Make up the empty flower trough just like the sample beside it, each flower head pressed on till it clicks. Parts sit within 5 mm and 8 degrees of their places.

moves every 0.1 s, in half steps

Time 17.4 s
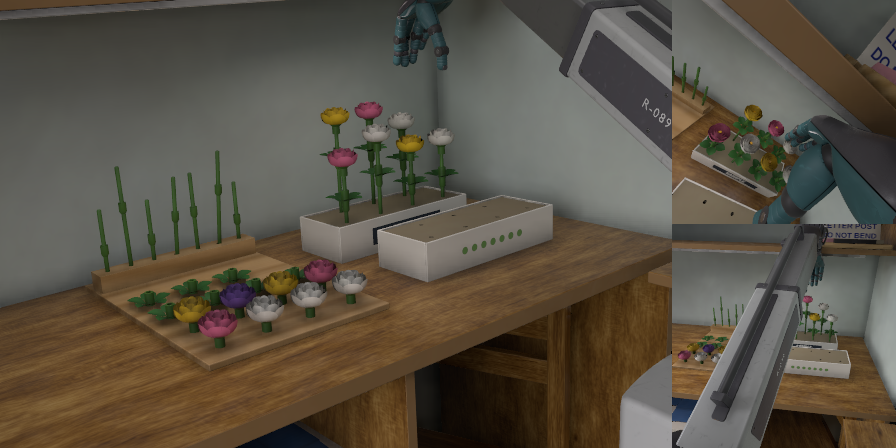C516 R532528592500600499448500586093t515490622i521603619m504605623r487605619l472601598e559490550

R500500503
R502508497
R502520487
R502534477500498500500
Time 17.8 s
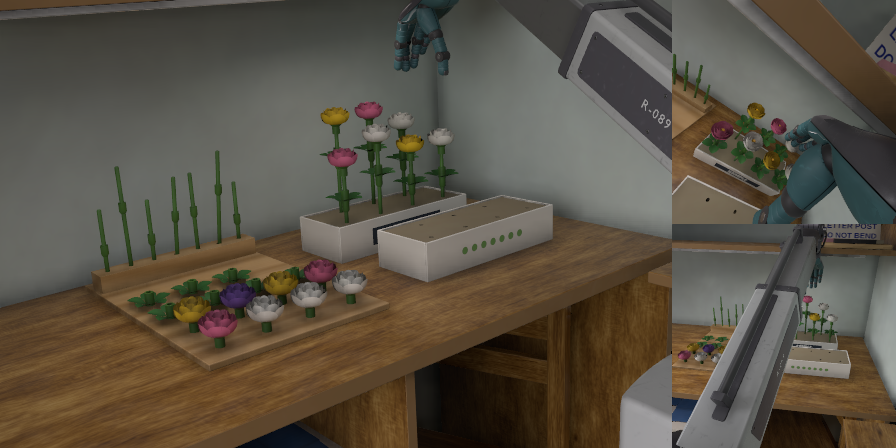C516 R532529590500600500448500586093t515490622i521603619m504605623r487605619l472601598e560492549

R502546470
R504550466
R504550466500498500500
R504544471
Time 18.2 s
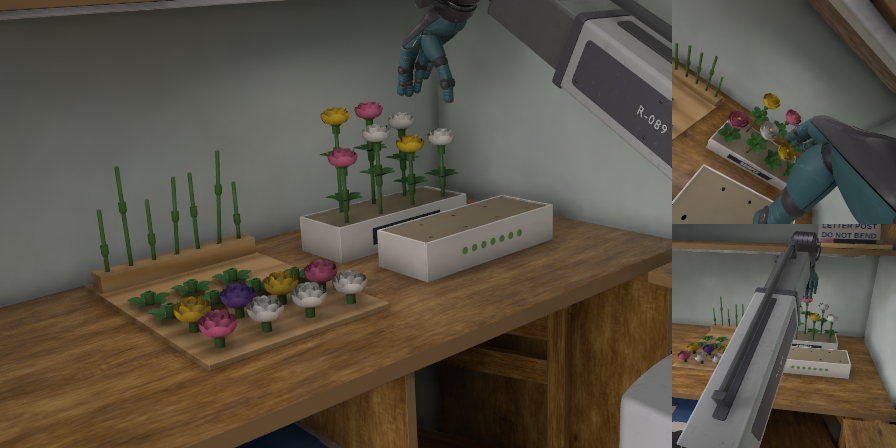C516 R533541582500600500447500585093t515490622i521603619m504605623r487605619l472601598e561501542

R503534478
R503520490
hold
hold
hold
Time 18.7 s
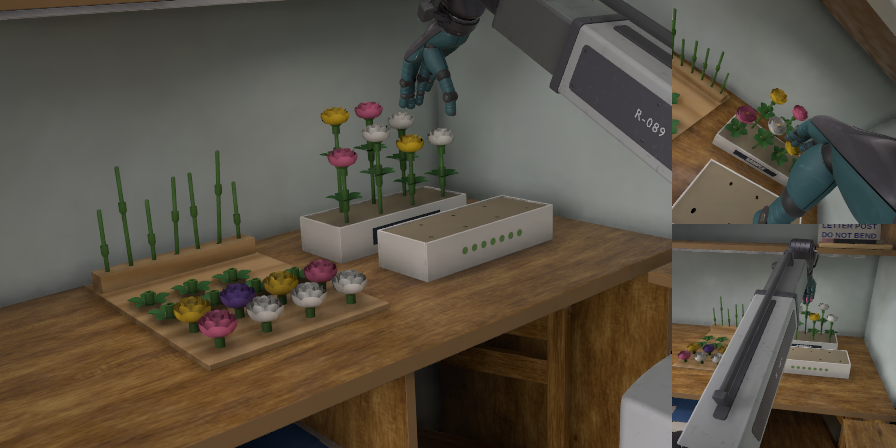C516 R533544580500600500447500585093t515490622i521603619m504605623r487605619l472601598e562505538

R502500501
hold
hold
R502500504
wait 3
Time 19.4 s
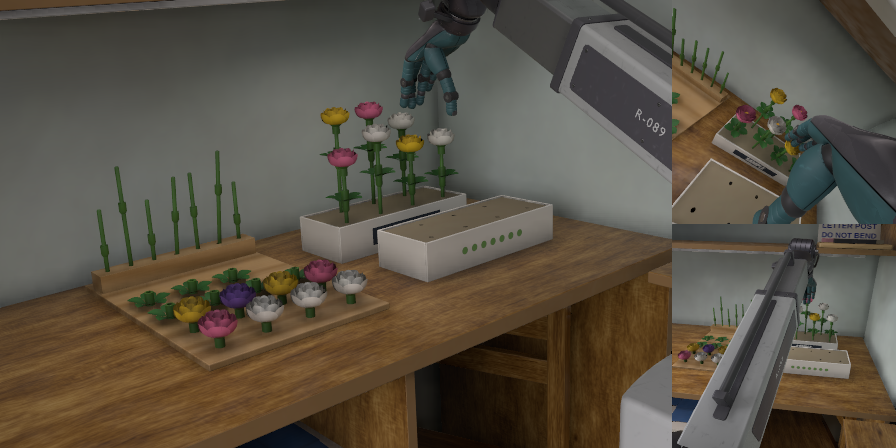C516 R534544580500600500447500585093t515490622i521603619m504605623r487605619l472601598e562505538

B500504500
B501516500
B503531500
B505545500
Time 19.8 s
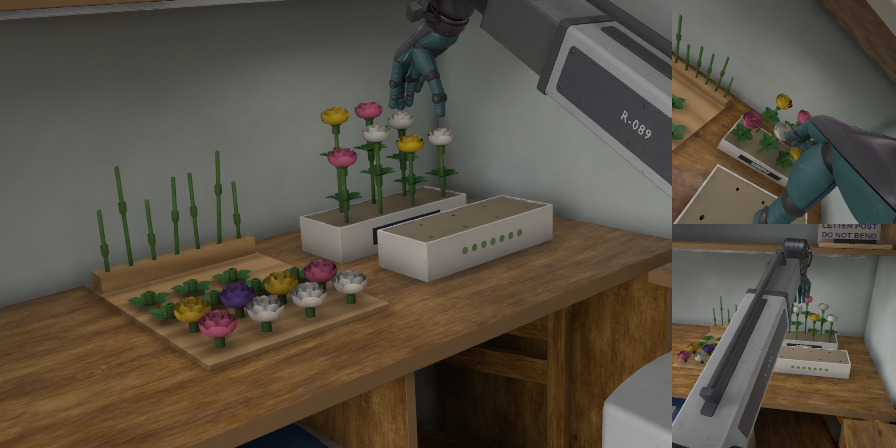C516 R526544576500600500447500585093t515490622i521603619m504605623r487605619l472601598e556505536

B505554500
B505559500
B505557500
B505552499
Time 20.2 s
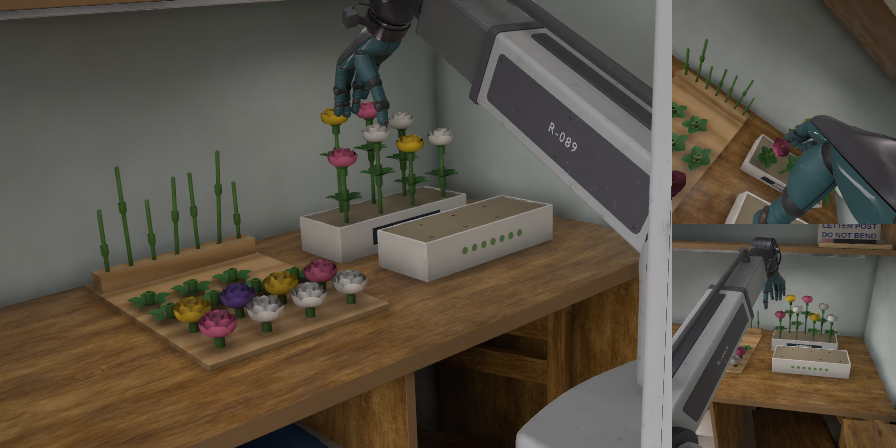C516 R504544565500600500447500585093t515490622i521603619m504605623r487605619l472601598e535505525

B504541499
B503528500
B501512500
hold
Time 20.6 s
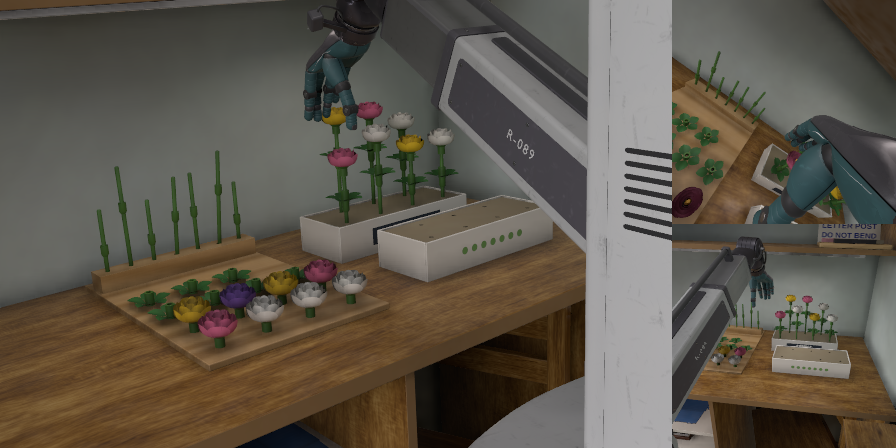C516 R495544562500600500447500585093t515490622i521603619m504605623r487605619l472601598e524505520

hold
hold
hold
R500500503
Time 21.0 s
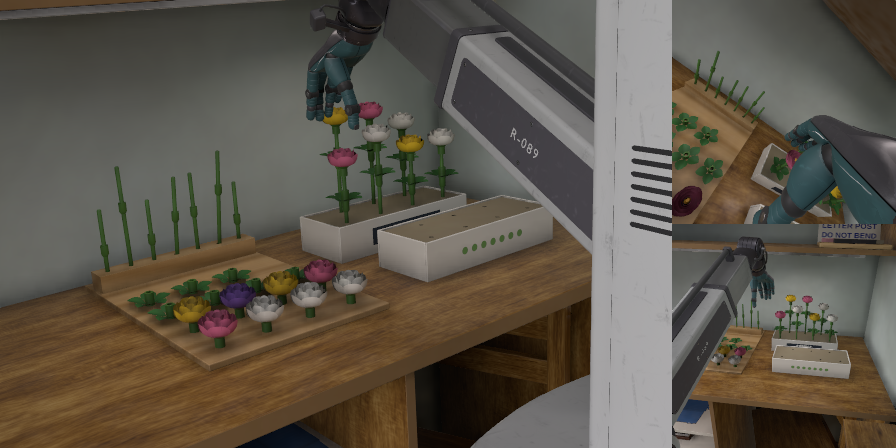C516 R496544562500600500447500585093t515490622i521603619m504605623r487605619l472601598e524505520

Ri501500500r500493502l500499501
Ri502500500m501500500r500469502l501484506
Rm502500500r502440484l505455503
Rm502500500r503438461l508440484
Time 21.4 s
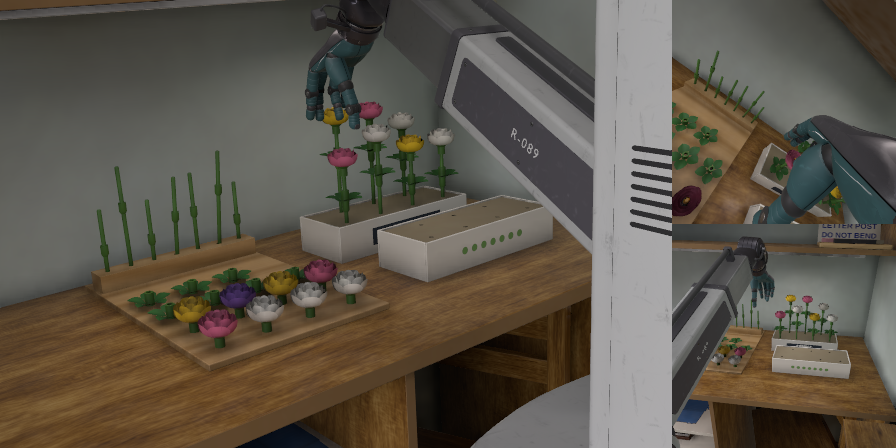C516 R496544562500600500447500585093t515490622i523603619m505605623r490557615l475569605e524505520

Ri501500500r501460458l508453470
Rr501488478l505477474
Rr501498492l503492484
Rr501499496l502498496
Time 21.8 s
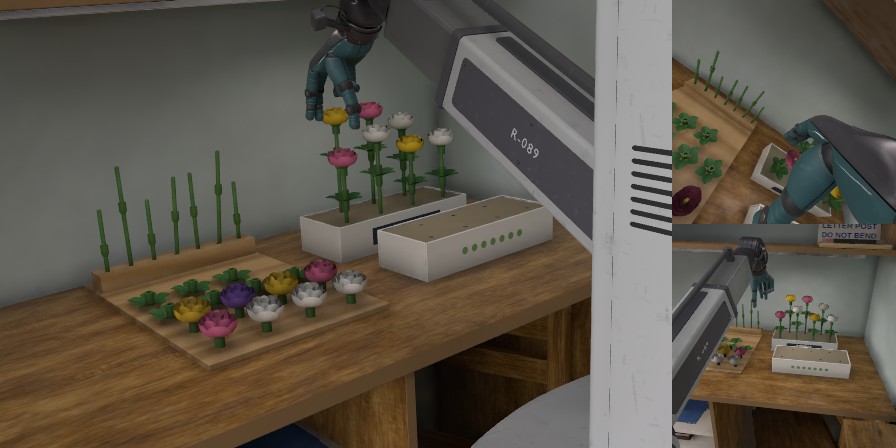C516 R496544562500600500447500585093t515490622i524603619m506605623r491532582l480533575e524505520

R498504503t500504500i500497501m500497500l502499495
R492508504498500499500t500507500i500494502m500493500
R485514507497498498500t500510500i500492503m500490500
R480518511497498498500t500510500i500492502m500489500l501500499
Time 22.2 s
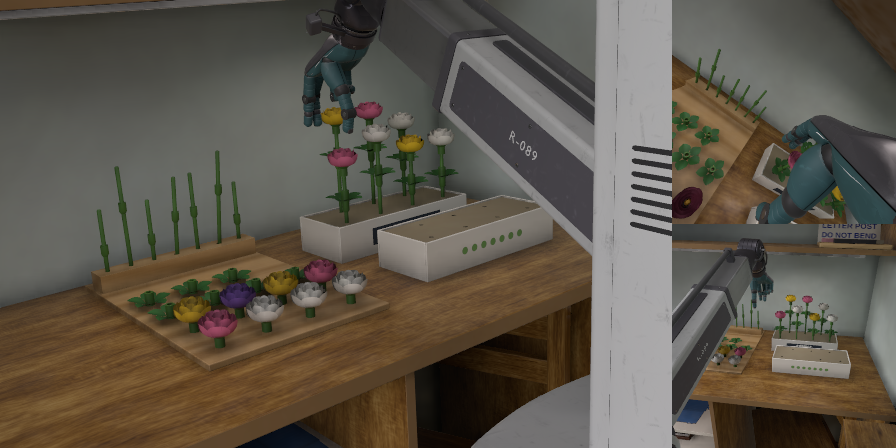C516 R494546563501600498446502584082t515499622i524596621m506597623r491531578l481533571e522506521

R478524511497498498500t500511500i500491502m500489500
R474528513497498498500t500511500i500490501m500489500
R474532516500498500500t500510500i500490501m500489500
R473534520505498503500t500507500i500490500m500489500
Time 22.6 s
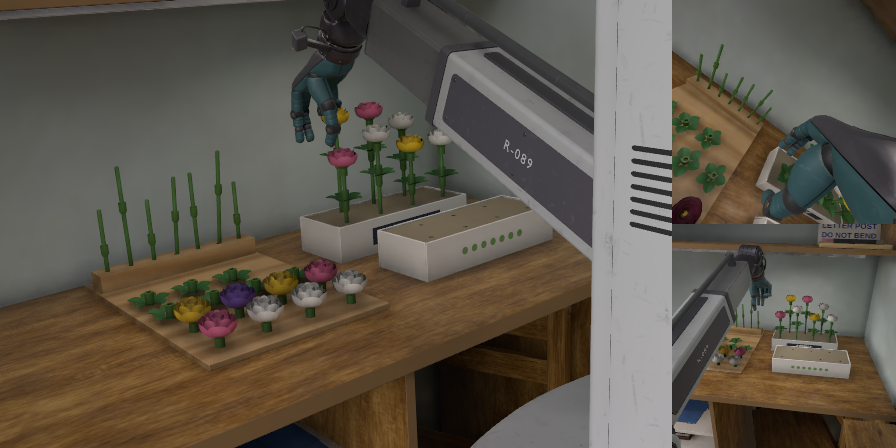C516 R489552565502600498445503584057t515512622i524584623m506582623r491531578l481532571e518510525

R474538526507498505500t500506500i500490500m500489500
R475536529507498505500t500505500i500489500m500489500
R475536532505498503500t500506500i500489500m500495500
R476536534505500503500t500507500i500495500m500495500
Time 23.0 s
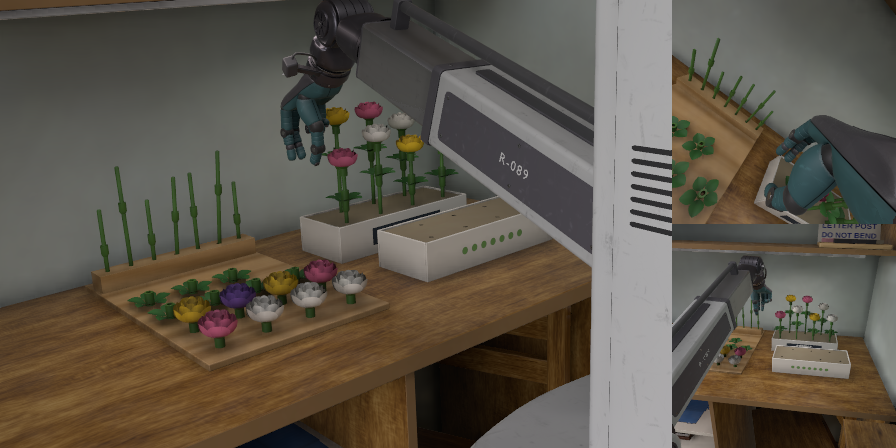C516 R484559571500600501444499583039t515518622i524572623m506571623r491531578l481532571e514517528

R475536536505500503500t500507500i500496500m500496500
R476534534505500503500t500507500
R474534533505500503500t500504500i500498500
R474534533505500503500t500502499i500498499m500499499
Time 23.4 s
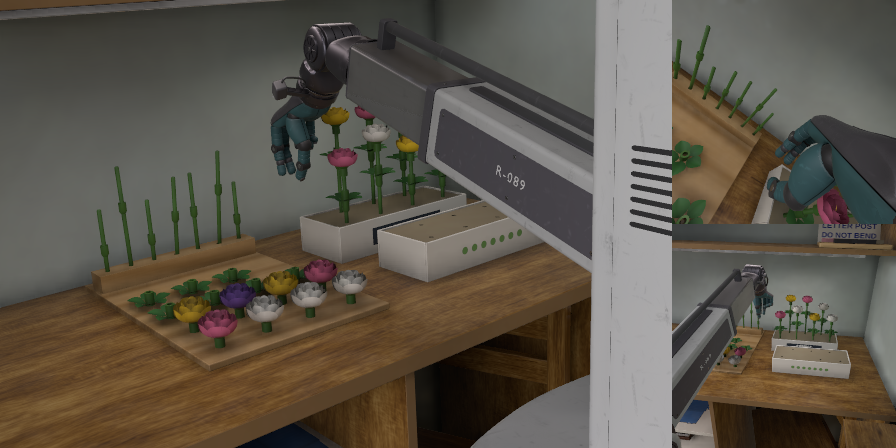C516 R477567579497600505444494583027t515526622i524568623m506568623r491531578l481532571e510524533

R473536535503498502500t500502500i500499500m501500500
R475534536
R476534534
R475532532500500500500
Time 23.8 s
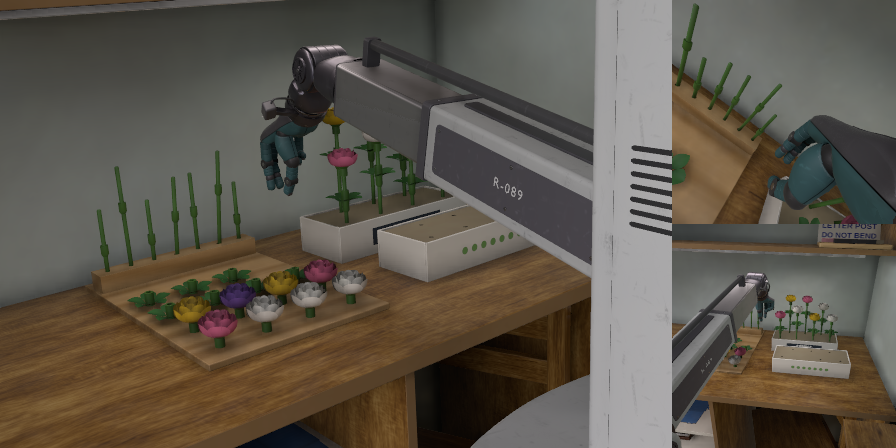C516 R472574585497600506444493582025t516527622i524567623m507568623r491531578l481532571e505531540

R476532530498500499500m499500500
R479528527497500498500
R482524522495500497500
R485520518495500497500
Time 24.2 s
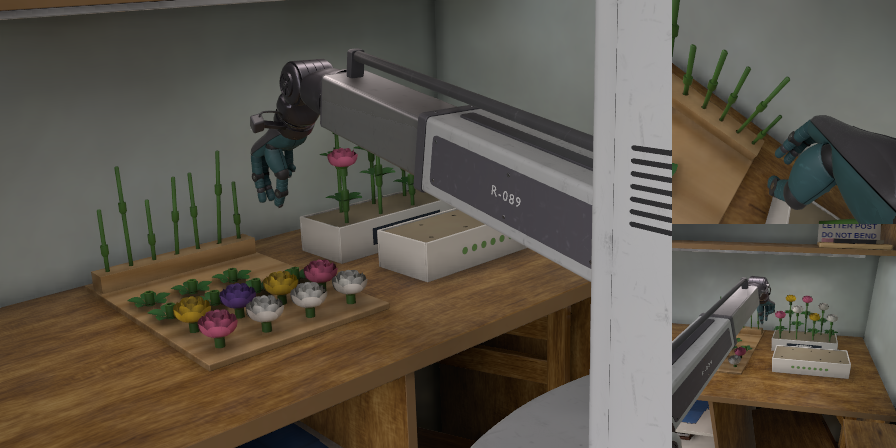C516 R467581591499600503443497582025t516527622i524567623m506568623r491531578l481532571e500535546

R487516515495498497500
R492510511495498497500
R495506507496500499500
hold
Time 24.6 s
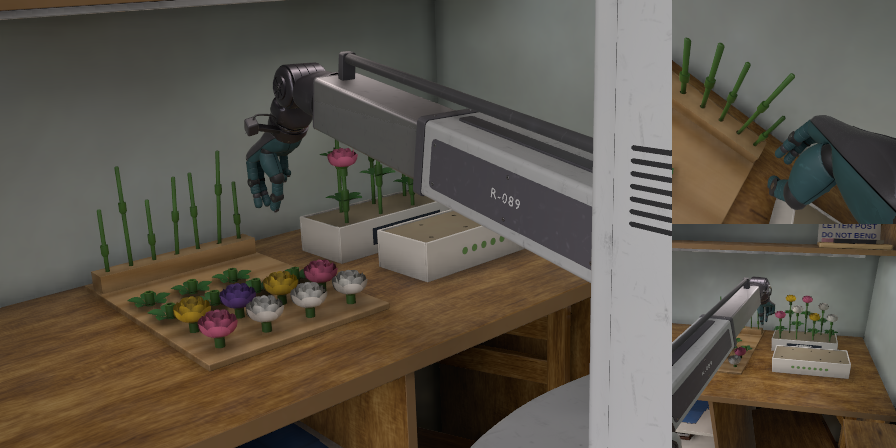C516 R465583592500600500443500582025t516527622i524567623m506568623r491531578l481532571e497536550

hold
hold
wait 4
R489508512
R478516521
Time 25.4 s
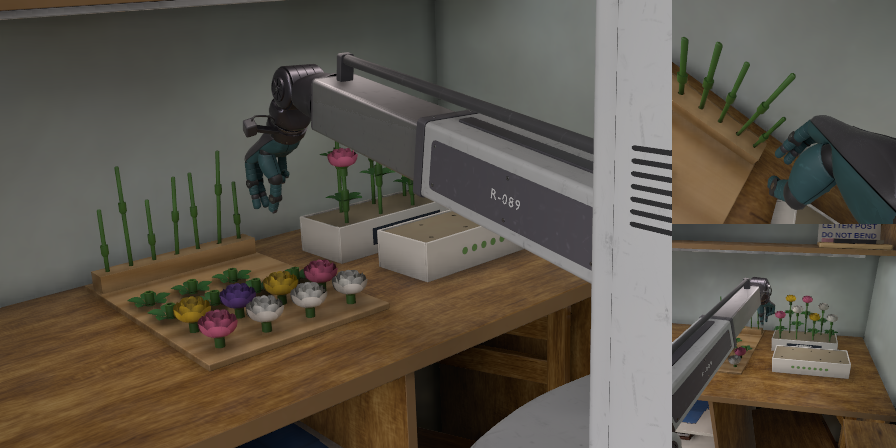C516 R464584594500600500443500582025t516527622i524567623m506568623r491531578l481532571e496537551

R467522526501500498500
R461522524
R459518513
R463512501
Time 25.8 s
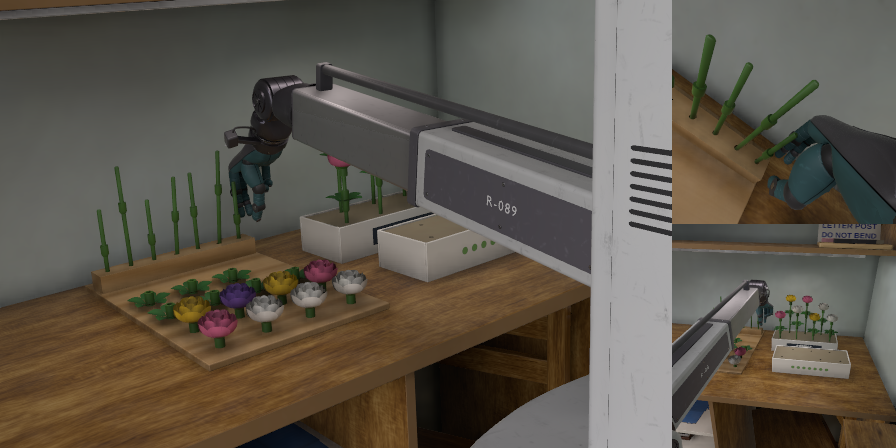C516 R456588597501600500443500582025t516527622i524567623m506568623r491531578l481532571e489540555

R469508493
R476504488
R487500491
hold
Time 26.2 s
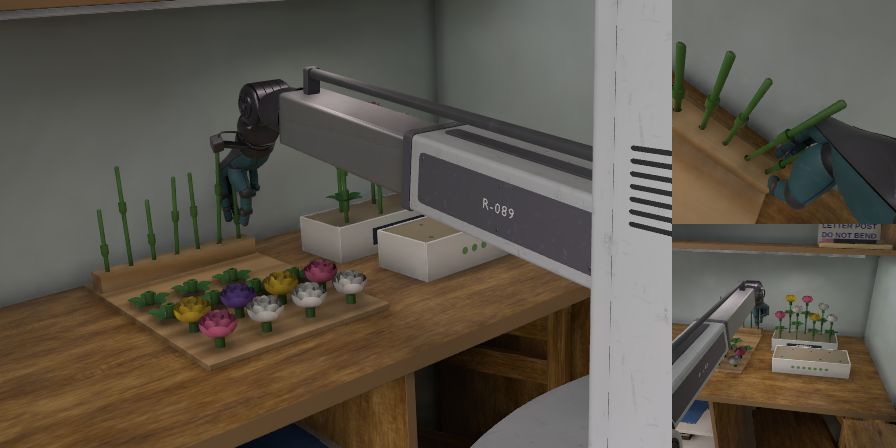C516 R452589595501600500443500582025t516527622i524567623m506568623r491531578l481532571e484541554

hold
R500500503
hold
hold
Rt499505500i500496500m500496500
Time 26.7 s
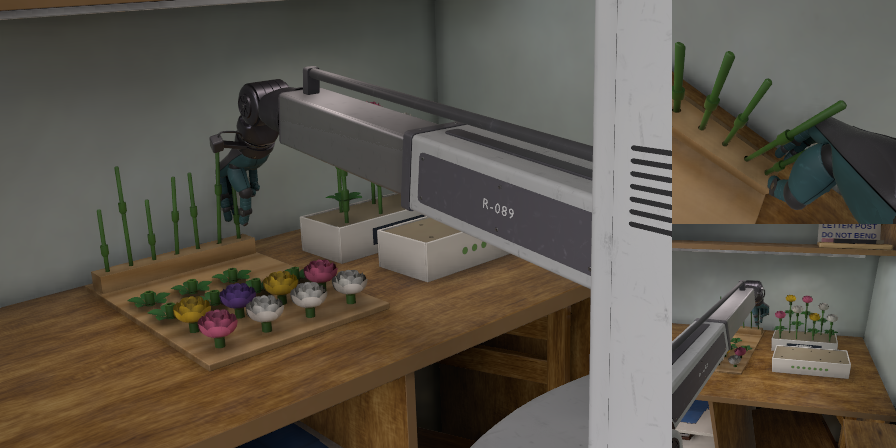C516 R451589596501600500443500582025t516527622i524567623m506568623r491531578l481532571e484541554

Rt499506500i500494500m500495500
Rt500506500i500494499m500495500
Rt500506500i500495499m500495500
Rm500495500
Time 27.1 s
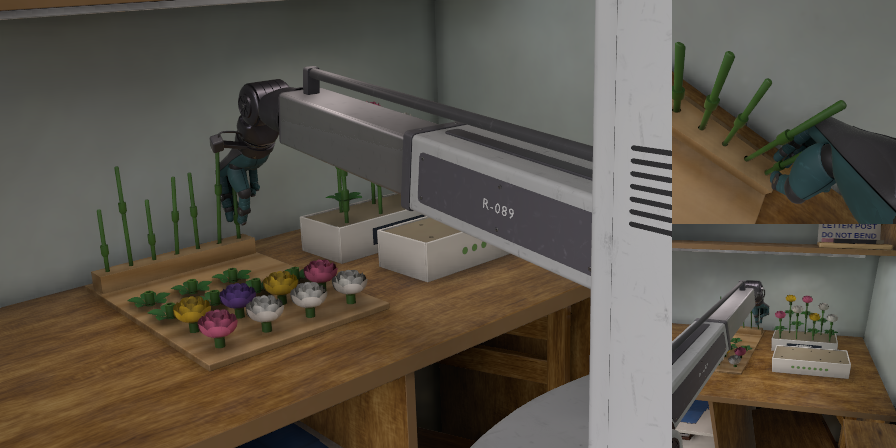C516 R452589596501600500443500582010t515535622i524560622m506561623r491531578l481532571e484541554

Rt500505500m500495500
Rt500505500m500495500
Rt500501500i500504501m500495500
Rt500500499
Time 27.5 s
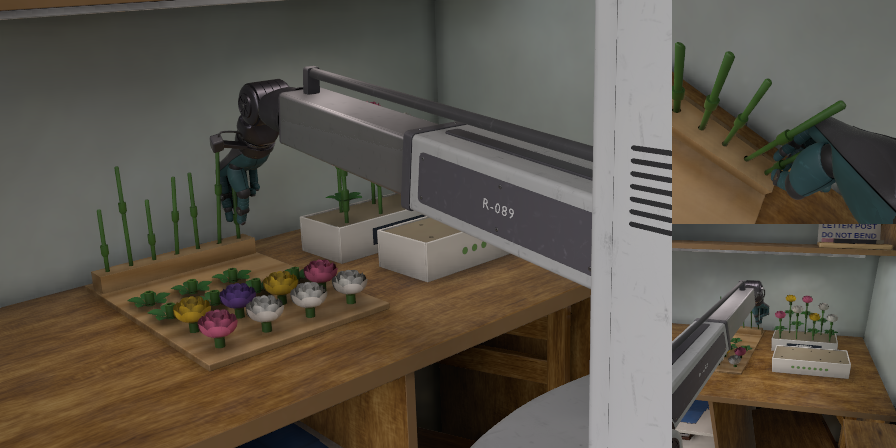C516 R452589596501600500443500582006t515537623i524562623m506556624r491531578l481532571e484541554

Rt501510496i499499500m500496498r500500499l501500499
Rt502516493i499493498m500494496r500499496l502499496
Rt501513495m500496497
R502494501t502510496i499492498r500499496l502499496
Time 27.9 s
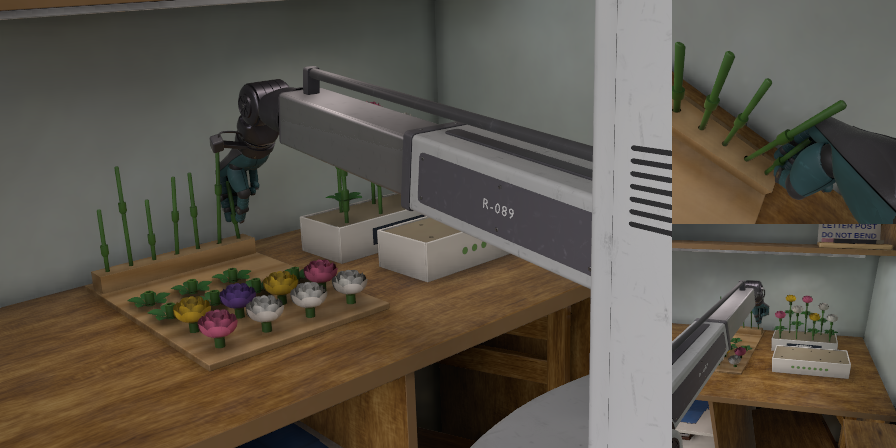C516 R452589596501600500443500582000t514542621i524563623m506552621r492530575l482531567e484541554

R502482501t502509497r500499496l502499496
R502466501r500499496l501499496
R503452500t502506498i498493499m500499500r500499496l501499496
R517446490502500501500r500499496l501500496
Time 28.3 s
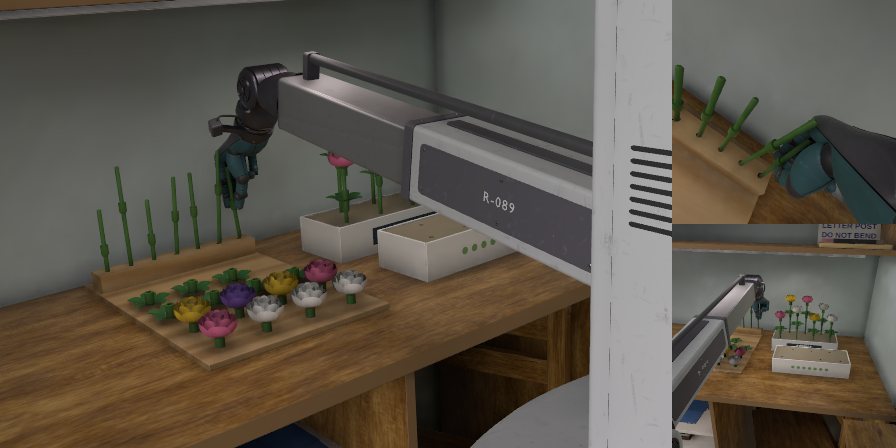C516 R452581595501600501443500582000t514542621i524563623m506552621r492529571l483530562e484536554

R543448474507498505500r500499496
R569456458511498505500r500499496l501500497
R582464446514498508500t503509497i499493499m500498499r500499496l500500498
R588470442514498508500t503512495i499491498m500497498r500500496
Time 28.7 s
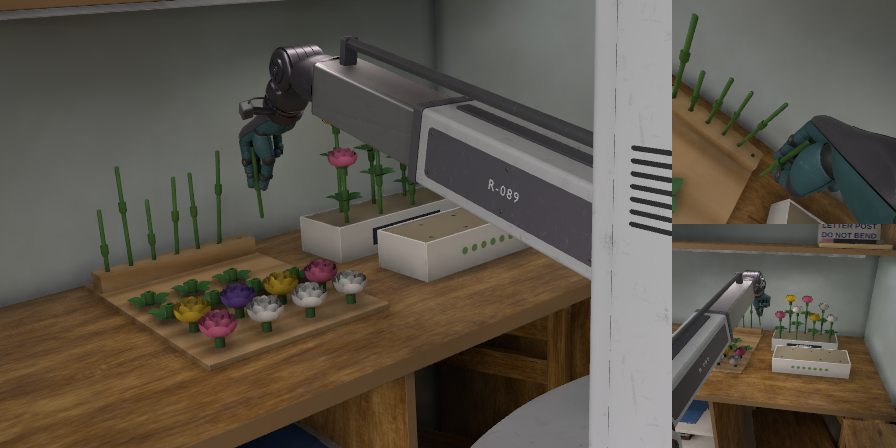C516 R466572586496599509442490581000t515542621i524562623m506551621r492528567l483530558e497530542

R591472440513496506500t503514495m499496498l500501499
R590474441508496506500t503516493i498489497m499495497
R592476445505496503500t504517492m499494497r500501498
R593484451498496499500t504518492i497487497r500501498
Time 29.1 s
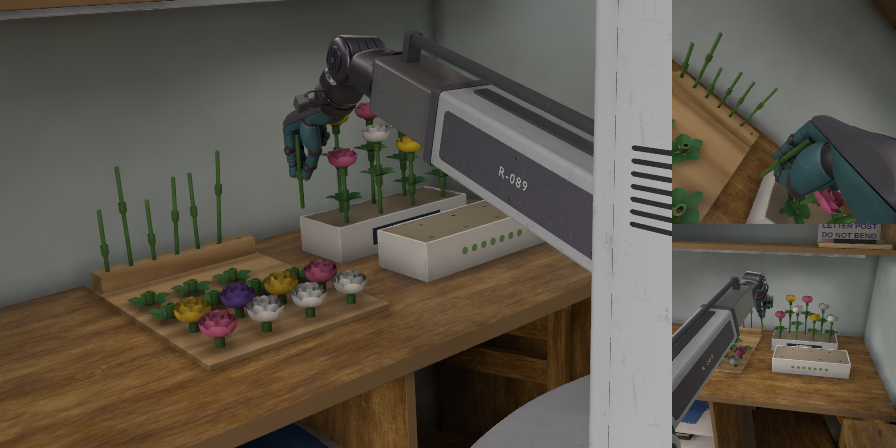C516 R485567574492598515440483578000t514543621i524563623m505550621r492529565l483531557e518529526

R596492460490496493500
R601502468484494491500t504517492
R603508475483494490500
R604512478484492491500
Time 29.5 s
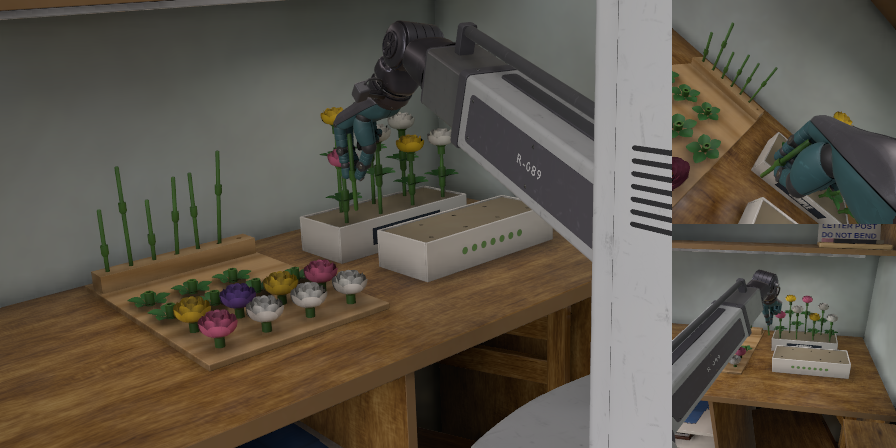C516 R506567566497600506437493577000t514543621i523562623m505550620r492529564l483531557e535526522

R604516478487492494500
R600518480492492494500
R591518481493494495500
R574518486495494497500t506518491m500494497
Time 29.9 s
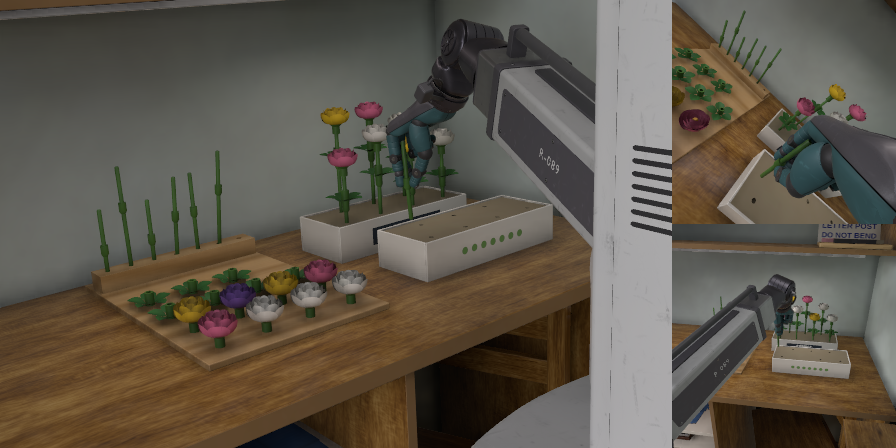C516 R526570561499600501432499574000t514543621i523562623m505550620r492529564l483531557e552528520

R557516489497496498500
R533510494498496499500t505515493i498488497m500496498
R513504499498498499500t504509497i499492498m501499500r500500498
Rt504507497i499493498m501500500
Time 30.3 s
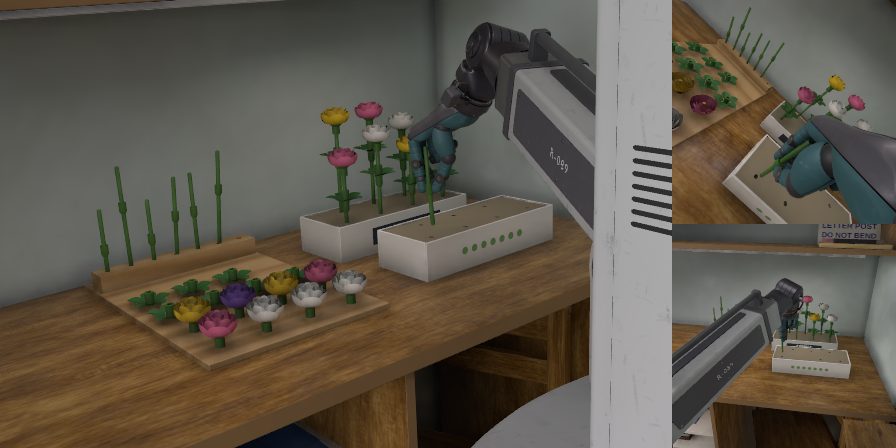C516 R533572560500600500431500572000t514542622i524562623m506550621r492529564l483531556e559530518

R499500502
Rt503508497
hold
hold
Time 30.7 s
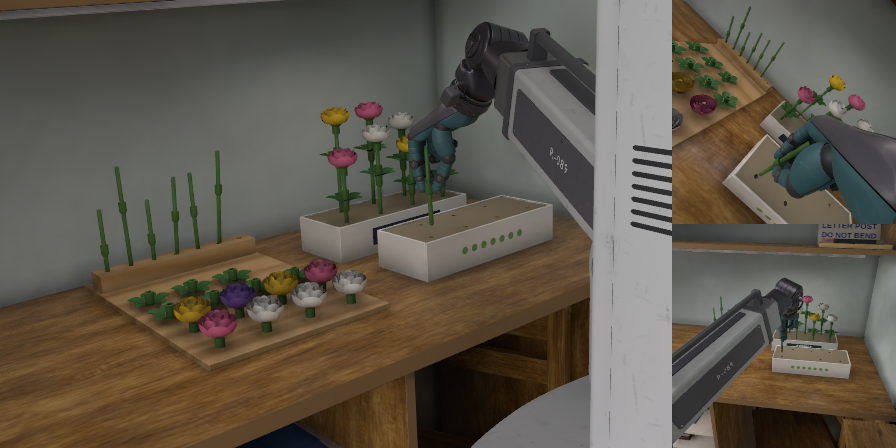C516 R533572560500600500431500572000t515541622i524563623m506551621r492529564l483531556e559530519

hold
hold
hold
R498500503
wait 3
R500504503
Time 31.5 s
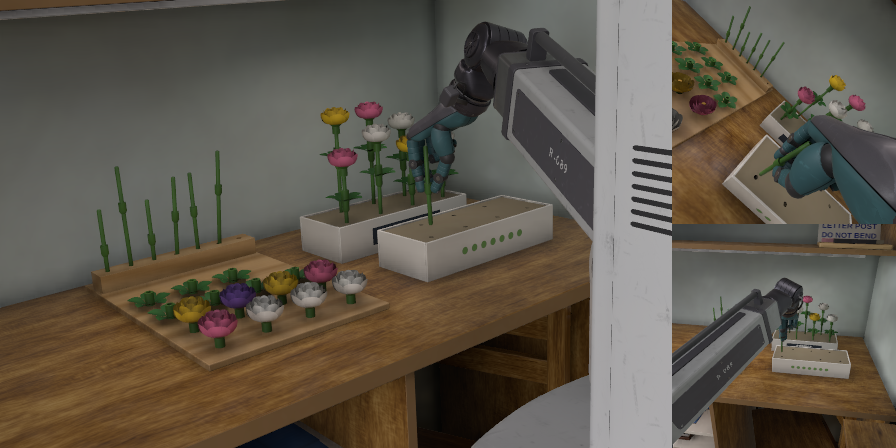C516 R532572560500600500431500572000t515541622i524563623m506551621r492529564l483531556e558529519

R500508503499500502500
R500512503498500503500
R502512504
R502510504499500502500
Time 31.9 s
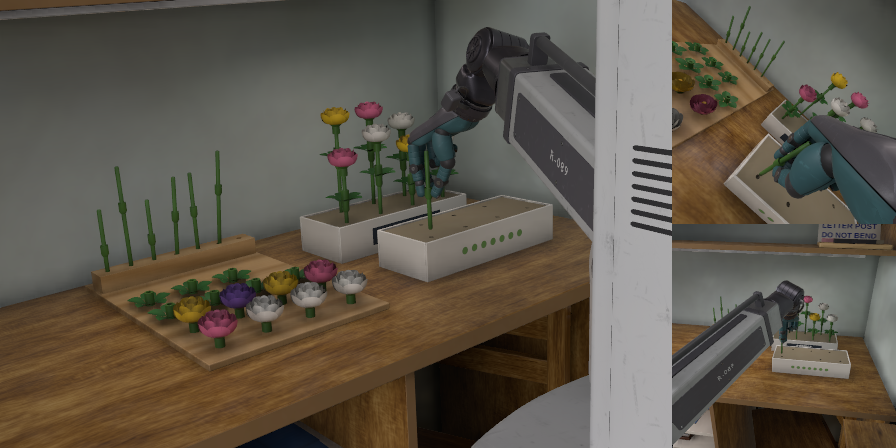C516 R532574560498600499431500572000t515541622i524563623m506551621r492529564l483531556e559531519

R501510506499500502500
R500512503499500502500
R500514503
R500512503
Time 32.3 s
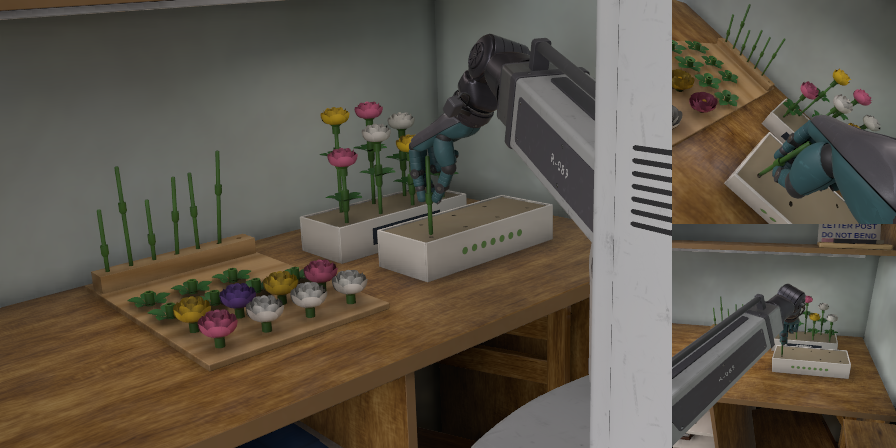C516 R533577560497600498431499572000t515541622i524563623m506551621r492529564l483531556e560533520

R499512502
R500512500
R500512500
R500512503
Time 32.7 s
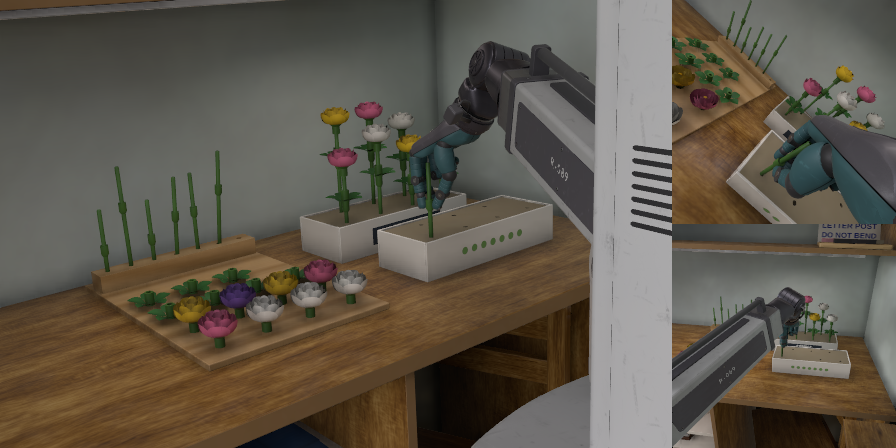C516 R533579560497600498431500572000t515541622i524563623m506551621r492529564l483531556e560535520

R500512503
R499512502
R499512502
R499512502
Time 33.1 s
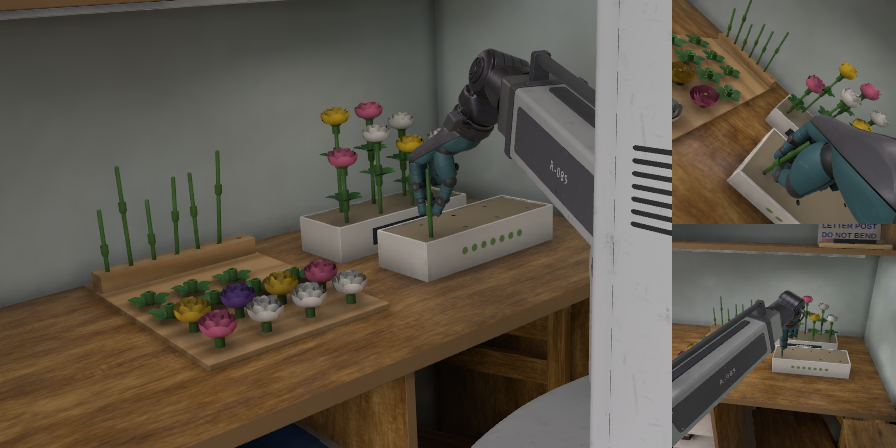C516 R533581560497600498431499572000t515541622i524563623m506551621r492529564l483531556e560537520

R500512503t501509496
R500512503i499492498m500498499
R499512502t502510496i499491498
R500512500
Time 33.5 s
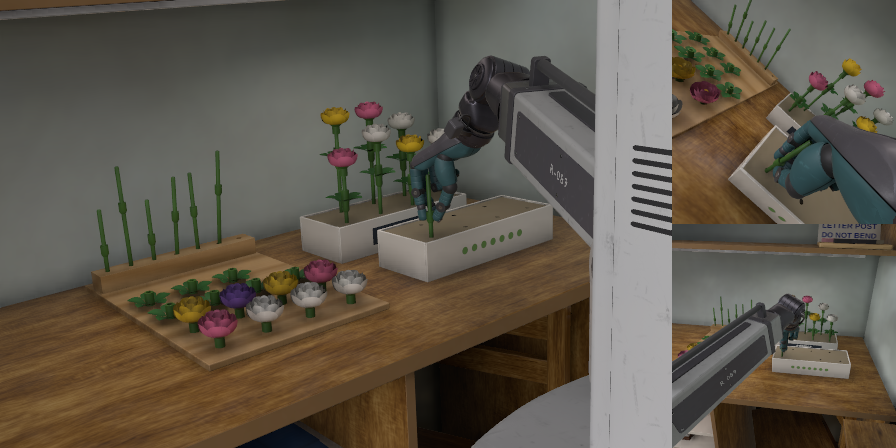C516 R533584560497600498431499572000t515542621i524562623m506551621r492529564l483531556e560539520

R499510502t502512496i498490498m499497499
Rt502513495
R500500503t503515494i497488497m499495498
Rt504516493i498489497
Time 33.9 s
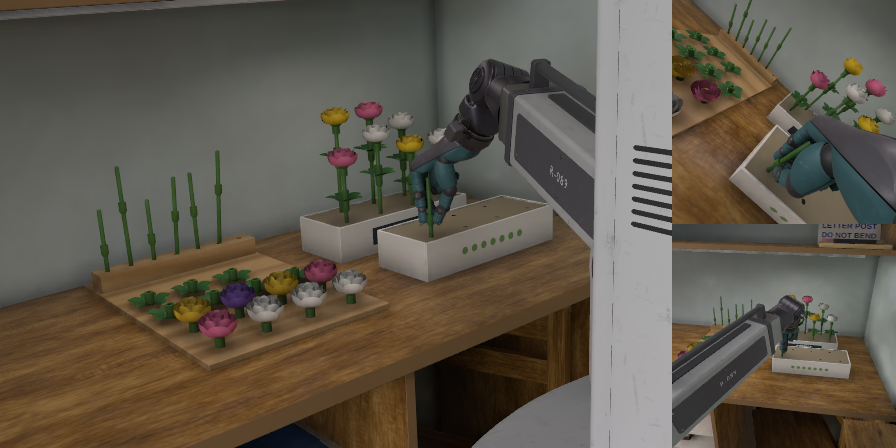C516 R533585560497600498431499572000t514542622i524562623m505550621r492529564l483531556e560540520

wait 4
Rt502510496i498493498m500498498r500500499
Rt500502500i500499500m500499500r500500499
Rt500499500i500501500m500501500r499500500
Rr499500500
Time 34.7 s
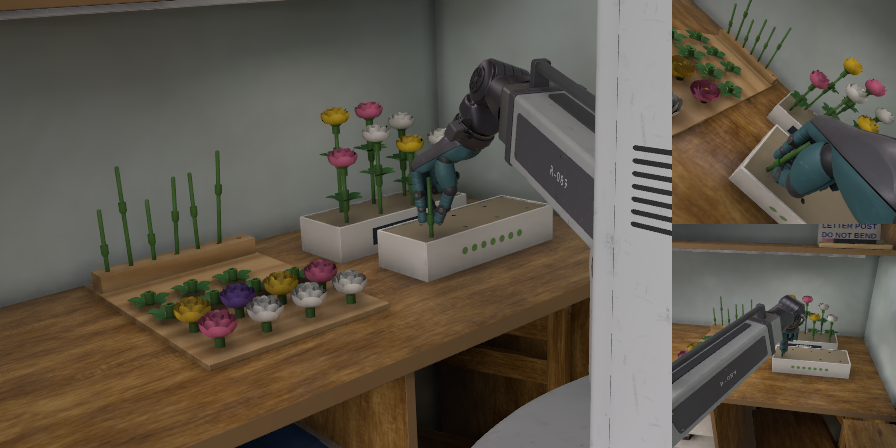C516 R533585560497600498431499572002t514540622i525564623m505550621r492529564l483531557e560540520

Rt500499500m500501500r500500499
Rt500499500i500501500m500501500r500500499
Rt500496500i500504500m500504500
Rt500490500i499508500m500511501r500501506l500500502
Rt501488500i499509500m500515502r499501507l500500508
Ri500505499m501512501r499500505l500500506
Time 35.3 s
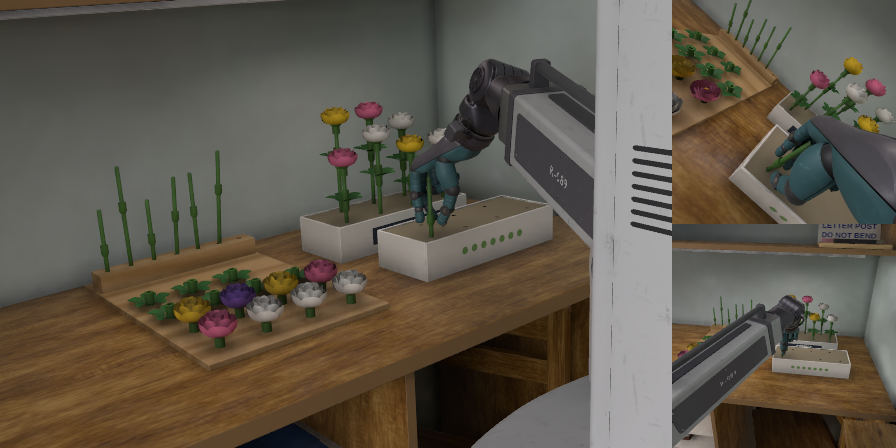C516 R533585560497600498431499572015t514534622i524569623m505558622r492529567l483531558e560540520

Ri500501500m501507501r499502508l500501509
Ri500498500m501503500l500501505
Ri500497500r500501503l499501504
Ri500497500r500500502l500501502
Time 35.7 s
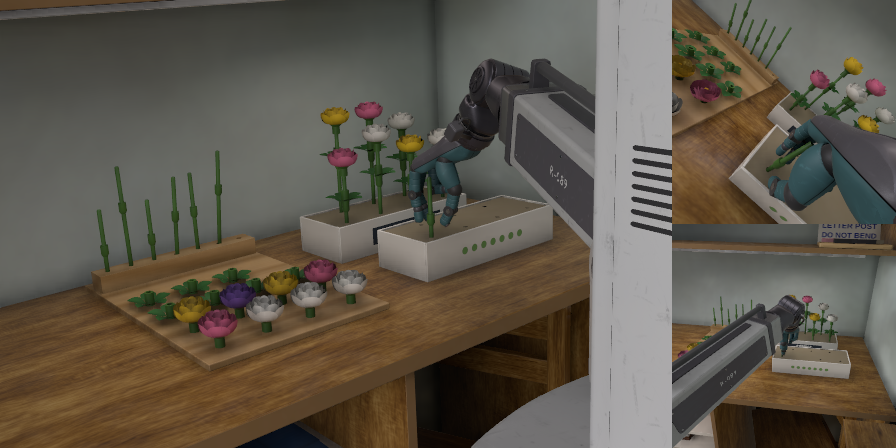C516 R533585560497600498431499572027t515527622i524571623m506568623r491531576l482532567e560540520

Rl500501504
Rl500501502
Ri500499500l500500502
R504496505t500501500i500499500
R514482515i500499500
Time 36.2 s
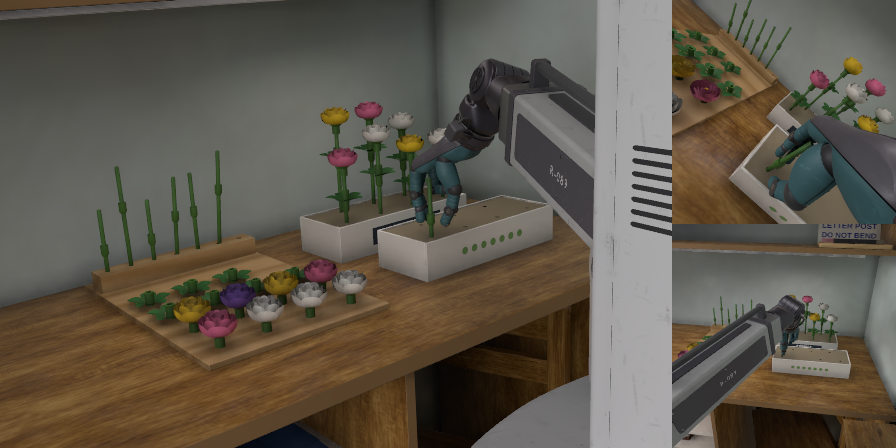C516 R533584561497600498431499572026t515527622i524568623m506568623r491531578l482532570e560540520

R520464524
R516448526502502501500
R503432520503502502500
R479416505508502503500
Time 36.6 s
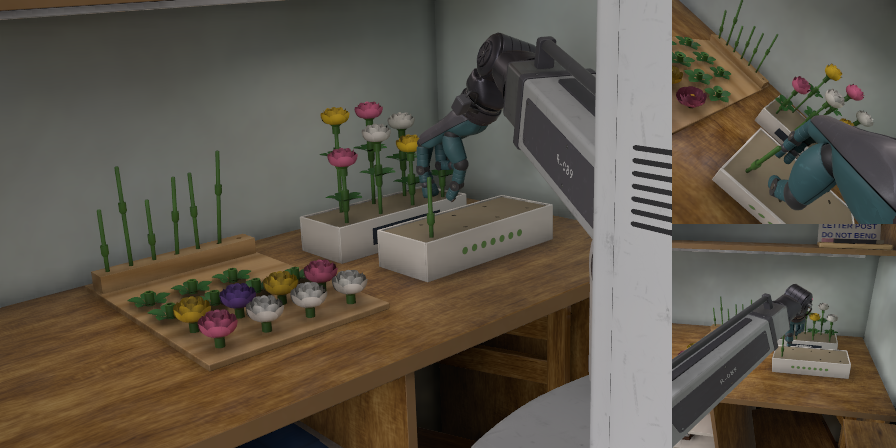C516 R536574565496600499431498573025t515528622i524568623m506568623r491531578l482532570e562531524

R455412495511502505500
R431420493515504506500
R415446496517504507500
R400484503516504509500
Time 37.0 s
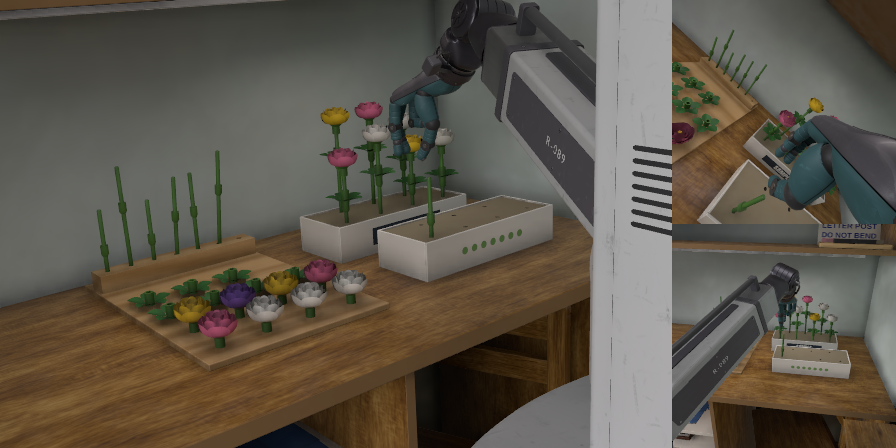C516 R526559564494599508433490574025t515528622i524568623m506568623r491531578l482532570e553521519

R395512514514504508500
R393524527511504505500
R396526537507504505500
R397524542505504503500
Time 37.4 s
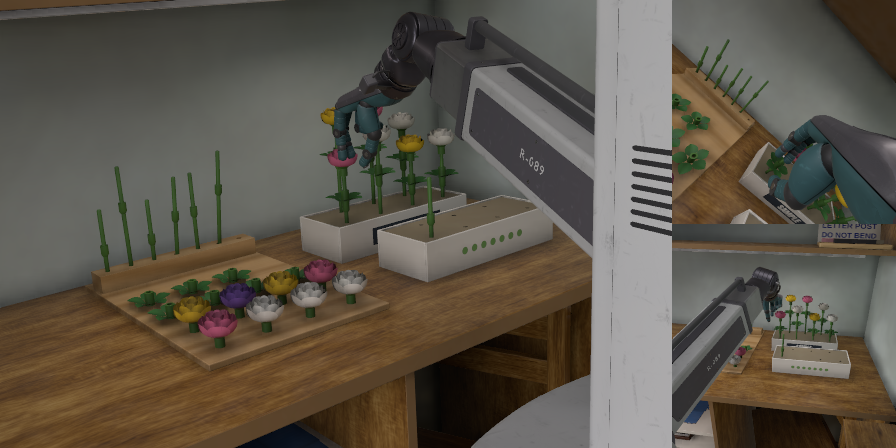C516 R501561569490598517436480575025t515528622i524568623m506568623r491531578l482532570e535525520

R397520545503504502500
R397518545500504500500
R396516547498502499500
R395516548494502498500
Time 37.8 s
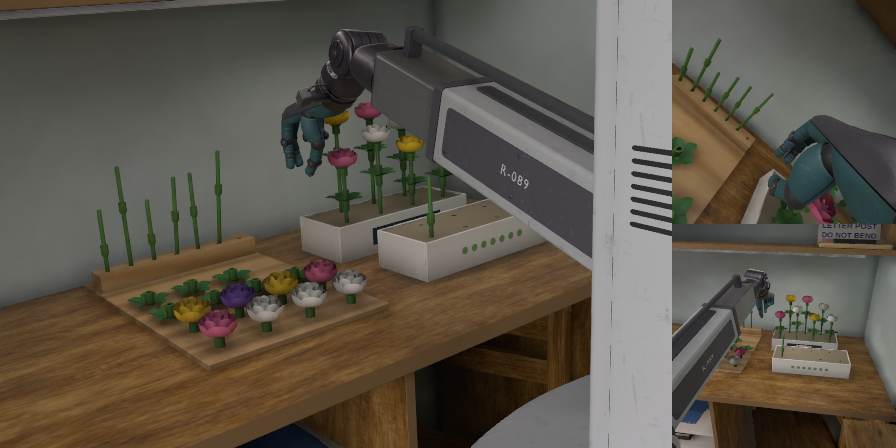C516 R479565578491598518438480576025t515528622i524568623m506568623r491531578l482532570e516527529

R402514546487504494500
R414512542480502491500
R437508534478502489500
R464504523481500492500
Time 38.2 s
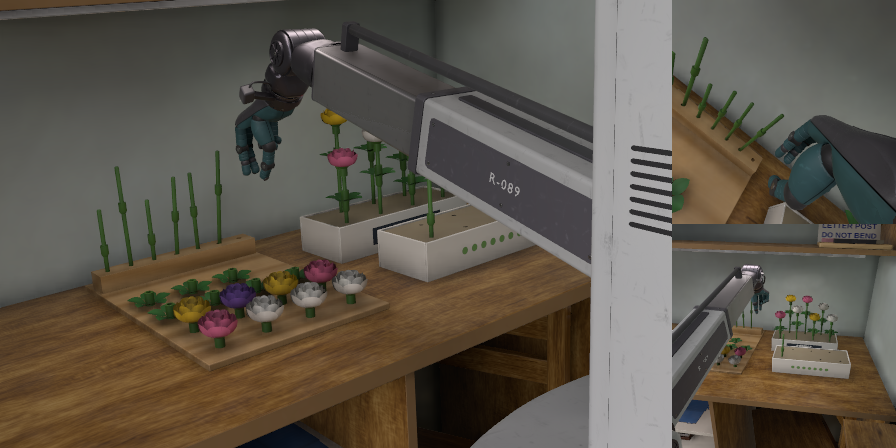C516 R462567586497600505439494579025t515528622i524568623m506568623r491531578l482532570e496525543

R485502514489500495500
hold
R502500501498500499500
hold
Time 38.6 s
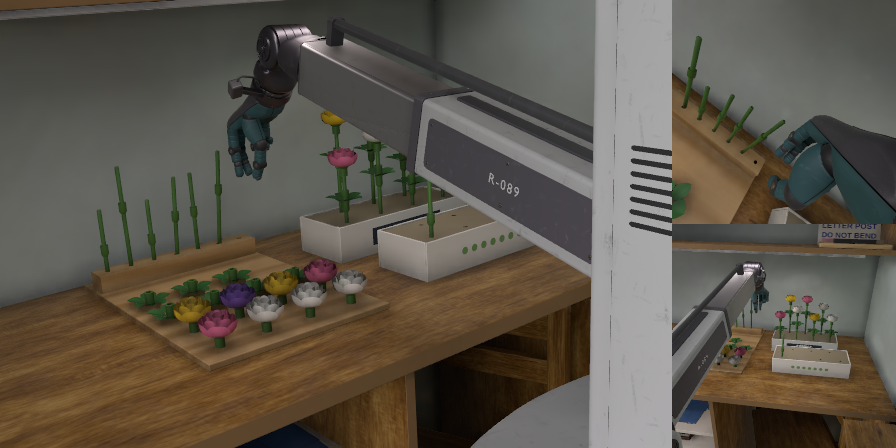C516 R460568587500600500439500579025t515528622i524568623m506568623r491531578l482532570e493523547

hold
hold
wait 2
R489510509500500503500
R477520518500500507500
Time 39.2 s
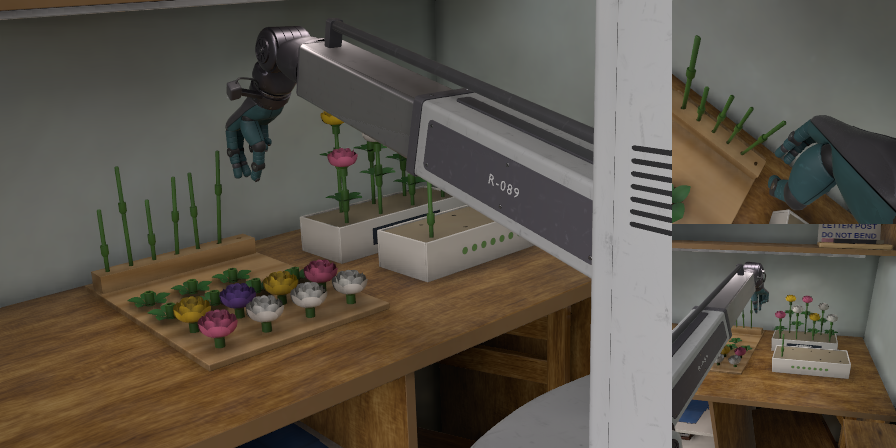C516 R458569589499600500439499579025t515528622i524568623m506568623r491531578l482532570e492524548

R468524521500500510500
R463524521500500510500
R461520510501500508500
R464512499
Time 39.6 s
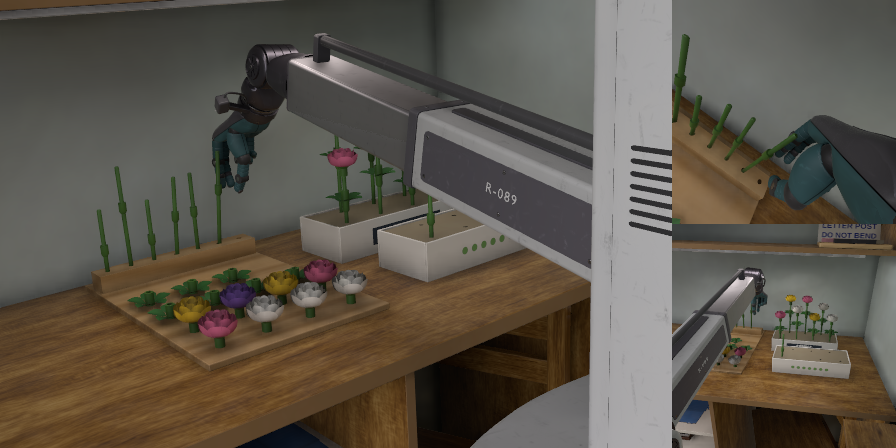C516 R451573592493600500439496579025t515528622i524568623m506568623r491531578l482532570e488529551

R469504488
R475502487
R489500492
R497500498
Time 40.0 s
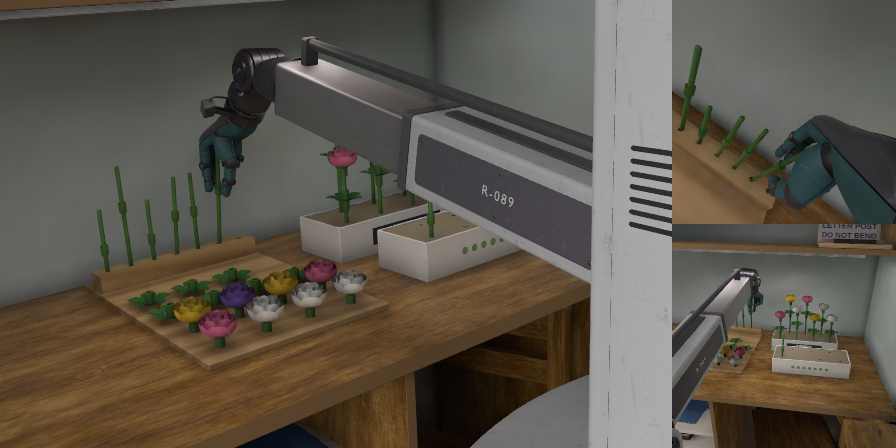C516 R446574589493600501439495579025t515528622i524568623m506568623r491531578l482532570e484530549

hold
hold
Rt500501500i500497500m500499500
Rt500505500i500494499m500495500
Ri500494499
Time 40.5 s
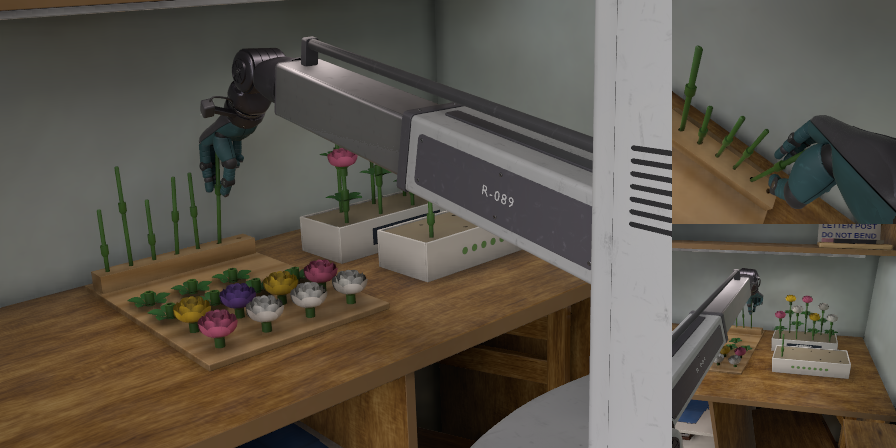C516 R446574589493600501439495579019t515530622i524564623m506565623r491531578l482532570e484530549

Rt500504500i500495499m500495500
Rt500504500i500498500m500495500
Rt500504500m500495500
Rt500504500i500499500m500495500
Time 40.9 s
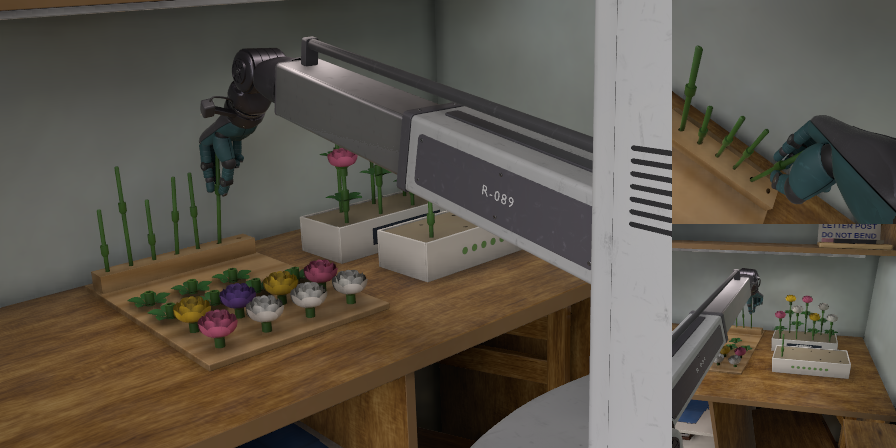C516 R446574589493600501439495579009t516535622i524561622m506559623r491531578l482532570e484530549

Rt499504500i500498500m500495500
Rt499504500m500495500
Rt500499500i500498500m500499500
Ri500495499m500501500
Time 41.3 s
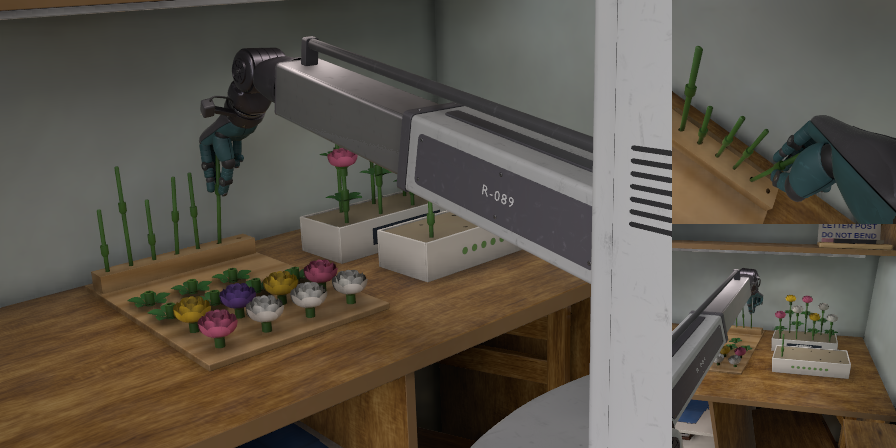C516 R446574589493600501439495579007t515536623i524559622m506556623r491531578l482532570e484530549

Rt500500499m500501499
Rt500503499i499499500m500498499
Rt501512496i499498499m500494498r500500498l501500499
Rt502515495i499496499m499493498r500499496l501499496
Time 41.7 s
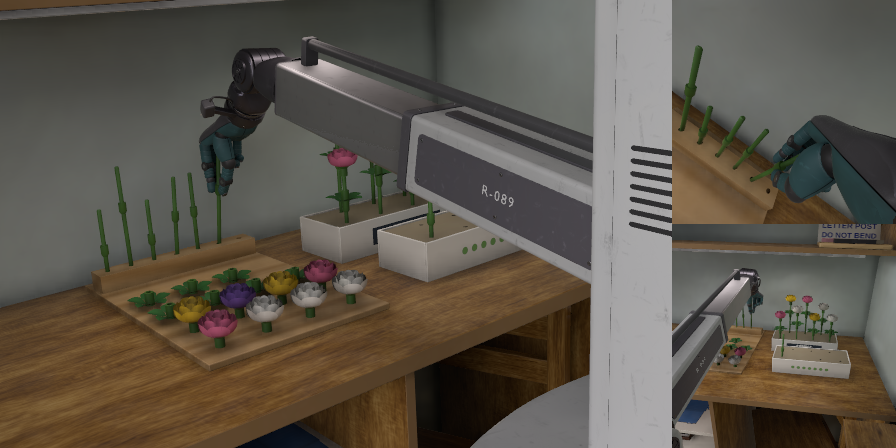C516 R446574589493600501439495579004t515537622i524558622m507556623r491531578l482532569e484530549

Rt502515494i499493498m499493497l502499496
R502498501i498492498m499493497r500499496l502499496
R502488501t501513495i498491497r500499496l502500496
R504474501r500499496l501499496
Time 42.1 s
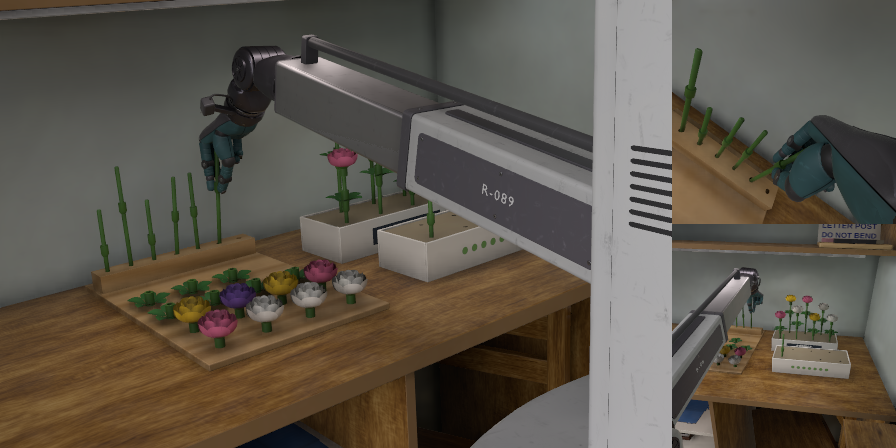C516 R446572589493600501439495579002t515539621i524558622m506553622r492530573l484531563e484529549

R504458501i498491497r500499496l501499496
R511450498502502501500r500499496l500499497
R534456483510502507500r500499496l500500498
R563468466517504510500r500499496l500501498
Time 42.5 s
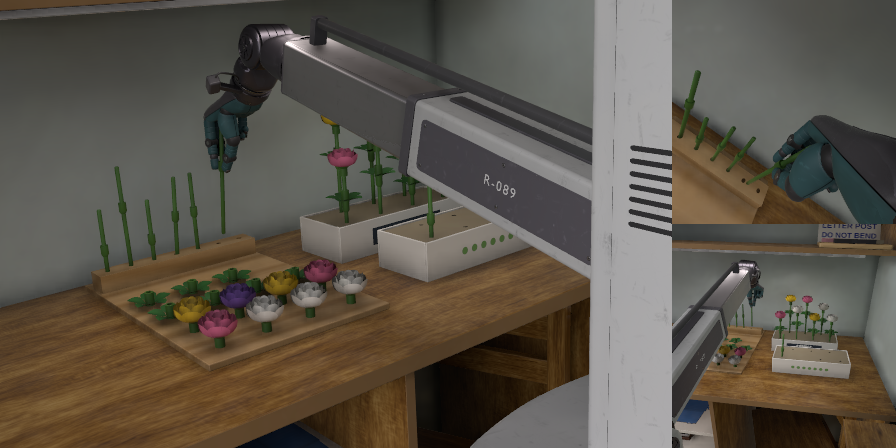C516 R451563587490599505440489579001t515539621i524558622m506553622r492528569l484530559e487522546

R587478456517506510500r500499496
R596482458514508508500t501514494i498490497r500500496l500501499
R599482460508508506500t502516493i497489497m500494497l500501499
R601482461505510503500t502518492i497488496m500493496
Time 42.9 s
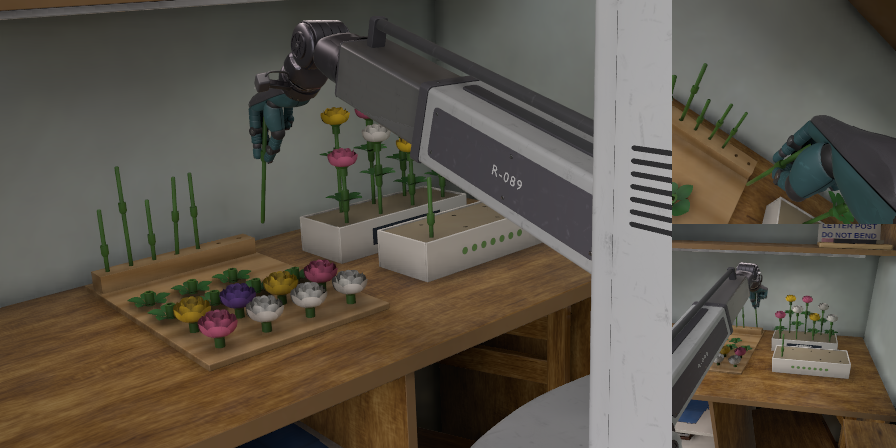C516 R470559578485598516446478581001t515539621i524558622m506552622r492528566l483531557e506523530

R600482463503510502500t502519492i497487496r500501497
R597480463502510501500
R599482467498510499500
R600484473497512498500
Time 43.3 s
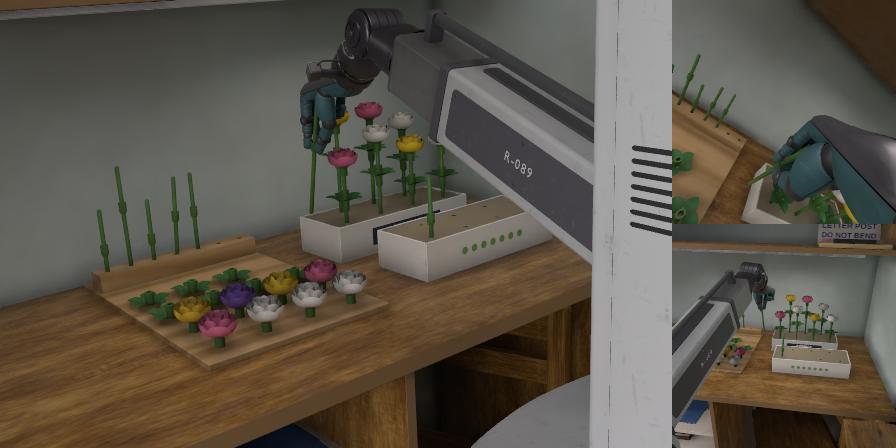C516 R489555571485597518451477584001t515539621i524557622m506552621r492529564l483532556e524522519

R602490484493514495500
R603494499489516492500
R601504523484518488500
R596512541482518487500
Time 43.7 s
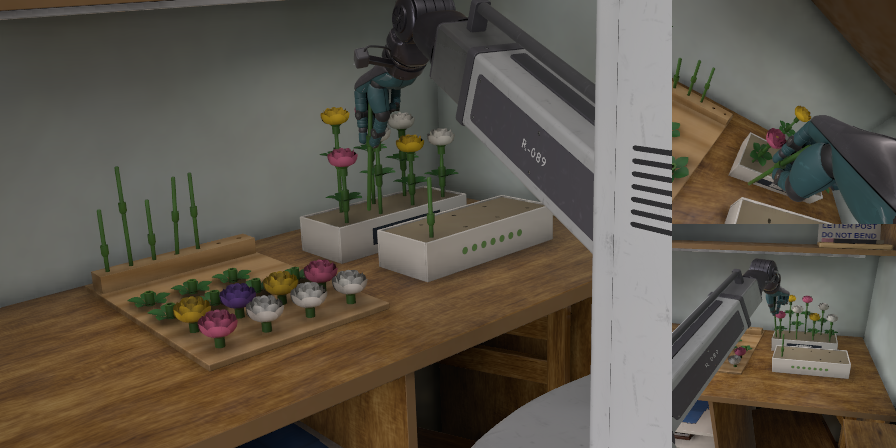C516 R513555571492599511461486591001t515539622i524557622m506552621r492529564l483532556e538519518

R585516550482516487500
R577516547482516487500
R559512532487512491500
R542508517492508494500
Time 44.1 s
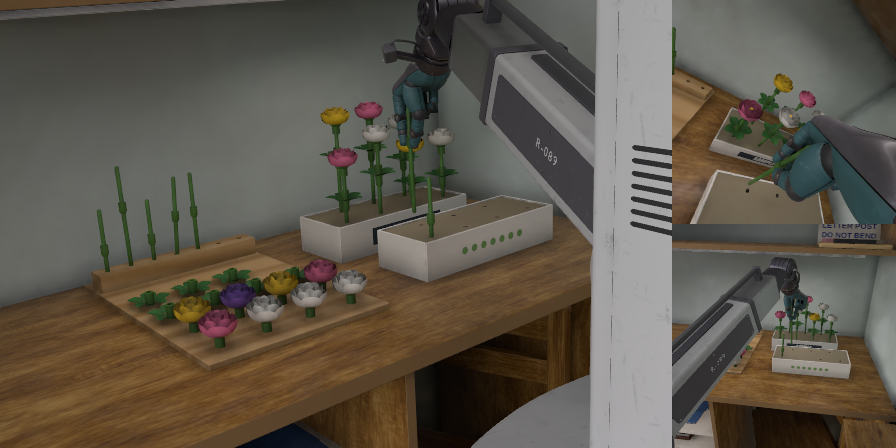C516 R528557578499600501470498595001t515539622i524557622m506552621r492529564l483532556e546517529

R521506508t503516493i497489496m500496498
R507502505498502499500t502513495i497491497m500498499
hold
R499500502m500497499
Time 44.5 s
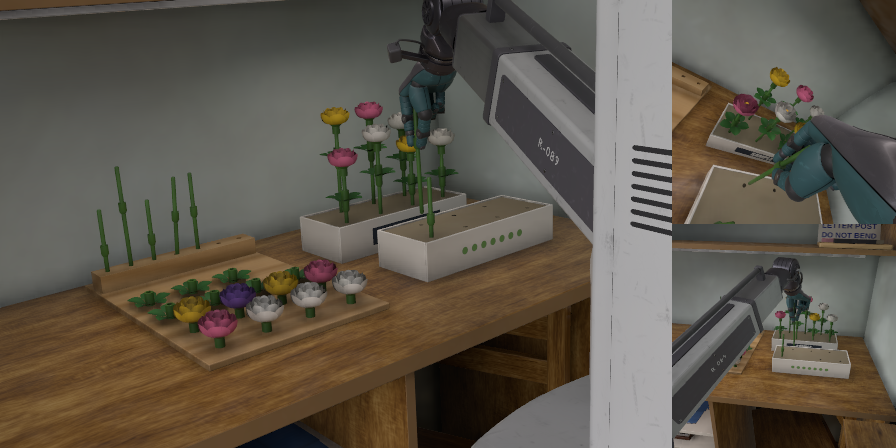C516 R529558578499600500471500596001t515538622i523557622m506552622r492529564l483532556e547517530

hold
hold
hold
R500504503
R502508501499500502500
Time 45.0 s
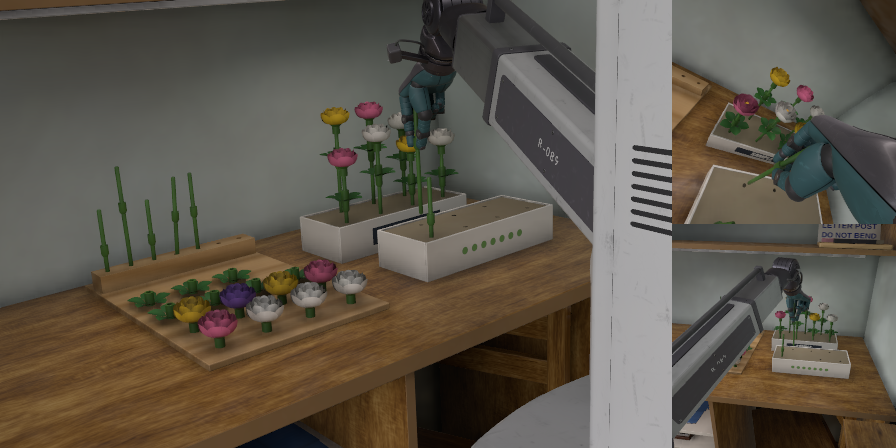C516 R529558578500600500471500596001t515538622i523557622m506552622r492529564l483532556e547517530

R502510501498500503500
R503512502498500503500
R502512501498500503500
R502512501
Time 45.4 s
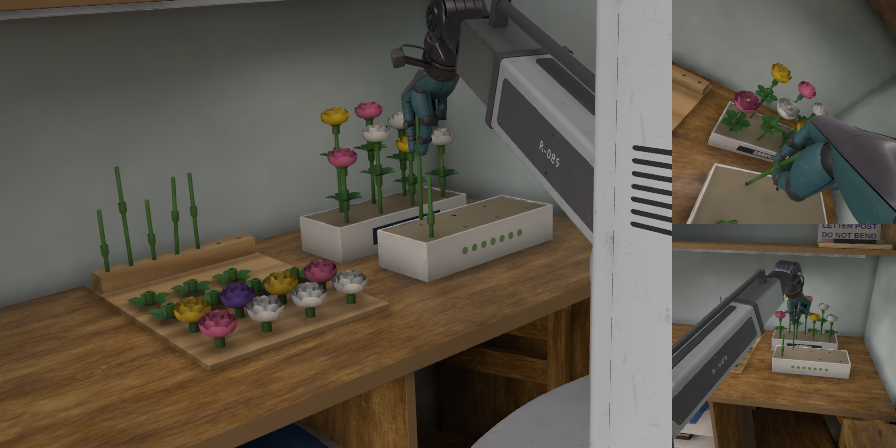C516 R530560578497600499471501596001t515538622i523557622m506552622r492529564l483532556e548519530

R499512502
R499512502
R499512502
R502512501
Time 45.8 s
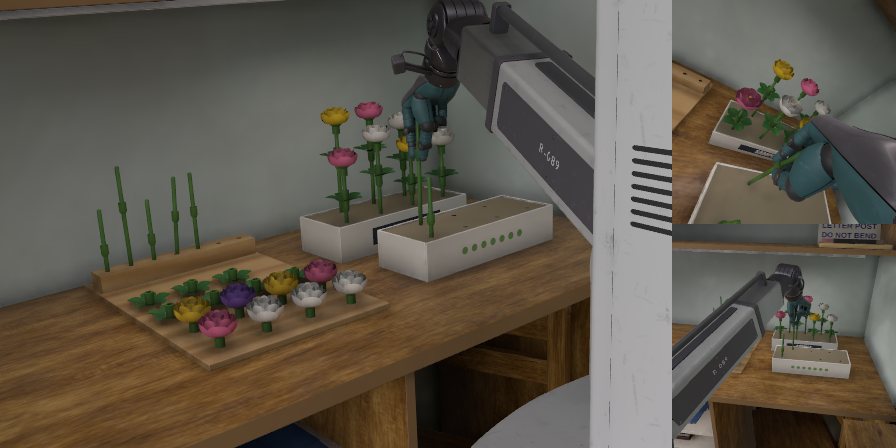C516 R530563578497600498471501596001t515538622i523557622m506552622r492529564l483532556e548521530

R502512501
R499512502
R499512502
R499512502
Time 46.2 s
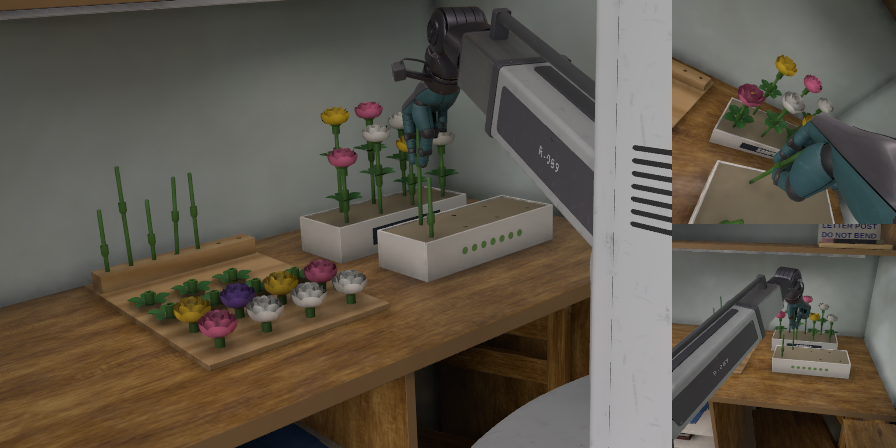C516 R530565578497600498471501596001t515538622i523557622m506552622r492529564l483532556e548523530

R502512501
R500512500
R499512502
R499512502
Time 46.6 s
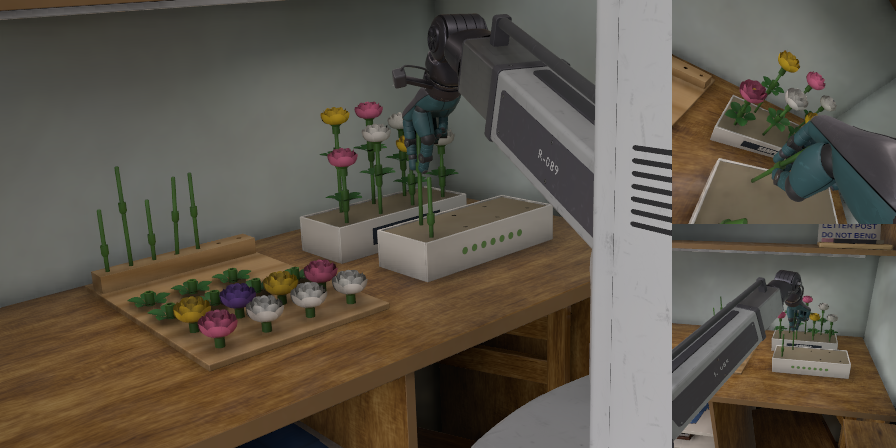C516 R530568578497600498471501596001t515538622i523557622m506552622r492529564l483532556e548525530

R500512503
R502510501
R499506502
R499502502
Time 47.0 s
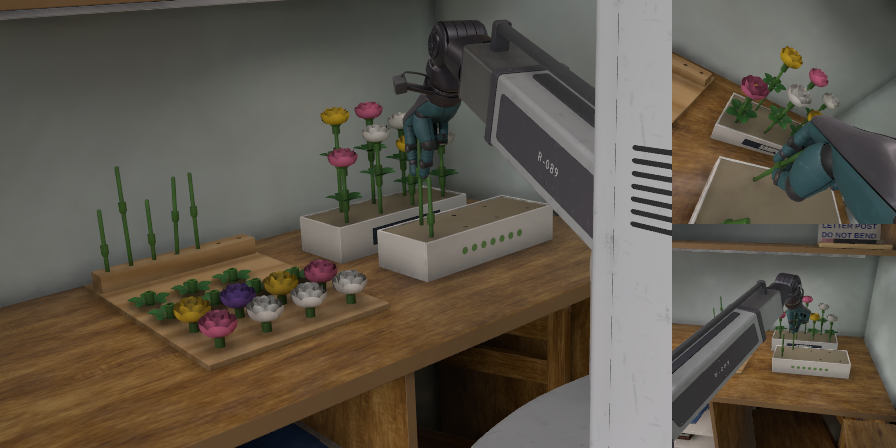C516 R530570578497600498471501596001t515538622i523557622m506552622r492529564l483532556e549527530

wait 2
Rt501508497i499494498m500499499r500500499
Rt500501500i500499500m500499500r500500499l500500501
Rt500499500i500501500m500501500r499500500l500500499
Rr499500500l501500500
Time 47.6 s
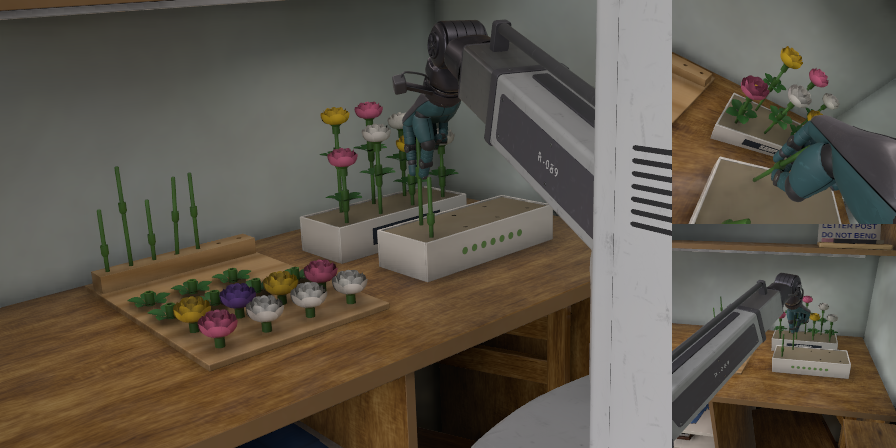C516 R530570578497600498471501596003t515537622i524558622m506553622r492529564l483532556e548527530

Rt500499500i499501500m500502500r500500499l501500500
Rr501500500l500500501
Rt500496500i499503501m500506501
Rt500493500i500508501m500513501r500500504l500500502
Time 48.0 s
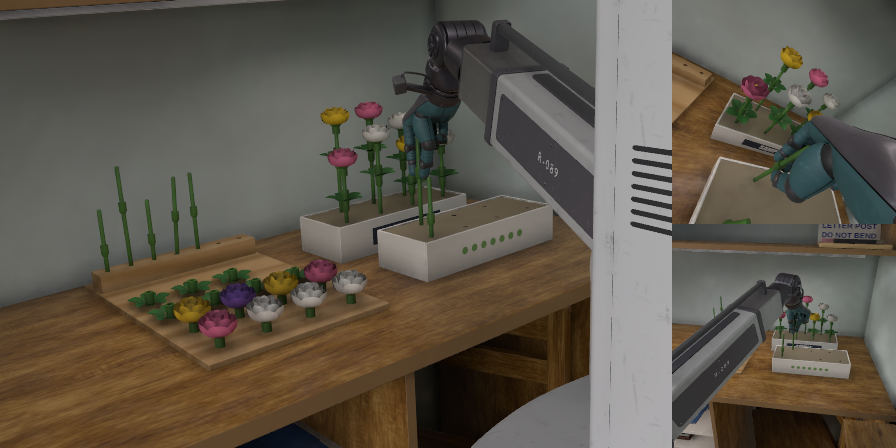C516 R530570578497600498471501596006t515536622i523560622m506554622r492529565l483532556e548527530

Rt500492499i500510500m500515500r499502509l500500505
Rt500495500i501505500m500509500l499500508
Rm500503500r499502508l500500510
Ri500499499l500501509
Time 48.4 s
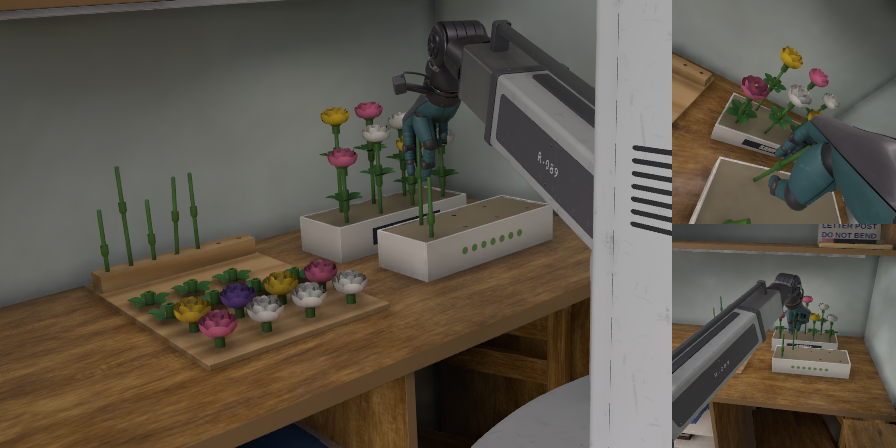C516 R530570578497600498471501596025t515528622i524568623m506568622r492530573l482531563e548527530

Rm500499500l500501502
Rr500500501l500501502
Rl500501502
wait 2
R514486505
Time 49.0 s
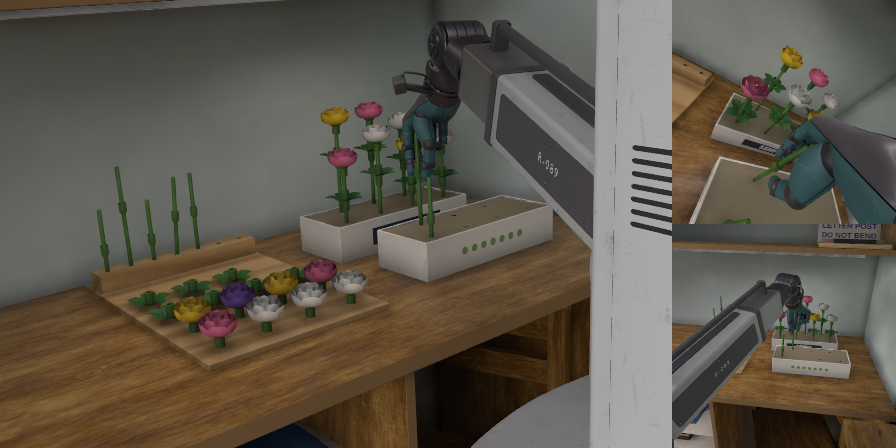C516 R530570578497600498471501596025t515528622i523568623m506568622r491531578l482533569e548527530

R527470510l500500501
R534454511503500502500
R530440509507500505500
R510420497514498508500l500500501
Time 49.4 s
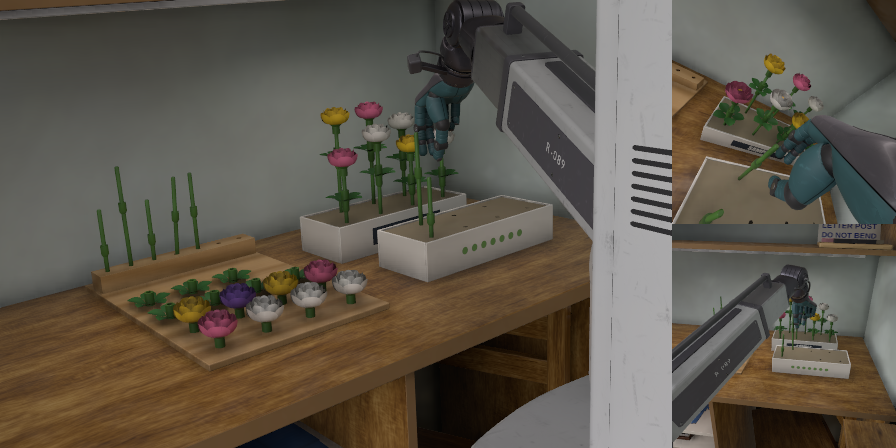C516 R536561580495600501471498596025t515528622i523568623m506567622r491531578l482532570e554520531

R483412483520494509500
R449428464520488507500
R425454454515484503500
R405482455509482501500
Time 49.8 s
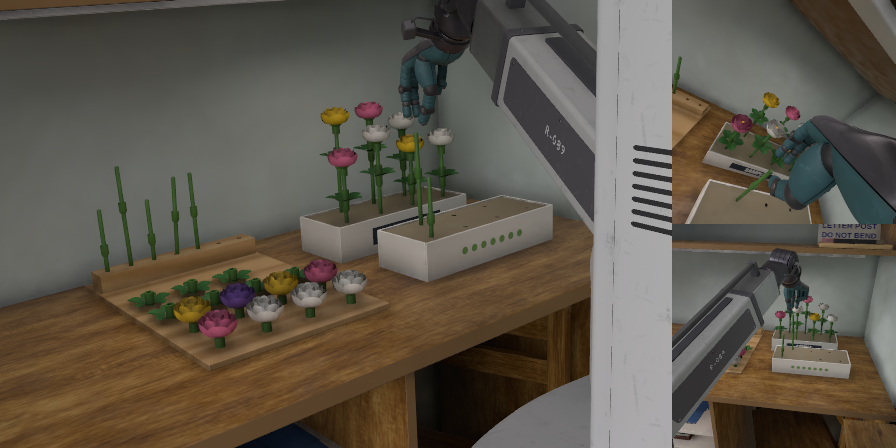C516 R527546574490599513464484592025t515528622i523568623m506567622r491531578l482532570e550512521

R399504466506482499500
R398522485502482497500
R398534502502484497500
R400542517500486497500
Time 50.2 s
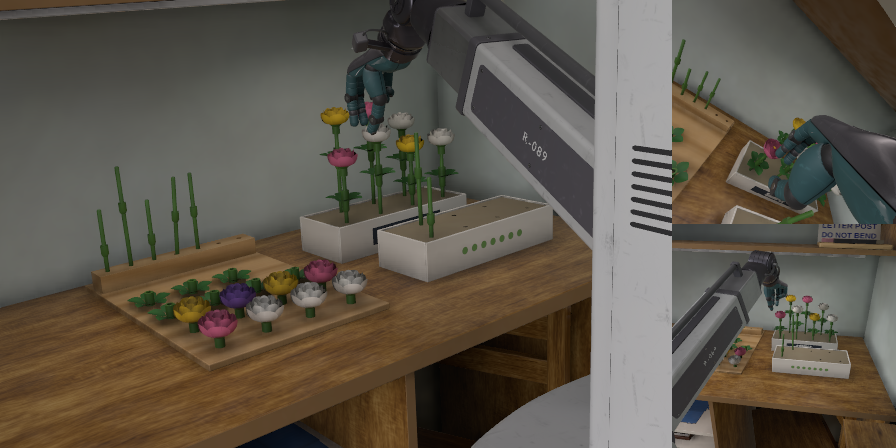C516 R506549569491598515453482586025t515528622i523568623m506567622r491531578l482532570e535515518

R401546526500488497500
R403548530501490498500
R406550529500490500500
R406550529498490499500
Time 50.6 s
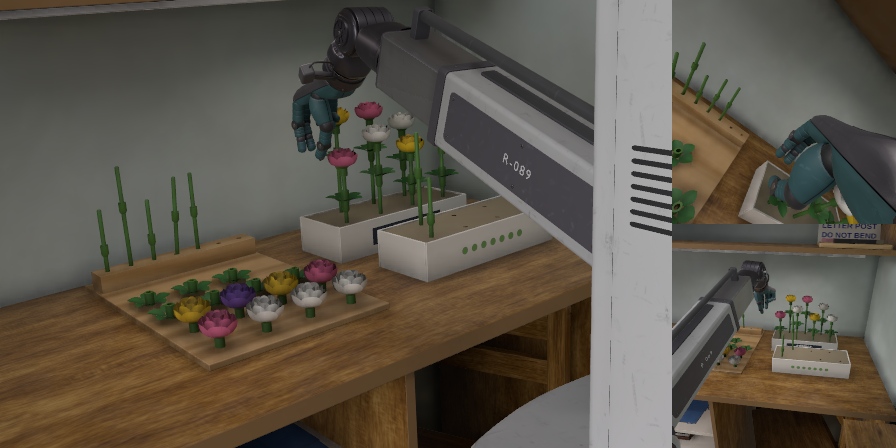C516 R485559575492599514446483582025t515528622i523568623m506567622r491531578l482532570e518522525

R404548528497490498500
R403546527493490495500
R404546525492490494500
R408542523490490493500
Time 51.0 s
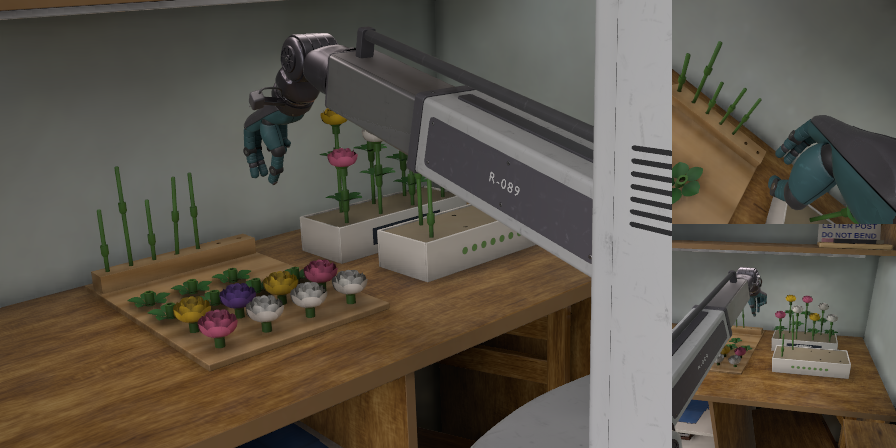C516 R464569580495599510439489579025t515528622i523568623m506567622r491531578l482532570e500527534

R419536521489492492500
R438524518487494494500
R458516512489496495500
R478508507492498497500
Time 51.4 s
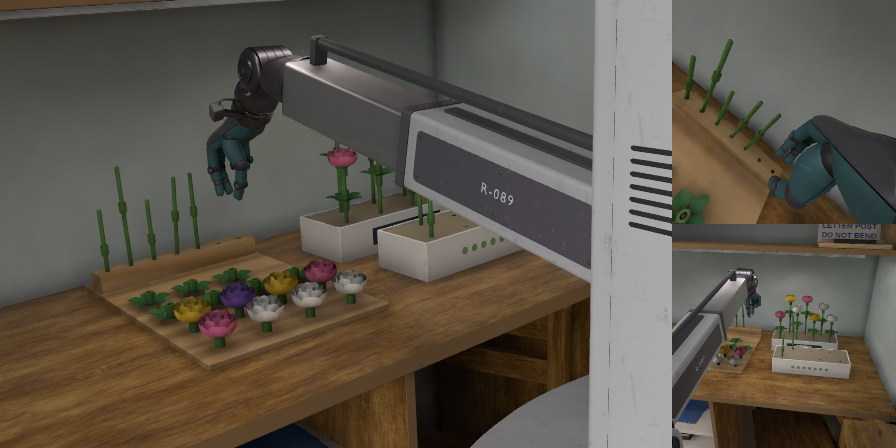C516 R450575583500600501435499576025t515528622i523568623m506567622r491531578l482532570e486529543

hold
hold
hold
hold
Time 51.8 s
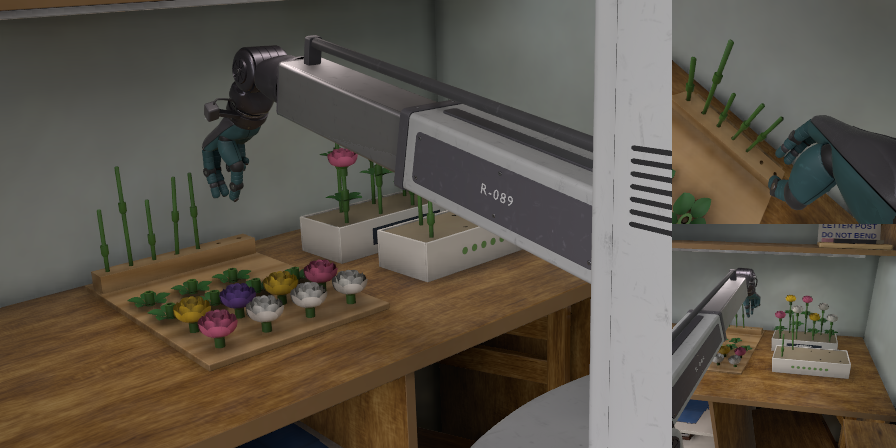C516 R450575583500600500435500576025t515528622i523568623m506567622r491531578l482532570e485529544

hold
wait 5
R490508507
R477518515
R465524519
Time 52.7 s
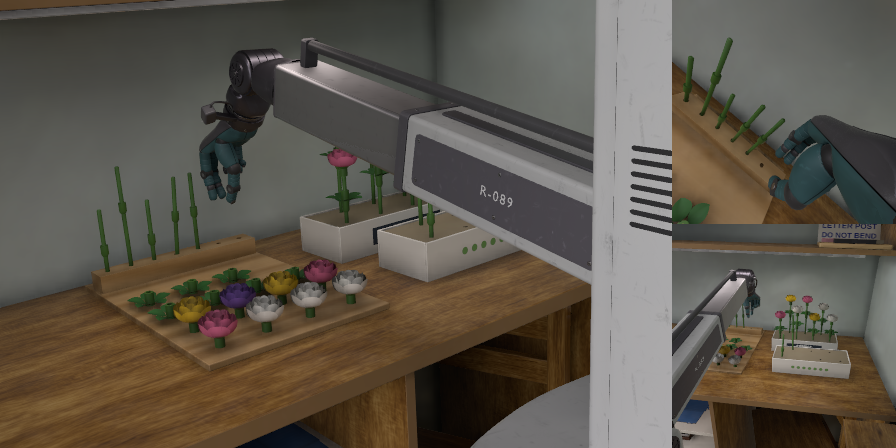C516 R447577584500600500435500576025t515528622i523568623m506567622r491531578l482532570e483531545

R460524516
R459520506
R463512496
R469506488
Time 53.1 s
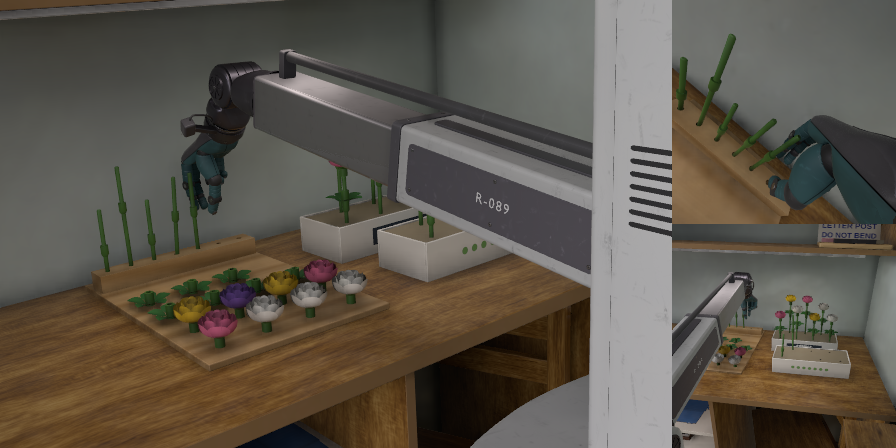C516 R439581585501600500435501576025t515528622i523568623m506567622r491531578l482532570e475534547

R478502487
R490500490500498500500
R498500496
hold
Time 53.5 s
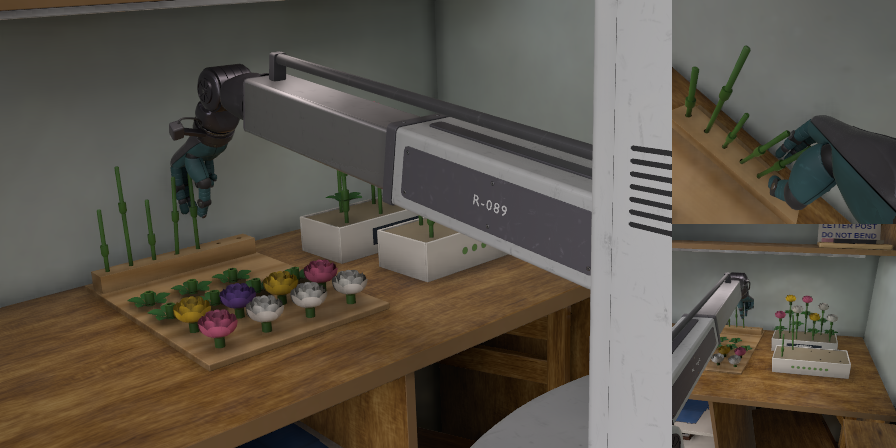C516 R436581583501600500434501575025t515528622i523568623m506567622r491531578l482532570e472535545

hold
Rt500504500i500499501m500498501
Rt500506500i500498501m500496501
Ri500495500m500495500
Rt500505500i500493499m500494500
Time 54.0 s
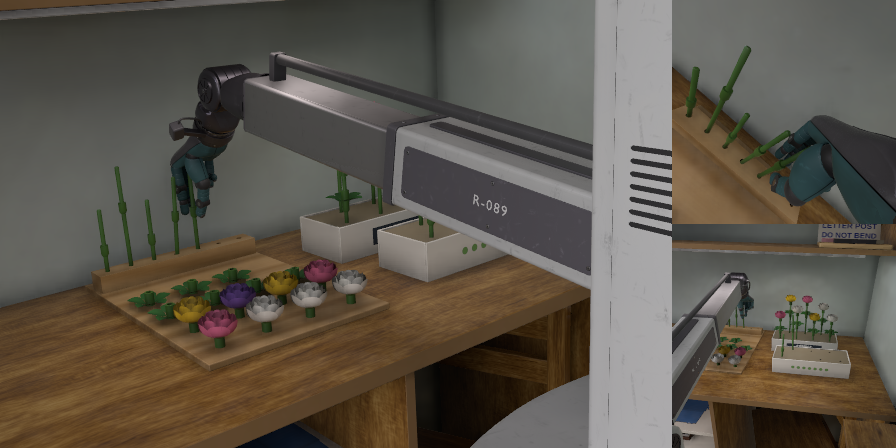C516 R436581583501600500434501575017t515533622i523565623m506564623r491531578l482532570e472535545

Rt500504500i500493499m500494500
Rt500504500i500494499m500495500
Rt500504500i500496499m500494500
Rt500500499i500499500m500494500
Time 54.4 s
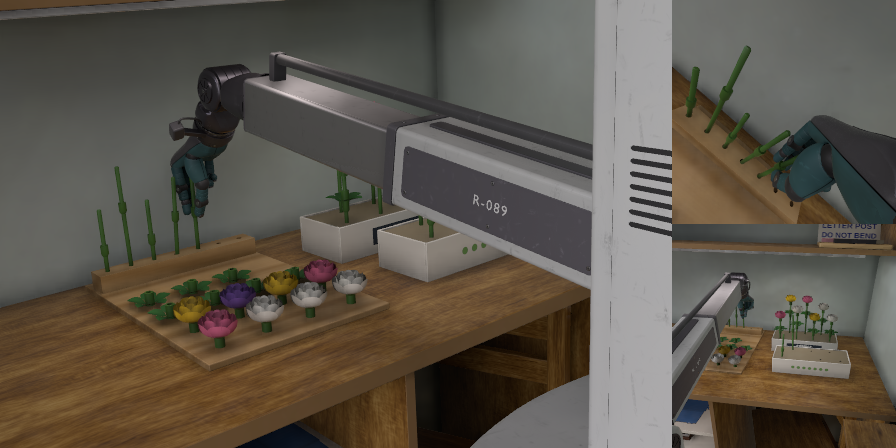C516 R436581583501600500434501575006t515536623i524558622m506557623r491531578l482532570e472535545

Rt500501499m500498499
Rt501510496i499497499m500497497r500500498l501500500
Rt502517493i499494498m500495496r500499496l501499496
Rt501514495
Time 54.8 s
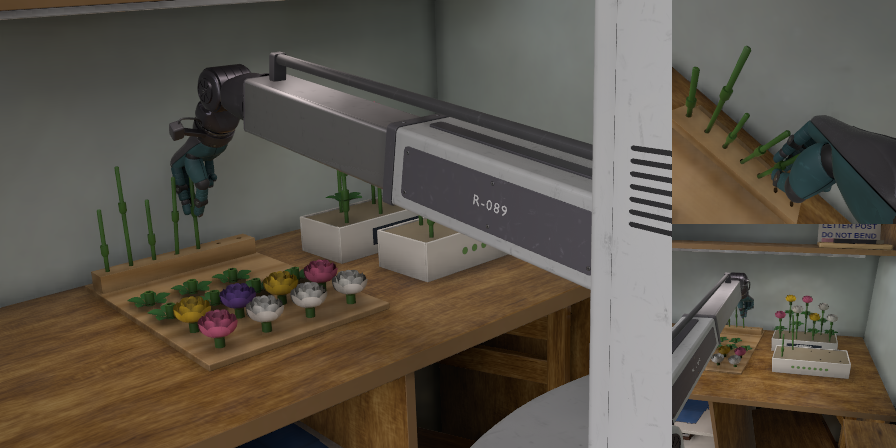C516 R436581583501600500434501575004t515538621i523558622m506556623r491531577l482532569e472535545

R500492503t501514495i499493498m500493497r500499496l502499496
R500480503i499492498r500499496l502500496
R502464501r500499496l501500496
R506446499m499492496r500499496l501499496
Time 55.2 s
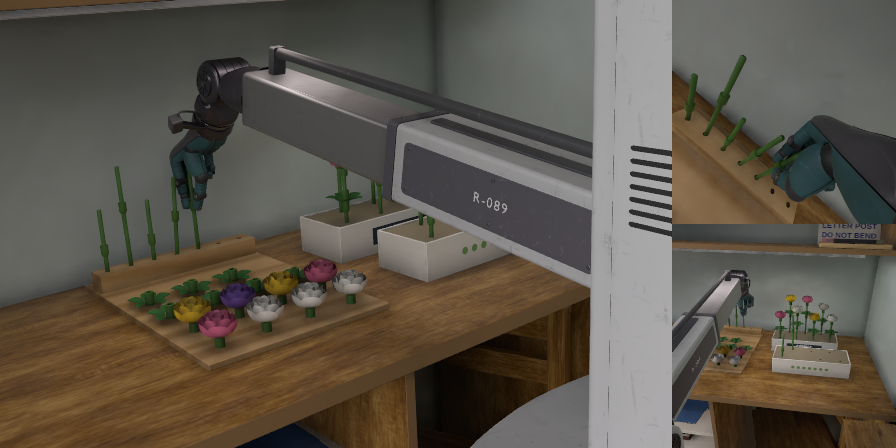C516 R436577583501600500434501575003t515538622i524557622m507556623r492529572l484531563e472531545

R523448485500502500500t501515494r500499496l500499496
R554466462498504499500i498493498r500499496
R580486446498506499500r500499496l500500498
R595494442497506500500t502517493i498492498m499492497r500500496l500501498
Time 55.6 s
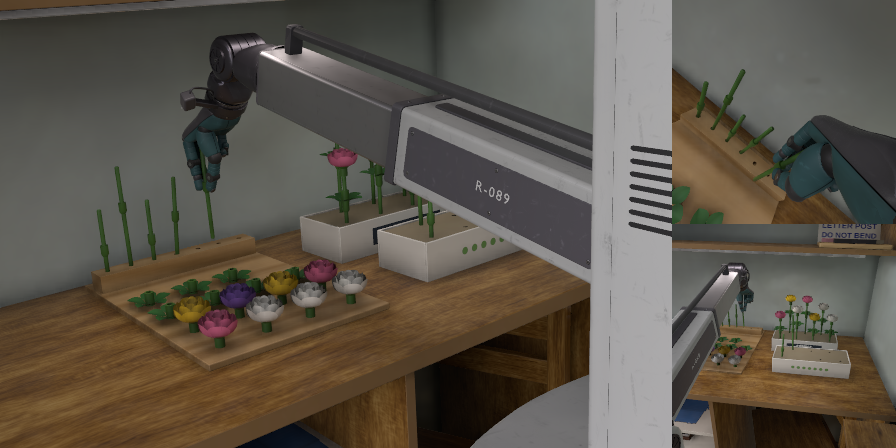C516 R443570578501600499436501577003t515538622i524557622m506555622r492528569l483530559e481525538

R603492448496508499500t503519492i498491497m499491496r500500496
R606488460497510498500t503519491i498490497
R609482474498510499500r500500497
R614476485498512499500t503518492i497488496
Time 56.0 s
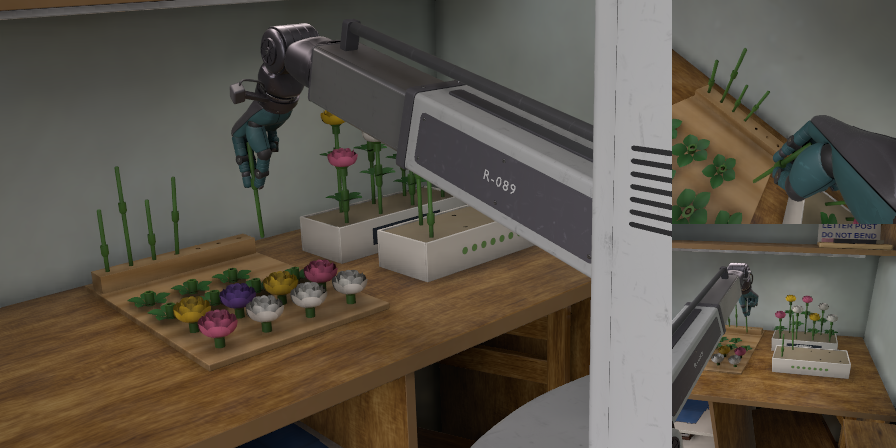C516 R467567567501600498441502581000t515540621i524558622m505553621r492528565l483531556e500523528

R615474490498512499500
R612470494500514497500
R614468495500514497500i497486495r500501498
R613468496501514498500m500495498
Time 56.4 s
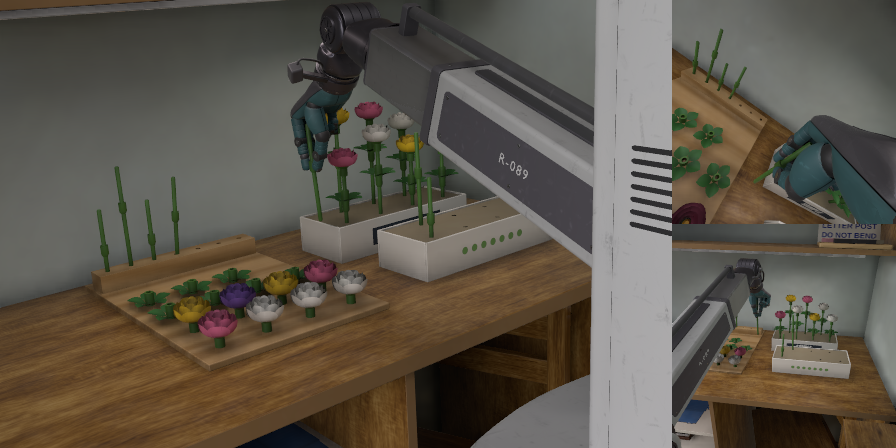C516 R487562565501600498448502586000t515540621i524559622m505552621r492528565l483531556e519519523

R613468496500516500500
R613468496500516500500
R614472502503518500500
R614476512504518501500
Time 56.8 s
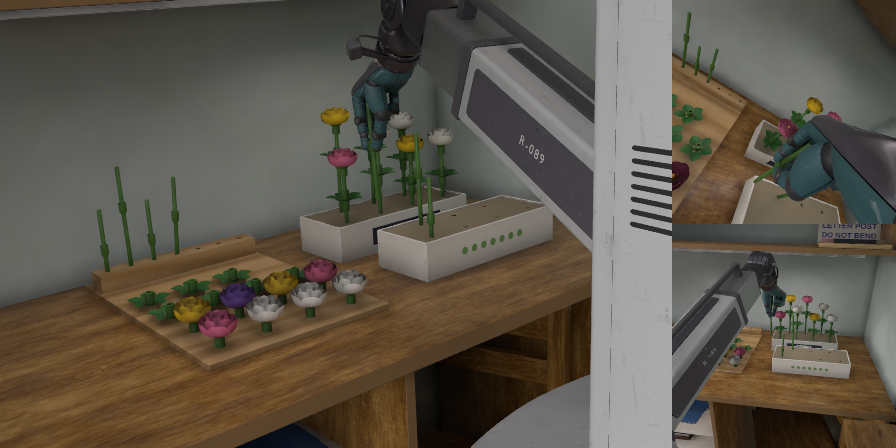C516 R514554564500600499460501591000t515540621i523559622m505552621r492529564l483531556e537514519

R611490522506520502500
R607510532504522501500
R599532533503522500500
R584550527498518499500
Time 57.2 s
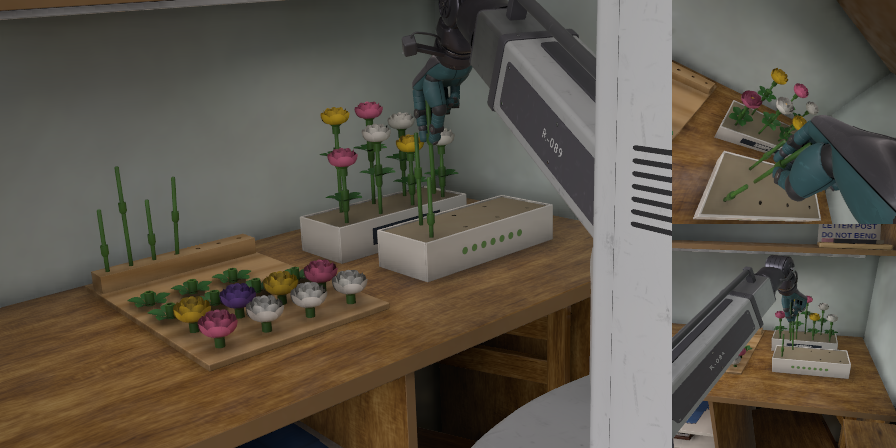C516 R534554568498600502472497596000t515540621i523559622m505552621r492529564l483531556e553516519

R568554518495514497500
R546546511495510497500
R525528506498506496500t502517492i498485495m501496498
hold
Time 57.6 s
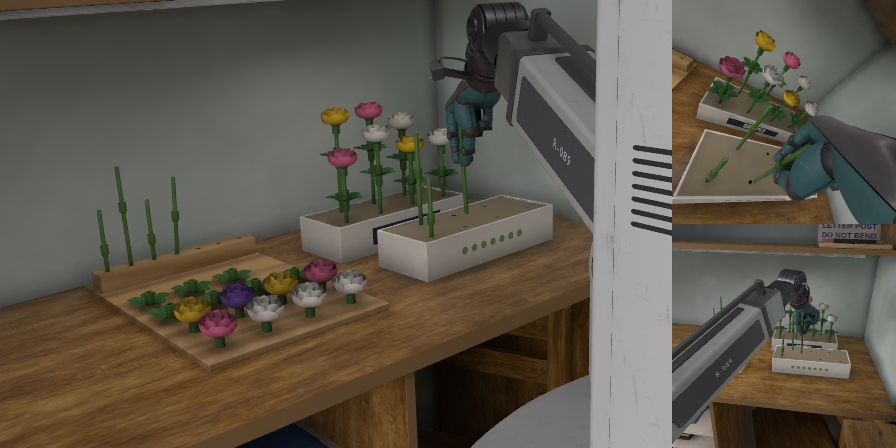C516 R547565571500600500481500598000t515540621i524559622m505552622r492529564l483531556e559523521

R503502502
hold
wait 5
R499500502
R496502502
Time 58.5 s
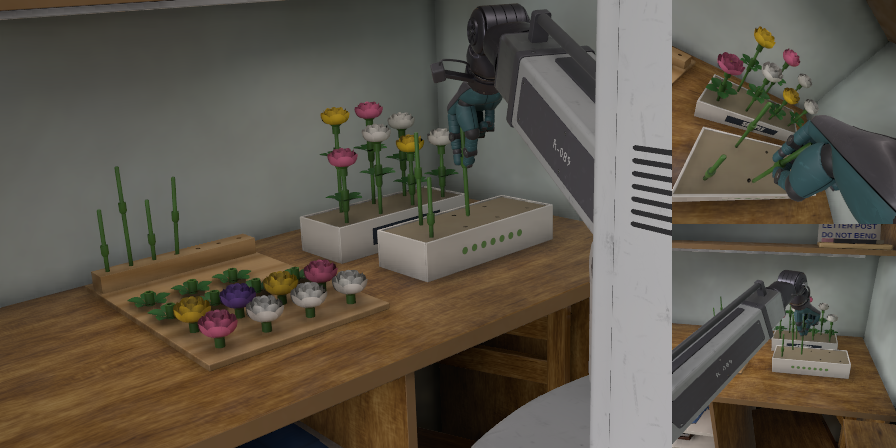C516 R547565571500600500481500598000t515540621i525558622m506553622r492529564l483531556e559524521

hold
R499500502
hold
Rt502517493i496485495m499496499
R499502502
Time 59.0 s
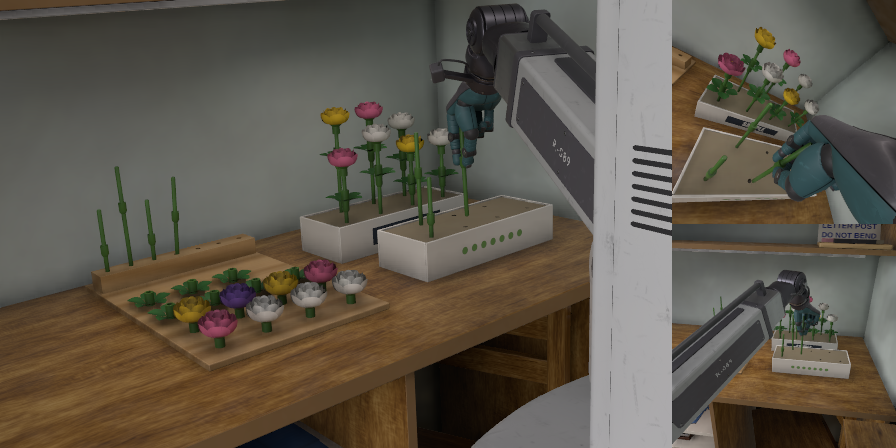C516 R547565571500600500481500598000t515540621i525558622m506553622r492529564l483531556e559524521

R500506500503500502500
R502510501505500503500
R502512501507500505500
R502512501
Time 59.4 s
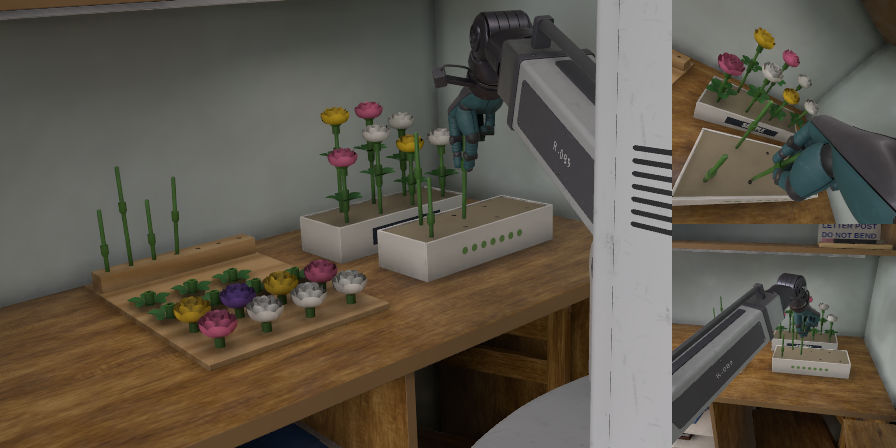C516 R547567571498600503481497598000t514539621i524556622m505552622r492529564l483531556e560526519

R500512500503500502500t504519492
R499512502
R499512502
R499512502
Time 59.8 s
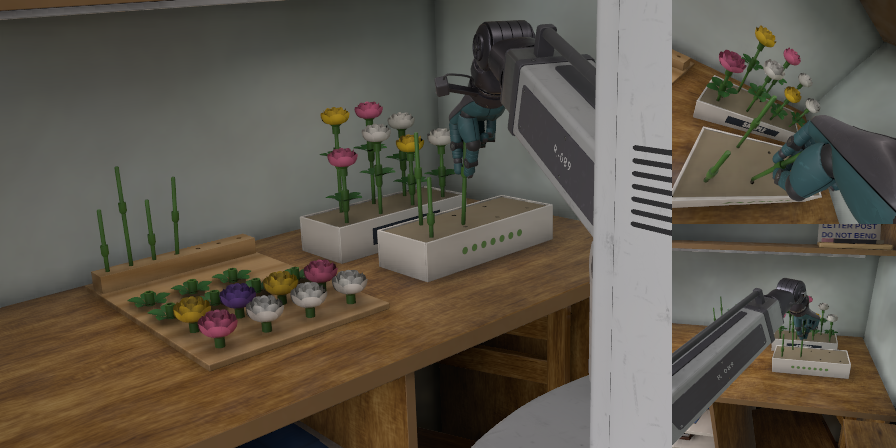C516 R547569571497600504481495598000t514539622i524556622m505552622r492529564l483531556e561528518

R500512500
R499500502
hold
hold
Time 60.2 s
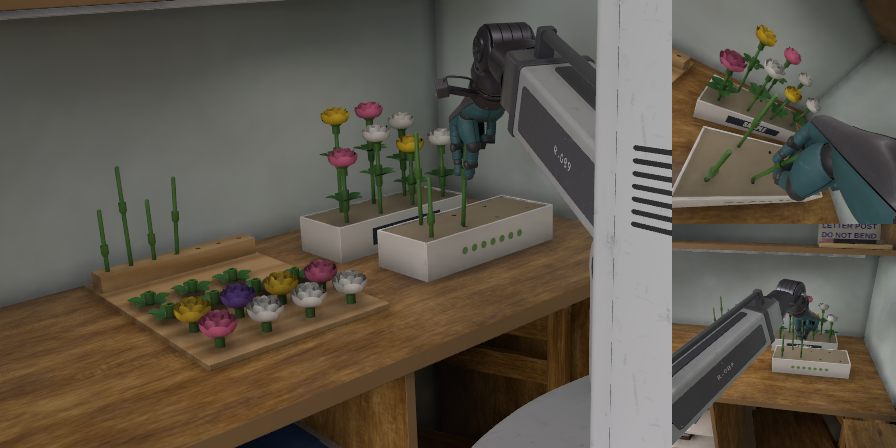C516 R547570571497600505481495598000t514539622i524556622m505552622r492529564l483531556e561529518

hold
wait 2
Rt505519492i496486495
R500490503498500499500
R500480503497500498500
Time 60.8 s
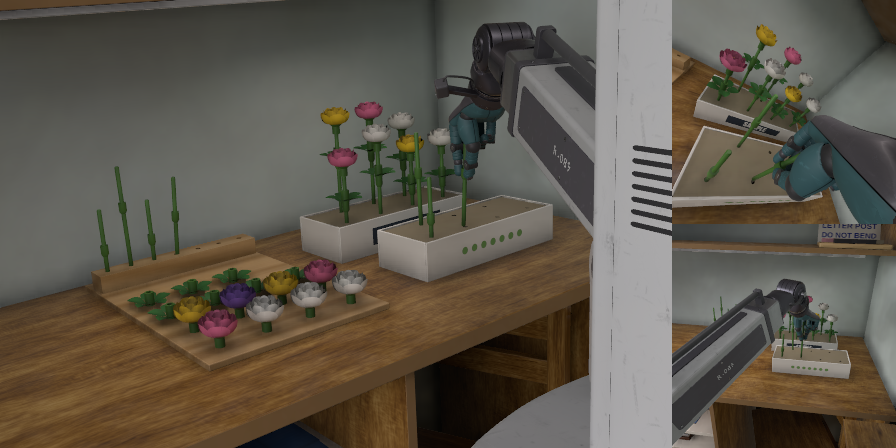C516 R547569571498600504481495598000t514539622i523557622m505552622r492529564l483531556e561528519

R499478502493500495500i498486495m501498498
R499482502492500494500
hold
R500496503t504518492i496484494m500497499
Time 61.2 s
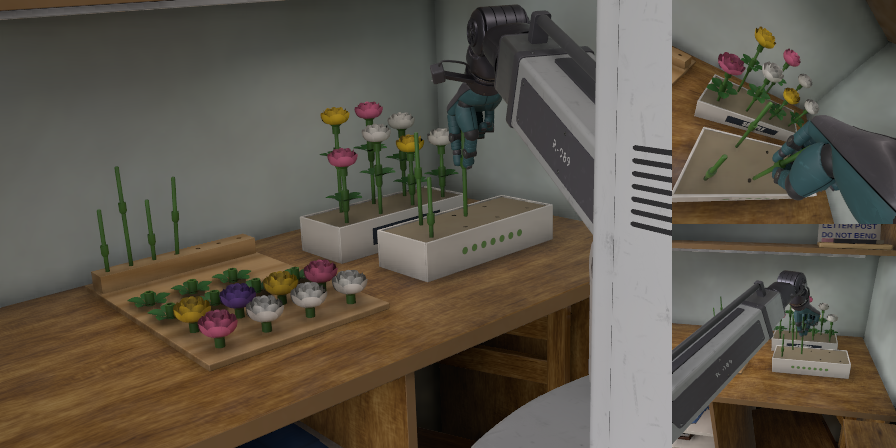C516 R547565571500600500481500598000t515540622i525558622m506553622r492529564l483531556e559524521

hold
hold
hold
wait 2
R499504502
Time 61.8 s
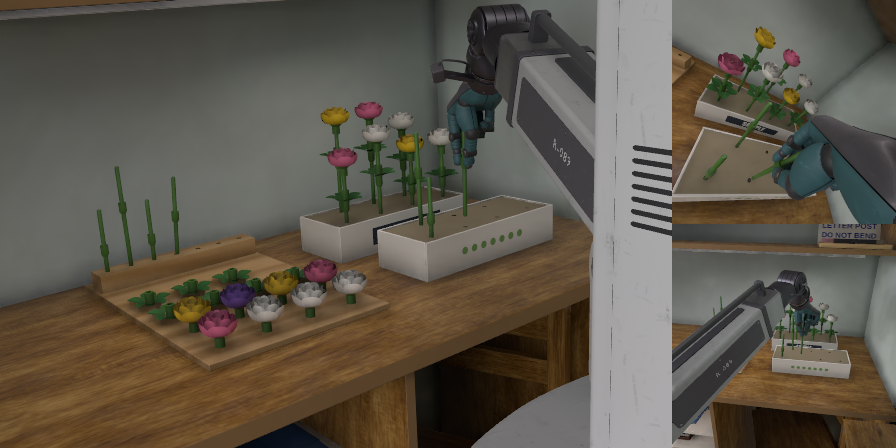C516 R547565571500600500481500598000t515540622i525558622m506553622r492529564l483531556e559524521

R498508503
R498512503
R499512502
R499512502
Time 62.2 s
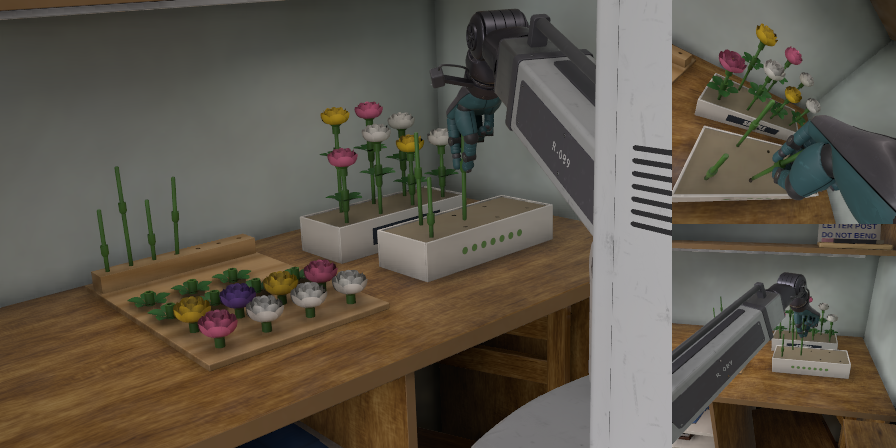C516 R547567571500600500481500598000t515540622i525558622m506553622r492529564l483531556e559525521

R499510502501500498500
R499508502
R499506502
R500506503
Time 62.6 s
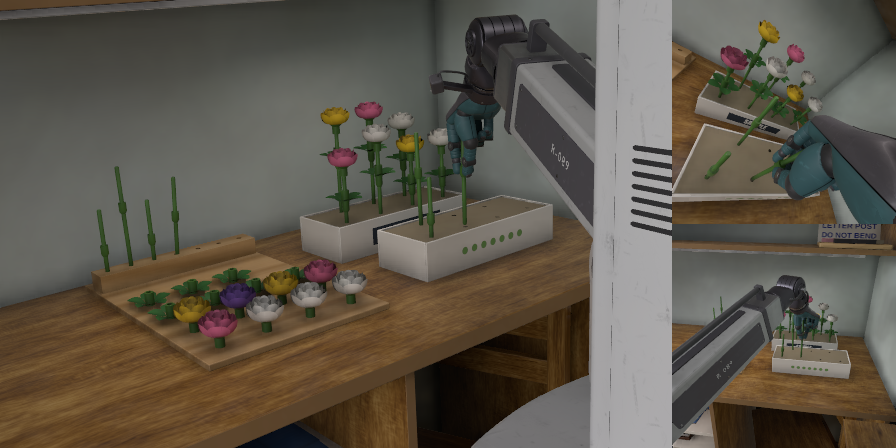C516 R547569571501600501481500598000t515540622i525558622m506553622r492529564l483531556e559527521

hold
R499504502
R499504502
R499504502
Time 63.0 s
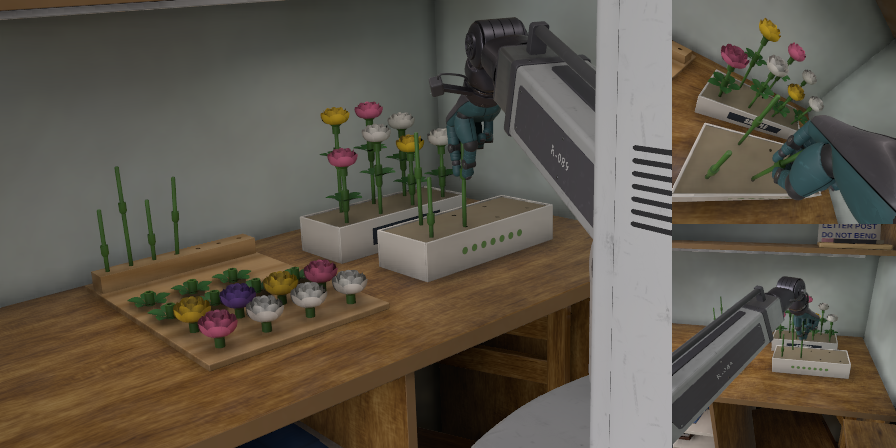C516 R547570571501600501481500598000t515540622i525558622m506553622r492529564l483531556e559528521

R500504503
R499506502
R500506500
R500504500
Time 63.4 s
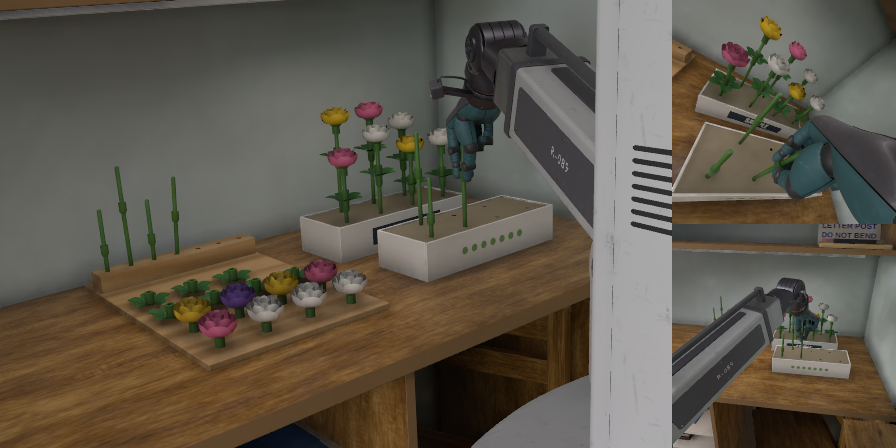C516 R547571571501600501481500598000t515540622i525558622m506553622r492529564l483531556e559528520

R500504503
R500506503
R499510502
R499512502
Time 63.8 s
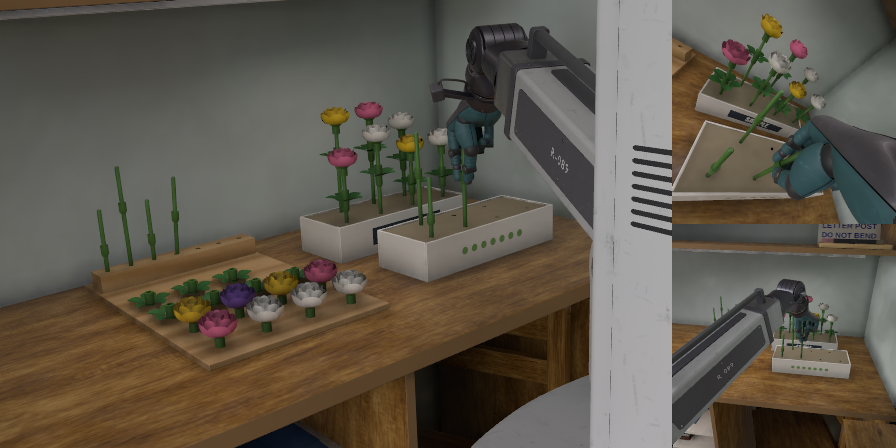C516 R547572571501600501481500598000t515540622i525558622m506553622r492529564l483531556e559529520

R499512502
R499510502t505517492m500498499
R500512500
R502512501
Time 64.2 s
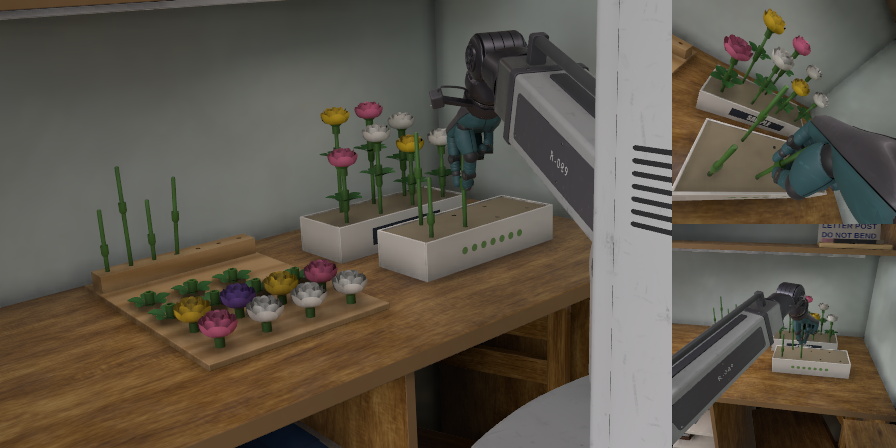C516 R547574571501600501481500598000t516540622i525558622m506553622r492529564l483531556e559531520

R500512503
R499512502
R499512502t504511495i496488496m500500499
R499510502
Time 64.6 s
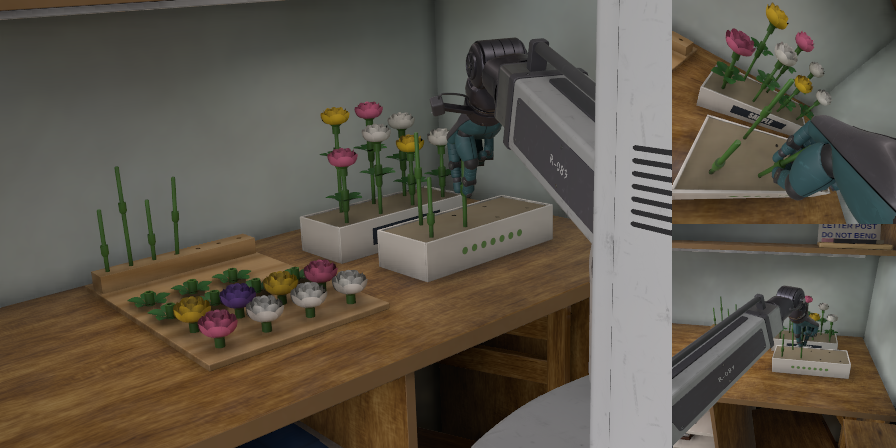C516 R547577571501600501481500598001t516540622i524558622m506553622r492529564l483531556e559533520

Ri497488496
R499500502t503513495i497487496m500500501
R500500503t503514495i497486496
hold
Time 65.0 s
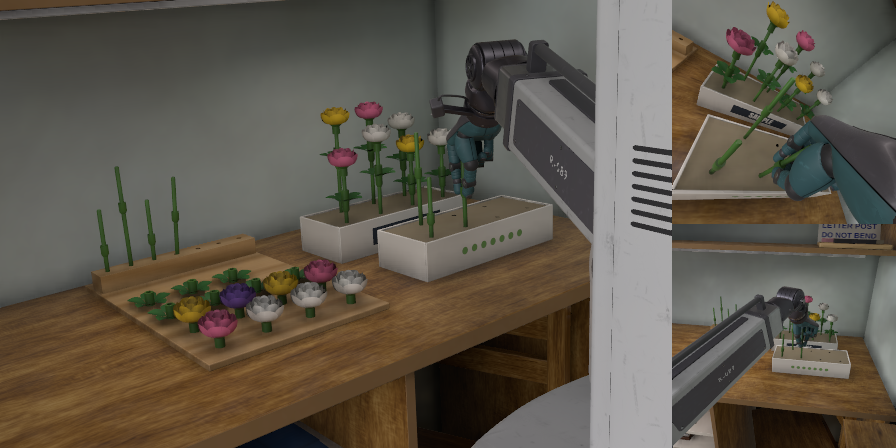C516 R547577571501600501481500598001t516539622i524558622m506552622r492529564l483531556e559534520

hold
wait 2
Rt503512495i498489496
Rt501505498i499495499r500500499
Rt500499500i500501500r499500500l499500500
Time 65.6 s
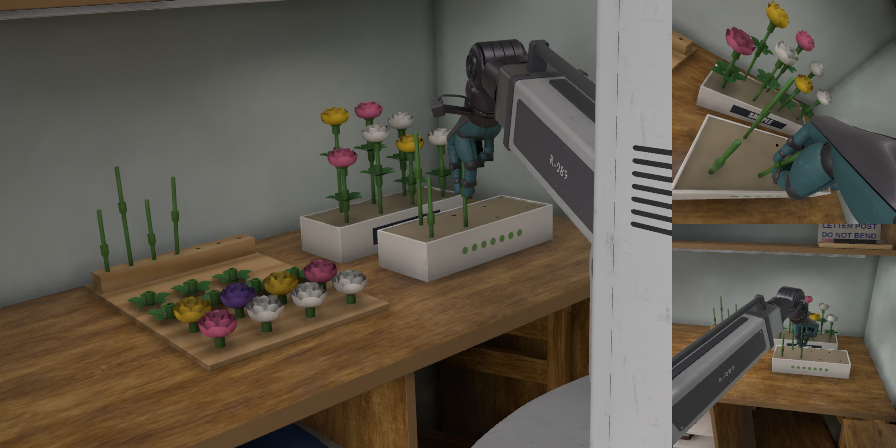C516 R547577571501600501481500598001t516539622i524558622m506552622r492529564l483531556e559534520

Rm500501500r499500500l499500500
Rt500499500i499501500m500502500r500500499l501500500
Rt500499500r501500500l501500500
Rt500498500i499501500m500504500
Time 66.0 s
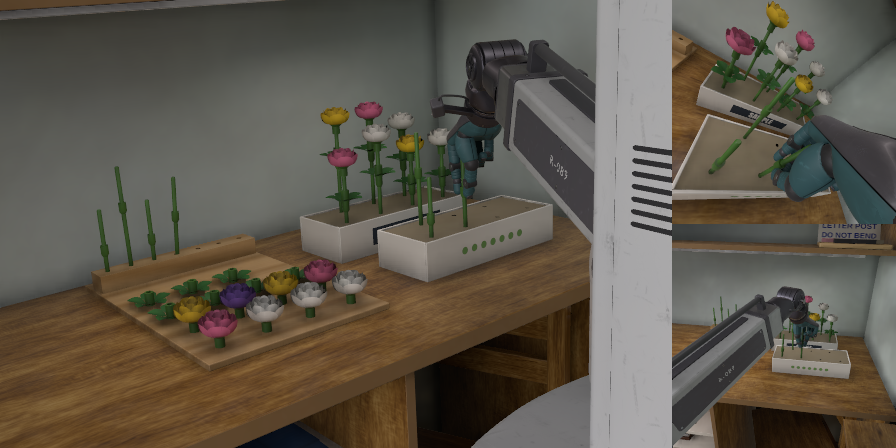C516 R547577571501600501481500598004t516537622i524561622m506553622r492529564l483531556e559534520

Rt500495500i500505501m500510501r500500503l500500502
Rt500492500i500509500m500517501l500500508
Rt500492500i500509500m500516501r499501509l500500510
Ri500504500m500506500l500499508
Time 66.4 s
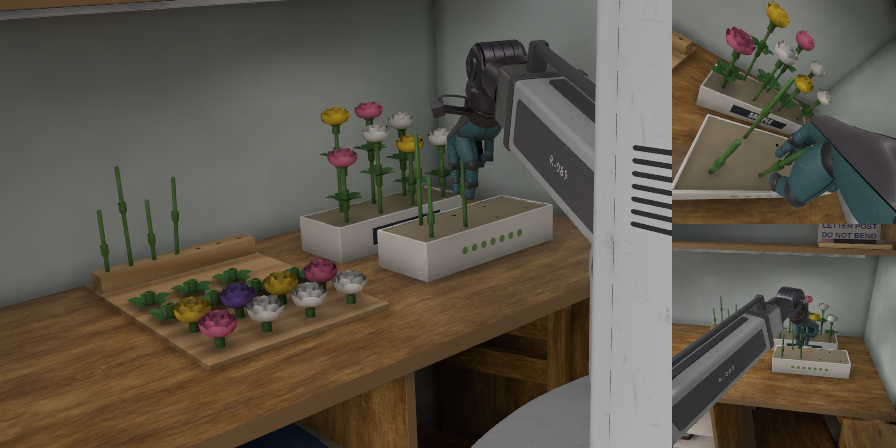C516 R547577571501600501481500598020t515531622i524568624m506566623r492529568l483531561e559534520

Ri500499499l500501506
Ri500497499m501498500r500501503l500502505
Rr500501503
Rm500499500
Rr500501501l500500502
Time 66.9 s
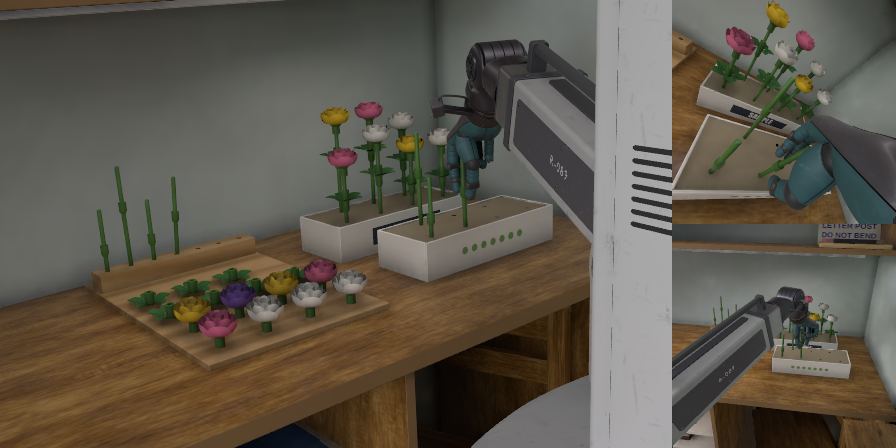C516 R547577571501600501481500598025t515528622i524568623m506568623r492531578l482532570e559534520

hold
hold
R510490502
R525476506
R537462499498500499500
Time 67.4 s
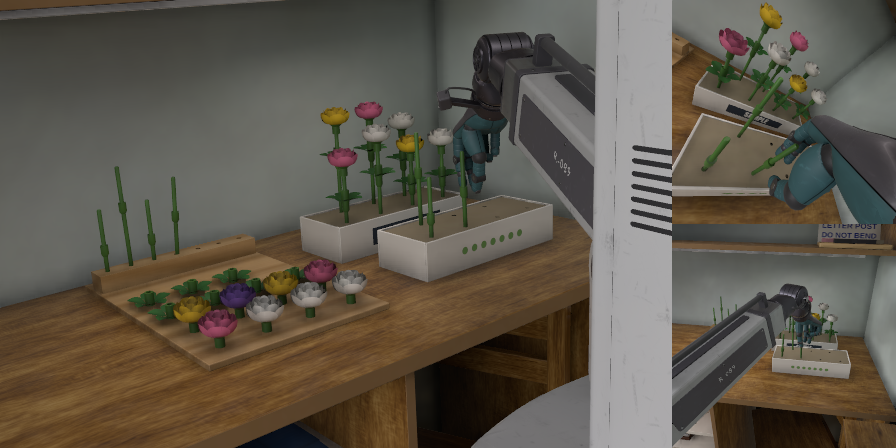C516 R550574572501600501481500598025t515528622i524568623m506568623r492531578l482532570e561532521

R538454488496498499500
R528450456494496498500
R511454429491492496500
R471462433489486495500
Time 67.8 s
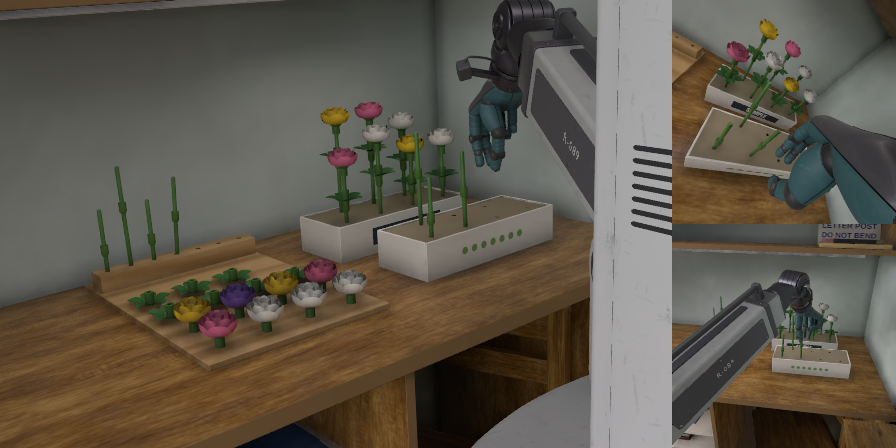C516 R555564561503600496477505597025t515528622i524568623m506568623r492531578l482532570e566523515

R430472460490482498500
R400484488491480499500
R391494509493482500500
R387500518493482500500
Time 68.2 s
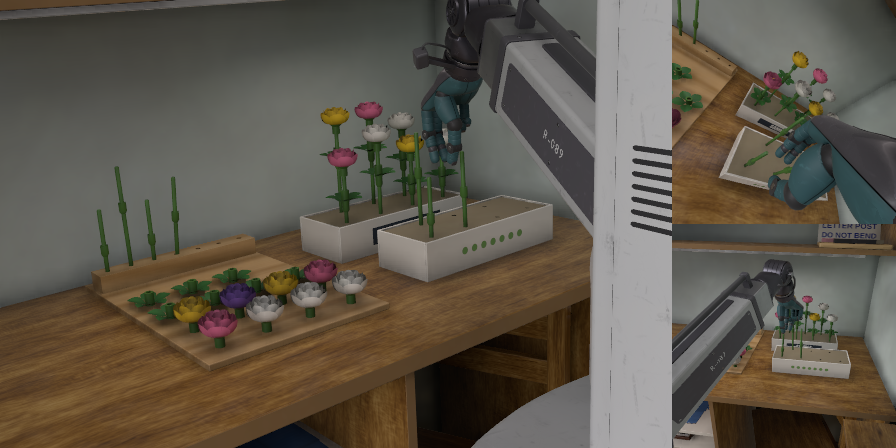C516 R535561558506599491464510593025t515528622i524568623m506568623r492532578l482532570e553518515

R390502518494482501500
R390506518497484500500
R390508518499484502500
R390510518499484504500
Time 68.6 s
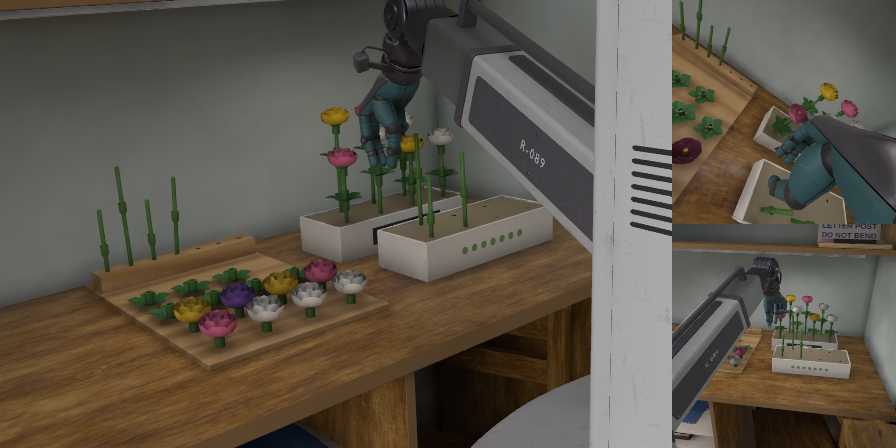C516 R512561562507599490453512588025t515528622i524568623m506568623r492532578l482532570e535517522

R391514519499486504500
R393518520500486503500
R395522521502486504500
R396526522502488504500
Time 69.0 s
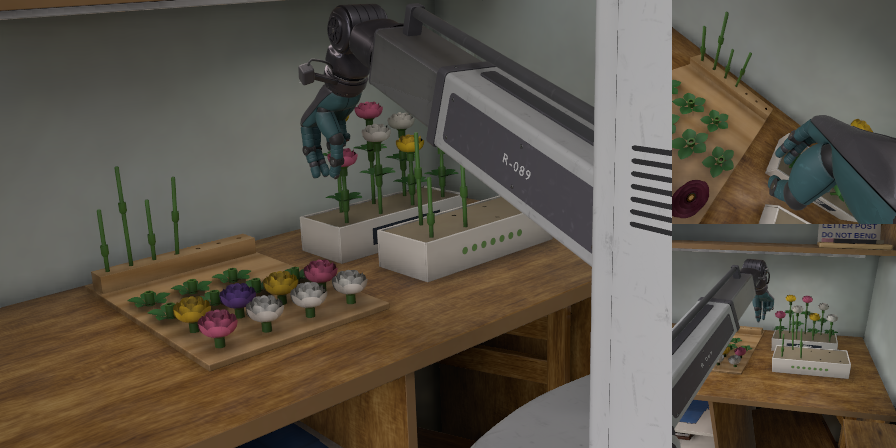C516 R489565566506599491445511583025t515528622i524568623m506568623r492532578l482532570e518520528

R397528525504488505500
R398528526504488505500
R397528528504488505500
R397528528505490506500
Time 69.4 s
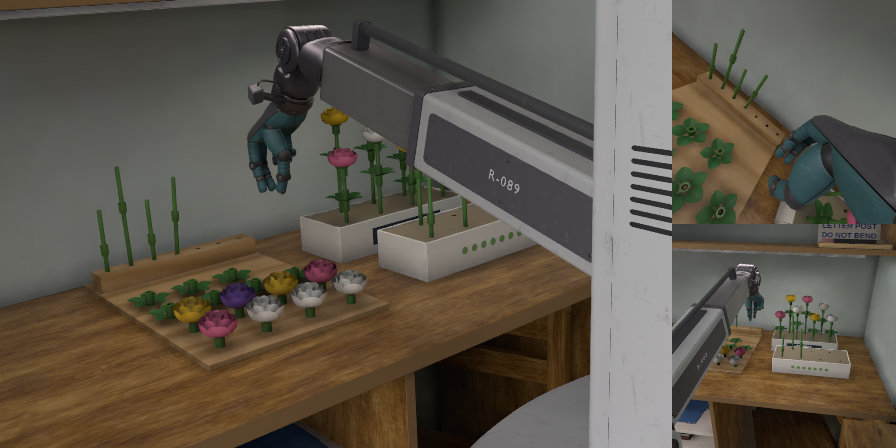C516 R468571571505600493438508578025t515528622i524568623m506568623r492532578l482532570e501524534

R396524527505490506500
R403520522505490506500
R412514524508490506500
R430508519507492505500
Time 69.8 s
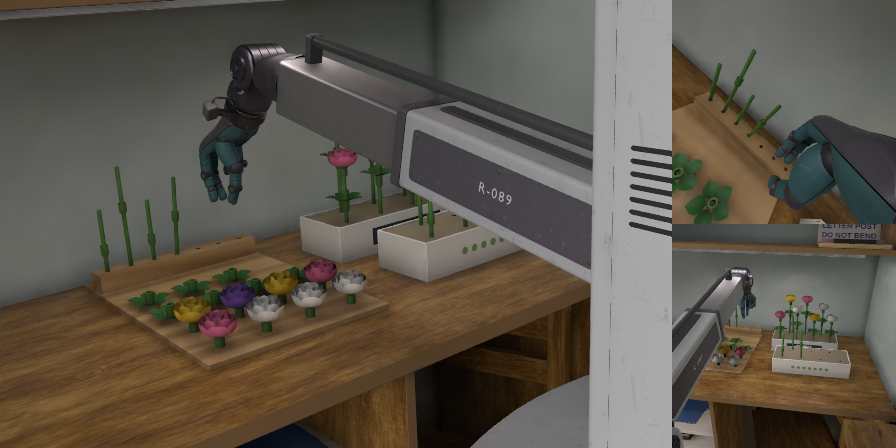C516 R448575576502600498432503573025t515528622i524568623m506568623r492532578l482532570e485528539

R451506514505496503500
R473502510
hold
hold
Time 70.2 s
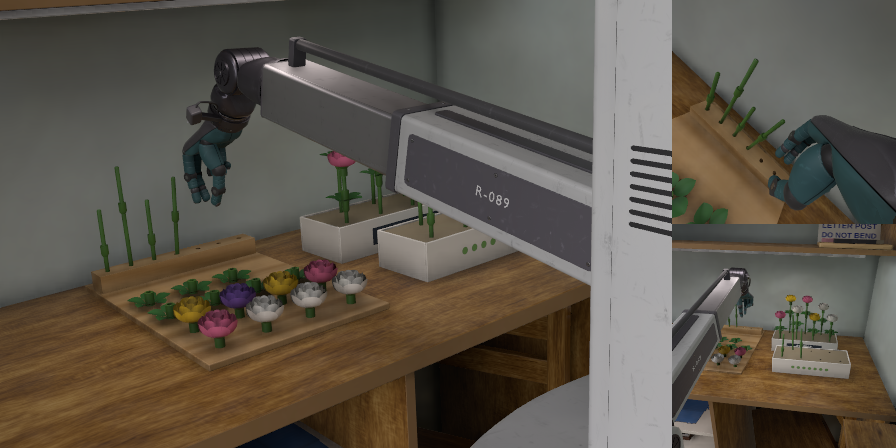C516 R443575577501600499431501573025t515528622i524568623m506568623r492532578l482532570e479529540

R502500501
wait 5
R503498502
hold
hold
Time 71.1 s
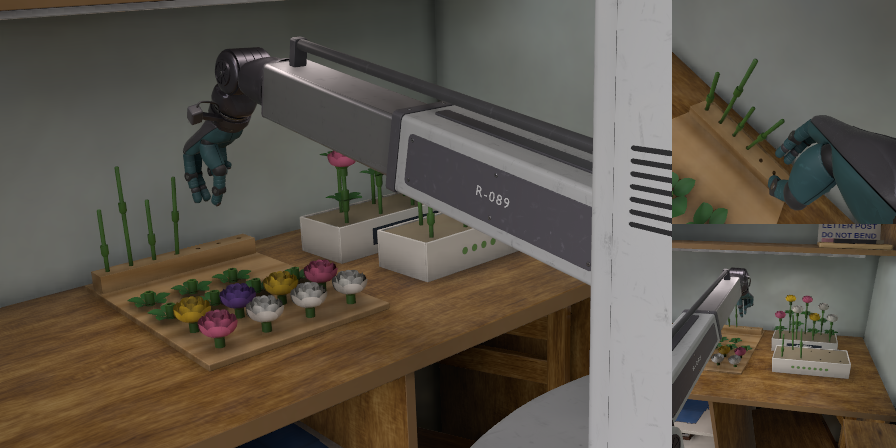C516 R443575577501600499431501573025t515528622i524568623m506568623r492532578l482532570e480529540

R502500501
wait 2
R491508506500498503500
R479516512501498506500
R468522517501498508500
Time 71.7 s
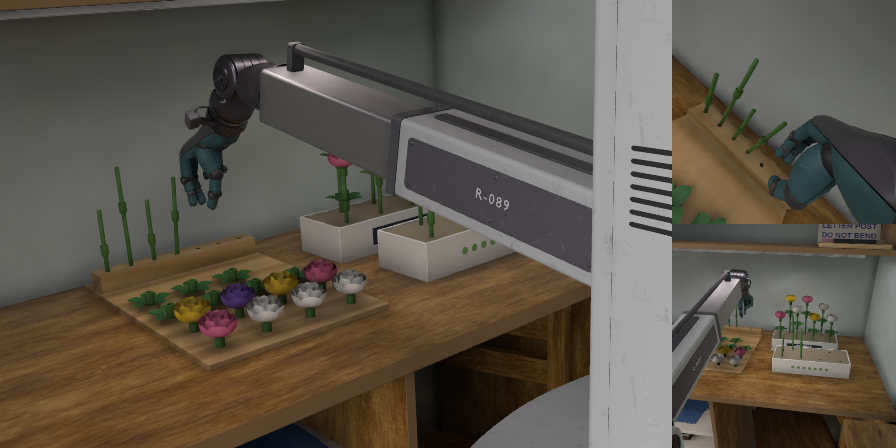C516 R440577579498600500431499572025t515528622i524568623m506568623r492532578l482532570e479531541

R462524515501500508500
R461522507500500507500
R462514495501500506500
R470506486
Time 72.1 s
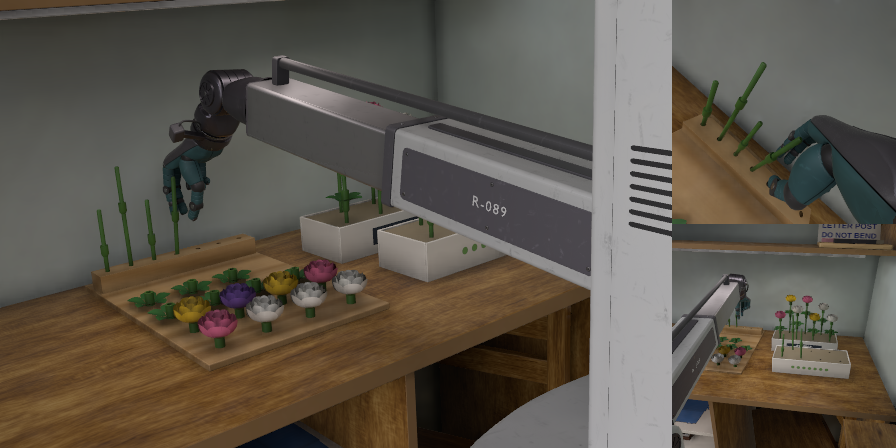C516 R431581579494600500431495572025t515528622i524568623m506568623r492532578l482532570e473536543

R477502484500500503500
R488500489
hold
R500500500
hold
Rt500501500
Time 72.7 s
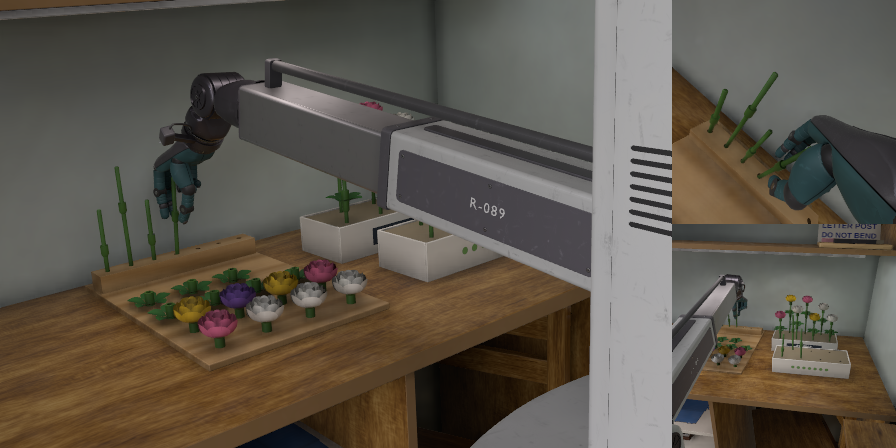C516 R429581577493600501431495572025t515528622i524568623m506568623r492532578l482532570e471536540

Rt500504500i500497500m500496500
Rt500505500i500496500
Rt500505500i500496500m500496500
Rt500504500i500496500m500496500
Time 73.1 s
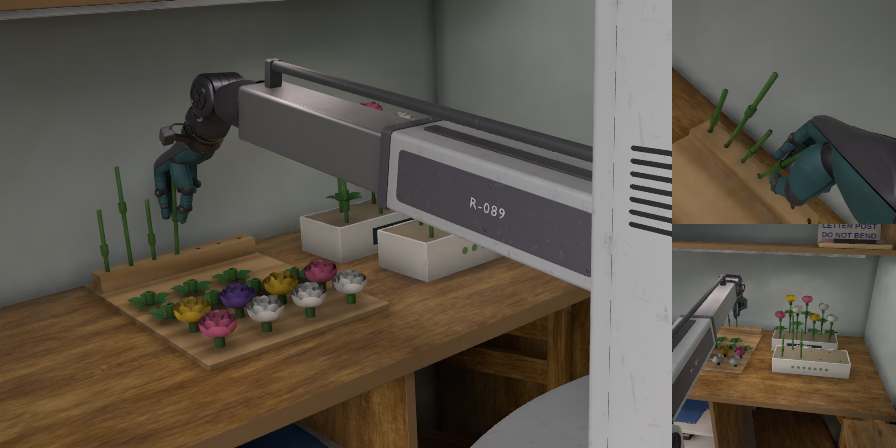C516 R429581577493600501431495572016t516533622i524564623m506563623r492532578l482532570e471536540

Rt499504500i500496499m500496500
Rt499504500i500496499m500496500
Rt500504500m500496500
Rt500504500i500500501m500496500
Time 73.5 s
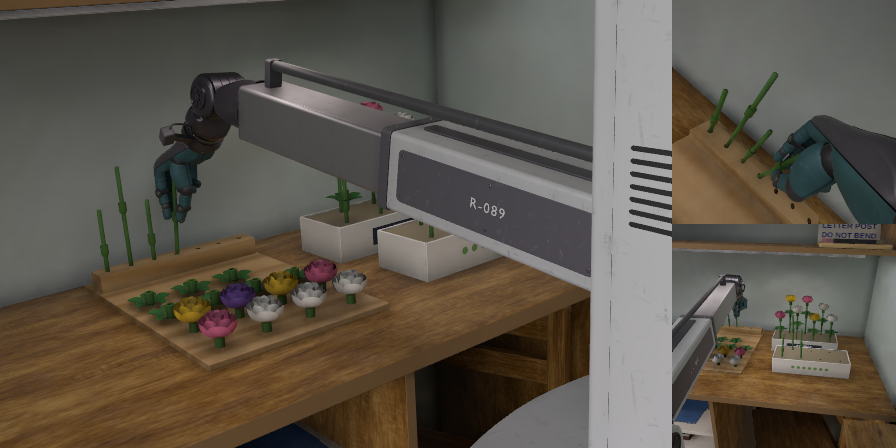C516 R429581577493600501431495572007t515537622i524560622m506559623r492532578l482532570e471536540

Rt500500499m500495500
Rt500499500i500499500m500501500
Ri500497500
Ri500496499
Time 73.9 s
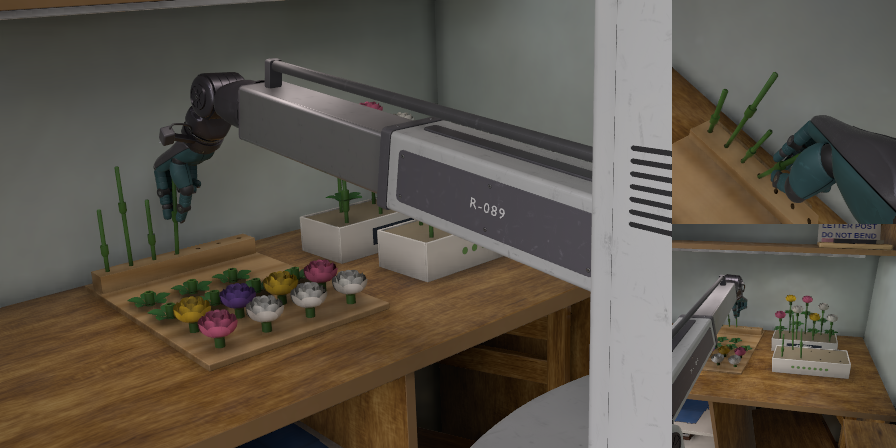C516 R429581577493600501431495572008t515536622i524559622m506559623r492532578l482532570e471536540

Ri500495499
Rt500503499i500499500m500499500
Rt501509497i499498500m500496499r500499498l501500499
Rt502512496i499497499m500495498r500499496l502499496
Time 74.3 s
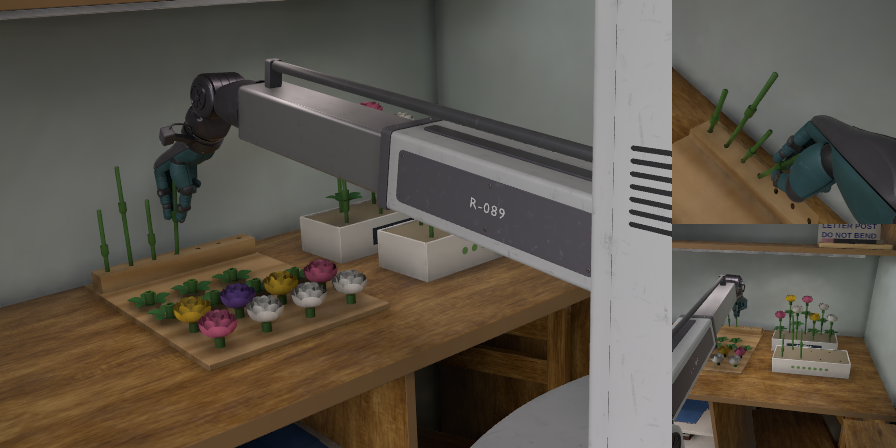C516 R429581577493600501431495572005t515537622i524558622m506558623r492531577l482532570e471536540

R503490502i499495499m500495498
R503476502t502511495i499493498m500495497r500499496l502499496
R504460501t502513495i498492498m500494497r500499496l502499496
R509448501r500499496l501499496
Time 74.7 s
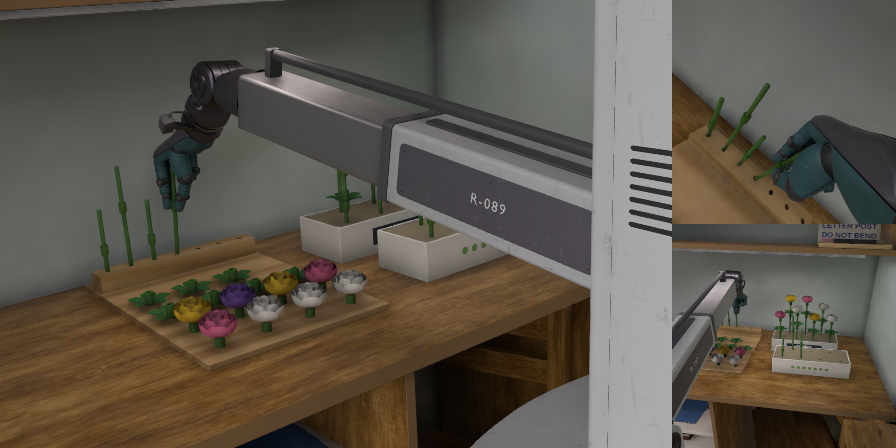C516 R429575577493600501431495572003t515539621i524557622m506557622r492530573l484530564e471533540

R537450497500504500500i498492498m499494498r500499496l501499496
R569464490498506499500t502514495r500499496
R593476482498510499500r500499496l501500498
R605486479497510498500t502516493i498492497m500494497r500499496l500501498
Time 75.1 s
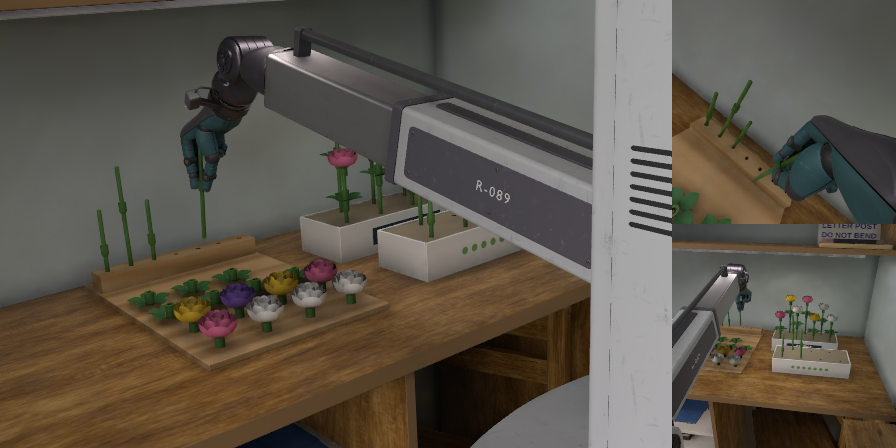C516 R444568574494600500435495576003t515539622i524557622m505556622r492529569l484529560e481526537

R609486477498512496500t503518492i498490497m500493496r500499496
R610486480500512497500t503519491i498489496m500492496r500500496l500501499
R608482483498512499500i498488496l500501499
R609478488497512498500l500501499
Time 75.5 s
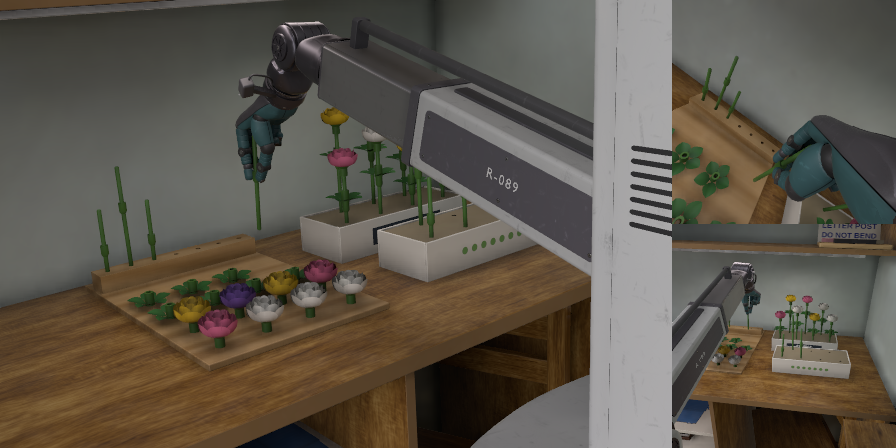C516 R467565570494600500441497581002t515540621i524557622m506556622r492528565l483531557e501523530

R606470496498514496500r499500497
R605464503500514497500
R604460515500514497500
R602460525500516497500
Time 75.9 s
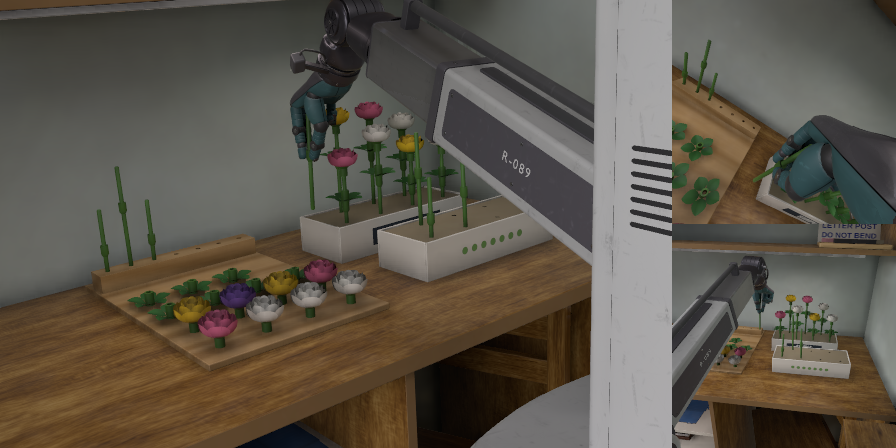C516 R489557571496600500450498586002t515540621i524557622m506556622r492528564l483531557e517517527

R601466537498516496500
R601476544498518496500
R599488548496518495500
R598494552496518495500
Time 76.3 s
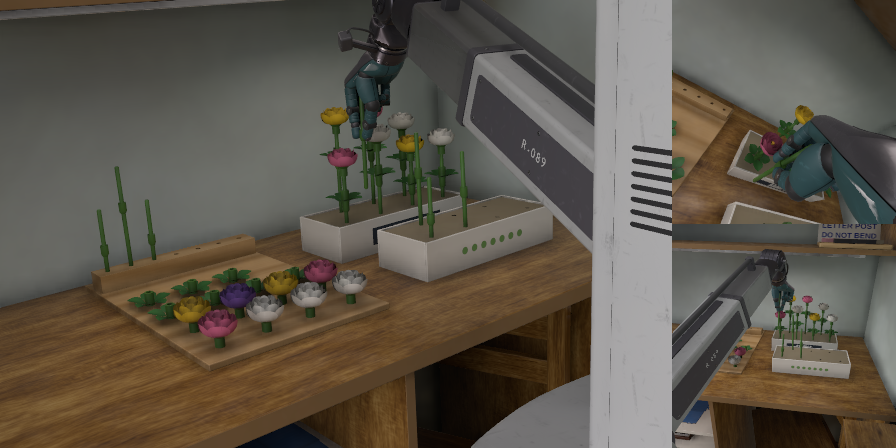C516 R510553579498600498461501592002t515540621i524557622m506556622r492528564l483531557e532512533

R596500555496518495500
R599506558496518495500
R598512555497518493500
R596518551499518494500
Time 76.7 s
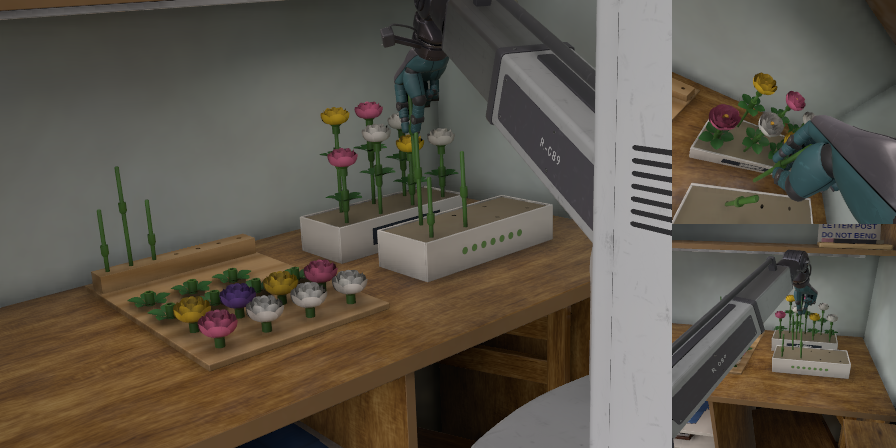C516 R531554590501600496474504596002t515540621i524557622m506556622r492528564l483531557e545512542

R599524548500518497500
R598528545501518498500
R593532539504518498500
R581534530504516498500
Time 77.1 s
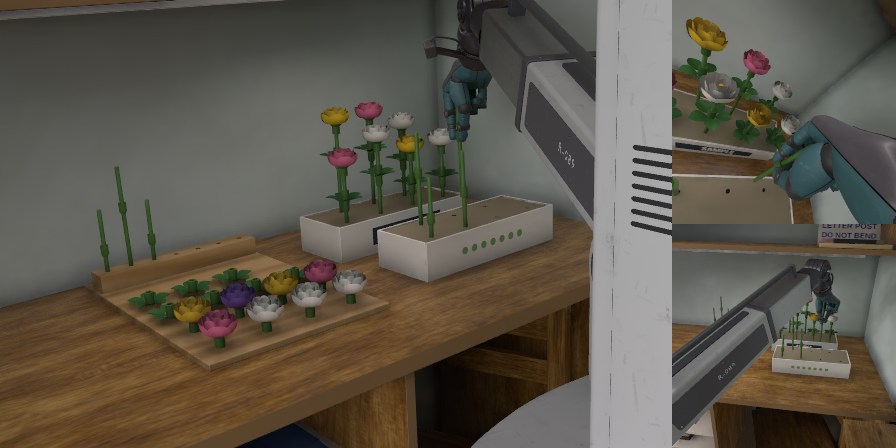C516 R551561599501600497486503599002t515540621i524557622m506556622r492528564l483531557e559516549

R563532522506512499500
R543524516504508501500
R523516509t503516493m500493497
R509506504t502511496i497490497m500495498
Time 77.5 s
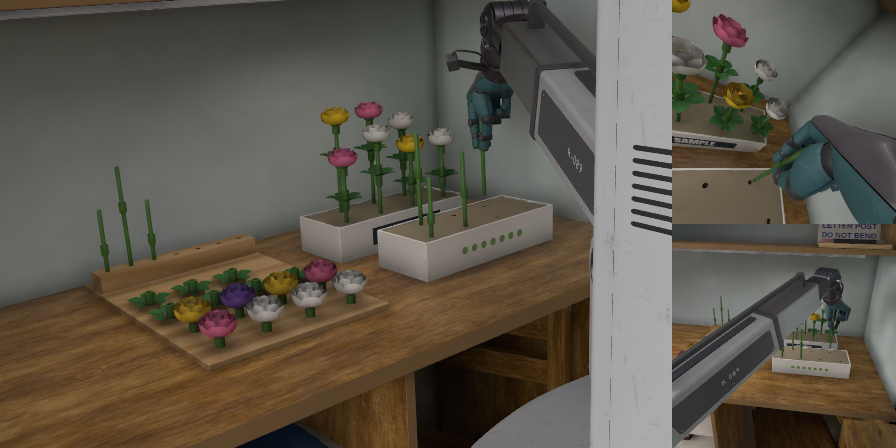C516 R559565602500600499491501600002t515540621i524557622m506556622r492528564l483531557e567522551

R502500501501502498500
hold
Rt502513495i498491497
hold
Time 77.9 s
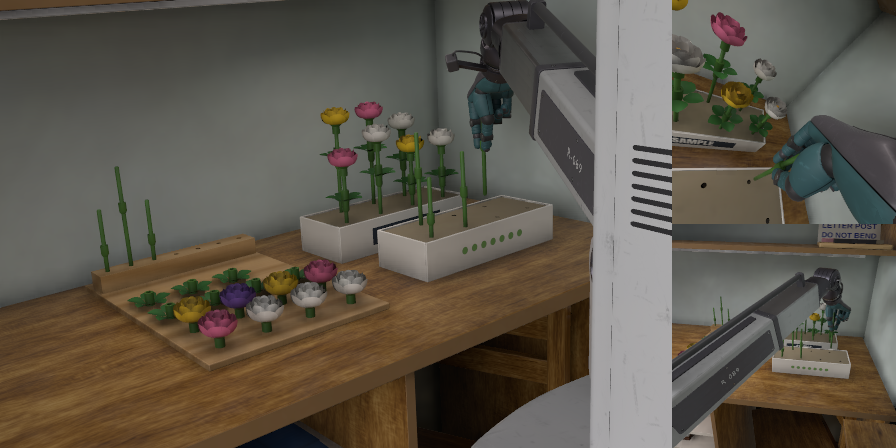C516 R560565602501600499492501600003t515538622i523557622m506556622r492528564l483531557e566522550

hold
hold
R499500502
R497500500
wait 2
R499502502
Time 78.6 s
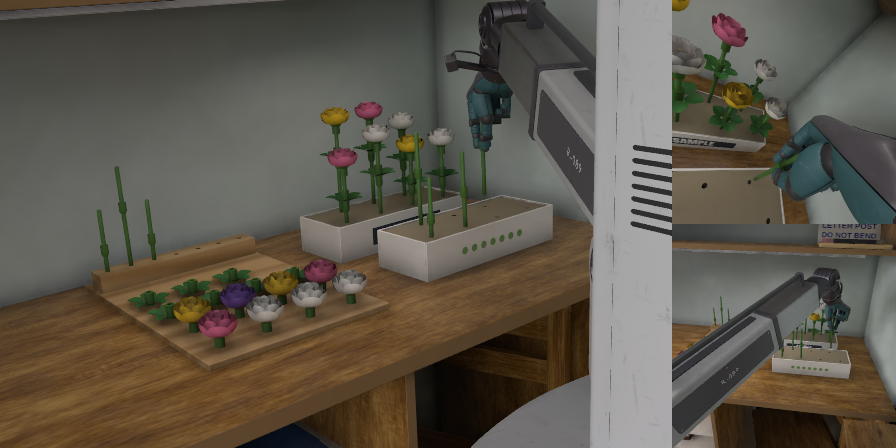C516 R559565601501600499492501600003t515538622i523557622m506556622r492528564l483531557e566522550

hold
hold
R500504500499500502500
R500508500
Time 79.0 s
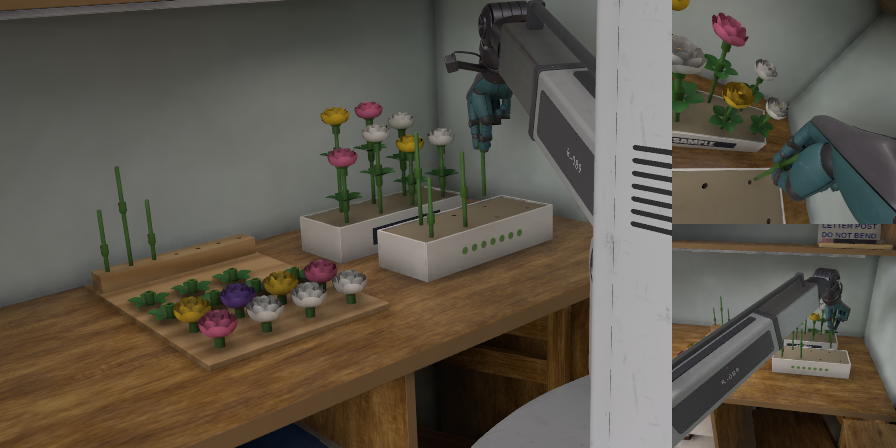C516 R559565601500600499492501600003t515538622i523557622m506556622r492528564l483531557e566522550

R500510500499500502500
R500512500498500503500
R502512501
R502512501
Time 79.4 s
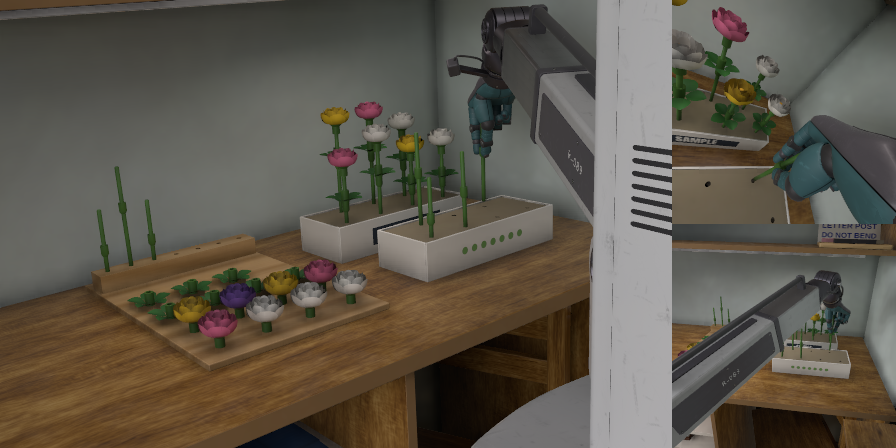C516 R559568601499600498492502600003t515538622i523557622m506556622r492528564l483531557e567524550

R500512500
R500514500
R499512502
R499512502
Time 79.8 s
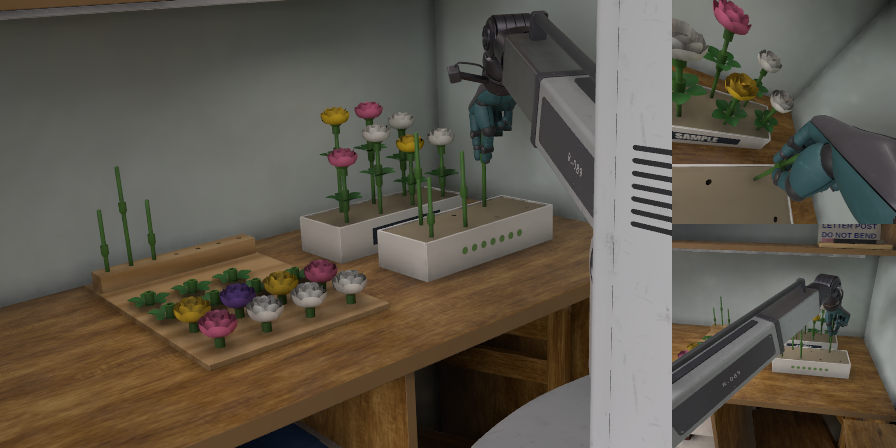C516 R559570601499600498492502600003t515538622i523557622m506556622r492528564l483531557e567526550

R499512502
R500512500m500496498r500501499
R500512500
R499512502
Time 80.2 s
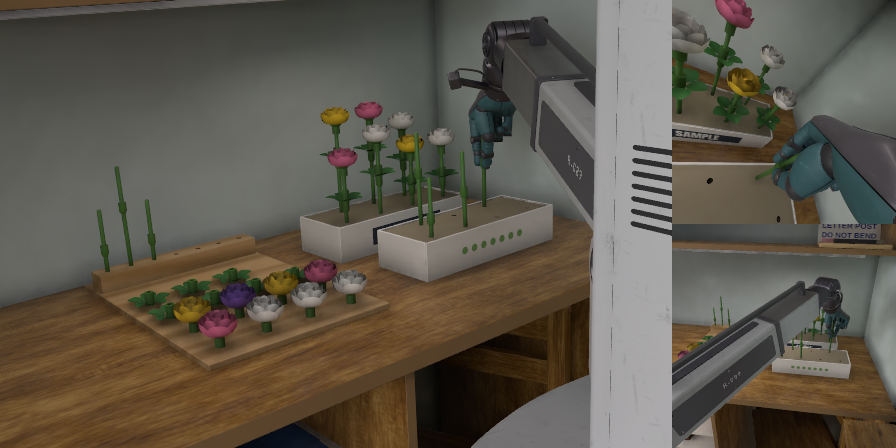C516 R559573601499600498492502600003t515538622i523557622m506556622r492529564l483531557e567528550

R499512502
R499512502
R500512500
R500512500
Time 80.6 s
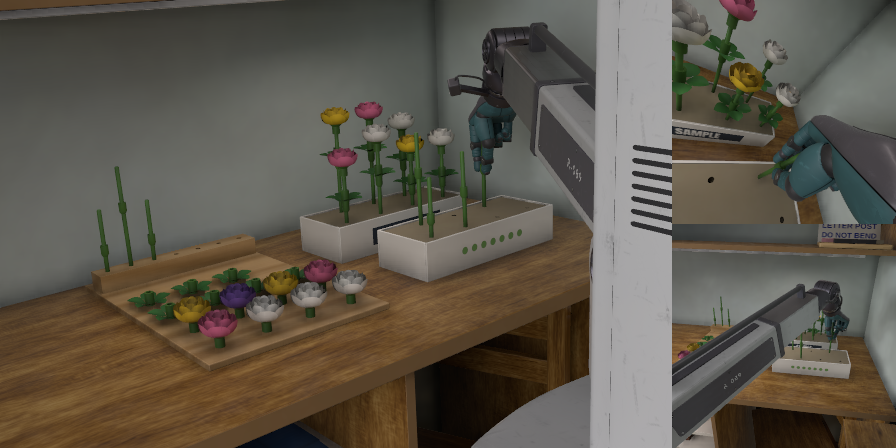C516 R559575601499600498492502600003t515538622i523557622m506556622r492529564l483531557e567530550

R499510502
R499510502
hold
hold
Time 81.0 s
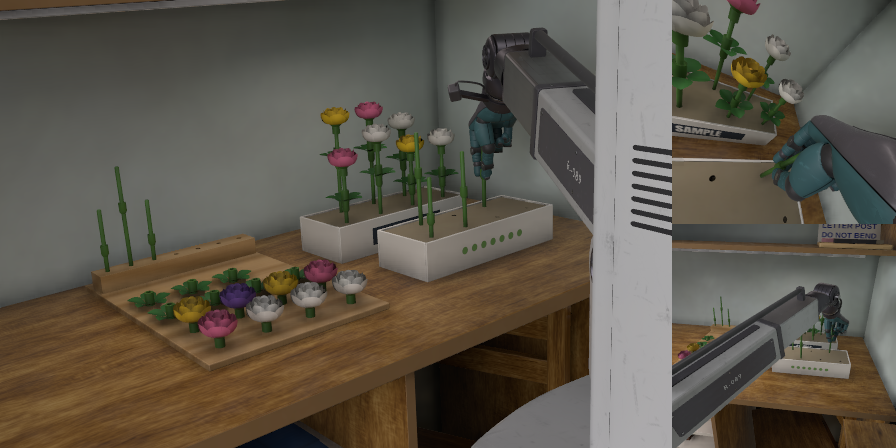C516 R559577601499600498492502600003t515538622i523557622m506556622r492529564l483531557e567532550

Rm500497499
Rt501506498i499496499m500498499
Rt500499500i500501500m500500499r500500501
Rm500501500r500500501
Rt500499500r500500499
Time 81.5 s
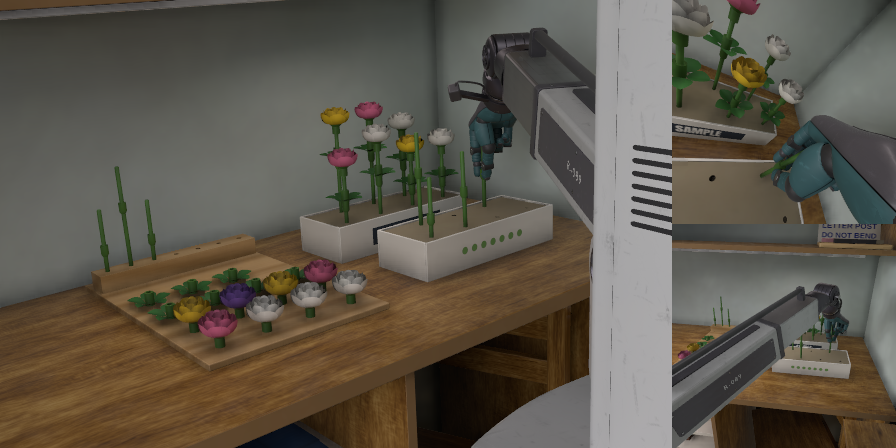C516 R559577601499600498492502600006t515537622i524559622m506557622r492529565l483531557e567532550

Ri500501500m500501500r500500499
Rt500499500m500502500
Rt500494500i500505501m500506500r500500501l500500501
Rt500491500i500509501m500511500r499501507l500499505
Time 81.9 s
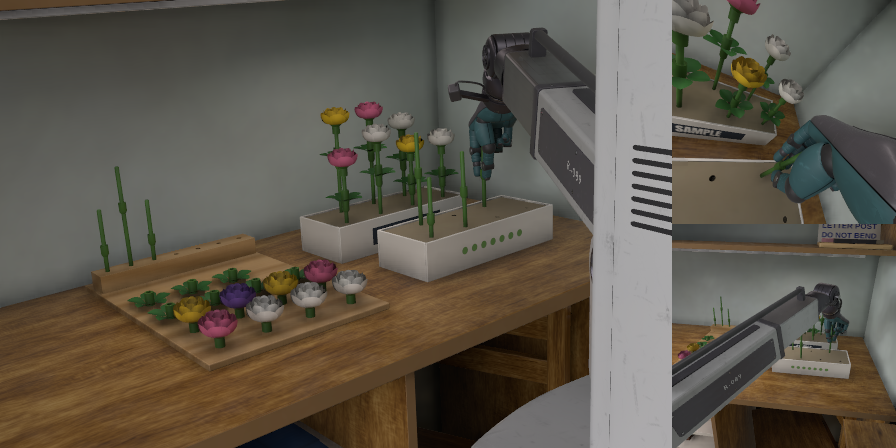C516 R559577601499600498492502600008t515536622i524560622m506559622r492529565l483531557e567532550

Ri500507501m500508501r499501506l500500509
Rl500500505
Rr500501503l500500505
Rr500501503l500500505
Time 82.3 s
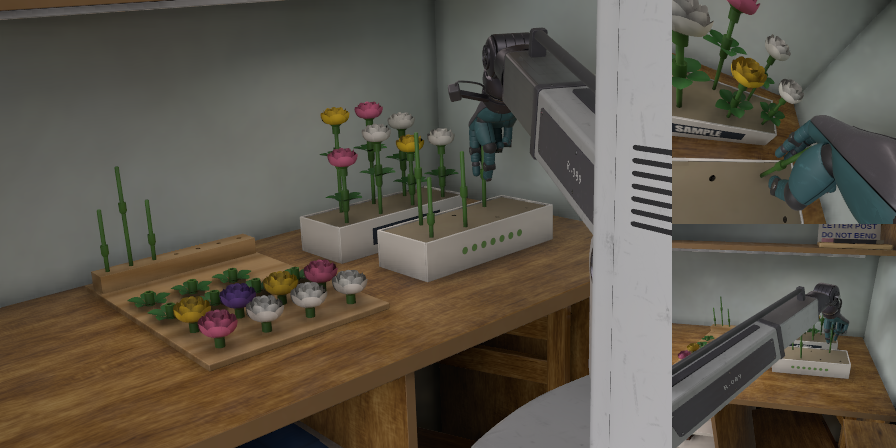C516 R559577601499600498492502600025t515528622i524568623m506568623r492530572l482531564e567532550

Rr500501503
Rr500501503
Rr500500502l501501502
Rr500500502
Rl500501502
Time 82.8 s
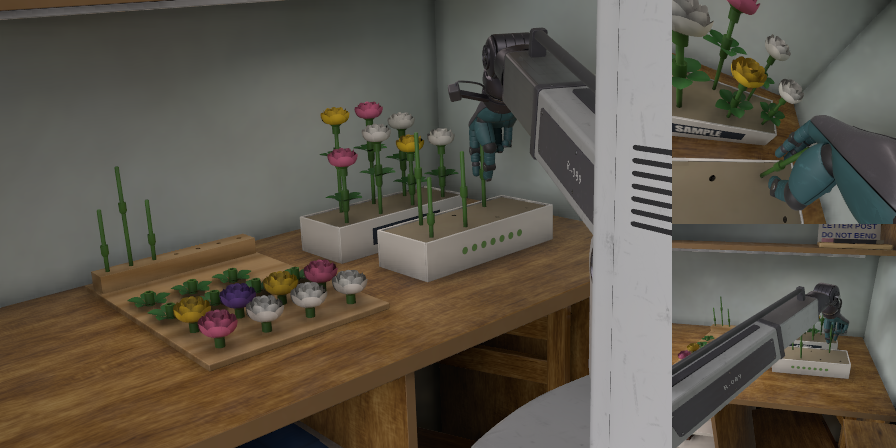C516 R559577601499600498492502600026t514527622i524568623m506568623r492531577l482531569e567532550

R509492501
R524478505
R533460506503500502500l500501501
R534444504509498504500
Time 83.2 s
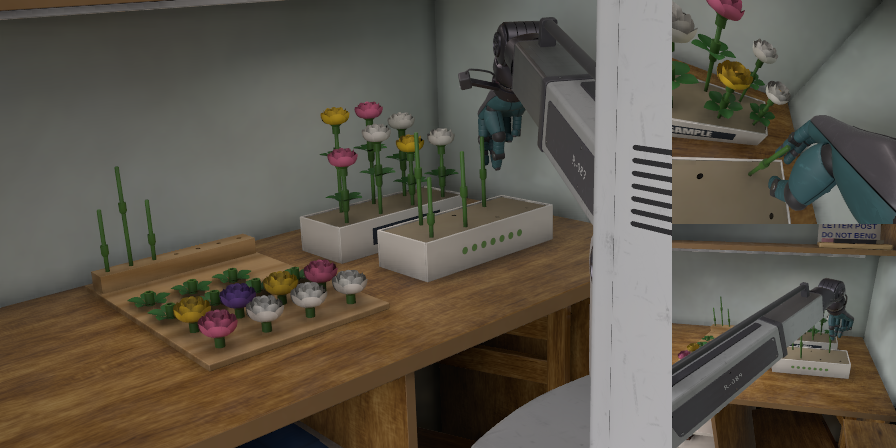C516 R564571602498600500492500600026t514527622i524568623m506568623r492531578l482532570e571528550

R520434499519498508500
R495428497528498512500
R464432489528494512500
R431442483523488509500
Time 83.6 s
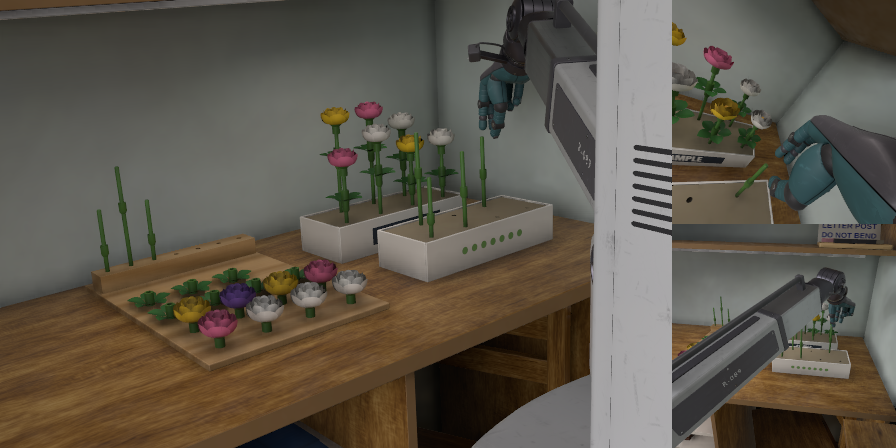C516 R561557601490598517489482598026t514527622i524568623m506568623r492531578l482532570e574521543

R407454479518486505500
R396464473513484502500
R397474469510484500500
R397480466507484497500
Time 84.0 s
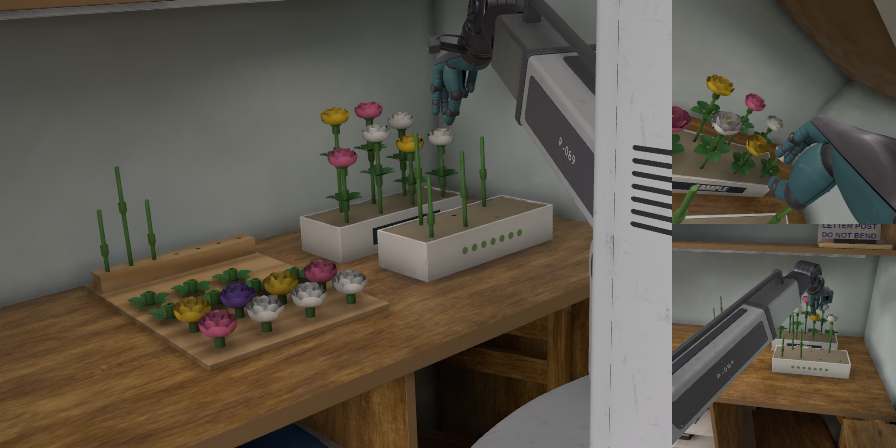C516 R540549595487596525478472594026t514527622i524568623m506568623r492531578l482532570e561518535

R394484467504484498500
R393492468502482497500
R395502472501482496500
R395510475498482496500
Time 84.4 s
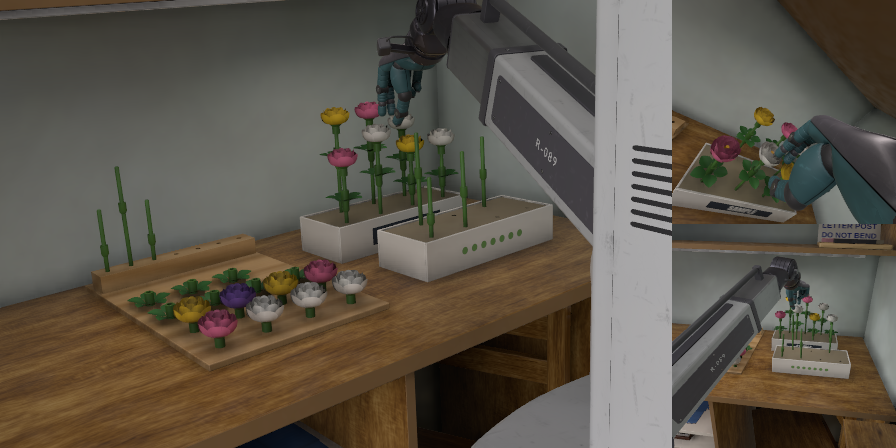C516 R517548588487596525466472590026t514527622i524568623m506568623r492531578l482532570e545517530

R395518479495484497500
R395526482496484495500
R396534485495484494500
R397540486492484494500
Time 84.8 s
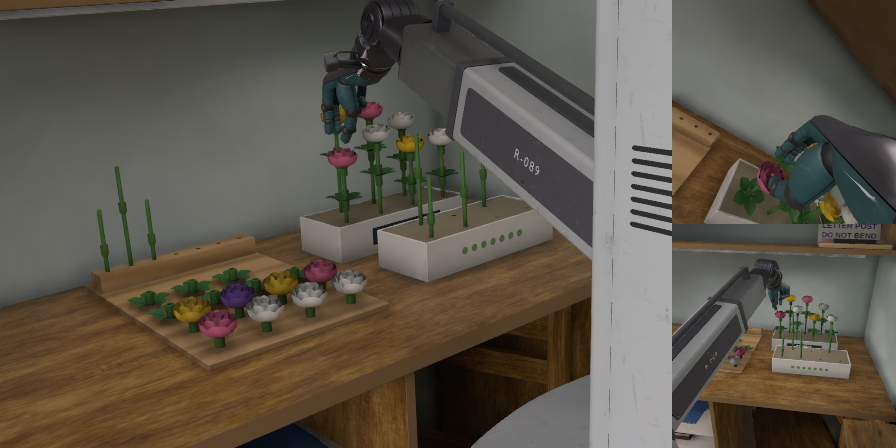C516 R495554584489597520455477586026t514527622i524568623m506568623r492531578l482532570e528519530

R398546489489486495500
R399548490489486495500
R402548490492486494500
R402546487492486494500
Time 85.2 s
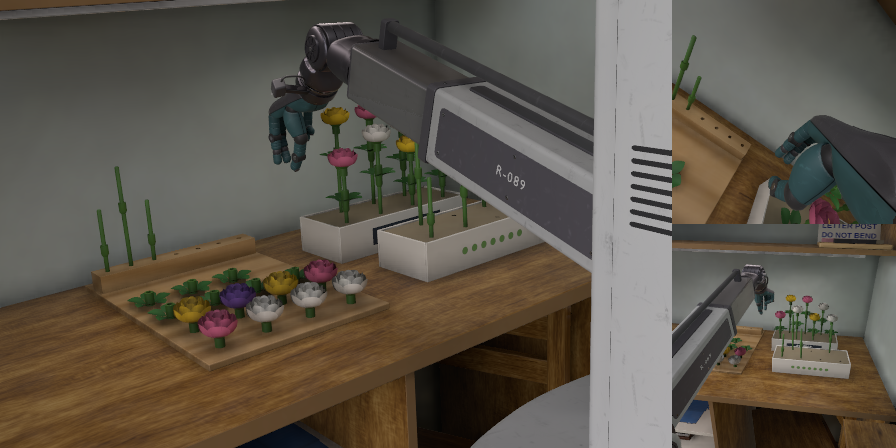C516 R474564581492599513445485582026t514527622i524568623m506568623r492531578l482532570e511524533

R401548484490488493500
R405546482490488493500
R403548478489486495500
R404544476491486496500
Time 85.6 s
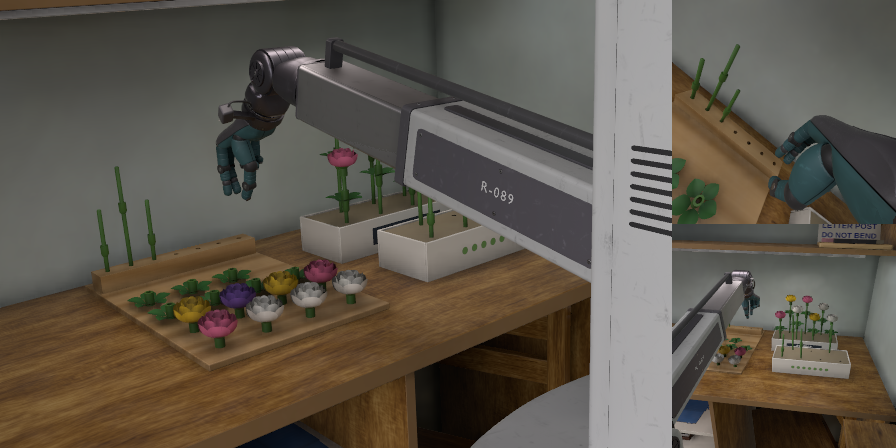C516 R456573577496600506438493578026t514527622i524568623m506568623r492531578l482532570e492530535

R407542476492488494500
R417536476493490495500
R433526480495492497500
R449516486496492499500
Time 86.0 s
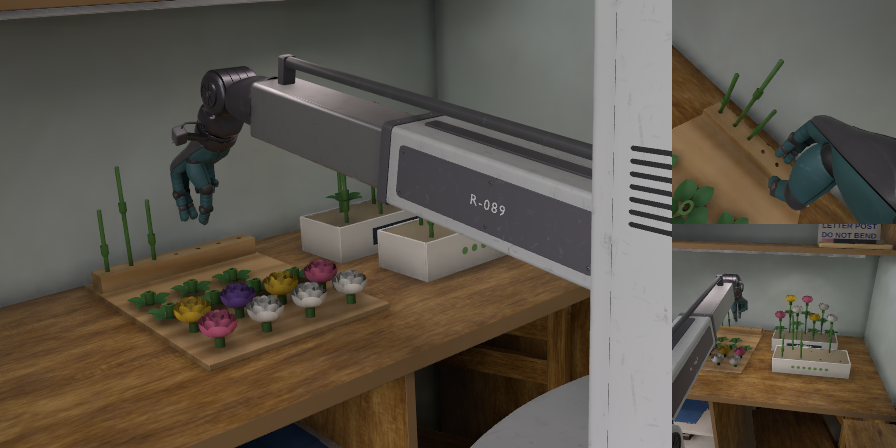C516 R436581571500600500432500573026t514527622i524568623m506568623r492531578l482532570e476535535

R469508493
hold
R500500503500500500500
hold
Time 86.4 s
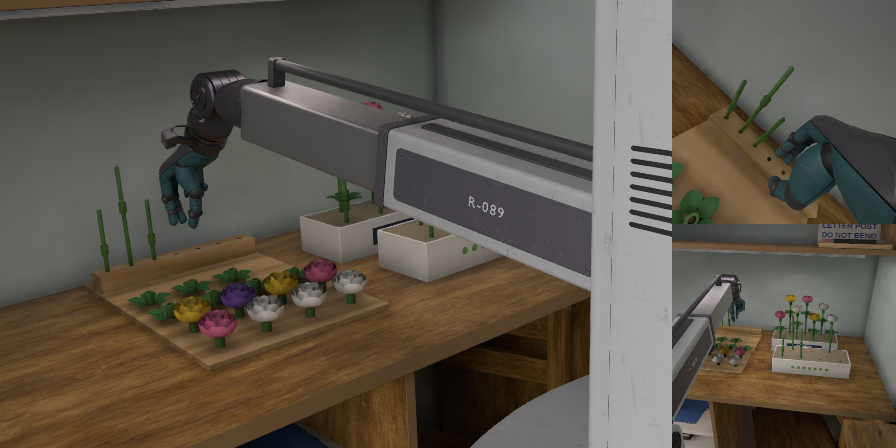C516 R433582571500600500431501572026t514527622i524568623m506568623r492531578l482532570e472536535

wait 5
R503498502
hold
hold
R500502503
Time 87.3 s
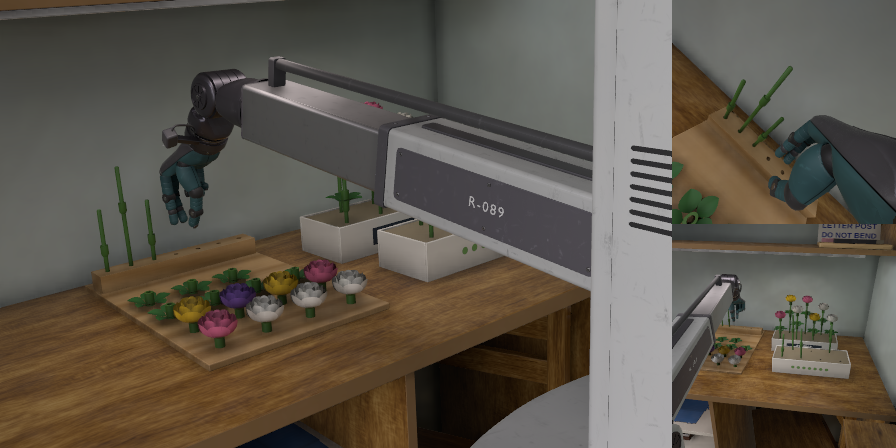C516 R434582571500600500431501572026t514527622i524568623m506568623r492531578l482532570e472535535

R490508507
R477518515
R466524520
R460526518
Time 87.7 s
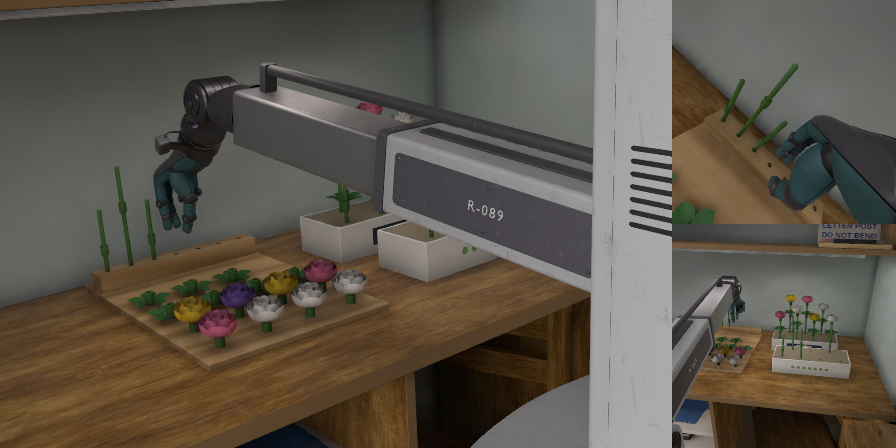C516 R430585573500600499431501572026t514527622i524568623m506568623r492531578l482532570e468538538

R459518506
R463512493
R470506486
R479504485
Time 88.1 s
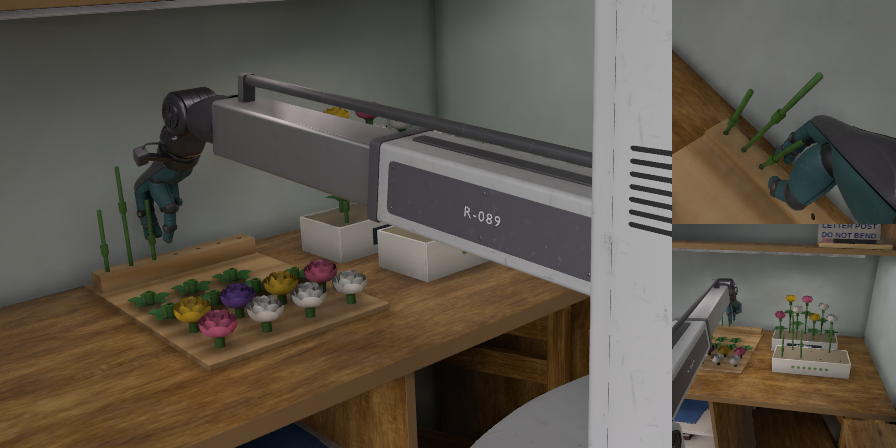C516 R421588573500600499431501572026t514527622i524568623m506568623r492531578l482532570e461541537

R490502490
R497500498
hold
R502498501
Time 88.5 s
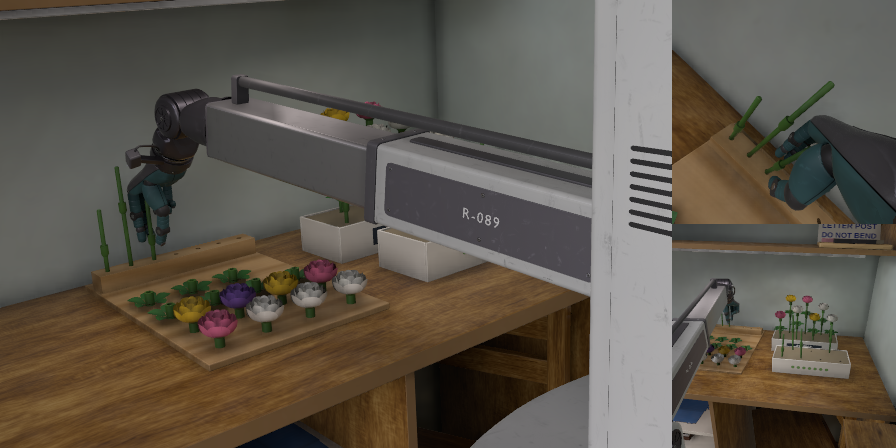C516 R420589571500600500431501572026t514527622i524568623m506568623r492531578l482532570e459541536

Rt501502500i500495500m500497500
Rt501505500i500492499m500494500
Rt500505500i500492499m500494500
Rt500505500i500495499m500494500
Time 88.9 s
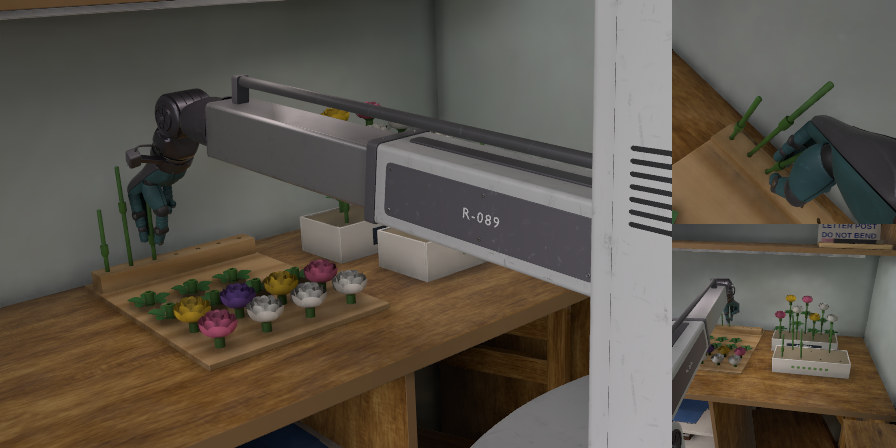C516 R420589571500600500431501572014t515532622i524560622m506562623r492531578l482532570e459541536

Rt500505500i500495499m500494500
Rt500505500i500496499m500494500
Rt500504500i500497499m500494500
Rt500499500i500501500m500494500
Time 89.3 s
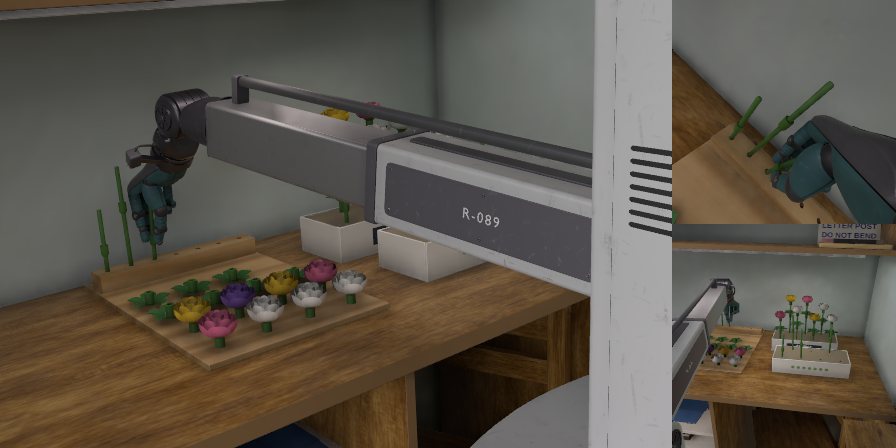C516 R420588571500600500431501572006t515535623i524557622m506556624r492531578l482532570e459541536

Rt501506498i499498500m500497499
Rt502514494i498494498m500495496r500499496l501500497
R502498501t501514495l502499496
R502488501t501514494i499494498m499494496r500499496
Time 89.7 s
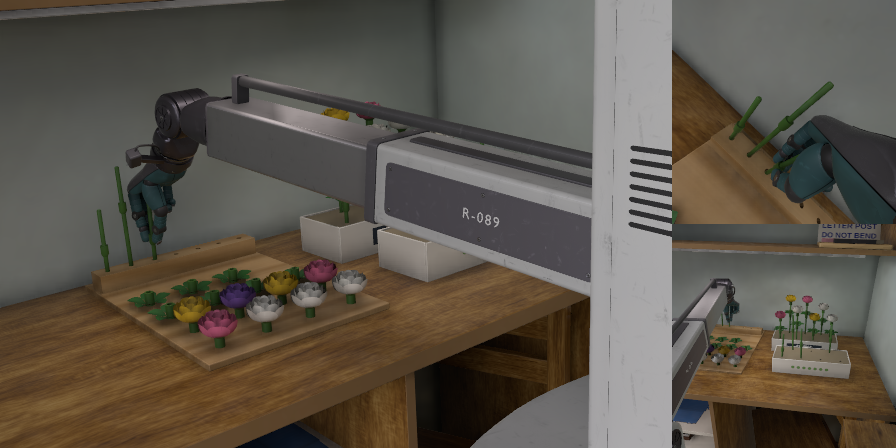C516 R420588571500600500431501572004t515537622i523557621m507555623r492531575l483531567e459541536

R502474501i499493498r500499496l502500496
R503456502t501514495i499492498m499493497r500499496l501499496
R512444501t501513495r500499496l501499496
R544452500500504500500t501514495i498491497r500499496l501499496
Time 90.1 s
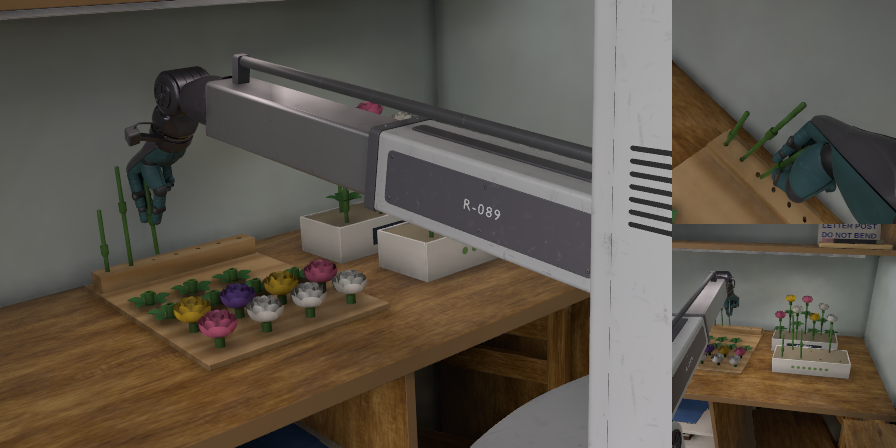C516 R421579571500600500431500572002t515538621i524557622m506554622r492529571l483530562e460534536

R579468495500508500500t502514494r500499496
R602482491500510500500t502515494i497491497r500499496l500500497
R611488488500510500500t502517493i497490497m500493497r500499496
R615490486500512500500t502518492i497488496m500492496r500500496
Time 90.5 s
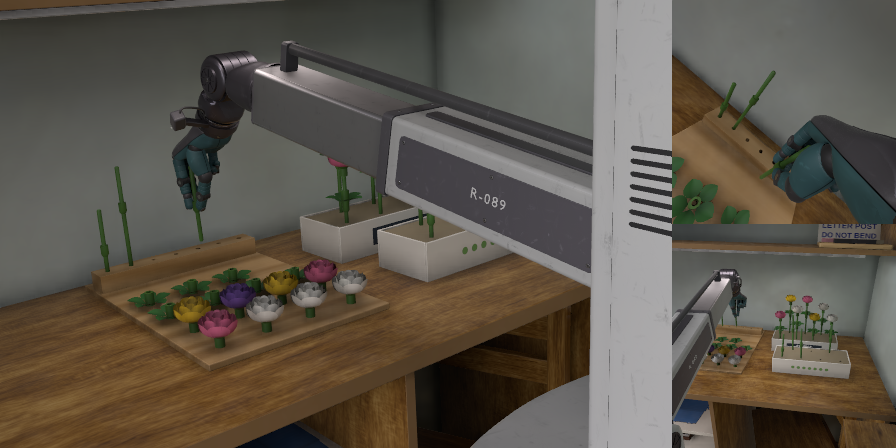C516 R443575569500600500436500577002t515538621i523557622m506554622r492528567l483530558e477530532

R615488486498512499500l500501499
R613484489500512497500r500500497
R611480492500512497500m499493496r500500497
R610472497498512499500
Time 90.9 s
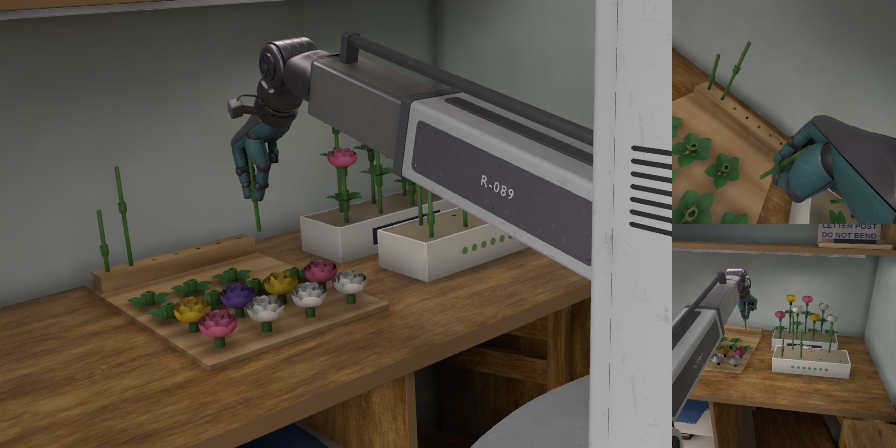C516 R466571566500600500443500582002t515538621i523557622m506553622r492528564l483531557e497528526

R610468500498512499500
R608462503498512499500
R607460504500514497500
R605454508500514497500
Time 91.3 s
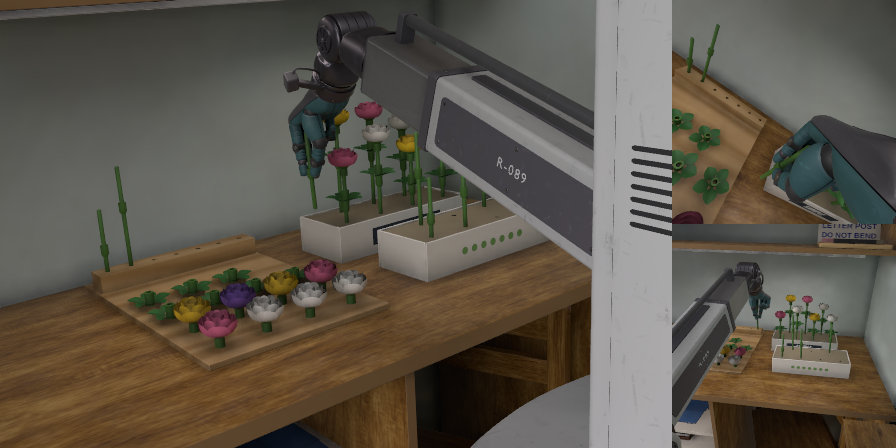C516 R489563566500600500451501587002t515538621i523557622m506553622r492528564l483531557e515522523

R602452511498514499500
R602450511498512499500
R602450508498512499500
R602450508498514496500m500494497
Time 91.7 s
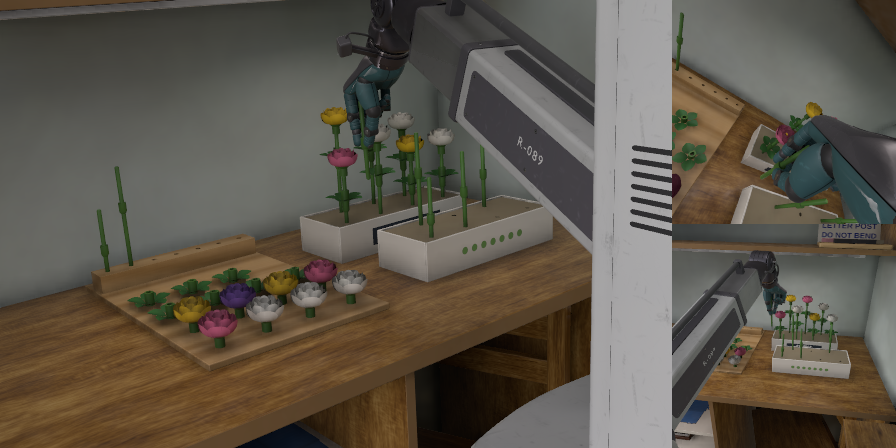C516 R510553567500600499460501591002t515538621i523557622m506553622r492528564l483531557e532513523

R601452510498516496500
R602454515498516499500
R604458522498518499500
R604468537500518497500
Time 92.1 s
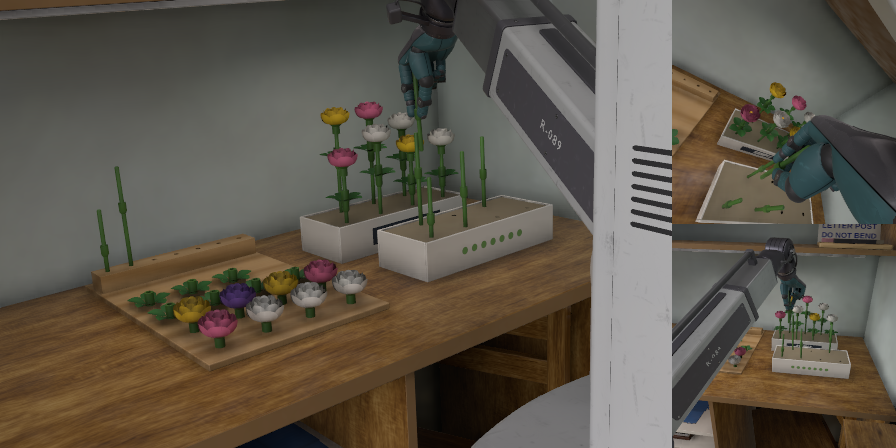C516 R532543571501600498471502596002t515538621i523557622m506553622r492528564l483531557e547505524

R597484549500520497500
R590518549500518497500
R584552544501518498500
R570578532503514500500
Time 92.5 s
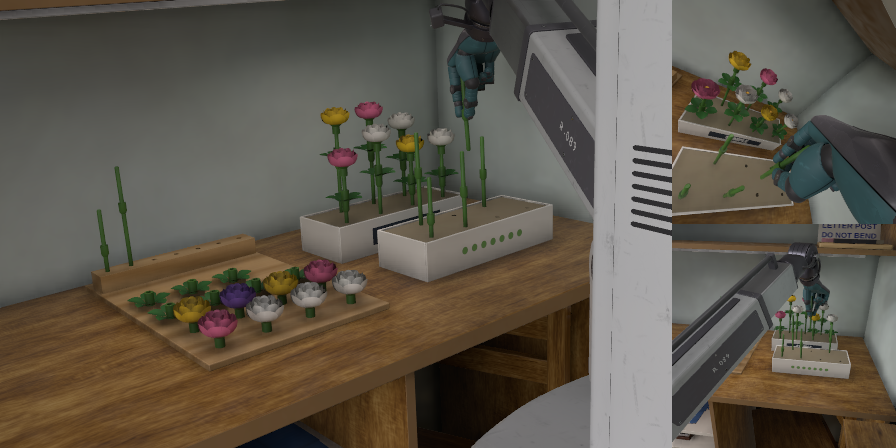C516 R551549580501600498484502599002t515538621i523557622m506553622r492528564l483531557e560507531

R560590523503512500500
R547592513503510500500
R539586508503508500500
R528568505503506500500
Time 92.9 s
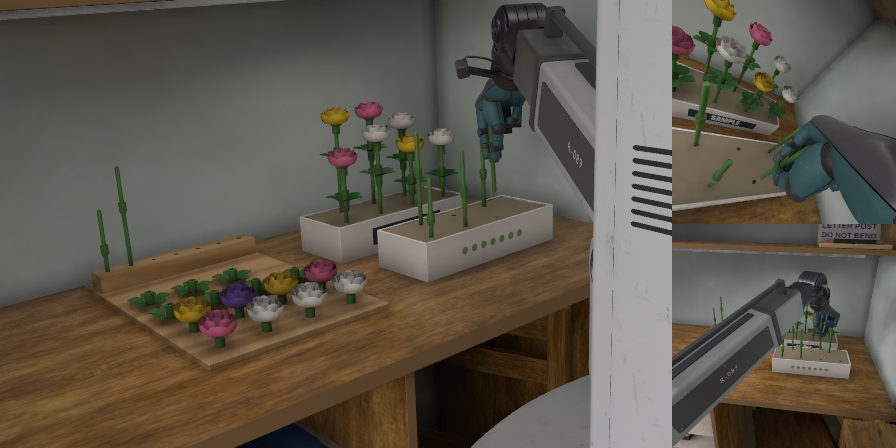C516 R561568582500600499490501600002t515538621i523557622m506553622r492528564l483531557e568523531

R519548504503504500500i498487496m500495498
R509524501
R502508501
R499500502500500500500
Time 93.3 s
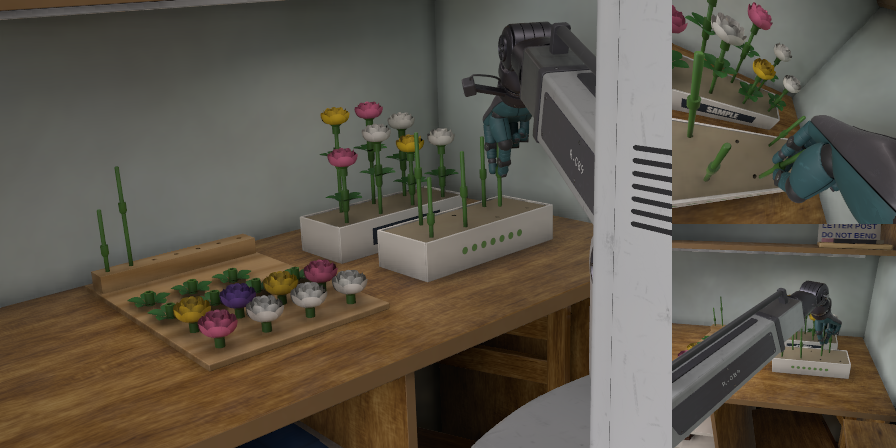C516 R563572582500600500491500600001t514538621i524555621m506554622r492528564l483531557e570529531

hold
hold
hold
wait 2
Rt505518493m500493497
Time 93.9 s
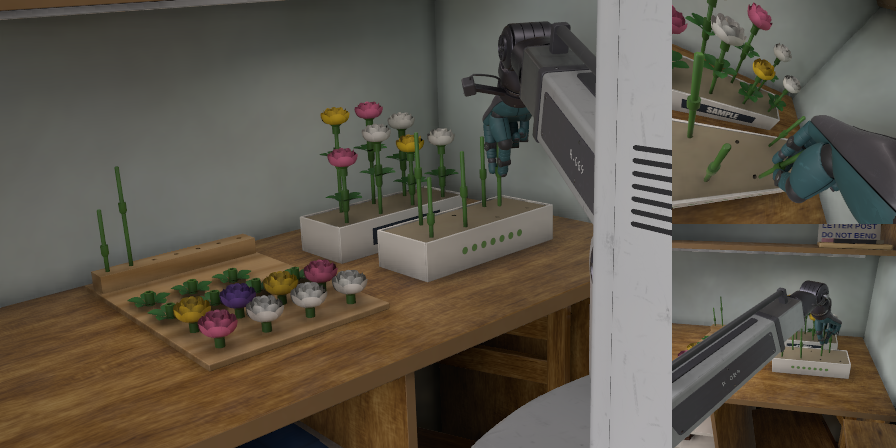C516 R563572582500600500491500600001t513538621i524555621m506554623r492528564l483531557e570529531

R496502502
hold
hold
hold
R499502502
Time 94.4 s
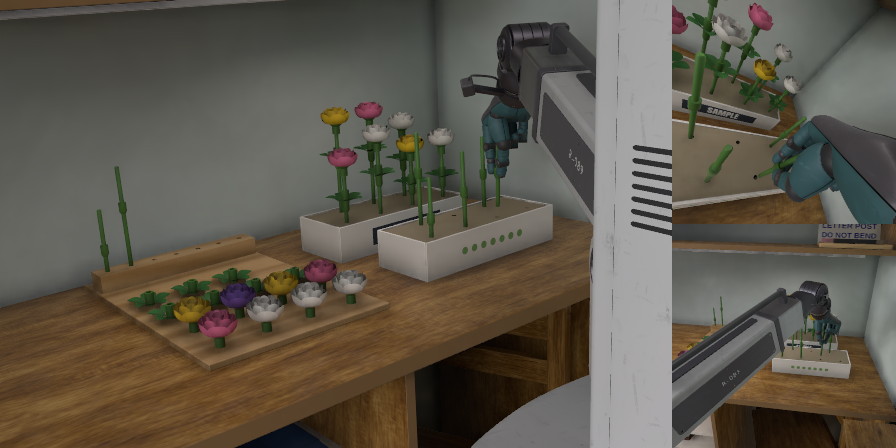C516 R562572582500600500491500600002t514538622i524555621m507554623r492528564l483531557e569529531

R499508502
R496510502
R495512504
R497512505500500503500t505519492
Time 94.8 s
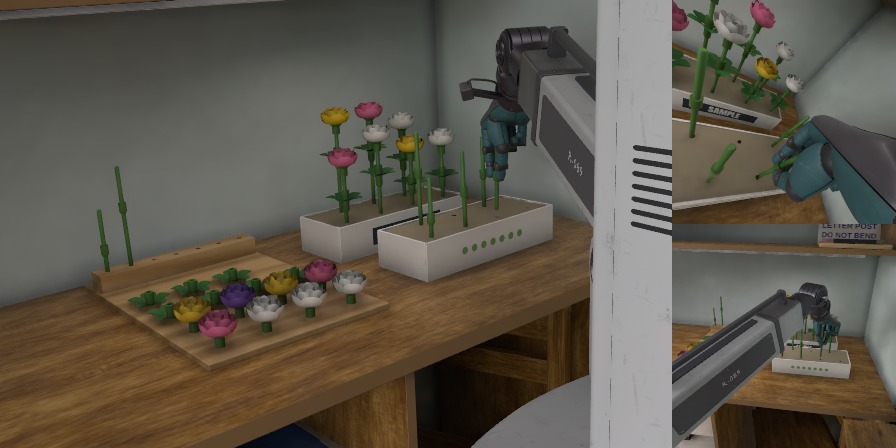C516 R562574583500600500491500600002t514538622i524555621m507554623r492528564l483531557e569531531

R498512503
R499510502
R499512502
R499512502
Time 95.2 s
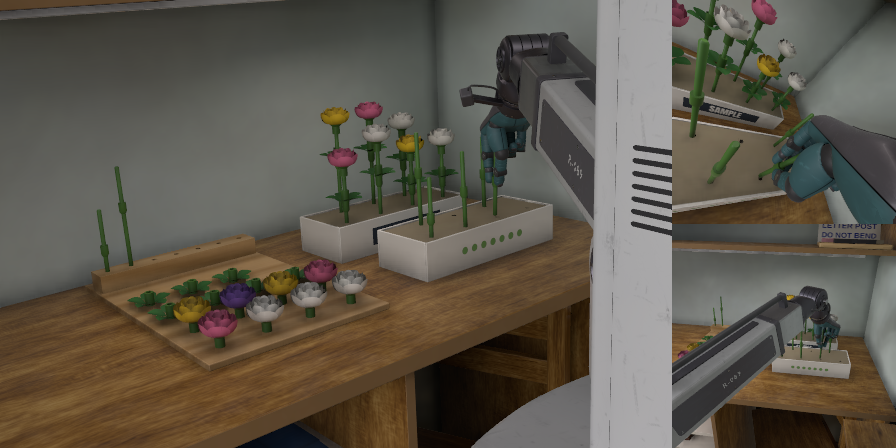C516 R561576583499600500491499600002t514538622i524555621m507554623r492528564l483531557e569533531

R499512502
R499512502
R499514502
R500512500
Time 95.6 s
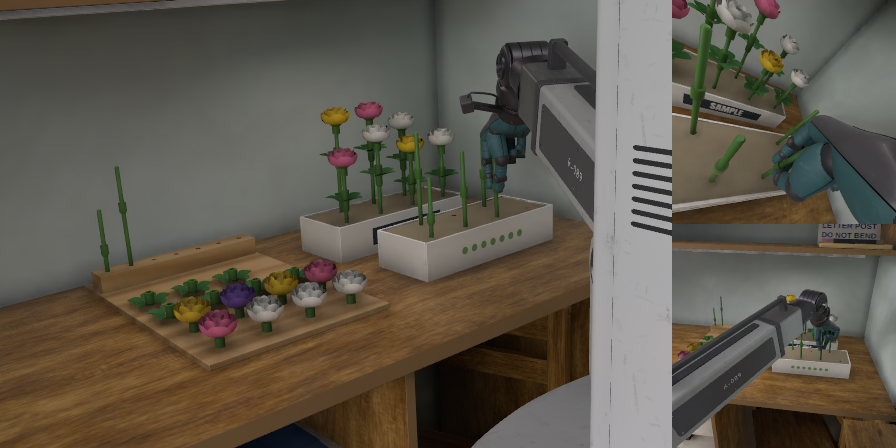C516 R561579583499600500491499600002t514538622i524555621m507554622r492528564l483531557e569535531

R500512500
R499512502t506519491i496488495m499494497
R499512502
R499512502
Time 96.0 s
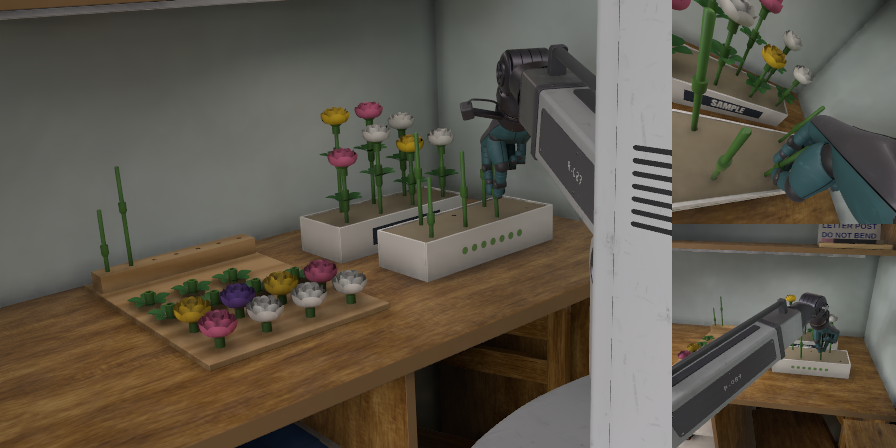C516 R561582583499600500491499600002t516538621i523557622m506553622r492528564l483531557e569537531

R499512502t504518492i498485495m500496498
R499512502
R499512502t502517492i497484494
R499512502t501515494i496487495m500498499l501500500
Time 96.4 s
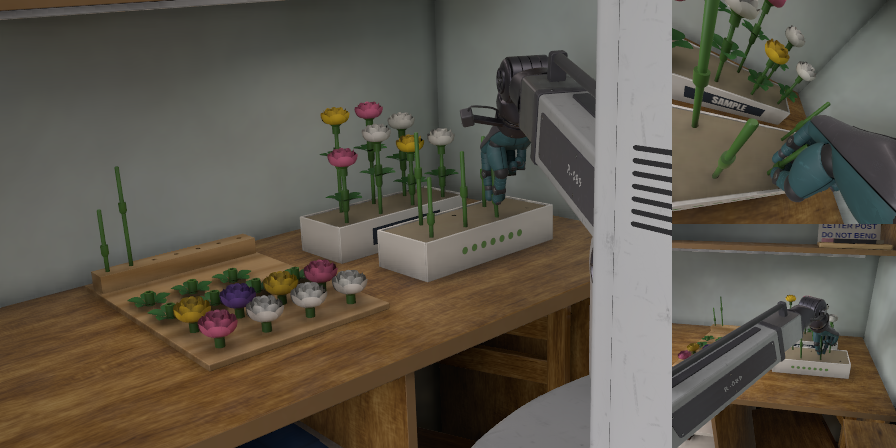C516 R561584583499600501491499600001t517538621i525557622m506553622r492528564l483531557e569539531

Rt501511495i497489496m499500500
R499500502t501513495i497488496m500499500
Rt501514494i497487495m500498499r499501499
hold
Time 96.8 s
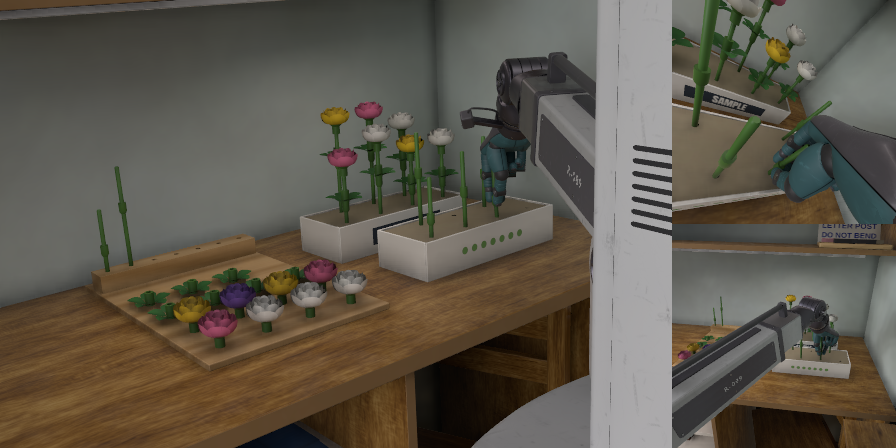C516 R561584583499600501491499600002t516538621i523557622m506553622r492528564l483531556e569539531

Rt501515494i498486495
hold
hold
Rt502513495i496489496r500500499l500500501
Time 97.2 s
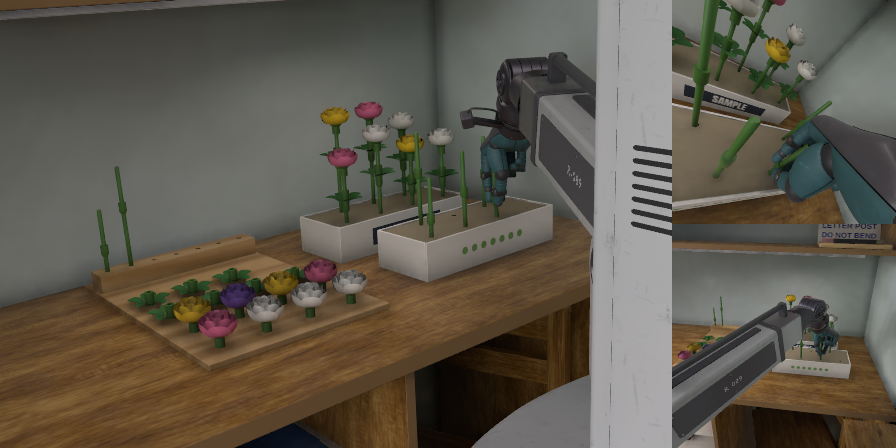C516 R561585583499600501492499600001t515538621i525556621m506554622r492529564l483531556e569539531

Rt501506498i498495499m500499500
Rt501500500i500501500m500499500r499500500l501500500
Rm500501500r499500500l501500500
Rt500499500r500500499
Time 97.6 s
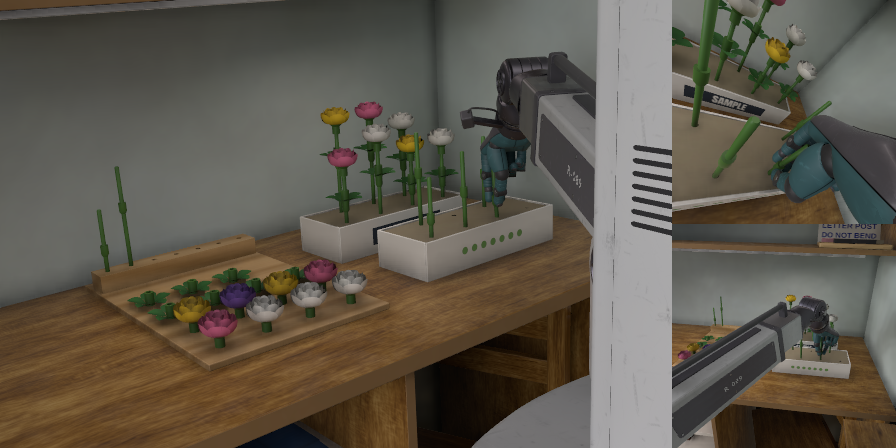C516 R561584583499600501491499600004t516537622i525558622m506554622r492529564l483531556e569539531

Ri500501500m500502500r500500499
Rt500498500i500502501m500503500
Rt500494500i500506501m500508500r500500502l500500502
Rt500491500i499510500m500514500r500501507l500501505
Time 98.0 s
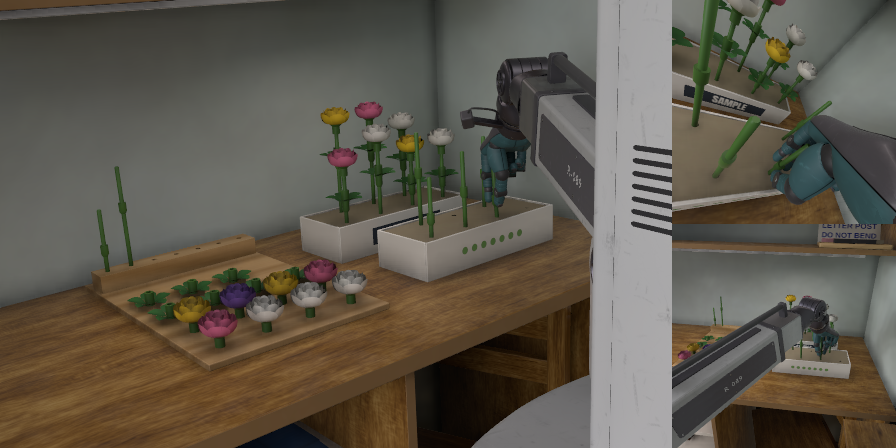C516 R561584583499600501491499600008t515535622i525560622m506556622r492529564l483531556e569539531

Rt500493500i499507500m500512500r500501505l500501510
Rm500505500r499502509l500500506
Rr499502507l500501505
Rr500500505l500500505
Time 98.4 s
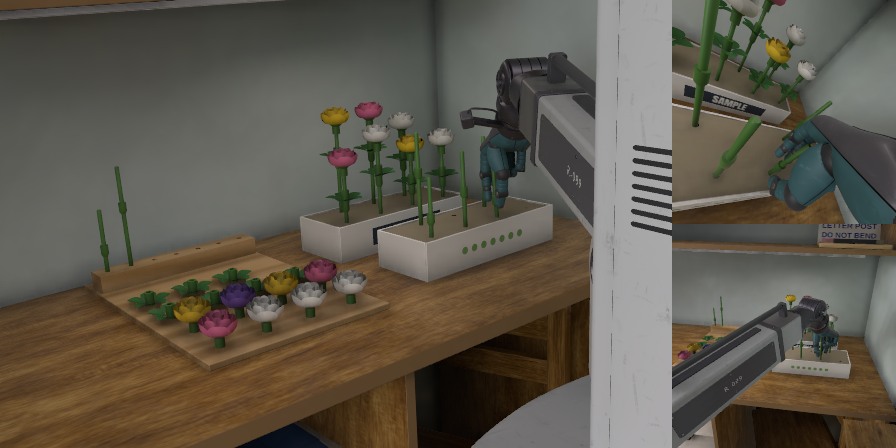C516 R561585583499600501491499600025t515528622i524567623m506568622r491531575l482531565e569539531

Rr500501503l500501506
hold
hold
R515486503
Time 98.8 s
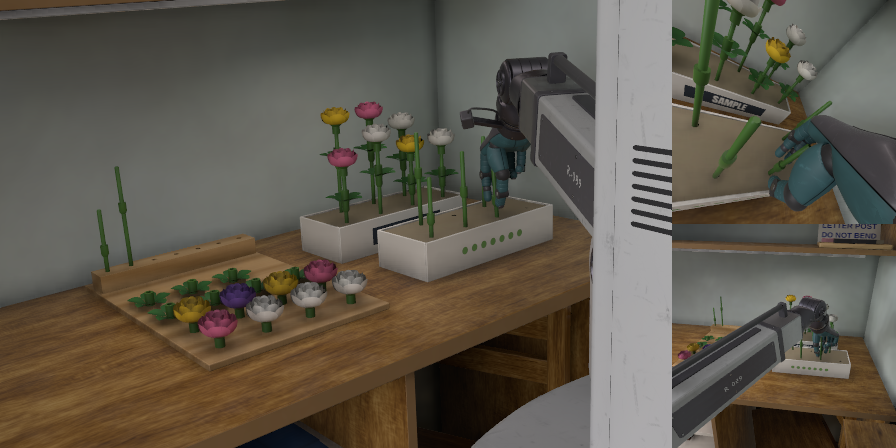C516 R561585583499600501491499600025t515527622i524568623m506568622r491531578l482532570e569539531

R528470502
R525454503500498500500
R508444503503496500500
R471434499504494501500
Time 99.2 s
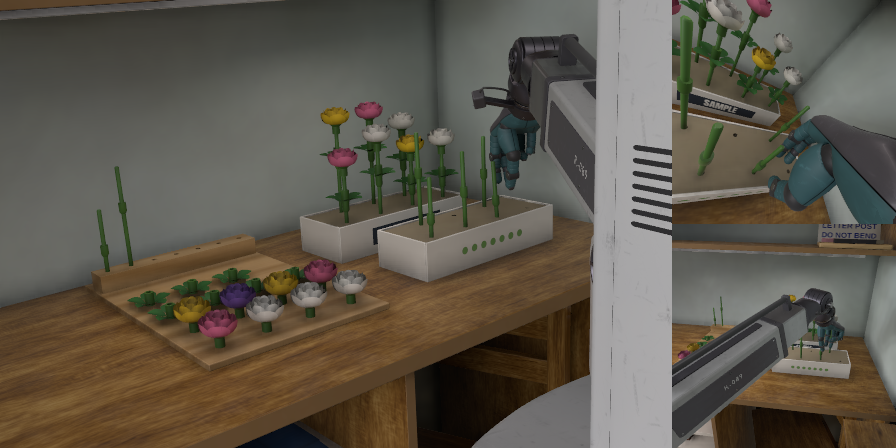C516 R565577583499600501491499600025t515527622i524568623m506568622r491532578l482532570e573532531

R437430495506490502500
R420428492508488503500
R415430492508488503500
R412432489505488503500
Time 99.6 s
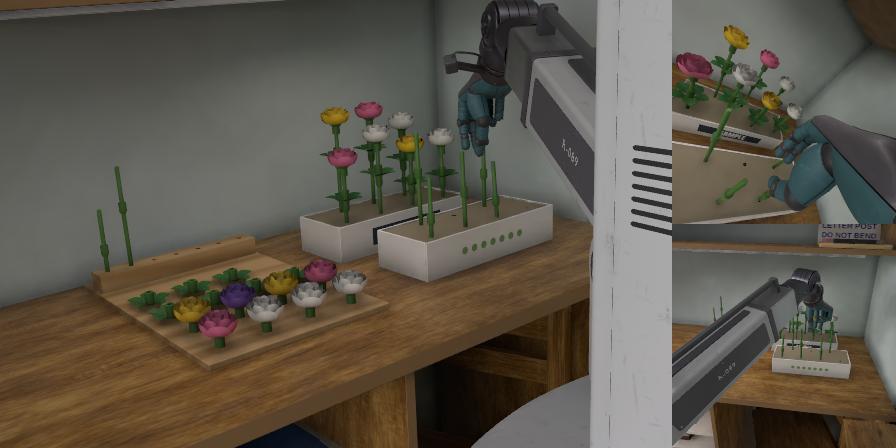C516 R550560582497600507483493598025t515527622i524568623m506568622r491532578l482532570e563521528

R412438487503488502500
R406446485502486501500
R403458485500486500500
R396480488498486499500
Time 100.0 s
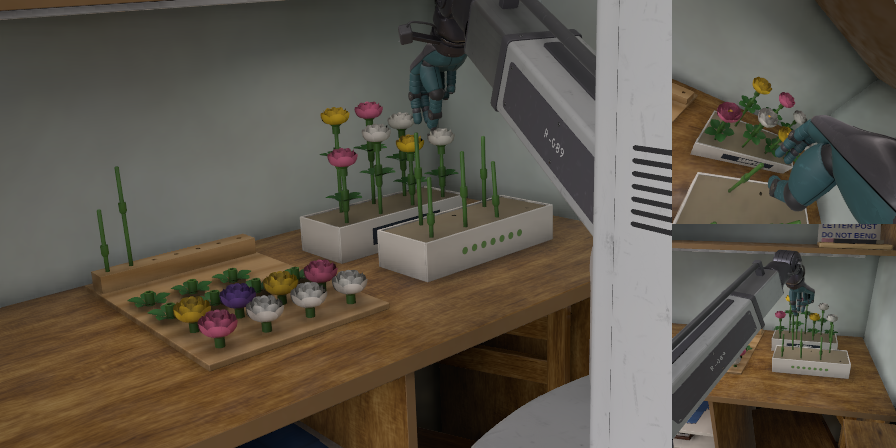C516 R533550579497600508475492596025t515527622i524568623m506568622r491532578l482532570e549511527

R392500490496486499500
R393520493496488499500
R394530494497488498500
R397538493498488499500
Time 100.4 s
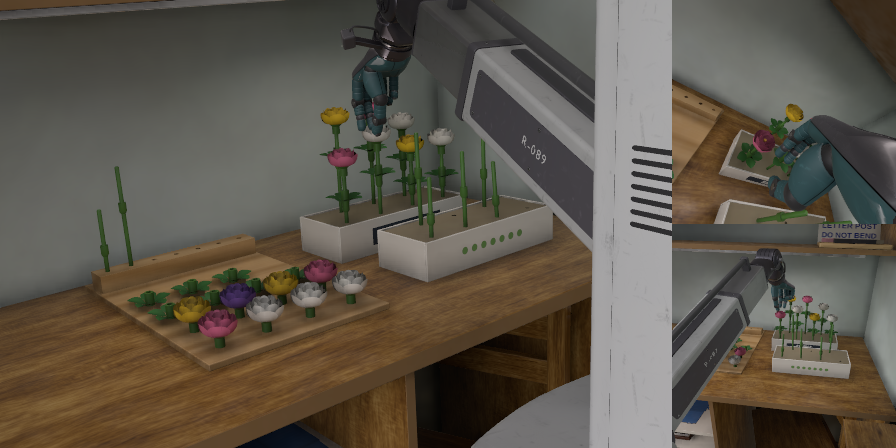C516 R508551576498600505465495593025t515527622i524568623m506568622r491532578l482532570e531512528

R398542492497488500500
R399542490497488500500
R400542488500488500500
R399540487500490500500
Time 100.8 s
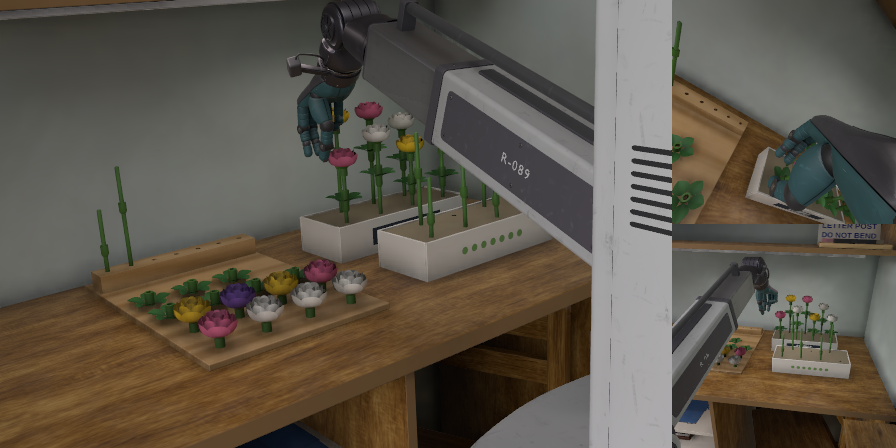C516 R486560574499600504457496590025t515527622i524568623m506568622r491532578l482532570e514519528

R397538486500490500500
R397532486498488499500
R396526488497488500500
R394518487497490500500
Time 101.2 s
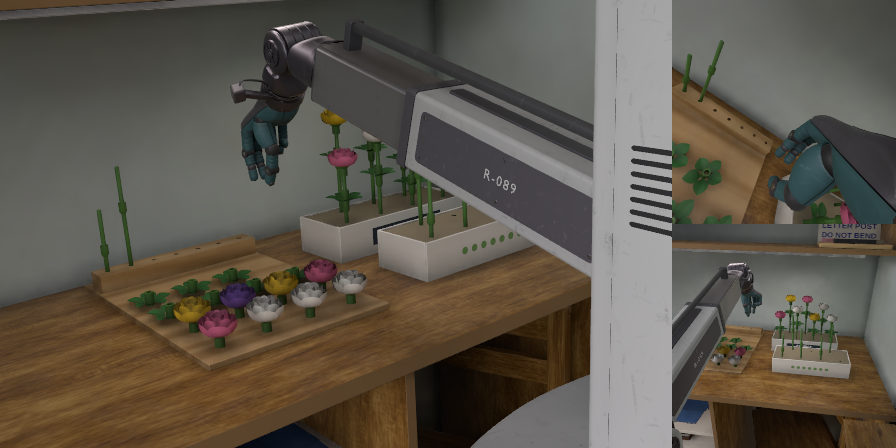C516 R464567571500600503450498586025t515527622i524568623m506568622r491532578l482532570e496524528

R393514486498490499500
R393506486498488499500
R393502488497488500500
R400498488497490500500
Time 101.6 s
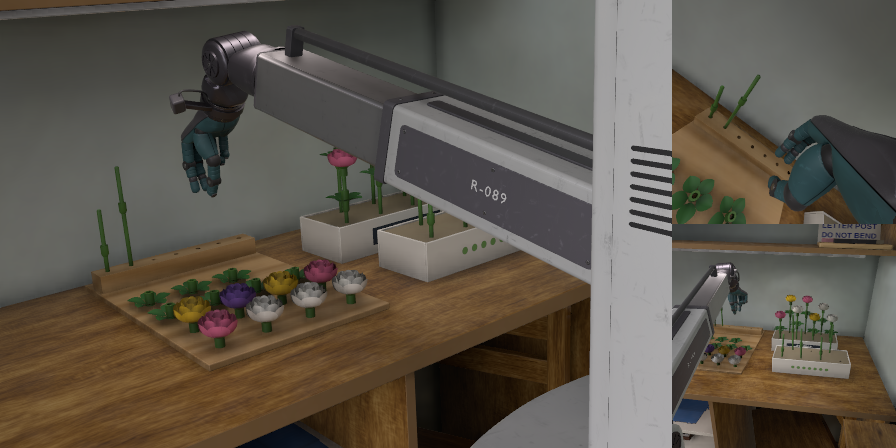C516 R441569567501600501443500582025t515527622i524568623m506568622r491532578l482532570e476525528

R412496489499492502500
R433494492499494502500
R455494495
R478496499500498500500
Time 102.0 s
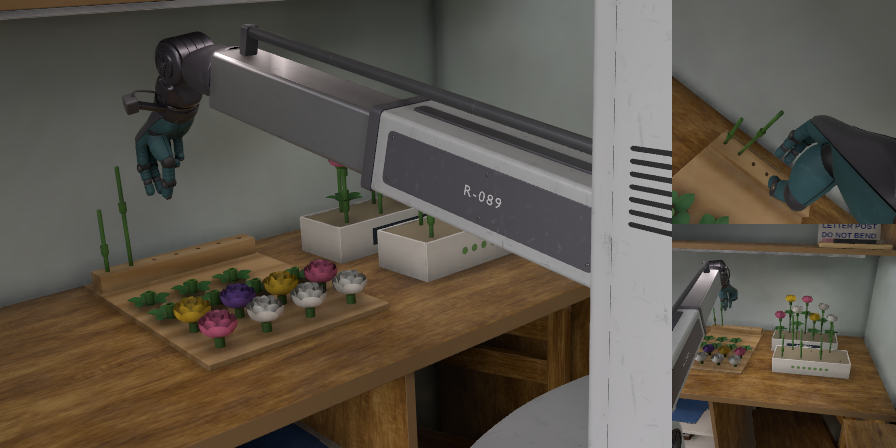C516 R426568565501600500439500579025t515527622i524568623m506568622r491532578l482532570e463523528

hold
hold
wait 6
R503498502
hold
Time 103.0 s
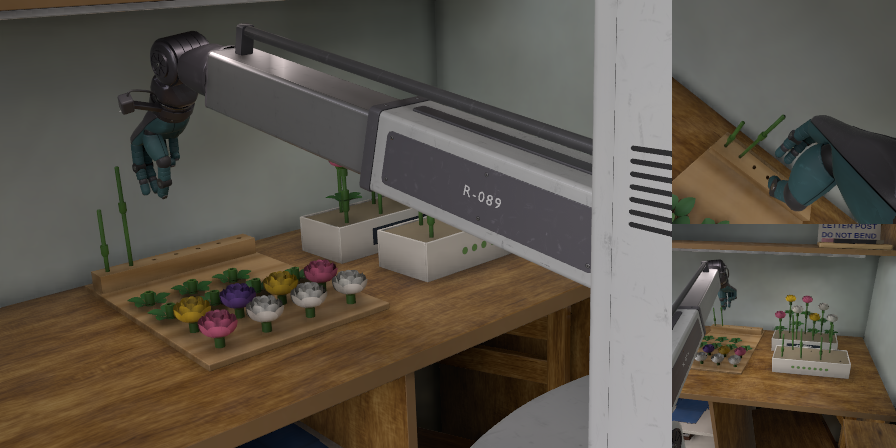C516 R425568565501600500439500579025t515527622i524568623m506568622r491532578l482532570e462523528

hold
hold
R490508510
R477516518
R465520522499500502500
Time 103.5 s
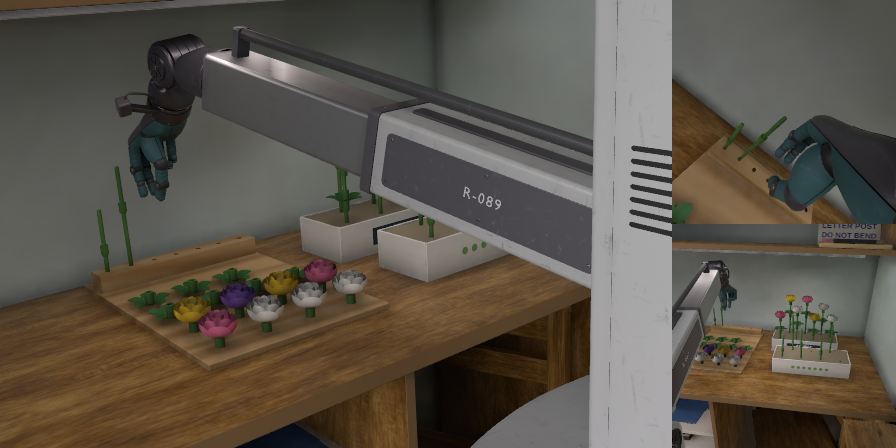C516 R423570567501600500439500579025t515527622i524568623m506568622r491532578l482532570e460524530

R461520517
R461518507
R464512499
R471506492
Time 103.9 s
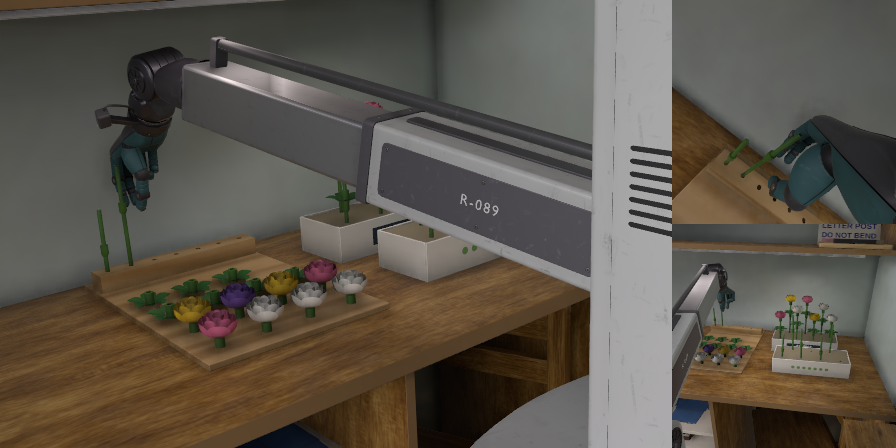C516 R414573569501600500439501579025t515527622i524568623m506568622r491532578l482532570e452527532

R479502488
R487500491
hold
hold
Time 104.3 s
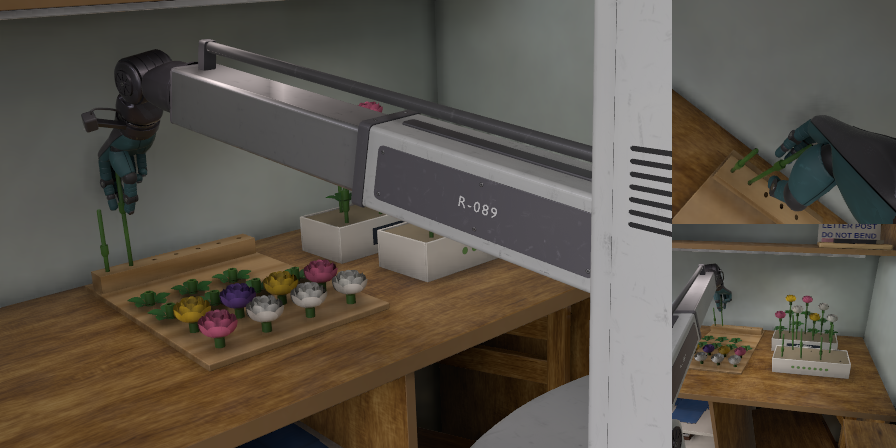C516 R411574567500600500439500579025t515527622i524568623m506568622r491532578l482532570e449528530

hold
Rt500503500i500499500m500498500
Rt500504500i500498500m500497500
Rt500504500m500497500
Rt500504500i500498500m500497500
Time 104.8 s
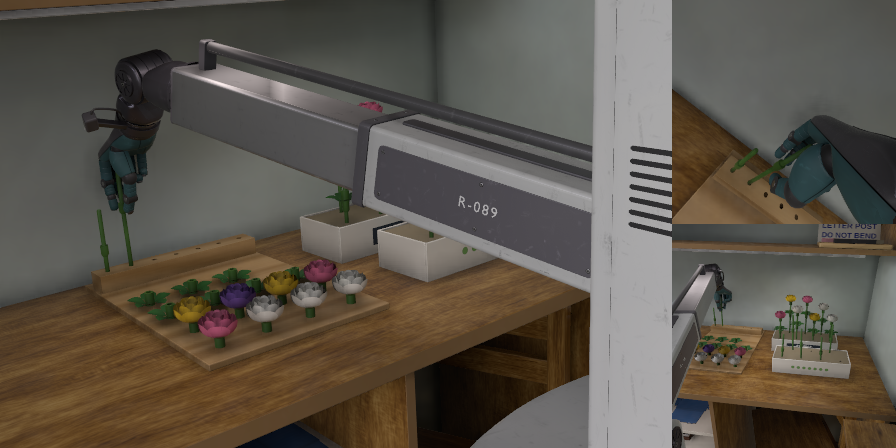C516 R411574567500600500439500579019t515531622i524566623m506565622r491532578l482532570e449528530

Rt500504500i500498500m500497500
Ri500498500m500497500
Rt499503500i500497500m500497500
Rt499503500m500497500
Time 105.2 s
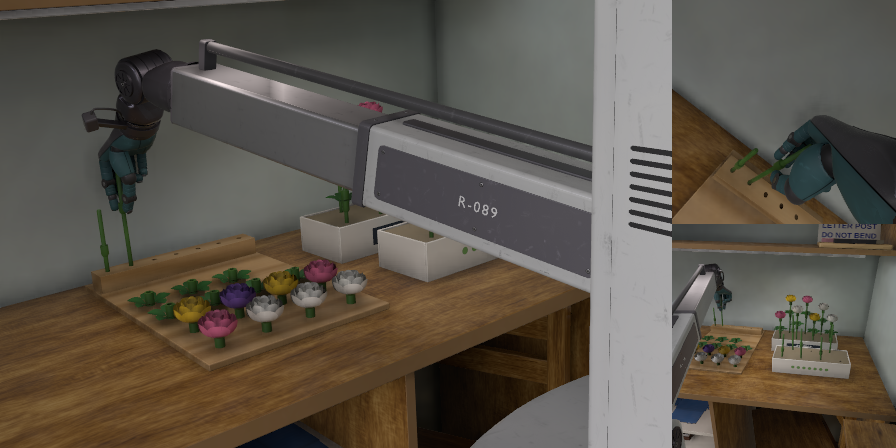C516 R411574567500600500439500579012t515535622i524563623m506561622r491532578l482532570e449528530

Rt500503500i500497500m500497501
Rt500503501i500497500m500497501
Rt500503500m500496500
Rt500504500i500496499m500495500
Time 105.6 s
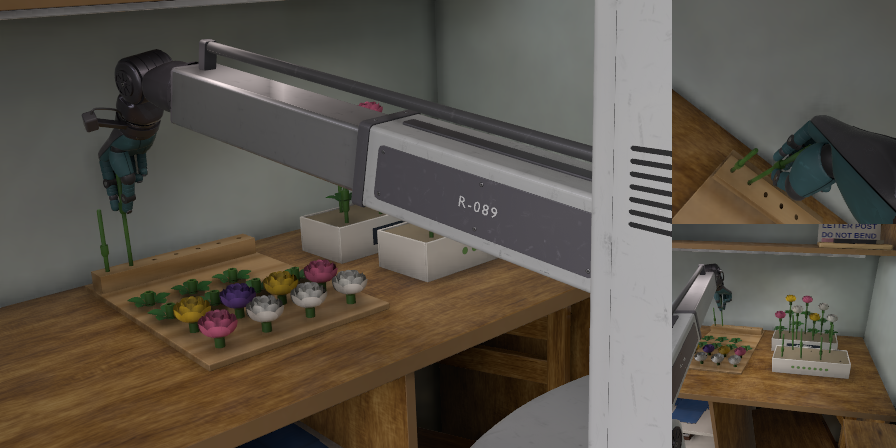C516 R411574567500600500439500579006t515538622i524560622m506557623r491532578l482532570e449528530

Rt500500499i499499500m500494500
Rt501508497i499496499m500497498r500499499
Rt502516493i498493498m500495496r500499496l501499497
Rl502499496
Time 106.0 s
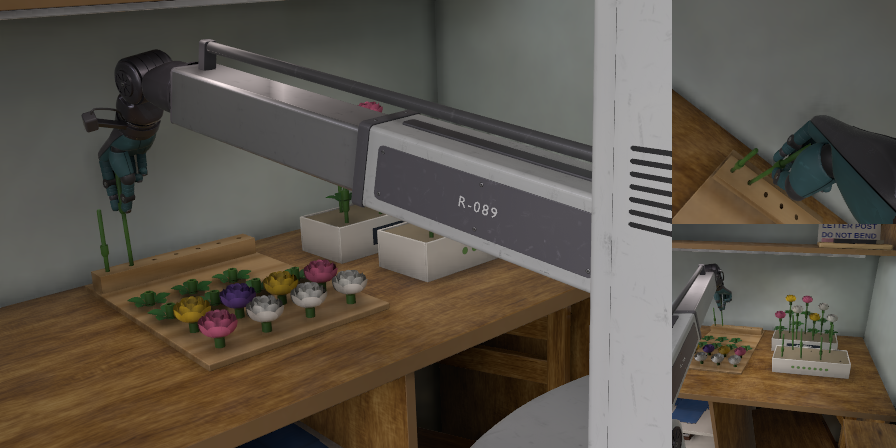C516 R411574567500600500439500579003t515540621i524560622m506555622r491531577l482531568e449528530

R502492501i498492498r500499496
R500480503t501513495r500499496l502499496
R502462504r500499496l501499496
R504446505i499492498r500499496l501499496
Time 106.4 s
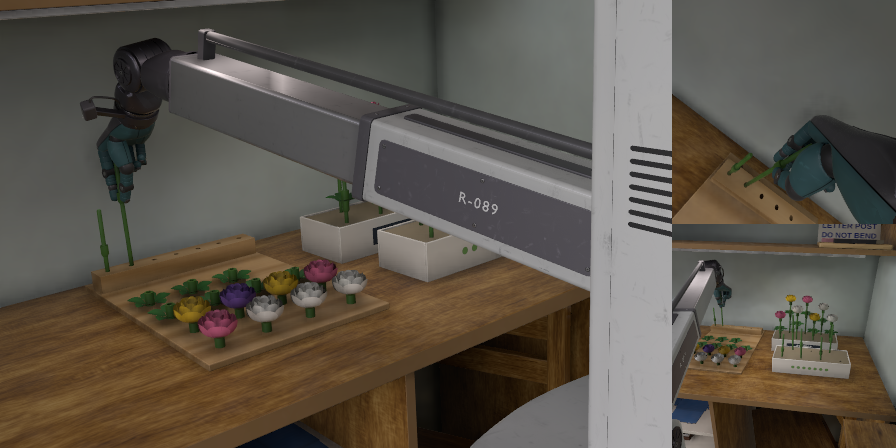C516 R411570567500600500439500579003t515540621i523559622m506555622r492530573l484530563e449524531

R527450500505500503500r500499496l501500497
R564466489515504510500r500499496l501500497
R598484479523506516500r500499496l500500498
R613494475526506518500t502515494m499494498r500499496l500500498
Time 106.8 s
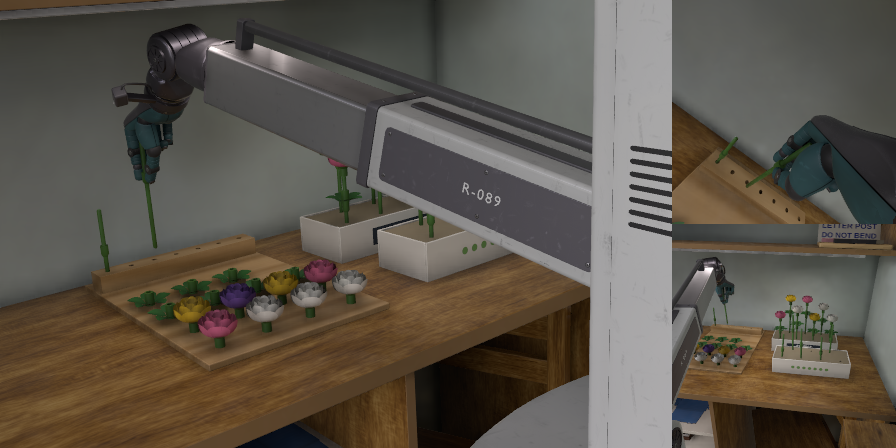C516 R425562565492599512442486580002t515540622i524559622m506555622r492528568l484530559e463521524

R617494477525508517500t502517493i498491498m499493497r500500496l500501499
R615492483520508514500t503518491i498490497m500492496r500500496l500501499
R616486489515508513500t503519491l500501499
R617480494512508511500i498489497m500494497r500500497
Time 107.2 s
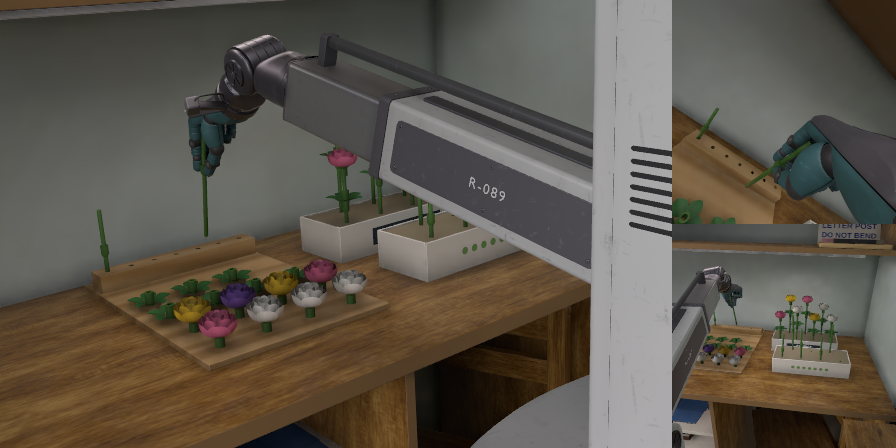C516 R446560561483595525448470580001t515541621i524560622m506554622r492528565l483531557e489527511

R613476496510508510500t502518492i497488496
R609474498507508507500
R609472501505510506500
R613470506502510504500
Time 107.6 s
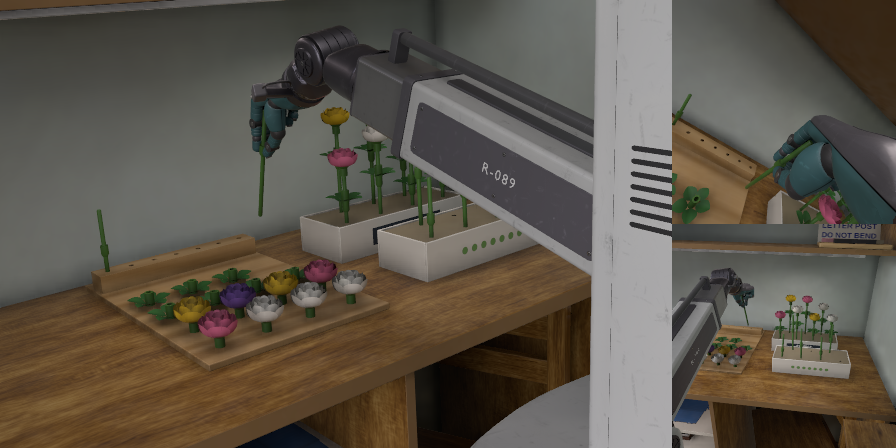C516 R473553561479592533456461581001t515541621i524560622m506554622r492528564l483531556e511526505

R611472512499510502500
R610474521496512499500
R607478532491512499500
R604482544486512495500
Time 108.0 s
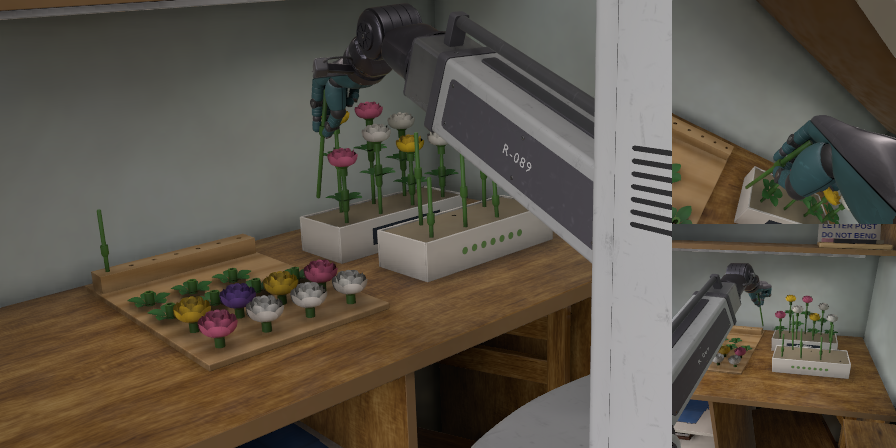C516 R496548565481593531463464586001t515541621i524560622m506554622r492528564l483531556e528522506

R601486554483514493500
R597490561481514489500
R594494564479514488500
R595496567476514488500
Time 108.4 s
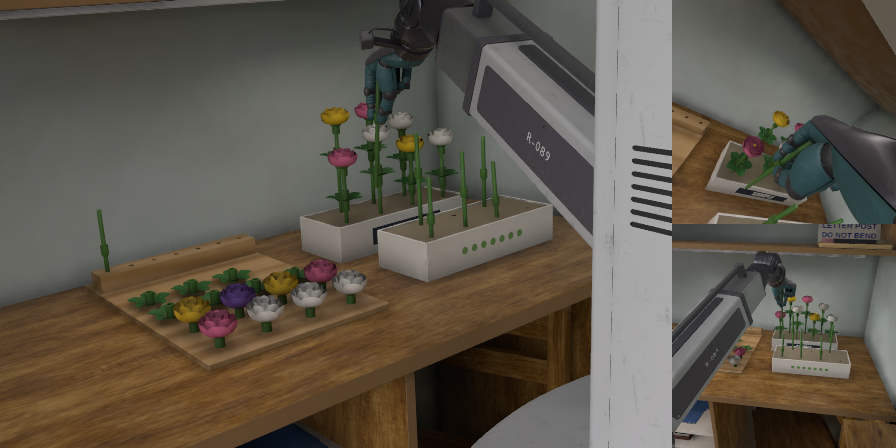C516 R517546577489598518470479593001t515541621i524560622m506554622r492528564l483531556e540514519

R596504565476514488500
R597512561476514488500
R592526553481514489500
R582540540484512491500
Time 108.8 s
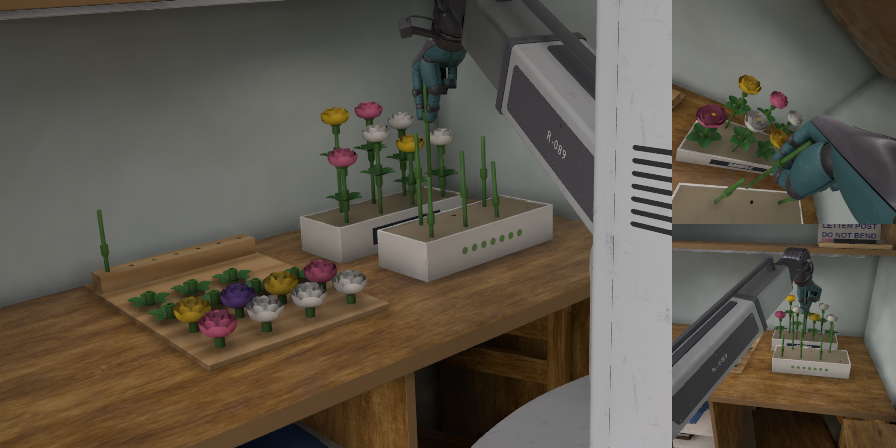C516 R537550588497600503478496597001t515541621i524560622m506554622r492528564l483531556e551510536

R562548527489508492500t502517492i498487496m500495498
R538546515493506495500
R518532505
R506516502
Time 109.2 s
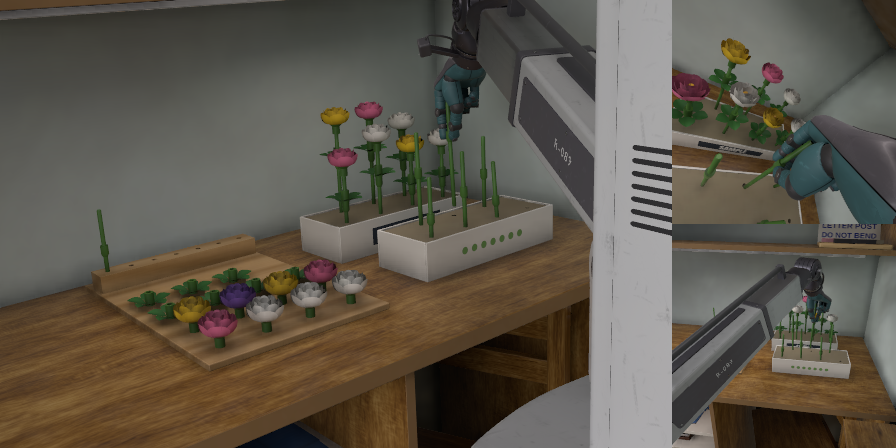C516 R545558590500600499481501598001t515541621i525559622m507554622r492528564l483531556e557516541

hold
hold
hold
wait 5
Rt503517493i496487496
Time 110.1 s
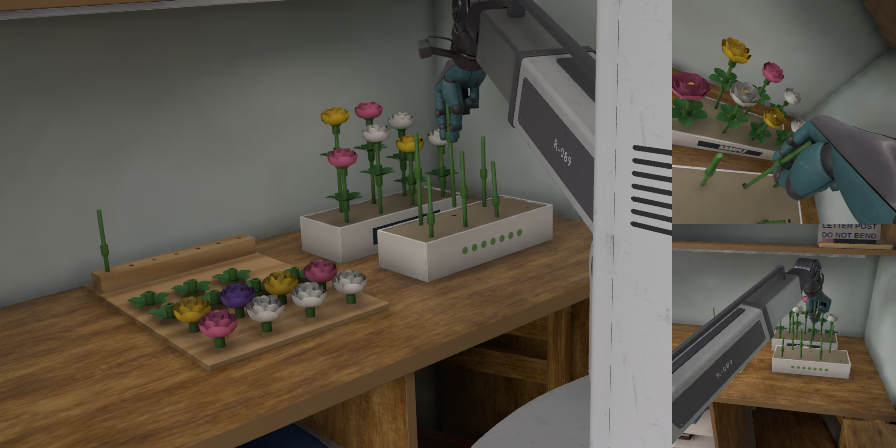C516 R544558590500600499481501598001t515541621i525559622m507554622r492528564l483531556e557516541

R497502500
hold
hold
hold
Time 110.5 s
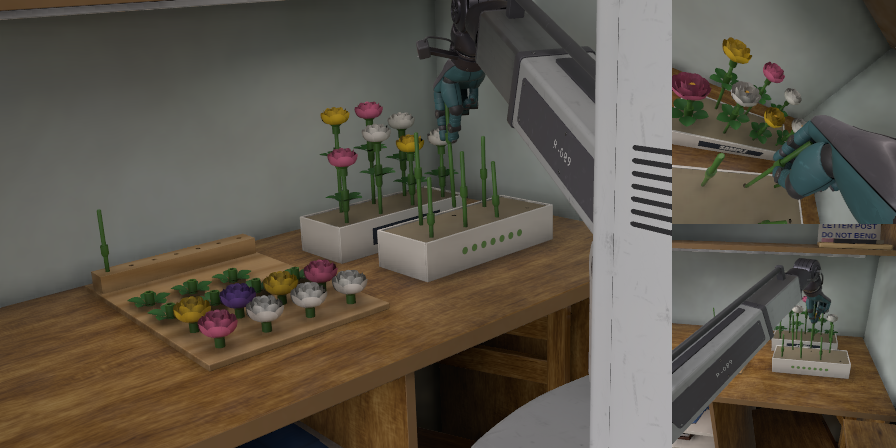C516 R544558590500600499481501598001t515541621i524560622m507554622r492528564l483531556e556517540

R503502500504500501500
R503504495510500502500
R503508492512500504500
R502510494510500502500
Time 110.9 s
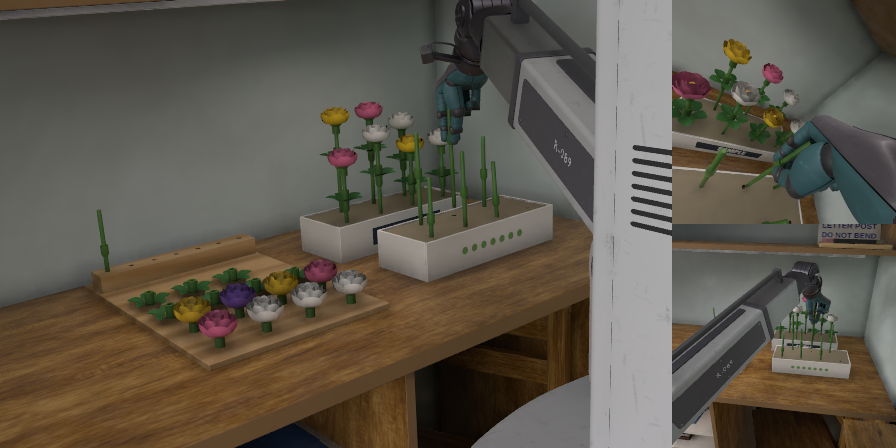C516 R545559590499600504481496598000t515541621i524560622m506553622r492528564l483531556e558519537

R501512498508500503500
R501512498506500502500
R500512500
R499512502
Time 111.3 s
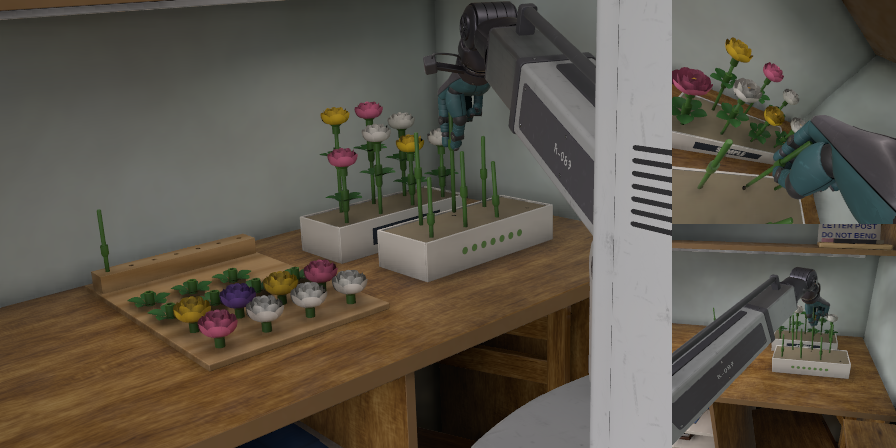C516 R545562589497600510481490598000t515541621i524560622m506553622r492528564l483531556e558522534

R499512502
R499512502t503516492i497485495m499497498
R500500503
hold
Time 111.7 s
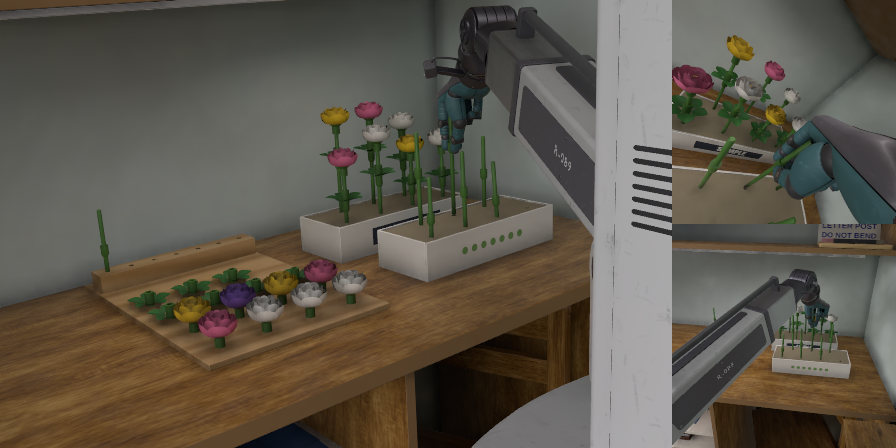C516 R545562589497599510481490598000t515542621i524560622m506553621r492528564l483531556e558523534

hold
hold
Rm500499500
hold
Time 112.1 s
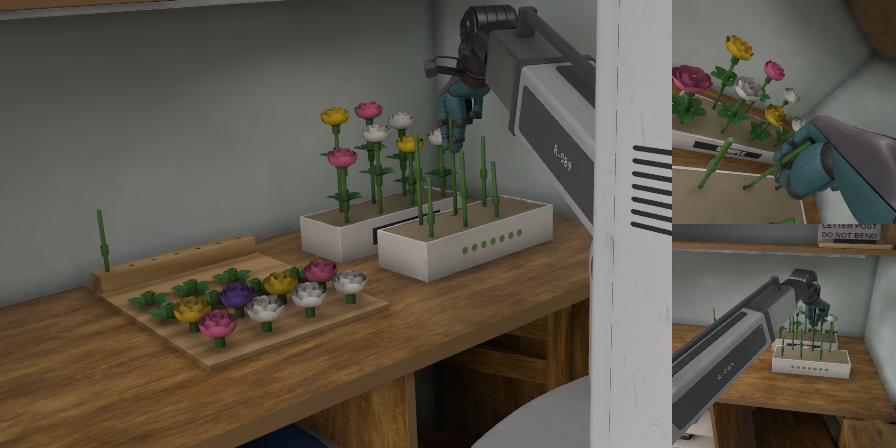C516 R545562589497600509481490598000t514542621i524560622m505552621r492528564l483531556e559523534

R499498502t503509496i497489497m501503502r500500498
R499490502497500500500
R498484503494500498500
R495484507490500498500i498489497m500501500
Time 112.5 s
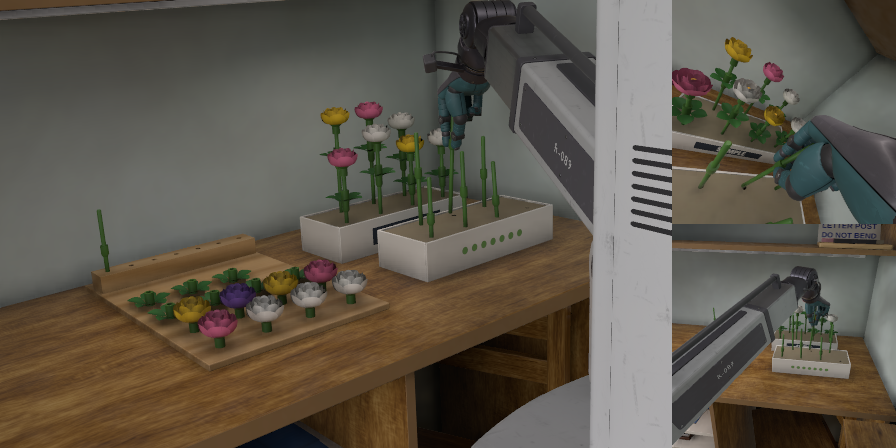C516 R545561589498600508481492598001t514540621i523559622m506554622r492528564l483531556e558521535

R494488508488500496500
R497492508490500498500
R498494506491500499500t505511496i499491497
hold
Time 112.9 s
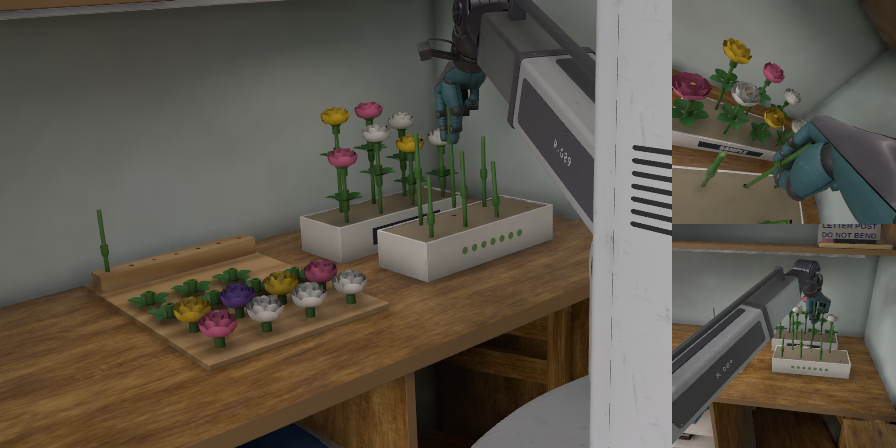C516 R544559590499600500481500598001t514540621i524559622m506554622r492528564l483531556e557517540

R499498502
hold
hold
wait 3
R500502500503500500500
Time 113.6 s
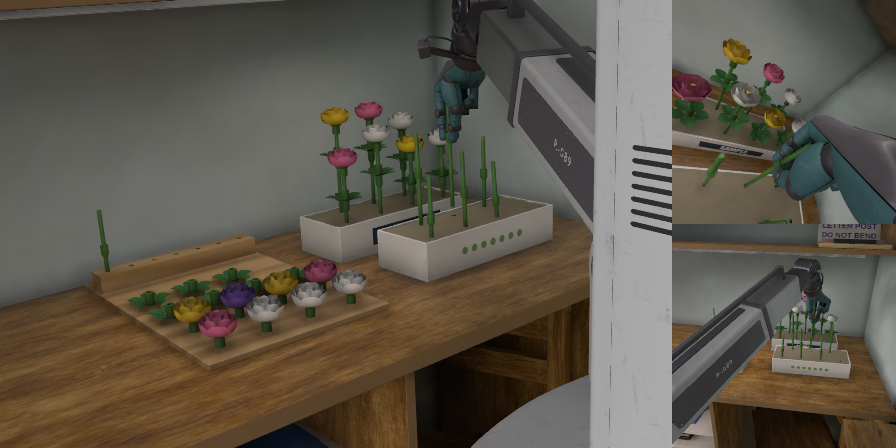C516 R544558590499600499481501598001t515540621i525559622m506554622r492528564l483531556e557517540

R504506498507500500500
R505508496509500501500
R505510496509500501500
R501512498
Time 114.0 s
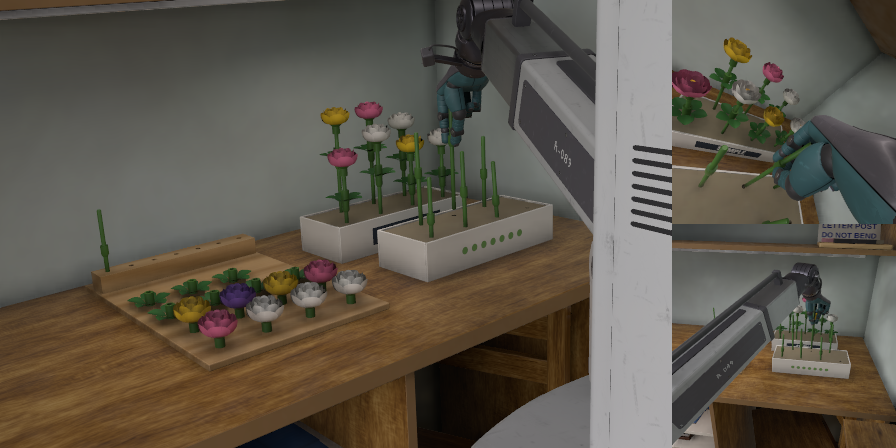C516 R545560589499600506481494598001t515540621i525559622m506554622r492528564l483531556e558519537

R500510500
R499508502502500501500
hold
R500504500
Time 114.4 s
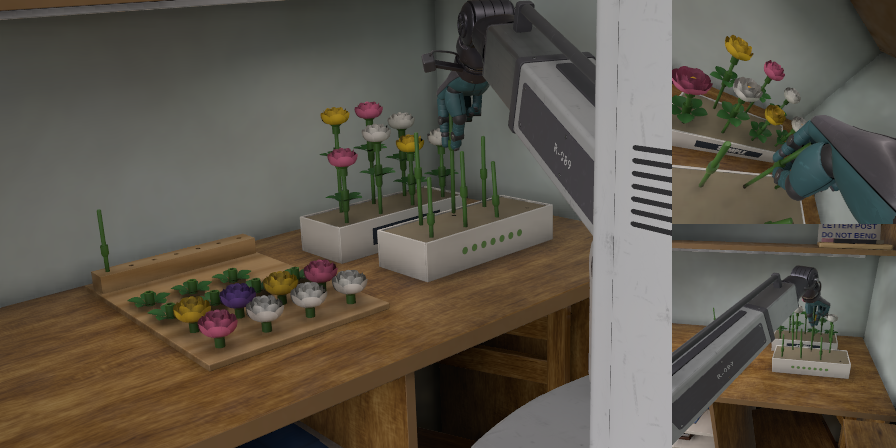C516 R545561589498600506481493598001t515540621i525559622m506554622r492528564l483531556e558521536

R500504500
R499504502
R500504503
R500504503
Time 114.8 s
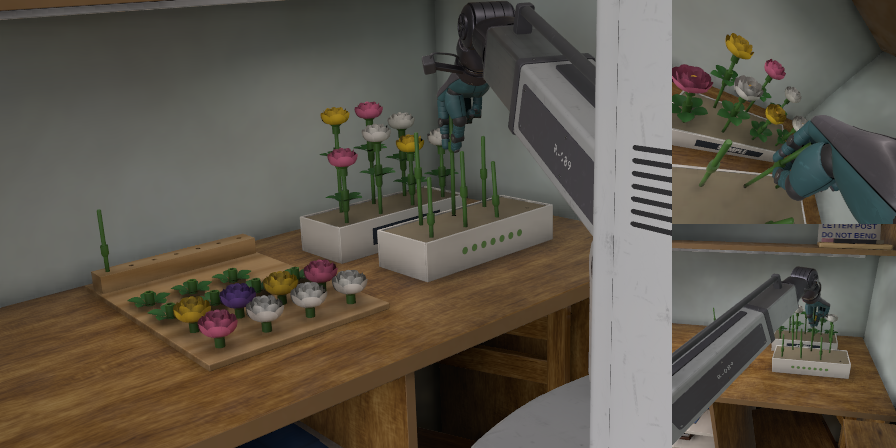C516 R545562589498600506481493598001t515540621i525559622m506554622r492528564l483531556e558522536

R499504502
R499504502
R500504500
R500504500
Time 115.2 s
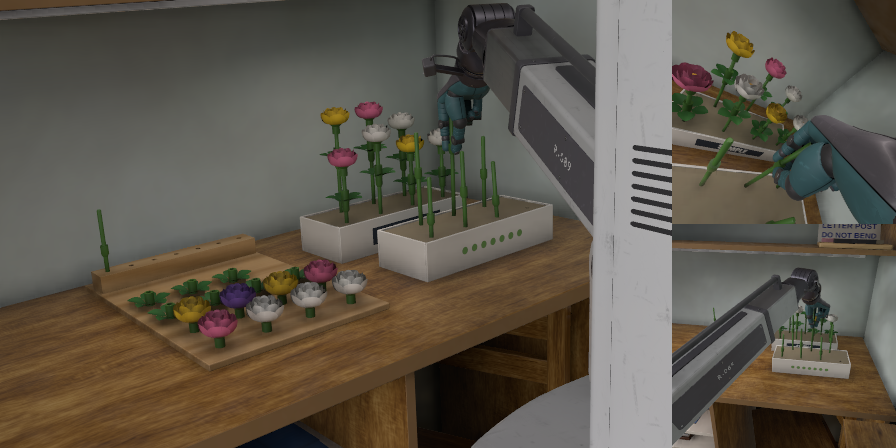C516 R545563589498600506481493598001t515540621i525559622m506554622r492528564l483531556e558523536

R499506502
R499506502
R499508502
R500510503
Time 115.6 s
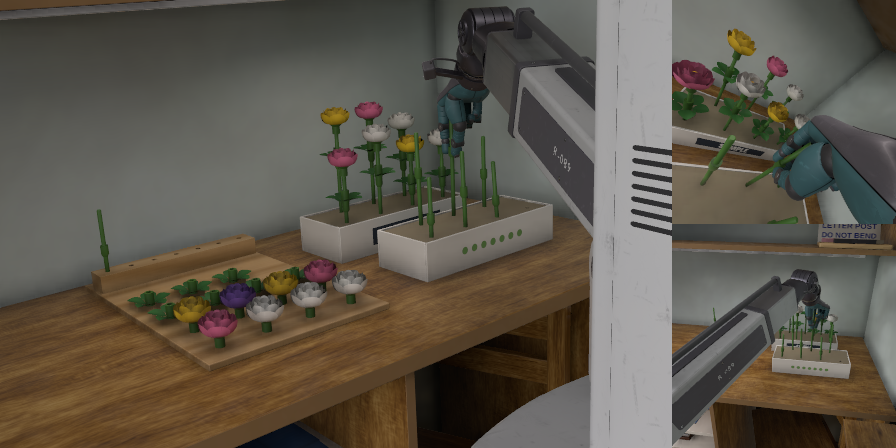C516 R545564589498600506481493598001t515540621i525559622m506554622r492528564l483531556e558524536

R500512503
R500512500
R500512500
R499512502
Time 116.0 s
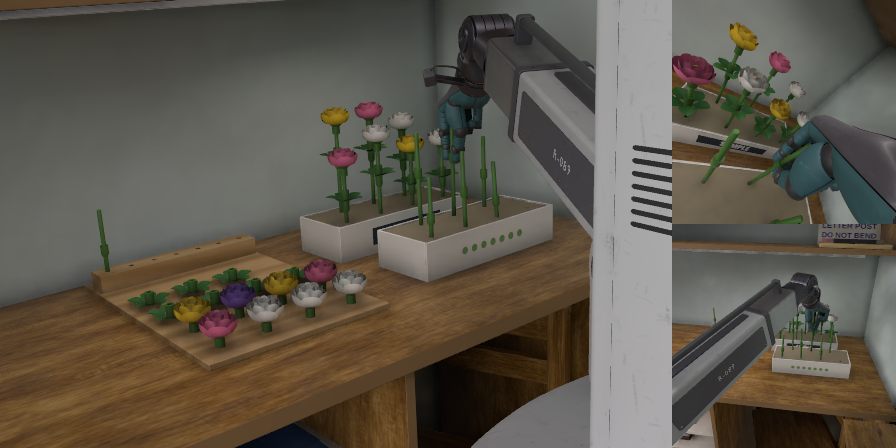C516 R545567589498600506481493598001t515540621i525559622m506554622r492528564l483531556e558526535

R499512502
R499512502
R499512502
R500510503
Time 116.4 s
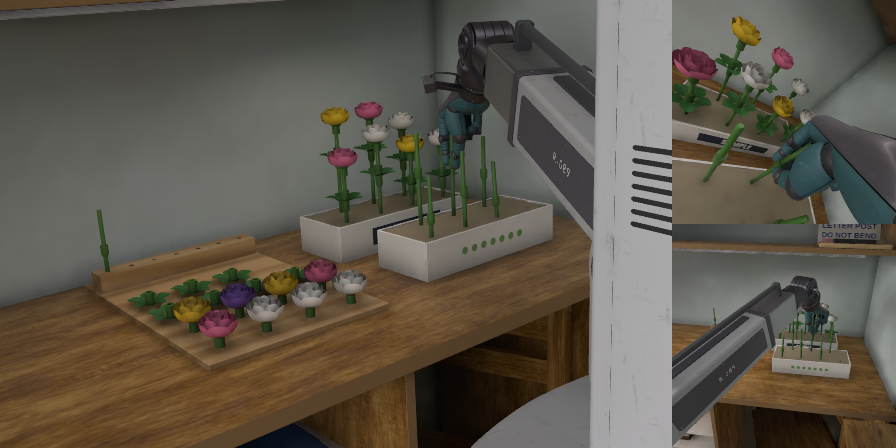C516 R545569589498600506481493598001t515540621i525559622m506554622r492528564l483531556e558528535

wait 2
R500500500
hold
Rt502506498i498495499r500500499
Rt500501500i500499500r500500499
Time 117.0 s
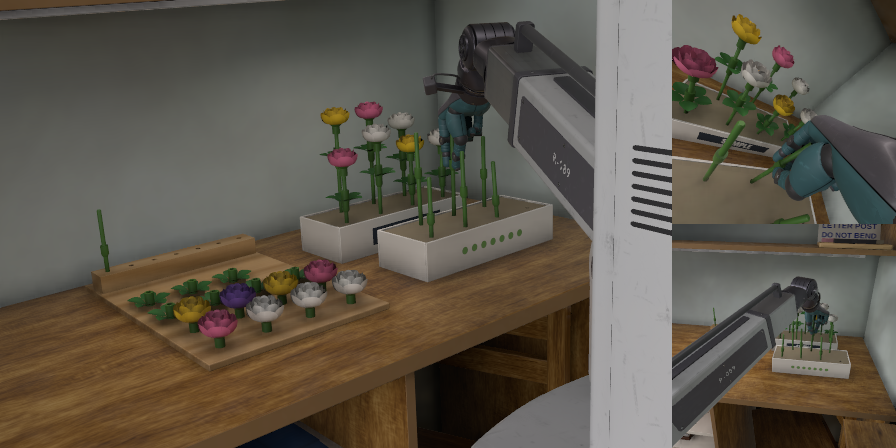C516 R545570589498600506481493598002t515540622i525559622m506554622r492528564l483531556e558528535

Rt500499500i500501500m500501500r499500500
Rr499500500
Rt500499500i500501500m500502500r500500499
Rt500499500m500502500r500500499
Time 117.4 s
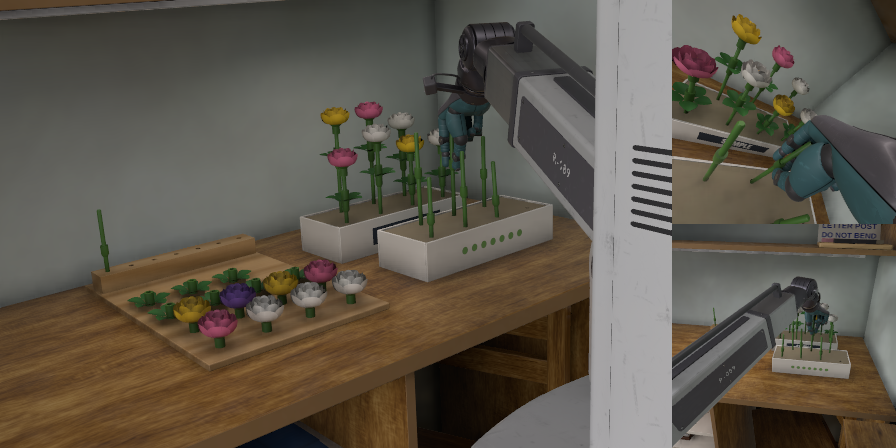C516 R545570589498600506481493598004t515538622i525561623m506555622r492528564l483531556e558528535

Rt500496500i500504501m500506501
Rt500492500i499507501m500511501r500500504l500500506
Rt500490500i499509500m500515500r499502509l500499507
Ri498504499m500509500l500501507
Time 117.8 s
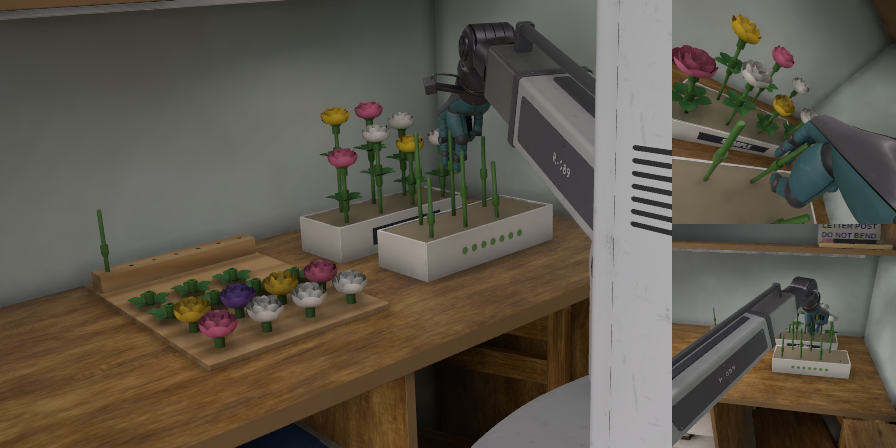C516 R545570589498600506481493598024t515530622i524569624m506568622r492529571l482530562e558528535

Ri499500499m500502500r500501504l500501504
Rr500501503
Rr500501503l500501502
Rr500501504l500501506
hold
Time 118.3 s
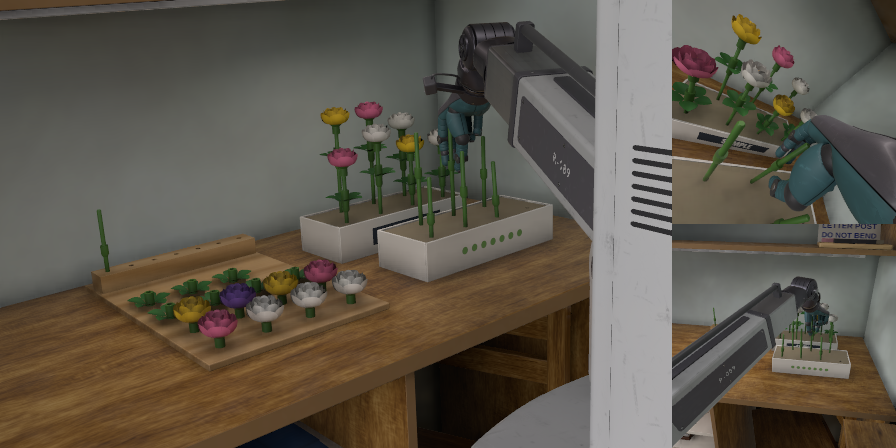C516 R545570589498600506481493598026t514527622i524568623m506568622r492531575l482532565e558528535

hold
R514486505
R529470508
R538454502505500503500
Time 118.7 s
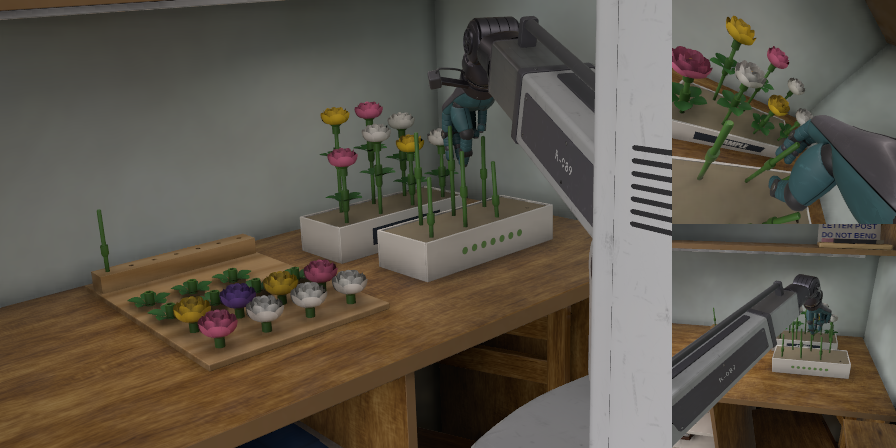C516 R548567590498600506481493598026t514527622i524568623m506568622r492531578l482532570e561526536

R539442490513498506500
R524434473521496512500
R503432458526494516500
R462444453520490509500
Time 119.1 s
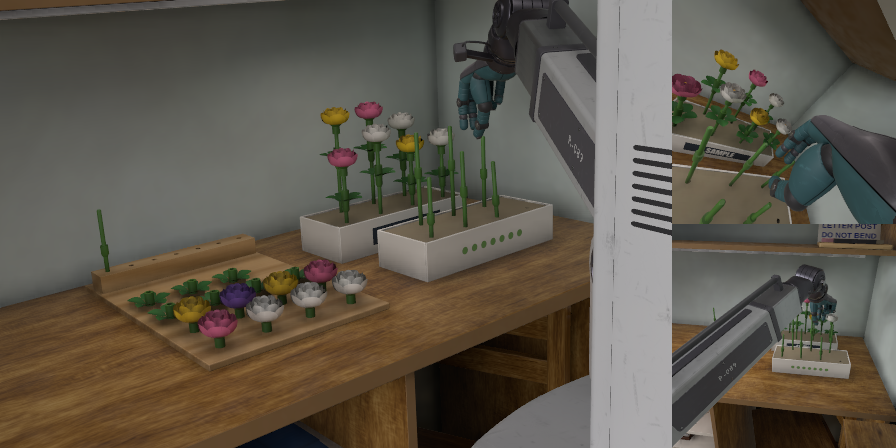C516 R552553585490598519480479596026t514527622i524568623m506568622r492531578l482532570e568520526

R425458457510486502500
R400476468498482496500
R392492475490482493500
R388504482488482489500
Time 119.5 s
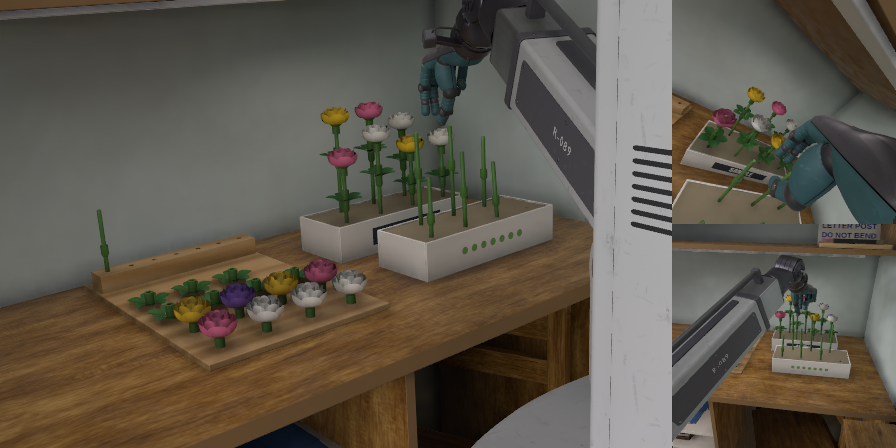C516 R537547578489597521470476592026t514527622i524568623m506568622r492531578l482532570e556515520

R388514489490482490500
R389520495490482493500
R391524499492484494500
R390530500493484495500
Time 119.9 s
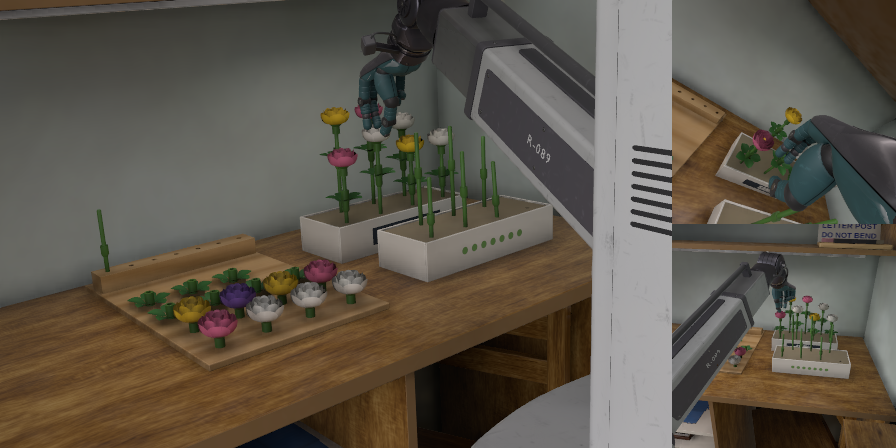C516 R511551575494599512456486589026t514527622i524568623m506568622r492531578l482532570e537515524

R393534503495484497500
R396536502496486499500
R394538501496486499500
R394536498497486498500
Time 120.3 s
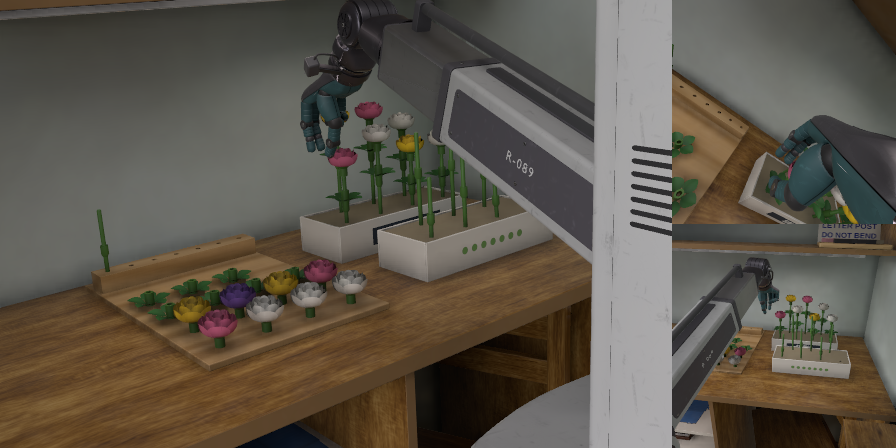C516 R488558575496600508447491584026t514527622i524568623m506568622r492531578l482532570e519519528

R395536497497486498500
R397536493497486498500
R395536489496486499500
R396534485496488499500
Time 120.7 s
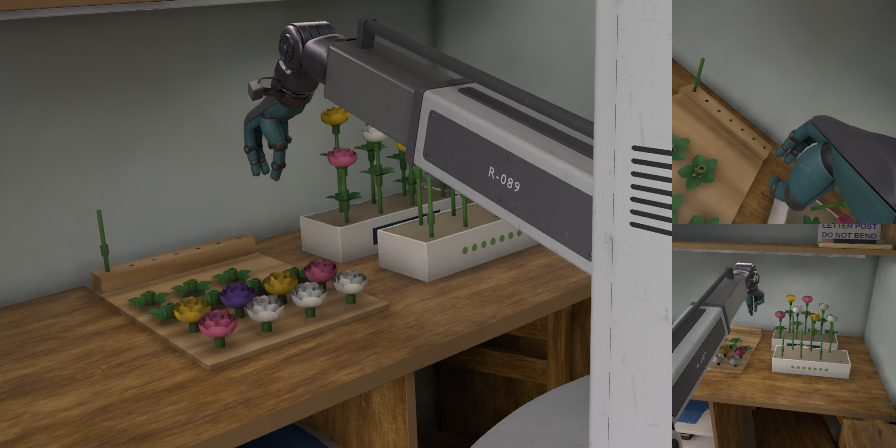C516 R465566573498600505438494578026t514527622i524568623m506568622r492531578l482532570e500524531

R397534483497488498500
R397534479497486498500
R399534477497486498500
R401534474496488499500
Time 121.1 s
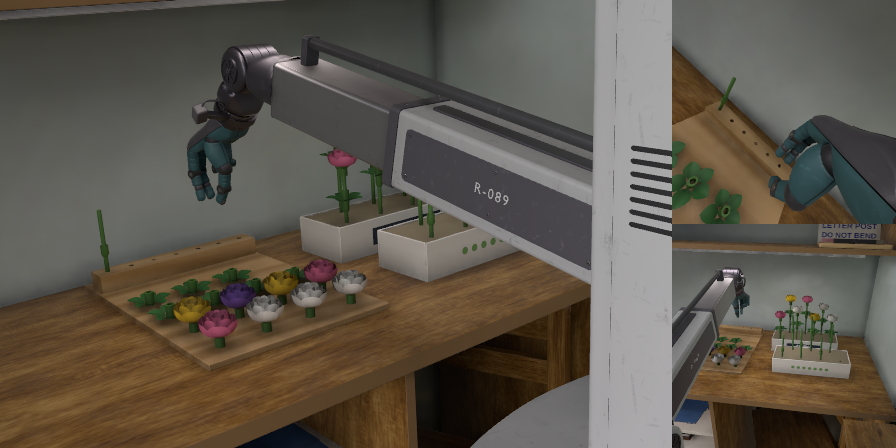C516 R443573569500600502431498572026t514527622i524568623m506568622r492531578l482532570e481529531

R402534472496488499500
R408532471498488499500
R420528475498490499500
R438524481497492500500
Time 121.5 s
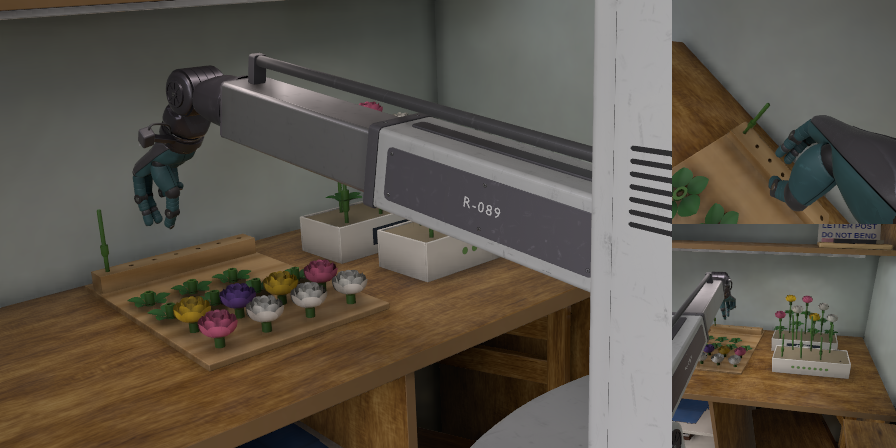C516 R424580562501600500425501566026t514527622i524568623m506568622r492531578l482532570e464534529

R458516487499494502500
R480508493
hold
R502500501
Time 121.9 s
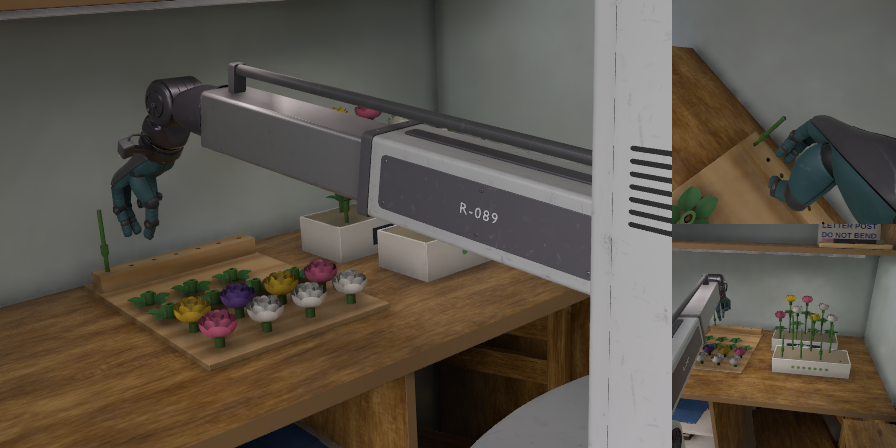C516 R418583560501600500423501564026t514527622i524568623m506568622r492531578l482532570e459536528

hold
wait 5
R503498502
R505498503
hold
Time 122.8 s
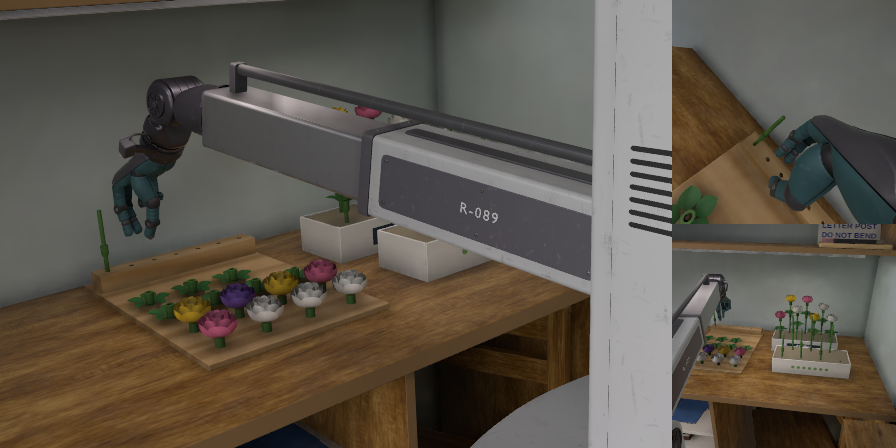C516 R418583560501600500424501564026t514527622i524568623m506568622r492531578l482532570e460536528

hold
hold
R488508506
R474516513
R461522517
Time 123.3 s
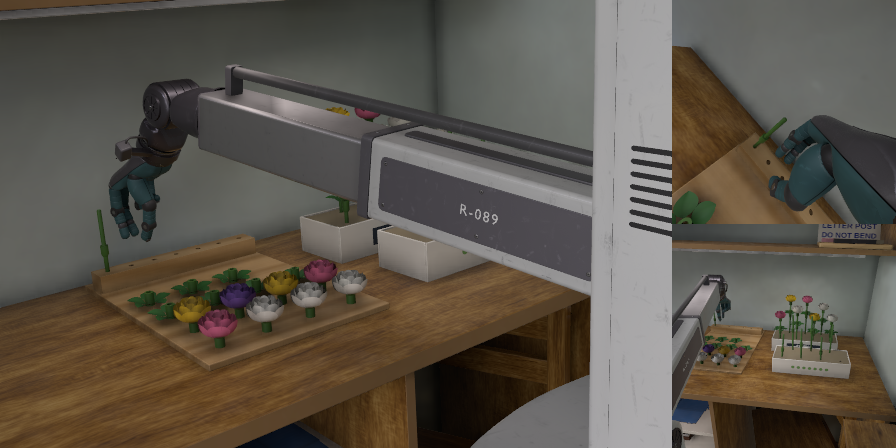C516 R415584562501600500423501564026t514527622i524568623m506568622r492531578l482532570e457537529

R458522514
R462516502
R465512490
R473506483
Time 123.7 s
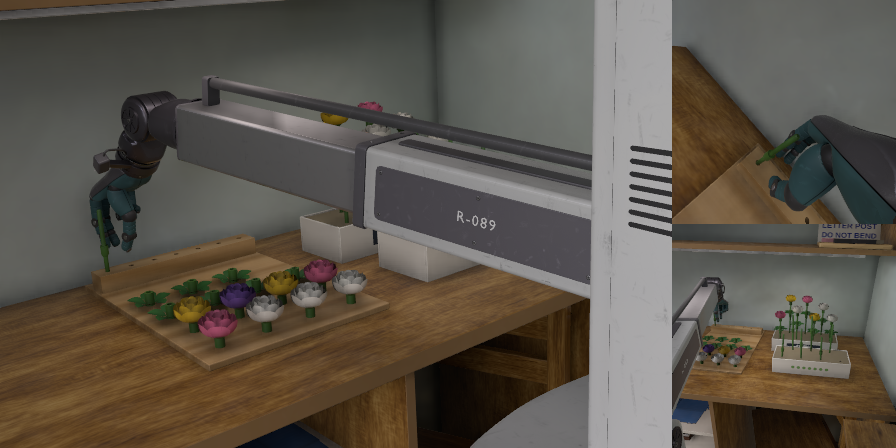C516 R407588562501600500424501564026t514527622i524568623m506568622r492531578l482532570e449541530

R480502483
R490500490
hold
hold
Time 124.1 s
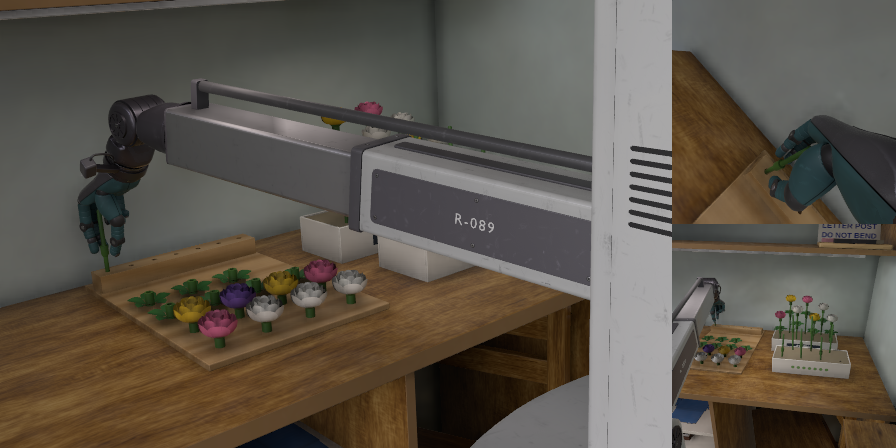C516 R404589560501600500424501564026t514527622i524568623m506568622r492531578l482532570e446541528

hold
Rt501503500i500499500m501498500
Rt501504500i500497500m501496500
Rt500504500
Rt500504500i500497500m500496500
Rt500503500i500497500m500496500
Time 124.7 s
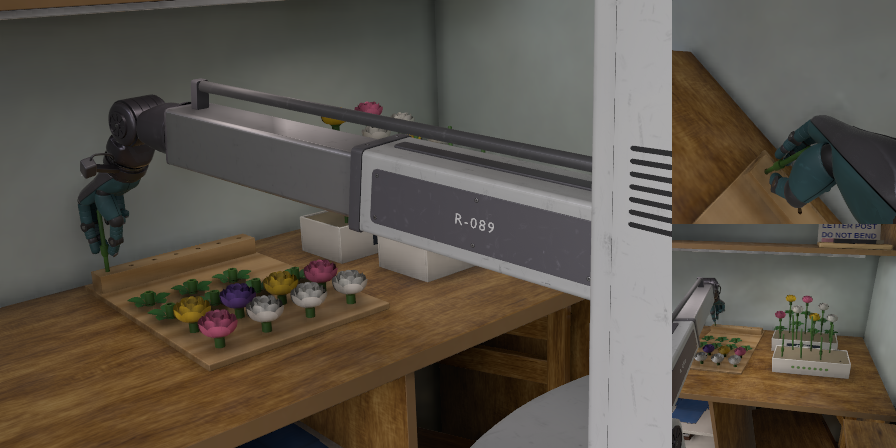C516 R404589560501600500424501564018t515531622i524565623m507564622r492531578l482532570e446541528

Rt500503500i500497500m500496500
Rt500503500i500497500m500496500
Rt500503500i500497499m500496500
Rt500503500i500497499m500496500
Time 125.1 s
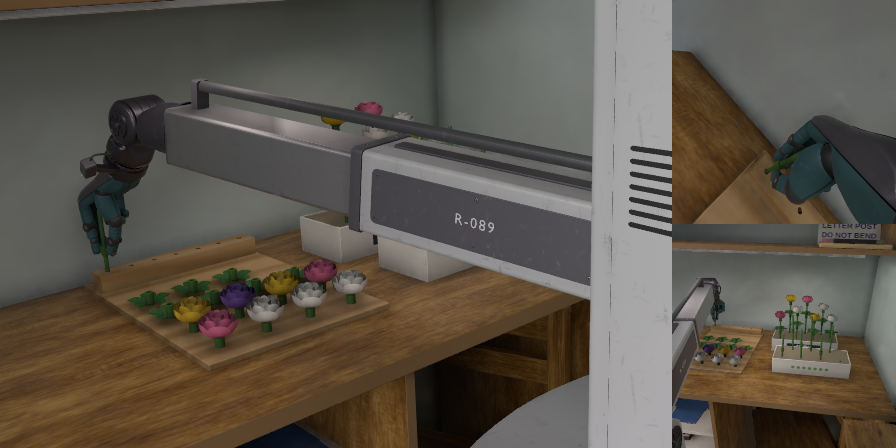C516 R404589560501600500424501564009t515536622i524561623m507559622r492531578l482532570e446541528

Rt500503500m500496500
Rt500499500m500496500
Ri500505501
Rt501507497i500502500m499498498r500500499
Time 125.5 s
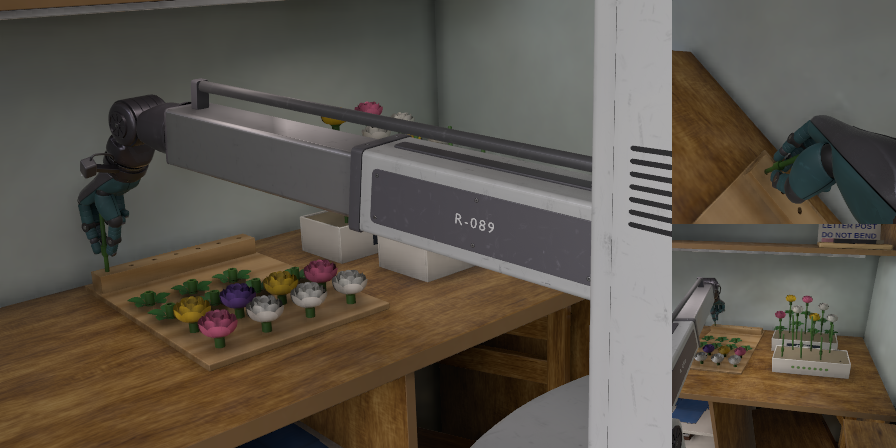C516 R404589560501600500424501564007t515535622i524561622m507555623r492531578l482532570e446541528

Rt501513496i499498500m499496498r500499496l501499496
R502492501t501513495i499495499m499496497
R502480501t501509497i499493499r500499496l502499496
R503466502i499491498m500497499r500499496l501500496
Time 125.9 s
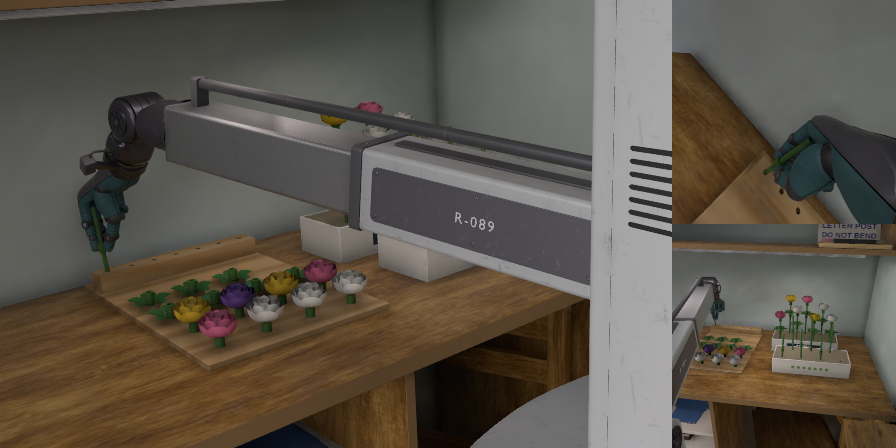C516 R404587560501600500424500564000t515542620i524564623m506551620r492530574l483531566e446539528

R504452501t502508497r500499496l501500496
R522450496500502500500t502510496m500497499r500499496l501499496
R558468487498506499500i498492498m500497499r500499496l501500496
R588490479497508498500t503511496r500499496
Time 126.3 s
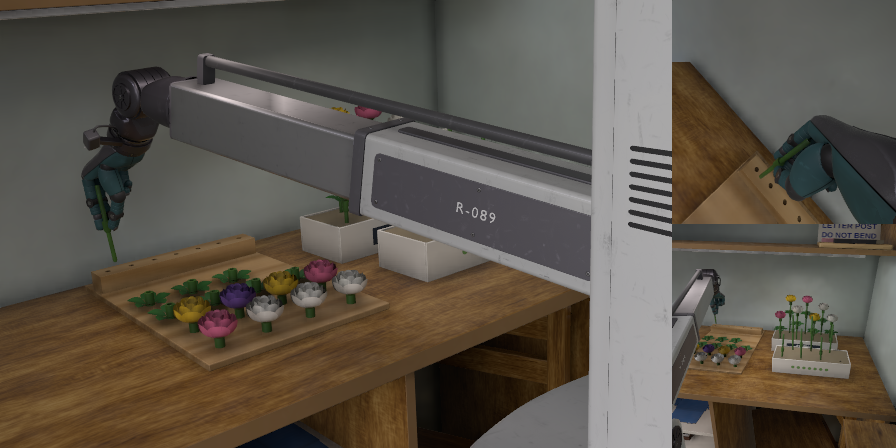C516 R409579558501600500425501566000t515542620i524562623m506550621r492529570l484530560e451532527

R602502474498508499500t503512495i498490497m500496498r500499496l500500498
R605504476498508499500t503514494i499489497m499495497r500499496l500500498
R610500482498510499500t503515493i498488497r500500496
R611492495498512499500i498488497m500495497
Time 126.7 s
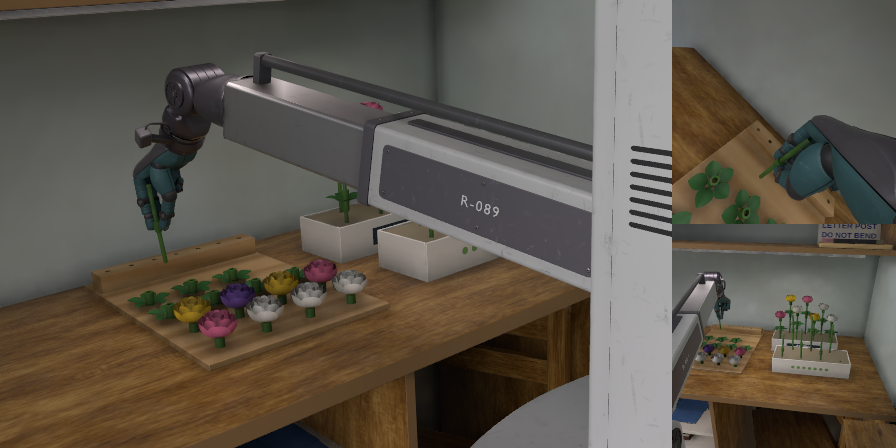C516 R428579553501600499428502570000t515542620i524562623m505550620r492528566l484531557e471533520

R610482507500512500500
R605472521502512501500r500501498
R600464532502514501500
R597460539503514502500
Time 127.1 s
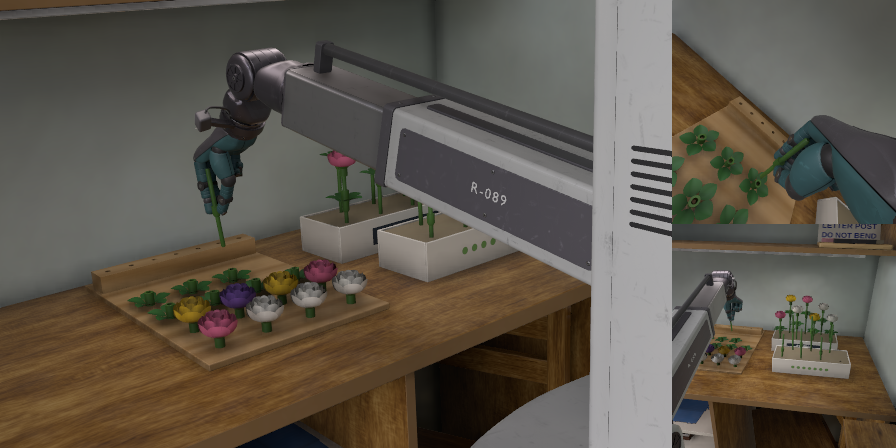C516 R453573556500600500436500577000t515542620i524563623m507550620r492529565l483531557e490529519

R595454545506514502500
R593454546506512502500
R591452545505512503500
R592452543505514503500
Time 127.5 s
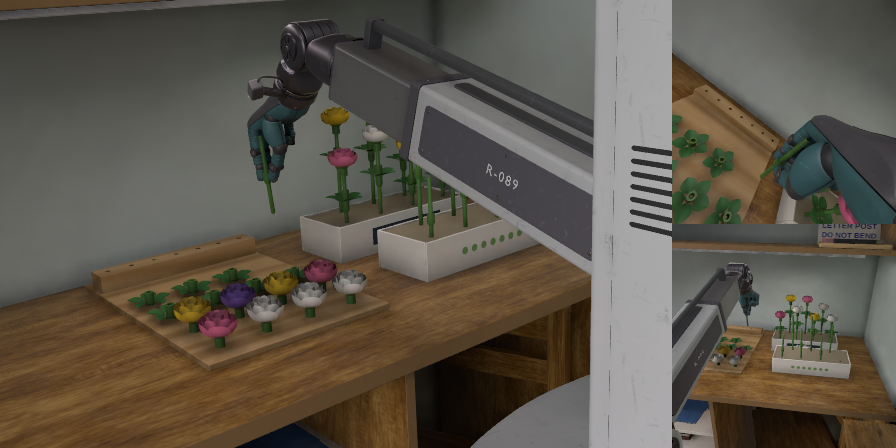C516 R473564565497600504444495582000t515542620i524563623m507550620r493529565l483531557e506522523

R593452541505514503500
R594454540504514501500
R595456535504514501500
R596460534503514502500
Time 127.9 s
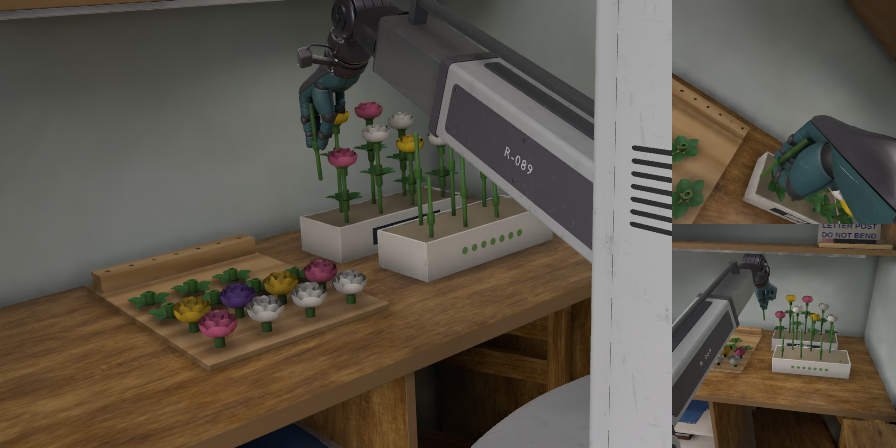C516 R492553573496600507452491587000t515542620i524563623m507550620r493529565l483531557e522515526

R600466532502514501500
R604472529502514501500
R605478525500514500500
R606484523498514499500
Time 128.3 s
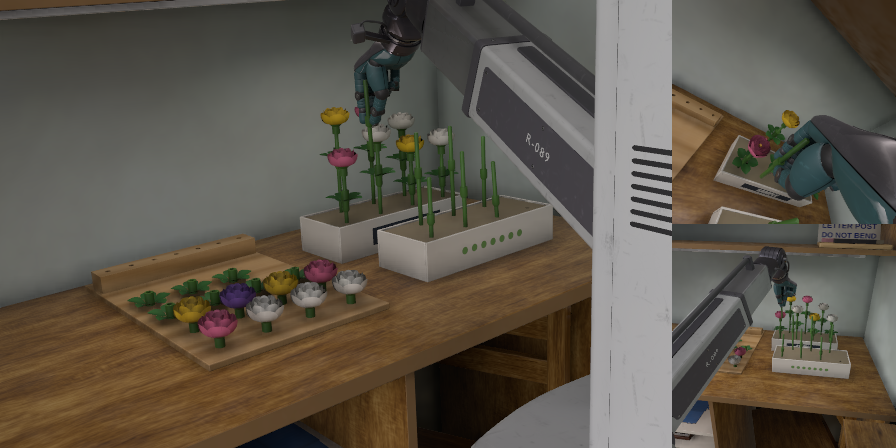C516 R514547579495599509462490592000t515542620i524563623m507550620r493529565l483531557e538510529

R607488522498516499500t504515494i498487497r499500498
R608494517497516498500
R607500514495516497500
R608504510495516497500t504516493m499494498
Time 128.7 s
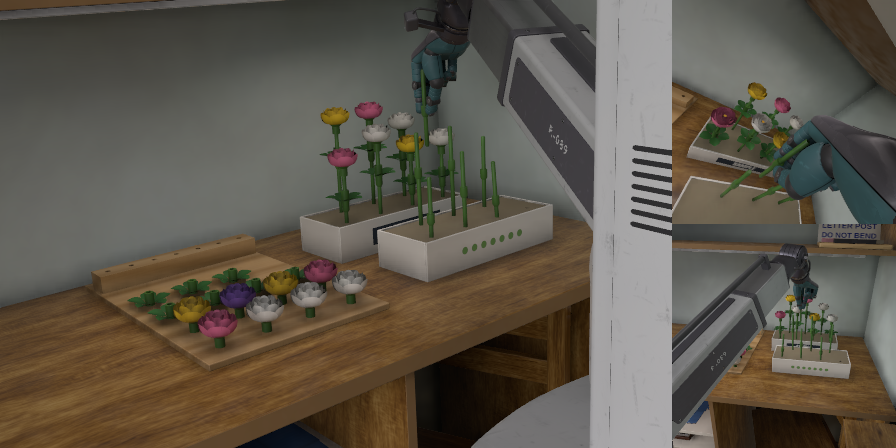C516 R534545582496600507471492595000t515542621i524562623m507549620r492529564l483531556e555508531

R610506507495516497500
R608506503495516497500
R610506500495516497500t504517492i498487496
R608512500495516497500
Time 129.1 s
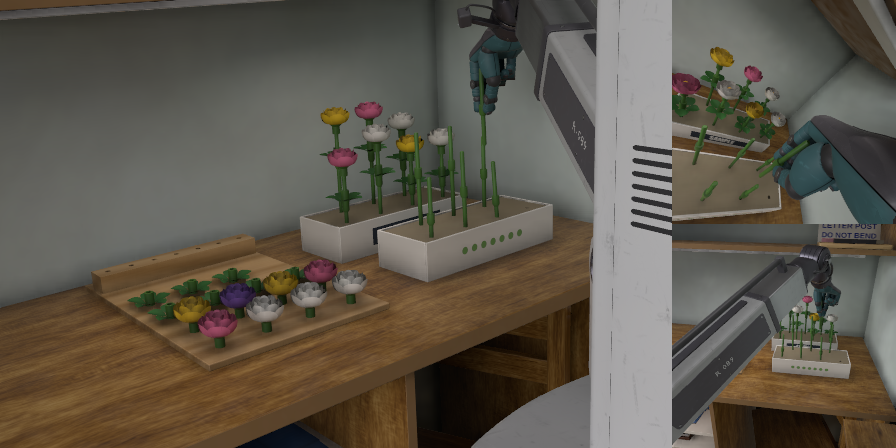C516 R561547583498600504483496598000t516542621i524562623m507549621r492529564l483531556e571508531

R604526505493518495500
R586548517492516497500
R560572530495514497500
R527584541498510499500
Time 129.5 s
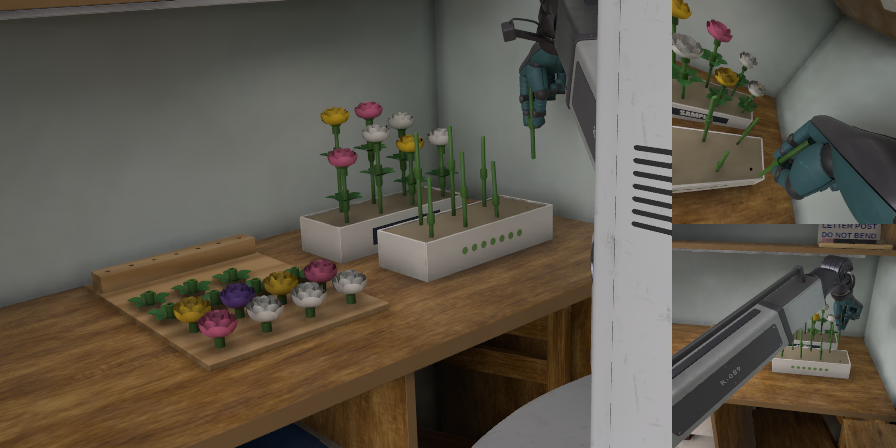C516 R578554584499600500493500600000t516542621i525562623m507549621r492529564l483531556e583515535

R502584546
R486570541501502498500
R480552532
R485530518
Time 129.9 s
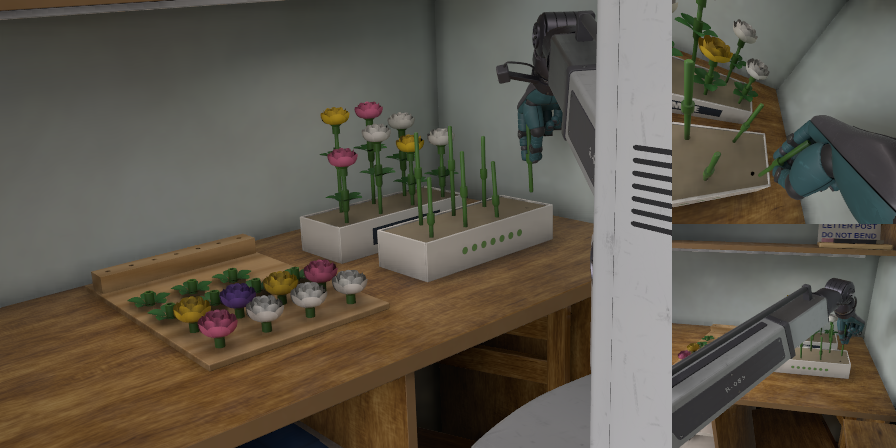C516 R578571593500600500497500600000t516542621i525562623m507549621r492529564l483531556e581527541

R491512509
R496502502
hold
hold
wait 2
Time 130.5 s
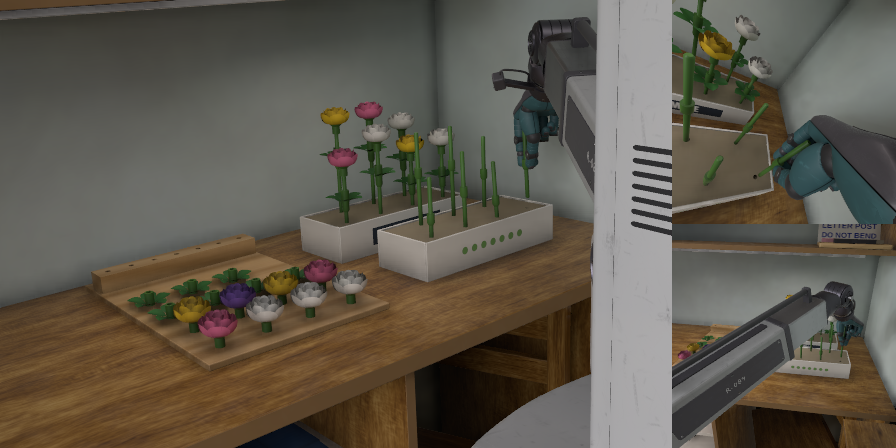C516 R577572594500600500497500600000t516542621i525562623m507549621r492529564l483531556e580529542

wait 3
R497500500
Rt505517493i497486496
hold
hold
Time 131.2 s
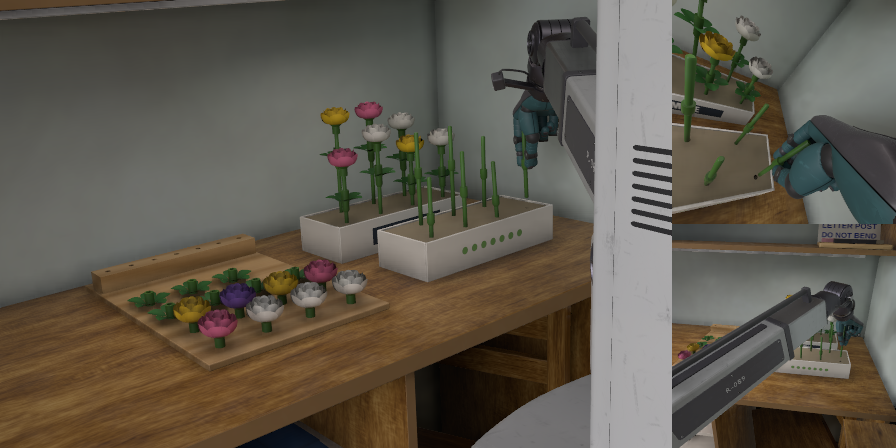C516 R577572594500600500497500600000t516542621i525562623m507549621r492529564l483531556e580529542

R499504502500500503500
R500508500502500504500
R503510500503500507500
R504510498503500507500
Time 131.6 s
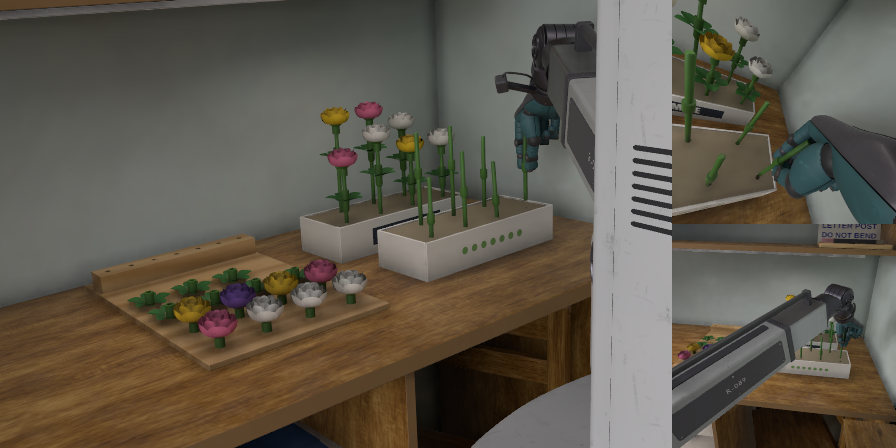C516 R577574594497600501497499600000t516542621i525562623m507549621r492529564l483531556e581530541

R503512500
R502514501
R499514502502500501500
R500512500
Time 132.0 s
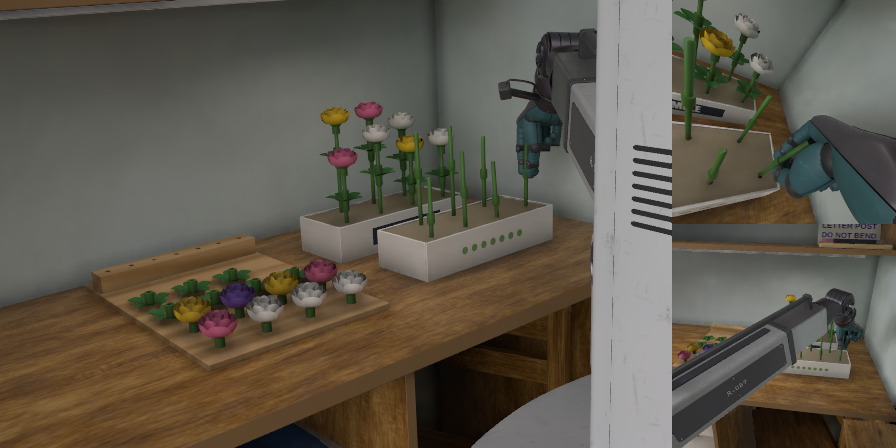C516 R578577594495600502497497600000t516542621i525562623m507549621r492529564l483531556e583533540

R500510500
R499512502
R499512502
R499512502
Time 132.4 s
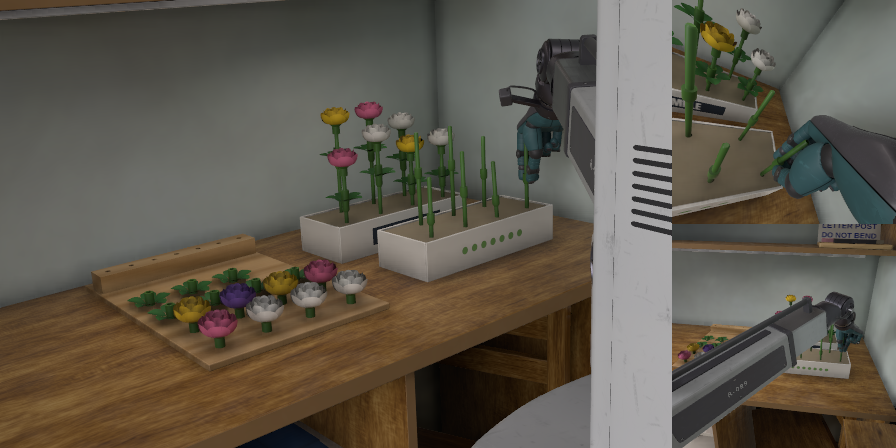C516 R578579594495600503497497600000t516542621i525562623m507549621r492529564l483531556e583535540

R499512502
R499512502
R499512502
R499512502
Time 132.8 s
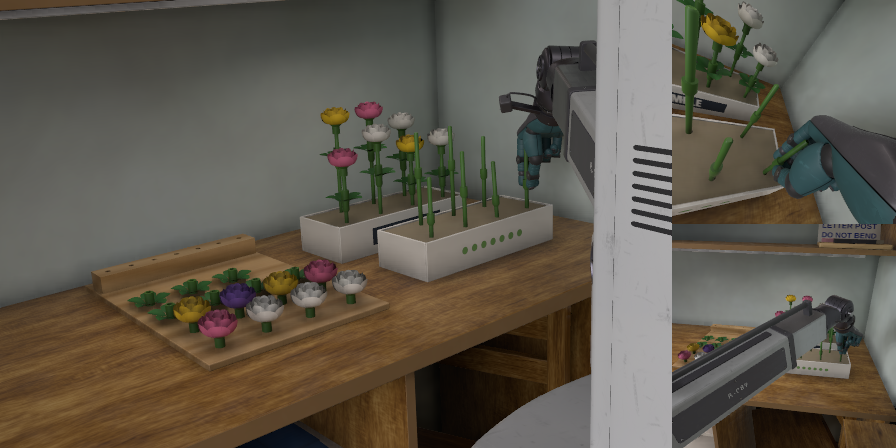C516 R578581594495600503497497600000t516542621i525562623m507549621r492529564l483531556e583537540

R500512500
R500512500
R499512502
R499512502
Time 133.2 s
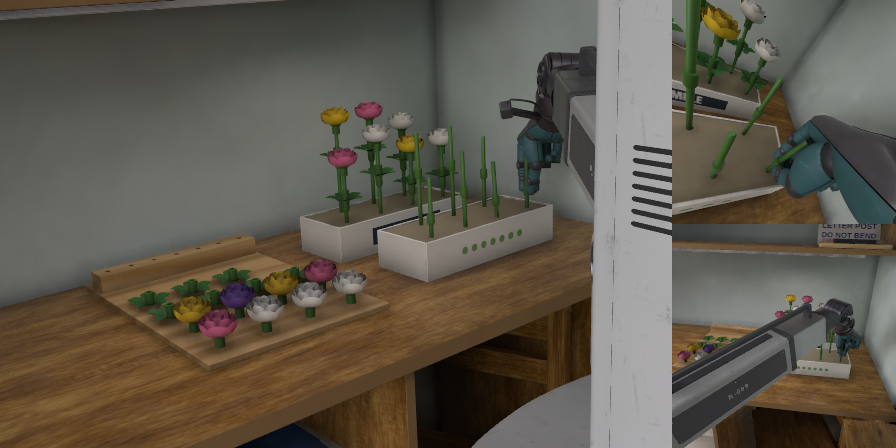C516 R578584594495600503497497600000t516542621i525562623m507549621r492529564l483531556e583539540

R497510500
hold
R499502502
R499500502
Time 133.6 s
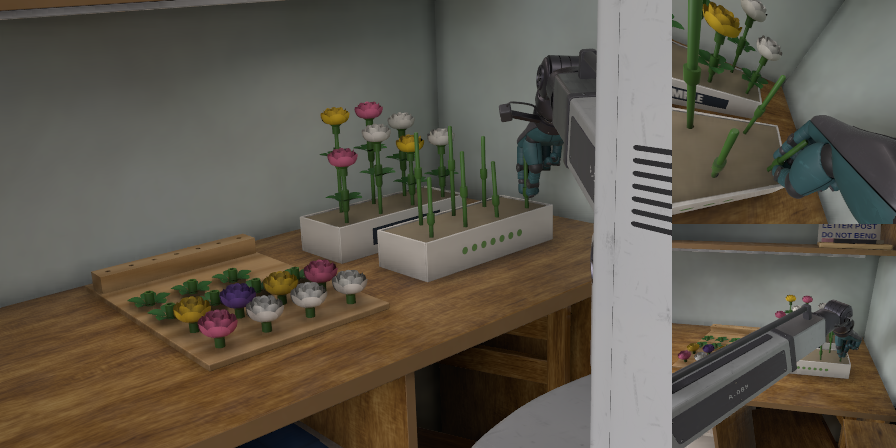C516 R578585594495600503497497600000t516542621i525562623m507549621r492529564l483531556e583540540

hold
hold
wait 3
Rt503509496i498491498m499497498r500500499
Rt500501500i500499500m500499500r500500499
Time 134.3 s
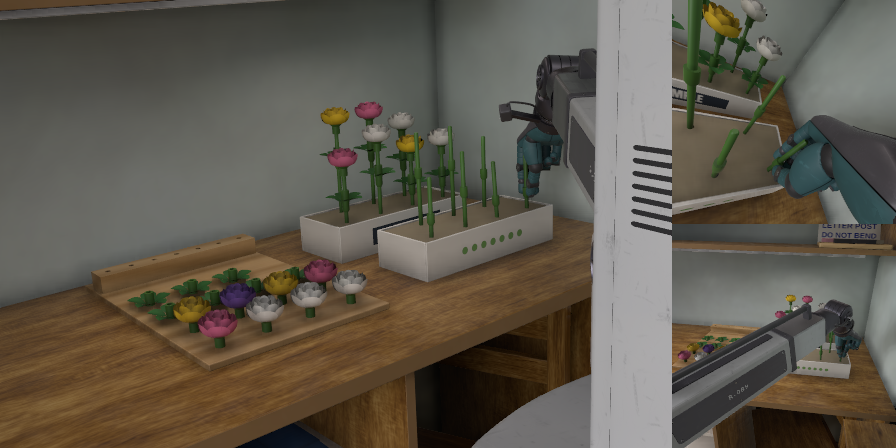C516 R578585594495600503497497600000t516542621i525563623m507549621r492529564l483531556e583540540

Rt500499500i500501500m500501500r499500500l499500500
Rr499500500l499500500
Rt500500499i500501500m500501500r500500499l501500500
Rt500499500i500501500m500501500r501500500l501500500
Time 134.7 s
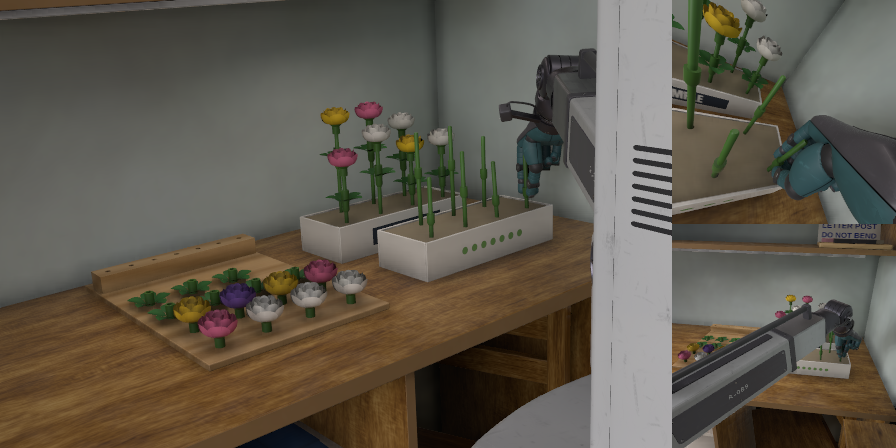C516 R578585594495600503497497600002t516540621i525565623m507550621r492529564l483531556e583540540

Rt500496500i500507500m501504500
Rt499490501i499510500m501513501r500500503l500501504
Rt499488500m500516501r499502509l500500505
Rt499491500i499504499m499513501l500500510
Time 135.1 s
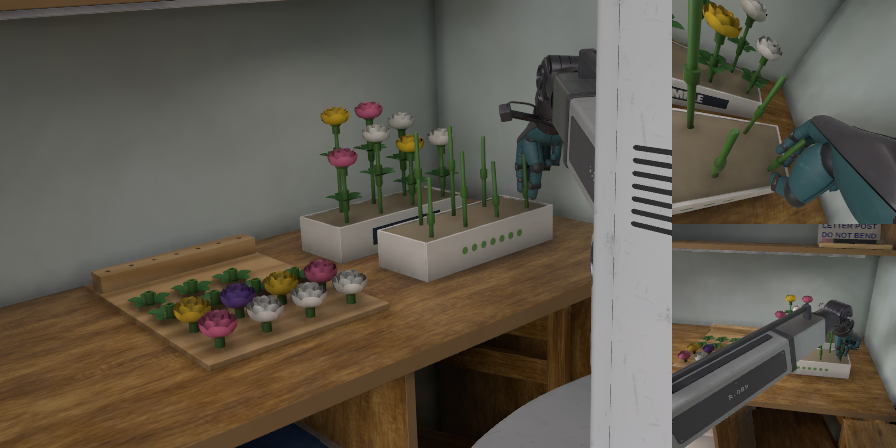C516 R578585594495600503497497600024t515530622i524574623m507564622r492530571l483531560e583540540

Ri499500500r499502508l500500510
Ri500498500r500501505l499501508
hold
Ri500497500r500500501l500501502
Ri500497500l500501502
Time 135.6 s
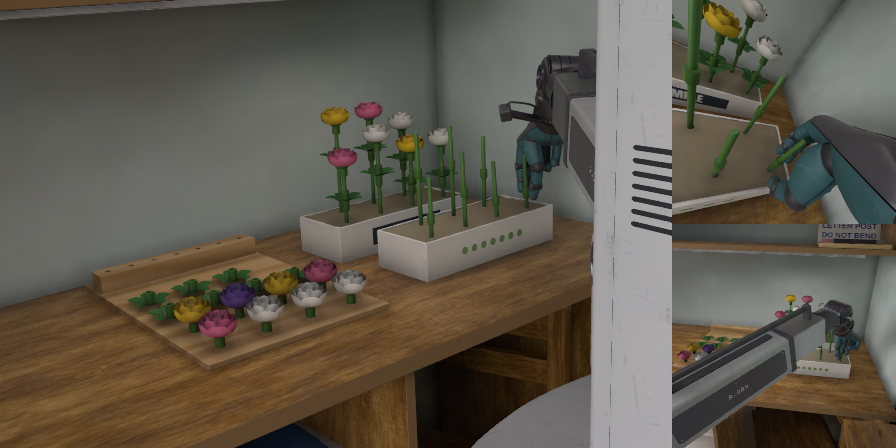C516 R578585594495600503497497600028t515527622i524572623m507568622r492531577l482532569e583540540

Ri500497500
Ri500498500
R506494502
R520482502
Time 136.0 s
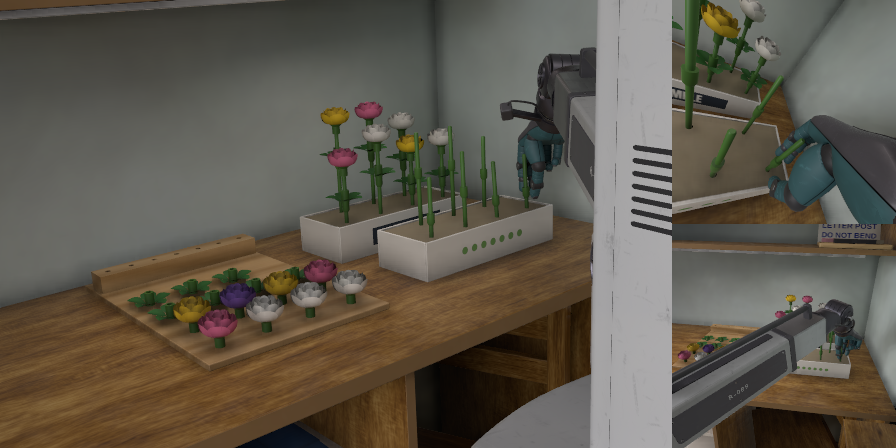C516 R579584594495600503497497600026t515527622i524569623m507568622r491531578l482532570e583539540

R531468495
R529458479497498500500
R516454457497494500500
R489458429497490498500
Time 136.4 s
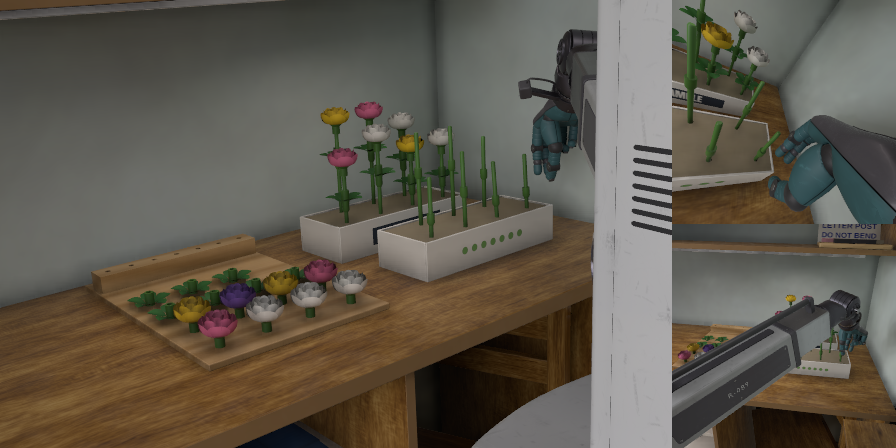C516 R583575587495600502494498600026t515527622i524569623m507568622r491531578l482532570e588533536

R467464411495486497500
R453464408494484498500
R440464416494482498500
R425462430494478498500
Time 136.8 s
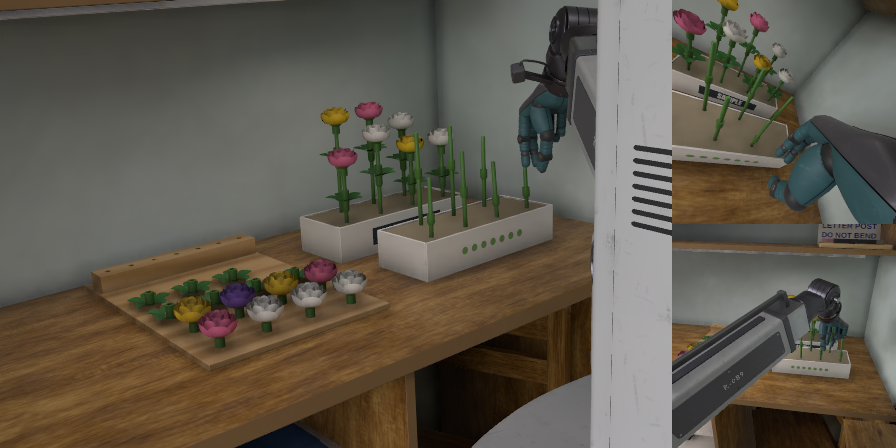C516 R573567568497600498482501598026t515527622i524569623m507568622r491531578l482532570e582526520

R410464447493476500500
R400464461493476500500
R398470472494476498500
R391478477496476499500
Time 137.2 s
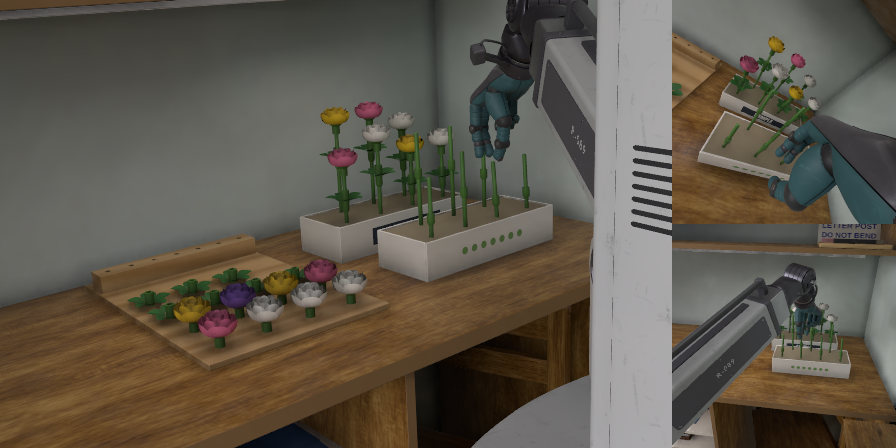C516 R553560560499600494466505594026t515527622i524569623m507568622r491531578l482532570e570519515

R388490482497474500500
R386502488500474503500
R390518493503474502500
R392532497506476502500
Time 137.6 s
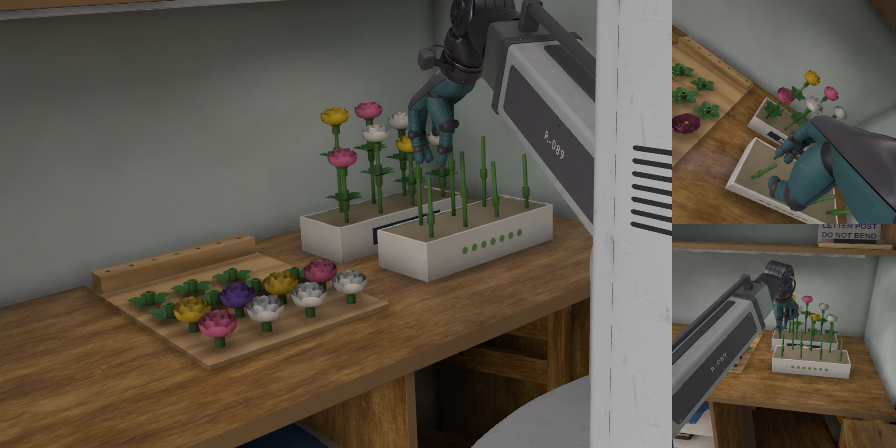C516 R530561557500600496449504586026t515527622i524569623m507568622r491531578l482532570e554519515

R394542498508476503500
R397550501509478504500
R400554503509478504500
R401556501509480501500
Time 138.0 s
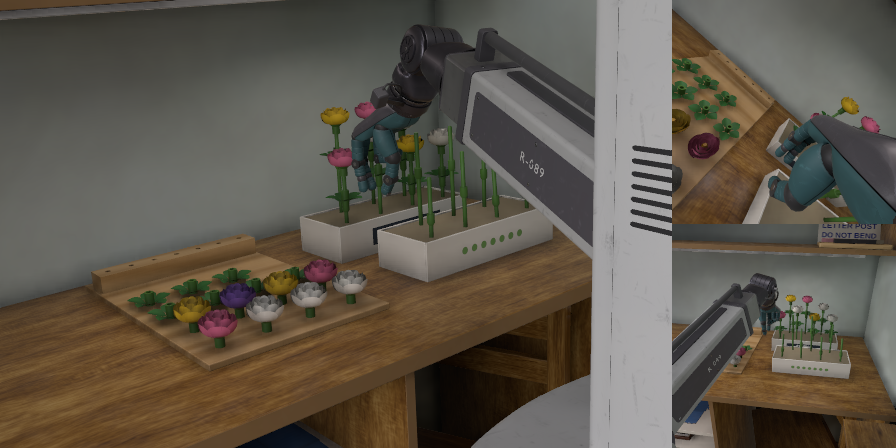C516 R508572557499600502436498577026t515527622i524569623m507568622r491531578l482532570e540528515

R401556498508480503500
R402558497506480502500
R404556498502480501500
R411552498497480500500
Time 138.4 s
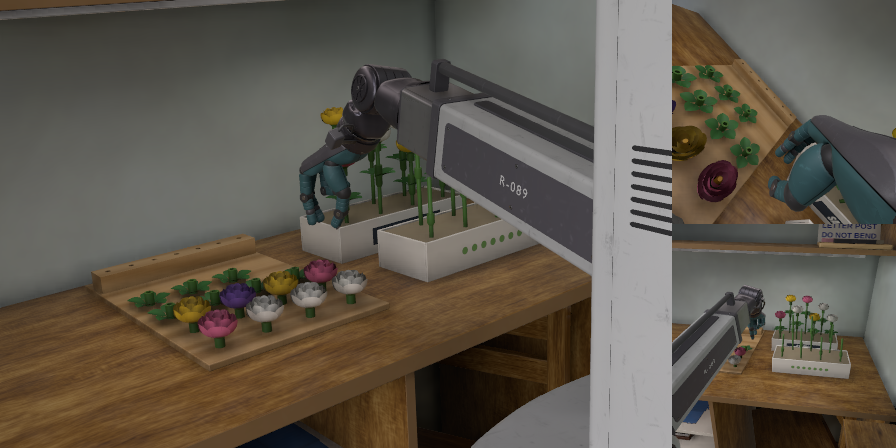C516 R488583556499600504426496567026t515527622i524569623m507568622r491531578l482532570e525538516

R425544499496484499500
R444534500494488498500
R463522501494492498500
hold
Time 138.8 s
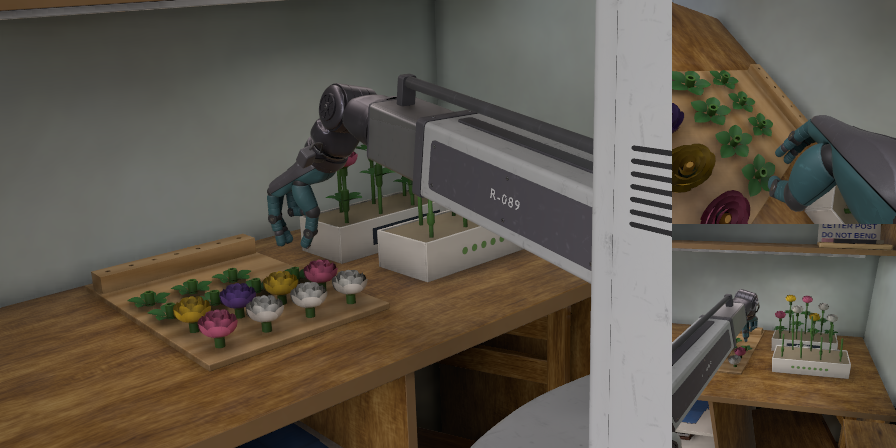C516 R478589556500600501421500561026t515527622i524569623m507568622r491531578l482532570e515543520

hold
R502500501499500502500
hold
hold
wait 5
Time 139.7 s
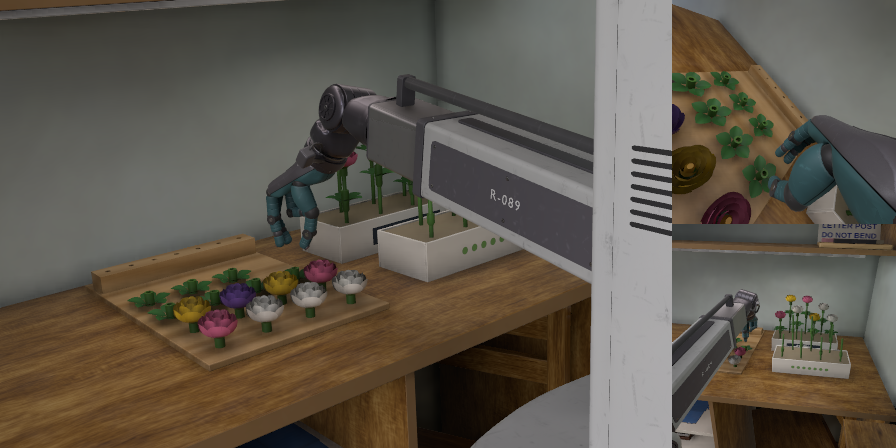C516 R478589555500600500420500561026t515527622i524569623m507568622r491531578l482532570e515543520

R502500504
hold
hold
hold
R501516498
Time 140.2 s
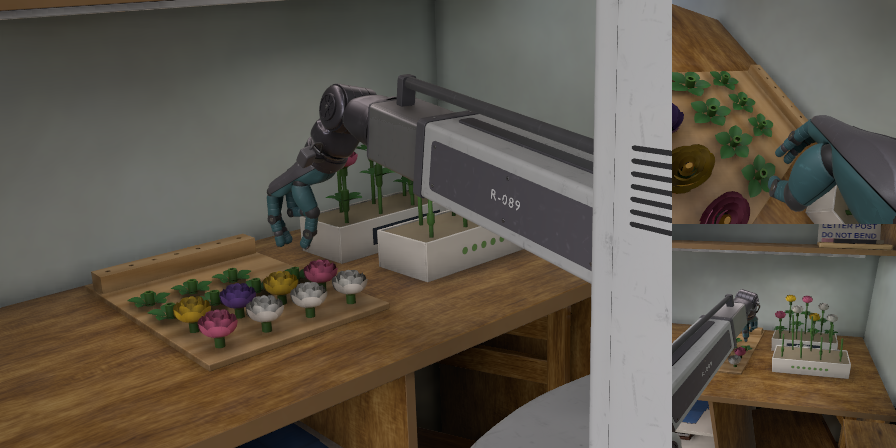C516 R478589556500600500420500561026t515527622i524569623m507568622r491531578l482532570e515543521

R500530497
R500536497
R498532499501500498500
R500528500
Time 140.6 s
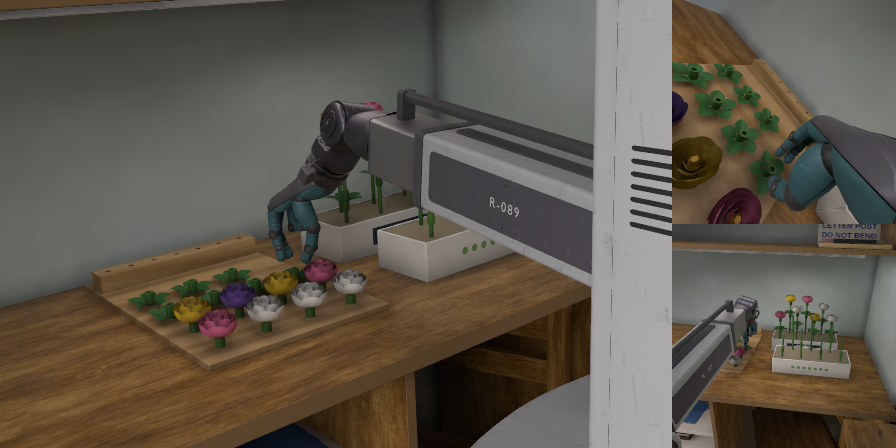C516 R478596555500600500420500561026t515527622i524569623m507568622r491531578l482532570e515548520

R499522502
R500512503
hold
R502502501
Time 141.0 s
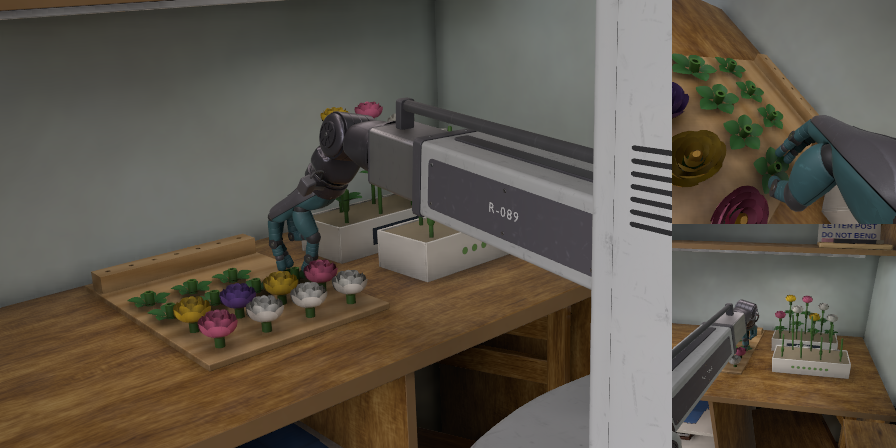C516 R478599555501600500420500561026t515527622i524569623m507568622r491531578l482532570e515551520

hold
hold
hold
Rt500503501i500495500m500497501
R500502503t500504500i500493499m500496500
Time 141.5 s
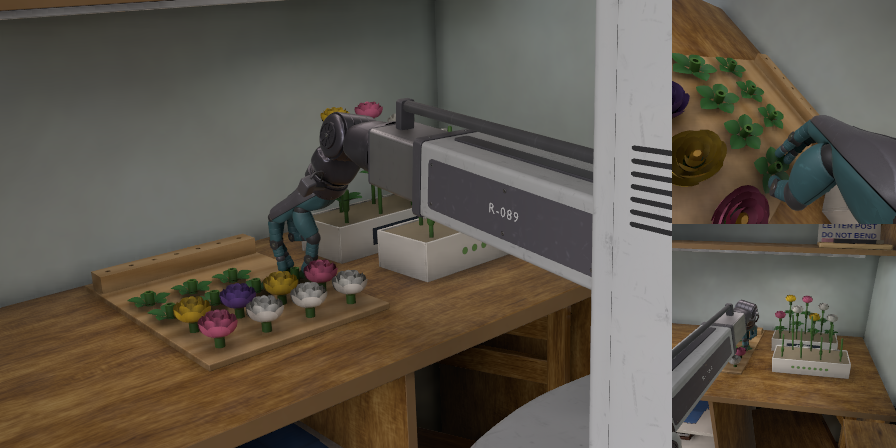C516 R478599555501600500420500561023t515528622i524566623m507567623r491531578l482532570e515551520

Rt500505500i500493499m500495500
R502504501t500505500i500495499m500495500
Rt500504500m500495500
R500502500t500504500m500495500
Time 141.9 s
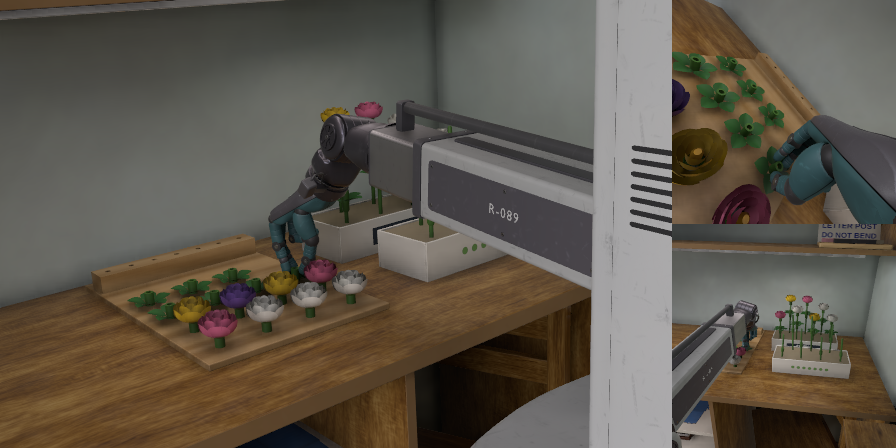C516 R478600555501600500420500561012t515533622i524560622m507561623r491531578l482532570e515551519

R499502502t500504500m500495500
Rt500504500m500495500
R500502503t499500500m500495500
Rt500503499i500503501m499498499l501500500
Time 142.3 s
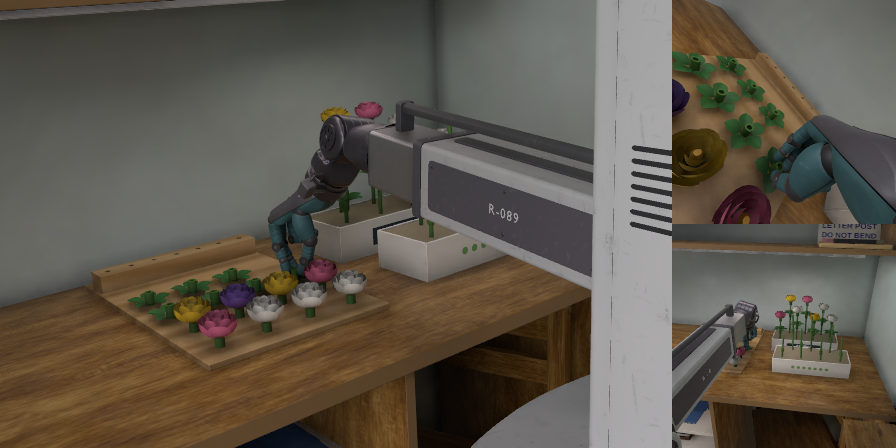C516 R478600555501600500420500561008t515535623i524560622m507556624r491531578l482532570e515552520

Rt501508497i499501500m499497498r500500497l501500498
Rt501512495i499498499m499496497r500499496l502499496
Rt501510496i499497499r500499496
Rt500508497i500497499m500494497r500499496l502499496
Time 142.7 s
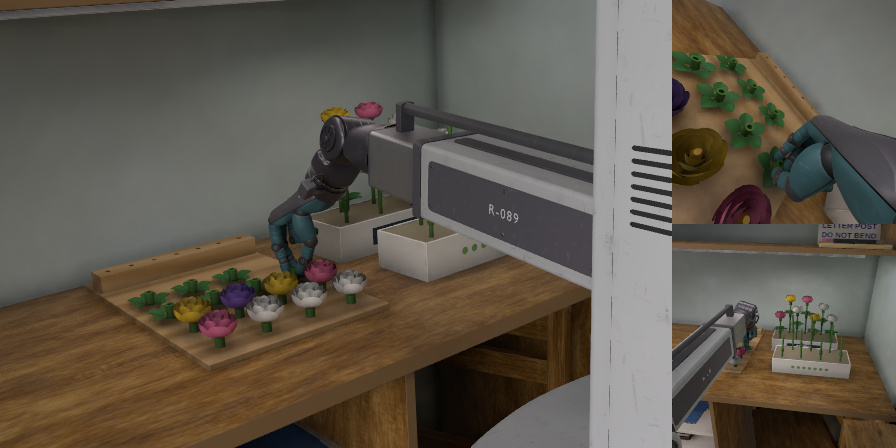C516 R478600555501600500420500561005t516539621i523561622m506556623r492530575l483531566e515552520

Rt499505498i500498500m500495498r500499496l501499496
Rr500499496l501499496
Rt499506498r500499496l501500496
R502498501r500499496
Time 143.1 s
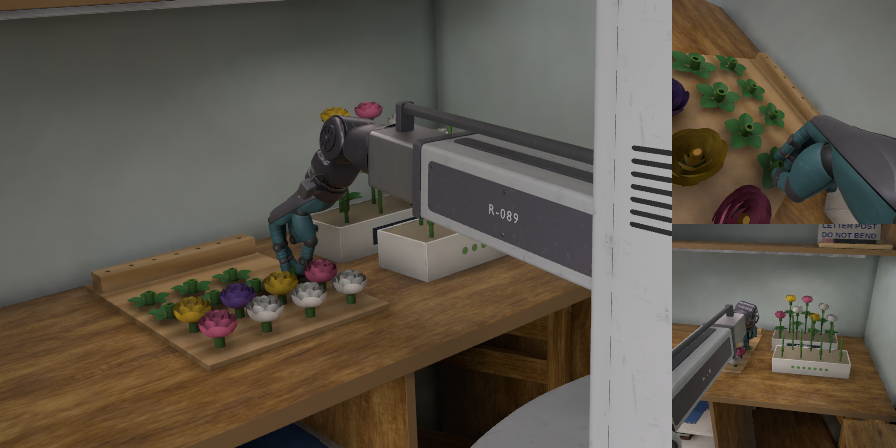C516 R478600555501600500420500561005t516538621i524561623m506556623r492529570l483530561e515552520

R502488501r500499496l501500498
R502476501r500499496l500500498
R504458501
R513444502
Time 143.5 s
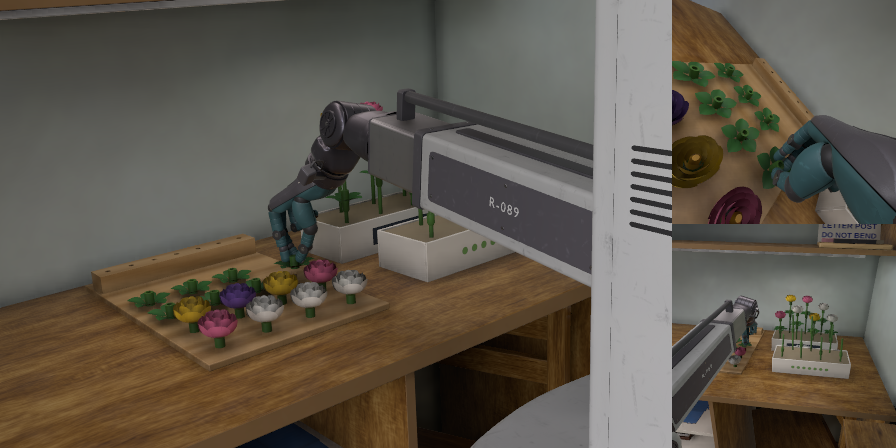C516 R478595555501600500420500561005t516538621i524561623m506556623r492528567l483530558e515548519

R539436503t499506498r500500497
R567434503
R580432500
R584432498t499508497i499497499r500501498l501501499
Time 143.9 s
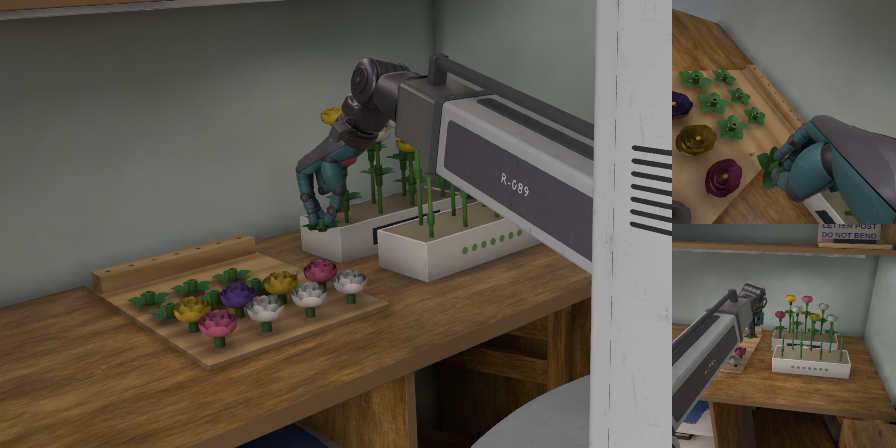C516 R492579555500600501420500561005t516538621i524561623m506556623r492528565l483530558e525536519

R586432497497500500500t499509497i499496499m500494497
R587432498m500493497r500501498
R589438502
R592444509497500498500
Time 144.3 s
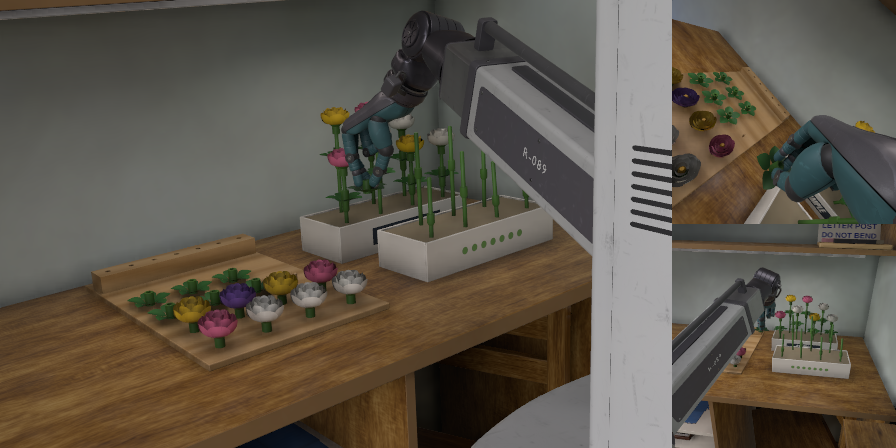C516 R510565554500600500420500561005t515538621i523560622m507556623r493529564l483531556e541525518

R592452529
R590460546
R584468552500500500500
R574474547
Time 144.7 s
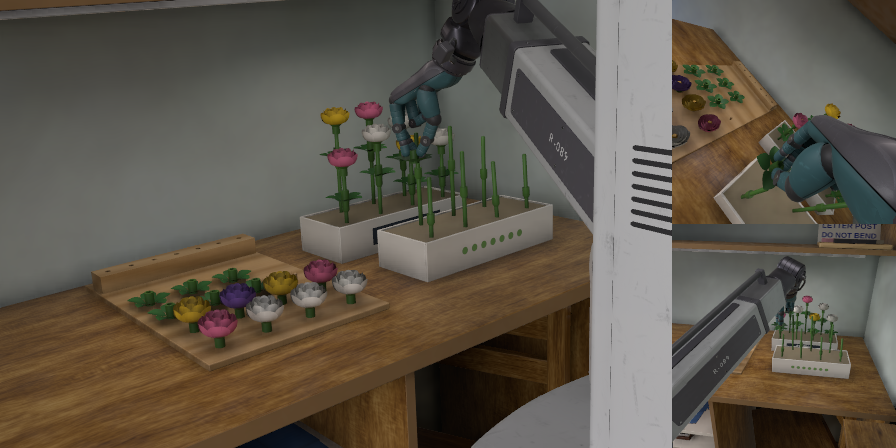C516 R529557563499600499420500560005t515538621i523560622m507556623r493529564l483531556e555517525

R558482536
R540490526501500498500t499508497m499494498
R520496514t498506498i500498500m499496498
Rl500500501
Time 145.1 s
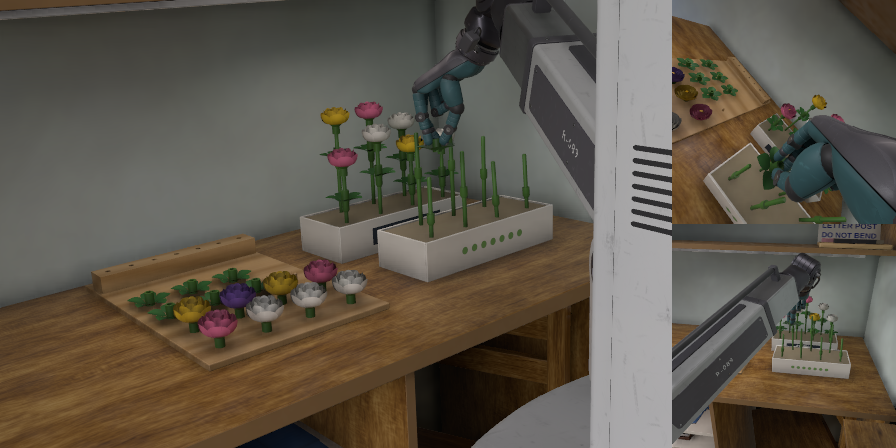C516 R536555567500600500420500560005t515538622i523561622m506556623r493529564l483531556e563515530

Rr499500499
Rt499506498m500495498
hold
hold
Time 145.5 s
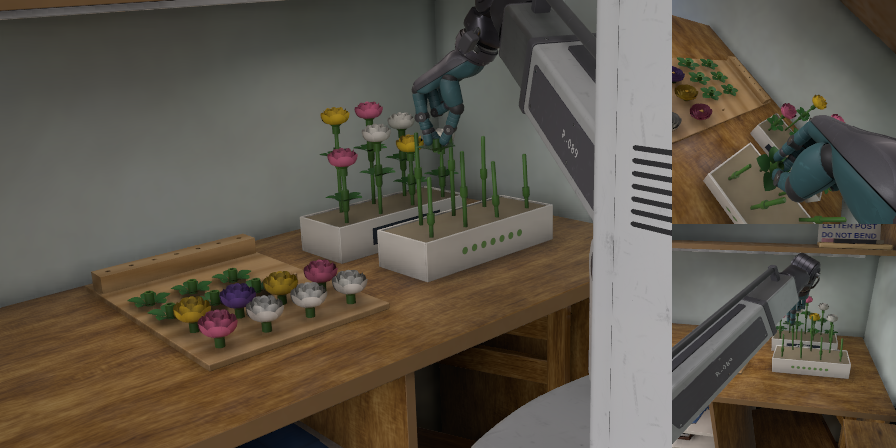C516 R536555567500600500420500560005t514538622i524560622m506556623r492529564l483531557e563515530

hold
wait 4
R490512490
R482522480
R480528476
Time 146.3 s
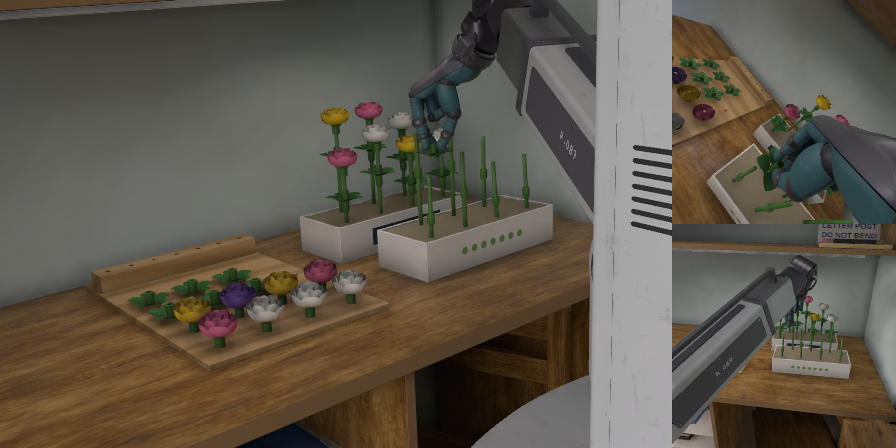C516 R534557565500600499420500560005t514538622i524560622m506556623r492529564l483531557e561517528

R485528480
R489526488t501506498l501500501
R495520497
R499514502
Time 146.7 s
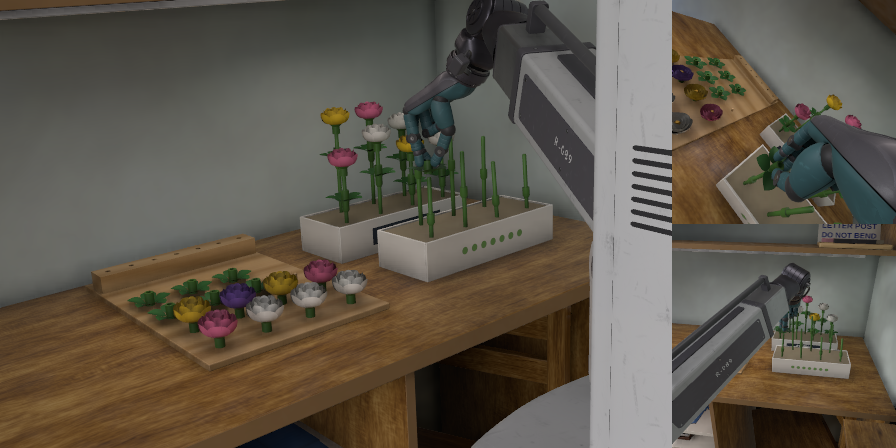C516 R532562561500600500420500560005t515538622i524560622m506556623r492529564l483531557e560521525

R500510503
R500510500
R500508500
hold
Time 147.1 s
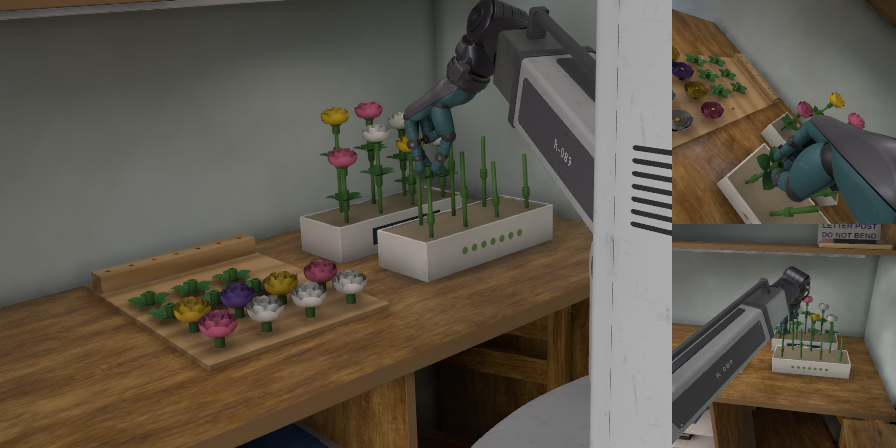C516 R532564561500600500420500560005t515538622i524560622m506556623r492529564l483531557e560523524

hold
hold
R500518500502500501500
R501534498503500502500
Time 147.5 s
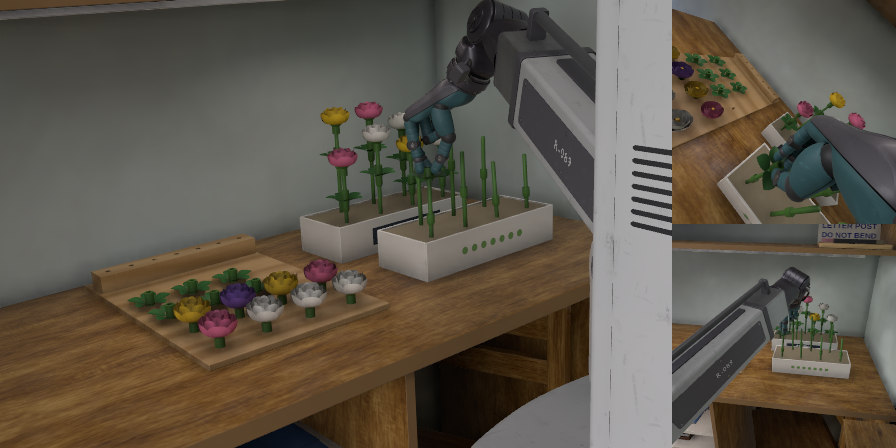C516 R532566561500600500420500560005t515538622i524560622m506556623r492529564l483531557e560524524

R501544496503500502500
R501544496503500502500
R500542497503500502500
R500534497503500502500t499506498m500496498
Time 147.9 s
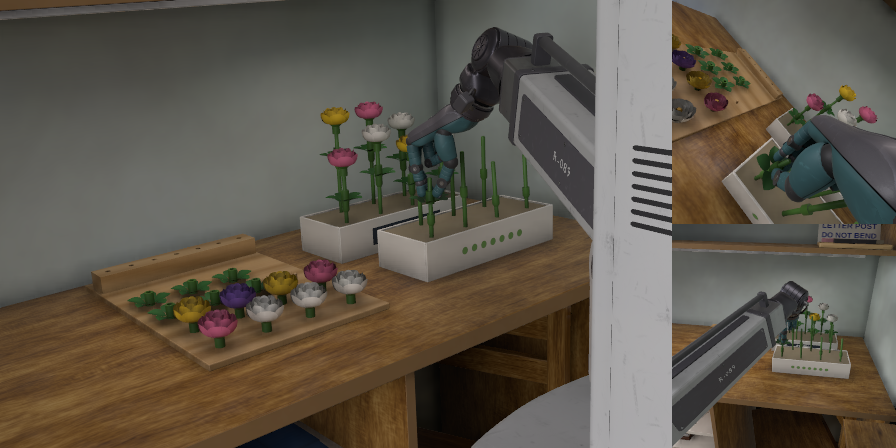C516 R532575560498600502420497560005t515538622i524560622m506556623r492529564l483531557e561532521

R500520500
R499506502
hold
hold
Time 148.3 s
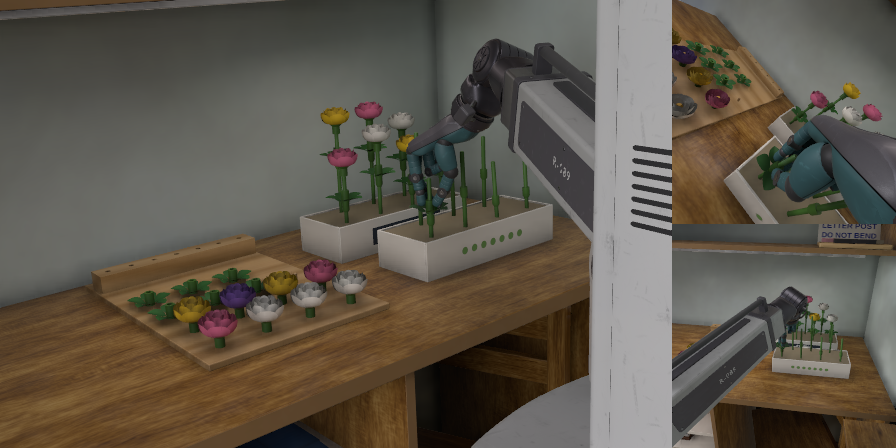C516 R532577560497600503420496560005t515538622i524560622m506556623r492529564l483531557e561535520

Rt499504499m500497499
Rt500501500i500499500m500499500r500500499
Rt500500499i500501500m500501500r499500500l501500500
Rt500500499r499500500l500500499
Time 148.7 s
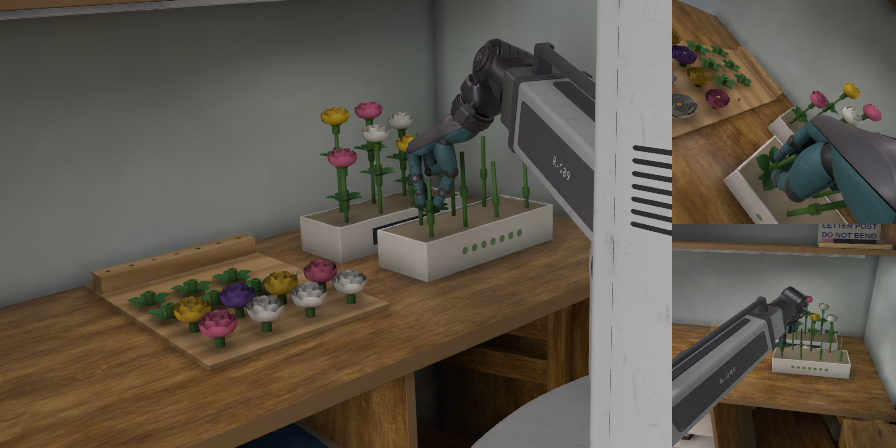C516 R532577560497600503420496560007t515537622i524561623m506557623r492529565l483531557e561535520

Rt500499499i500501500m500501499r500500499l499500500
Rt500499500i500502500r500500499l500500501
Rt500497500i500504500m500503500l501500501
Rt500493500i500507500m500509500r500500503l501500504
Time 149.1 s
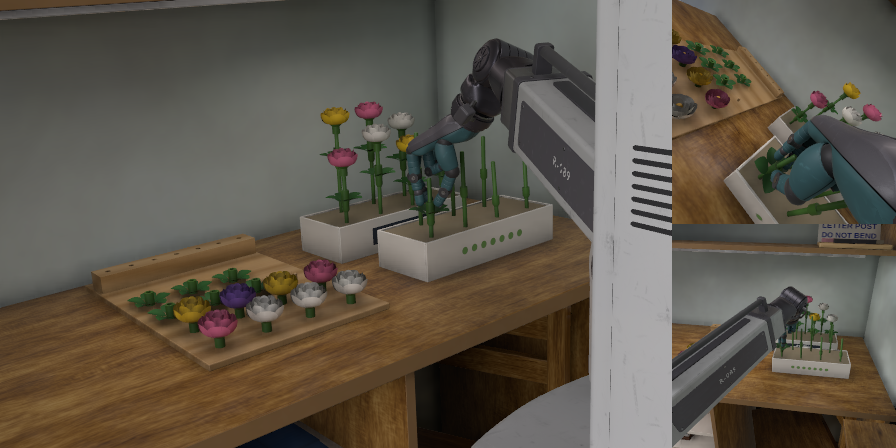C516 R532577560497600503420496560012t515534621i524564623m506560622r492529565l482531557e561535520

Rt500492500i500507500m500510500l501499506
Ri500504500m500507500r500501509l500500506
Ri500501500l500501509
hold
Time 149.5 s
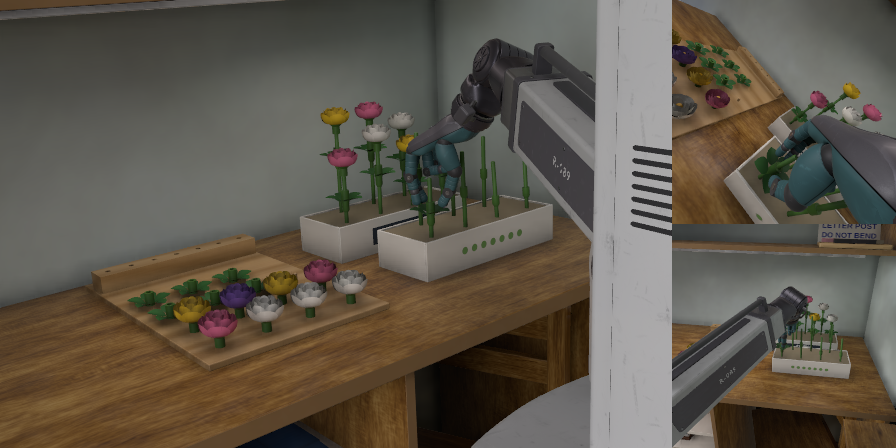C516 R532577560497600503420496560026t515528621i524569623m506568622r492529573l482531564e561535520

Rr500501503l500501505
Rr500501503
Rl500501502
Rl500501502
Rl500501502
R502498501
R502480501
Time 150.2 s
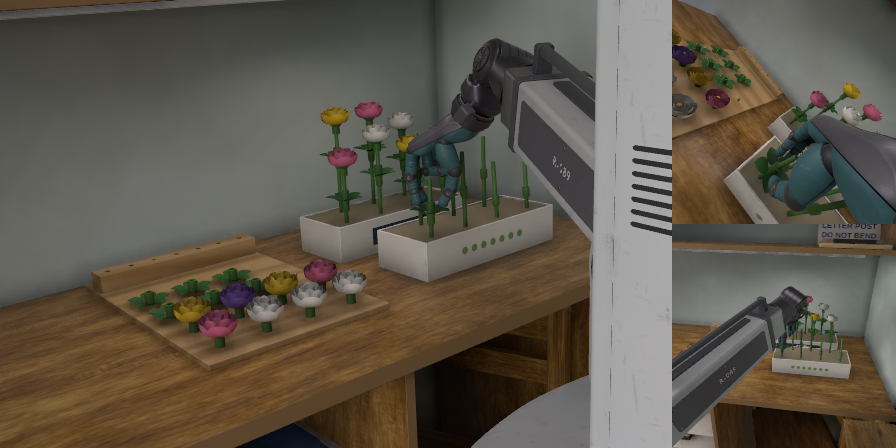C516 R532577560497600503420496560026t515527621i524569623m506568622r492531578l482532570e561535520

R499460502
R499446502
R493446503
R465462505500498500500
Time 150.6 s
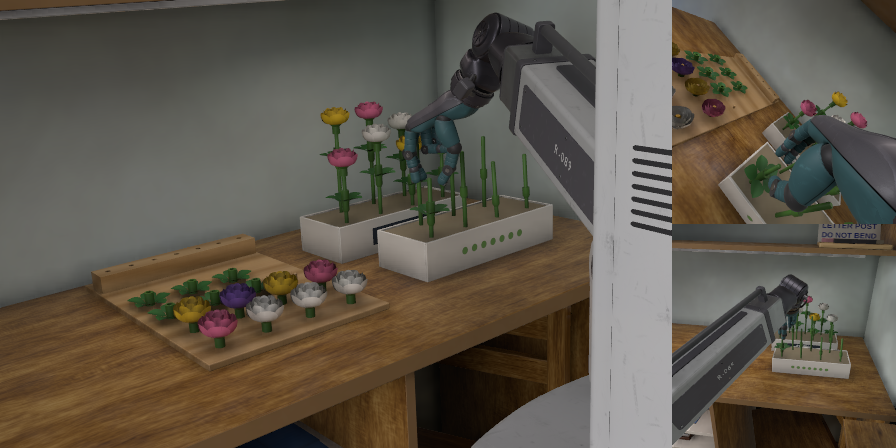C516 R532568560497600504420496560026t515527621i524569623m506568622r492531578l482532570e561526521

R433484509500496500500
R408508509498494499500
R398522506498494499500
R396528502500494500500
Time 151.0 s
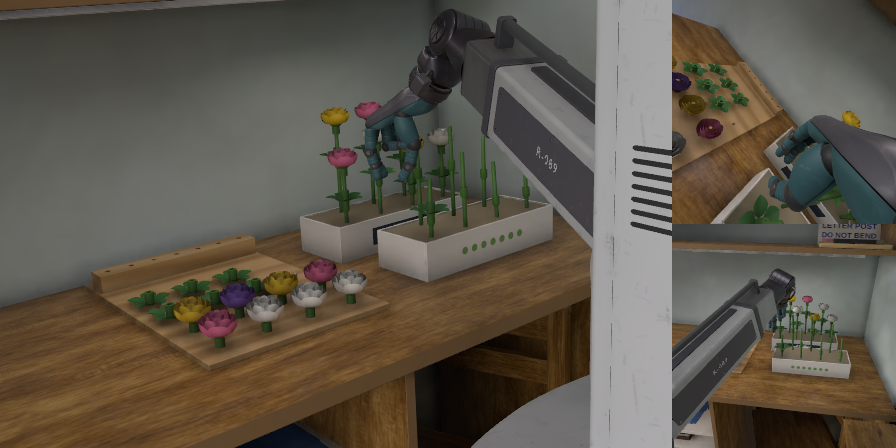C516 R514567561499600503418497557026t515527621i524569623m506568622r492531578l482532570e546526524

R395528499500494500500
R394528494499494502500
R394526491499494502500
R394528487500494500500
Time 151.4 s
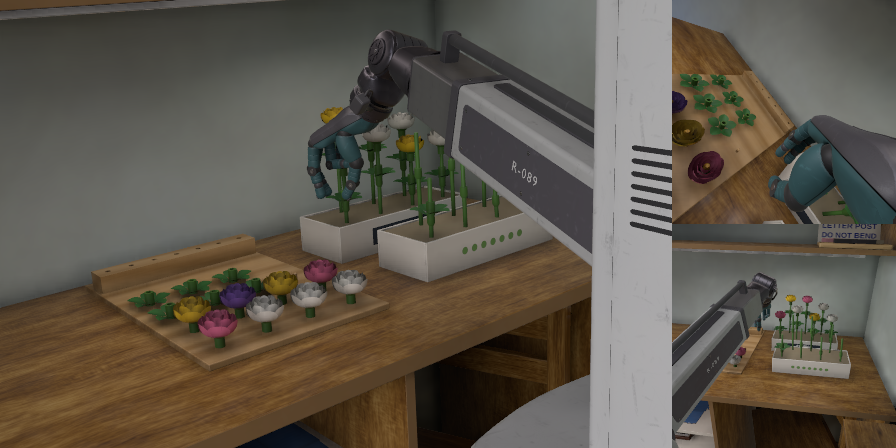C516 R492573560499600502416498554026t515527621i524569623m506568622r492531578l482532570e528530525

R396528485500494500500
R399526480499494502500
R397526476499494502500
R399526473500494500500
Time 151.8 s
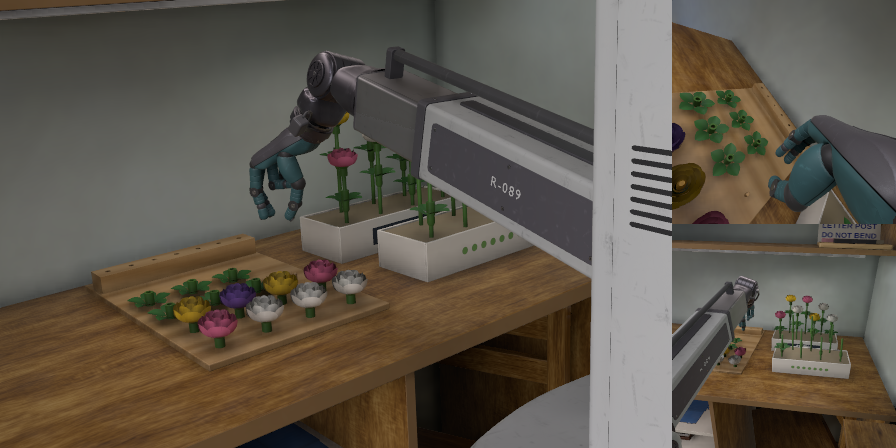C516 R470579556499600501414499550026t515527621i524569623m506568622r492531578l482532570e509534523

R400526471500494500500
R401524467499494502500
R401524464499494502500
R403524461499494502500
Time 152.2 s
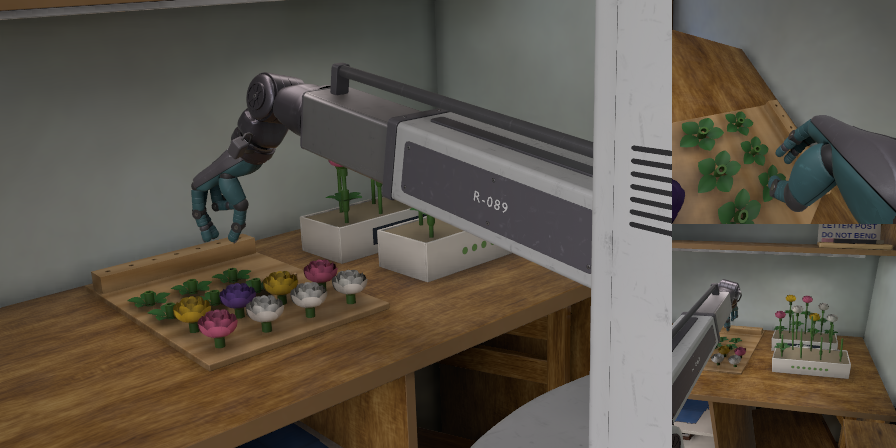C516 R448584548500600501411500546026t515527621i524569623m506568622r492531578l482532570e491538519

R408524460500494500500
R414522459
R425520464499496502500
R444514472499496502500
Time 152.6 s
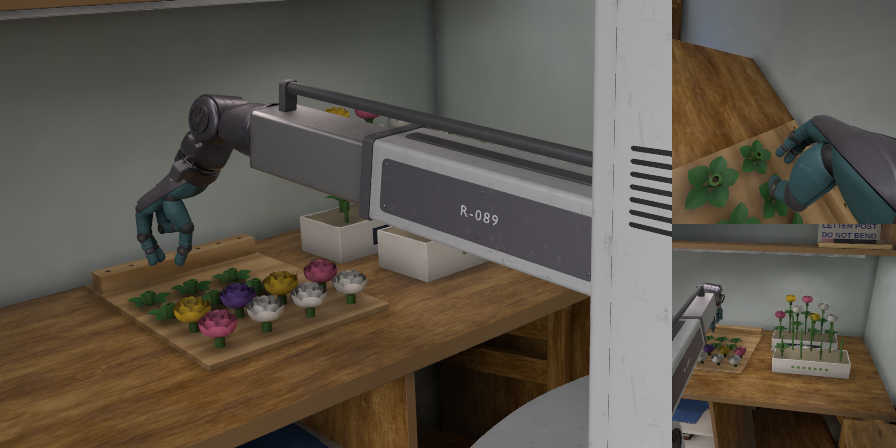C516 R430589540500600501410500543026t515527621i524569623m506568622r492531578l482532570e475542514

R461508480
R481504489
R495502497
hold
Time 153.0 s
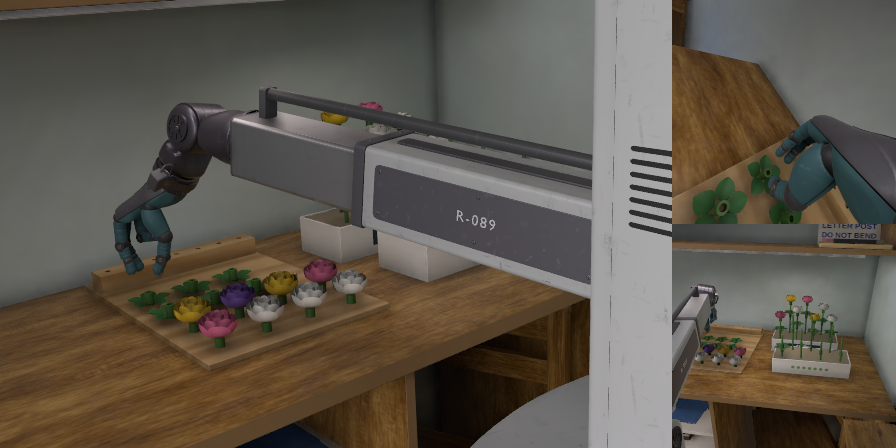C516 R424590537500600500409500542026t515527621i524569623m506568622r492531578l482532570e470543511

hold
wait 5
R505498503
hold
hold
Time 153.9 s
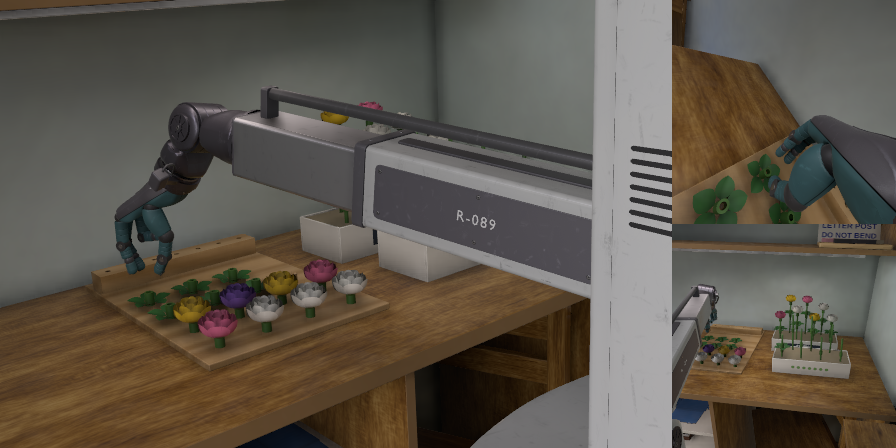C516 R425590537500600500409500542026t515527621i524569623m506568622r492531578l482532570e471543512

hold
R500512503
R499524504498500499500
R499530504
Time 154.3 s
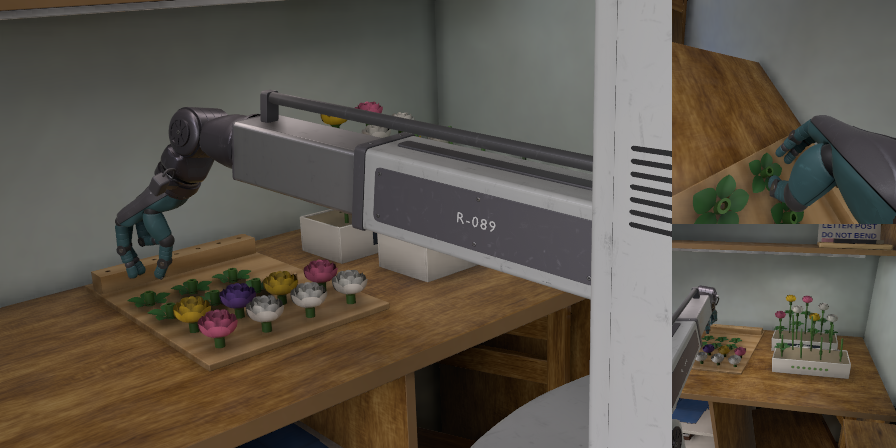C516 R425593537500600500409500542026t515527621i524569623m506568622r492531578l482532570e470545512

R501528506
R502526504
R502520501
R502512501
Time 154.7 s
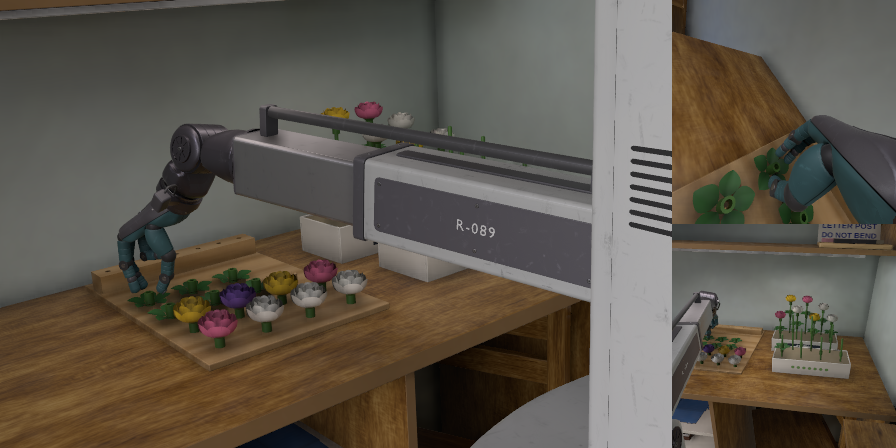C516 R425598537501600500409501542026t515527621i524569623m506568622r492531578l482532570e470550512

hold
hold
hold
R502500501t500502500i500498500m500497500
R502502501t500504500i500496500m500496500
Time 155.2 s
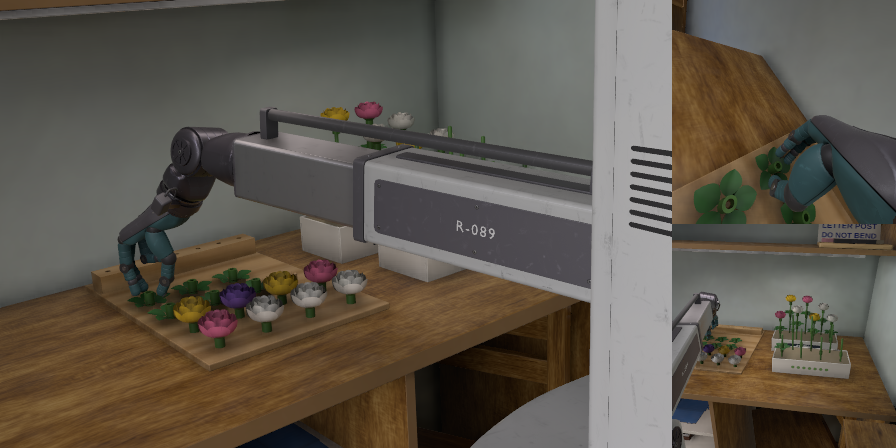C516 R425599537501600500409501542024t515528621i524568623m506567623r492531578l482532570e470550512

Rm500496500
R500502503t500503500i500496500m500496500
R500502503t500503501i500496500m500496501
R502502501i500496500m500496501
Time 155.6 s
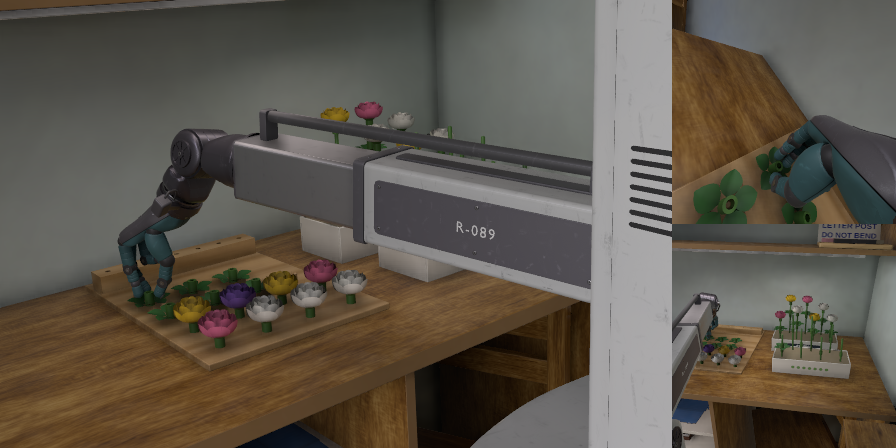C516 R425599537501600500409501542015t515532622i524563623m506562623r492531578l482532570e470551512

R502502501t500504500i500496499m500495500
Rt500505500i500496499m500494500
Rt500505500m500494500
Rt500504500i500499500
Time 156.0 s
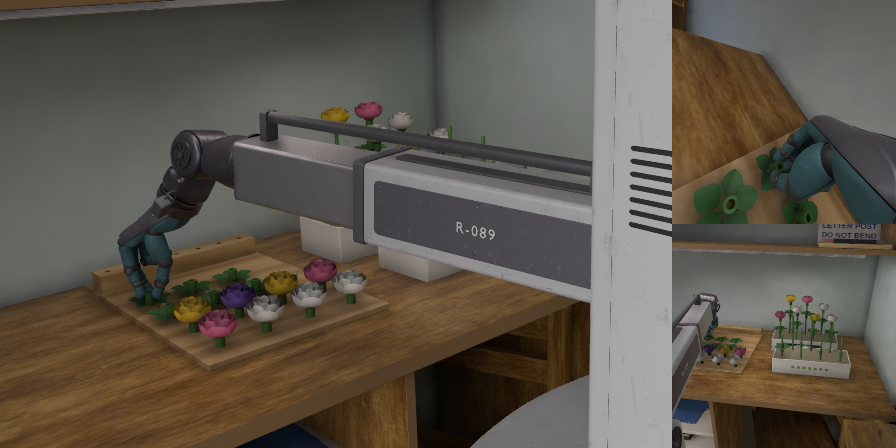C516 R425600537501600500409501542007t515536623i524559622m506556624r492531578l482532570e470551512

Rt500503498i500503500m500498498
Rt501508497i499500500m500496497r500500497l501499498
Rt501512495i499498499m500493496r500499496l501499496
Rt501510496r500499496l502499496
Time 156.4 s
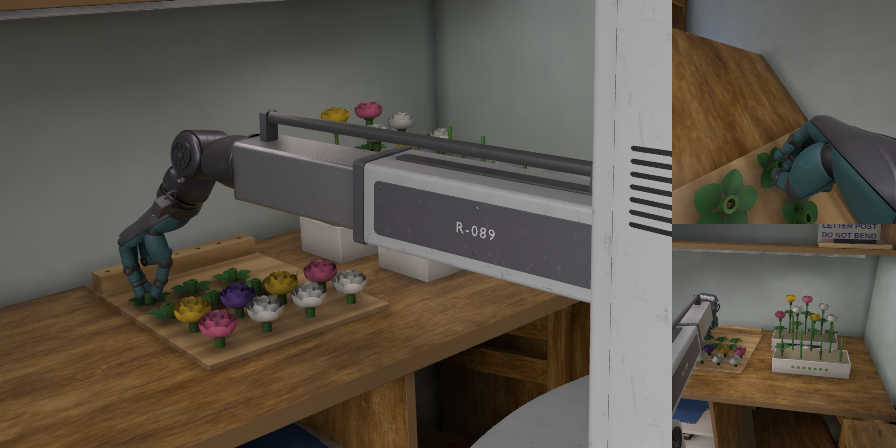C516 R425600537501600500409501542005t516538621i523561622m507556623r492530575l482531567e470551512

Rt500510496i499496499m499492497r500499496l502499496
Ri499495499r500499496l501499496
Rt499509497r500499496l501499496
R502498501r500499496l501499496
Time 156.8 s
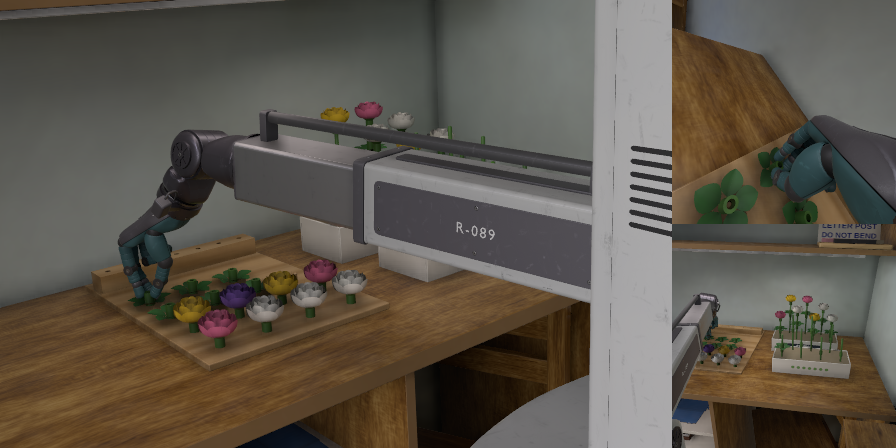C516 R425600537501600500409501542005t516538621i523560622m506555623r492529571l484530562e470551512

R502488501r500499496l501500497
R503474502i500496499m500494497r500499496
R511458505500502500500t500510496r500499496l500501498
R527448510498506499500
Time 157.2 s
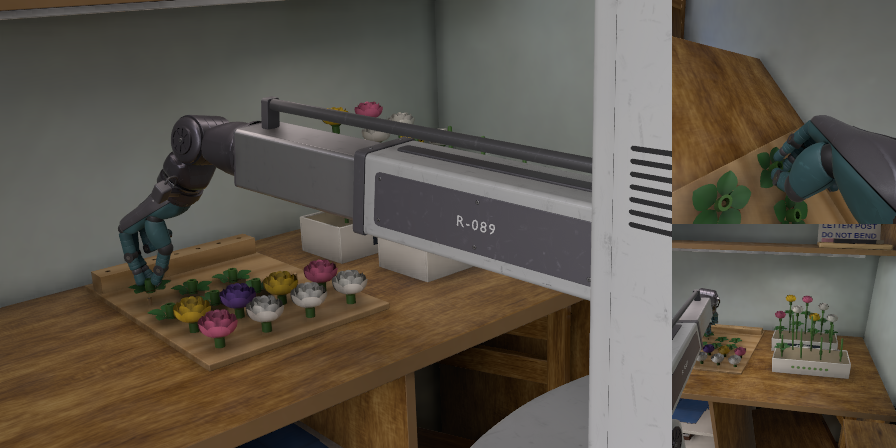C516 R426593538501600500410501543005t516538622i524560622m506555623r492528567l484530558e471547512

R561456518493514495500
R589470526490520493500t499510496r499500497l500500499
R605474532493524493500
R606472533495524494500
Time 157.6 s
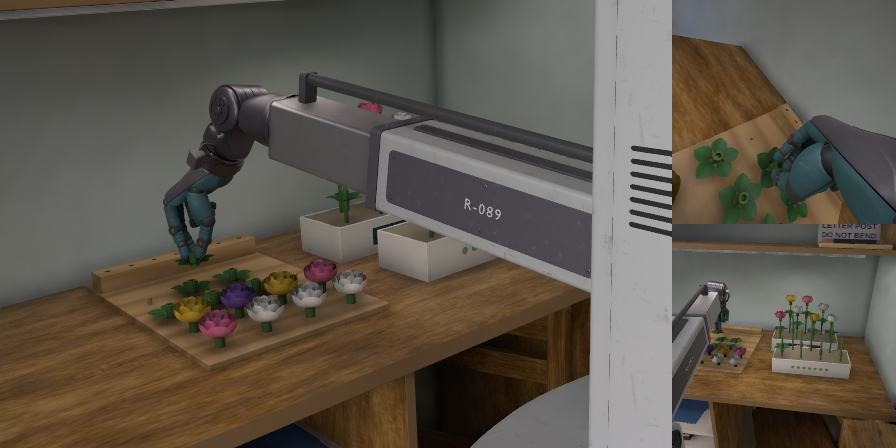C516 R444586543504600494417507556005t516538621i524560622m506556623r492528565l483531557e483539515

R607470536496526495500
R610466538498526496500
R606466538501526498500
R604464537501526498500
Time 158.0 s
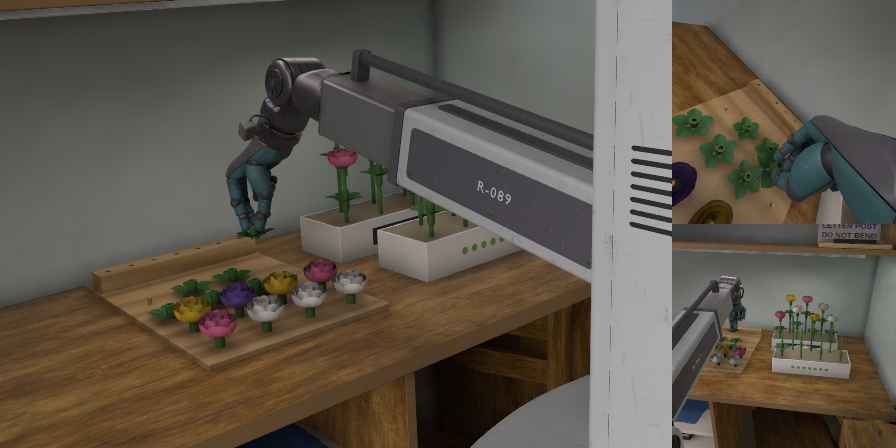C516 R464580549504600493428508569005t515538621i524560622m506556623r492528565l483531557e500533517

R604462537503526500500
R605460535504528498500
R606462531504528498500
R608460527503528500500
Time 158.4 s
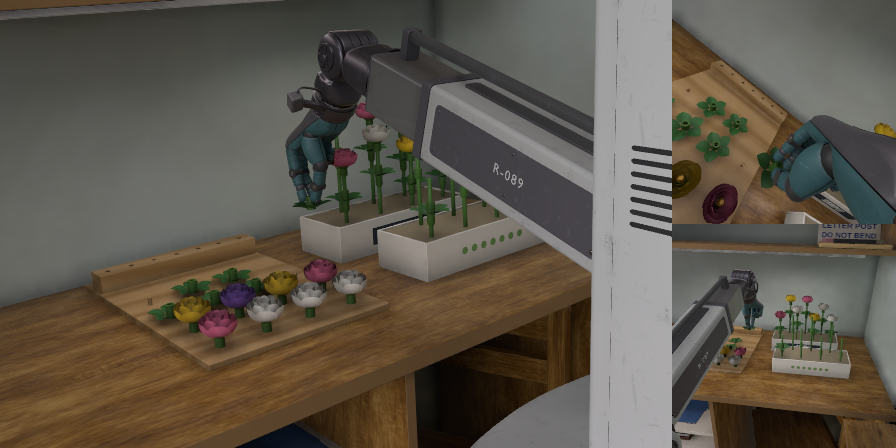C516 R489571556503600494445507583005t515538621i524560622m506556623r492528565l483531557e516527517

R609460523503526500500
R608458520504528498500
R607458519504528498500
R607458519506528499500
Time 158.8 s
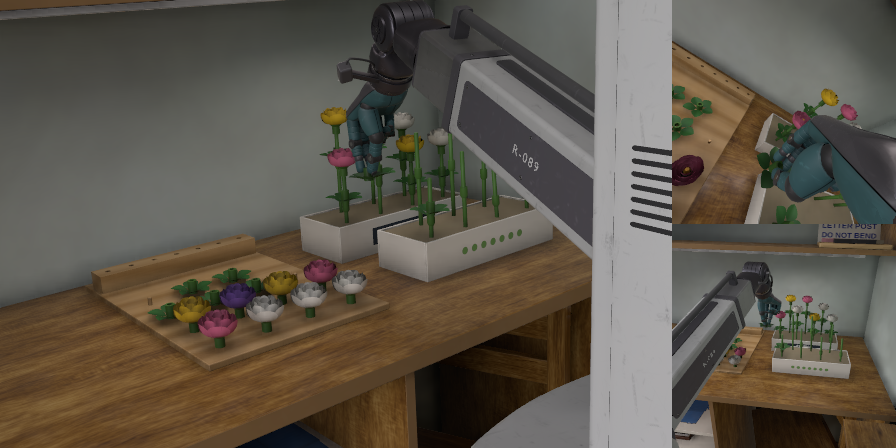C516 R511562560502600496462504593005t515538621i524560622m506556623r492528565l483531557e532521516

R607458519504530501500
R604458519504532501500
R605456528504534501500
R603458534504534501500
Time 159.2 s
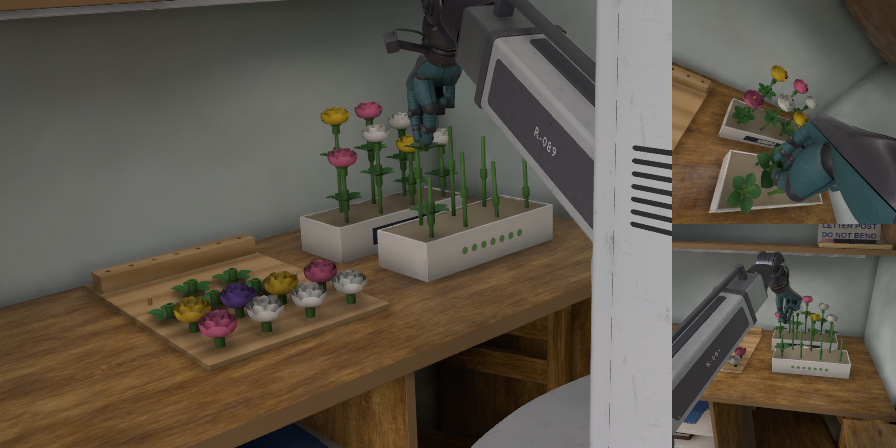C516 R531554564500600499482501598005t515538621i524560622m506556623r492528565l483531557e546514516

R596466534503532500500
R587472530501530498500
R570482522501524498500
R550490516500518497500t499509496m499493496r500501498
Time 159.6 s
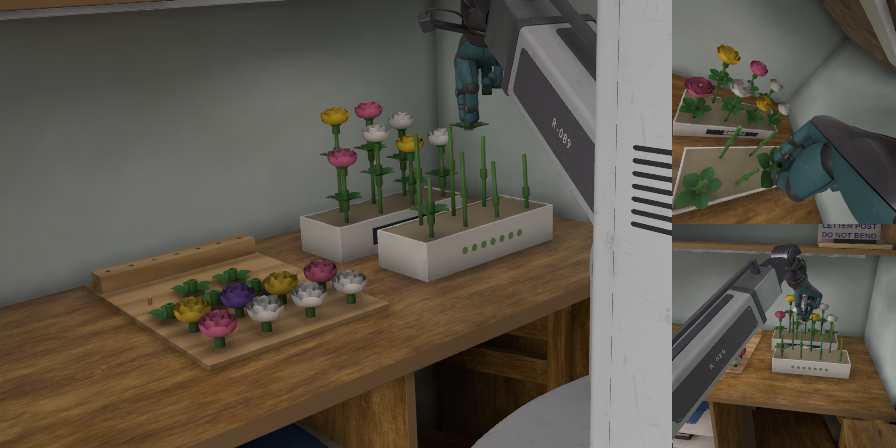C516 R549548569499600500502500600005t515538621i524560622m506556623r492528565l483531557e556509519

R527496510500510497500
hold
hold
hold
hold
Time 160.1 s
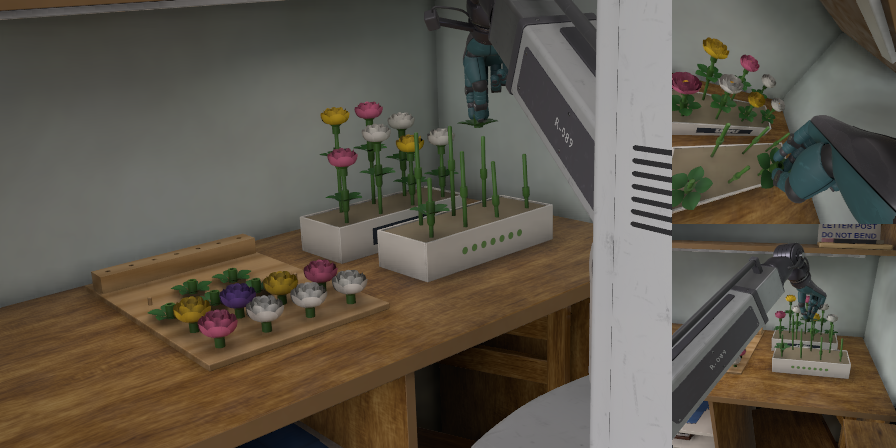C516 R552547570500600500507500600004t515538621i524560622m506555622r492528564l483531556e558509520

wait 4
R498502503
R496502502
hold
Rt500509497m500494498
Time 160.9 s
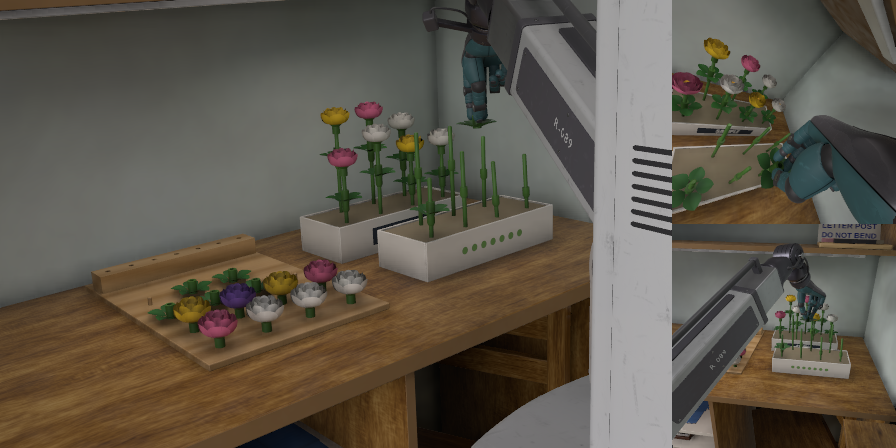C516 R552547570500600500507500600004t515538621i524560622m506555622r492528564l483531556e557509520

hold
R499502502
R489510502
R477518501
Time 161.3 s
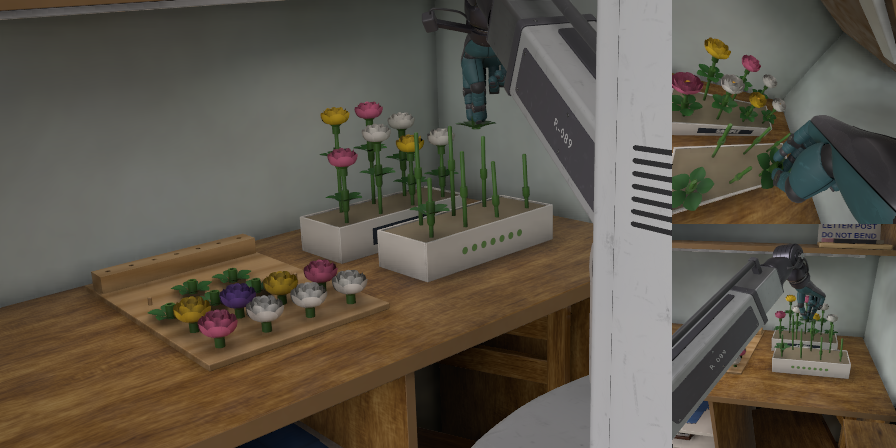C516 R551548570500600500507500600005t515538621i524560622m506555623r492528564l483531556e557509520

R473524500
R473526500
R480524501
R490520500
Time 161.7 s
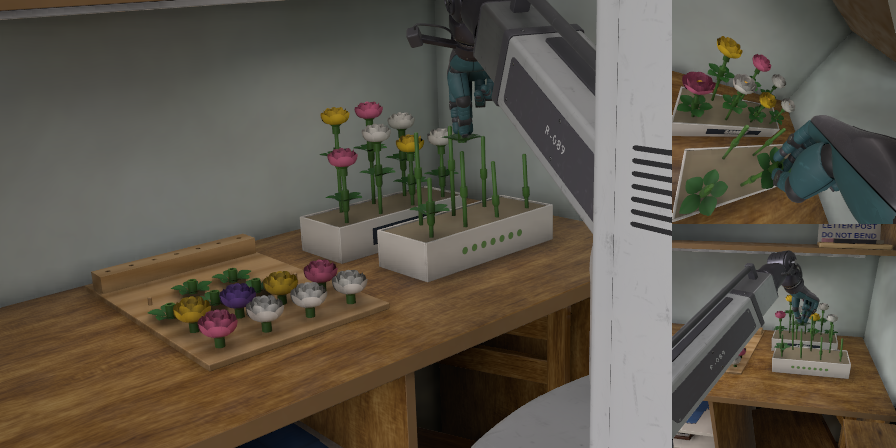C516 R546552570501600500507500600005t515538621i524560622m506555623r492528564l483531556e552514520

R496518502
R499512502
R500508503
R500508503
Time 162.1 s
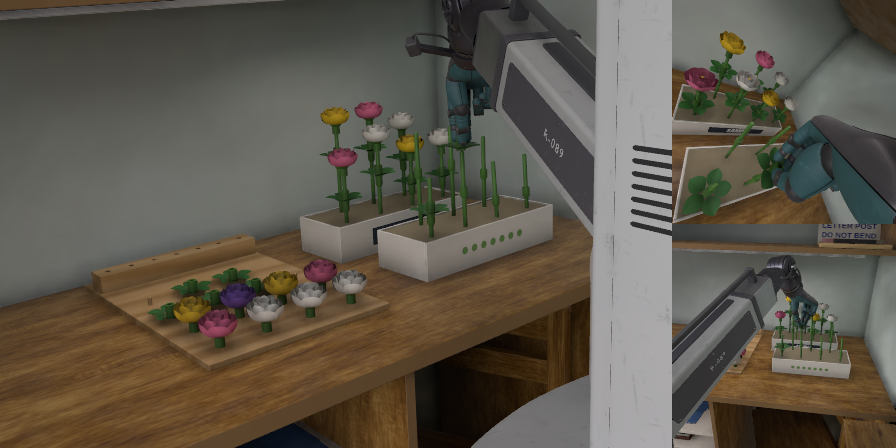C516 R545556570501600500507500600005t515538621i524560622m506555623r492528564l483531556e552516519

R500508503
R500506503
R499504502
hold
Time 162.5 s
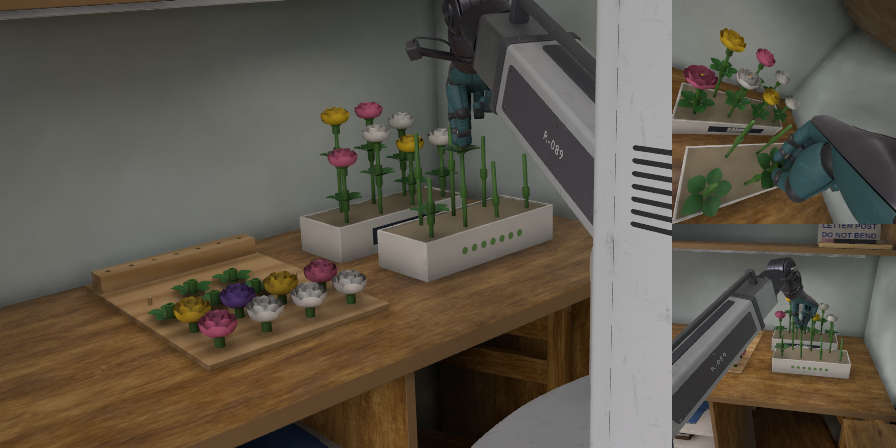C516 R546557570500600500507500600005t515538621i524560622m506555623r492528564l483531556e552517519

hold
hold
R502518501502500501500
R503534502503500500500
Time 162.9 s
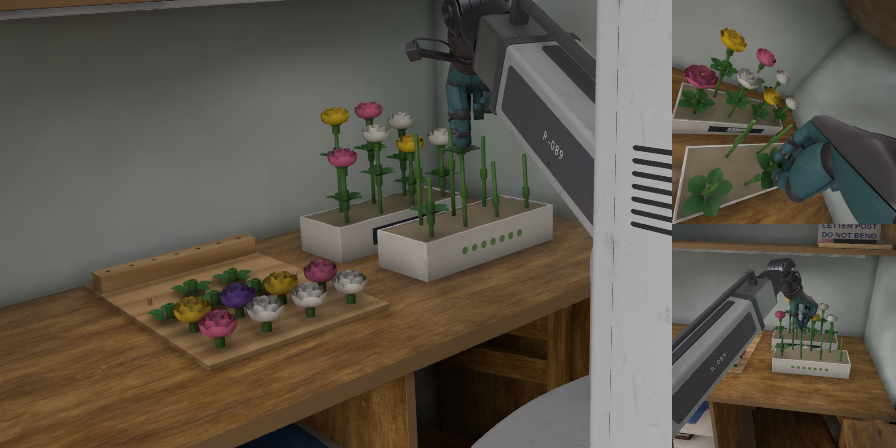C516 R546557570500600500507500600005t515538621i524560622m506555623r492528564l483531556e552518519

R503544502506500499500
R503544502
R503542502504500501500
R503534502
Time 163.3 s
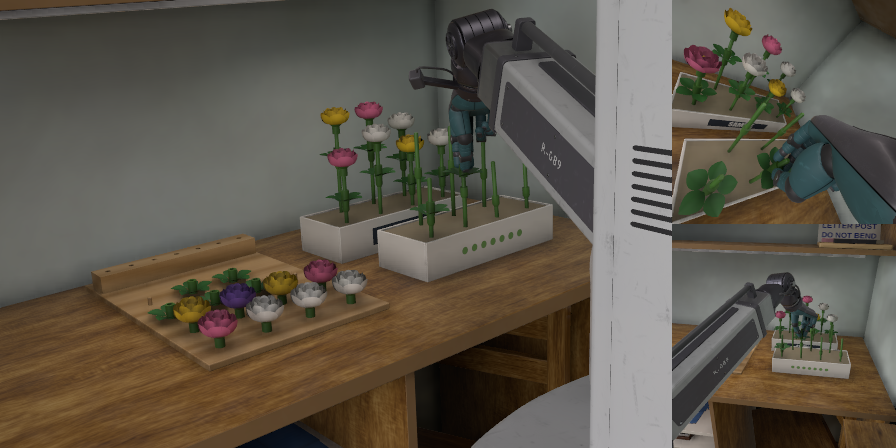C516 R546567570500600504507496600005t515538621i524560622m506555623r492528564l483531556e553527517

R502522501503502500500t500508497i499496499
hold
hold
hold
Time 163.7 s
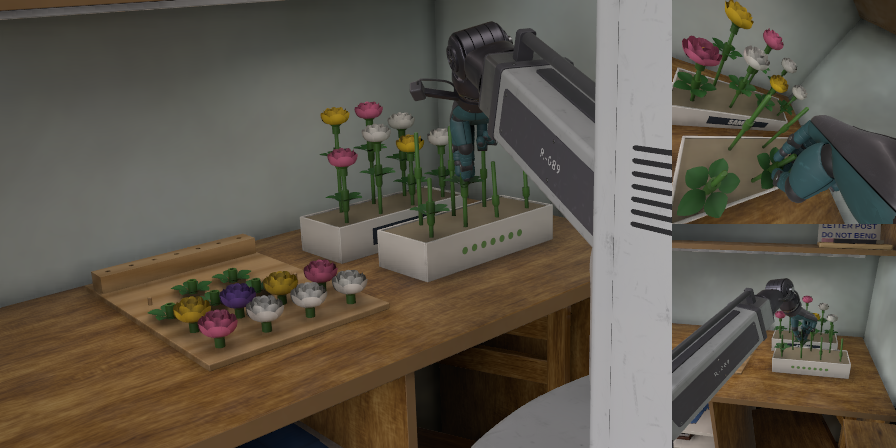C516 R547570570501600505508495600005t515538621i523560622m506555623r492528564l483531556e553529516

Rt500504499i500498500m500497499r500500499
Rt500501500i501500500m500501500r500499500
Rt500499500i500501500r499500500
Rr500501500
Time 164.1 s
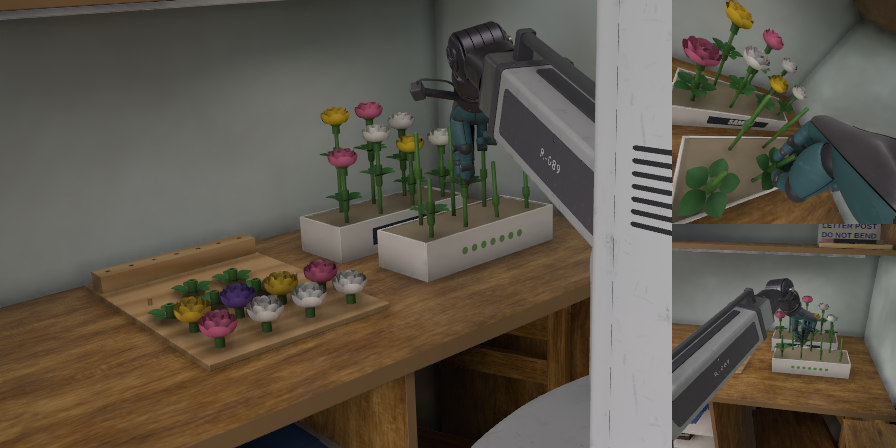C516 R547570570501600505508495600007t515537622i524561623m506557624r492528565l483531557e553529516

Rt500499500i499502500m500500499r500501500
Rt500499500i500502500m500501500r500500499
Rt500495500i500506500m500506500r500499500l500500501
Rt500491500i500509500m500511500r500501505l500500506
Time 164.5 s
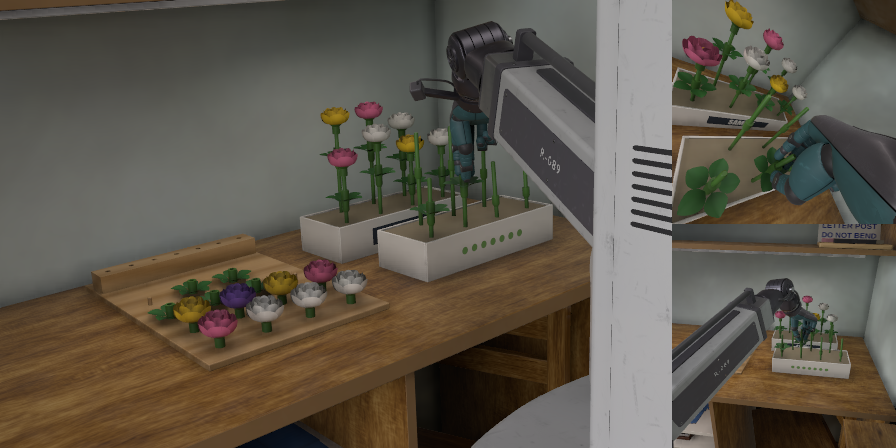C516 R547570570501600505508495600015t515533622i524565623m506561623r492528566l483531557e553529516

Rr499501506l500499507
Rl500501508
Ri500501500r500501503
Ri500499500r500501503l500501503
Ri500498500r500501503l500501502
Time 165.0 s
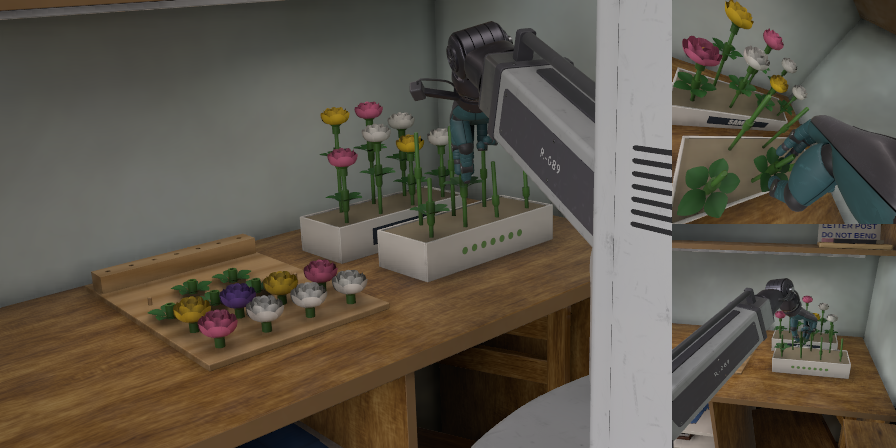C516 R547570570501600505508495600027t515527622i524570623m506568623r492530574l482531565e553529516

Ri500498500r500501503l500501502
Rr500501503l500501502
Rl500501504
hold
R500490503
R500470503
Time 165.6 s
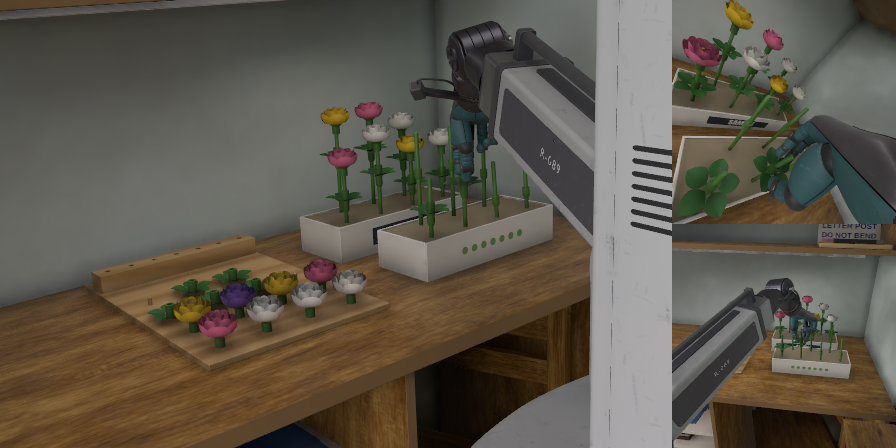C516 R547569570501600505508495600027t515527622i523569623m506568623r492531578l482532570e553528517

R499452502l500500501
R497442500
R480446493498496499500
R451464480498488499500
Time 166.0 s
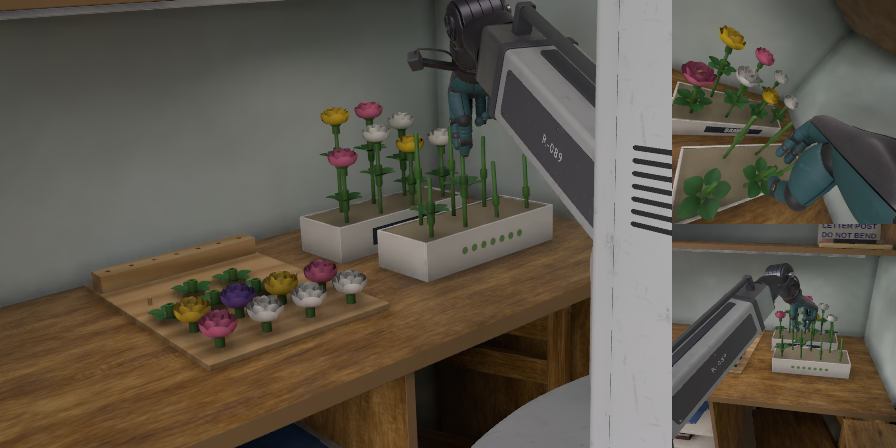C516 R545558570501600505507495600027t515527622i523569623m506568623r492531578l482532570e552519517

R424484466497484498500
R410500458496482499500
R398510460494480498500
R397518469494480498500
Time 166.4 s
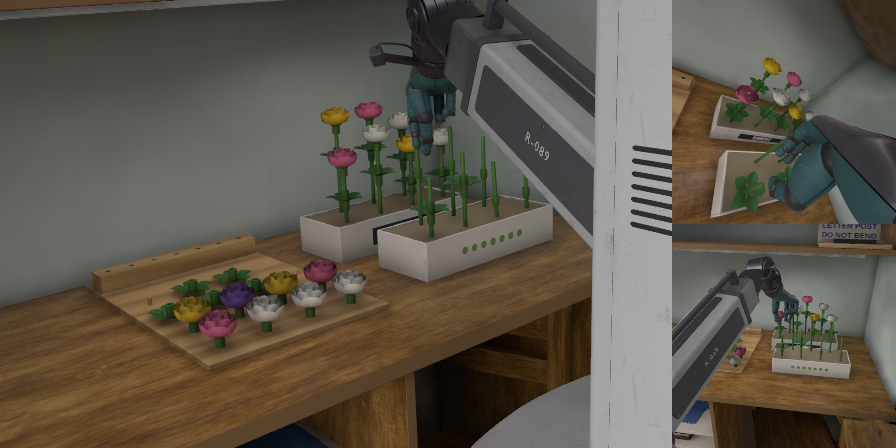C516 R527557561502600503494498600027t515527622i523569623m506568623r492531578l482532570e540518511

R392522480491480499500
R393526488491482499500
R393532493494484498500
R396536495497484500500
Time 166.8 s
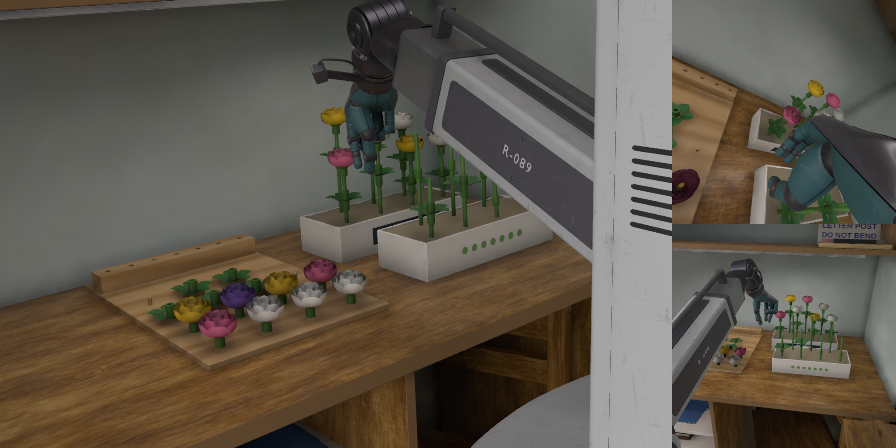C516 R504562558504600498481503598027t515527622i523569623m506568623r492531578l482532570e523520512

R397538496498484503500
R399540495498486503500
R400542493500486503500
R400544493502486504500
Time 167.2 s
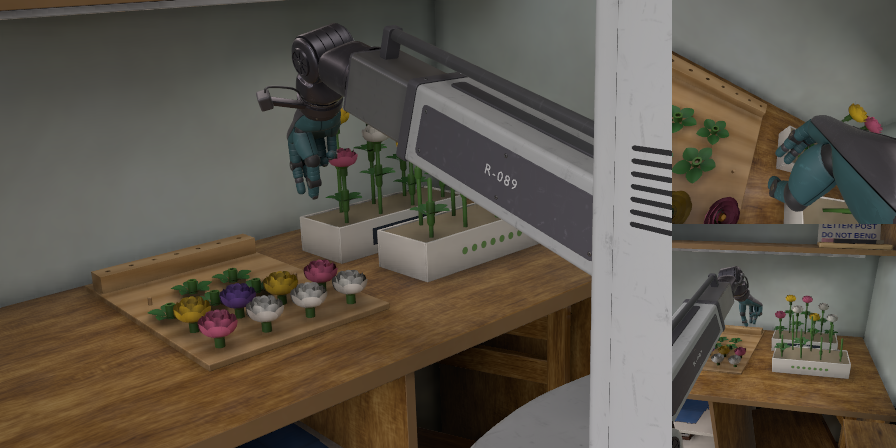C516 R482571556504600497470504595027t515527622i523569623m506568623r492531578l482532570e507527512

R402544490502486504500
R400544486500486503500
R401544484500486503500
R401544484502488504500
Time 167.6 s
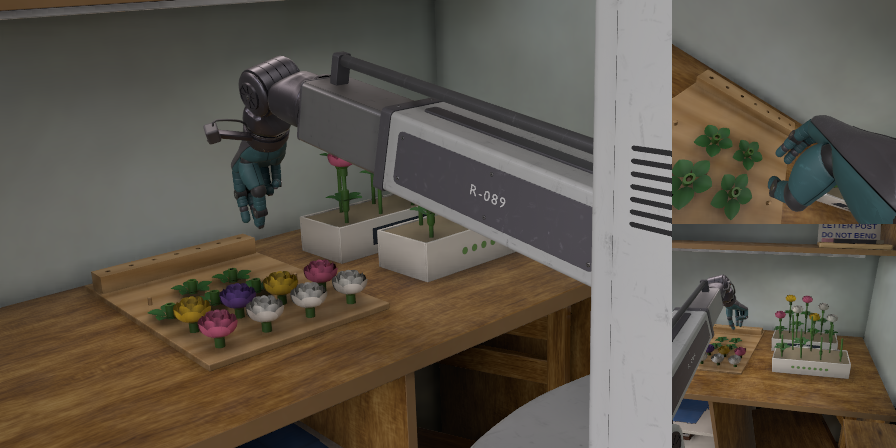C516 R461580553503600499461502592027t515527622i523569623m506568623r492531578l482532570e491534511

R405542482502488504500
R415538482502488504500
R430532485500490503500
R448524488500492503500
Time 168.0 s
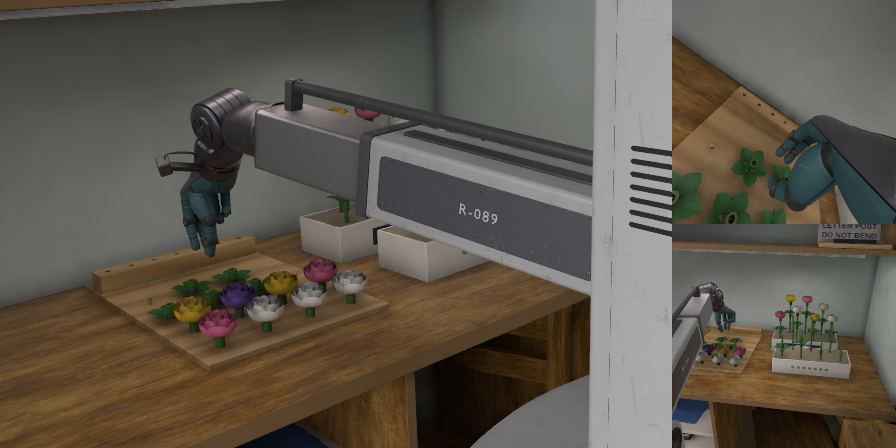C516 R444587549502600500454501589027t515527622i523569623m506568623r492531578l482532570e477541509

R470516494
R488506499
hold
hold
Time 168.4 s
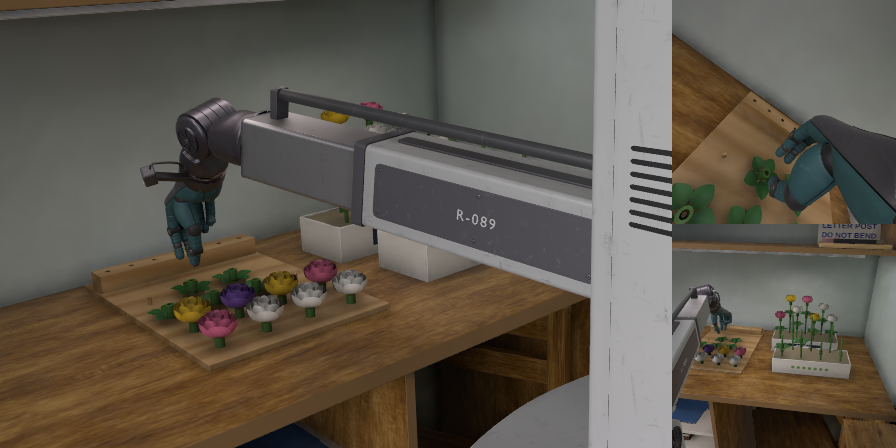C516 R438590548501600500452500588027t515527622i523569623m506568623r492531578l482532570e474543508

hold
R502500501
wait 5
R503498502
hold
hold
hold
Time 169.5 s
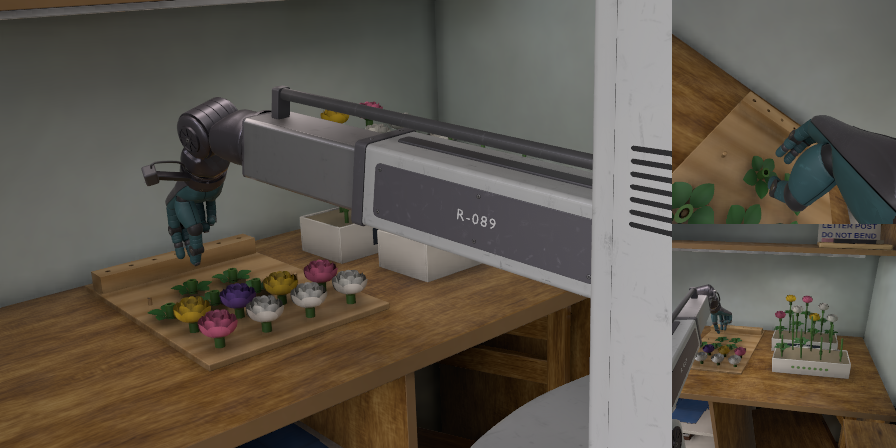C516 R439590548501600500452500588027t515527622i523569623m506568623r492531578l482532570e474543508

R500514503
R500526503497500500500
R500532503
R502530501
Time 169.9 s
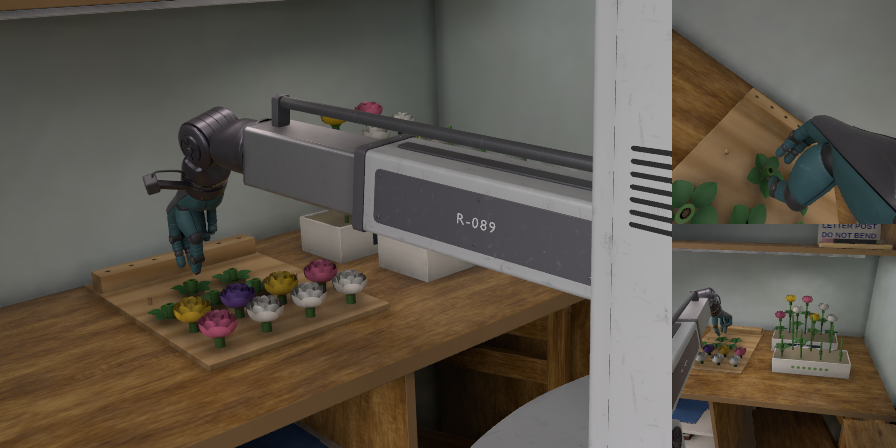C516 R439594548501600499452501588027t515527622i523569623m506568623r492531578l482532570e474546509

R502526501
R502520501
R500512503
hold
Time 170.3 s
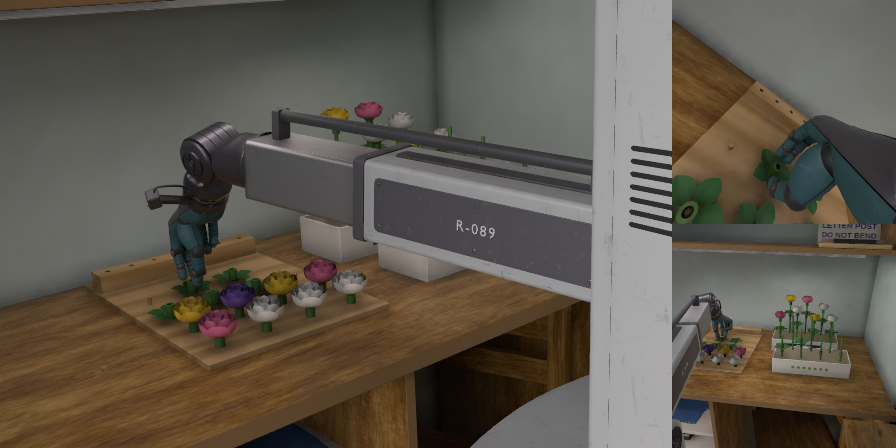C516 R439599548501600499452501588027t515527622i523569623m506568623r492531578l482532570e474550509

hold
R502500501
Rt500501500m500498500
Rt500504500i500496500m500495500
R503502502m500495500
Rt500504500i500496500m500494500
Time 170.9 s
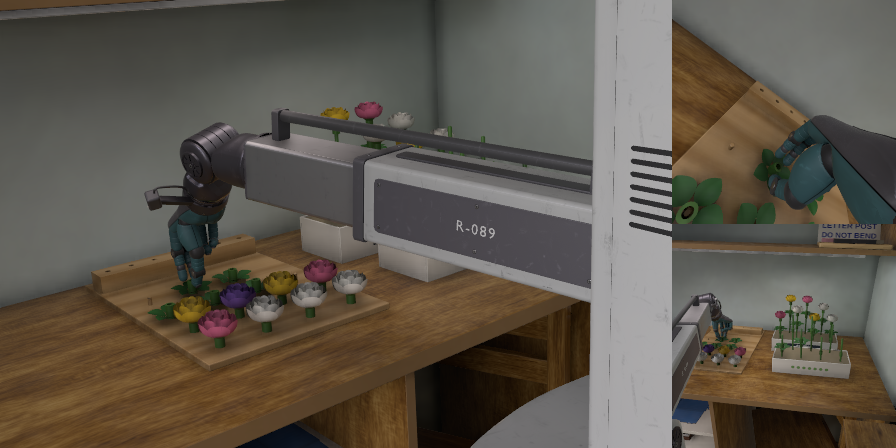C516 R439599548501600499452501588022t515529622i524567623m506565623r492531578l482532570e474550509

R500502503t500504500i500496500m500494500
R500502503t500504500i500496500m500494500
R502504501t500504500i500496499m500494499
Rt500504500i500496499m500494500
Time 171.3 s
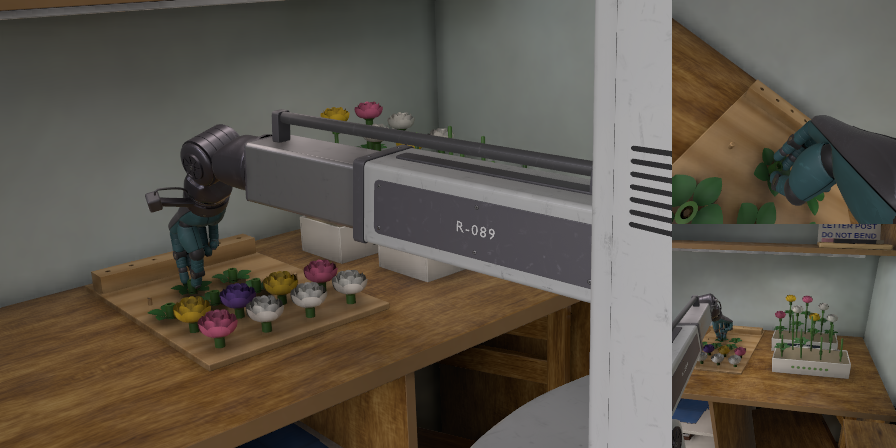C516 R439600548501600499452501588011t515534622i524562623m506558623r492531578l482532570e474551509

Rt500504500m500495500
R500500503t499500500i500504501m501500500
Rt500504498i500501500m500499498r500500499
Rt501509496i499498499m500496497r500499496l501499497
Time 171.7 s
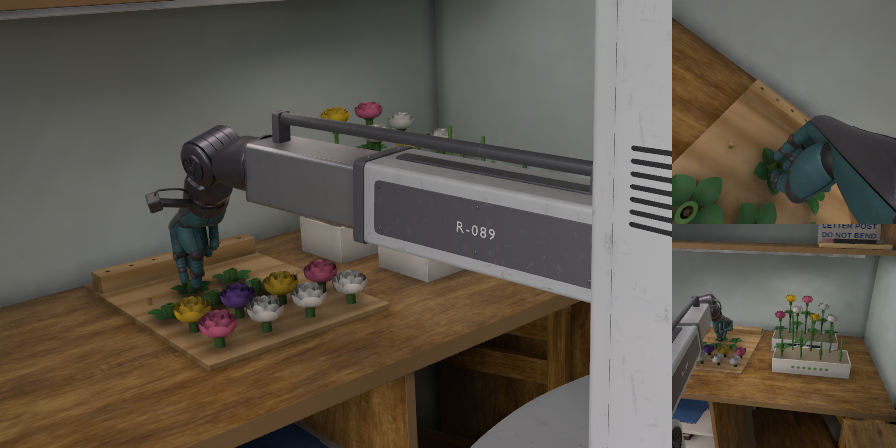C516 R439600548501600499452501588008t515536622i524562623m507555623r492531578l482532570e474551509

Rt501505498i500498500m500497499l502499496
R502500501m500499500r500499496
Rt500503499r500499496l501499496
Rt500504499i499497499m499498499r500499496l501499496
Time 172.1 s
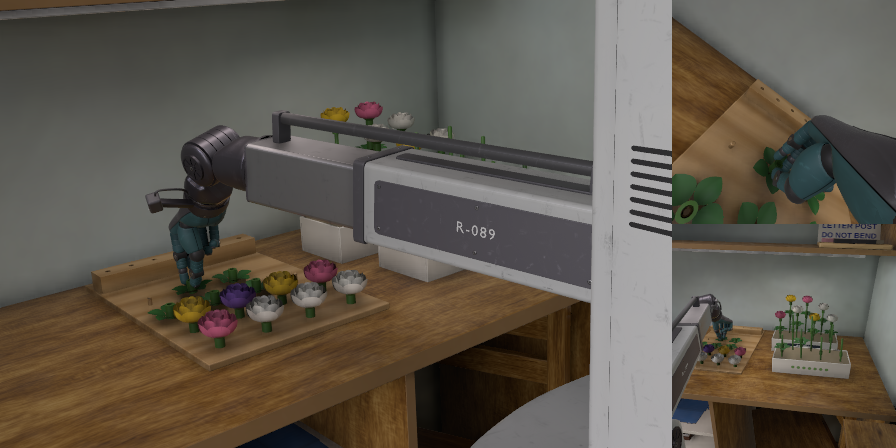C516 R439600548501600499452501588005t516538621i524562623m506554622r492530574l483531565e474551509

Rr500499496l501499496
Rt500506499i499496499m500497499r500499496l501500497
R500498503t500506498r500499496l501500497
R500488503r500499496
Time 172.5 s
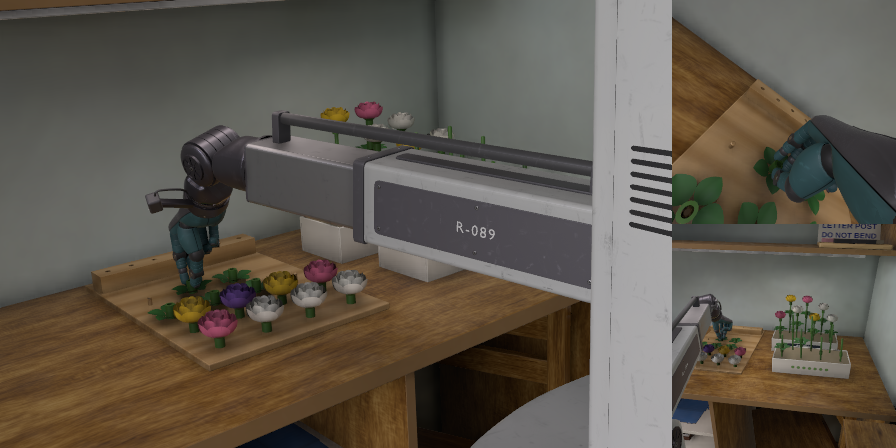C516 R439600548501600499452501588003t515538621i523562623m506552622r492529569l483530560e474551509

R502474501t500506498i500495499r500499496l500501498
R509458501m500497499r500500496
R520448502498500499500t500507498i499495499l500501499
R550448509497500498500l500500499
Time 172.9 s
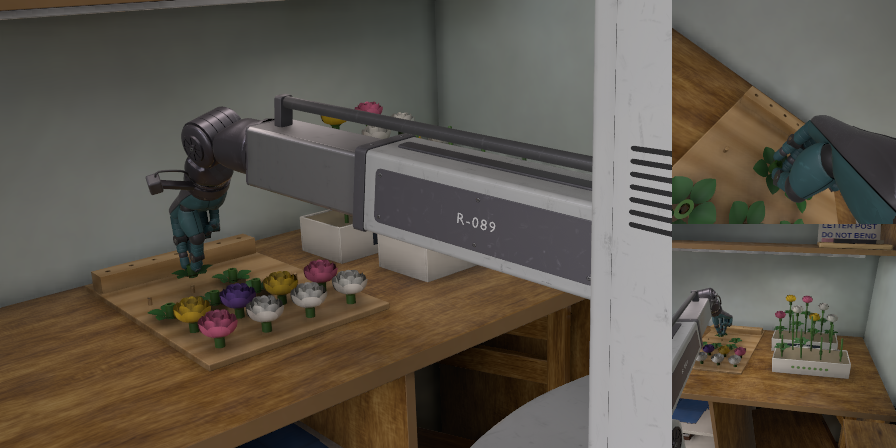C516 R440592548501600499452501588003t515539621i524561623m506552622r492528565l483531558e476544509

R579452517497500498500t501508497i499495499r499500497
R591452530t501509497i499493499m499496499
R590450539t501510496m499496498l501500500
R587448544500500500500
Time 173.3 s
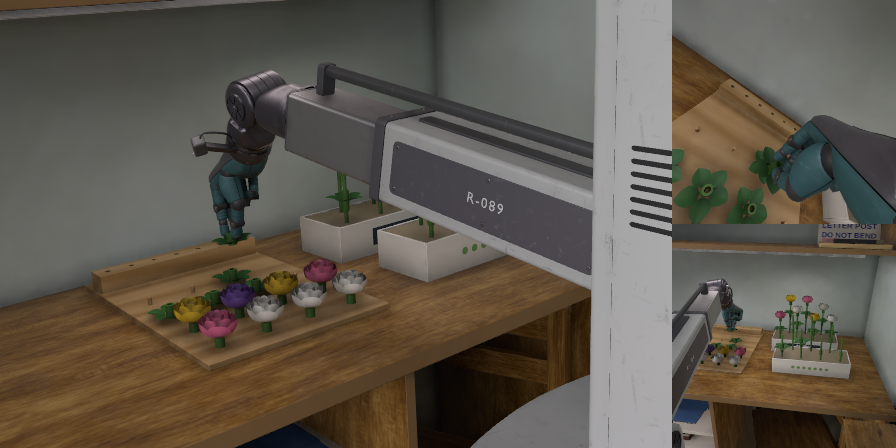C516 R458582553501600498452503587001t515539621i524561623m506550622r492528564l483531557e490535513

R587446547502500501500t501511496i499492498r500501499
R587446547m500499500
R587446544503500500500
R588446542504500501500t502507497i498494498m500498499
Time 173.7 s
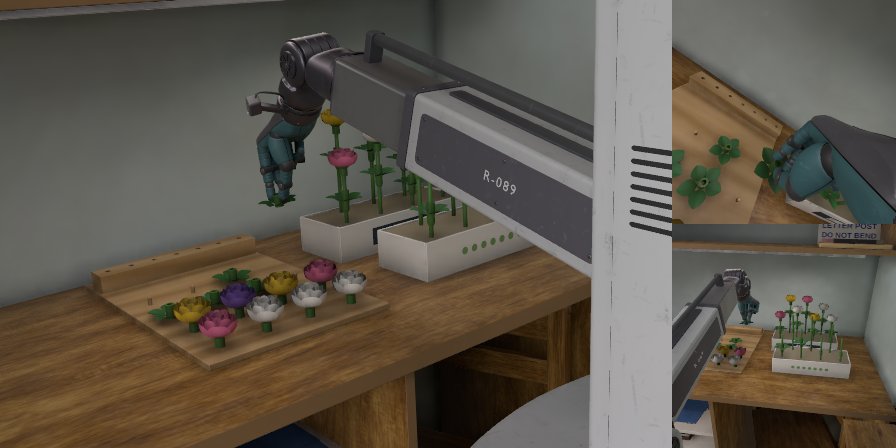C516 R476570562500600499451501587000t514540621i524561623m506550622r492529564l483531556e506526520

R588446538t503508497i498493498m500497499
R589446536502500501500
R591446535502500501500
R591448535
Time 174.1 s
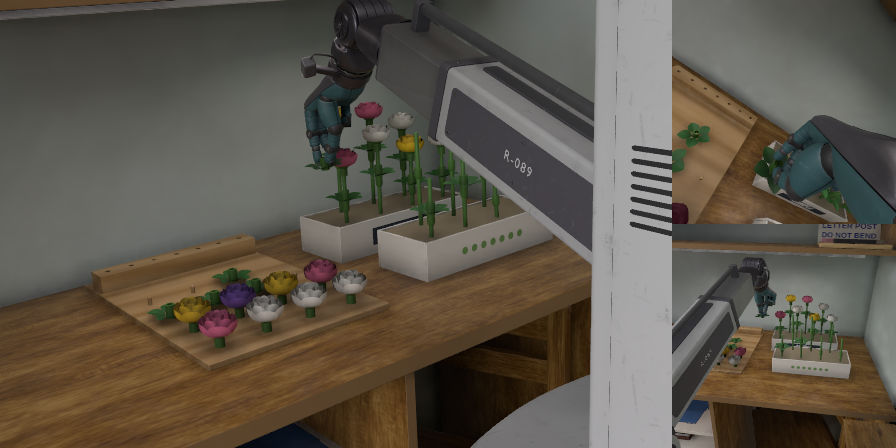C516 R492560569499600501451499587000t515540621i524561623m506548621r492529564l483531556e523517525

R592448536503502500500
R591450537
R590452539
R594458544
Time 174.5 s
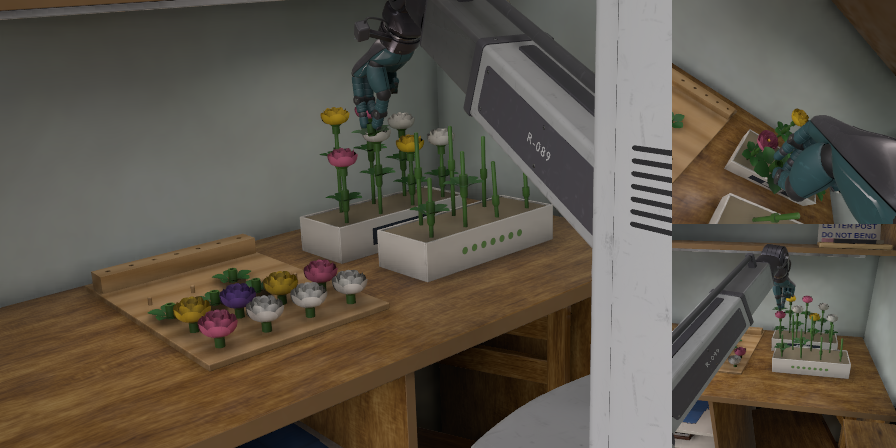C516 R514547577499600502452497588000t515540621i524561623m506548621r492529564l483531556e539508531

R591462547
R592468553498500499500
R591476552497500498500
R589486543497500498500
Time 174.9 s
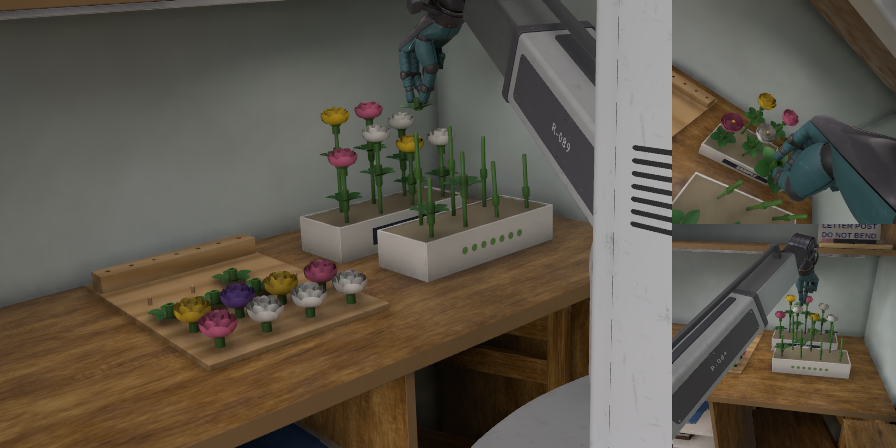C516 R534540587499600501452499587000t515540621i524561623m506548621r492529564l483531556e555502542

R582494533
R564500521498500499500
R545504510
R524504505500500497500
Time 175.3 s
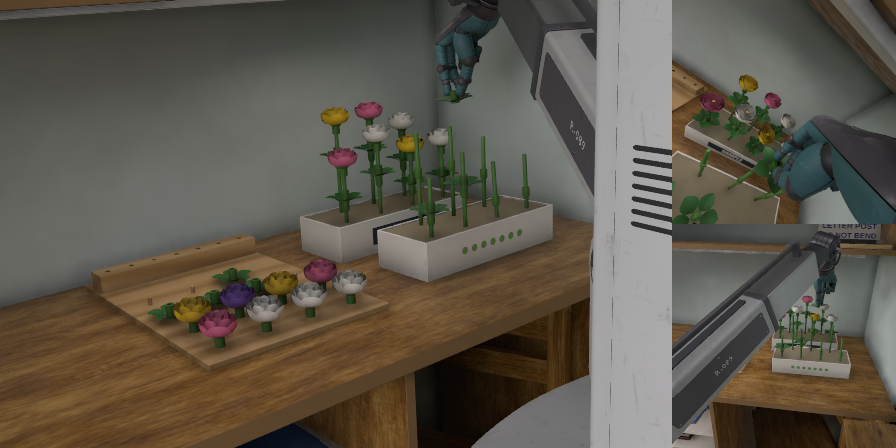C516 R547540592499600500451500587000t515540621i524561623m506548621r492529564l483531556e566501547

Rt502506498i499493498m500500499
hold
Rl501500501
hold
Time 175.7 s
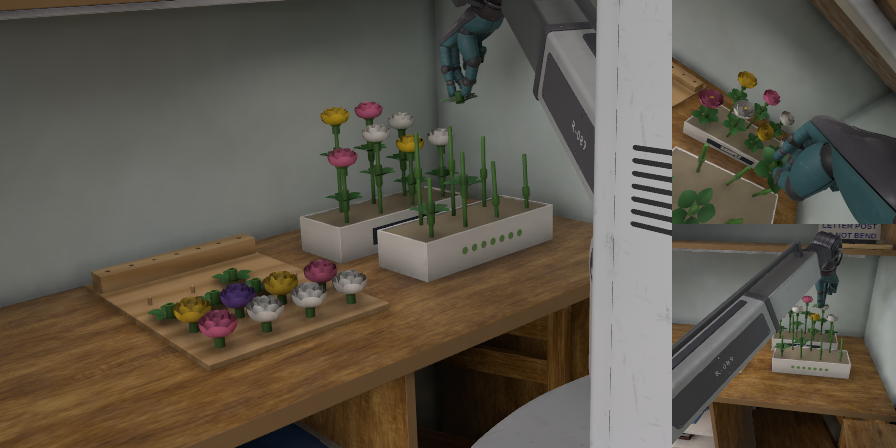C516 R549540592501600500451500587001t515539621i524561622m506549621r492529564l483531556e567501547

R500500500
hold
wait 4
R497502500
hold
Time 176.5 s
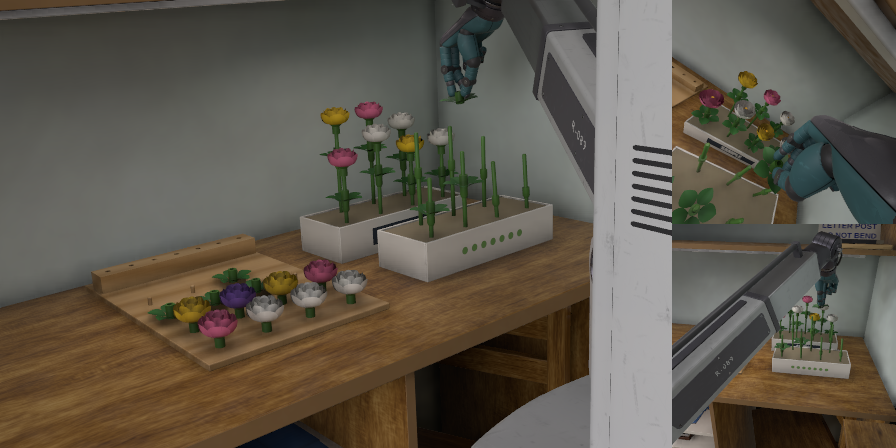C516 R549540592501600500451500587001t515539621i524561622m506549621r492529564l483531556e567501546

hold
Rt503506498m500499500
hold
R497502500
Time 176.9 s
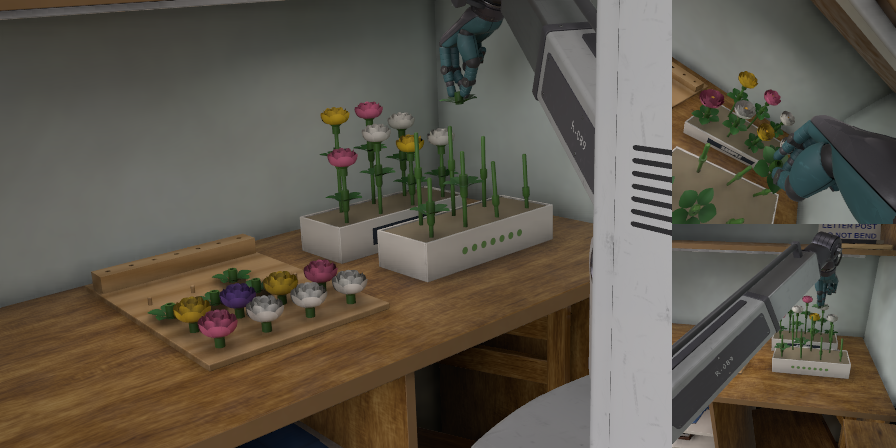C516 R549540592501600500451500587001t516539621i524561622m506548621r492529564l483531556e567501546

R487510494t502503499i499495499m500501501r500501500l501500503
R479520485r499501502l501500504
R475526483l501500504
R479528485t502504499r499500501l500500504
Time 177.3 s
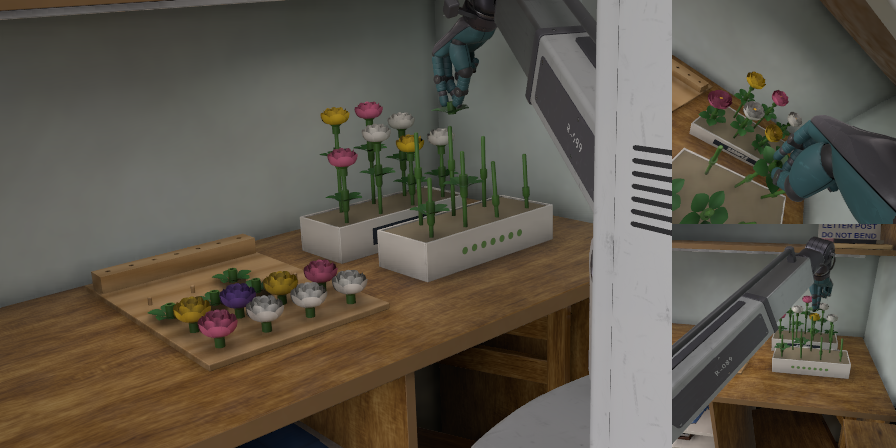C516 R545544589501600500451500587002t516539622i524561623m506549622r492530567l483531560e564504544

R489524492
R496520499
R499512502
R500510503r500500499
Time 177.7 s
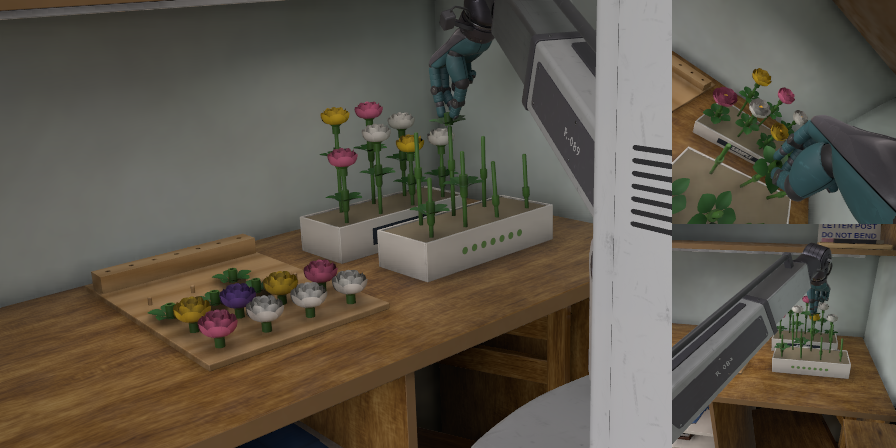C516 R544548588501600500451500587002t516538622i524561623m506549622r492530568l482530561e563508542

R500508503
R500508503
R499506502
hold
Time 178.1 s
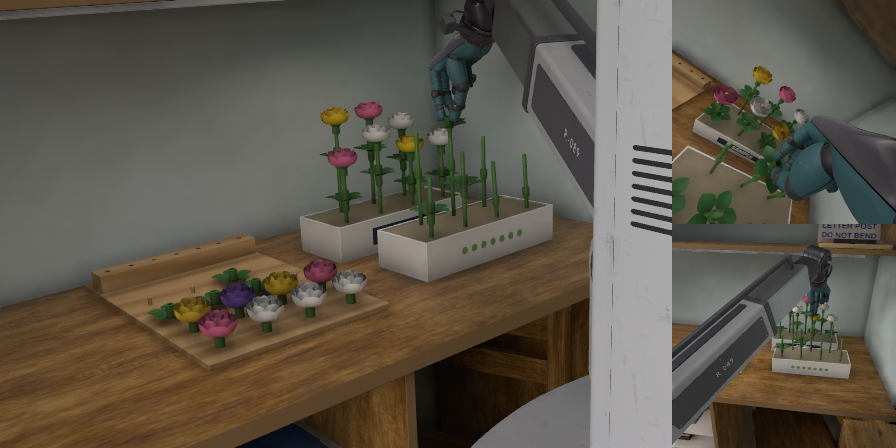C516 R544549588501600500451500587002t516538622i524561623m506549622r492530568l482530561e563509542

hold
R500500500
hold
hold
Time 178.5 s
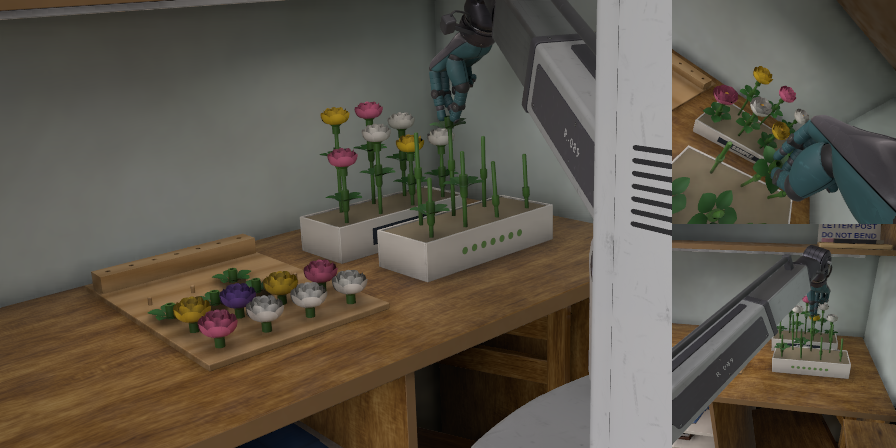C516 R544549588501600500451500587002t516538622i524561623m506549622r492530568l482530561e563509542

R502516504498500503500
R504534508497500505500
R506544509498500506500
R506544509498500506500
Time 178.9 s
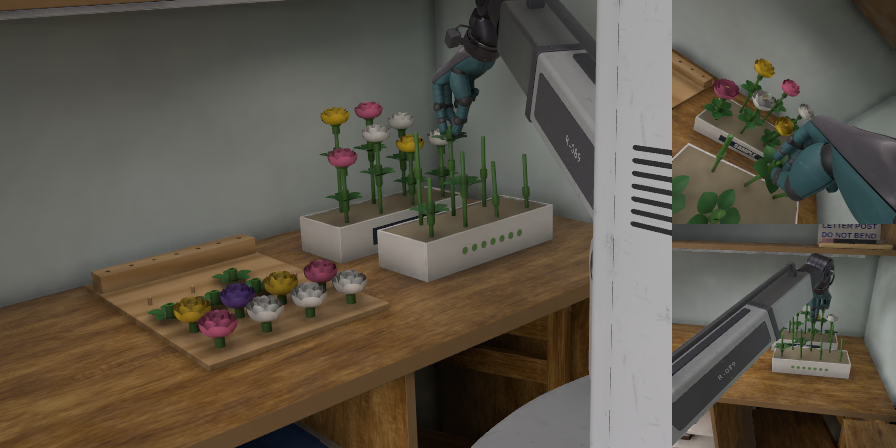C516 R545555589498600498451500587002t516538622i524561623m506549622r492530568l482530561e565514544

R506542509497500508500
R504534508
R502522504498500503500
hold
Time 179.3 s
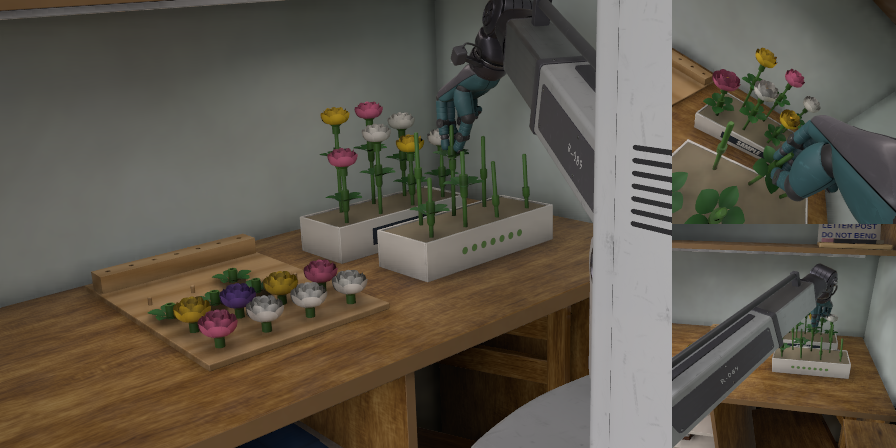C516 R546562590493600496451500587002t516538622i524561623m506549622r492530568l482530561e567520545

hold
hold
Rt500502499i499498500r500500499
Rt501500500i500499500r500500501l500500501
Rt500499500i500501500m500501500r499500500l500500499
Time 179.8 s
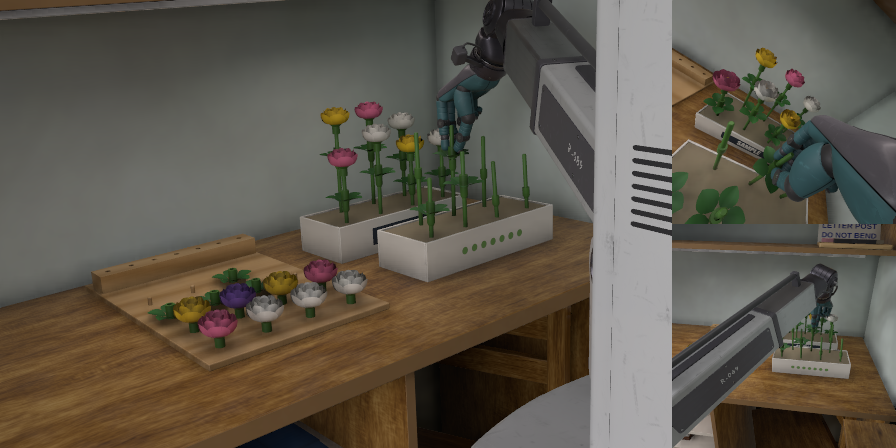C516 R546562590493600496451500587003t516538622i524562623m506549622r492530569l482530561e567520545

Rt500499500r500500499l500500499
Rt500499500i500501500m500502500r500500499
Rt500499500i500502500m500502500l501500500
Rt500495500i500505500m500506500r500500501l501500501
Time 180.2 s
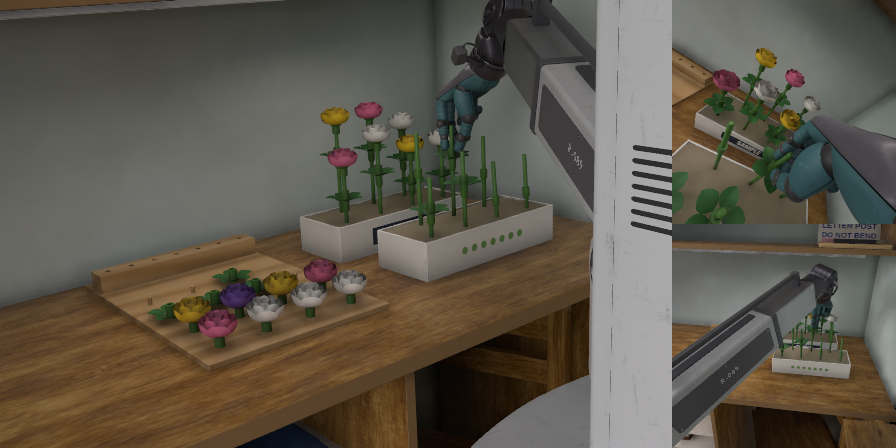C516 R546562590493600496451500587006t516536622i524564623m506551622r492530568l482530560e567520545

Rt499492500i500509500m500513501r500501503l500501506
Rt499491500i500509500m500515501l500501506
Ri500505500m500511501r500501503l500501503
Ri499501500m500506500r500501503l500501502
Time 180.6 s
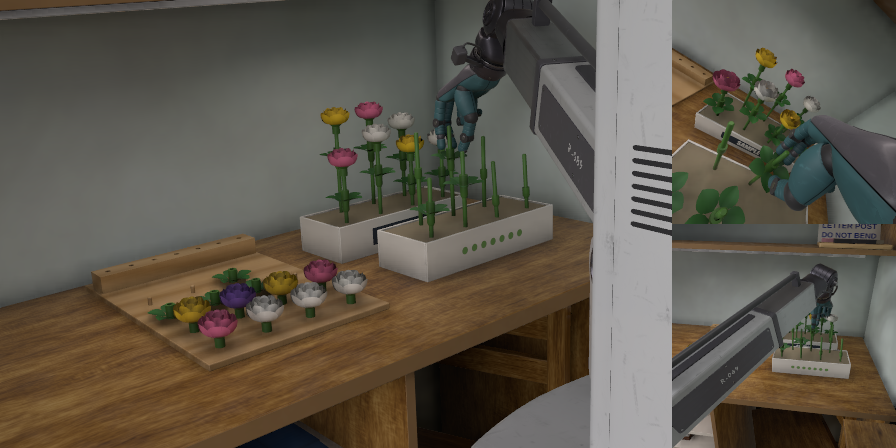C516 R546562590493600496451500587028t515527622i524573623m506567623r492531572l482531565e567520545

Ri499499500r499501503l500501502
Ri500498500r499501503l500501502
Ri500497500l500501502
Ri500497500r500500502l501501502
hold
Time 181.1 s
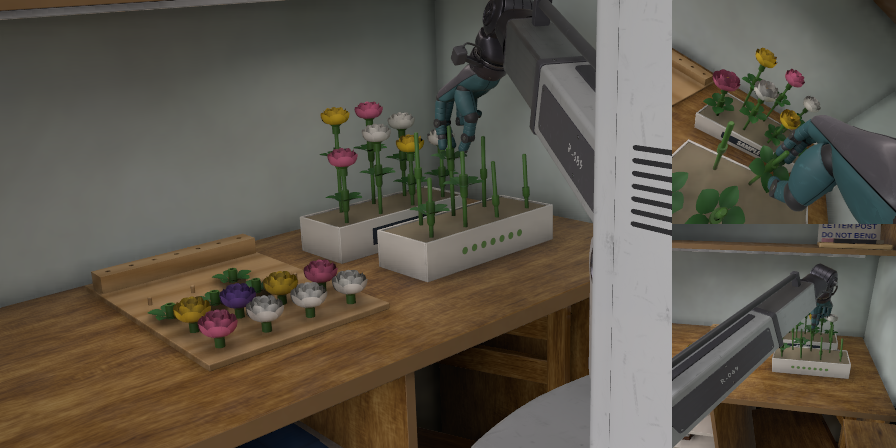C516 R546562590493600496451500587027t515526622i524569623m506568622r491532577l482533568e567520545

hold
R500478503r500500501l500500501
R499456502
R498440499l500500501
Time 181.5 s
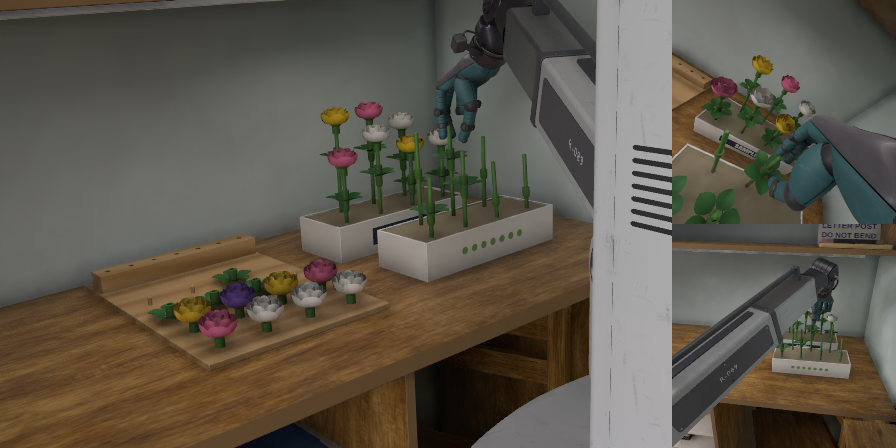C516 R546556590494600496451500587027t515526622i524569623m506568622r491532578l482533569e567516545

R492440494l500500501
R466454476501494498500
R436474455501488498500l500500501
R414492442501482498500
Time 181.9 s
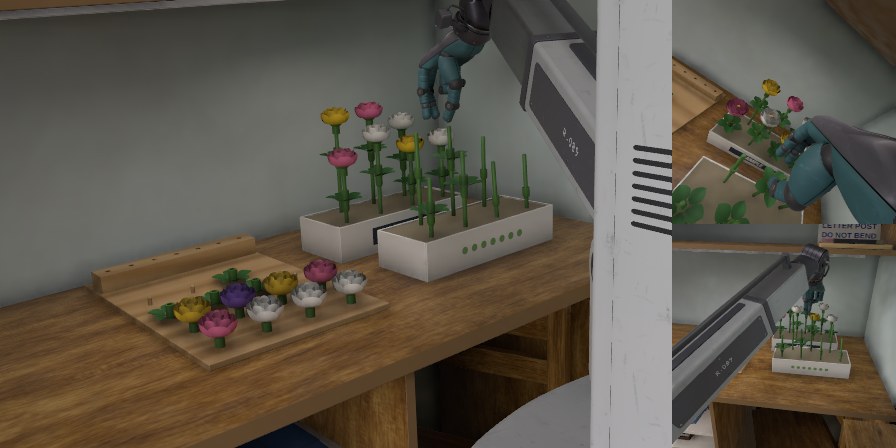C516 R537548583495600497447500585027t515526622i524569623m506568622r491532578l482532570e562508541

R407508441500482497500
R399518448498482496500l501500501
R397524459497482498500
R395530468497482498500
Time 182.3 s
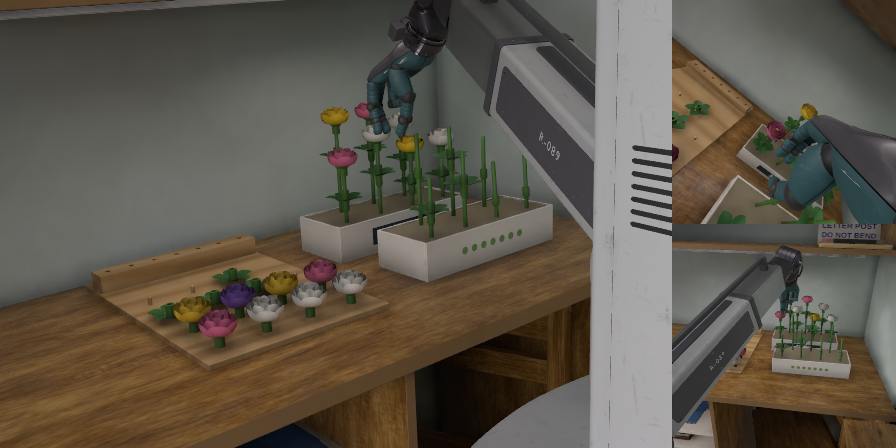C516 R516552573498600496436502577027t515526622i524569623m506568622r491532578l482532570e546510534

R395538472497482498500
R397546476498484499500
R402552480502484501500
R402558482503486500500
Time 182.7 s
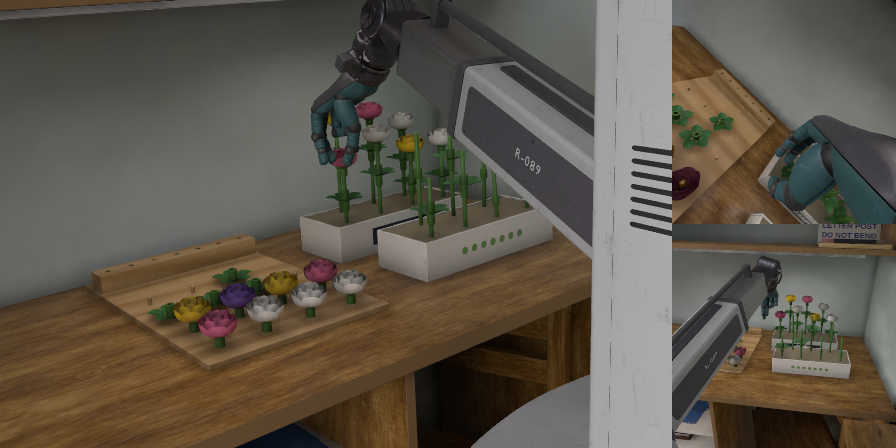C516 R494562567500600495427503568027t515526622i524569623m506568622r491532578l482532570e528518532

R406558485503486500500
R406562485503486502500
R407566483503486502500
R408566481504486501500
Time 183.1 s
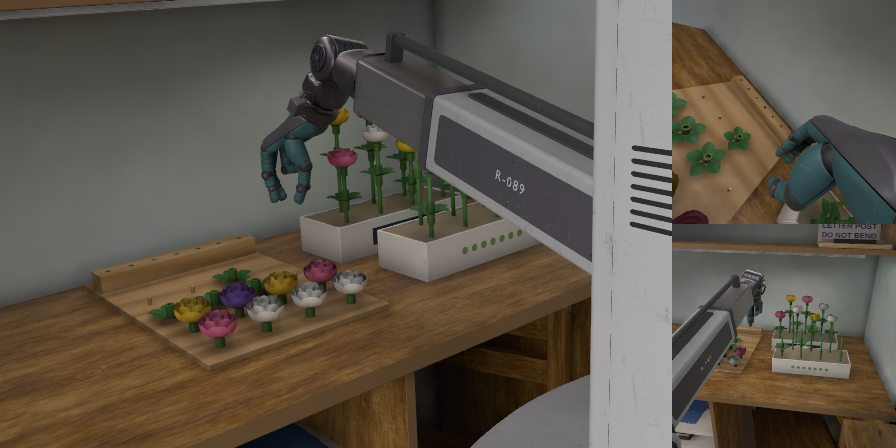C516 R474575564501600498421502561027t515526622i524569623m506568622r491532579l482532570e512529530

R409564483504486501500
R417560483503488502500
R424554483502490501500
R442542488502492501500
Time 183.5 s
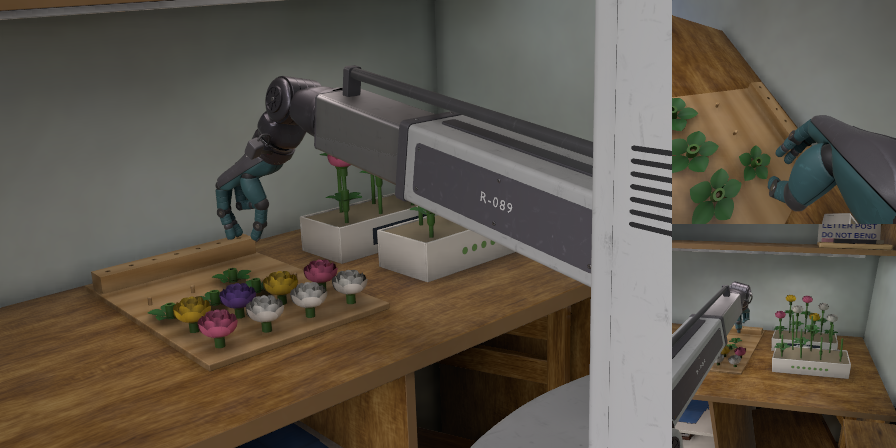C516 R457587560501600500416501554027t515526622i524569623m506568622r491532579l482532570e498539528

R459530493500494500500
R481516496
hold
hold
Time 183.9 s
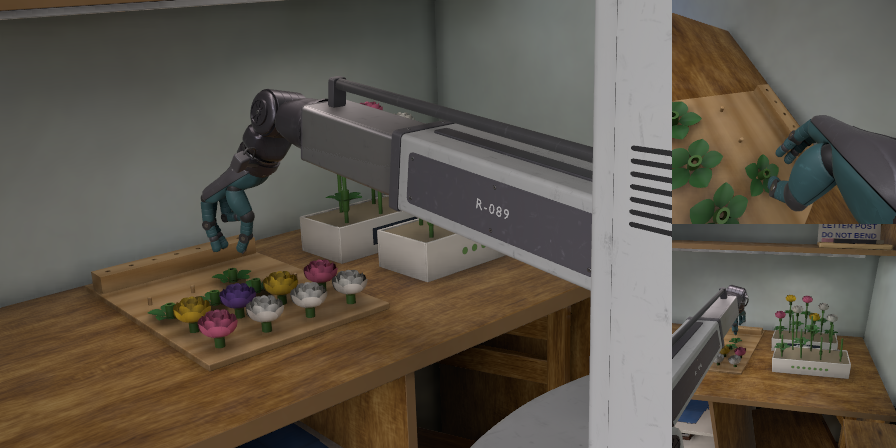C516 R453590559502600500415501552027t515526622i524569623m506568622r491532579l482532570e493543528

R502498504
hold
hold
R502500501
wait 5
R503498502
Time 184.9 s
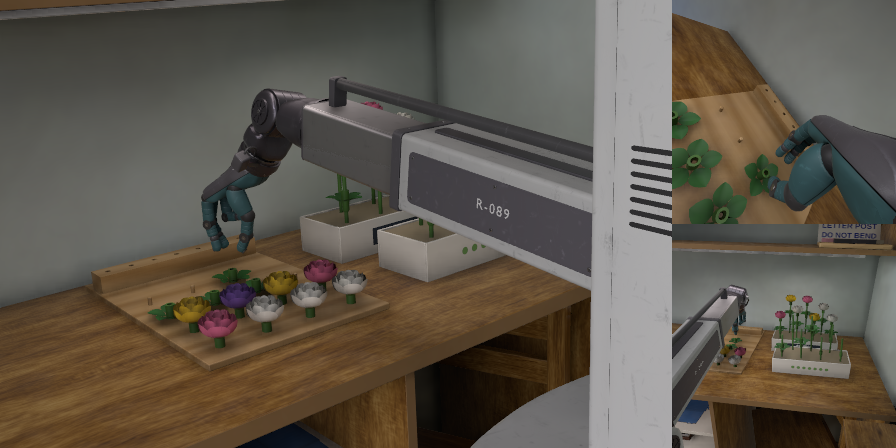C516 R453590559501600500415501552027t515526622i524569623m506568622r491532579l482532570e493543528

hold
R502500501
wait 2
R500514500502498501500
R500526500
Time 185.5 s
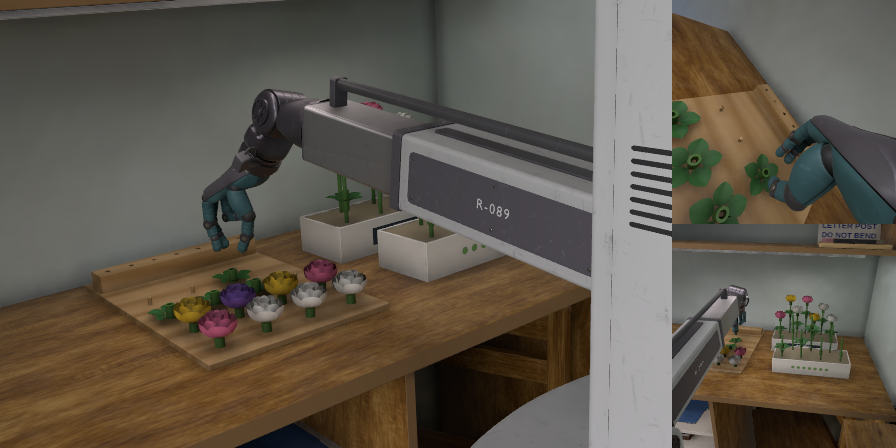C516 R453591559501600500415501552027t515526622i524569623m506568622r491532579l482532570e493544527

R500532500
R500530500499500502500
R500526500
R502522501
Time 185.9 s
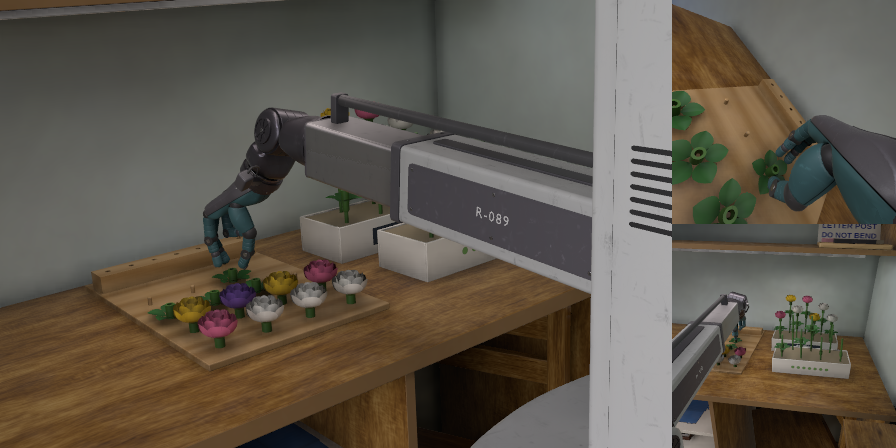C516 R453597558500600500414500552027t515526622i524569623m506568622r491532579l482532570e493549527

hold
hold
hold
R500502503t500503500i500496500m501498500
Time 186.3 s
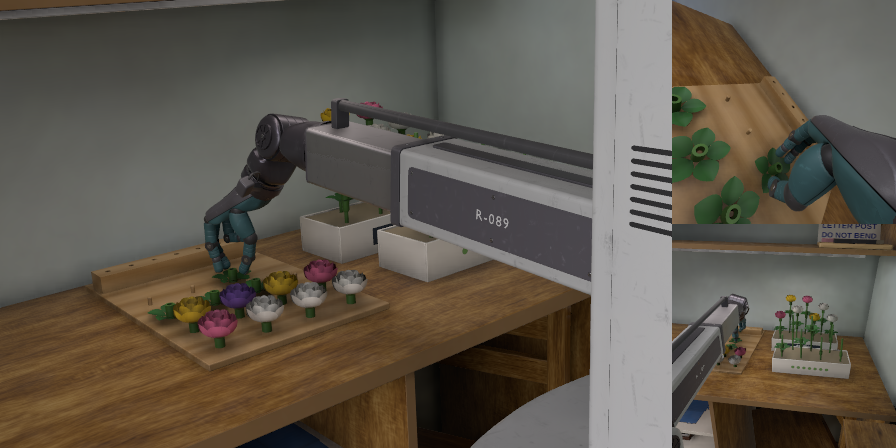C516 R453599558500600500414500552027t515526622i524569623m506568622r491532579l482532570e494550527

Rt500505500i500495500m501496500
R502502501i500494500
R502502501t500504500i500494499m500496500
Rt500504500i500495499m500496500
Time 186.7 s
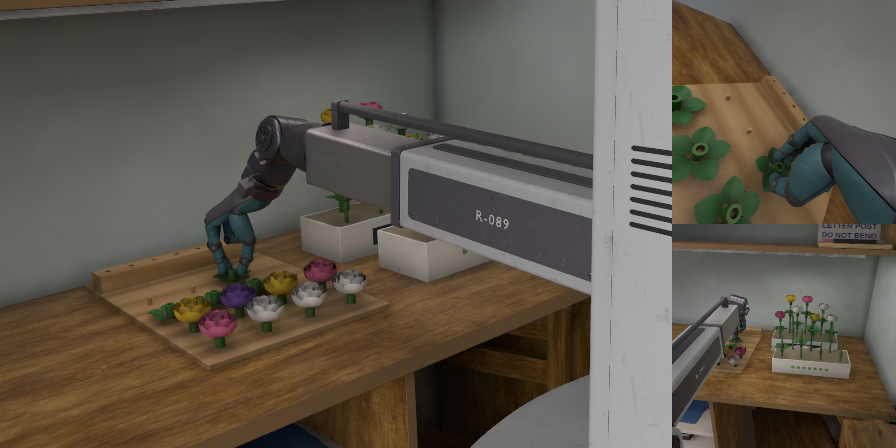C516 R453600558500600500414500552015t515532622i524561622m507564622r491532579l482532570e494551527

R500502503t500504500i500496499m500496500
R502502501t500504500i500499500m500496500
R502502501t500504500m500496500
Rt500504500m500496500
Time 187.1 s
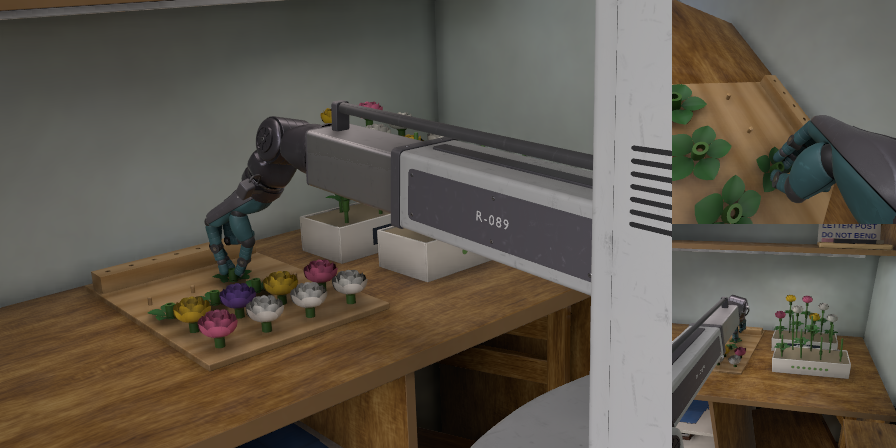C516 R453600558500600500414500552008t515536622i524560622m507559623r491532579l482532570e494551527

Rt500499500i500497499m500498500
Ri500496499m500501500
Rt500501499i500502500m500500499
Rt500508498i500501501m499497499r500499498
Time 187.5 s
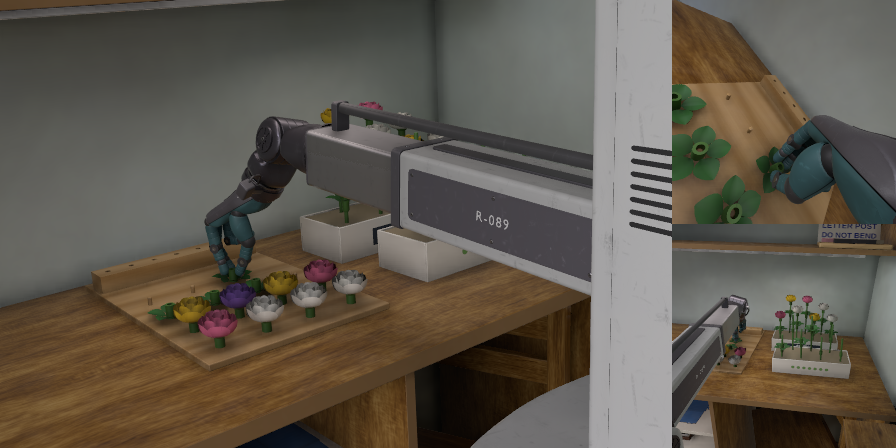C516 R453600558500600500414500552008t515535622i524559622m507559623r491532578l482532570e494551527

Rt501511497i499499500m499495499r500499496l501499497
Rt500506498m500497499l501499496
Ri499497499m500496498r500499496
Rt500506498i499496499m500495498r500499496l501499496
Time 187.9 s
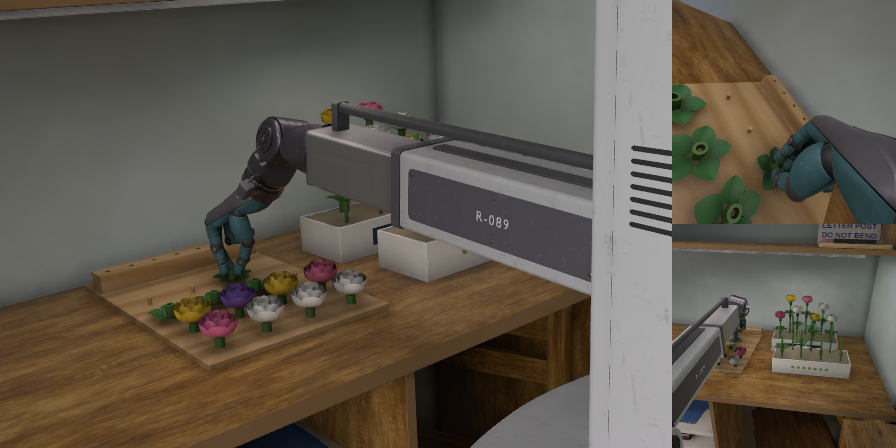C516 R453600559500600500414500552006t515538622i523559622m506558623r491531575l482531566e494551527

Rt500507497r500499496l502500496
R500488500t500508497r500499496l502500496
R502474501r500499496l501500496
R506456502r500499496l500500497
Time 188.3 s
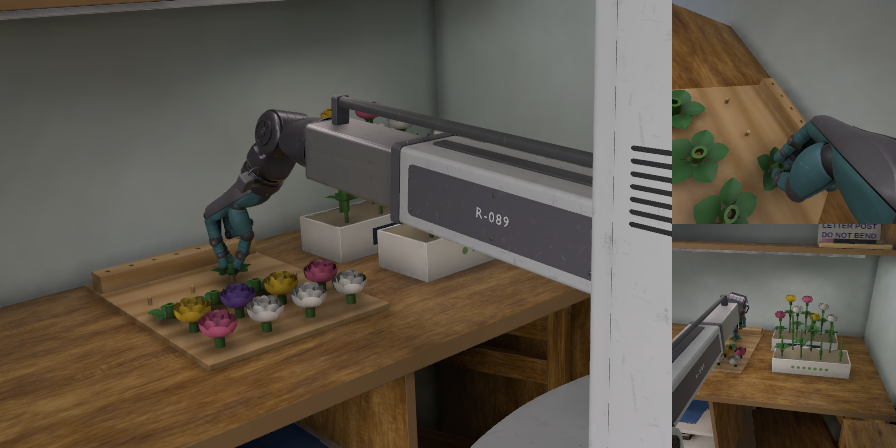C516 R453596558500600500414500552005t515538621i523559622m506558623r492529570l484531560e494549527

R516444502497504498500r500499496l500500497
R541436504494510498500m500495497r500499496
R569434510494518498500i500496499r500500496l500500498
R587434515496522499500t500509497m499494498r500500496
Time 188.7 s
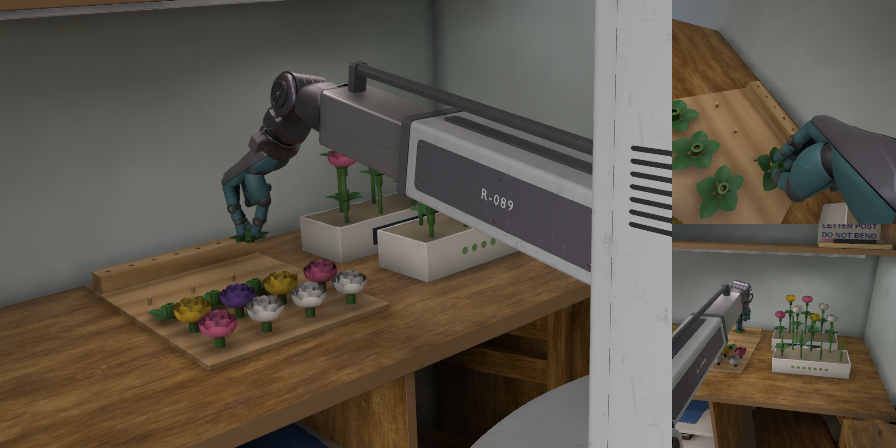C516 R463583559501600497419503559005t515538621i524559622m507558622r492528566l483531557e500538527

R592436519500524500500t501510497i499495499m499494498
R593438521503524500500r500500497
R592438519503524500500m500493497
R592438516502524501500t500510496
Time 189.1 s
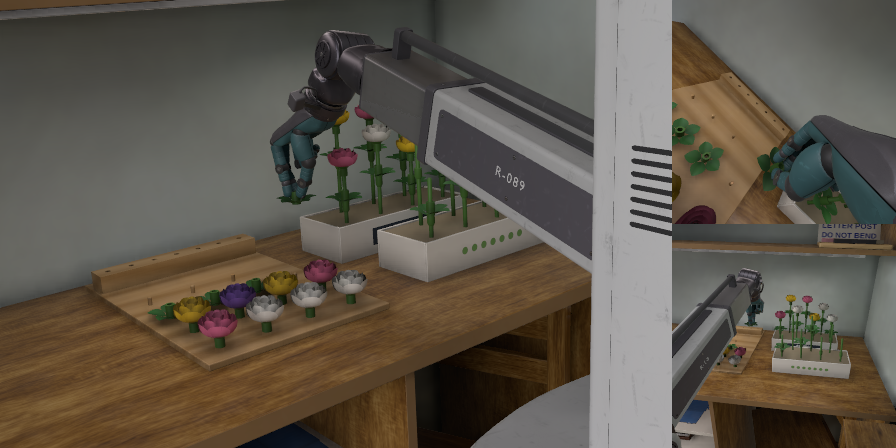C516 R480571562500600498429501571005t515538622i523558622m506557623r492528564l483531556e514527525

R594438515503524502500
R594438512504526501500
R594436510504526501500
R592438509504526501500
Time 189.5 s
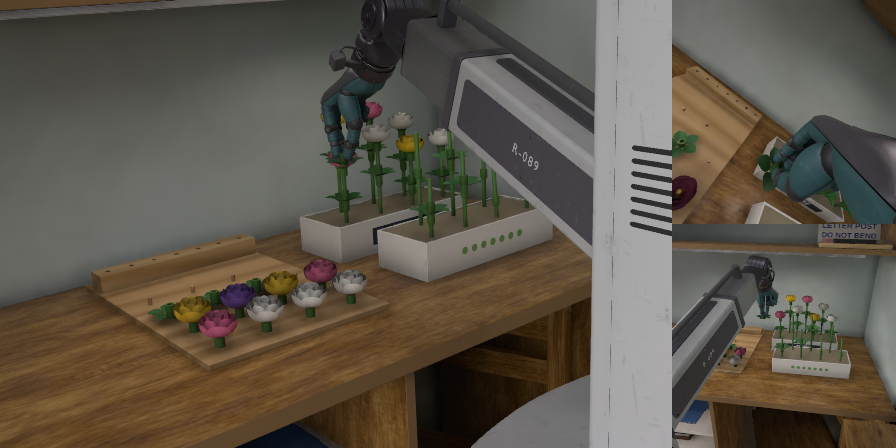C516 R502556565498600501445498584005t515538622i523558622m506557623r492528564l483531556e529517522

R595440508503526500500
R597448508503528500500
R601454510503530500500
R603470514500532500500
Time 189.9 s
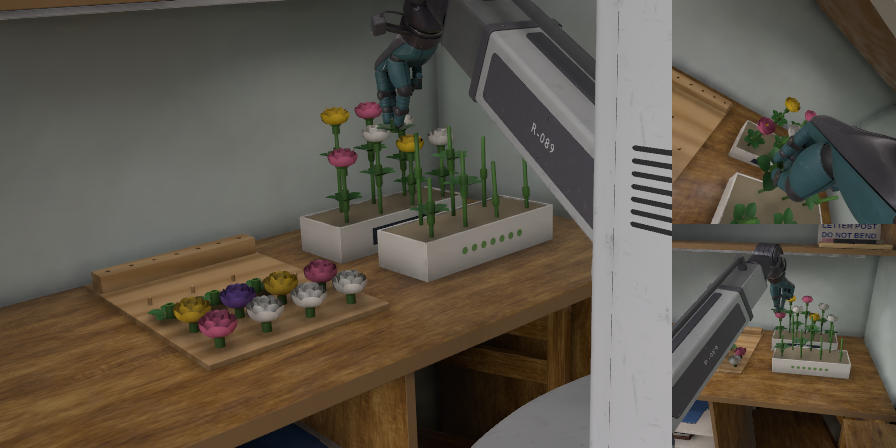C516 R523545566498600504464496593005t515538622i523558622m506557623r492528564l483531556e542509519

R607486522498534499500
R604508529498534499500
R604526537497536498500
R599534540497536498500
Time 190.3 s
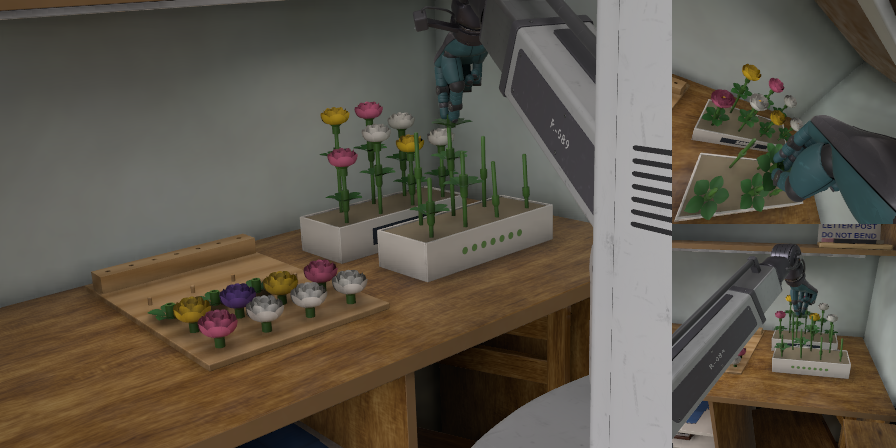C516 R545547572498600502488498599005t515538622i523558622m506557623r492528564l483531556e555509521

R597536544497536498500
R592532543497534498500
R583528542497530498500
R562522534500524497500
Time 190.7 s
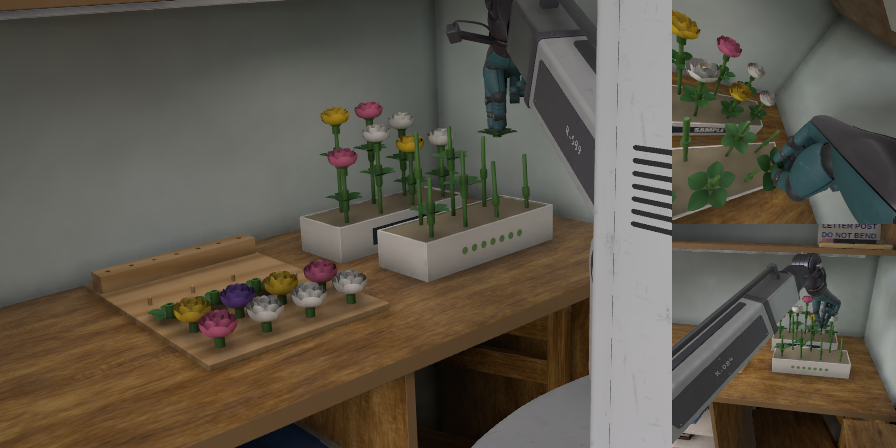C516 R563554580499600500511500599005t515538622i523558622m506557623r492528564l483531556e565513528

R542514524500518497500
R521508512
R507504505
hold
hold
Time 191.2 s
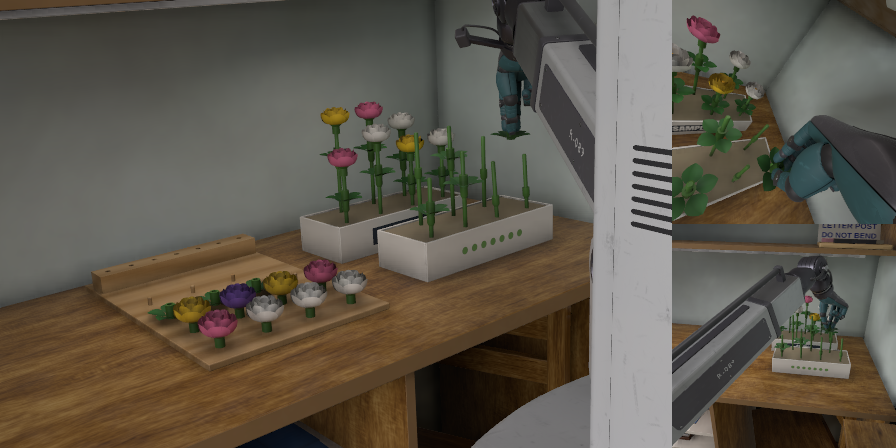C516 R567555582500600500517500599005t515538622i523558622m506557623r492528564l483531556e568514531

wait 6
R498500503
hold
hold
hold
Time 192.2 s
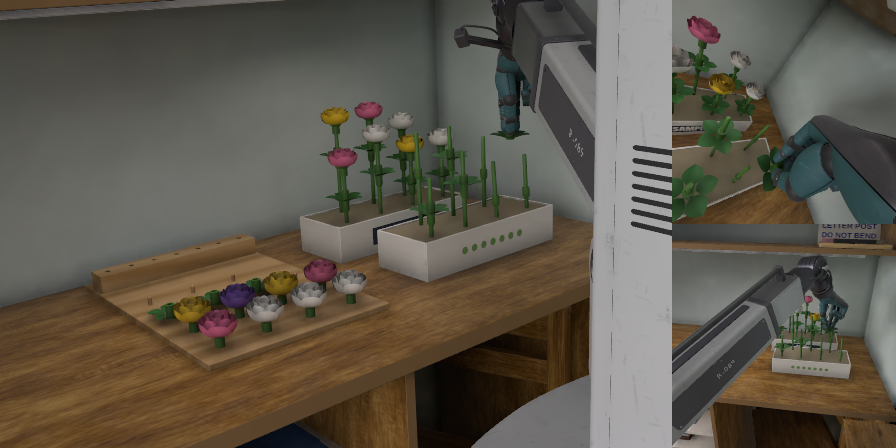C516 R567555582500600500517500599005t515538622i523558622m506557623r492528564l483531556e567514531

R486510502
R475518504
R469522505
R469522505
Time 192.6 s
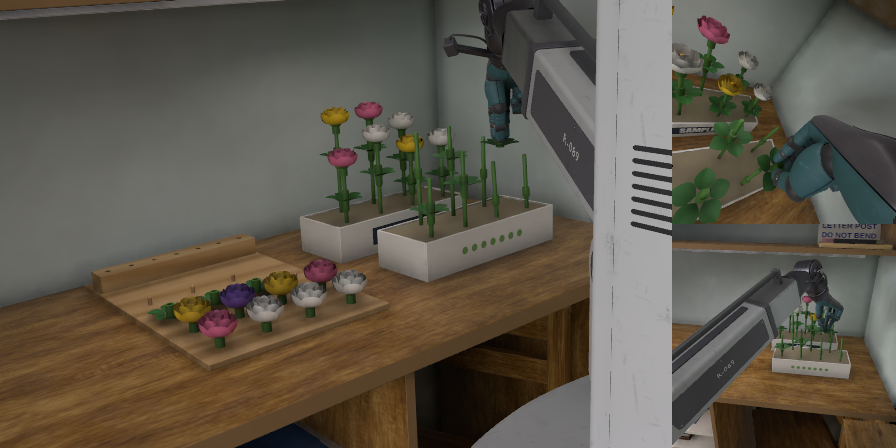C516 R562558583500600500517500599005t515538622i523558622m506557623r492528564l483531556e564517531

R478524504
R486524502
R496518502
R499512502t499510497
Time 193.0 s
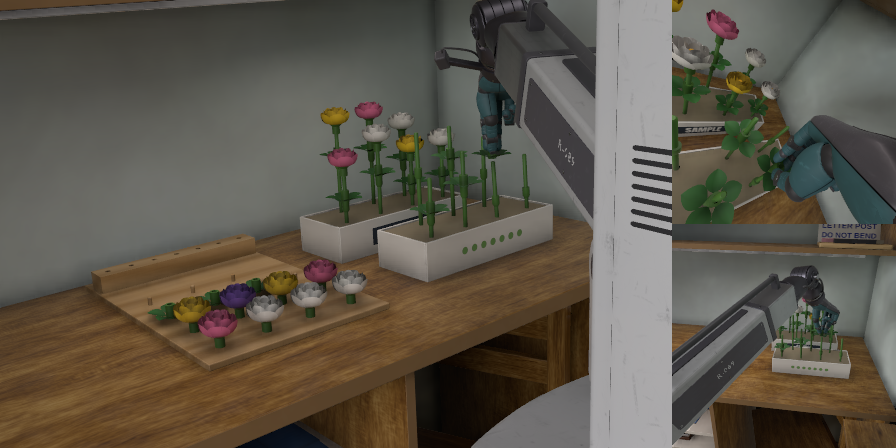C516 R560562583500600500517500599005t515538622i523558622m506557623r492528564l483531556e561521531

R500510503
R499508502
R499508502
R502506501
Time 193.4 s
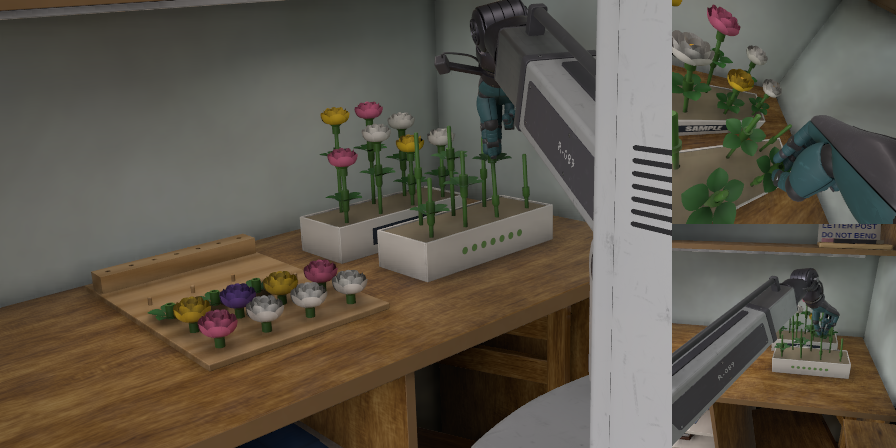C516 R560564583500600500517500599005t514537622i523558622m506557623r492528564l483531556e561522531

R502504501
hold
hold
R500516503
R503534502499502502500
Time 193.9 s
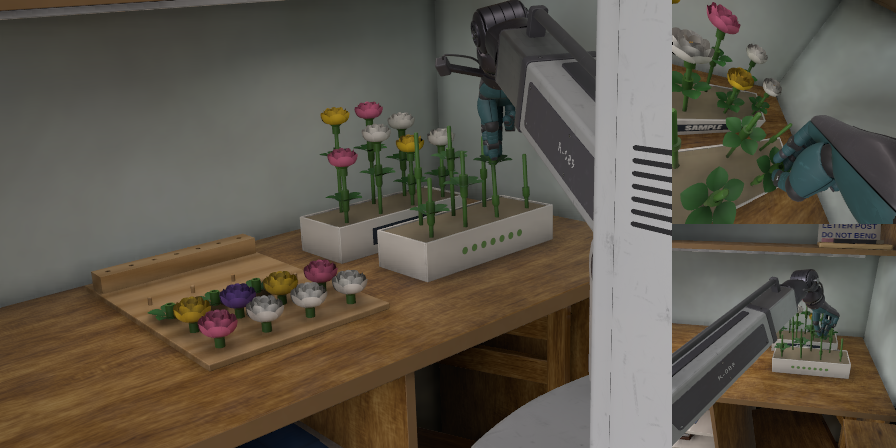C516 R560566583500600500517500599005t514537622i523558622m506557623r492528564l483531556e562524531

R504542501t501511496
R504544501497500500500
R504540501
R503536502497500500500
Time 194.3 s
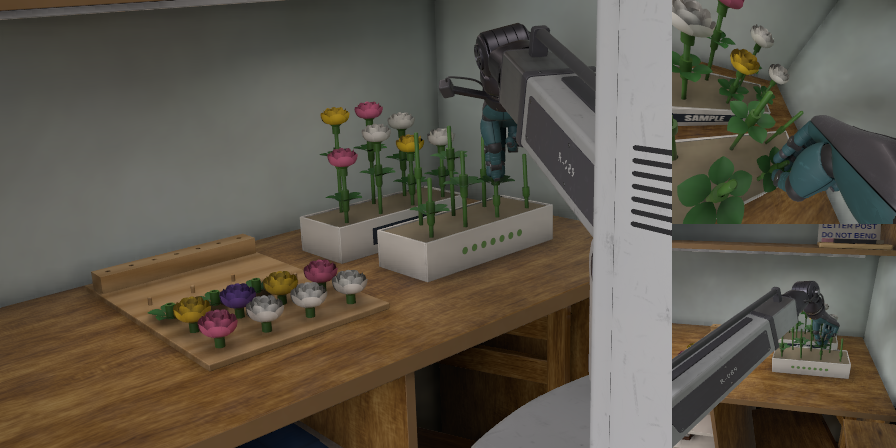C516 R561575583499600498518502598005t514537622i523558622m506557623r492528564l483531556e563531531

R502520501
R499506502
hold
hold
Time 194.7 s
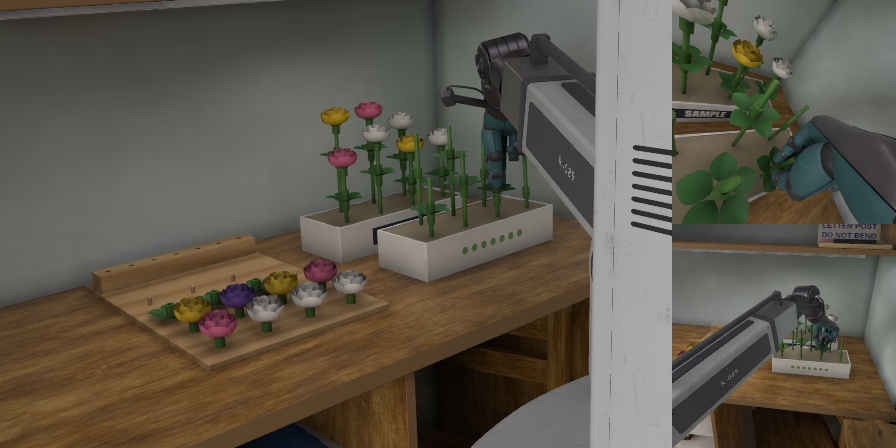C516 R561577583499600498518502598005t514537622i523558622m506557623r492528564l483531556e563533532

Rt501508497i500498499m500495497
Rt500503499i500499500m500498499r500500499
Rt500499500i500501500m500501500r501500500
Rr499500500
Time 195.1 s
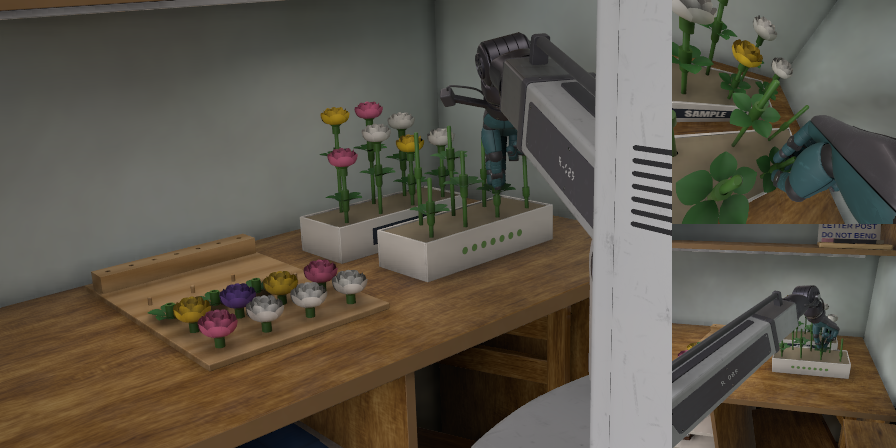C516 R561577583499600498518502598007t514536623i523558622m506558623r492528564l483531556e563533532

Rt500499500i500501500m500501500r499500500
Ri500501500m500501500
Rt500497500i500503501m500503500
Rt500494500i500508501m500507500r500500503l500500503
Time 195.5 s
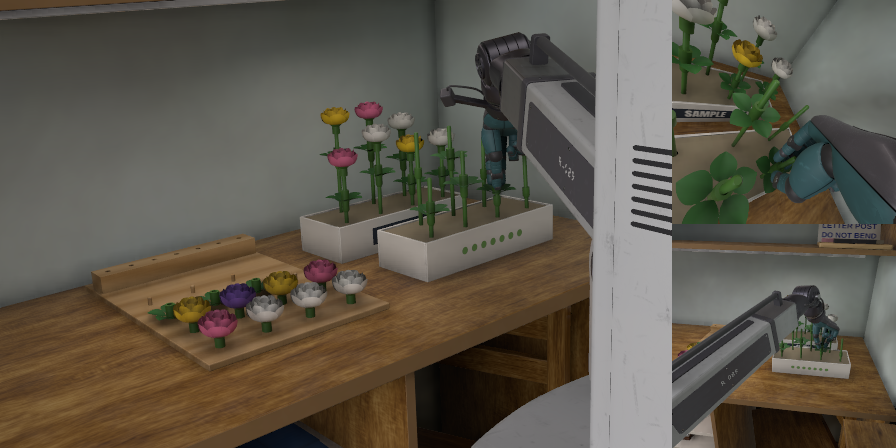C516 R561577583499600498518502598010t514535623i523560622m506560623r492528565l483531557e563533532

Rt501491500i500510501m500509500r500501506l500500505
Rt501494499i500506500l500501510
Rr500503506l500501506
Rr500502505
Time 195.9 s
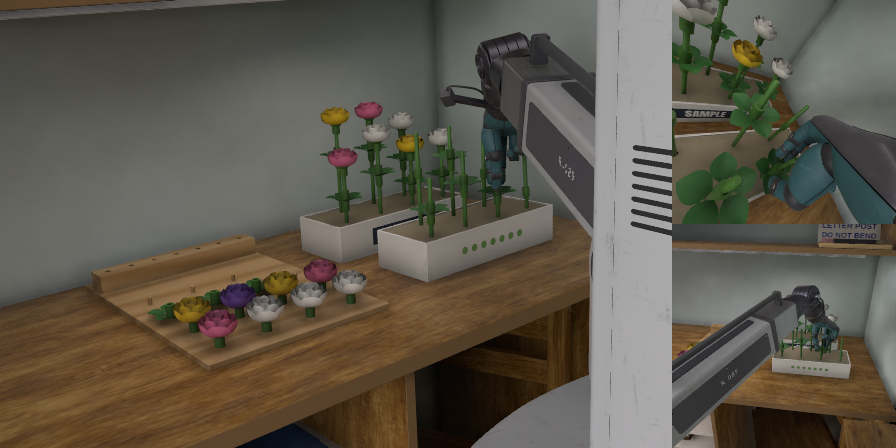C516 R561577583499600498518502598026t515527622i523568623m506568623r492530572l482531564e563533532

Rl500501502
Rr499500504l500501506
hold
hold
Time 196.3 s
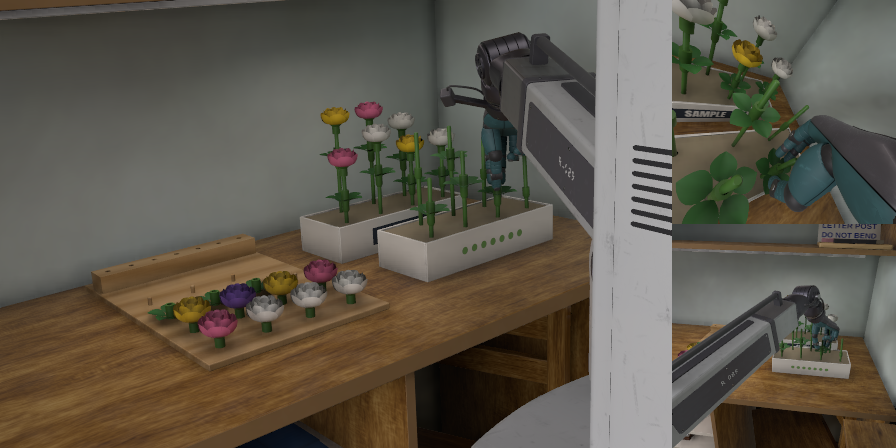C516 R561577583499600498518502598026t515527622i523568623m506569623r491531578l482532569e563533532

R500482500
R500460500
R499444502
R496440499500498500500
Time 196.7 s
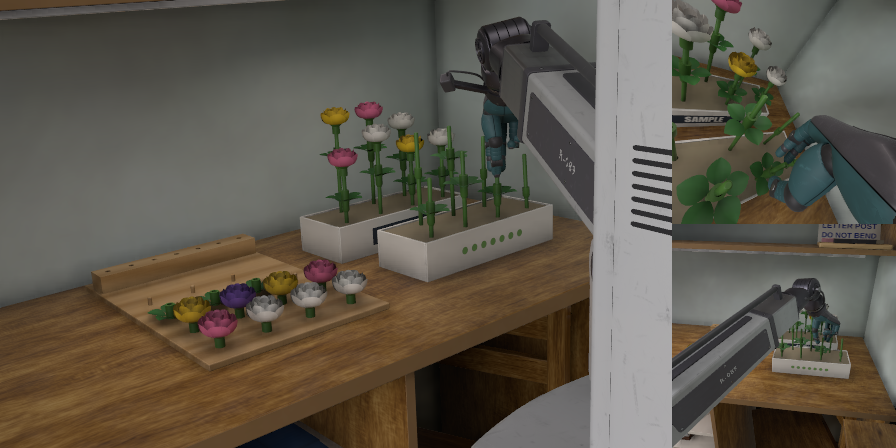C516 R561570583499600498518502598027t515527622i523568623m506569623r491531578l482532570e563527532

R476442485498492499500
R454444468498484499500
R436452452496478499500
R426462443496474499500
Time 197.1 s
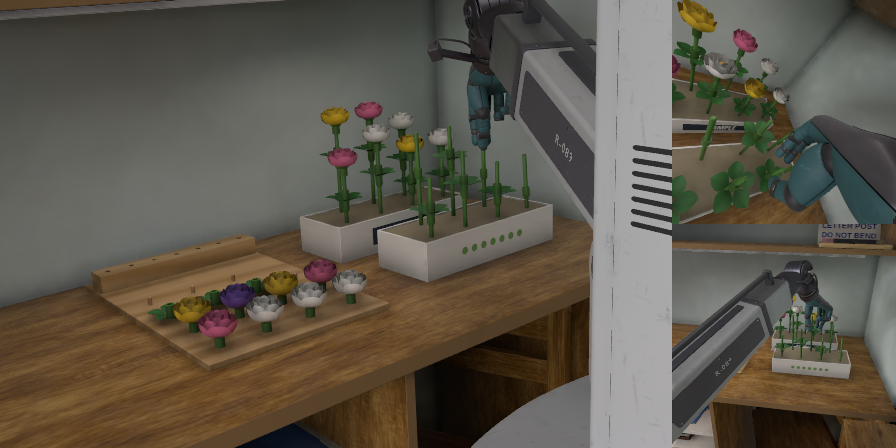C516 R553558577500600497508503600027t515527622i523568623m506569623r491531578l482532570e558517527

R417474441496472499500
R410486444496470499500
R405498448496470499500
R404508449494470501500
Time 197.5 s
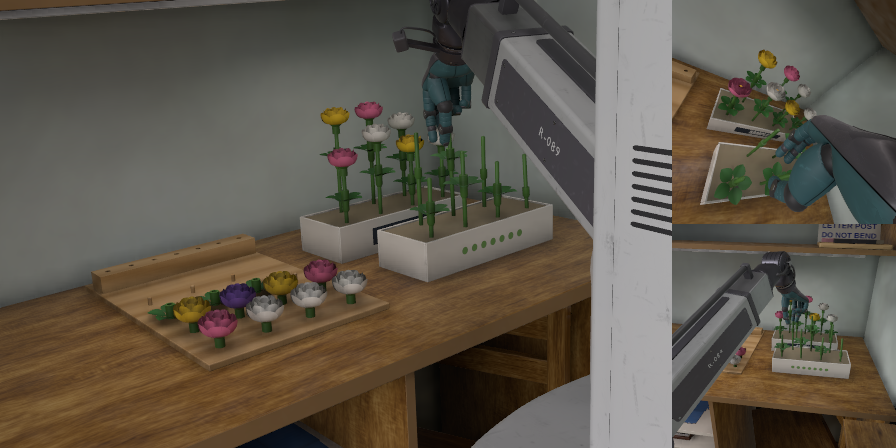C516 R537554566502600495490505599027t515527622i523568623m506569623r491531578l482532570e547513518

R404516452494470501500
R403522454496470502500
R403528454496472502500
R405530455496472502500
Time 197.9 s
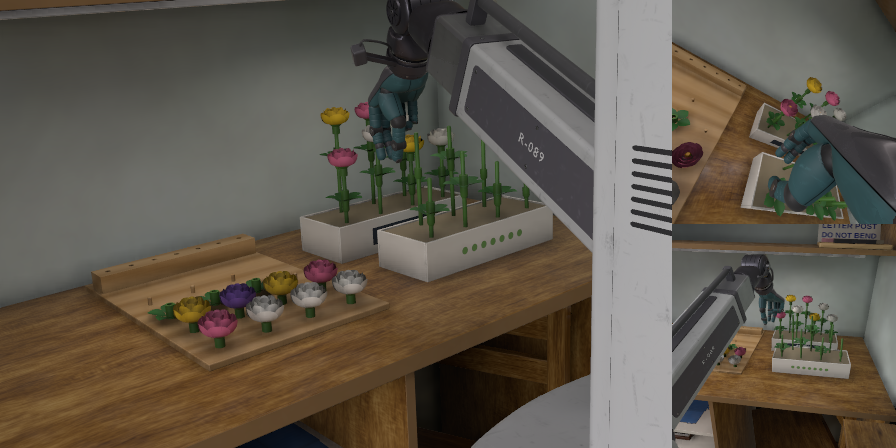C516 R514558554504600493466508594027t515527622i523568623m506569623r491531578l482532570e535516511

R404532459497472500500
R404534462499472502500
R403536464499474504500
R403536464501474506500
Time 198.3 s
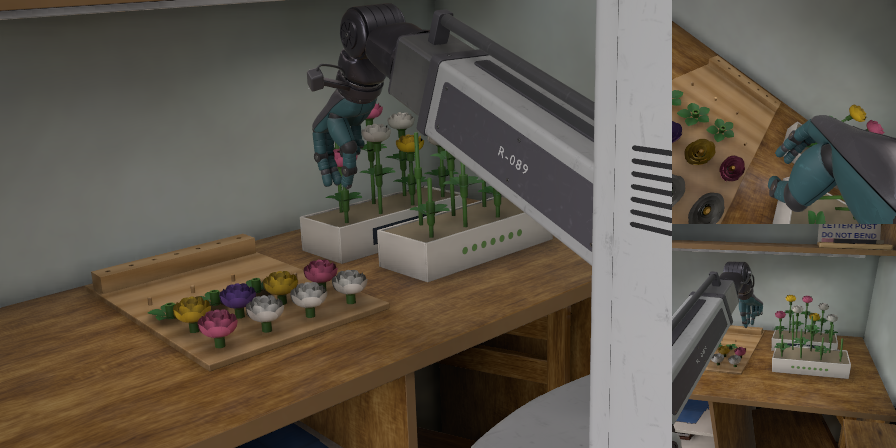C516 R494565545505600493449509585027t515527622i523568623m506569623r491531578l482532570e522522507

R404538466502474504500
R404538469502474504500
R403540471504474505500
R405540472504474505500
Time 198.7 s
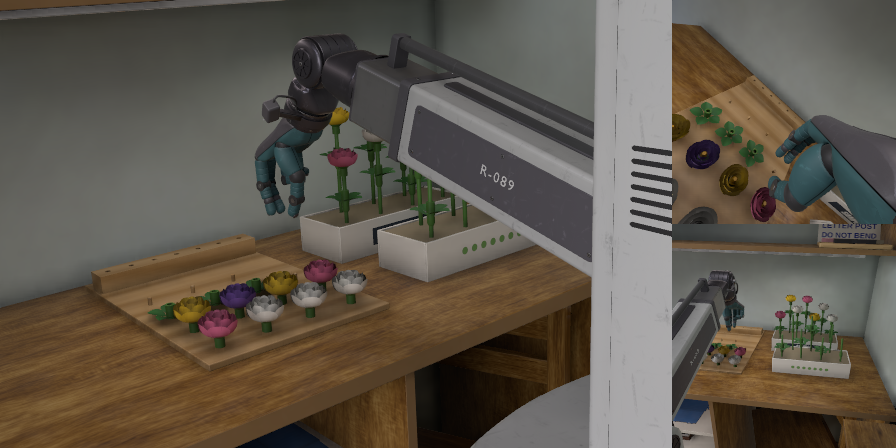C516 R474573538504600496433506574027t515527622i523568623m506569623r491531578l482532570e509529503

R403542471504476505500
R405542468504476505500
R407540466504476505500
R408540464502476504500
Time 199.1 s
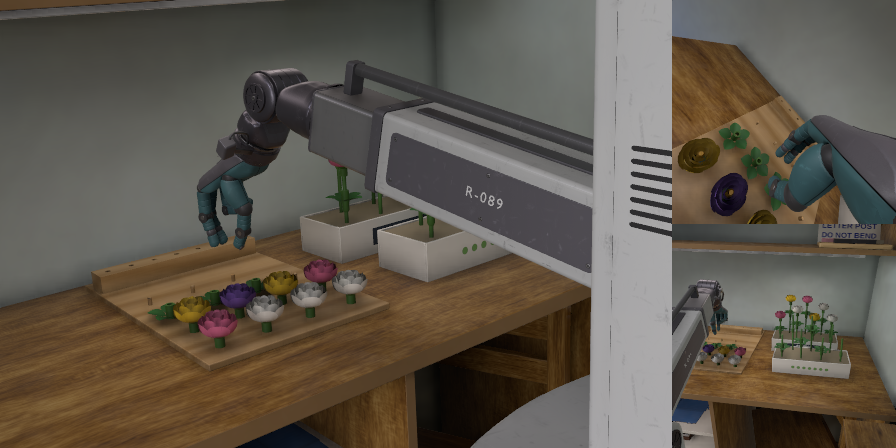C516 R456581532502600499422502563027t515527622i523568623m506569623r491531578l482532570e495536500

R417538466500478503500
R425534467500480503500
R445526474500484503500
R461518482499488502500
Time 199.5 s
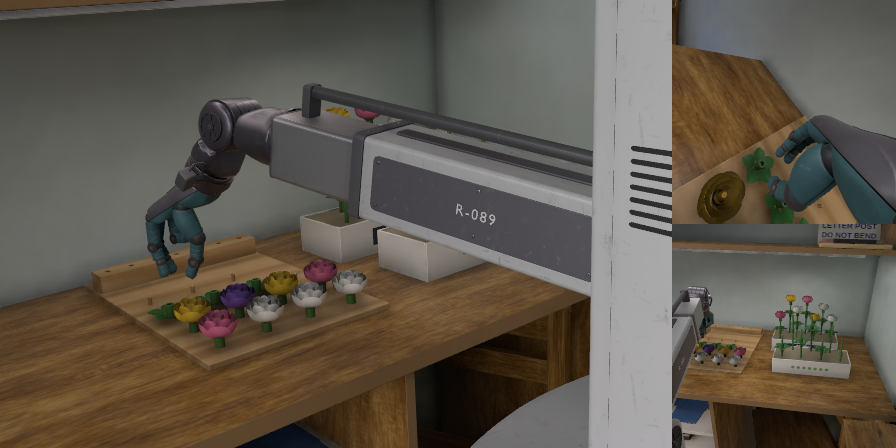C516 R438588523501600500413501549027t515527622i523568623m506569623r491531578l482532570e483542497

R481510492
hold
hold
R500500503
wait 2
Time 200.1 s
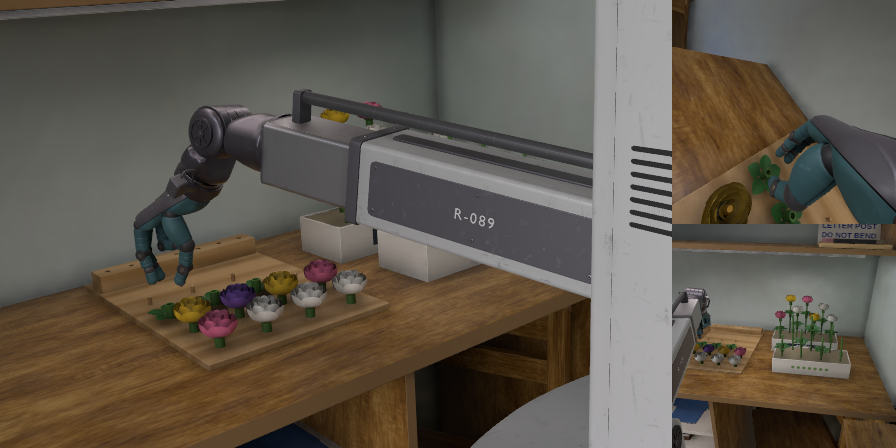C516 R435590522501600500412501547027t515527622i523568623m506569623r491531578l482532570e481543497

hold
hold
hold
R503500502
R505498503
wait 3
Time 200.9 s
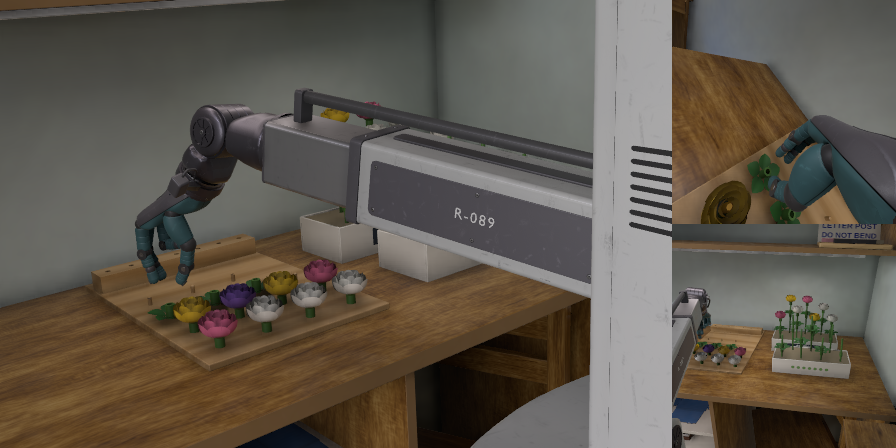C516 R436590522501600500412501547027t515527622i523568623m506569623r491531578l482532570e481543497

R499514504
R498528506
R498534506502500501500
R499530504
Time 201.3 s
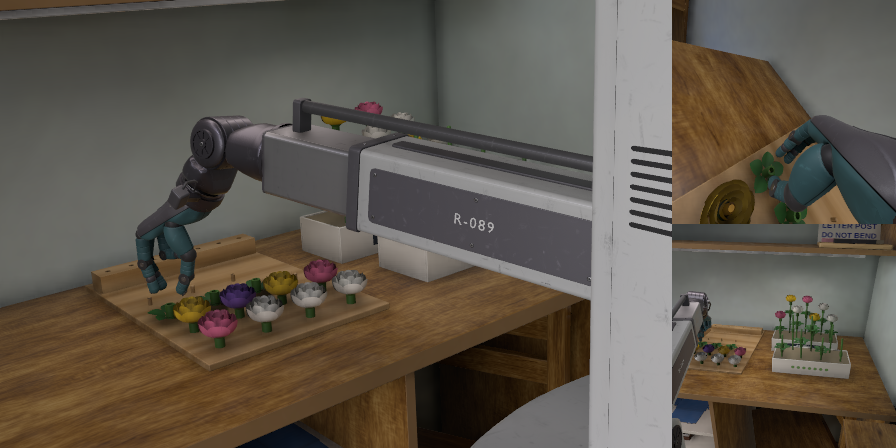C516 R435594523500600500412500547027t515527622i523568623m506569623r491531578l482532570e481547497

R500526503
R500520503
R502512501
hold
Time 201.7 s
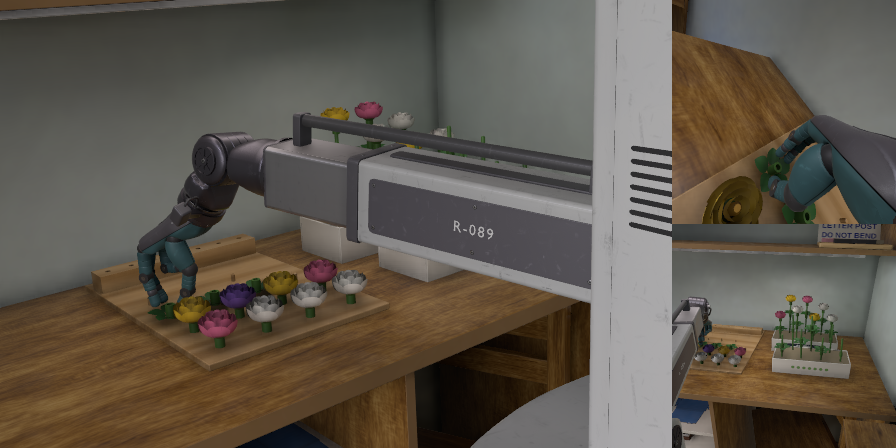C516 R435599523500600500412500547027t515527622i523568623m506569623r491531578l482532570e481550497

hold
hold
R502502504t500503500i500497500m500497500
Rt500504500i500496500m500495500
R500502503i500496500
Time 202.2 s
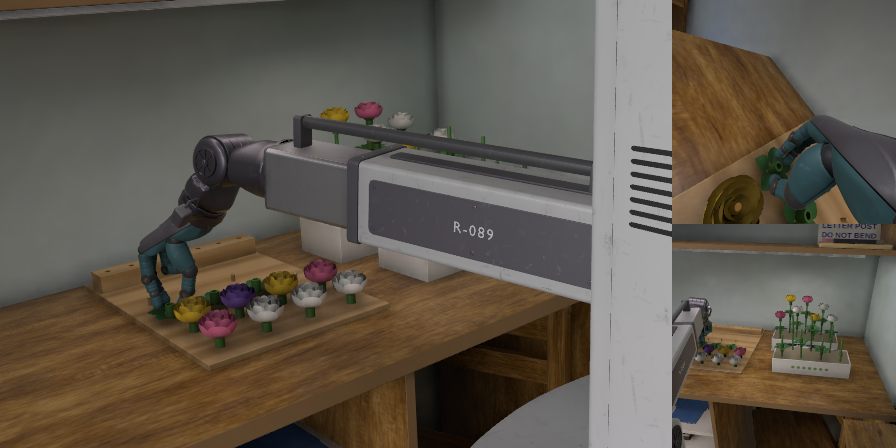C516 R435599523500600501412500547020t515530622i523565623m506565623r491531578l482532570e481551497

R502502501t500503500i500496500m500495500
R502502501t500503500i500496499m500495500
R500502503t500503500i500496499m500495500
R500502503t500503500i500497499m500495500
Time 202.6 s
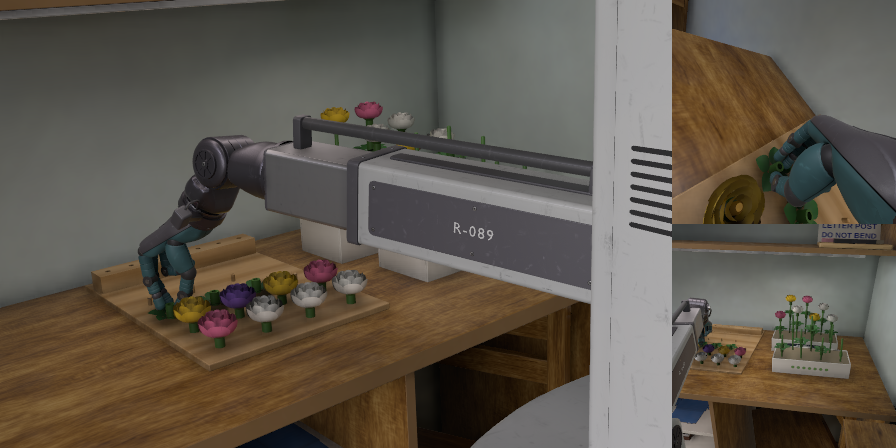C516 R435600523500600501412500547011t515533622i523560622m506559623r491531578l482532570e481551497

Rt500503500i500499500m500495500
Rt500503500m500495500
Rt500504501m500500499
Rt500499500m500501499
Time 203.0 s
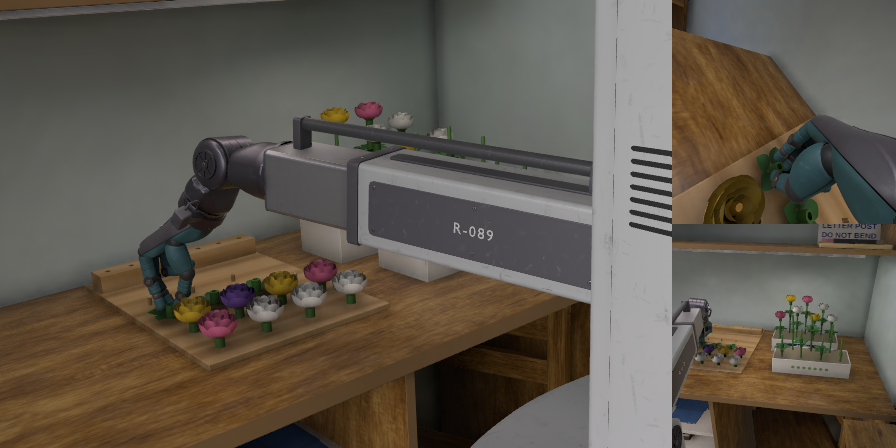C516 R435600523500600501412500547008t515536622i523560622m506557623r491531578l482532570e481551497

hold
Ri500499500
hold
hold
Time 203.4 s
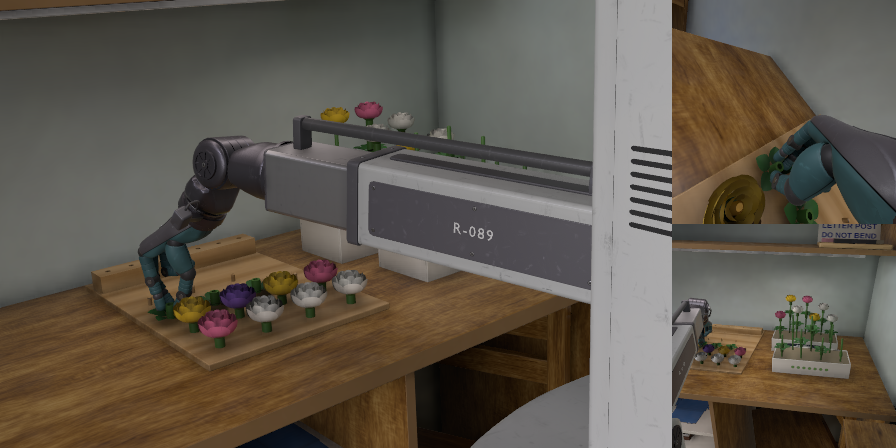C516 R435600523500600501412500547009t515534622i524560622m506558623r491531578l482532570e481551497

Ri500497499
Ri500496499m500501500
Rt500501500i500501500m500501500
R502488501t500506498i499499500m500498499r500500498l501500499
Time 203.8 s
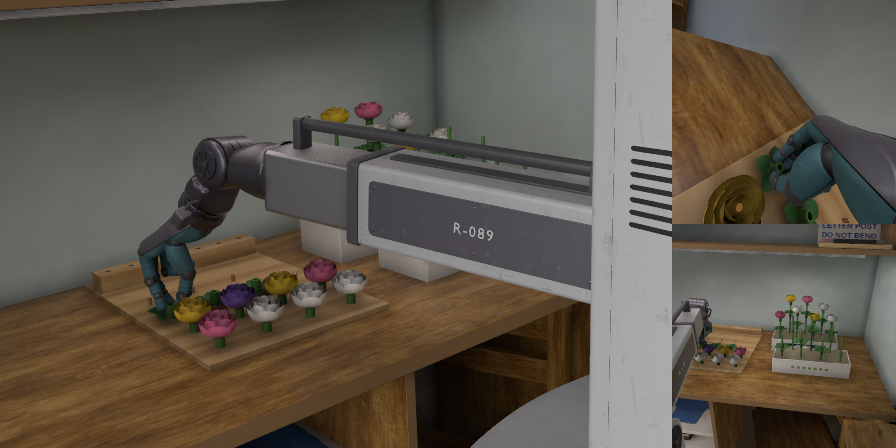C516 R435600523500600501412500547009t515534622i524558622m506558622r491531578l482532570e481551497

R503474502r501499496l501499497
R505458506500502500500l501499496
R512446514500504500500i500497499m500497499r500499496l501499496
R534442531499510502500t501505499r500499496l501499496
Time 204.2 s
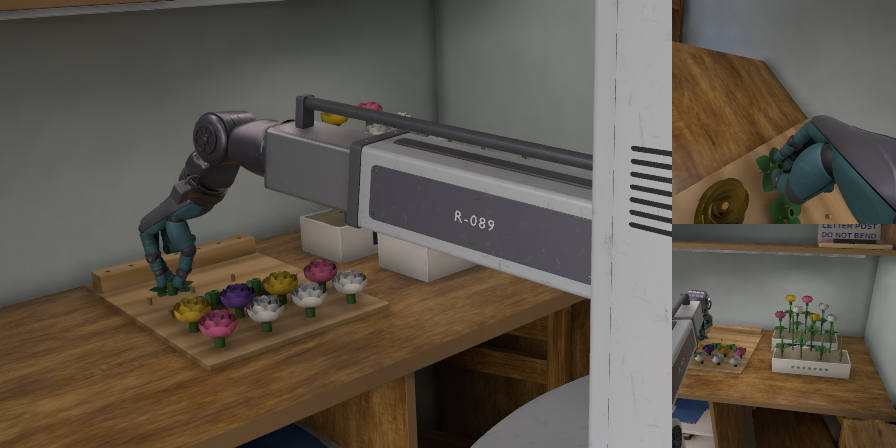C516 R437590525500600501413500549007t515536621i523559622m507557622r492530574l483531565e482545498

R556444549499516502500t501506498i500497499m499497499r500499496l501500496
R569444558500520500500t501507498m499497499r500499496l501500496
R575442560502522501500m500496499r500499496l501500497
R576444556502522501500t501508497i499496499m500496498r500499496l501500497
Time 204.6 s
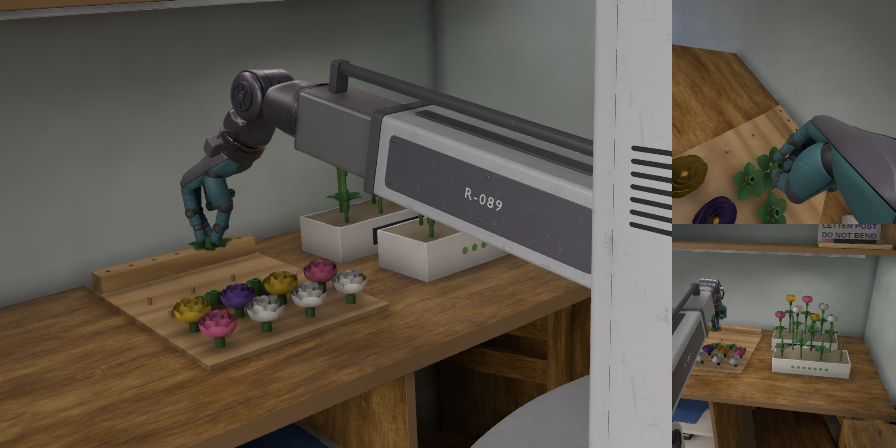C516 R451578536499600501421498561005t515537621i524559622m506557622r492529570l483530560e492535503

R576444556500522500500t501509497i499495499m500495498r500499496l501500497
R578442555500522500500i499494499r500499496
R580444554502520501500r500500496l500501498
R583444549502522501500i499494498m500495498
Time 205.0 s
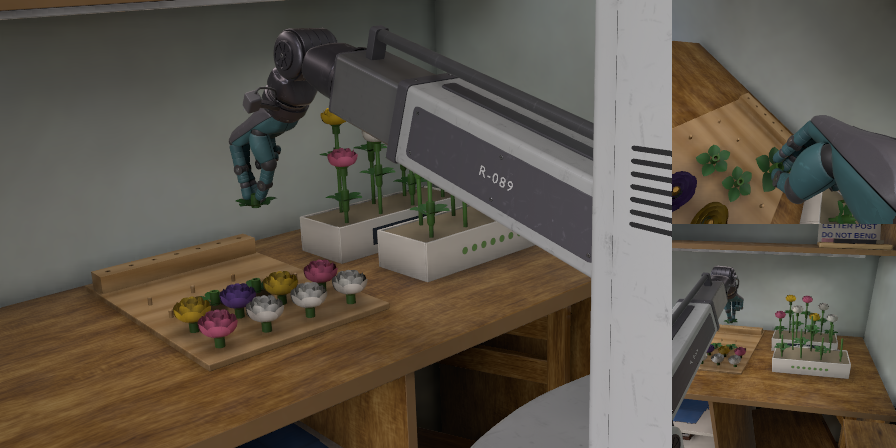C516 R468566547498600502431497573005t515537621i524558622m506556622r492528566l483531557e504525509

R583444546501522498500
R583442546501522498500
R584442544500522500500t501510497r500501498
R585442543500522500500
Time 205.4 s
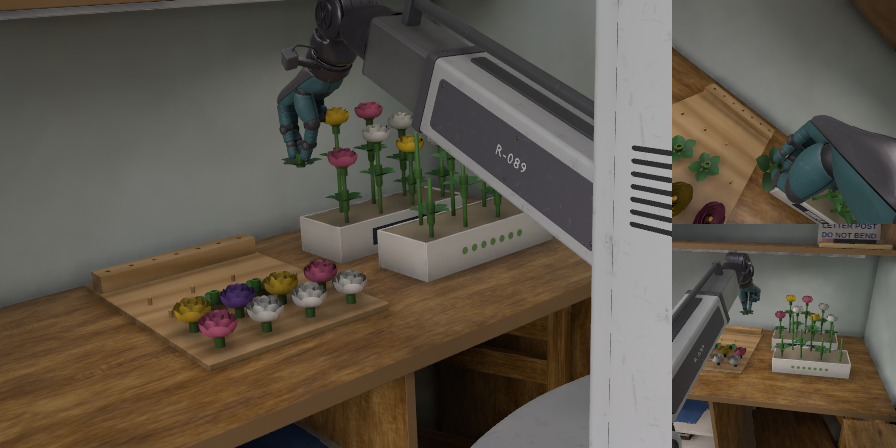C516 R486554556498600502444497583005t515537621i524558622m507556622r492529564l483531556e516515514

R585446543500522500500
R585456550500522500500
R585464560498524499500
R585478563497524498500
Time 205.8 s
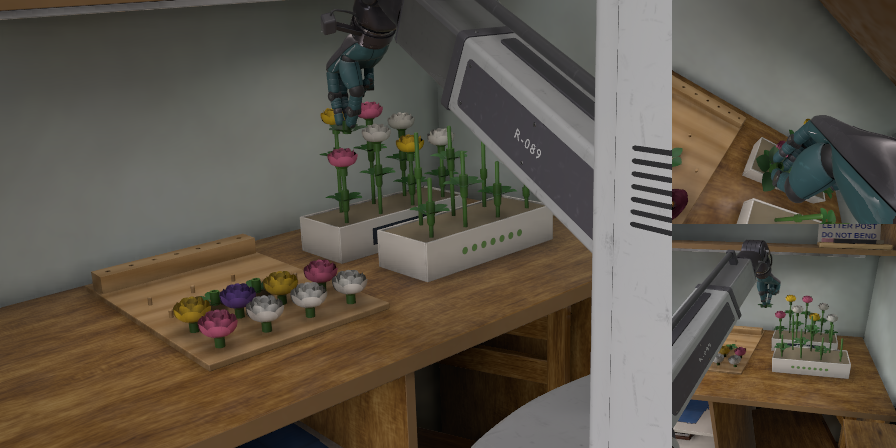C516 R501545565498600502457497590005t515537622i524558622m507556622r492529564l483531556e528507521

R588490562497524498500
R593496559500524497500
R597496554500524497500
R599498550498526499500
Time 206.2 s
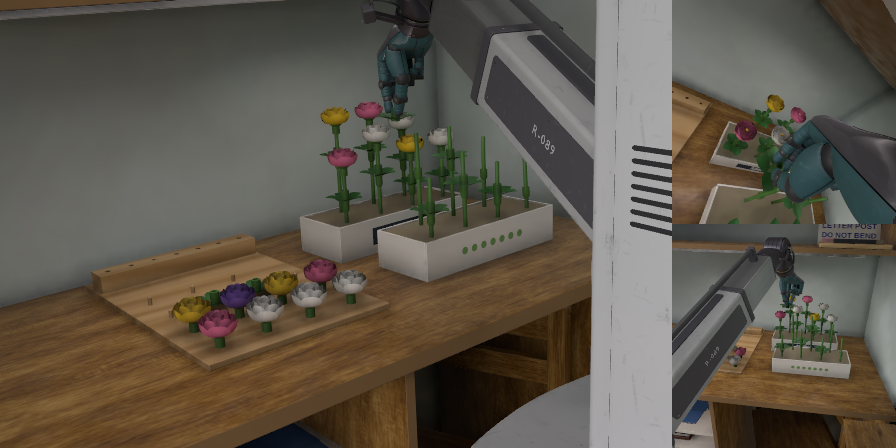C516 R524543578499600500475500597005t515537622i524558622m507556622r492529564l483531556e540505530

R597498549498526499500
R597502549500524497500
R597504549501524498500
R597508549500526500500
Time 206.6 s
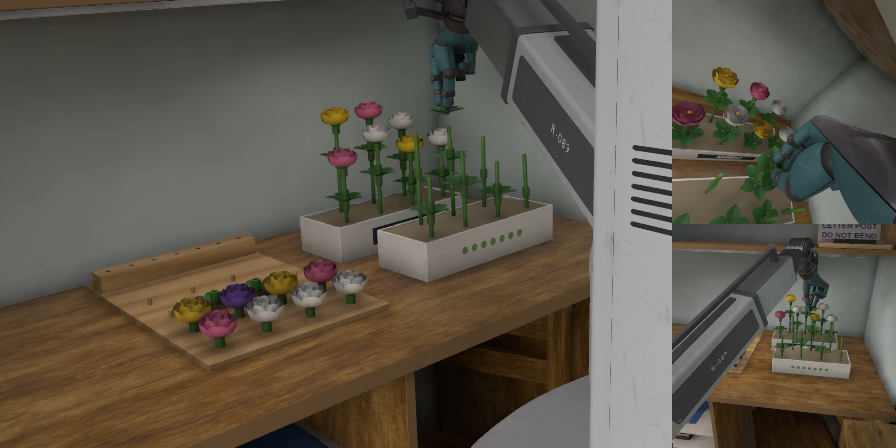C516 R545544588499600500493500600005t515537622i524558622m507556622r492529564l483531556e553504538

R596512551500526500500
R589516548500524497500
R578518543500520497500
R556514535501514498500
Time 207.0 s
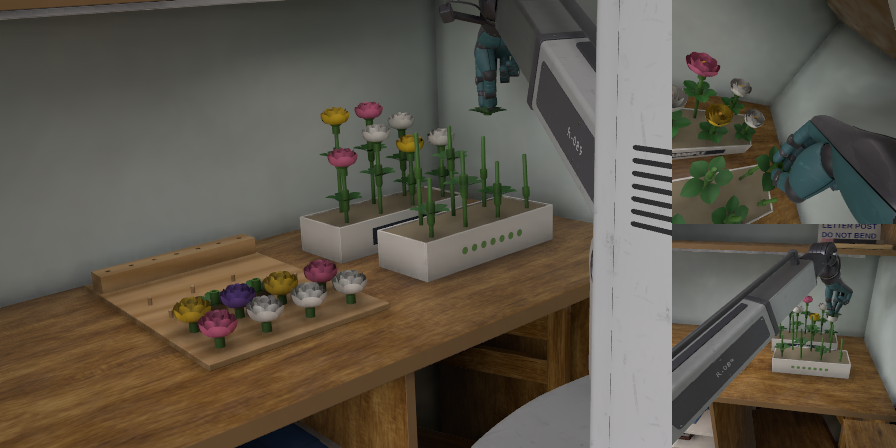C516 R563547598499600499509501600005t515537622i524558622m507556622r492529564l483531556e565506546

R539510525501510498500
R520506514500506500500
hold
hold
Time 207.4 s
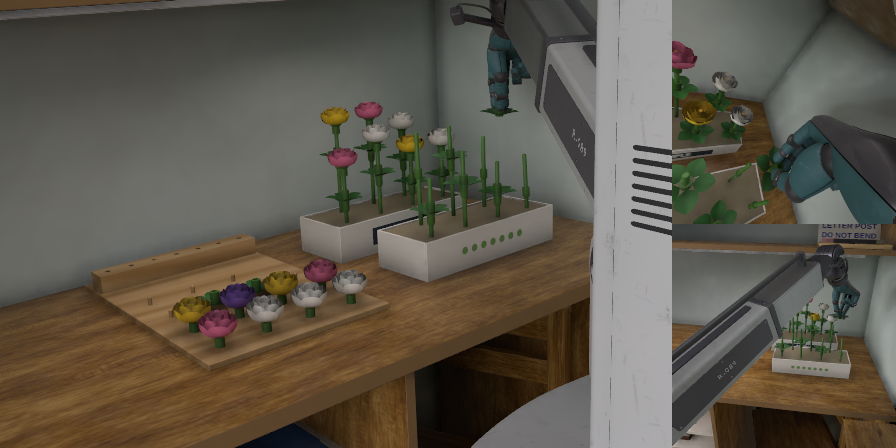C516 R566548600499600499513501599005t515537622i524558622m507556622r492529564l483531556e568507549

R497500500501500498500
hold
hold
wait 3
R497502500
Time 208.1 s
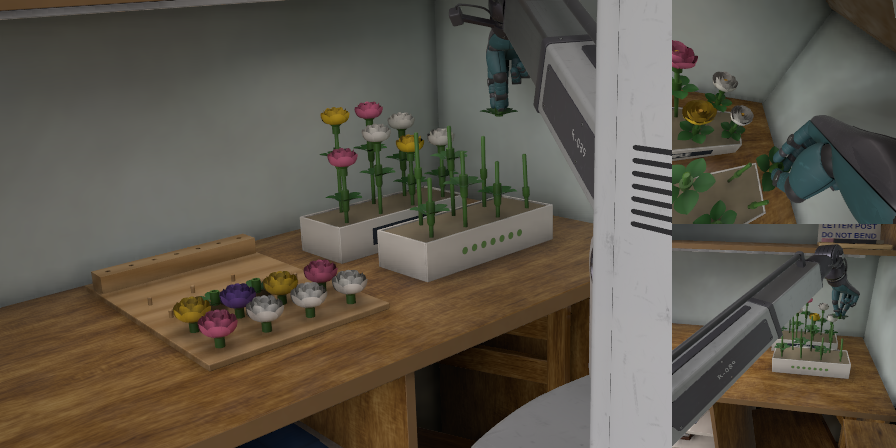C516 R566548600499600500513500599005t515537622i524558622m507556622r492529564l483531556e568507549

hold
hold
hold
R485510504
R471520506
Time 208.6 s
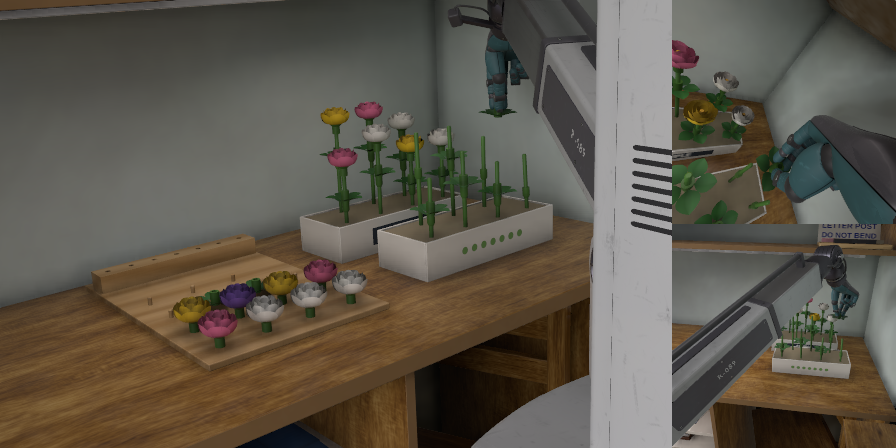C516 R565549600499600500513500599005t515537622i524558622m507556622r492529564l483531556e567508549

R465526507
R471526506
R483524503
R494520501
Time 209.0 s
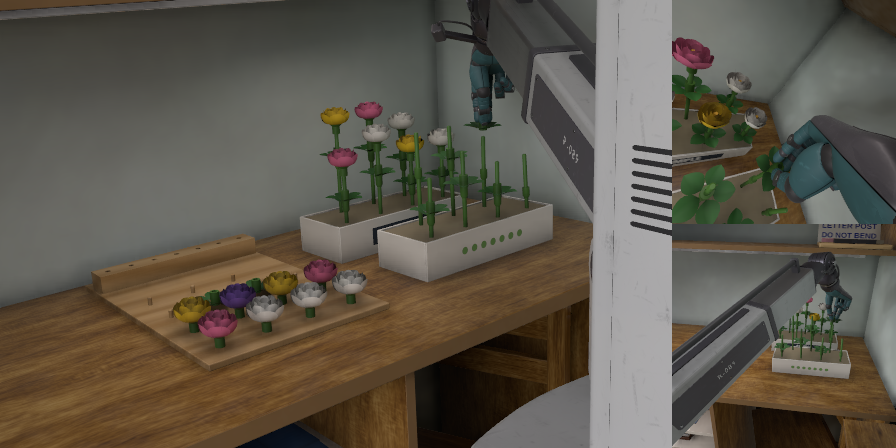C516 R559554601500600500513500599005t515537622i524558622m507556622r492529564l483531556e562513550

R499514502
R499510502
R499508502
R499508502
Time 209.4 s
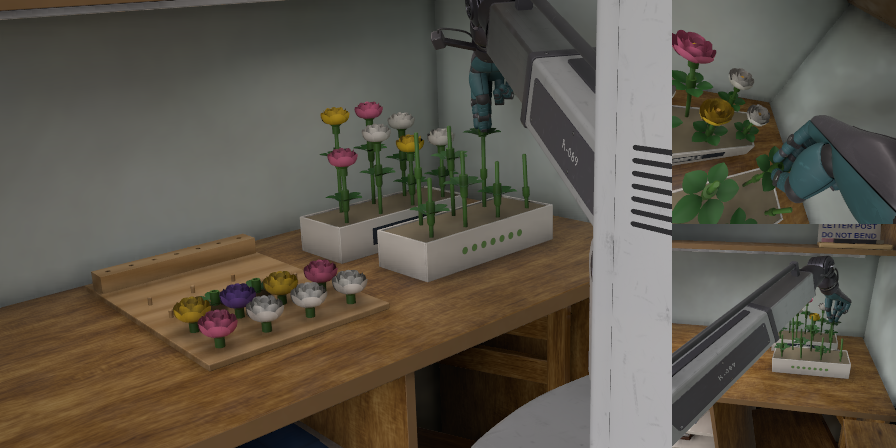C516 R559556601499600500513500599005t515537622i524558622m507556622r492529564l483531556e562515549

hold
hold
hold
R502498501
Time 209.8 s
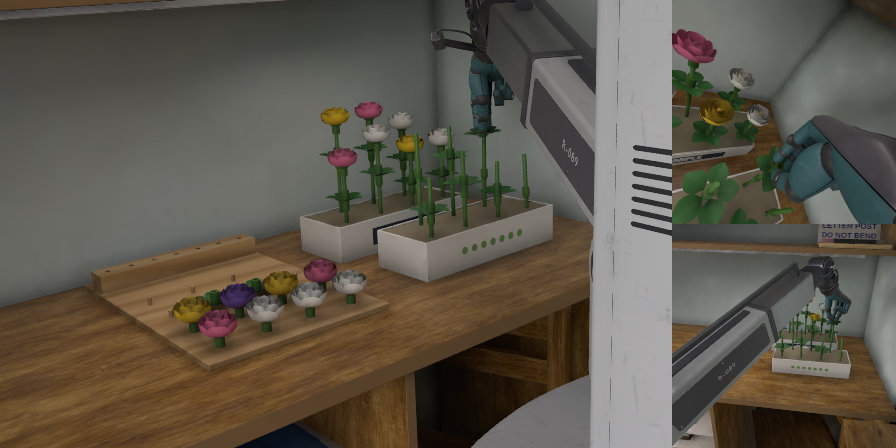C516 R559557601499600500513500599005t516537622i524558622m507556622r492529564l483531556e562515549

R502492501
R502494501
R502498501
R502502501
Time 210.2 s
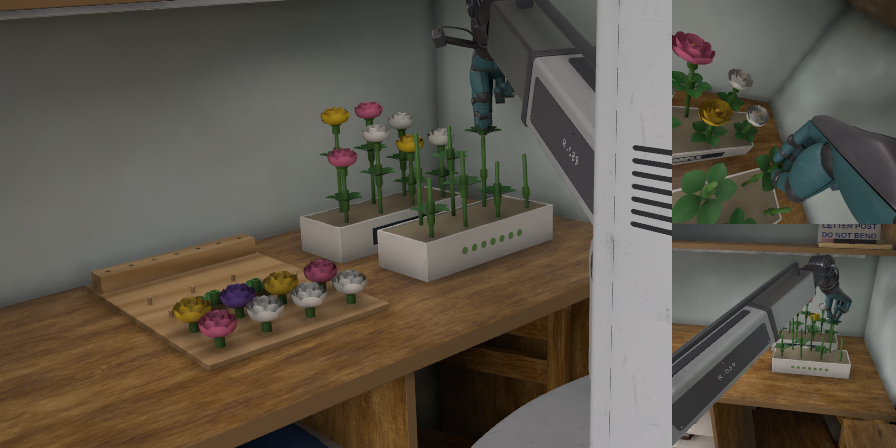C516 R560556601499600500513500599005t516537622i524558622m507556622r492529564l483531556e562514549

R502506501
R500508503
R499508502
hold
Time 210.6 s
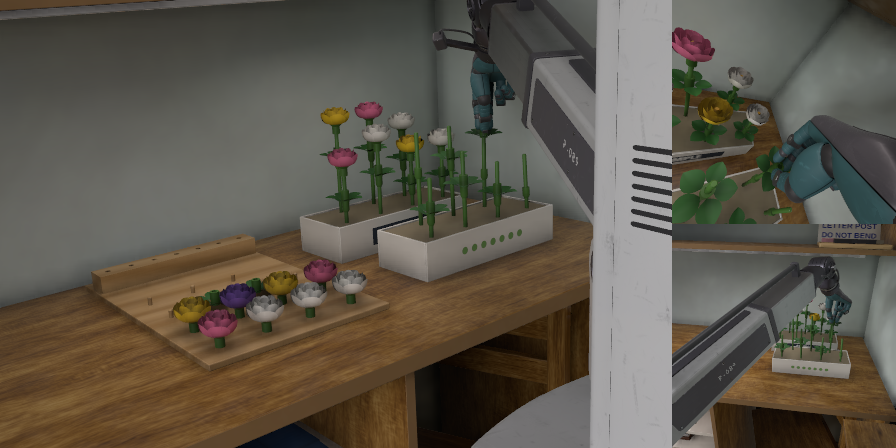C516 R560557601499600500513500599005t516537622i524558622m507556622r492529564l483531556e562515549

hold
hold
R499518502498500499500
R499534502496500499500
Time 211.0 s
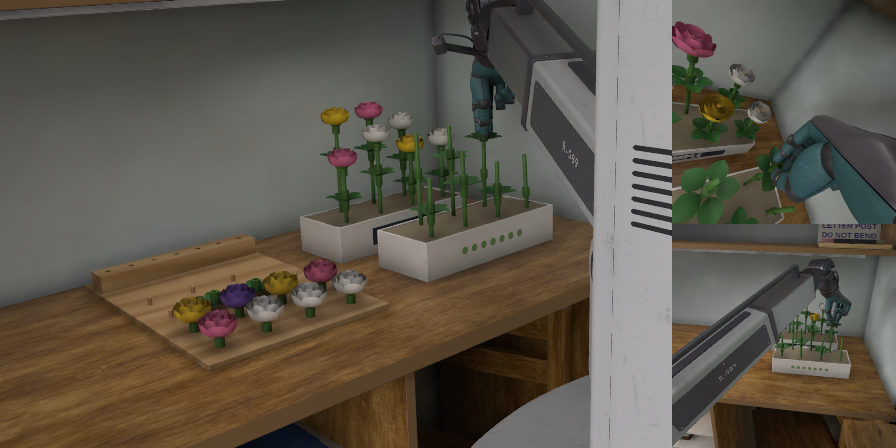C516 R560560601500600499513501599005t516537622i524558622m507556622r492529564l483531556e562516549

R499542502
R499544502497500498500
R497542500497500498500
R497534500
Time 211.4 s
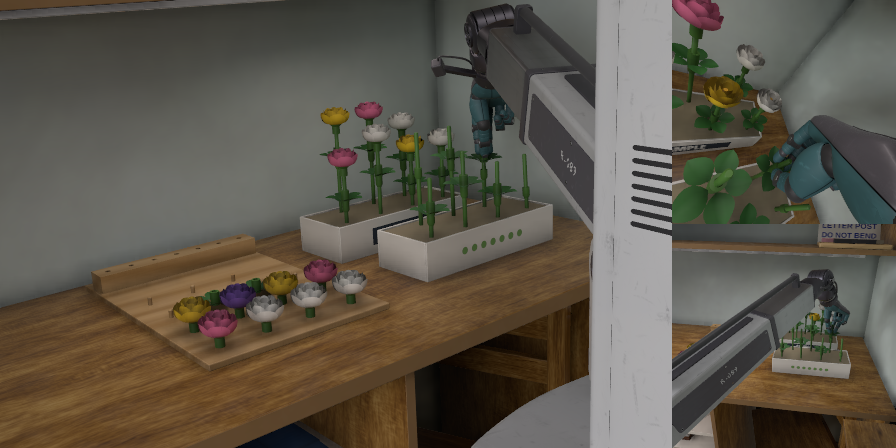C516 R559568601501600496513503599005t516537622i524558622m507556622r492529564l483531556e562523550

R499520502
R500508500
hold
hold
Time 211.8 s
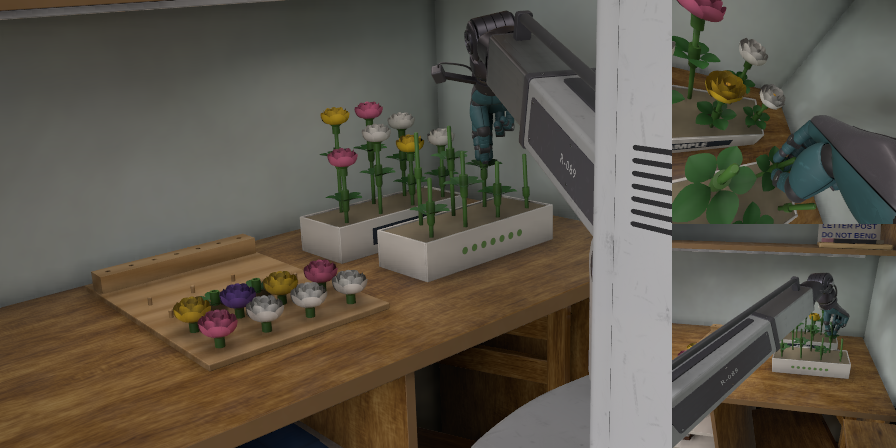C516 R559570601501600497513503599005t516537622i524558622m507556622r492529564l483531556e562525550

R499500502
Rt501506498i499497500m500497499
Rt500501500i500499500m500499500r500500499
Rt500499500i500500499m500501500r500500501
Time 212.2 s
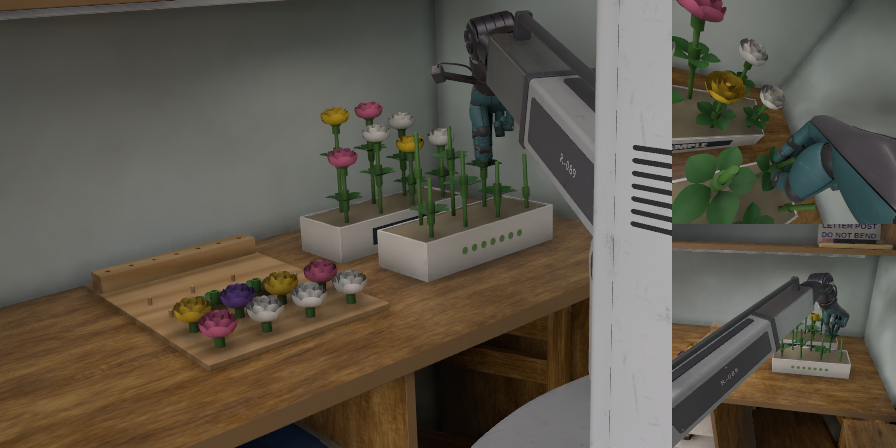C516 R559570601501600497513503599006t516536622i524559622m507557623r492529564l483531556e561525550

Ri500501500r499500500
Rt500499500i500502500m500501500r500500499
Rm500501500r500500499
Rt500496500i500505500m500505500
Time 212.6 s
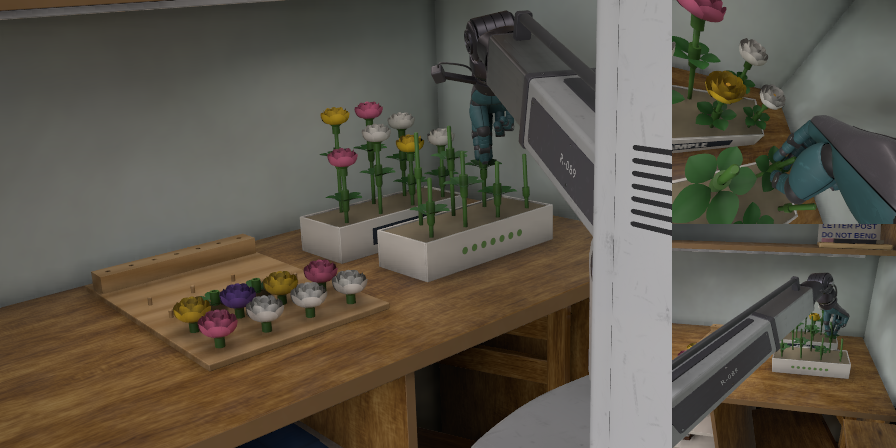C516 R559570601501600497513503599010t516535622i524561622m507558623r492529565l483531556e561525550

Rt500492500i500510501m500511500r500501506l500500506
Rm500509500r499501507l500500509
Rr499500504l499501510
Rr499501503l499501505
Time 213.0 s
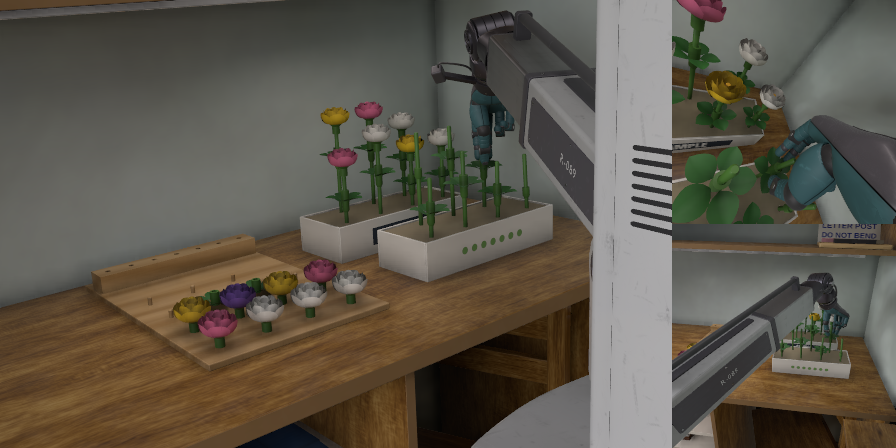C516 R559570601501600497513503599026t515527622i524570623m507568623r492530572l482531565e561525550

Rr500501503l499501504
Ri500499500r500501503
Rr500501503
Rr500501503l501501502
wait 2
R499480502l500500501
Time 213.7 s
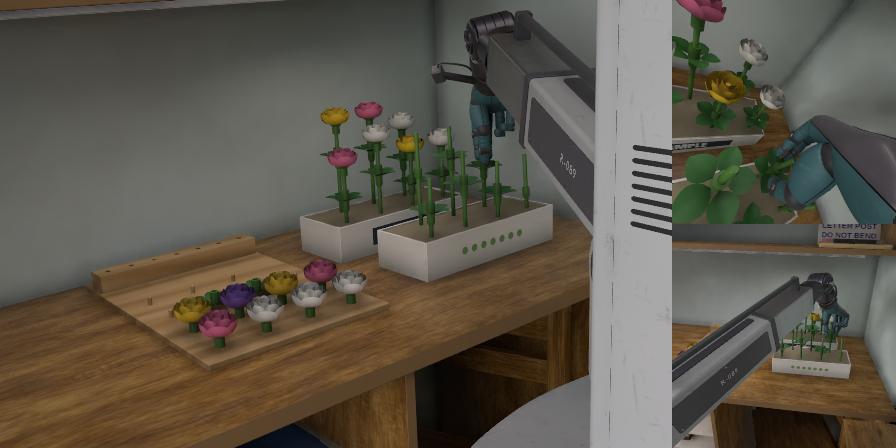C516 R559570601501600497513503599026t515527622i524569623m507568623r492532578l482533569e561525550

R499458502
R500442500l500500501
R495438497498498499500
R473438479496492499500l500500501
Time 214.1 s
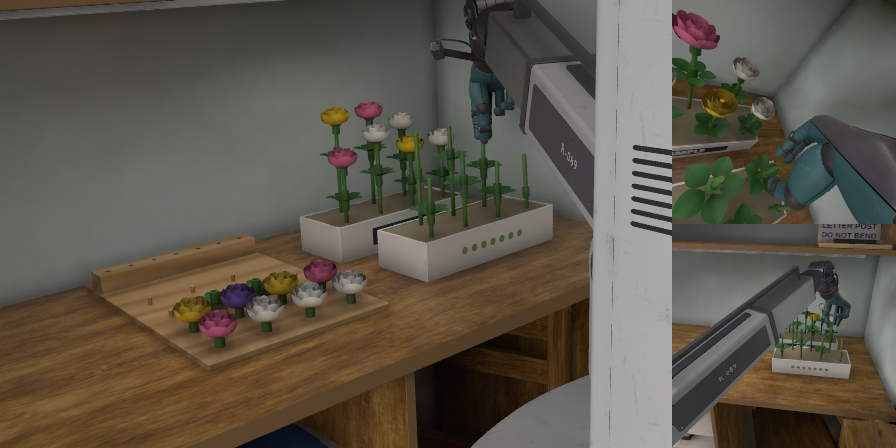C516 R559559600501600496512504599026t515527622i524569623m507568623r492532578l482533569e561516550

R448444459496486499500
R432452440496480499500
R425460433496476499500
R420470429496472499500
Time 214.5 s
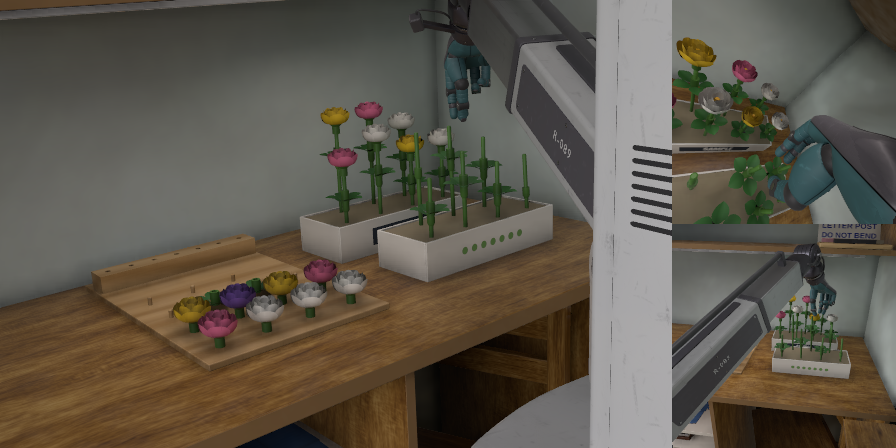C516 R546548589502600494499506600026t515527622i524569623m507568623r492532578l482532570e553507542

R417480427496472499500
R417494427497474500500
R414504427496472502500
R413514429498472503500
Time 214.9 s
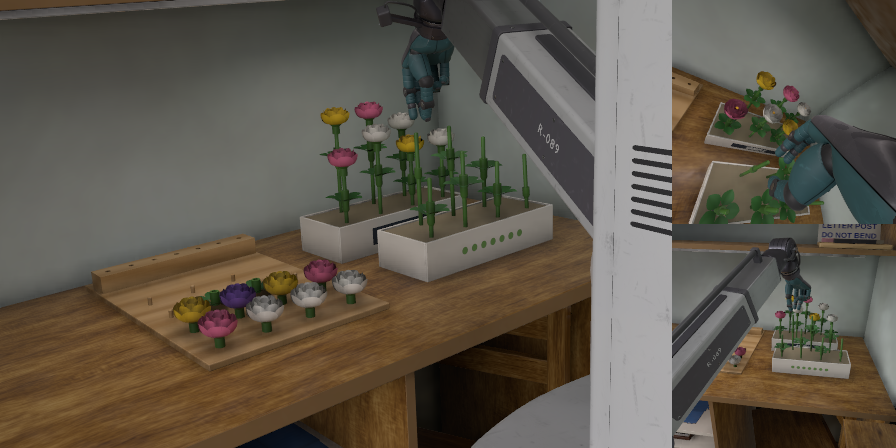C516 R529546573504600493479508597026t515527622i524569623m507568623r492532578l482532570e543505529

R415522433500472503500
R412532438500472503500
R408540447500472503500
R406546456499472504500
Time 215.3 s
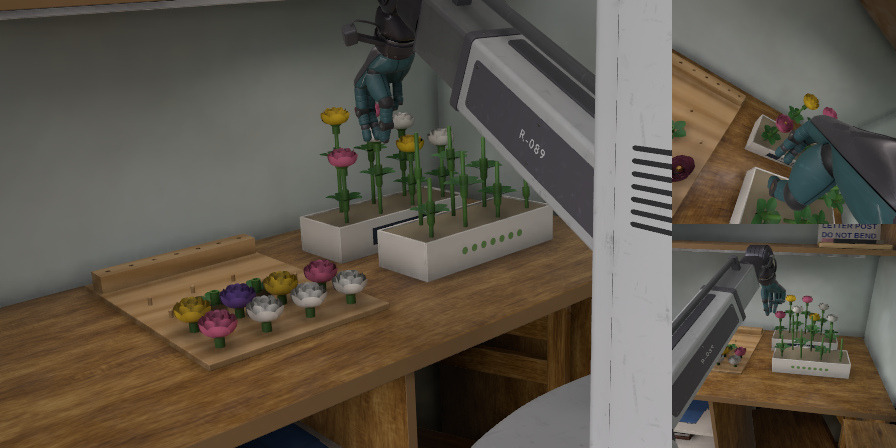C516 R513551561504600494462507592026t515527622i524569623m507568623r492532578l482532570e532511518

R406552463499472504500
R406556470502472504500
R406558473502472504500
R408560474502474504500
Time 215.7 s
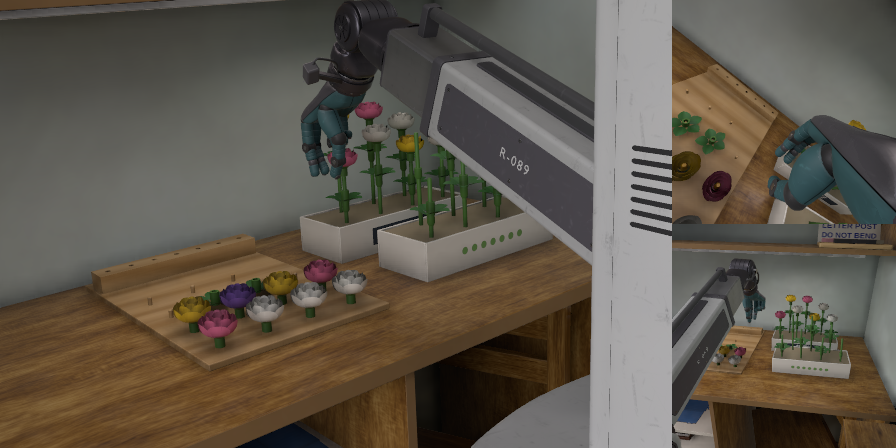C516 R490563552503600496442505581026t515527622i524569623m507568623r492532578l482532570e520521514

R408560474502474504500
R406560473502474504500
R409560470500474503500
R409558465500474503500
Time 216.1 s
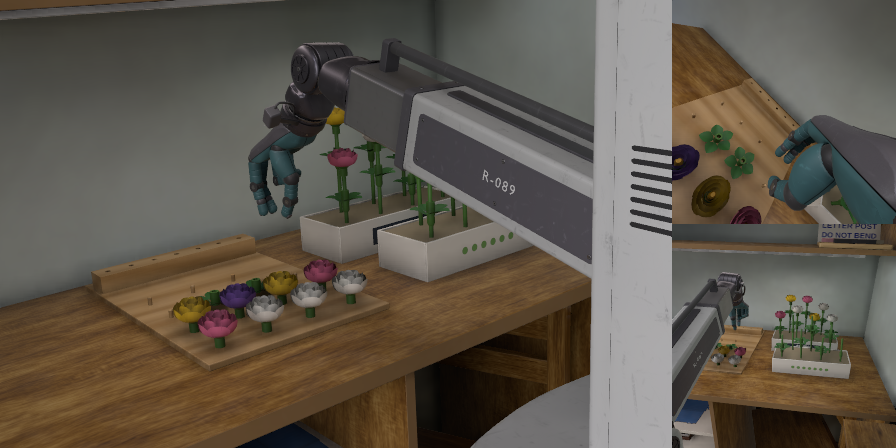C516 R471576546502600498428503569026t515527622i524569623m507568623r492532578l482532570e507531511

R412556462502476504500
R419554462502478504500
R429548462500480503500
R450532467500484503500
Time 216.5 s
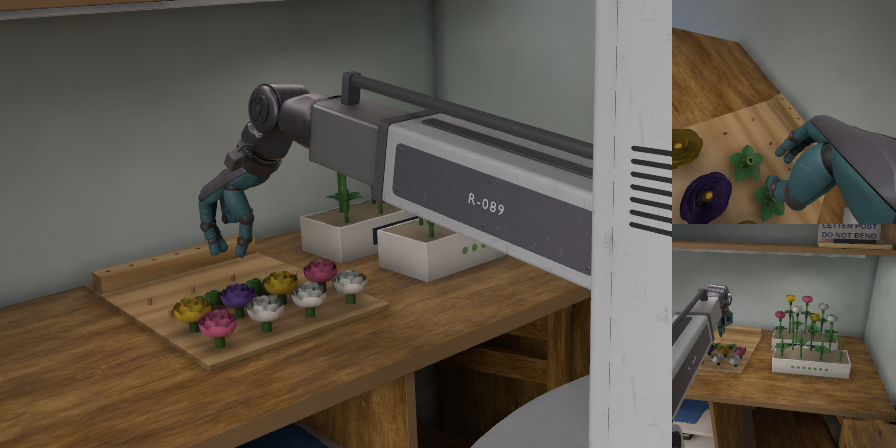C516 R453587538501600499417501556026t515527622i524569623m507568623r492532578l482532570e495540507

R468520473500488503500
R486510485
hold
hold
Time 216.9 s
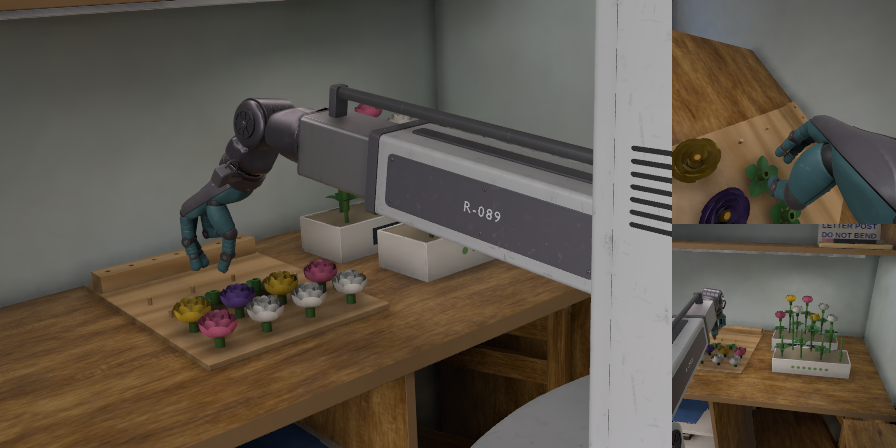C516 R449590534500600500414500552026t515527622i524569623m507568623r492532578l482532570e492543505

hold
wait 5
R503498502
hold
hold
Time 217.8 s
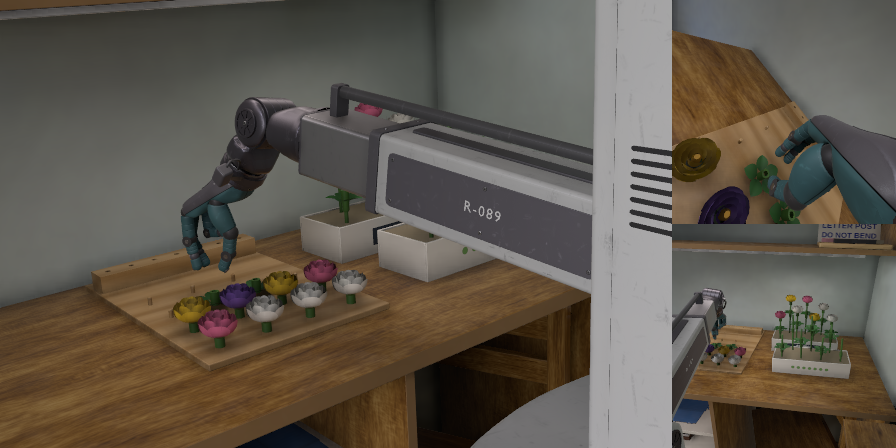C516 R449589534500600500415500552026t515527622i524569623m507568623r492532578l482532570e492543505

hold
R502516501
R502530501
R502534501
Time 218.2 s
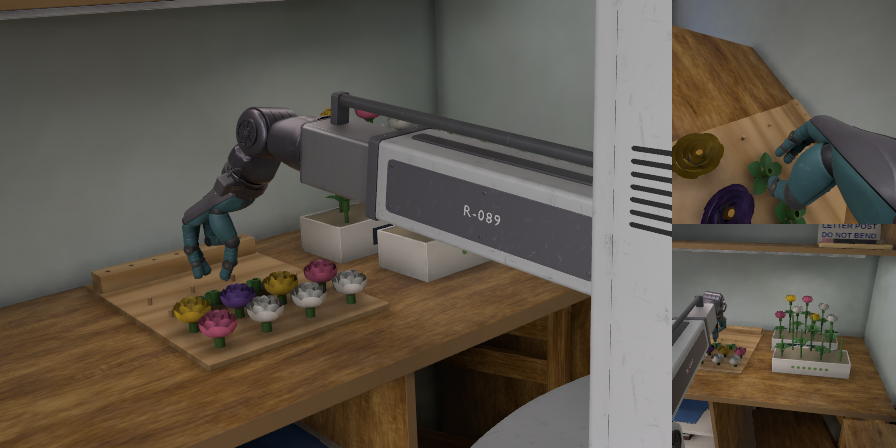C516 R449593534500600500415500552026t515527622i524569623m507568623r492532578l482532570e493545505

R500530503
R500528503
R502522501
R502512501
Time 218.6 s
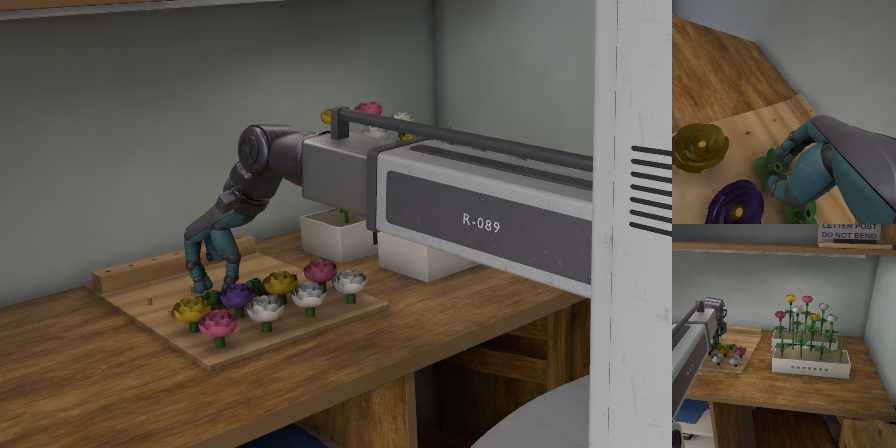C516 R449599534500600500415500552026t515527622i524569623m507568623r492532578l482532570e493550504

hold
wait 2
Rt500504500i500495500m500497500
R500502503t500505500i500494500m500496500
R500504503i499493499m500496500
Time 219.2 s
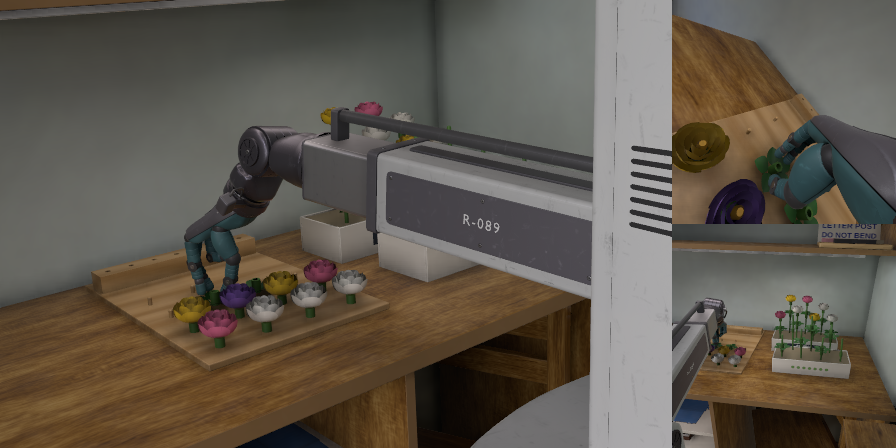C516 R449599534500600500415500552020t516530622i524565623m507566623r492532578l482532570e493551504

Rt499504500i499494499m500496500
R502502501t499504500i500495499m500495500
R502502501t500504500i500498500
Rt500504500i500498500m500495500
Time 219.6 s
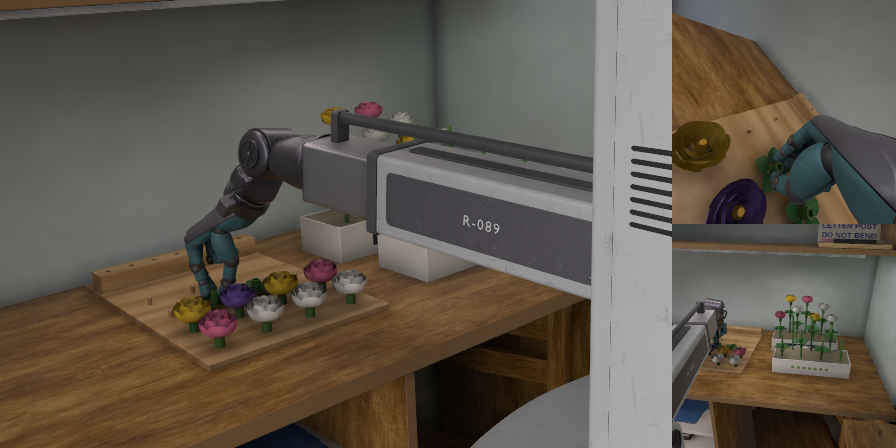C516 R449600534500600500415500552010t515535622i524559622m507560623r492532578l482532570e493551504

R502502501t500504500i500498499m500495500
Rt500499500i500496499m500495500
Rt500503499i500499500m499499500
Rt501508497i499497500m499497498r500499497l501499499
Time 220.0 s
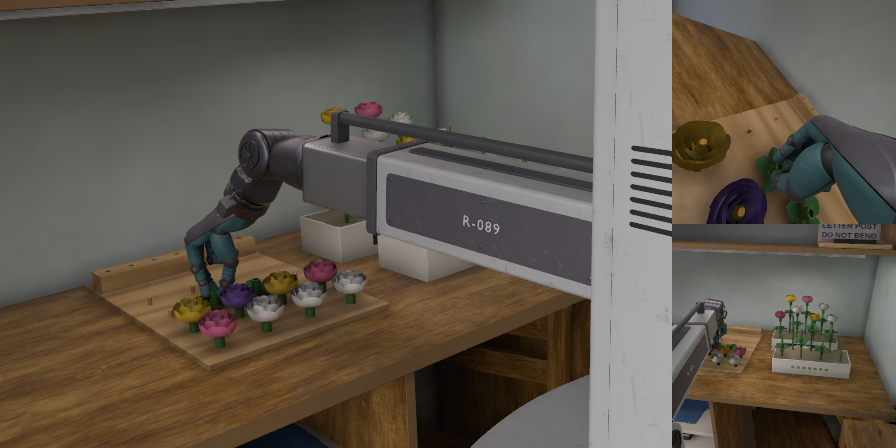C516 R449600534500600500415500552007t515535622i524558622m507558624r492532578l482532570e493551504

Rt502513495i499495499m499496497r500499496l502499496
Rt501510496r500499496
R500500503t501510497m500495498r500499496l502499496
Ri499495499r500499496l501499496
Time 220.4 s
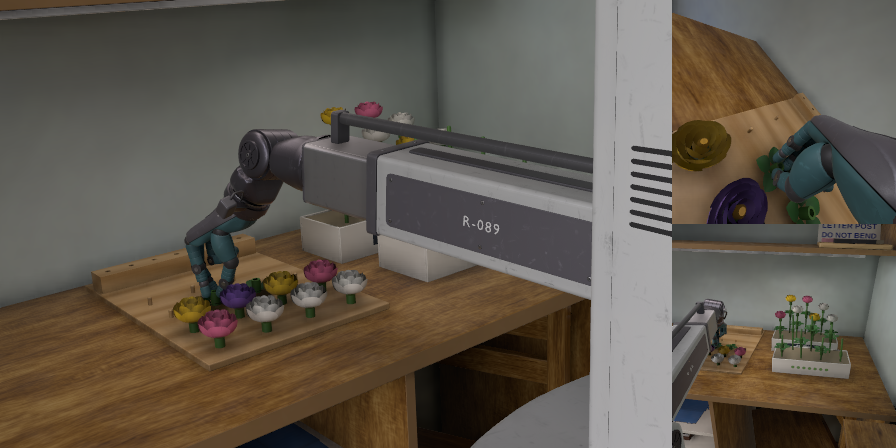C516 R449600533500600500415500552005t515538621i524558622m506557622r492530574l483531566e493552504

Rr500499496l501499496
Rt501511496r500499496l501500496
R500498503m500495498r500499496l501500497
R500488503i498495499r500499496l501500497
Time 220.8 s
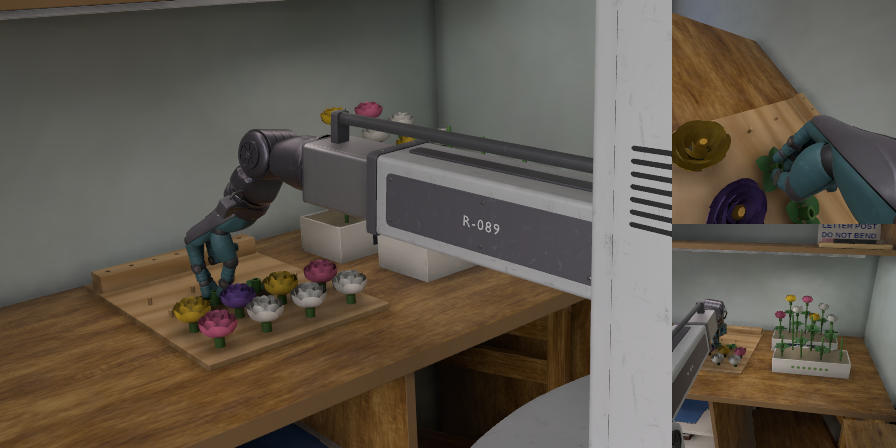C516 R449600534500600500415500552005t515538622i524557622m506557623r492529569l484530560e493551504

R503474502m499494497r500499496l500500498
R508458506i499494498r500500496
R515444513500504500500
R540440530498512499500m500495498r500500497l500501499
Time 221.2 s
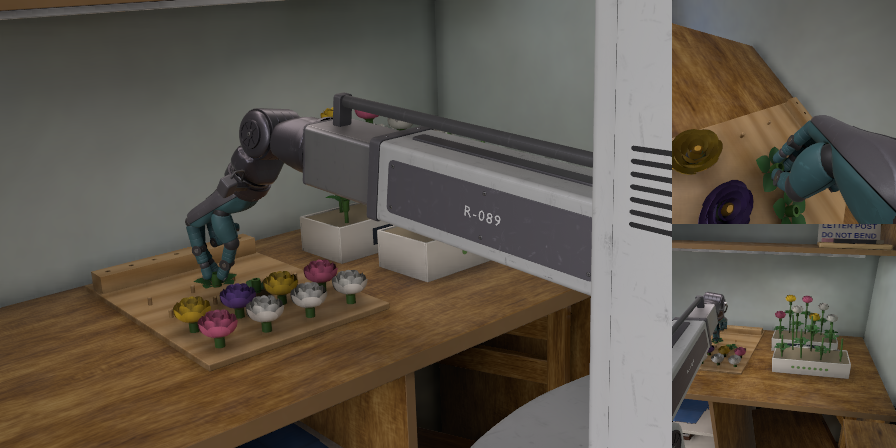C516 R451592535500600500415500553004t515538622i524557622m506557622r492529566l483530558e494545505

R565442546498518499500
R580446554500520500500
R585446553500522500500
R586444551500524497500
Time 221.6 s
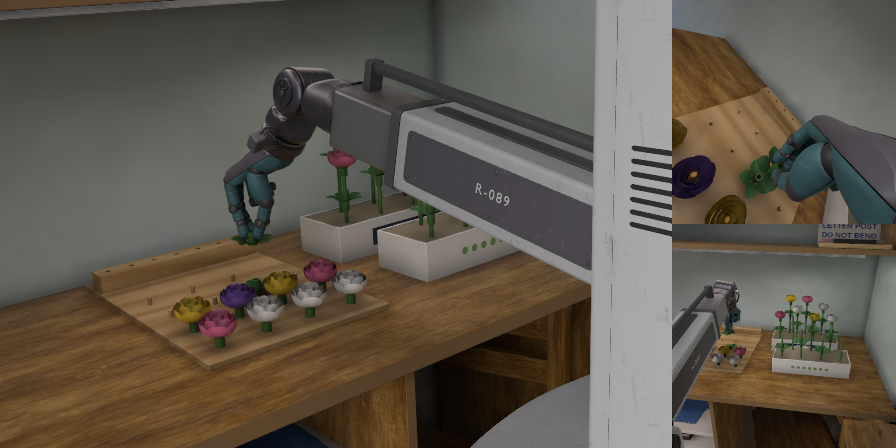C516 R466579544500600499423501564004t515538622i524557622m506557622r492528564l483531557e505535510

R587444549500524497500
R588444545500522497500
R589444543498522499500
R589442541500524500500
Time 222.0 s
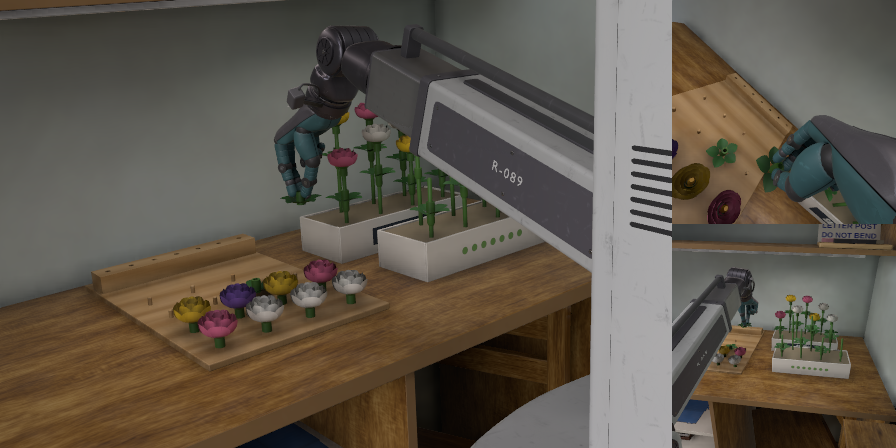C516 R485567554501600498435502576004t515538622i524557622m506557622r492528564l483531557e518524515

R591442537501524498500
R593442534500524497500
R592444533500524497500
R593444531498524499500
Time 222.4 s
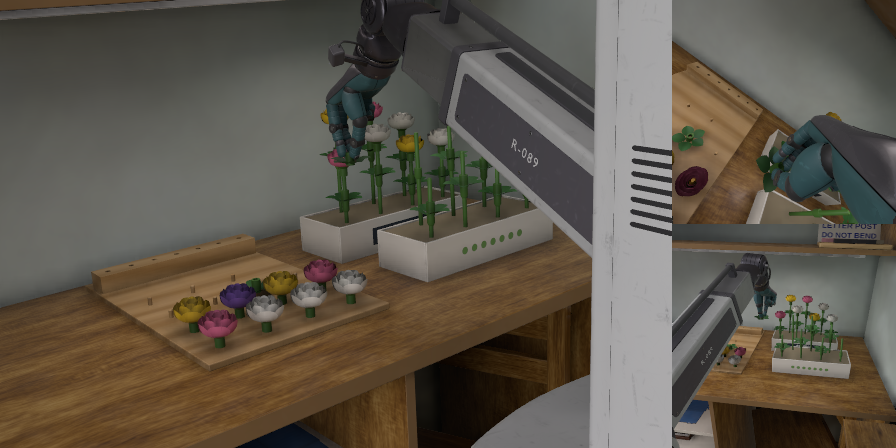C516 R504555561501600498450502586004t515538622i524557622m506557622r492528564l483531557e531514518

R594448530501524498500
R597452532501524498500
R598462535503524500500
R599478543503526500500
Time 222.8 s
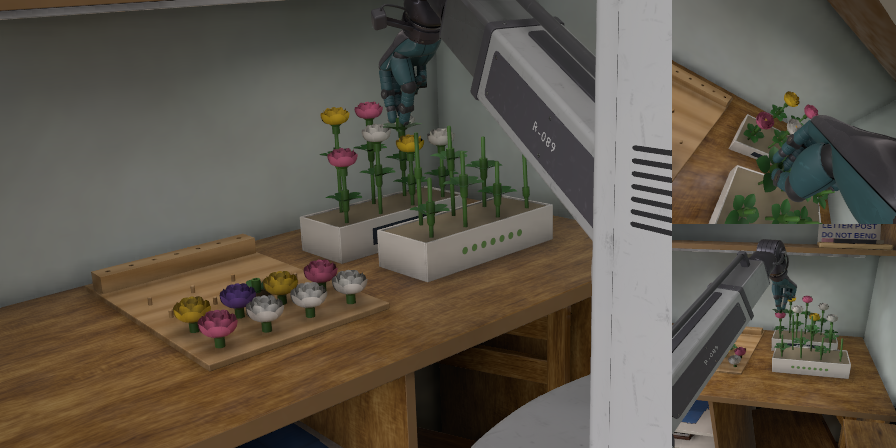C516 R524545567500600499465501594004t515538622i524557622m506557622r492528564l483531557e544506521

R599492550503526500500
R600500553503528500500
R598508552503528500500
R598516552501526498500
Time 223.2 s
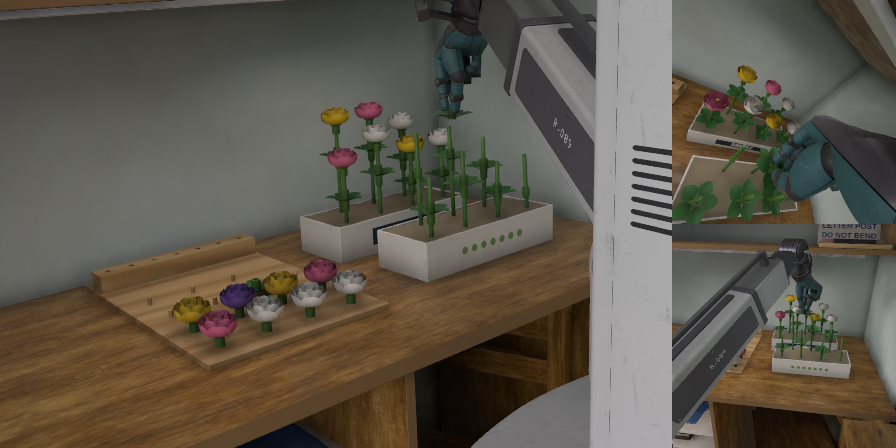C516 R546544577500600500485500599004t515538622i524557622m506557622r492528564l483531557e557506528

R598522552501526498500
R599528550501526498500
R599532548498526499500
R592532543498526499500
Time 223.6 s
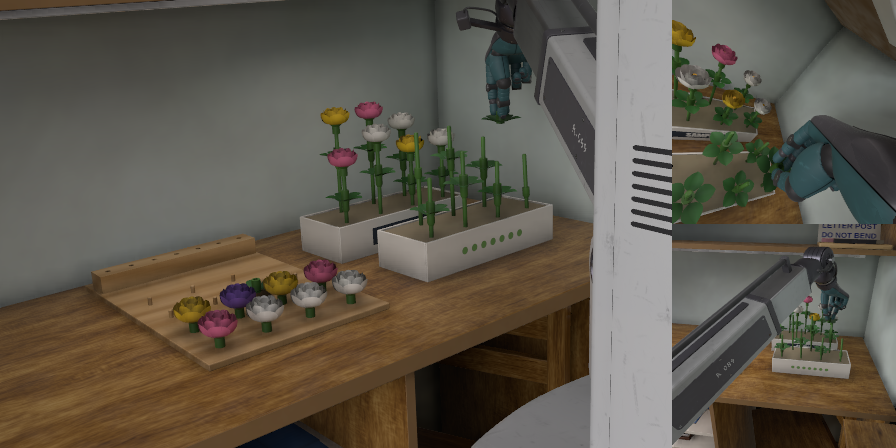C516 R567549587500600500503500600004t515538622i524557622m506557622r492528564l483531557e570509536

R582528536501522498500
R562522527501516498500
R545516520501512498500
R522508511
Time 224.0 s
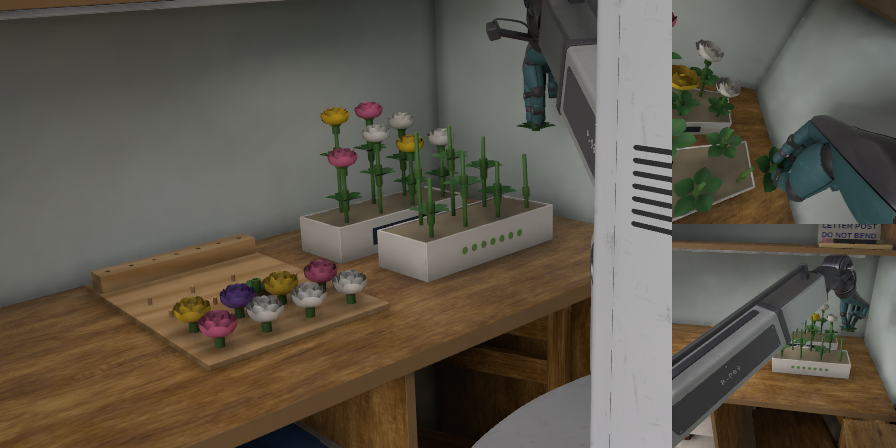C516 R581554593500600500516500599004t515538622i524557622m506557622r492528564l483531557e579513541

R508504503
hold
hold
hold
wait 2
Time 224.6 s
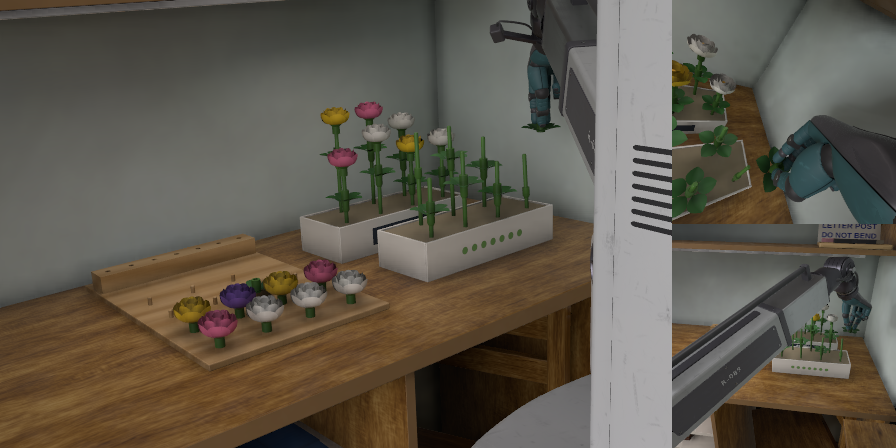C516 R582554593500600500517500599004t515538622i524557622m506557622r492528564l483531557e580513541

hold
hold
R496500502
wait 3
R487510501
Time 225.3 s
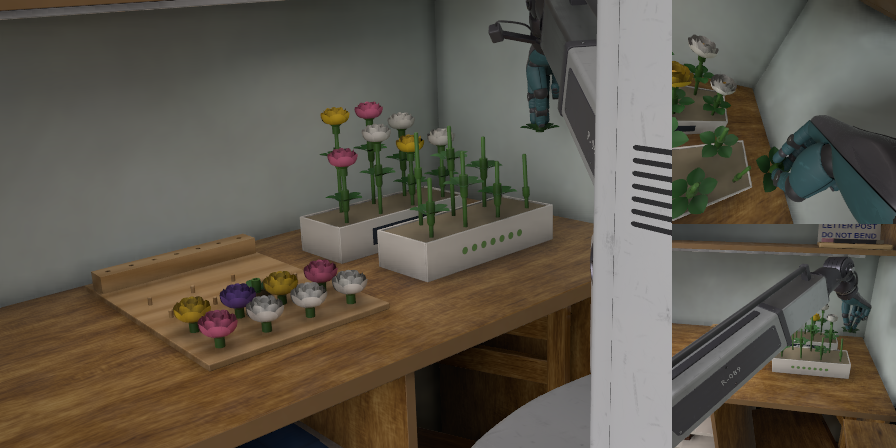C516 R582554593500600500517500599004t515538622i524557622m506557622r492528564l483531557e579513542

R476520503
R469524505
R471524506
R478524504
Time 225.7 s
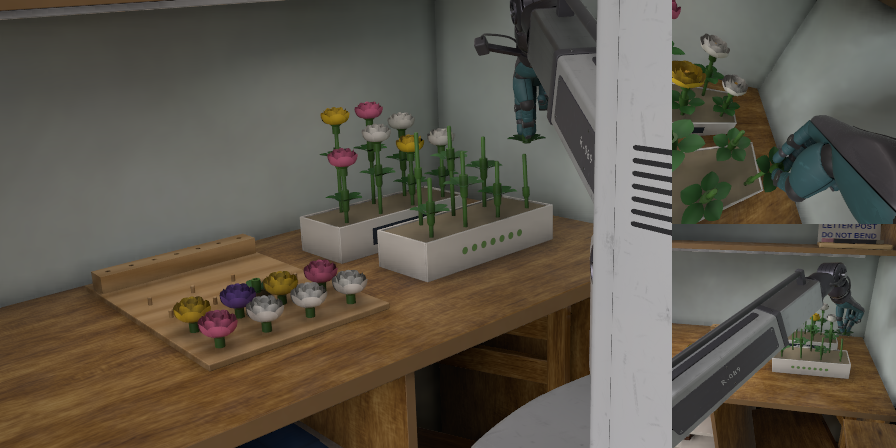C516 R576560594501600500517500599004t515538622i524557622m506557622r492528564l483531557e575517542

R487522501
R494518501
R499512502
R500508503
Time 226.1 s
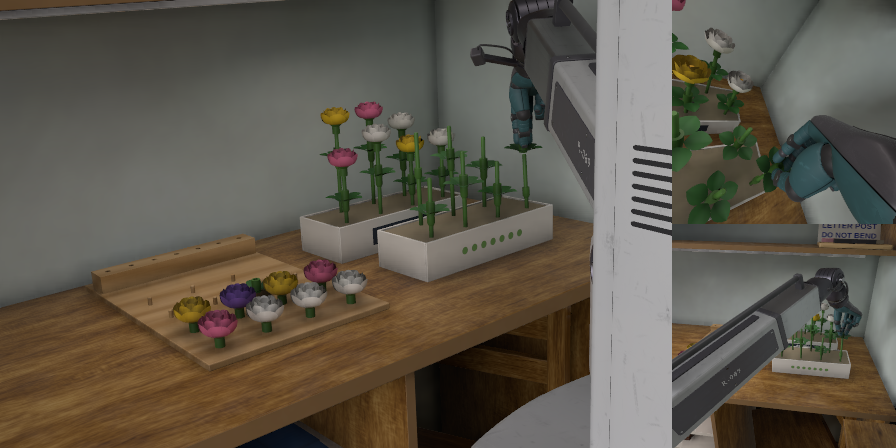C516 R575563594500600500517500599004t515538622i524557622m506557622r492528564l483531557e574521542

R500508500
R500508500
R499508502
hold
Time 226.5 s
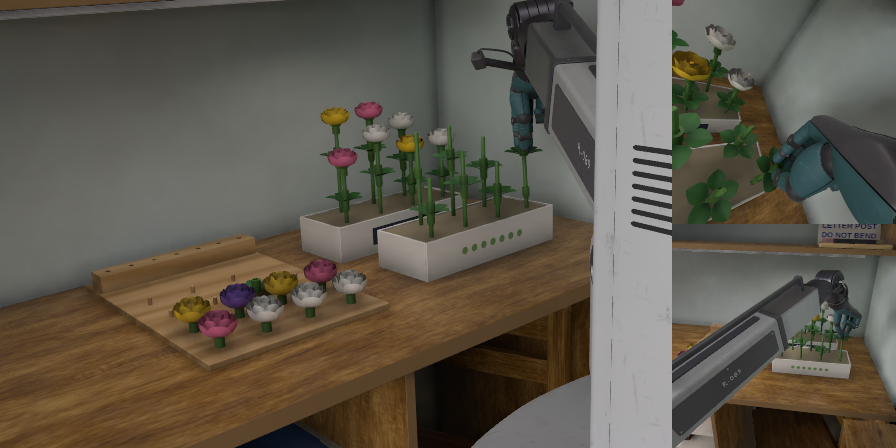C516 R575564594500600500517500599004t515538622i524557622m506557622r492528564l483531557e574522542

hold
hold
hold
R502516501
R503534500497502500500
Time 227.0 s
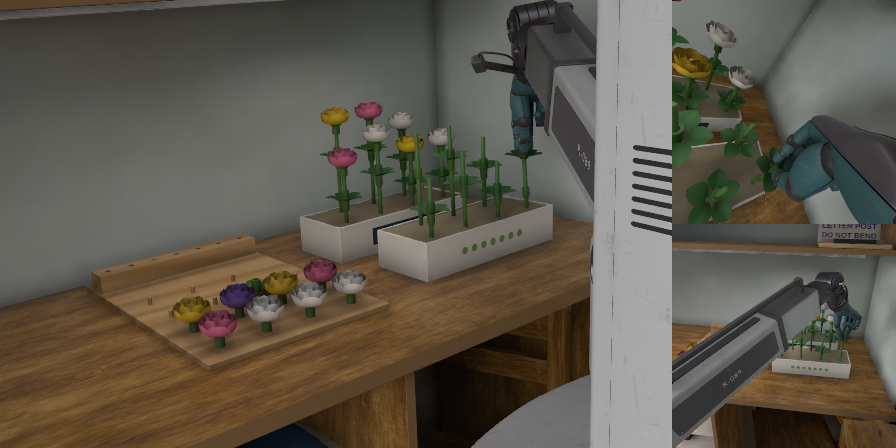C516 R575567594500600500517500599004t515538622i524557622m506557622r492528564l483531557e574523542

R504544501
R503542502
R503540502499500502500
R503534502
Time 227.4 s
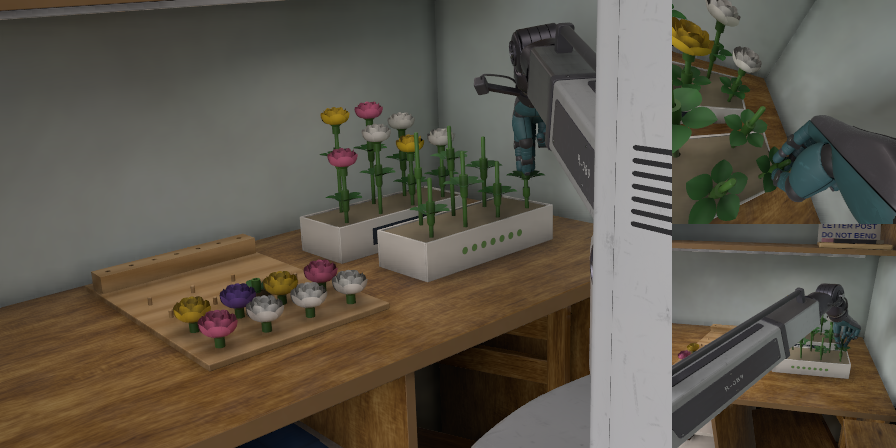C516 R576575594499600499518501598004t515538622i524557622m506557622r492528564l483531557e575530542

R502520501
R500508500
hold
hold
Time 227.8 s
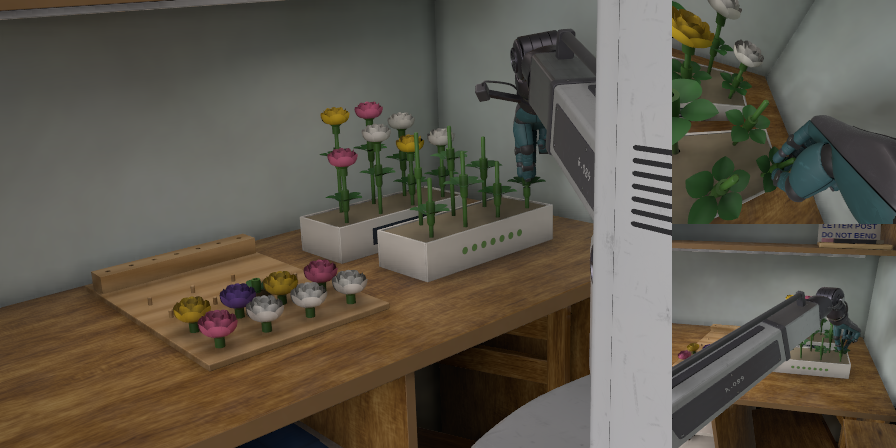C516 R576577594499600499518501598004t515538622i524557622m506557622r492528564l483531557e575532542

Rt501509496m500496498
Rt500504499i499498500m500498500
Rt500499500i500501500m500501500r500500499
Rr500500501
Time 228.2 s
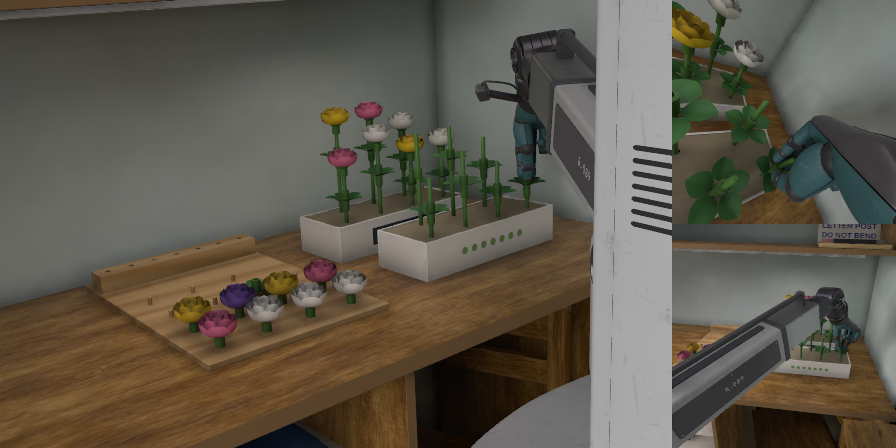C516 R576577594499600499518501598007t515536622i524559622m506558623r492528564l483531557e575532542

Rt500499500i500501500r499500500
Ri500502500m500501500r500500499
Rt500498500i501505501m500503500r500500499
Rt500492500i500507500m500509500r500500503l500500502
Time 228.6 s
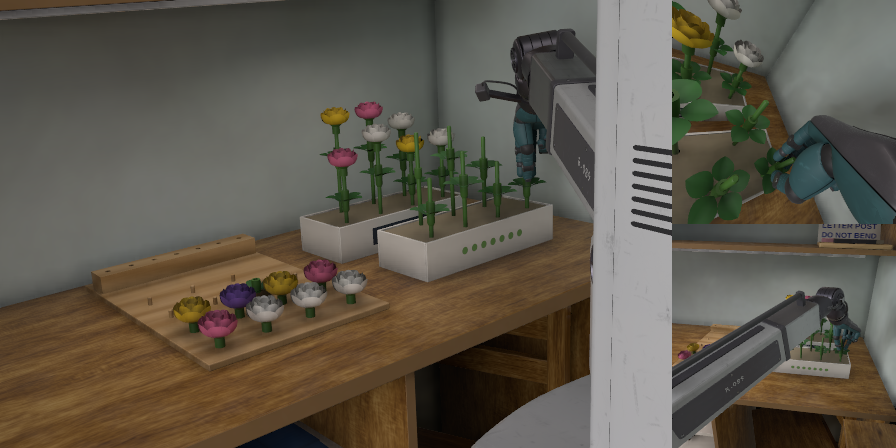C516 R576577594499600499518501598012t515535622i525562623m506561623r492528565l483531557e575532542

Rt500491500i500509500m500509500r499501506l500500508
Ri499507500l500500505
Rl500501508
Rr500501503l500501505
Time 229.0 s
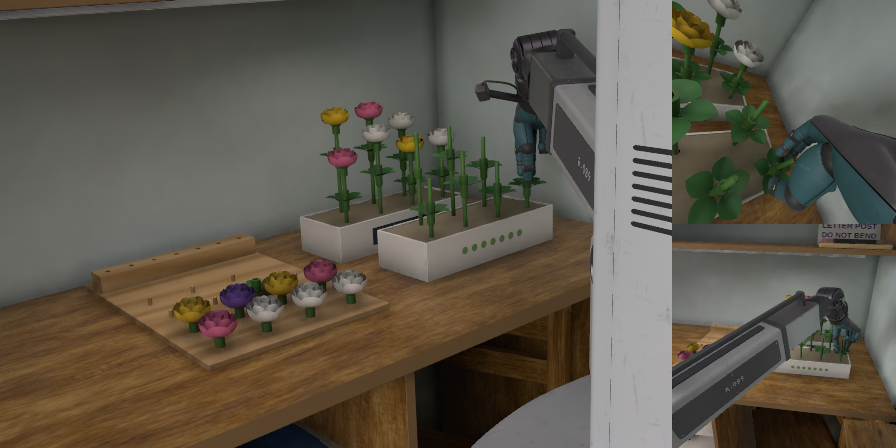C516 R576577594499600499518501598027t514527622i524570623m506569623r491530572l482531564e575532542

Ri500499500r500501503l500502504
Rr500501503l500501502
Rr500501503l500501502
Rr500501503l500500502
Rl500500504
R499498502t501499500i500501500m500502500
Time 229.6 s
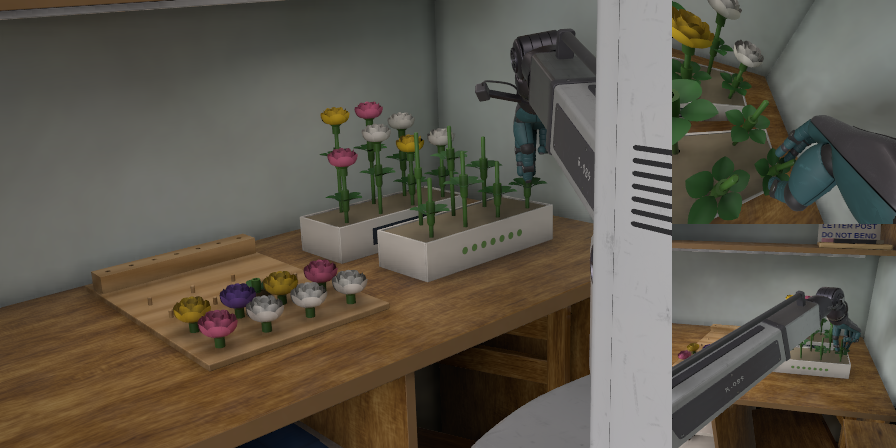C516 R576577594499600499518501598027t514526622i524569623m506569623r492532578l482532569e575532542

R499482502t501495500i500505500m500505500l500500501
R499462502t500492500i500508500m500508500l500500501
R499446502t500490500i500510500m500510500
R495440497498498499500t500489500i500511500m500511500
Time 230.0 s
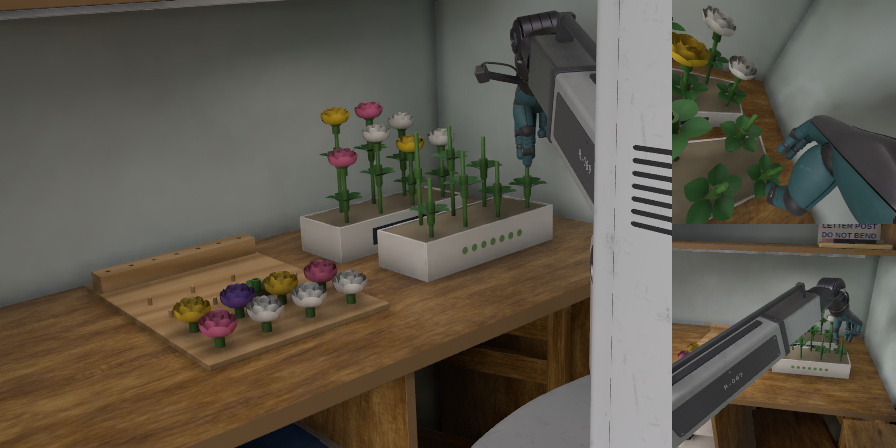C516 R576568594499600499518501598046t515517622i524578623m506579623r492532578l482532570e575526542

R475444480498492499500i500507500m500507500
R453450459500484500500
R435460439500478500500
R428470429500474500500
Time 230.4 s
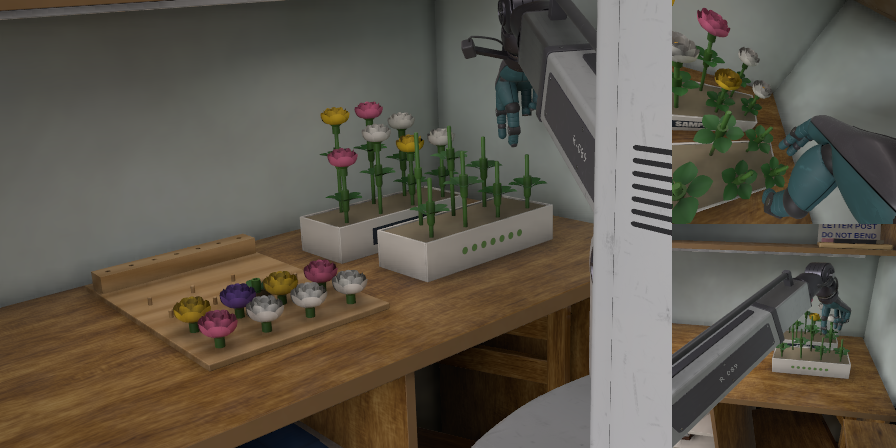C516 R566558584500600499505501600057t515511622i524584623m506584623r492532578l482532570e570518535

R422476423499472502500
R421480425497472500500
R417486427497470500500
R414494432497468500500
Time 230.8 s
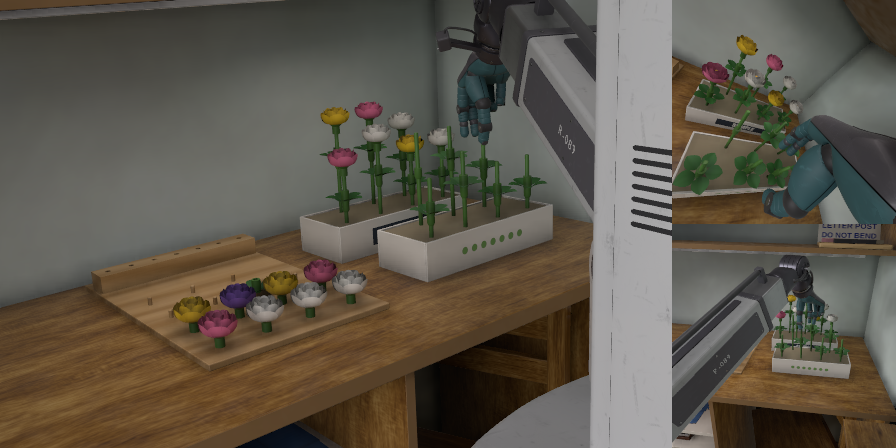C516 R549554568501600498484502599057t515511622i524584623m506584623r492532578l482532570e561515521

R406504439494466501500
R404514449493466500500
R400522454493466500500
R400530458494468501500
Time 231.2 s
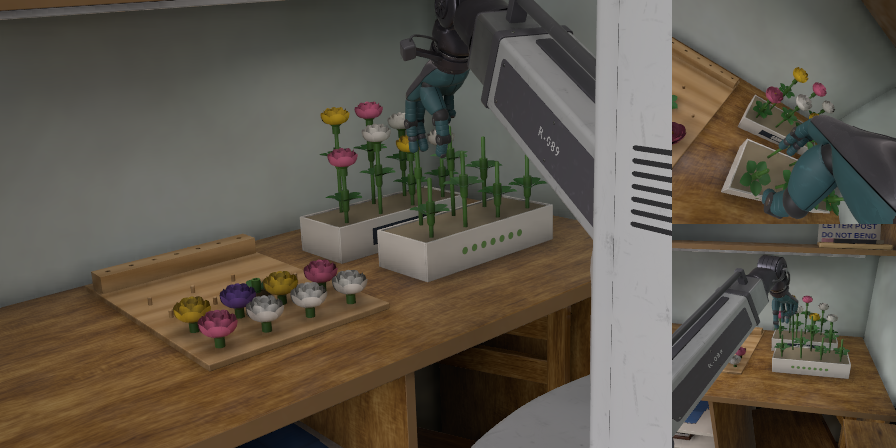C516 R529557557502600495461505592057t515511622i524584623m506584623r492532578l482532570e550516514

R400536461494468501500
R400540461496466502500
R401542460498466503500
R407546459500468503500
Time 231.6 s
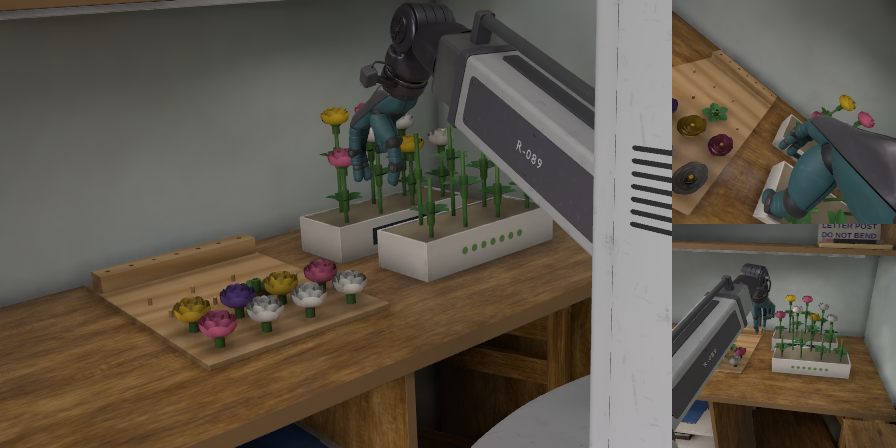C516 R511564549503600494443507582057t515511622i524584623m506584623r492532578l482532570e537522510

R406548456502466504500
R407550454502466504500
R410550454502468504500
R413550453504468505500
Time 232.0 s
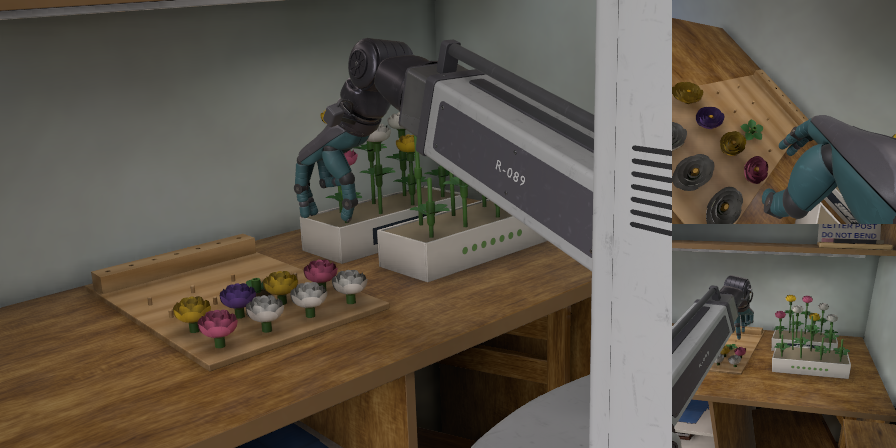C516 R489576538503600497423504564057t515511622i524584623m506584623r492532578l482532570e526530505

R419550455504468505500
R429546462502472504500
R444538472500480503500
R460530484500486503500
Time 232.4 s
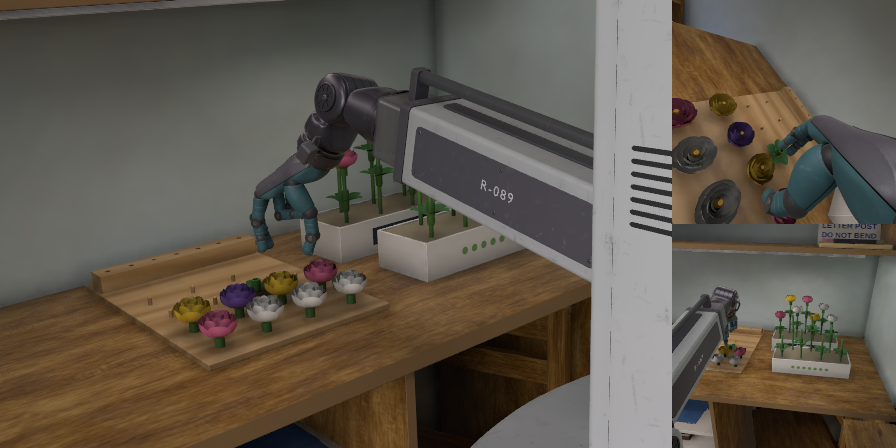C516 R476584530501600499413501549057t515511622i524584623m506584623r492532578l482532570e516538501

R479518495500492503500
hold
hold
hold
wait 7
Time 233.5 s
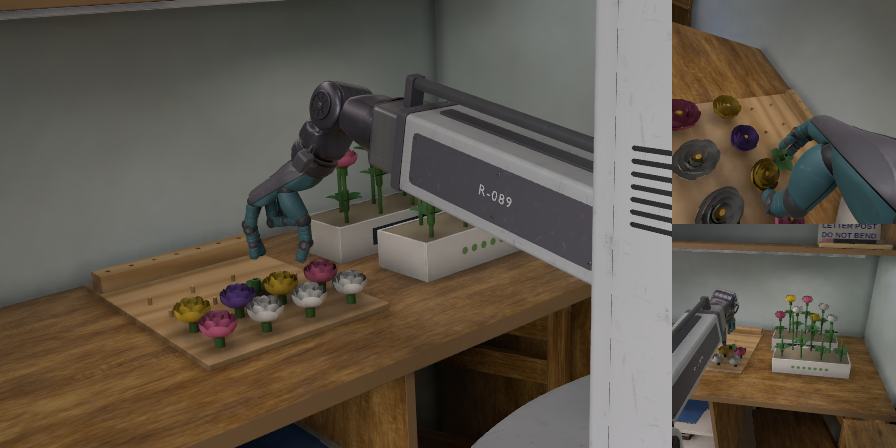C516 R474586530500600500412500547057t515511622i524584623m506584623r492532578l482532570e515541501

R500516503
R499532504
R498538503
R498534503
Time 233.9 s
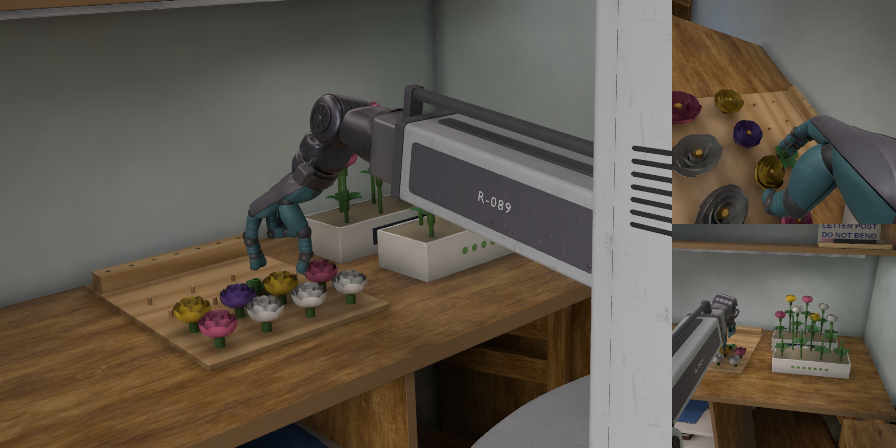C516 R473591530500600500412500547057t515511622i524584623m506584623r492532578l482532570e515545501

R500530503
R500524503
R502514501
hold
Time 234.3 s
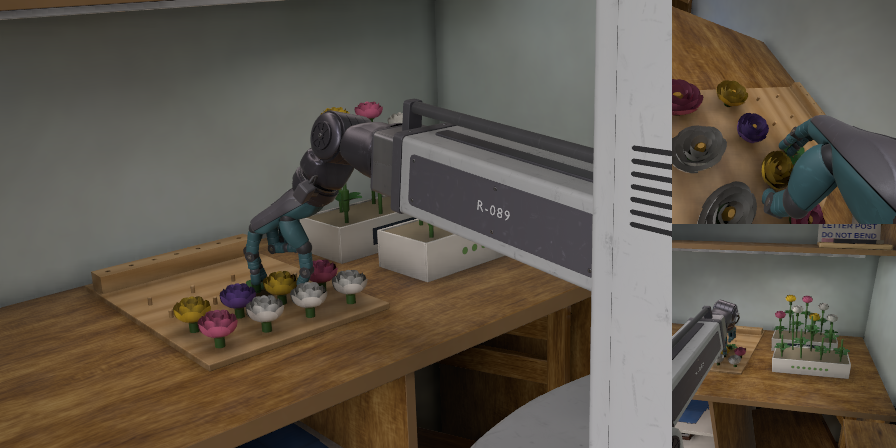C516 R473596530500600500412500547057t515511622i524584623m506584623r492532578l482532570e515549501

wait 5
Rt500504500i500496500m500497500
Rt500505500i500494500m500495500
Rt500505500m500495500
Ri500495500m500495500
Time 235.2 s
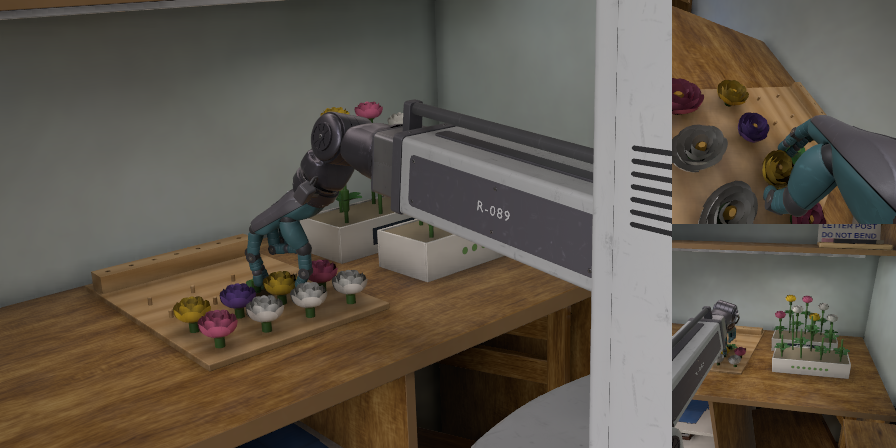C516 R473596530500600500412500547048t515515622i524578623m506579623r492532578l482532570e515549501

Ri500495500m500495500
Rt500499500i500495500m500495500
Rt500497500i500501500m500495500
Rt500506499i499499500m500498499l501500500
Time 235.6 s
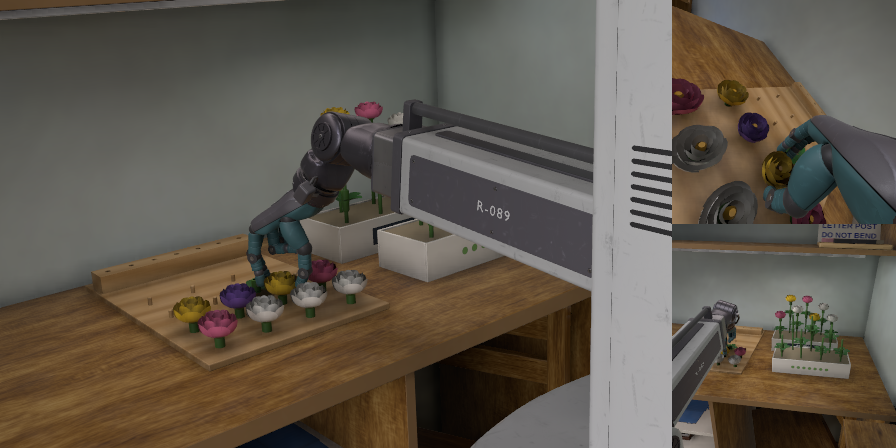C516 R473596530500600500412500547046t515514622i524575623m506575623r492532578l482532570e515549501

Rt501512498i499495500m500495499r500499496l501500497
Rt501518497i499491499m500493498l502499496
R500494503t501515497m500491498r500499496
R500482503t501517496i499489498m500489497r500499496l502499496
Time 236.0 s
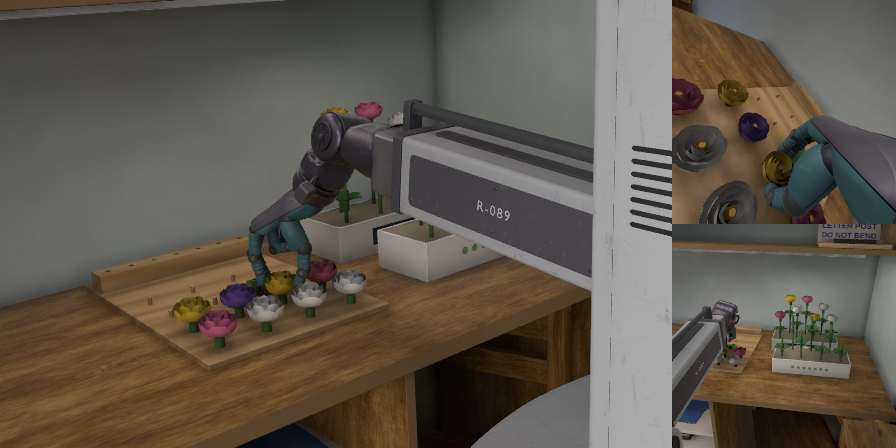C516 R473596530500600500412500547041t515518622i523574623m506574623r492531575l483531567e515549501

R500466503r500499496l501499496
R504450505r500499496l501499496
R520440514500504500500r500499496l501500496
R544440531502514501500r500499496l501500497
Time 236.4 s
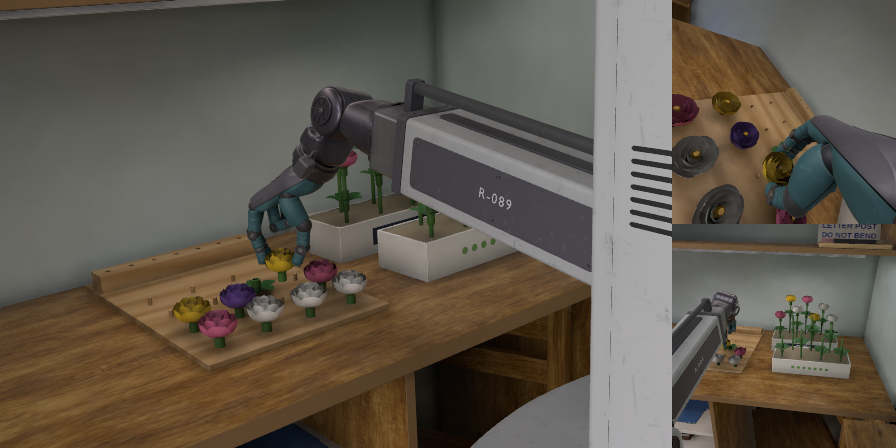C516 R475586531500600500412500548037t515519621i523572623m506572622r492529570l483530561e516541501

R567440544502520501500r500499496l501500497
R576440549502522501500r500499496l500500498
R579440548502522501500
R581440548503524500500r500500496l500501499
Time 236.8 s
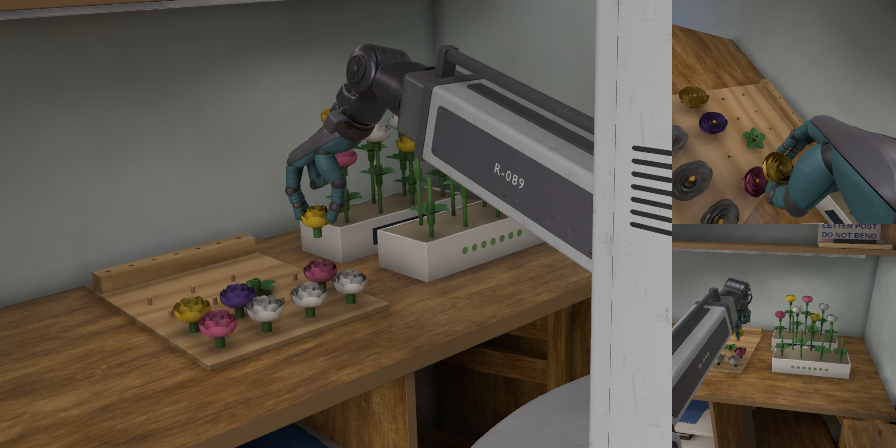C516 R490573541499600501421498561036t515520621i523571623m506571622r492528566l483530558e527531505

R581440545503524500500
R582440543502524501500
R583440542500524500500
R585440543498524499500
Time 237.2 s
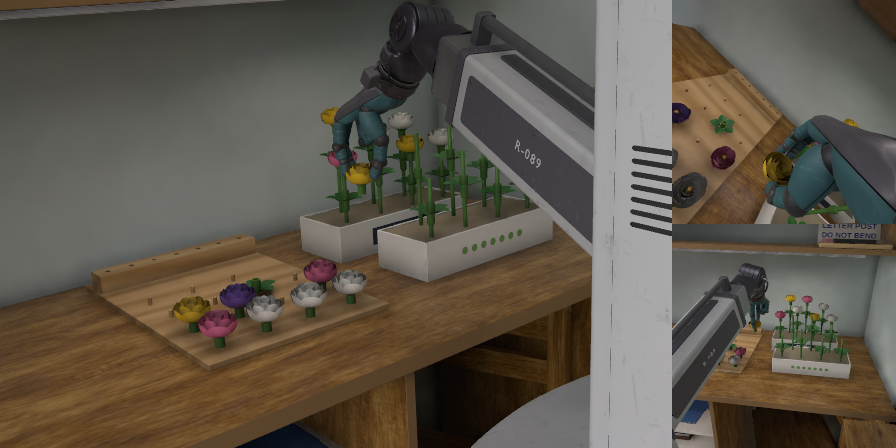C516 R507560549498600502432497574036t515520621i523571622m506571622r492528564l483531557e538521509

R582444543498522499500
R583446549497524498500
R584456552495524497500
R586468556497524498500
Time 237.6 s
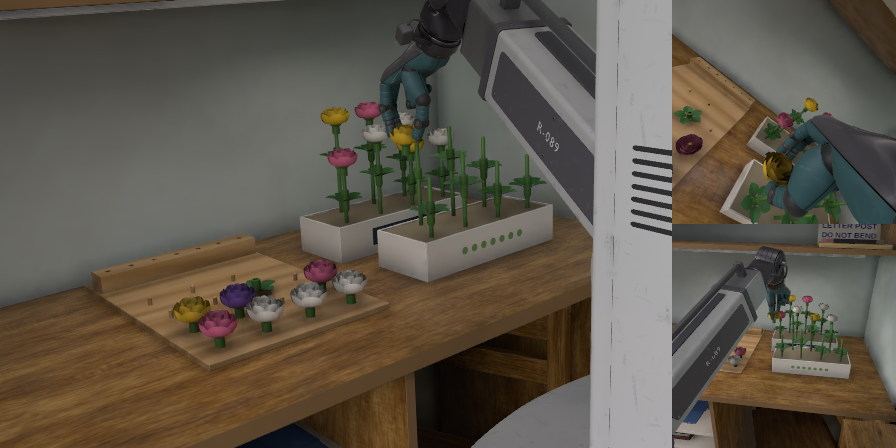C516 R525549559499600500446500584036t515520621i523571622m506571622r492528564l483531557e549510516

R591484559498526496500
R593498559500526497500
R592508560501526498500
R589516561501524498500
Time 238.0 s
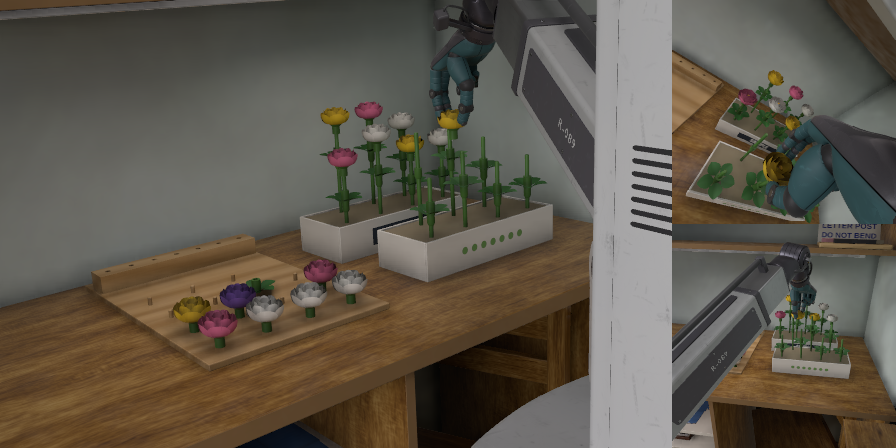C516 R542547569500600499460501592036t515520621i523571622m506571622r492528564l483531557e561508524

R582522560501522498500
R574524557501522498500
R560520547503518500500
R543516536503514500500
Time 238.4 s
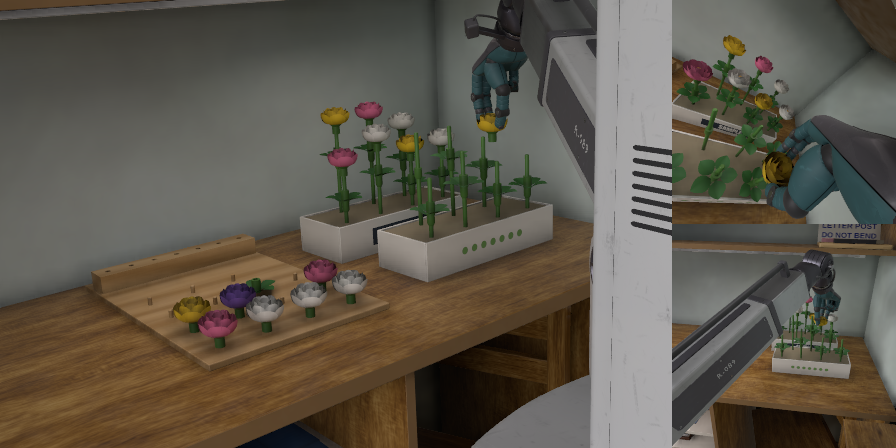C516 R561552582500600500477500597039t515518621i523572623m506571622r492528564l483531557e571512533

R525510523
R509506511t500517497i500493499l501500500
hold
hold
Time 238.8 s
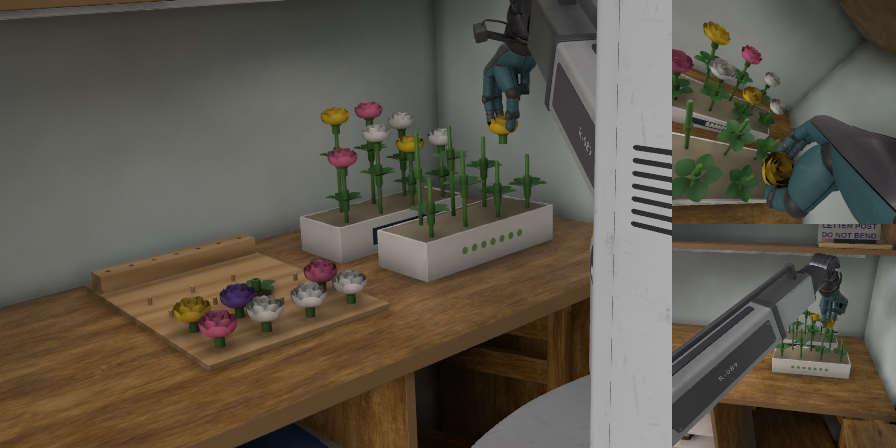C516 R564553585500600500480500598041t514516622i524572623m506572623r492528564l483531557e573513535

hold
hold
hold
Rt502520496m499491498
hold
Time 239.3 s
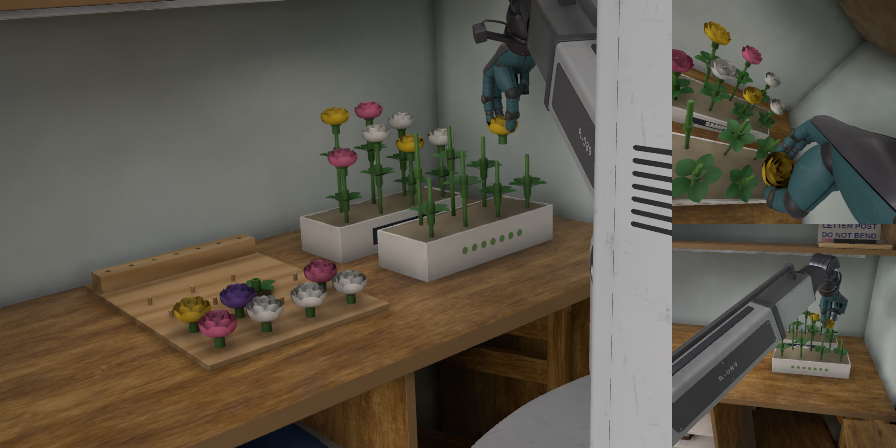C516 R564553585500600501480500598042t514515622i524573623m506573623r492528564l483531556e573513535

hold
hold
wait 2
R497500500
hold
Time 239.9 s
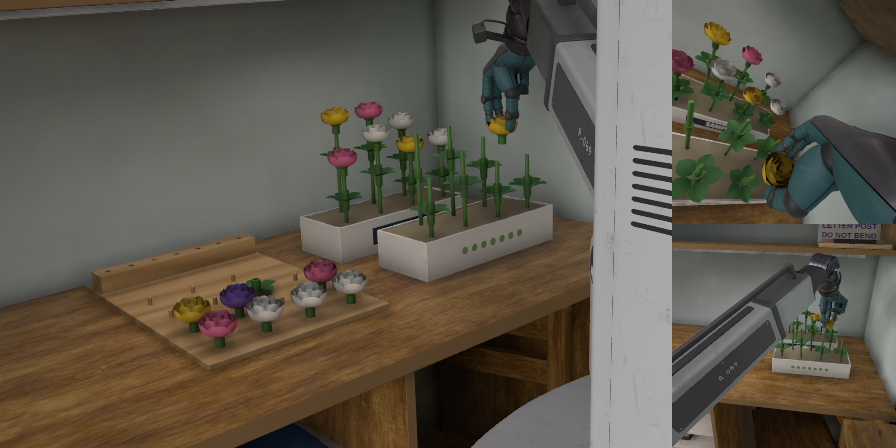C516 R564553585500600501480500598042t514516622i524573623m506573623r492528564l483531556e573513535

hold
Rt503519496m500490497
R499502502
R497506500
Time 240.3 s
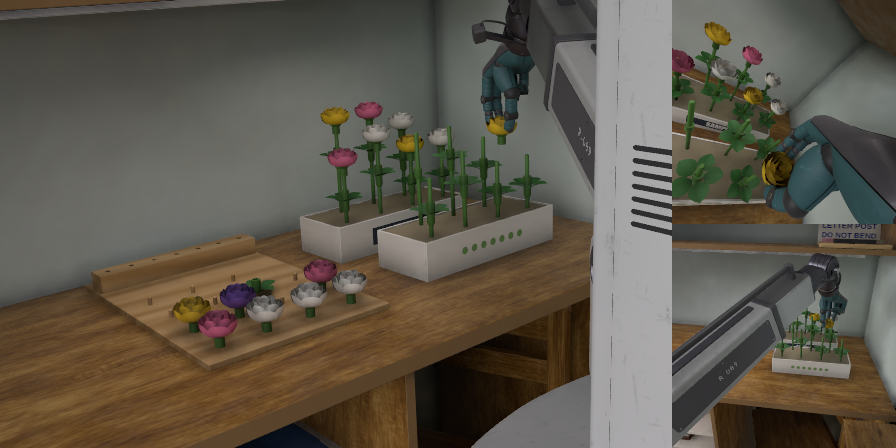C516 R564553585500600501480500598042t515516622i524573623m506573623r492528564l483531556e573513534

R496508499
R496510499
R494510501
R494510501
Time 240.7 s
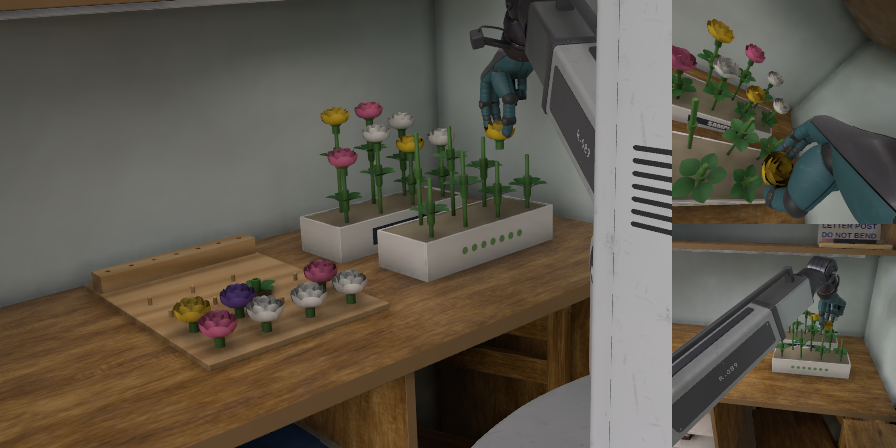C516 R563555584500600501480500598042t516516622i524573623m506573623r492528564l483531556e572515534

R494510501
R496510499
R496510499
R496508499
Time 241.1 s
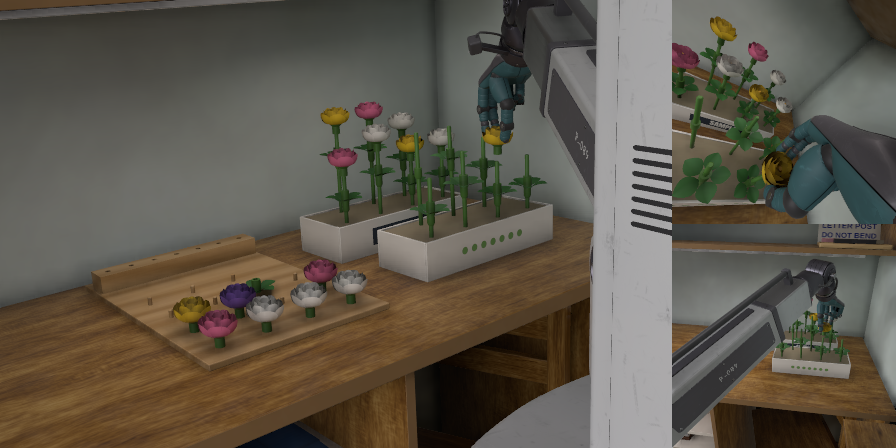C516 R562557584500600501480500598042t516516622i524573623m506573623r492528564l483531556e572516534

R497508500
R499508502
R499510502
R499508502
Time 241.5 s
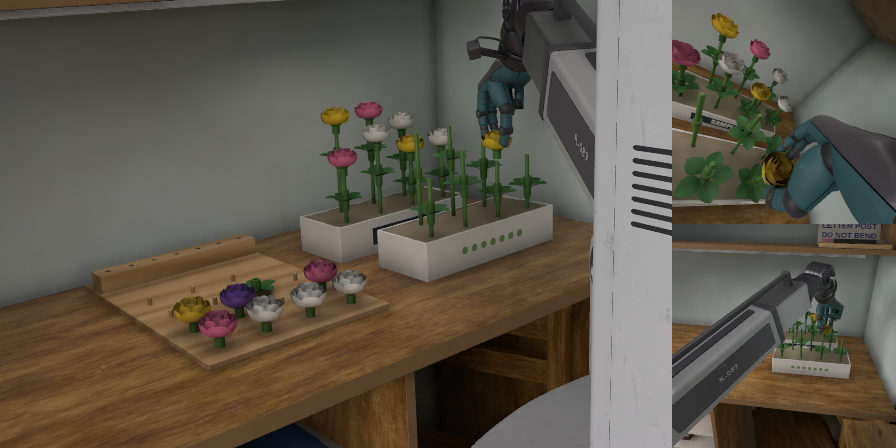C516 R562559584500600500480500598042t516516622i524573623m506573623r492528564l483531556e571518533

R499506502
R499504502
R499504502
R499504502
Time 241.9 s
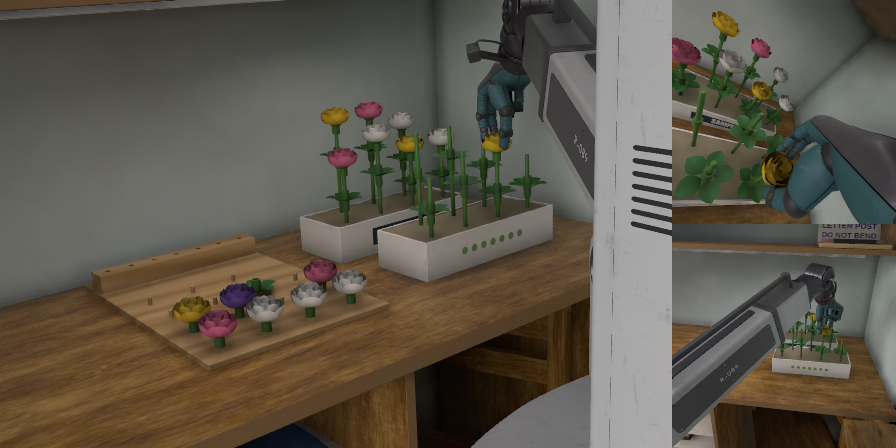C516 R562560584500600501480500598042t516516622i524573623m506573623r492528564l483531556e571519533

hold
R502504501
hold
R499506502
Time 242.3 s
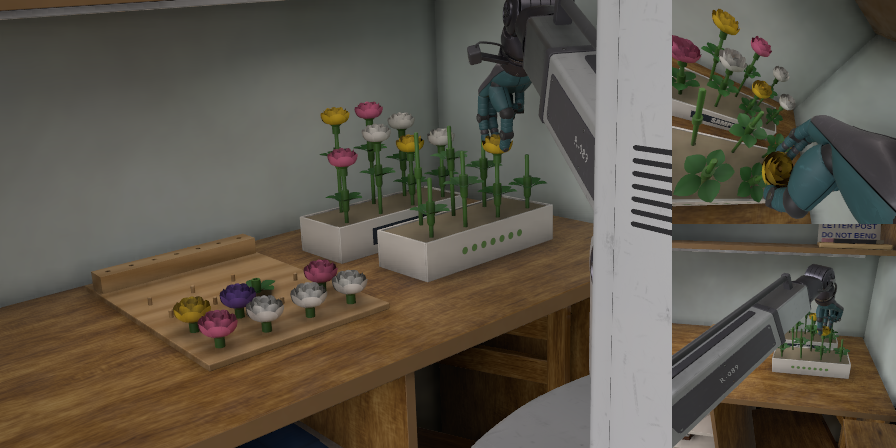C516 R562561584500600501480500598042t516516622i524573623m506573623r492528564l483531556e571519533

R499508502
R499510502
R499510502
R499510502
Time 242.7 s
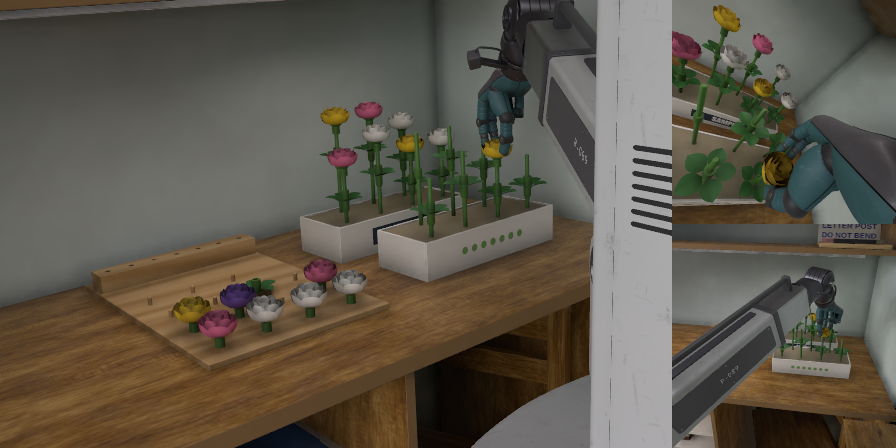C516 R562563584500600501480500598042t516516622i524573623m506573623r492528564l483531556e571521533

R499512502
R499512502
R499498502
Rt501519496i498491499m500491498
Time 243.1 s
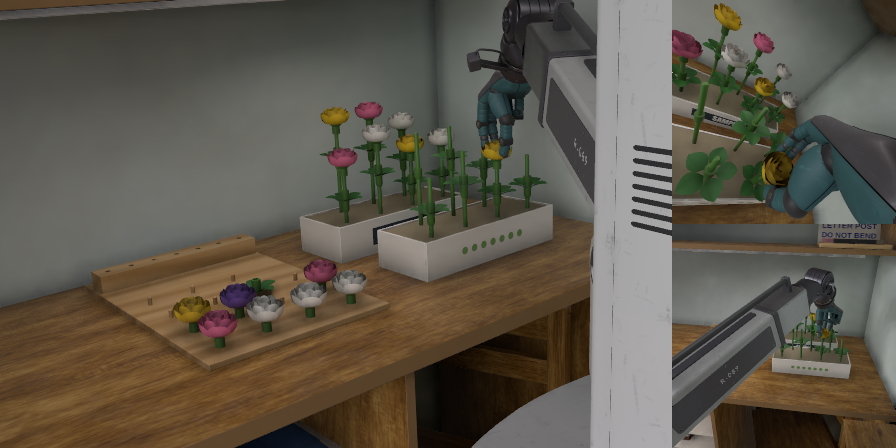C516 R562563584500600501480500598042t516516622i524573623m506573623r492528564l483531556e571521533

hold
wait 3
Rt500513498i499494499m500494498
Rt500503500i500499500m500499500
Rt500499500i500501500m500501500r500500499
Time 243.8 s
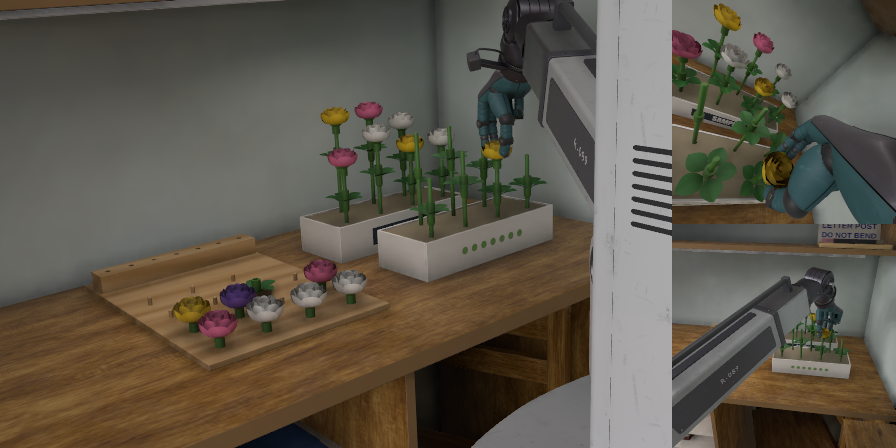C516 R562563584500600500480500598044t515515622i524574623m506574623r492528564l483531556e571521533

Rr500500499
Rt500499500i500501500m500501500r499500500
Ri500501500m500501500r499500500
Rt500496500i500504500m500504500r500501500
Rt500494500i500509500m500509500r500500503l500499504
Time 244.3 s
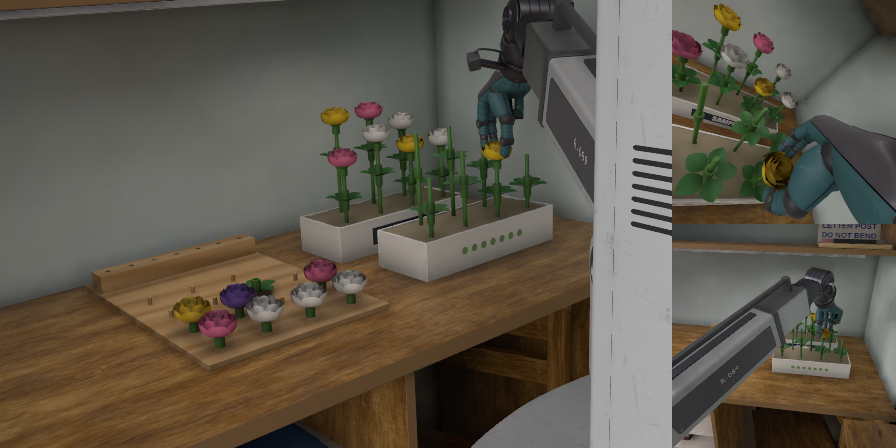C516 R562563584500600501480500598051t515512622i524578623m506578623r492529565l483531557e571521533

Rt500496500r500499506l500500508
Rt500499500r499501508l500500506
Rt500502500i500501500l499502509
Rr499501504
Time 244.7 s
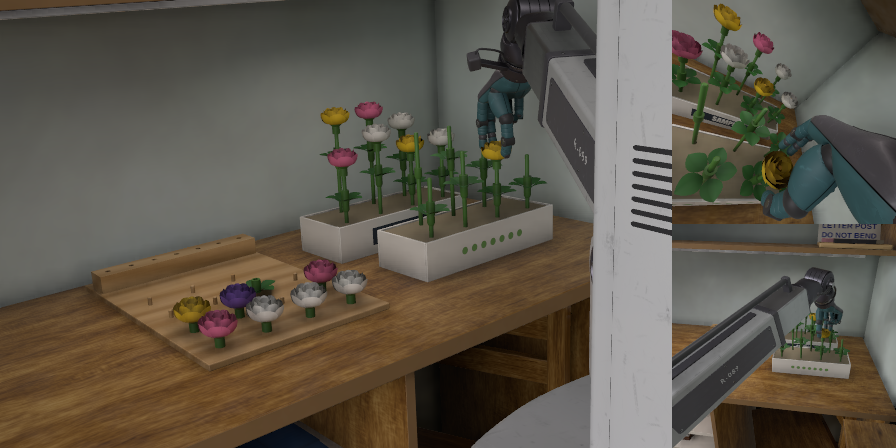C516 R562563584500600501480500598059t515510622i524584623m506584623r492530574l482531566e571521533

Rr500501503
Rr500501503
Rl501501502
R499496502r500501502
R497478500l500501502
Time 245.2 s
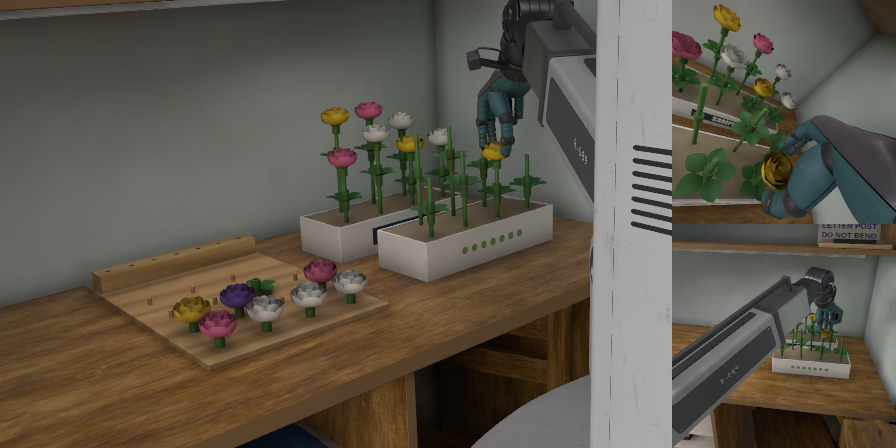C516 R562562584500600501480500598059t515511622i524584623m506584623r492531578l482532570e571521533

R493462493497498500500l500500501
R474460472496490502500
R453468452495482504500
R438480435494474505500
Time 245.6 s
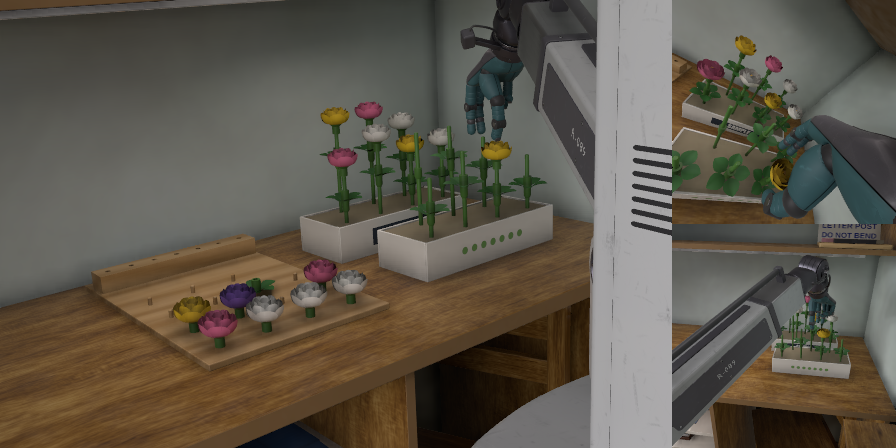C516 R555554576499600498472502596059t515511622i524584623m506585623r492531578l482532570e569514530

R431492427493470507500
R428500422491470509500
R427506424491468509500
R427514426491468509500
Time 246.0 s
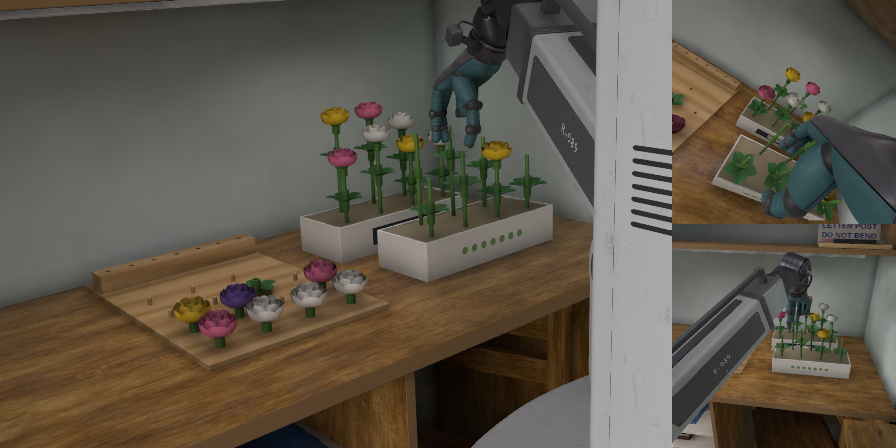C516 R540555560495600493451504587059t515511622i524584623m506585623r492531578l482532570e563514520

R426520428490468507500
R423526429490466507500
R424530434491466509500
R421538439491464509500
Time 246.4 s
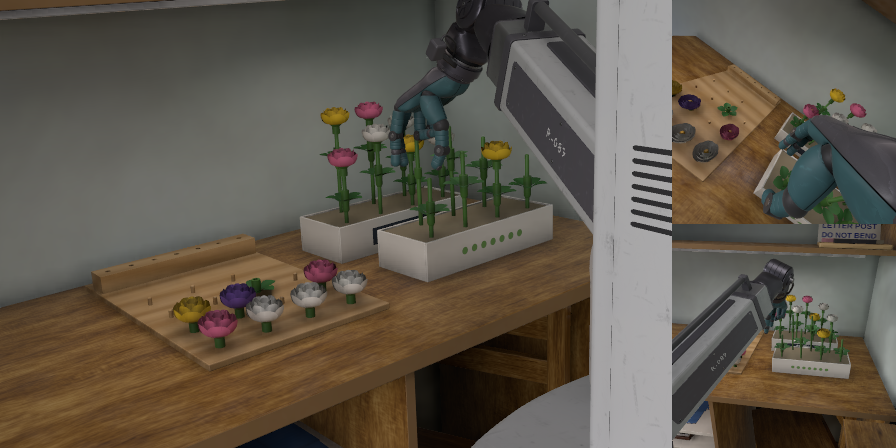C516 R524560545492599485431505572059t515511622i524584623m506585623r492531578l482532570e556519513

R419544445491464509500
R418548450491466509500
R419552452491466509500
R421556456493466510500
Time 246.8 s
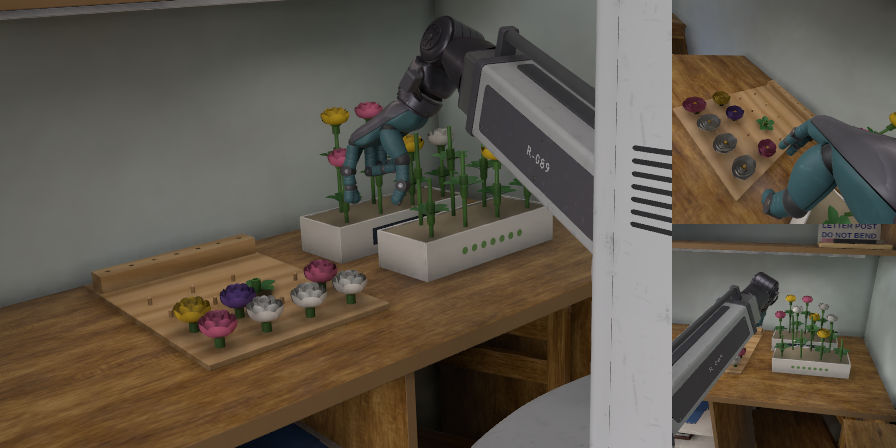C516 R507570534492597478415505553059t515511622i524584623m506585623r492531578l482532570e546528511

R420558458493466510500
R420558458491466509500
R422556457491466509500
R433552460493470507500
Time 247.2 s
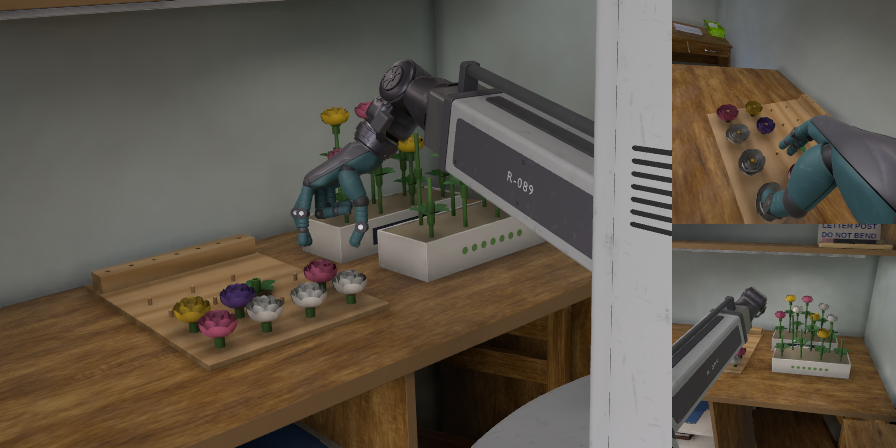C516 R491582524493595471405502530059t515511622i524584623m506585623r492531578l482532570e534538511

R447542468493474507500
R465528480492480504500
R481514492493488503500
R493506500
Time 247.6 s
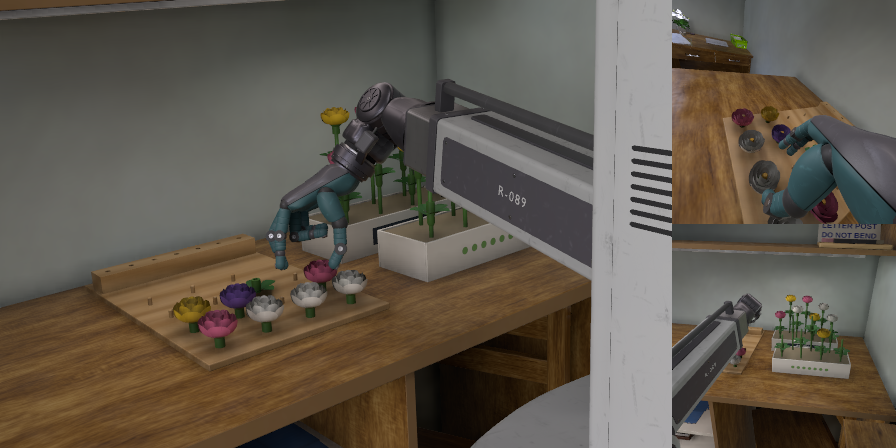C516 R484587520494594466402501518059t515511622i524584623m506585623r492531578l482532570e527544513

hold
hold
hold
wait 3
R501514496500498500500
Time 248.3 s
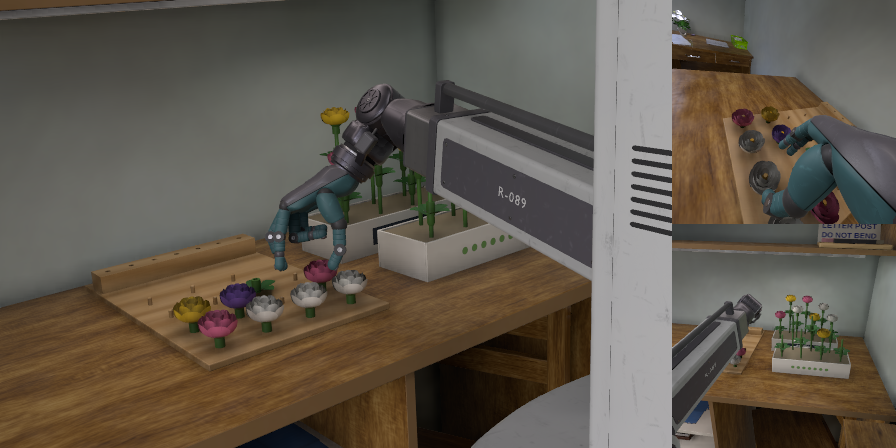C516 R484587520494594466402500518059t515511622i524584623m506585623r492531578l482532570e527545513

R501530488
R501534488502498501500
R500530490
R499526492
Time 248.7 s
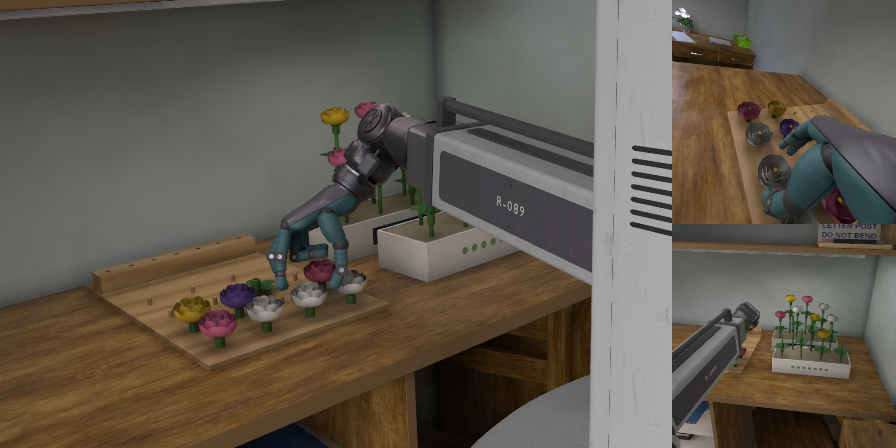C516 R484594517494594467401500517059t515511622i524584623m506585623r492531578l482532570e527550511

R499522494
R500514497
hold
R500500503
hold
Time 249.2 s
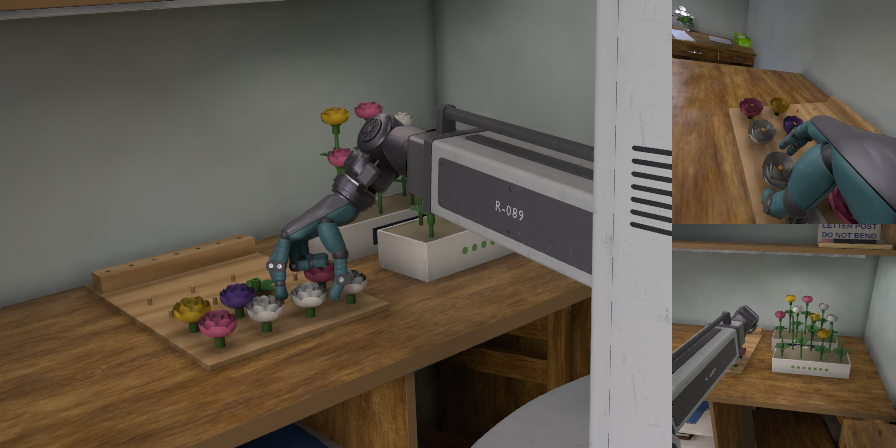C516 R484596516494594467401500517059t515511622i524584623m506585623r492531578l482532570e527552510

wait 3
Rt500504500i500498500m500496500
Rt500505500i500497500m500495500
Ri500497500m500494500
Ri500497500m500494500
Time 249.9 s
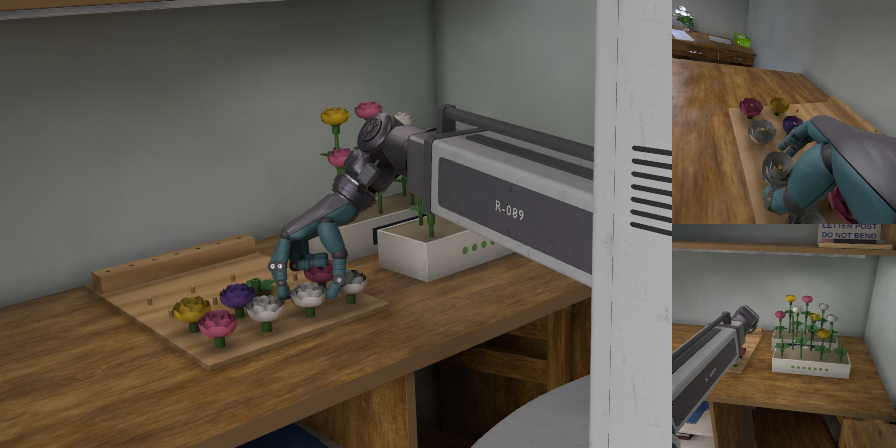C516 R484596517494594467401500517050t515515622i524581623m506579623r492531578l482532570e527552510

Ri500497500m500494500
Rt500502500i500497500m500494500
Rt500498500i500497500m500499500
Ri500496500
Ri500495500
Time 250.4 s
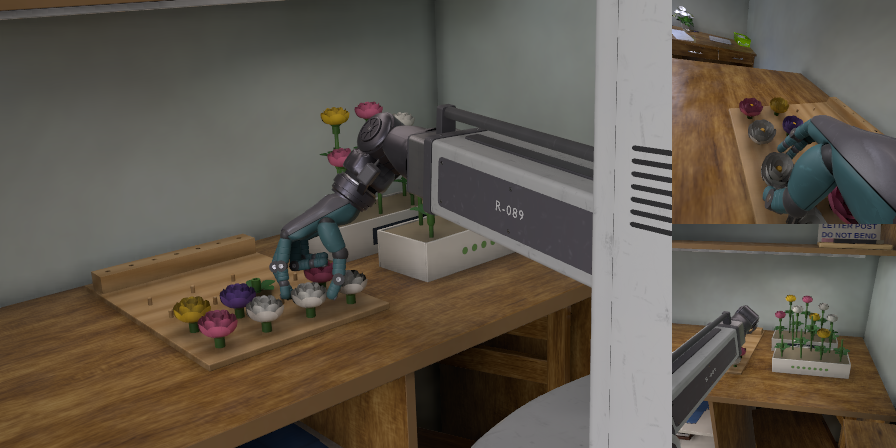C516 R484596517494594467401500517047t515514622i524577623m506576624r492531578l482532570e527552510

Ri500494500
hold
Rt500508499m500495499r500500498
Rt501515498i499494499m500492498r500499496l501499497
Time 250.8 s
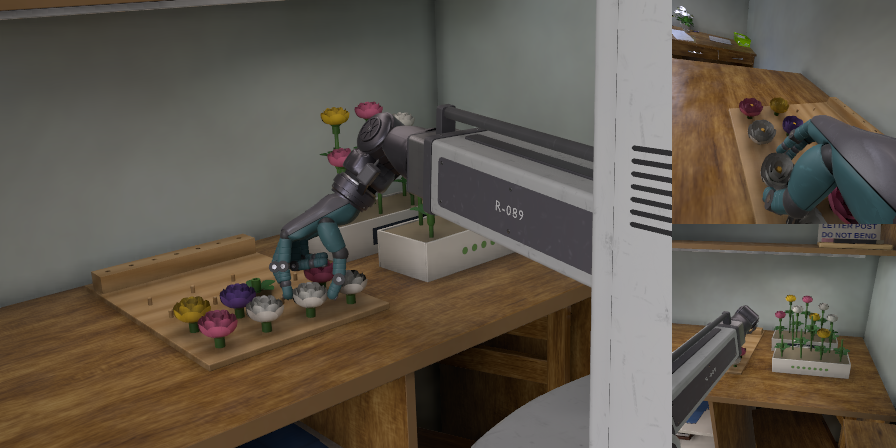C516 R484596517494594467401500517045t515514622i524573623m506575623r492531578l482532570e527552510

Rt501519496i499491498m500490497l502499496
R502494501i499490498r500499496
R500482503t501518496i499489498m500490497r500499496l502500496
R502464504r500499496l501499496
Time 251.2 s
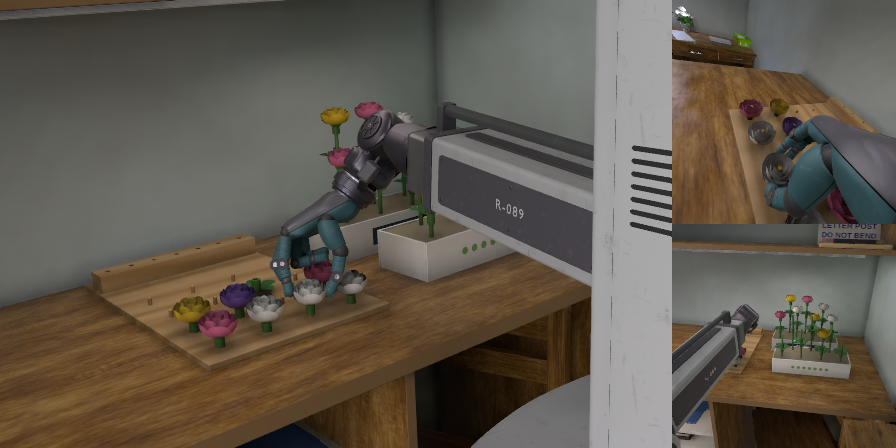C516 R484595516494594467401500517040t515517622i524572623m506573623r492530574l483531566e527551510

R505446506500504500500t501516497r500499496l501499496
R521436522500512500500t501513498i499492499m500493498r500499496l501499496
R545438547499524502500t501512498i499493499m500494499r500499496l501500497
R564442565499534502500t501514497r500499496l501500498
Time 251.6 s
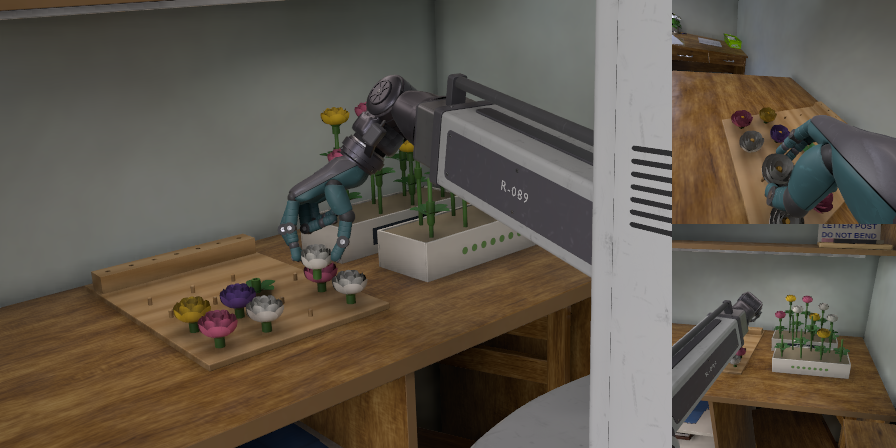C516 R489582521491594468403499526038t515518622i524571623m506571622r492529569l484530560e532541511

R572444568500538500500t502515497i499492499m500493498r500499496l500501498
R576444569500538500500t502516497r500500496
R580442567500540500500t502517496i499490498m500491497l500501499
R581444562500538500500r500500497l500500499
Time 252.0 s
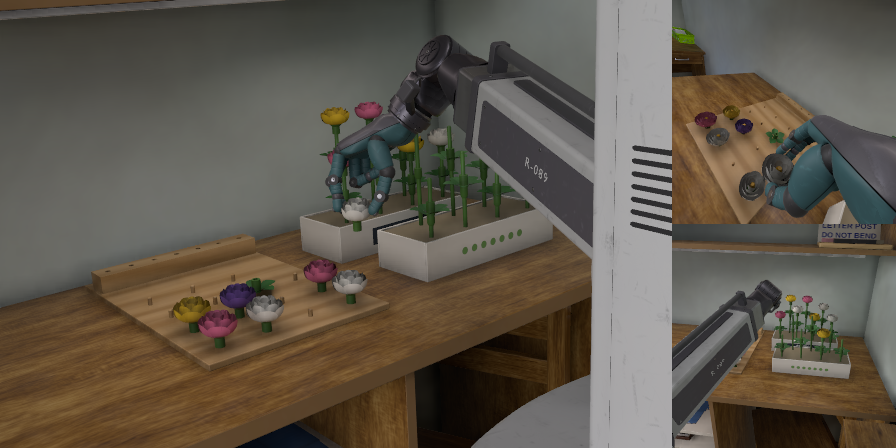C516 R504570535481594471414499552037t515519622i524570623m506571623r492528566l483531558e546531515

R583446559500538500500
R585446560500540500500
R586448558501540498500
R589454561500538497500
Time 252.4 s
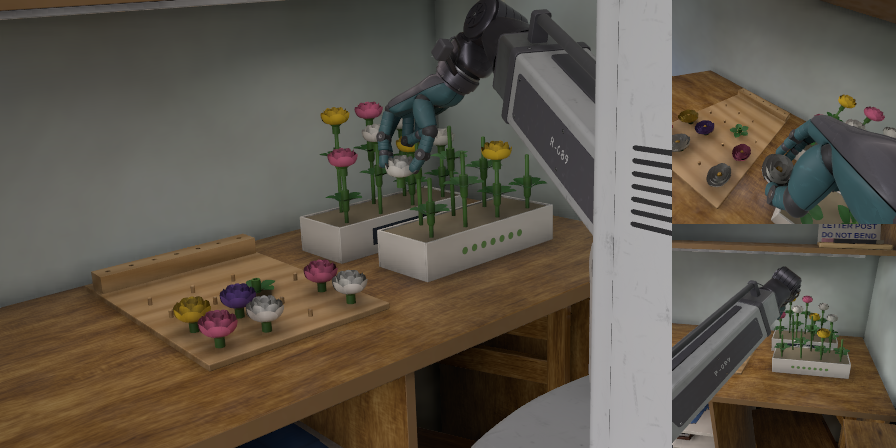C516 R522558547474594478432499574036t515519622i524569623m507570622r492528564l483531557e560522517

R589464565497536498500
R589470572497536498500
R586474573497536498500
R589476572497536498500
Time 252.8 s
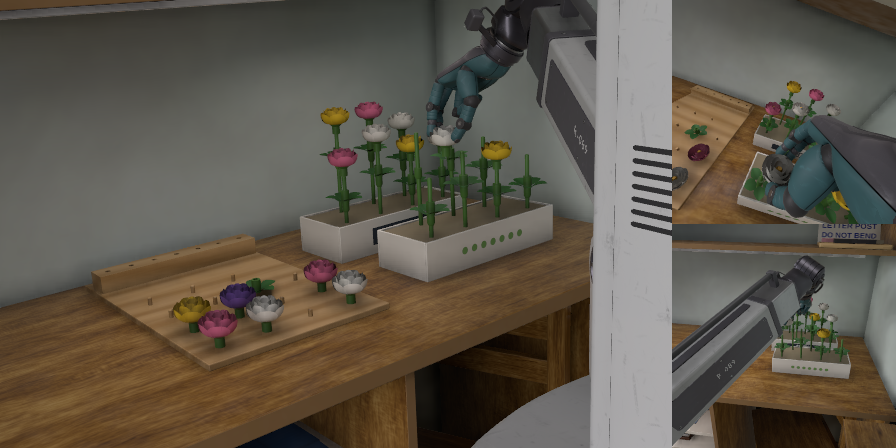C516 R540551561470594483453501589035t515519622i524569623m507570622r492528564l483531557e572515524

R590478571498536496500
R591484572500534497500
R592494570500534497500
R592506570501534498500
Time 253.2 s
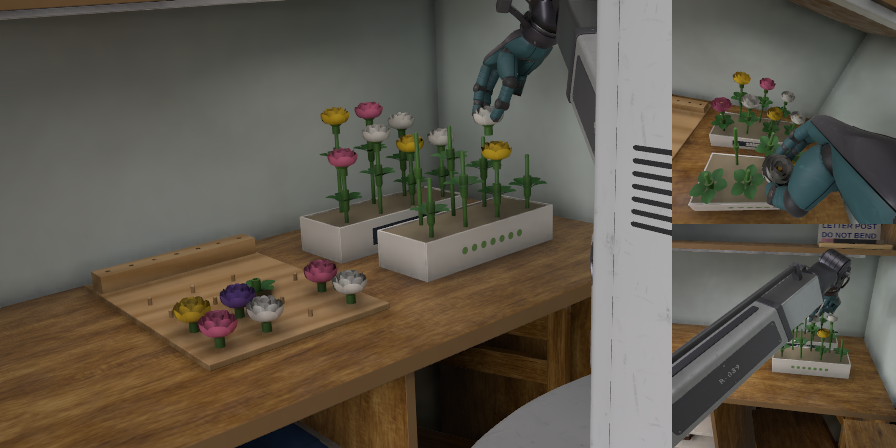C516 R559547576467594489477503597035t515519621i524569623m507570622r492528564l483531557e584511532

R590516571501534498500
R585526567503532500500
R578536563504528498500
R564536552504522498500
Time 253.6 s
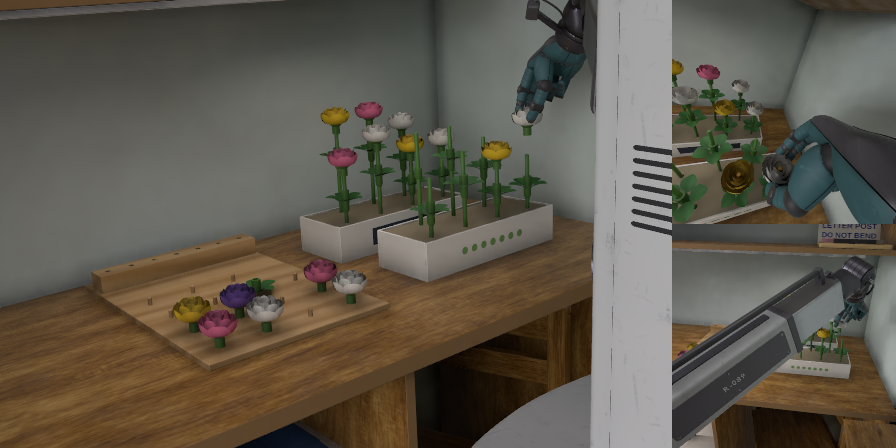C516 R577552589466594497499502600035t515519621i524569623m507570622r492528564l483531557e594515540

R544530538503516500500
R526520526503512500500
Rt501514497i499493499m499493498r499501498
R502504504t501511498i500494499m499495499
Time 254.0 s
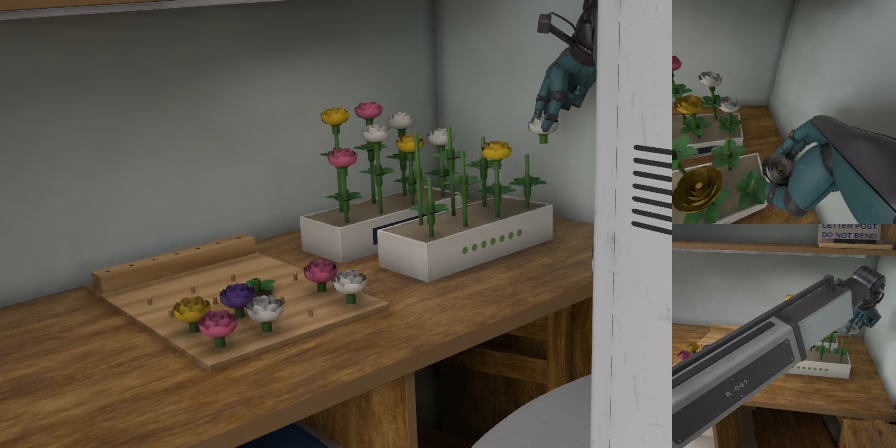C516 R584556595465594502507501600035t515519621i524569623m506570622r492528564l483531556e598518543

hold
hold
hold
hold
hold
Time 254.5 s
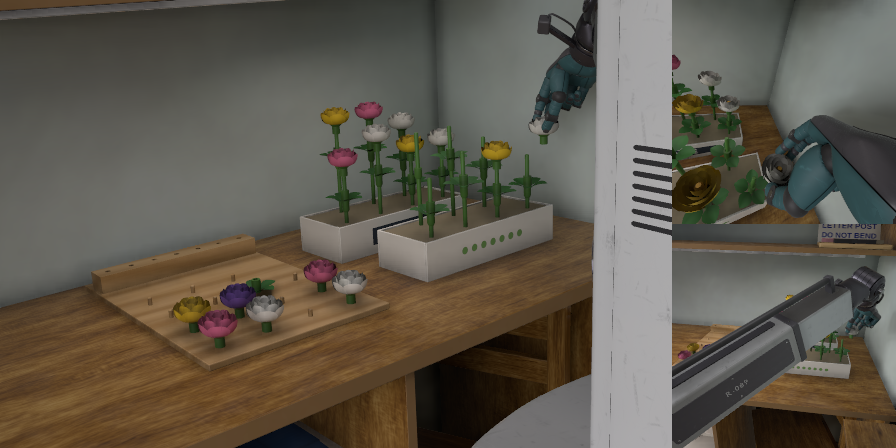C516 R584556595466594502508501600036t515519622i524570623m506570623r492529564l483531556e598519543

R496500499
R491502499
R488502499
R487502501
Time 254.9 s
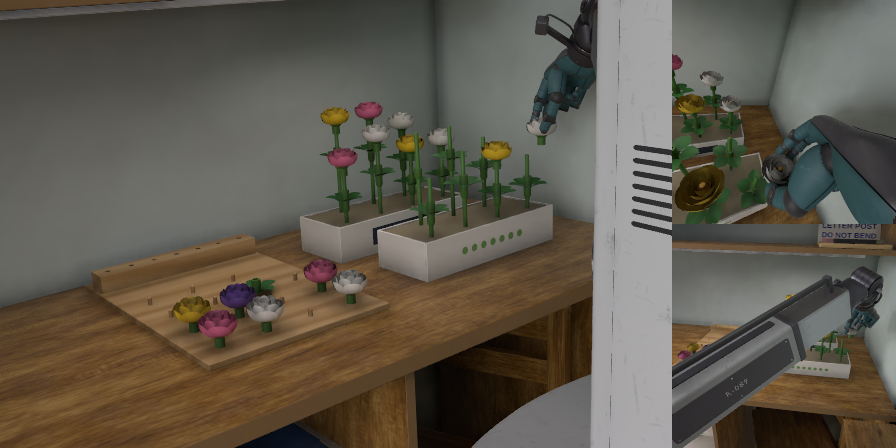C516 R583557595466594502508501600037t515518622i525570623m506570623r492529564l483531556e597519542

R487502501
R487502501
R488502499
R487502498
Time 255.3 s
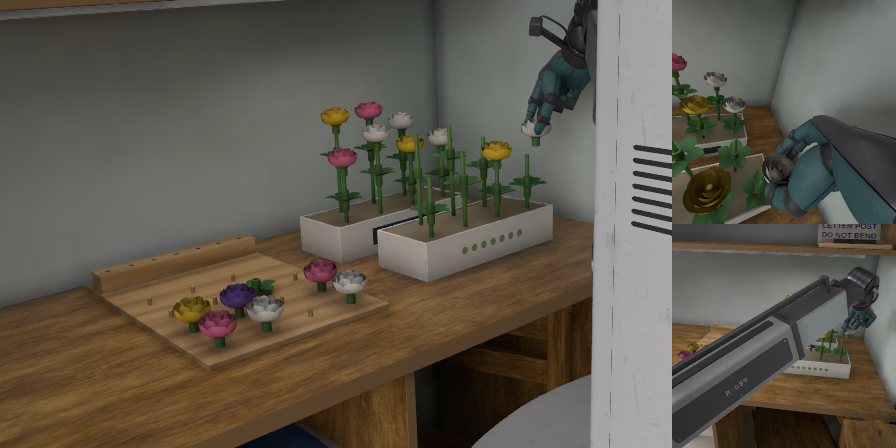C516 R580557594466594502507501600037t515518622i525570623m506570623r492529564l483531556e595519542

R488502499
R488502499
R488504499
R488504499
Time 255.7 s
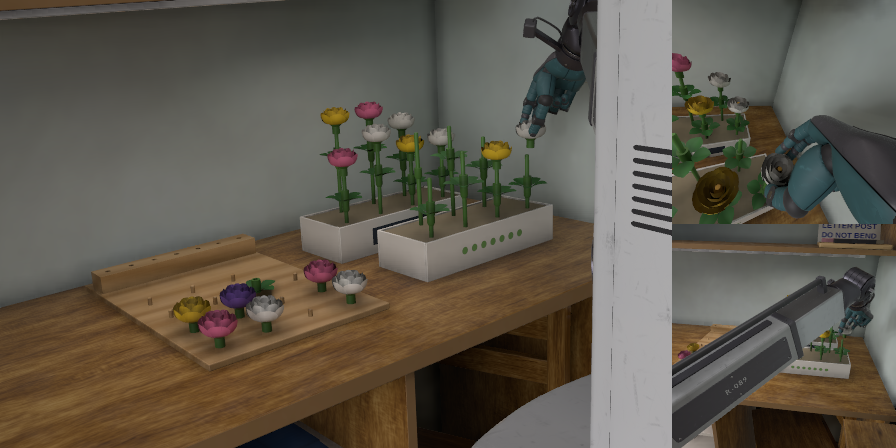C516 R578558594466594502508501600038t515517622i525570623m506571623r492529564l483531556e593520541

R490504500
R492506501
R494508501
R496508502
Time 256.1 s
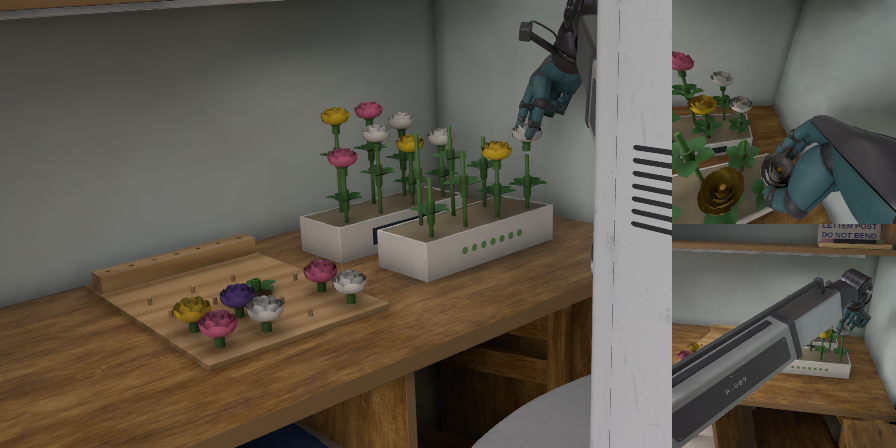C516 R577559594466594502508501600041t515515622i525571623m505572623r492529564l483531556e592521541

R497508500t502516497
R499506502
R499506502
hold
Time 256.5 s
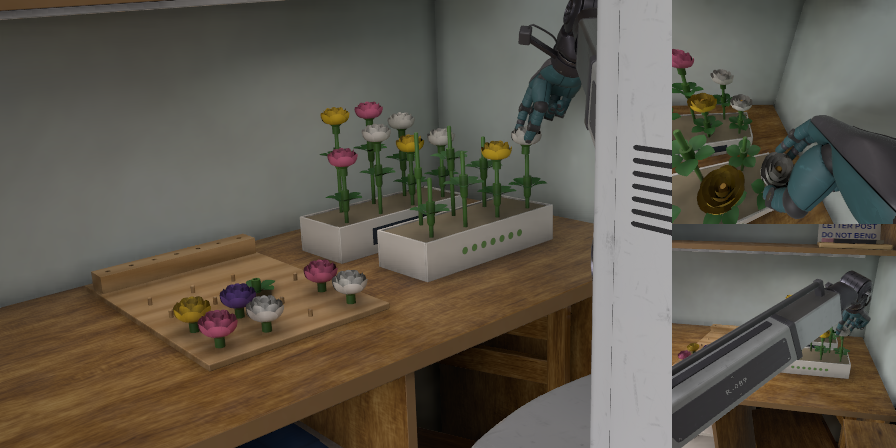C516 R577560594466594502508501600042t516515622i525572623m505572623r492529564l483531556e591522541

R499504502
R499504502
R499504502
R499500502t501519497i497490499m500491498
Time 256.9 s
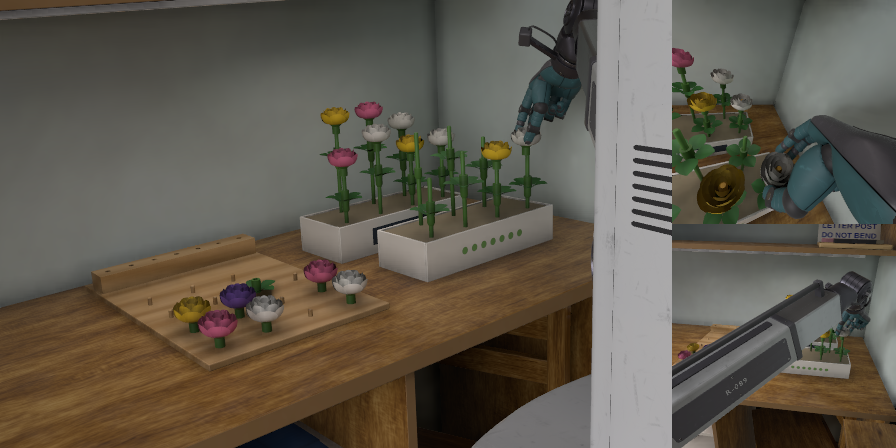C516 R577560594466594502508501600042t516515622i525572623m505572623r492529564l483531556e591522541

hold
hold
Rt500518496i498489498m501491497
hold
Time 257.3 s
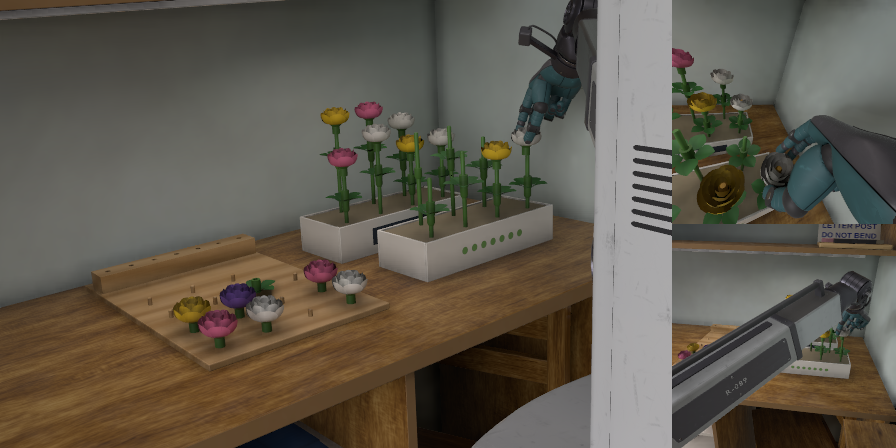C516 R577560594466594502508501600042t516515622i524573623m505572624r492529564l483531556e591522541

hold
R499500502t500516497i499491499m501493498r500500499
R499498502
R502496501
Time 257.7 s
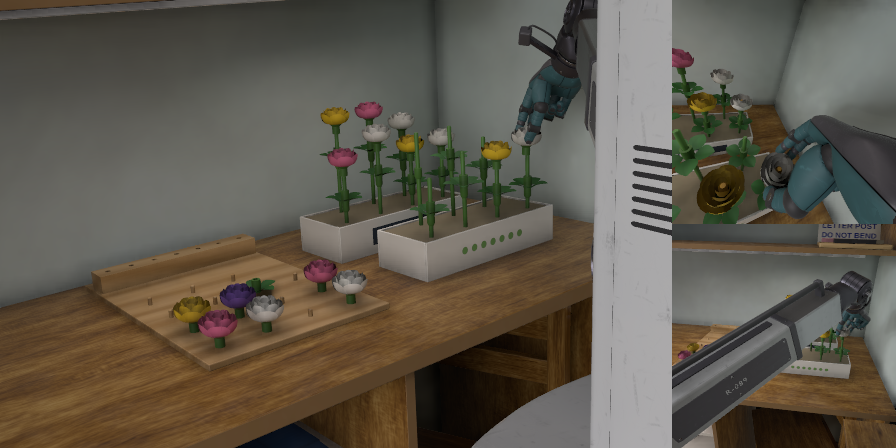C516 R577560594466594502508501600042t515515622i525572623m506572623r492529564l483531556e591522541

hold
R502500501
R500504503
hold
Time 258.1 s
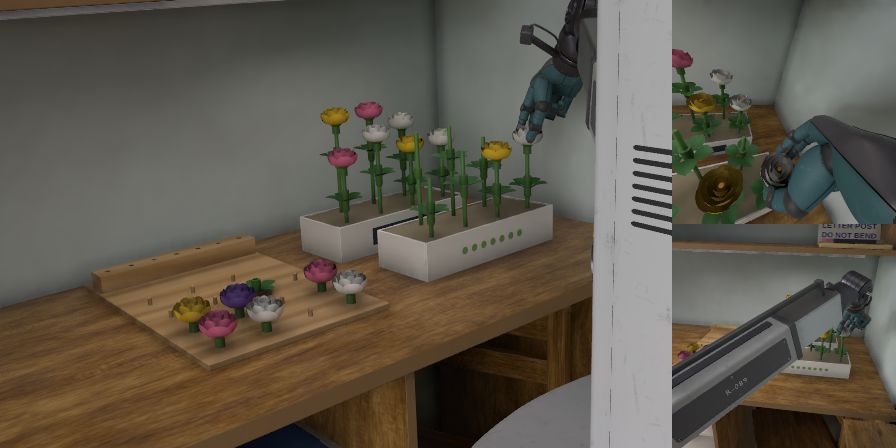C516 R577560594466594502508501600042t515515622i525572623m506572623r492529564l483531556e592522541

R499504502
R499504502
R499504502
R499504502
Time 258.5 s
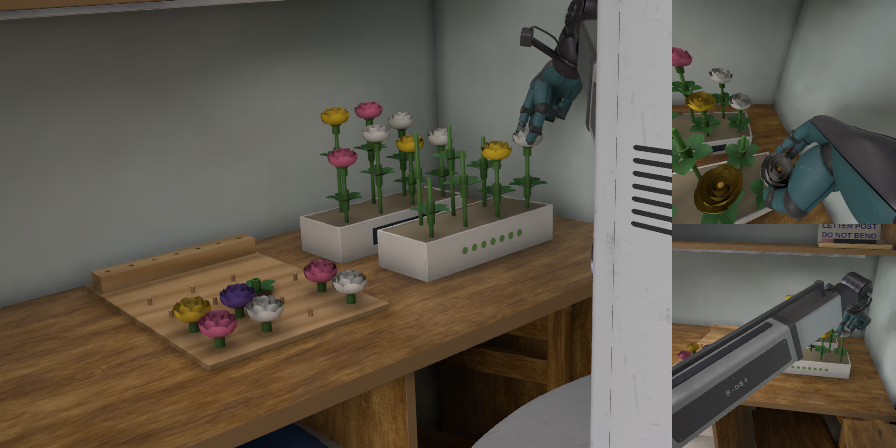C516 R577561594466594502508501600042t515515622i525572623m506572623r492529564l483531556e592522541

R499504502t502517497i497491498
R499506502
R499508504
R500508507
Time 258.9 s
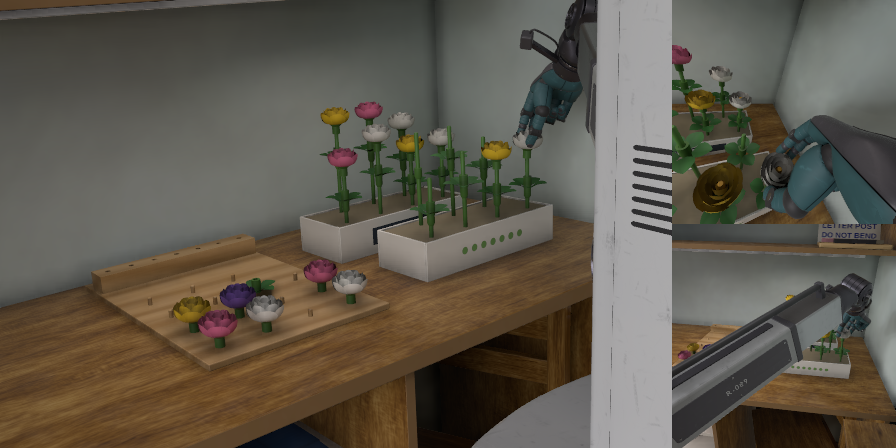C516 R577562594466594502508501600043t516515622i524572623m506572623r492529564l483531556e592523541

R501506508
R500508507
R499510504
R500510503
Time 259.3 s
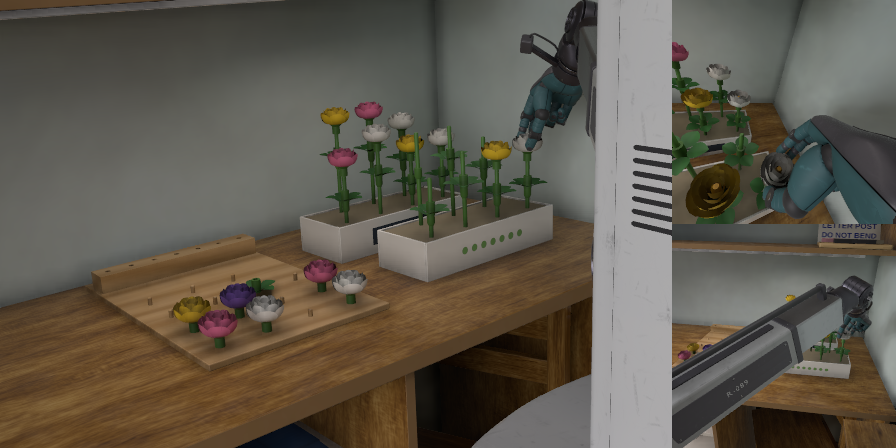C516 R577563595466594502508501600043t516515622i524573623m506572623r492529564l483531556e592525542

R499500502t501519497i499489499m500491498
hold
Rt500519496
Ri498489498
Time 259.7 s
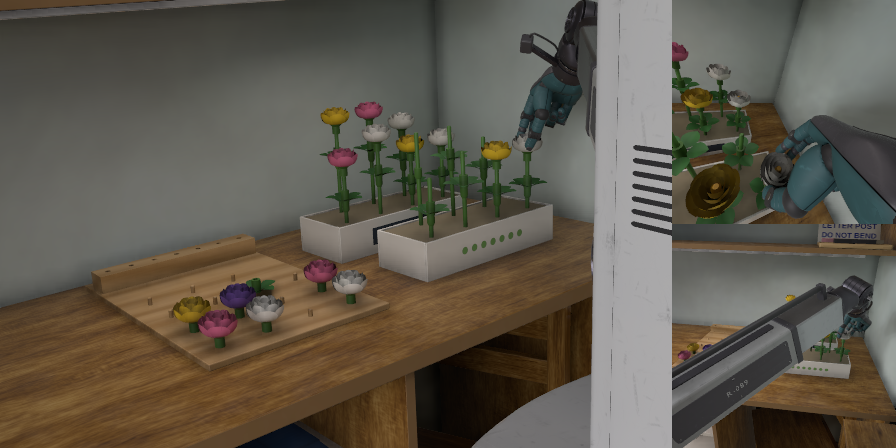C516 R577563595466594502508501600042t517515622i525572623m506572624r492529564l483531556e592524542

hold
hold
R499504504i498490498
R501508506t500523495i498488498m500489497
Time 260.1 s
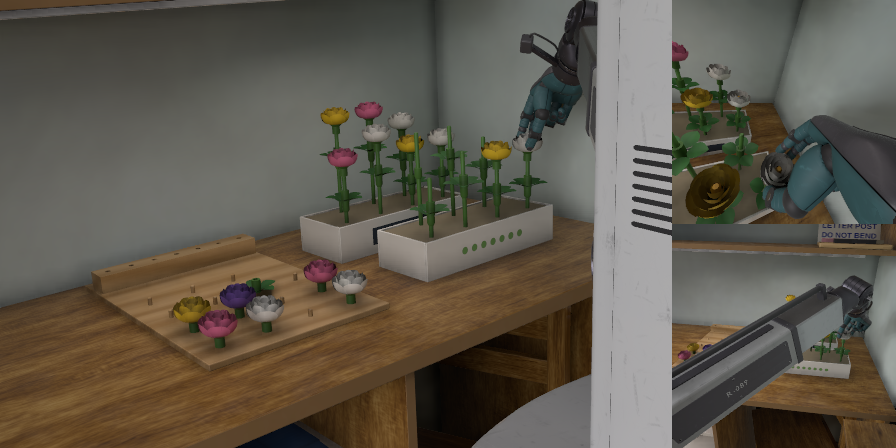C516 R577563595466594502508501600042t516515622i525572623m506572624r492529564l483531556e592524543

R499512504t501525494i497486497m500488496
R500516503t501528493i497485497m500487495
Rt501530492i497483497m500486495
R498512503t501532491m500486495
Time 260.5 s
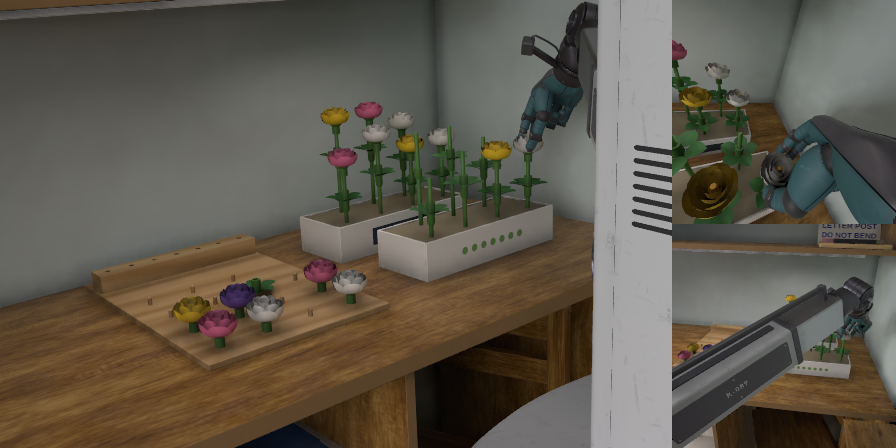C516 R578564596466594502508501600041t517515622i524572623m506571623r492529564l483531556e593525543

R498512503i497483496
Rt500531491
R499510502i497482496
R499504502
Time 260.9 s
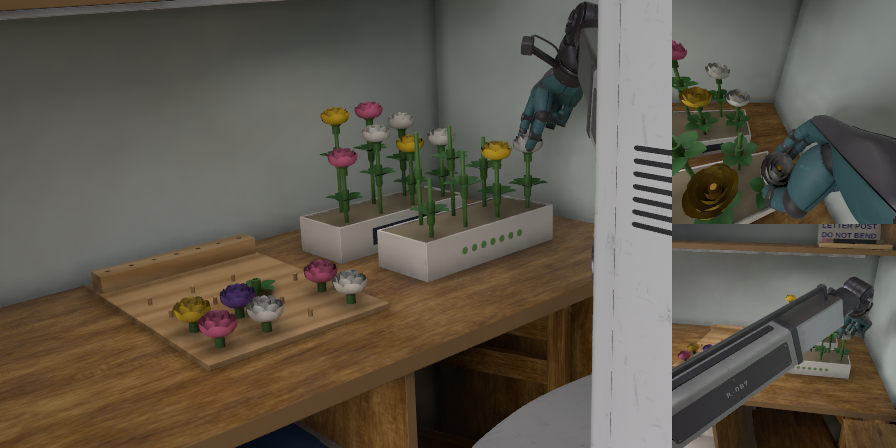C516 R578564596466594502508501600041t517516622i524572623m505571623r492529564l483531556e593525543

R499498502
hold
R499500502
hold
Rt500528493i498485497m501487496
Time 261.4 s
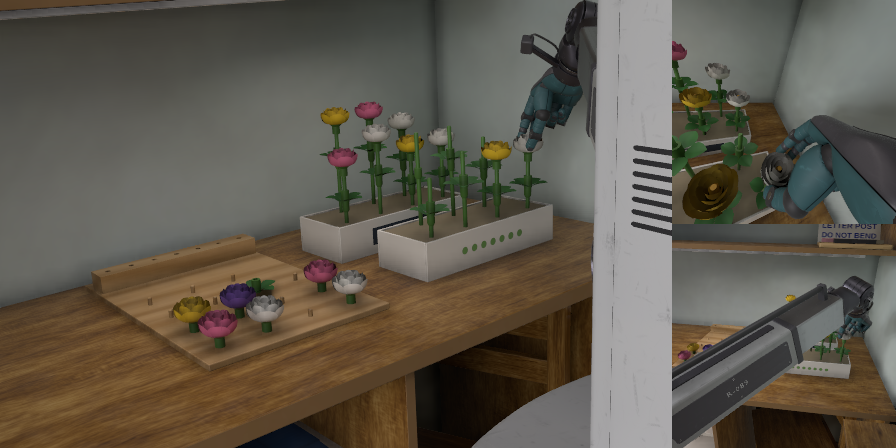C516 R578564596466594502508501600041t516516622i524572623m505572623r492529564l483531556e592525543

Rt499523495i498487498m501489497
R496500502t499525494
R494500501t500527493i497485497m500487496
Rt502530492i497483497m500485495
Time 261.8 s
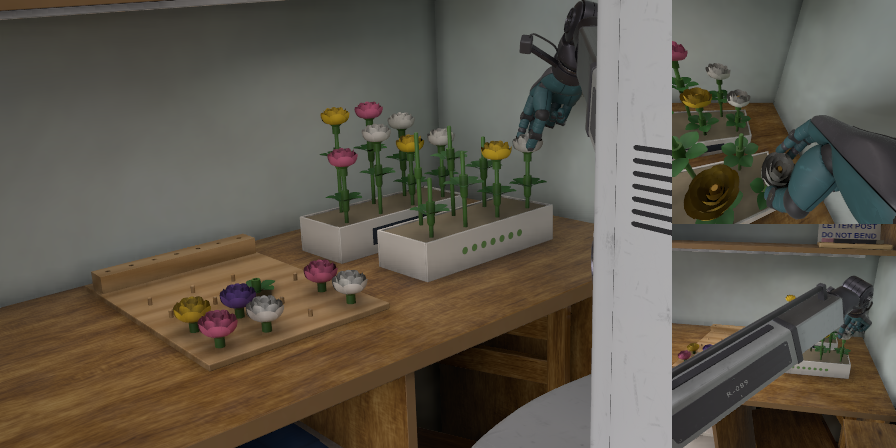C516 R577564596466594502508501600042t514516622i525572623m506573624r492529564l483531556e592524543

Rt503531491i497482496m500484494
Rt502527493i498484497m500486495
Rt502523495i498487497m501488496
Rt501518497i498490499m501491498
Rt500506499i499497499m500497499r500500499
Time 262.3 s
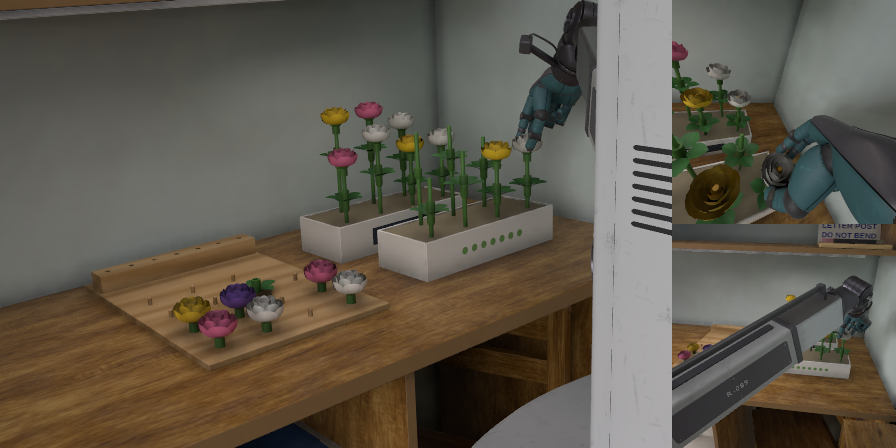C516 R577564596466594502508501600042t514515622i524572623m506573624r492529564l483531556e592525543

Rt499500500i499500500m499500500r500501500
Rt500500499i500501500m500501500r499500500
Rt500499500r500500499
Ri500501500m500501500r500500499
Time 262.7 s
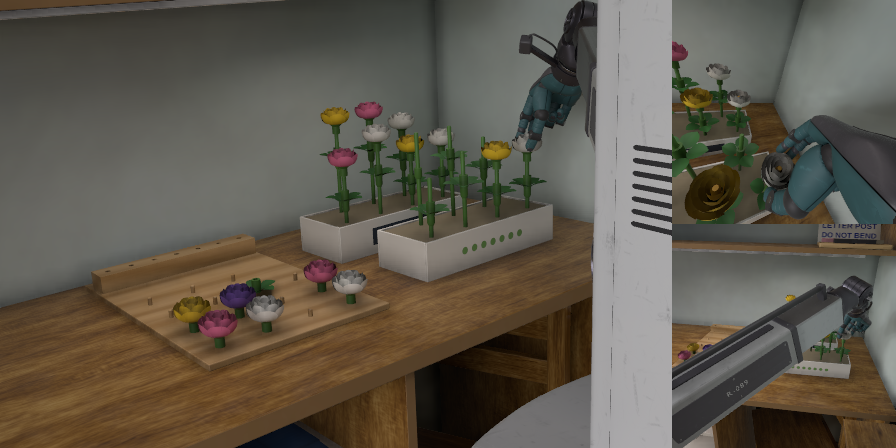C516 R577564596466594502508501600046t514513622i524575623m506574624r492529564l483531556e592525543

Rt500497500i500502500m500503500
Rt500495499i500507499m500508499r500500503l500500503
Rt500494499i499510499m500509499r499501506l500500508
Rt500498500i499507500l500500506
Rt501501501m501503500r499502509l500501509
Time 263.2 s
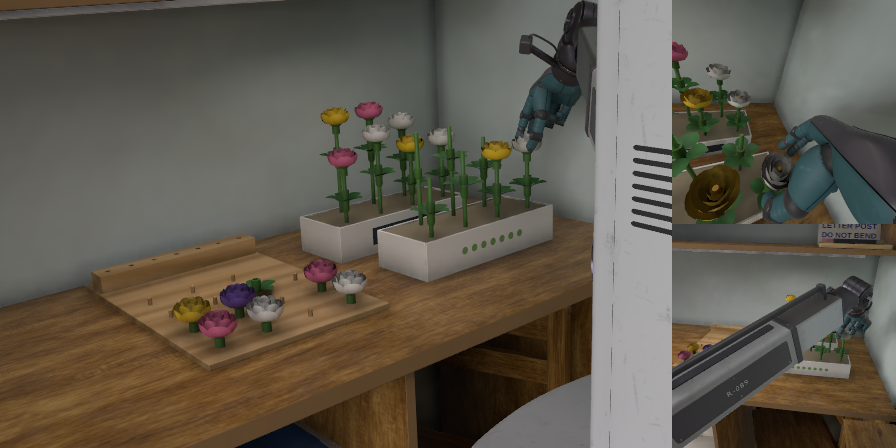C516 R577564596466594502508501600060t514508621i524583623m506583623r492529569l482530561e592525543

Rt501503500
hold
Rr500501502l500501502
Rt500501500l500501502
R500498500r500500501l500501502
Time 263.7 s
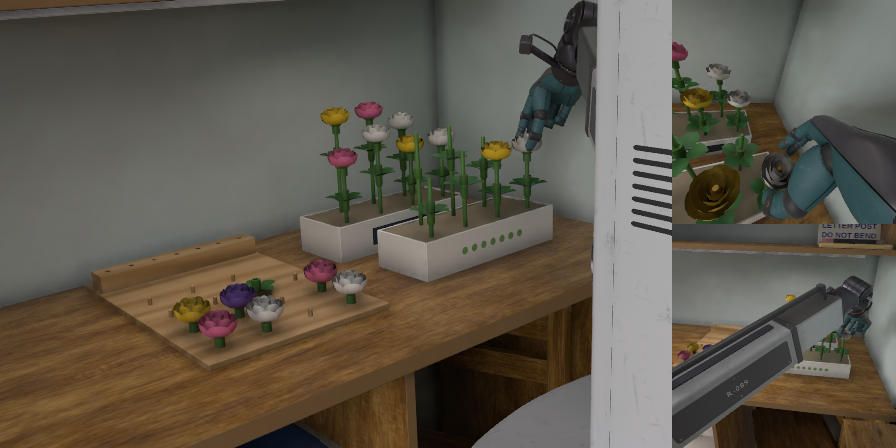C516 R577564596466594502508501600058t515511622i524584623m507584623r491532577l482532569e592525543

R510484500l500501502
R515468496
R489460480500502497500
R454462461499502494500
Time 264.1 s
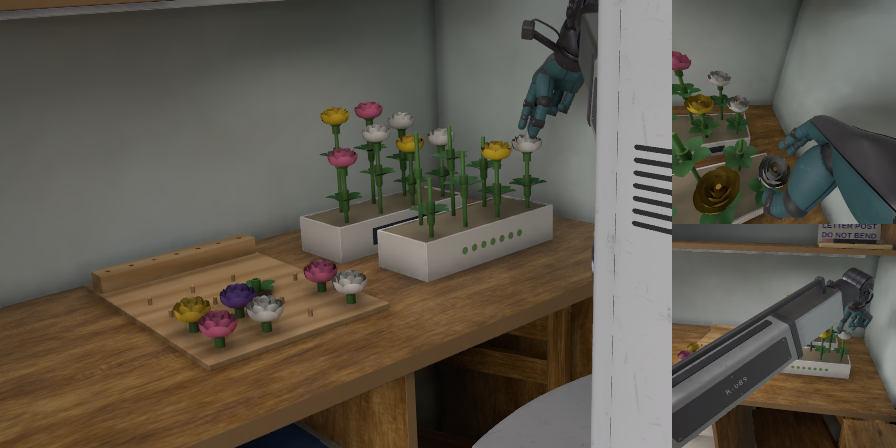C516 R577557593467594502508501600058t515511622i524584623m507584623r491531578l482532570e592520541

R428466446499504494500
R415472440497504493500
R412478438497504493500
R412482438497504493500
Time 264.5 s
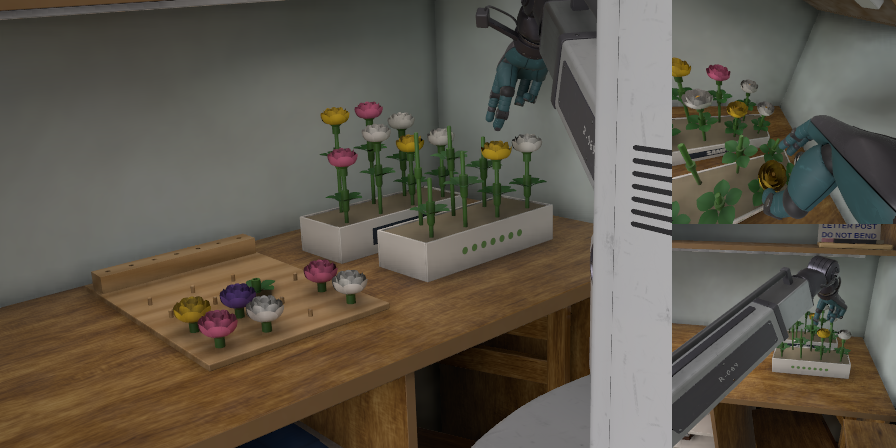C516 R559551580472596502512501599058t515511622i524584623m507584623r491531578l482532570e576514529

R410488437495504494500
R410494437495504494500
R411502435496504492500
R411508435496504492500
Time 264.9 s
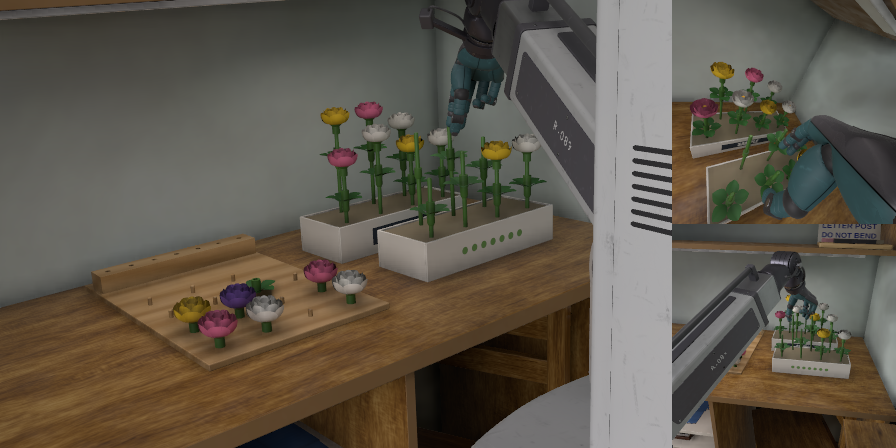C516 R541550566478597501515503599058t515511622i524584623m507584623r491531578l482532570e558513517

R414514434493504493500
R414518434493504493500
R417522434494504491500
R417526434496504492500
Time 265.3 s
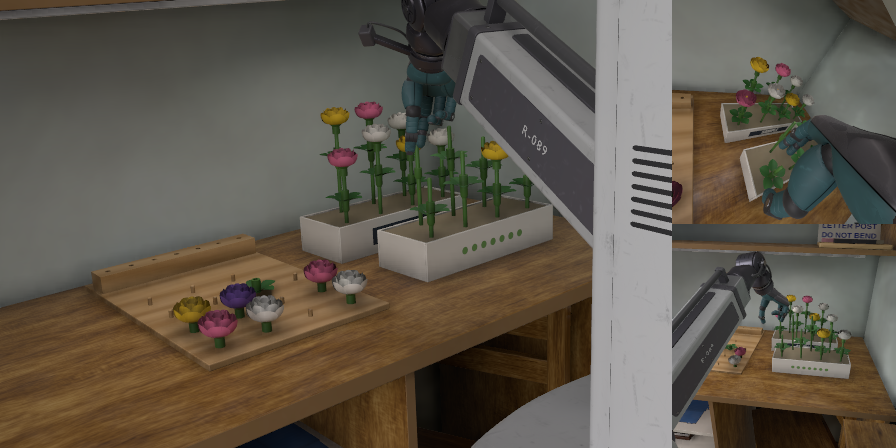C516 R523555551484599498519505598058t515511622i524584623m507584623r491531578l482532570e541515505

R418530435497504493500
R420534436496506495500
R419538438497506493500
R419542441499504494500
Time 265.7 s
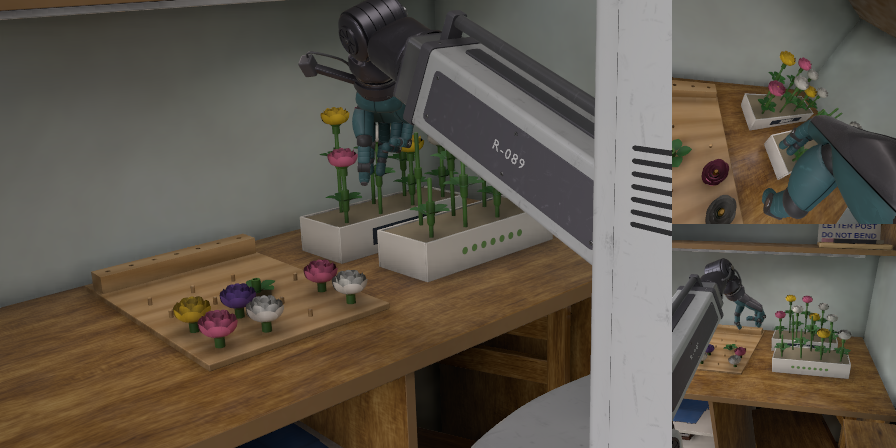C516 R506562537489599498524505597058t515511622i524584623m507584623r491531578l482532570e524520493

R420546443501504496500
R420548443503506495500
R422550445503506495500
R423552443503504495500
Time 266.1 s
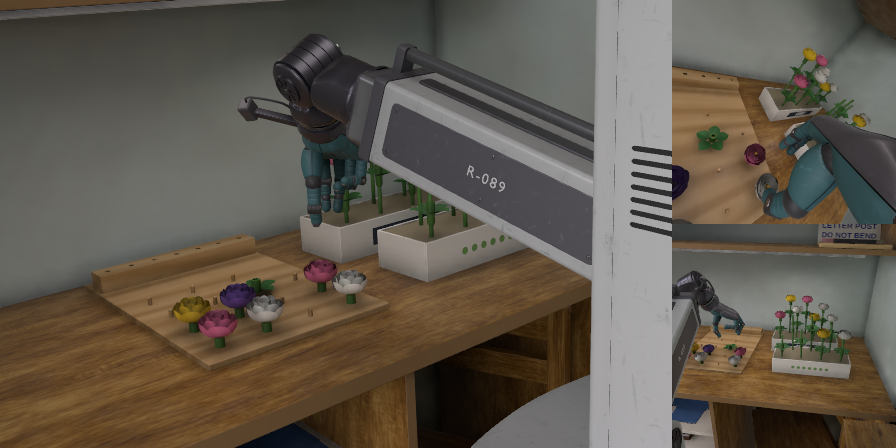C516 R489573525493600501528501596058t515511622i524584623m507584623r491531578l482532570e508529482

R425552440502504497500
R429550438502504497500
R437546441501504496500
R444540444499504494500
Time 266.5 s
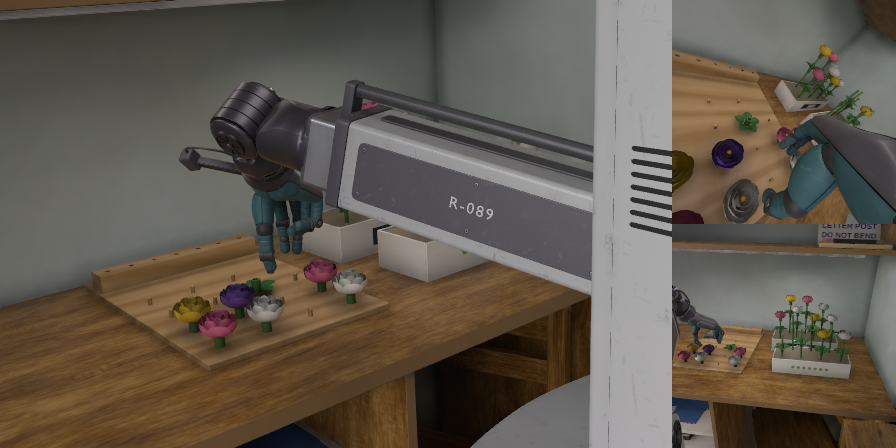C516 R476582513497600503531498595058t515511622i524584623m507584623r491531578l482532570e494538471

R462530456496504495500
R478520469493502495500
R490510486
R498502496497500500500
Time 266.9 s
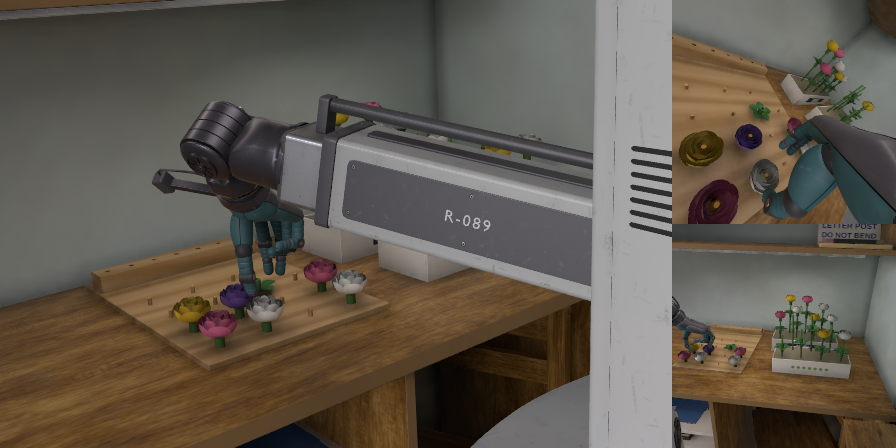C516 R470587505500600501532499595058t515511622i524584623m507584623r491531578l482532570e487541466

hold
hold
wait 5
R502500504
hold
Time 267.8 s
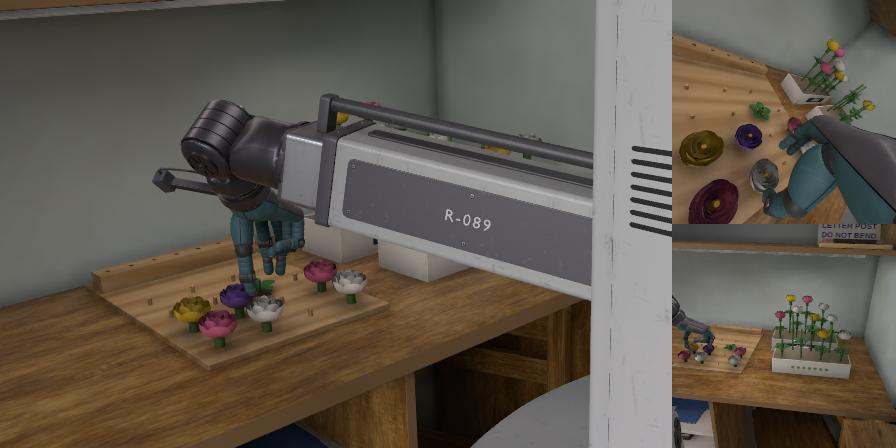C516 R470586505500600501533499595058t515511622i524584623m507584623r491531578l482532570e487541466

hold
hold
R499516504498500499500
R499532504
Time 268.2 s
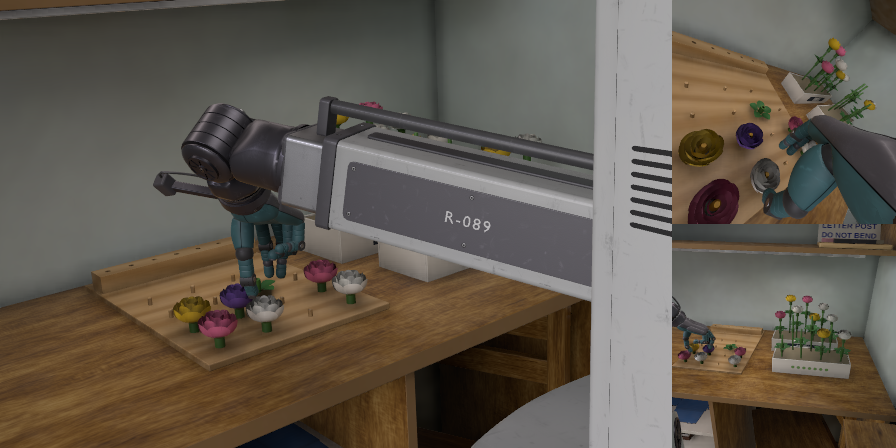C516 R470589506500600500533500595058t515511622i524584623m507584623r491531578l482532570e487542467

R499536504498500499500
R500532503
R500528503497502500500
R500524503
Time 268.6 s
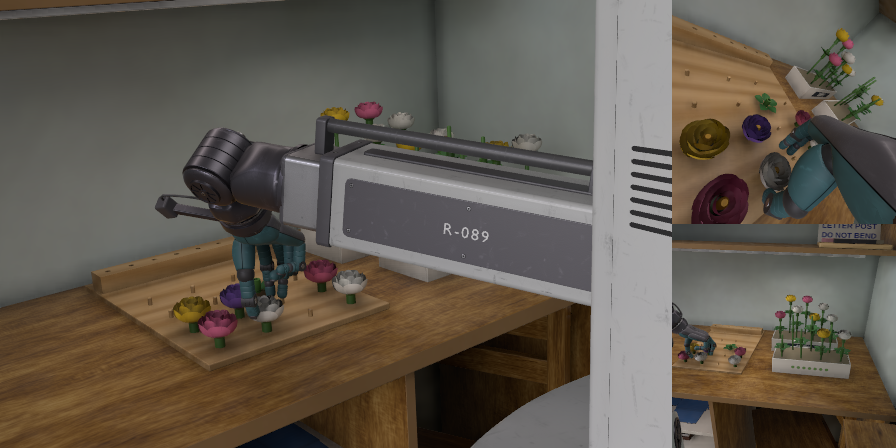C516 R470595506501600499533501594058t515511622i524584623m507584623r491531578l482532570e487548467

R500514503500500500500
hold
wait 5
Rt500502500i500499500m500496500
Rt500504500i500497500m500495500
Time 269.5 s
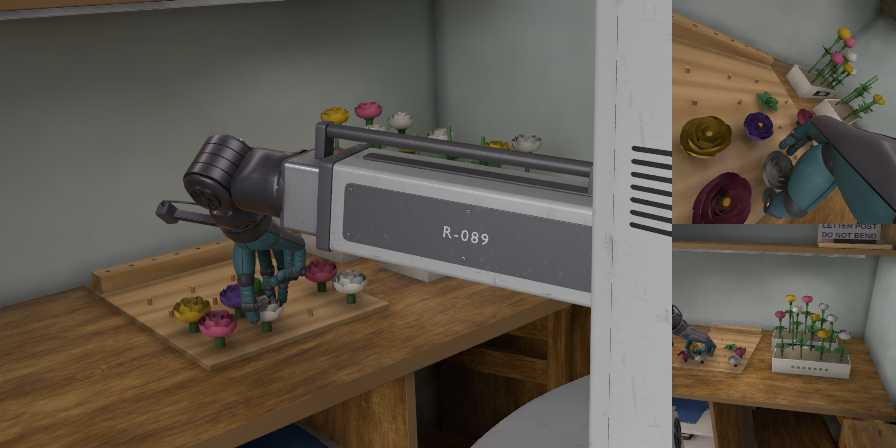C516 R470596506501600499533500594056t515512622i523584623m507582623r491531578l482532570e487549467

Rm500495500
Rt500503500i500498500m500495500
Ri500498500m500495500
Rt500500501i500498500m500494500
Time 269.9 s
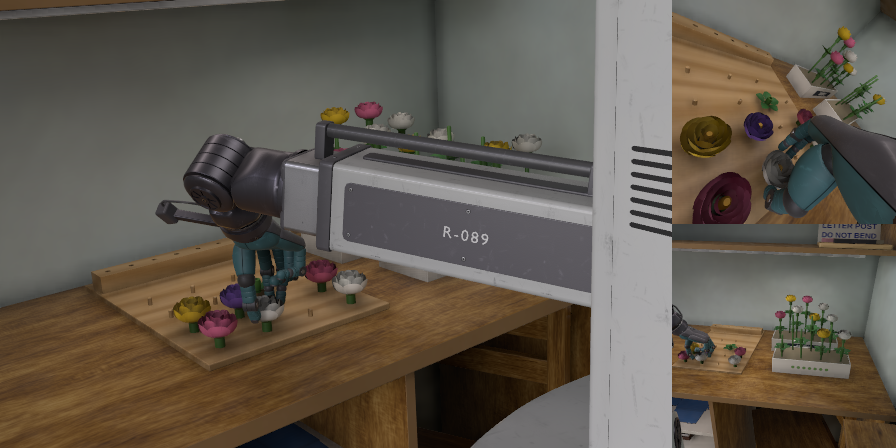C516 R470596506501600499533500594048t515515622i523581623m507576623r491531578l482532570e487549467

Rt500497500i500498500m500494500
Ri500498500m500499500
Rm500501500
Ri500498500
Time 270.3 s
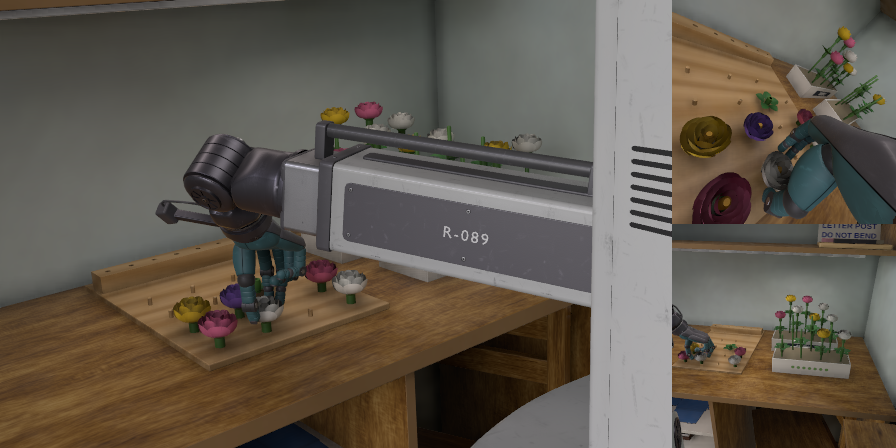C516 R470596506501600499533500594049t516512622i523578623m507575623r491531578l482532570e487549467

hold
Ri500498500
Ri500495499
Ri500493499
Ri500495500
Rt500501500i500501500m500498499
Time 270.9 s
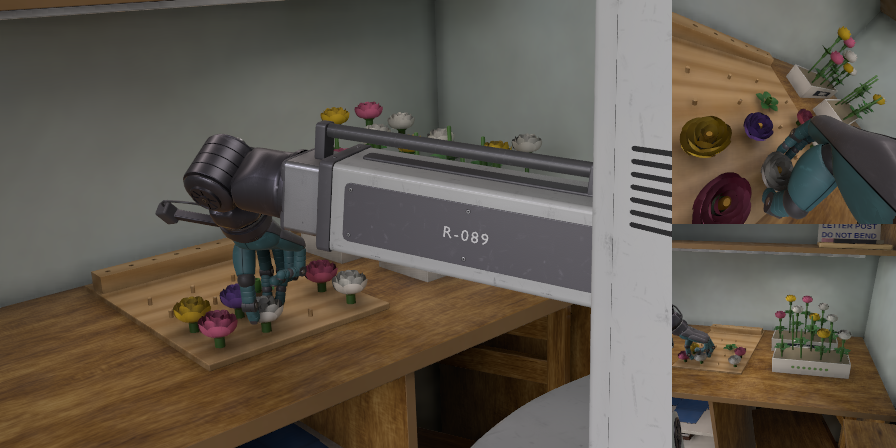C516 R470596506501600499533500594047t515512622i524573623m507575623r491531578l482532570e487549467

Rt500508500i500499500m500495499r500499498l501500499
Rt500514498i499495499m499492498r500499496l501499496
Rt501517497i499492499m499491498l502499496
Rt501515497r500499496l502499496
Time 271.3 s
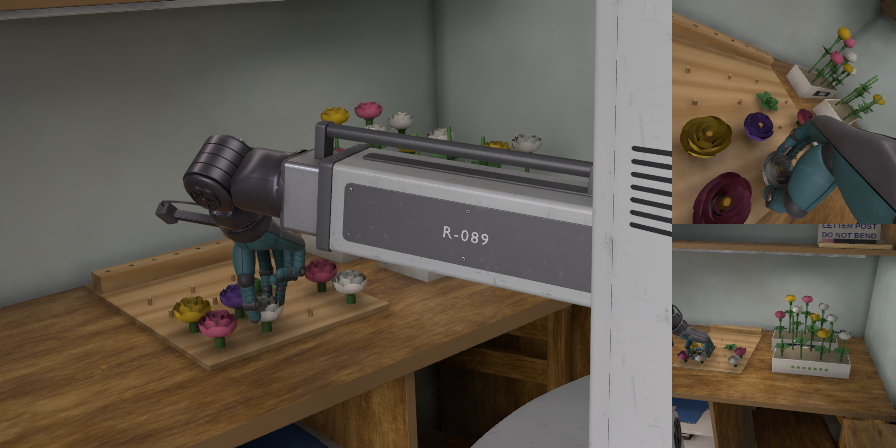C516 R470596506501600499533500594042t515516622i523573623m506572623r491531576l482531567e487549467

R500494503t501516497i499490499m500489497r500499496l502500496
R500482503r500499496l501499496
R504466505r500499496l501499496
R506450509m500492498r500499496l500499496
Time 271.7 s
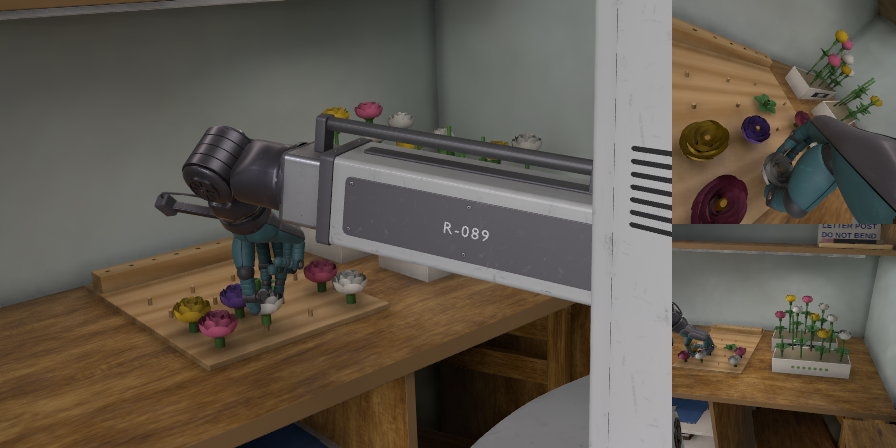C516 R470593506501600499533500594039t516517622i523570623m506570622r492529572l484530562e487546467

R517446532502496501500i500493499r500499496
R533454565503490502500t500515497r500499496
R544458587502488501500r500500496l500501499
R544456594500488500500
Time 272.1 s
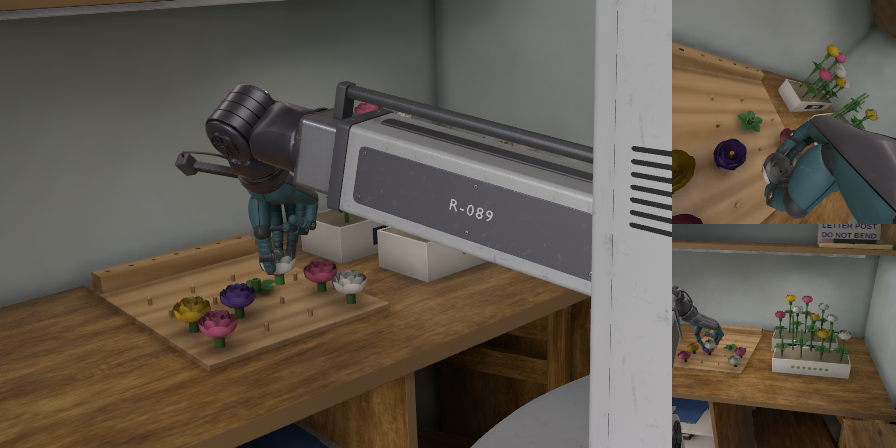C516 R476582517500600500528500596037t515518621i523570623m506570623r492528567l483530558e493538476

R542452593500490500500r500500496l500501499
R545450593500490500500t501517496i499491498m500490497
R549448593501490498500
R551448590501490498500
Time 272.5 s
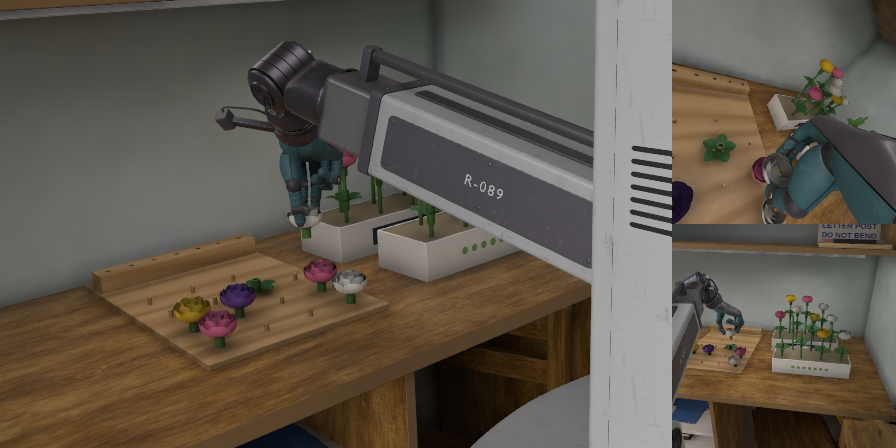C516 R486572536500600499520501598036t515518621i523569623m507569623r492528565l483531557e501529492

R554448590500490500500
R557450586498490499500
R559450586498490499500
R562450583500492500500
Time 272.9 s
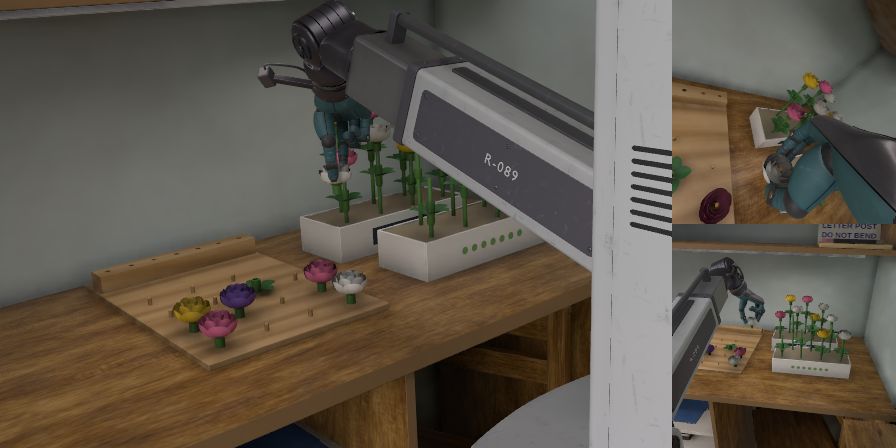C516 R497561554500600498512502599035t515518621i523568622m507569622r492528565l483531557e511519508

R566450581501492498500
R568452577501490498500
R571454577500490500500
R573456576500490500500
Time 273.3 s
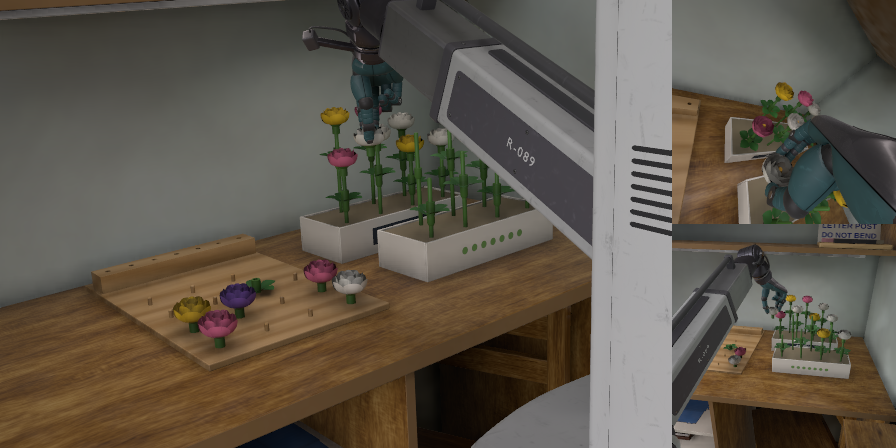C516 R512551570501600497505503600035t515518621i523568622m507569622r492528565l483531557e524510523

R579460575501490498500
R582466570503490500500
R588478567506492502500
R593488566509490504500
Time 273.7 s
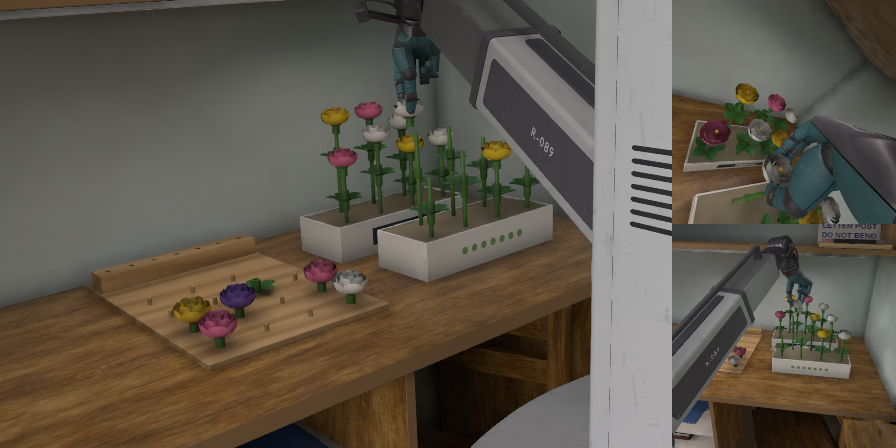C516 R529543586500600499498501600035t515518621i523568622m507569622r492528565l483531557e540503536

R595500560508490503500
R598510555506490502500
R597516549503492500500
R590518542498492499500
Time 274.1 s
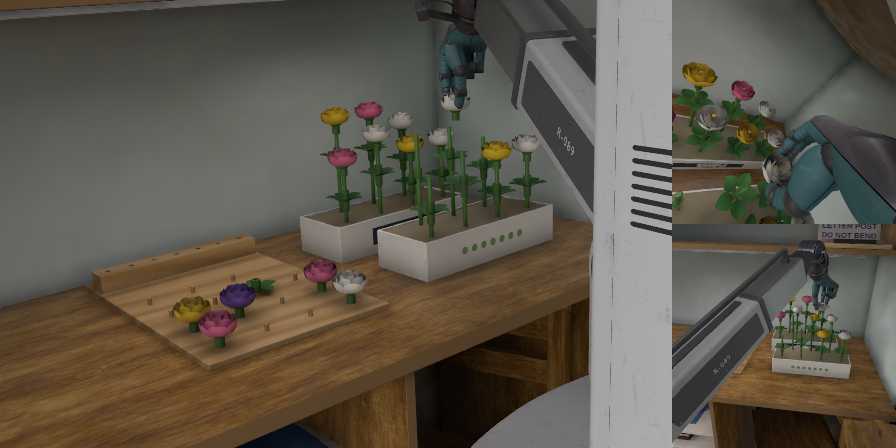C516 R547544596498600503491497600035t515518621i523568622m507569622r492528565l483531557e559505545

R576514531495492497500
R558512522495494497500
R535508513497498498500
hold
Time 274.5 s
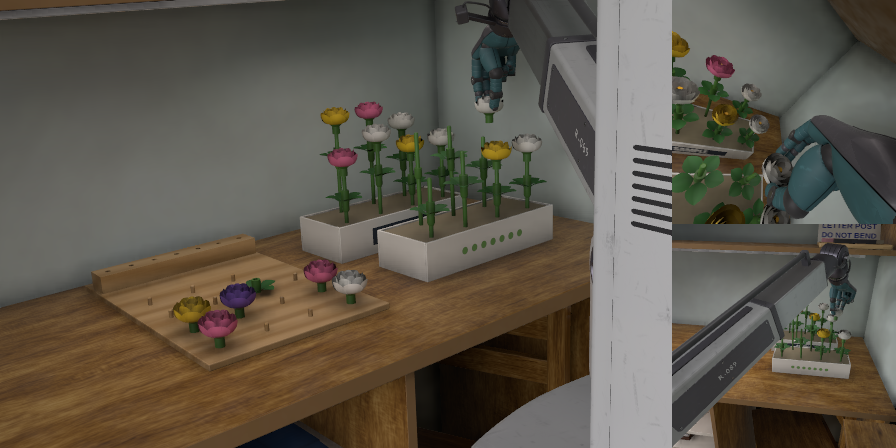C516 R562547602500600500486500599035t515518621i523569622m507569622r492528565l483531557e570506551

hold
Rt502517497m499490497r500501498
R499500502
hold
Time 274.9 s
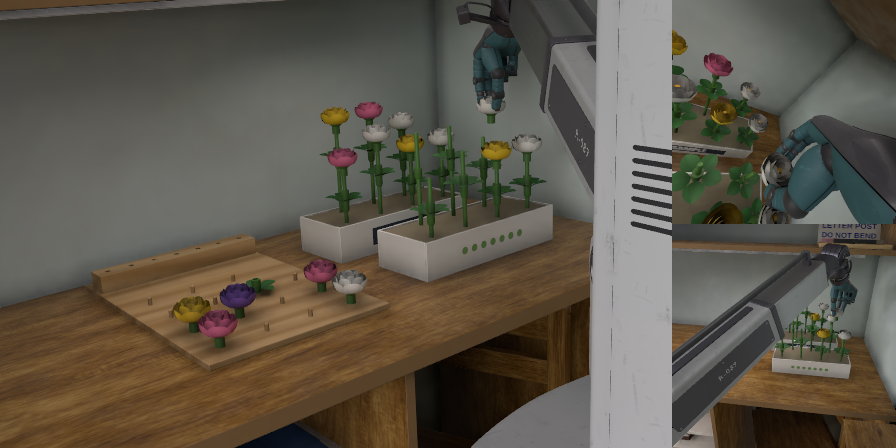C516 R563547602500600500487500599038t515516622i524569623m506569623r492529564l483531556e571506552

hold
hold
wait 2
R498500499
hold
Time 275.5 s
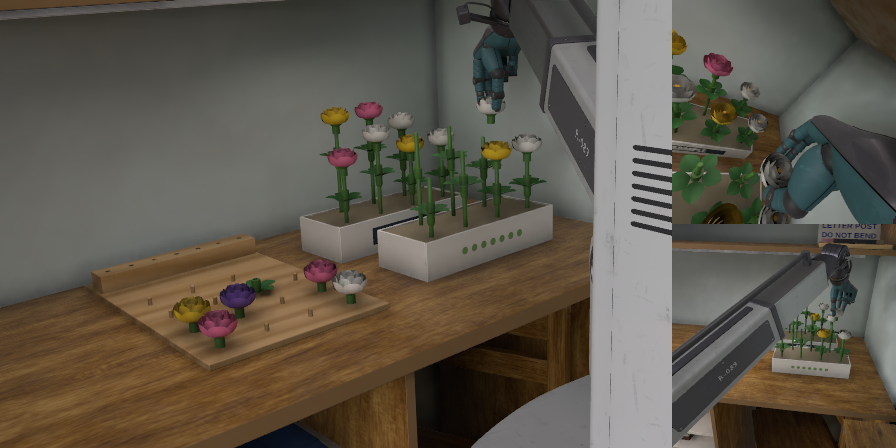C516 R563547602500600500487500599040t516514622i524570623m506570623r492529564l483531556e570506551

hold
hold
R496502502
R494506501
R490508500
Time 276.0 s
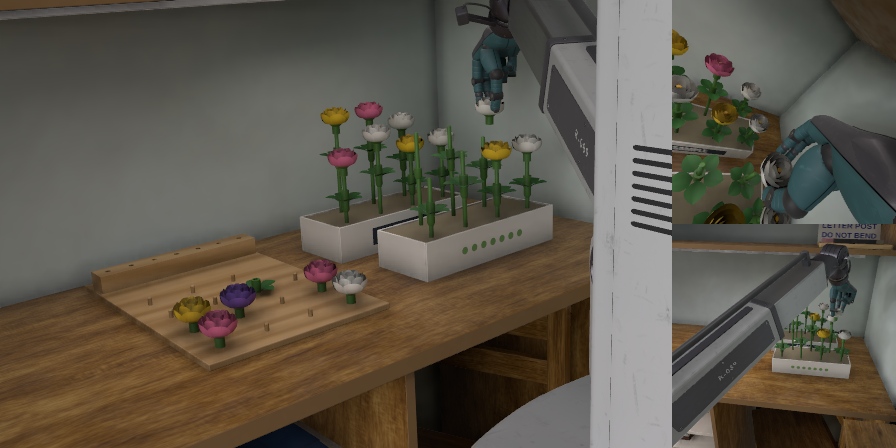C516 R562548602500600500487500599042t516514623i524571623m506570623r492529564l483531556e570507551

R490506500
R490506500
R491508499
R491508499t500522496i499491499m500490497
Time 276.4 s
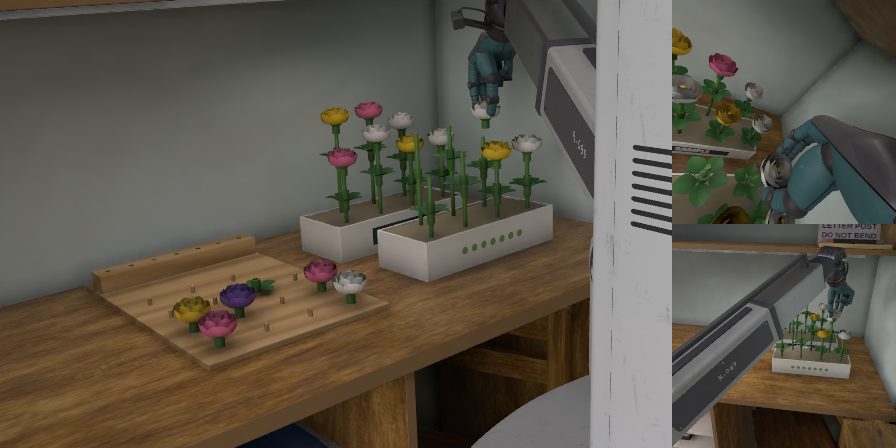C516 R560549601500600500487500599042t516514623i524571623m506570623r492529564l483531556e568508551

R493508500
R494508501
R496510502
R497510500
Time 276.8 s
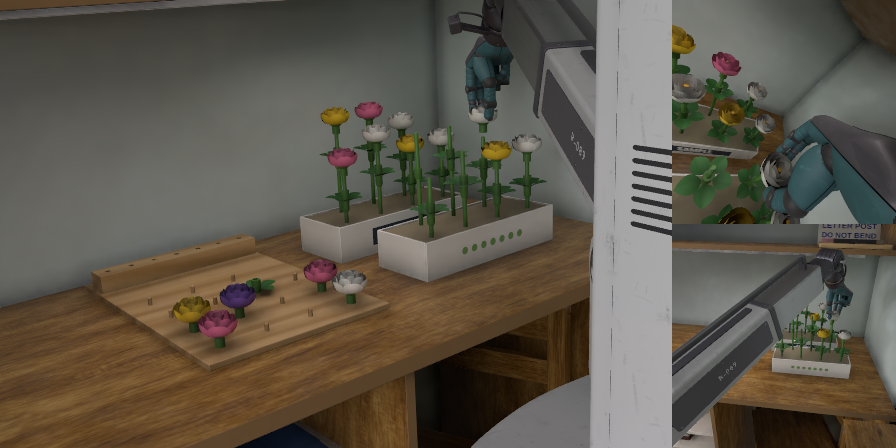C516 R559551601500600500487500599042t515514623i524571623m506571624r492529564l483531556e567510551

R499508502
R499506502
hold
R499504502
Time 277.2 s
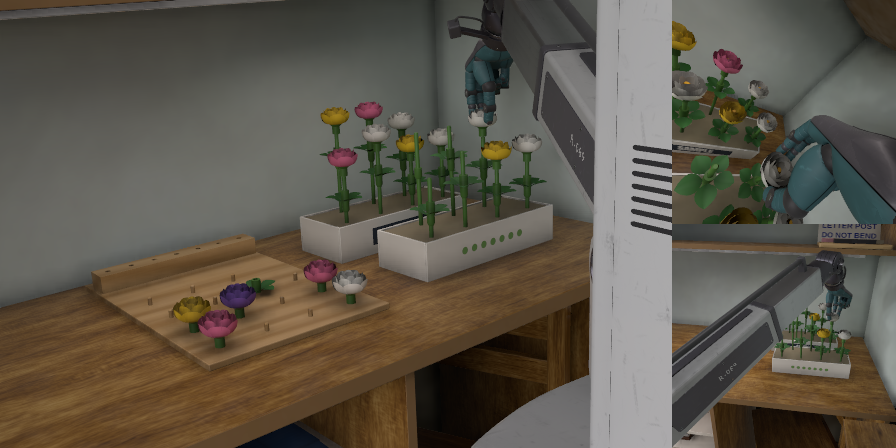C516 R559552601500600500487500599042t515514623i524571623m506571624r492529564l483531556e567511551

hold
R500504500
R500504500
R500506503
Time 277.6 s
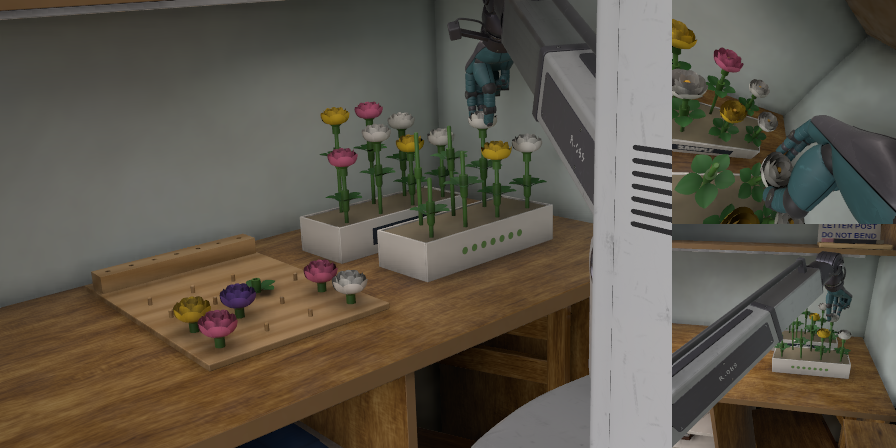C516 R559553601500600500487500599042t515514623i524571623m506571624r492529564l483531556e567512550

R500506503
R500508503
R501508506
R500510507
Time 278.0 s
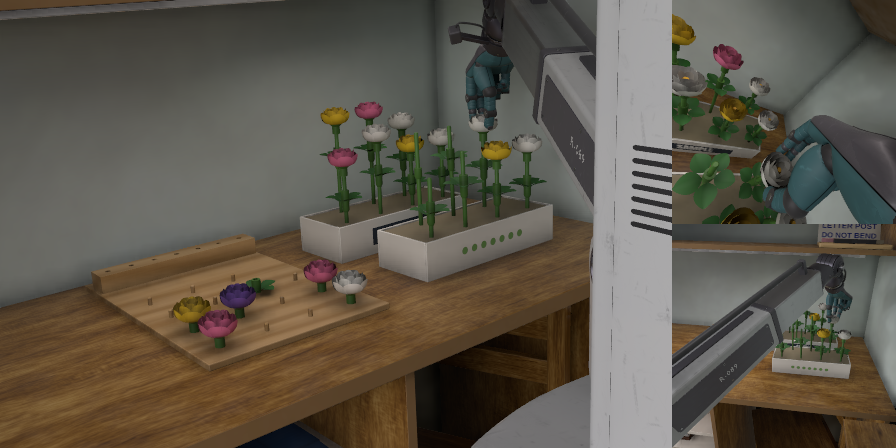C516 R559554602500600500487500599042t515514623i524571623m506571624r492529564l483531556e568513551

R499510504
R499512502
R499512502
R499498502
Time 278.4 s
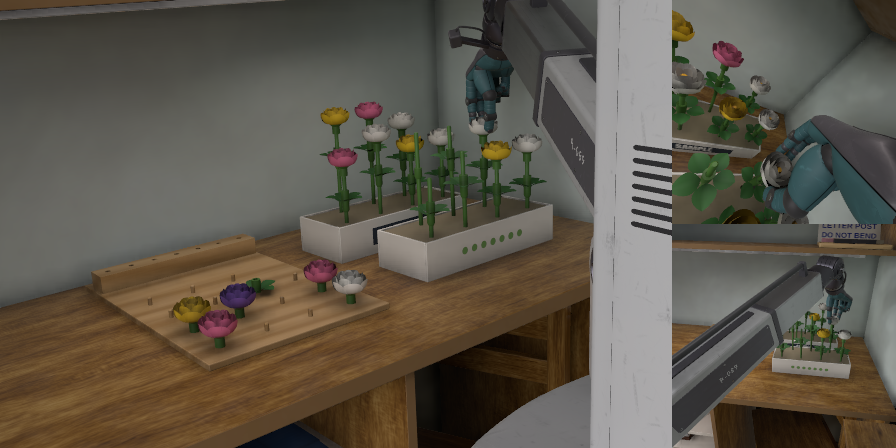C516 R559556602500600500487500599042t515514622i524571623m506571624r492529564l483531556e568514551

hold
hold
hold
hold
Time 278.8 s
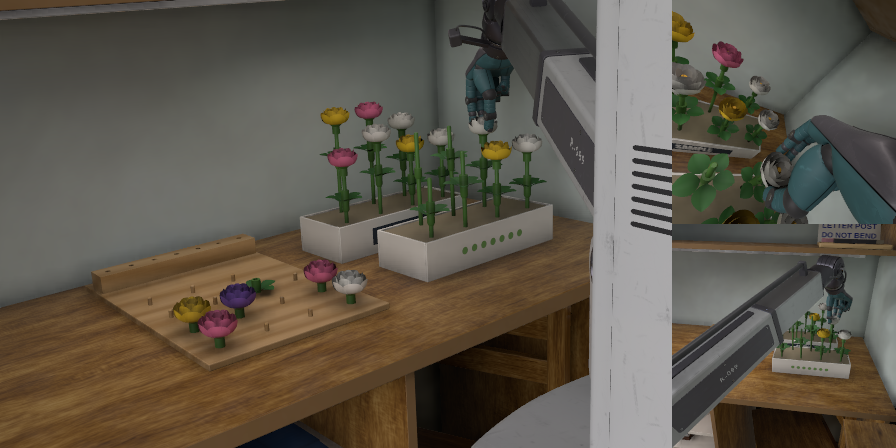C516 R559555602500600500487500599042t515514623i524571623m506571624r492529564l483531556e568514551

hold
R500504503t502525494i499488498m499487496l501500501
R501508506t503531491i498485497m499484494
R500512503t503532491m499483494
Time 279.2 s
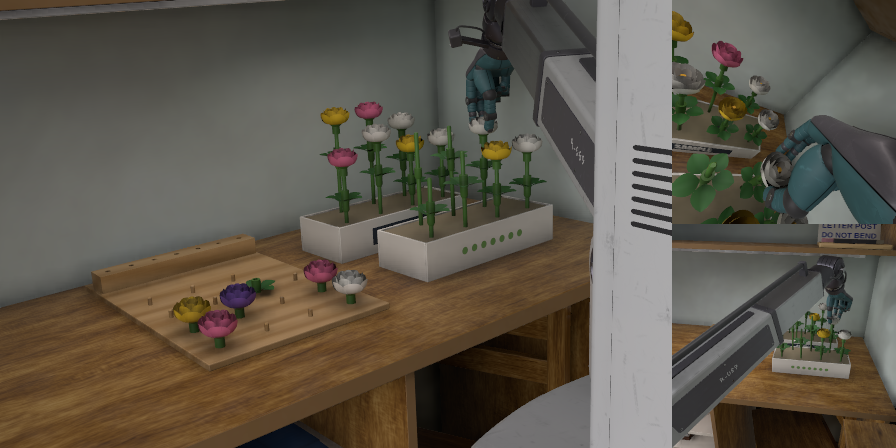C516 R559556602500600500487500599041t515514622i524571623m506571624r492529564l483531556e568514552

R500516503i498484497
hold
hold
R498506503
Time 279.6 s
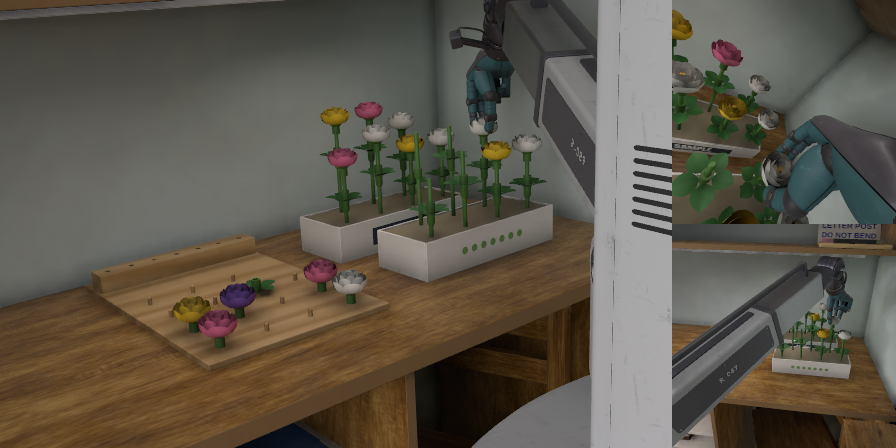C516 R560556603500600500487500599041t516515622i524571623m506571623r492529564l483531556e568514552

R499500502
R499500502
hold
R499500502
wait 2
R500500503
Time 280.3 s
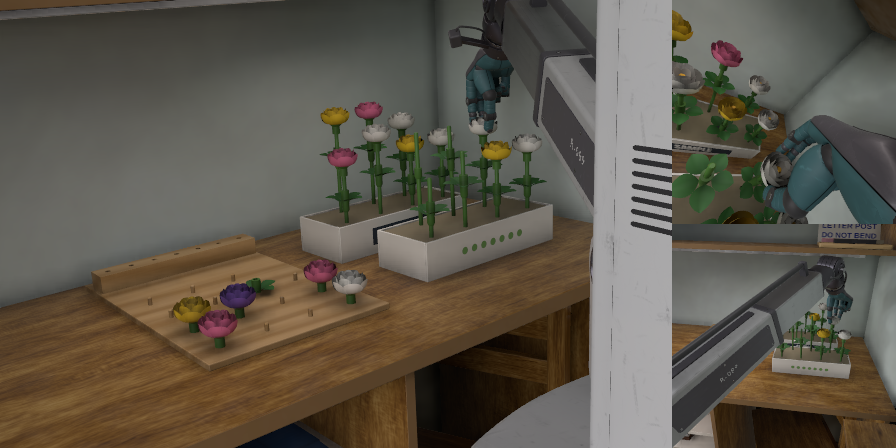C516 R559556603500600500487500599041t516515622i524571623m506570623r492529564l483531556e568514552

R502500504
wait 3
Rt500516497i499492499m500491497r500500499
Rt500499500i500499500m500499500r500500501l499500500
Ri500501500m500501500r499500500l499500500
Rr500500499l501500500
Rt500500499i500501500m500501500r500500499l501500500
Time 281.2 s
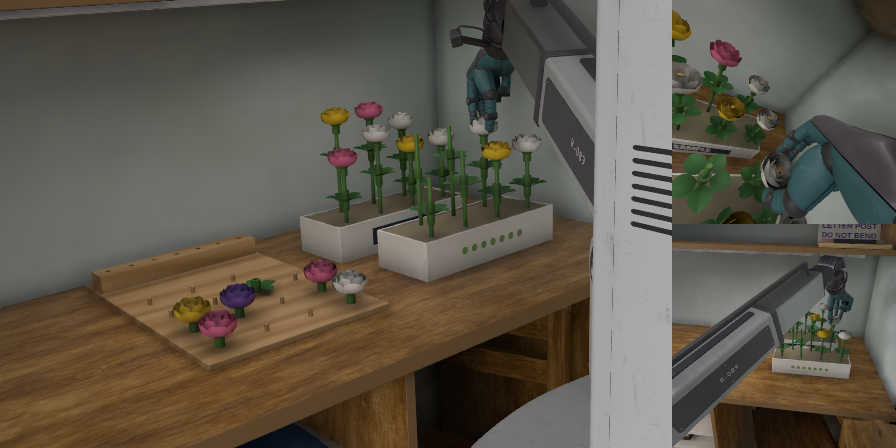C516 R560556603500600500487500599045t516513623i524573624m506573624r492529565l482531556e568514552

Rt500499500i500501500
Rt500495499i500505499m500505499r500500501l500500501
Rt500494499i500510499m500510499r500500505l500499505
Ri500510499m500511499r499501510l500500509
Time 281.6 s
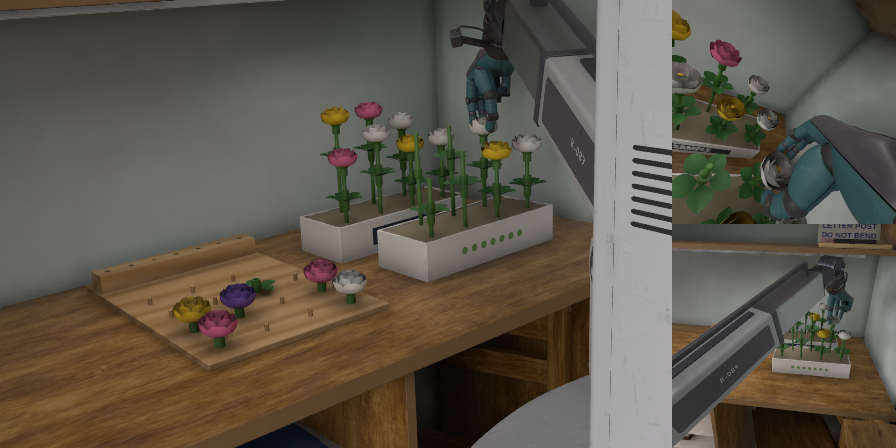C516 R560556603500600500487500599055t516508622i524579623m506578623r492529566l483531558e568514552

Rt499500500i500506500m501507500l500501510
Rt499502501m501502500r499502506
Rt500503501r500501503l500501506
Rt500503500i500499500r500501503
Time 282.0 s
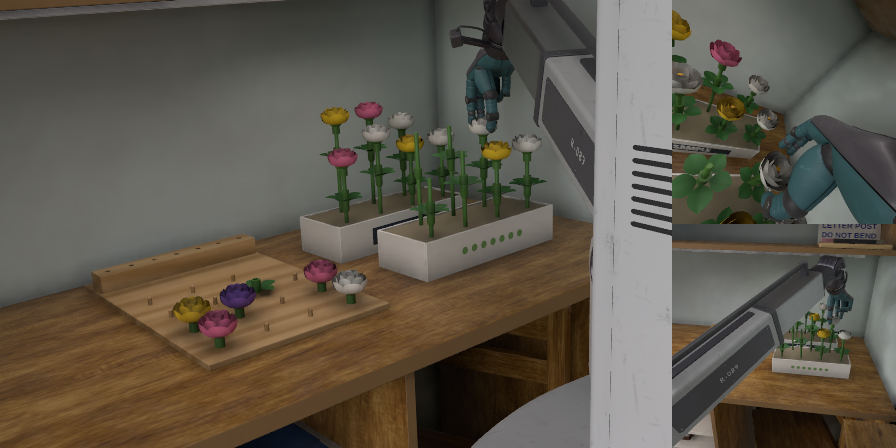C516 R560556603500600500487500599061t515509622i524585623m507584623r491531576l482532568e568514552

hold
Rl500501502
R497490500
R497468500500498500500
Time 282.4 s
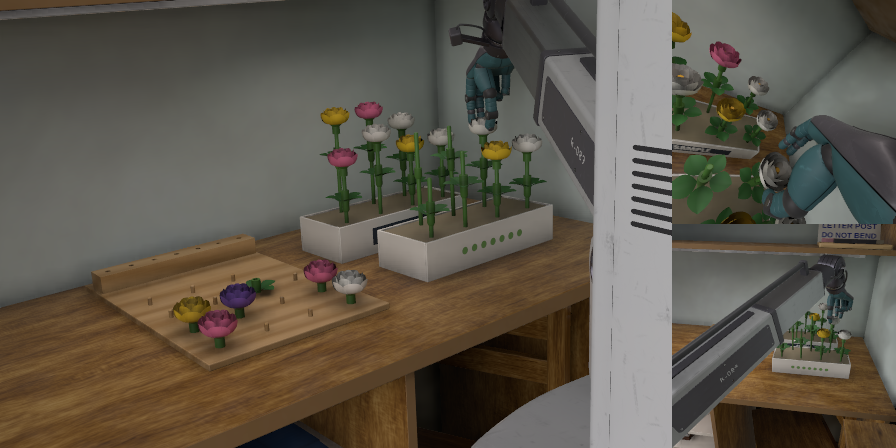C516 R559554603500600500487500599058t515511622i524584623m507584623r491531579l482532570e568513552

R482458485500494500500
R457466460500484500500
R433482438498476499500
R421494427498472499500
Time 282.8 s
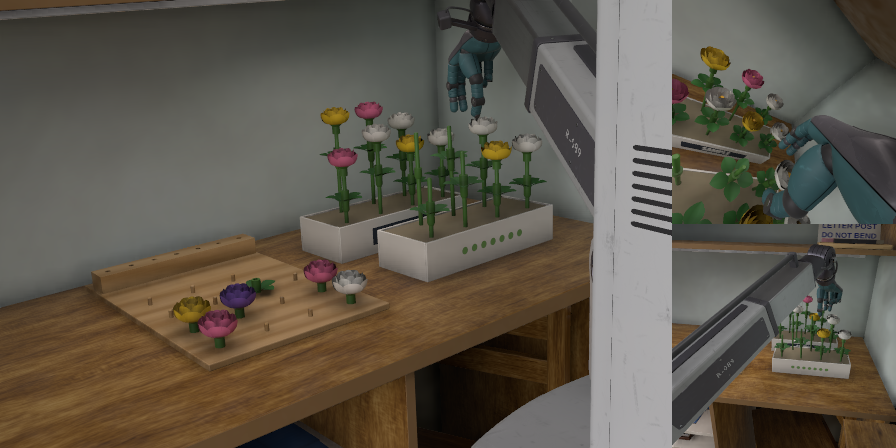C516 R549548593501600500474500597058t515511622i524584623m507584623r491531579l482532570e563508546

R418502422499470502500
R418508422497470500500
R415510423497468500500
R414512424494468501500
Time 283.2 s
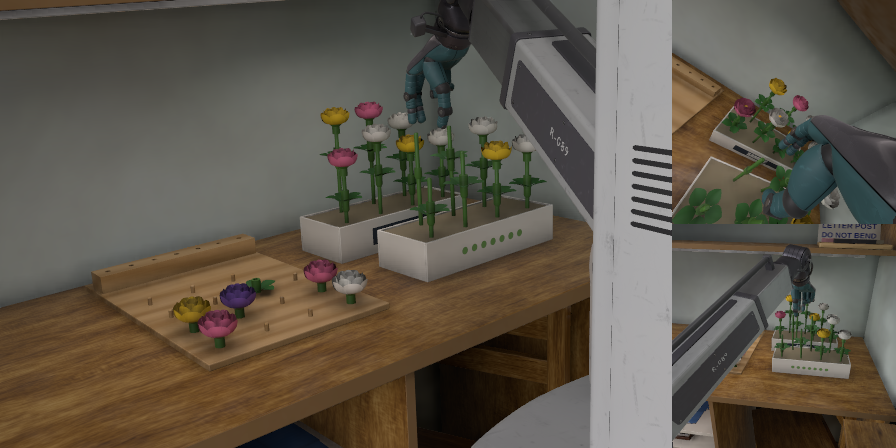C516 R532549577501600499453501588058t515511622i524584623m507584623r491531579l482532570e553509533

R417516427494468501500
R417518424494468501500
R418518422493468500500
R419518421493468500500
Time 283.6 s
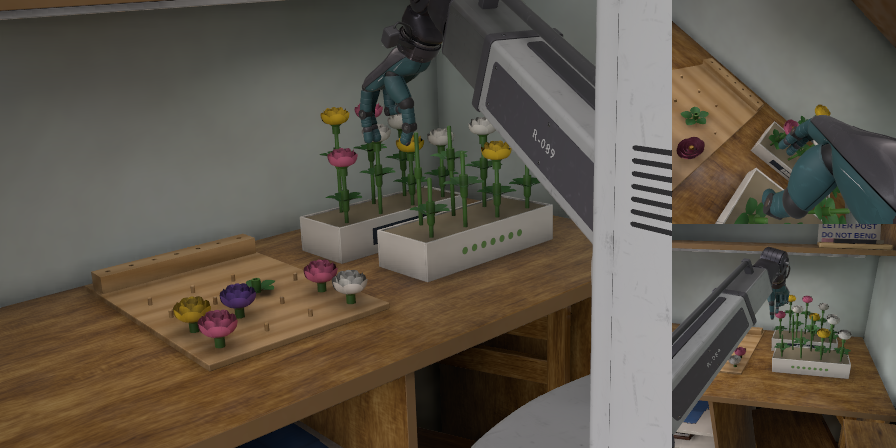C516 R515553560502600496434505575058t515511622i524584623m507584623r491531579l482532570e543512523

R422522420494468501500
R423526419496466502500
R423530419497464500500
R424532420497464500500
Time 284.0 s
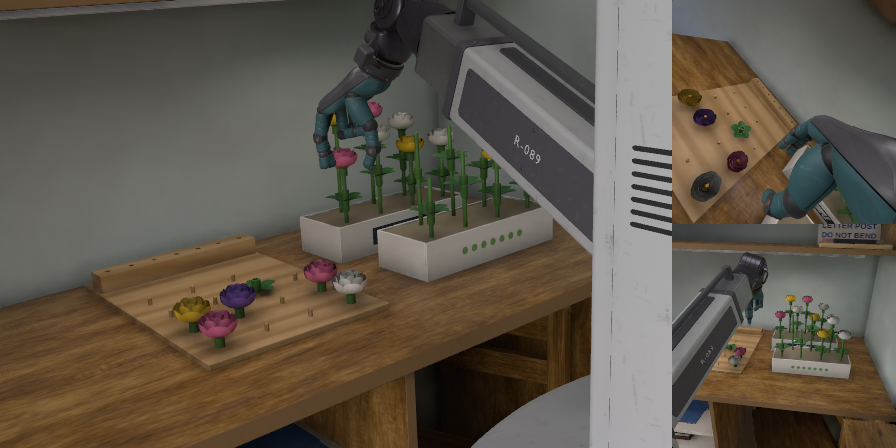C516 R500557545503600495420506559058t515511622i524584623m507584623r491531579l482532570e533516513

R426536421499464502500
R427540424500464503500
R425546425502464504500
R427548426504464505500
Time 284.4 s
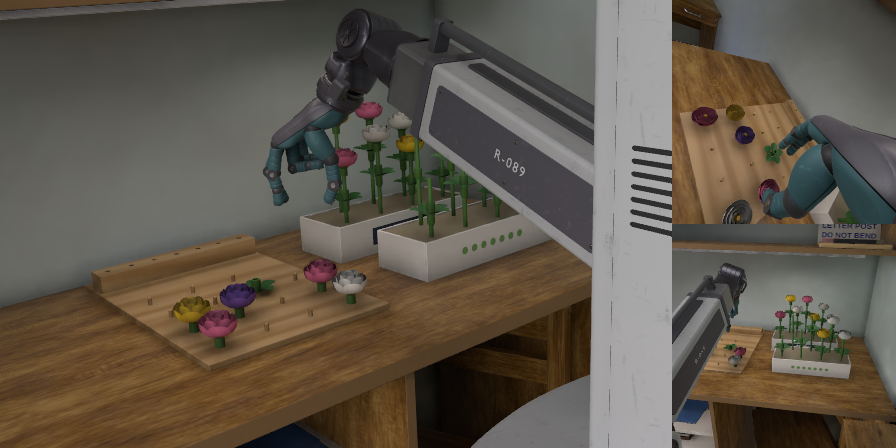C516 R483567526503600497406504534058t515511622i524584623m507584623r491531579l482532570e523523503

R430550426504464505500
R431550424504464505500
R432550423504462505500
R435548422502462504500
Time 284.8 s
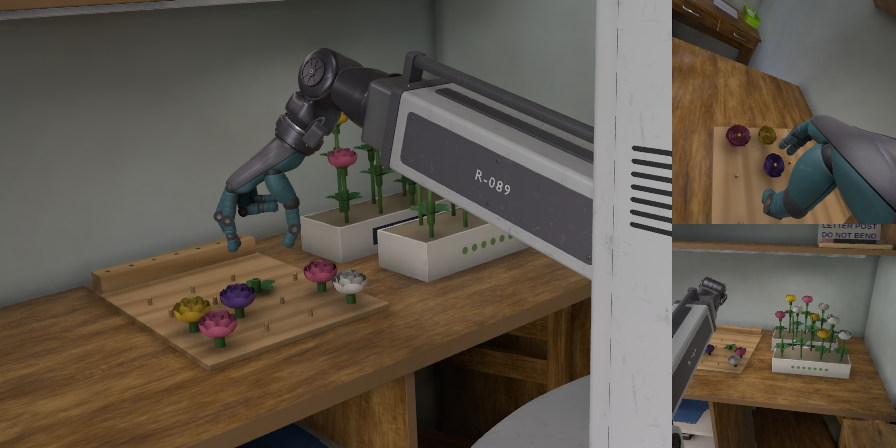C516 R468577510501600502400501507058t515511622i524584623m507584623r491531579l482532570e513533494

R439546423500464503500
R446542430497466500500
R456534444496472499500
R467524464494480498500
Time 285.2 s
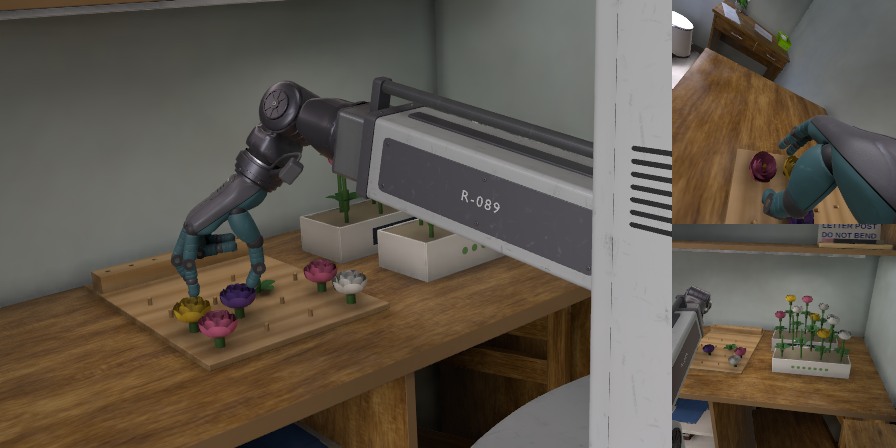C516 R457585496501600501401501485058t515511622i524584623m507584623r491531579l482532570e503539487

R481514482496488499500
R492504494497494500500
R500500500
hold
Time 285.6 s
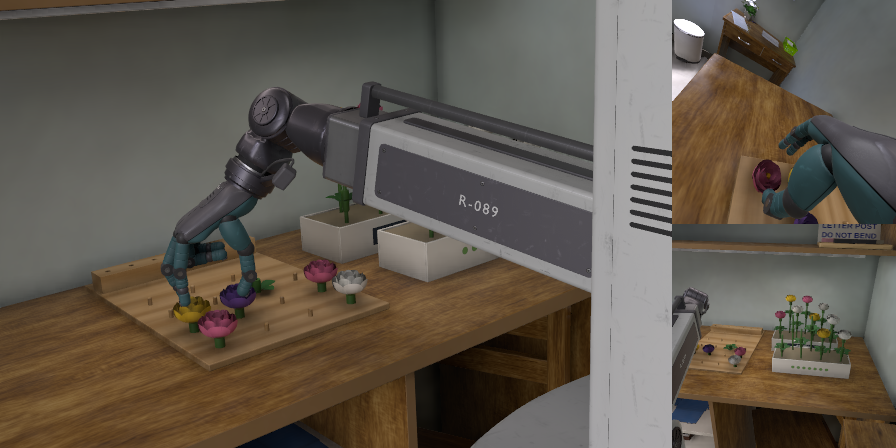C516 R456586494501600499402501481058t515511622i524584623m507584623r491531579l482532570e500541487

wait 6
R502500504
hold
hold
hold
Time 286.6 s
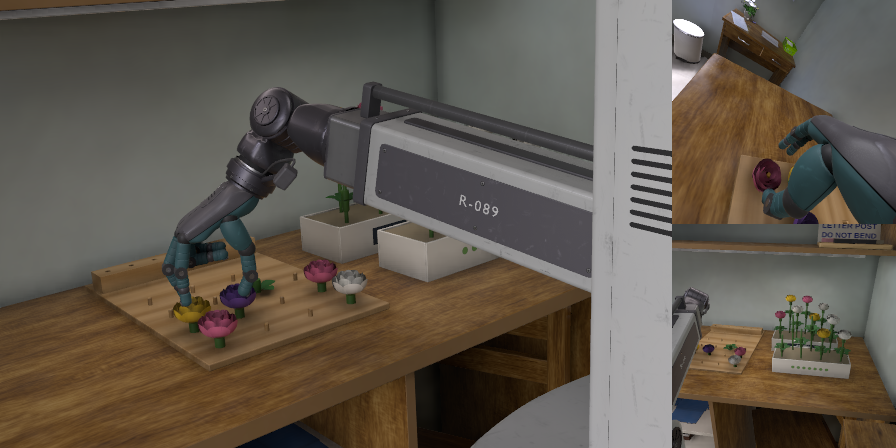C516 R456586494501600499402501481058t515511622i524584623m507584623r491531579l482532570e500541487

R499514504
R499530504500500503500
R499536504502500504500
R501532506
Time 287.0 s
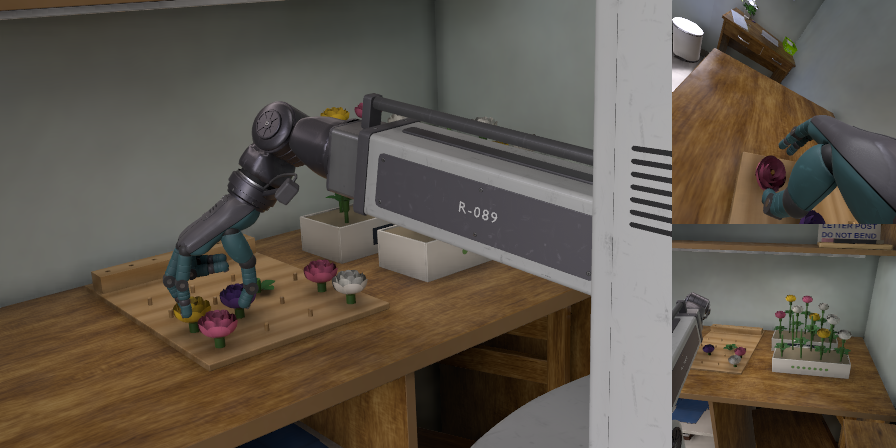C516 R455591494500600500402500481058t515511622i524584623m507584623r491531579l482532570e501545487

R502526504
R500524503
hold
hold
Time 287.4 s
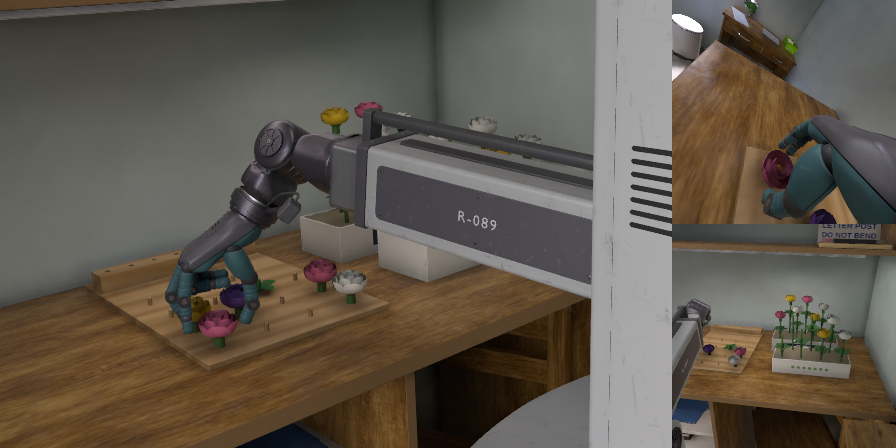C516 R455596495500600500402500481058t515511622i524584623m507584623r491531579l482532570e501549487

hold
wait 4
Rt500503500i500495500m500496500
Rt500504500i500493500m500495500
Rt500504500i500493500m500495500
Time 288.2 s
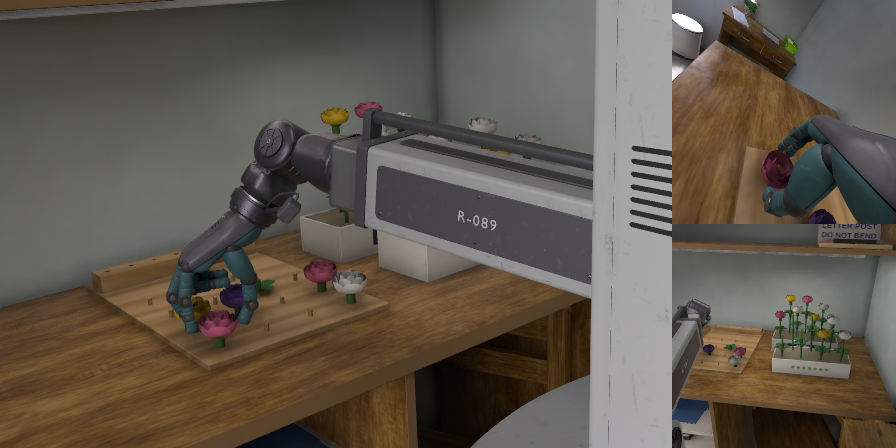C516 R455596495500600500402500481050t515514622i524578623m507580623r491531579l482532570e501549487

Rt500503500i500494500m500495500
Ri500495500m500495500
Rt500498500i500501500m500495500
Rm500495500
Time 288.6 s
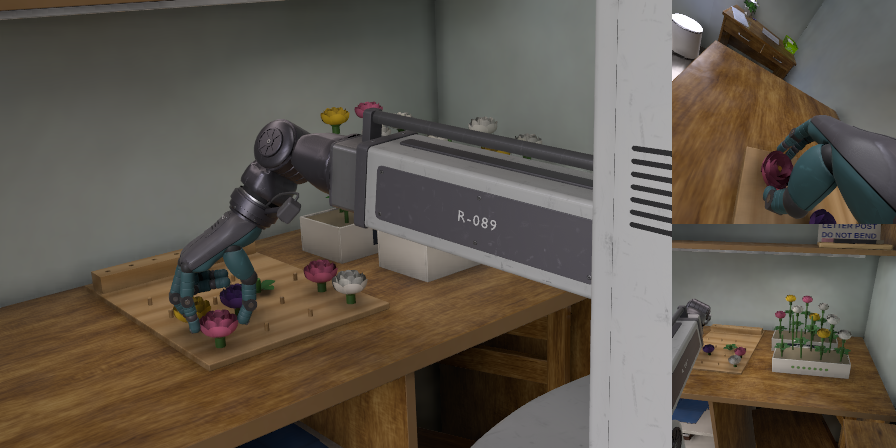C516 R455596495500600500402500481047t515514622i524576623m507575623r491531579l482532570e501549487

Rm500494500
Rt500506499i499496500m500497499r500500498
Rt500513498i499492499m500495498r500499496l501499497
Rt501518497i499491499m499492497l501499496
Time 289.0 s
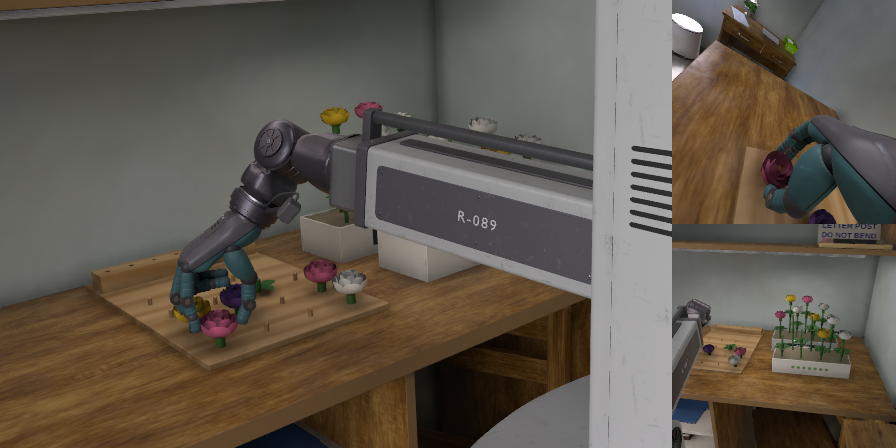C516 R455596495499600500402500481042t515516622i524574623m507573623r491531577l482532568e501549487

Rm499491497r500499496l502499496
R500494503t501517497i499492499m500490497r500499496l502500496
R500482503i499491499m500490497r500499496l501500496
R502466504r500499496l501499496
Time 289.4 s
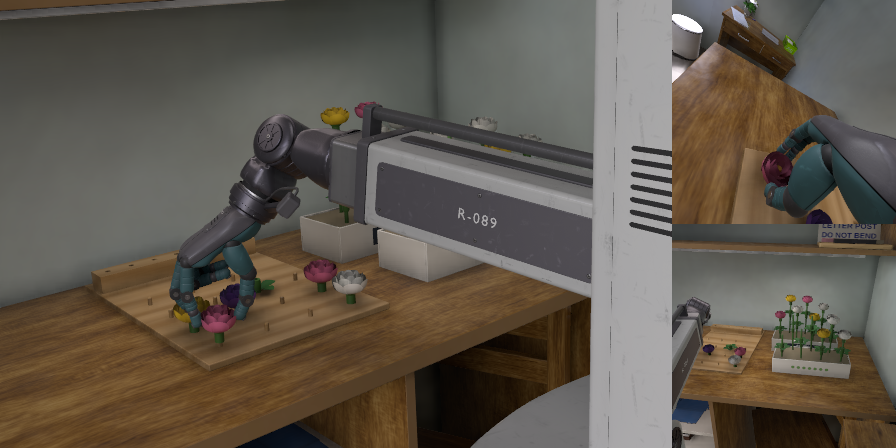C516 R455594495500600500402500481039t516518622i523572623m506571622r492530573l484531563e501548487

R504448508500502500500r500499496l500499496
R516444529500508500500t500513497i500494499m500493498r500499496l500500496
R536452560500520500500t500510498i500496500m500495499r500499496
R554462582500530500500t500511498i500495500m500494499r500499496l500501498
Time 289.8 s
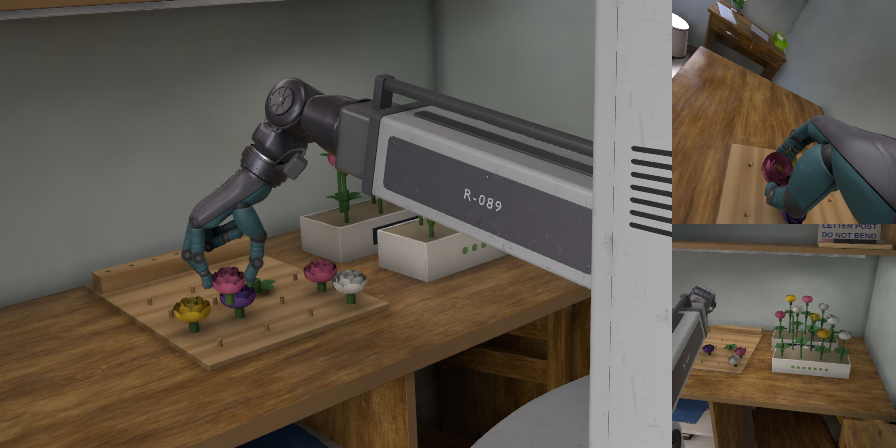C516 R460583503499600500400499491038t515519622i524571623m507571622r492528568l483531558e504539490

R561468590498532499500t500513497i499494499m499492498r500500496
R564468589500532500500t500515497i499493499
R568466587500534500500r500500497
R573466584501534498500t501517496i500491498m500489497r500500497l501500500
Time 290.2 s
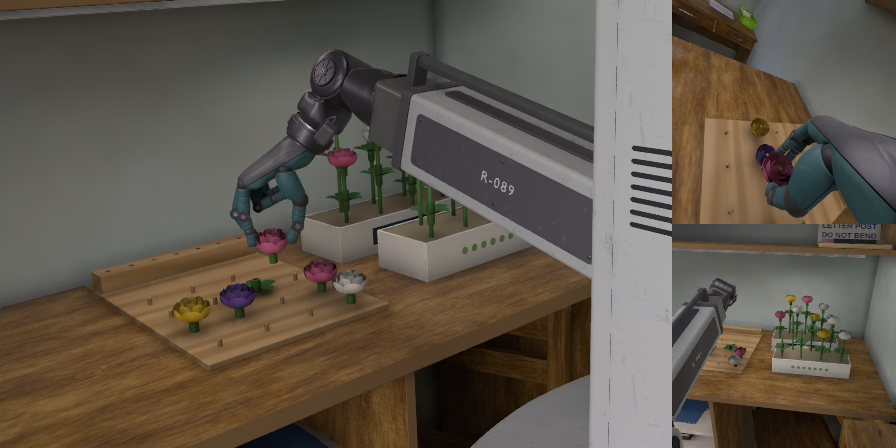C516 R474576521499600500401499515036t515519622i523571623m506571623r492528565l483531557e516533500

R574468582501532498500
R577468579501532498500
R581468577501534498500
R583468573501534498500
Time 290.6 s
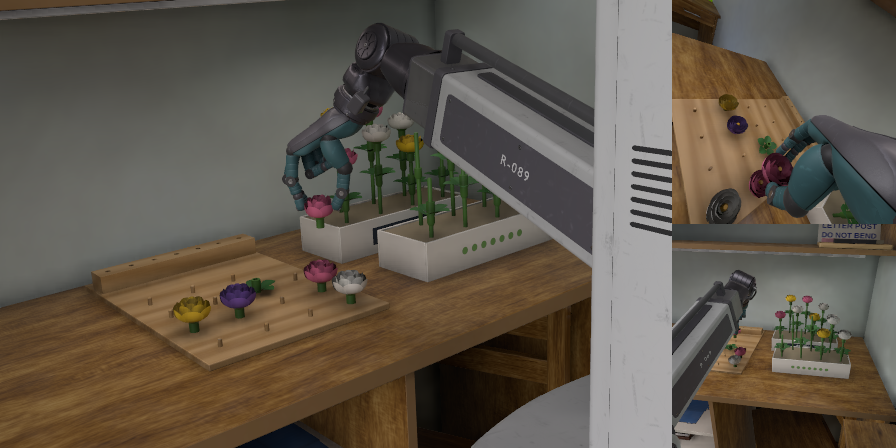C516 R489570535500600500406500535035t515519622i524569622m506569623r492528565l483531556e528528508

R585468570500532500500
R588468567500532500500
R589468565501532498500
R591468562501532498500
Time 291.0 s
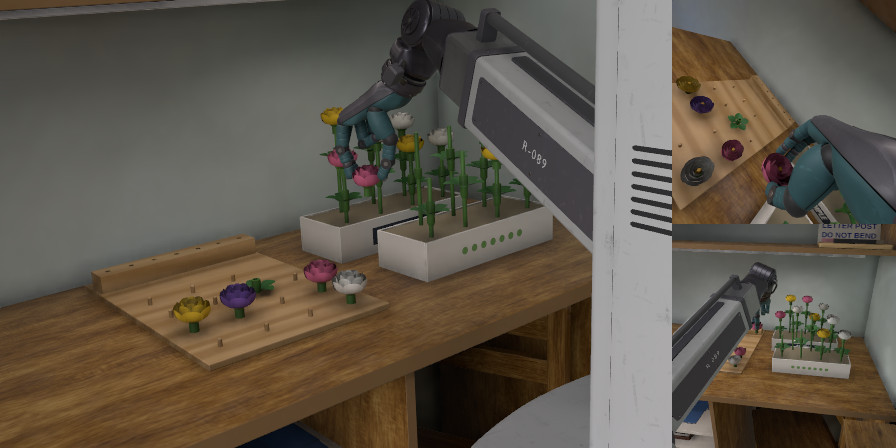C516 R509562550499600500419500558035t515519621i524569622m506569623r492528565l483531556e540522514

R594468557500534497500
R592470550500532497500
R585472546501528498500
R569478537501522498500
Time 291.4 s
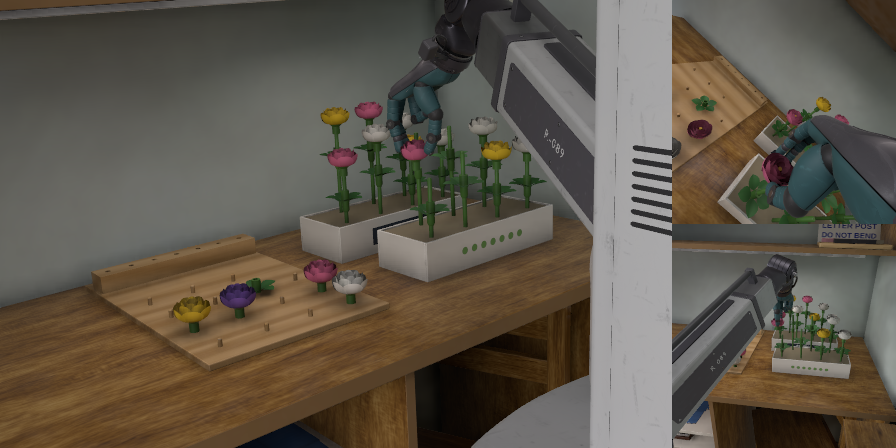C516 R528555560500600500433500574035t515519621i524569622m506569623r492528565l483531556e553516519

R555482526501518498500
R535490517501512498500
R516496509500506500500t502512498i499496500m500494498
Rt502513498
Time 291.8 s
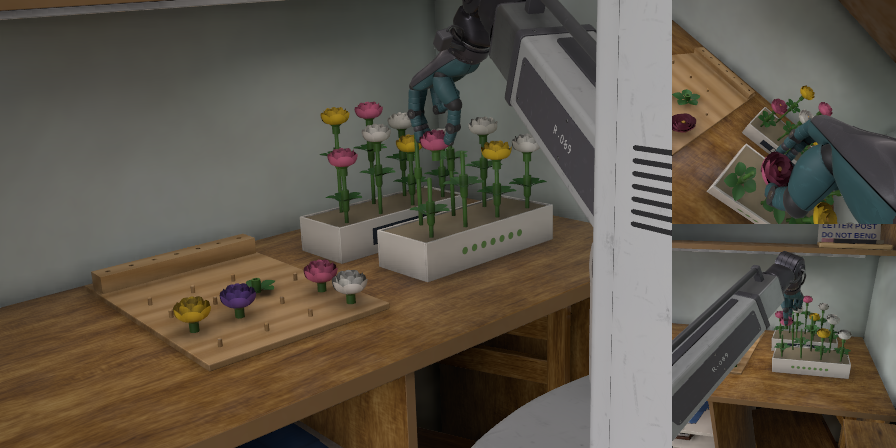C516 R534553563500600500439500579038t516518622i524571623m507570623r492528565l483531556e558514521

hold
Ri499494499
hold
hold
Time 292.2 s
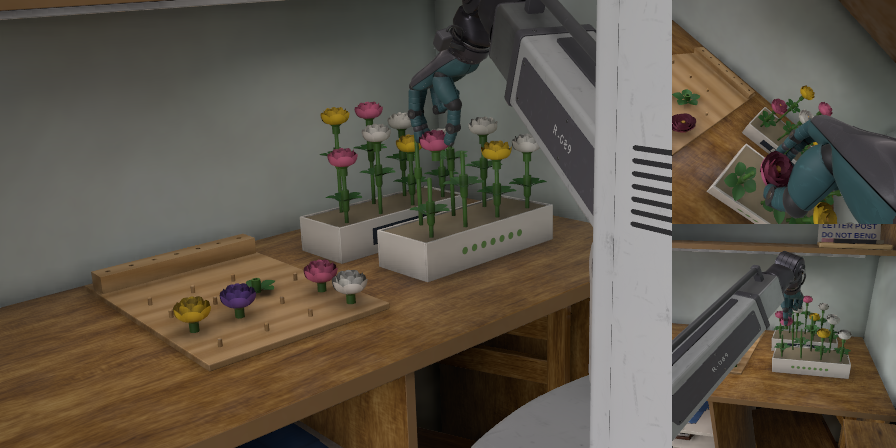C516 R534553563500600500439500579041t516516622i524572623m507571623r492528565l483531556e558514521

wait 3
R499502502
hold
hold
R499500502
hold
hold
R497502500t500516497
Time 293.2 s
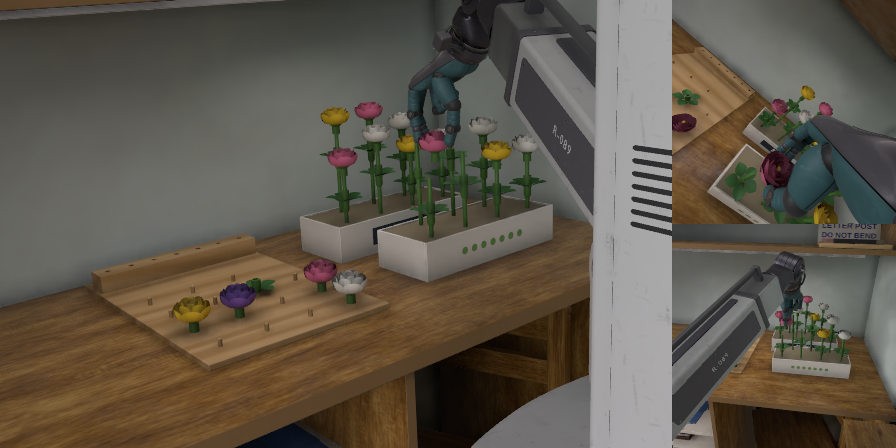C516 R534554563500600500438500579042t516515622i524573623m507572623r492528565l483531556e558514521

R496506499
R494508498
R494508498
R494508498
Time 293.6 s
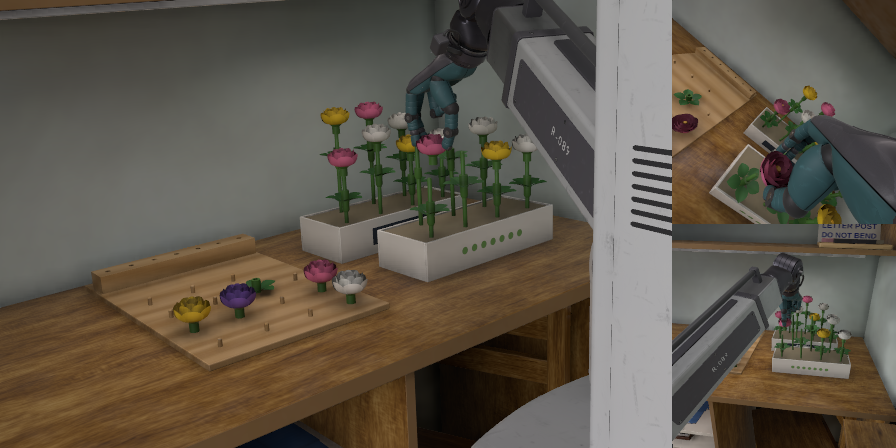C516 R533555562500600500438500579042t516515622i524573623m507572623r492528565l483531556e557515520

R494508498
R492508497
R495508497
R497510498
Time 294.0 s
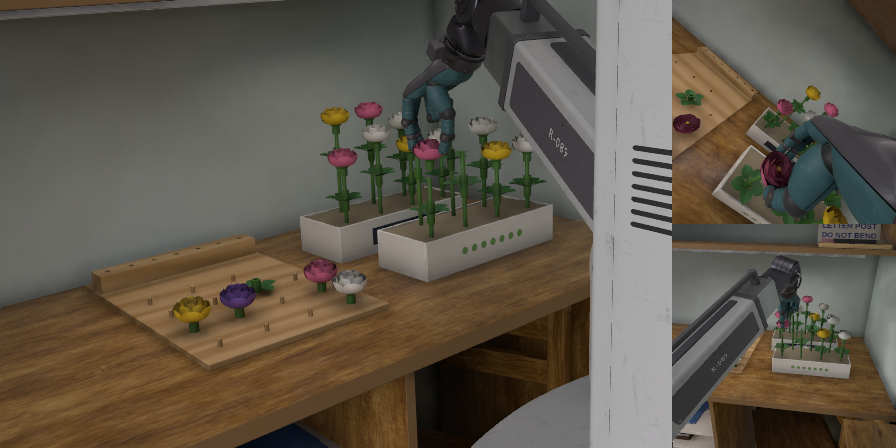C516 R531557561500600500438500579042t516515622i524573623m507572623r492528565l483531556e556517519

R496510499
R497508500
R499508502
R499508502
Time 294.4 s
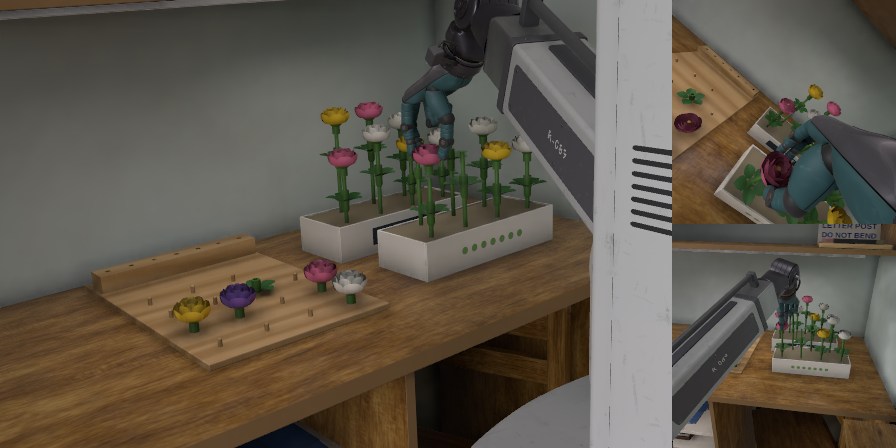C516 R531558561500600500439500579042t516515622i524573623m507572623r492528565l483531556e556518518

R499508502
R499506502
R500504503
R500504503
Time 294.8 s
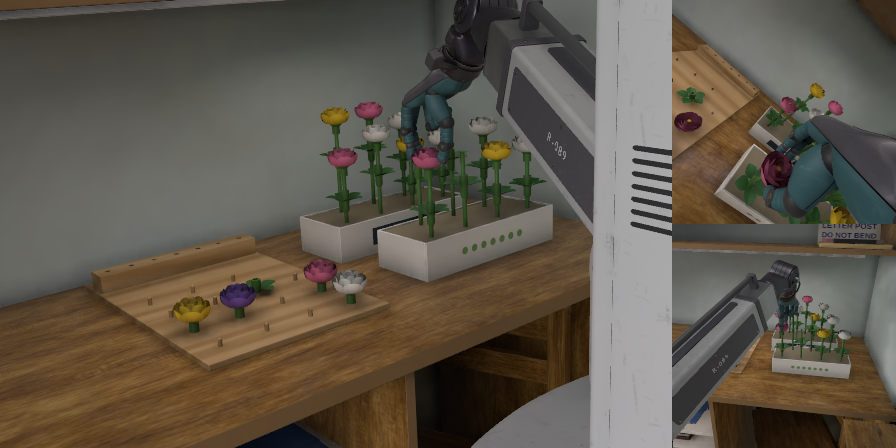C516 R531559561500600500439500579042t516515622i524573623m507572623r492528565l483531556e555519518

R499504502
R499504502
Rt499516497m499492499
R502504501
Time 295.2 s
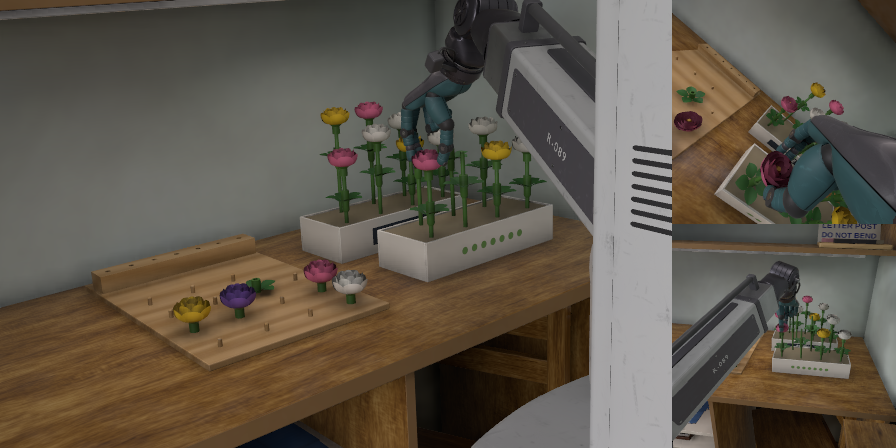C516 R531560561500600500439500579042t515515622i524573623m506572623r492528565l483531556e555520518

R502506501
R499510502
R499510502
R500510503
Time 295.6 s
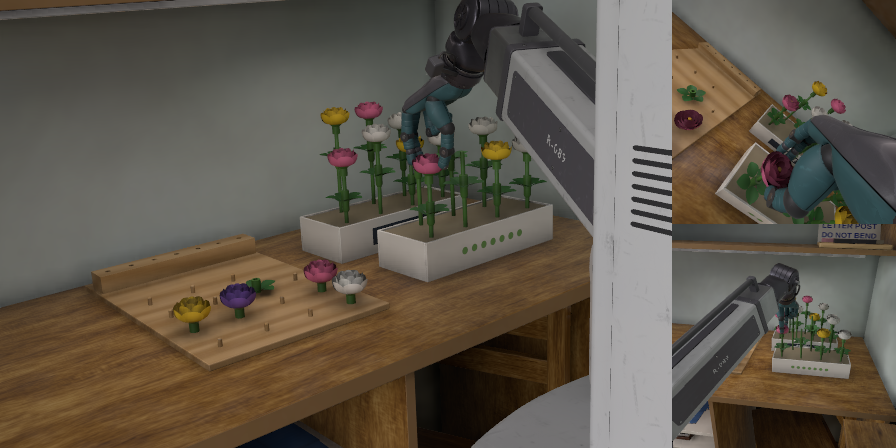C516 R531562561500600500439500579042t514515622i524573623m506572624r492528565l483531556e555521518

R500510503t502516497m500491497
R500512503
R499500502t502517497i500492499
Rt502518497i499491499
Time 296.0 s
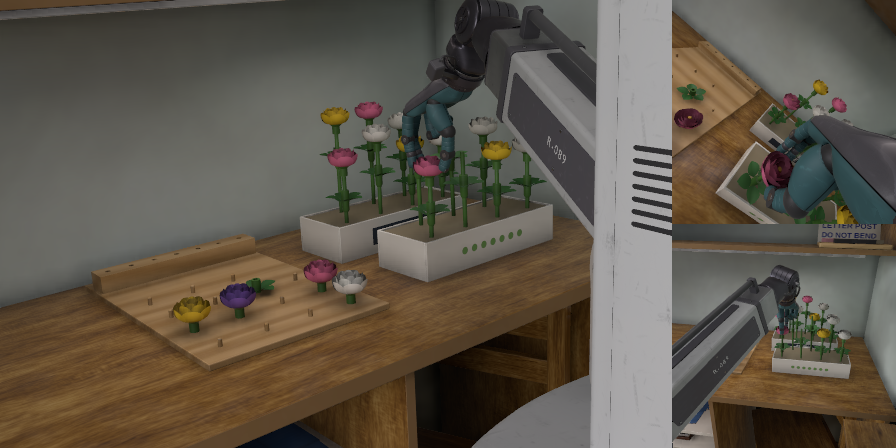C516 R531563561500600500439500579042t515515622i524573623m506572624r492528565l483531556e556522518

hold
hold
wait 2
R502504504t501519496r500501498
R502508504t502523495i499489498m500489497
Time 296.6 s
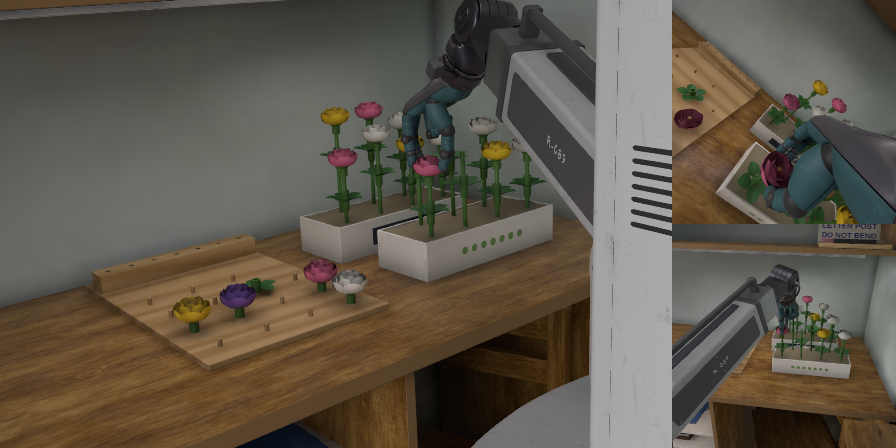C516 R531563561500600500439500579042t515515622i524573623m506572624r492528565l483531556e556522518

R500512503t502525494i499488498m500488496
R500516503t502528493i499486498m500486496
Rt503531491i498485497m500485495
Rt503532491i498484497m500484495
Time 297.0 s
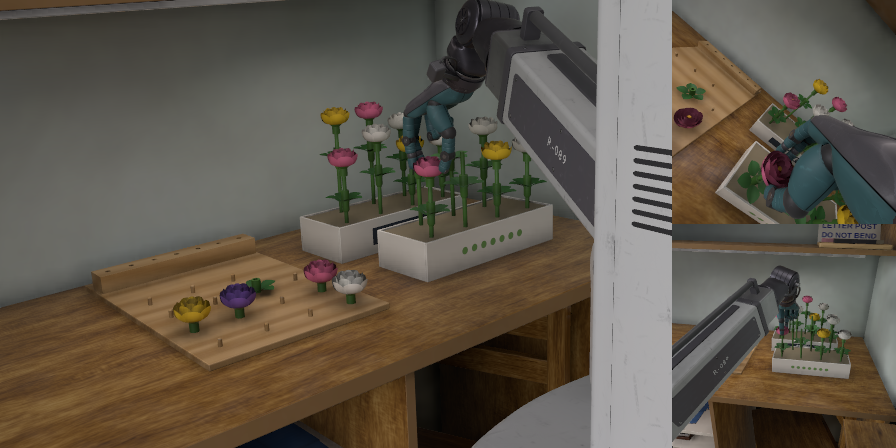C516 R531563561500600500439500579041t515516622i524573623m506572624r492529564l483531556e556522518

R500506503
R500500503t503531491
R499500502
R499500502
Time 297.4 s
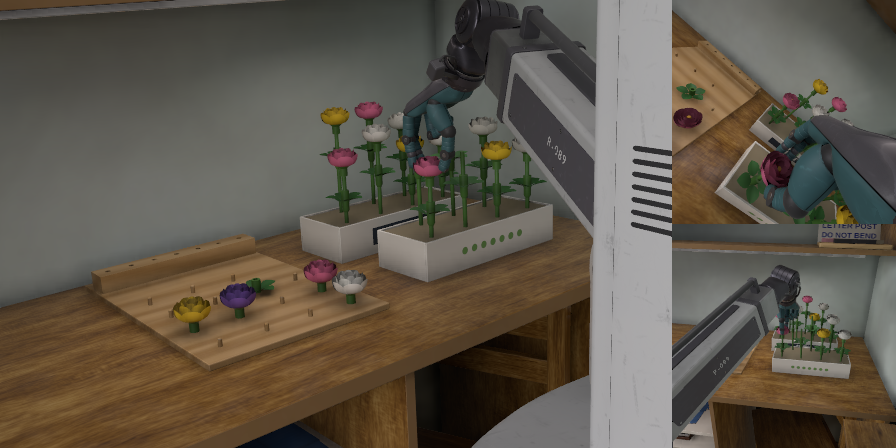C516 R531563561500600500439500579041t515516622i524573623m506572624r492529564l483531556e556522519

Rt502529492i498485497m500485495
Rt502523495i498488498m500488497
hold
Rm500488496
Rt501518496i499491498m500491497
Rt500506499i500497500m500497499r500500499
Rt500499500i500501500m500501500r500500501l501500500
Rr499500500l499500500
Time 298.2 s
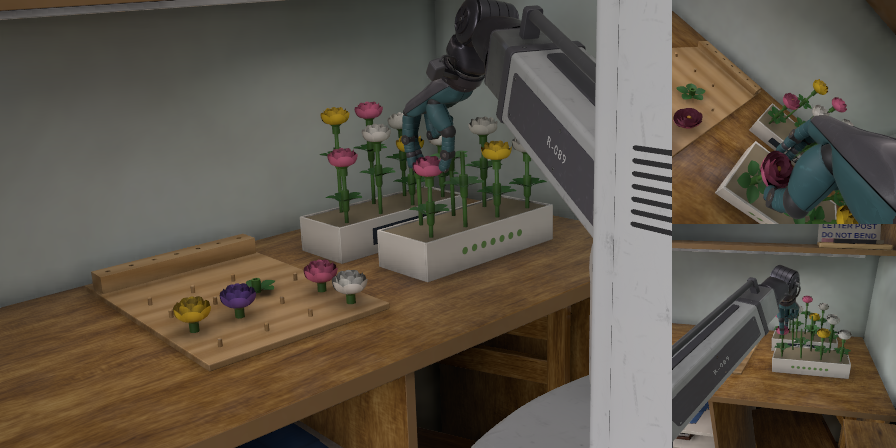C516 R531563561500600500439500579045t515514622i524574623m507573624r492529565l484531556e556522518

Ri500501500m500501500r500500499l499500500
Rt500499500m500501500r500500499l500500501
Rt500497500i500503500m500503500l501500500
Rt500494499i499507499m500508499r500500503l501500504
Rt500494500i499509500m500510499l500500505
Rt500497500r499501509l499500509
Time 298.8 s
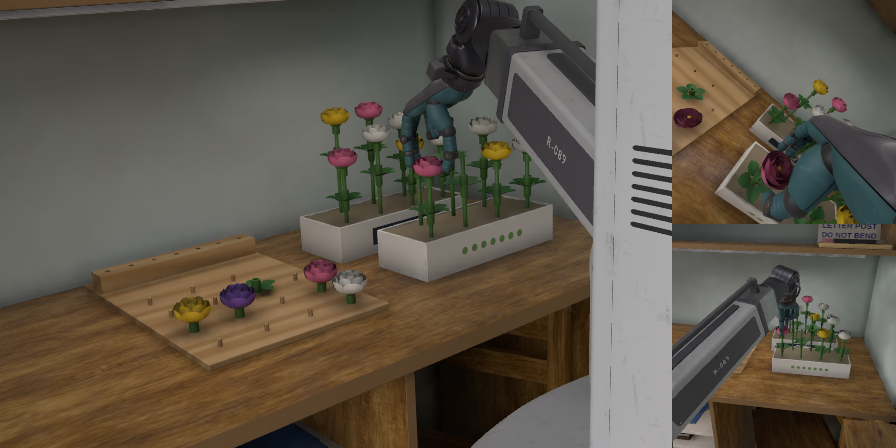C516 R531563561500600500439500579058t515508622i524582623m507582623r492529567l483531559e556522518

Rt500501500i500503500l500499507
Rt500503500m500500499l500501507
Rt500503500m500499500r500501503l500502506
Rr500501503
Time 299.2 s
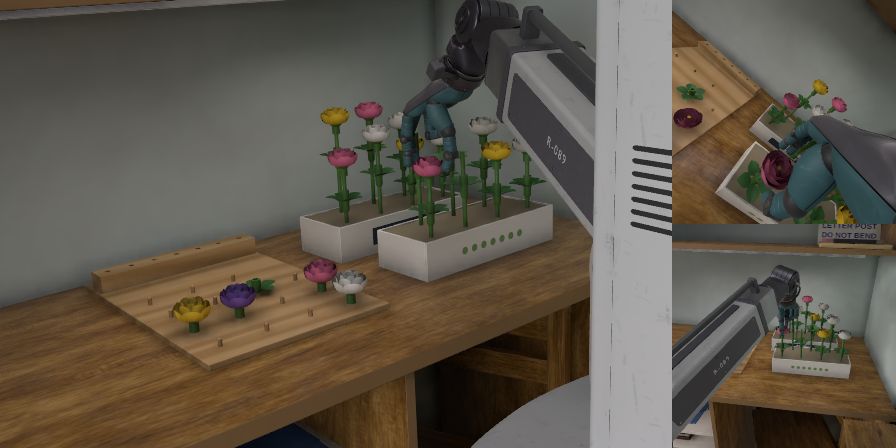C516 R531563561500600500439500579059t515510622i524584623m507584623r491530576l482531567e556522518

Rr500501502
R502498501
R502484501
R499468502l500500501
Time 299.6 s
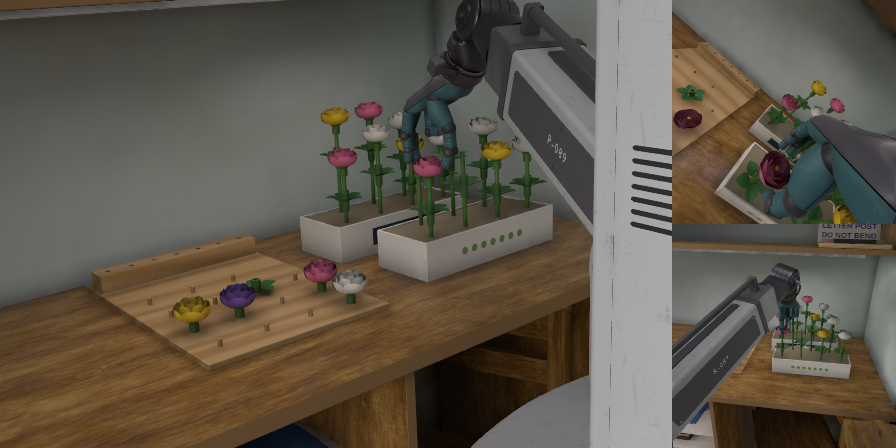C516 R531561561500600500439500579058t515511622i524584623m507584623r491531578l482532570e556521518

R499462502
R499466502
R499482502
R499494502
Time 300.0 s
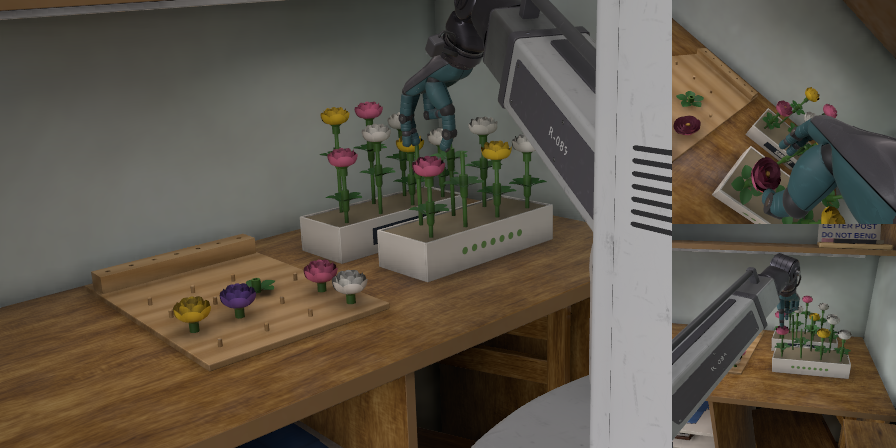C516 R531555561500600500439500579058t515511622i524584623m507584623r491531578l482532570e556515519

hold
hold
R480502498497500498500t500503500i500497500m500496500
R455504490493500495500t500507500i500494500m500493500
R427510483493502495500t500510500i500491500m500490500
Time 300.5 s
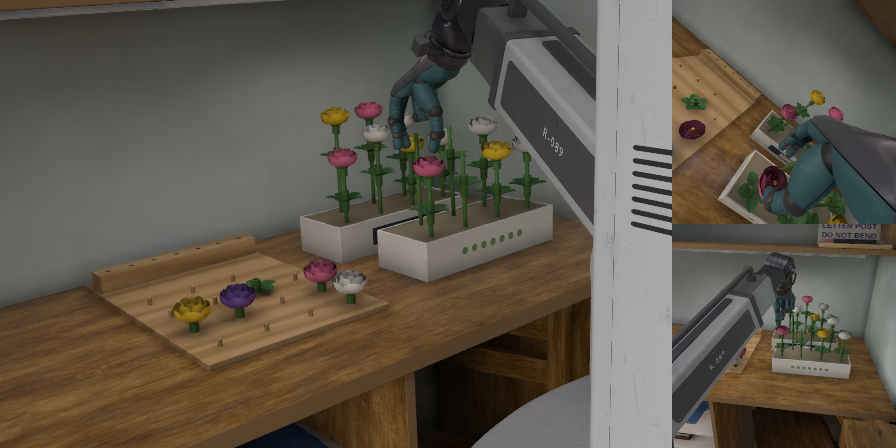C516 R525555559502600497439504579049t515515622i524580623m507579623r491531578l482532570e551515519

R411520477493502495500t500509500i500490500m500489500
R403530471493502495500t500506500i500490500m500494500
R401540470496502499500t500504500i500495500m500495500
R403548471499502502500t500504500i500497500
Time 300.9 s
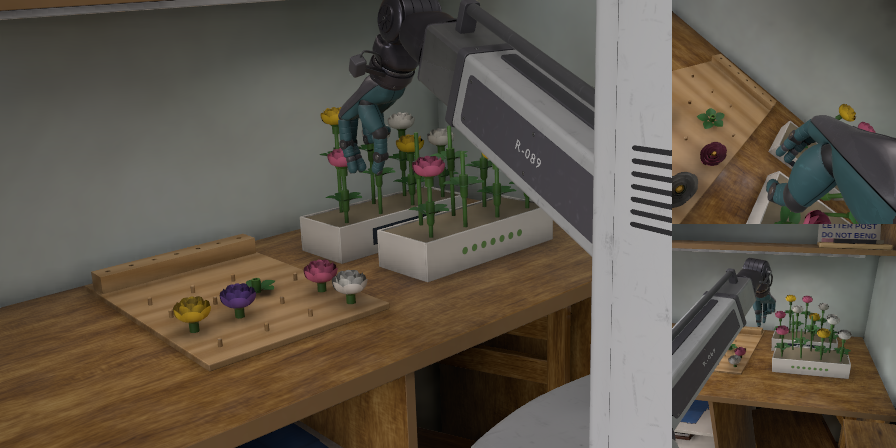C516 R505563553505600493440508580031t515523622i524570623m506570623r491531578l482532570e534519515

R404552474502502501500t500499499i500496499m500496499
R404556476505502503500t501508497i499493499m500494498r500499497l501500498
R406558478507502505500t500502500i501500500m500501500r499500500l500500501
R406560480507502507500t500506499i500499500m500499500r500500499l501500500
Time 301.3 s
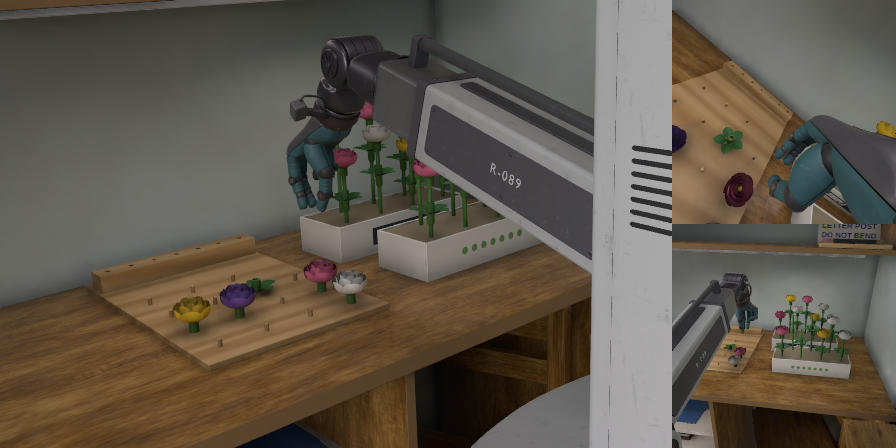C516 R484575547503600497442505581024t516528621i524566623m507566622r491531578l482532570e518529509

R407562483507502507500t500510498i500496500m499496499r500499496l501499497
R414560486t499499501i500502500m500502500r500501500l500500501
R426556490503502502500r500501501
R445544495r500501502
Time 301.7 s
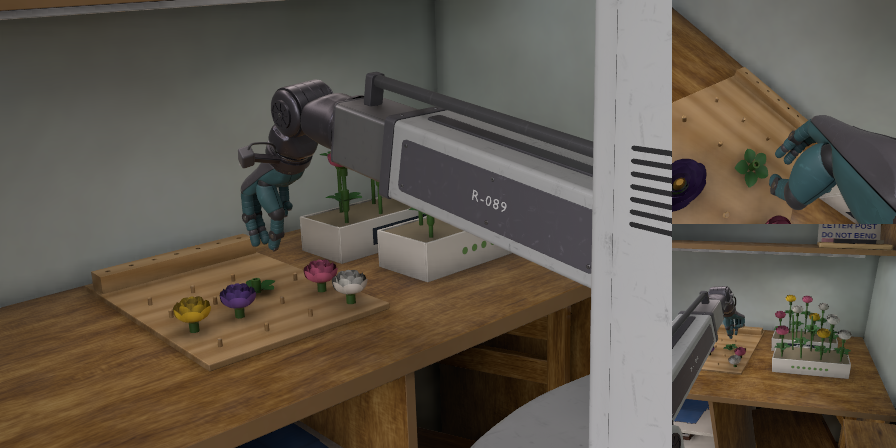C516 R468586545501600500443501582022t515530621i524567623m506567622r491532577l482532569e503540505

R460532498
R478516499
hold
hold
hold
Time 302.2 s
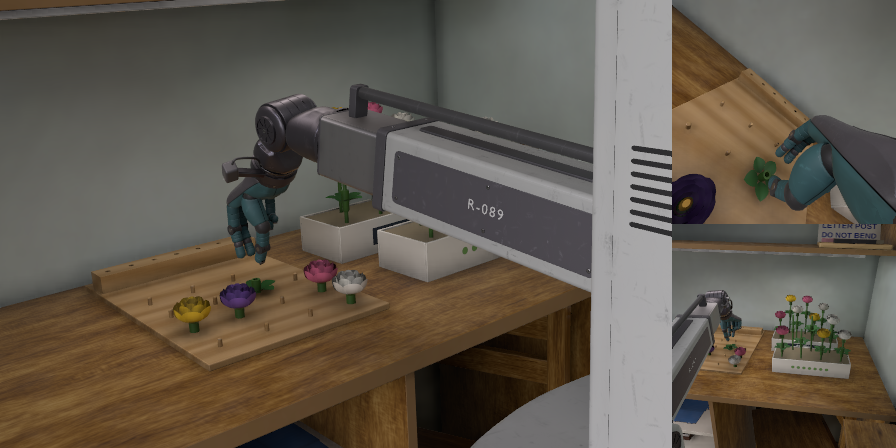C516 R463590544500600500443500582026t514527622i524568623m506569622r491532578l481532570e498543505

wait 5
R503500502
hold
hold
R500500503
hold
R500502503
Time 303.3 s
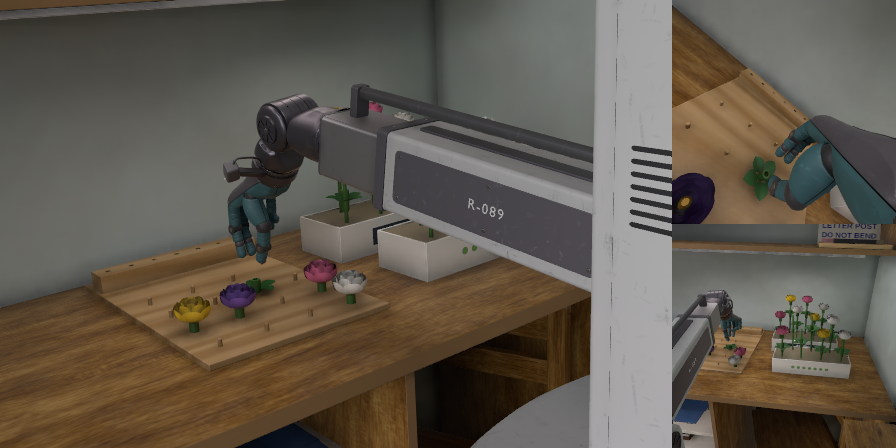C516 R463590544500600500443500582026t514527622i524568623m506569622r491532578l481532570e499543505

R502514501
R502526501
R500532503
R500530503
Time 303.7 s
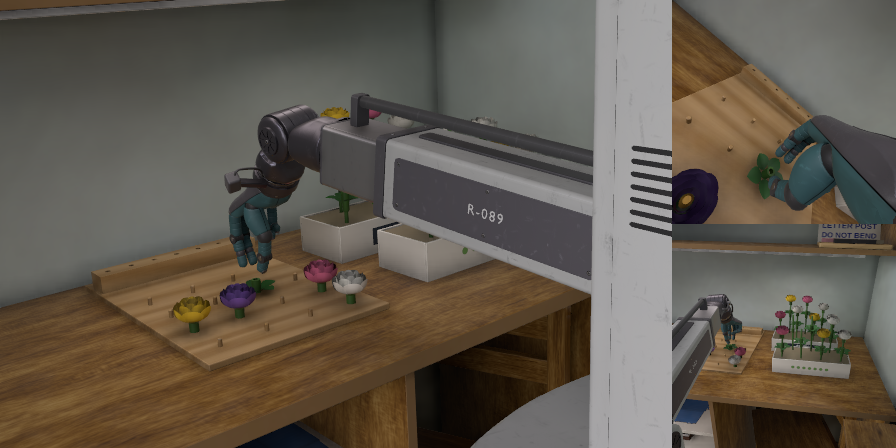C516 R463594544500600500443500582026t514527622i524568623m506569622r491532578l481532570e499547505

R502526501
R502522501
hold
hold
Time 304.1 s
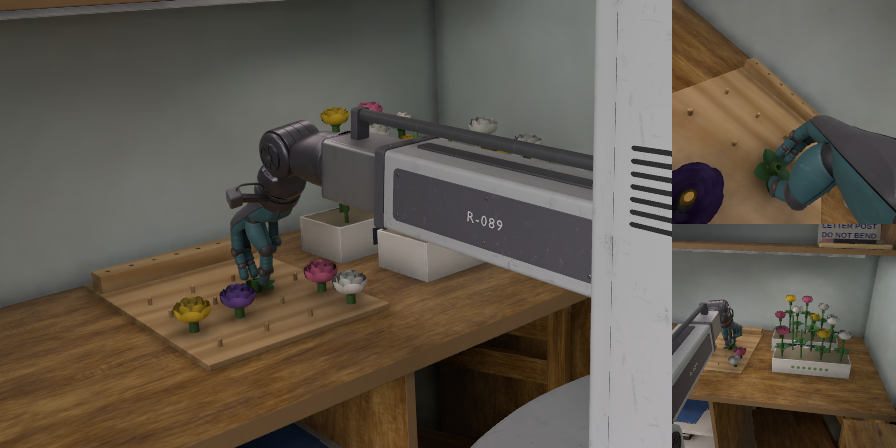C516 R463599544500600500443500582026t514527622i524568623m506569622r491532578l481532570e499551505

hold
R500502503t501504500i500499500m500498500
R500504503t501506500i500497500m500496500
hold
R502502501t500505500i500497500m500496500
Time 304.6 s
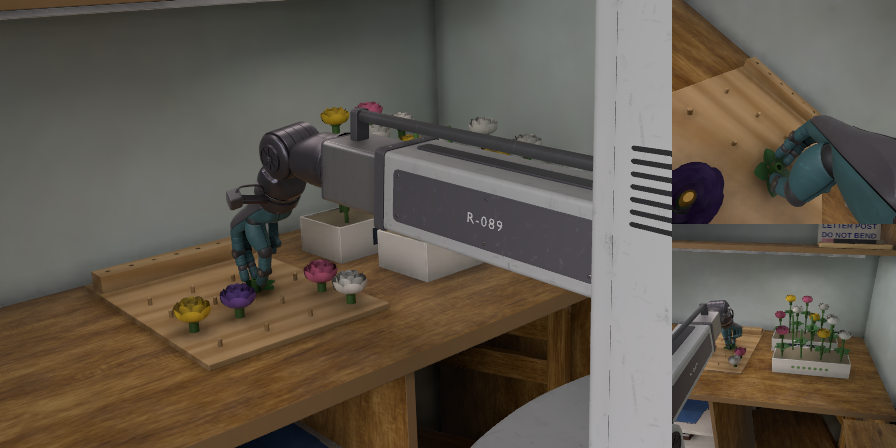C516 R463599544500600500443500582020t515531622i524567623m506566622r491532578l481532570e499551505

R502502501t500504500i500497500m500496500
R500504503t500504500i500497500m500496500
Rt500504500i500497500m500496500
Rt500499500i500497500m500496501
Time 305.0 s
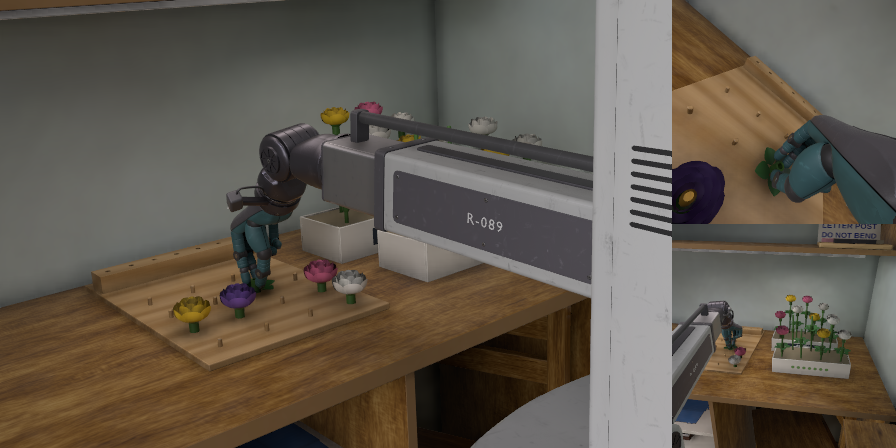C516 R463600544500600500443500582011t515536622i524563623m506561622r491532578l481532570e499552505

Ri500497499m500496500
Ri500496499m500499500
R502502501i500498500m500501500
Ri500500501
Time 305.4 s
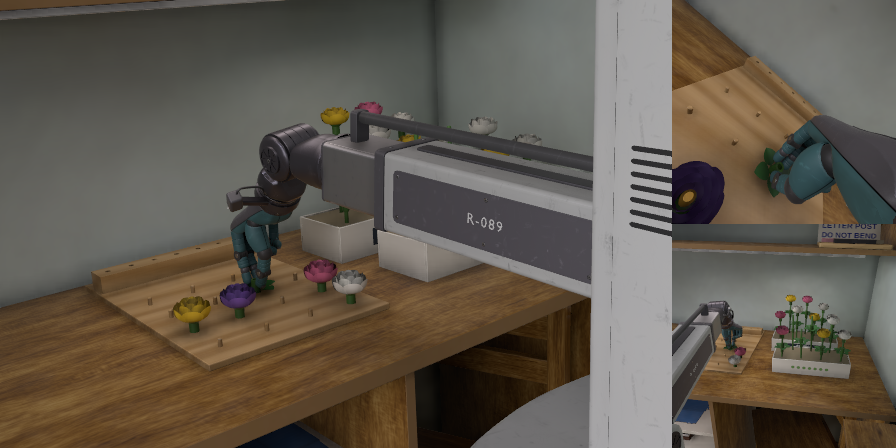C516 R463600544500600500443500582010t515534622i524559622m507559623r491532578l481532570e499552505

hold
Ri500497500
Ri500495499
Ri500495499
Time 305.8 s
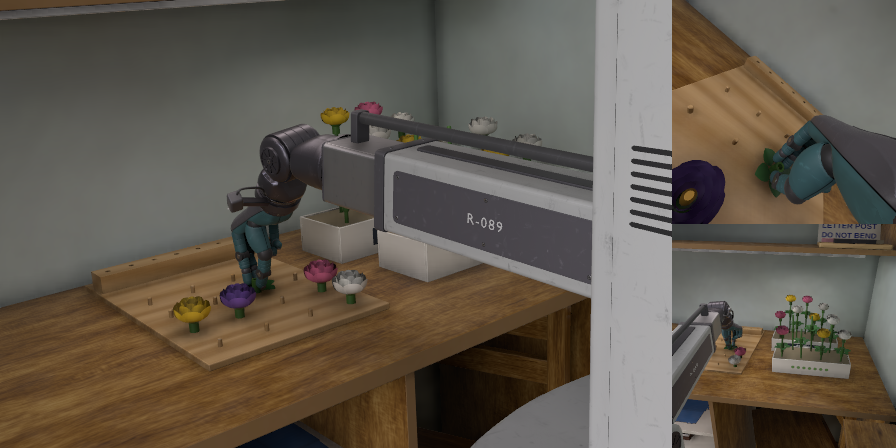C516 R463600544500600500443500582010t515534622i524558622m507560623r491532578l481532570e499552505

Rt500506498i499499500m500497499r500499499
R500498503t500507498i499500500m500496499r500499496l501500497
R500488503i499499500l502499496
R500476503i499497499m499497498r500499496
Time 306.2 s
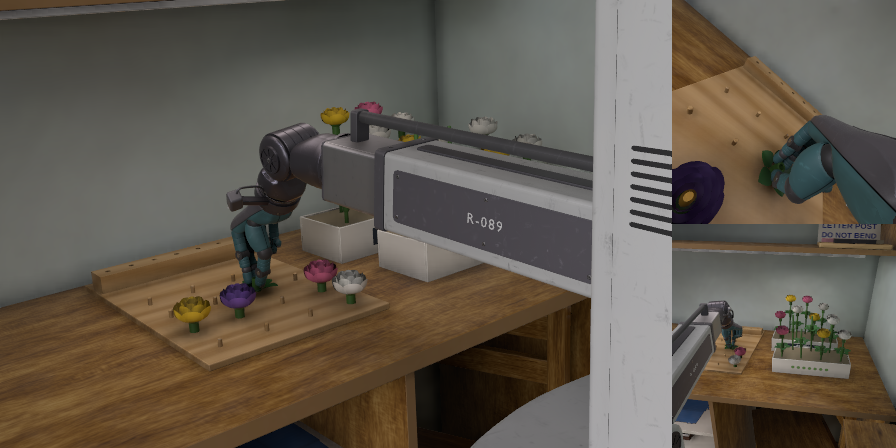C516 R463599544500600500443500582006t515536622i523557622m507558623r491531575l482531568e499551505

R507466507t501507498i499496499m499496498r500499496l502500496
R516460516r500499496l502500496
R537452534r500499496l501500496
R560446550r500499496l501499496
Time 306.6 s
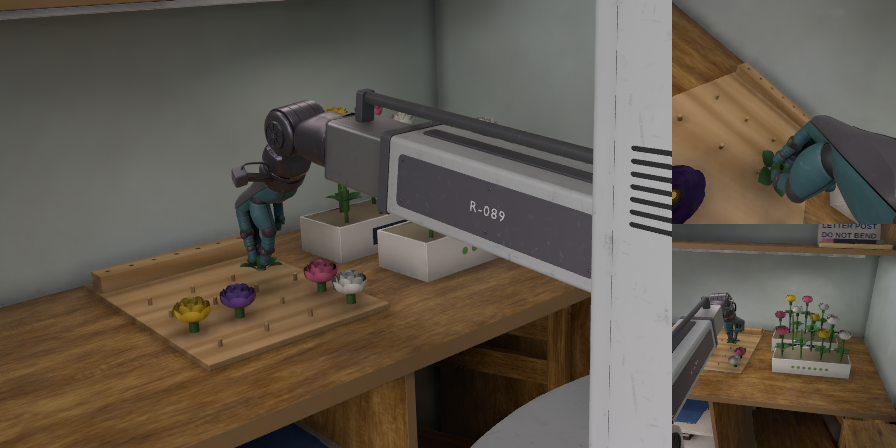C516 R465592546500600500443500582006t515536622i523556622m506558623r492530572l483531563e502544508

R573438556
R574434555t501508497i500496499m500496499r500499496l500500497
R575434550502500501500t501509497r500499496
R576432549t501510496i499495498m500495498r500500496
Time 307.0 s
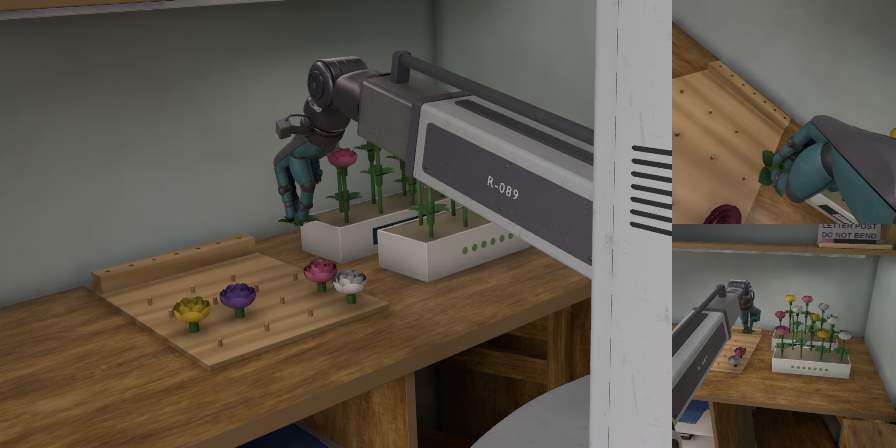C516 R482577559500600500443499582005t515537622i524556621m506558623r492528567l483530558e514533517

R579430548t501511496m500494497r500500496l501501499
R577430547
R578432543502502501500r500500497
R579434541m500495498
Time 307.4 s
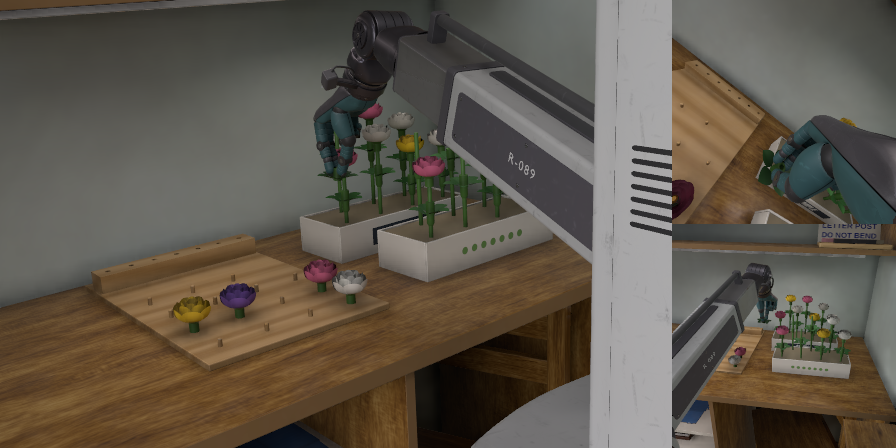C516 R498562568499600501443498582005t515537622i523556621m506557623r492529565l483531557e528521525

R583432539t500508497i499495499m500496498
R581432538t500510497m500495498
R582432536503500500500t500510496i499494498
R581436535
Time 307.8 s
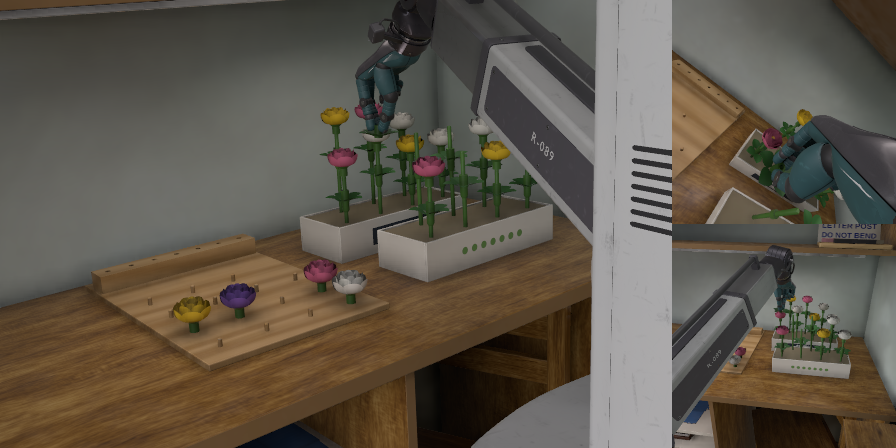C516 R516548575498600502443497582005t515537622i523556621m506558623r492529565l483531557e542509531

R580454532498500499500
R577476530497500498500
R563490522497500498500
R546496511497500498500t502509497i499496499
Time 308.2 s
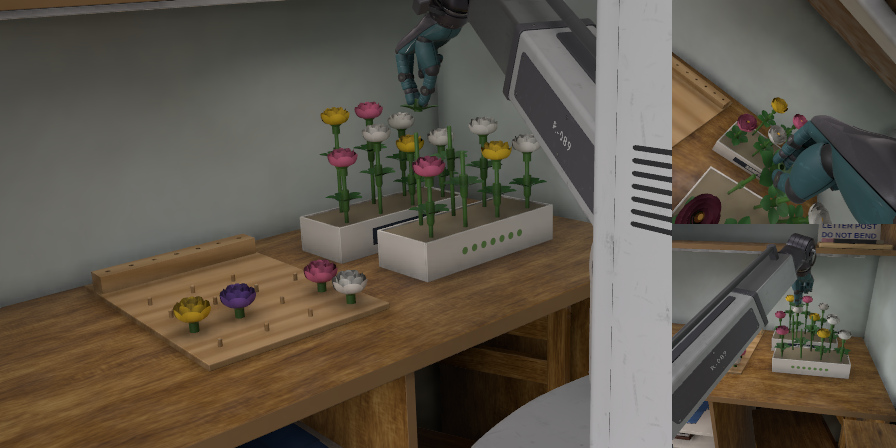C516 R532541581499600501443498582005t514537621i524555621m506558623r492529565l483531557e555502537

R524498505497500498500t502508497i499497499m499495498
Rt501507498m499496498
Rl500500501
hold
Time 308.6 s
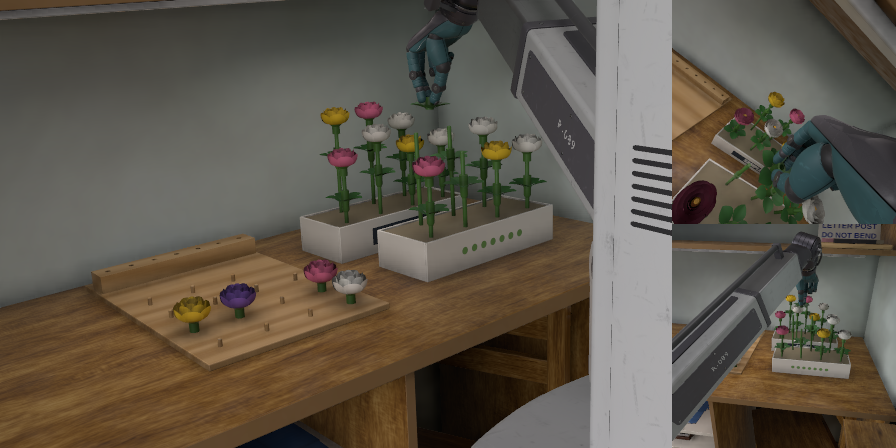C516 R535541581500600500443500582005t515536622i523556621m506557623r492529565l483531557e557502538

hold
hold
hold
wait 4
R494504498500508500500
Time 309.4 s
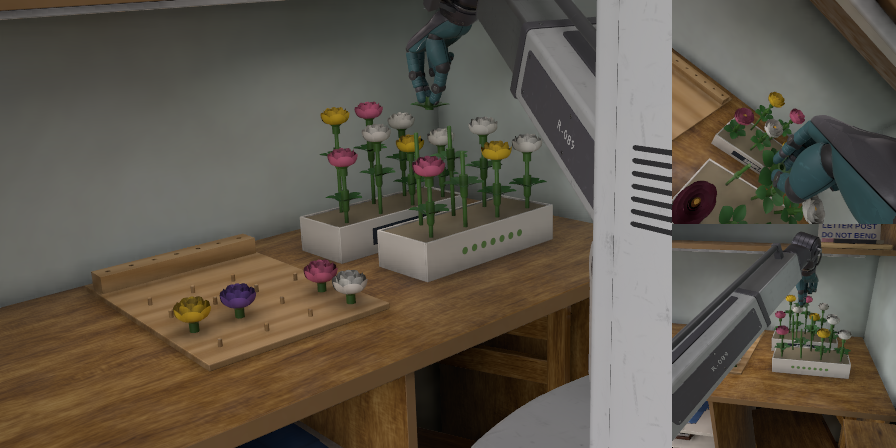C516 R535541581500600500443500582005t515536622i523556621m506557622r492528564l483531557e557502538

R489506495501516498500
R484510491501524496500
R481512489500530493500
R479514488500534493500
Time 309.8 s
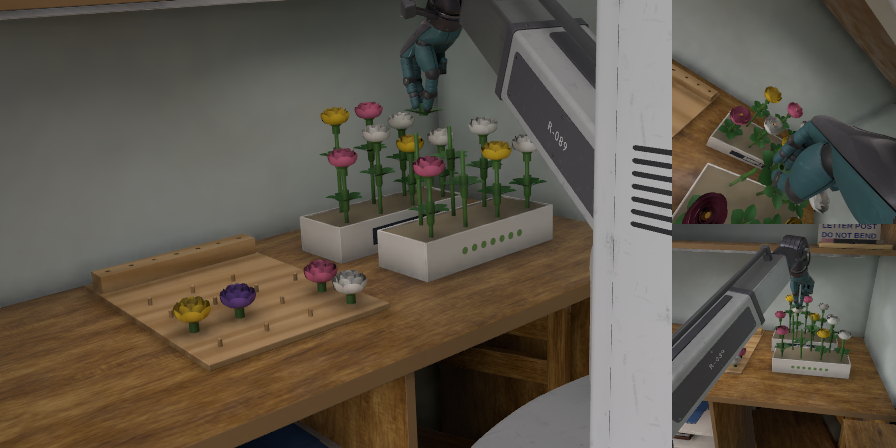C516 R531543579503600500460502592005t515536622i523556621m506557622r492528564l483531557e550503534

R479514488501534496500t500508497i499496499
R483514490501528496500t501509497i499495499
R487514494501522496500t501511496i499494498m500495498
R492516497t501508497i499495498m500496498l501500500
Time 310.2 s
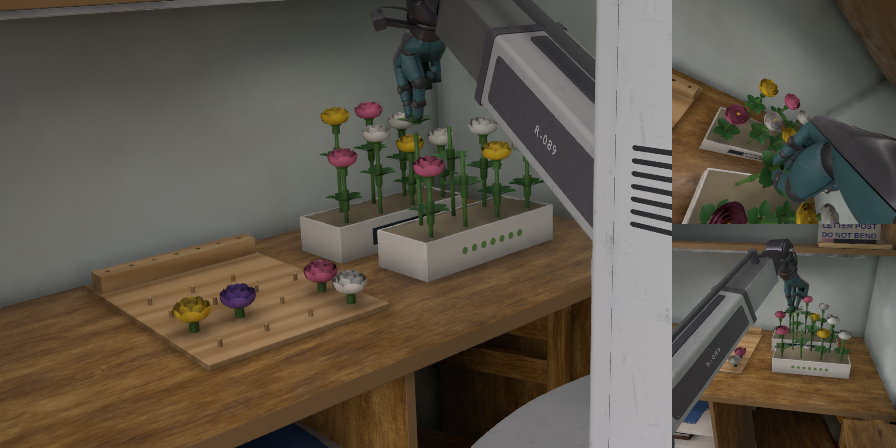C516 R528546577506600499479502598005t514537622i523556621m506557622r492528564l483531557e542506529

R497518500500504500500t501507498i499497499m500497499
R499516502l501500501
R500512503
R500508503i500496499
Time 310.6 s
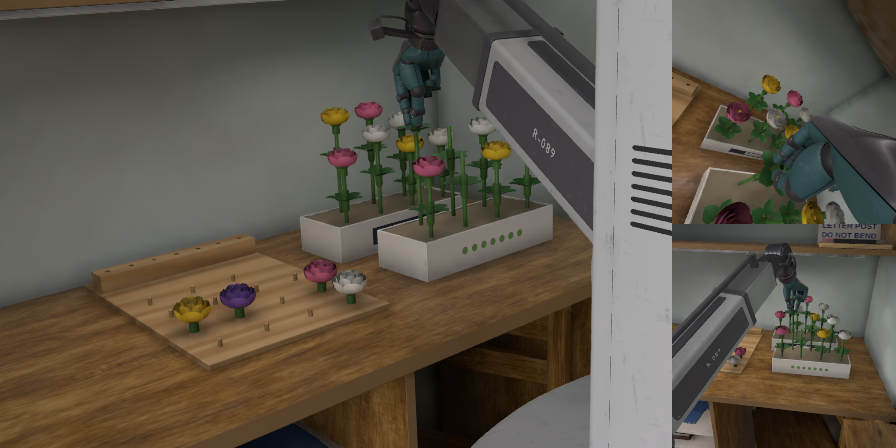C516 R528549577506600499479502598005t514537622i523556621m506558623r492528564l483531557e541508529

R500508503
hold
hold
hold
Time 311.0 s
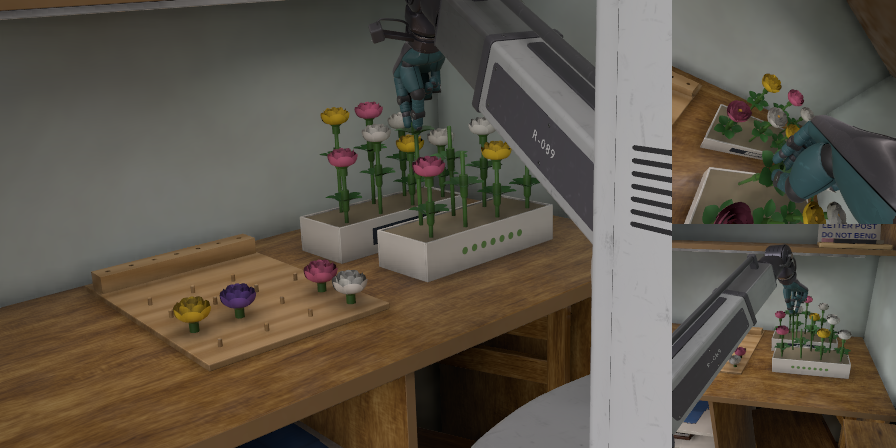C516 R528550577506600499479502598005t515537622i524556621m506558623r492528564l483531557e541509529

R500516503
R502534504
R504544505
R504544505
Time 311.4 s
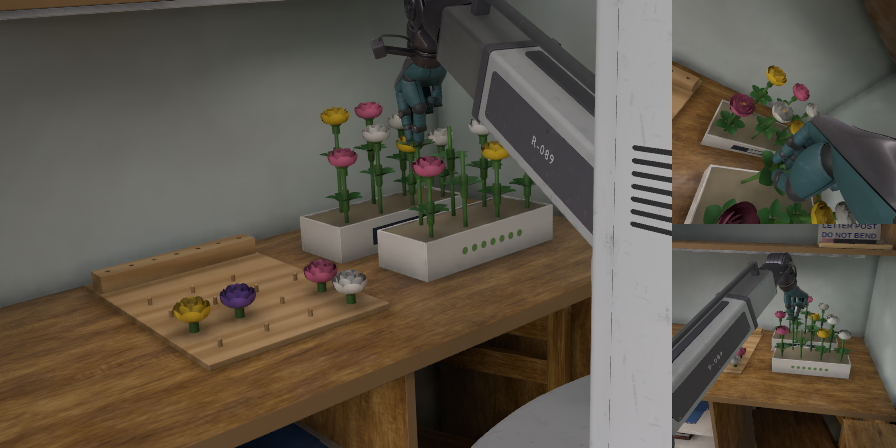C516 R528555577506600499479502598005t515537622i524556621m506558623r492528564l483531557e542514529

R502542504503500500500
R502534504
R502520501
hold
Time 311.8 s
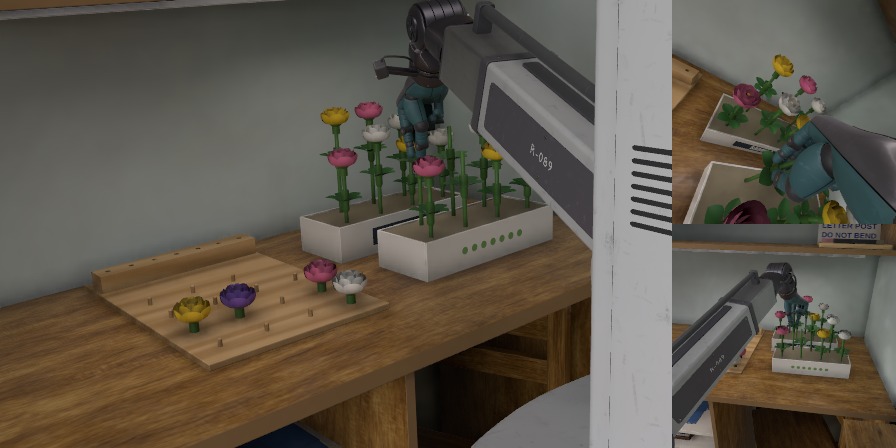C516 R529562578506600500479501598005t515537622i524556621m506558623r492528564l483531557e542520528

hold
R500500503
Rt500505498
Rt500502500i500499500m500499500r500500499l500500501
Rt500499500i500501500m500501500r500499500l501500500
Rr499500500l501500500
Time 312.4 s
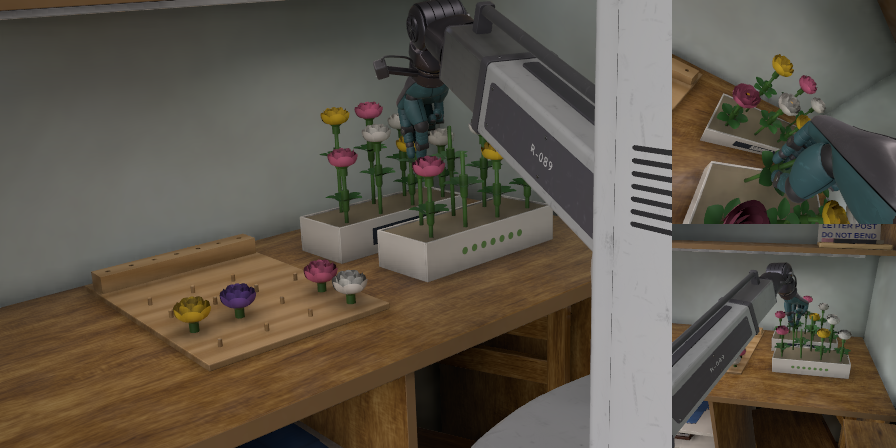C516 R529562578506600500479501598007t514536622i524557622m506559623r492528564l483531557e542520528

Ri500501500m500501499r500500499l501500500
Rt500499500i500501501m500501500r500501500l500500501
Rt500497500i500503501m500503500l500500501
Rt500493500i500508501m500506500r500500503l500499503
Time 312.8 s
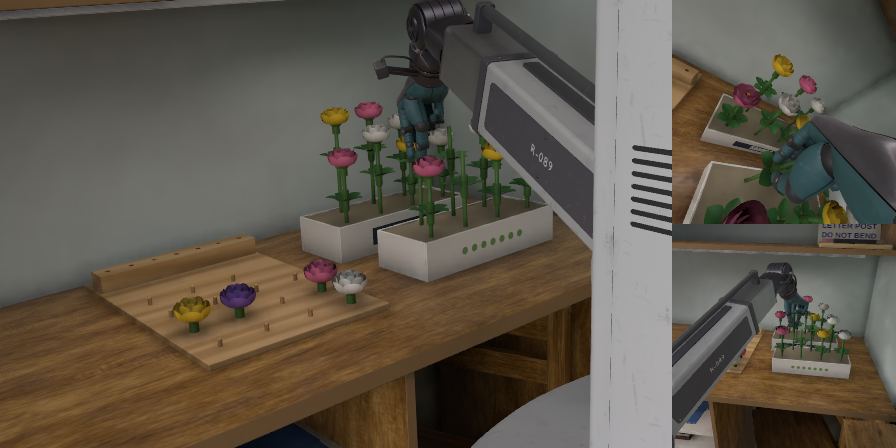C516 R529562578506600500479501598010t514534622i524558622m506561623r492529565l483531557e542520528

Rt501492500i500510501m500508500l500499506
Ri500508500r499502509l500500506
Ri500504500r499502507l500501505
Rm501501500r499501505l500502508
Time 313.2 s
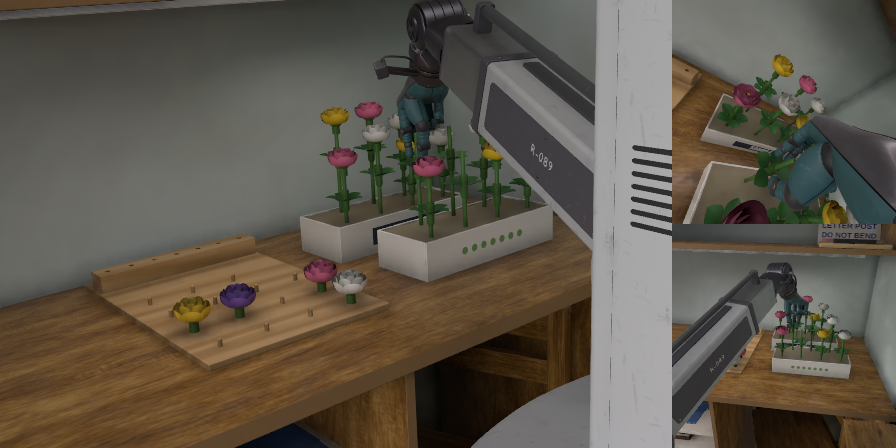C516 R529562578506600500479501598026t515527622i524568624m506568623r492530573l483530563e542520528

Rr500501505l500502507
Rr500501503
Rr500501502
Rl500500502
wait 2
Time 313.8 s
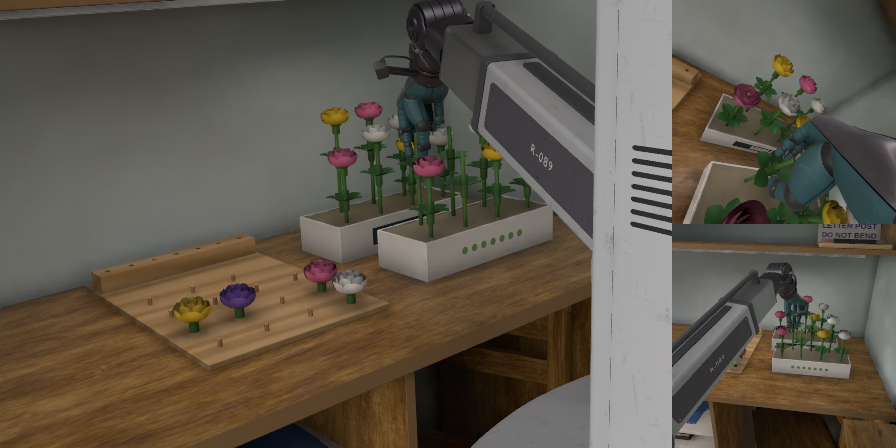C516 R529562578506600500479501598027t515526622i524569623m507569623r491531579l482532570e542520528

R499480502t500497500i500503500m500503500
R499460502t500494500i500506500m500507500
R499444502t500491500i500509500m500509500
R494444498t500489500i500510500m500510500
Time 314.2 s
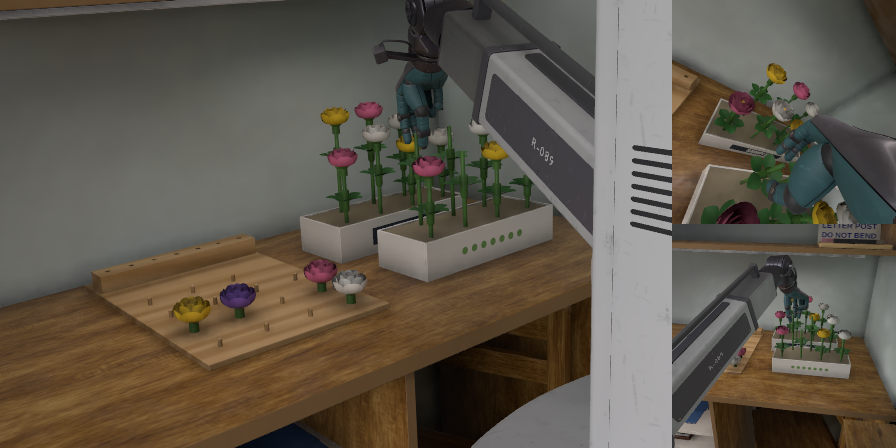C516 R529557578506600501479501598036t515522622i524573623m507573623r491531579l482532570e542514529

R468464487499494502500t500490500i500510500m500509500
R437492475499486502500
R417516466499482502500
R410530458499480502500
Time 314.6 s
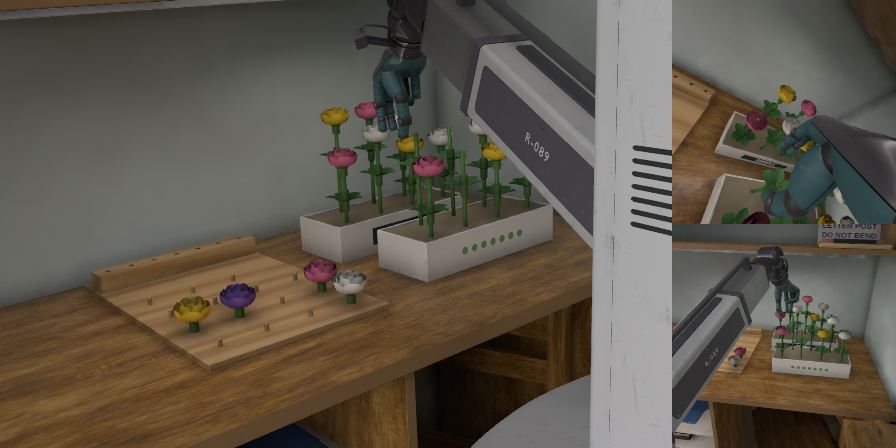C516 R520551574506600501473501596057t515512622i524584623m507583623r491531579l482532570e535511526

R406536453499480502500
R408538450499478502500
R412536448499478502500
R413536446498480503500
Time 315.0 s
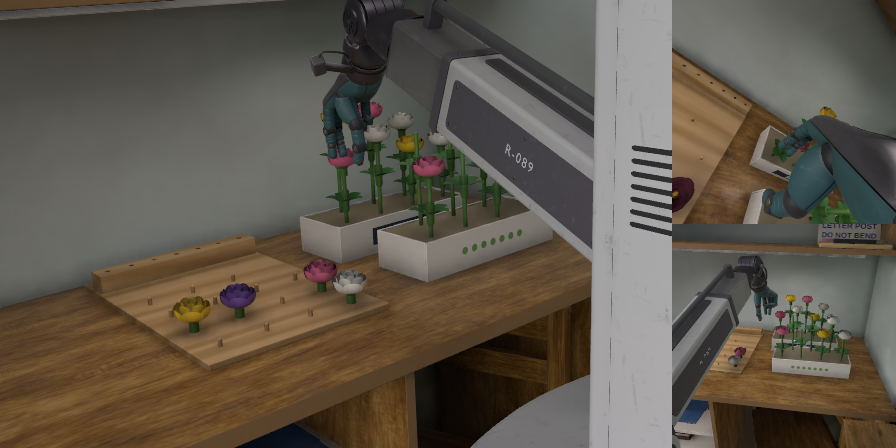C516 R498559562505600501457501590058t515511622i524584623m507584623r491531579l482532570e522518518

R416538443498480503500
R418536442498480503500
R419536438499478502500
R421538435499478502500
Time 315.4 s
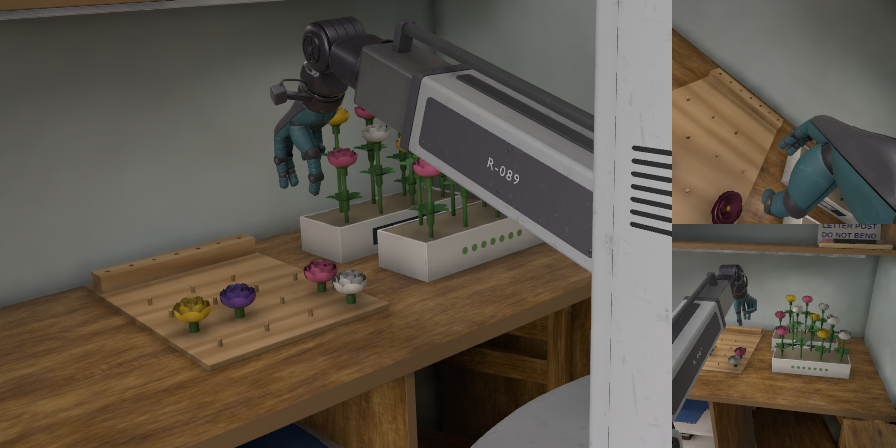C516 R482566551504600501446501584058t515511622i524584623m507584623r491531579l482532570e511524509

R424538431498478503500
R426536431498480503500
R430536429498480503500
R430536426498480503500
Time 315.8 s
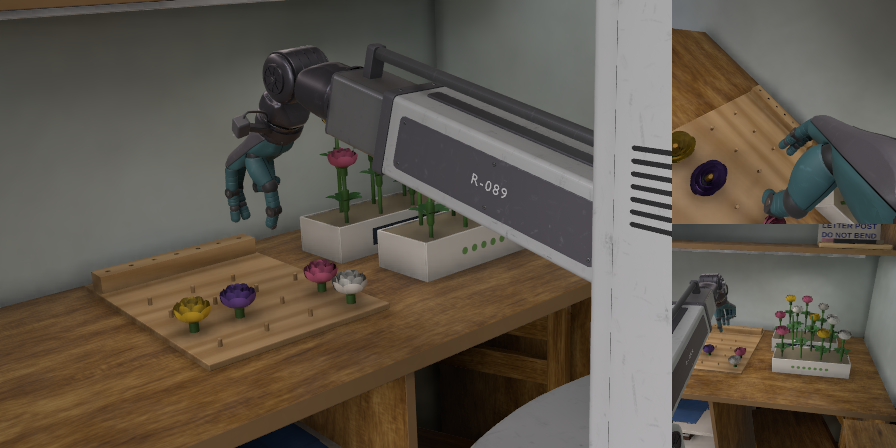C516 R464575534503600501432501573058t515511622i524584623m507584623r491531579l482532570e501531498

R434536424498480503500
R437536423498478503500
R444534426499480502500
R451530434499482502500
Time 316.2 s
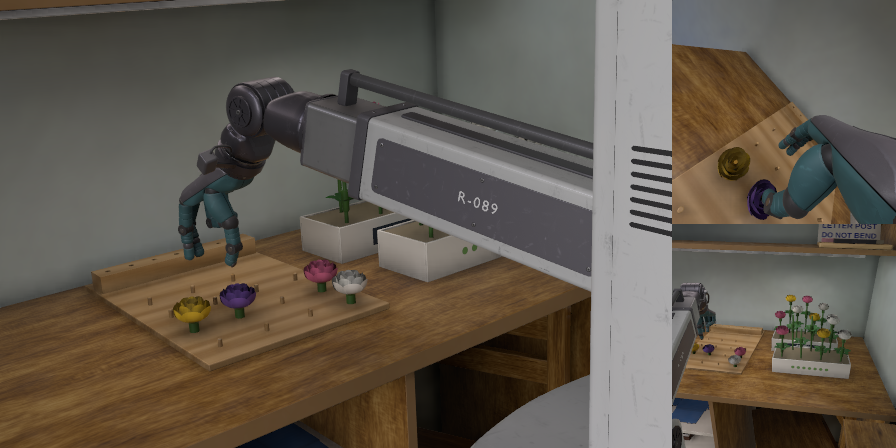C516 R450583518501600500422501562058t515511622i524584623m507584623r491531579l482532570e493537487

R465522449499486502500
R477516464499490502500
R490508483
hold
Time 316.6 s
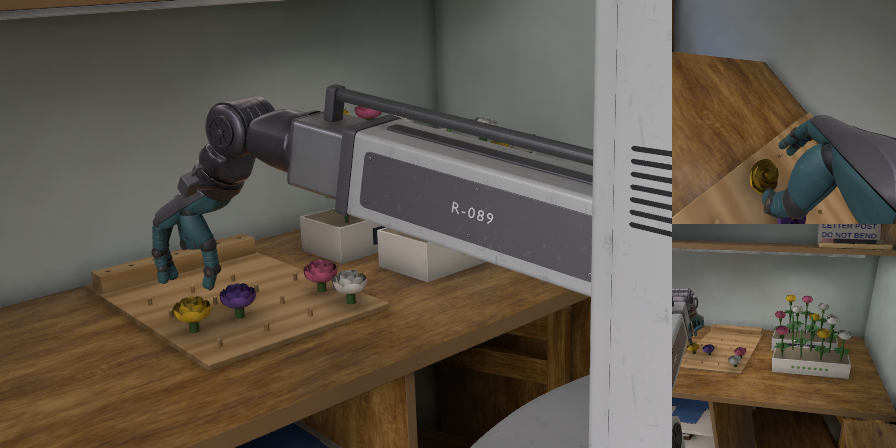C516 R445586509501600500417500556058t515511622i524584623m507584623r491531579l482532570e490541482

R500500503497500500500
hold
hold
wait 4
R502500504
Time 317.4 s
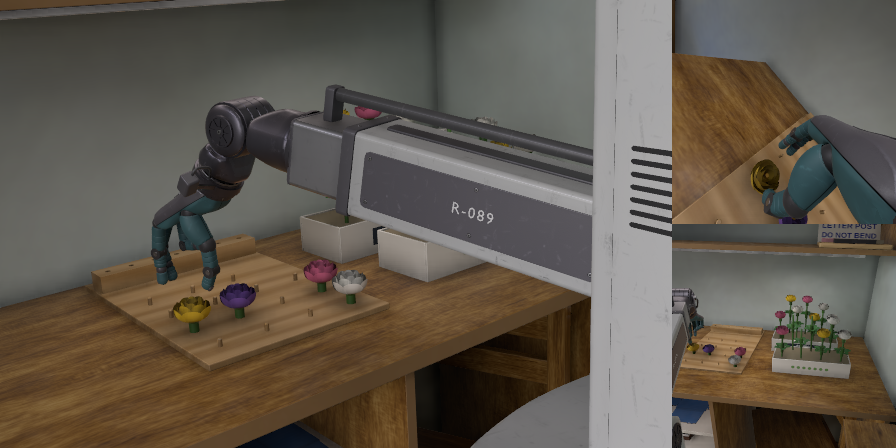C516 R445586509501600499417501556058t515511622i524584623m507584623r491531579l482532570e490541482

R504498505
hold
hold
hold
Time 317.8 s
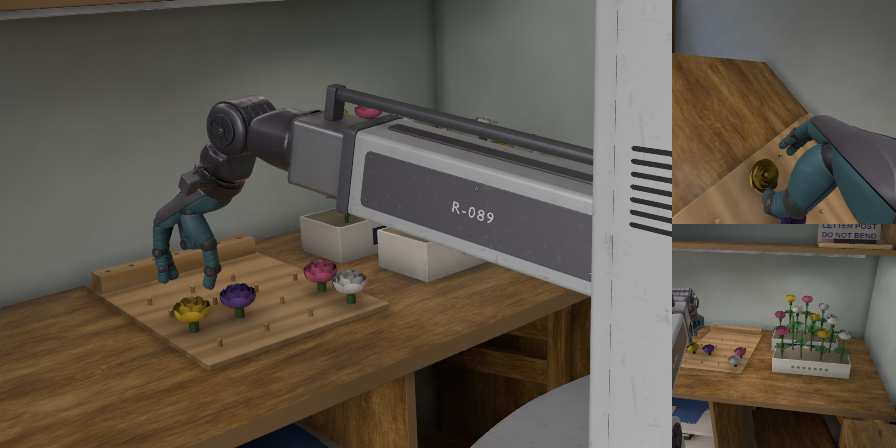C516 R445586509501600499417501556058t515511622i524584623m507584623r491531579l482532570e490540483

R500516503502500501500
R502532504
R503538502
R502534501
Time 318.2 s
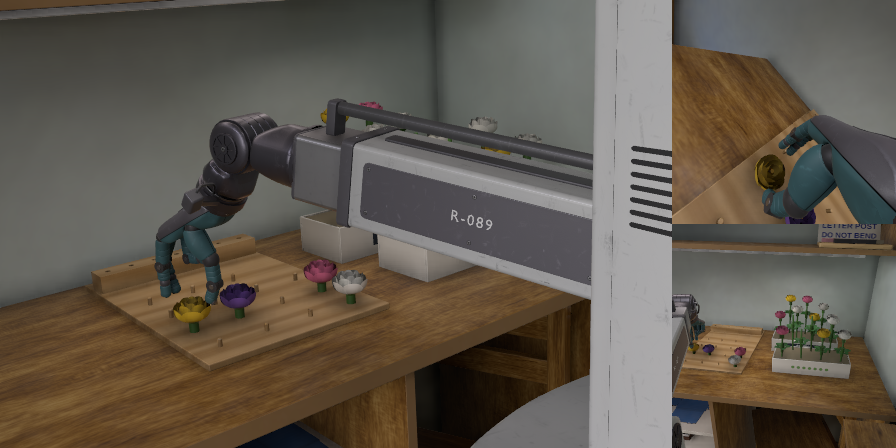C516 R445592509500600500417500556058t515511622i524584623m507584623r491531579l482532570e490545482

R500530503
R500524503
R502514504
hold
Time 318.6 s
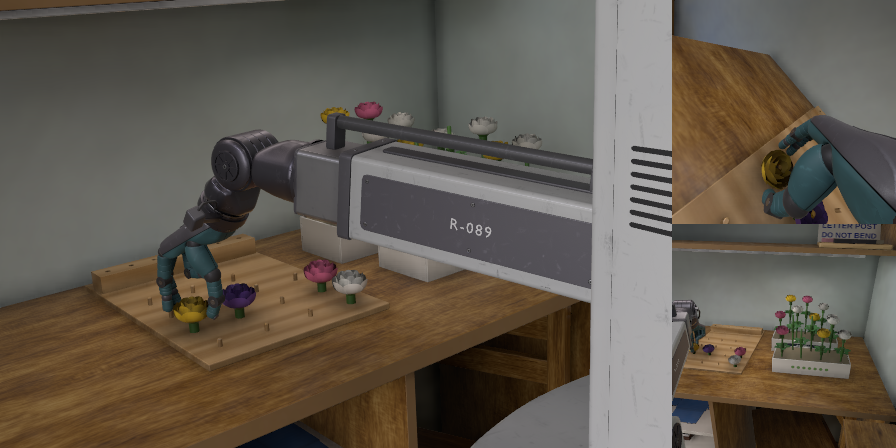C516 R445597510500600500417500556058t515511622i524584623m507584623r491531579l482532570e490549482

hold
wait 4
Rt500504500i500499500m500496500
Rt500505500i500497500m500495500
R502500501m500495500
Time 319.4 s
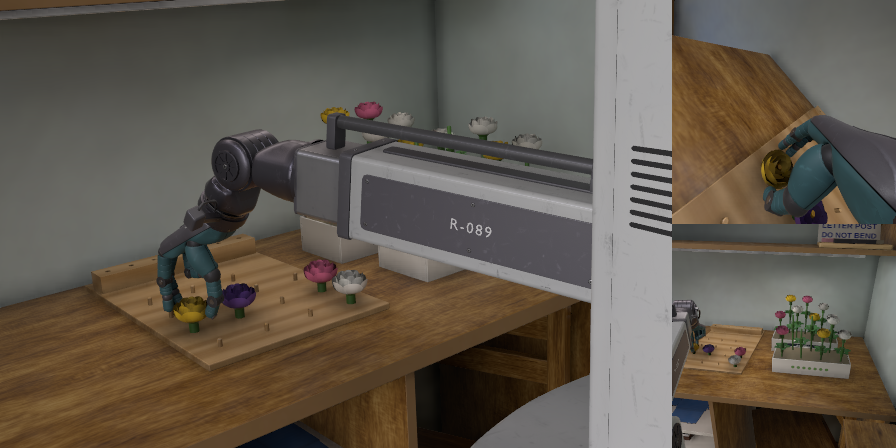C516 R445597510500600500417500556053t515514622i524583623m507581623r491531579l482532570e490549482

Rm500495500
Ri500498500m500495500
Rt500502500i500498500m500495500
Rt500498500m500499500
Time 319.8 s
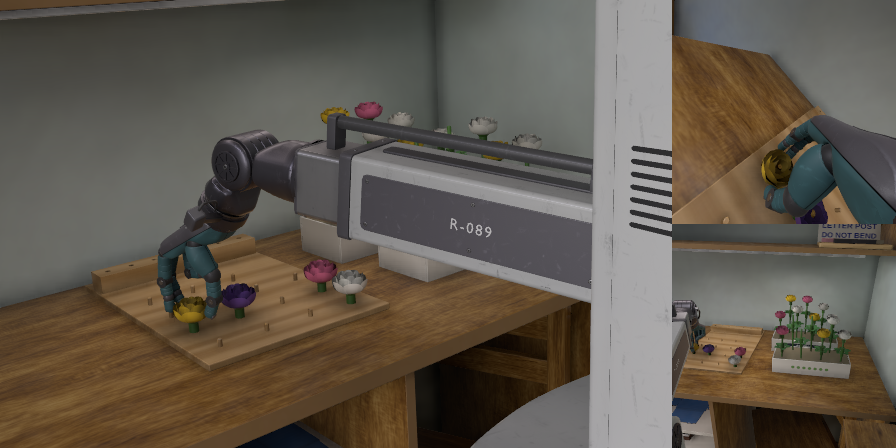C516 R445597509500600500417500556048t515515622i524580623m507576623r491531579l482532570e490549482

Ri500498500
Ri500498500
Ri500498500
Ri500498500
Ri500495500
Ri500493500
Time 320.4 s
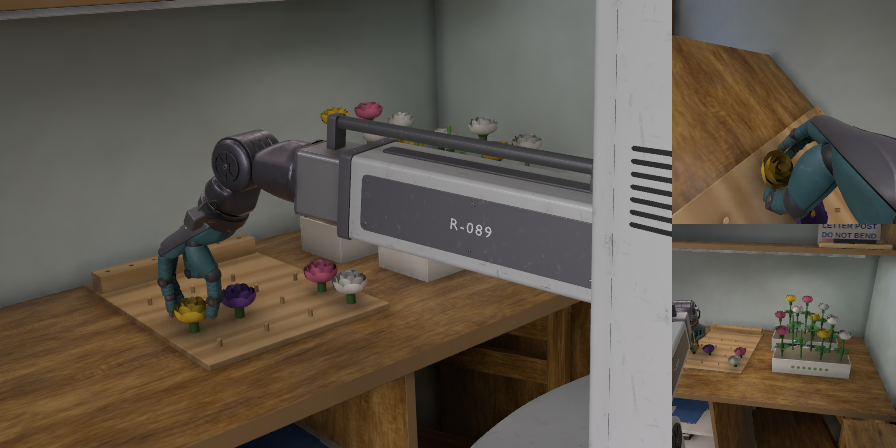C516 R445597509500600500417500556047t515514622i524576623m507576623r491531579l482532570e490549482

Ri500492500
Rt500506499i499496499m500497499r500500499
Rt501513498i499493499m499494499r500499496l501500498
Rt502519496i498491498m499491498l501499496
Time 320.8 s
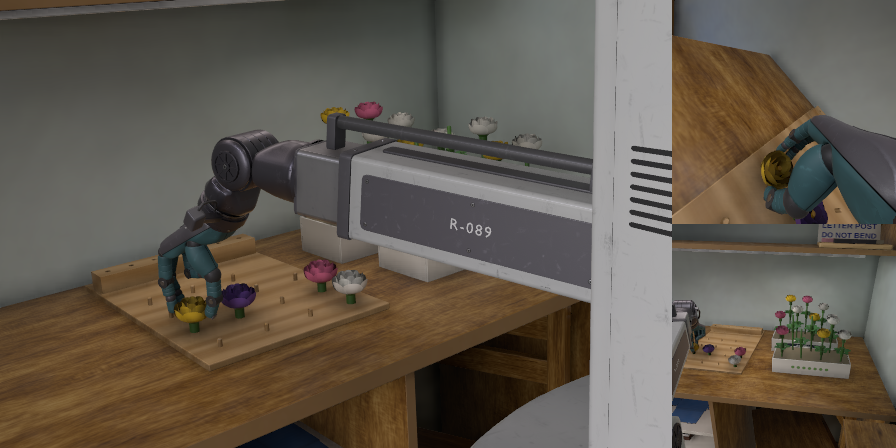C516 R445597509500600500417500556043t515515622i524574623m506574623r492531578l482532570e490549482

Ri499489498r500499496l502499496
R500492503t502518497i499488498m500492498r500499496l502499496
R500480503t501517497r500499496l501499496
R502464504r500499496l501499496
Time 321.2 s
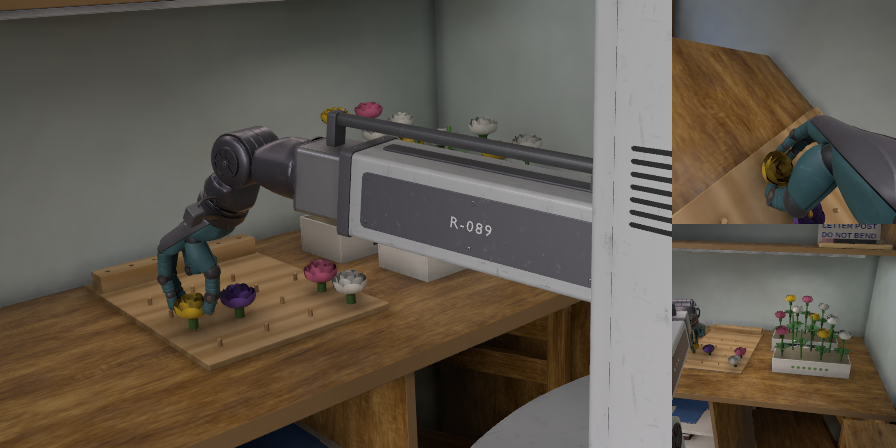C516 R445595509500600500417500556039t515518622i524572623m506571622r492530573l484530564e490548482

R505450506t501513498i499491499m500495499r500499496l501499496
R524442522498504499500t501511498i499493499m500496499r500499496l501500497
R549446545495512497500m500497499r500499496
R568450563493518495500m500496499r500499496l500501499
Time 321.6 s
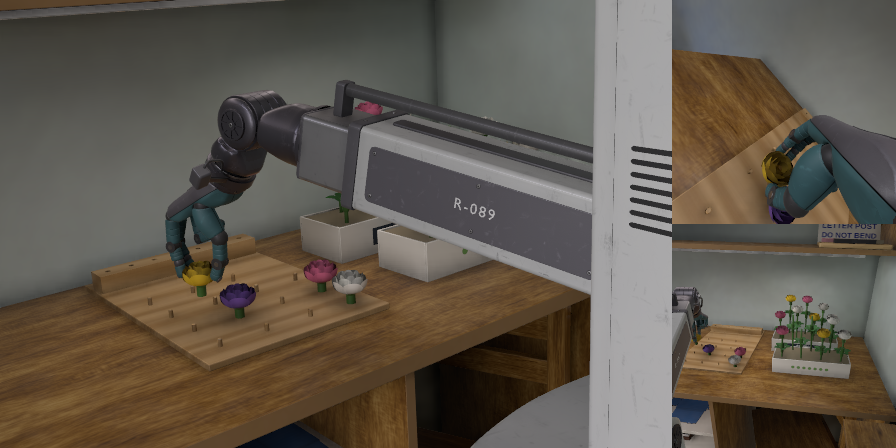C516 R450584514501600499420502560038t514518622i524571623m506571622r492529569l484530560e494538486

R574452569495520497500t502513498i499492499r500499496l500501499
R577452571497520498500t502515497i499491499m500494498r500500496l500501499
R577454571500520497500t502516497l500501499
R578454570503520500500t502518496i498488498m500491498r500500497
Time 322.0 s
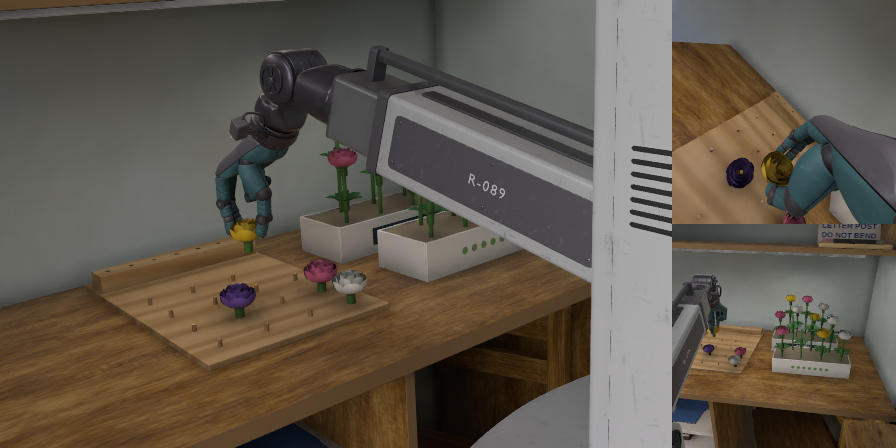C516 R466574528502600496429505570037t514519622i524571623m506571622r492528566l483531557e504529496

R578452570504520501500r500500497
R579454568504520501500
R579454568504520501500
R582454568502520501500
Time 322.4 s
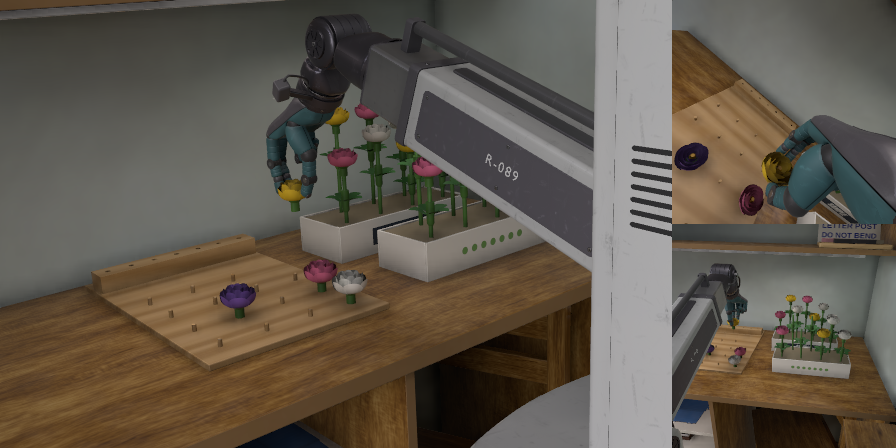C516 R482564542501600498440502580036t514519622i524570623m507569623r492528564l483531557e516522504

R579454568502518501500
R581456569503518500500
R581458569503520500500
R581460569503520500500
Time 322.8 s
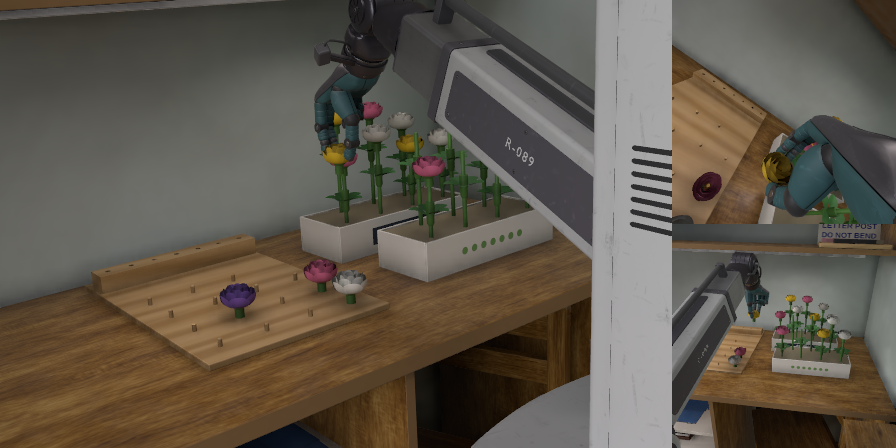C516 R499554556499600499451500587035t514519622i523570623m507569623r492528564l483531557e527514513

R581460569501520498500
R580462566501520498500
R582462565500520500500
R582462560500518500500
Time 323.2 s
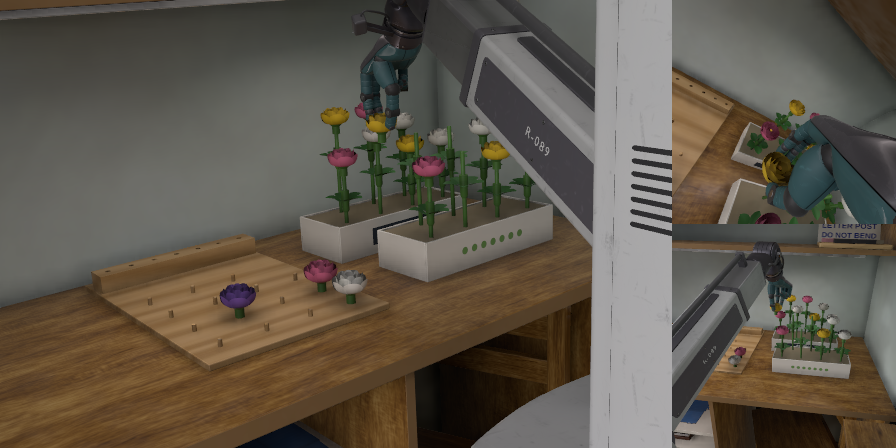C516 R517546570499600500464500593035t514519622i523570623m507569623r492528564l483531557e538507524

R578466555501516498500
R564474545501514498500
R549480535501512498500
R529488521t502516497i499490499m499494498
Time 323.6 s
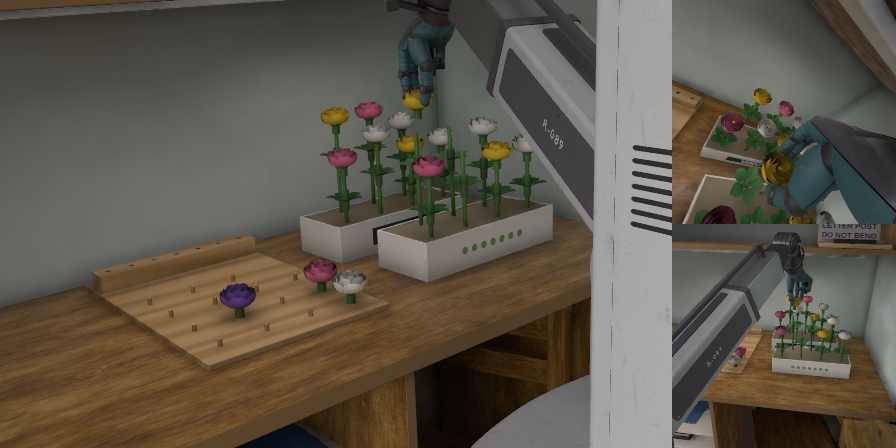C516 R531540579499600500474500597036t514519622i524570623m507569623r492528564l483531557e547501532

R513494509500502500500t502513498i500492499m499496499
hold
Ri499491498m500495498
hold
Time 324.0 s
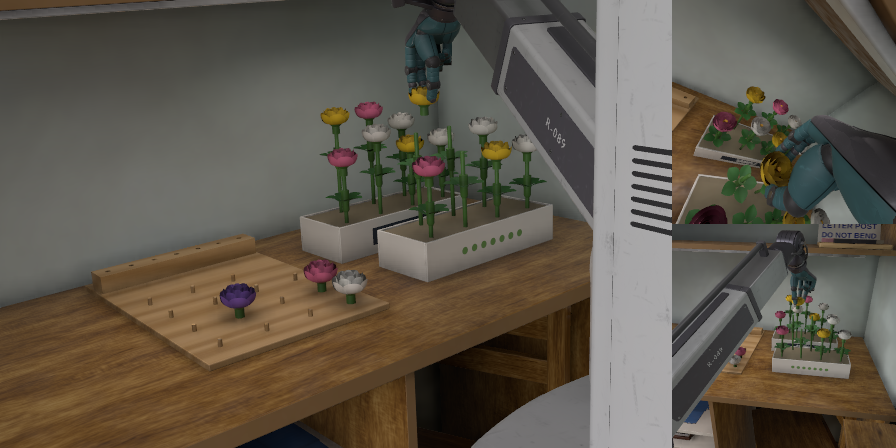C516 R533539580499600500475500597038t515517622i525571623m506570623r492528564l483531557e548500532

hold
hold
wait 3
R498502499
hold
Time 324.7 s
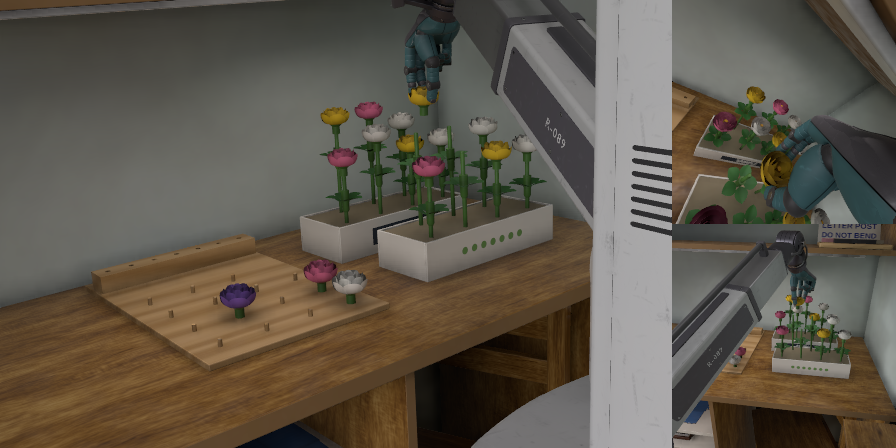C516 R532539580499600500475500597041t515516623i525572623m506571623r492528564l483531557e548500532

hold
hold
R499502502
R496504499
R492506497
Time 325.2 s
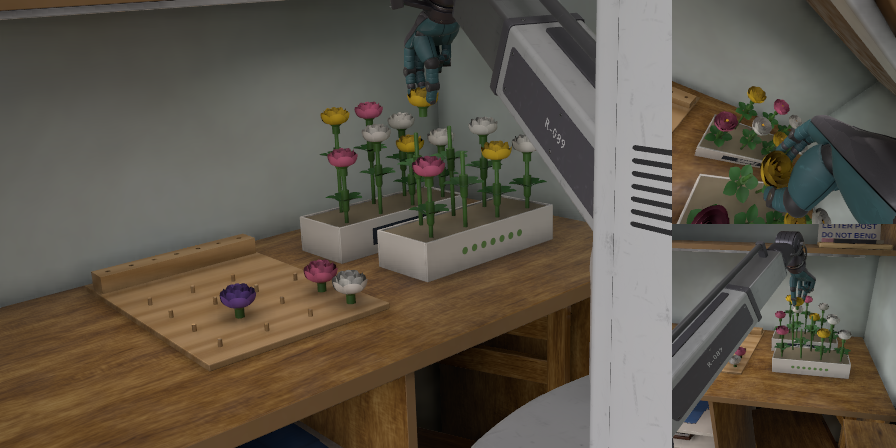C516 R532539580499600500475500597042t515515623i525573623m506571623r492528564l483531557e548501532

R492508497
R492508497
R492508497
R492508497
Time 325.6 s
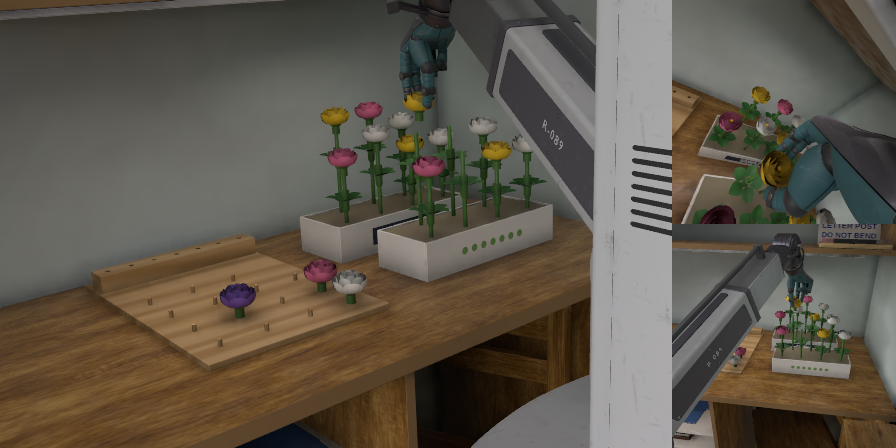C516 R530541579499600500475500597042t515515623i525573623m506571623r492528564l483531557e547502531

R494508498
R494508498
R494508498
R496508499
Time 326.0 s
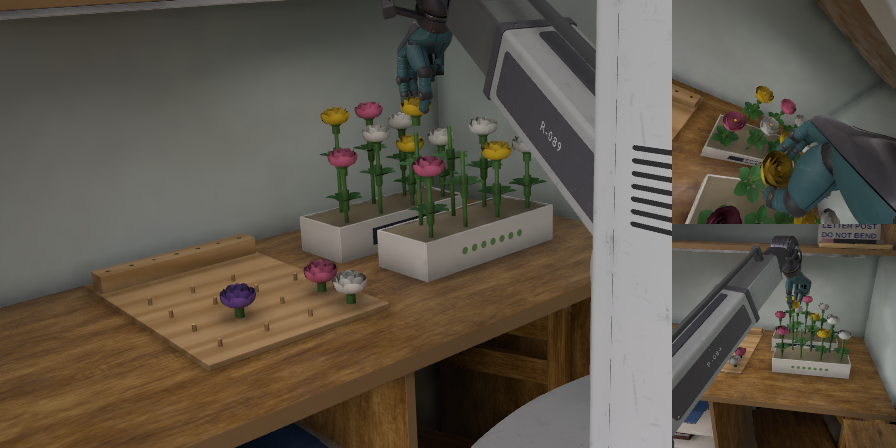C516 R529542578499600500475500597042t515515623i525573623m506571623r492528564l483531557e545504530

R497508500
R499508502
R500508503
R500508503
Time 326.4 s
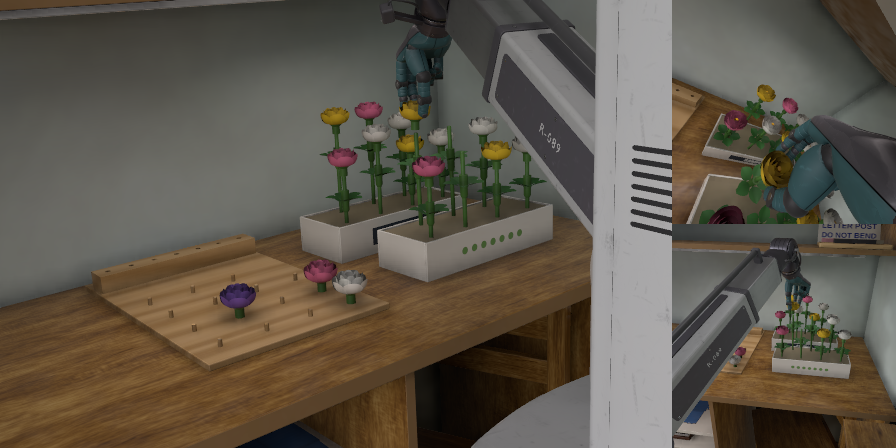C516 R529544578499600500475500597042t515515623i525573623m506571623r492528564l483531557e545505530

hold
R499504502
hold
R500504500
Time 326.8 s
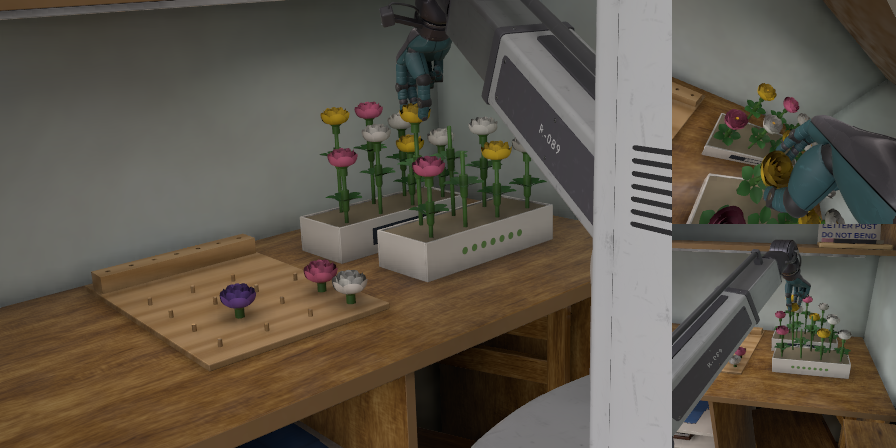C516 R529545578499600500475500597042t515515623i525573623m506571623r492528564l483531557e545506530

R502504501
R500504503
R500504503
R500506503
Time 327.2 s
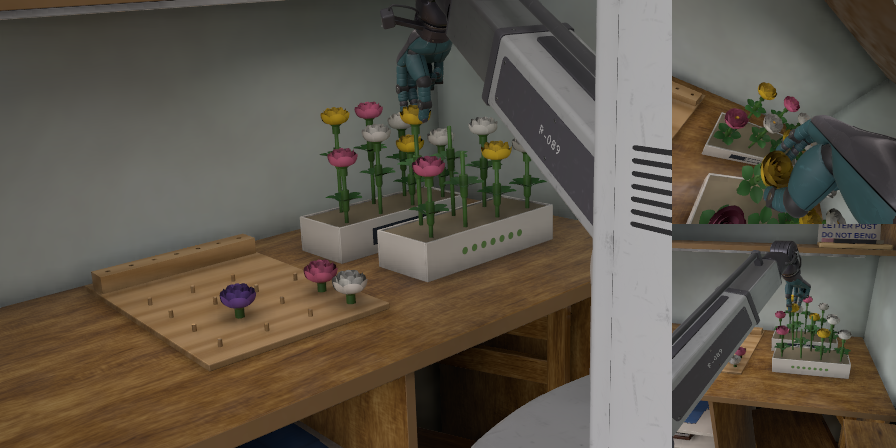C516 R529546578499600500475500597042t515515623i525573623m506571623r492528564l483531557e545507530

R502508504
R504508505
R504508508
R504508508
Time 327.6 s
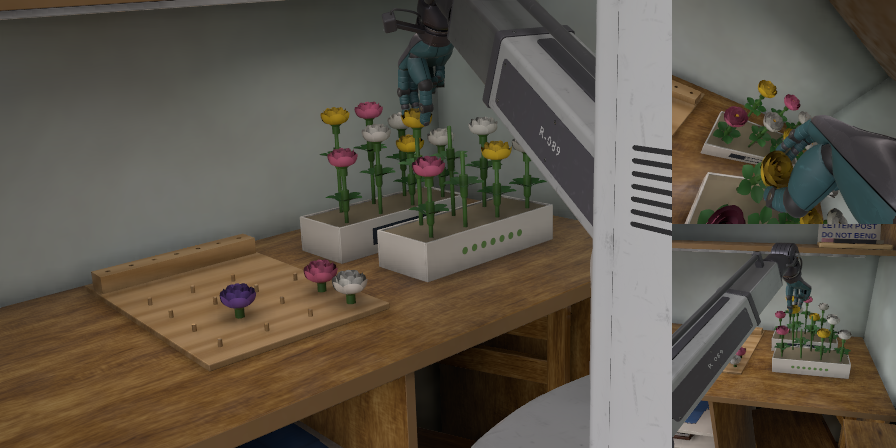C516 R529547579499600500475500597042t515515623i525573623m506571623r492528564l483531557e546508530

R503510507i498490499m500495499
R502510504
R499500502t503518496i498489498m500494498
Rt503519496i498488498m500493498
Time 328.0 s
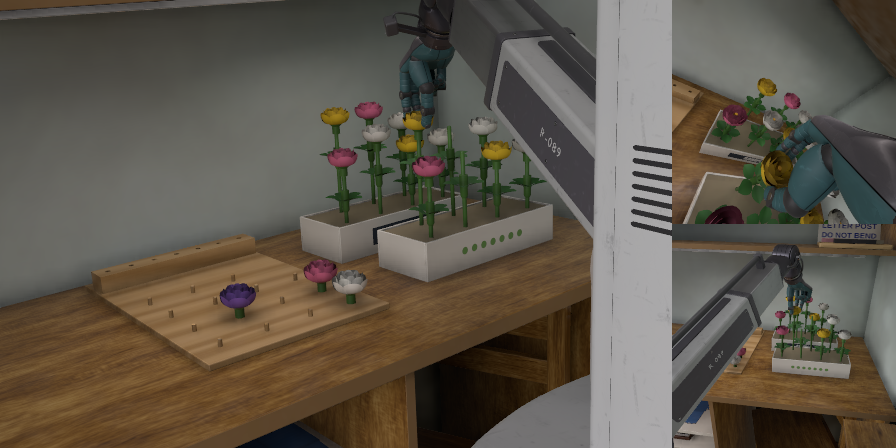C516 R530548579499600500475500597042t515515623i524573624m506572623r492528564l483531557e546509531

hold
Rt502519496
R502500501
hold
Rt501517497m501494499
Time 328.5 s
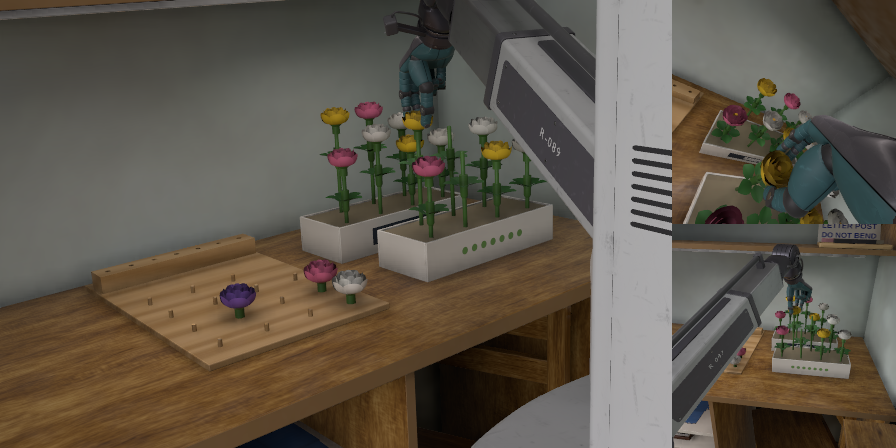C516 R530548579499600500475500597042t515515623i524573623m506572623r492528564l483531557e546509531

R500502503t501520496i498487498m500493498r499501498
R500506503t502524494i498485497m500491497
R500510503m500490497
R499512502t503526493i498484497m500489497
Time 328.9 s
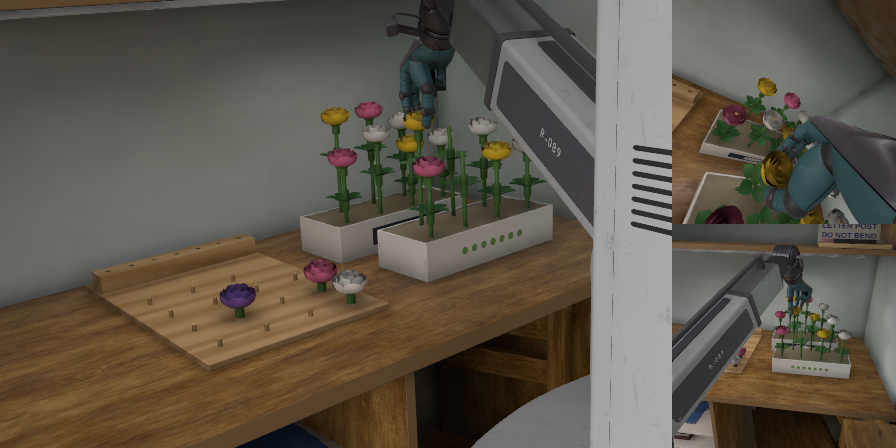C516 R530549579499600500475500597042t514515622i524573623m506571623r492529564l483531556e546509531

R499514502t503529492i498483497m500489496
Rt503532491i498482497m500487496
Ri497481496
R500504503m499486496
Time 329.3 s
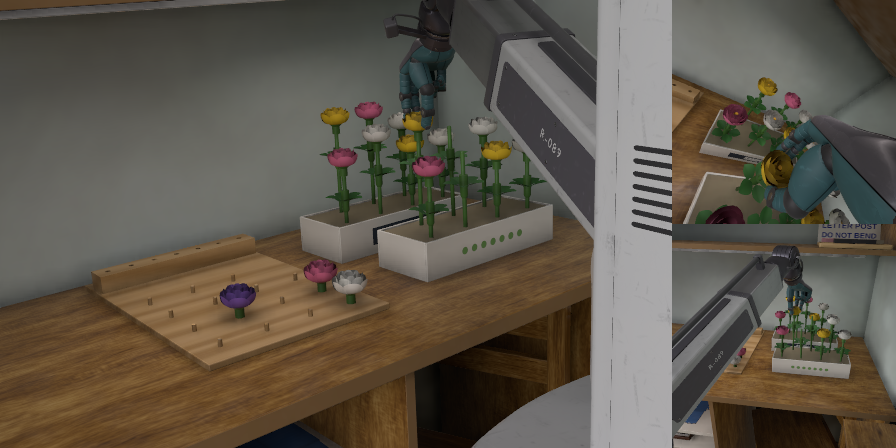C516 R530549579499600500475500597041t514516622i524573623m507572623r492529564l483531557e546509531

R500498503t504532491
R500498503
R499498502
Rt503524494i499486497m500491497l501500500
hold
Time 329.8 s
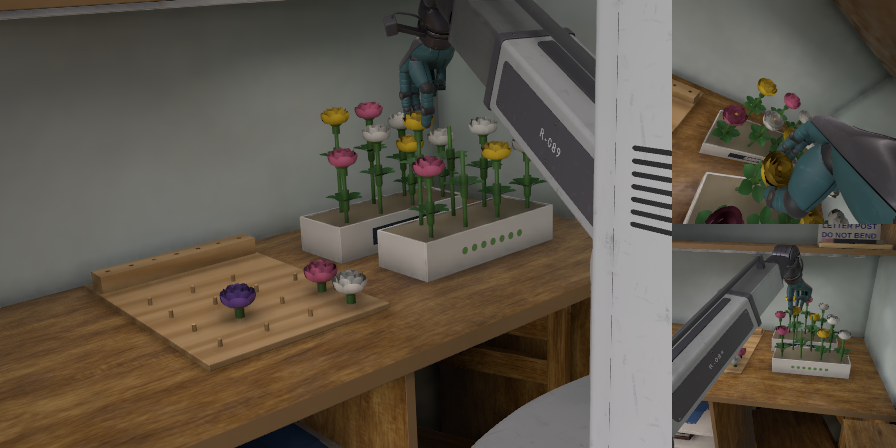C516 R530548579499600500475500597042t514515622i524573623m506571623r492529564l483531556e546509531

Rt503525494
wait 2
R499500504
R498500506
hold
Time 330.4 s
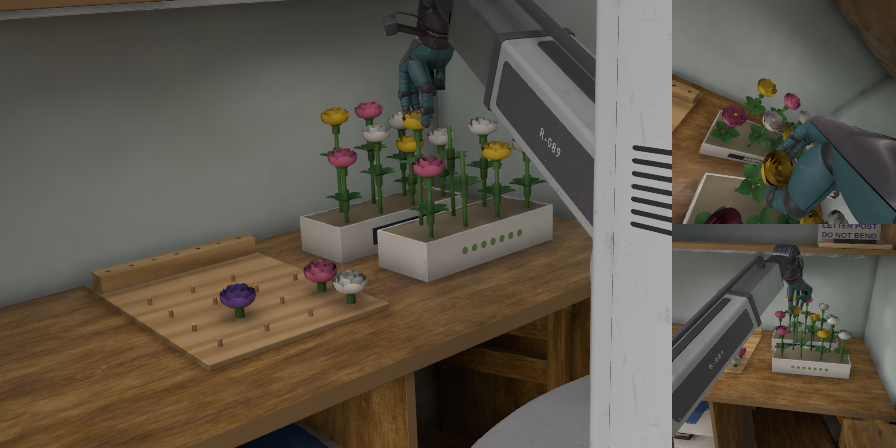C516 R530548580499600500475500597042t514516622i524573623m506572623r492529564l483531556e546509531

hold
Rt503523495r500500499
Rt501511498i499493499m500495498
Rt500499500i500501500m500501500r499500500l499500500
Rr499500500l499500500
Rr500501500l501500500
Rt500499500i500501500m500501500r501500500l501500500
Rt500499500
Rt500495500i500506500m500506500r500500501l500500502
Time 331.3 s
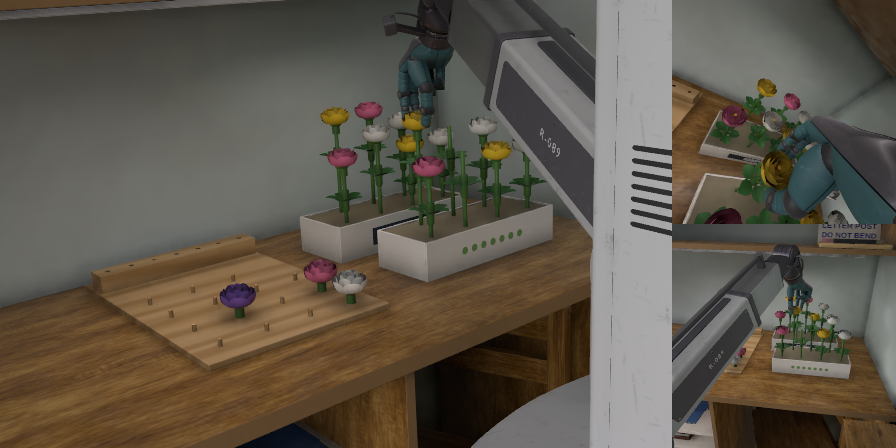C516 R529548580499600500475500597047t514513622i525576623m506574623r492529564l483531556e546509531

Rt501494500i499509500m500510500r499501505l500500508
Rt501497500r499501506l500499508
Rt501501500r500500503l500500505
Ri500501500r500501503l500500505
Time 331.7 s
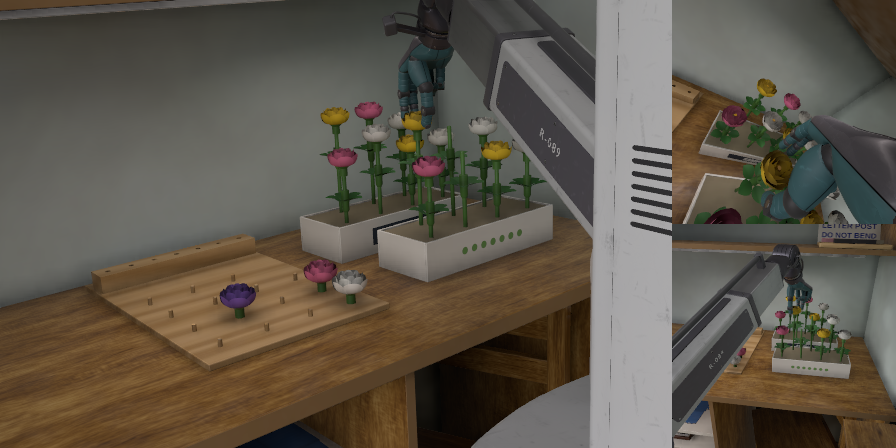C516 R529548580499600500475500597060t515509622i524584623m506584623r492530571l482531563e546509531

Rt500502500r500501503l500500505
Rl500500505
Rr500501503
Rr500501503l501501502
R499488502l501501502
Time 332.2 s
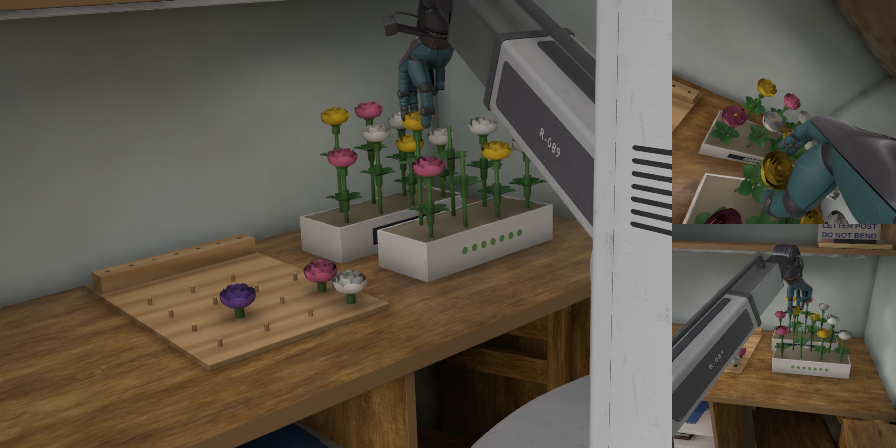C516 R529548580499600500475500597059t515511622i524585623m506584623r492531576l482531568e546509531

R499470502498502499500r499500502l500501502
R488460489498510499500
R471464472500520500500l500501501
R455476456500528500500l500501501
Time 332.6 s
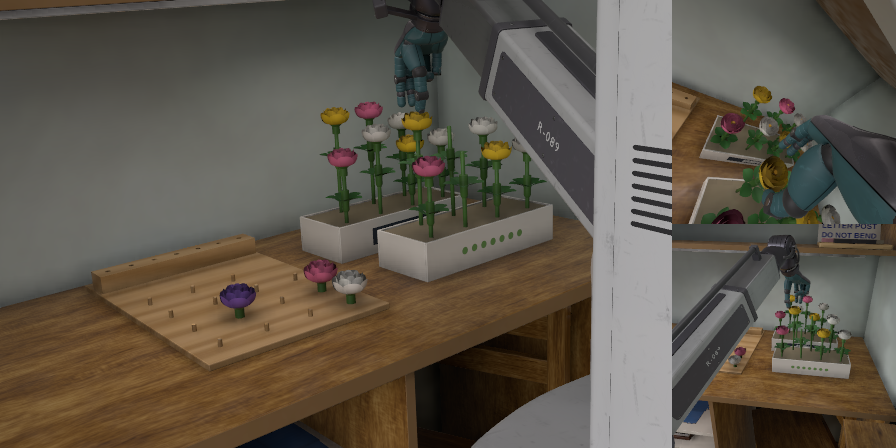C516 R528542578500600500480500598058t515511622i524585623m506584623r491531578l482531570e542503529

R451492448497532498500
R452508444495534497500
R457520443492534494500
R459538440490534493500
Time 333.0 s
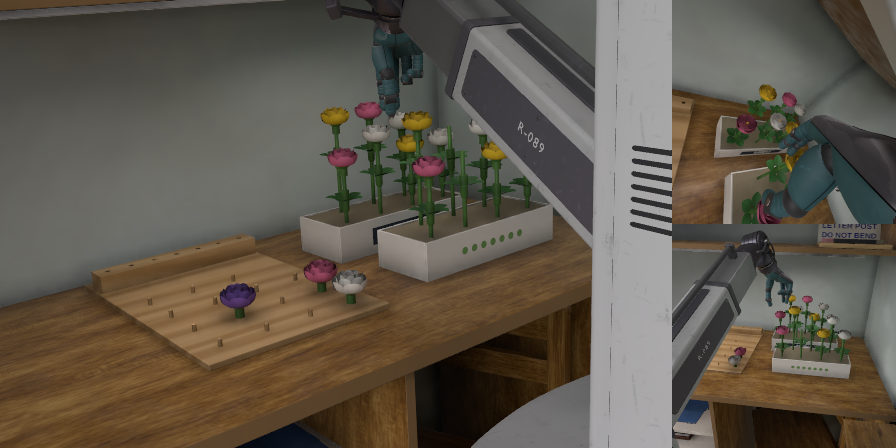C516 R517542565502600497507503600058t515511622i524585623m506584623r491531578l481532570e528503518

R461556438492534494500
R464570440497534498500
R465580441500532500500
R469582444504532501500
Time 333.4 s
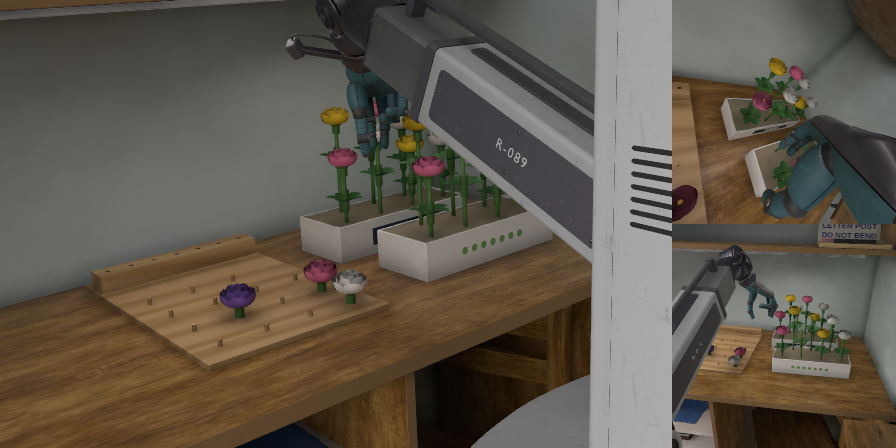C516 R509556551503600494531505595058t515511622i524585623m506584623r491531578l481532570e515514508

R470584442504532501500
R471584440504532501500
R473584442506532502500
R478576445504530501500
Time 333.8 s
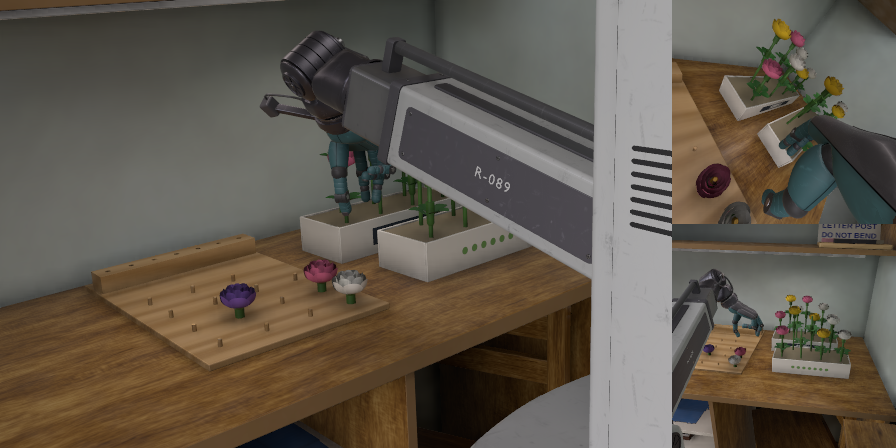C516 R503571540502600497550502586058t515511622i524585623m506584623r491531578l481532570e507530496

R481568447503528502500
R485554455502524501500
R490538466500518500500
R494520481499512502500
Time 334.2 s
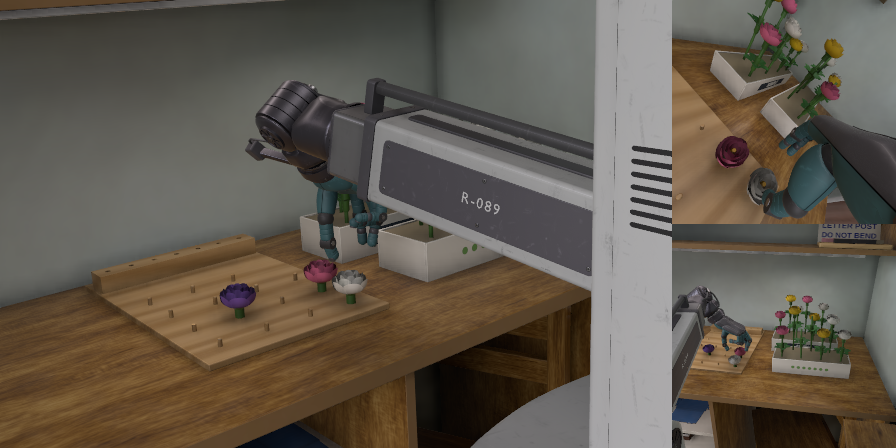C516 R499586529501600500567499574058t515511622i524585623m506584623r491531578l481532570e501541489

R497506493
hold
R500500503
hold
hold
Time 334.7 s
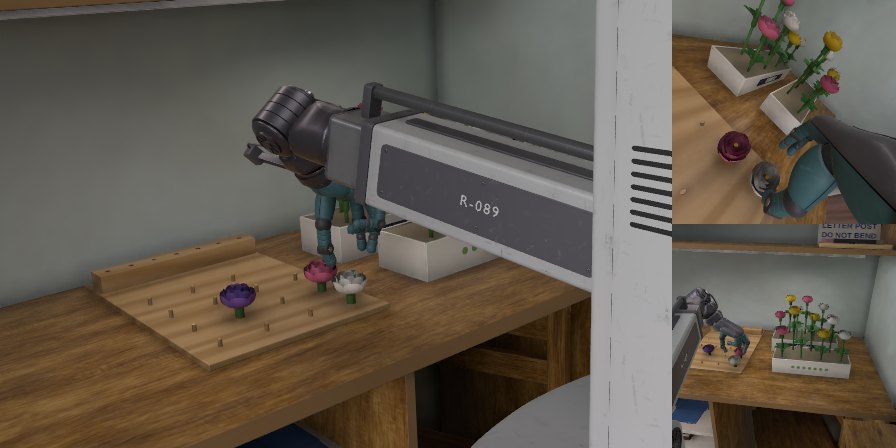C516 R499586527500600500569500573058t515511622i524585623m506584623r491531578l481532570e501541488

hold
R500516500
R501532498
R500536500
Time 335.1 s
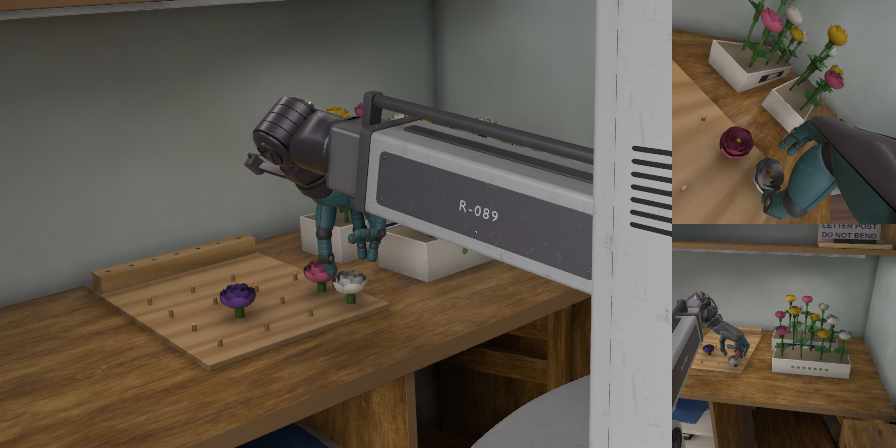C516 R499591527500600500569500573058t515511622i524585623m506584623r491531578l481532570e501544488

R500532500500498500500
R500528500
R502524501
R500514503
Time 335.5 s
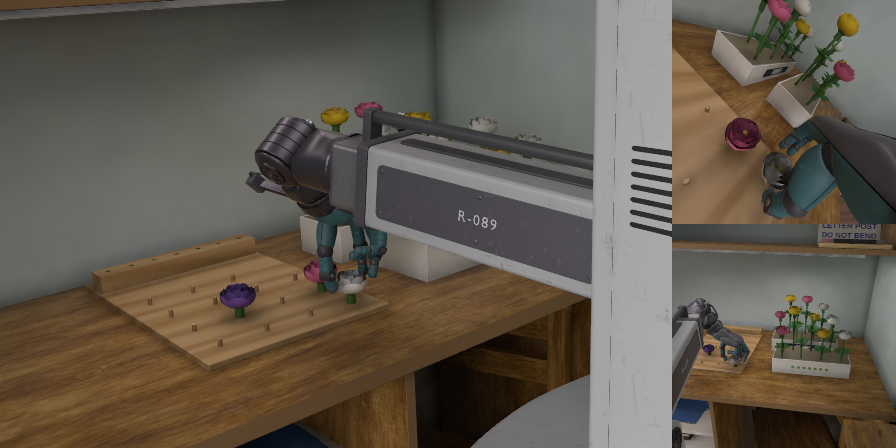C516 R499596527500600500568500573058t515511622i524585623m506584623r491531578l481532570e501549487

hold
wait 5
Rt500504500i500499500m500496500
Rt500505500i500497500m500495500
Rm500495500
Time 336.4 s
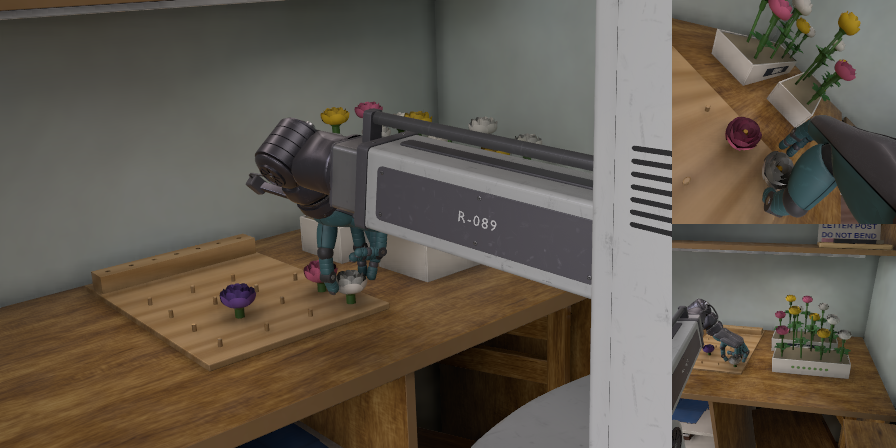C516 R499596527500600500568500573053t515513622i524583623m506581623r491531578l481532570e501549487

Ri500497500m500494500
Ri500497500m500494500
Rt500502500m500494500
Rt500498500i500498500m500499500
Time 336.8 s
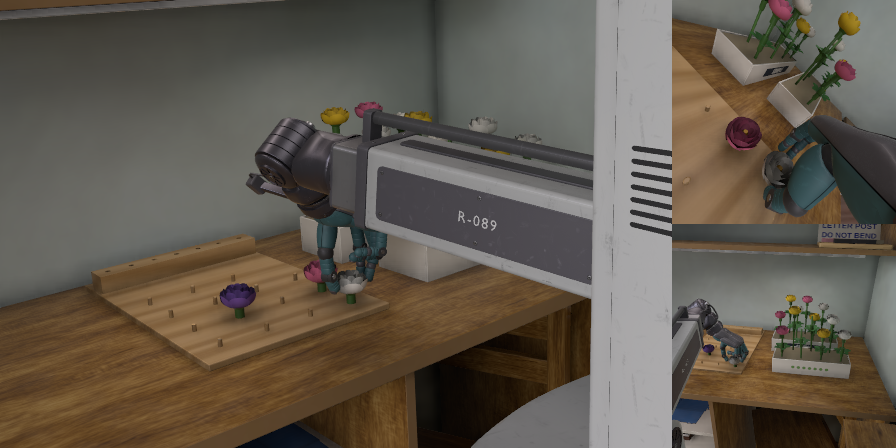C516 R499596527500600500568500573047t515514623i524579623m506575623r491531578l481532570e501549487

Ri500497500
hold
Ri500497500
Ri500494500
Ri500493500
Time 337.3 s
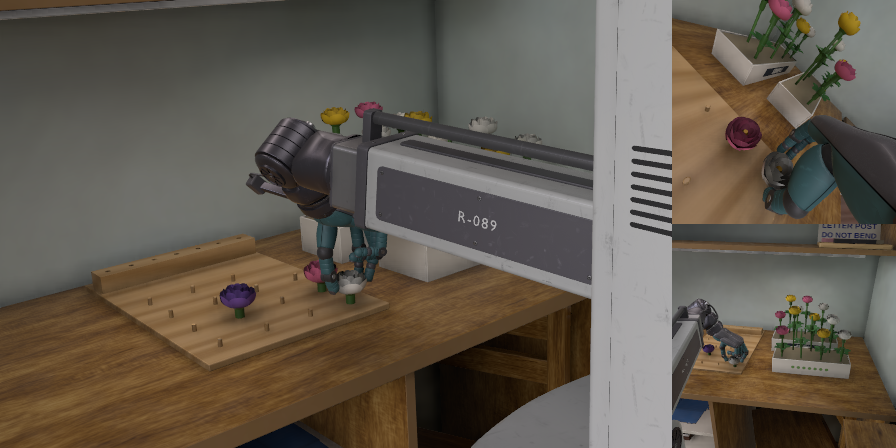C516 R499596527500600500568500573046t515513622i524574623m506575623r491531578l481532570e501549487

Ri500492500
Rt500507499i500496499m500497499
Rt501514498i499494499m500493498r501499496l501500498
Rt502520496i498491498m500491497l502499496
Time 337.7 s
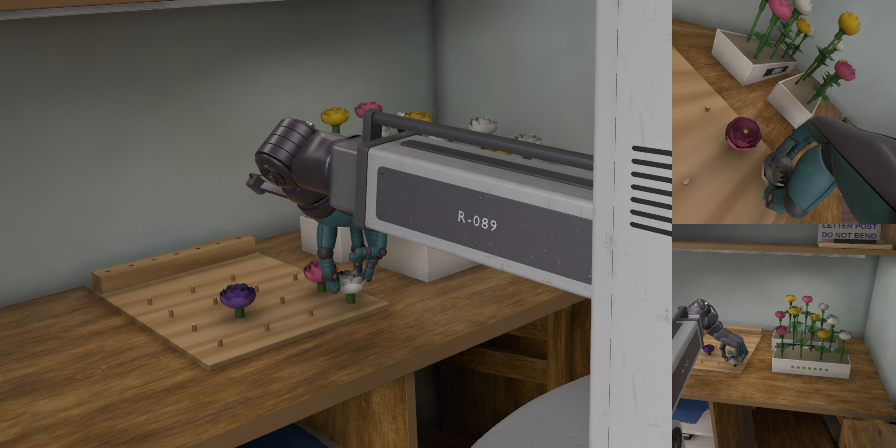C516 R499596527500600500568500573043t515515622i524573623m506573623r491531578l482532570e501549487

R500494503i498490498r500499496
R500484503t502518496i499489498m500492498r500499496l502500496
R500468503r500499496l502500496
R500454503r500499496l501500496
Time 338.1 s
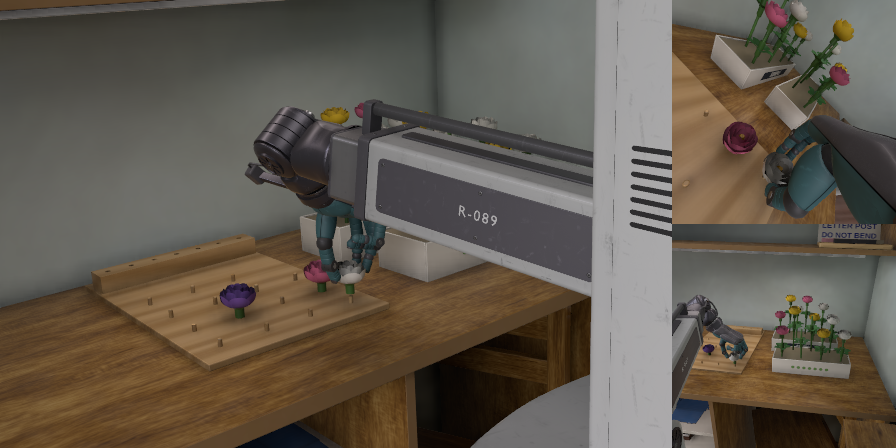C516 R499591527500600500568500573038t515518621i524571623m506571622r492530572l484531563e501546487

R511442512500494500500t501516497r500499496l501499496
R528434530500482500500r500499496l500499496
R544428546500472500500r500499496l500500497
R551426553500466500500r500499496
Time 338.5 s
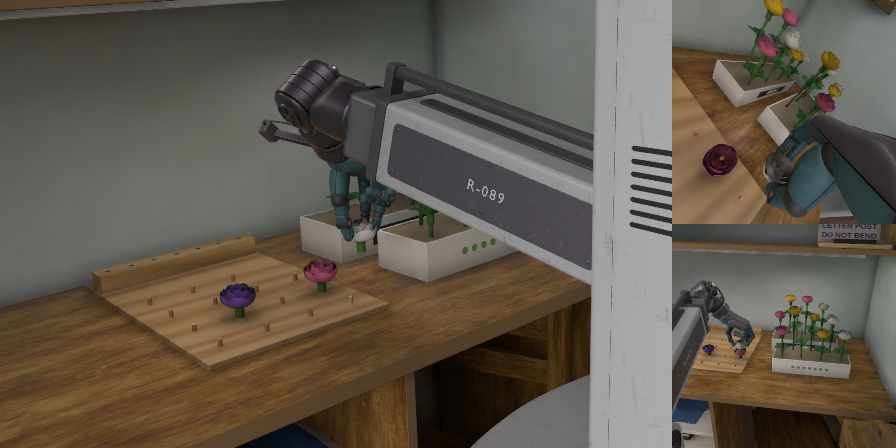C516 R505577533500600500557500582036t515519622i524570623m506570622r492528568l483530558e507535490

R554424555500466500500r500500496l500501498
R554424552500466500500
R555426551503466500500
R557426550503466500500r500500497
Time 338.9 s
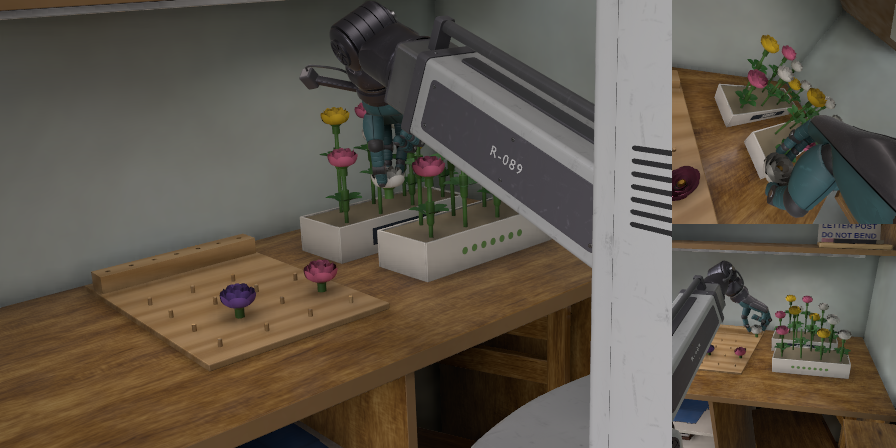C516 R515563543500600500537500593036t515519622i524570623m506570622r492529565l483531557e522522497

R559428552501466498500
R558432553500464500500
R560440557503464500500
R561448560503464500500
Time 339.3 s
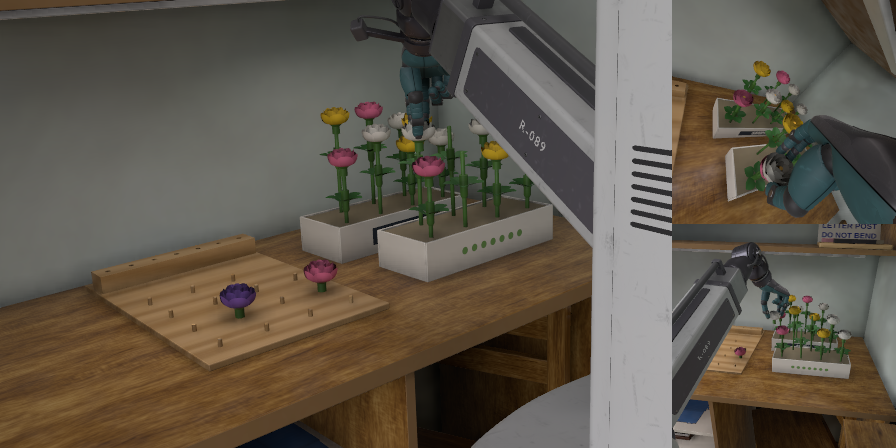C516 R529547555500600501508499600036t515519622i524570623m506570622r492528564l483531556e537510505

R561462563503464500500
R563478564502466501500
R562498558500468500500
R559512552498470499500
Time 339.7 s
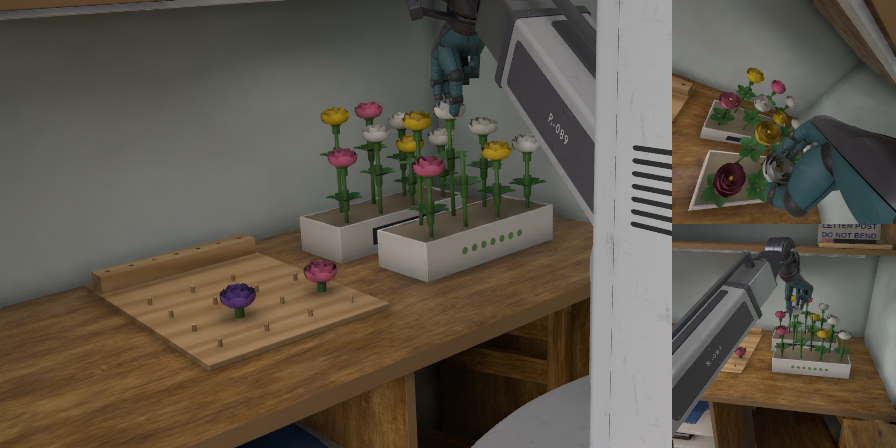C516 R542543568499600500483499599036t515519622i524570623m506570622r492528564l483531556e553505518

R548518539500474497500
R536518528500482497500
R523514516498490499500
hold
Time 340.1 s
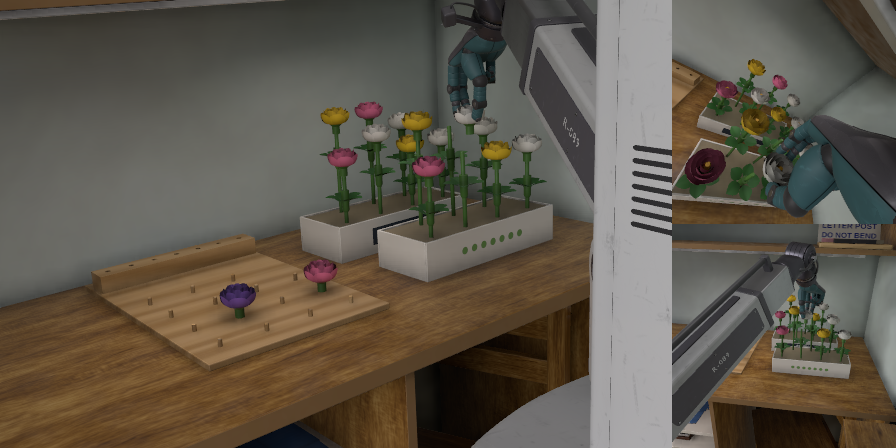C516 R549546572500600499472501596036t515519622i524570623m506570622r492528564l483531556e563507525

R500502503500498500500
hold
hold
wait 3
R497502500
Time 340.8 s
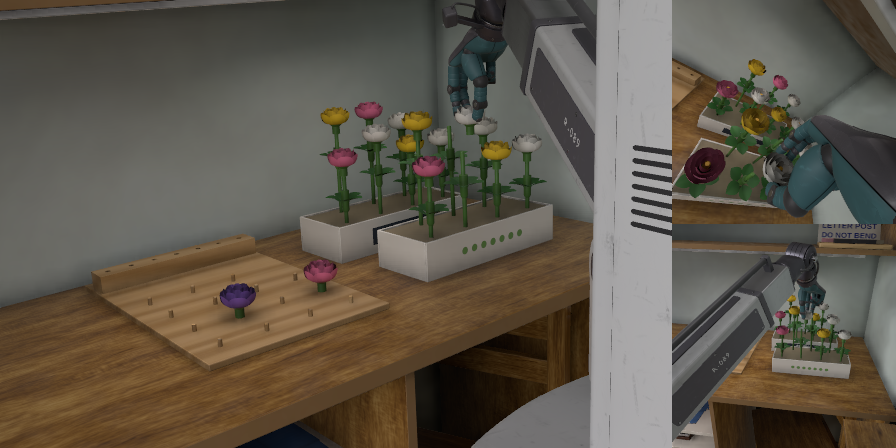C516 R549547573500600500471500596036t515519622i524570623m506570622r492528564l483531556e563508525

R496506499
R494508498
R491508499
R491508499
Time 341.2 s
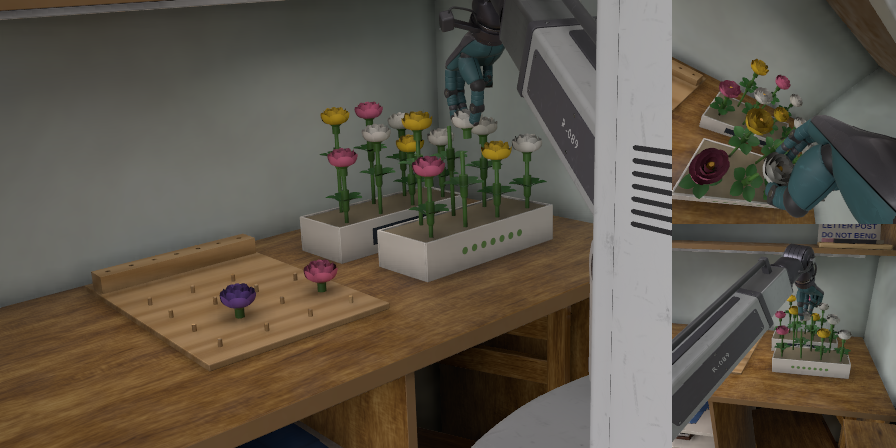C516 R547548572500600500471500596036t515519622i524570623m506570622r492528564l483531556e562509524

R491508499
R492508497
R492508497
R494508498
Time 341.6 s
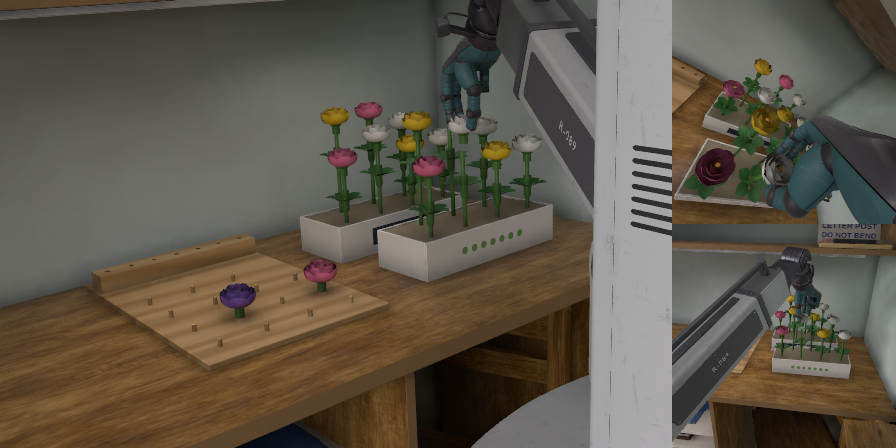C516 R546550571500600500471500596039t515517622i524571623m506571622r492528564l483531556e561510523

R494508501t502511498i499493499m500496499
R494508501t502512498
R497510500
R499510502
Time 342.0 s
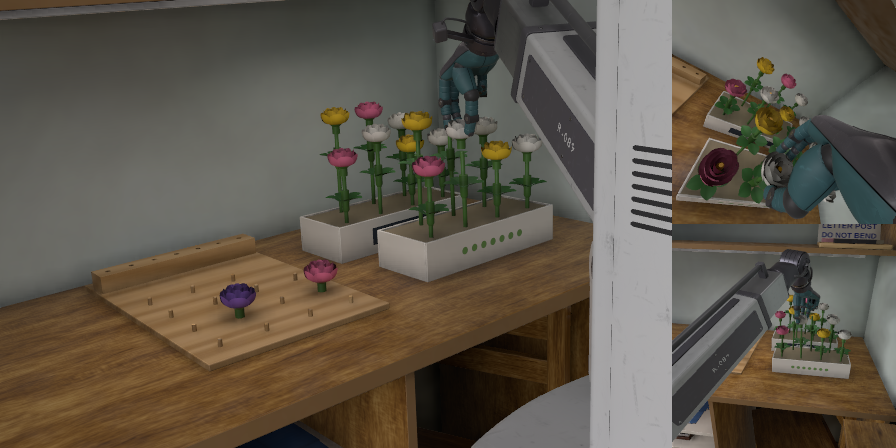C516 R545552571500600500471500596042t515515622i524572623m506572623r492528564l483531556e560512523

R500508503
R500506503
hold
R499504502
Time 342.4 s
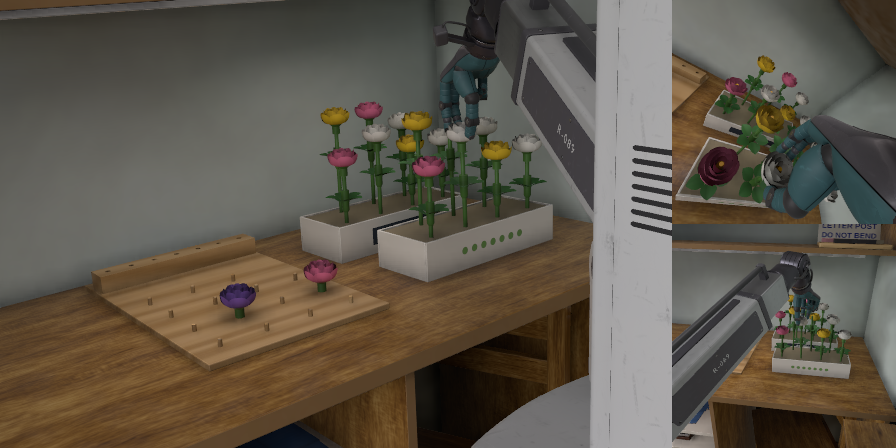C516 R545552571500600500471500596042t515515622i524573623m506572623r492528564l483531556e560513523

R499504502
R499504502
R500504500
R500506503
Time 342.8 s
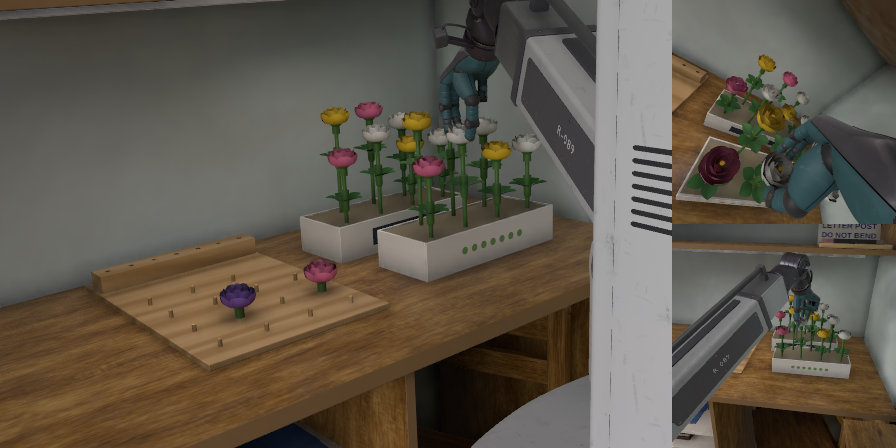C516 R545553571500600500471500596042t515515622i524573623m506572623r492528564l483531556e560513523

R500508503
R501508506
R503508507
R503508507
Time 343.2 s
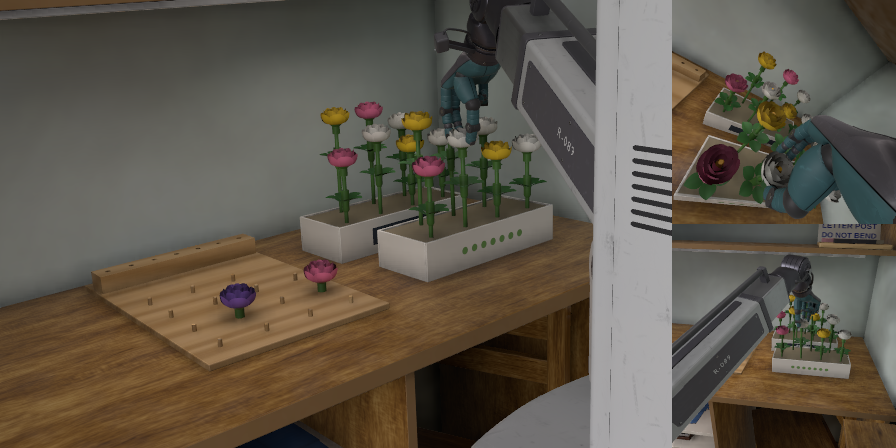C516 R546555572500600500471500596042t515515622i524573623m506572623r492528564l483531556e560515523

R501510506
R500512503
R499500502t501516497i499490499m500494499
Rt501517497
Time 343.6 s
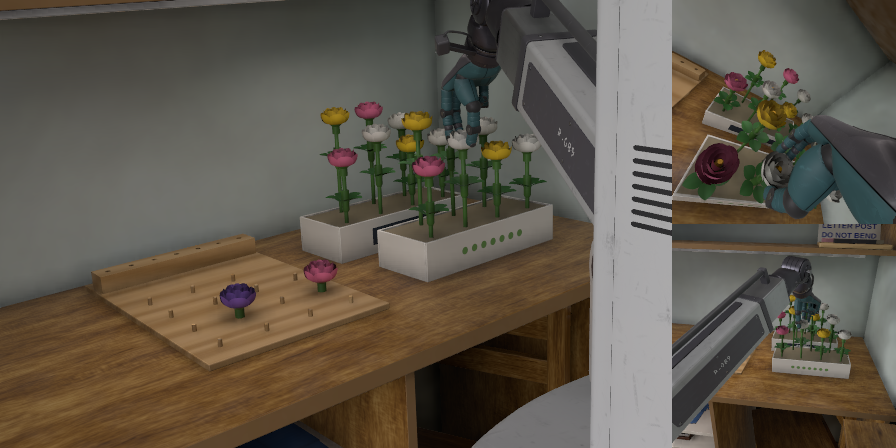C516 R546556572500600500471500596042t515515622i525573623m506572623r492528564l483531556e561516524

hold
Ri498490498m500493498
hold
hold
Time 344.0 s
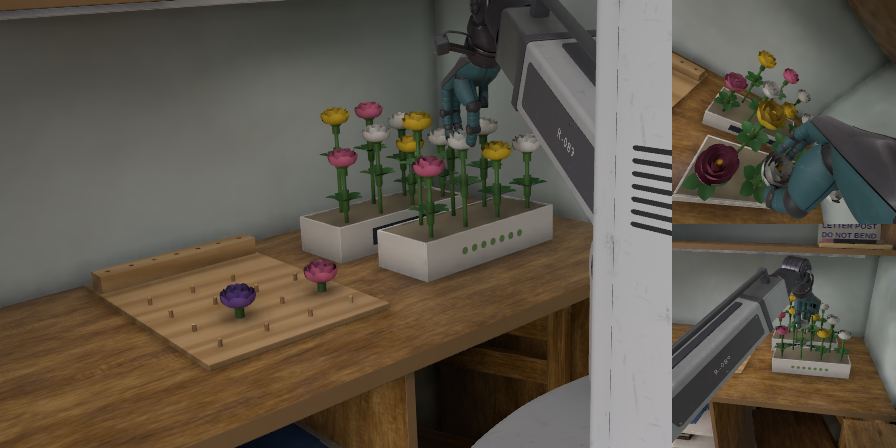C516 R546556572500600500471500596042t515515622i524573623m506572623r492528564l483531556e561516524

R502500504t502514498i499491499m500495499
R505500506
hold
hold
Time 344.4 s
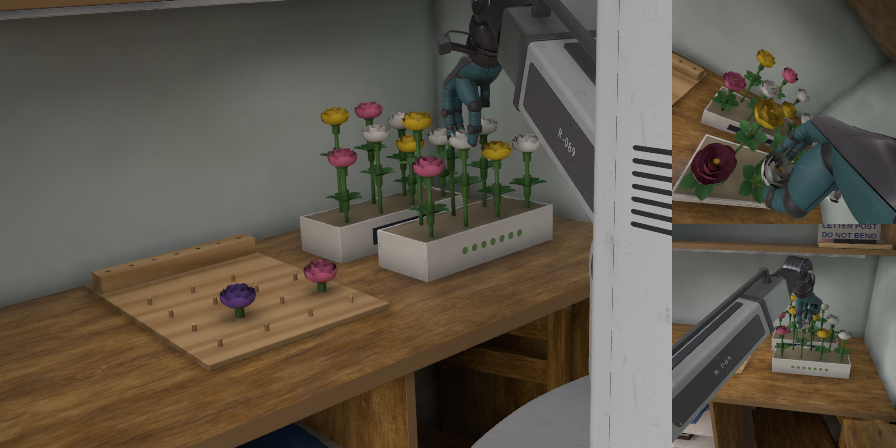C516 R547556572500600500471500596043t515515622i525573623m506572623r492528564l483531556e561515524

hold
Rt501507499i499495499m500497499r500500499
Rt499500500i500501500m500501500r500500501
Rt500499500r499500500
Rm500501500r500500499
Rt500499500i500501500m500501500r500500499
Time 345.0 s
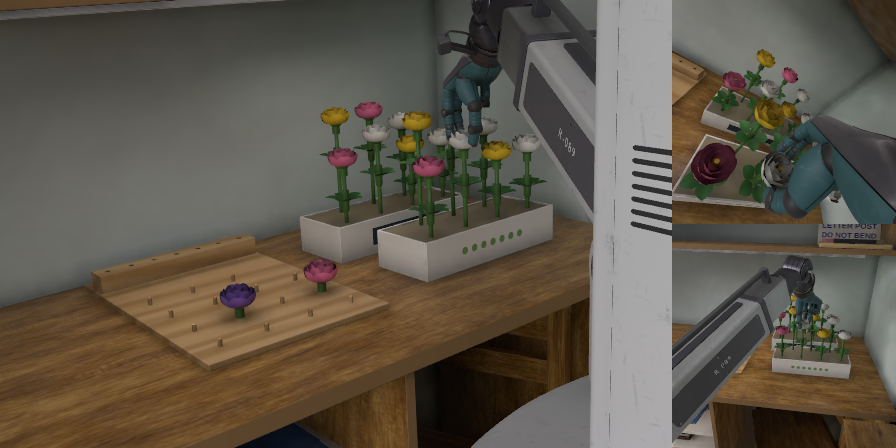C516 R547556572500600500471500596046t515513622i525575623m506574623r492528565l483531556e561515524

Rt500499500m500501500
Rt500495500i500505500m500505500r500500501
Rt500493500i499510500m500510500r500501506l500500502
Rt500496500l499501507
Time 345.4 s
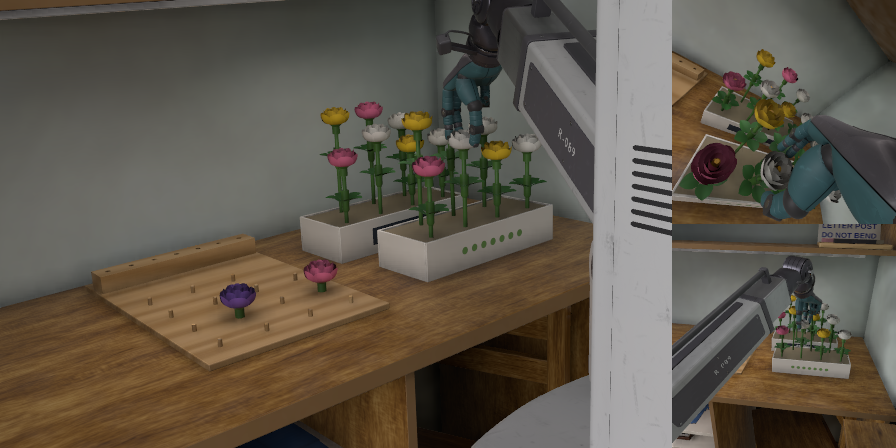C516 R547556572500600500471500596059t515507622i524582624m506582623r492529568l483531558e561515524

Rt500500499i499505500r499502509l499500507
Rt500503500i500501500r499502508l500500510
Rt500503500l500501508
Rr500501503
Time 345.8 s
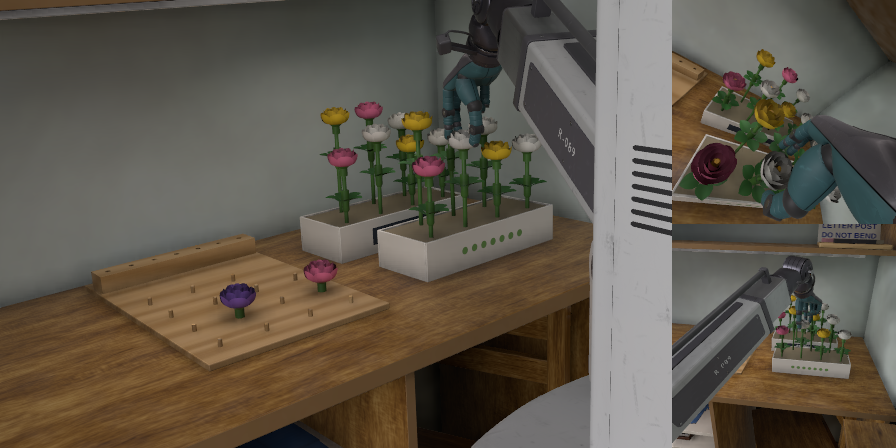C516 R547556572500600500471500596060t515510622i524585623m506584623r491531577l482532569e561515524

hold
Rt500501500l500500502
R499488502
R498468499l500500501
R489458480500496500500
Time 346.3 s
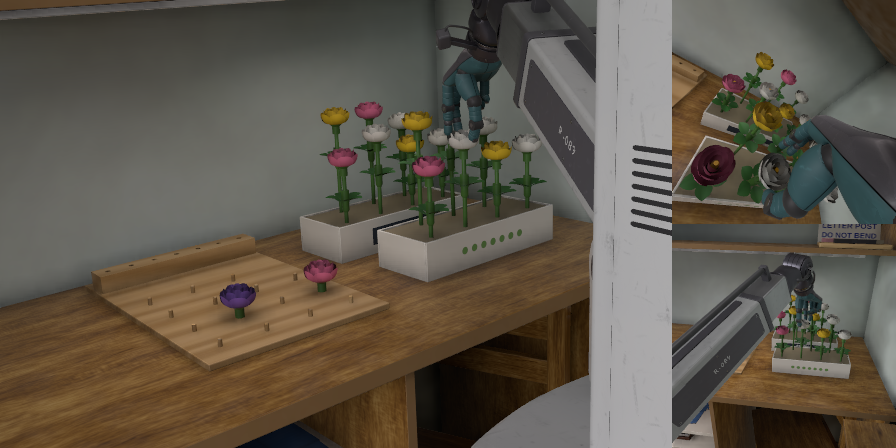C516 R546552572500600500471500596059t515511622i524585623m506584623r491531578l482532570e561513524

R474464450498486499500
R454478426496478499500
R440494416494472498500
R427516424492468497500
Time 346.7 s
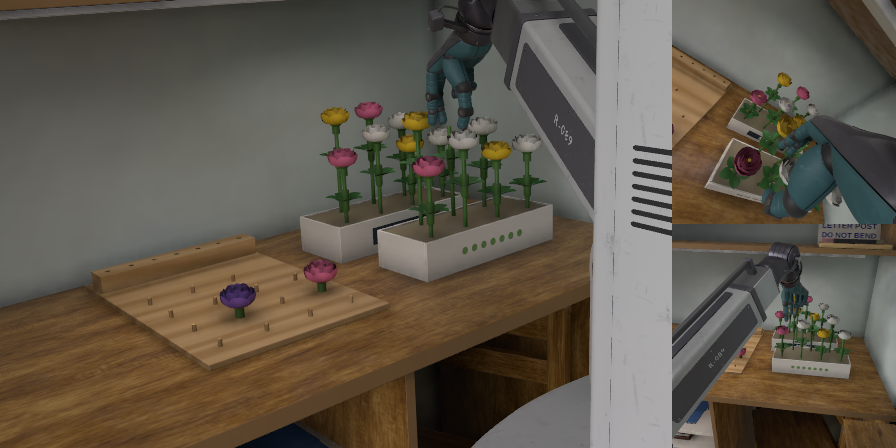C516 R538547558501600498458502591059t515511622i524585623m506585623r491531578l482532570e557509514

R416536443491468499500
R409554463494468501500
R408566477499470502500
R410572485500470503500
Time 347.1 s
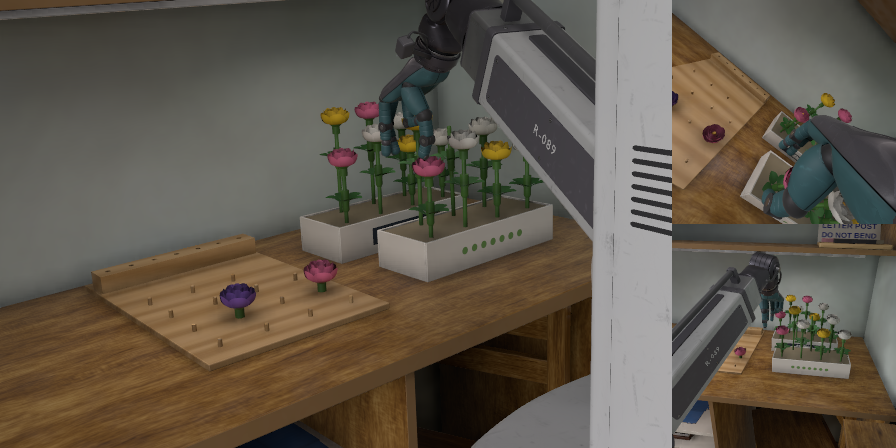C516 R522555549503600495441505580059t515511622i524585623m506585623r491531578l482532570e546517510

R412574489502472504500
R413576488505472503500
R414576486507474505500
R419574482504474505500
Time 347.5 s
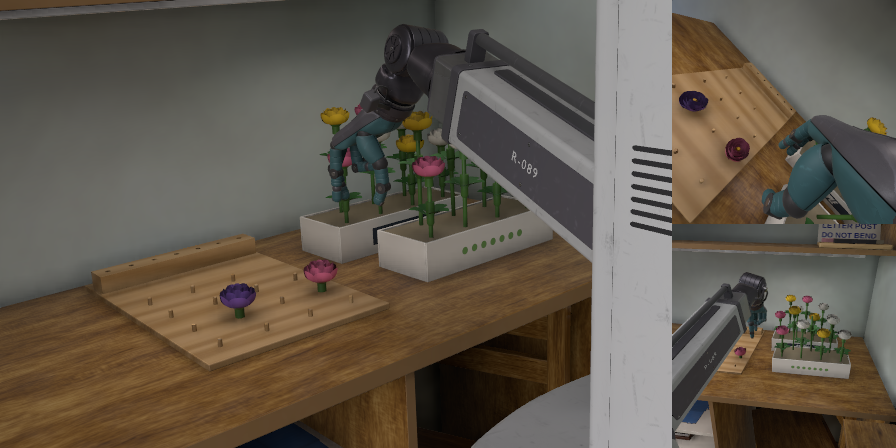C516 R502573546502600499424502565059t515511622i524585623m506585623r491531578l482532570e534530509

R426570480502476504500
R438560481500480503500
R455544483499486502500
R474528489499490502500
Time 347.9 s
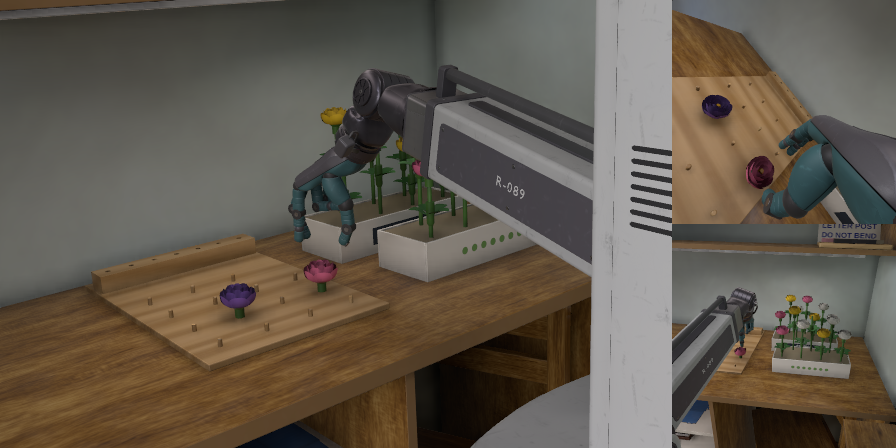C516 R489585541501600500416501554059t515511622i524585623m506585623r491531578l482532570e526540508

hold
hold
R500500503
hold
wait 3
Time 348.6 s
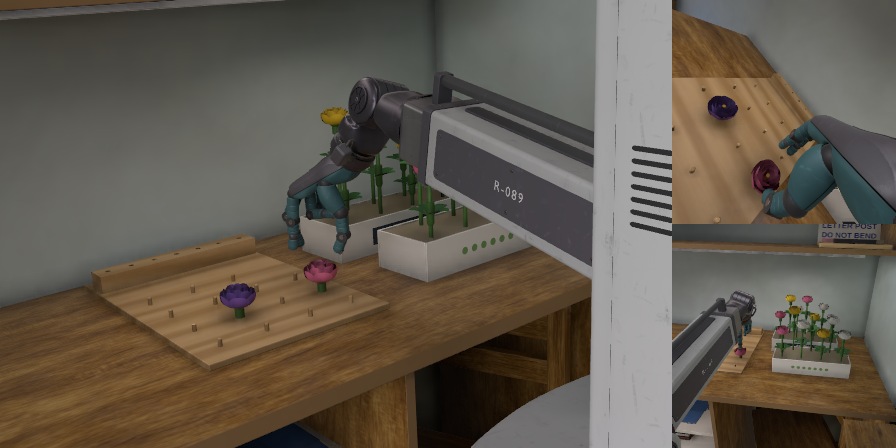C516 R487587541500600500415500552059t515511622i524585623m506585623r491531578l482532570e525541508

R500516503
R500530503
R500534503
R500532503
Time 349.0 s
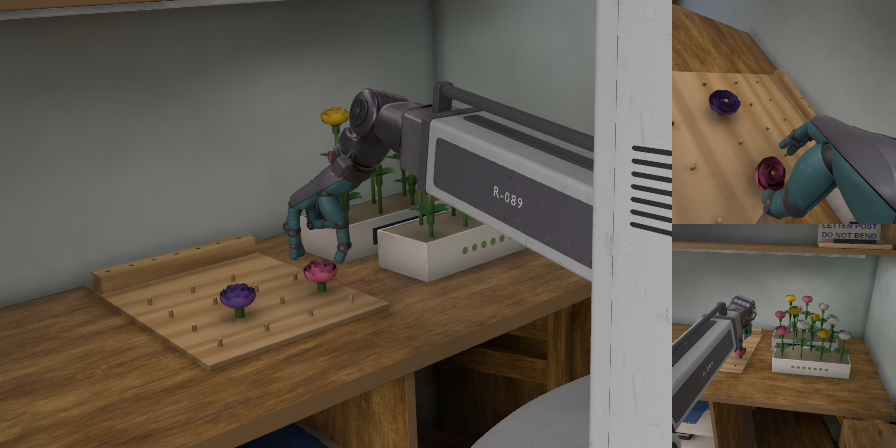C516 R487591541500600499415500552059t515511622i524585623m506585623r491531578l482532570e525545508

R500528503
R502524501
R502514501
hold
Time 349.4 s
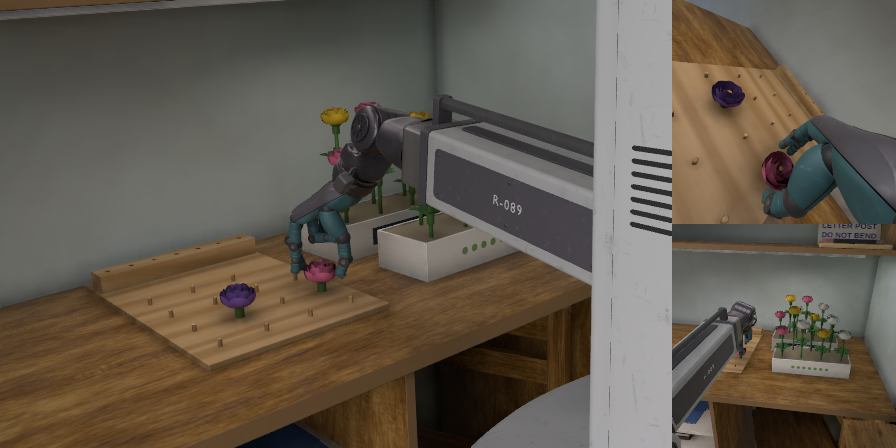C516 R487596541500600500415500552059t515511622i524585623m506585623r491531578l482532570e525549508

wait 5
Rt500503500i500502500m500496500
Rt500505500i500501500m500495500
Rm500495500
Rm500494500
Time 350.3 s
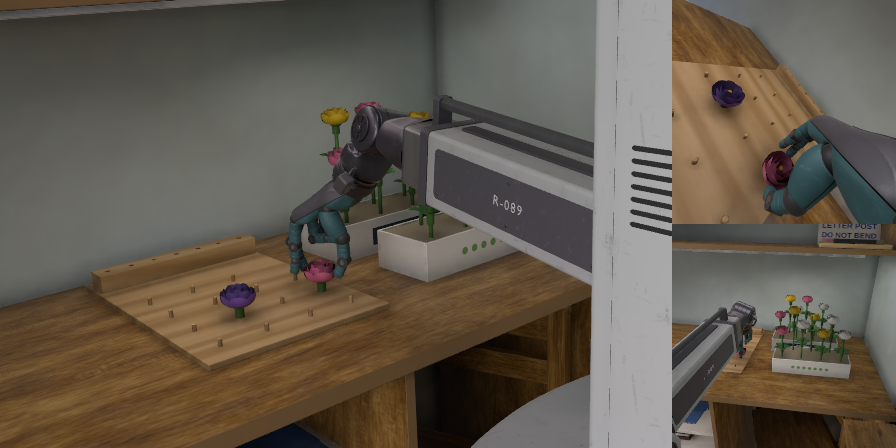C516 R487596541500600500415500552054t515514622i524586623m506581623r491531578l482532570e525549508

Rm500494500
Rt500501500m500494500
Rt500498499i500504499m500499499
Rt500506499i500501500m500497499r500500498l501500499
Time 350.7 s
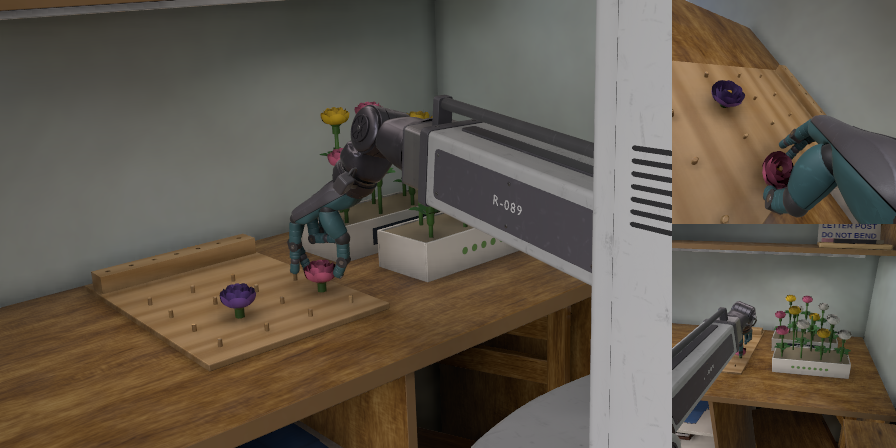C516 R487596541500600500415500552051t515514622i524587623m506575623r491531578l482532570e525549508

Rt501513498i499497500m500494498r500499496l501499496
Rt501516497i499493501m500492498l502499496
R500494503r500499496l502499496
R500484503i500496500m500490497r500499496l502500496
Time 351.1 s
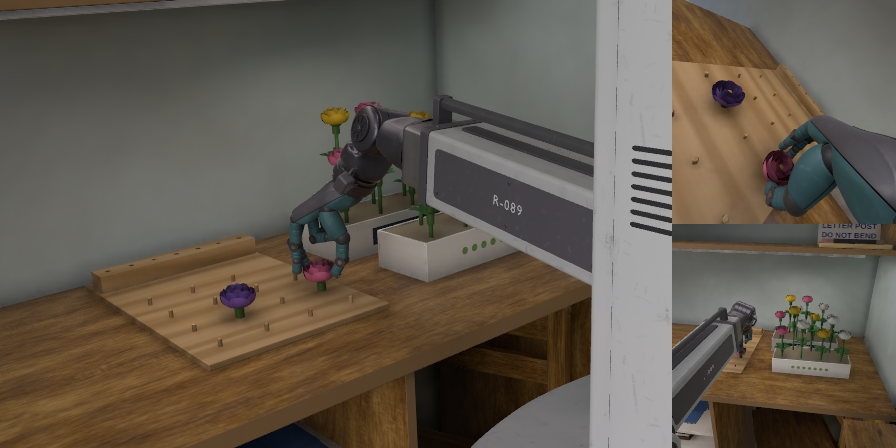C516 R487596541500600499415500552044t516519621i523582624m506575623r492530575l483531566e525549508

R500468503t499512498m500489497r500499496l501499496
R500452503i500498500r500499496l501499496
R511440512500506500500t499512498i500498500m500488497r500499496l500499496
R530432531500514500500i500497500m500487497r500499496
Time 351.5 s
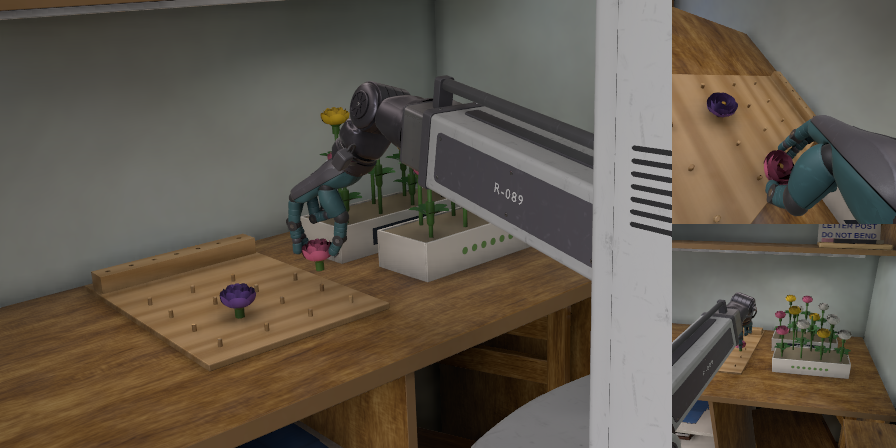C516 R488586542500600500415500553041t516521621i523579624m506574623r492529570l484530560e526541509

R542426544500520500500t500512497r500499496
R544422548500522500500t500513497m500487497r500499496l500501499
R544418548500522500500t500517496i500495499m500485496r500500496
R545414547501522498500i500495499m500483496l500501499
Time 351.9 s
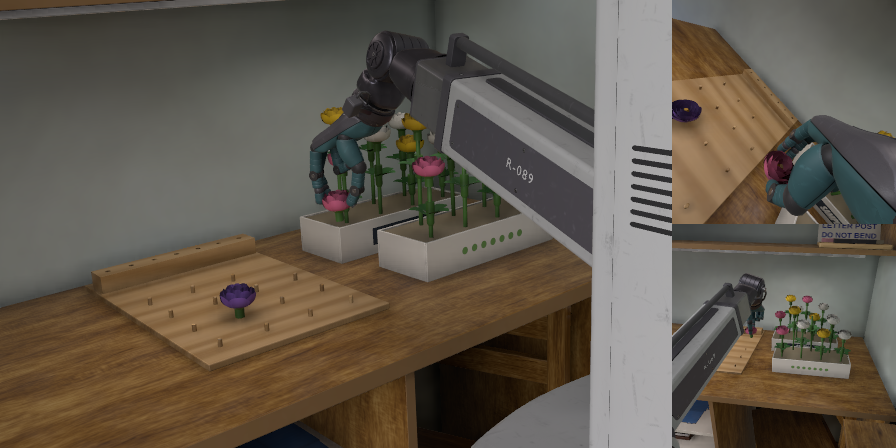C516 R497570551500600500424500566037t516522621i523576623m506573623r492528566l483530558e531527514

R545414544501520498500
R545416544500520500500
R548418546500520500500t500518496r500500497
R550418547500522500500
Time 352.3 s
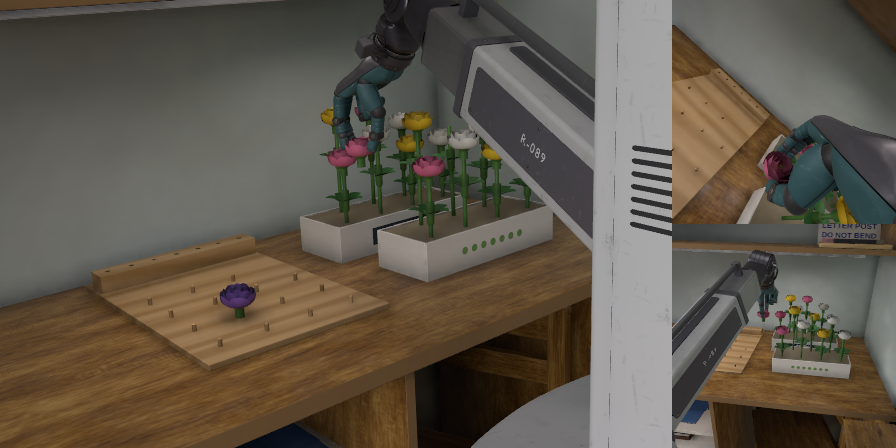C516 R506554559500600500434500575036t516522622i523574623m507571624r492528565l483531557e536512520

R553420550500522500500
R556426552500524500500
R563438557501526498500
R568452563500528497500
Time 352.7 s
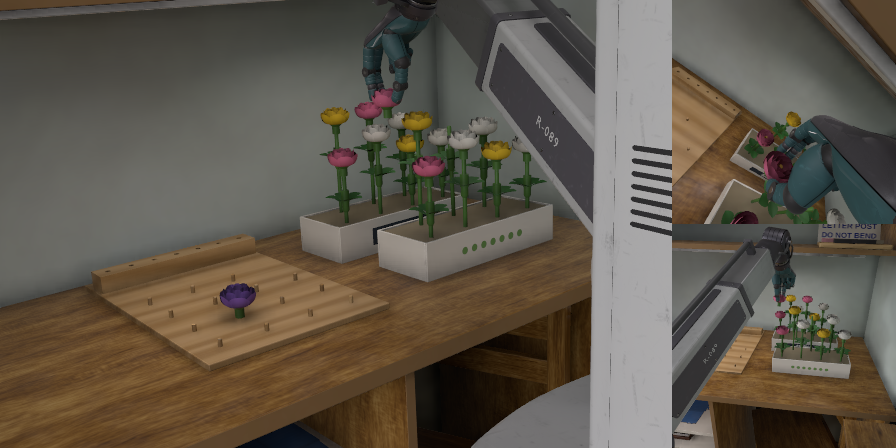C516 R519536571500600500450500586035t516523622i523574623m507572624r492528564l483531557e543498528

R573474566498530499500
R581496569500532500500
R579516561501530498500
R573526549501526498500
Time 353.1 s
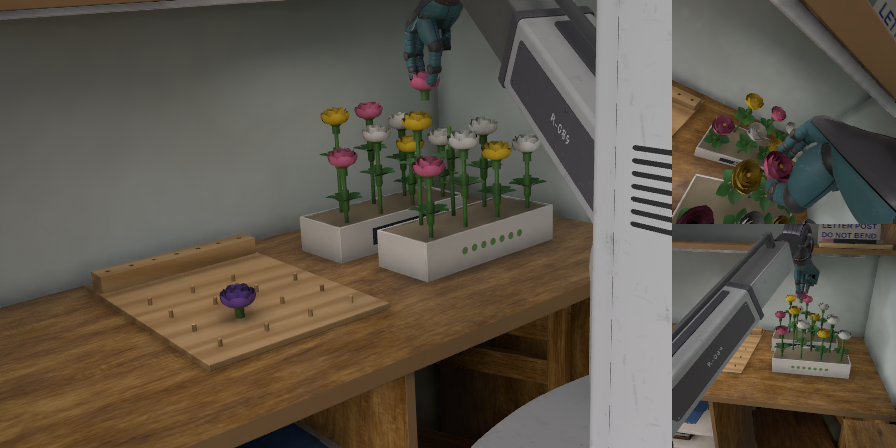C516 R535534584500600499470501595035t516523622i523574623m507572624r492528564l483531557e552495537

R559528537503520500500
R545526527503514500500t499516496m499484495
R527518514501510498500
R511510505
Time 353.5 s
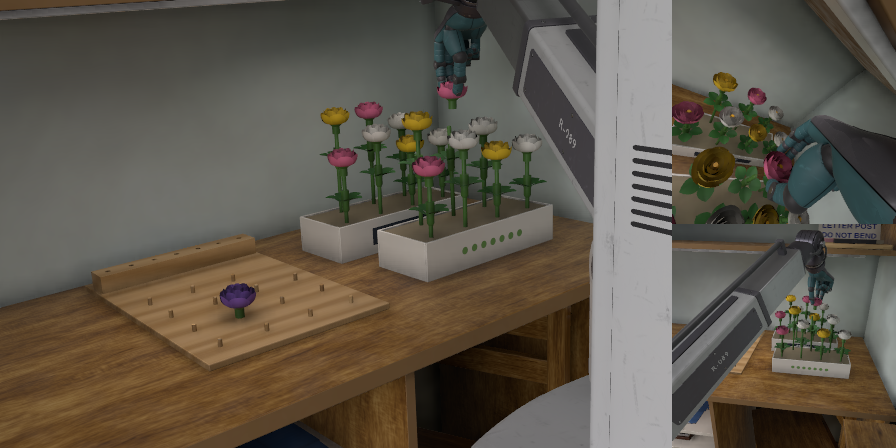C516 R546539590500600500481500598035t516523622i523574623m507571624r492528564l483531557e558500541

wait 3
R499500502
hold
hold
R497502500
R496506499
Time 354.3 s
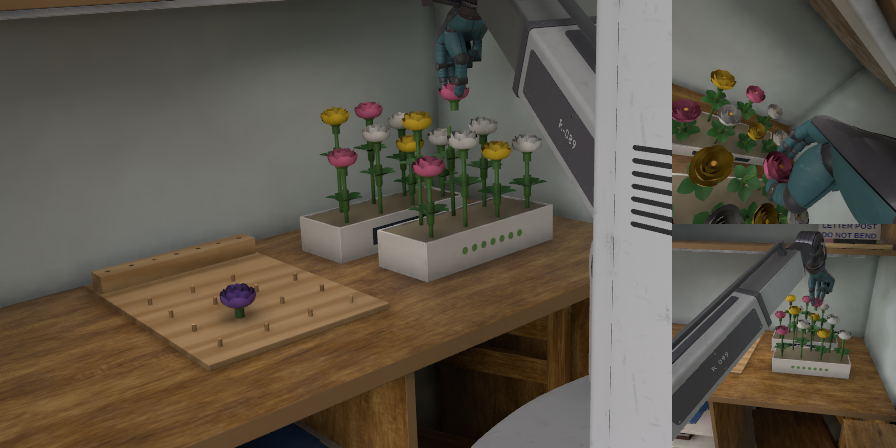C516 R546539590500600500481500598035t516523622i523574623m507571624r492528564l483531557e557500541

R493508500
R493508500
R493508500
R493510500
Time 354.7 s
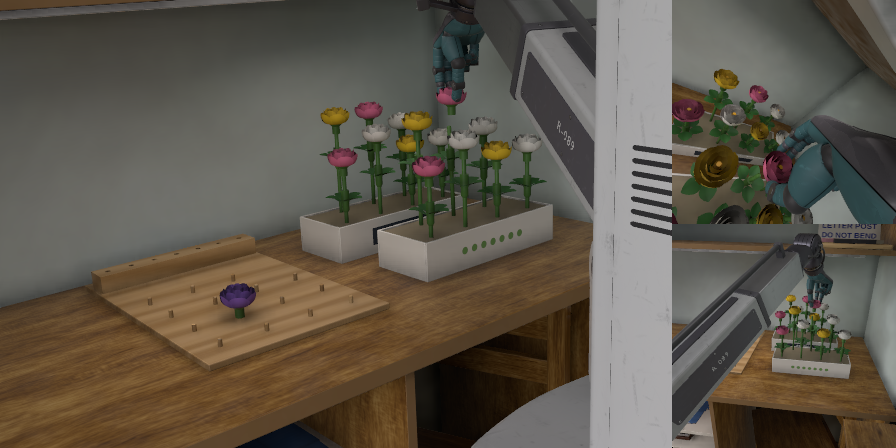C516 R544541589501600500481500598037t516521622i523574623m507572624r492528564l483531557e556502540

R494510498
R494510498
R496508499
R497508500t500520495i500499500
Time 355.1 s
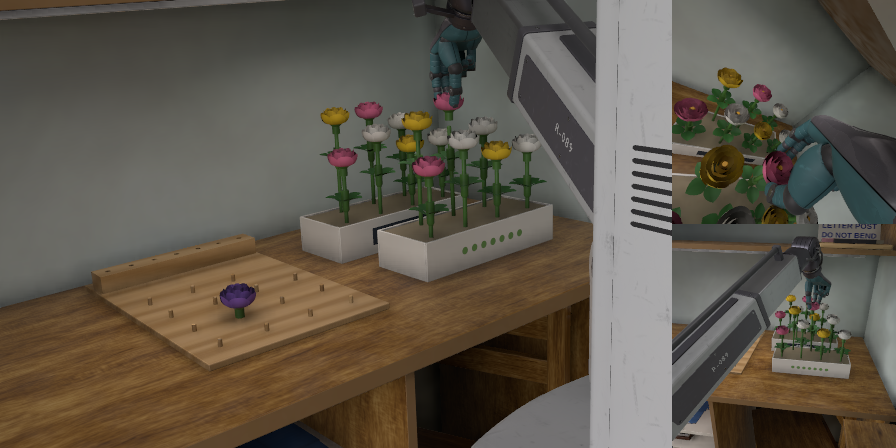C516 R543543589501600500481500598040t516519623i524575623m507573624r492528564l483531557e555503540

R499508502
R499508502
R499508502
R499506502
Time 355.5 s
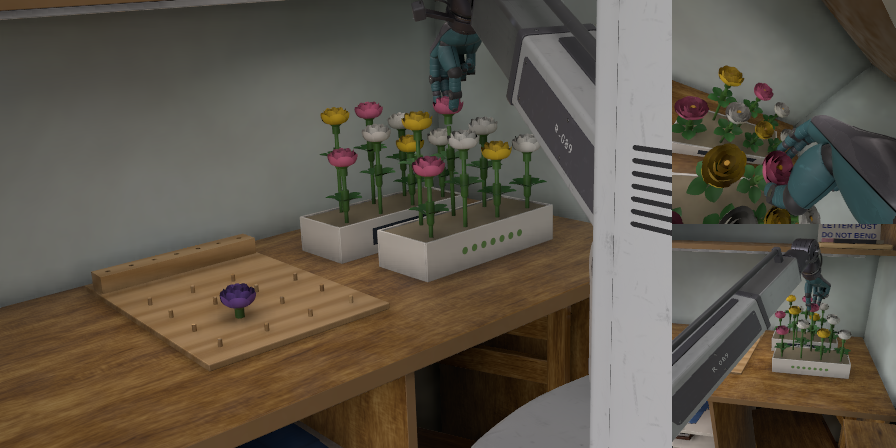C516 R543544589500600500481500598042t516518623i524576623m507575625r492528564l483531557e555505540

R500504503
R500504503
hold
R499504502
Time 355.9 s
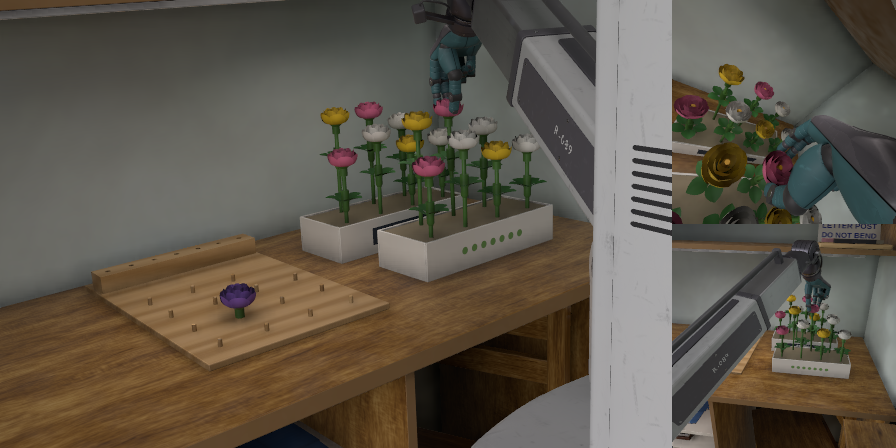C516 R543545589500600500481500598042t516518623i524576623m507575625r492528564l483531557e555505540

R500504500
R500506500
R500506503
R501508506
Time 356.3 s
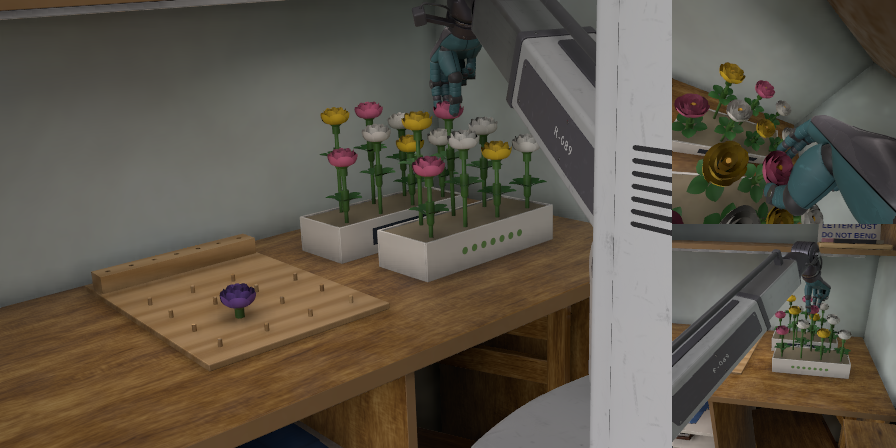C516 R543546589500600500481500598042t516518623i524576623m507575625r492528564l483531557e555506540

R503508507
R504506508
R504506508
R504510505
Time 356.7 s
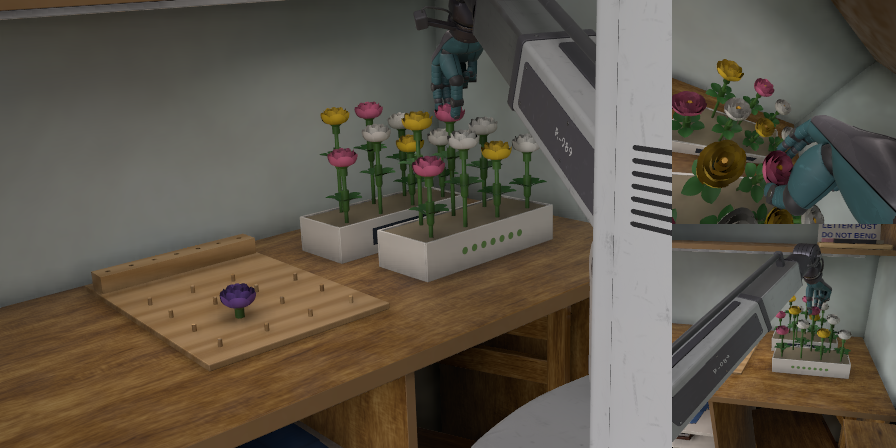C516 R544548590500600500481500598042t516518623i524576623m507575625r492528564l483531557e556507541

R502512501
R499500502
hold
hold
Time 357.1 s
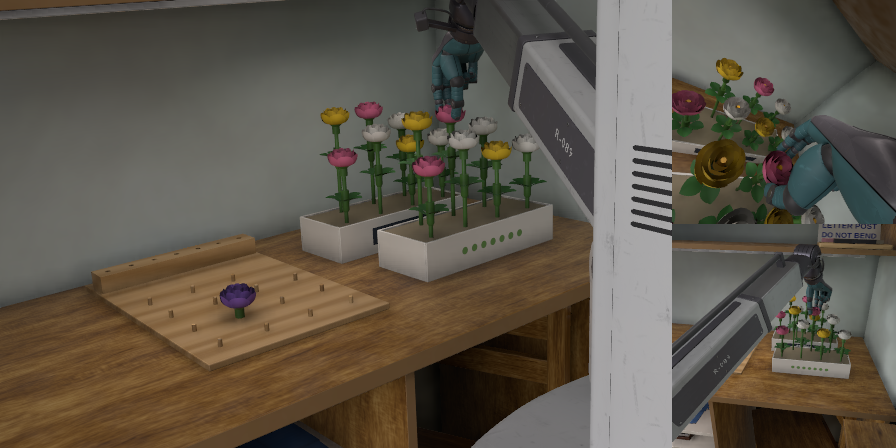C516 R544548590500600500481500598042t516518623i524576623m507575625r492528564l483531557e556508541

hold
hold
hold
Rt500517496m499485495
Rt500506499i500499500m500495499r500500499
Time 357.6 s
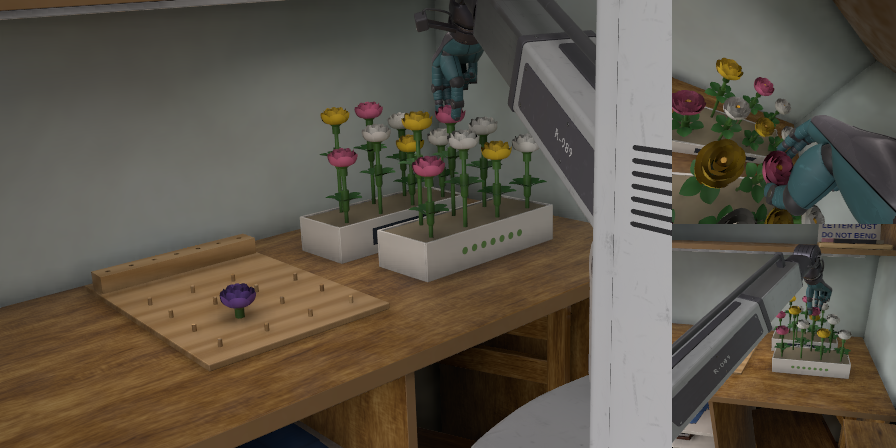C516 R544548590501600500481500598042t516518623i524576623m506575625r492528564l483531557e556508541

Rt500499500i500501500m501500500r500501500
Rm500501500r499500500
Ri500501500m500501500r500500499
Rt500499500i500502500m500501500r500500499
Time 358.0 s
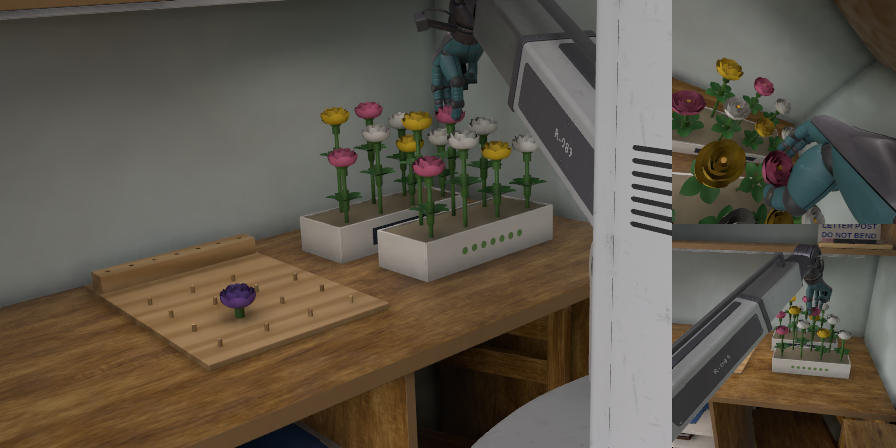C516 R544548590500600500481500598047t516516623i524578623m507577625r492528564l483531557e556508541

Rt500497500i500503500m500503500
Rt500494500i500506500m500507499r500500503l500500503
Rt499494499i500508500m500509498r499501506l500500505
Rt499497499i500505500m500505498l500501510
Rt499500499i500501500m500501499r499503506l500501506
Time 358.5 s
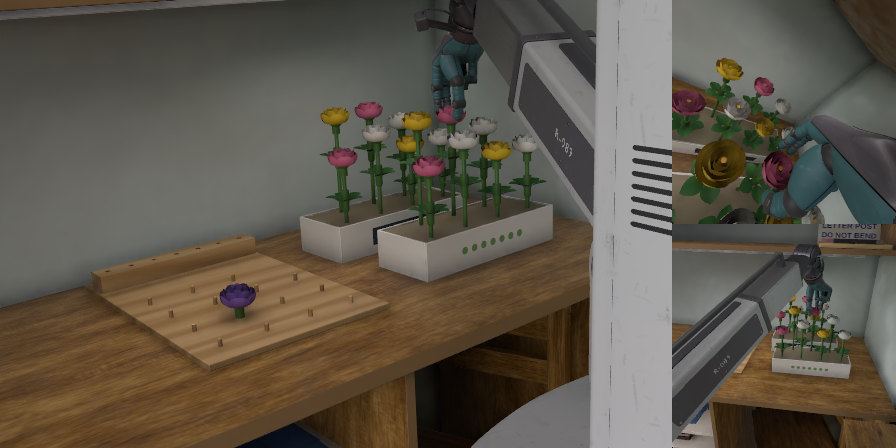C516 R544548590500600500481500598059t515510622i524585623m507585623r492529569l483531560e556508541

Rr500502505
Rl500500502
Rr500500502l500501502
Rr500500503l500501505
Rl500501505
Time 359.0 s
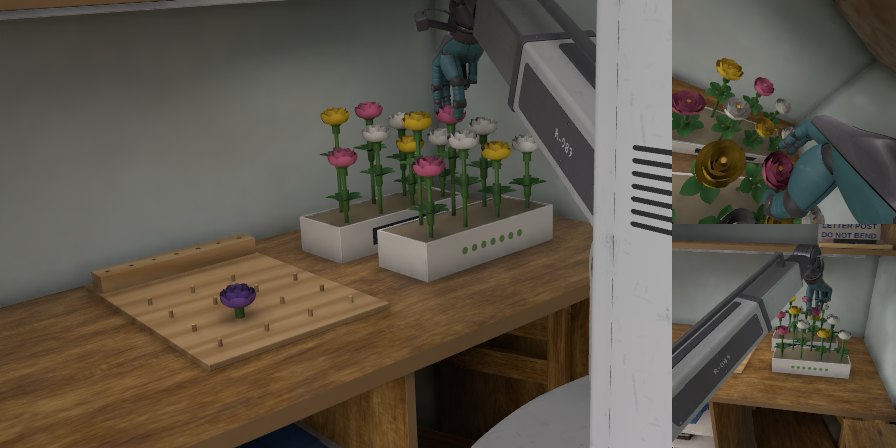C516 R544548590500600500481500598059t515511622i524584623m507585623r492531576l482532567e556508541

Rm500499500
R502496501
R502480501
R506464502
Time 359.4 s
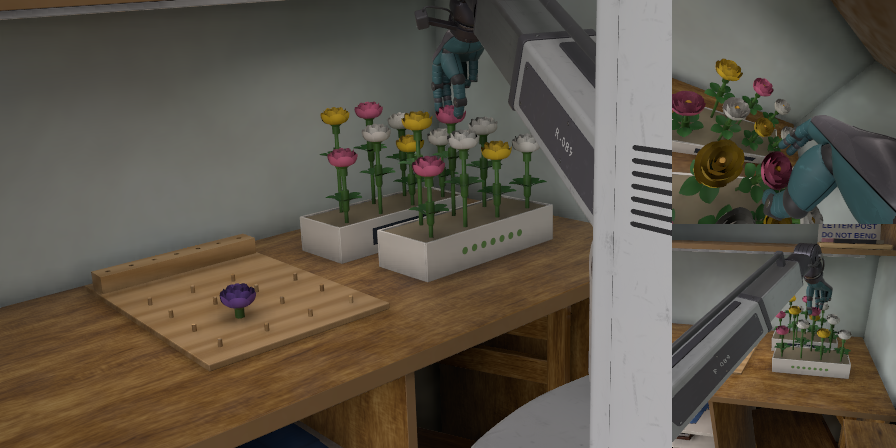C516 R544546590500600500481500598058t515511622i524584623m507584623r492531578l482532570e556506541

R527456510
R552456517
R577462523
R589472523
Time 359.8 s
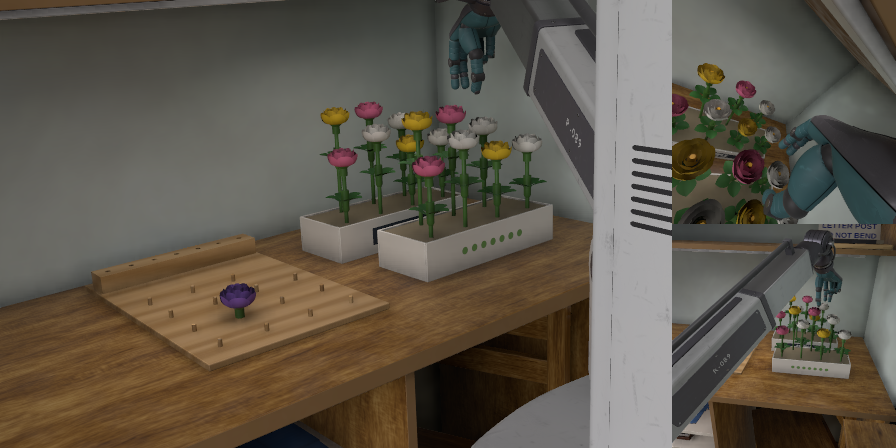C516 R554537593500600500481500598058t515511622i524584623m507584623r492531578l482532570e565498544

R588480521
R579482517
R561486511
R543488508
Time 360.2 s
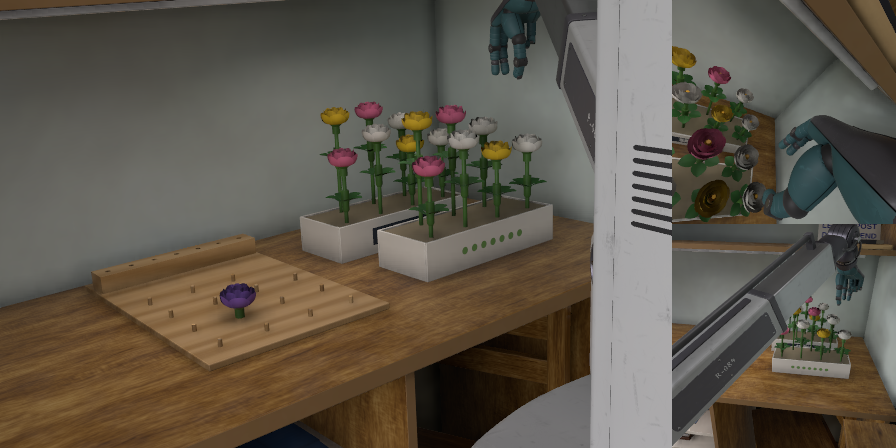C516 R571533596500600500481500598058t515511622i524584623m507584623r492531578l482532570e579495547

R521494505
hold
hold
hold
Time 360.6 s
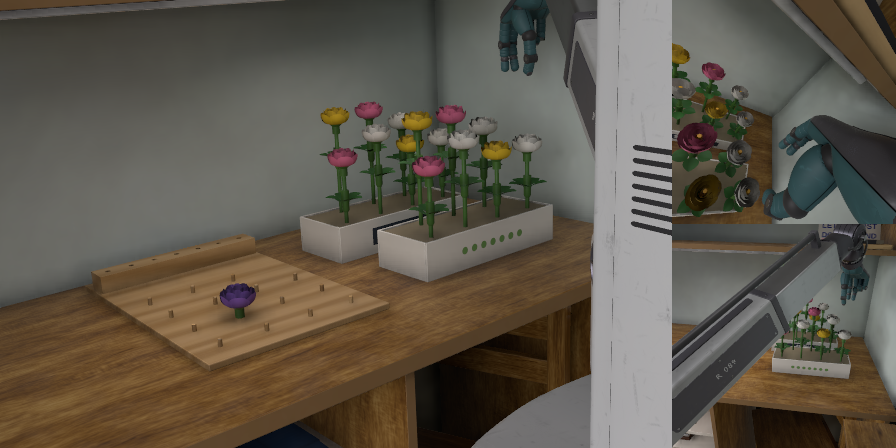C516 R574533597500600500481500598058t515511622i524584623m507584623r492531578l482532570e581494548

hold
hold
hold
hold
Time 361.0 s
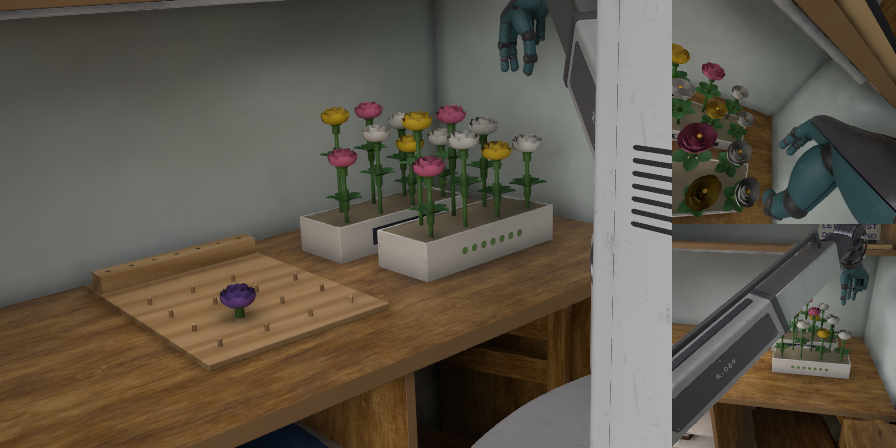C516 R574533597500600500481500598058t515511622i524584623m507584623r492531578l482532570e581494548

hold
hold
hold
hold
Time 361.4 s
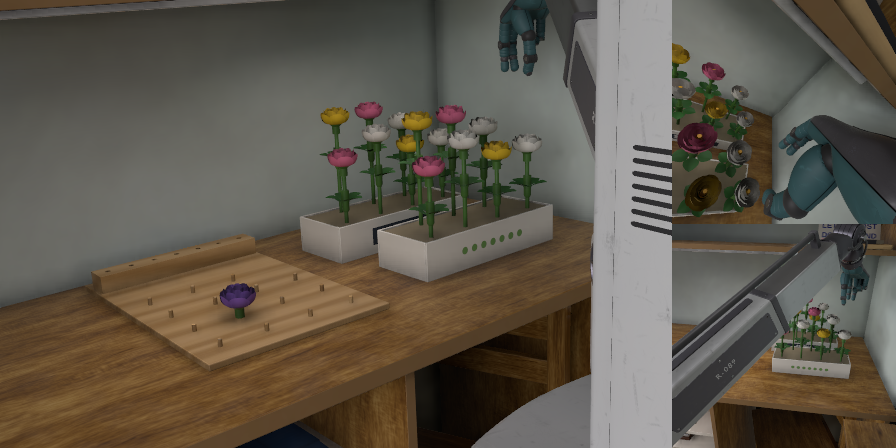C516 R574533597500600500481500598058t515511622i524584623m507584623r492531578l482532570e581494548

done
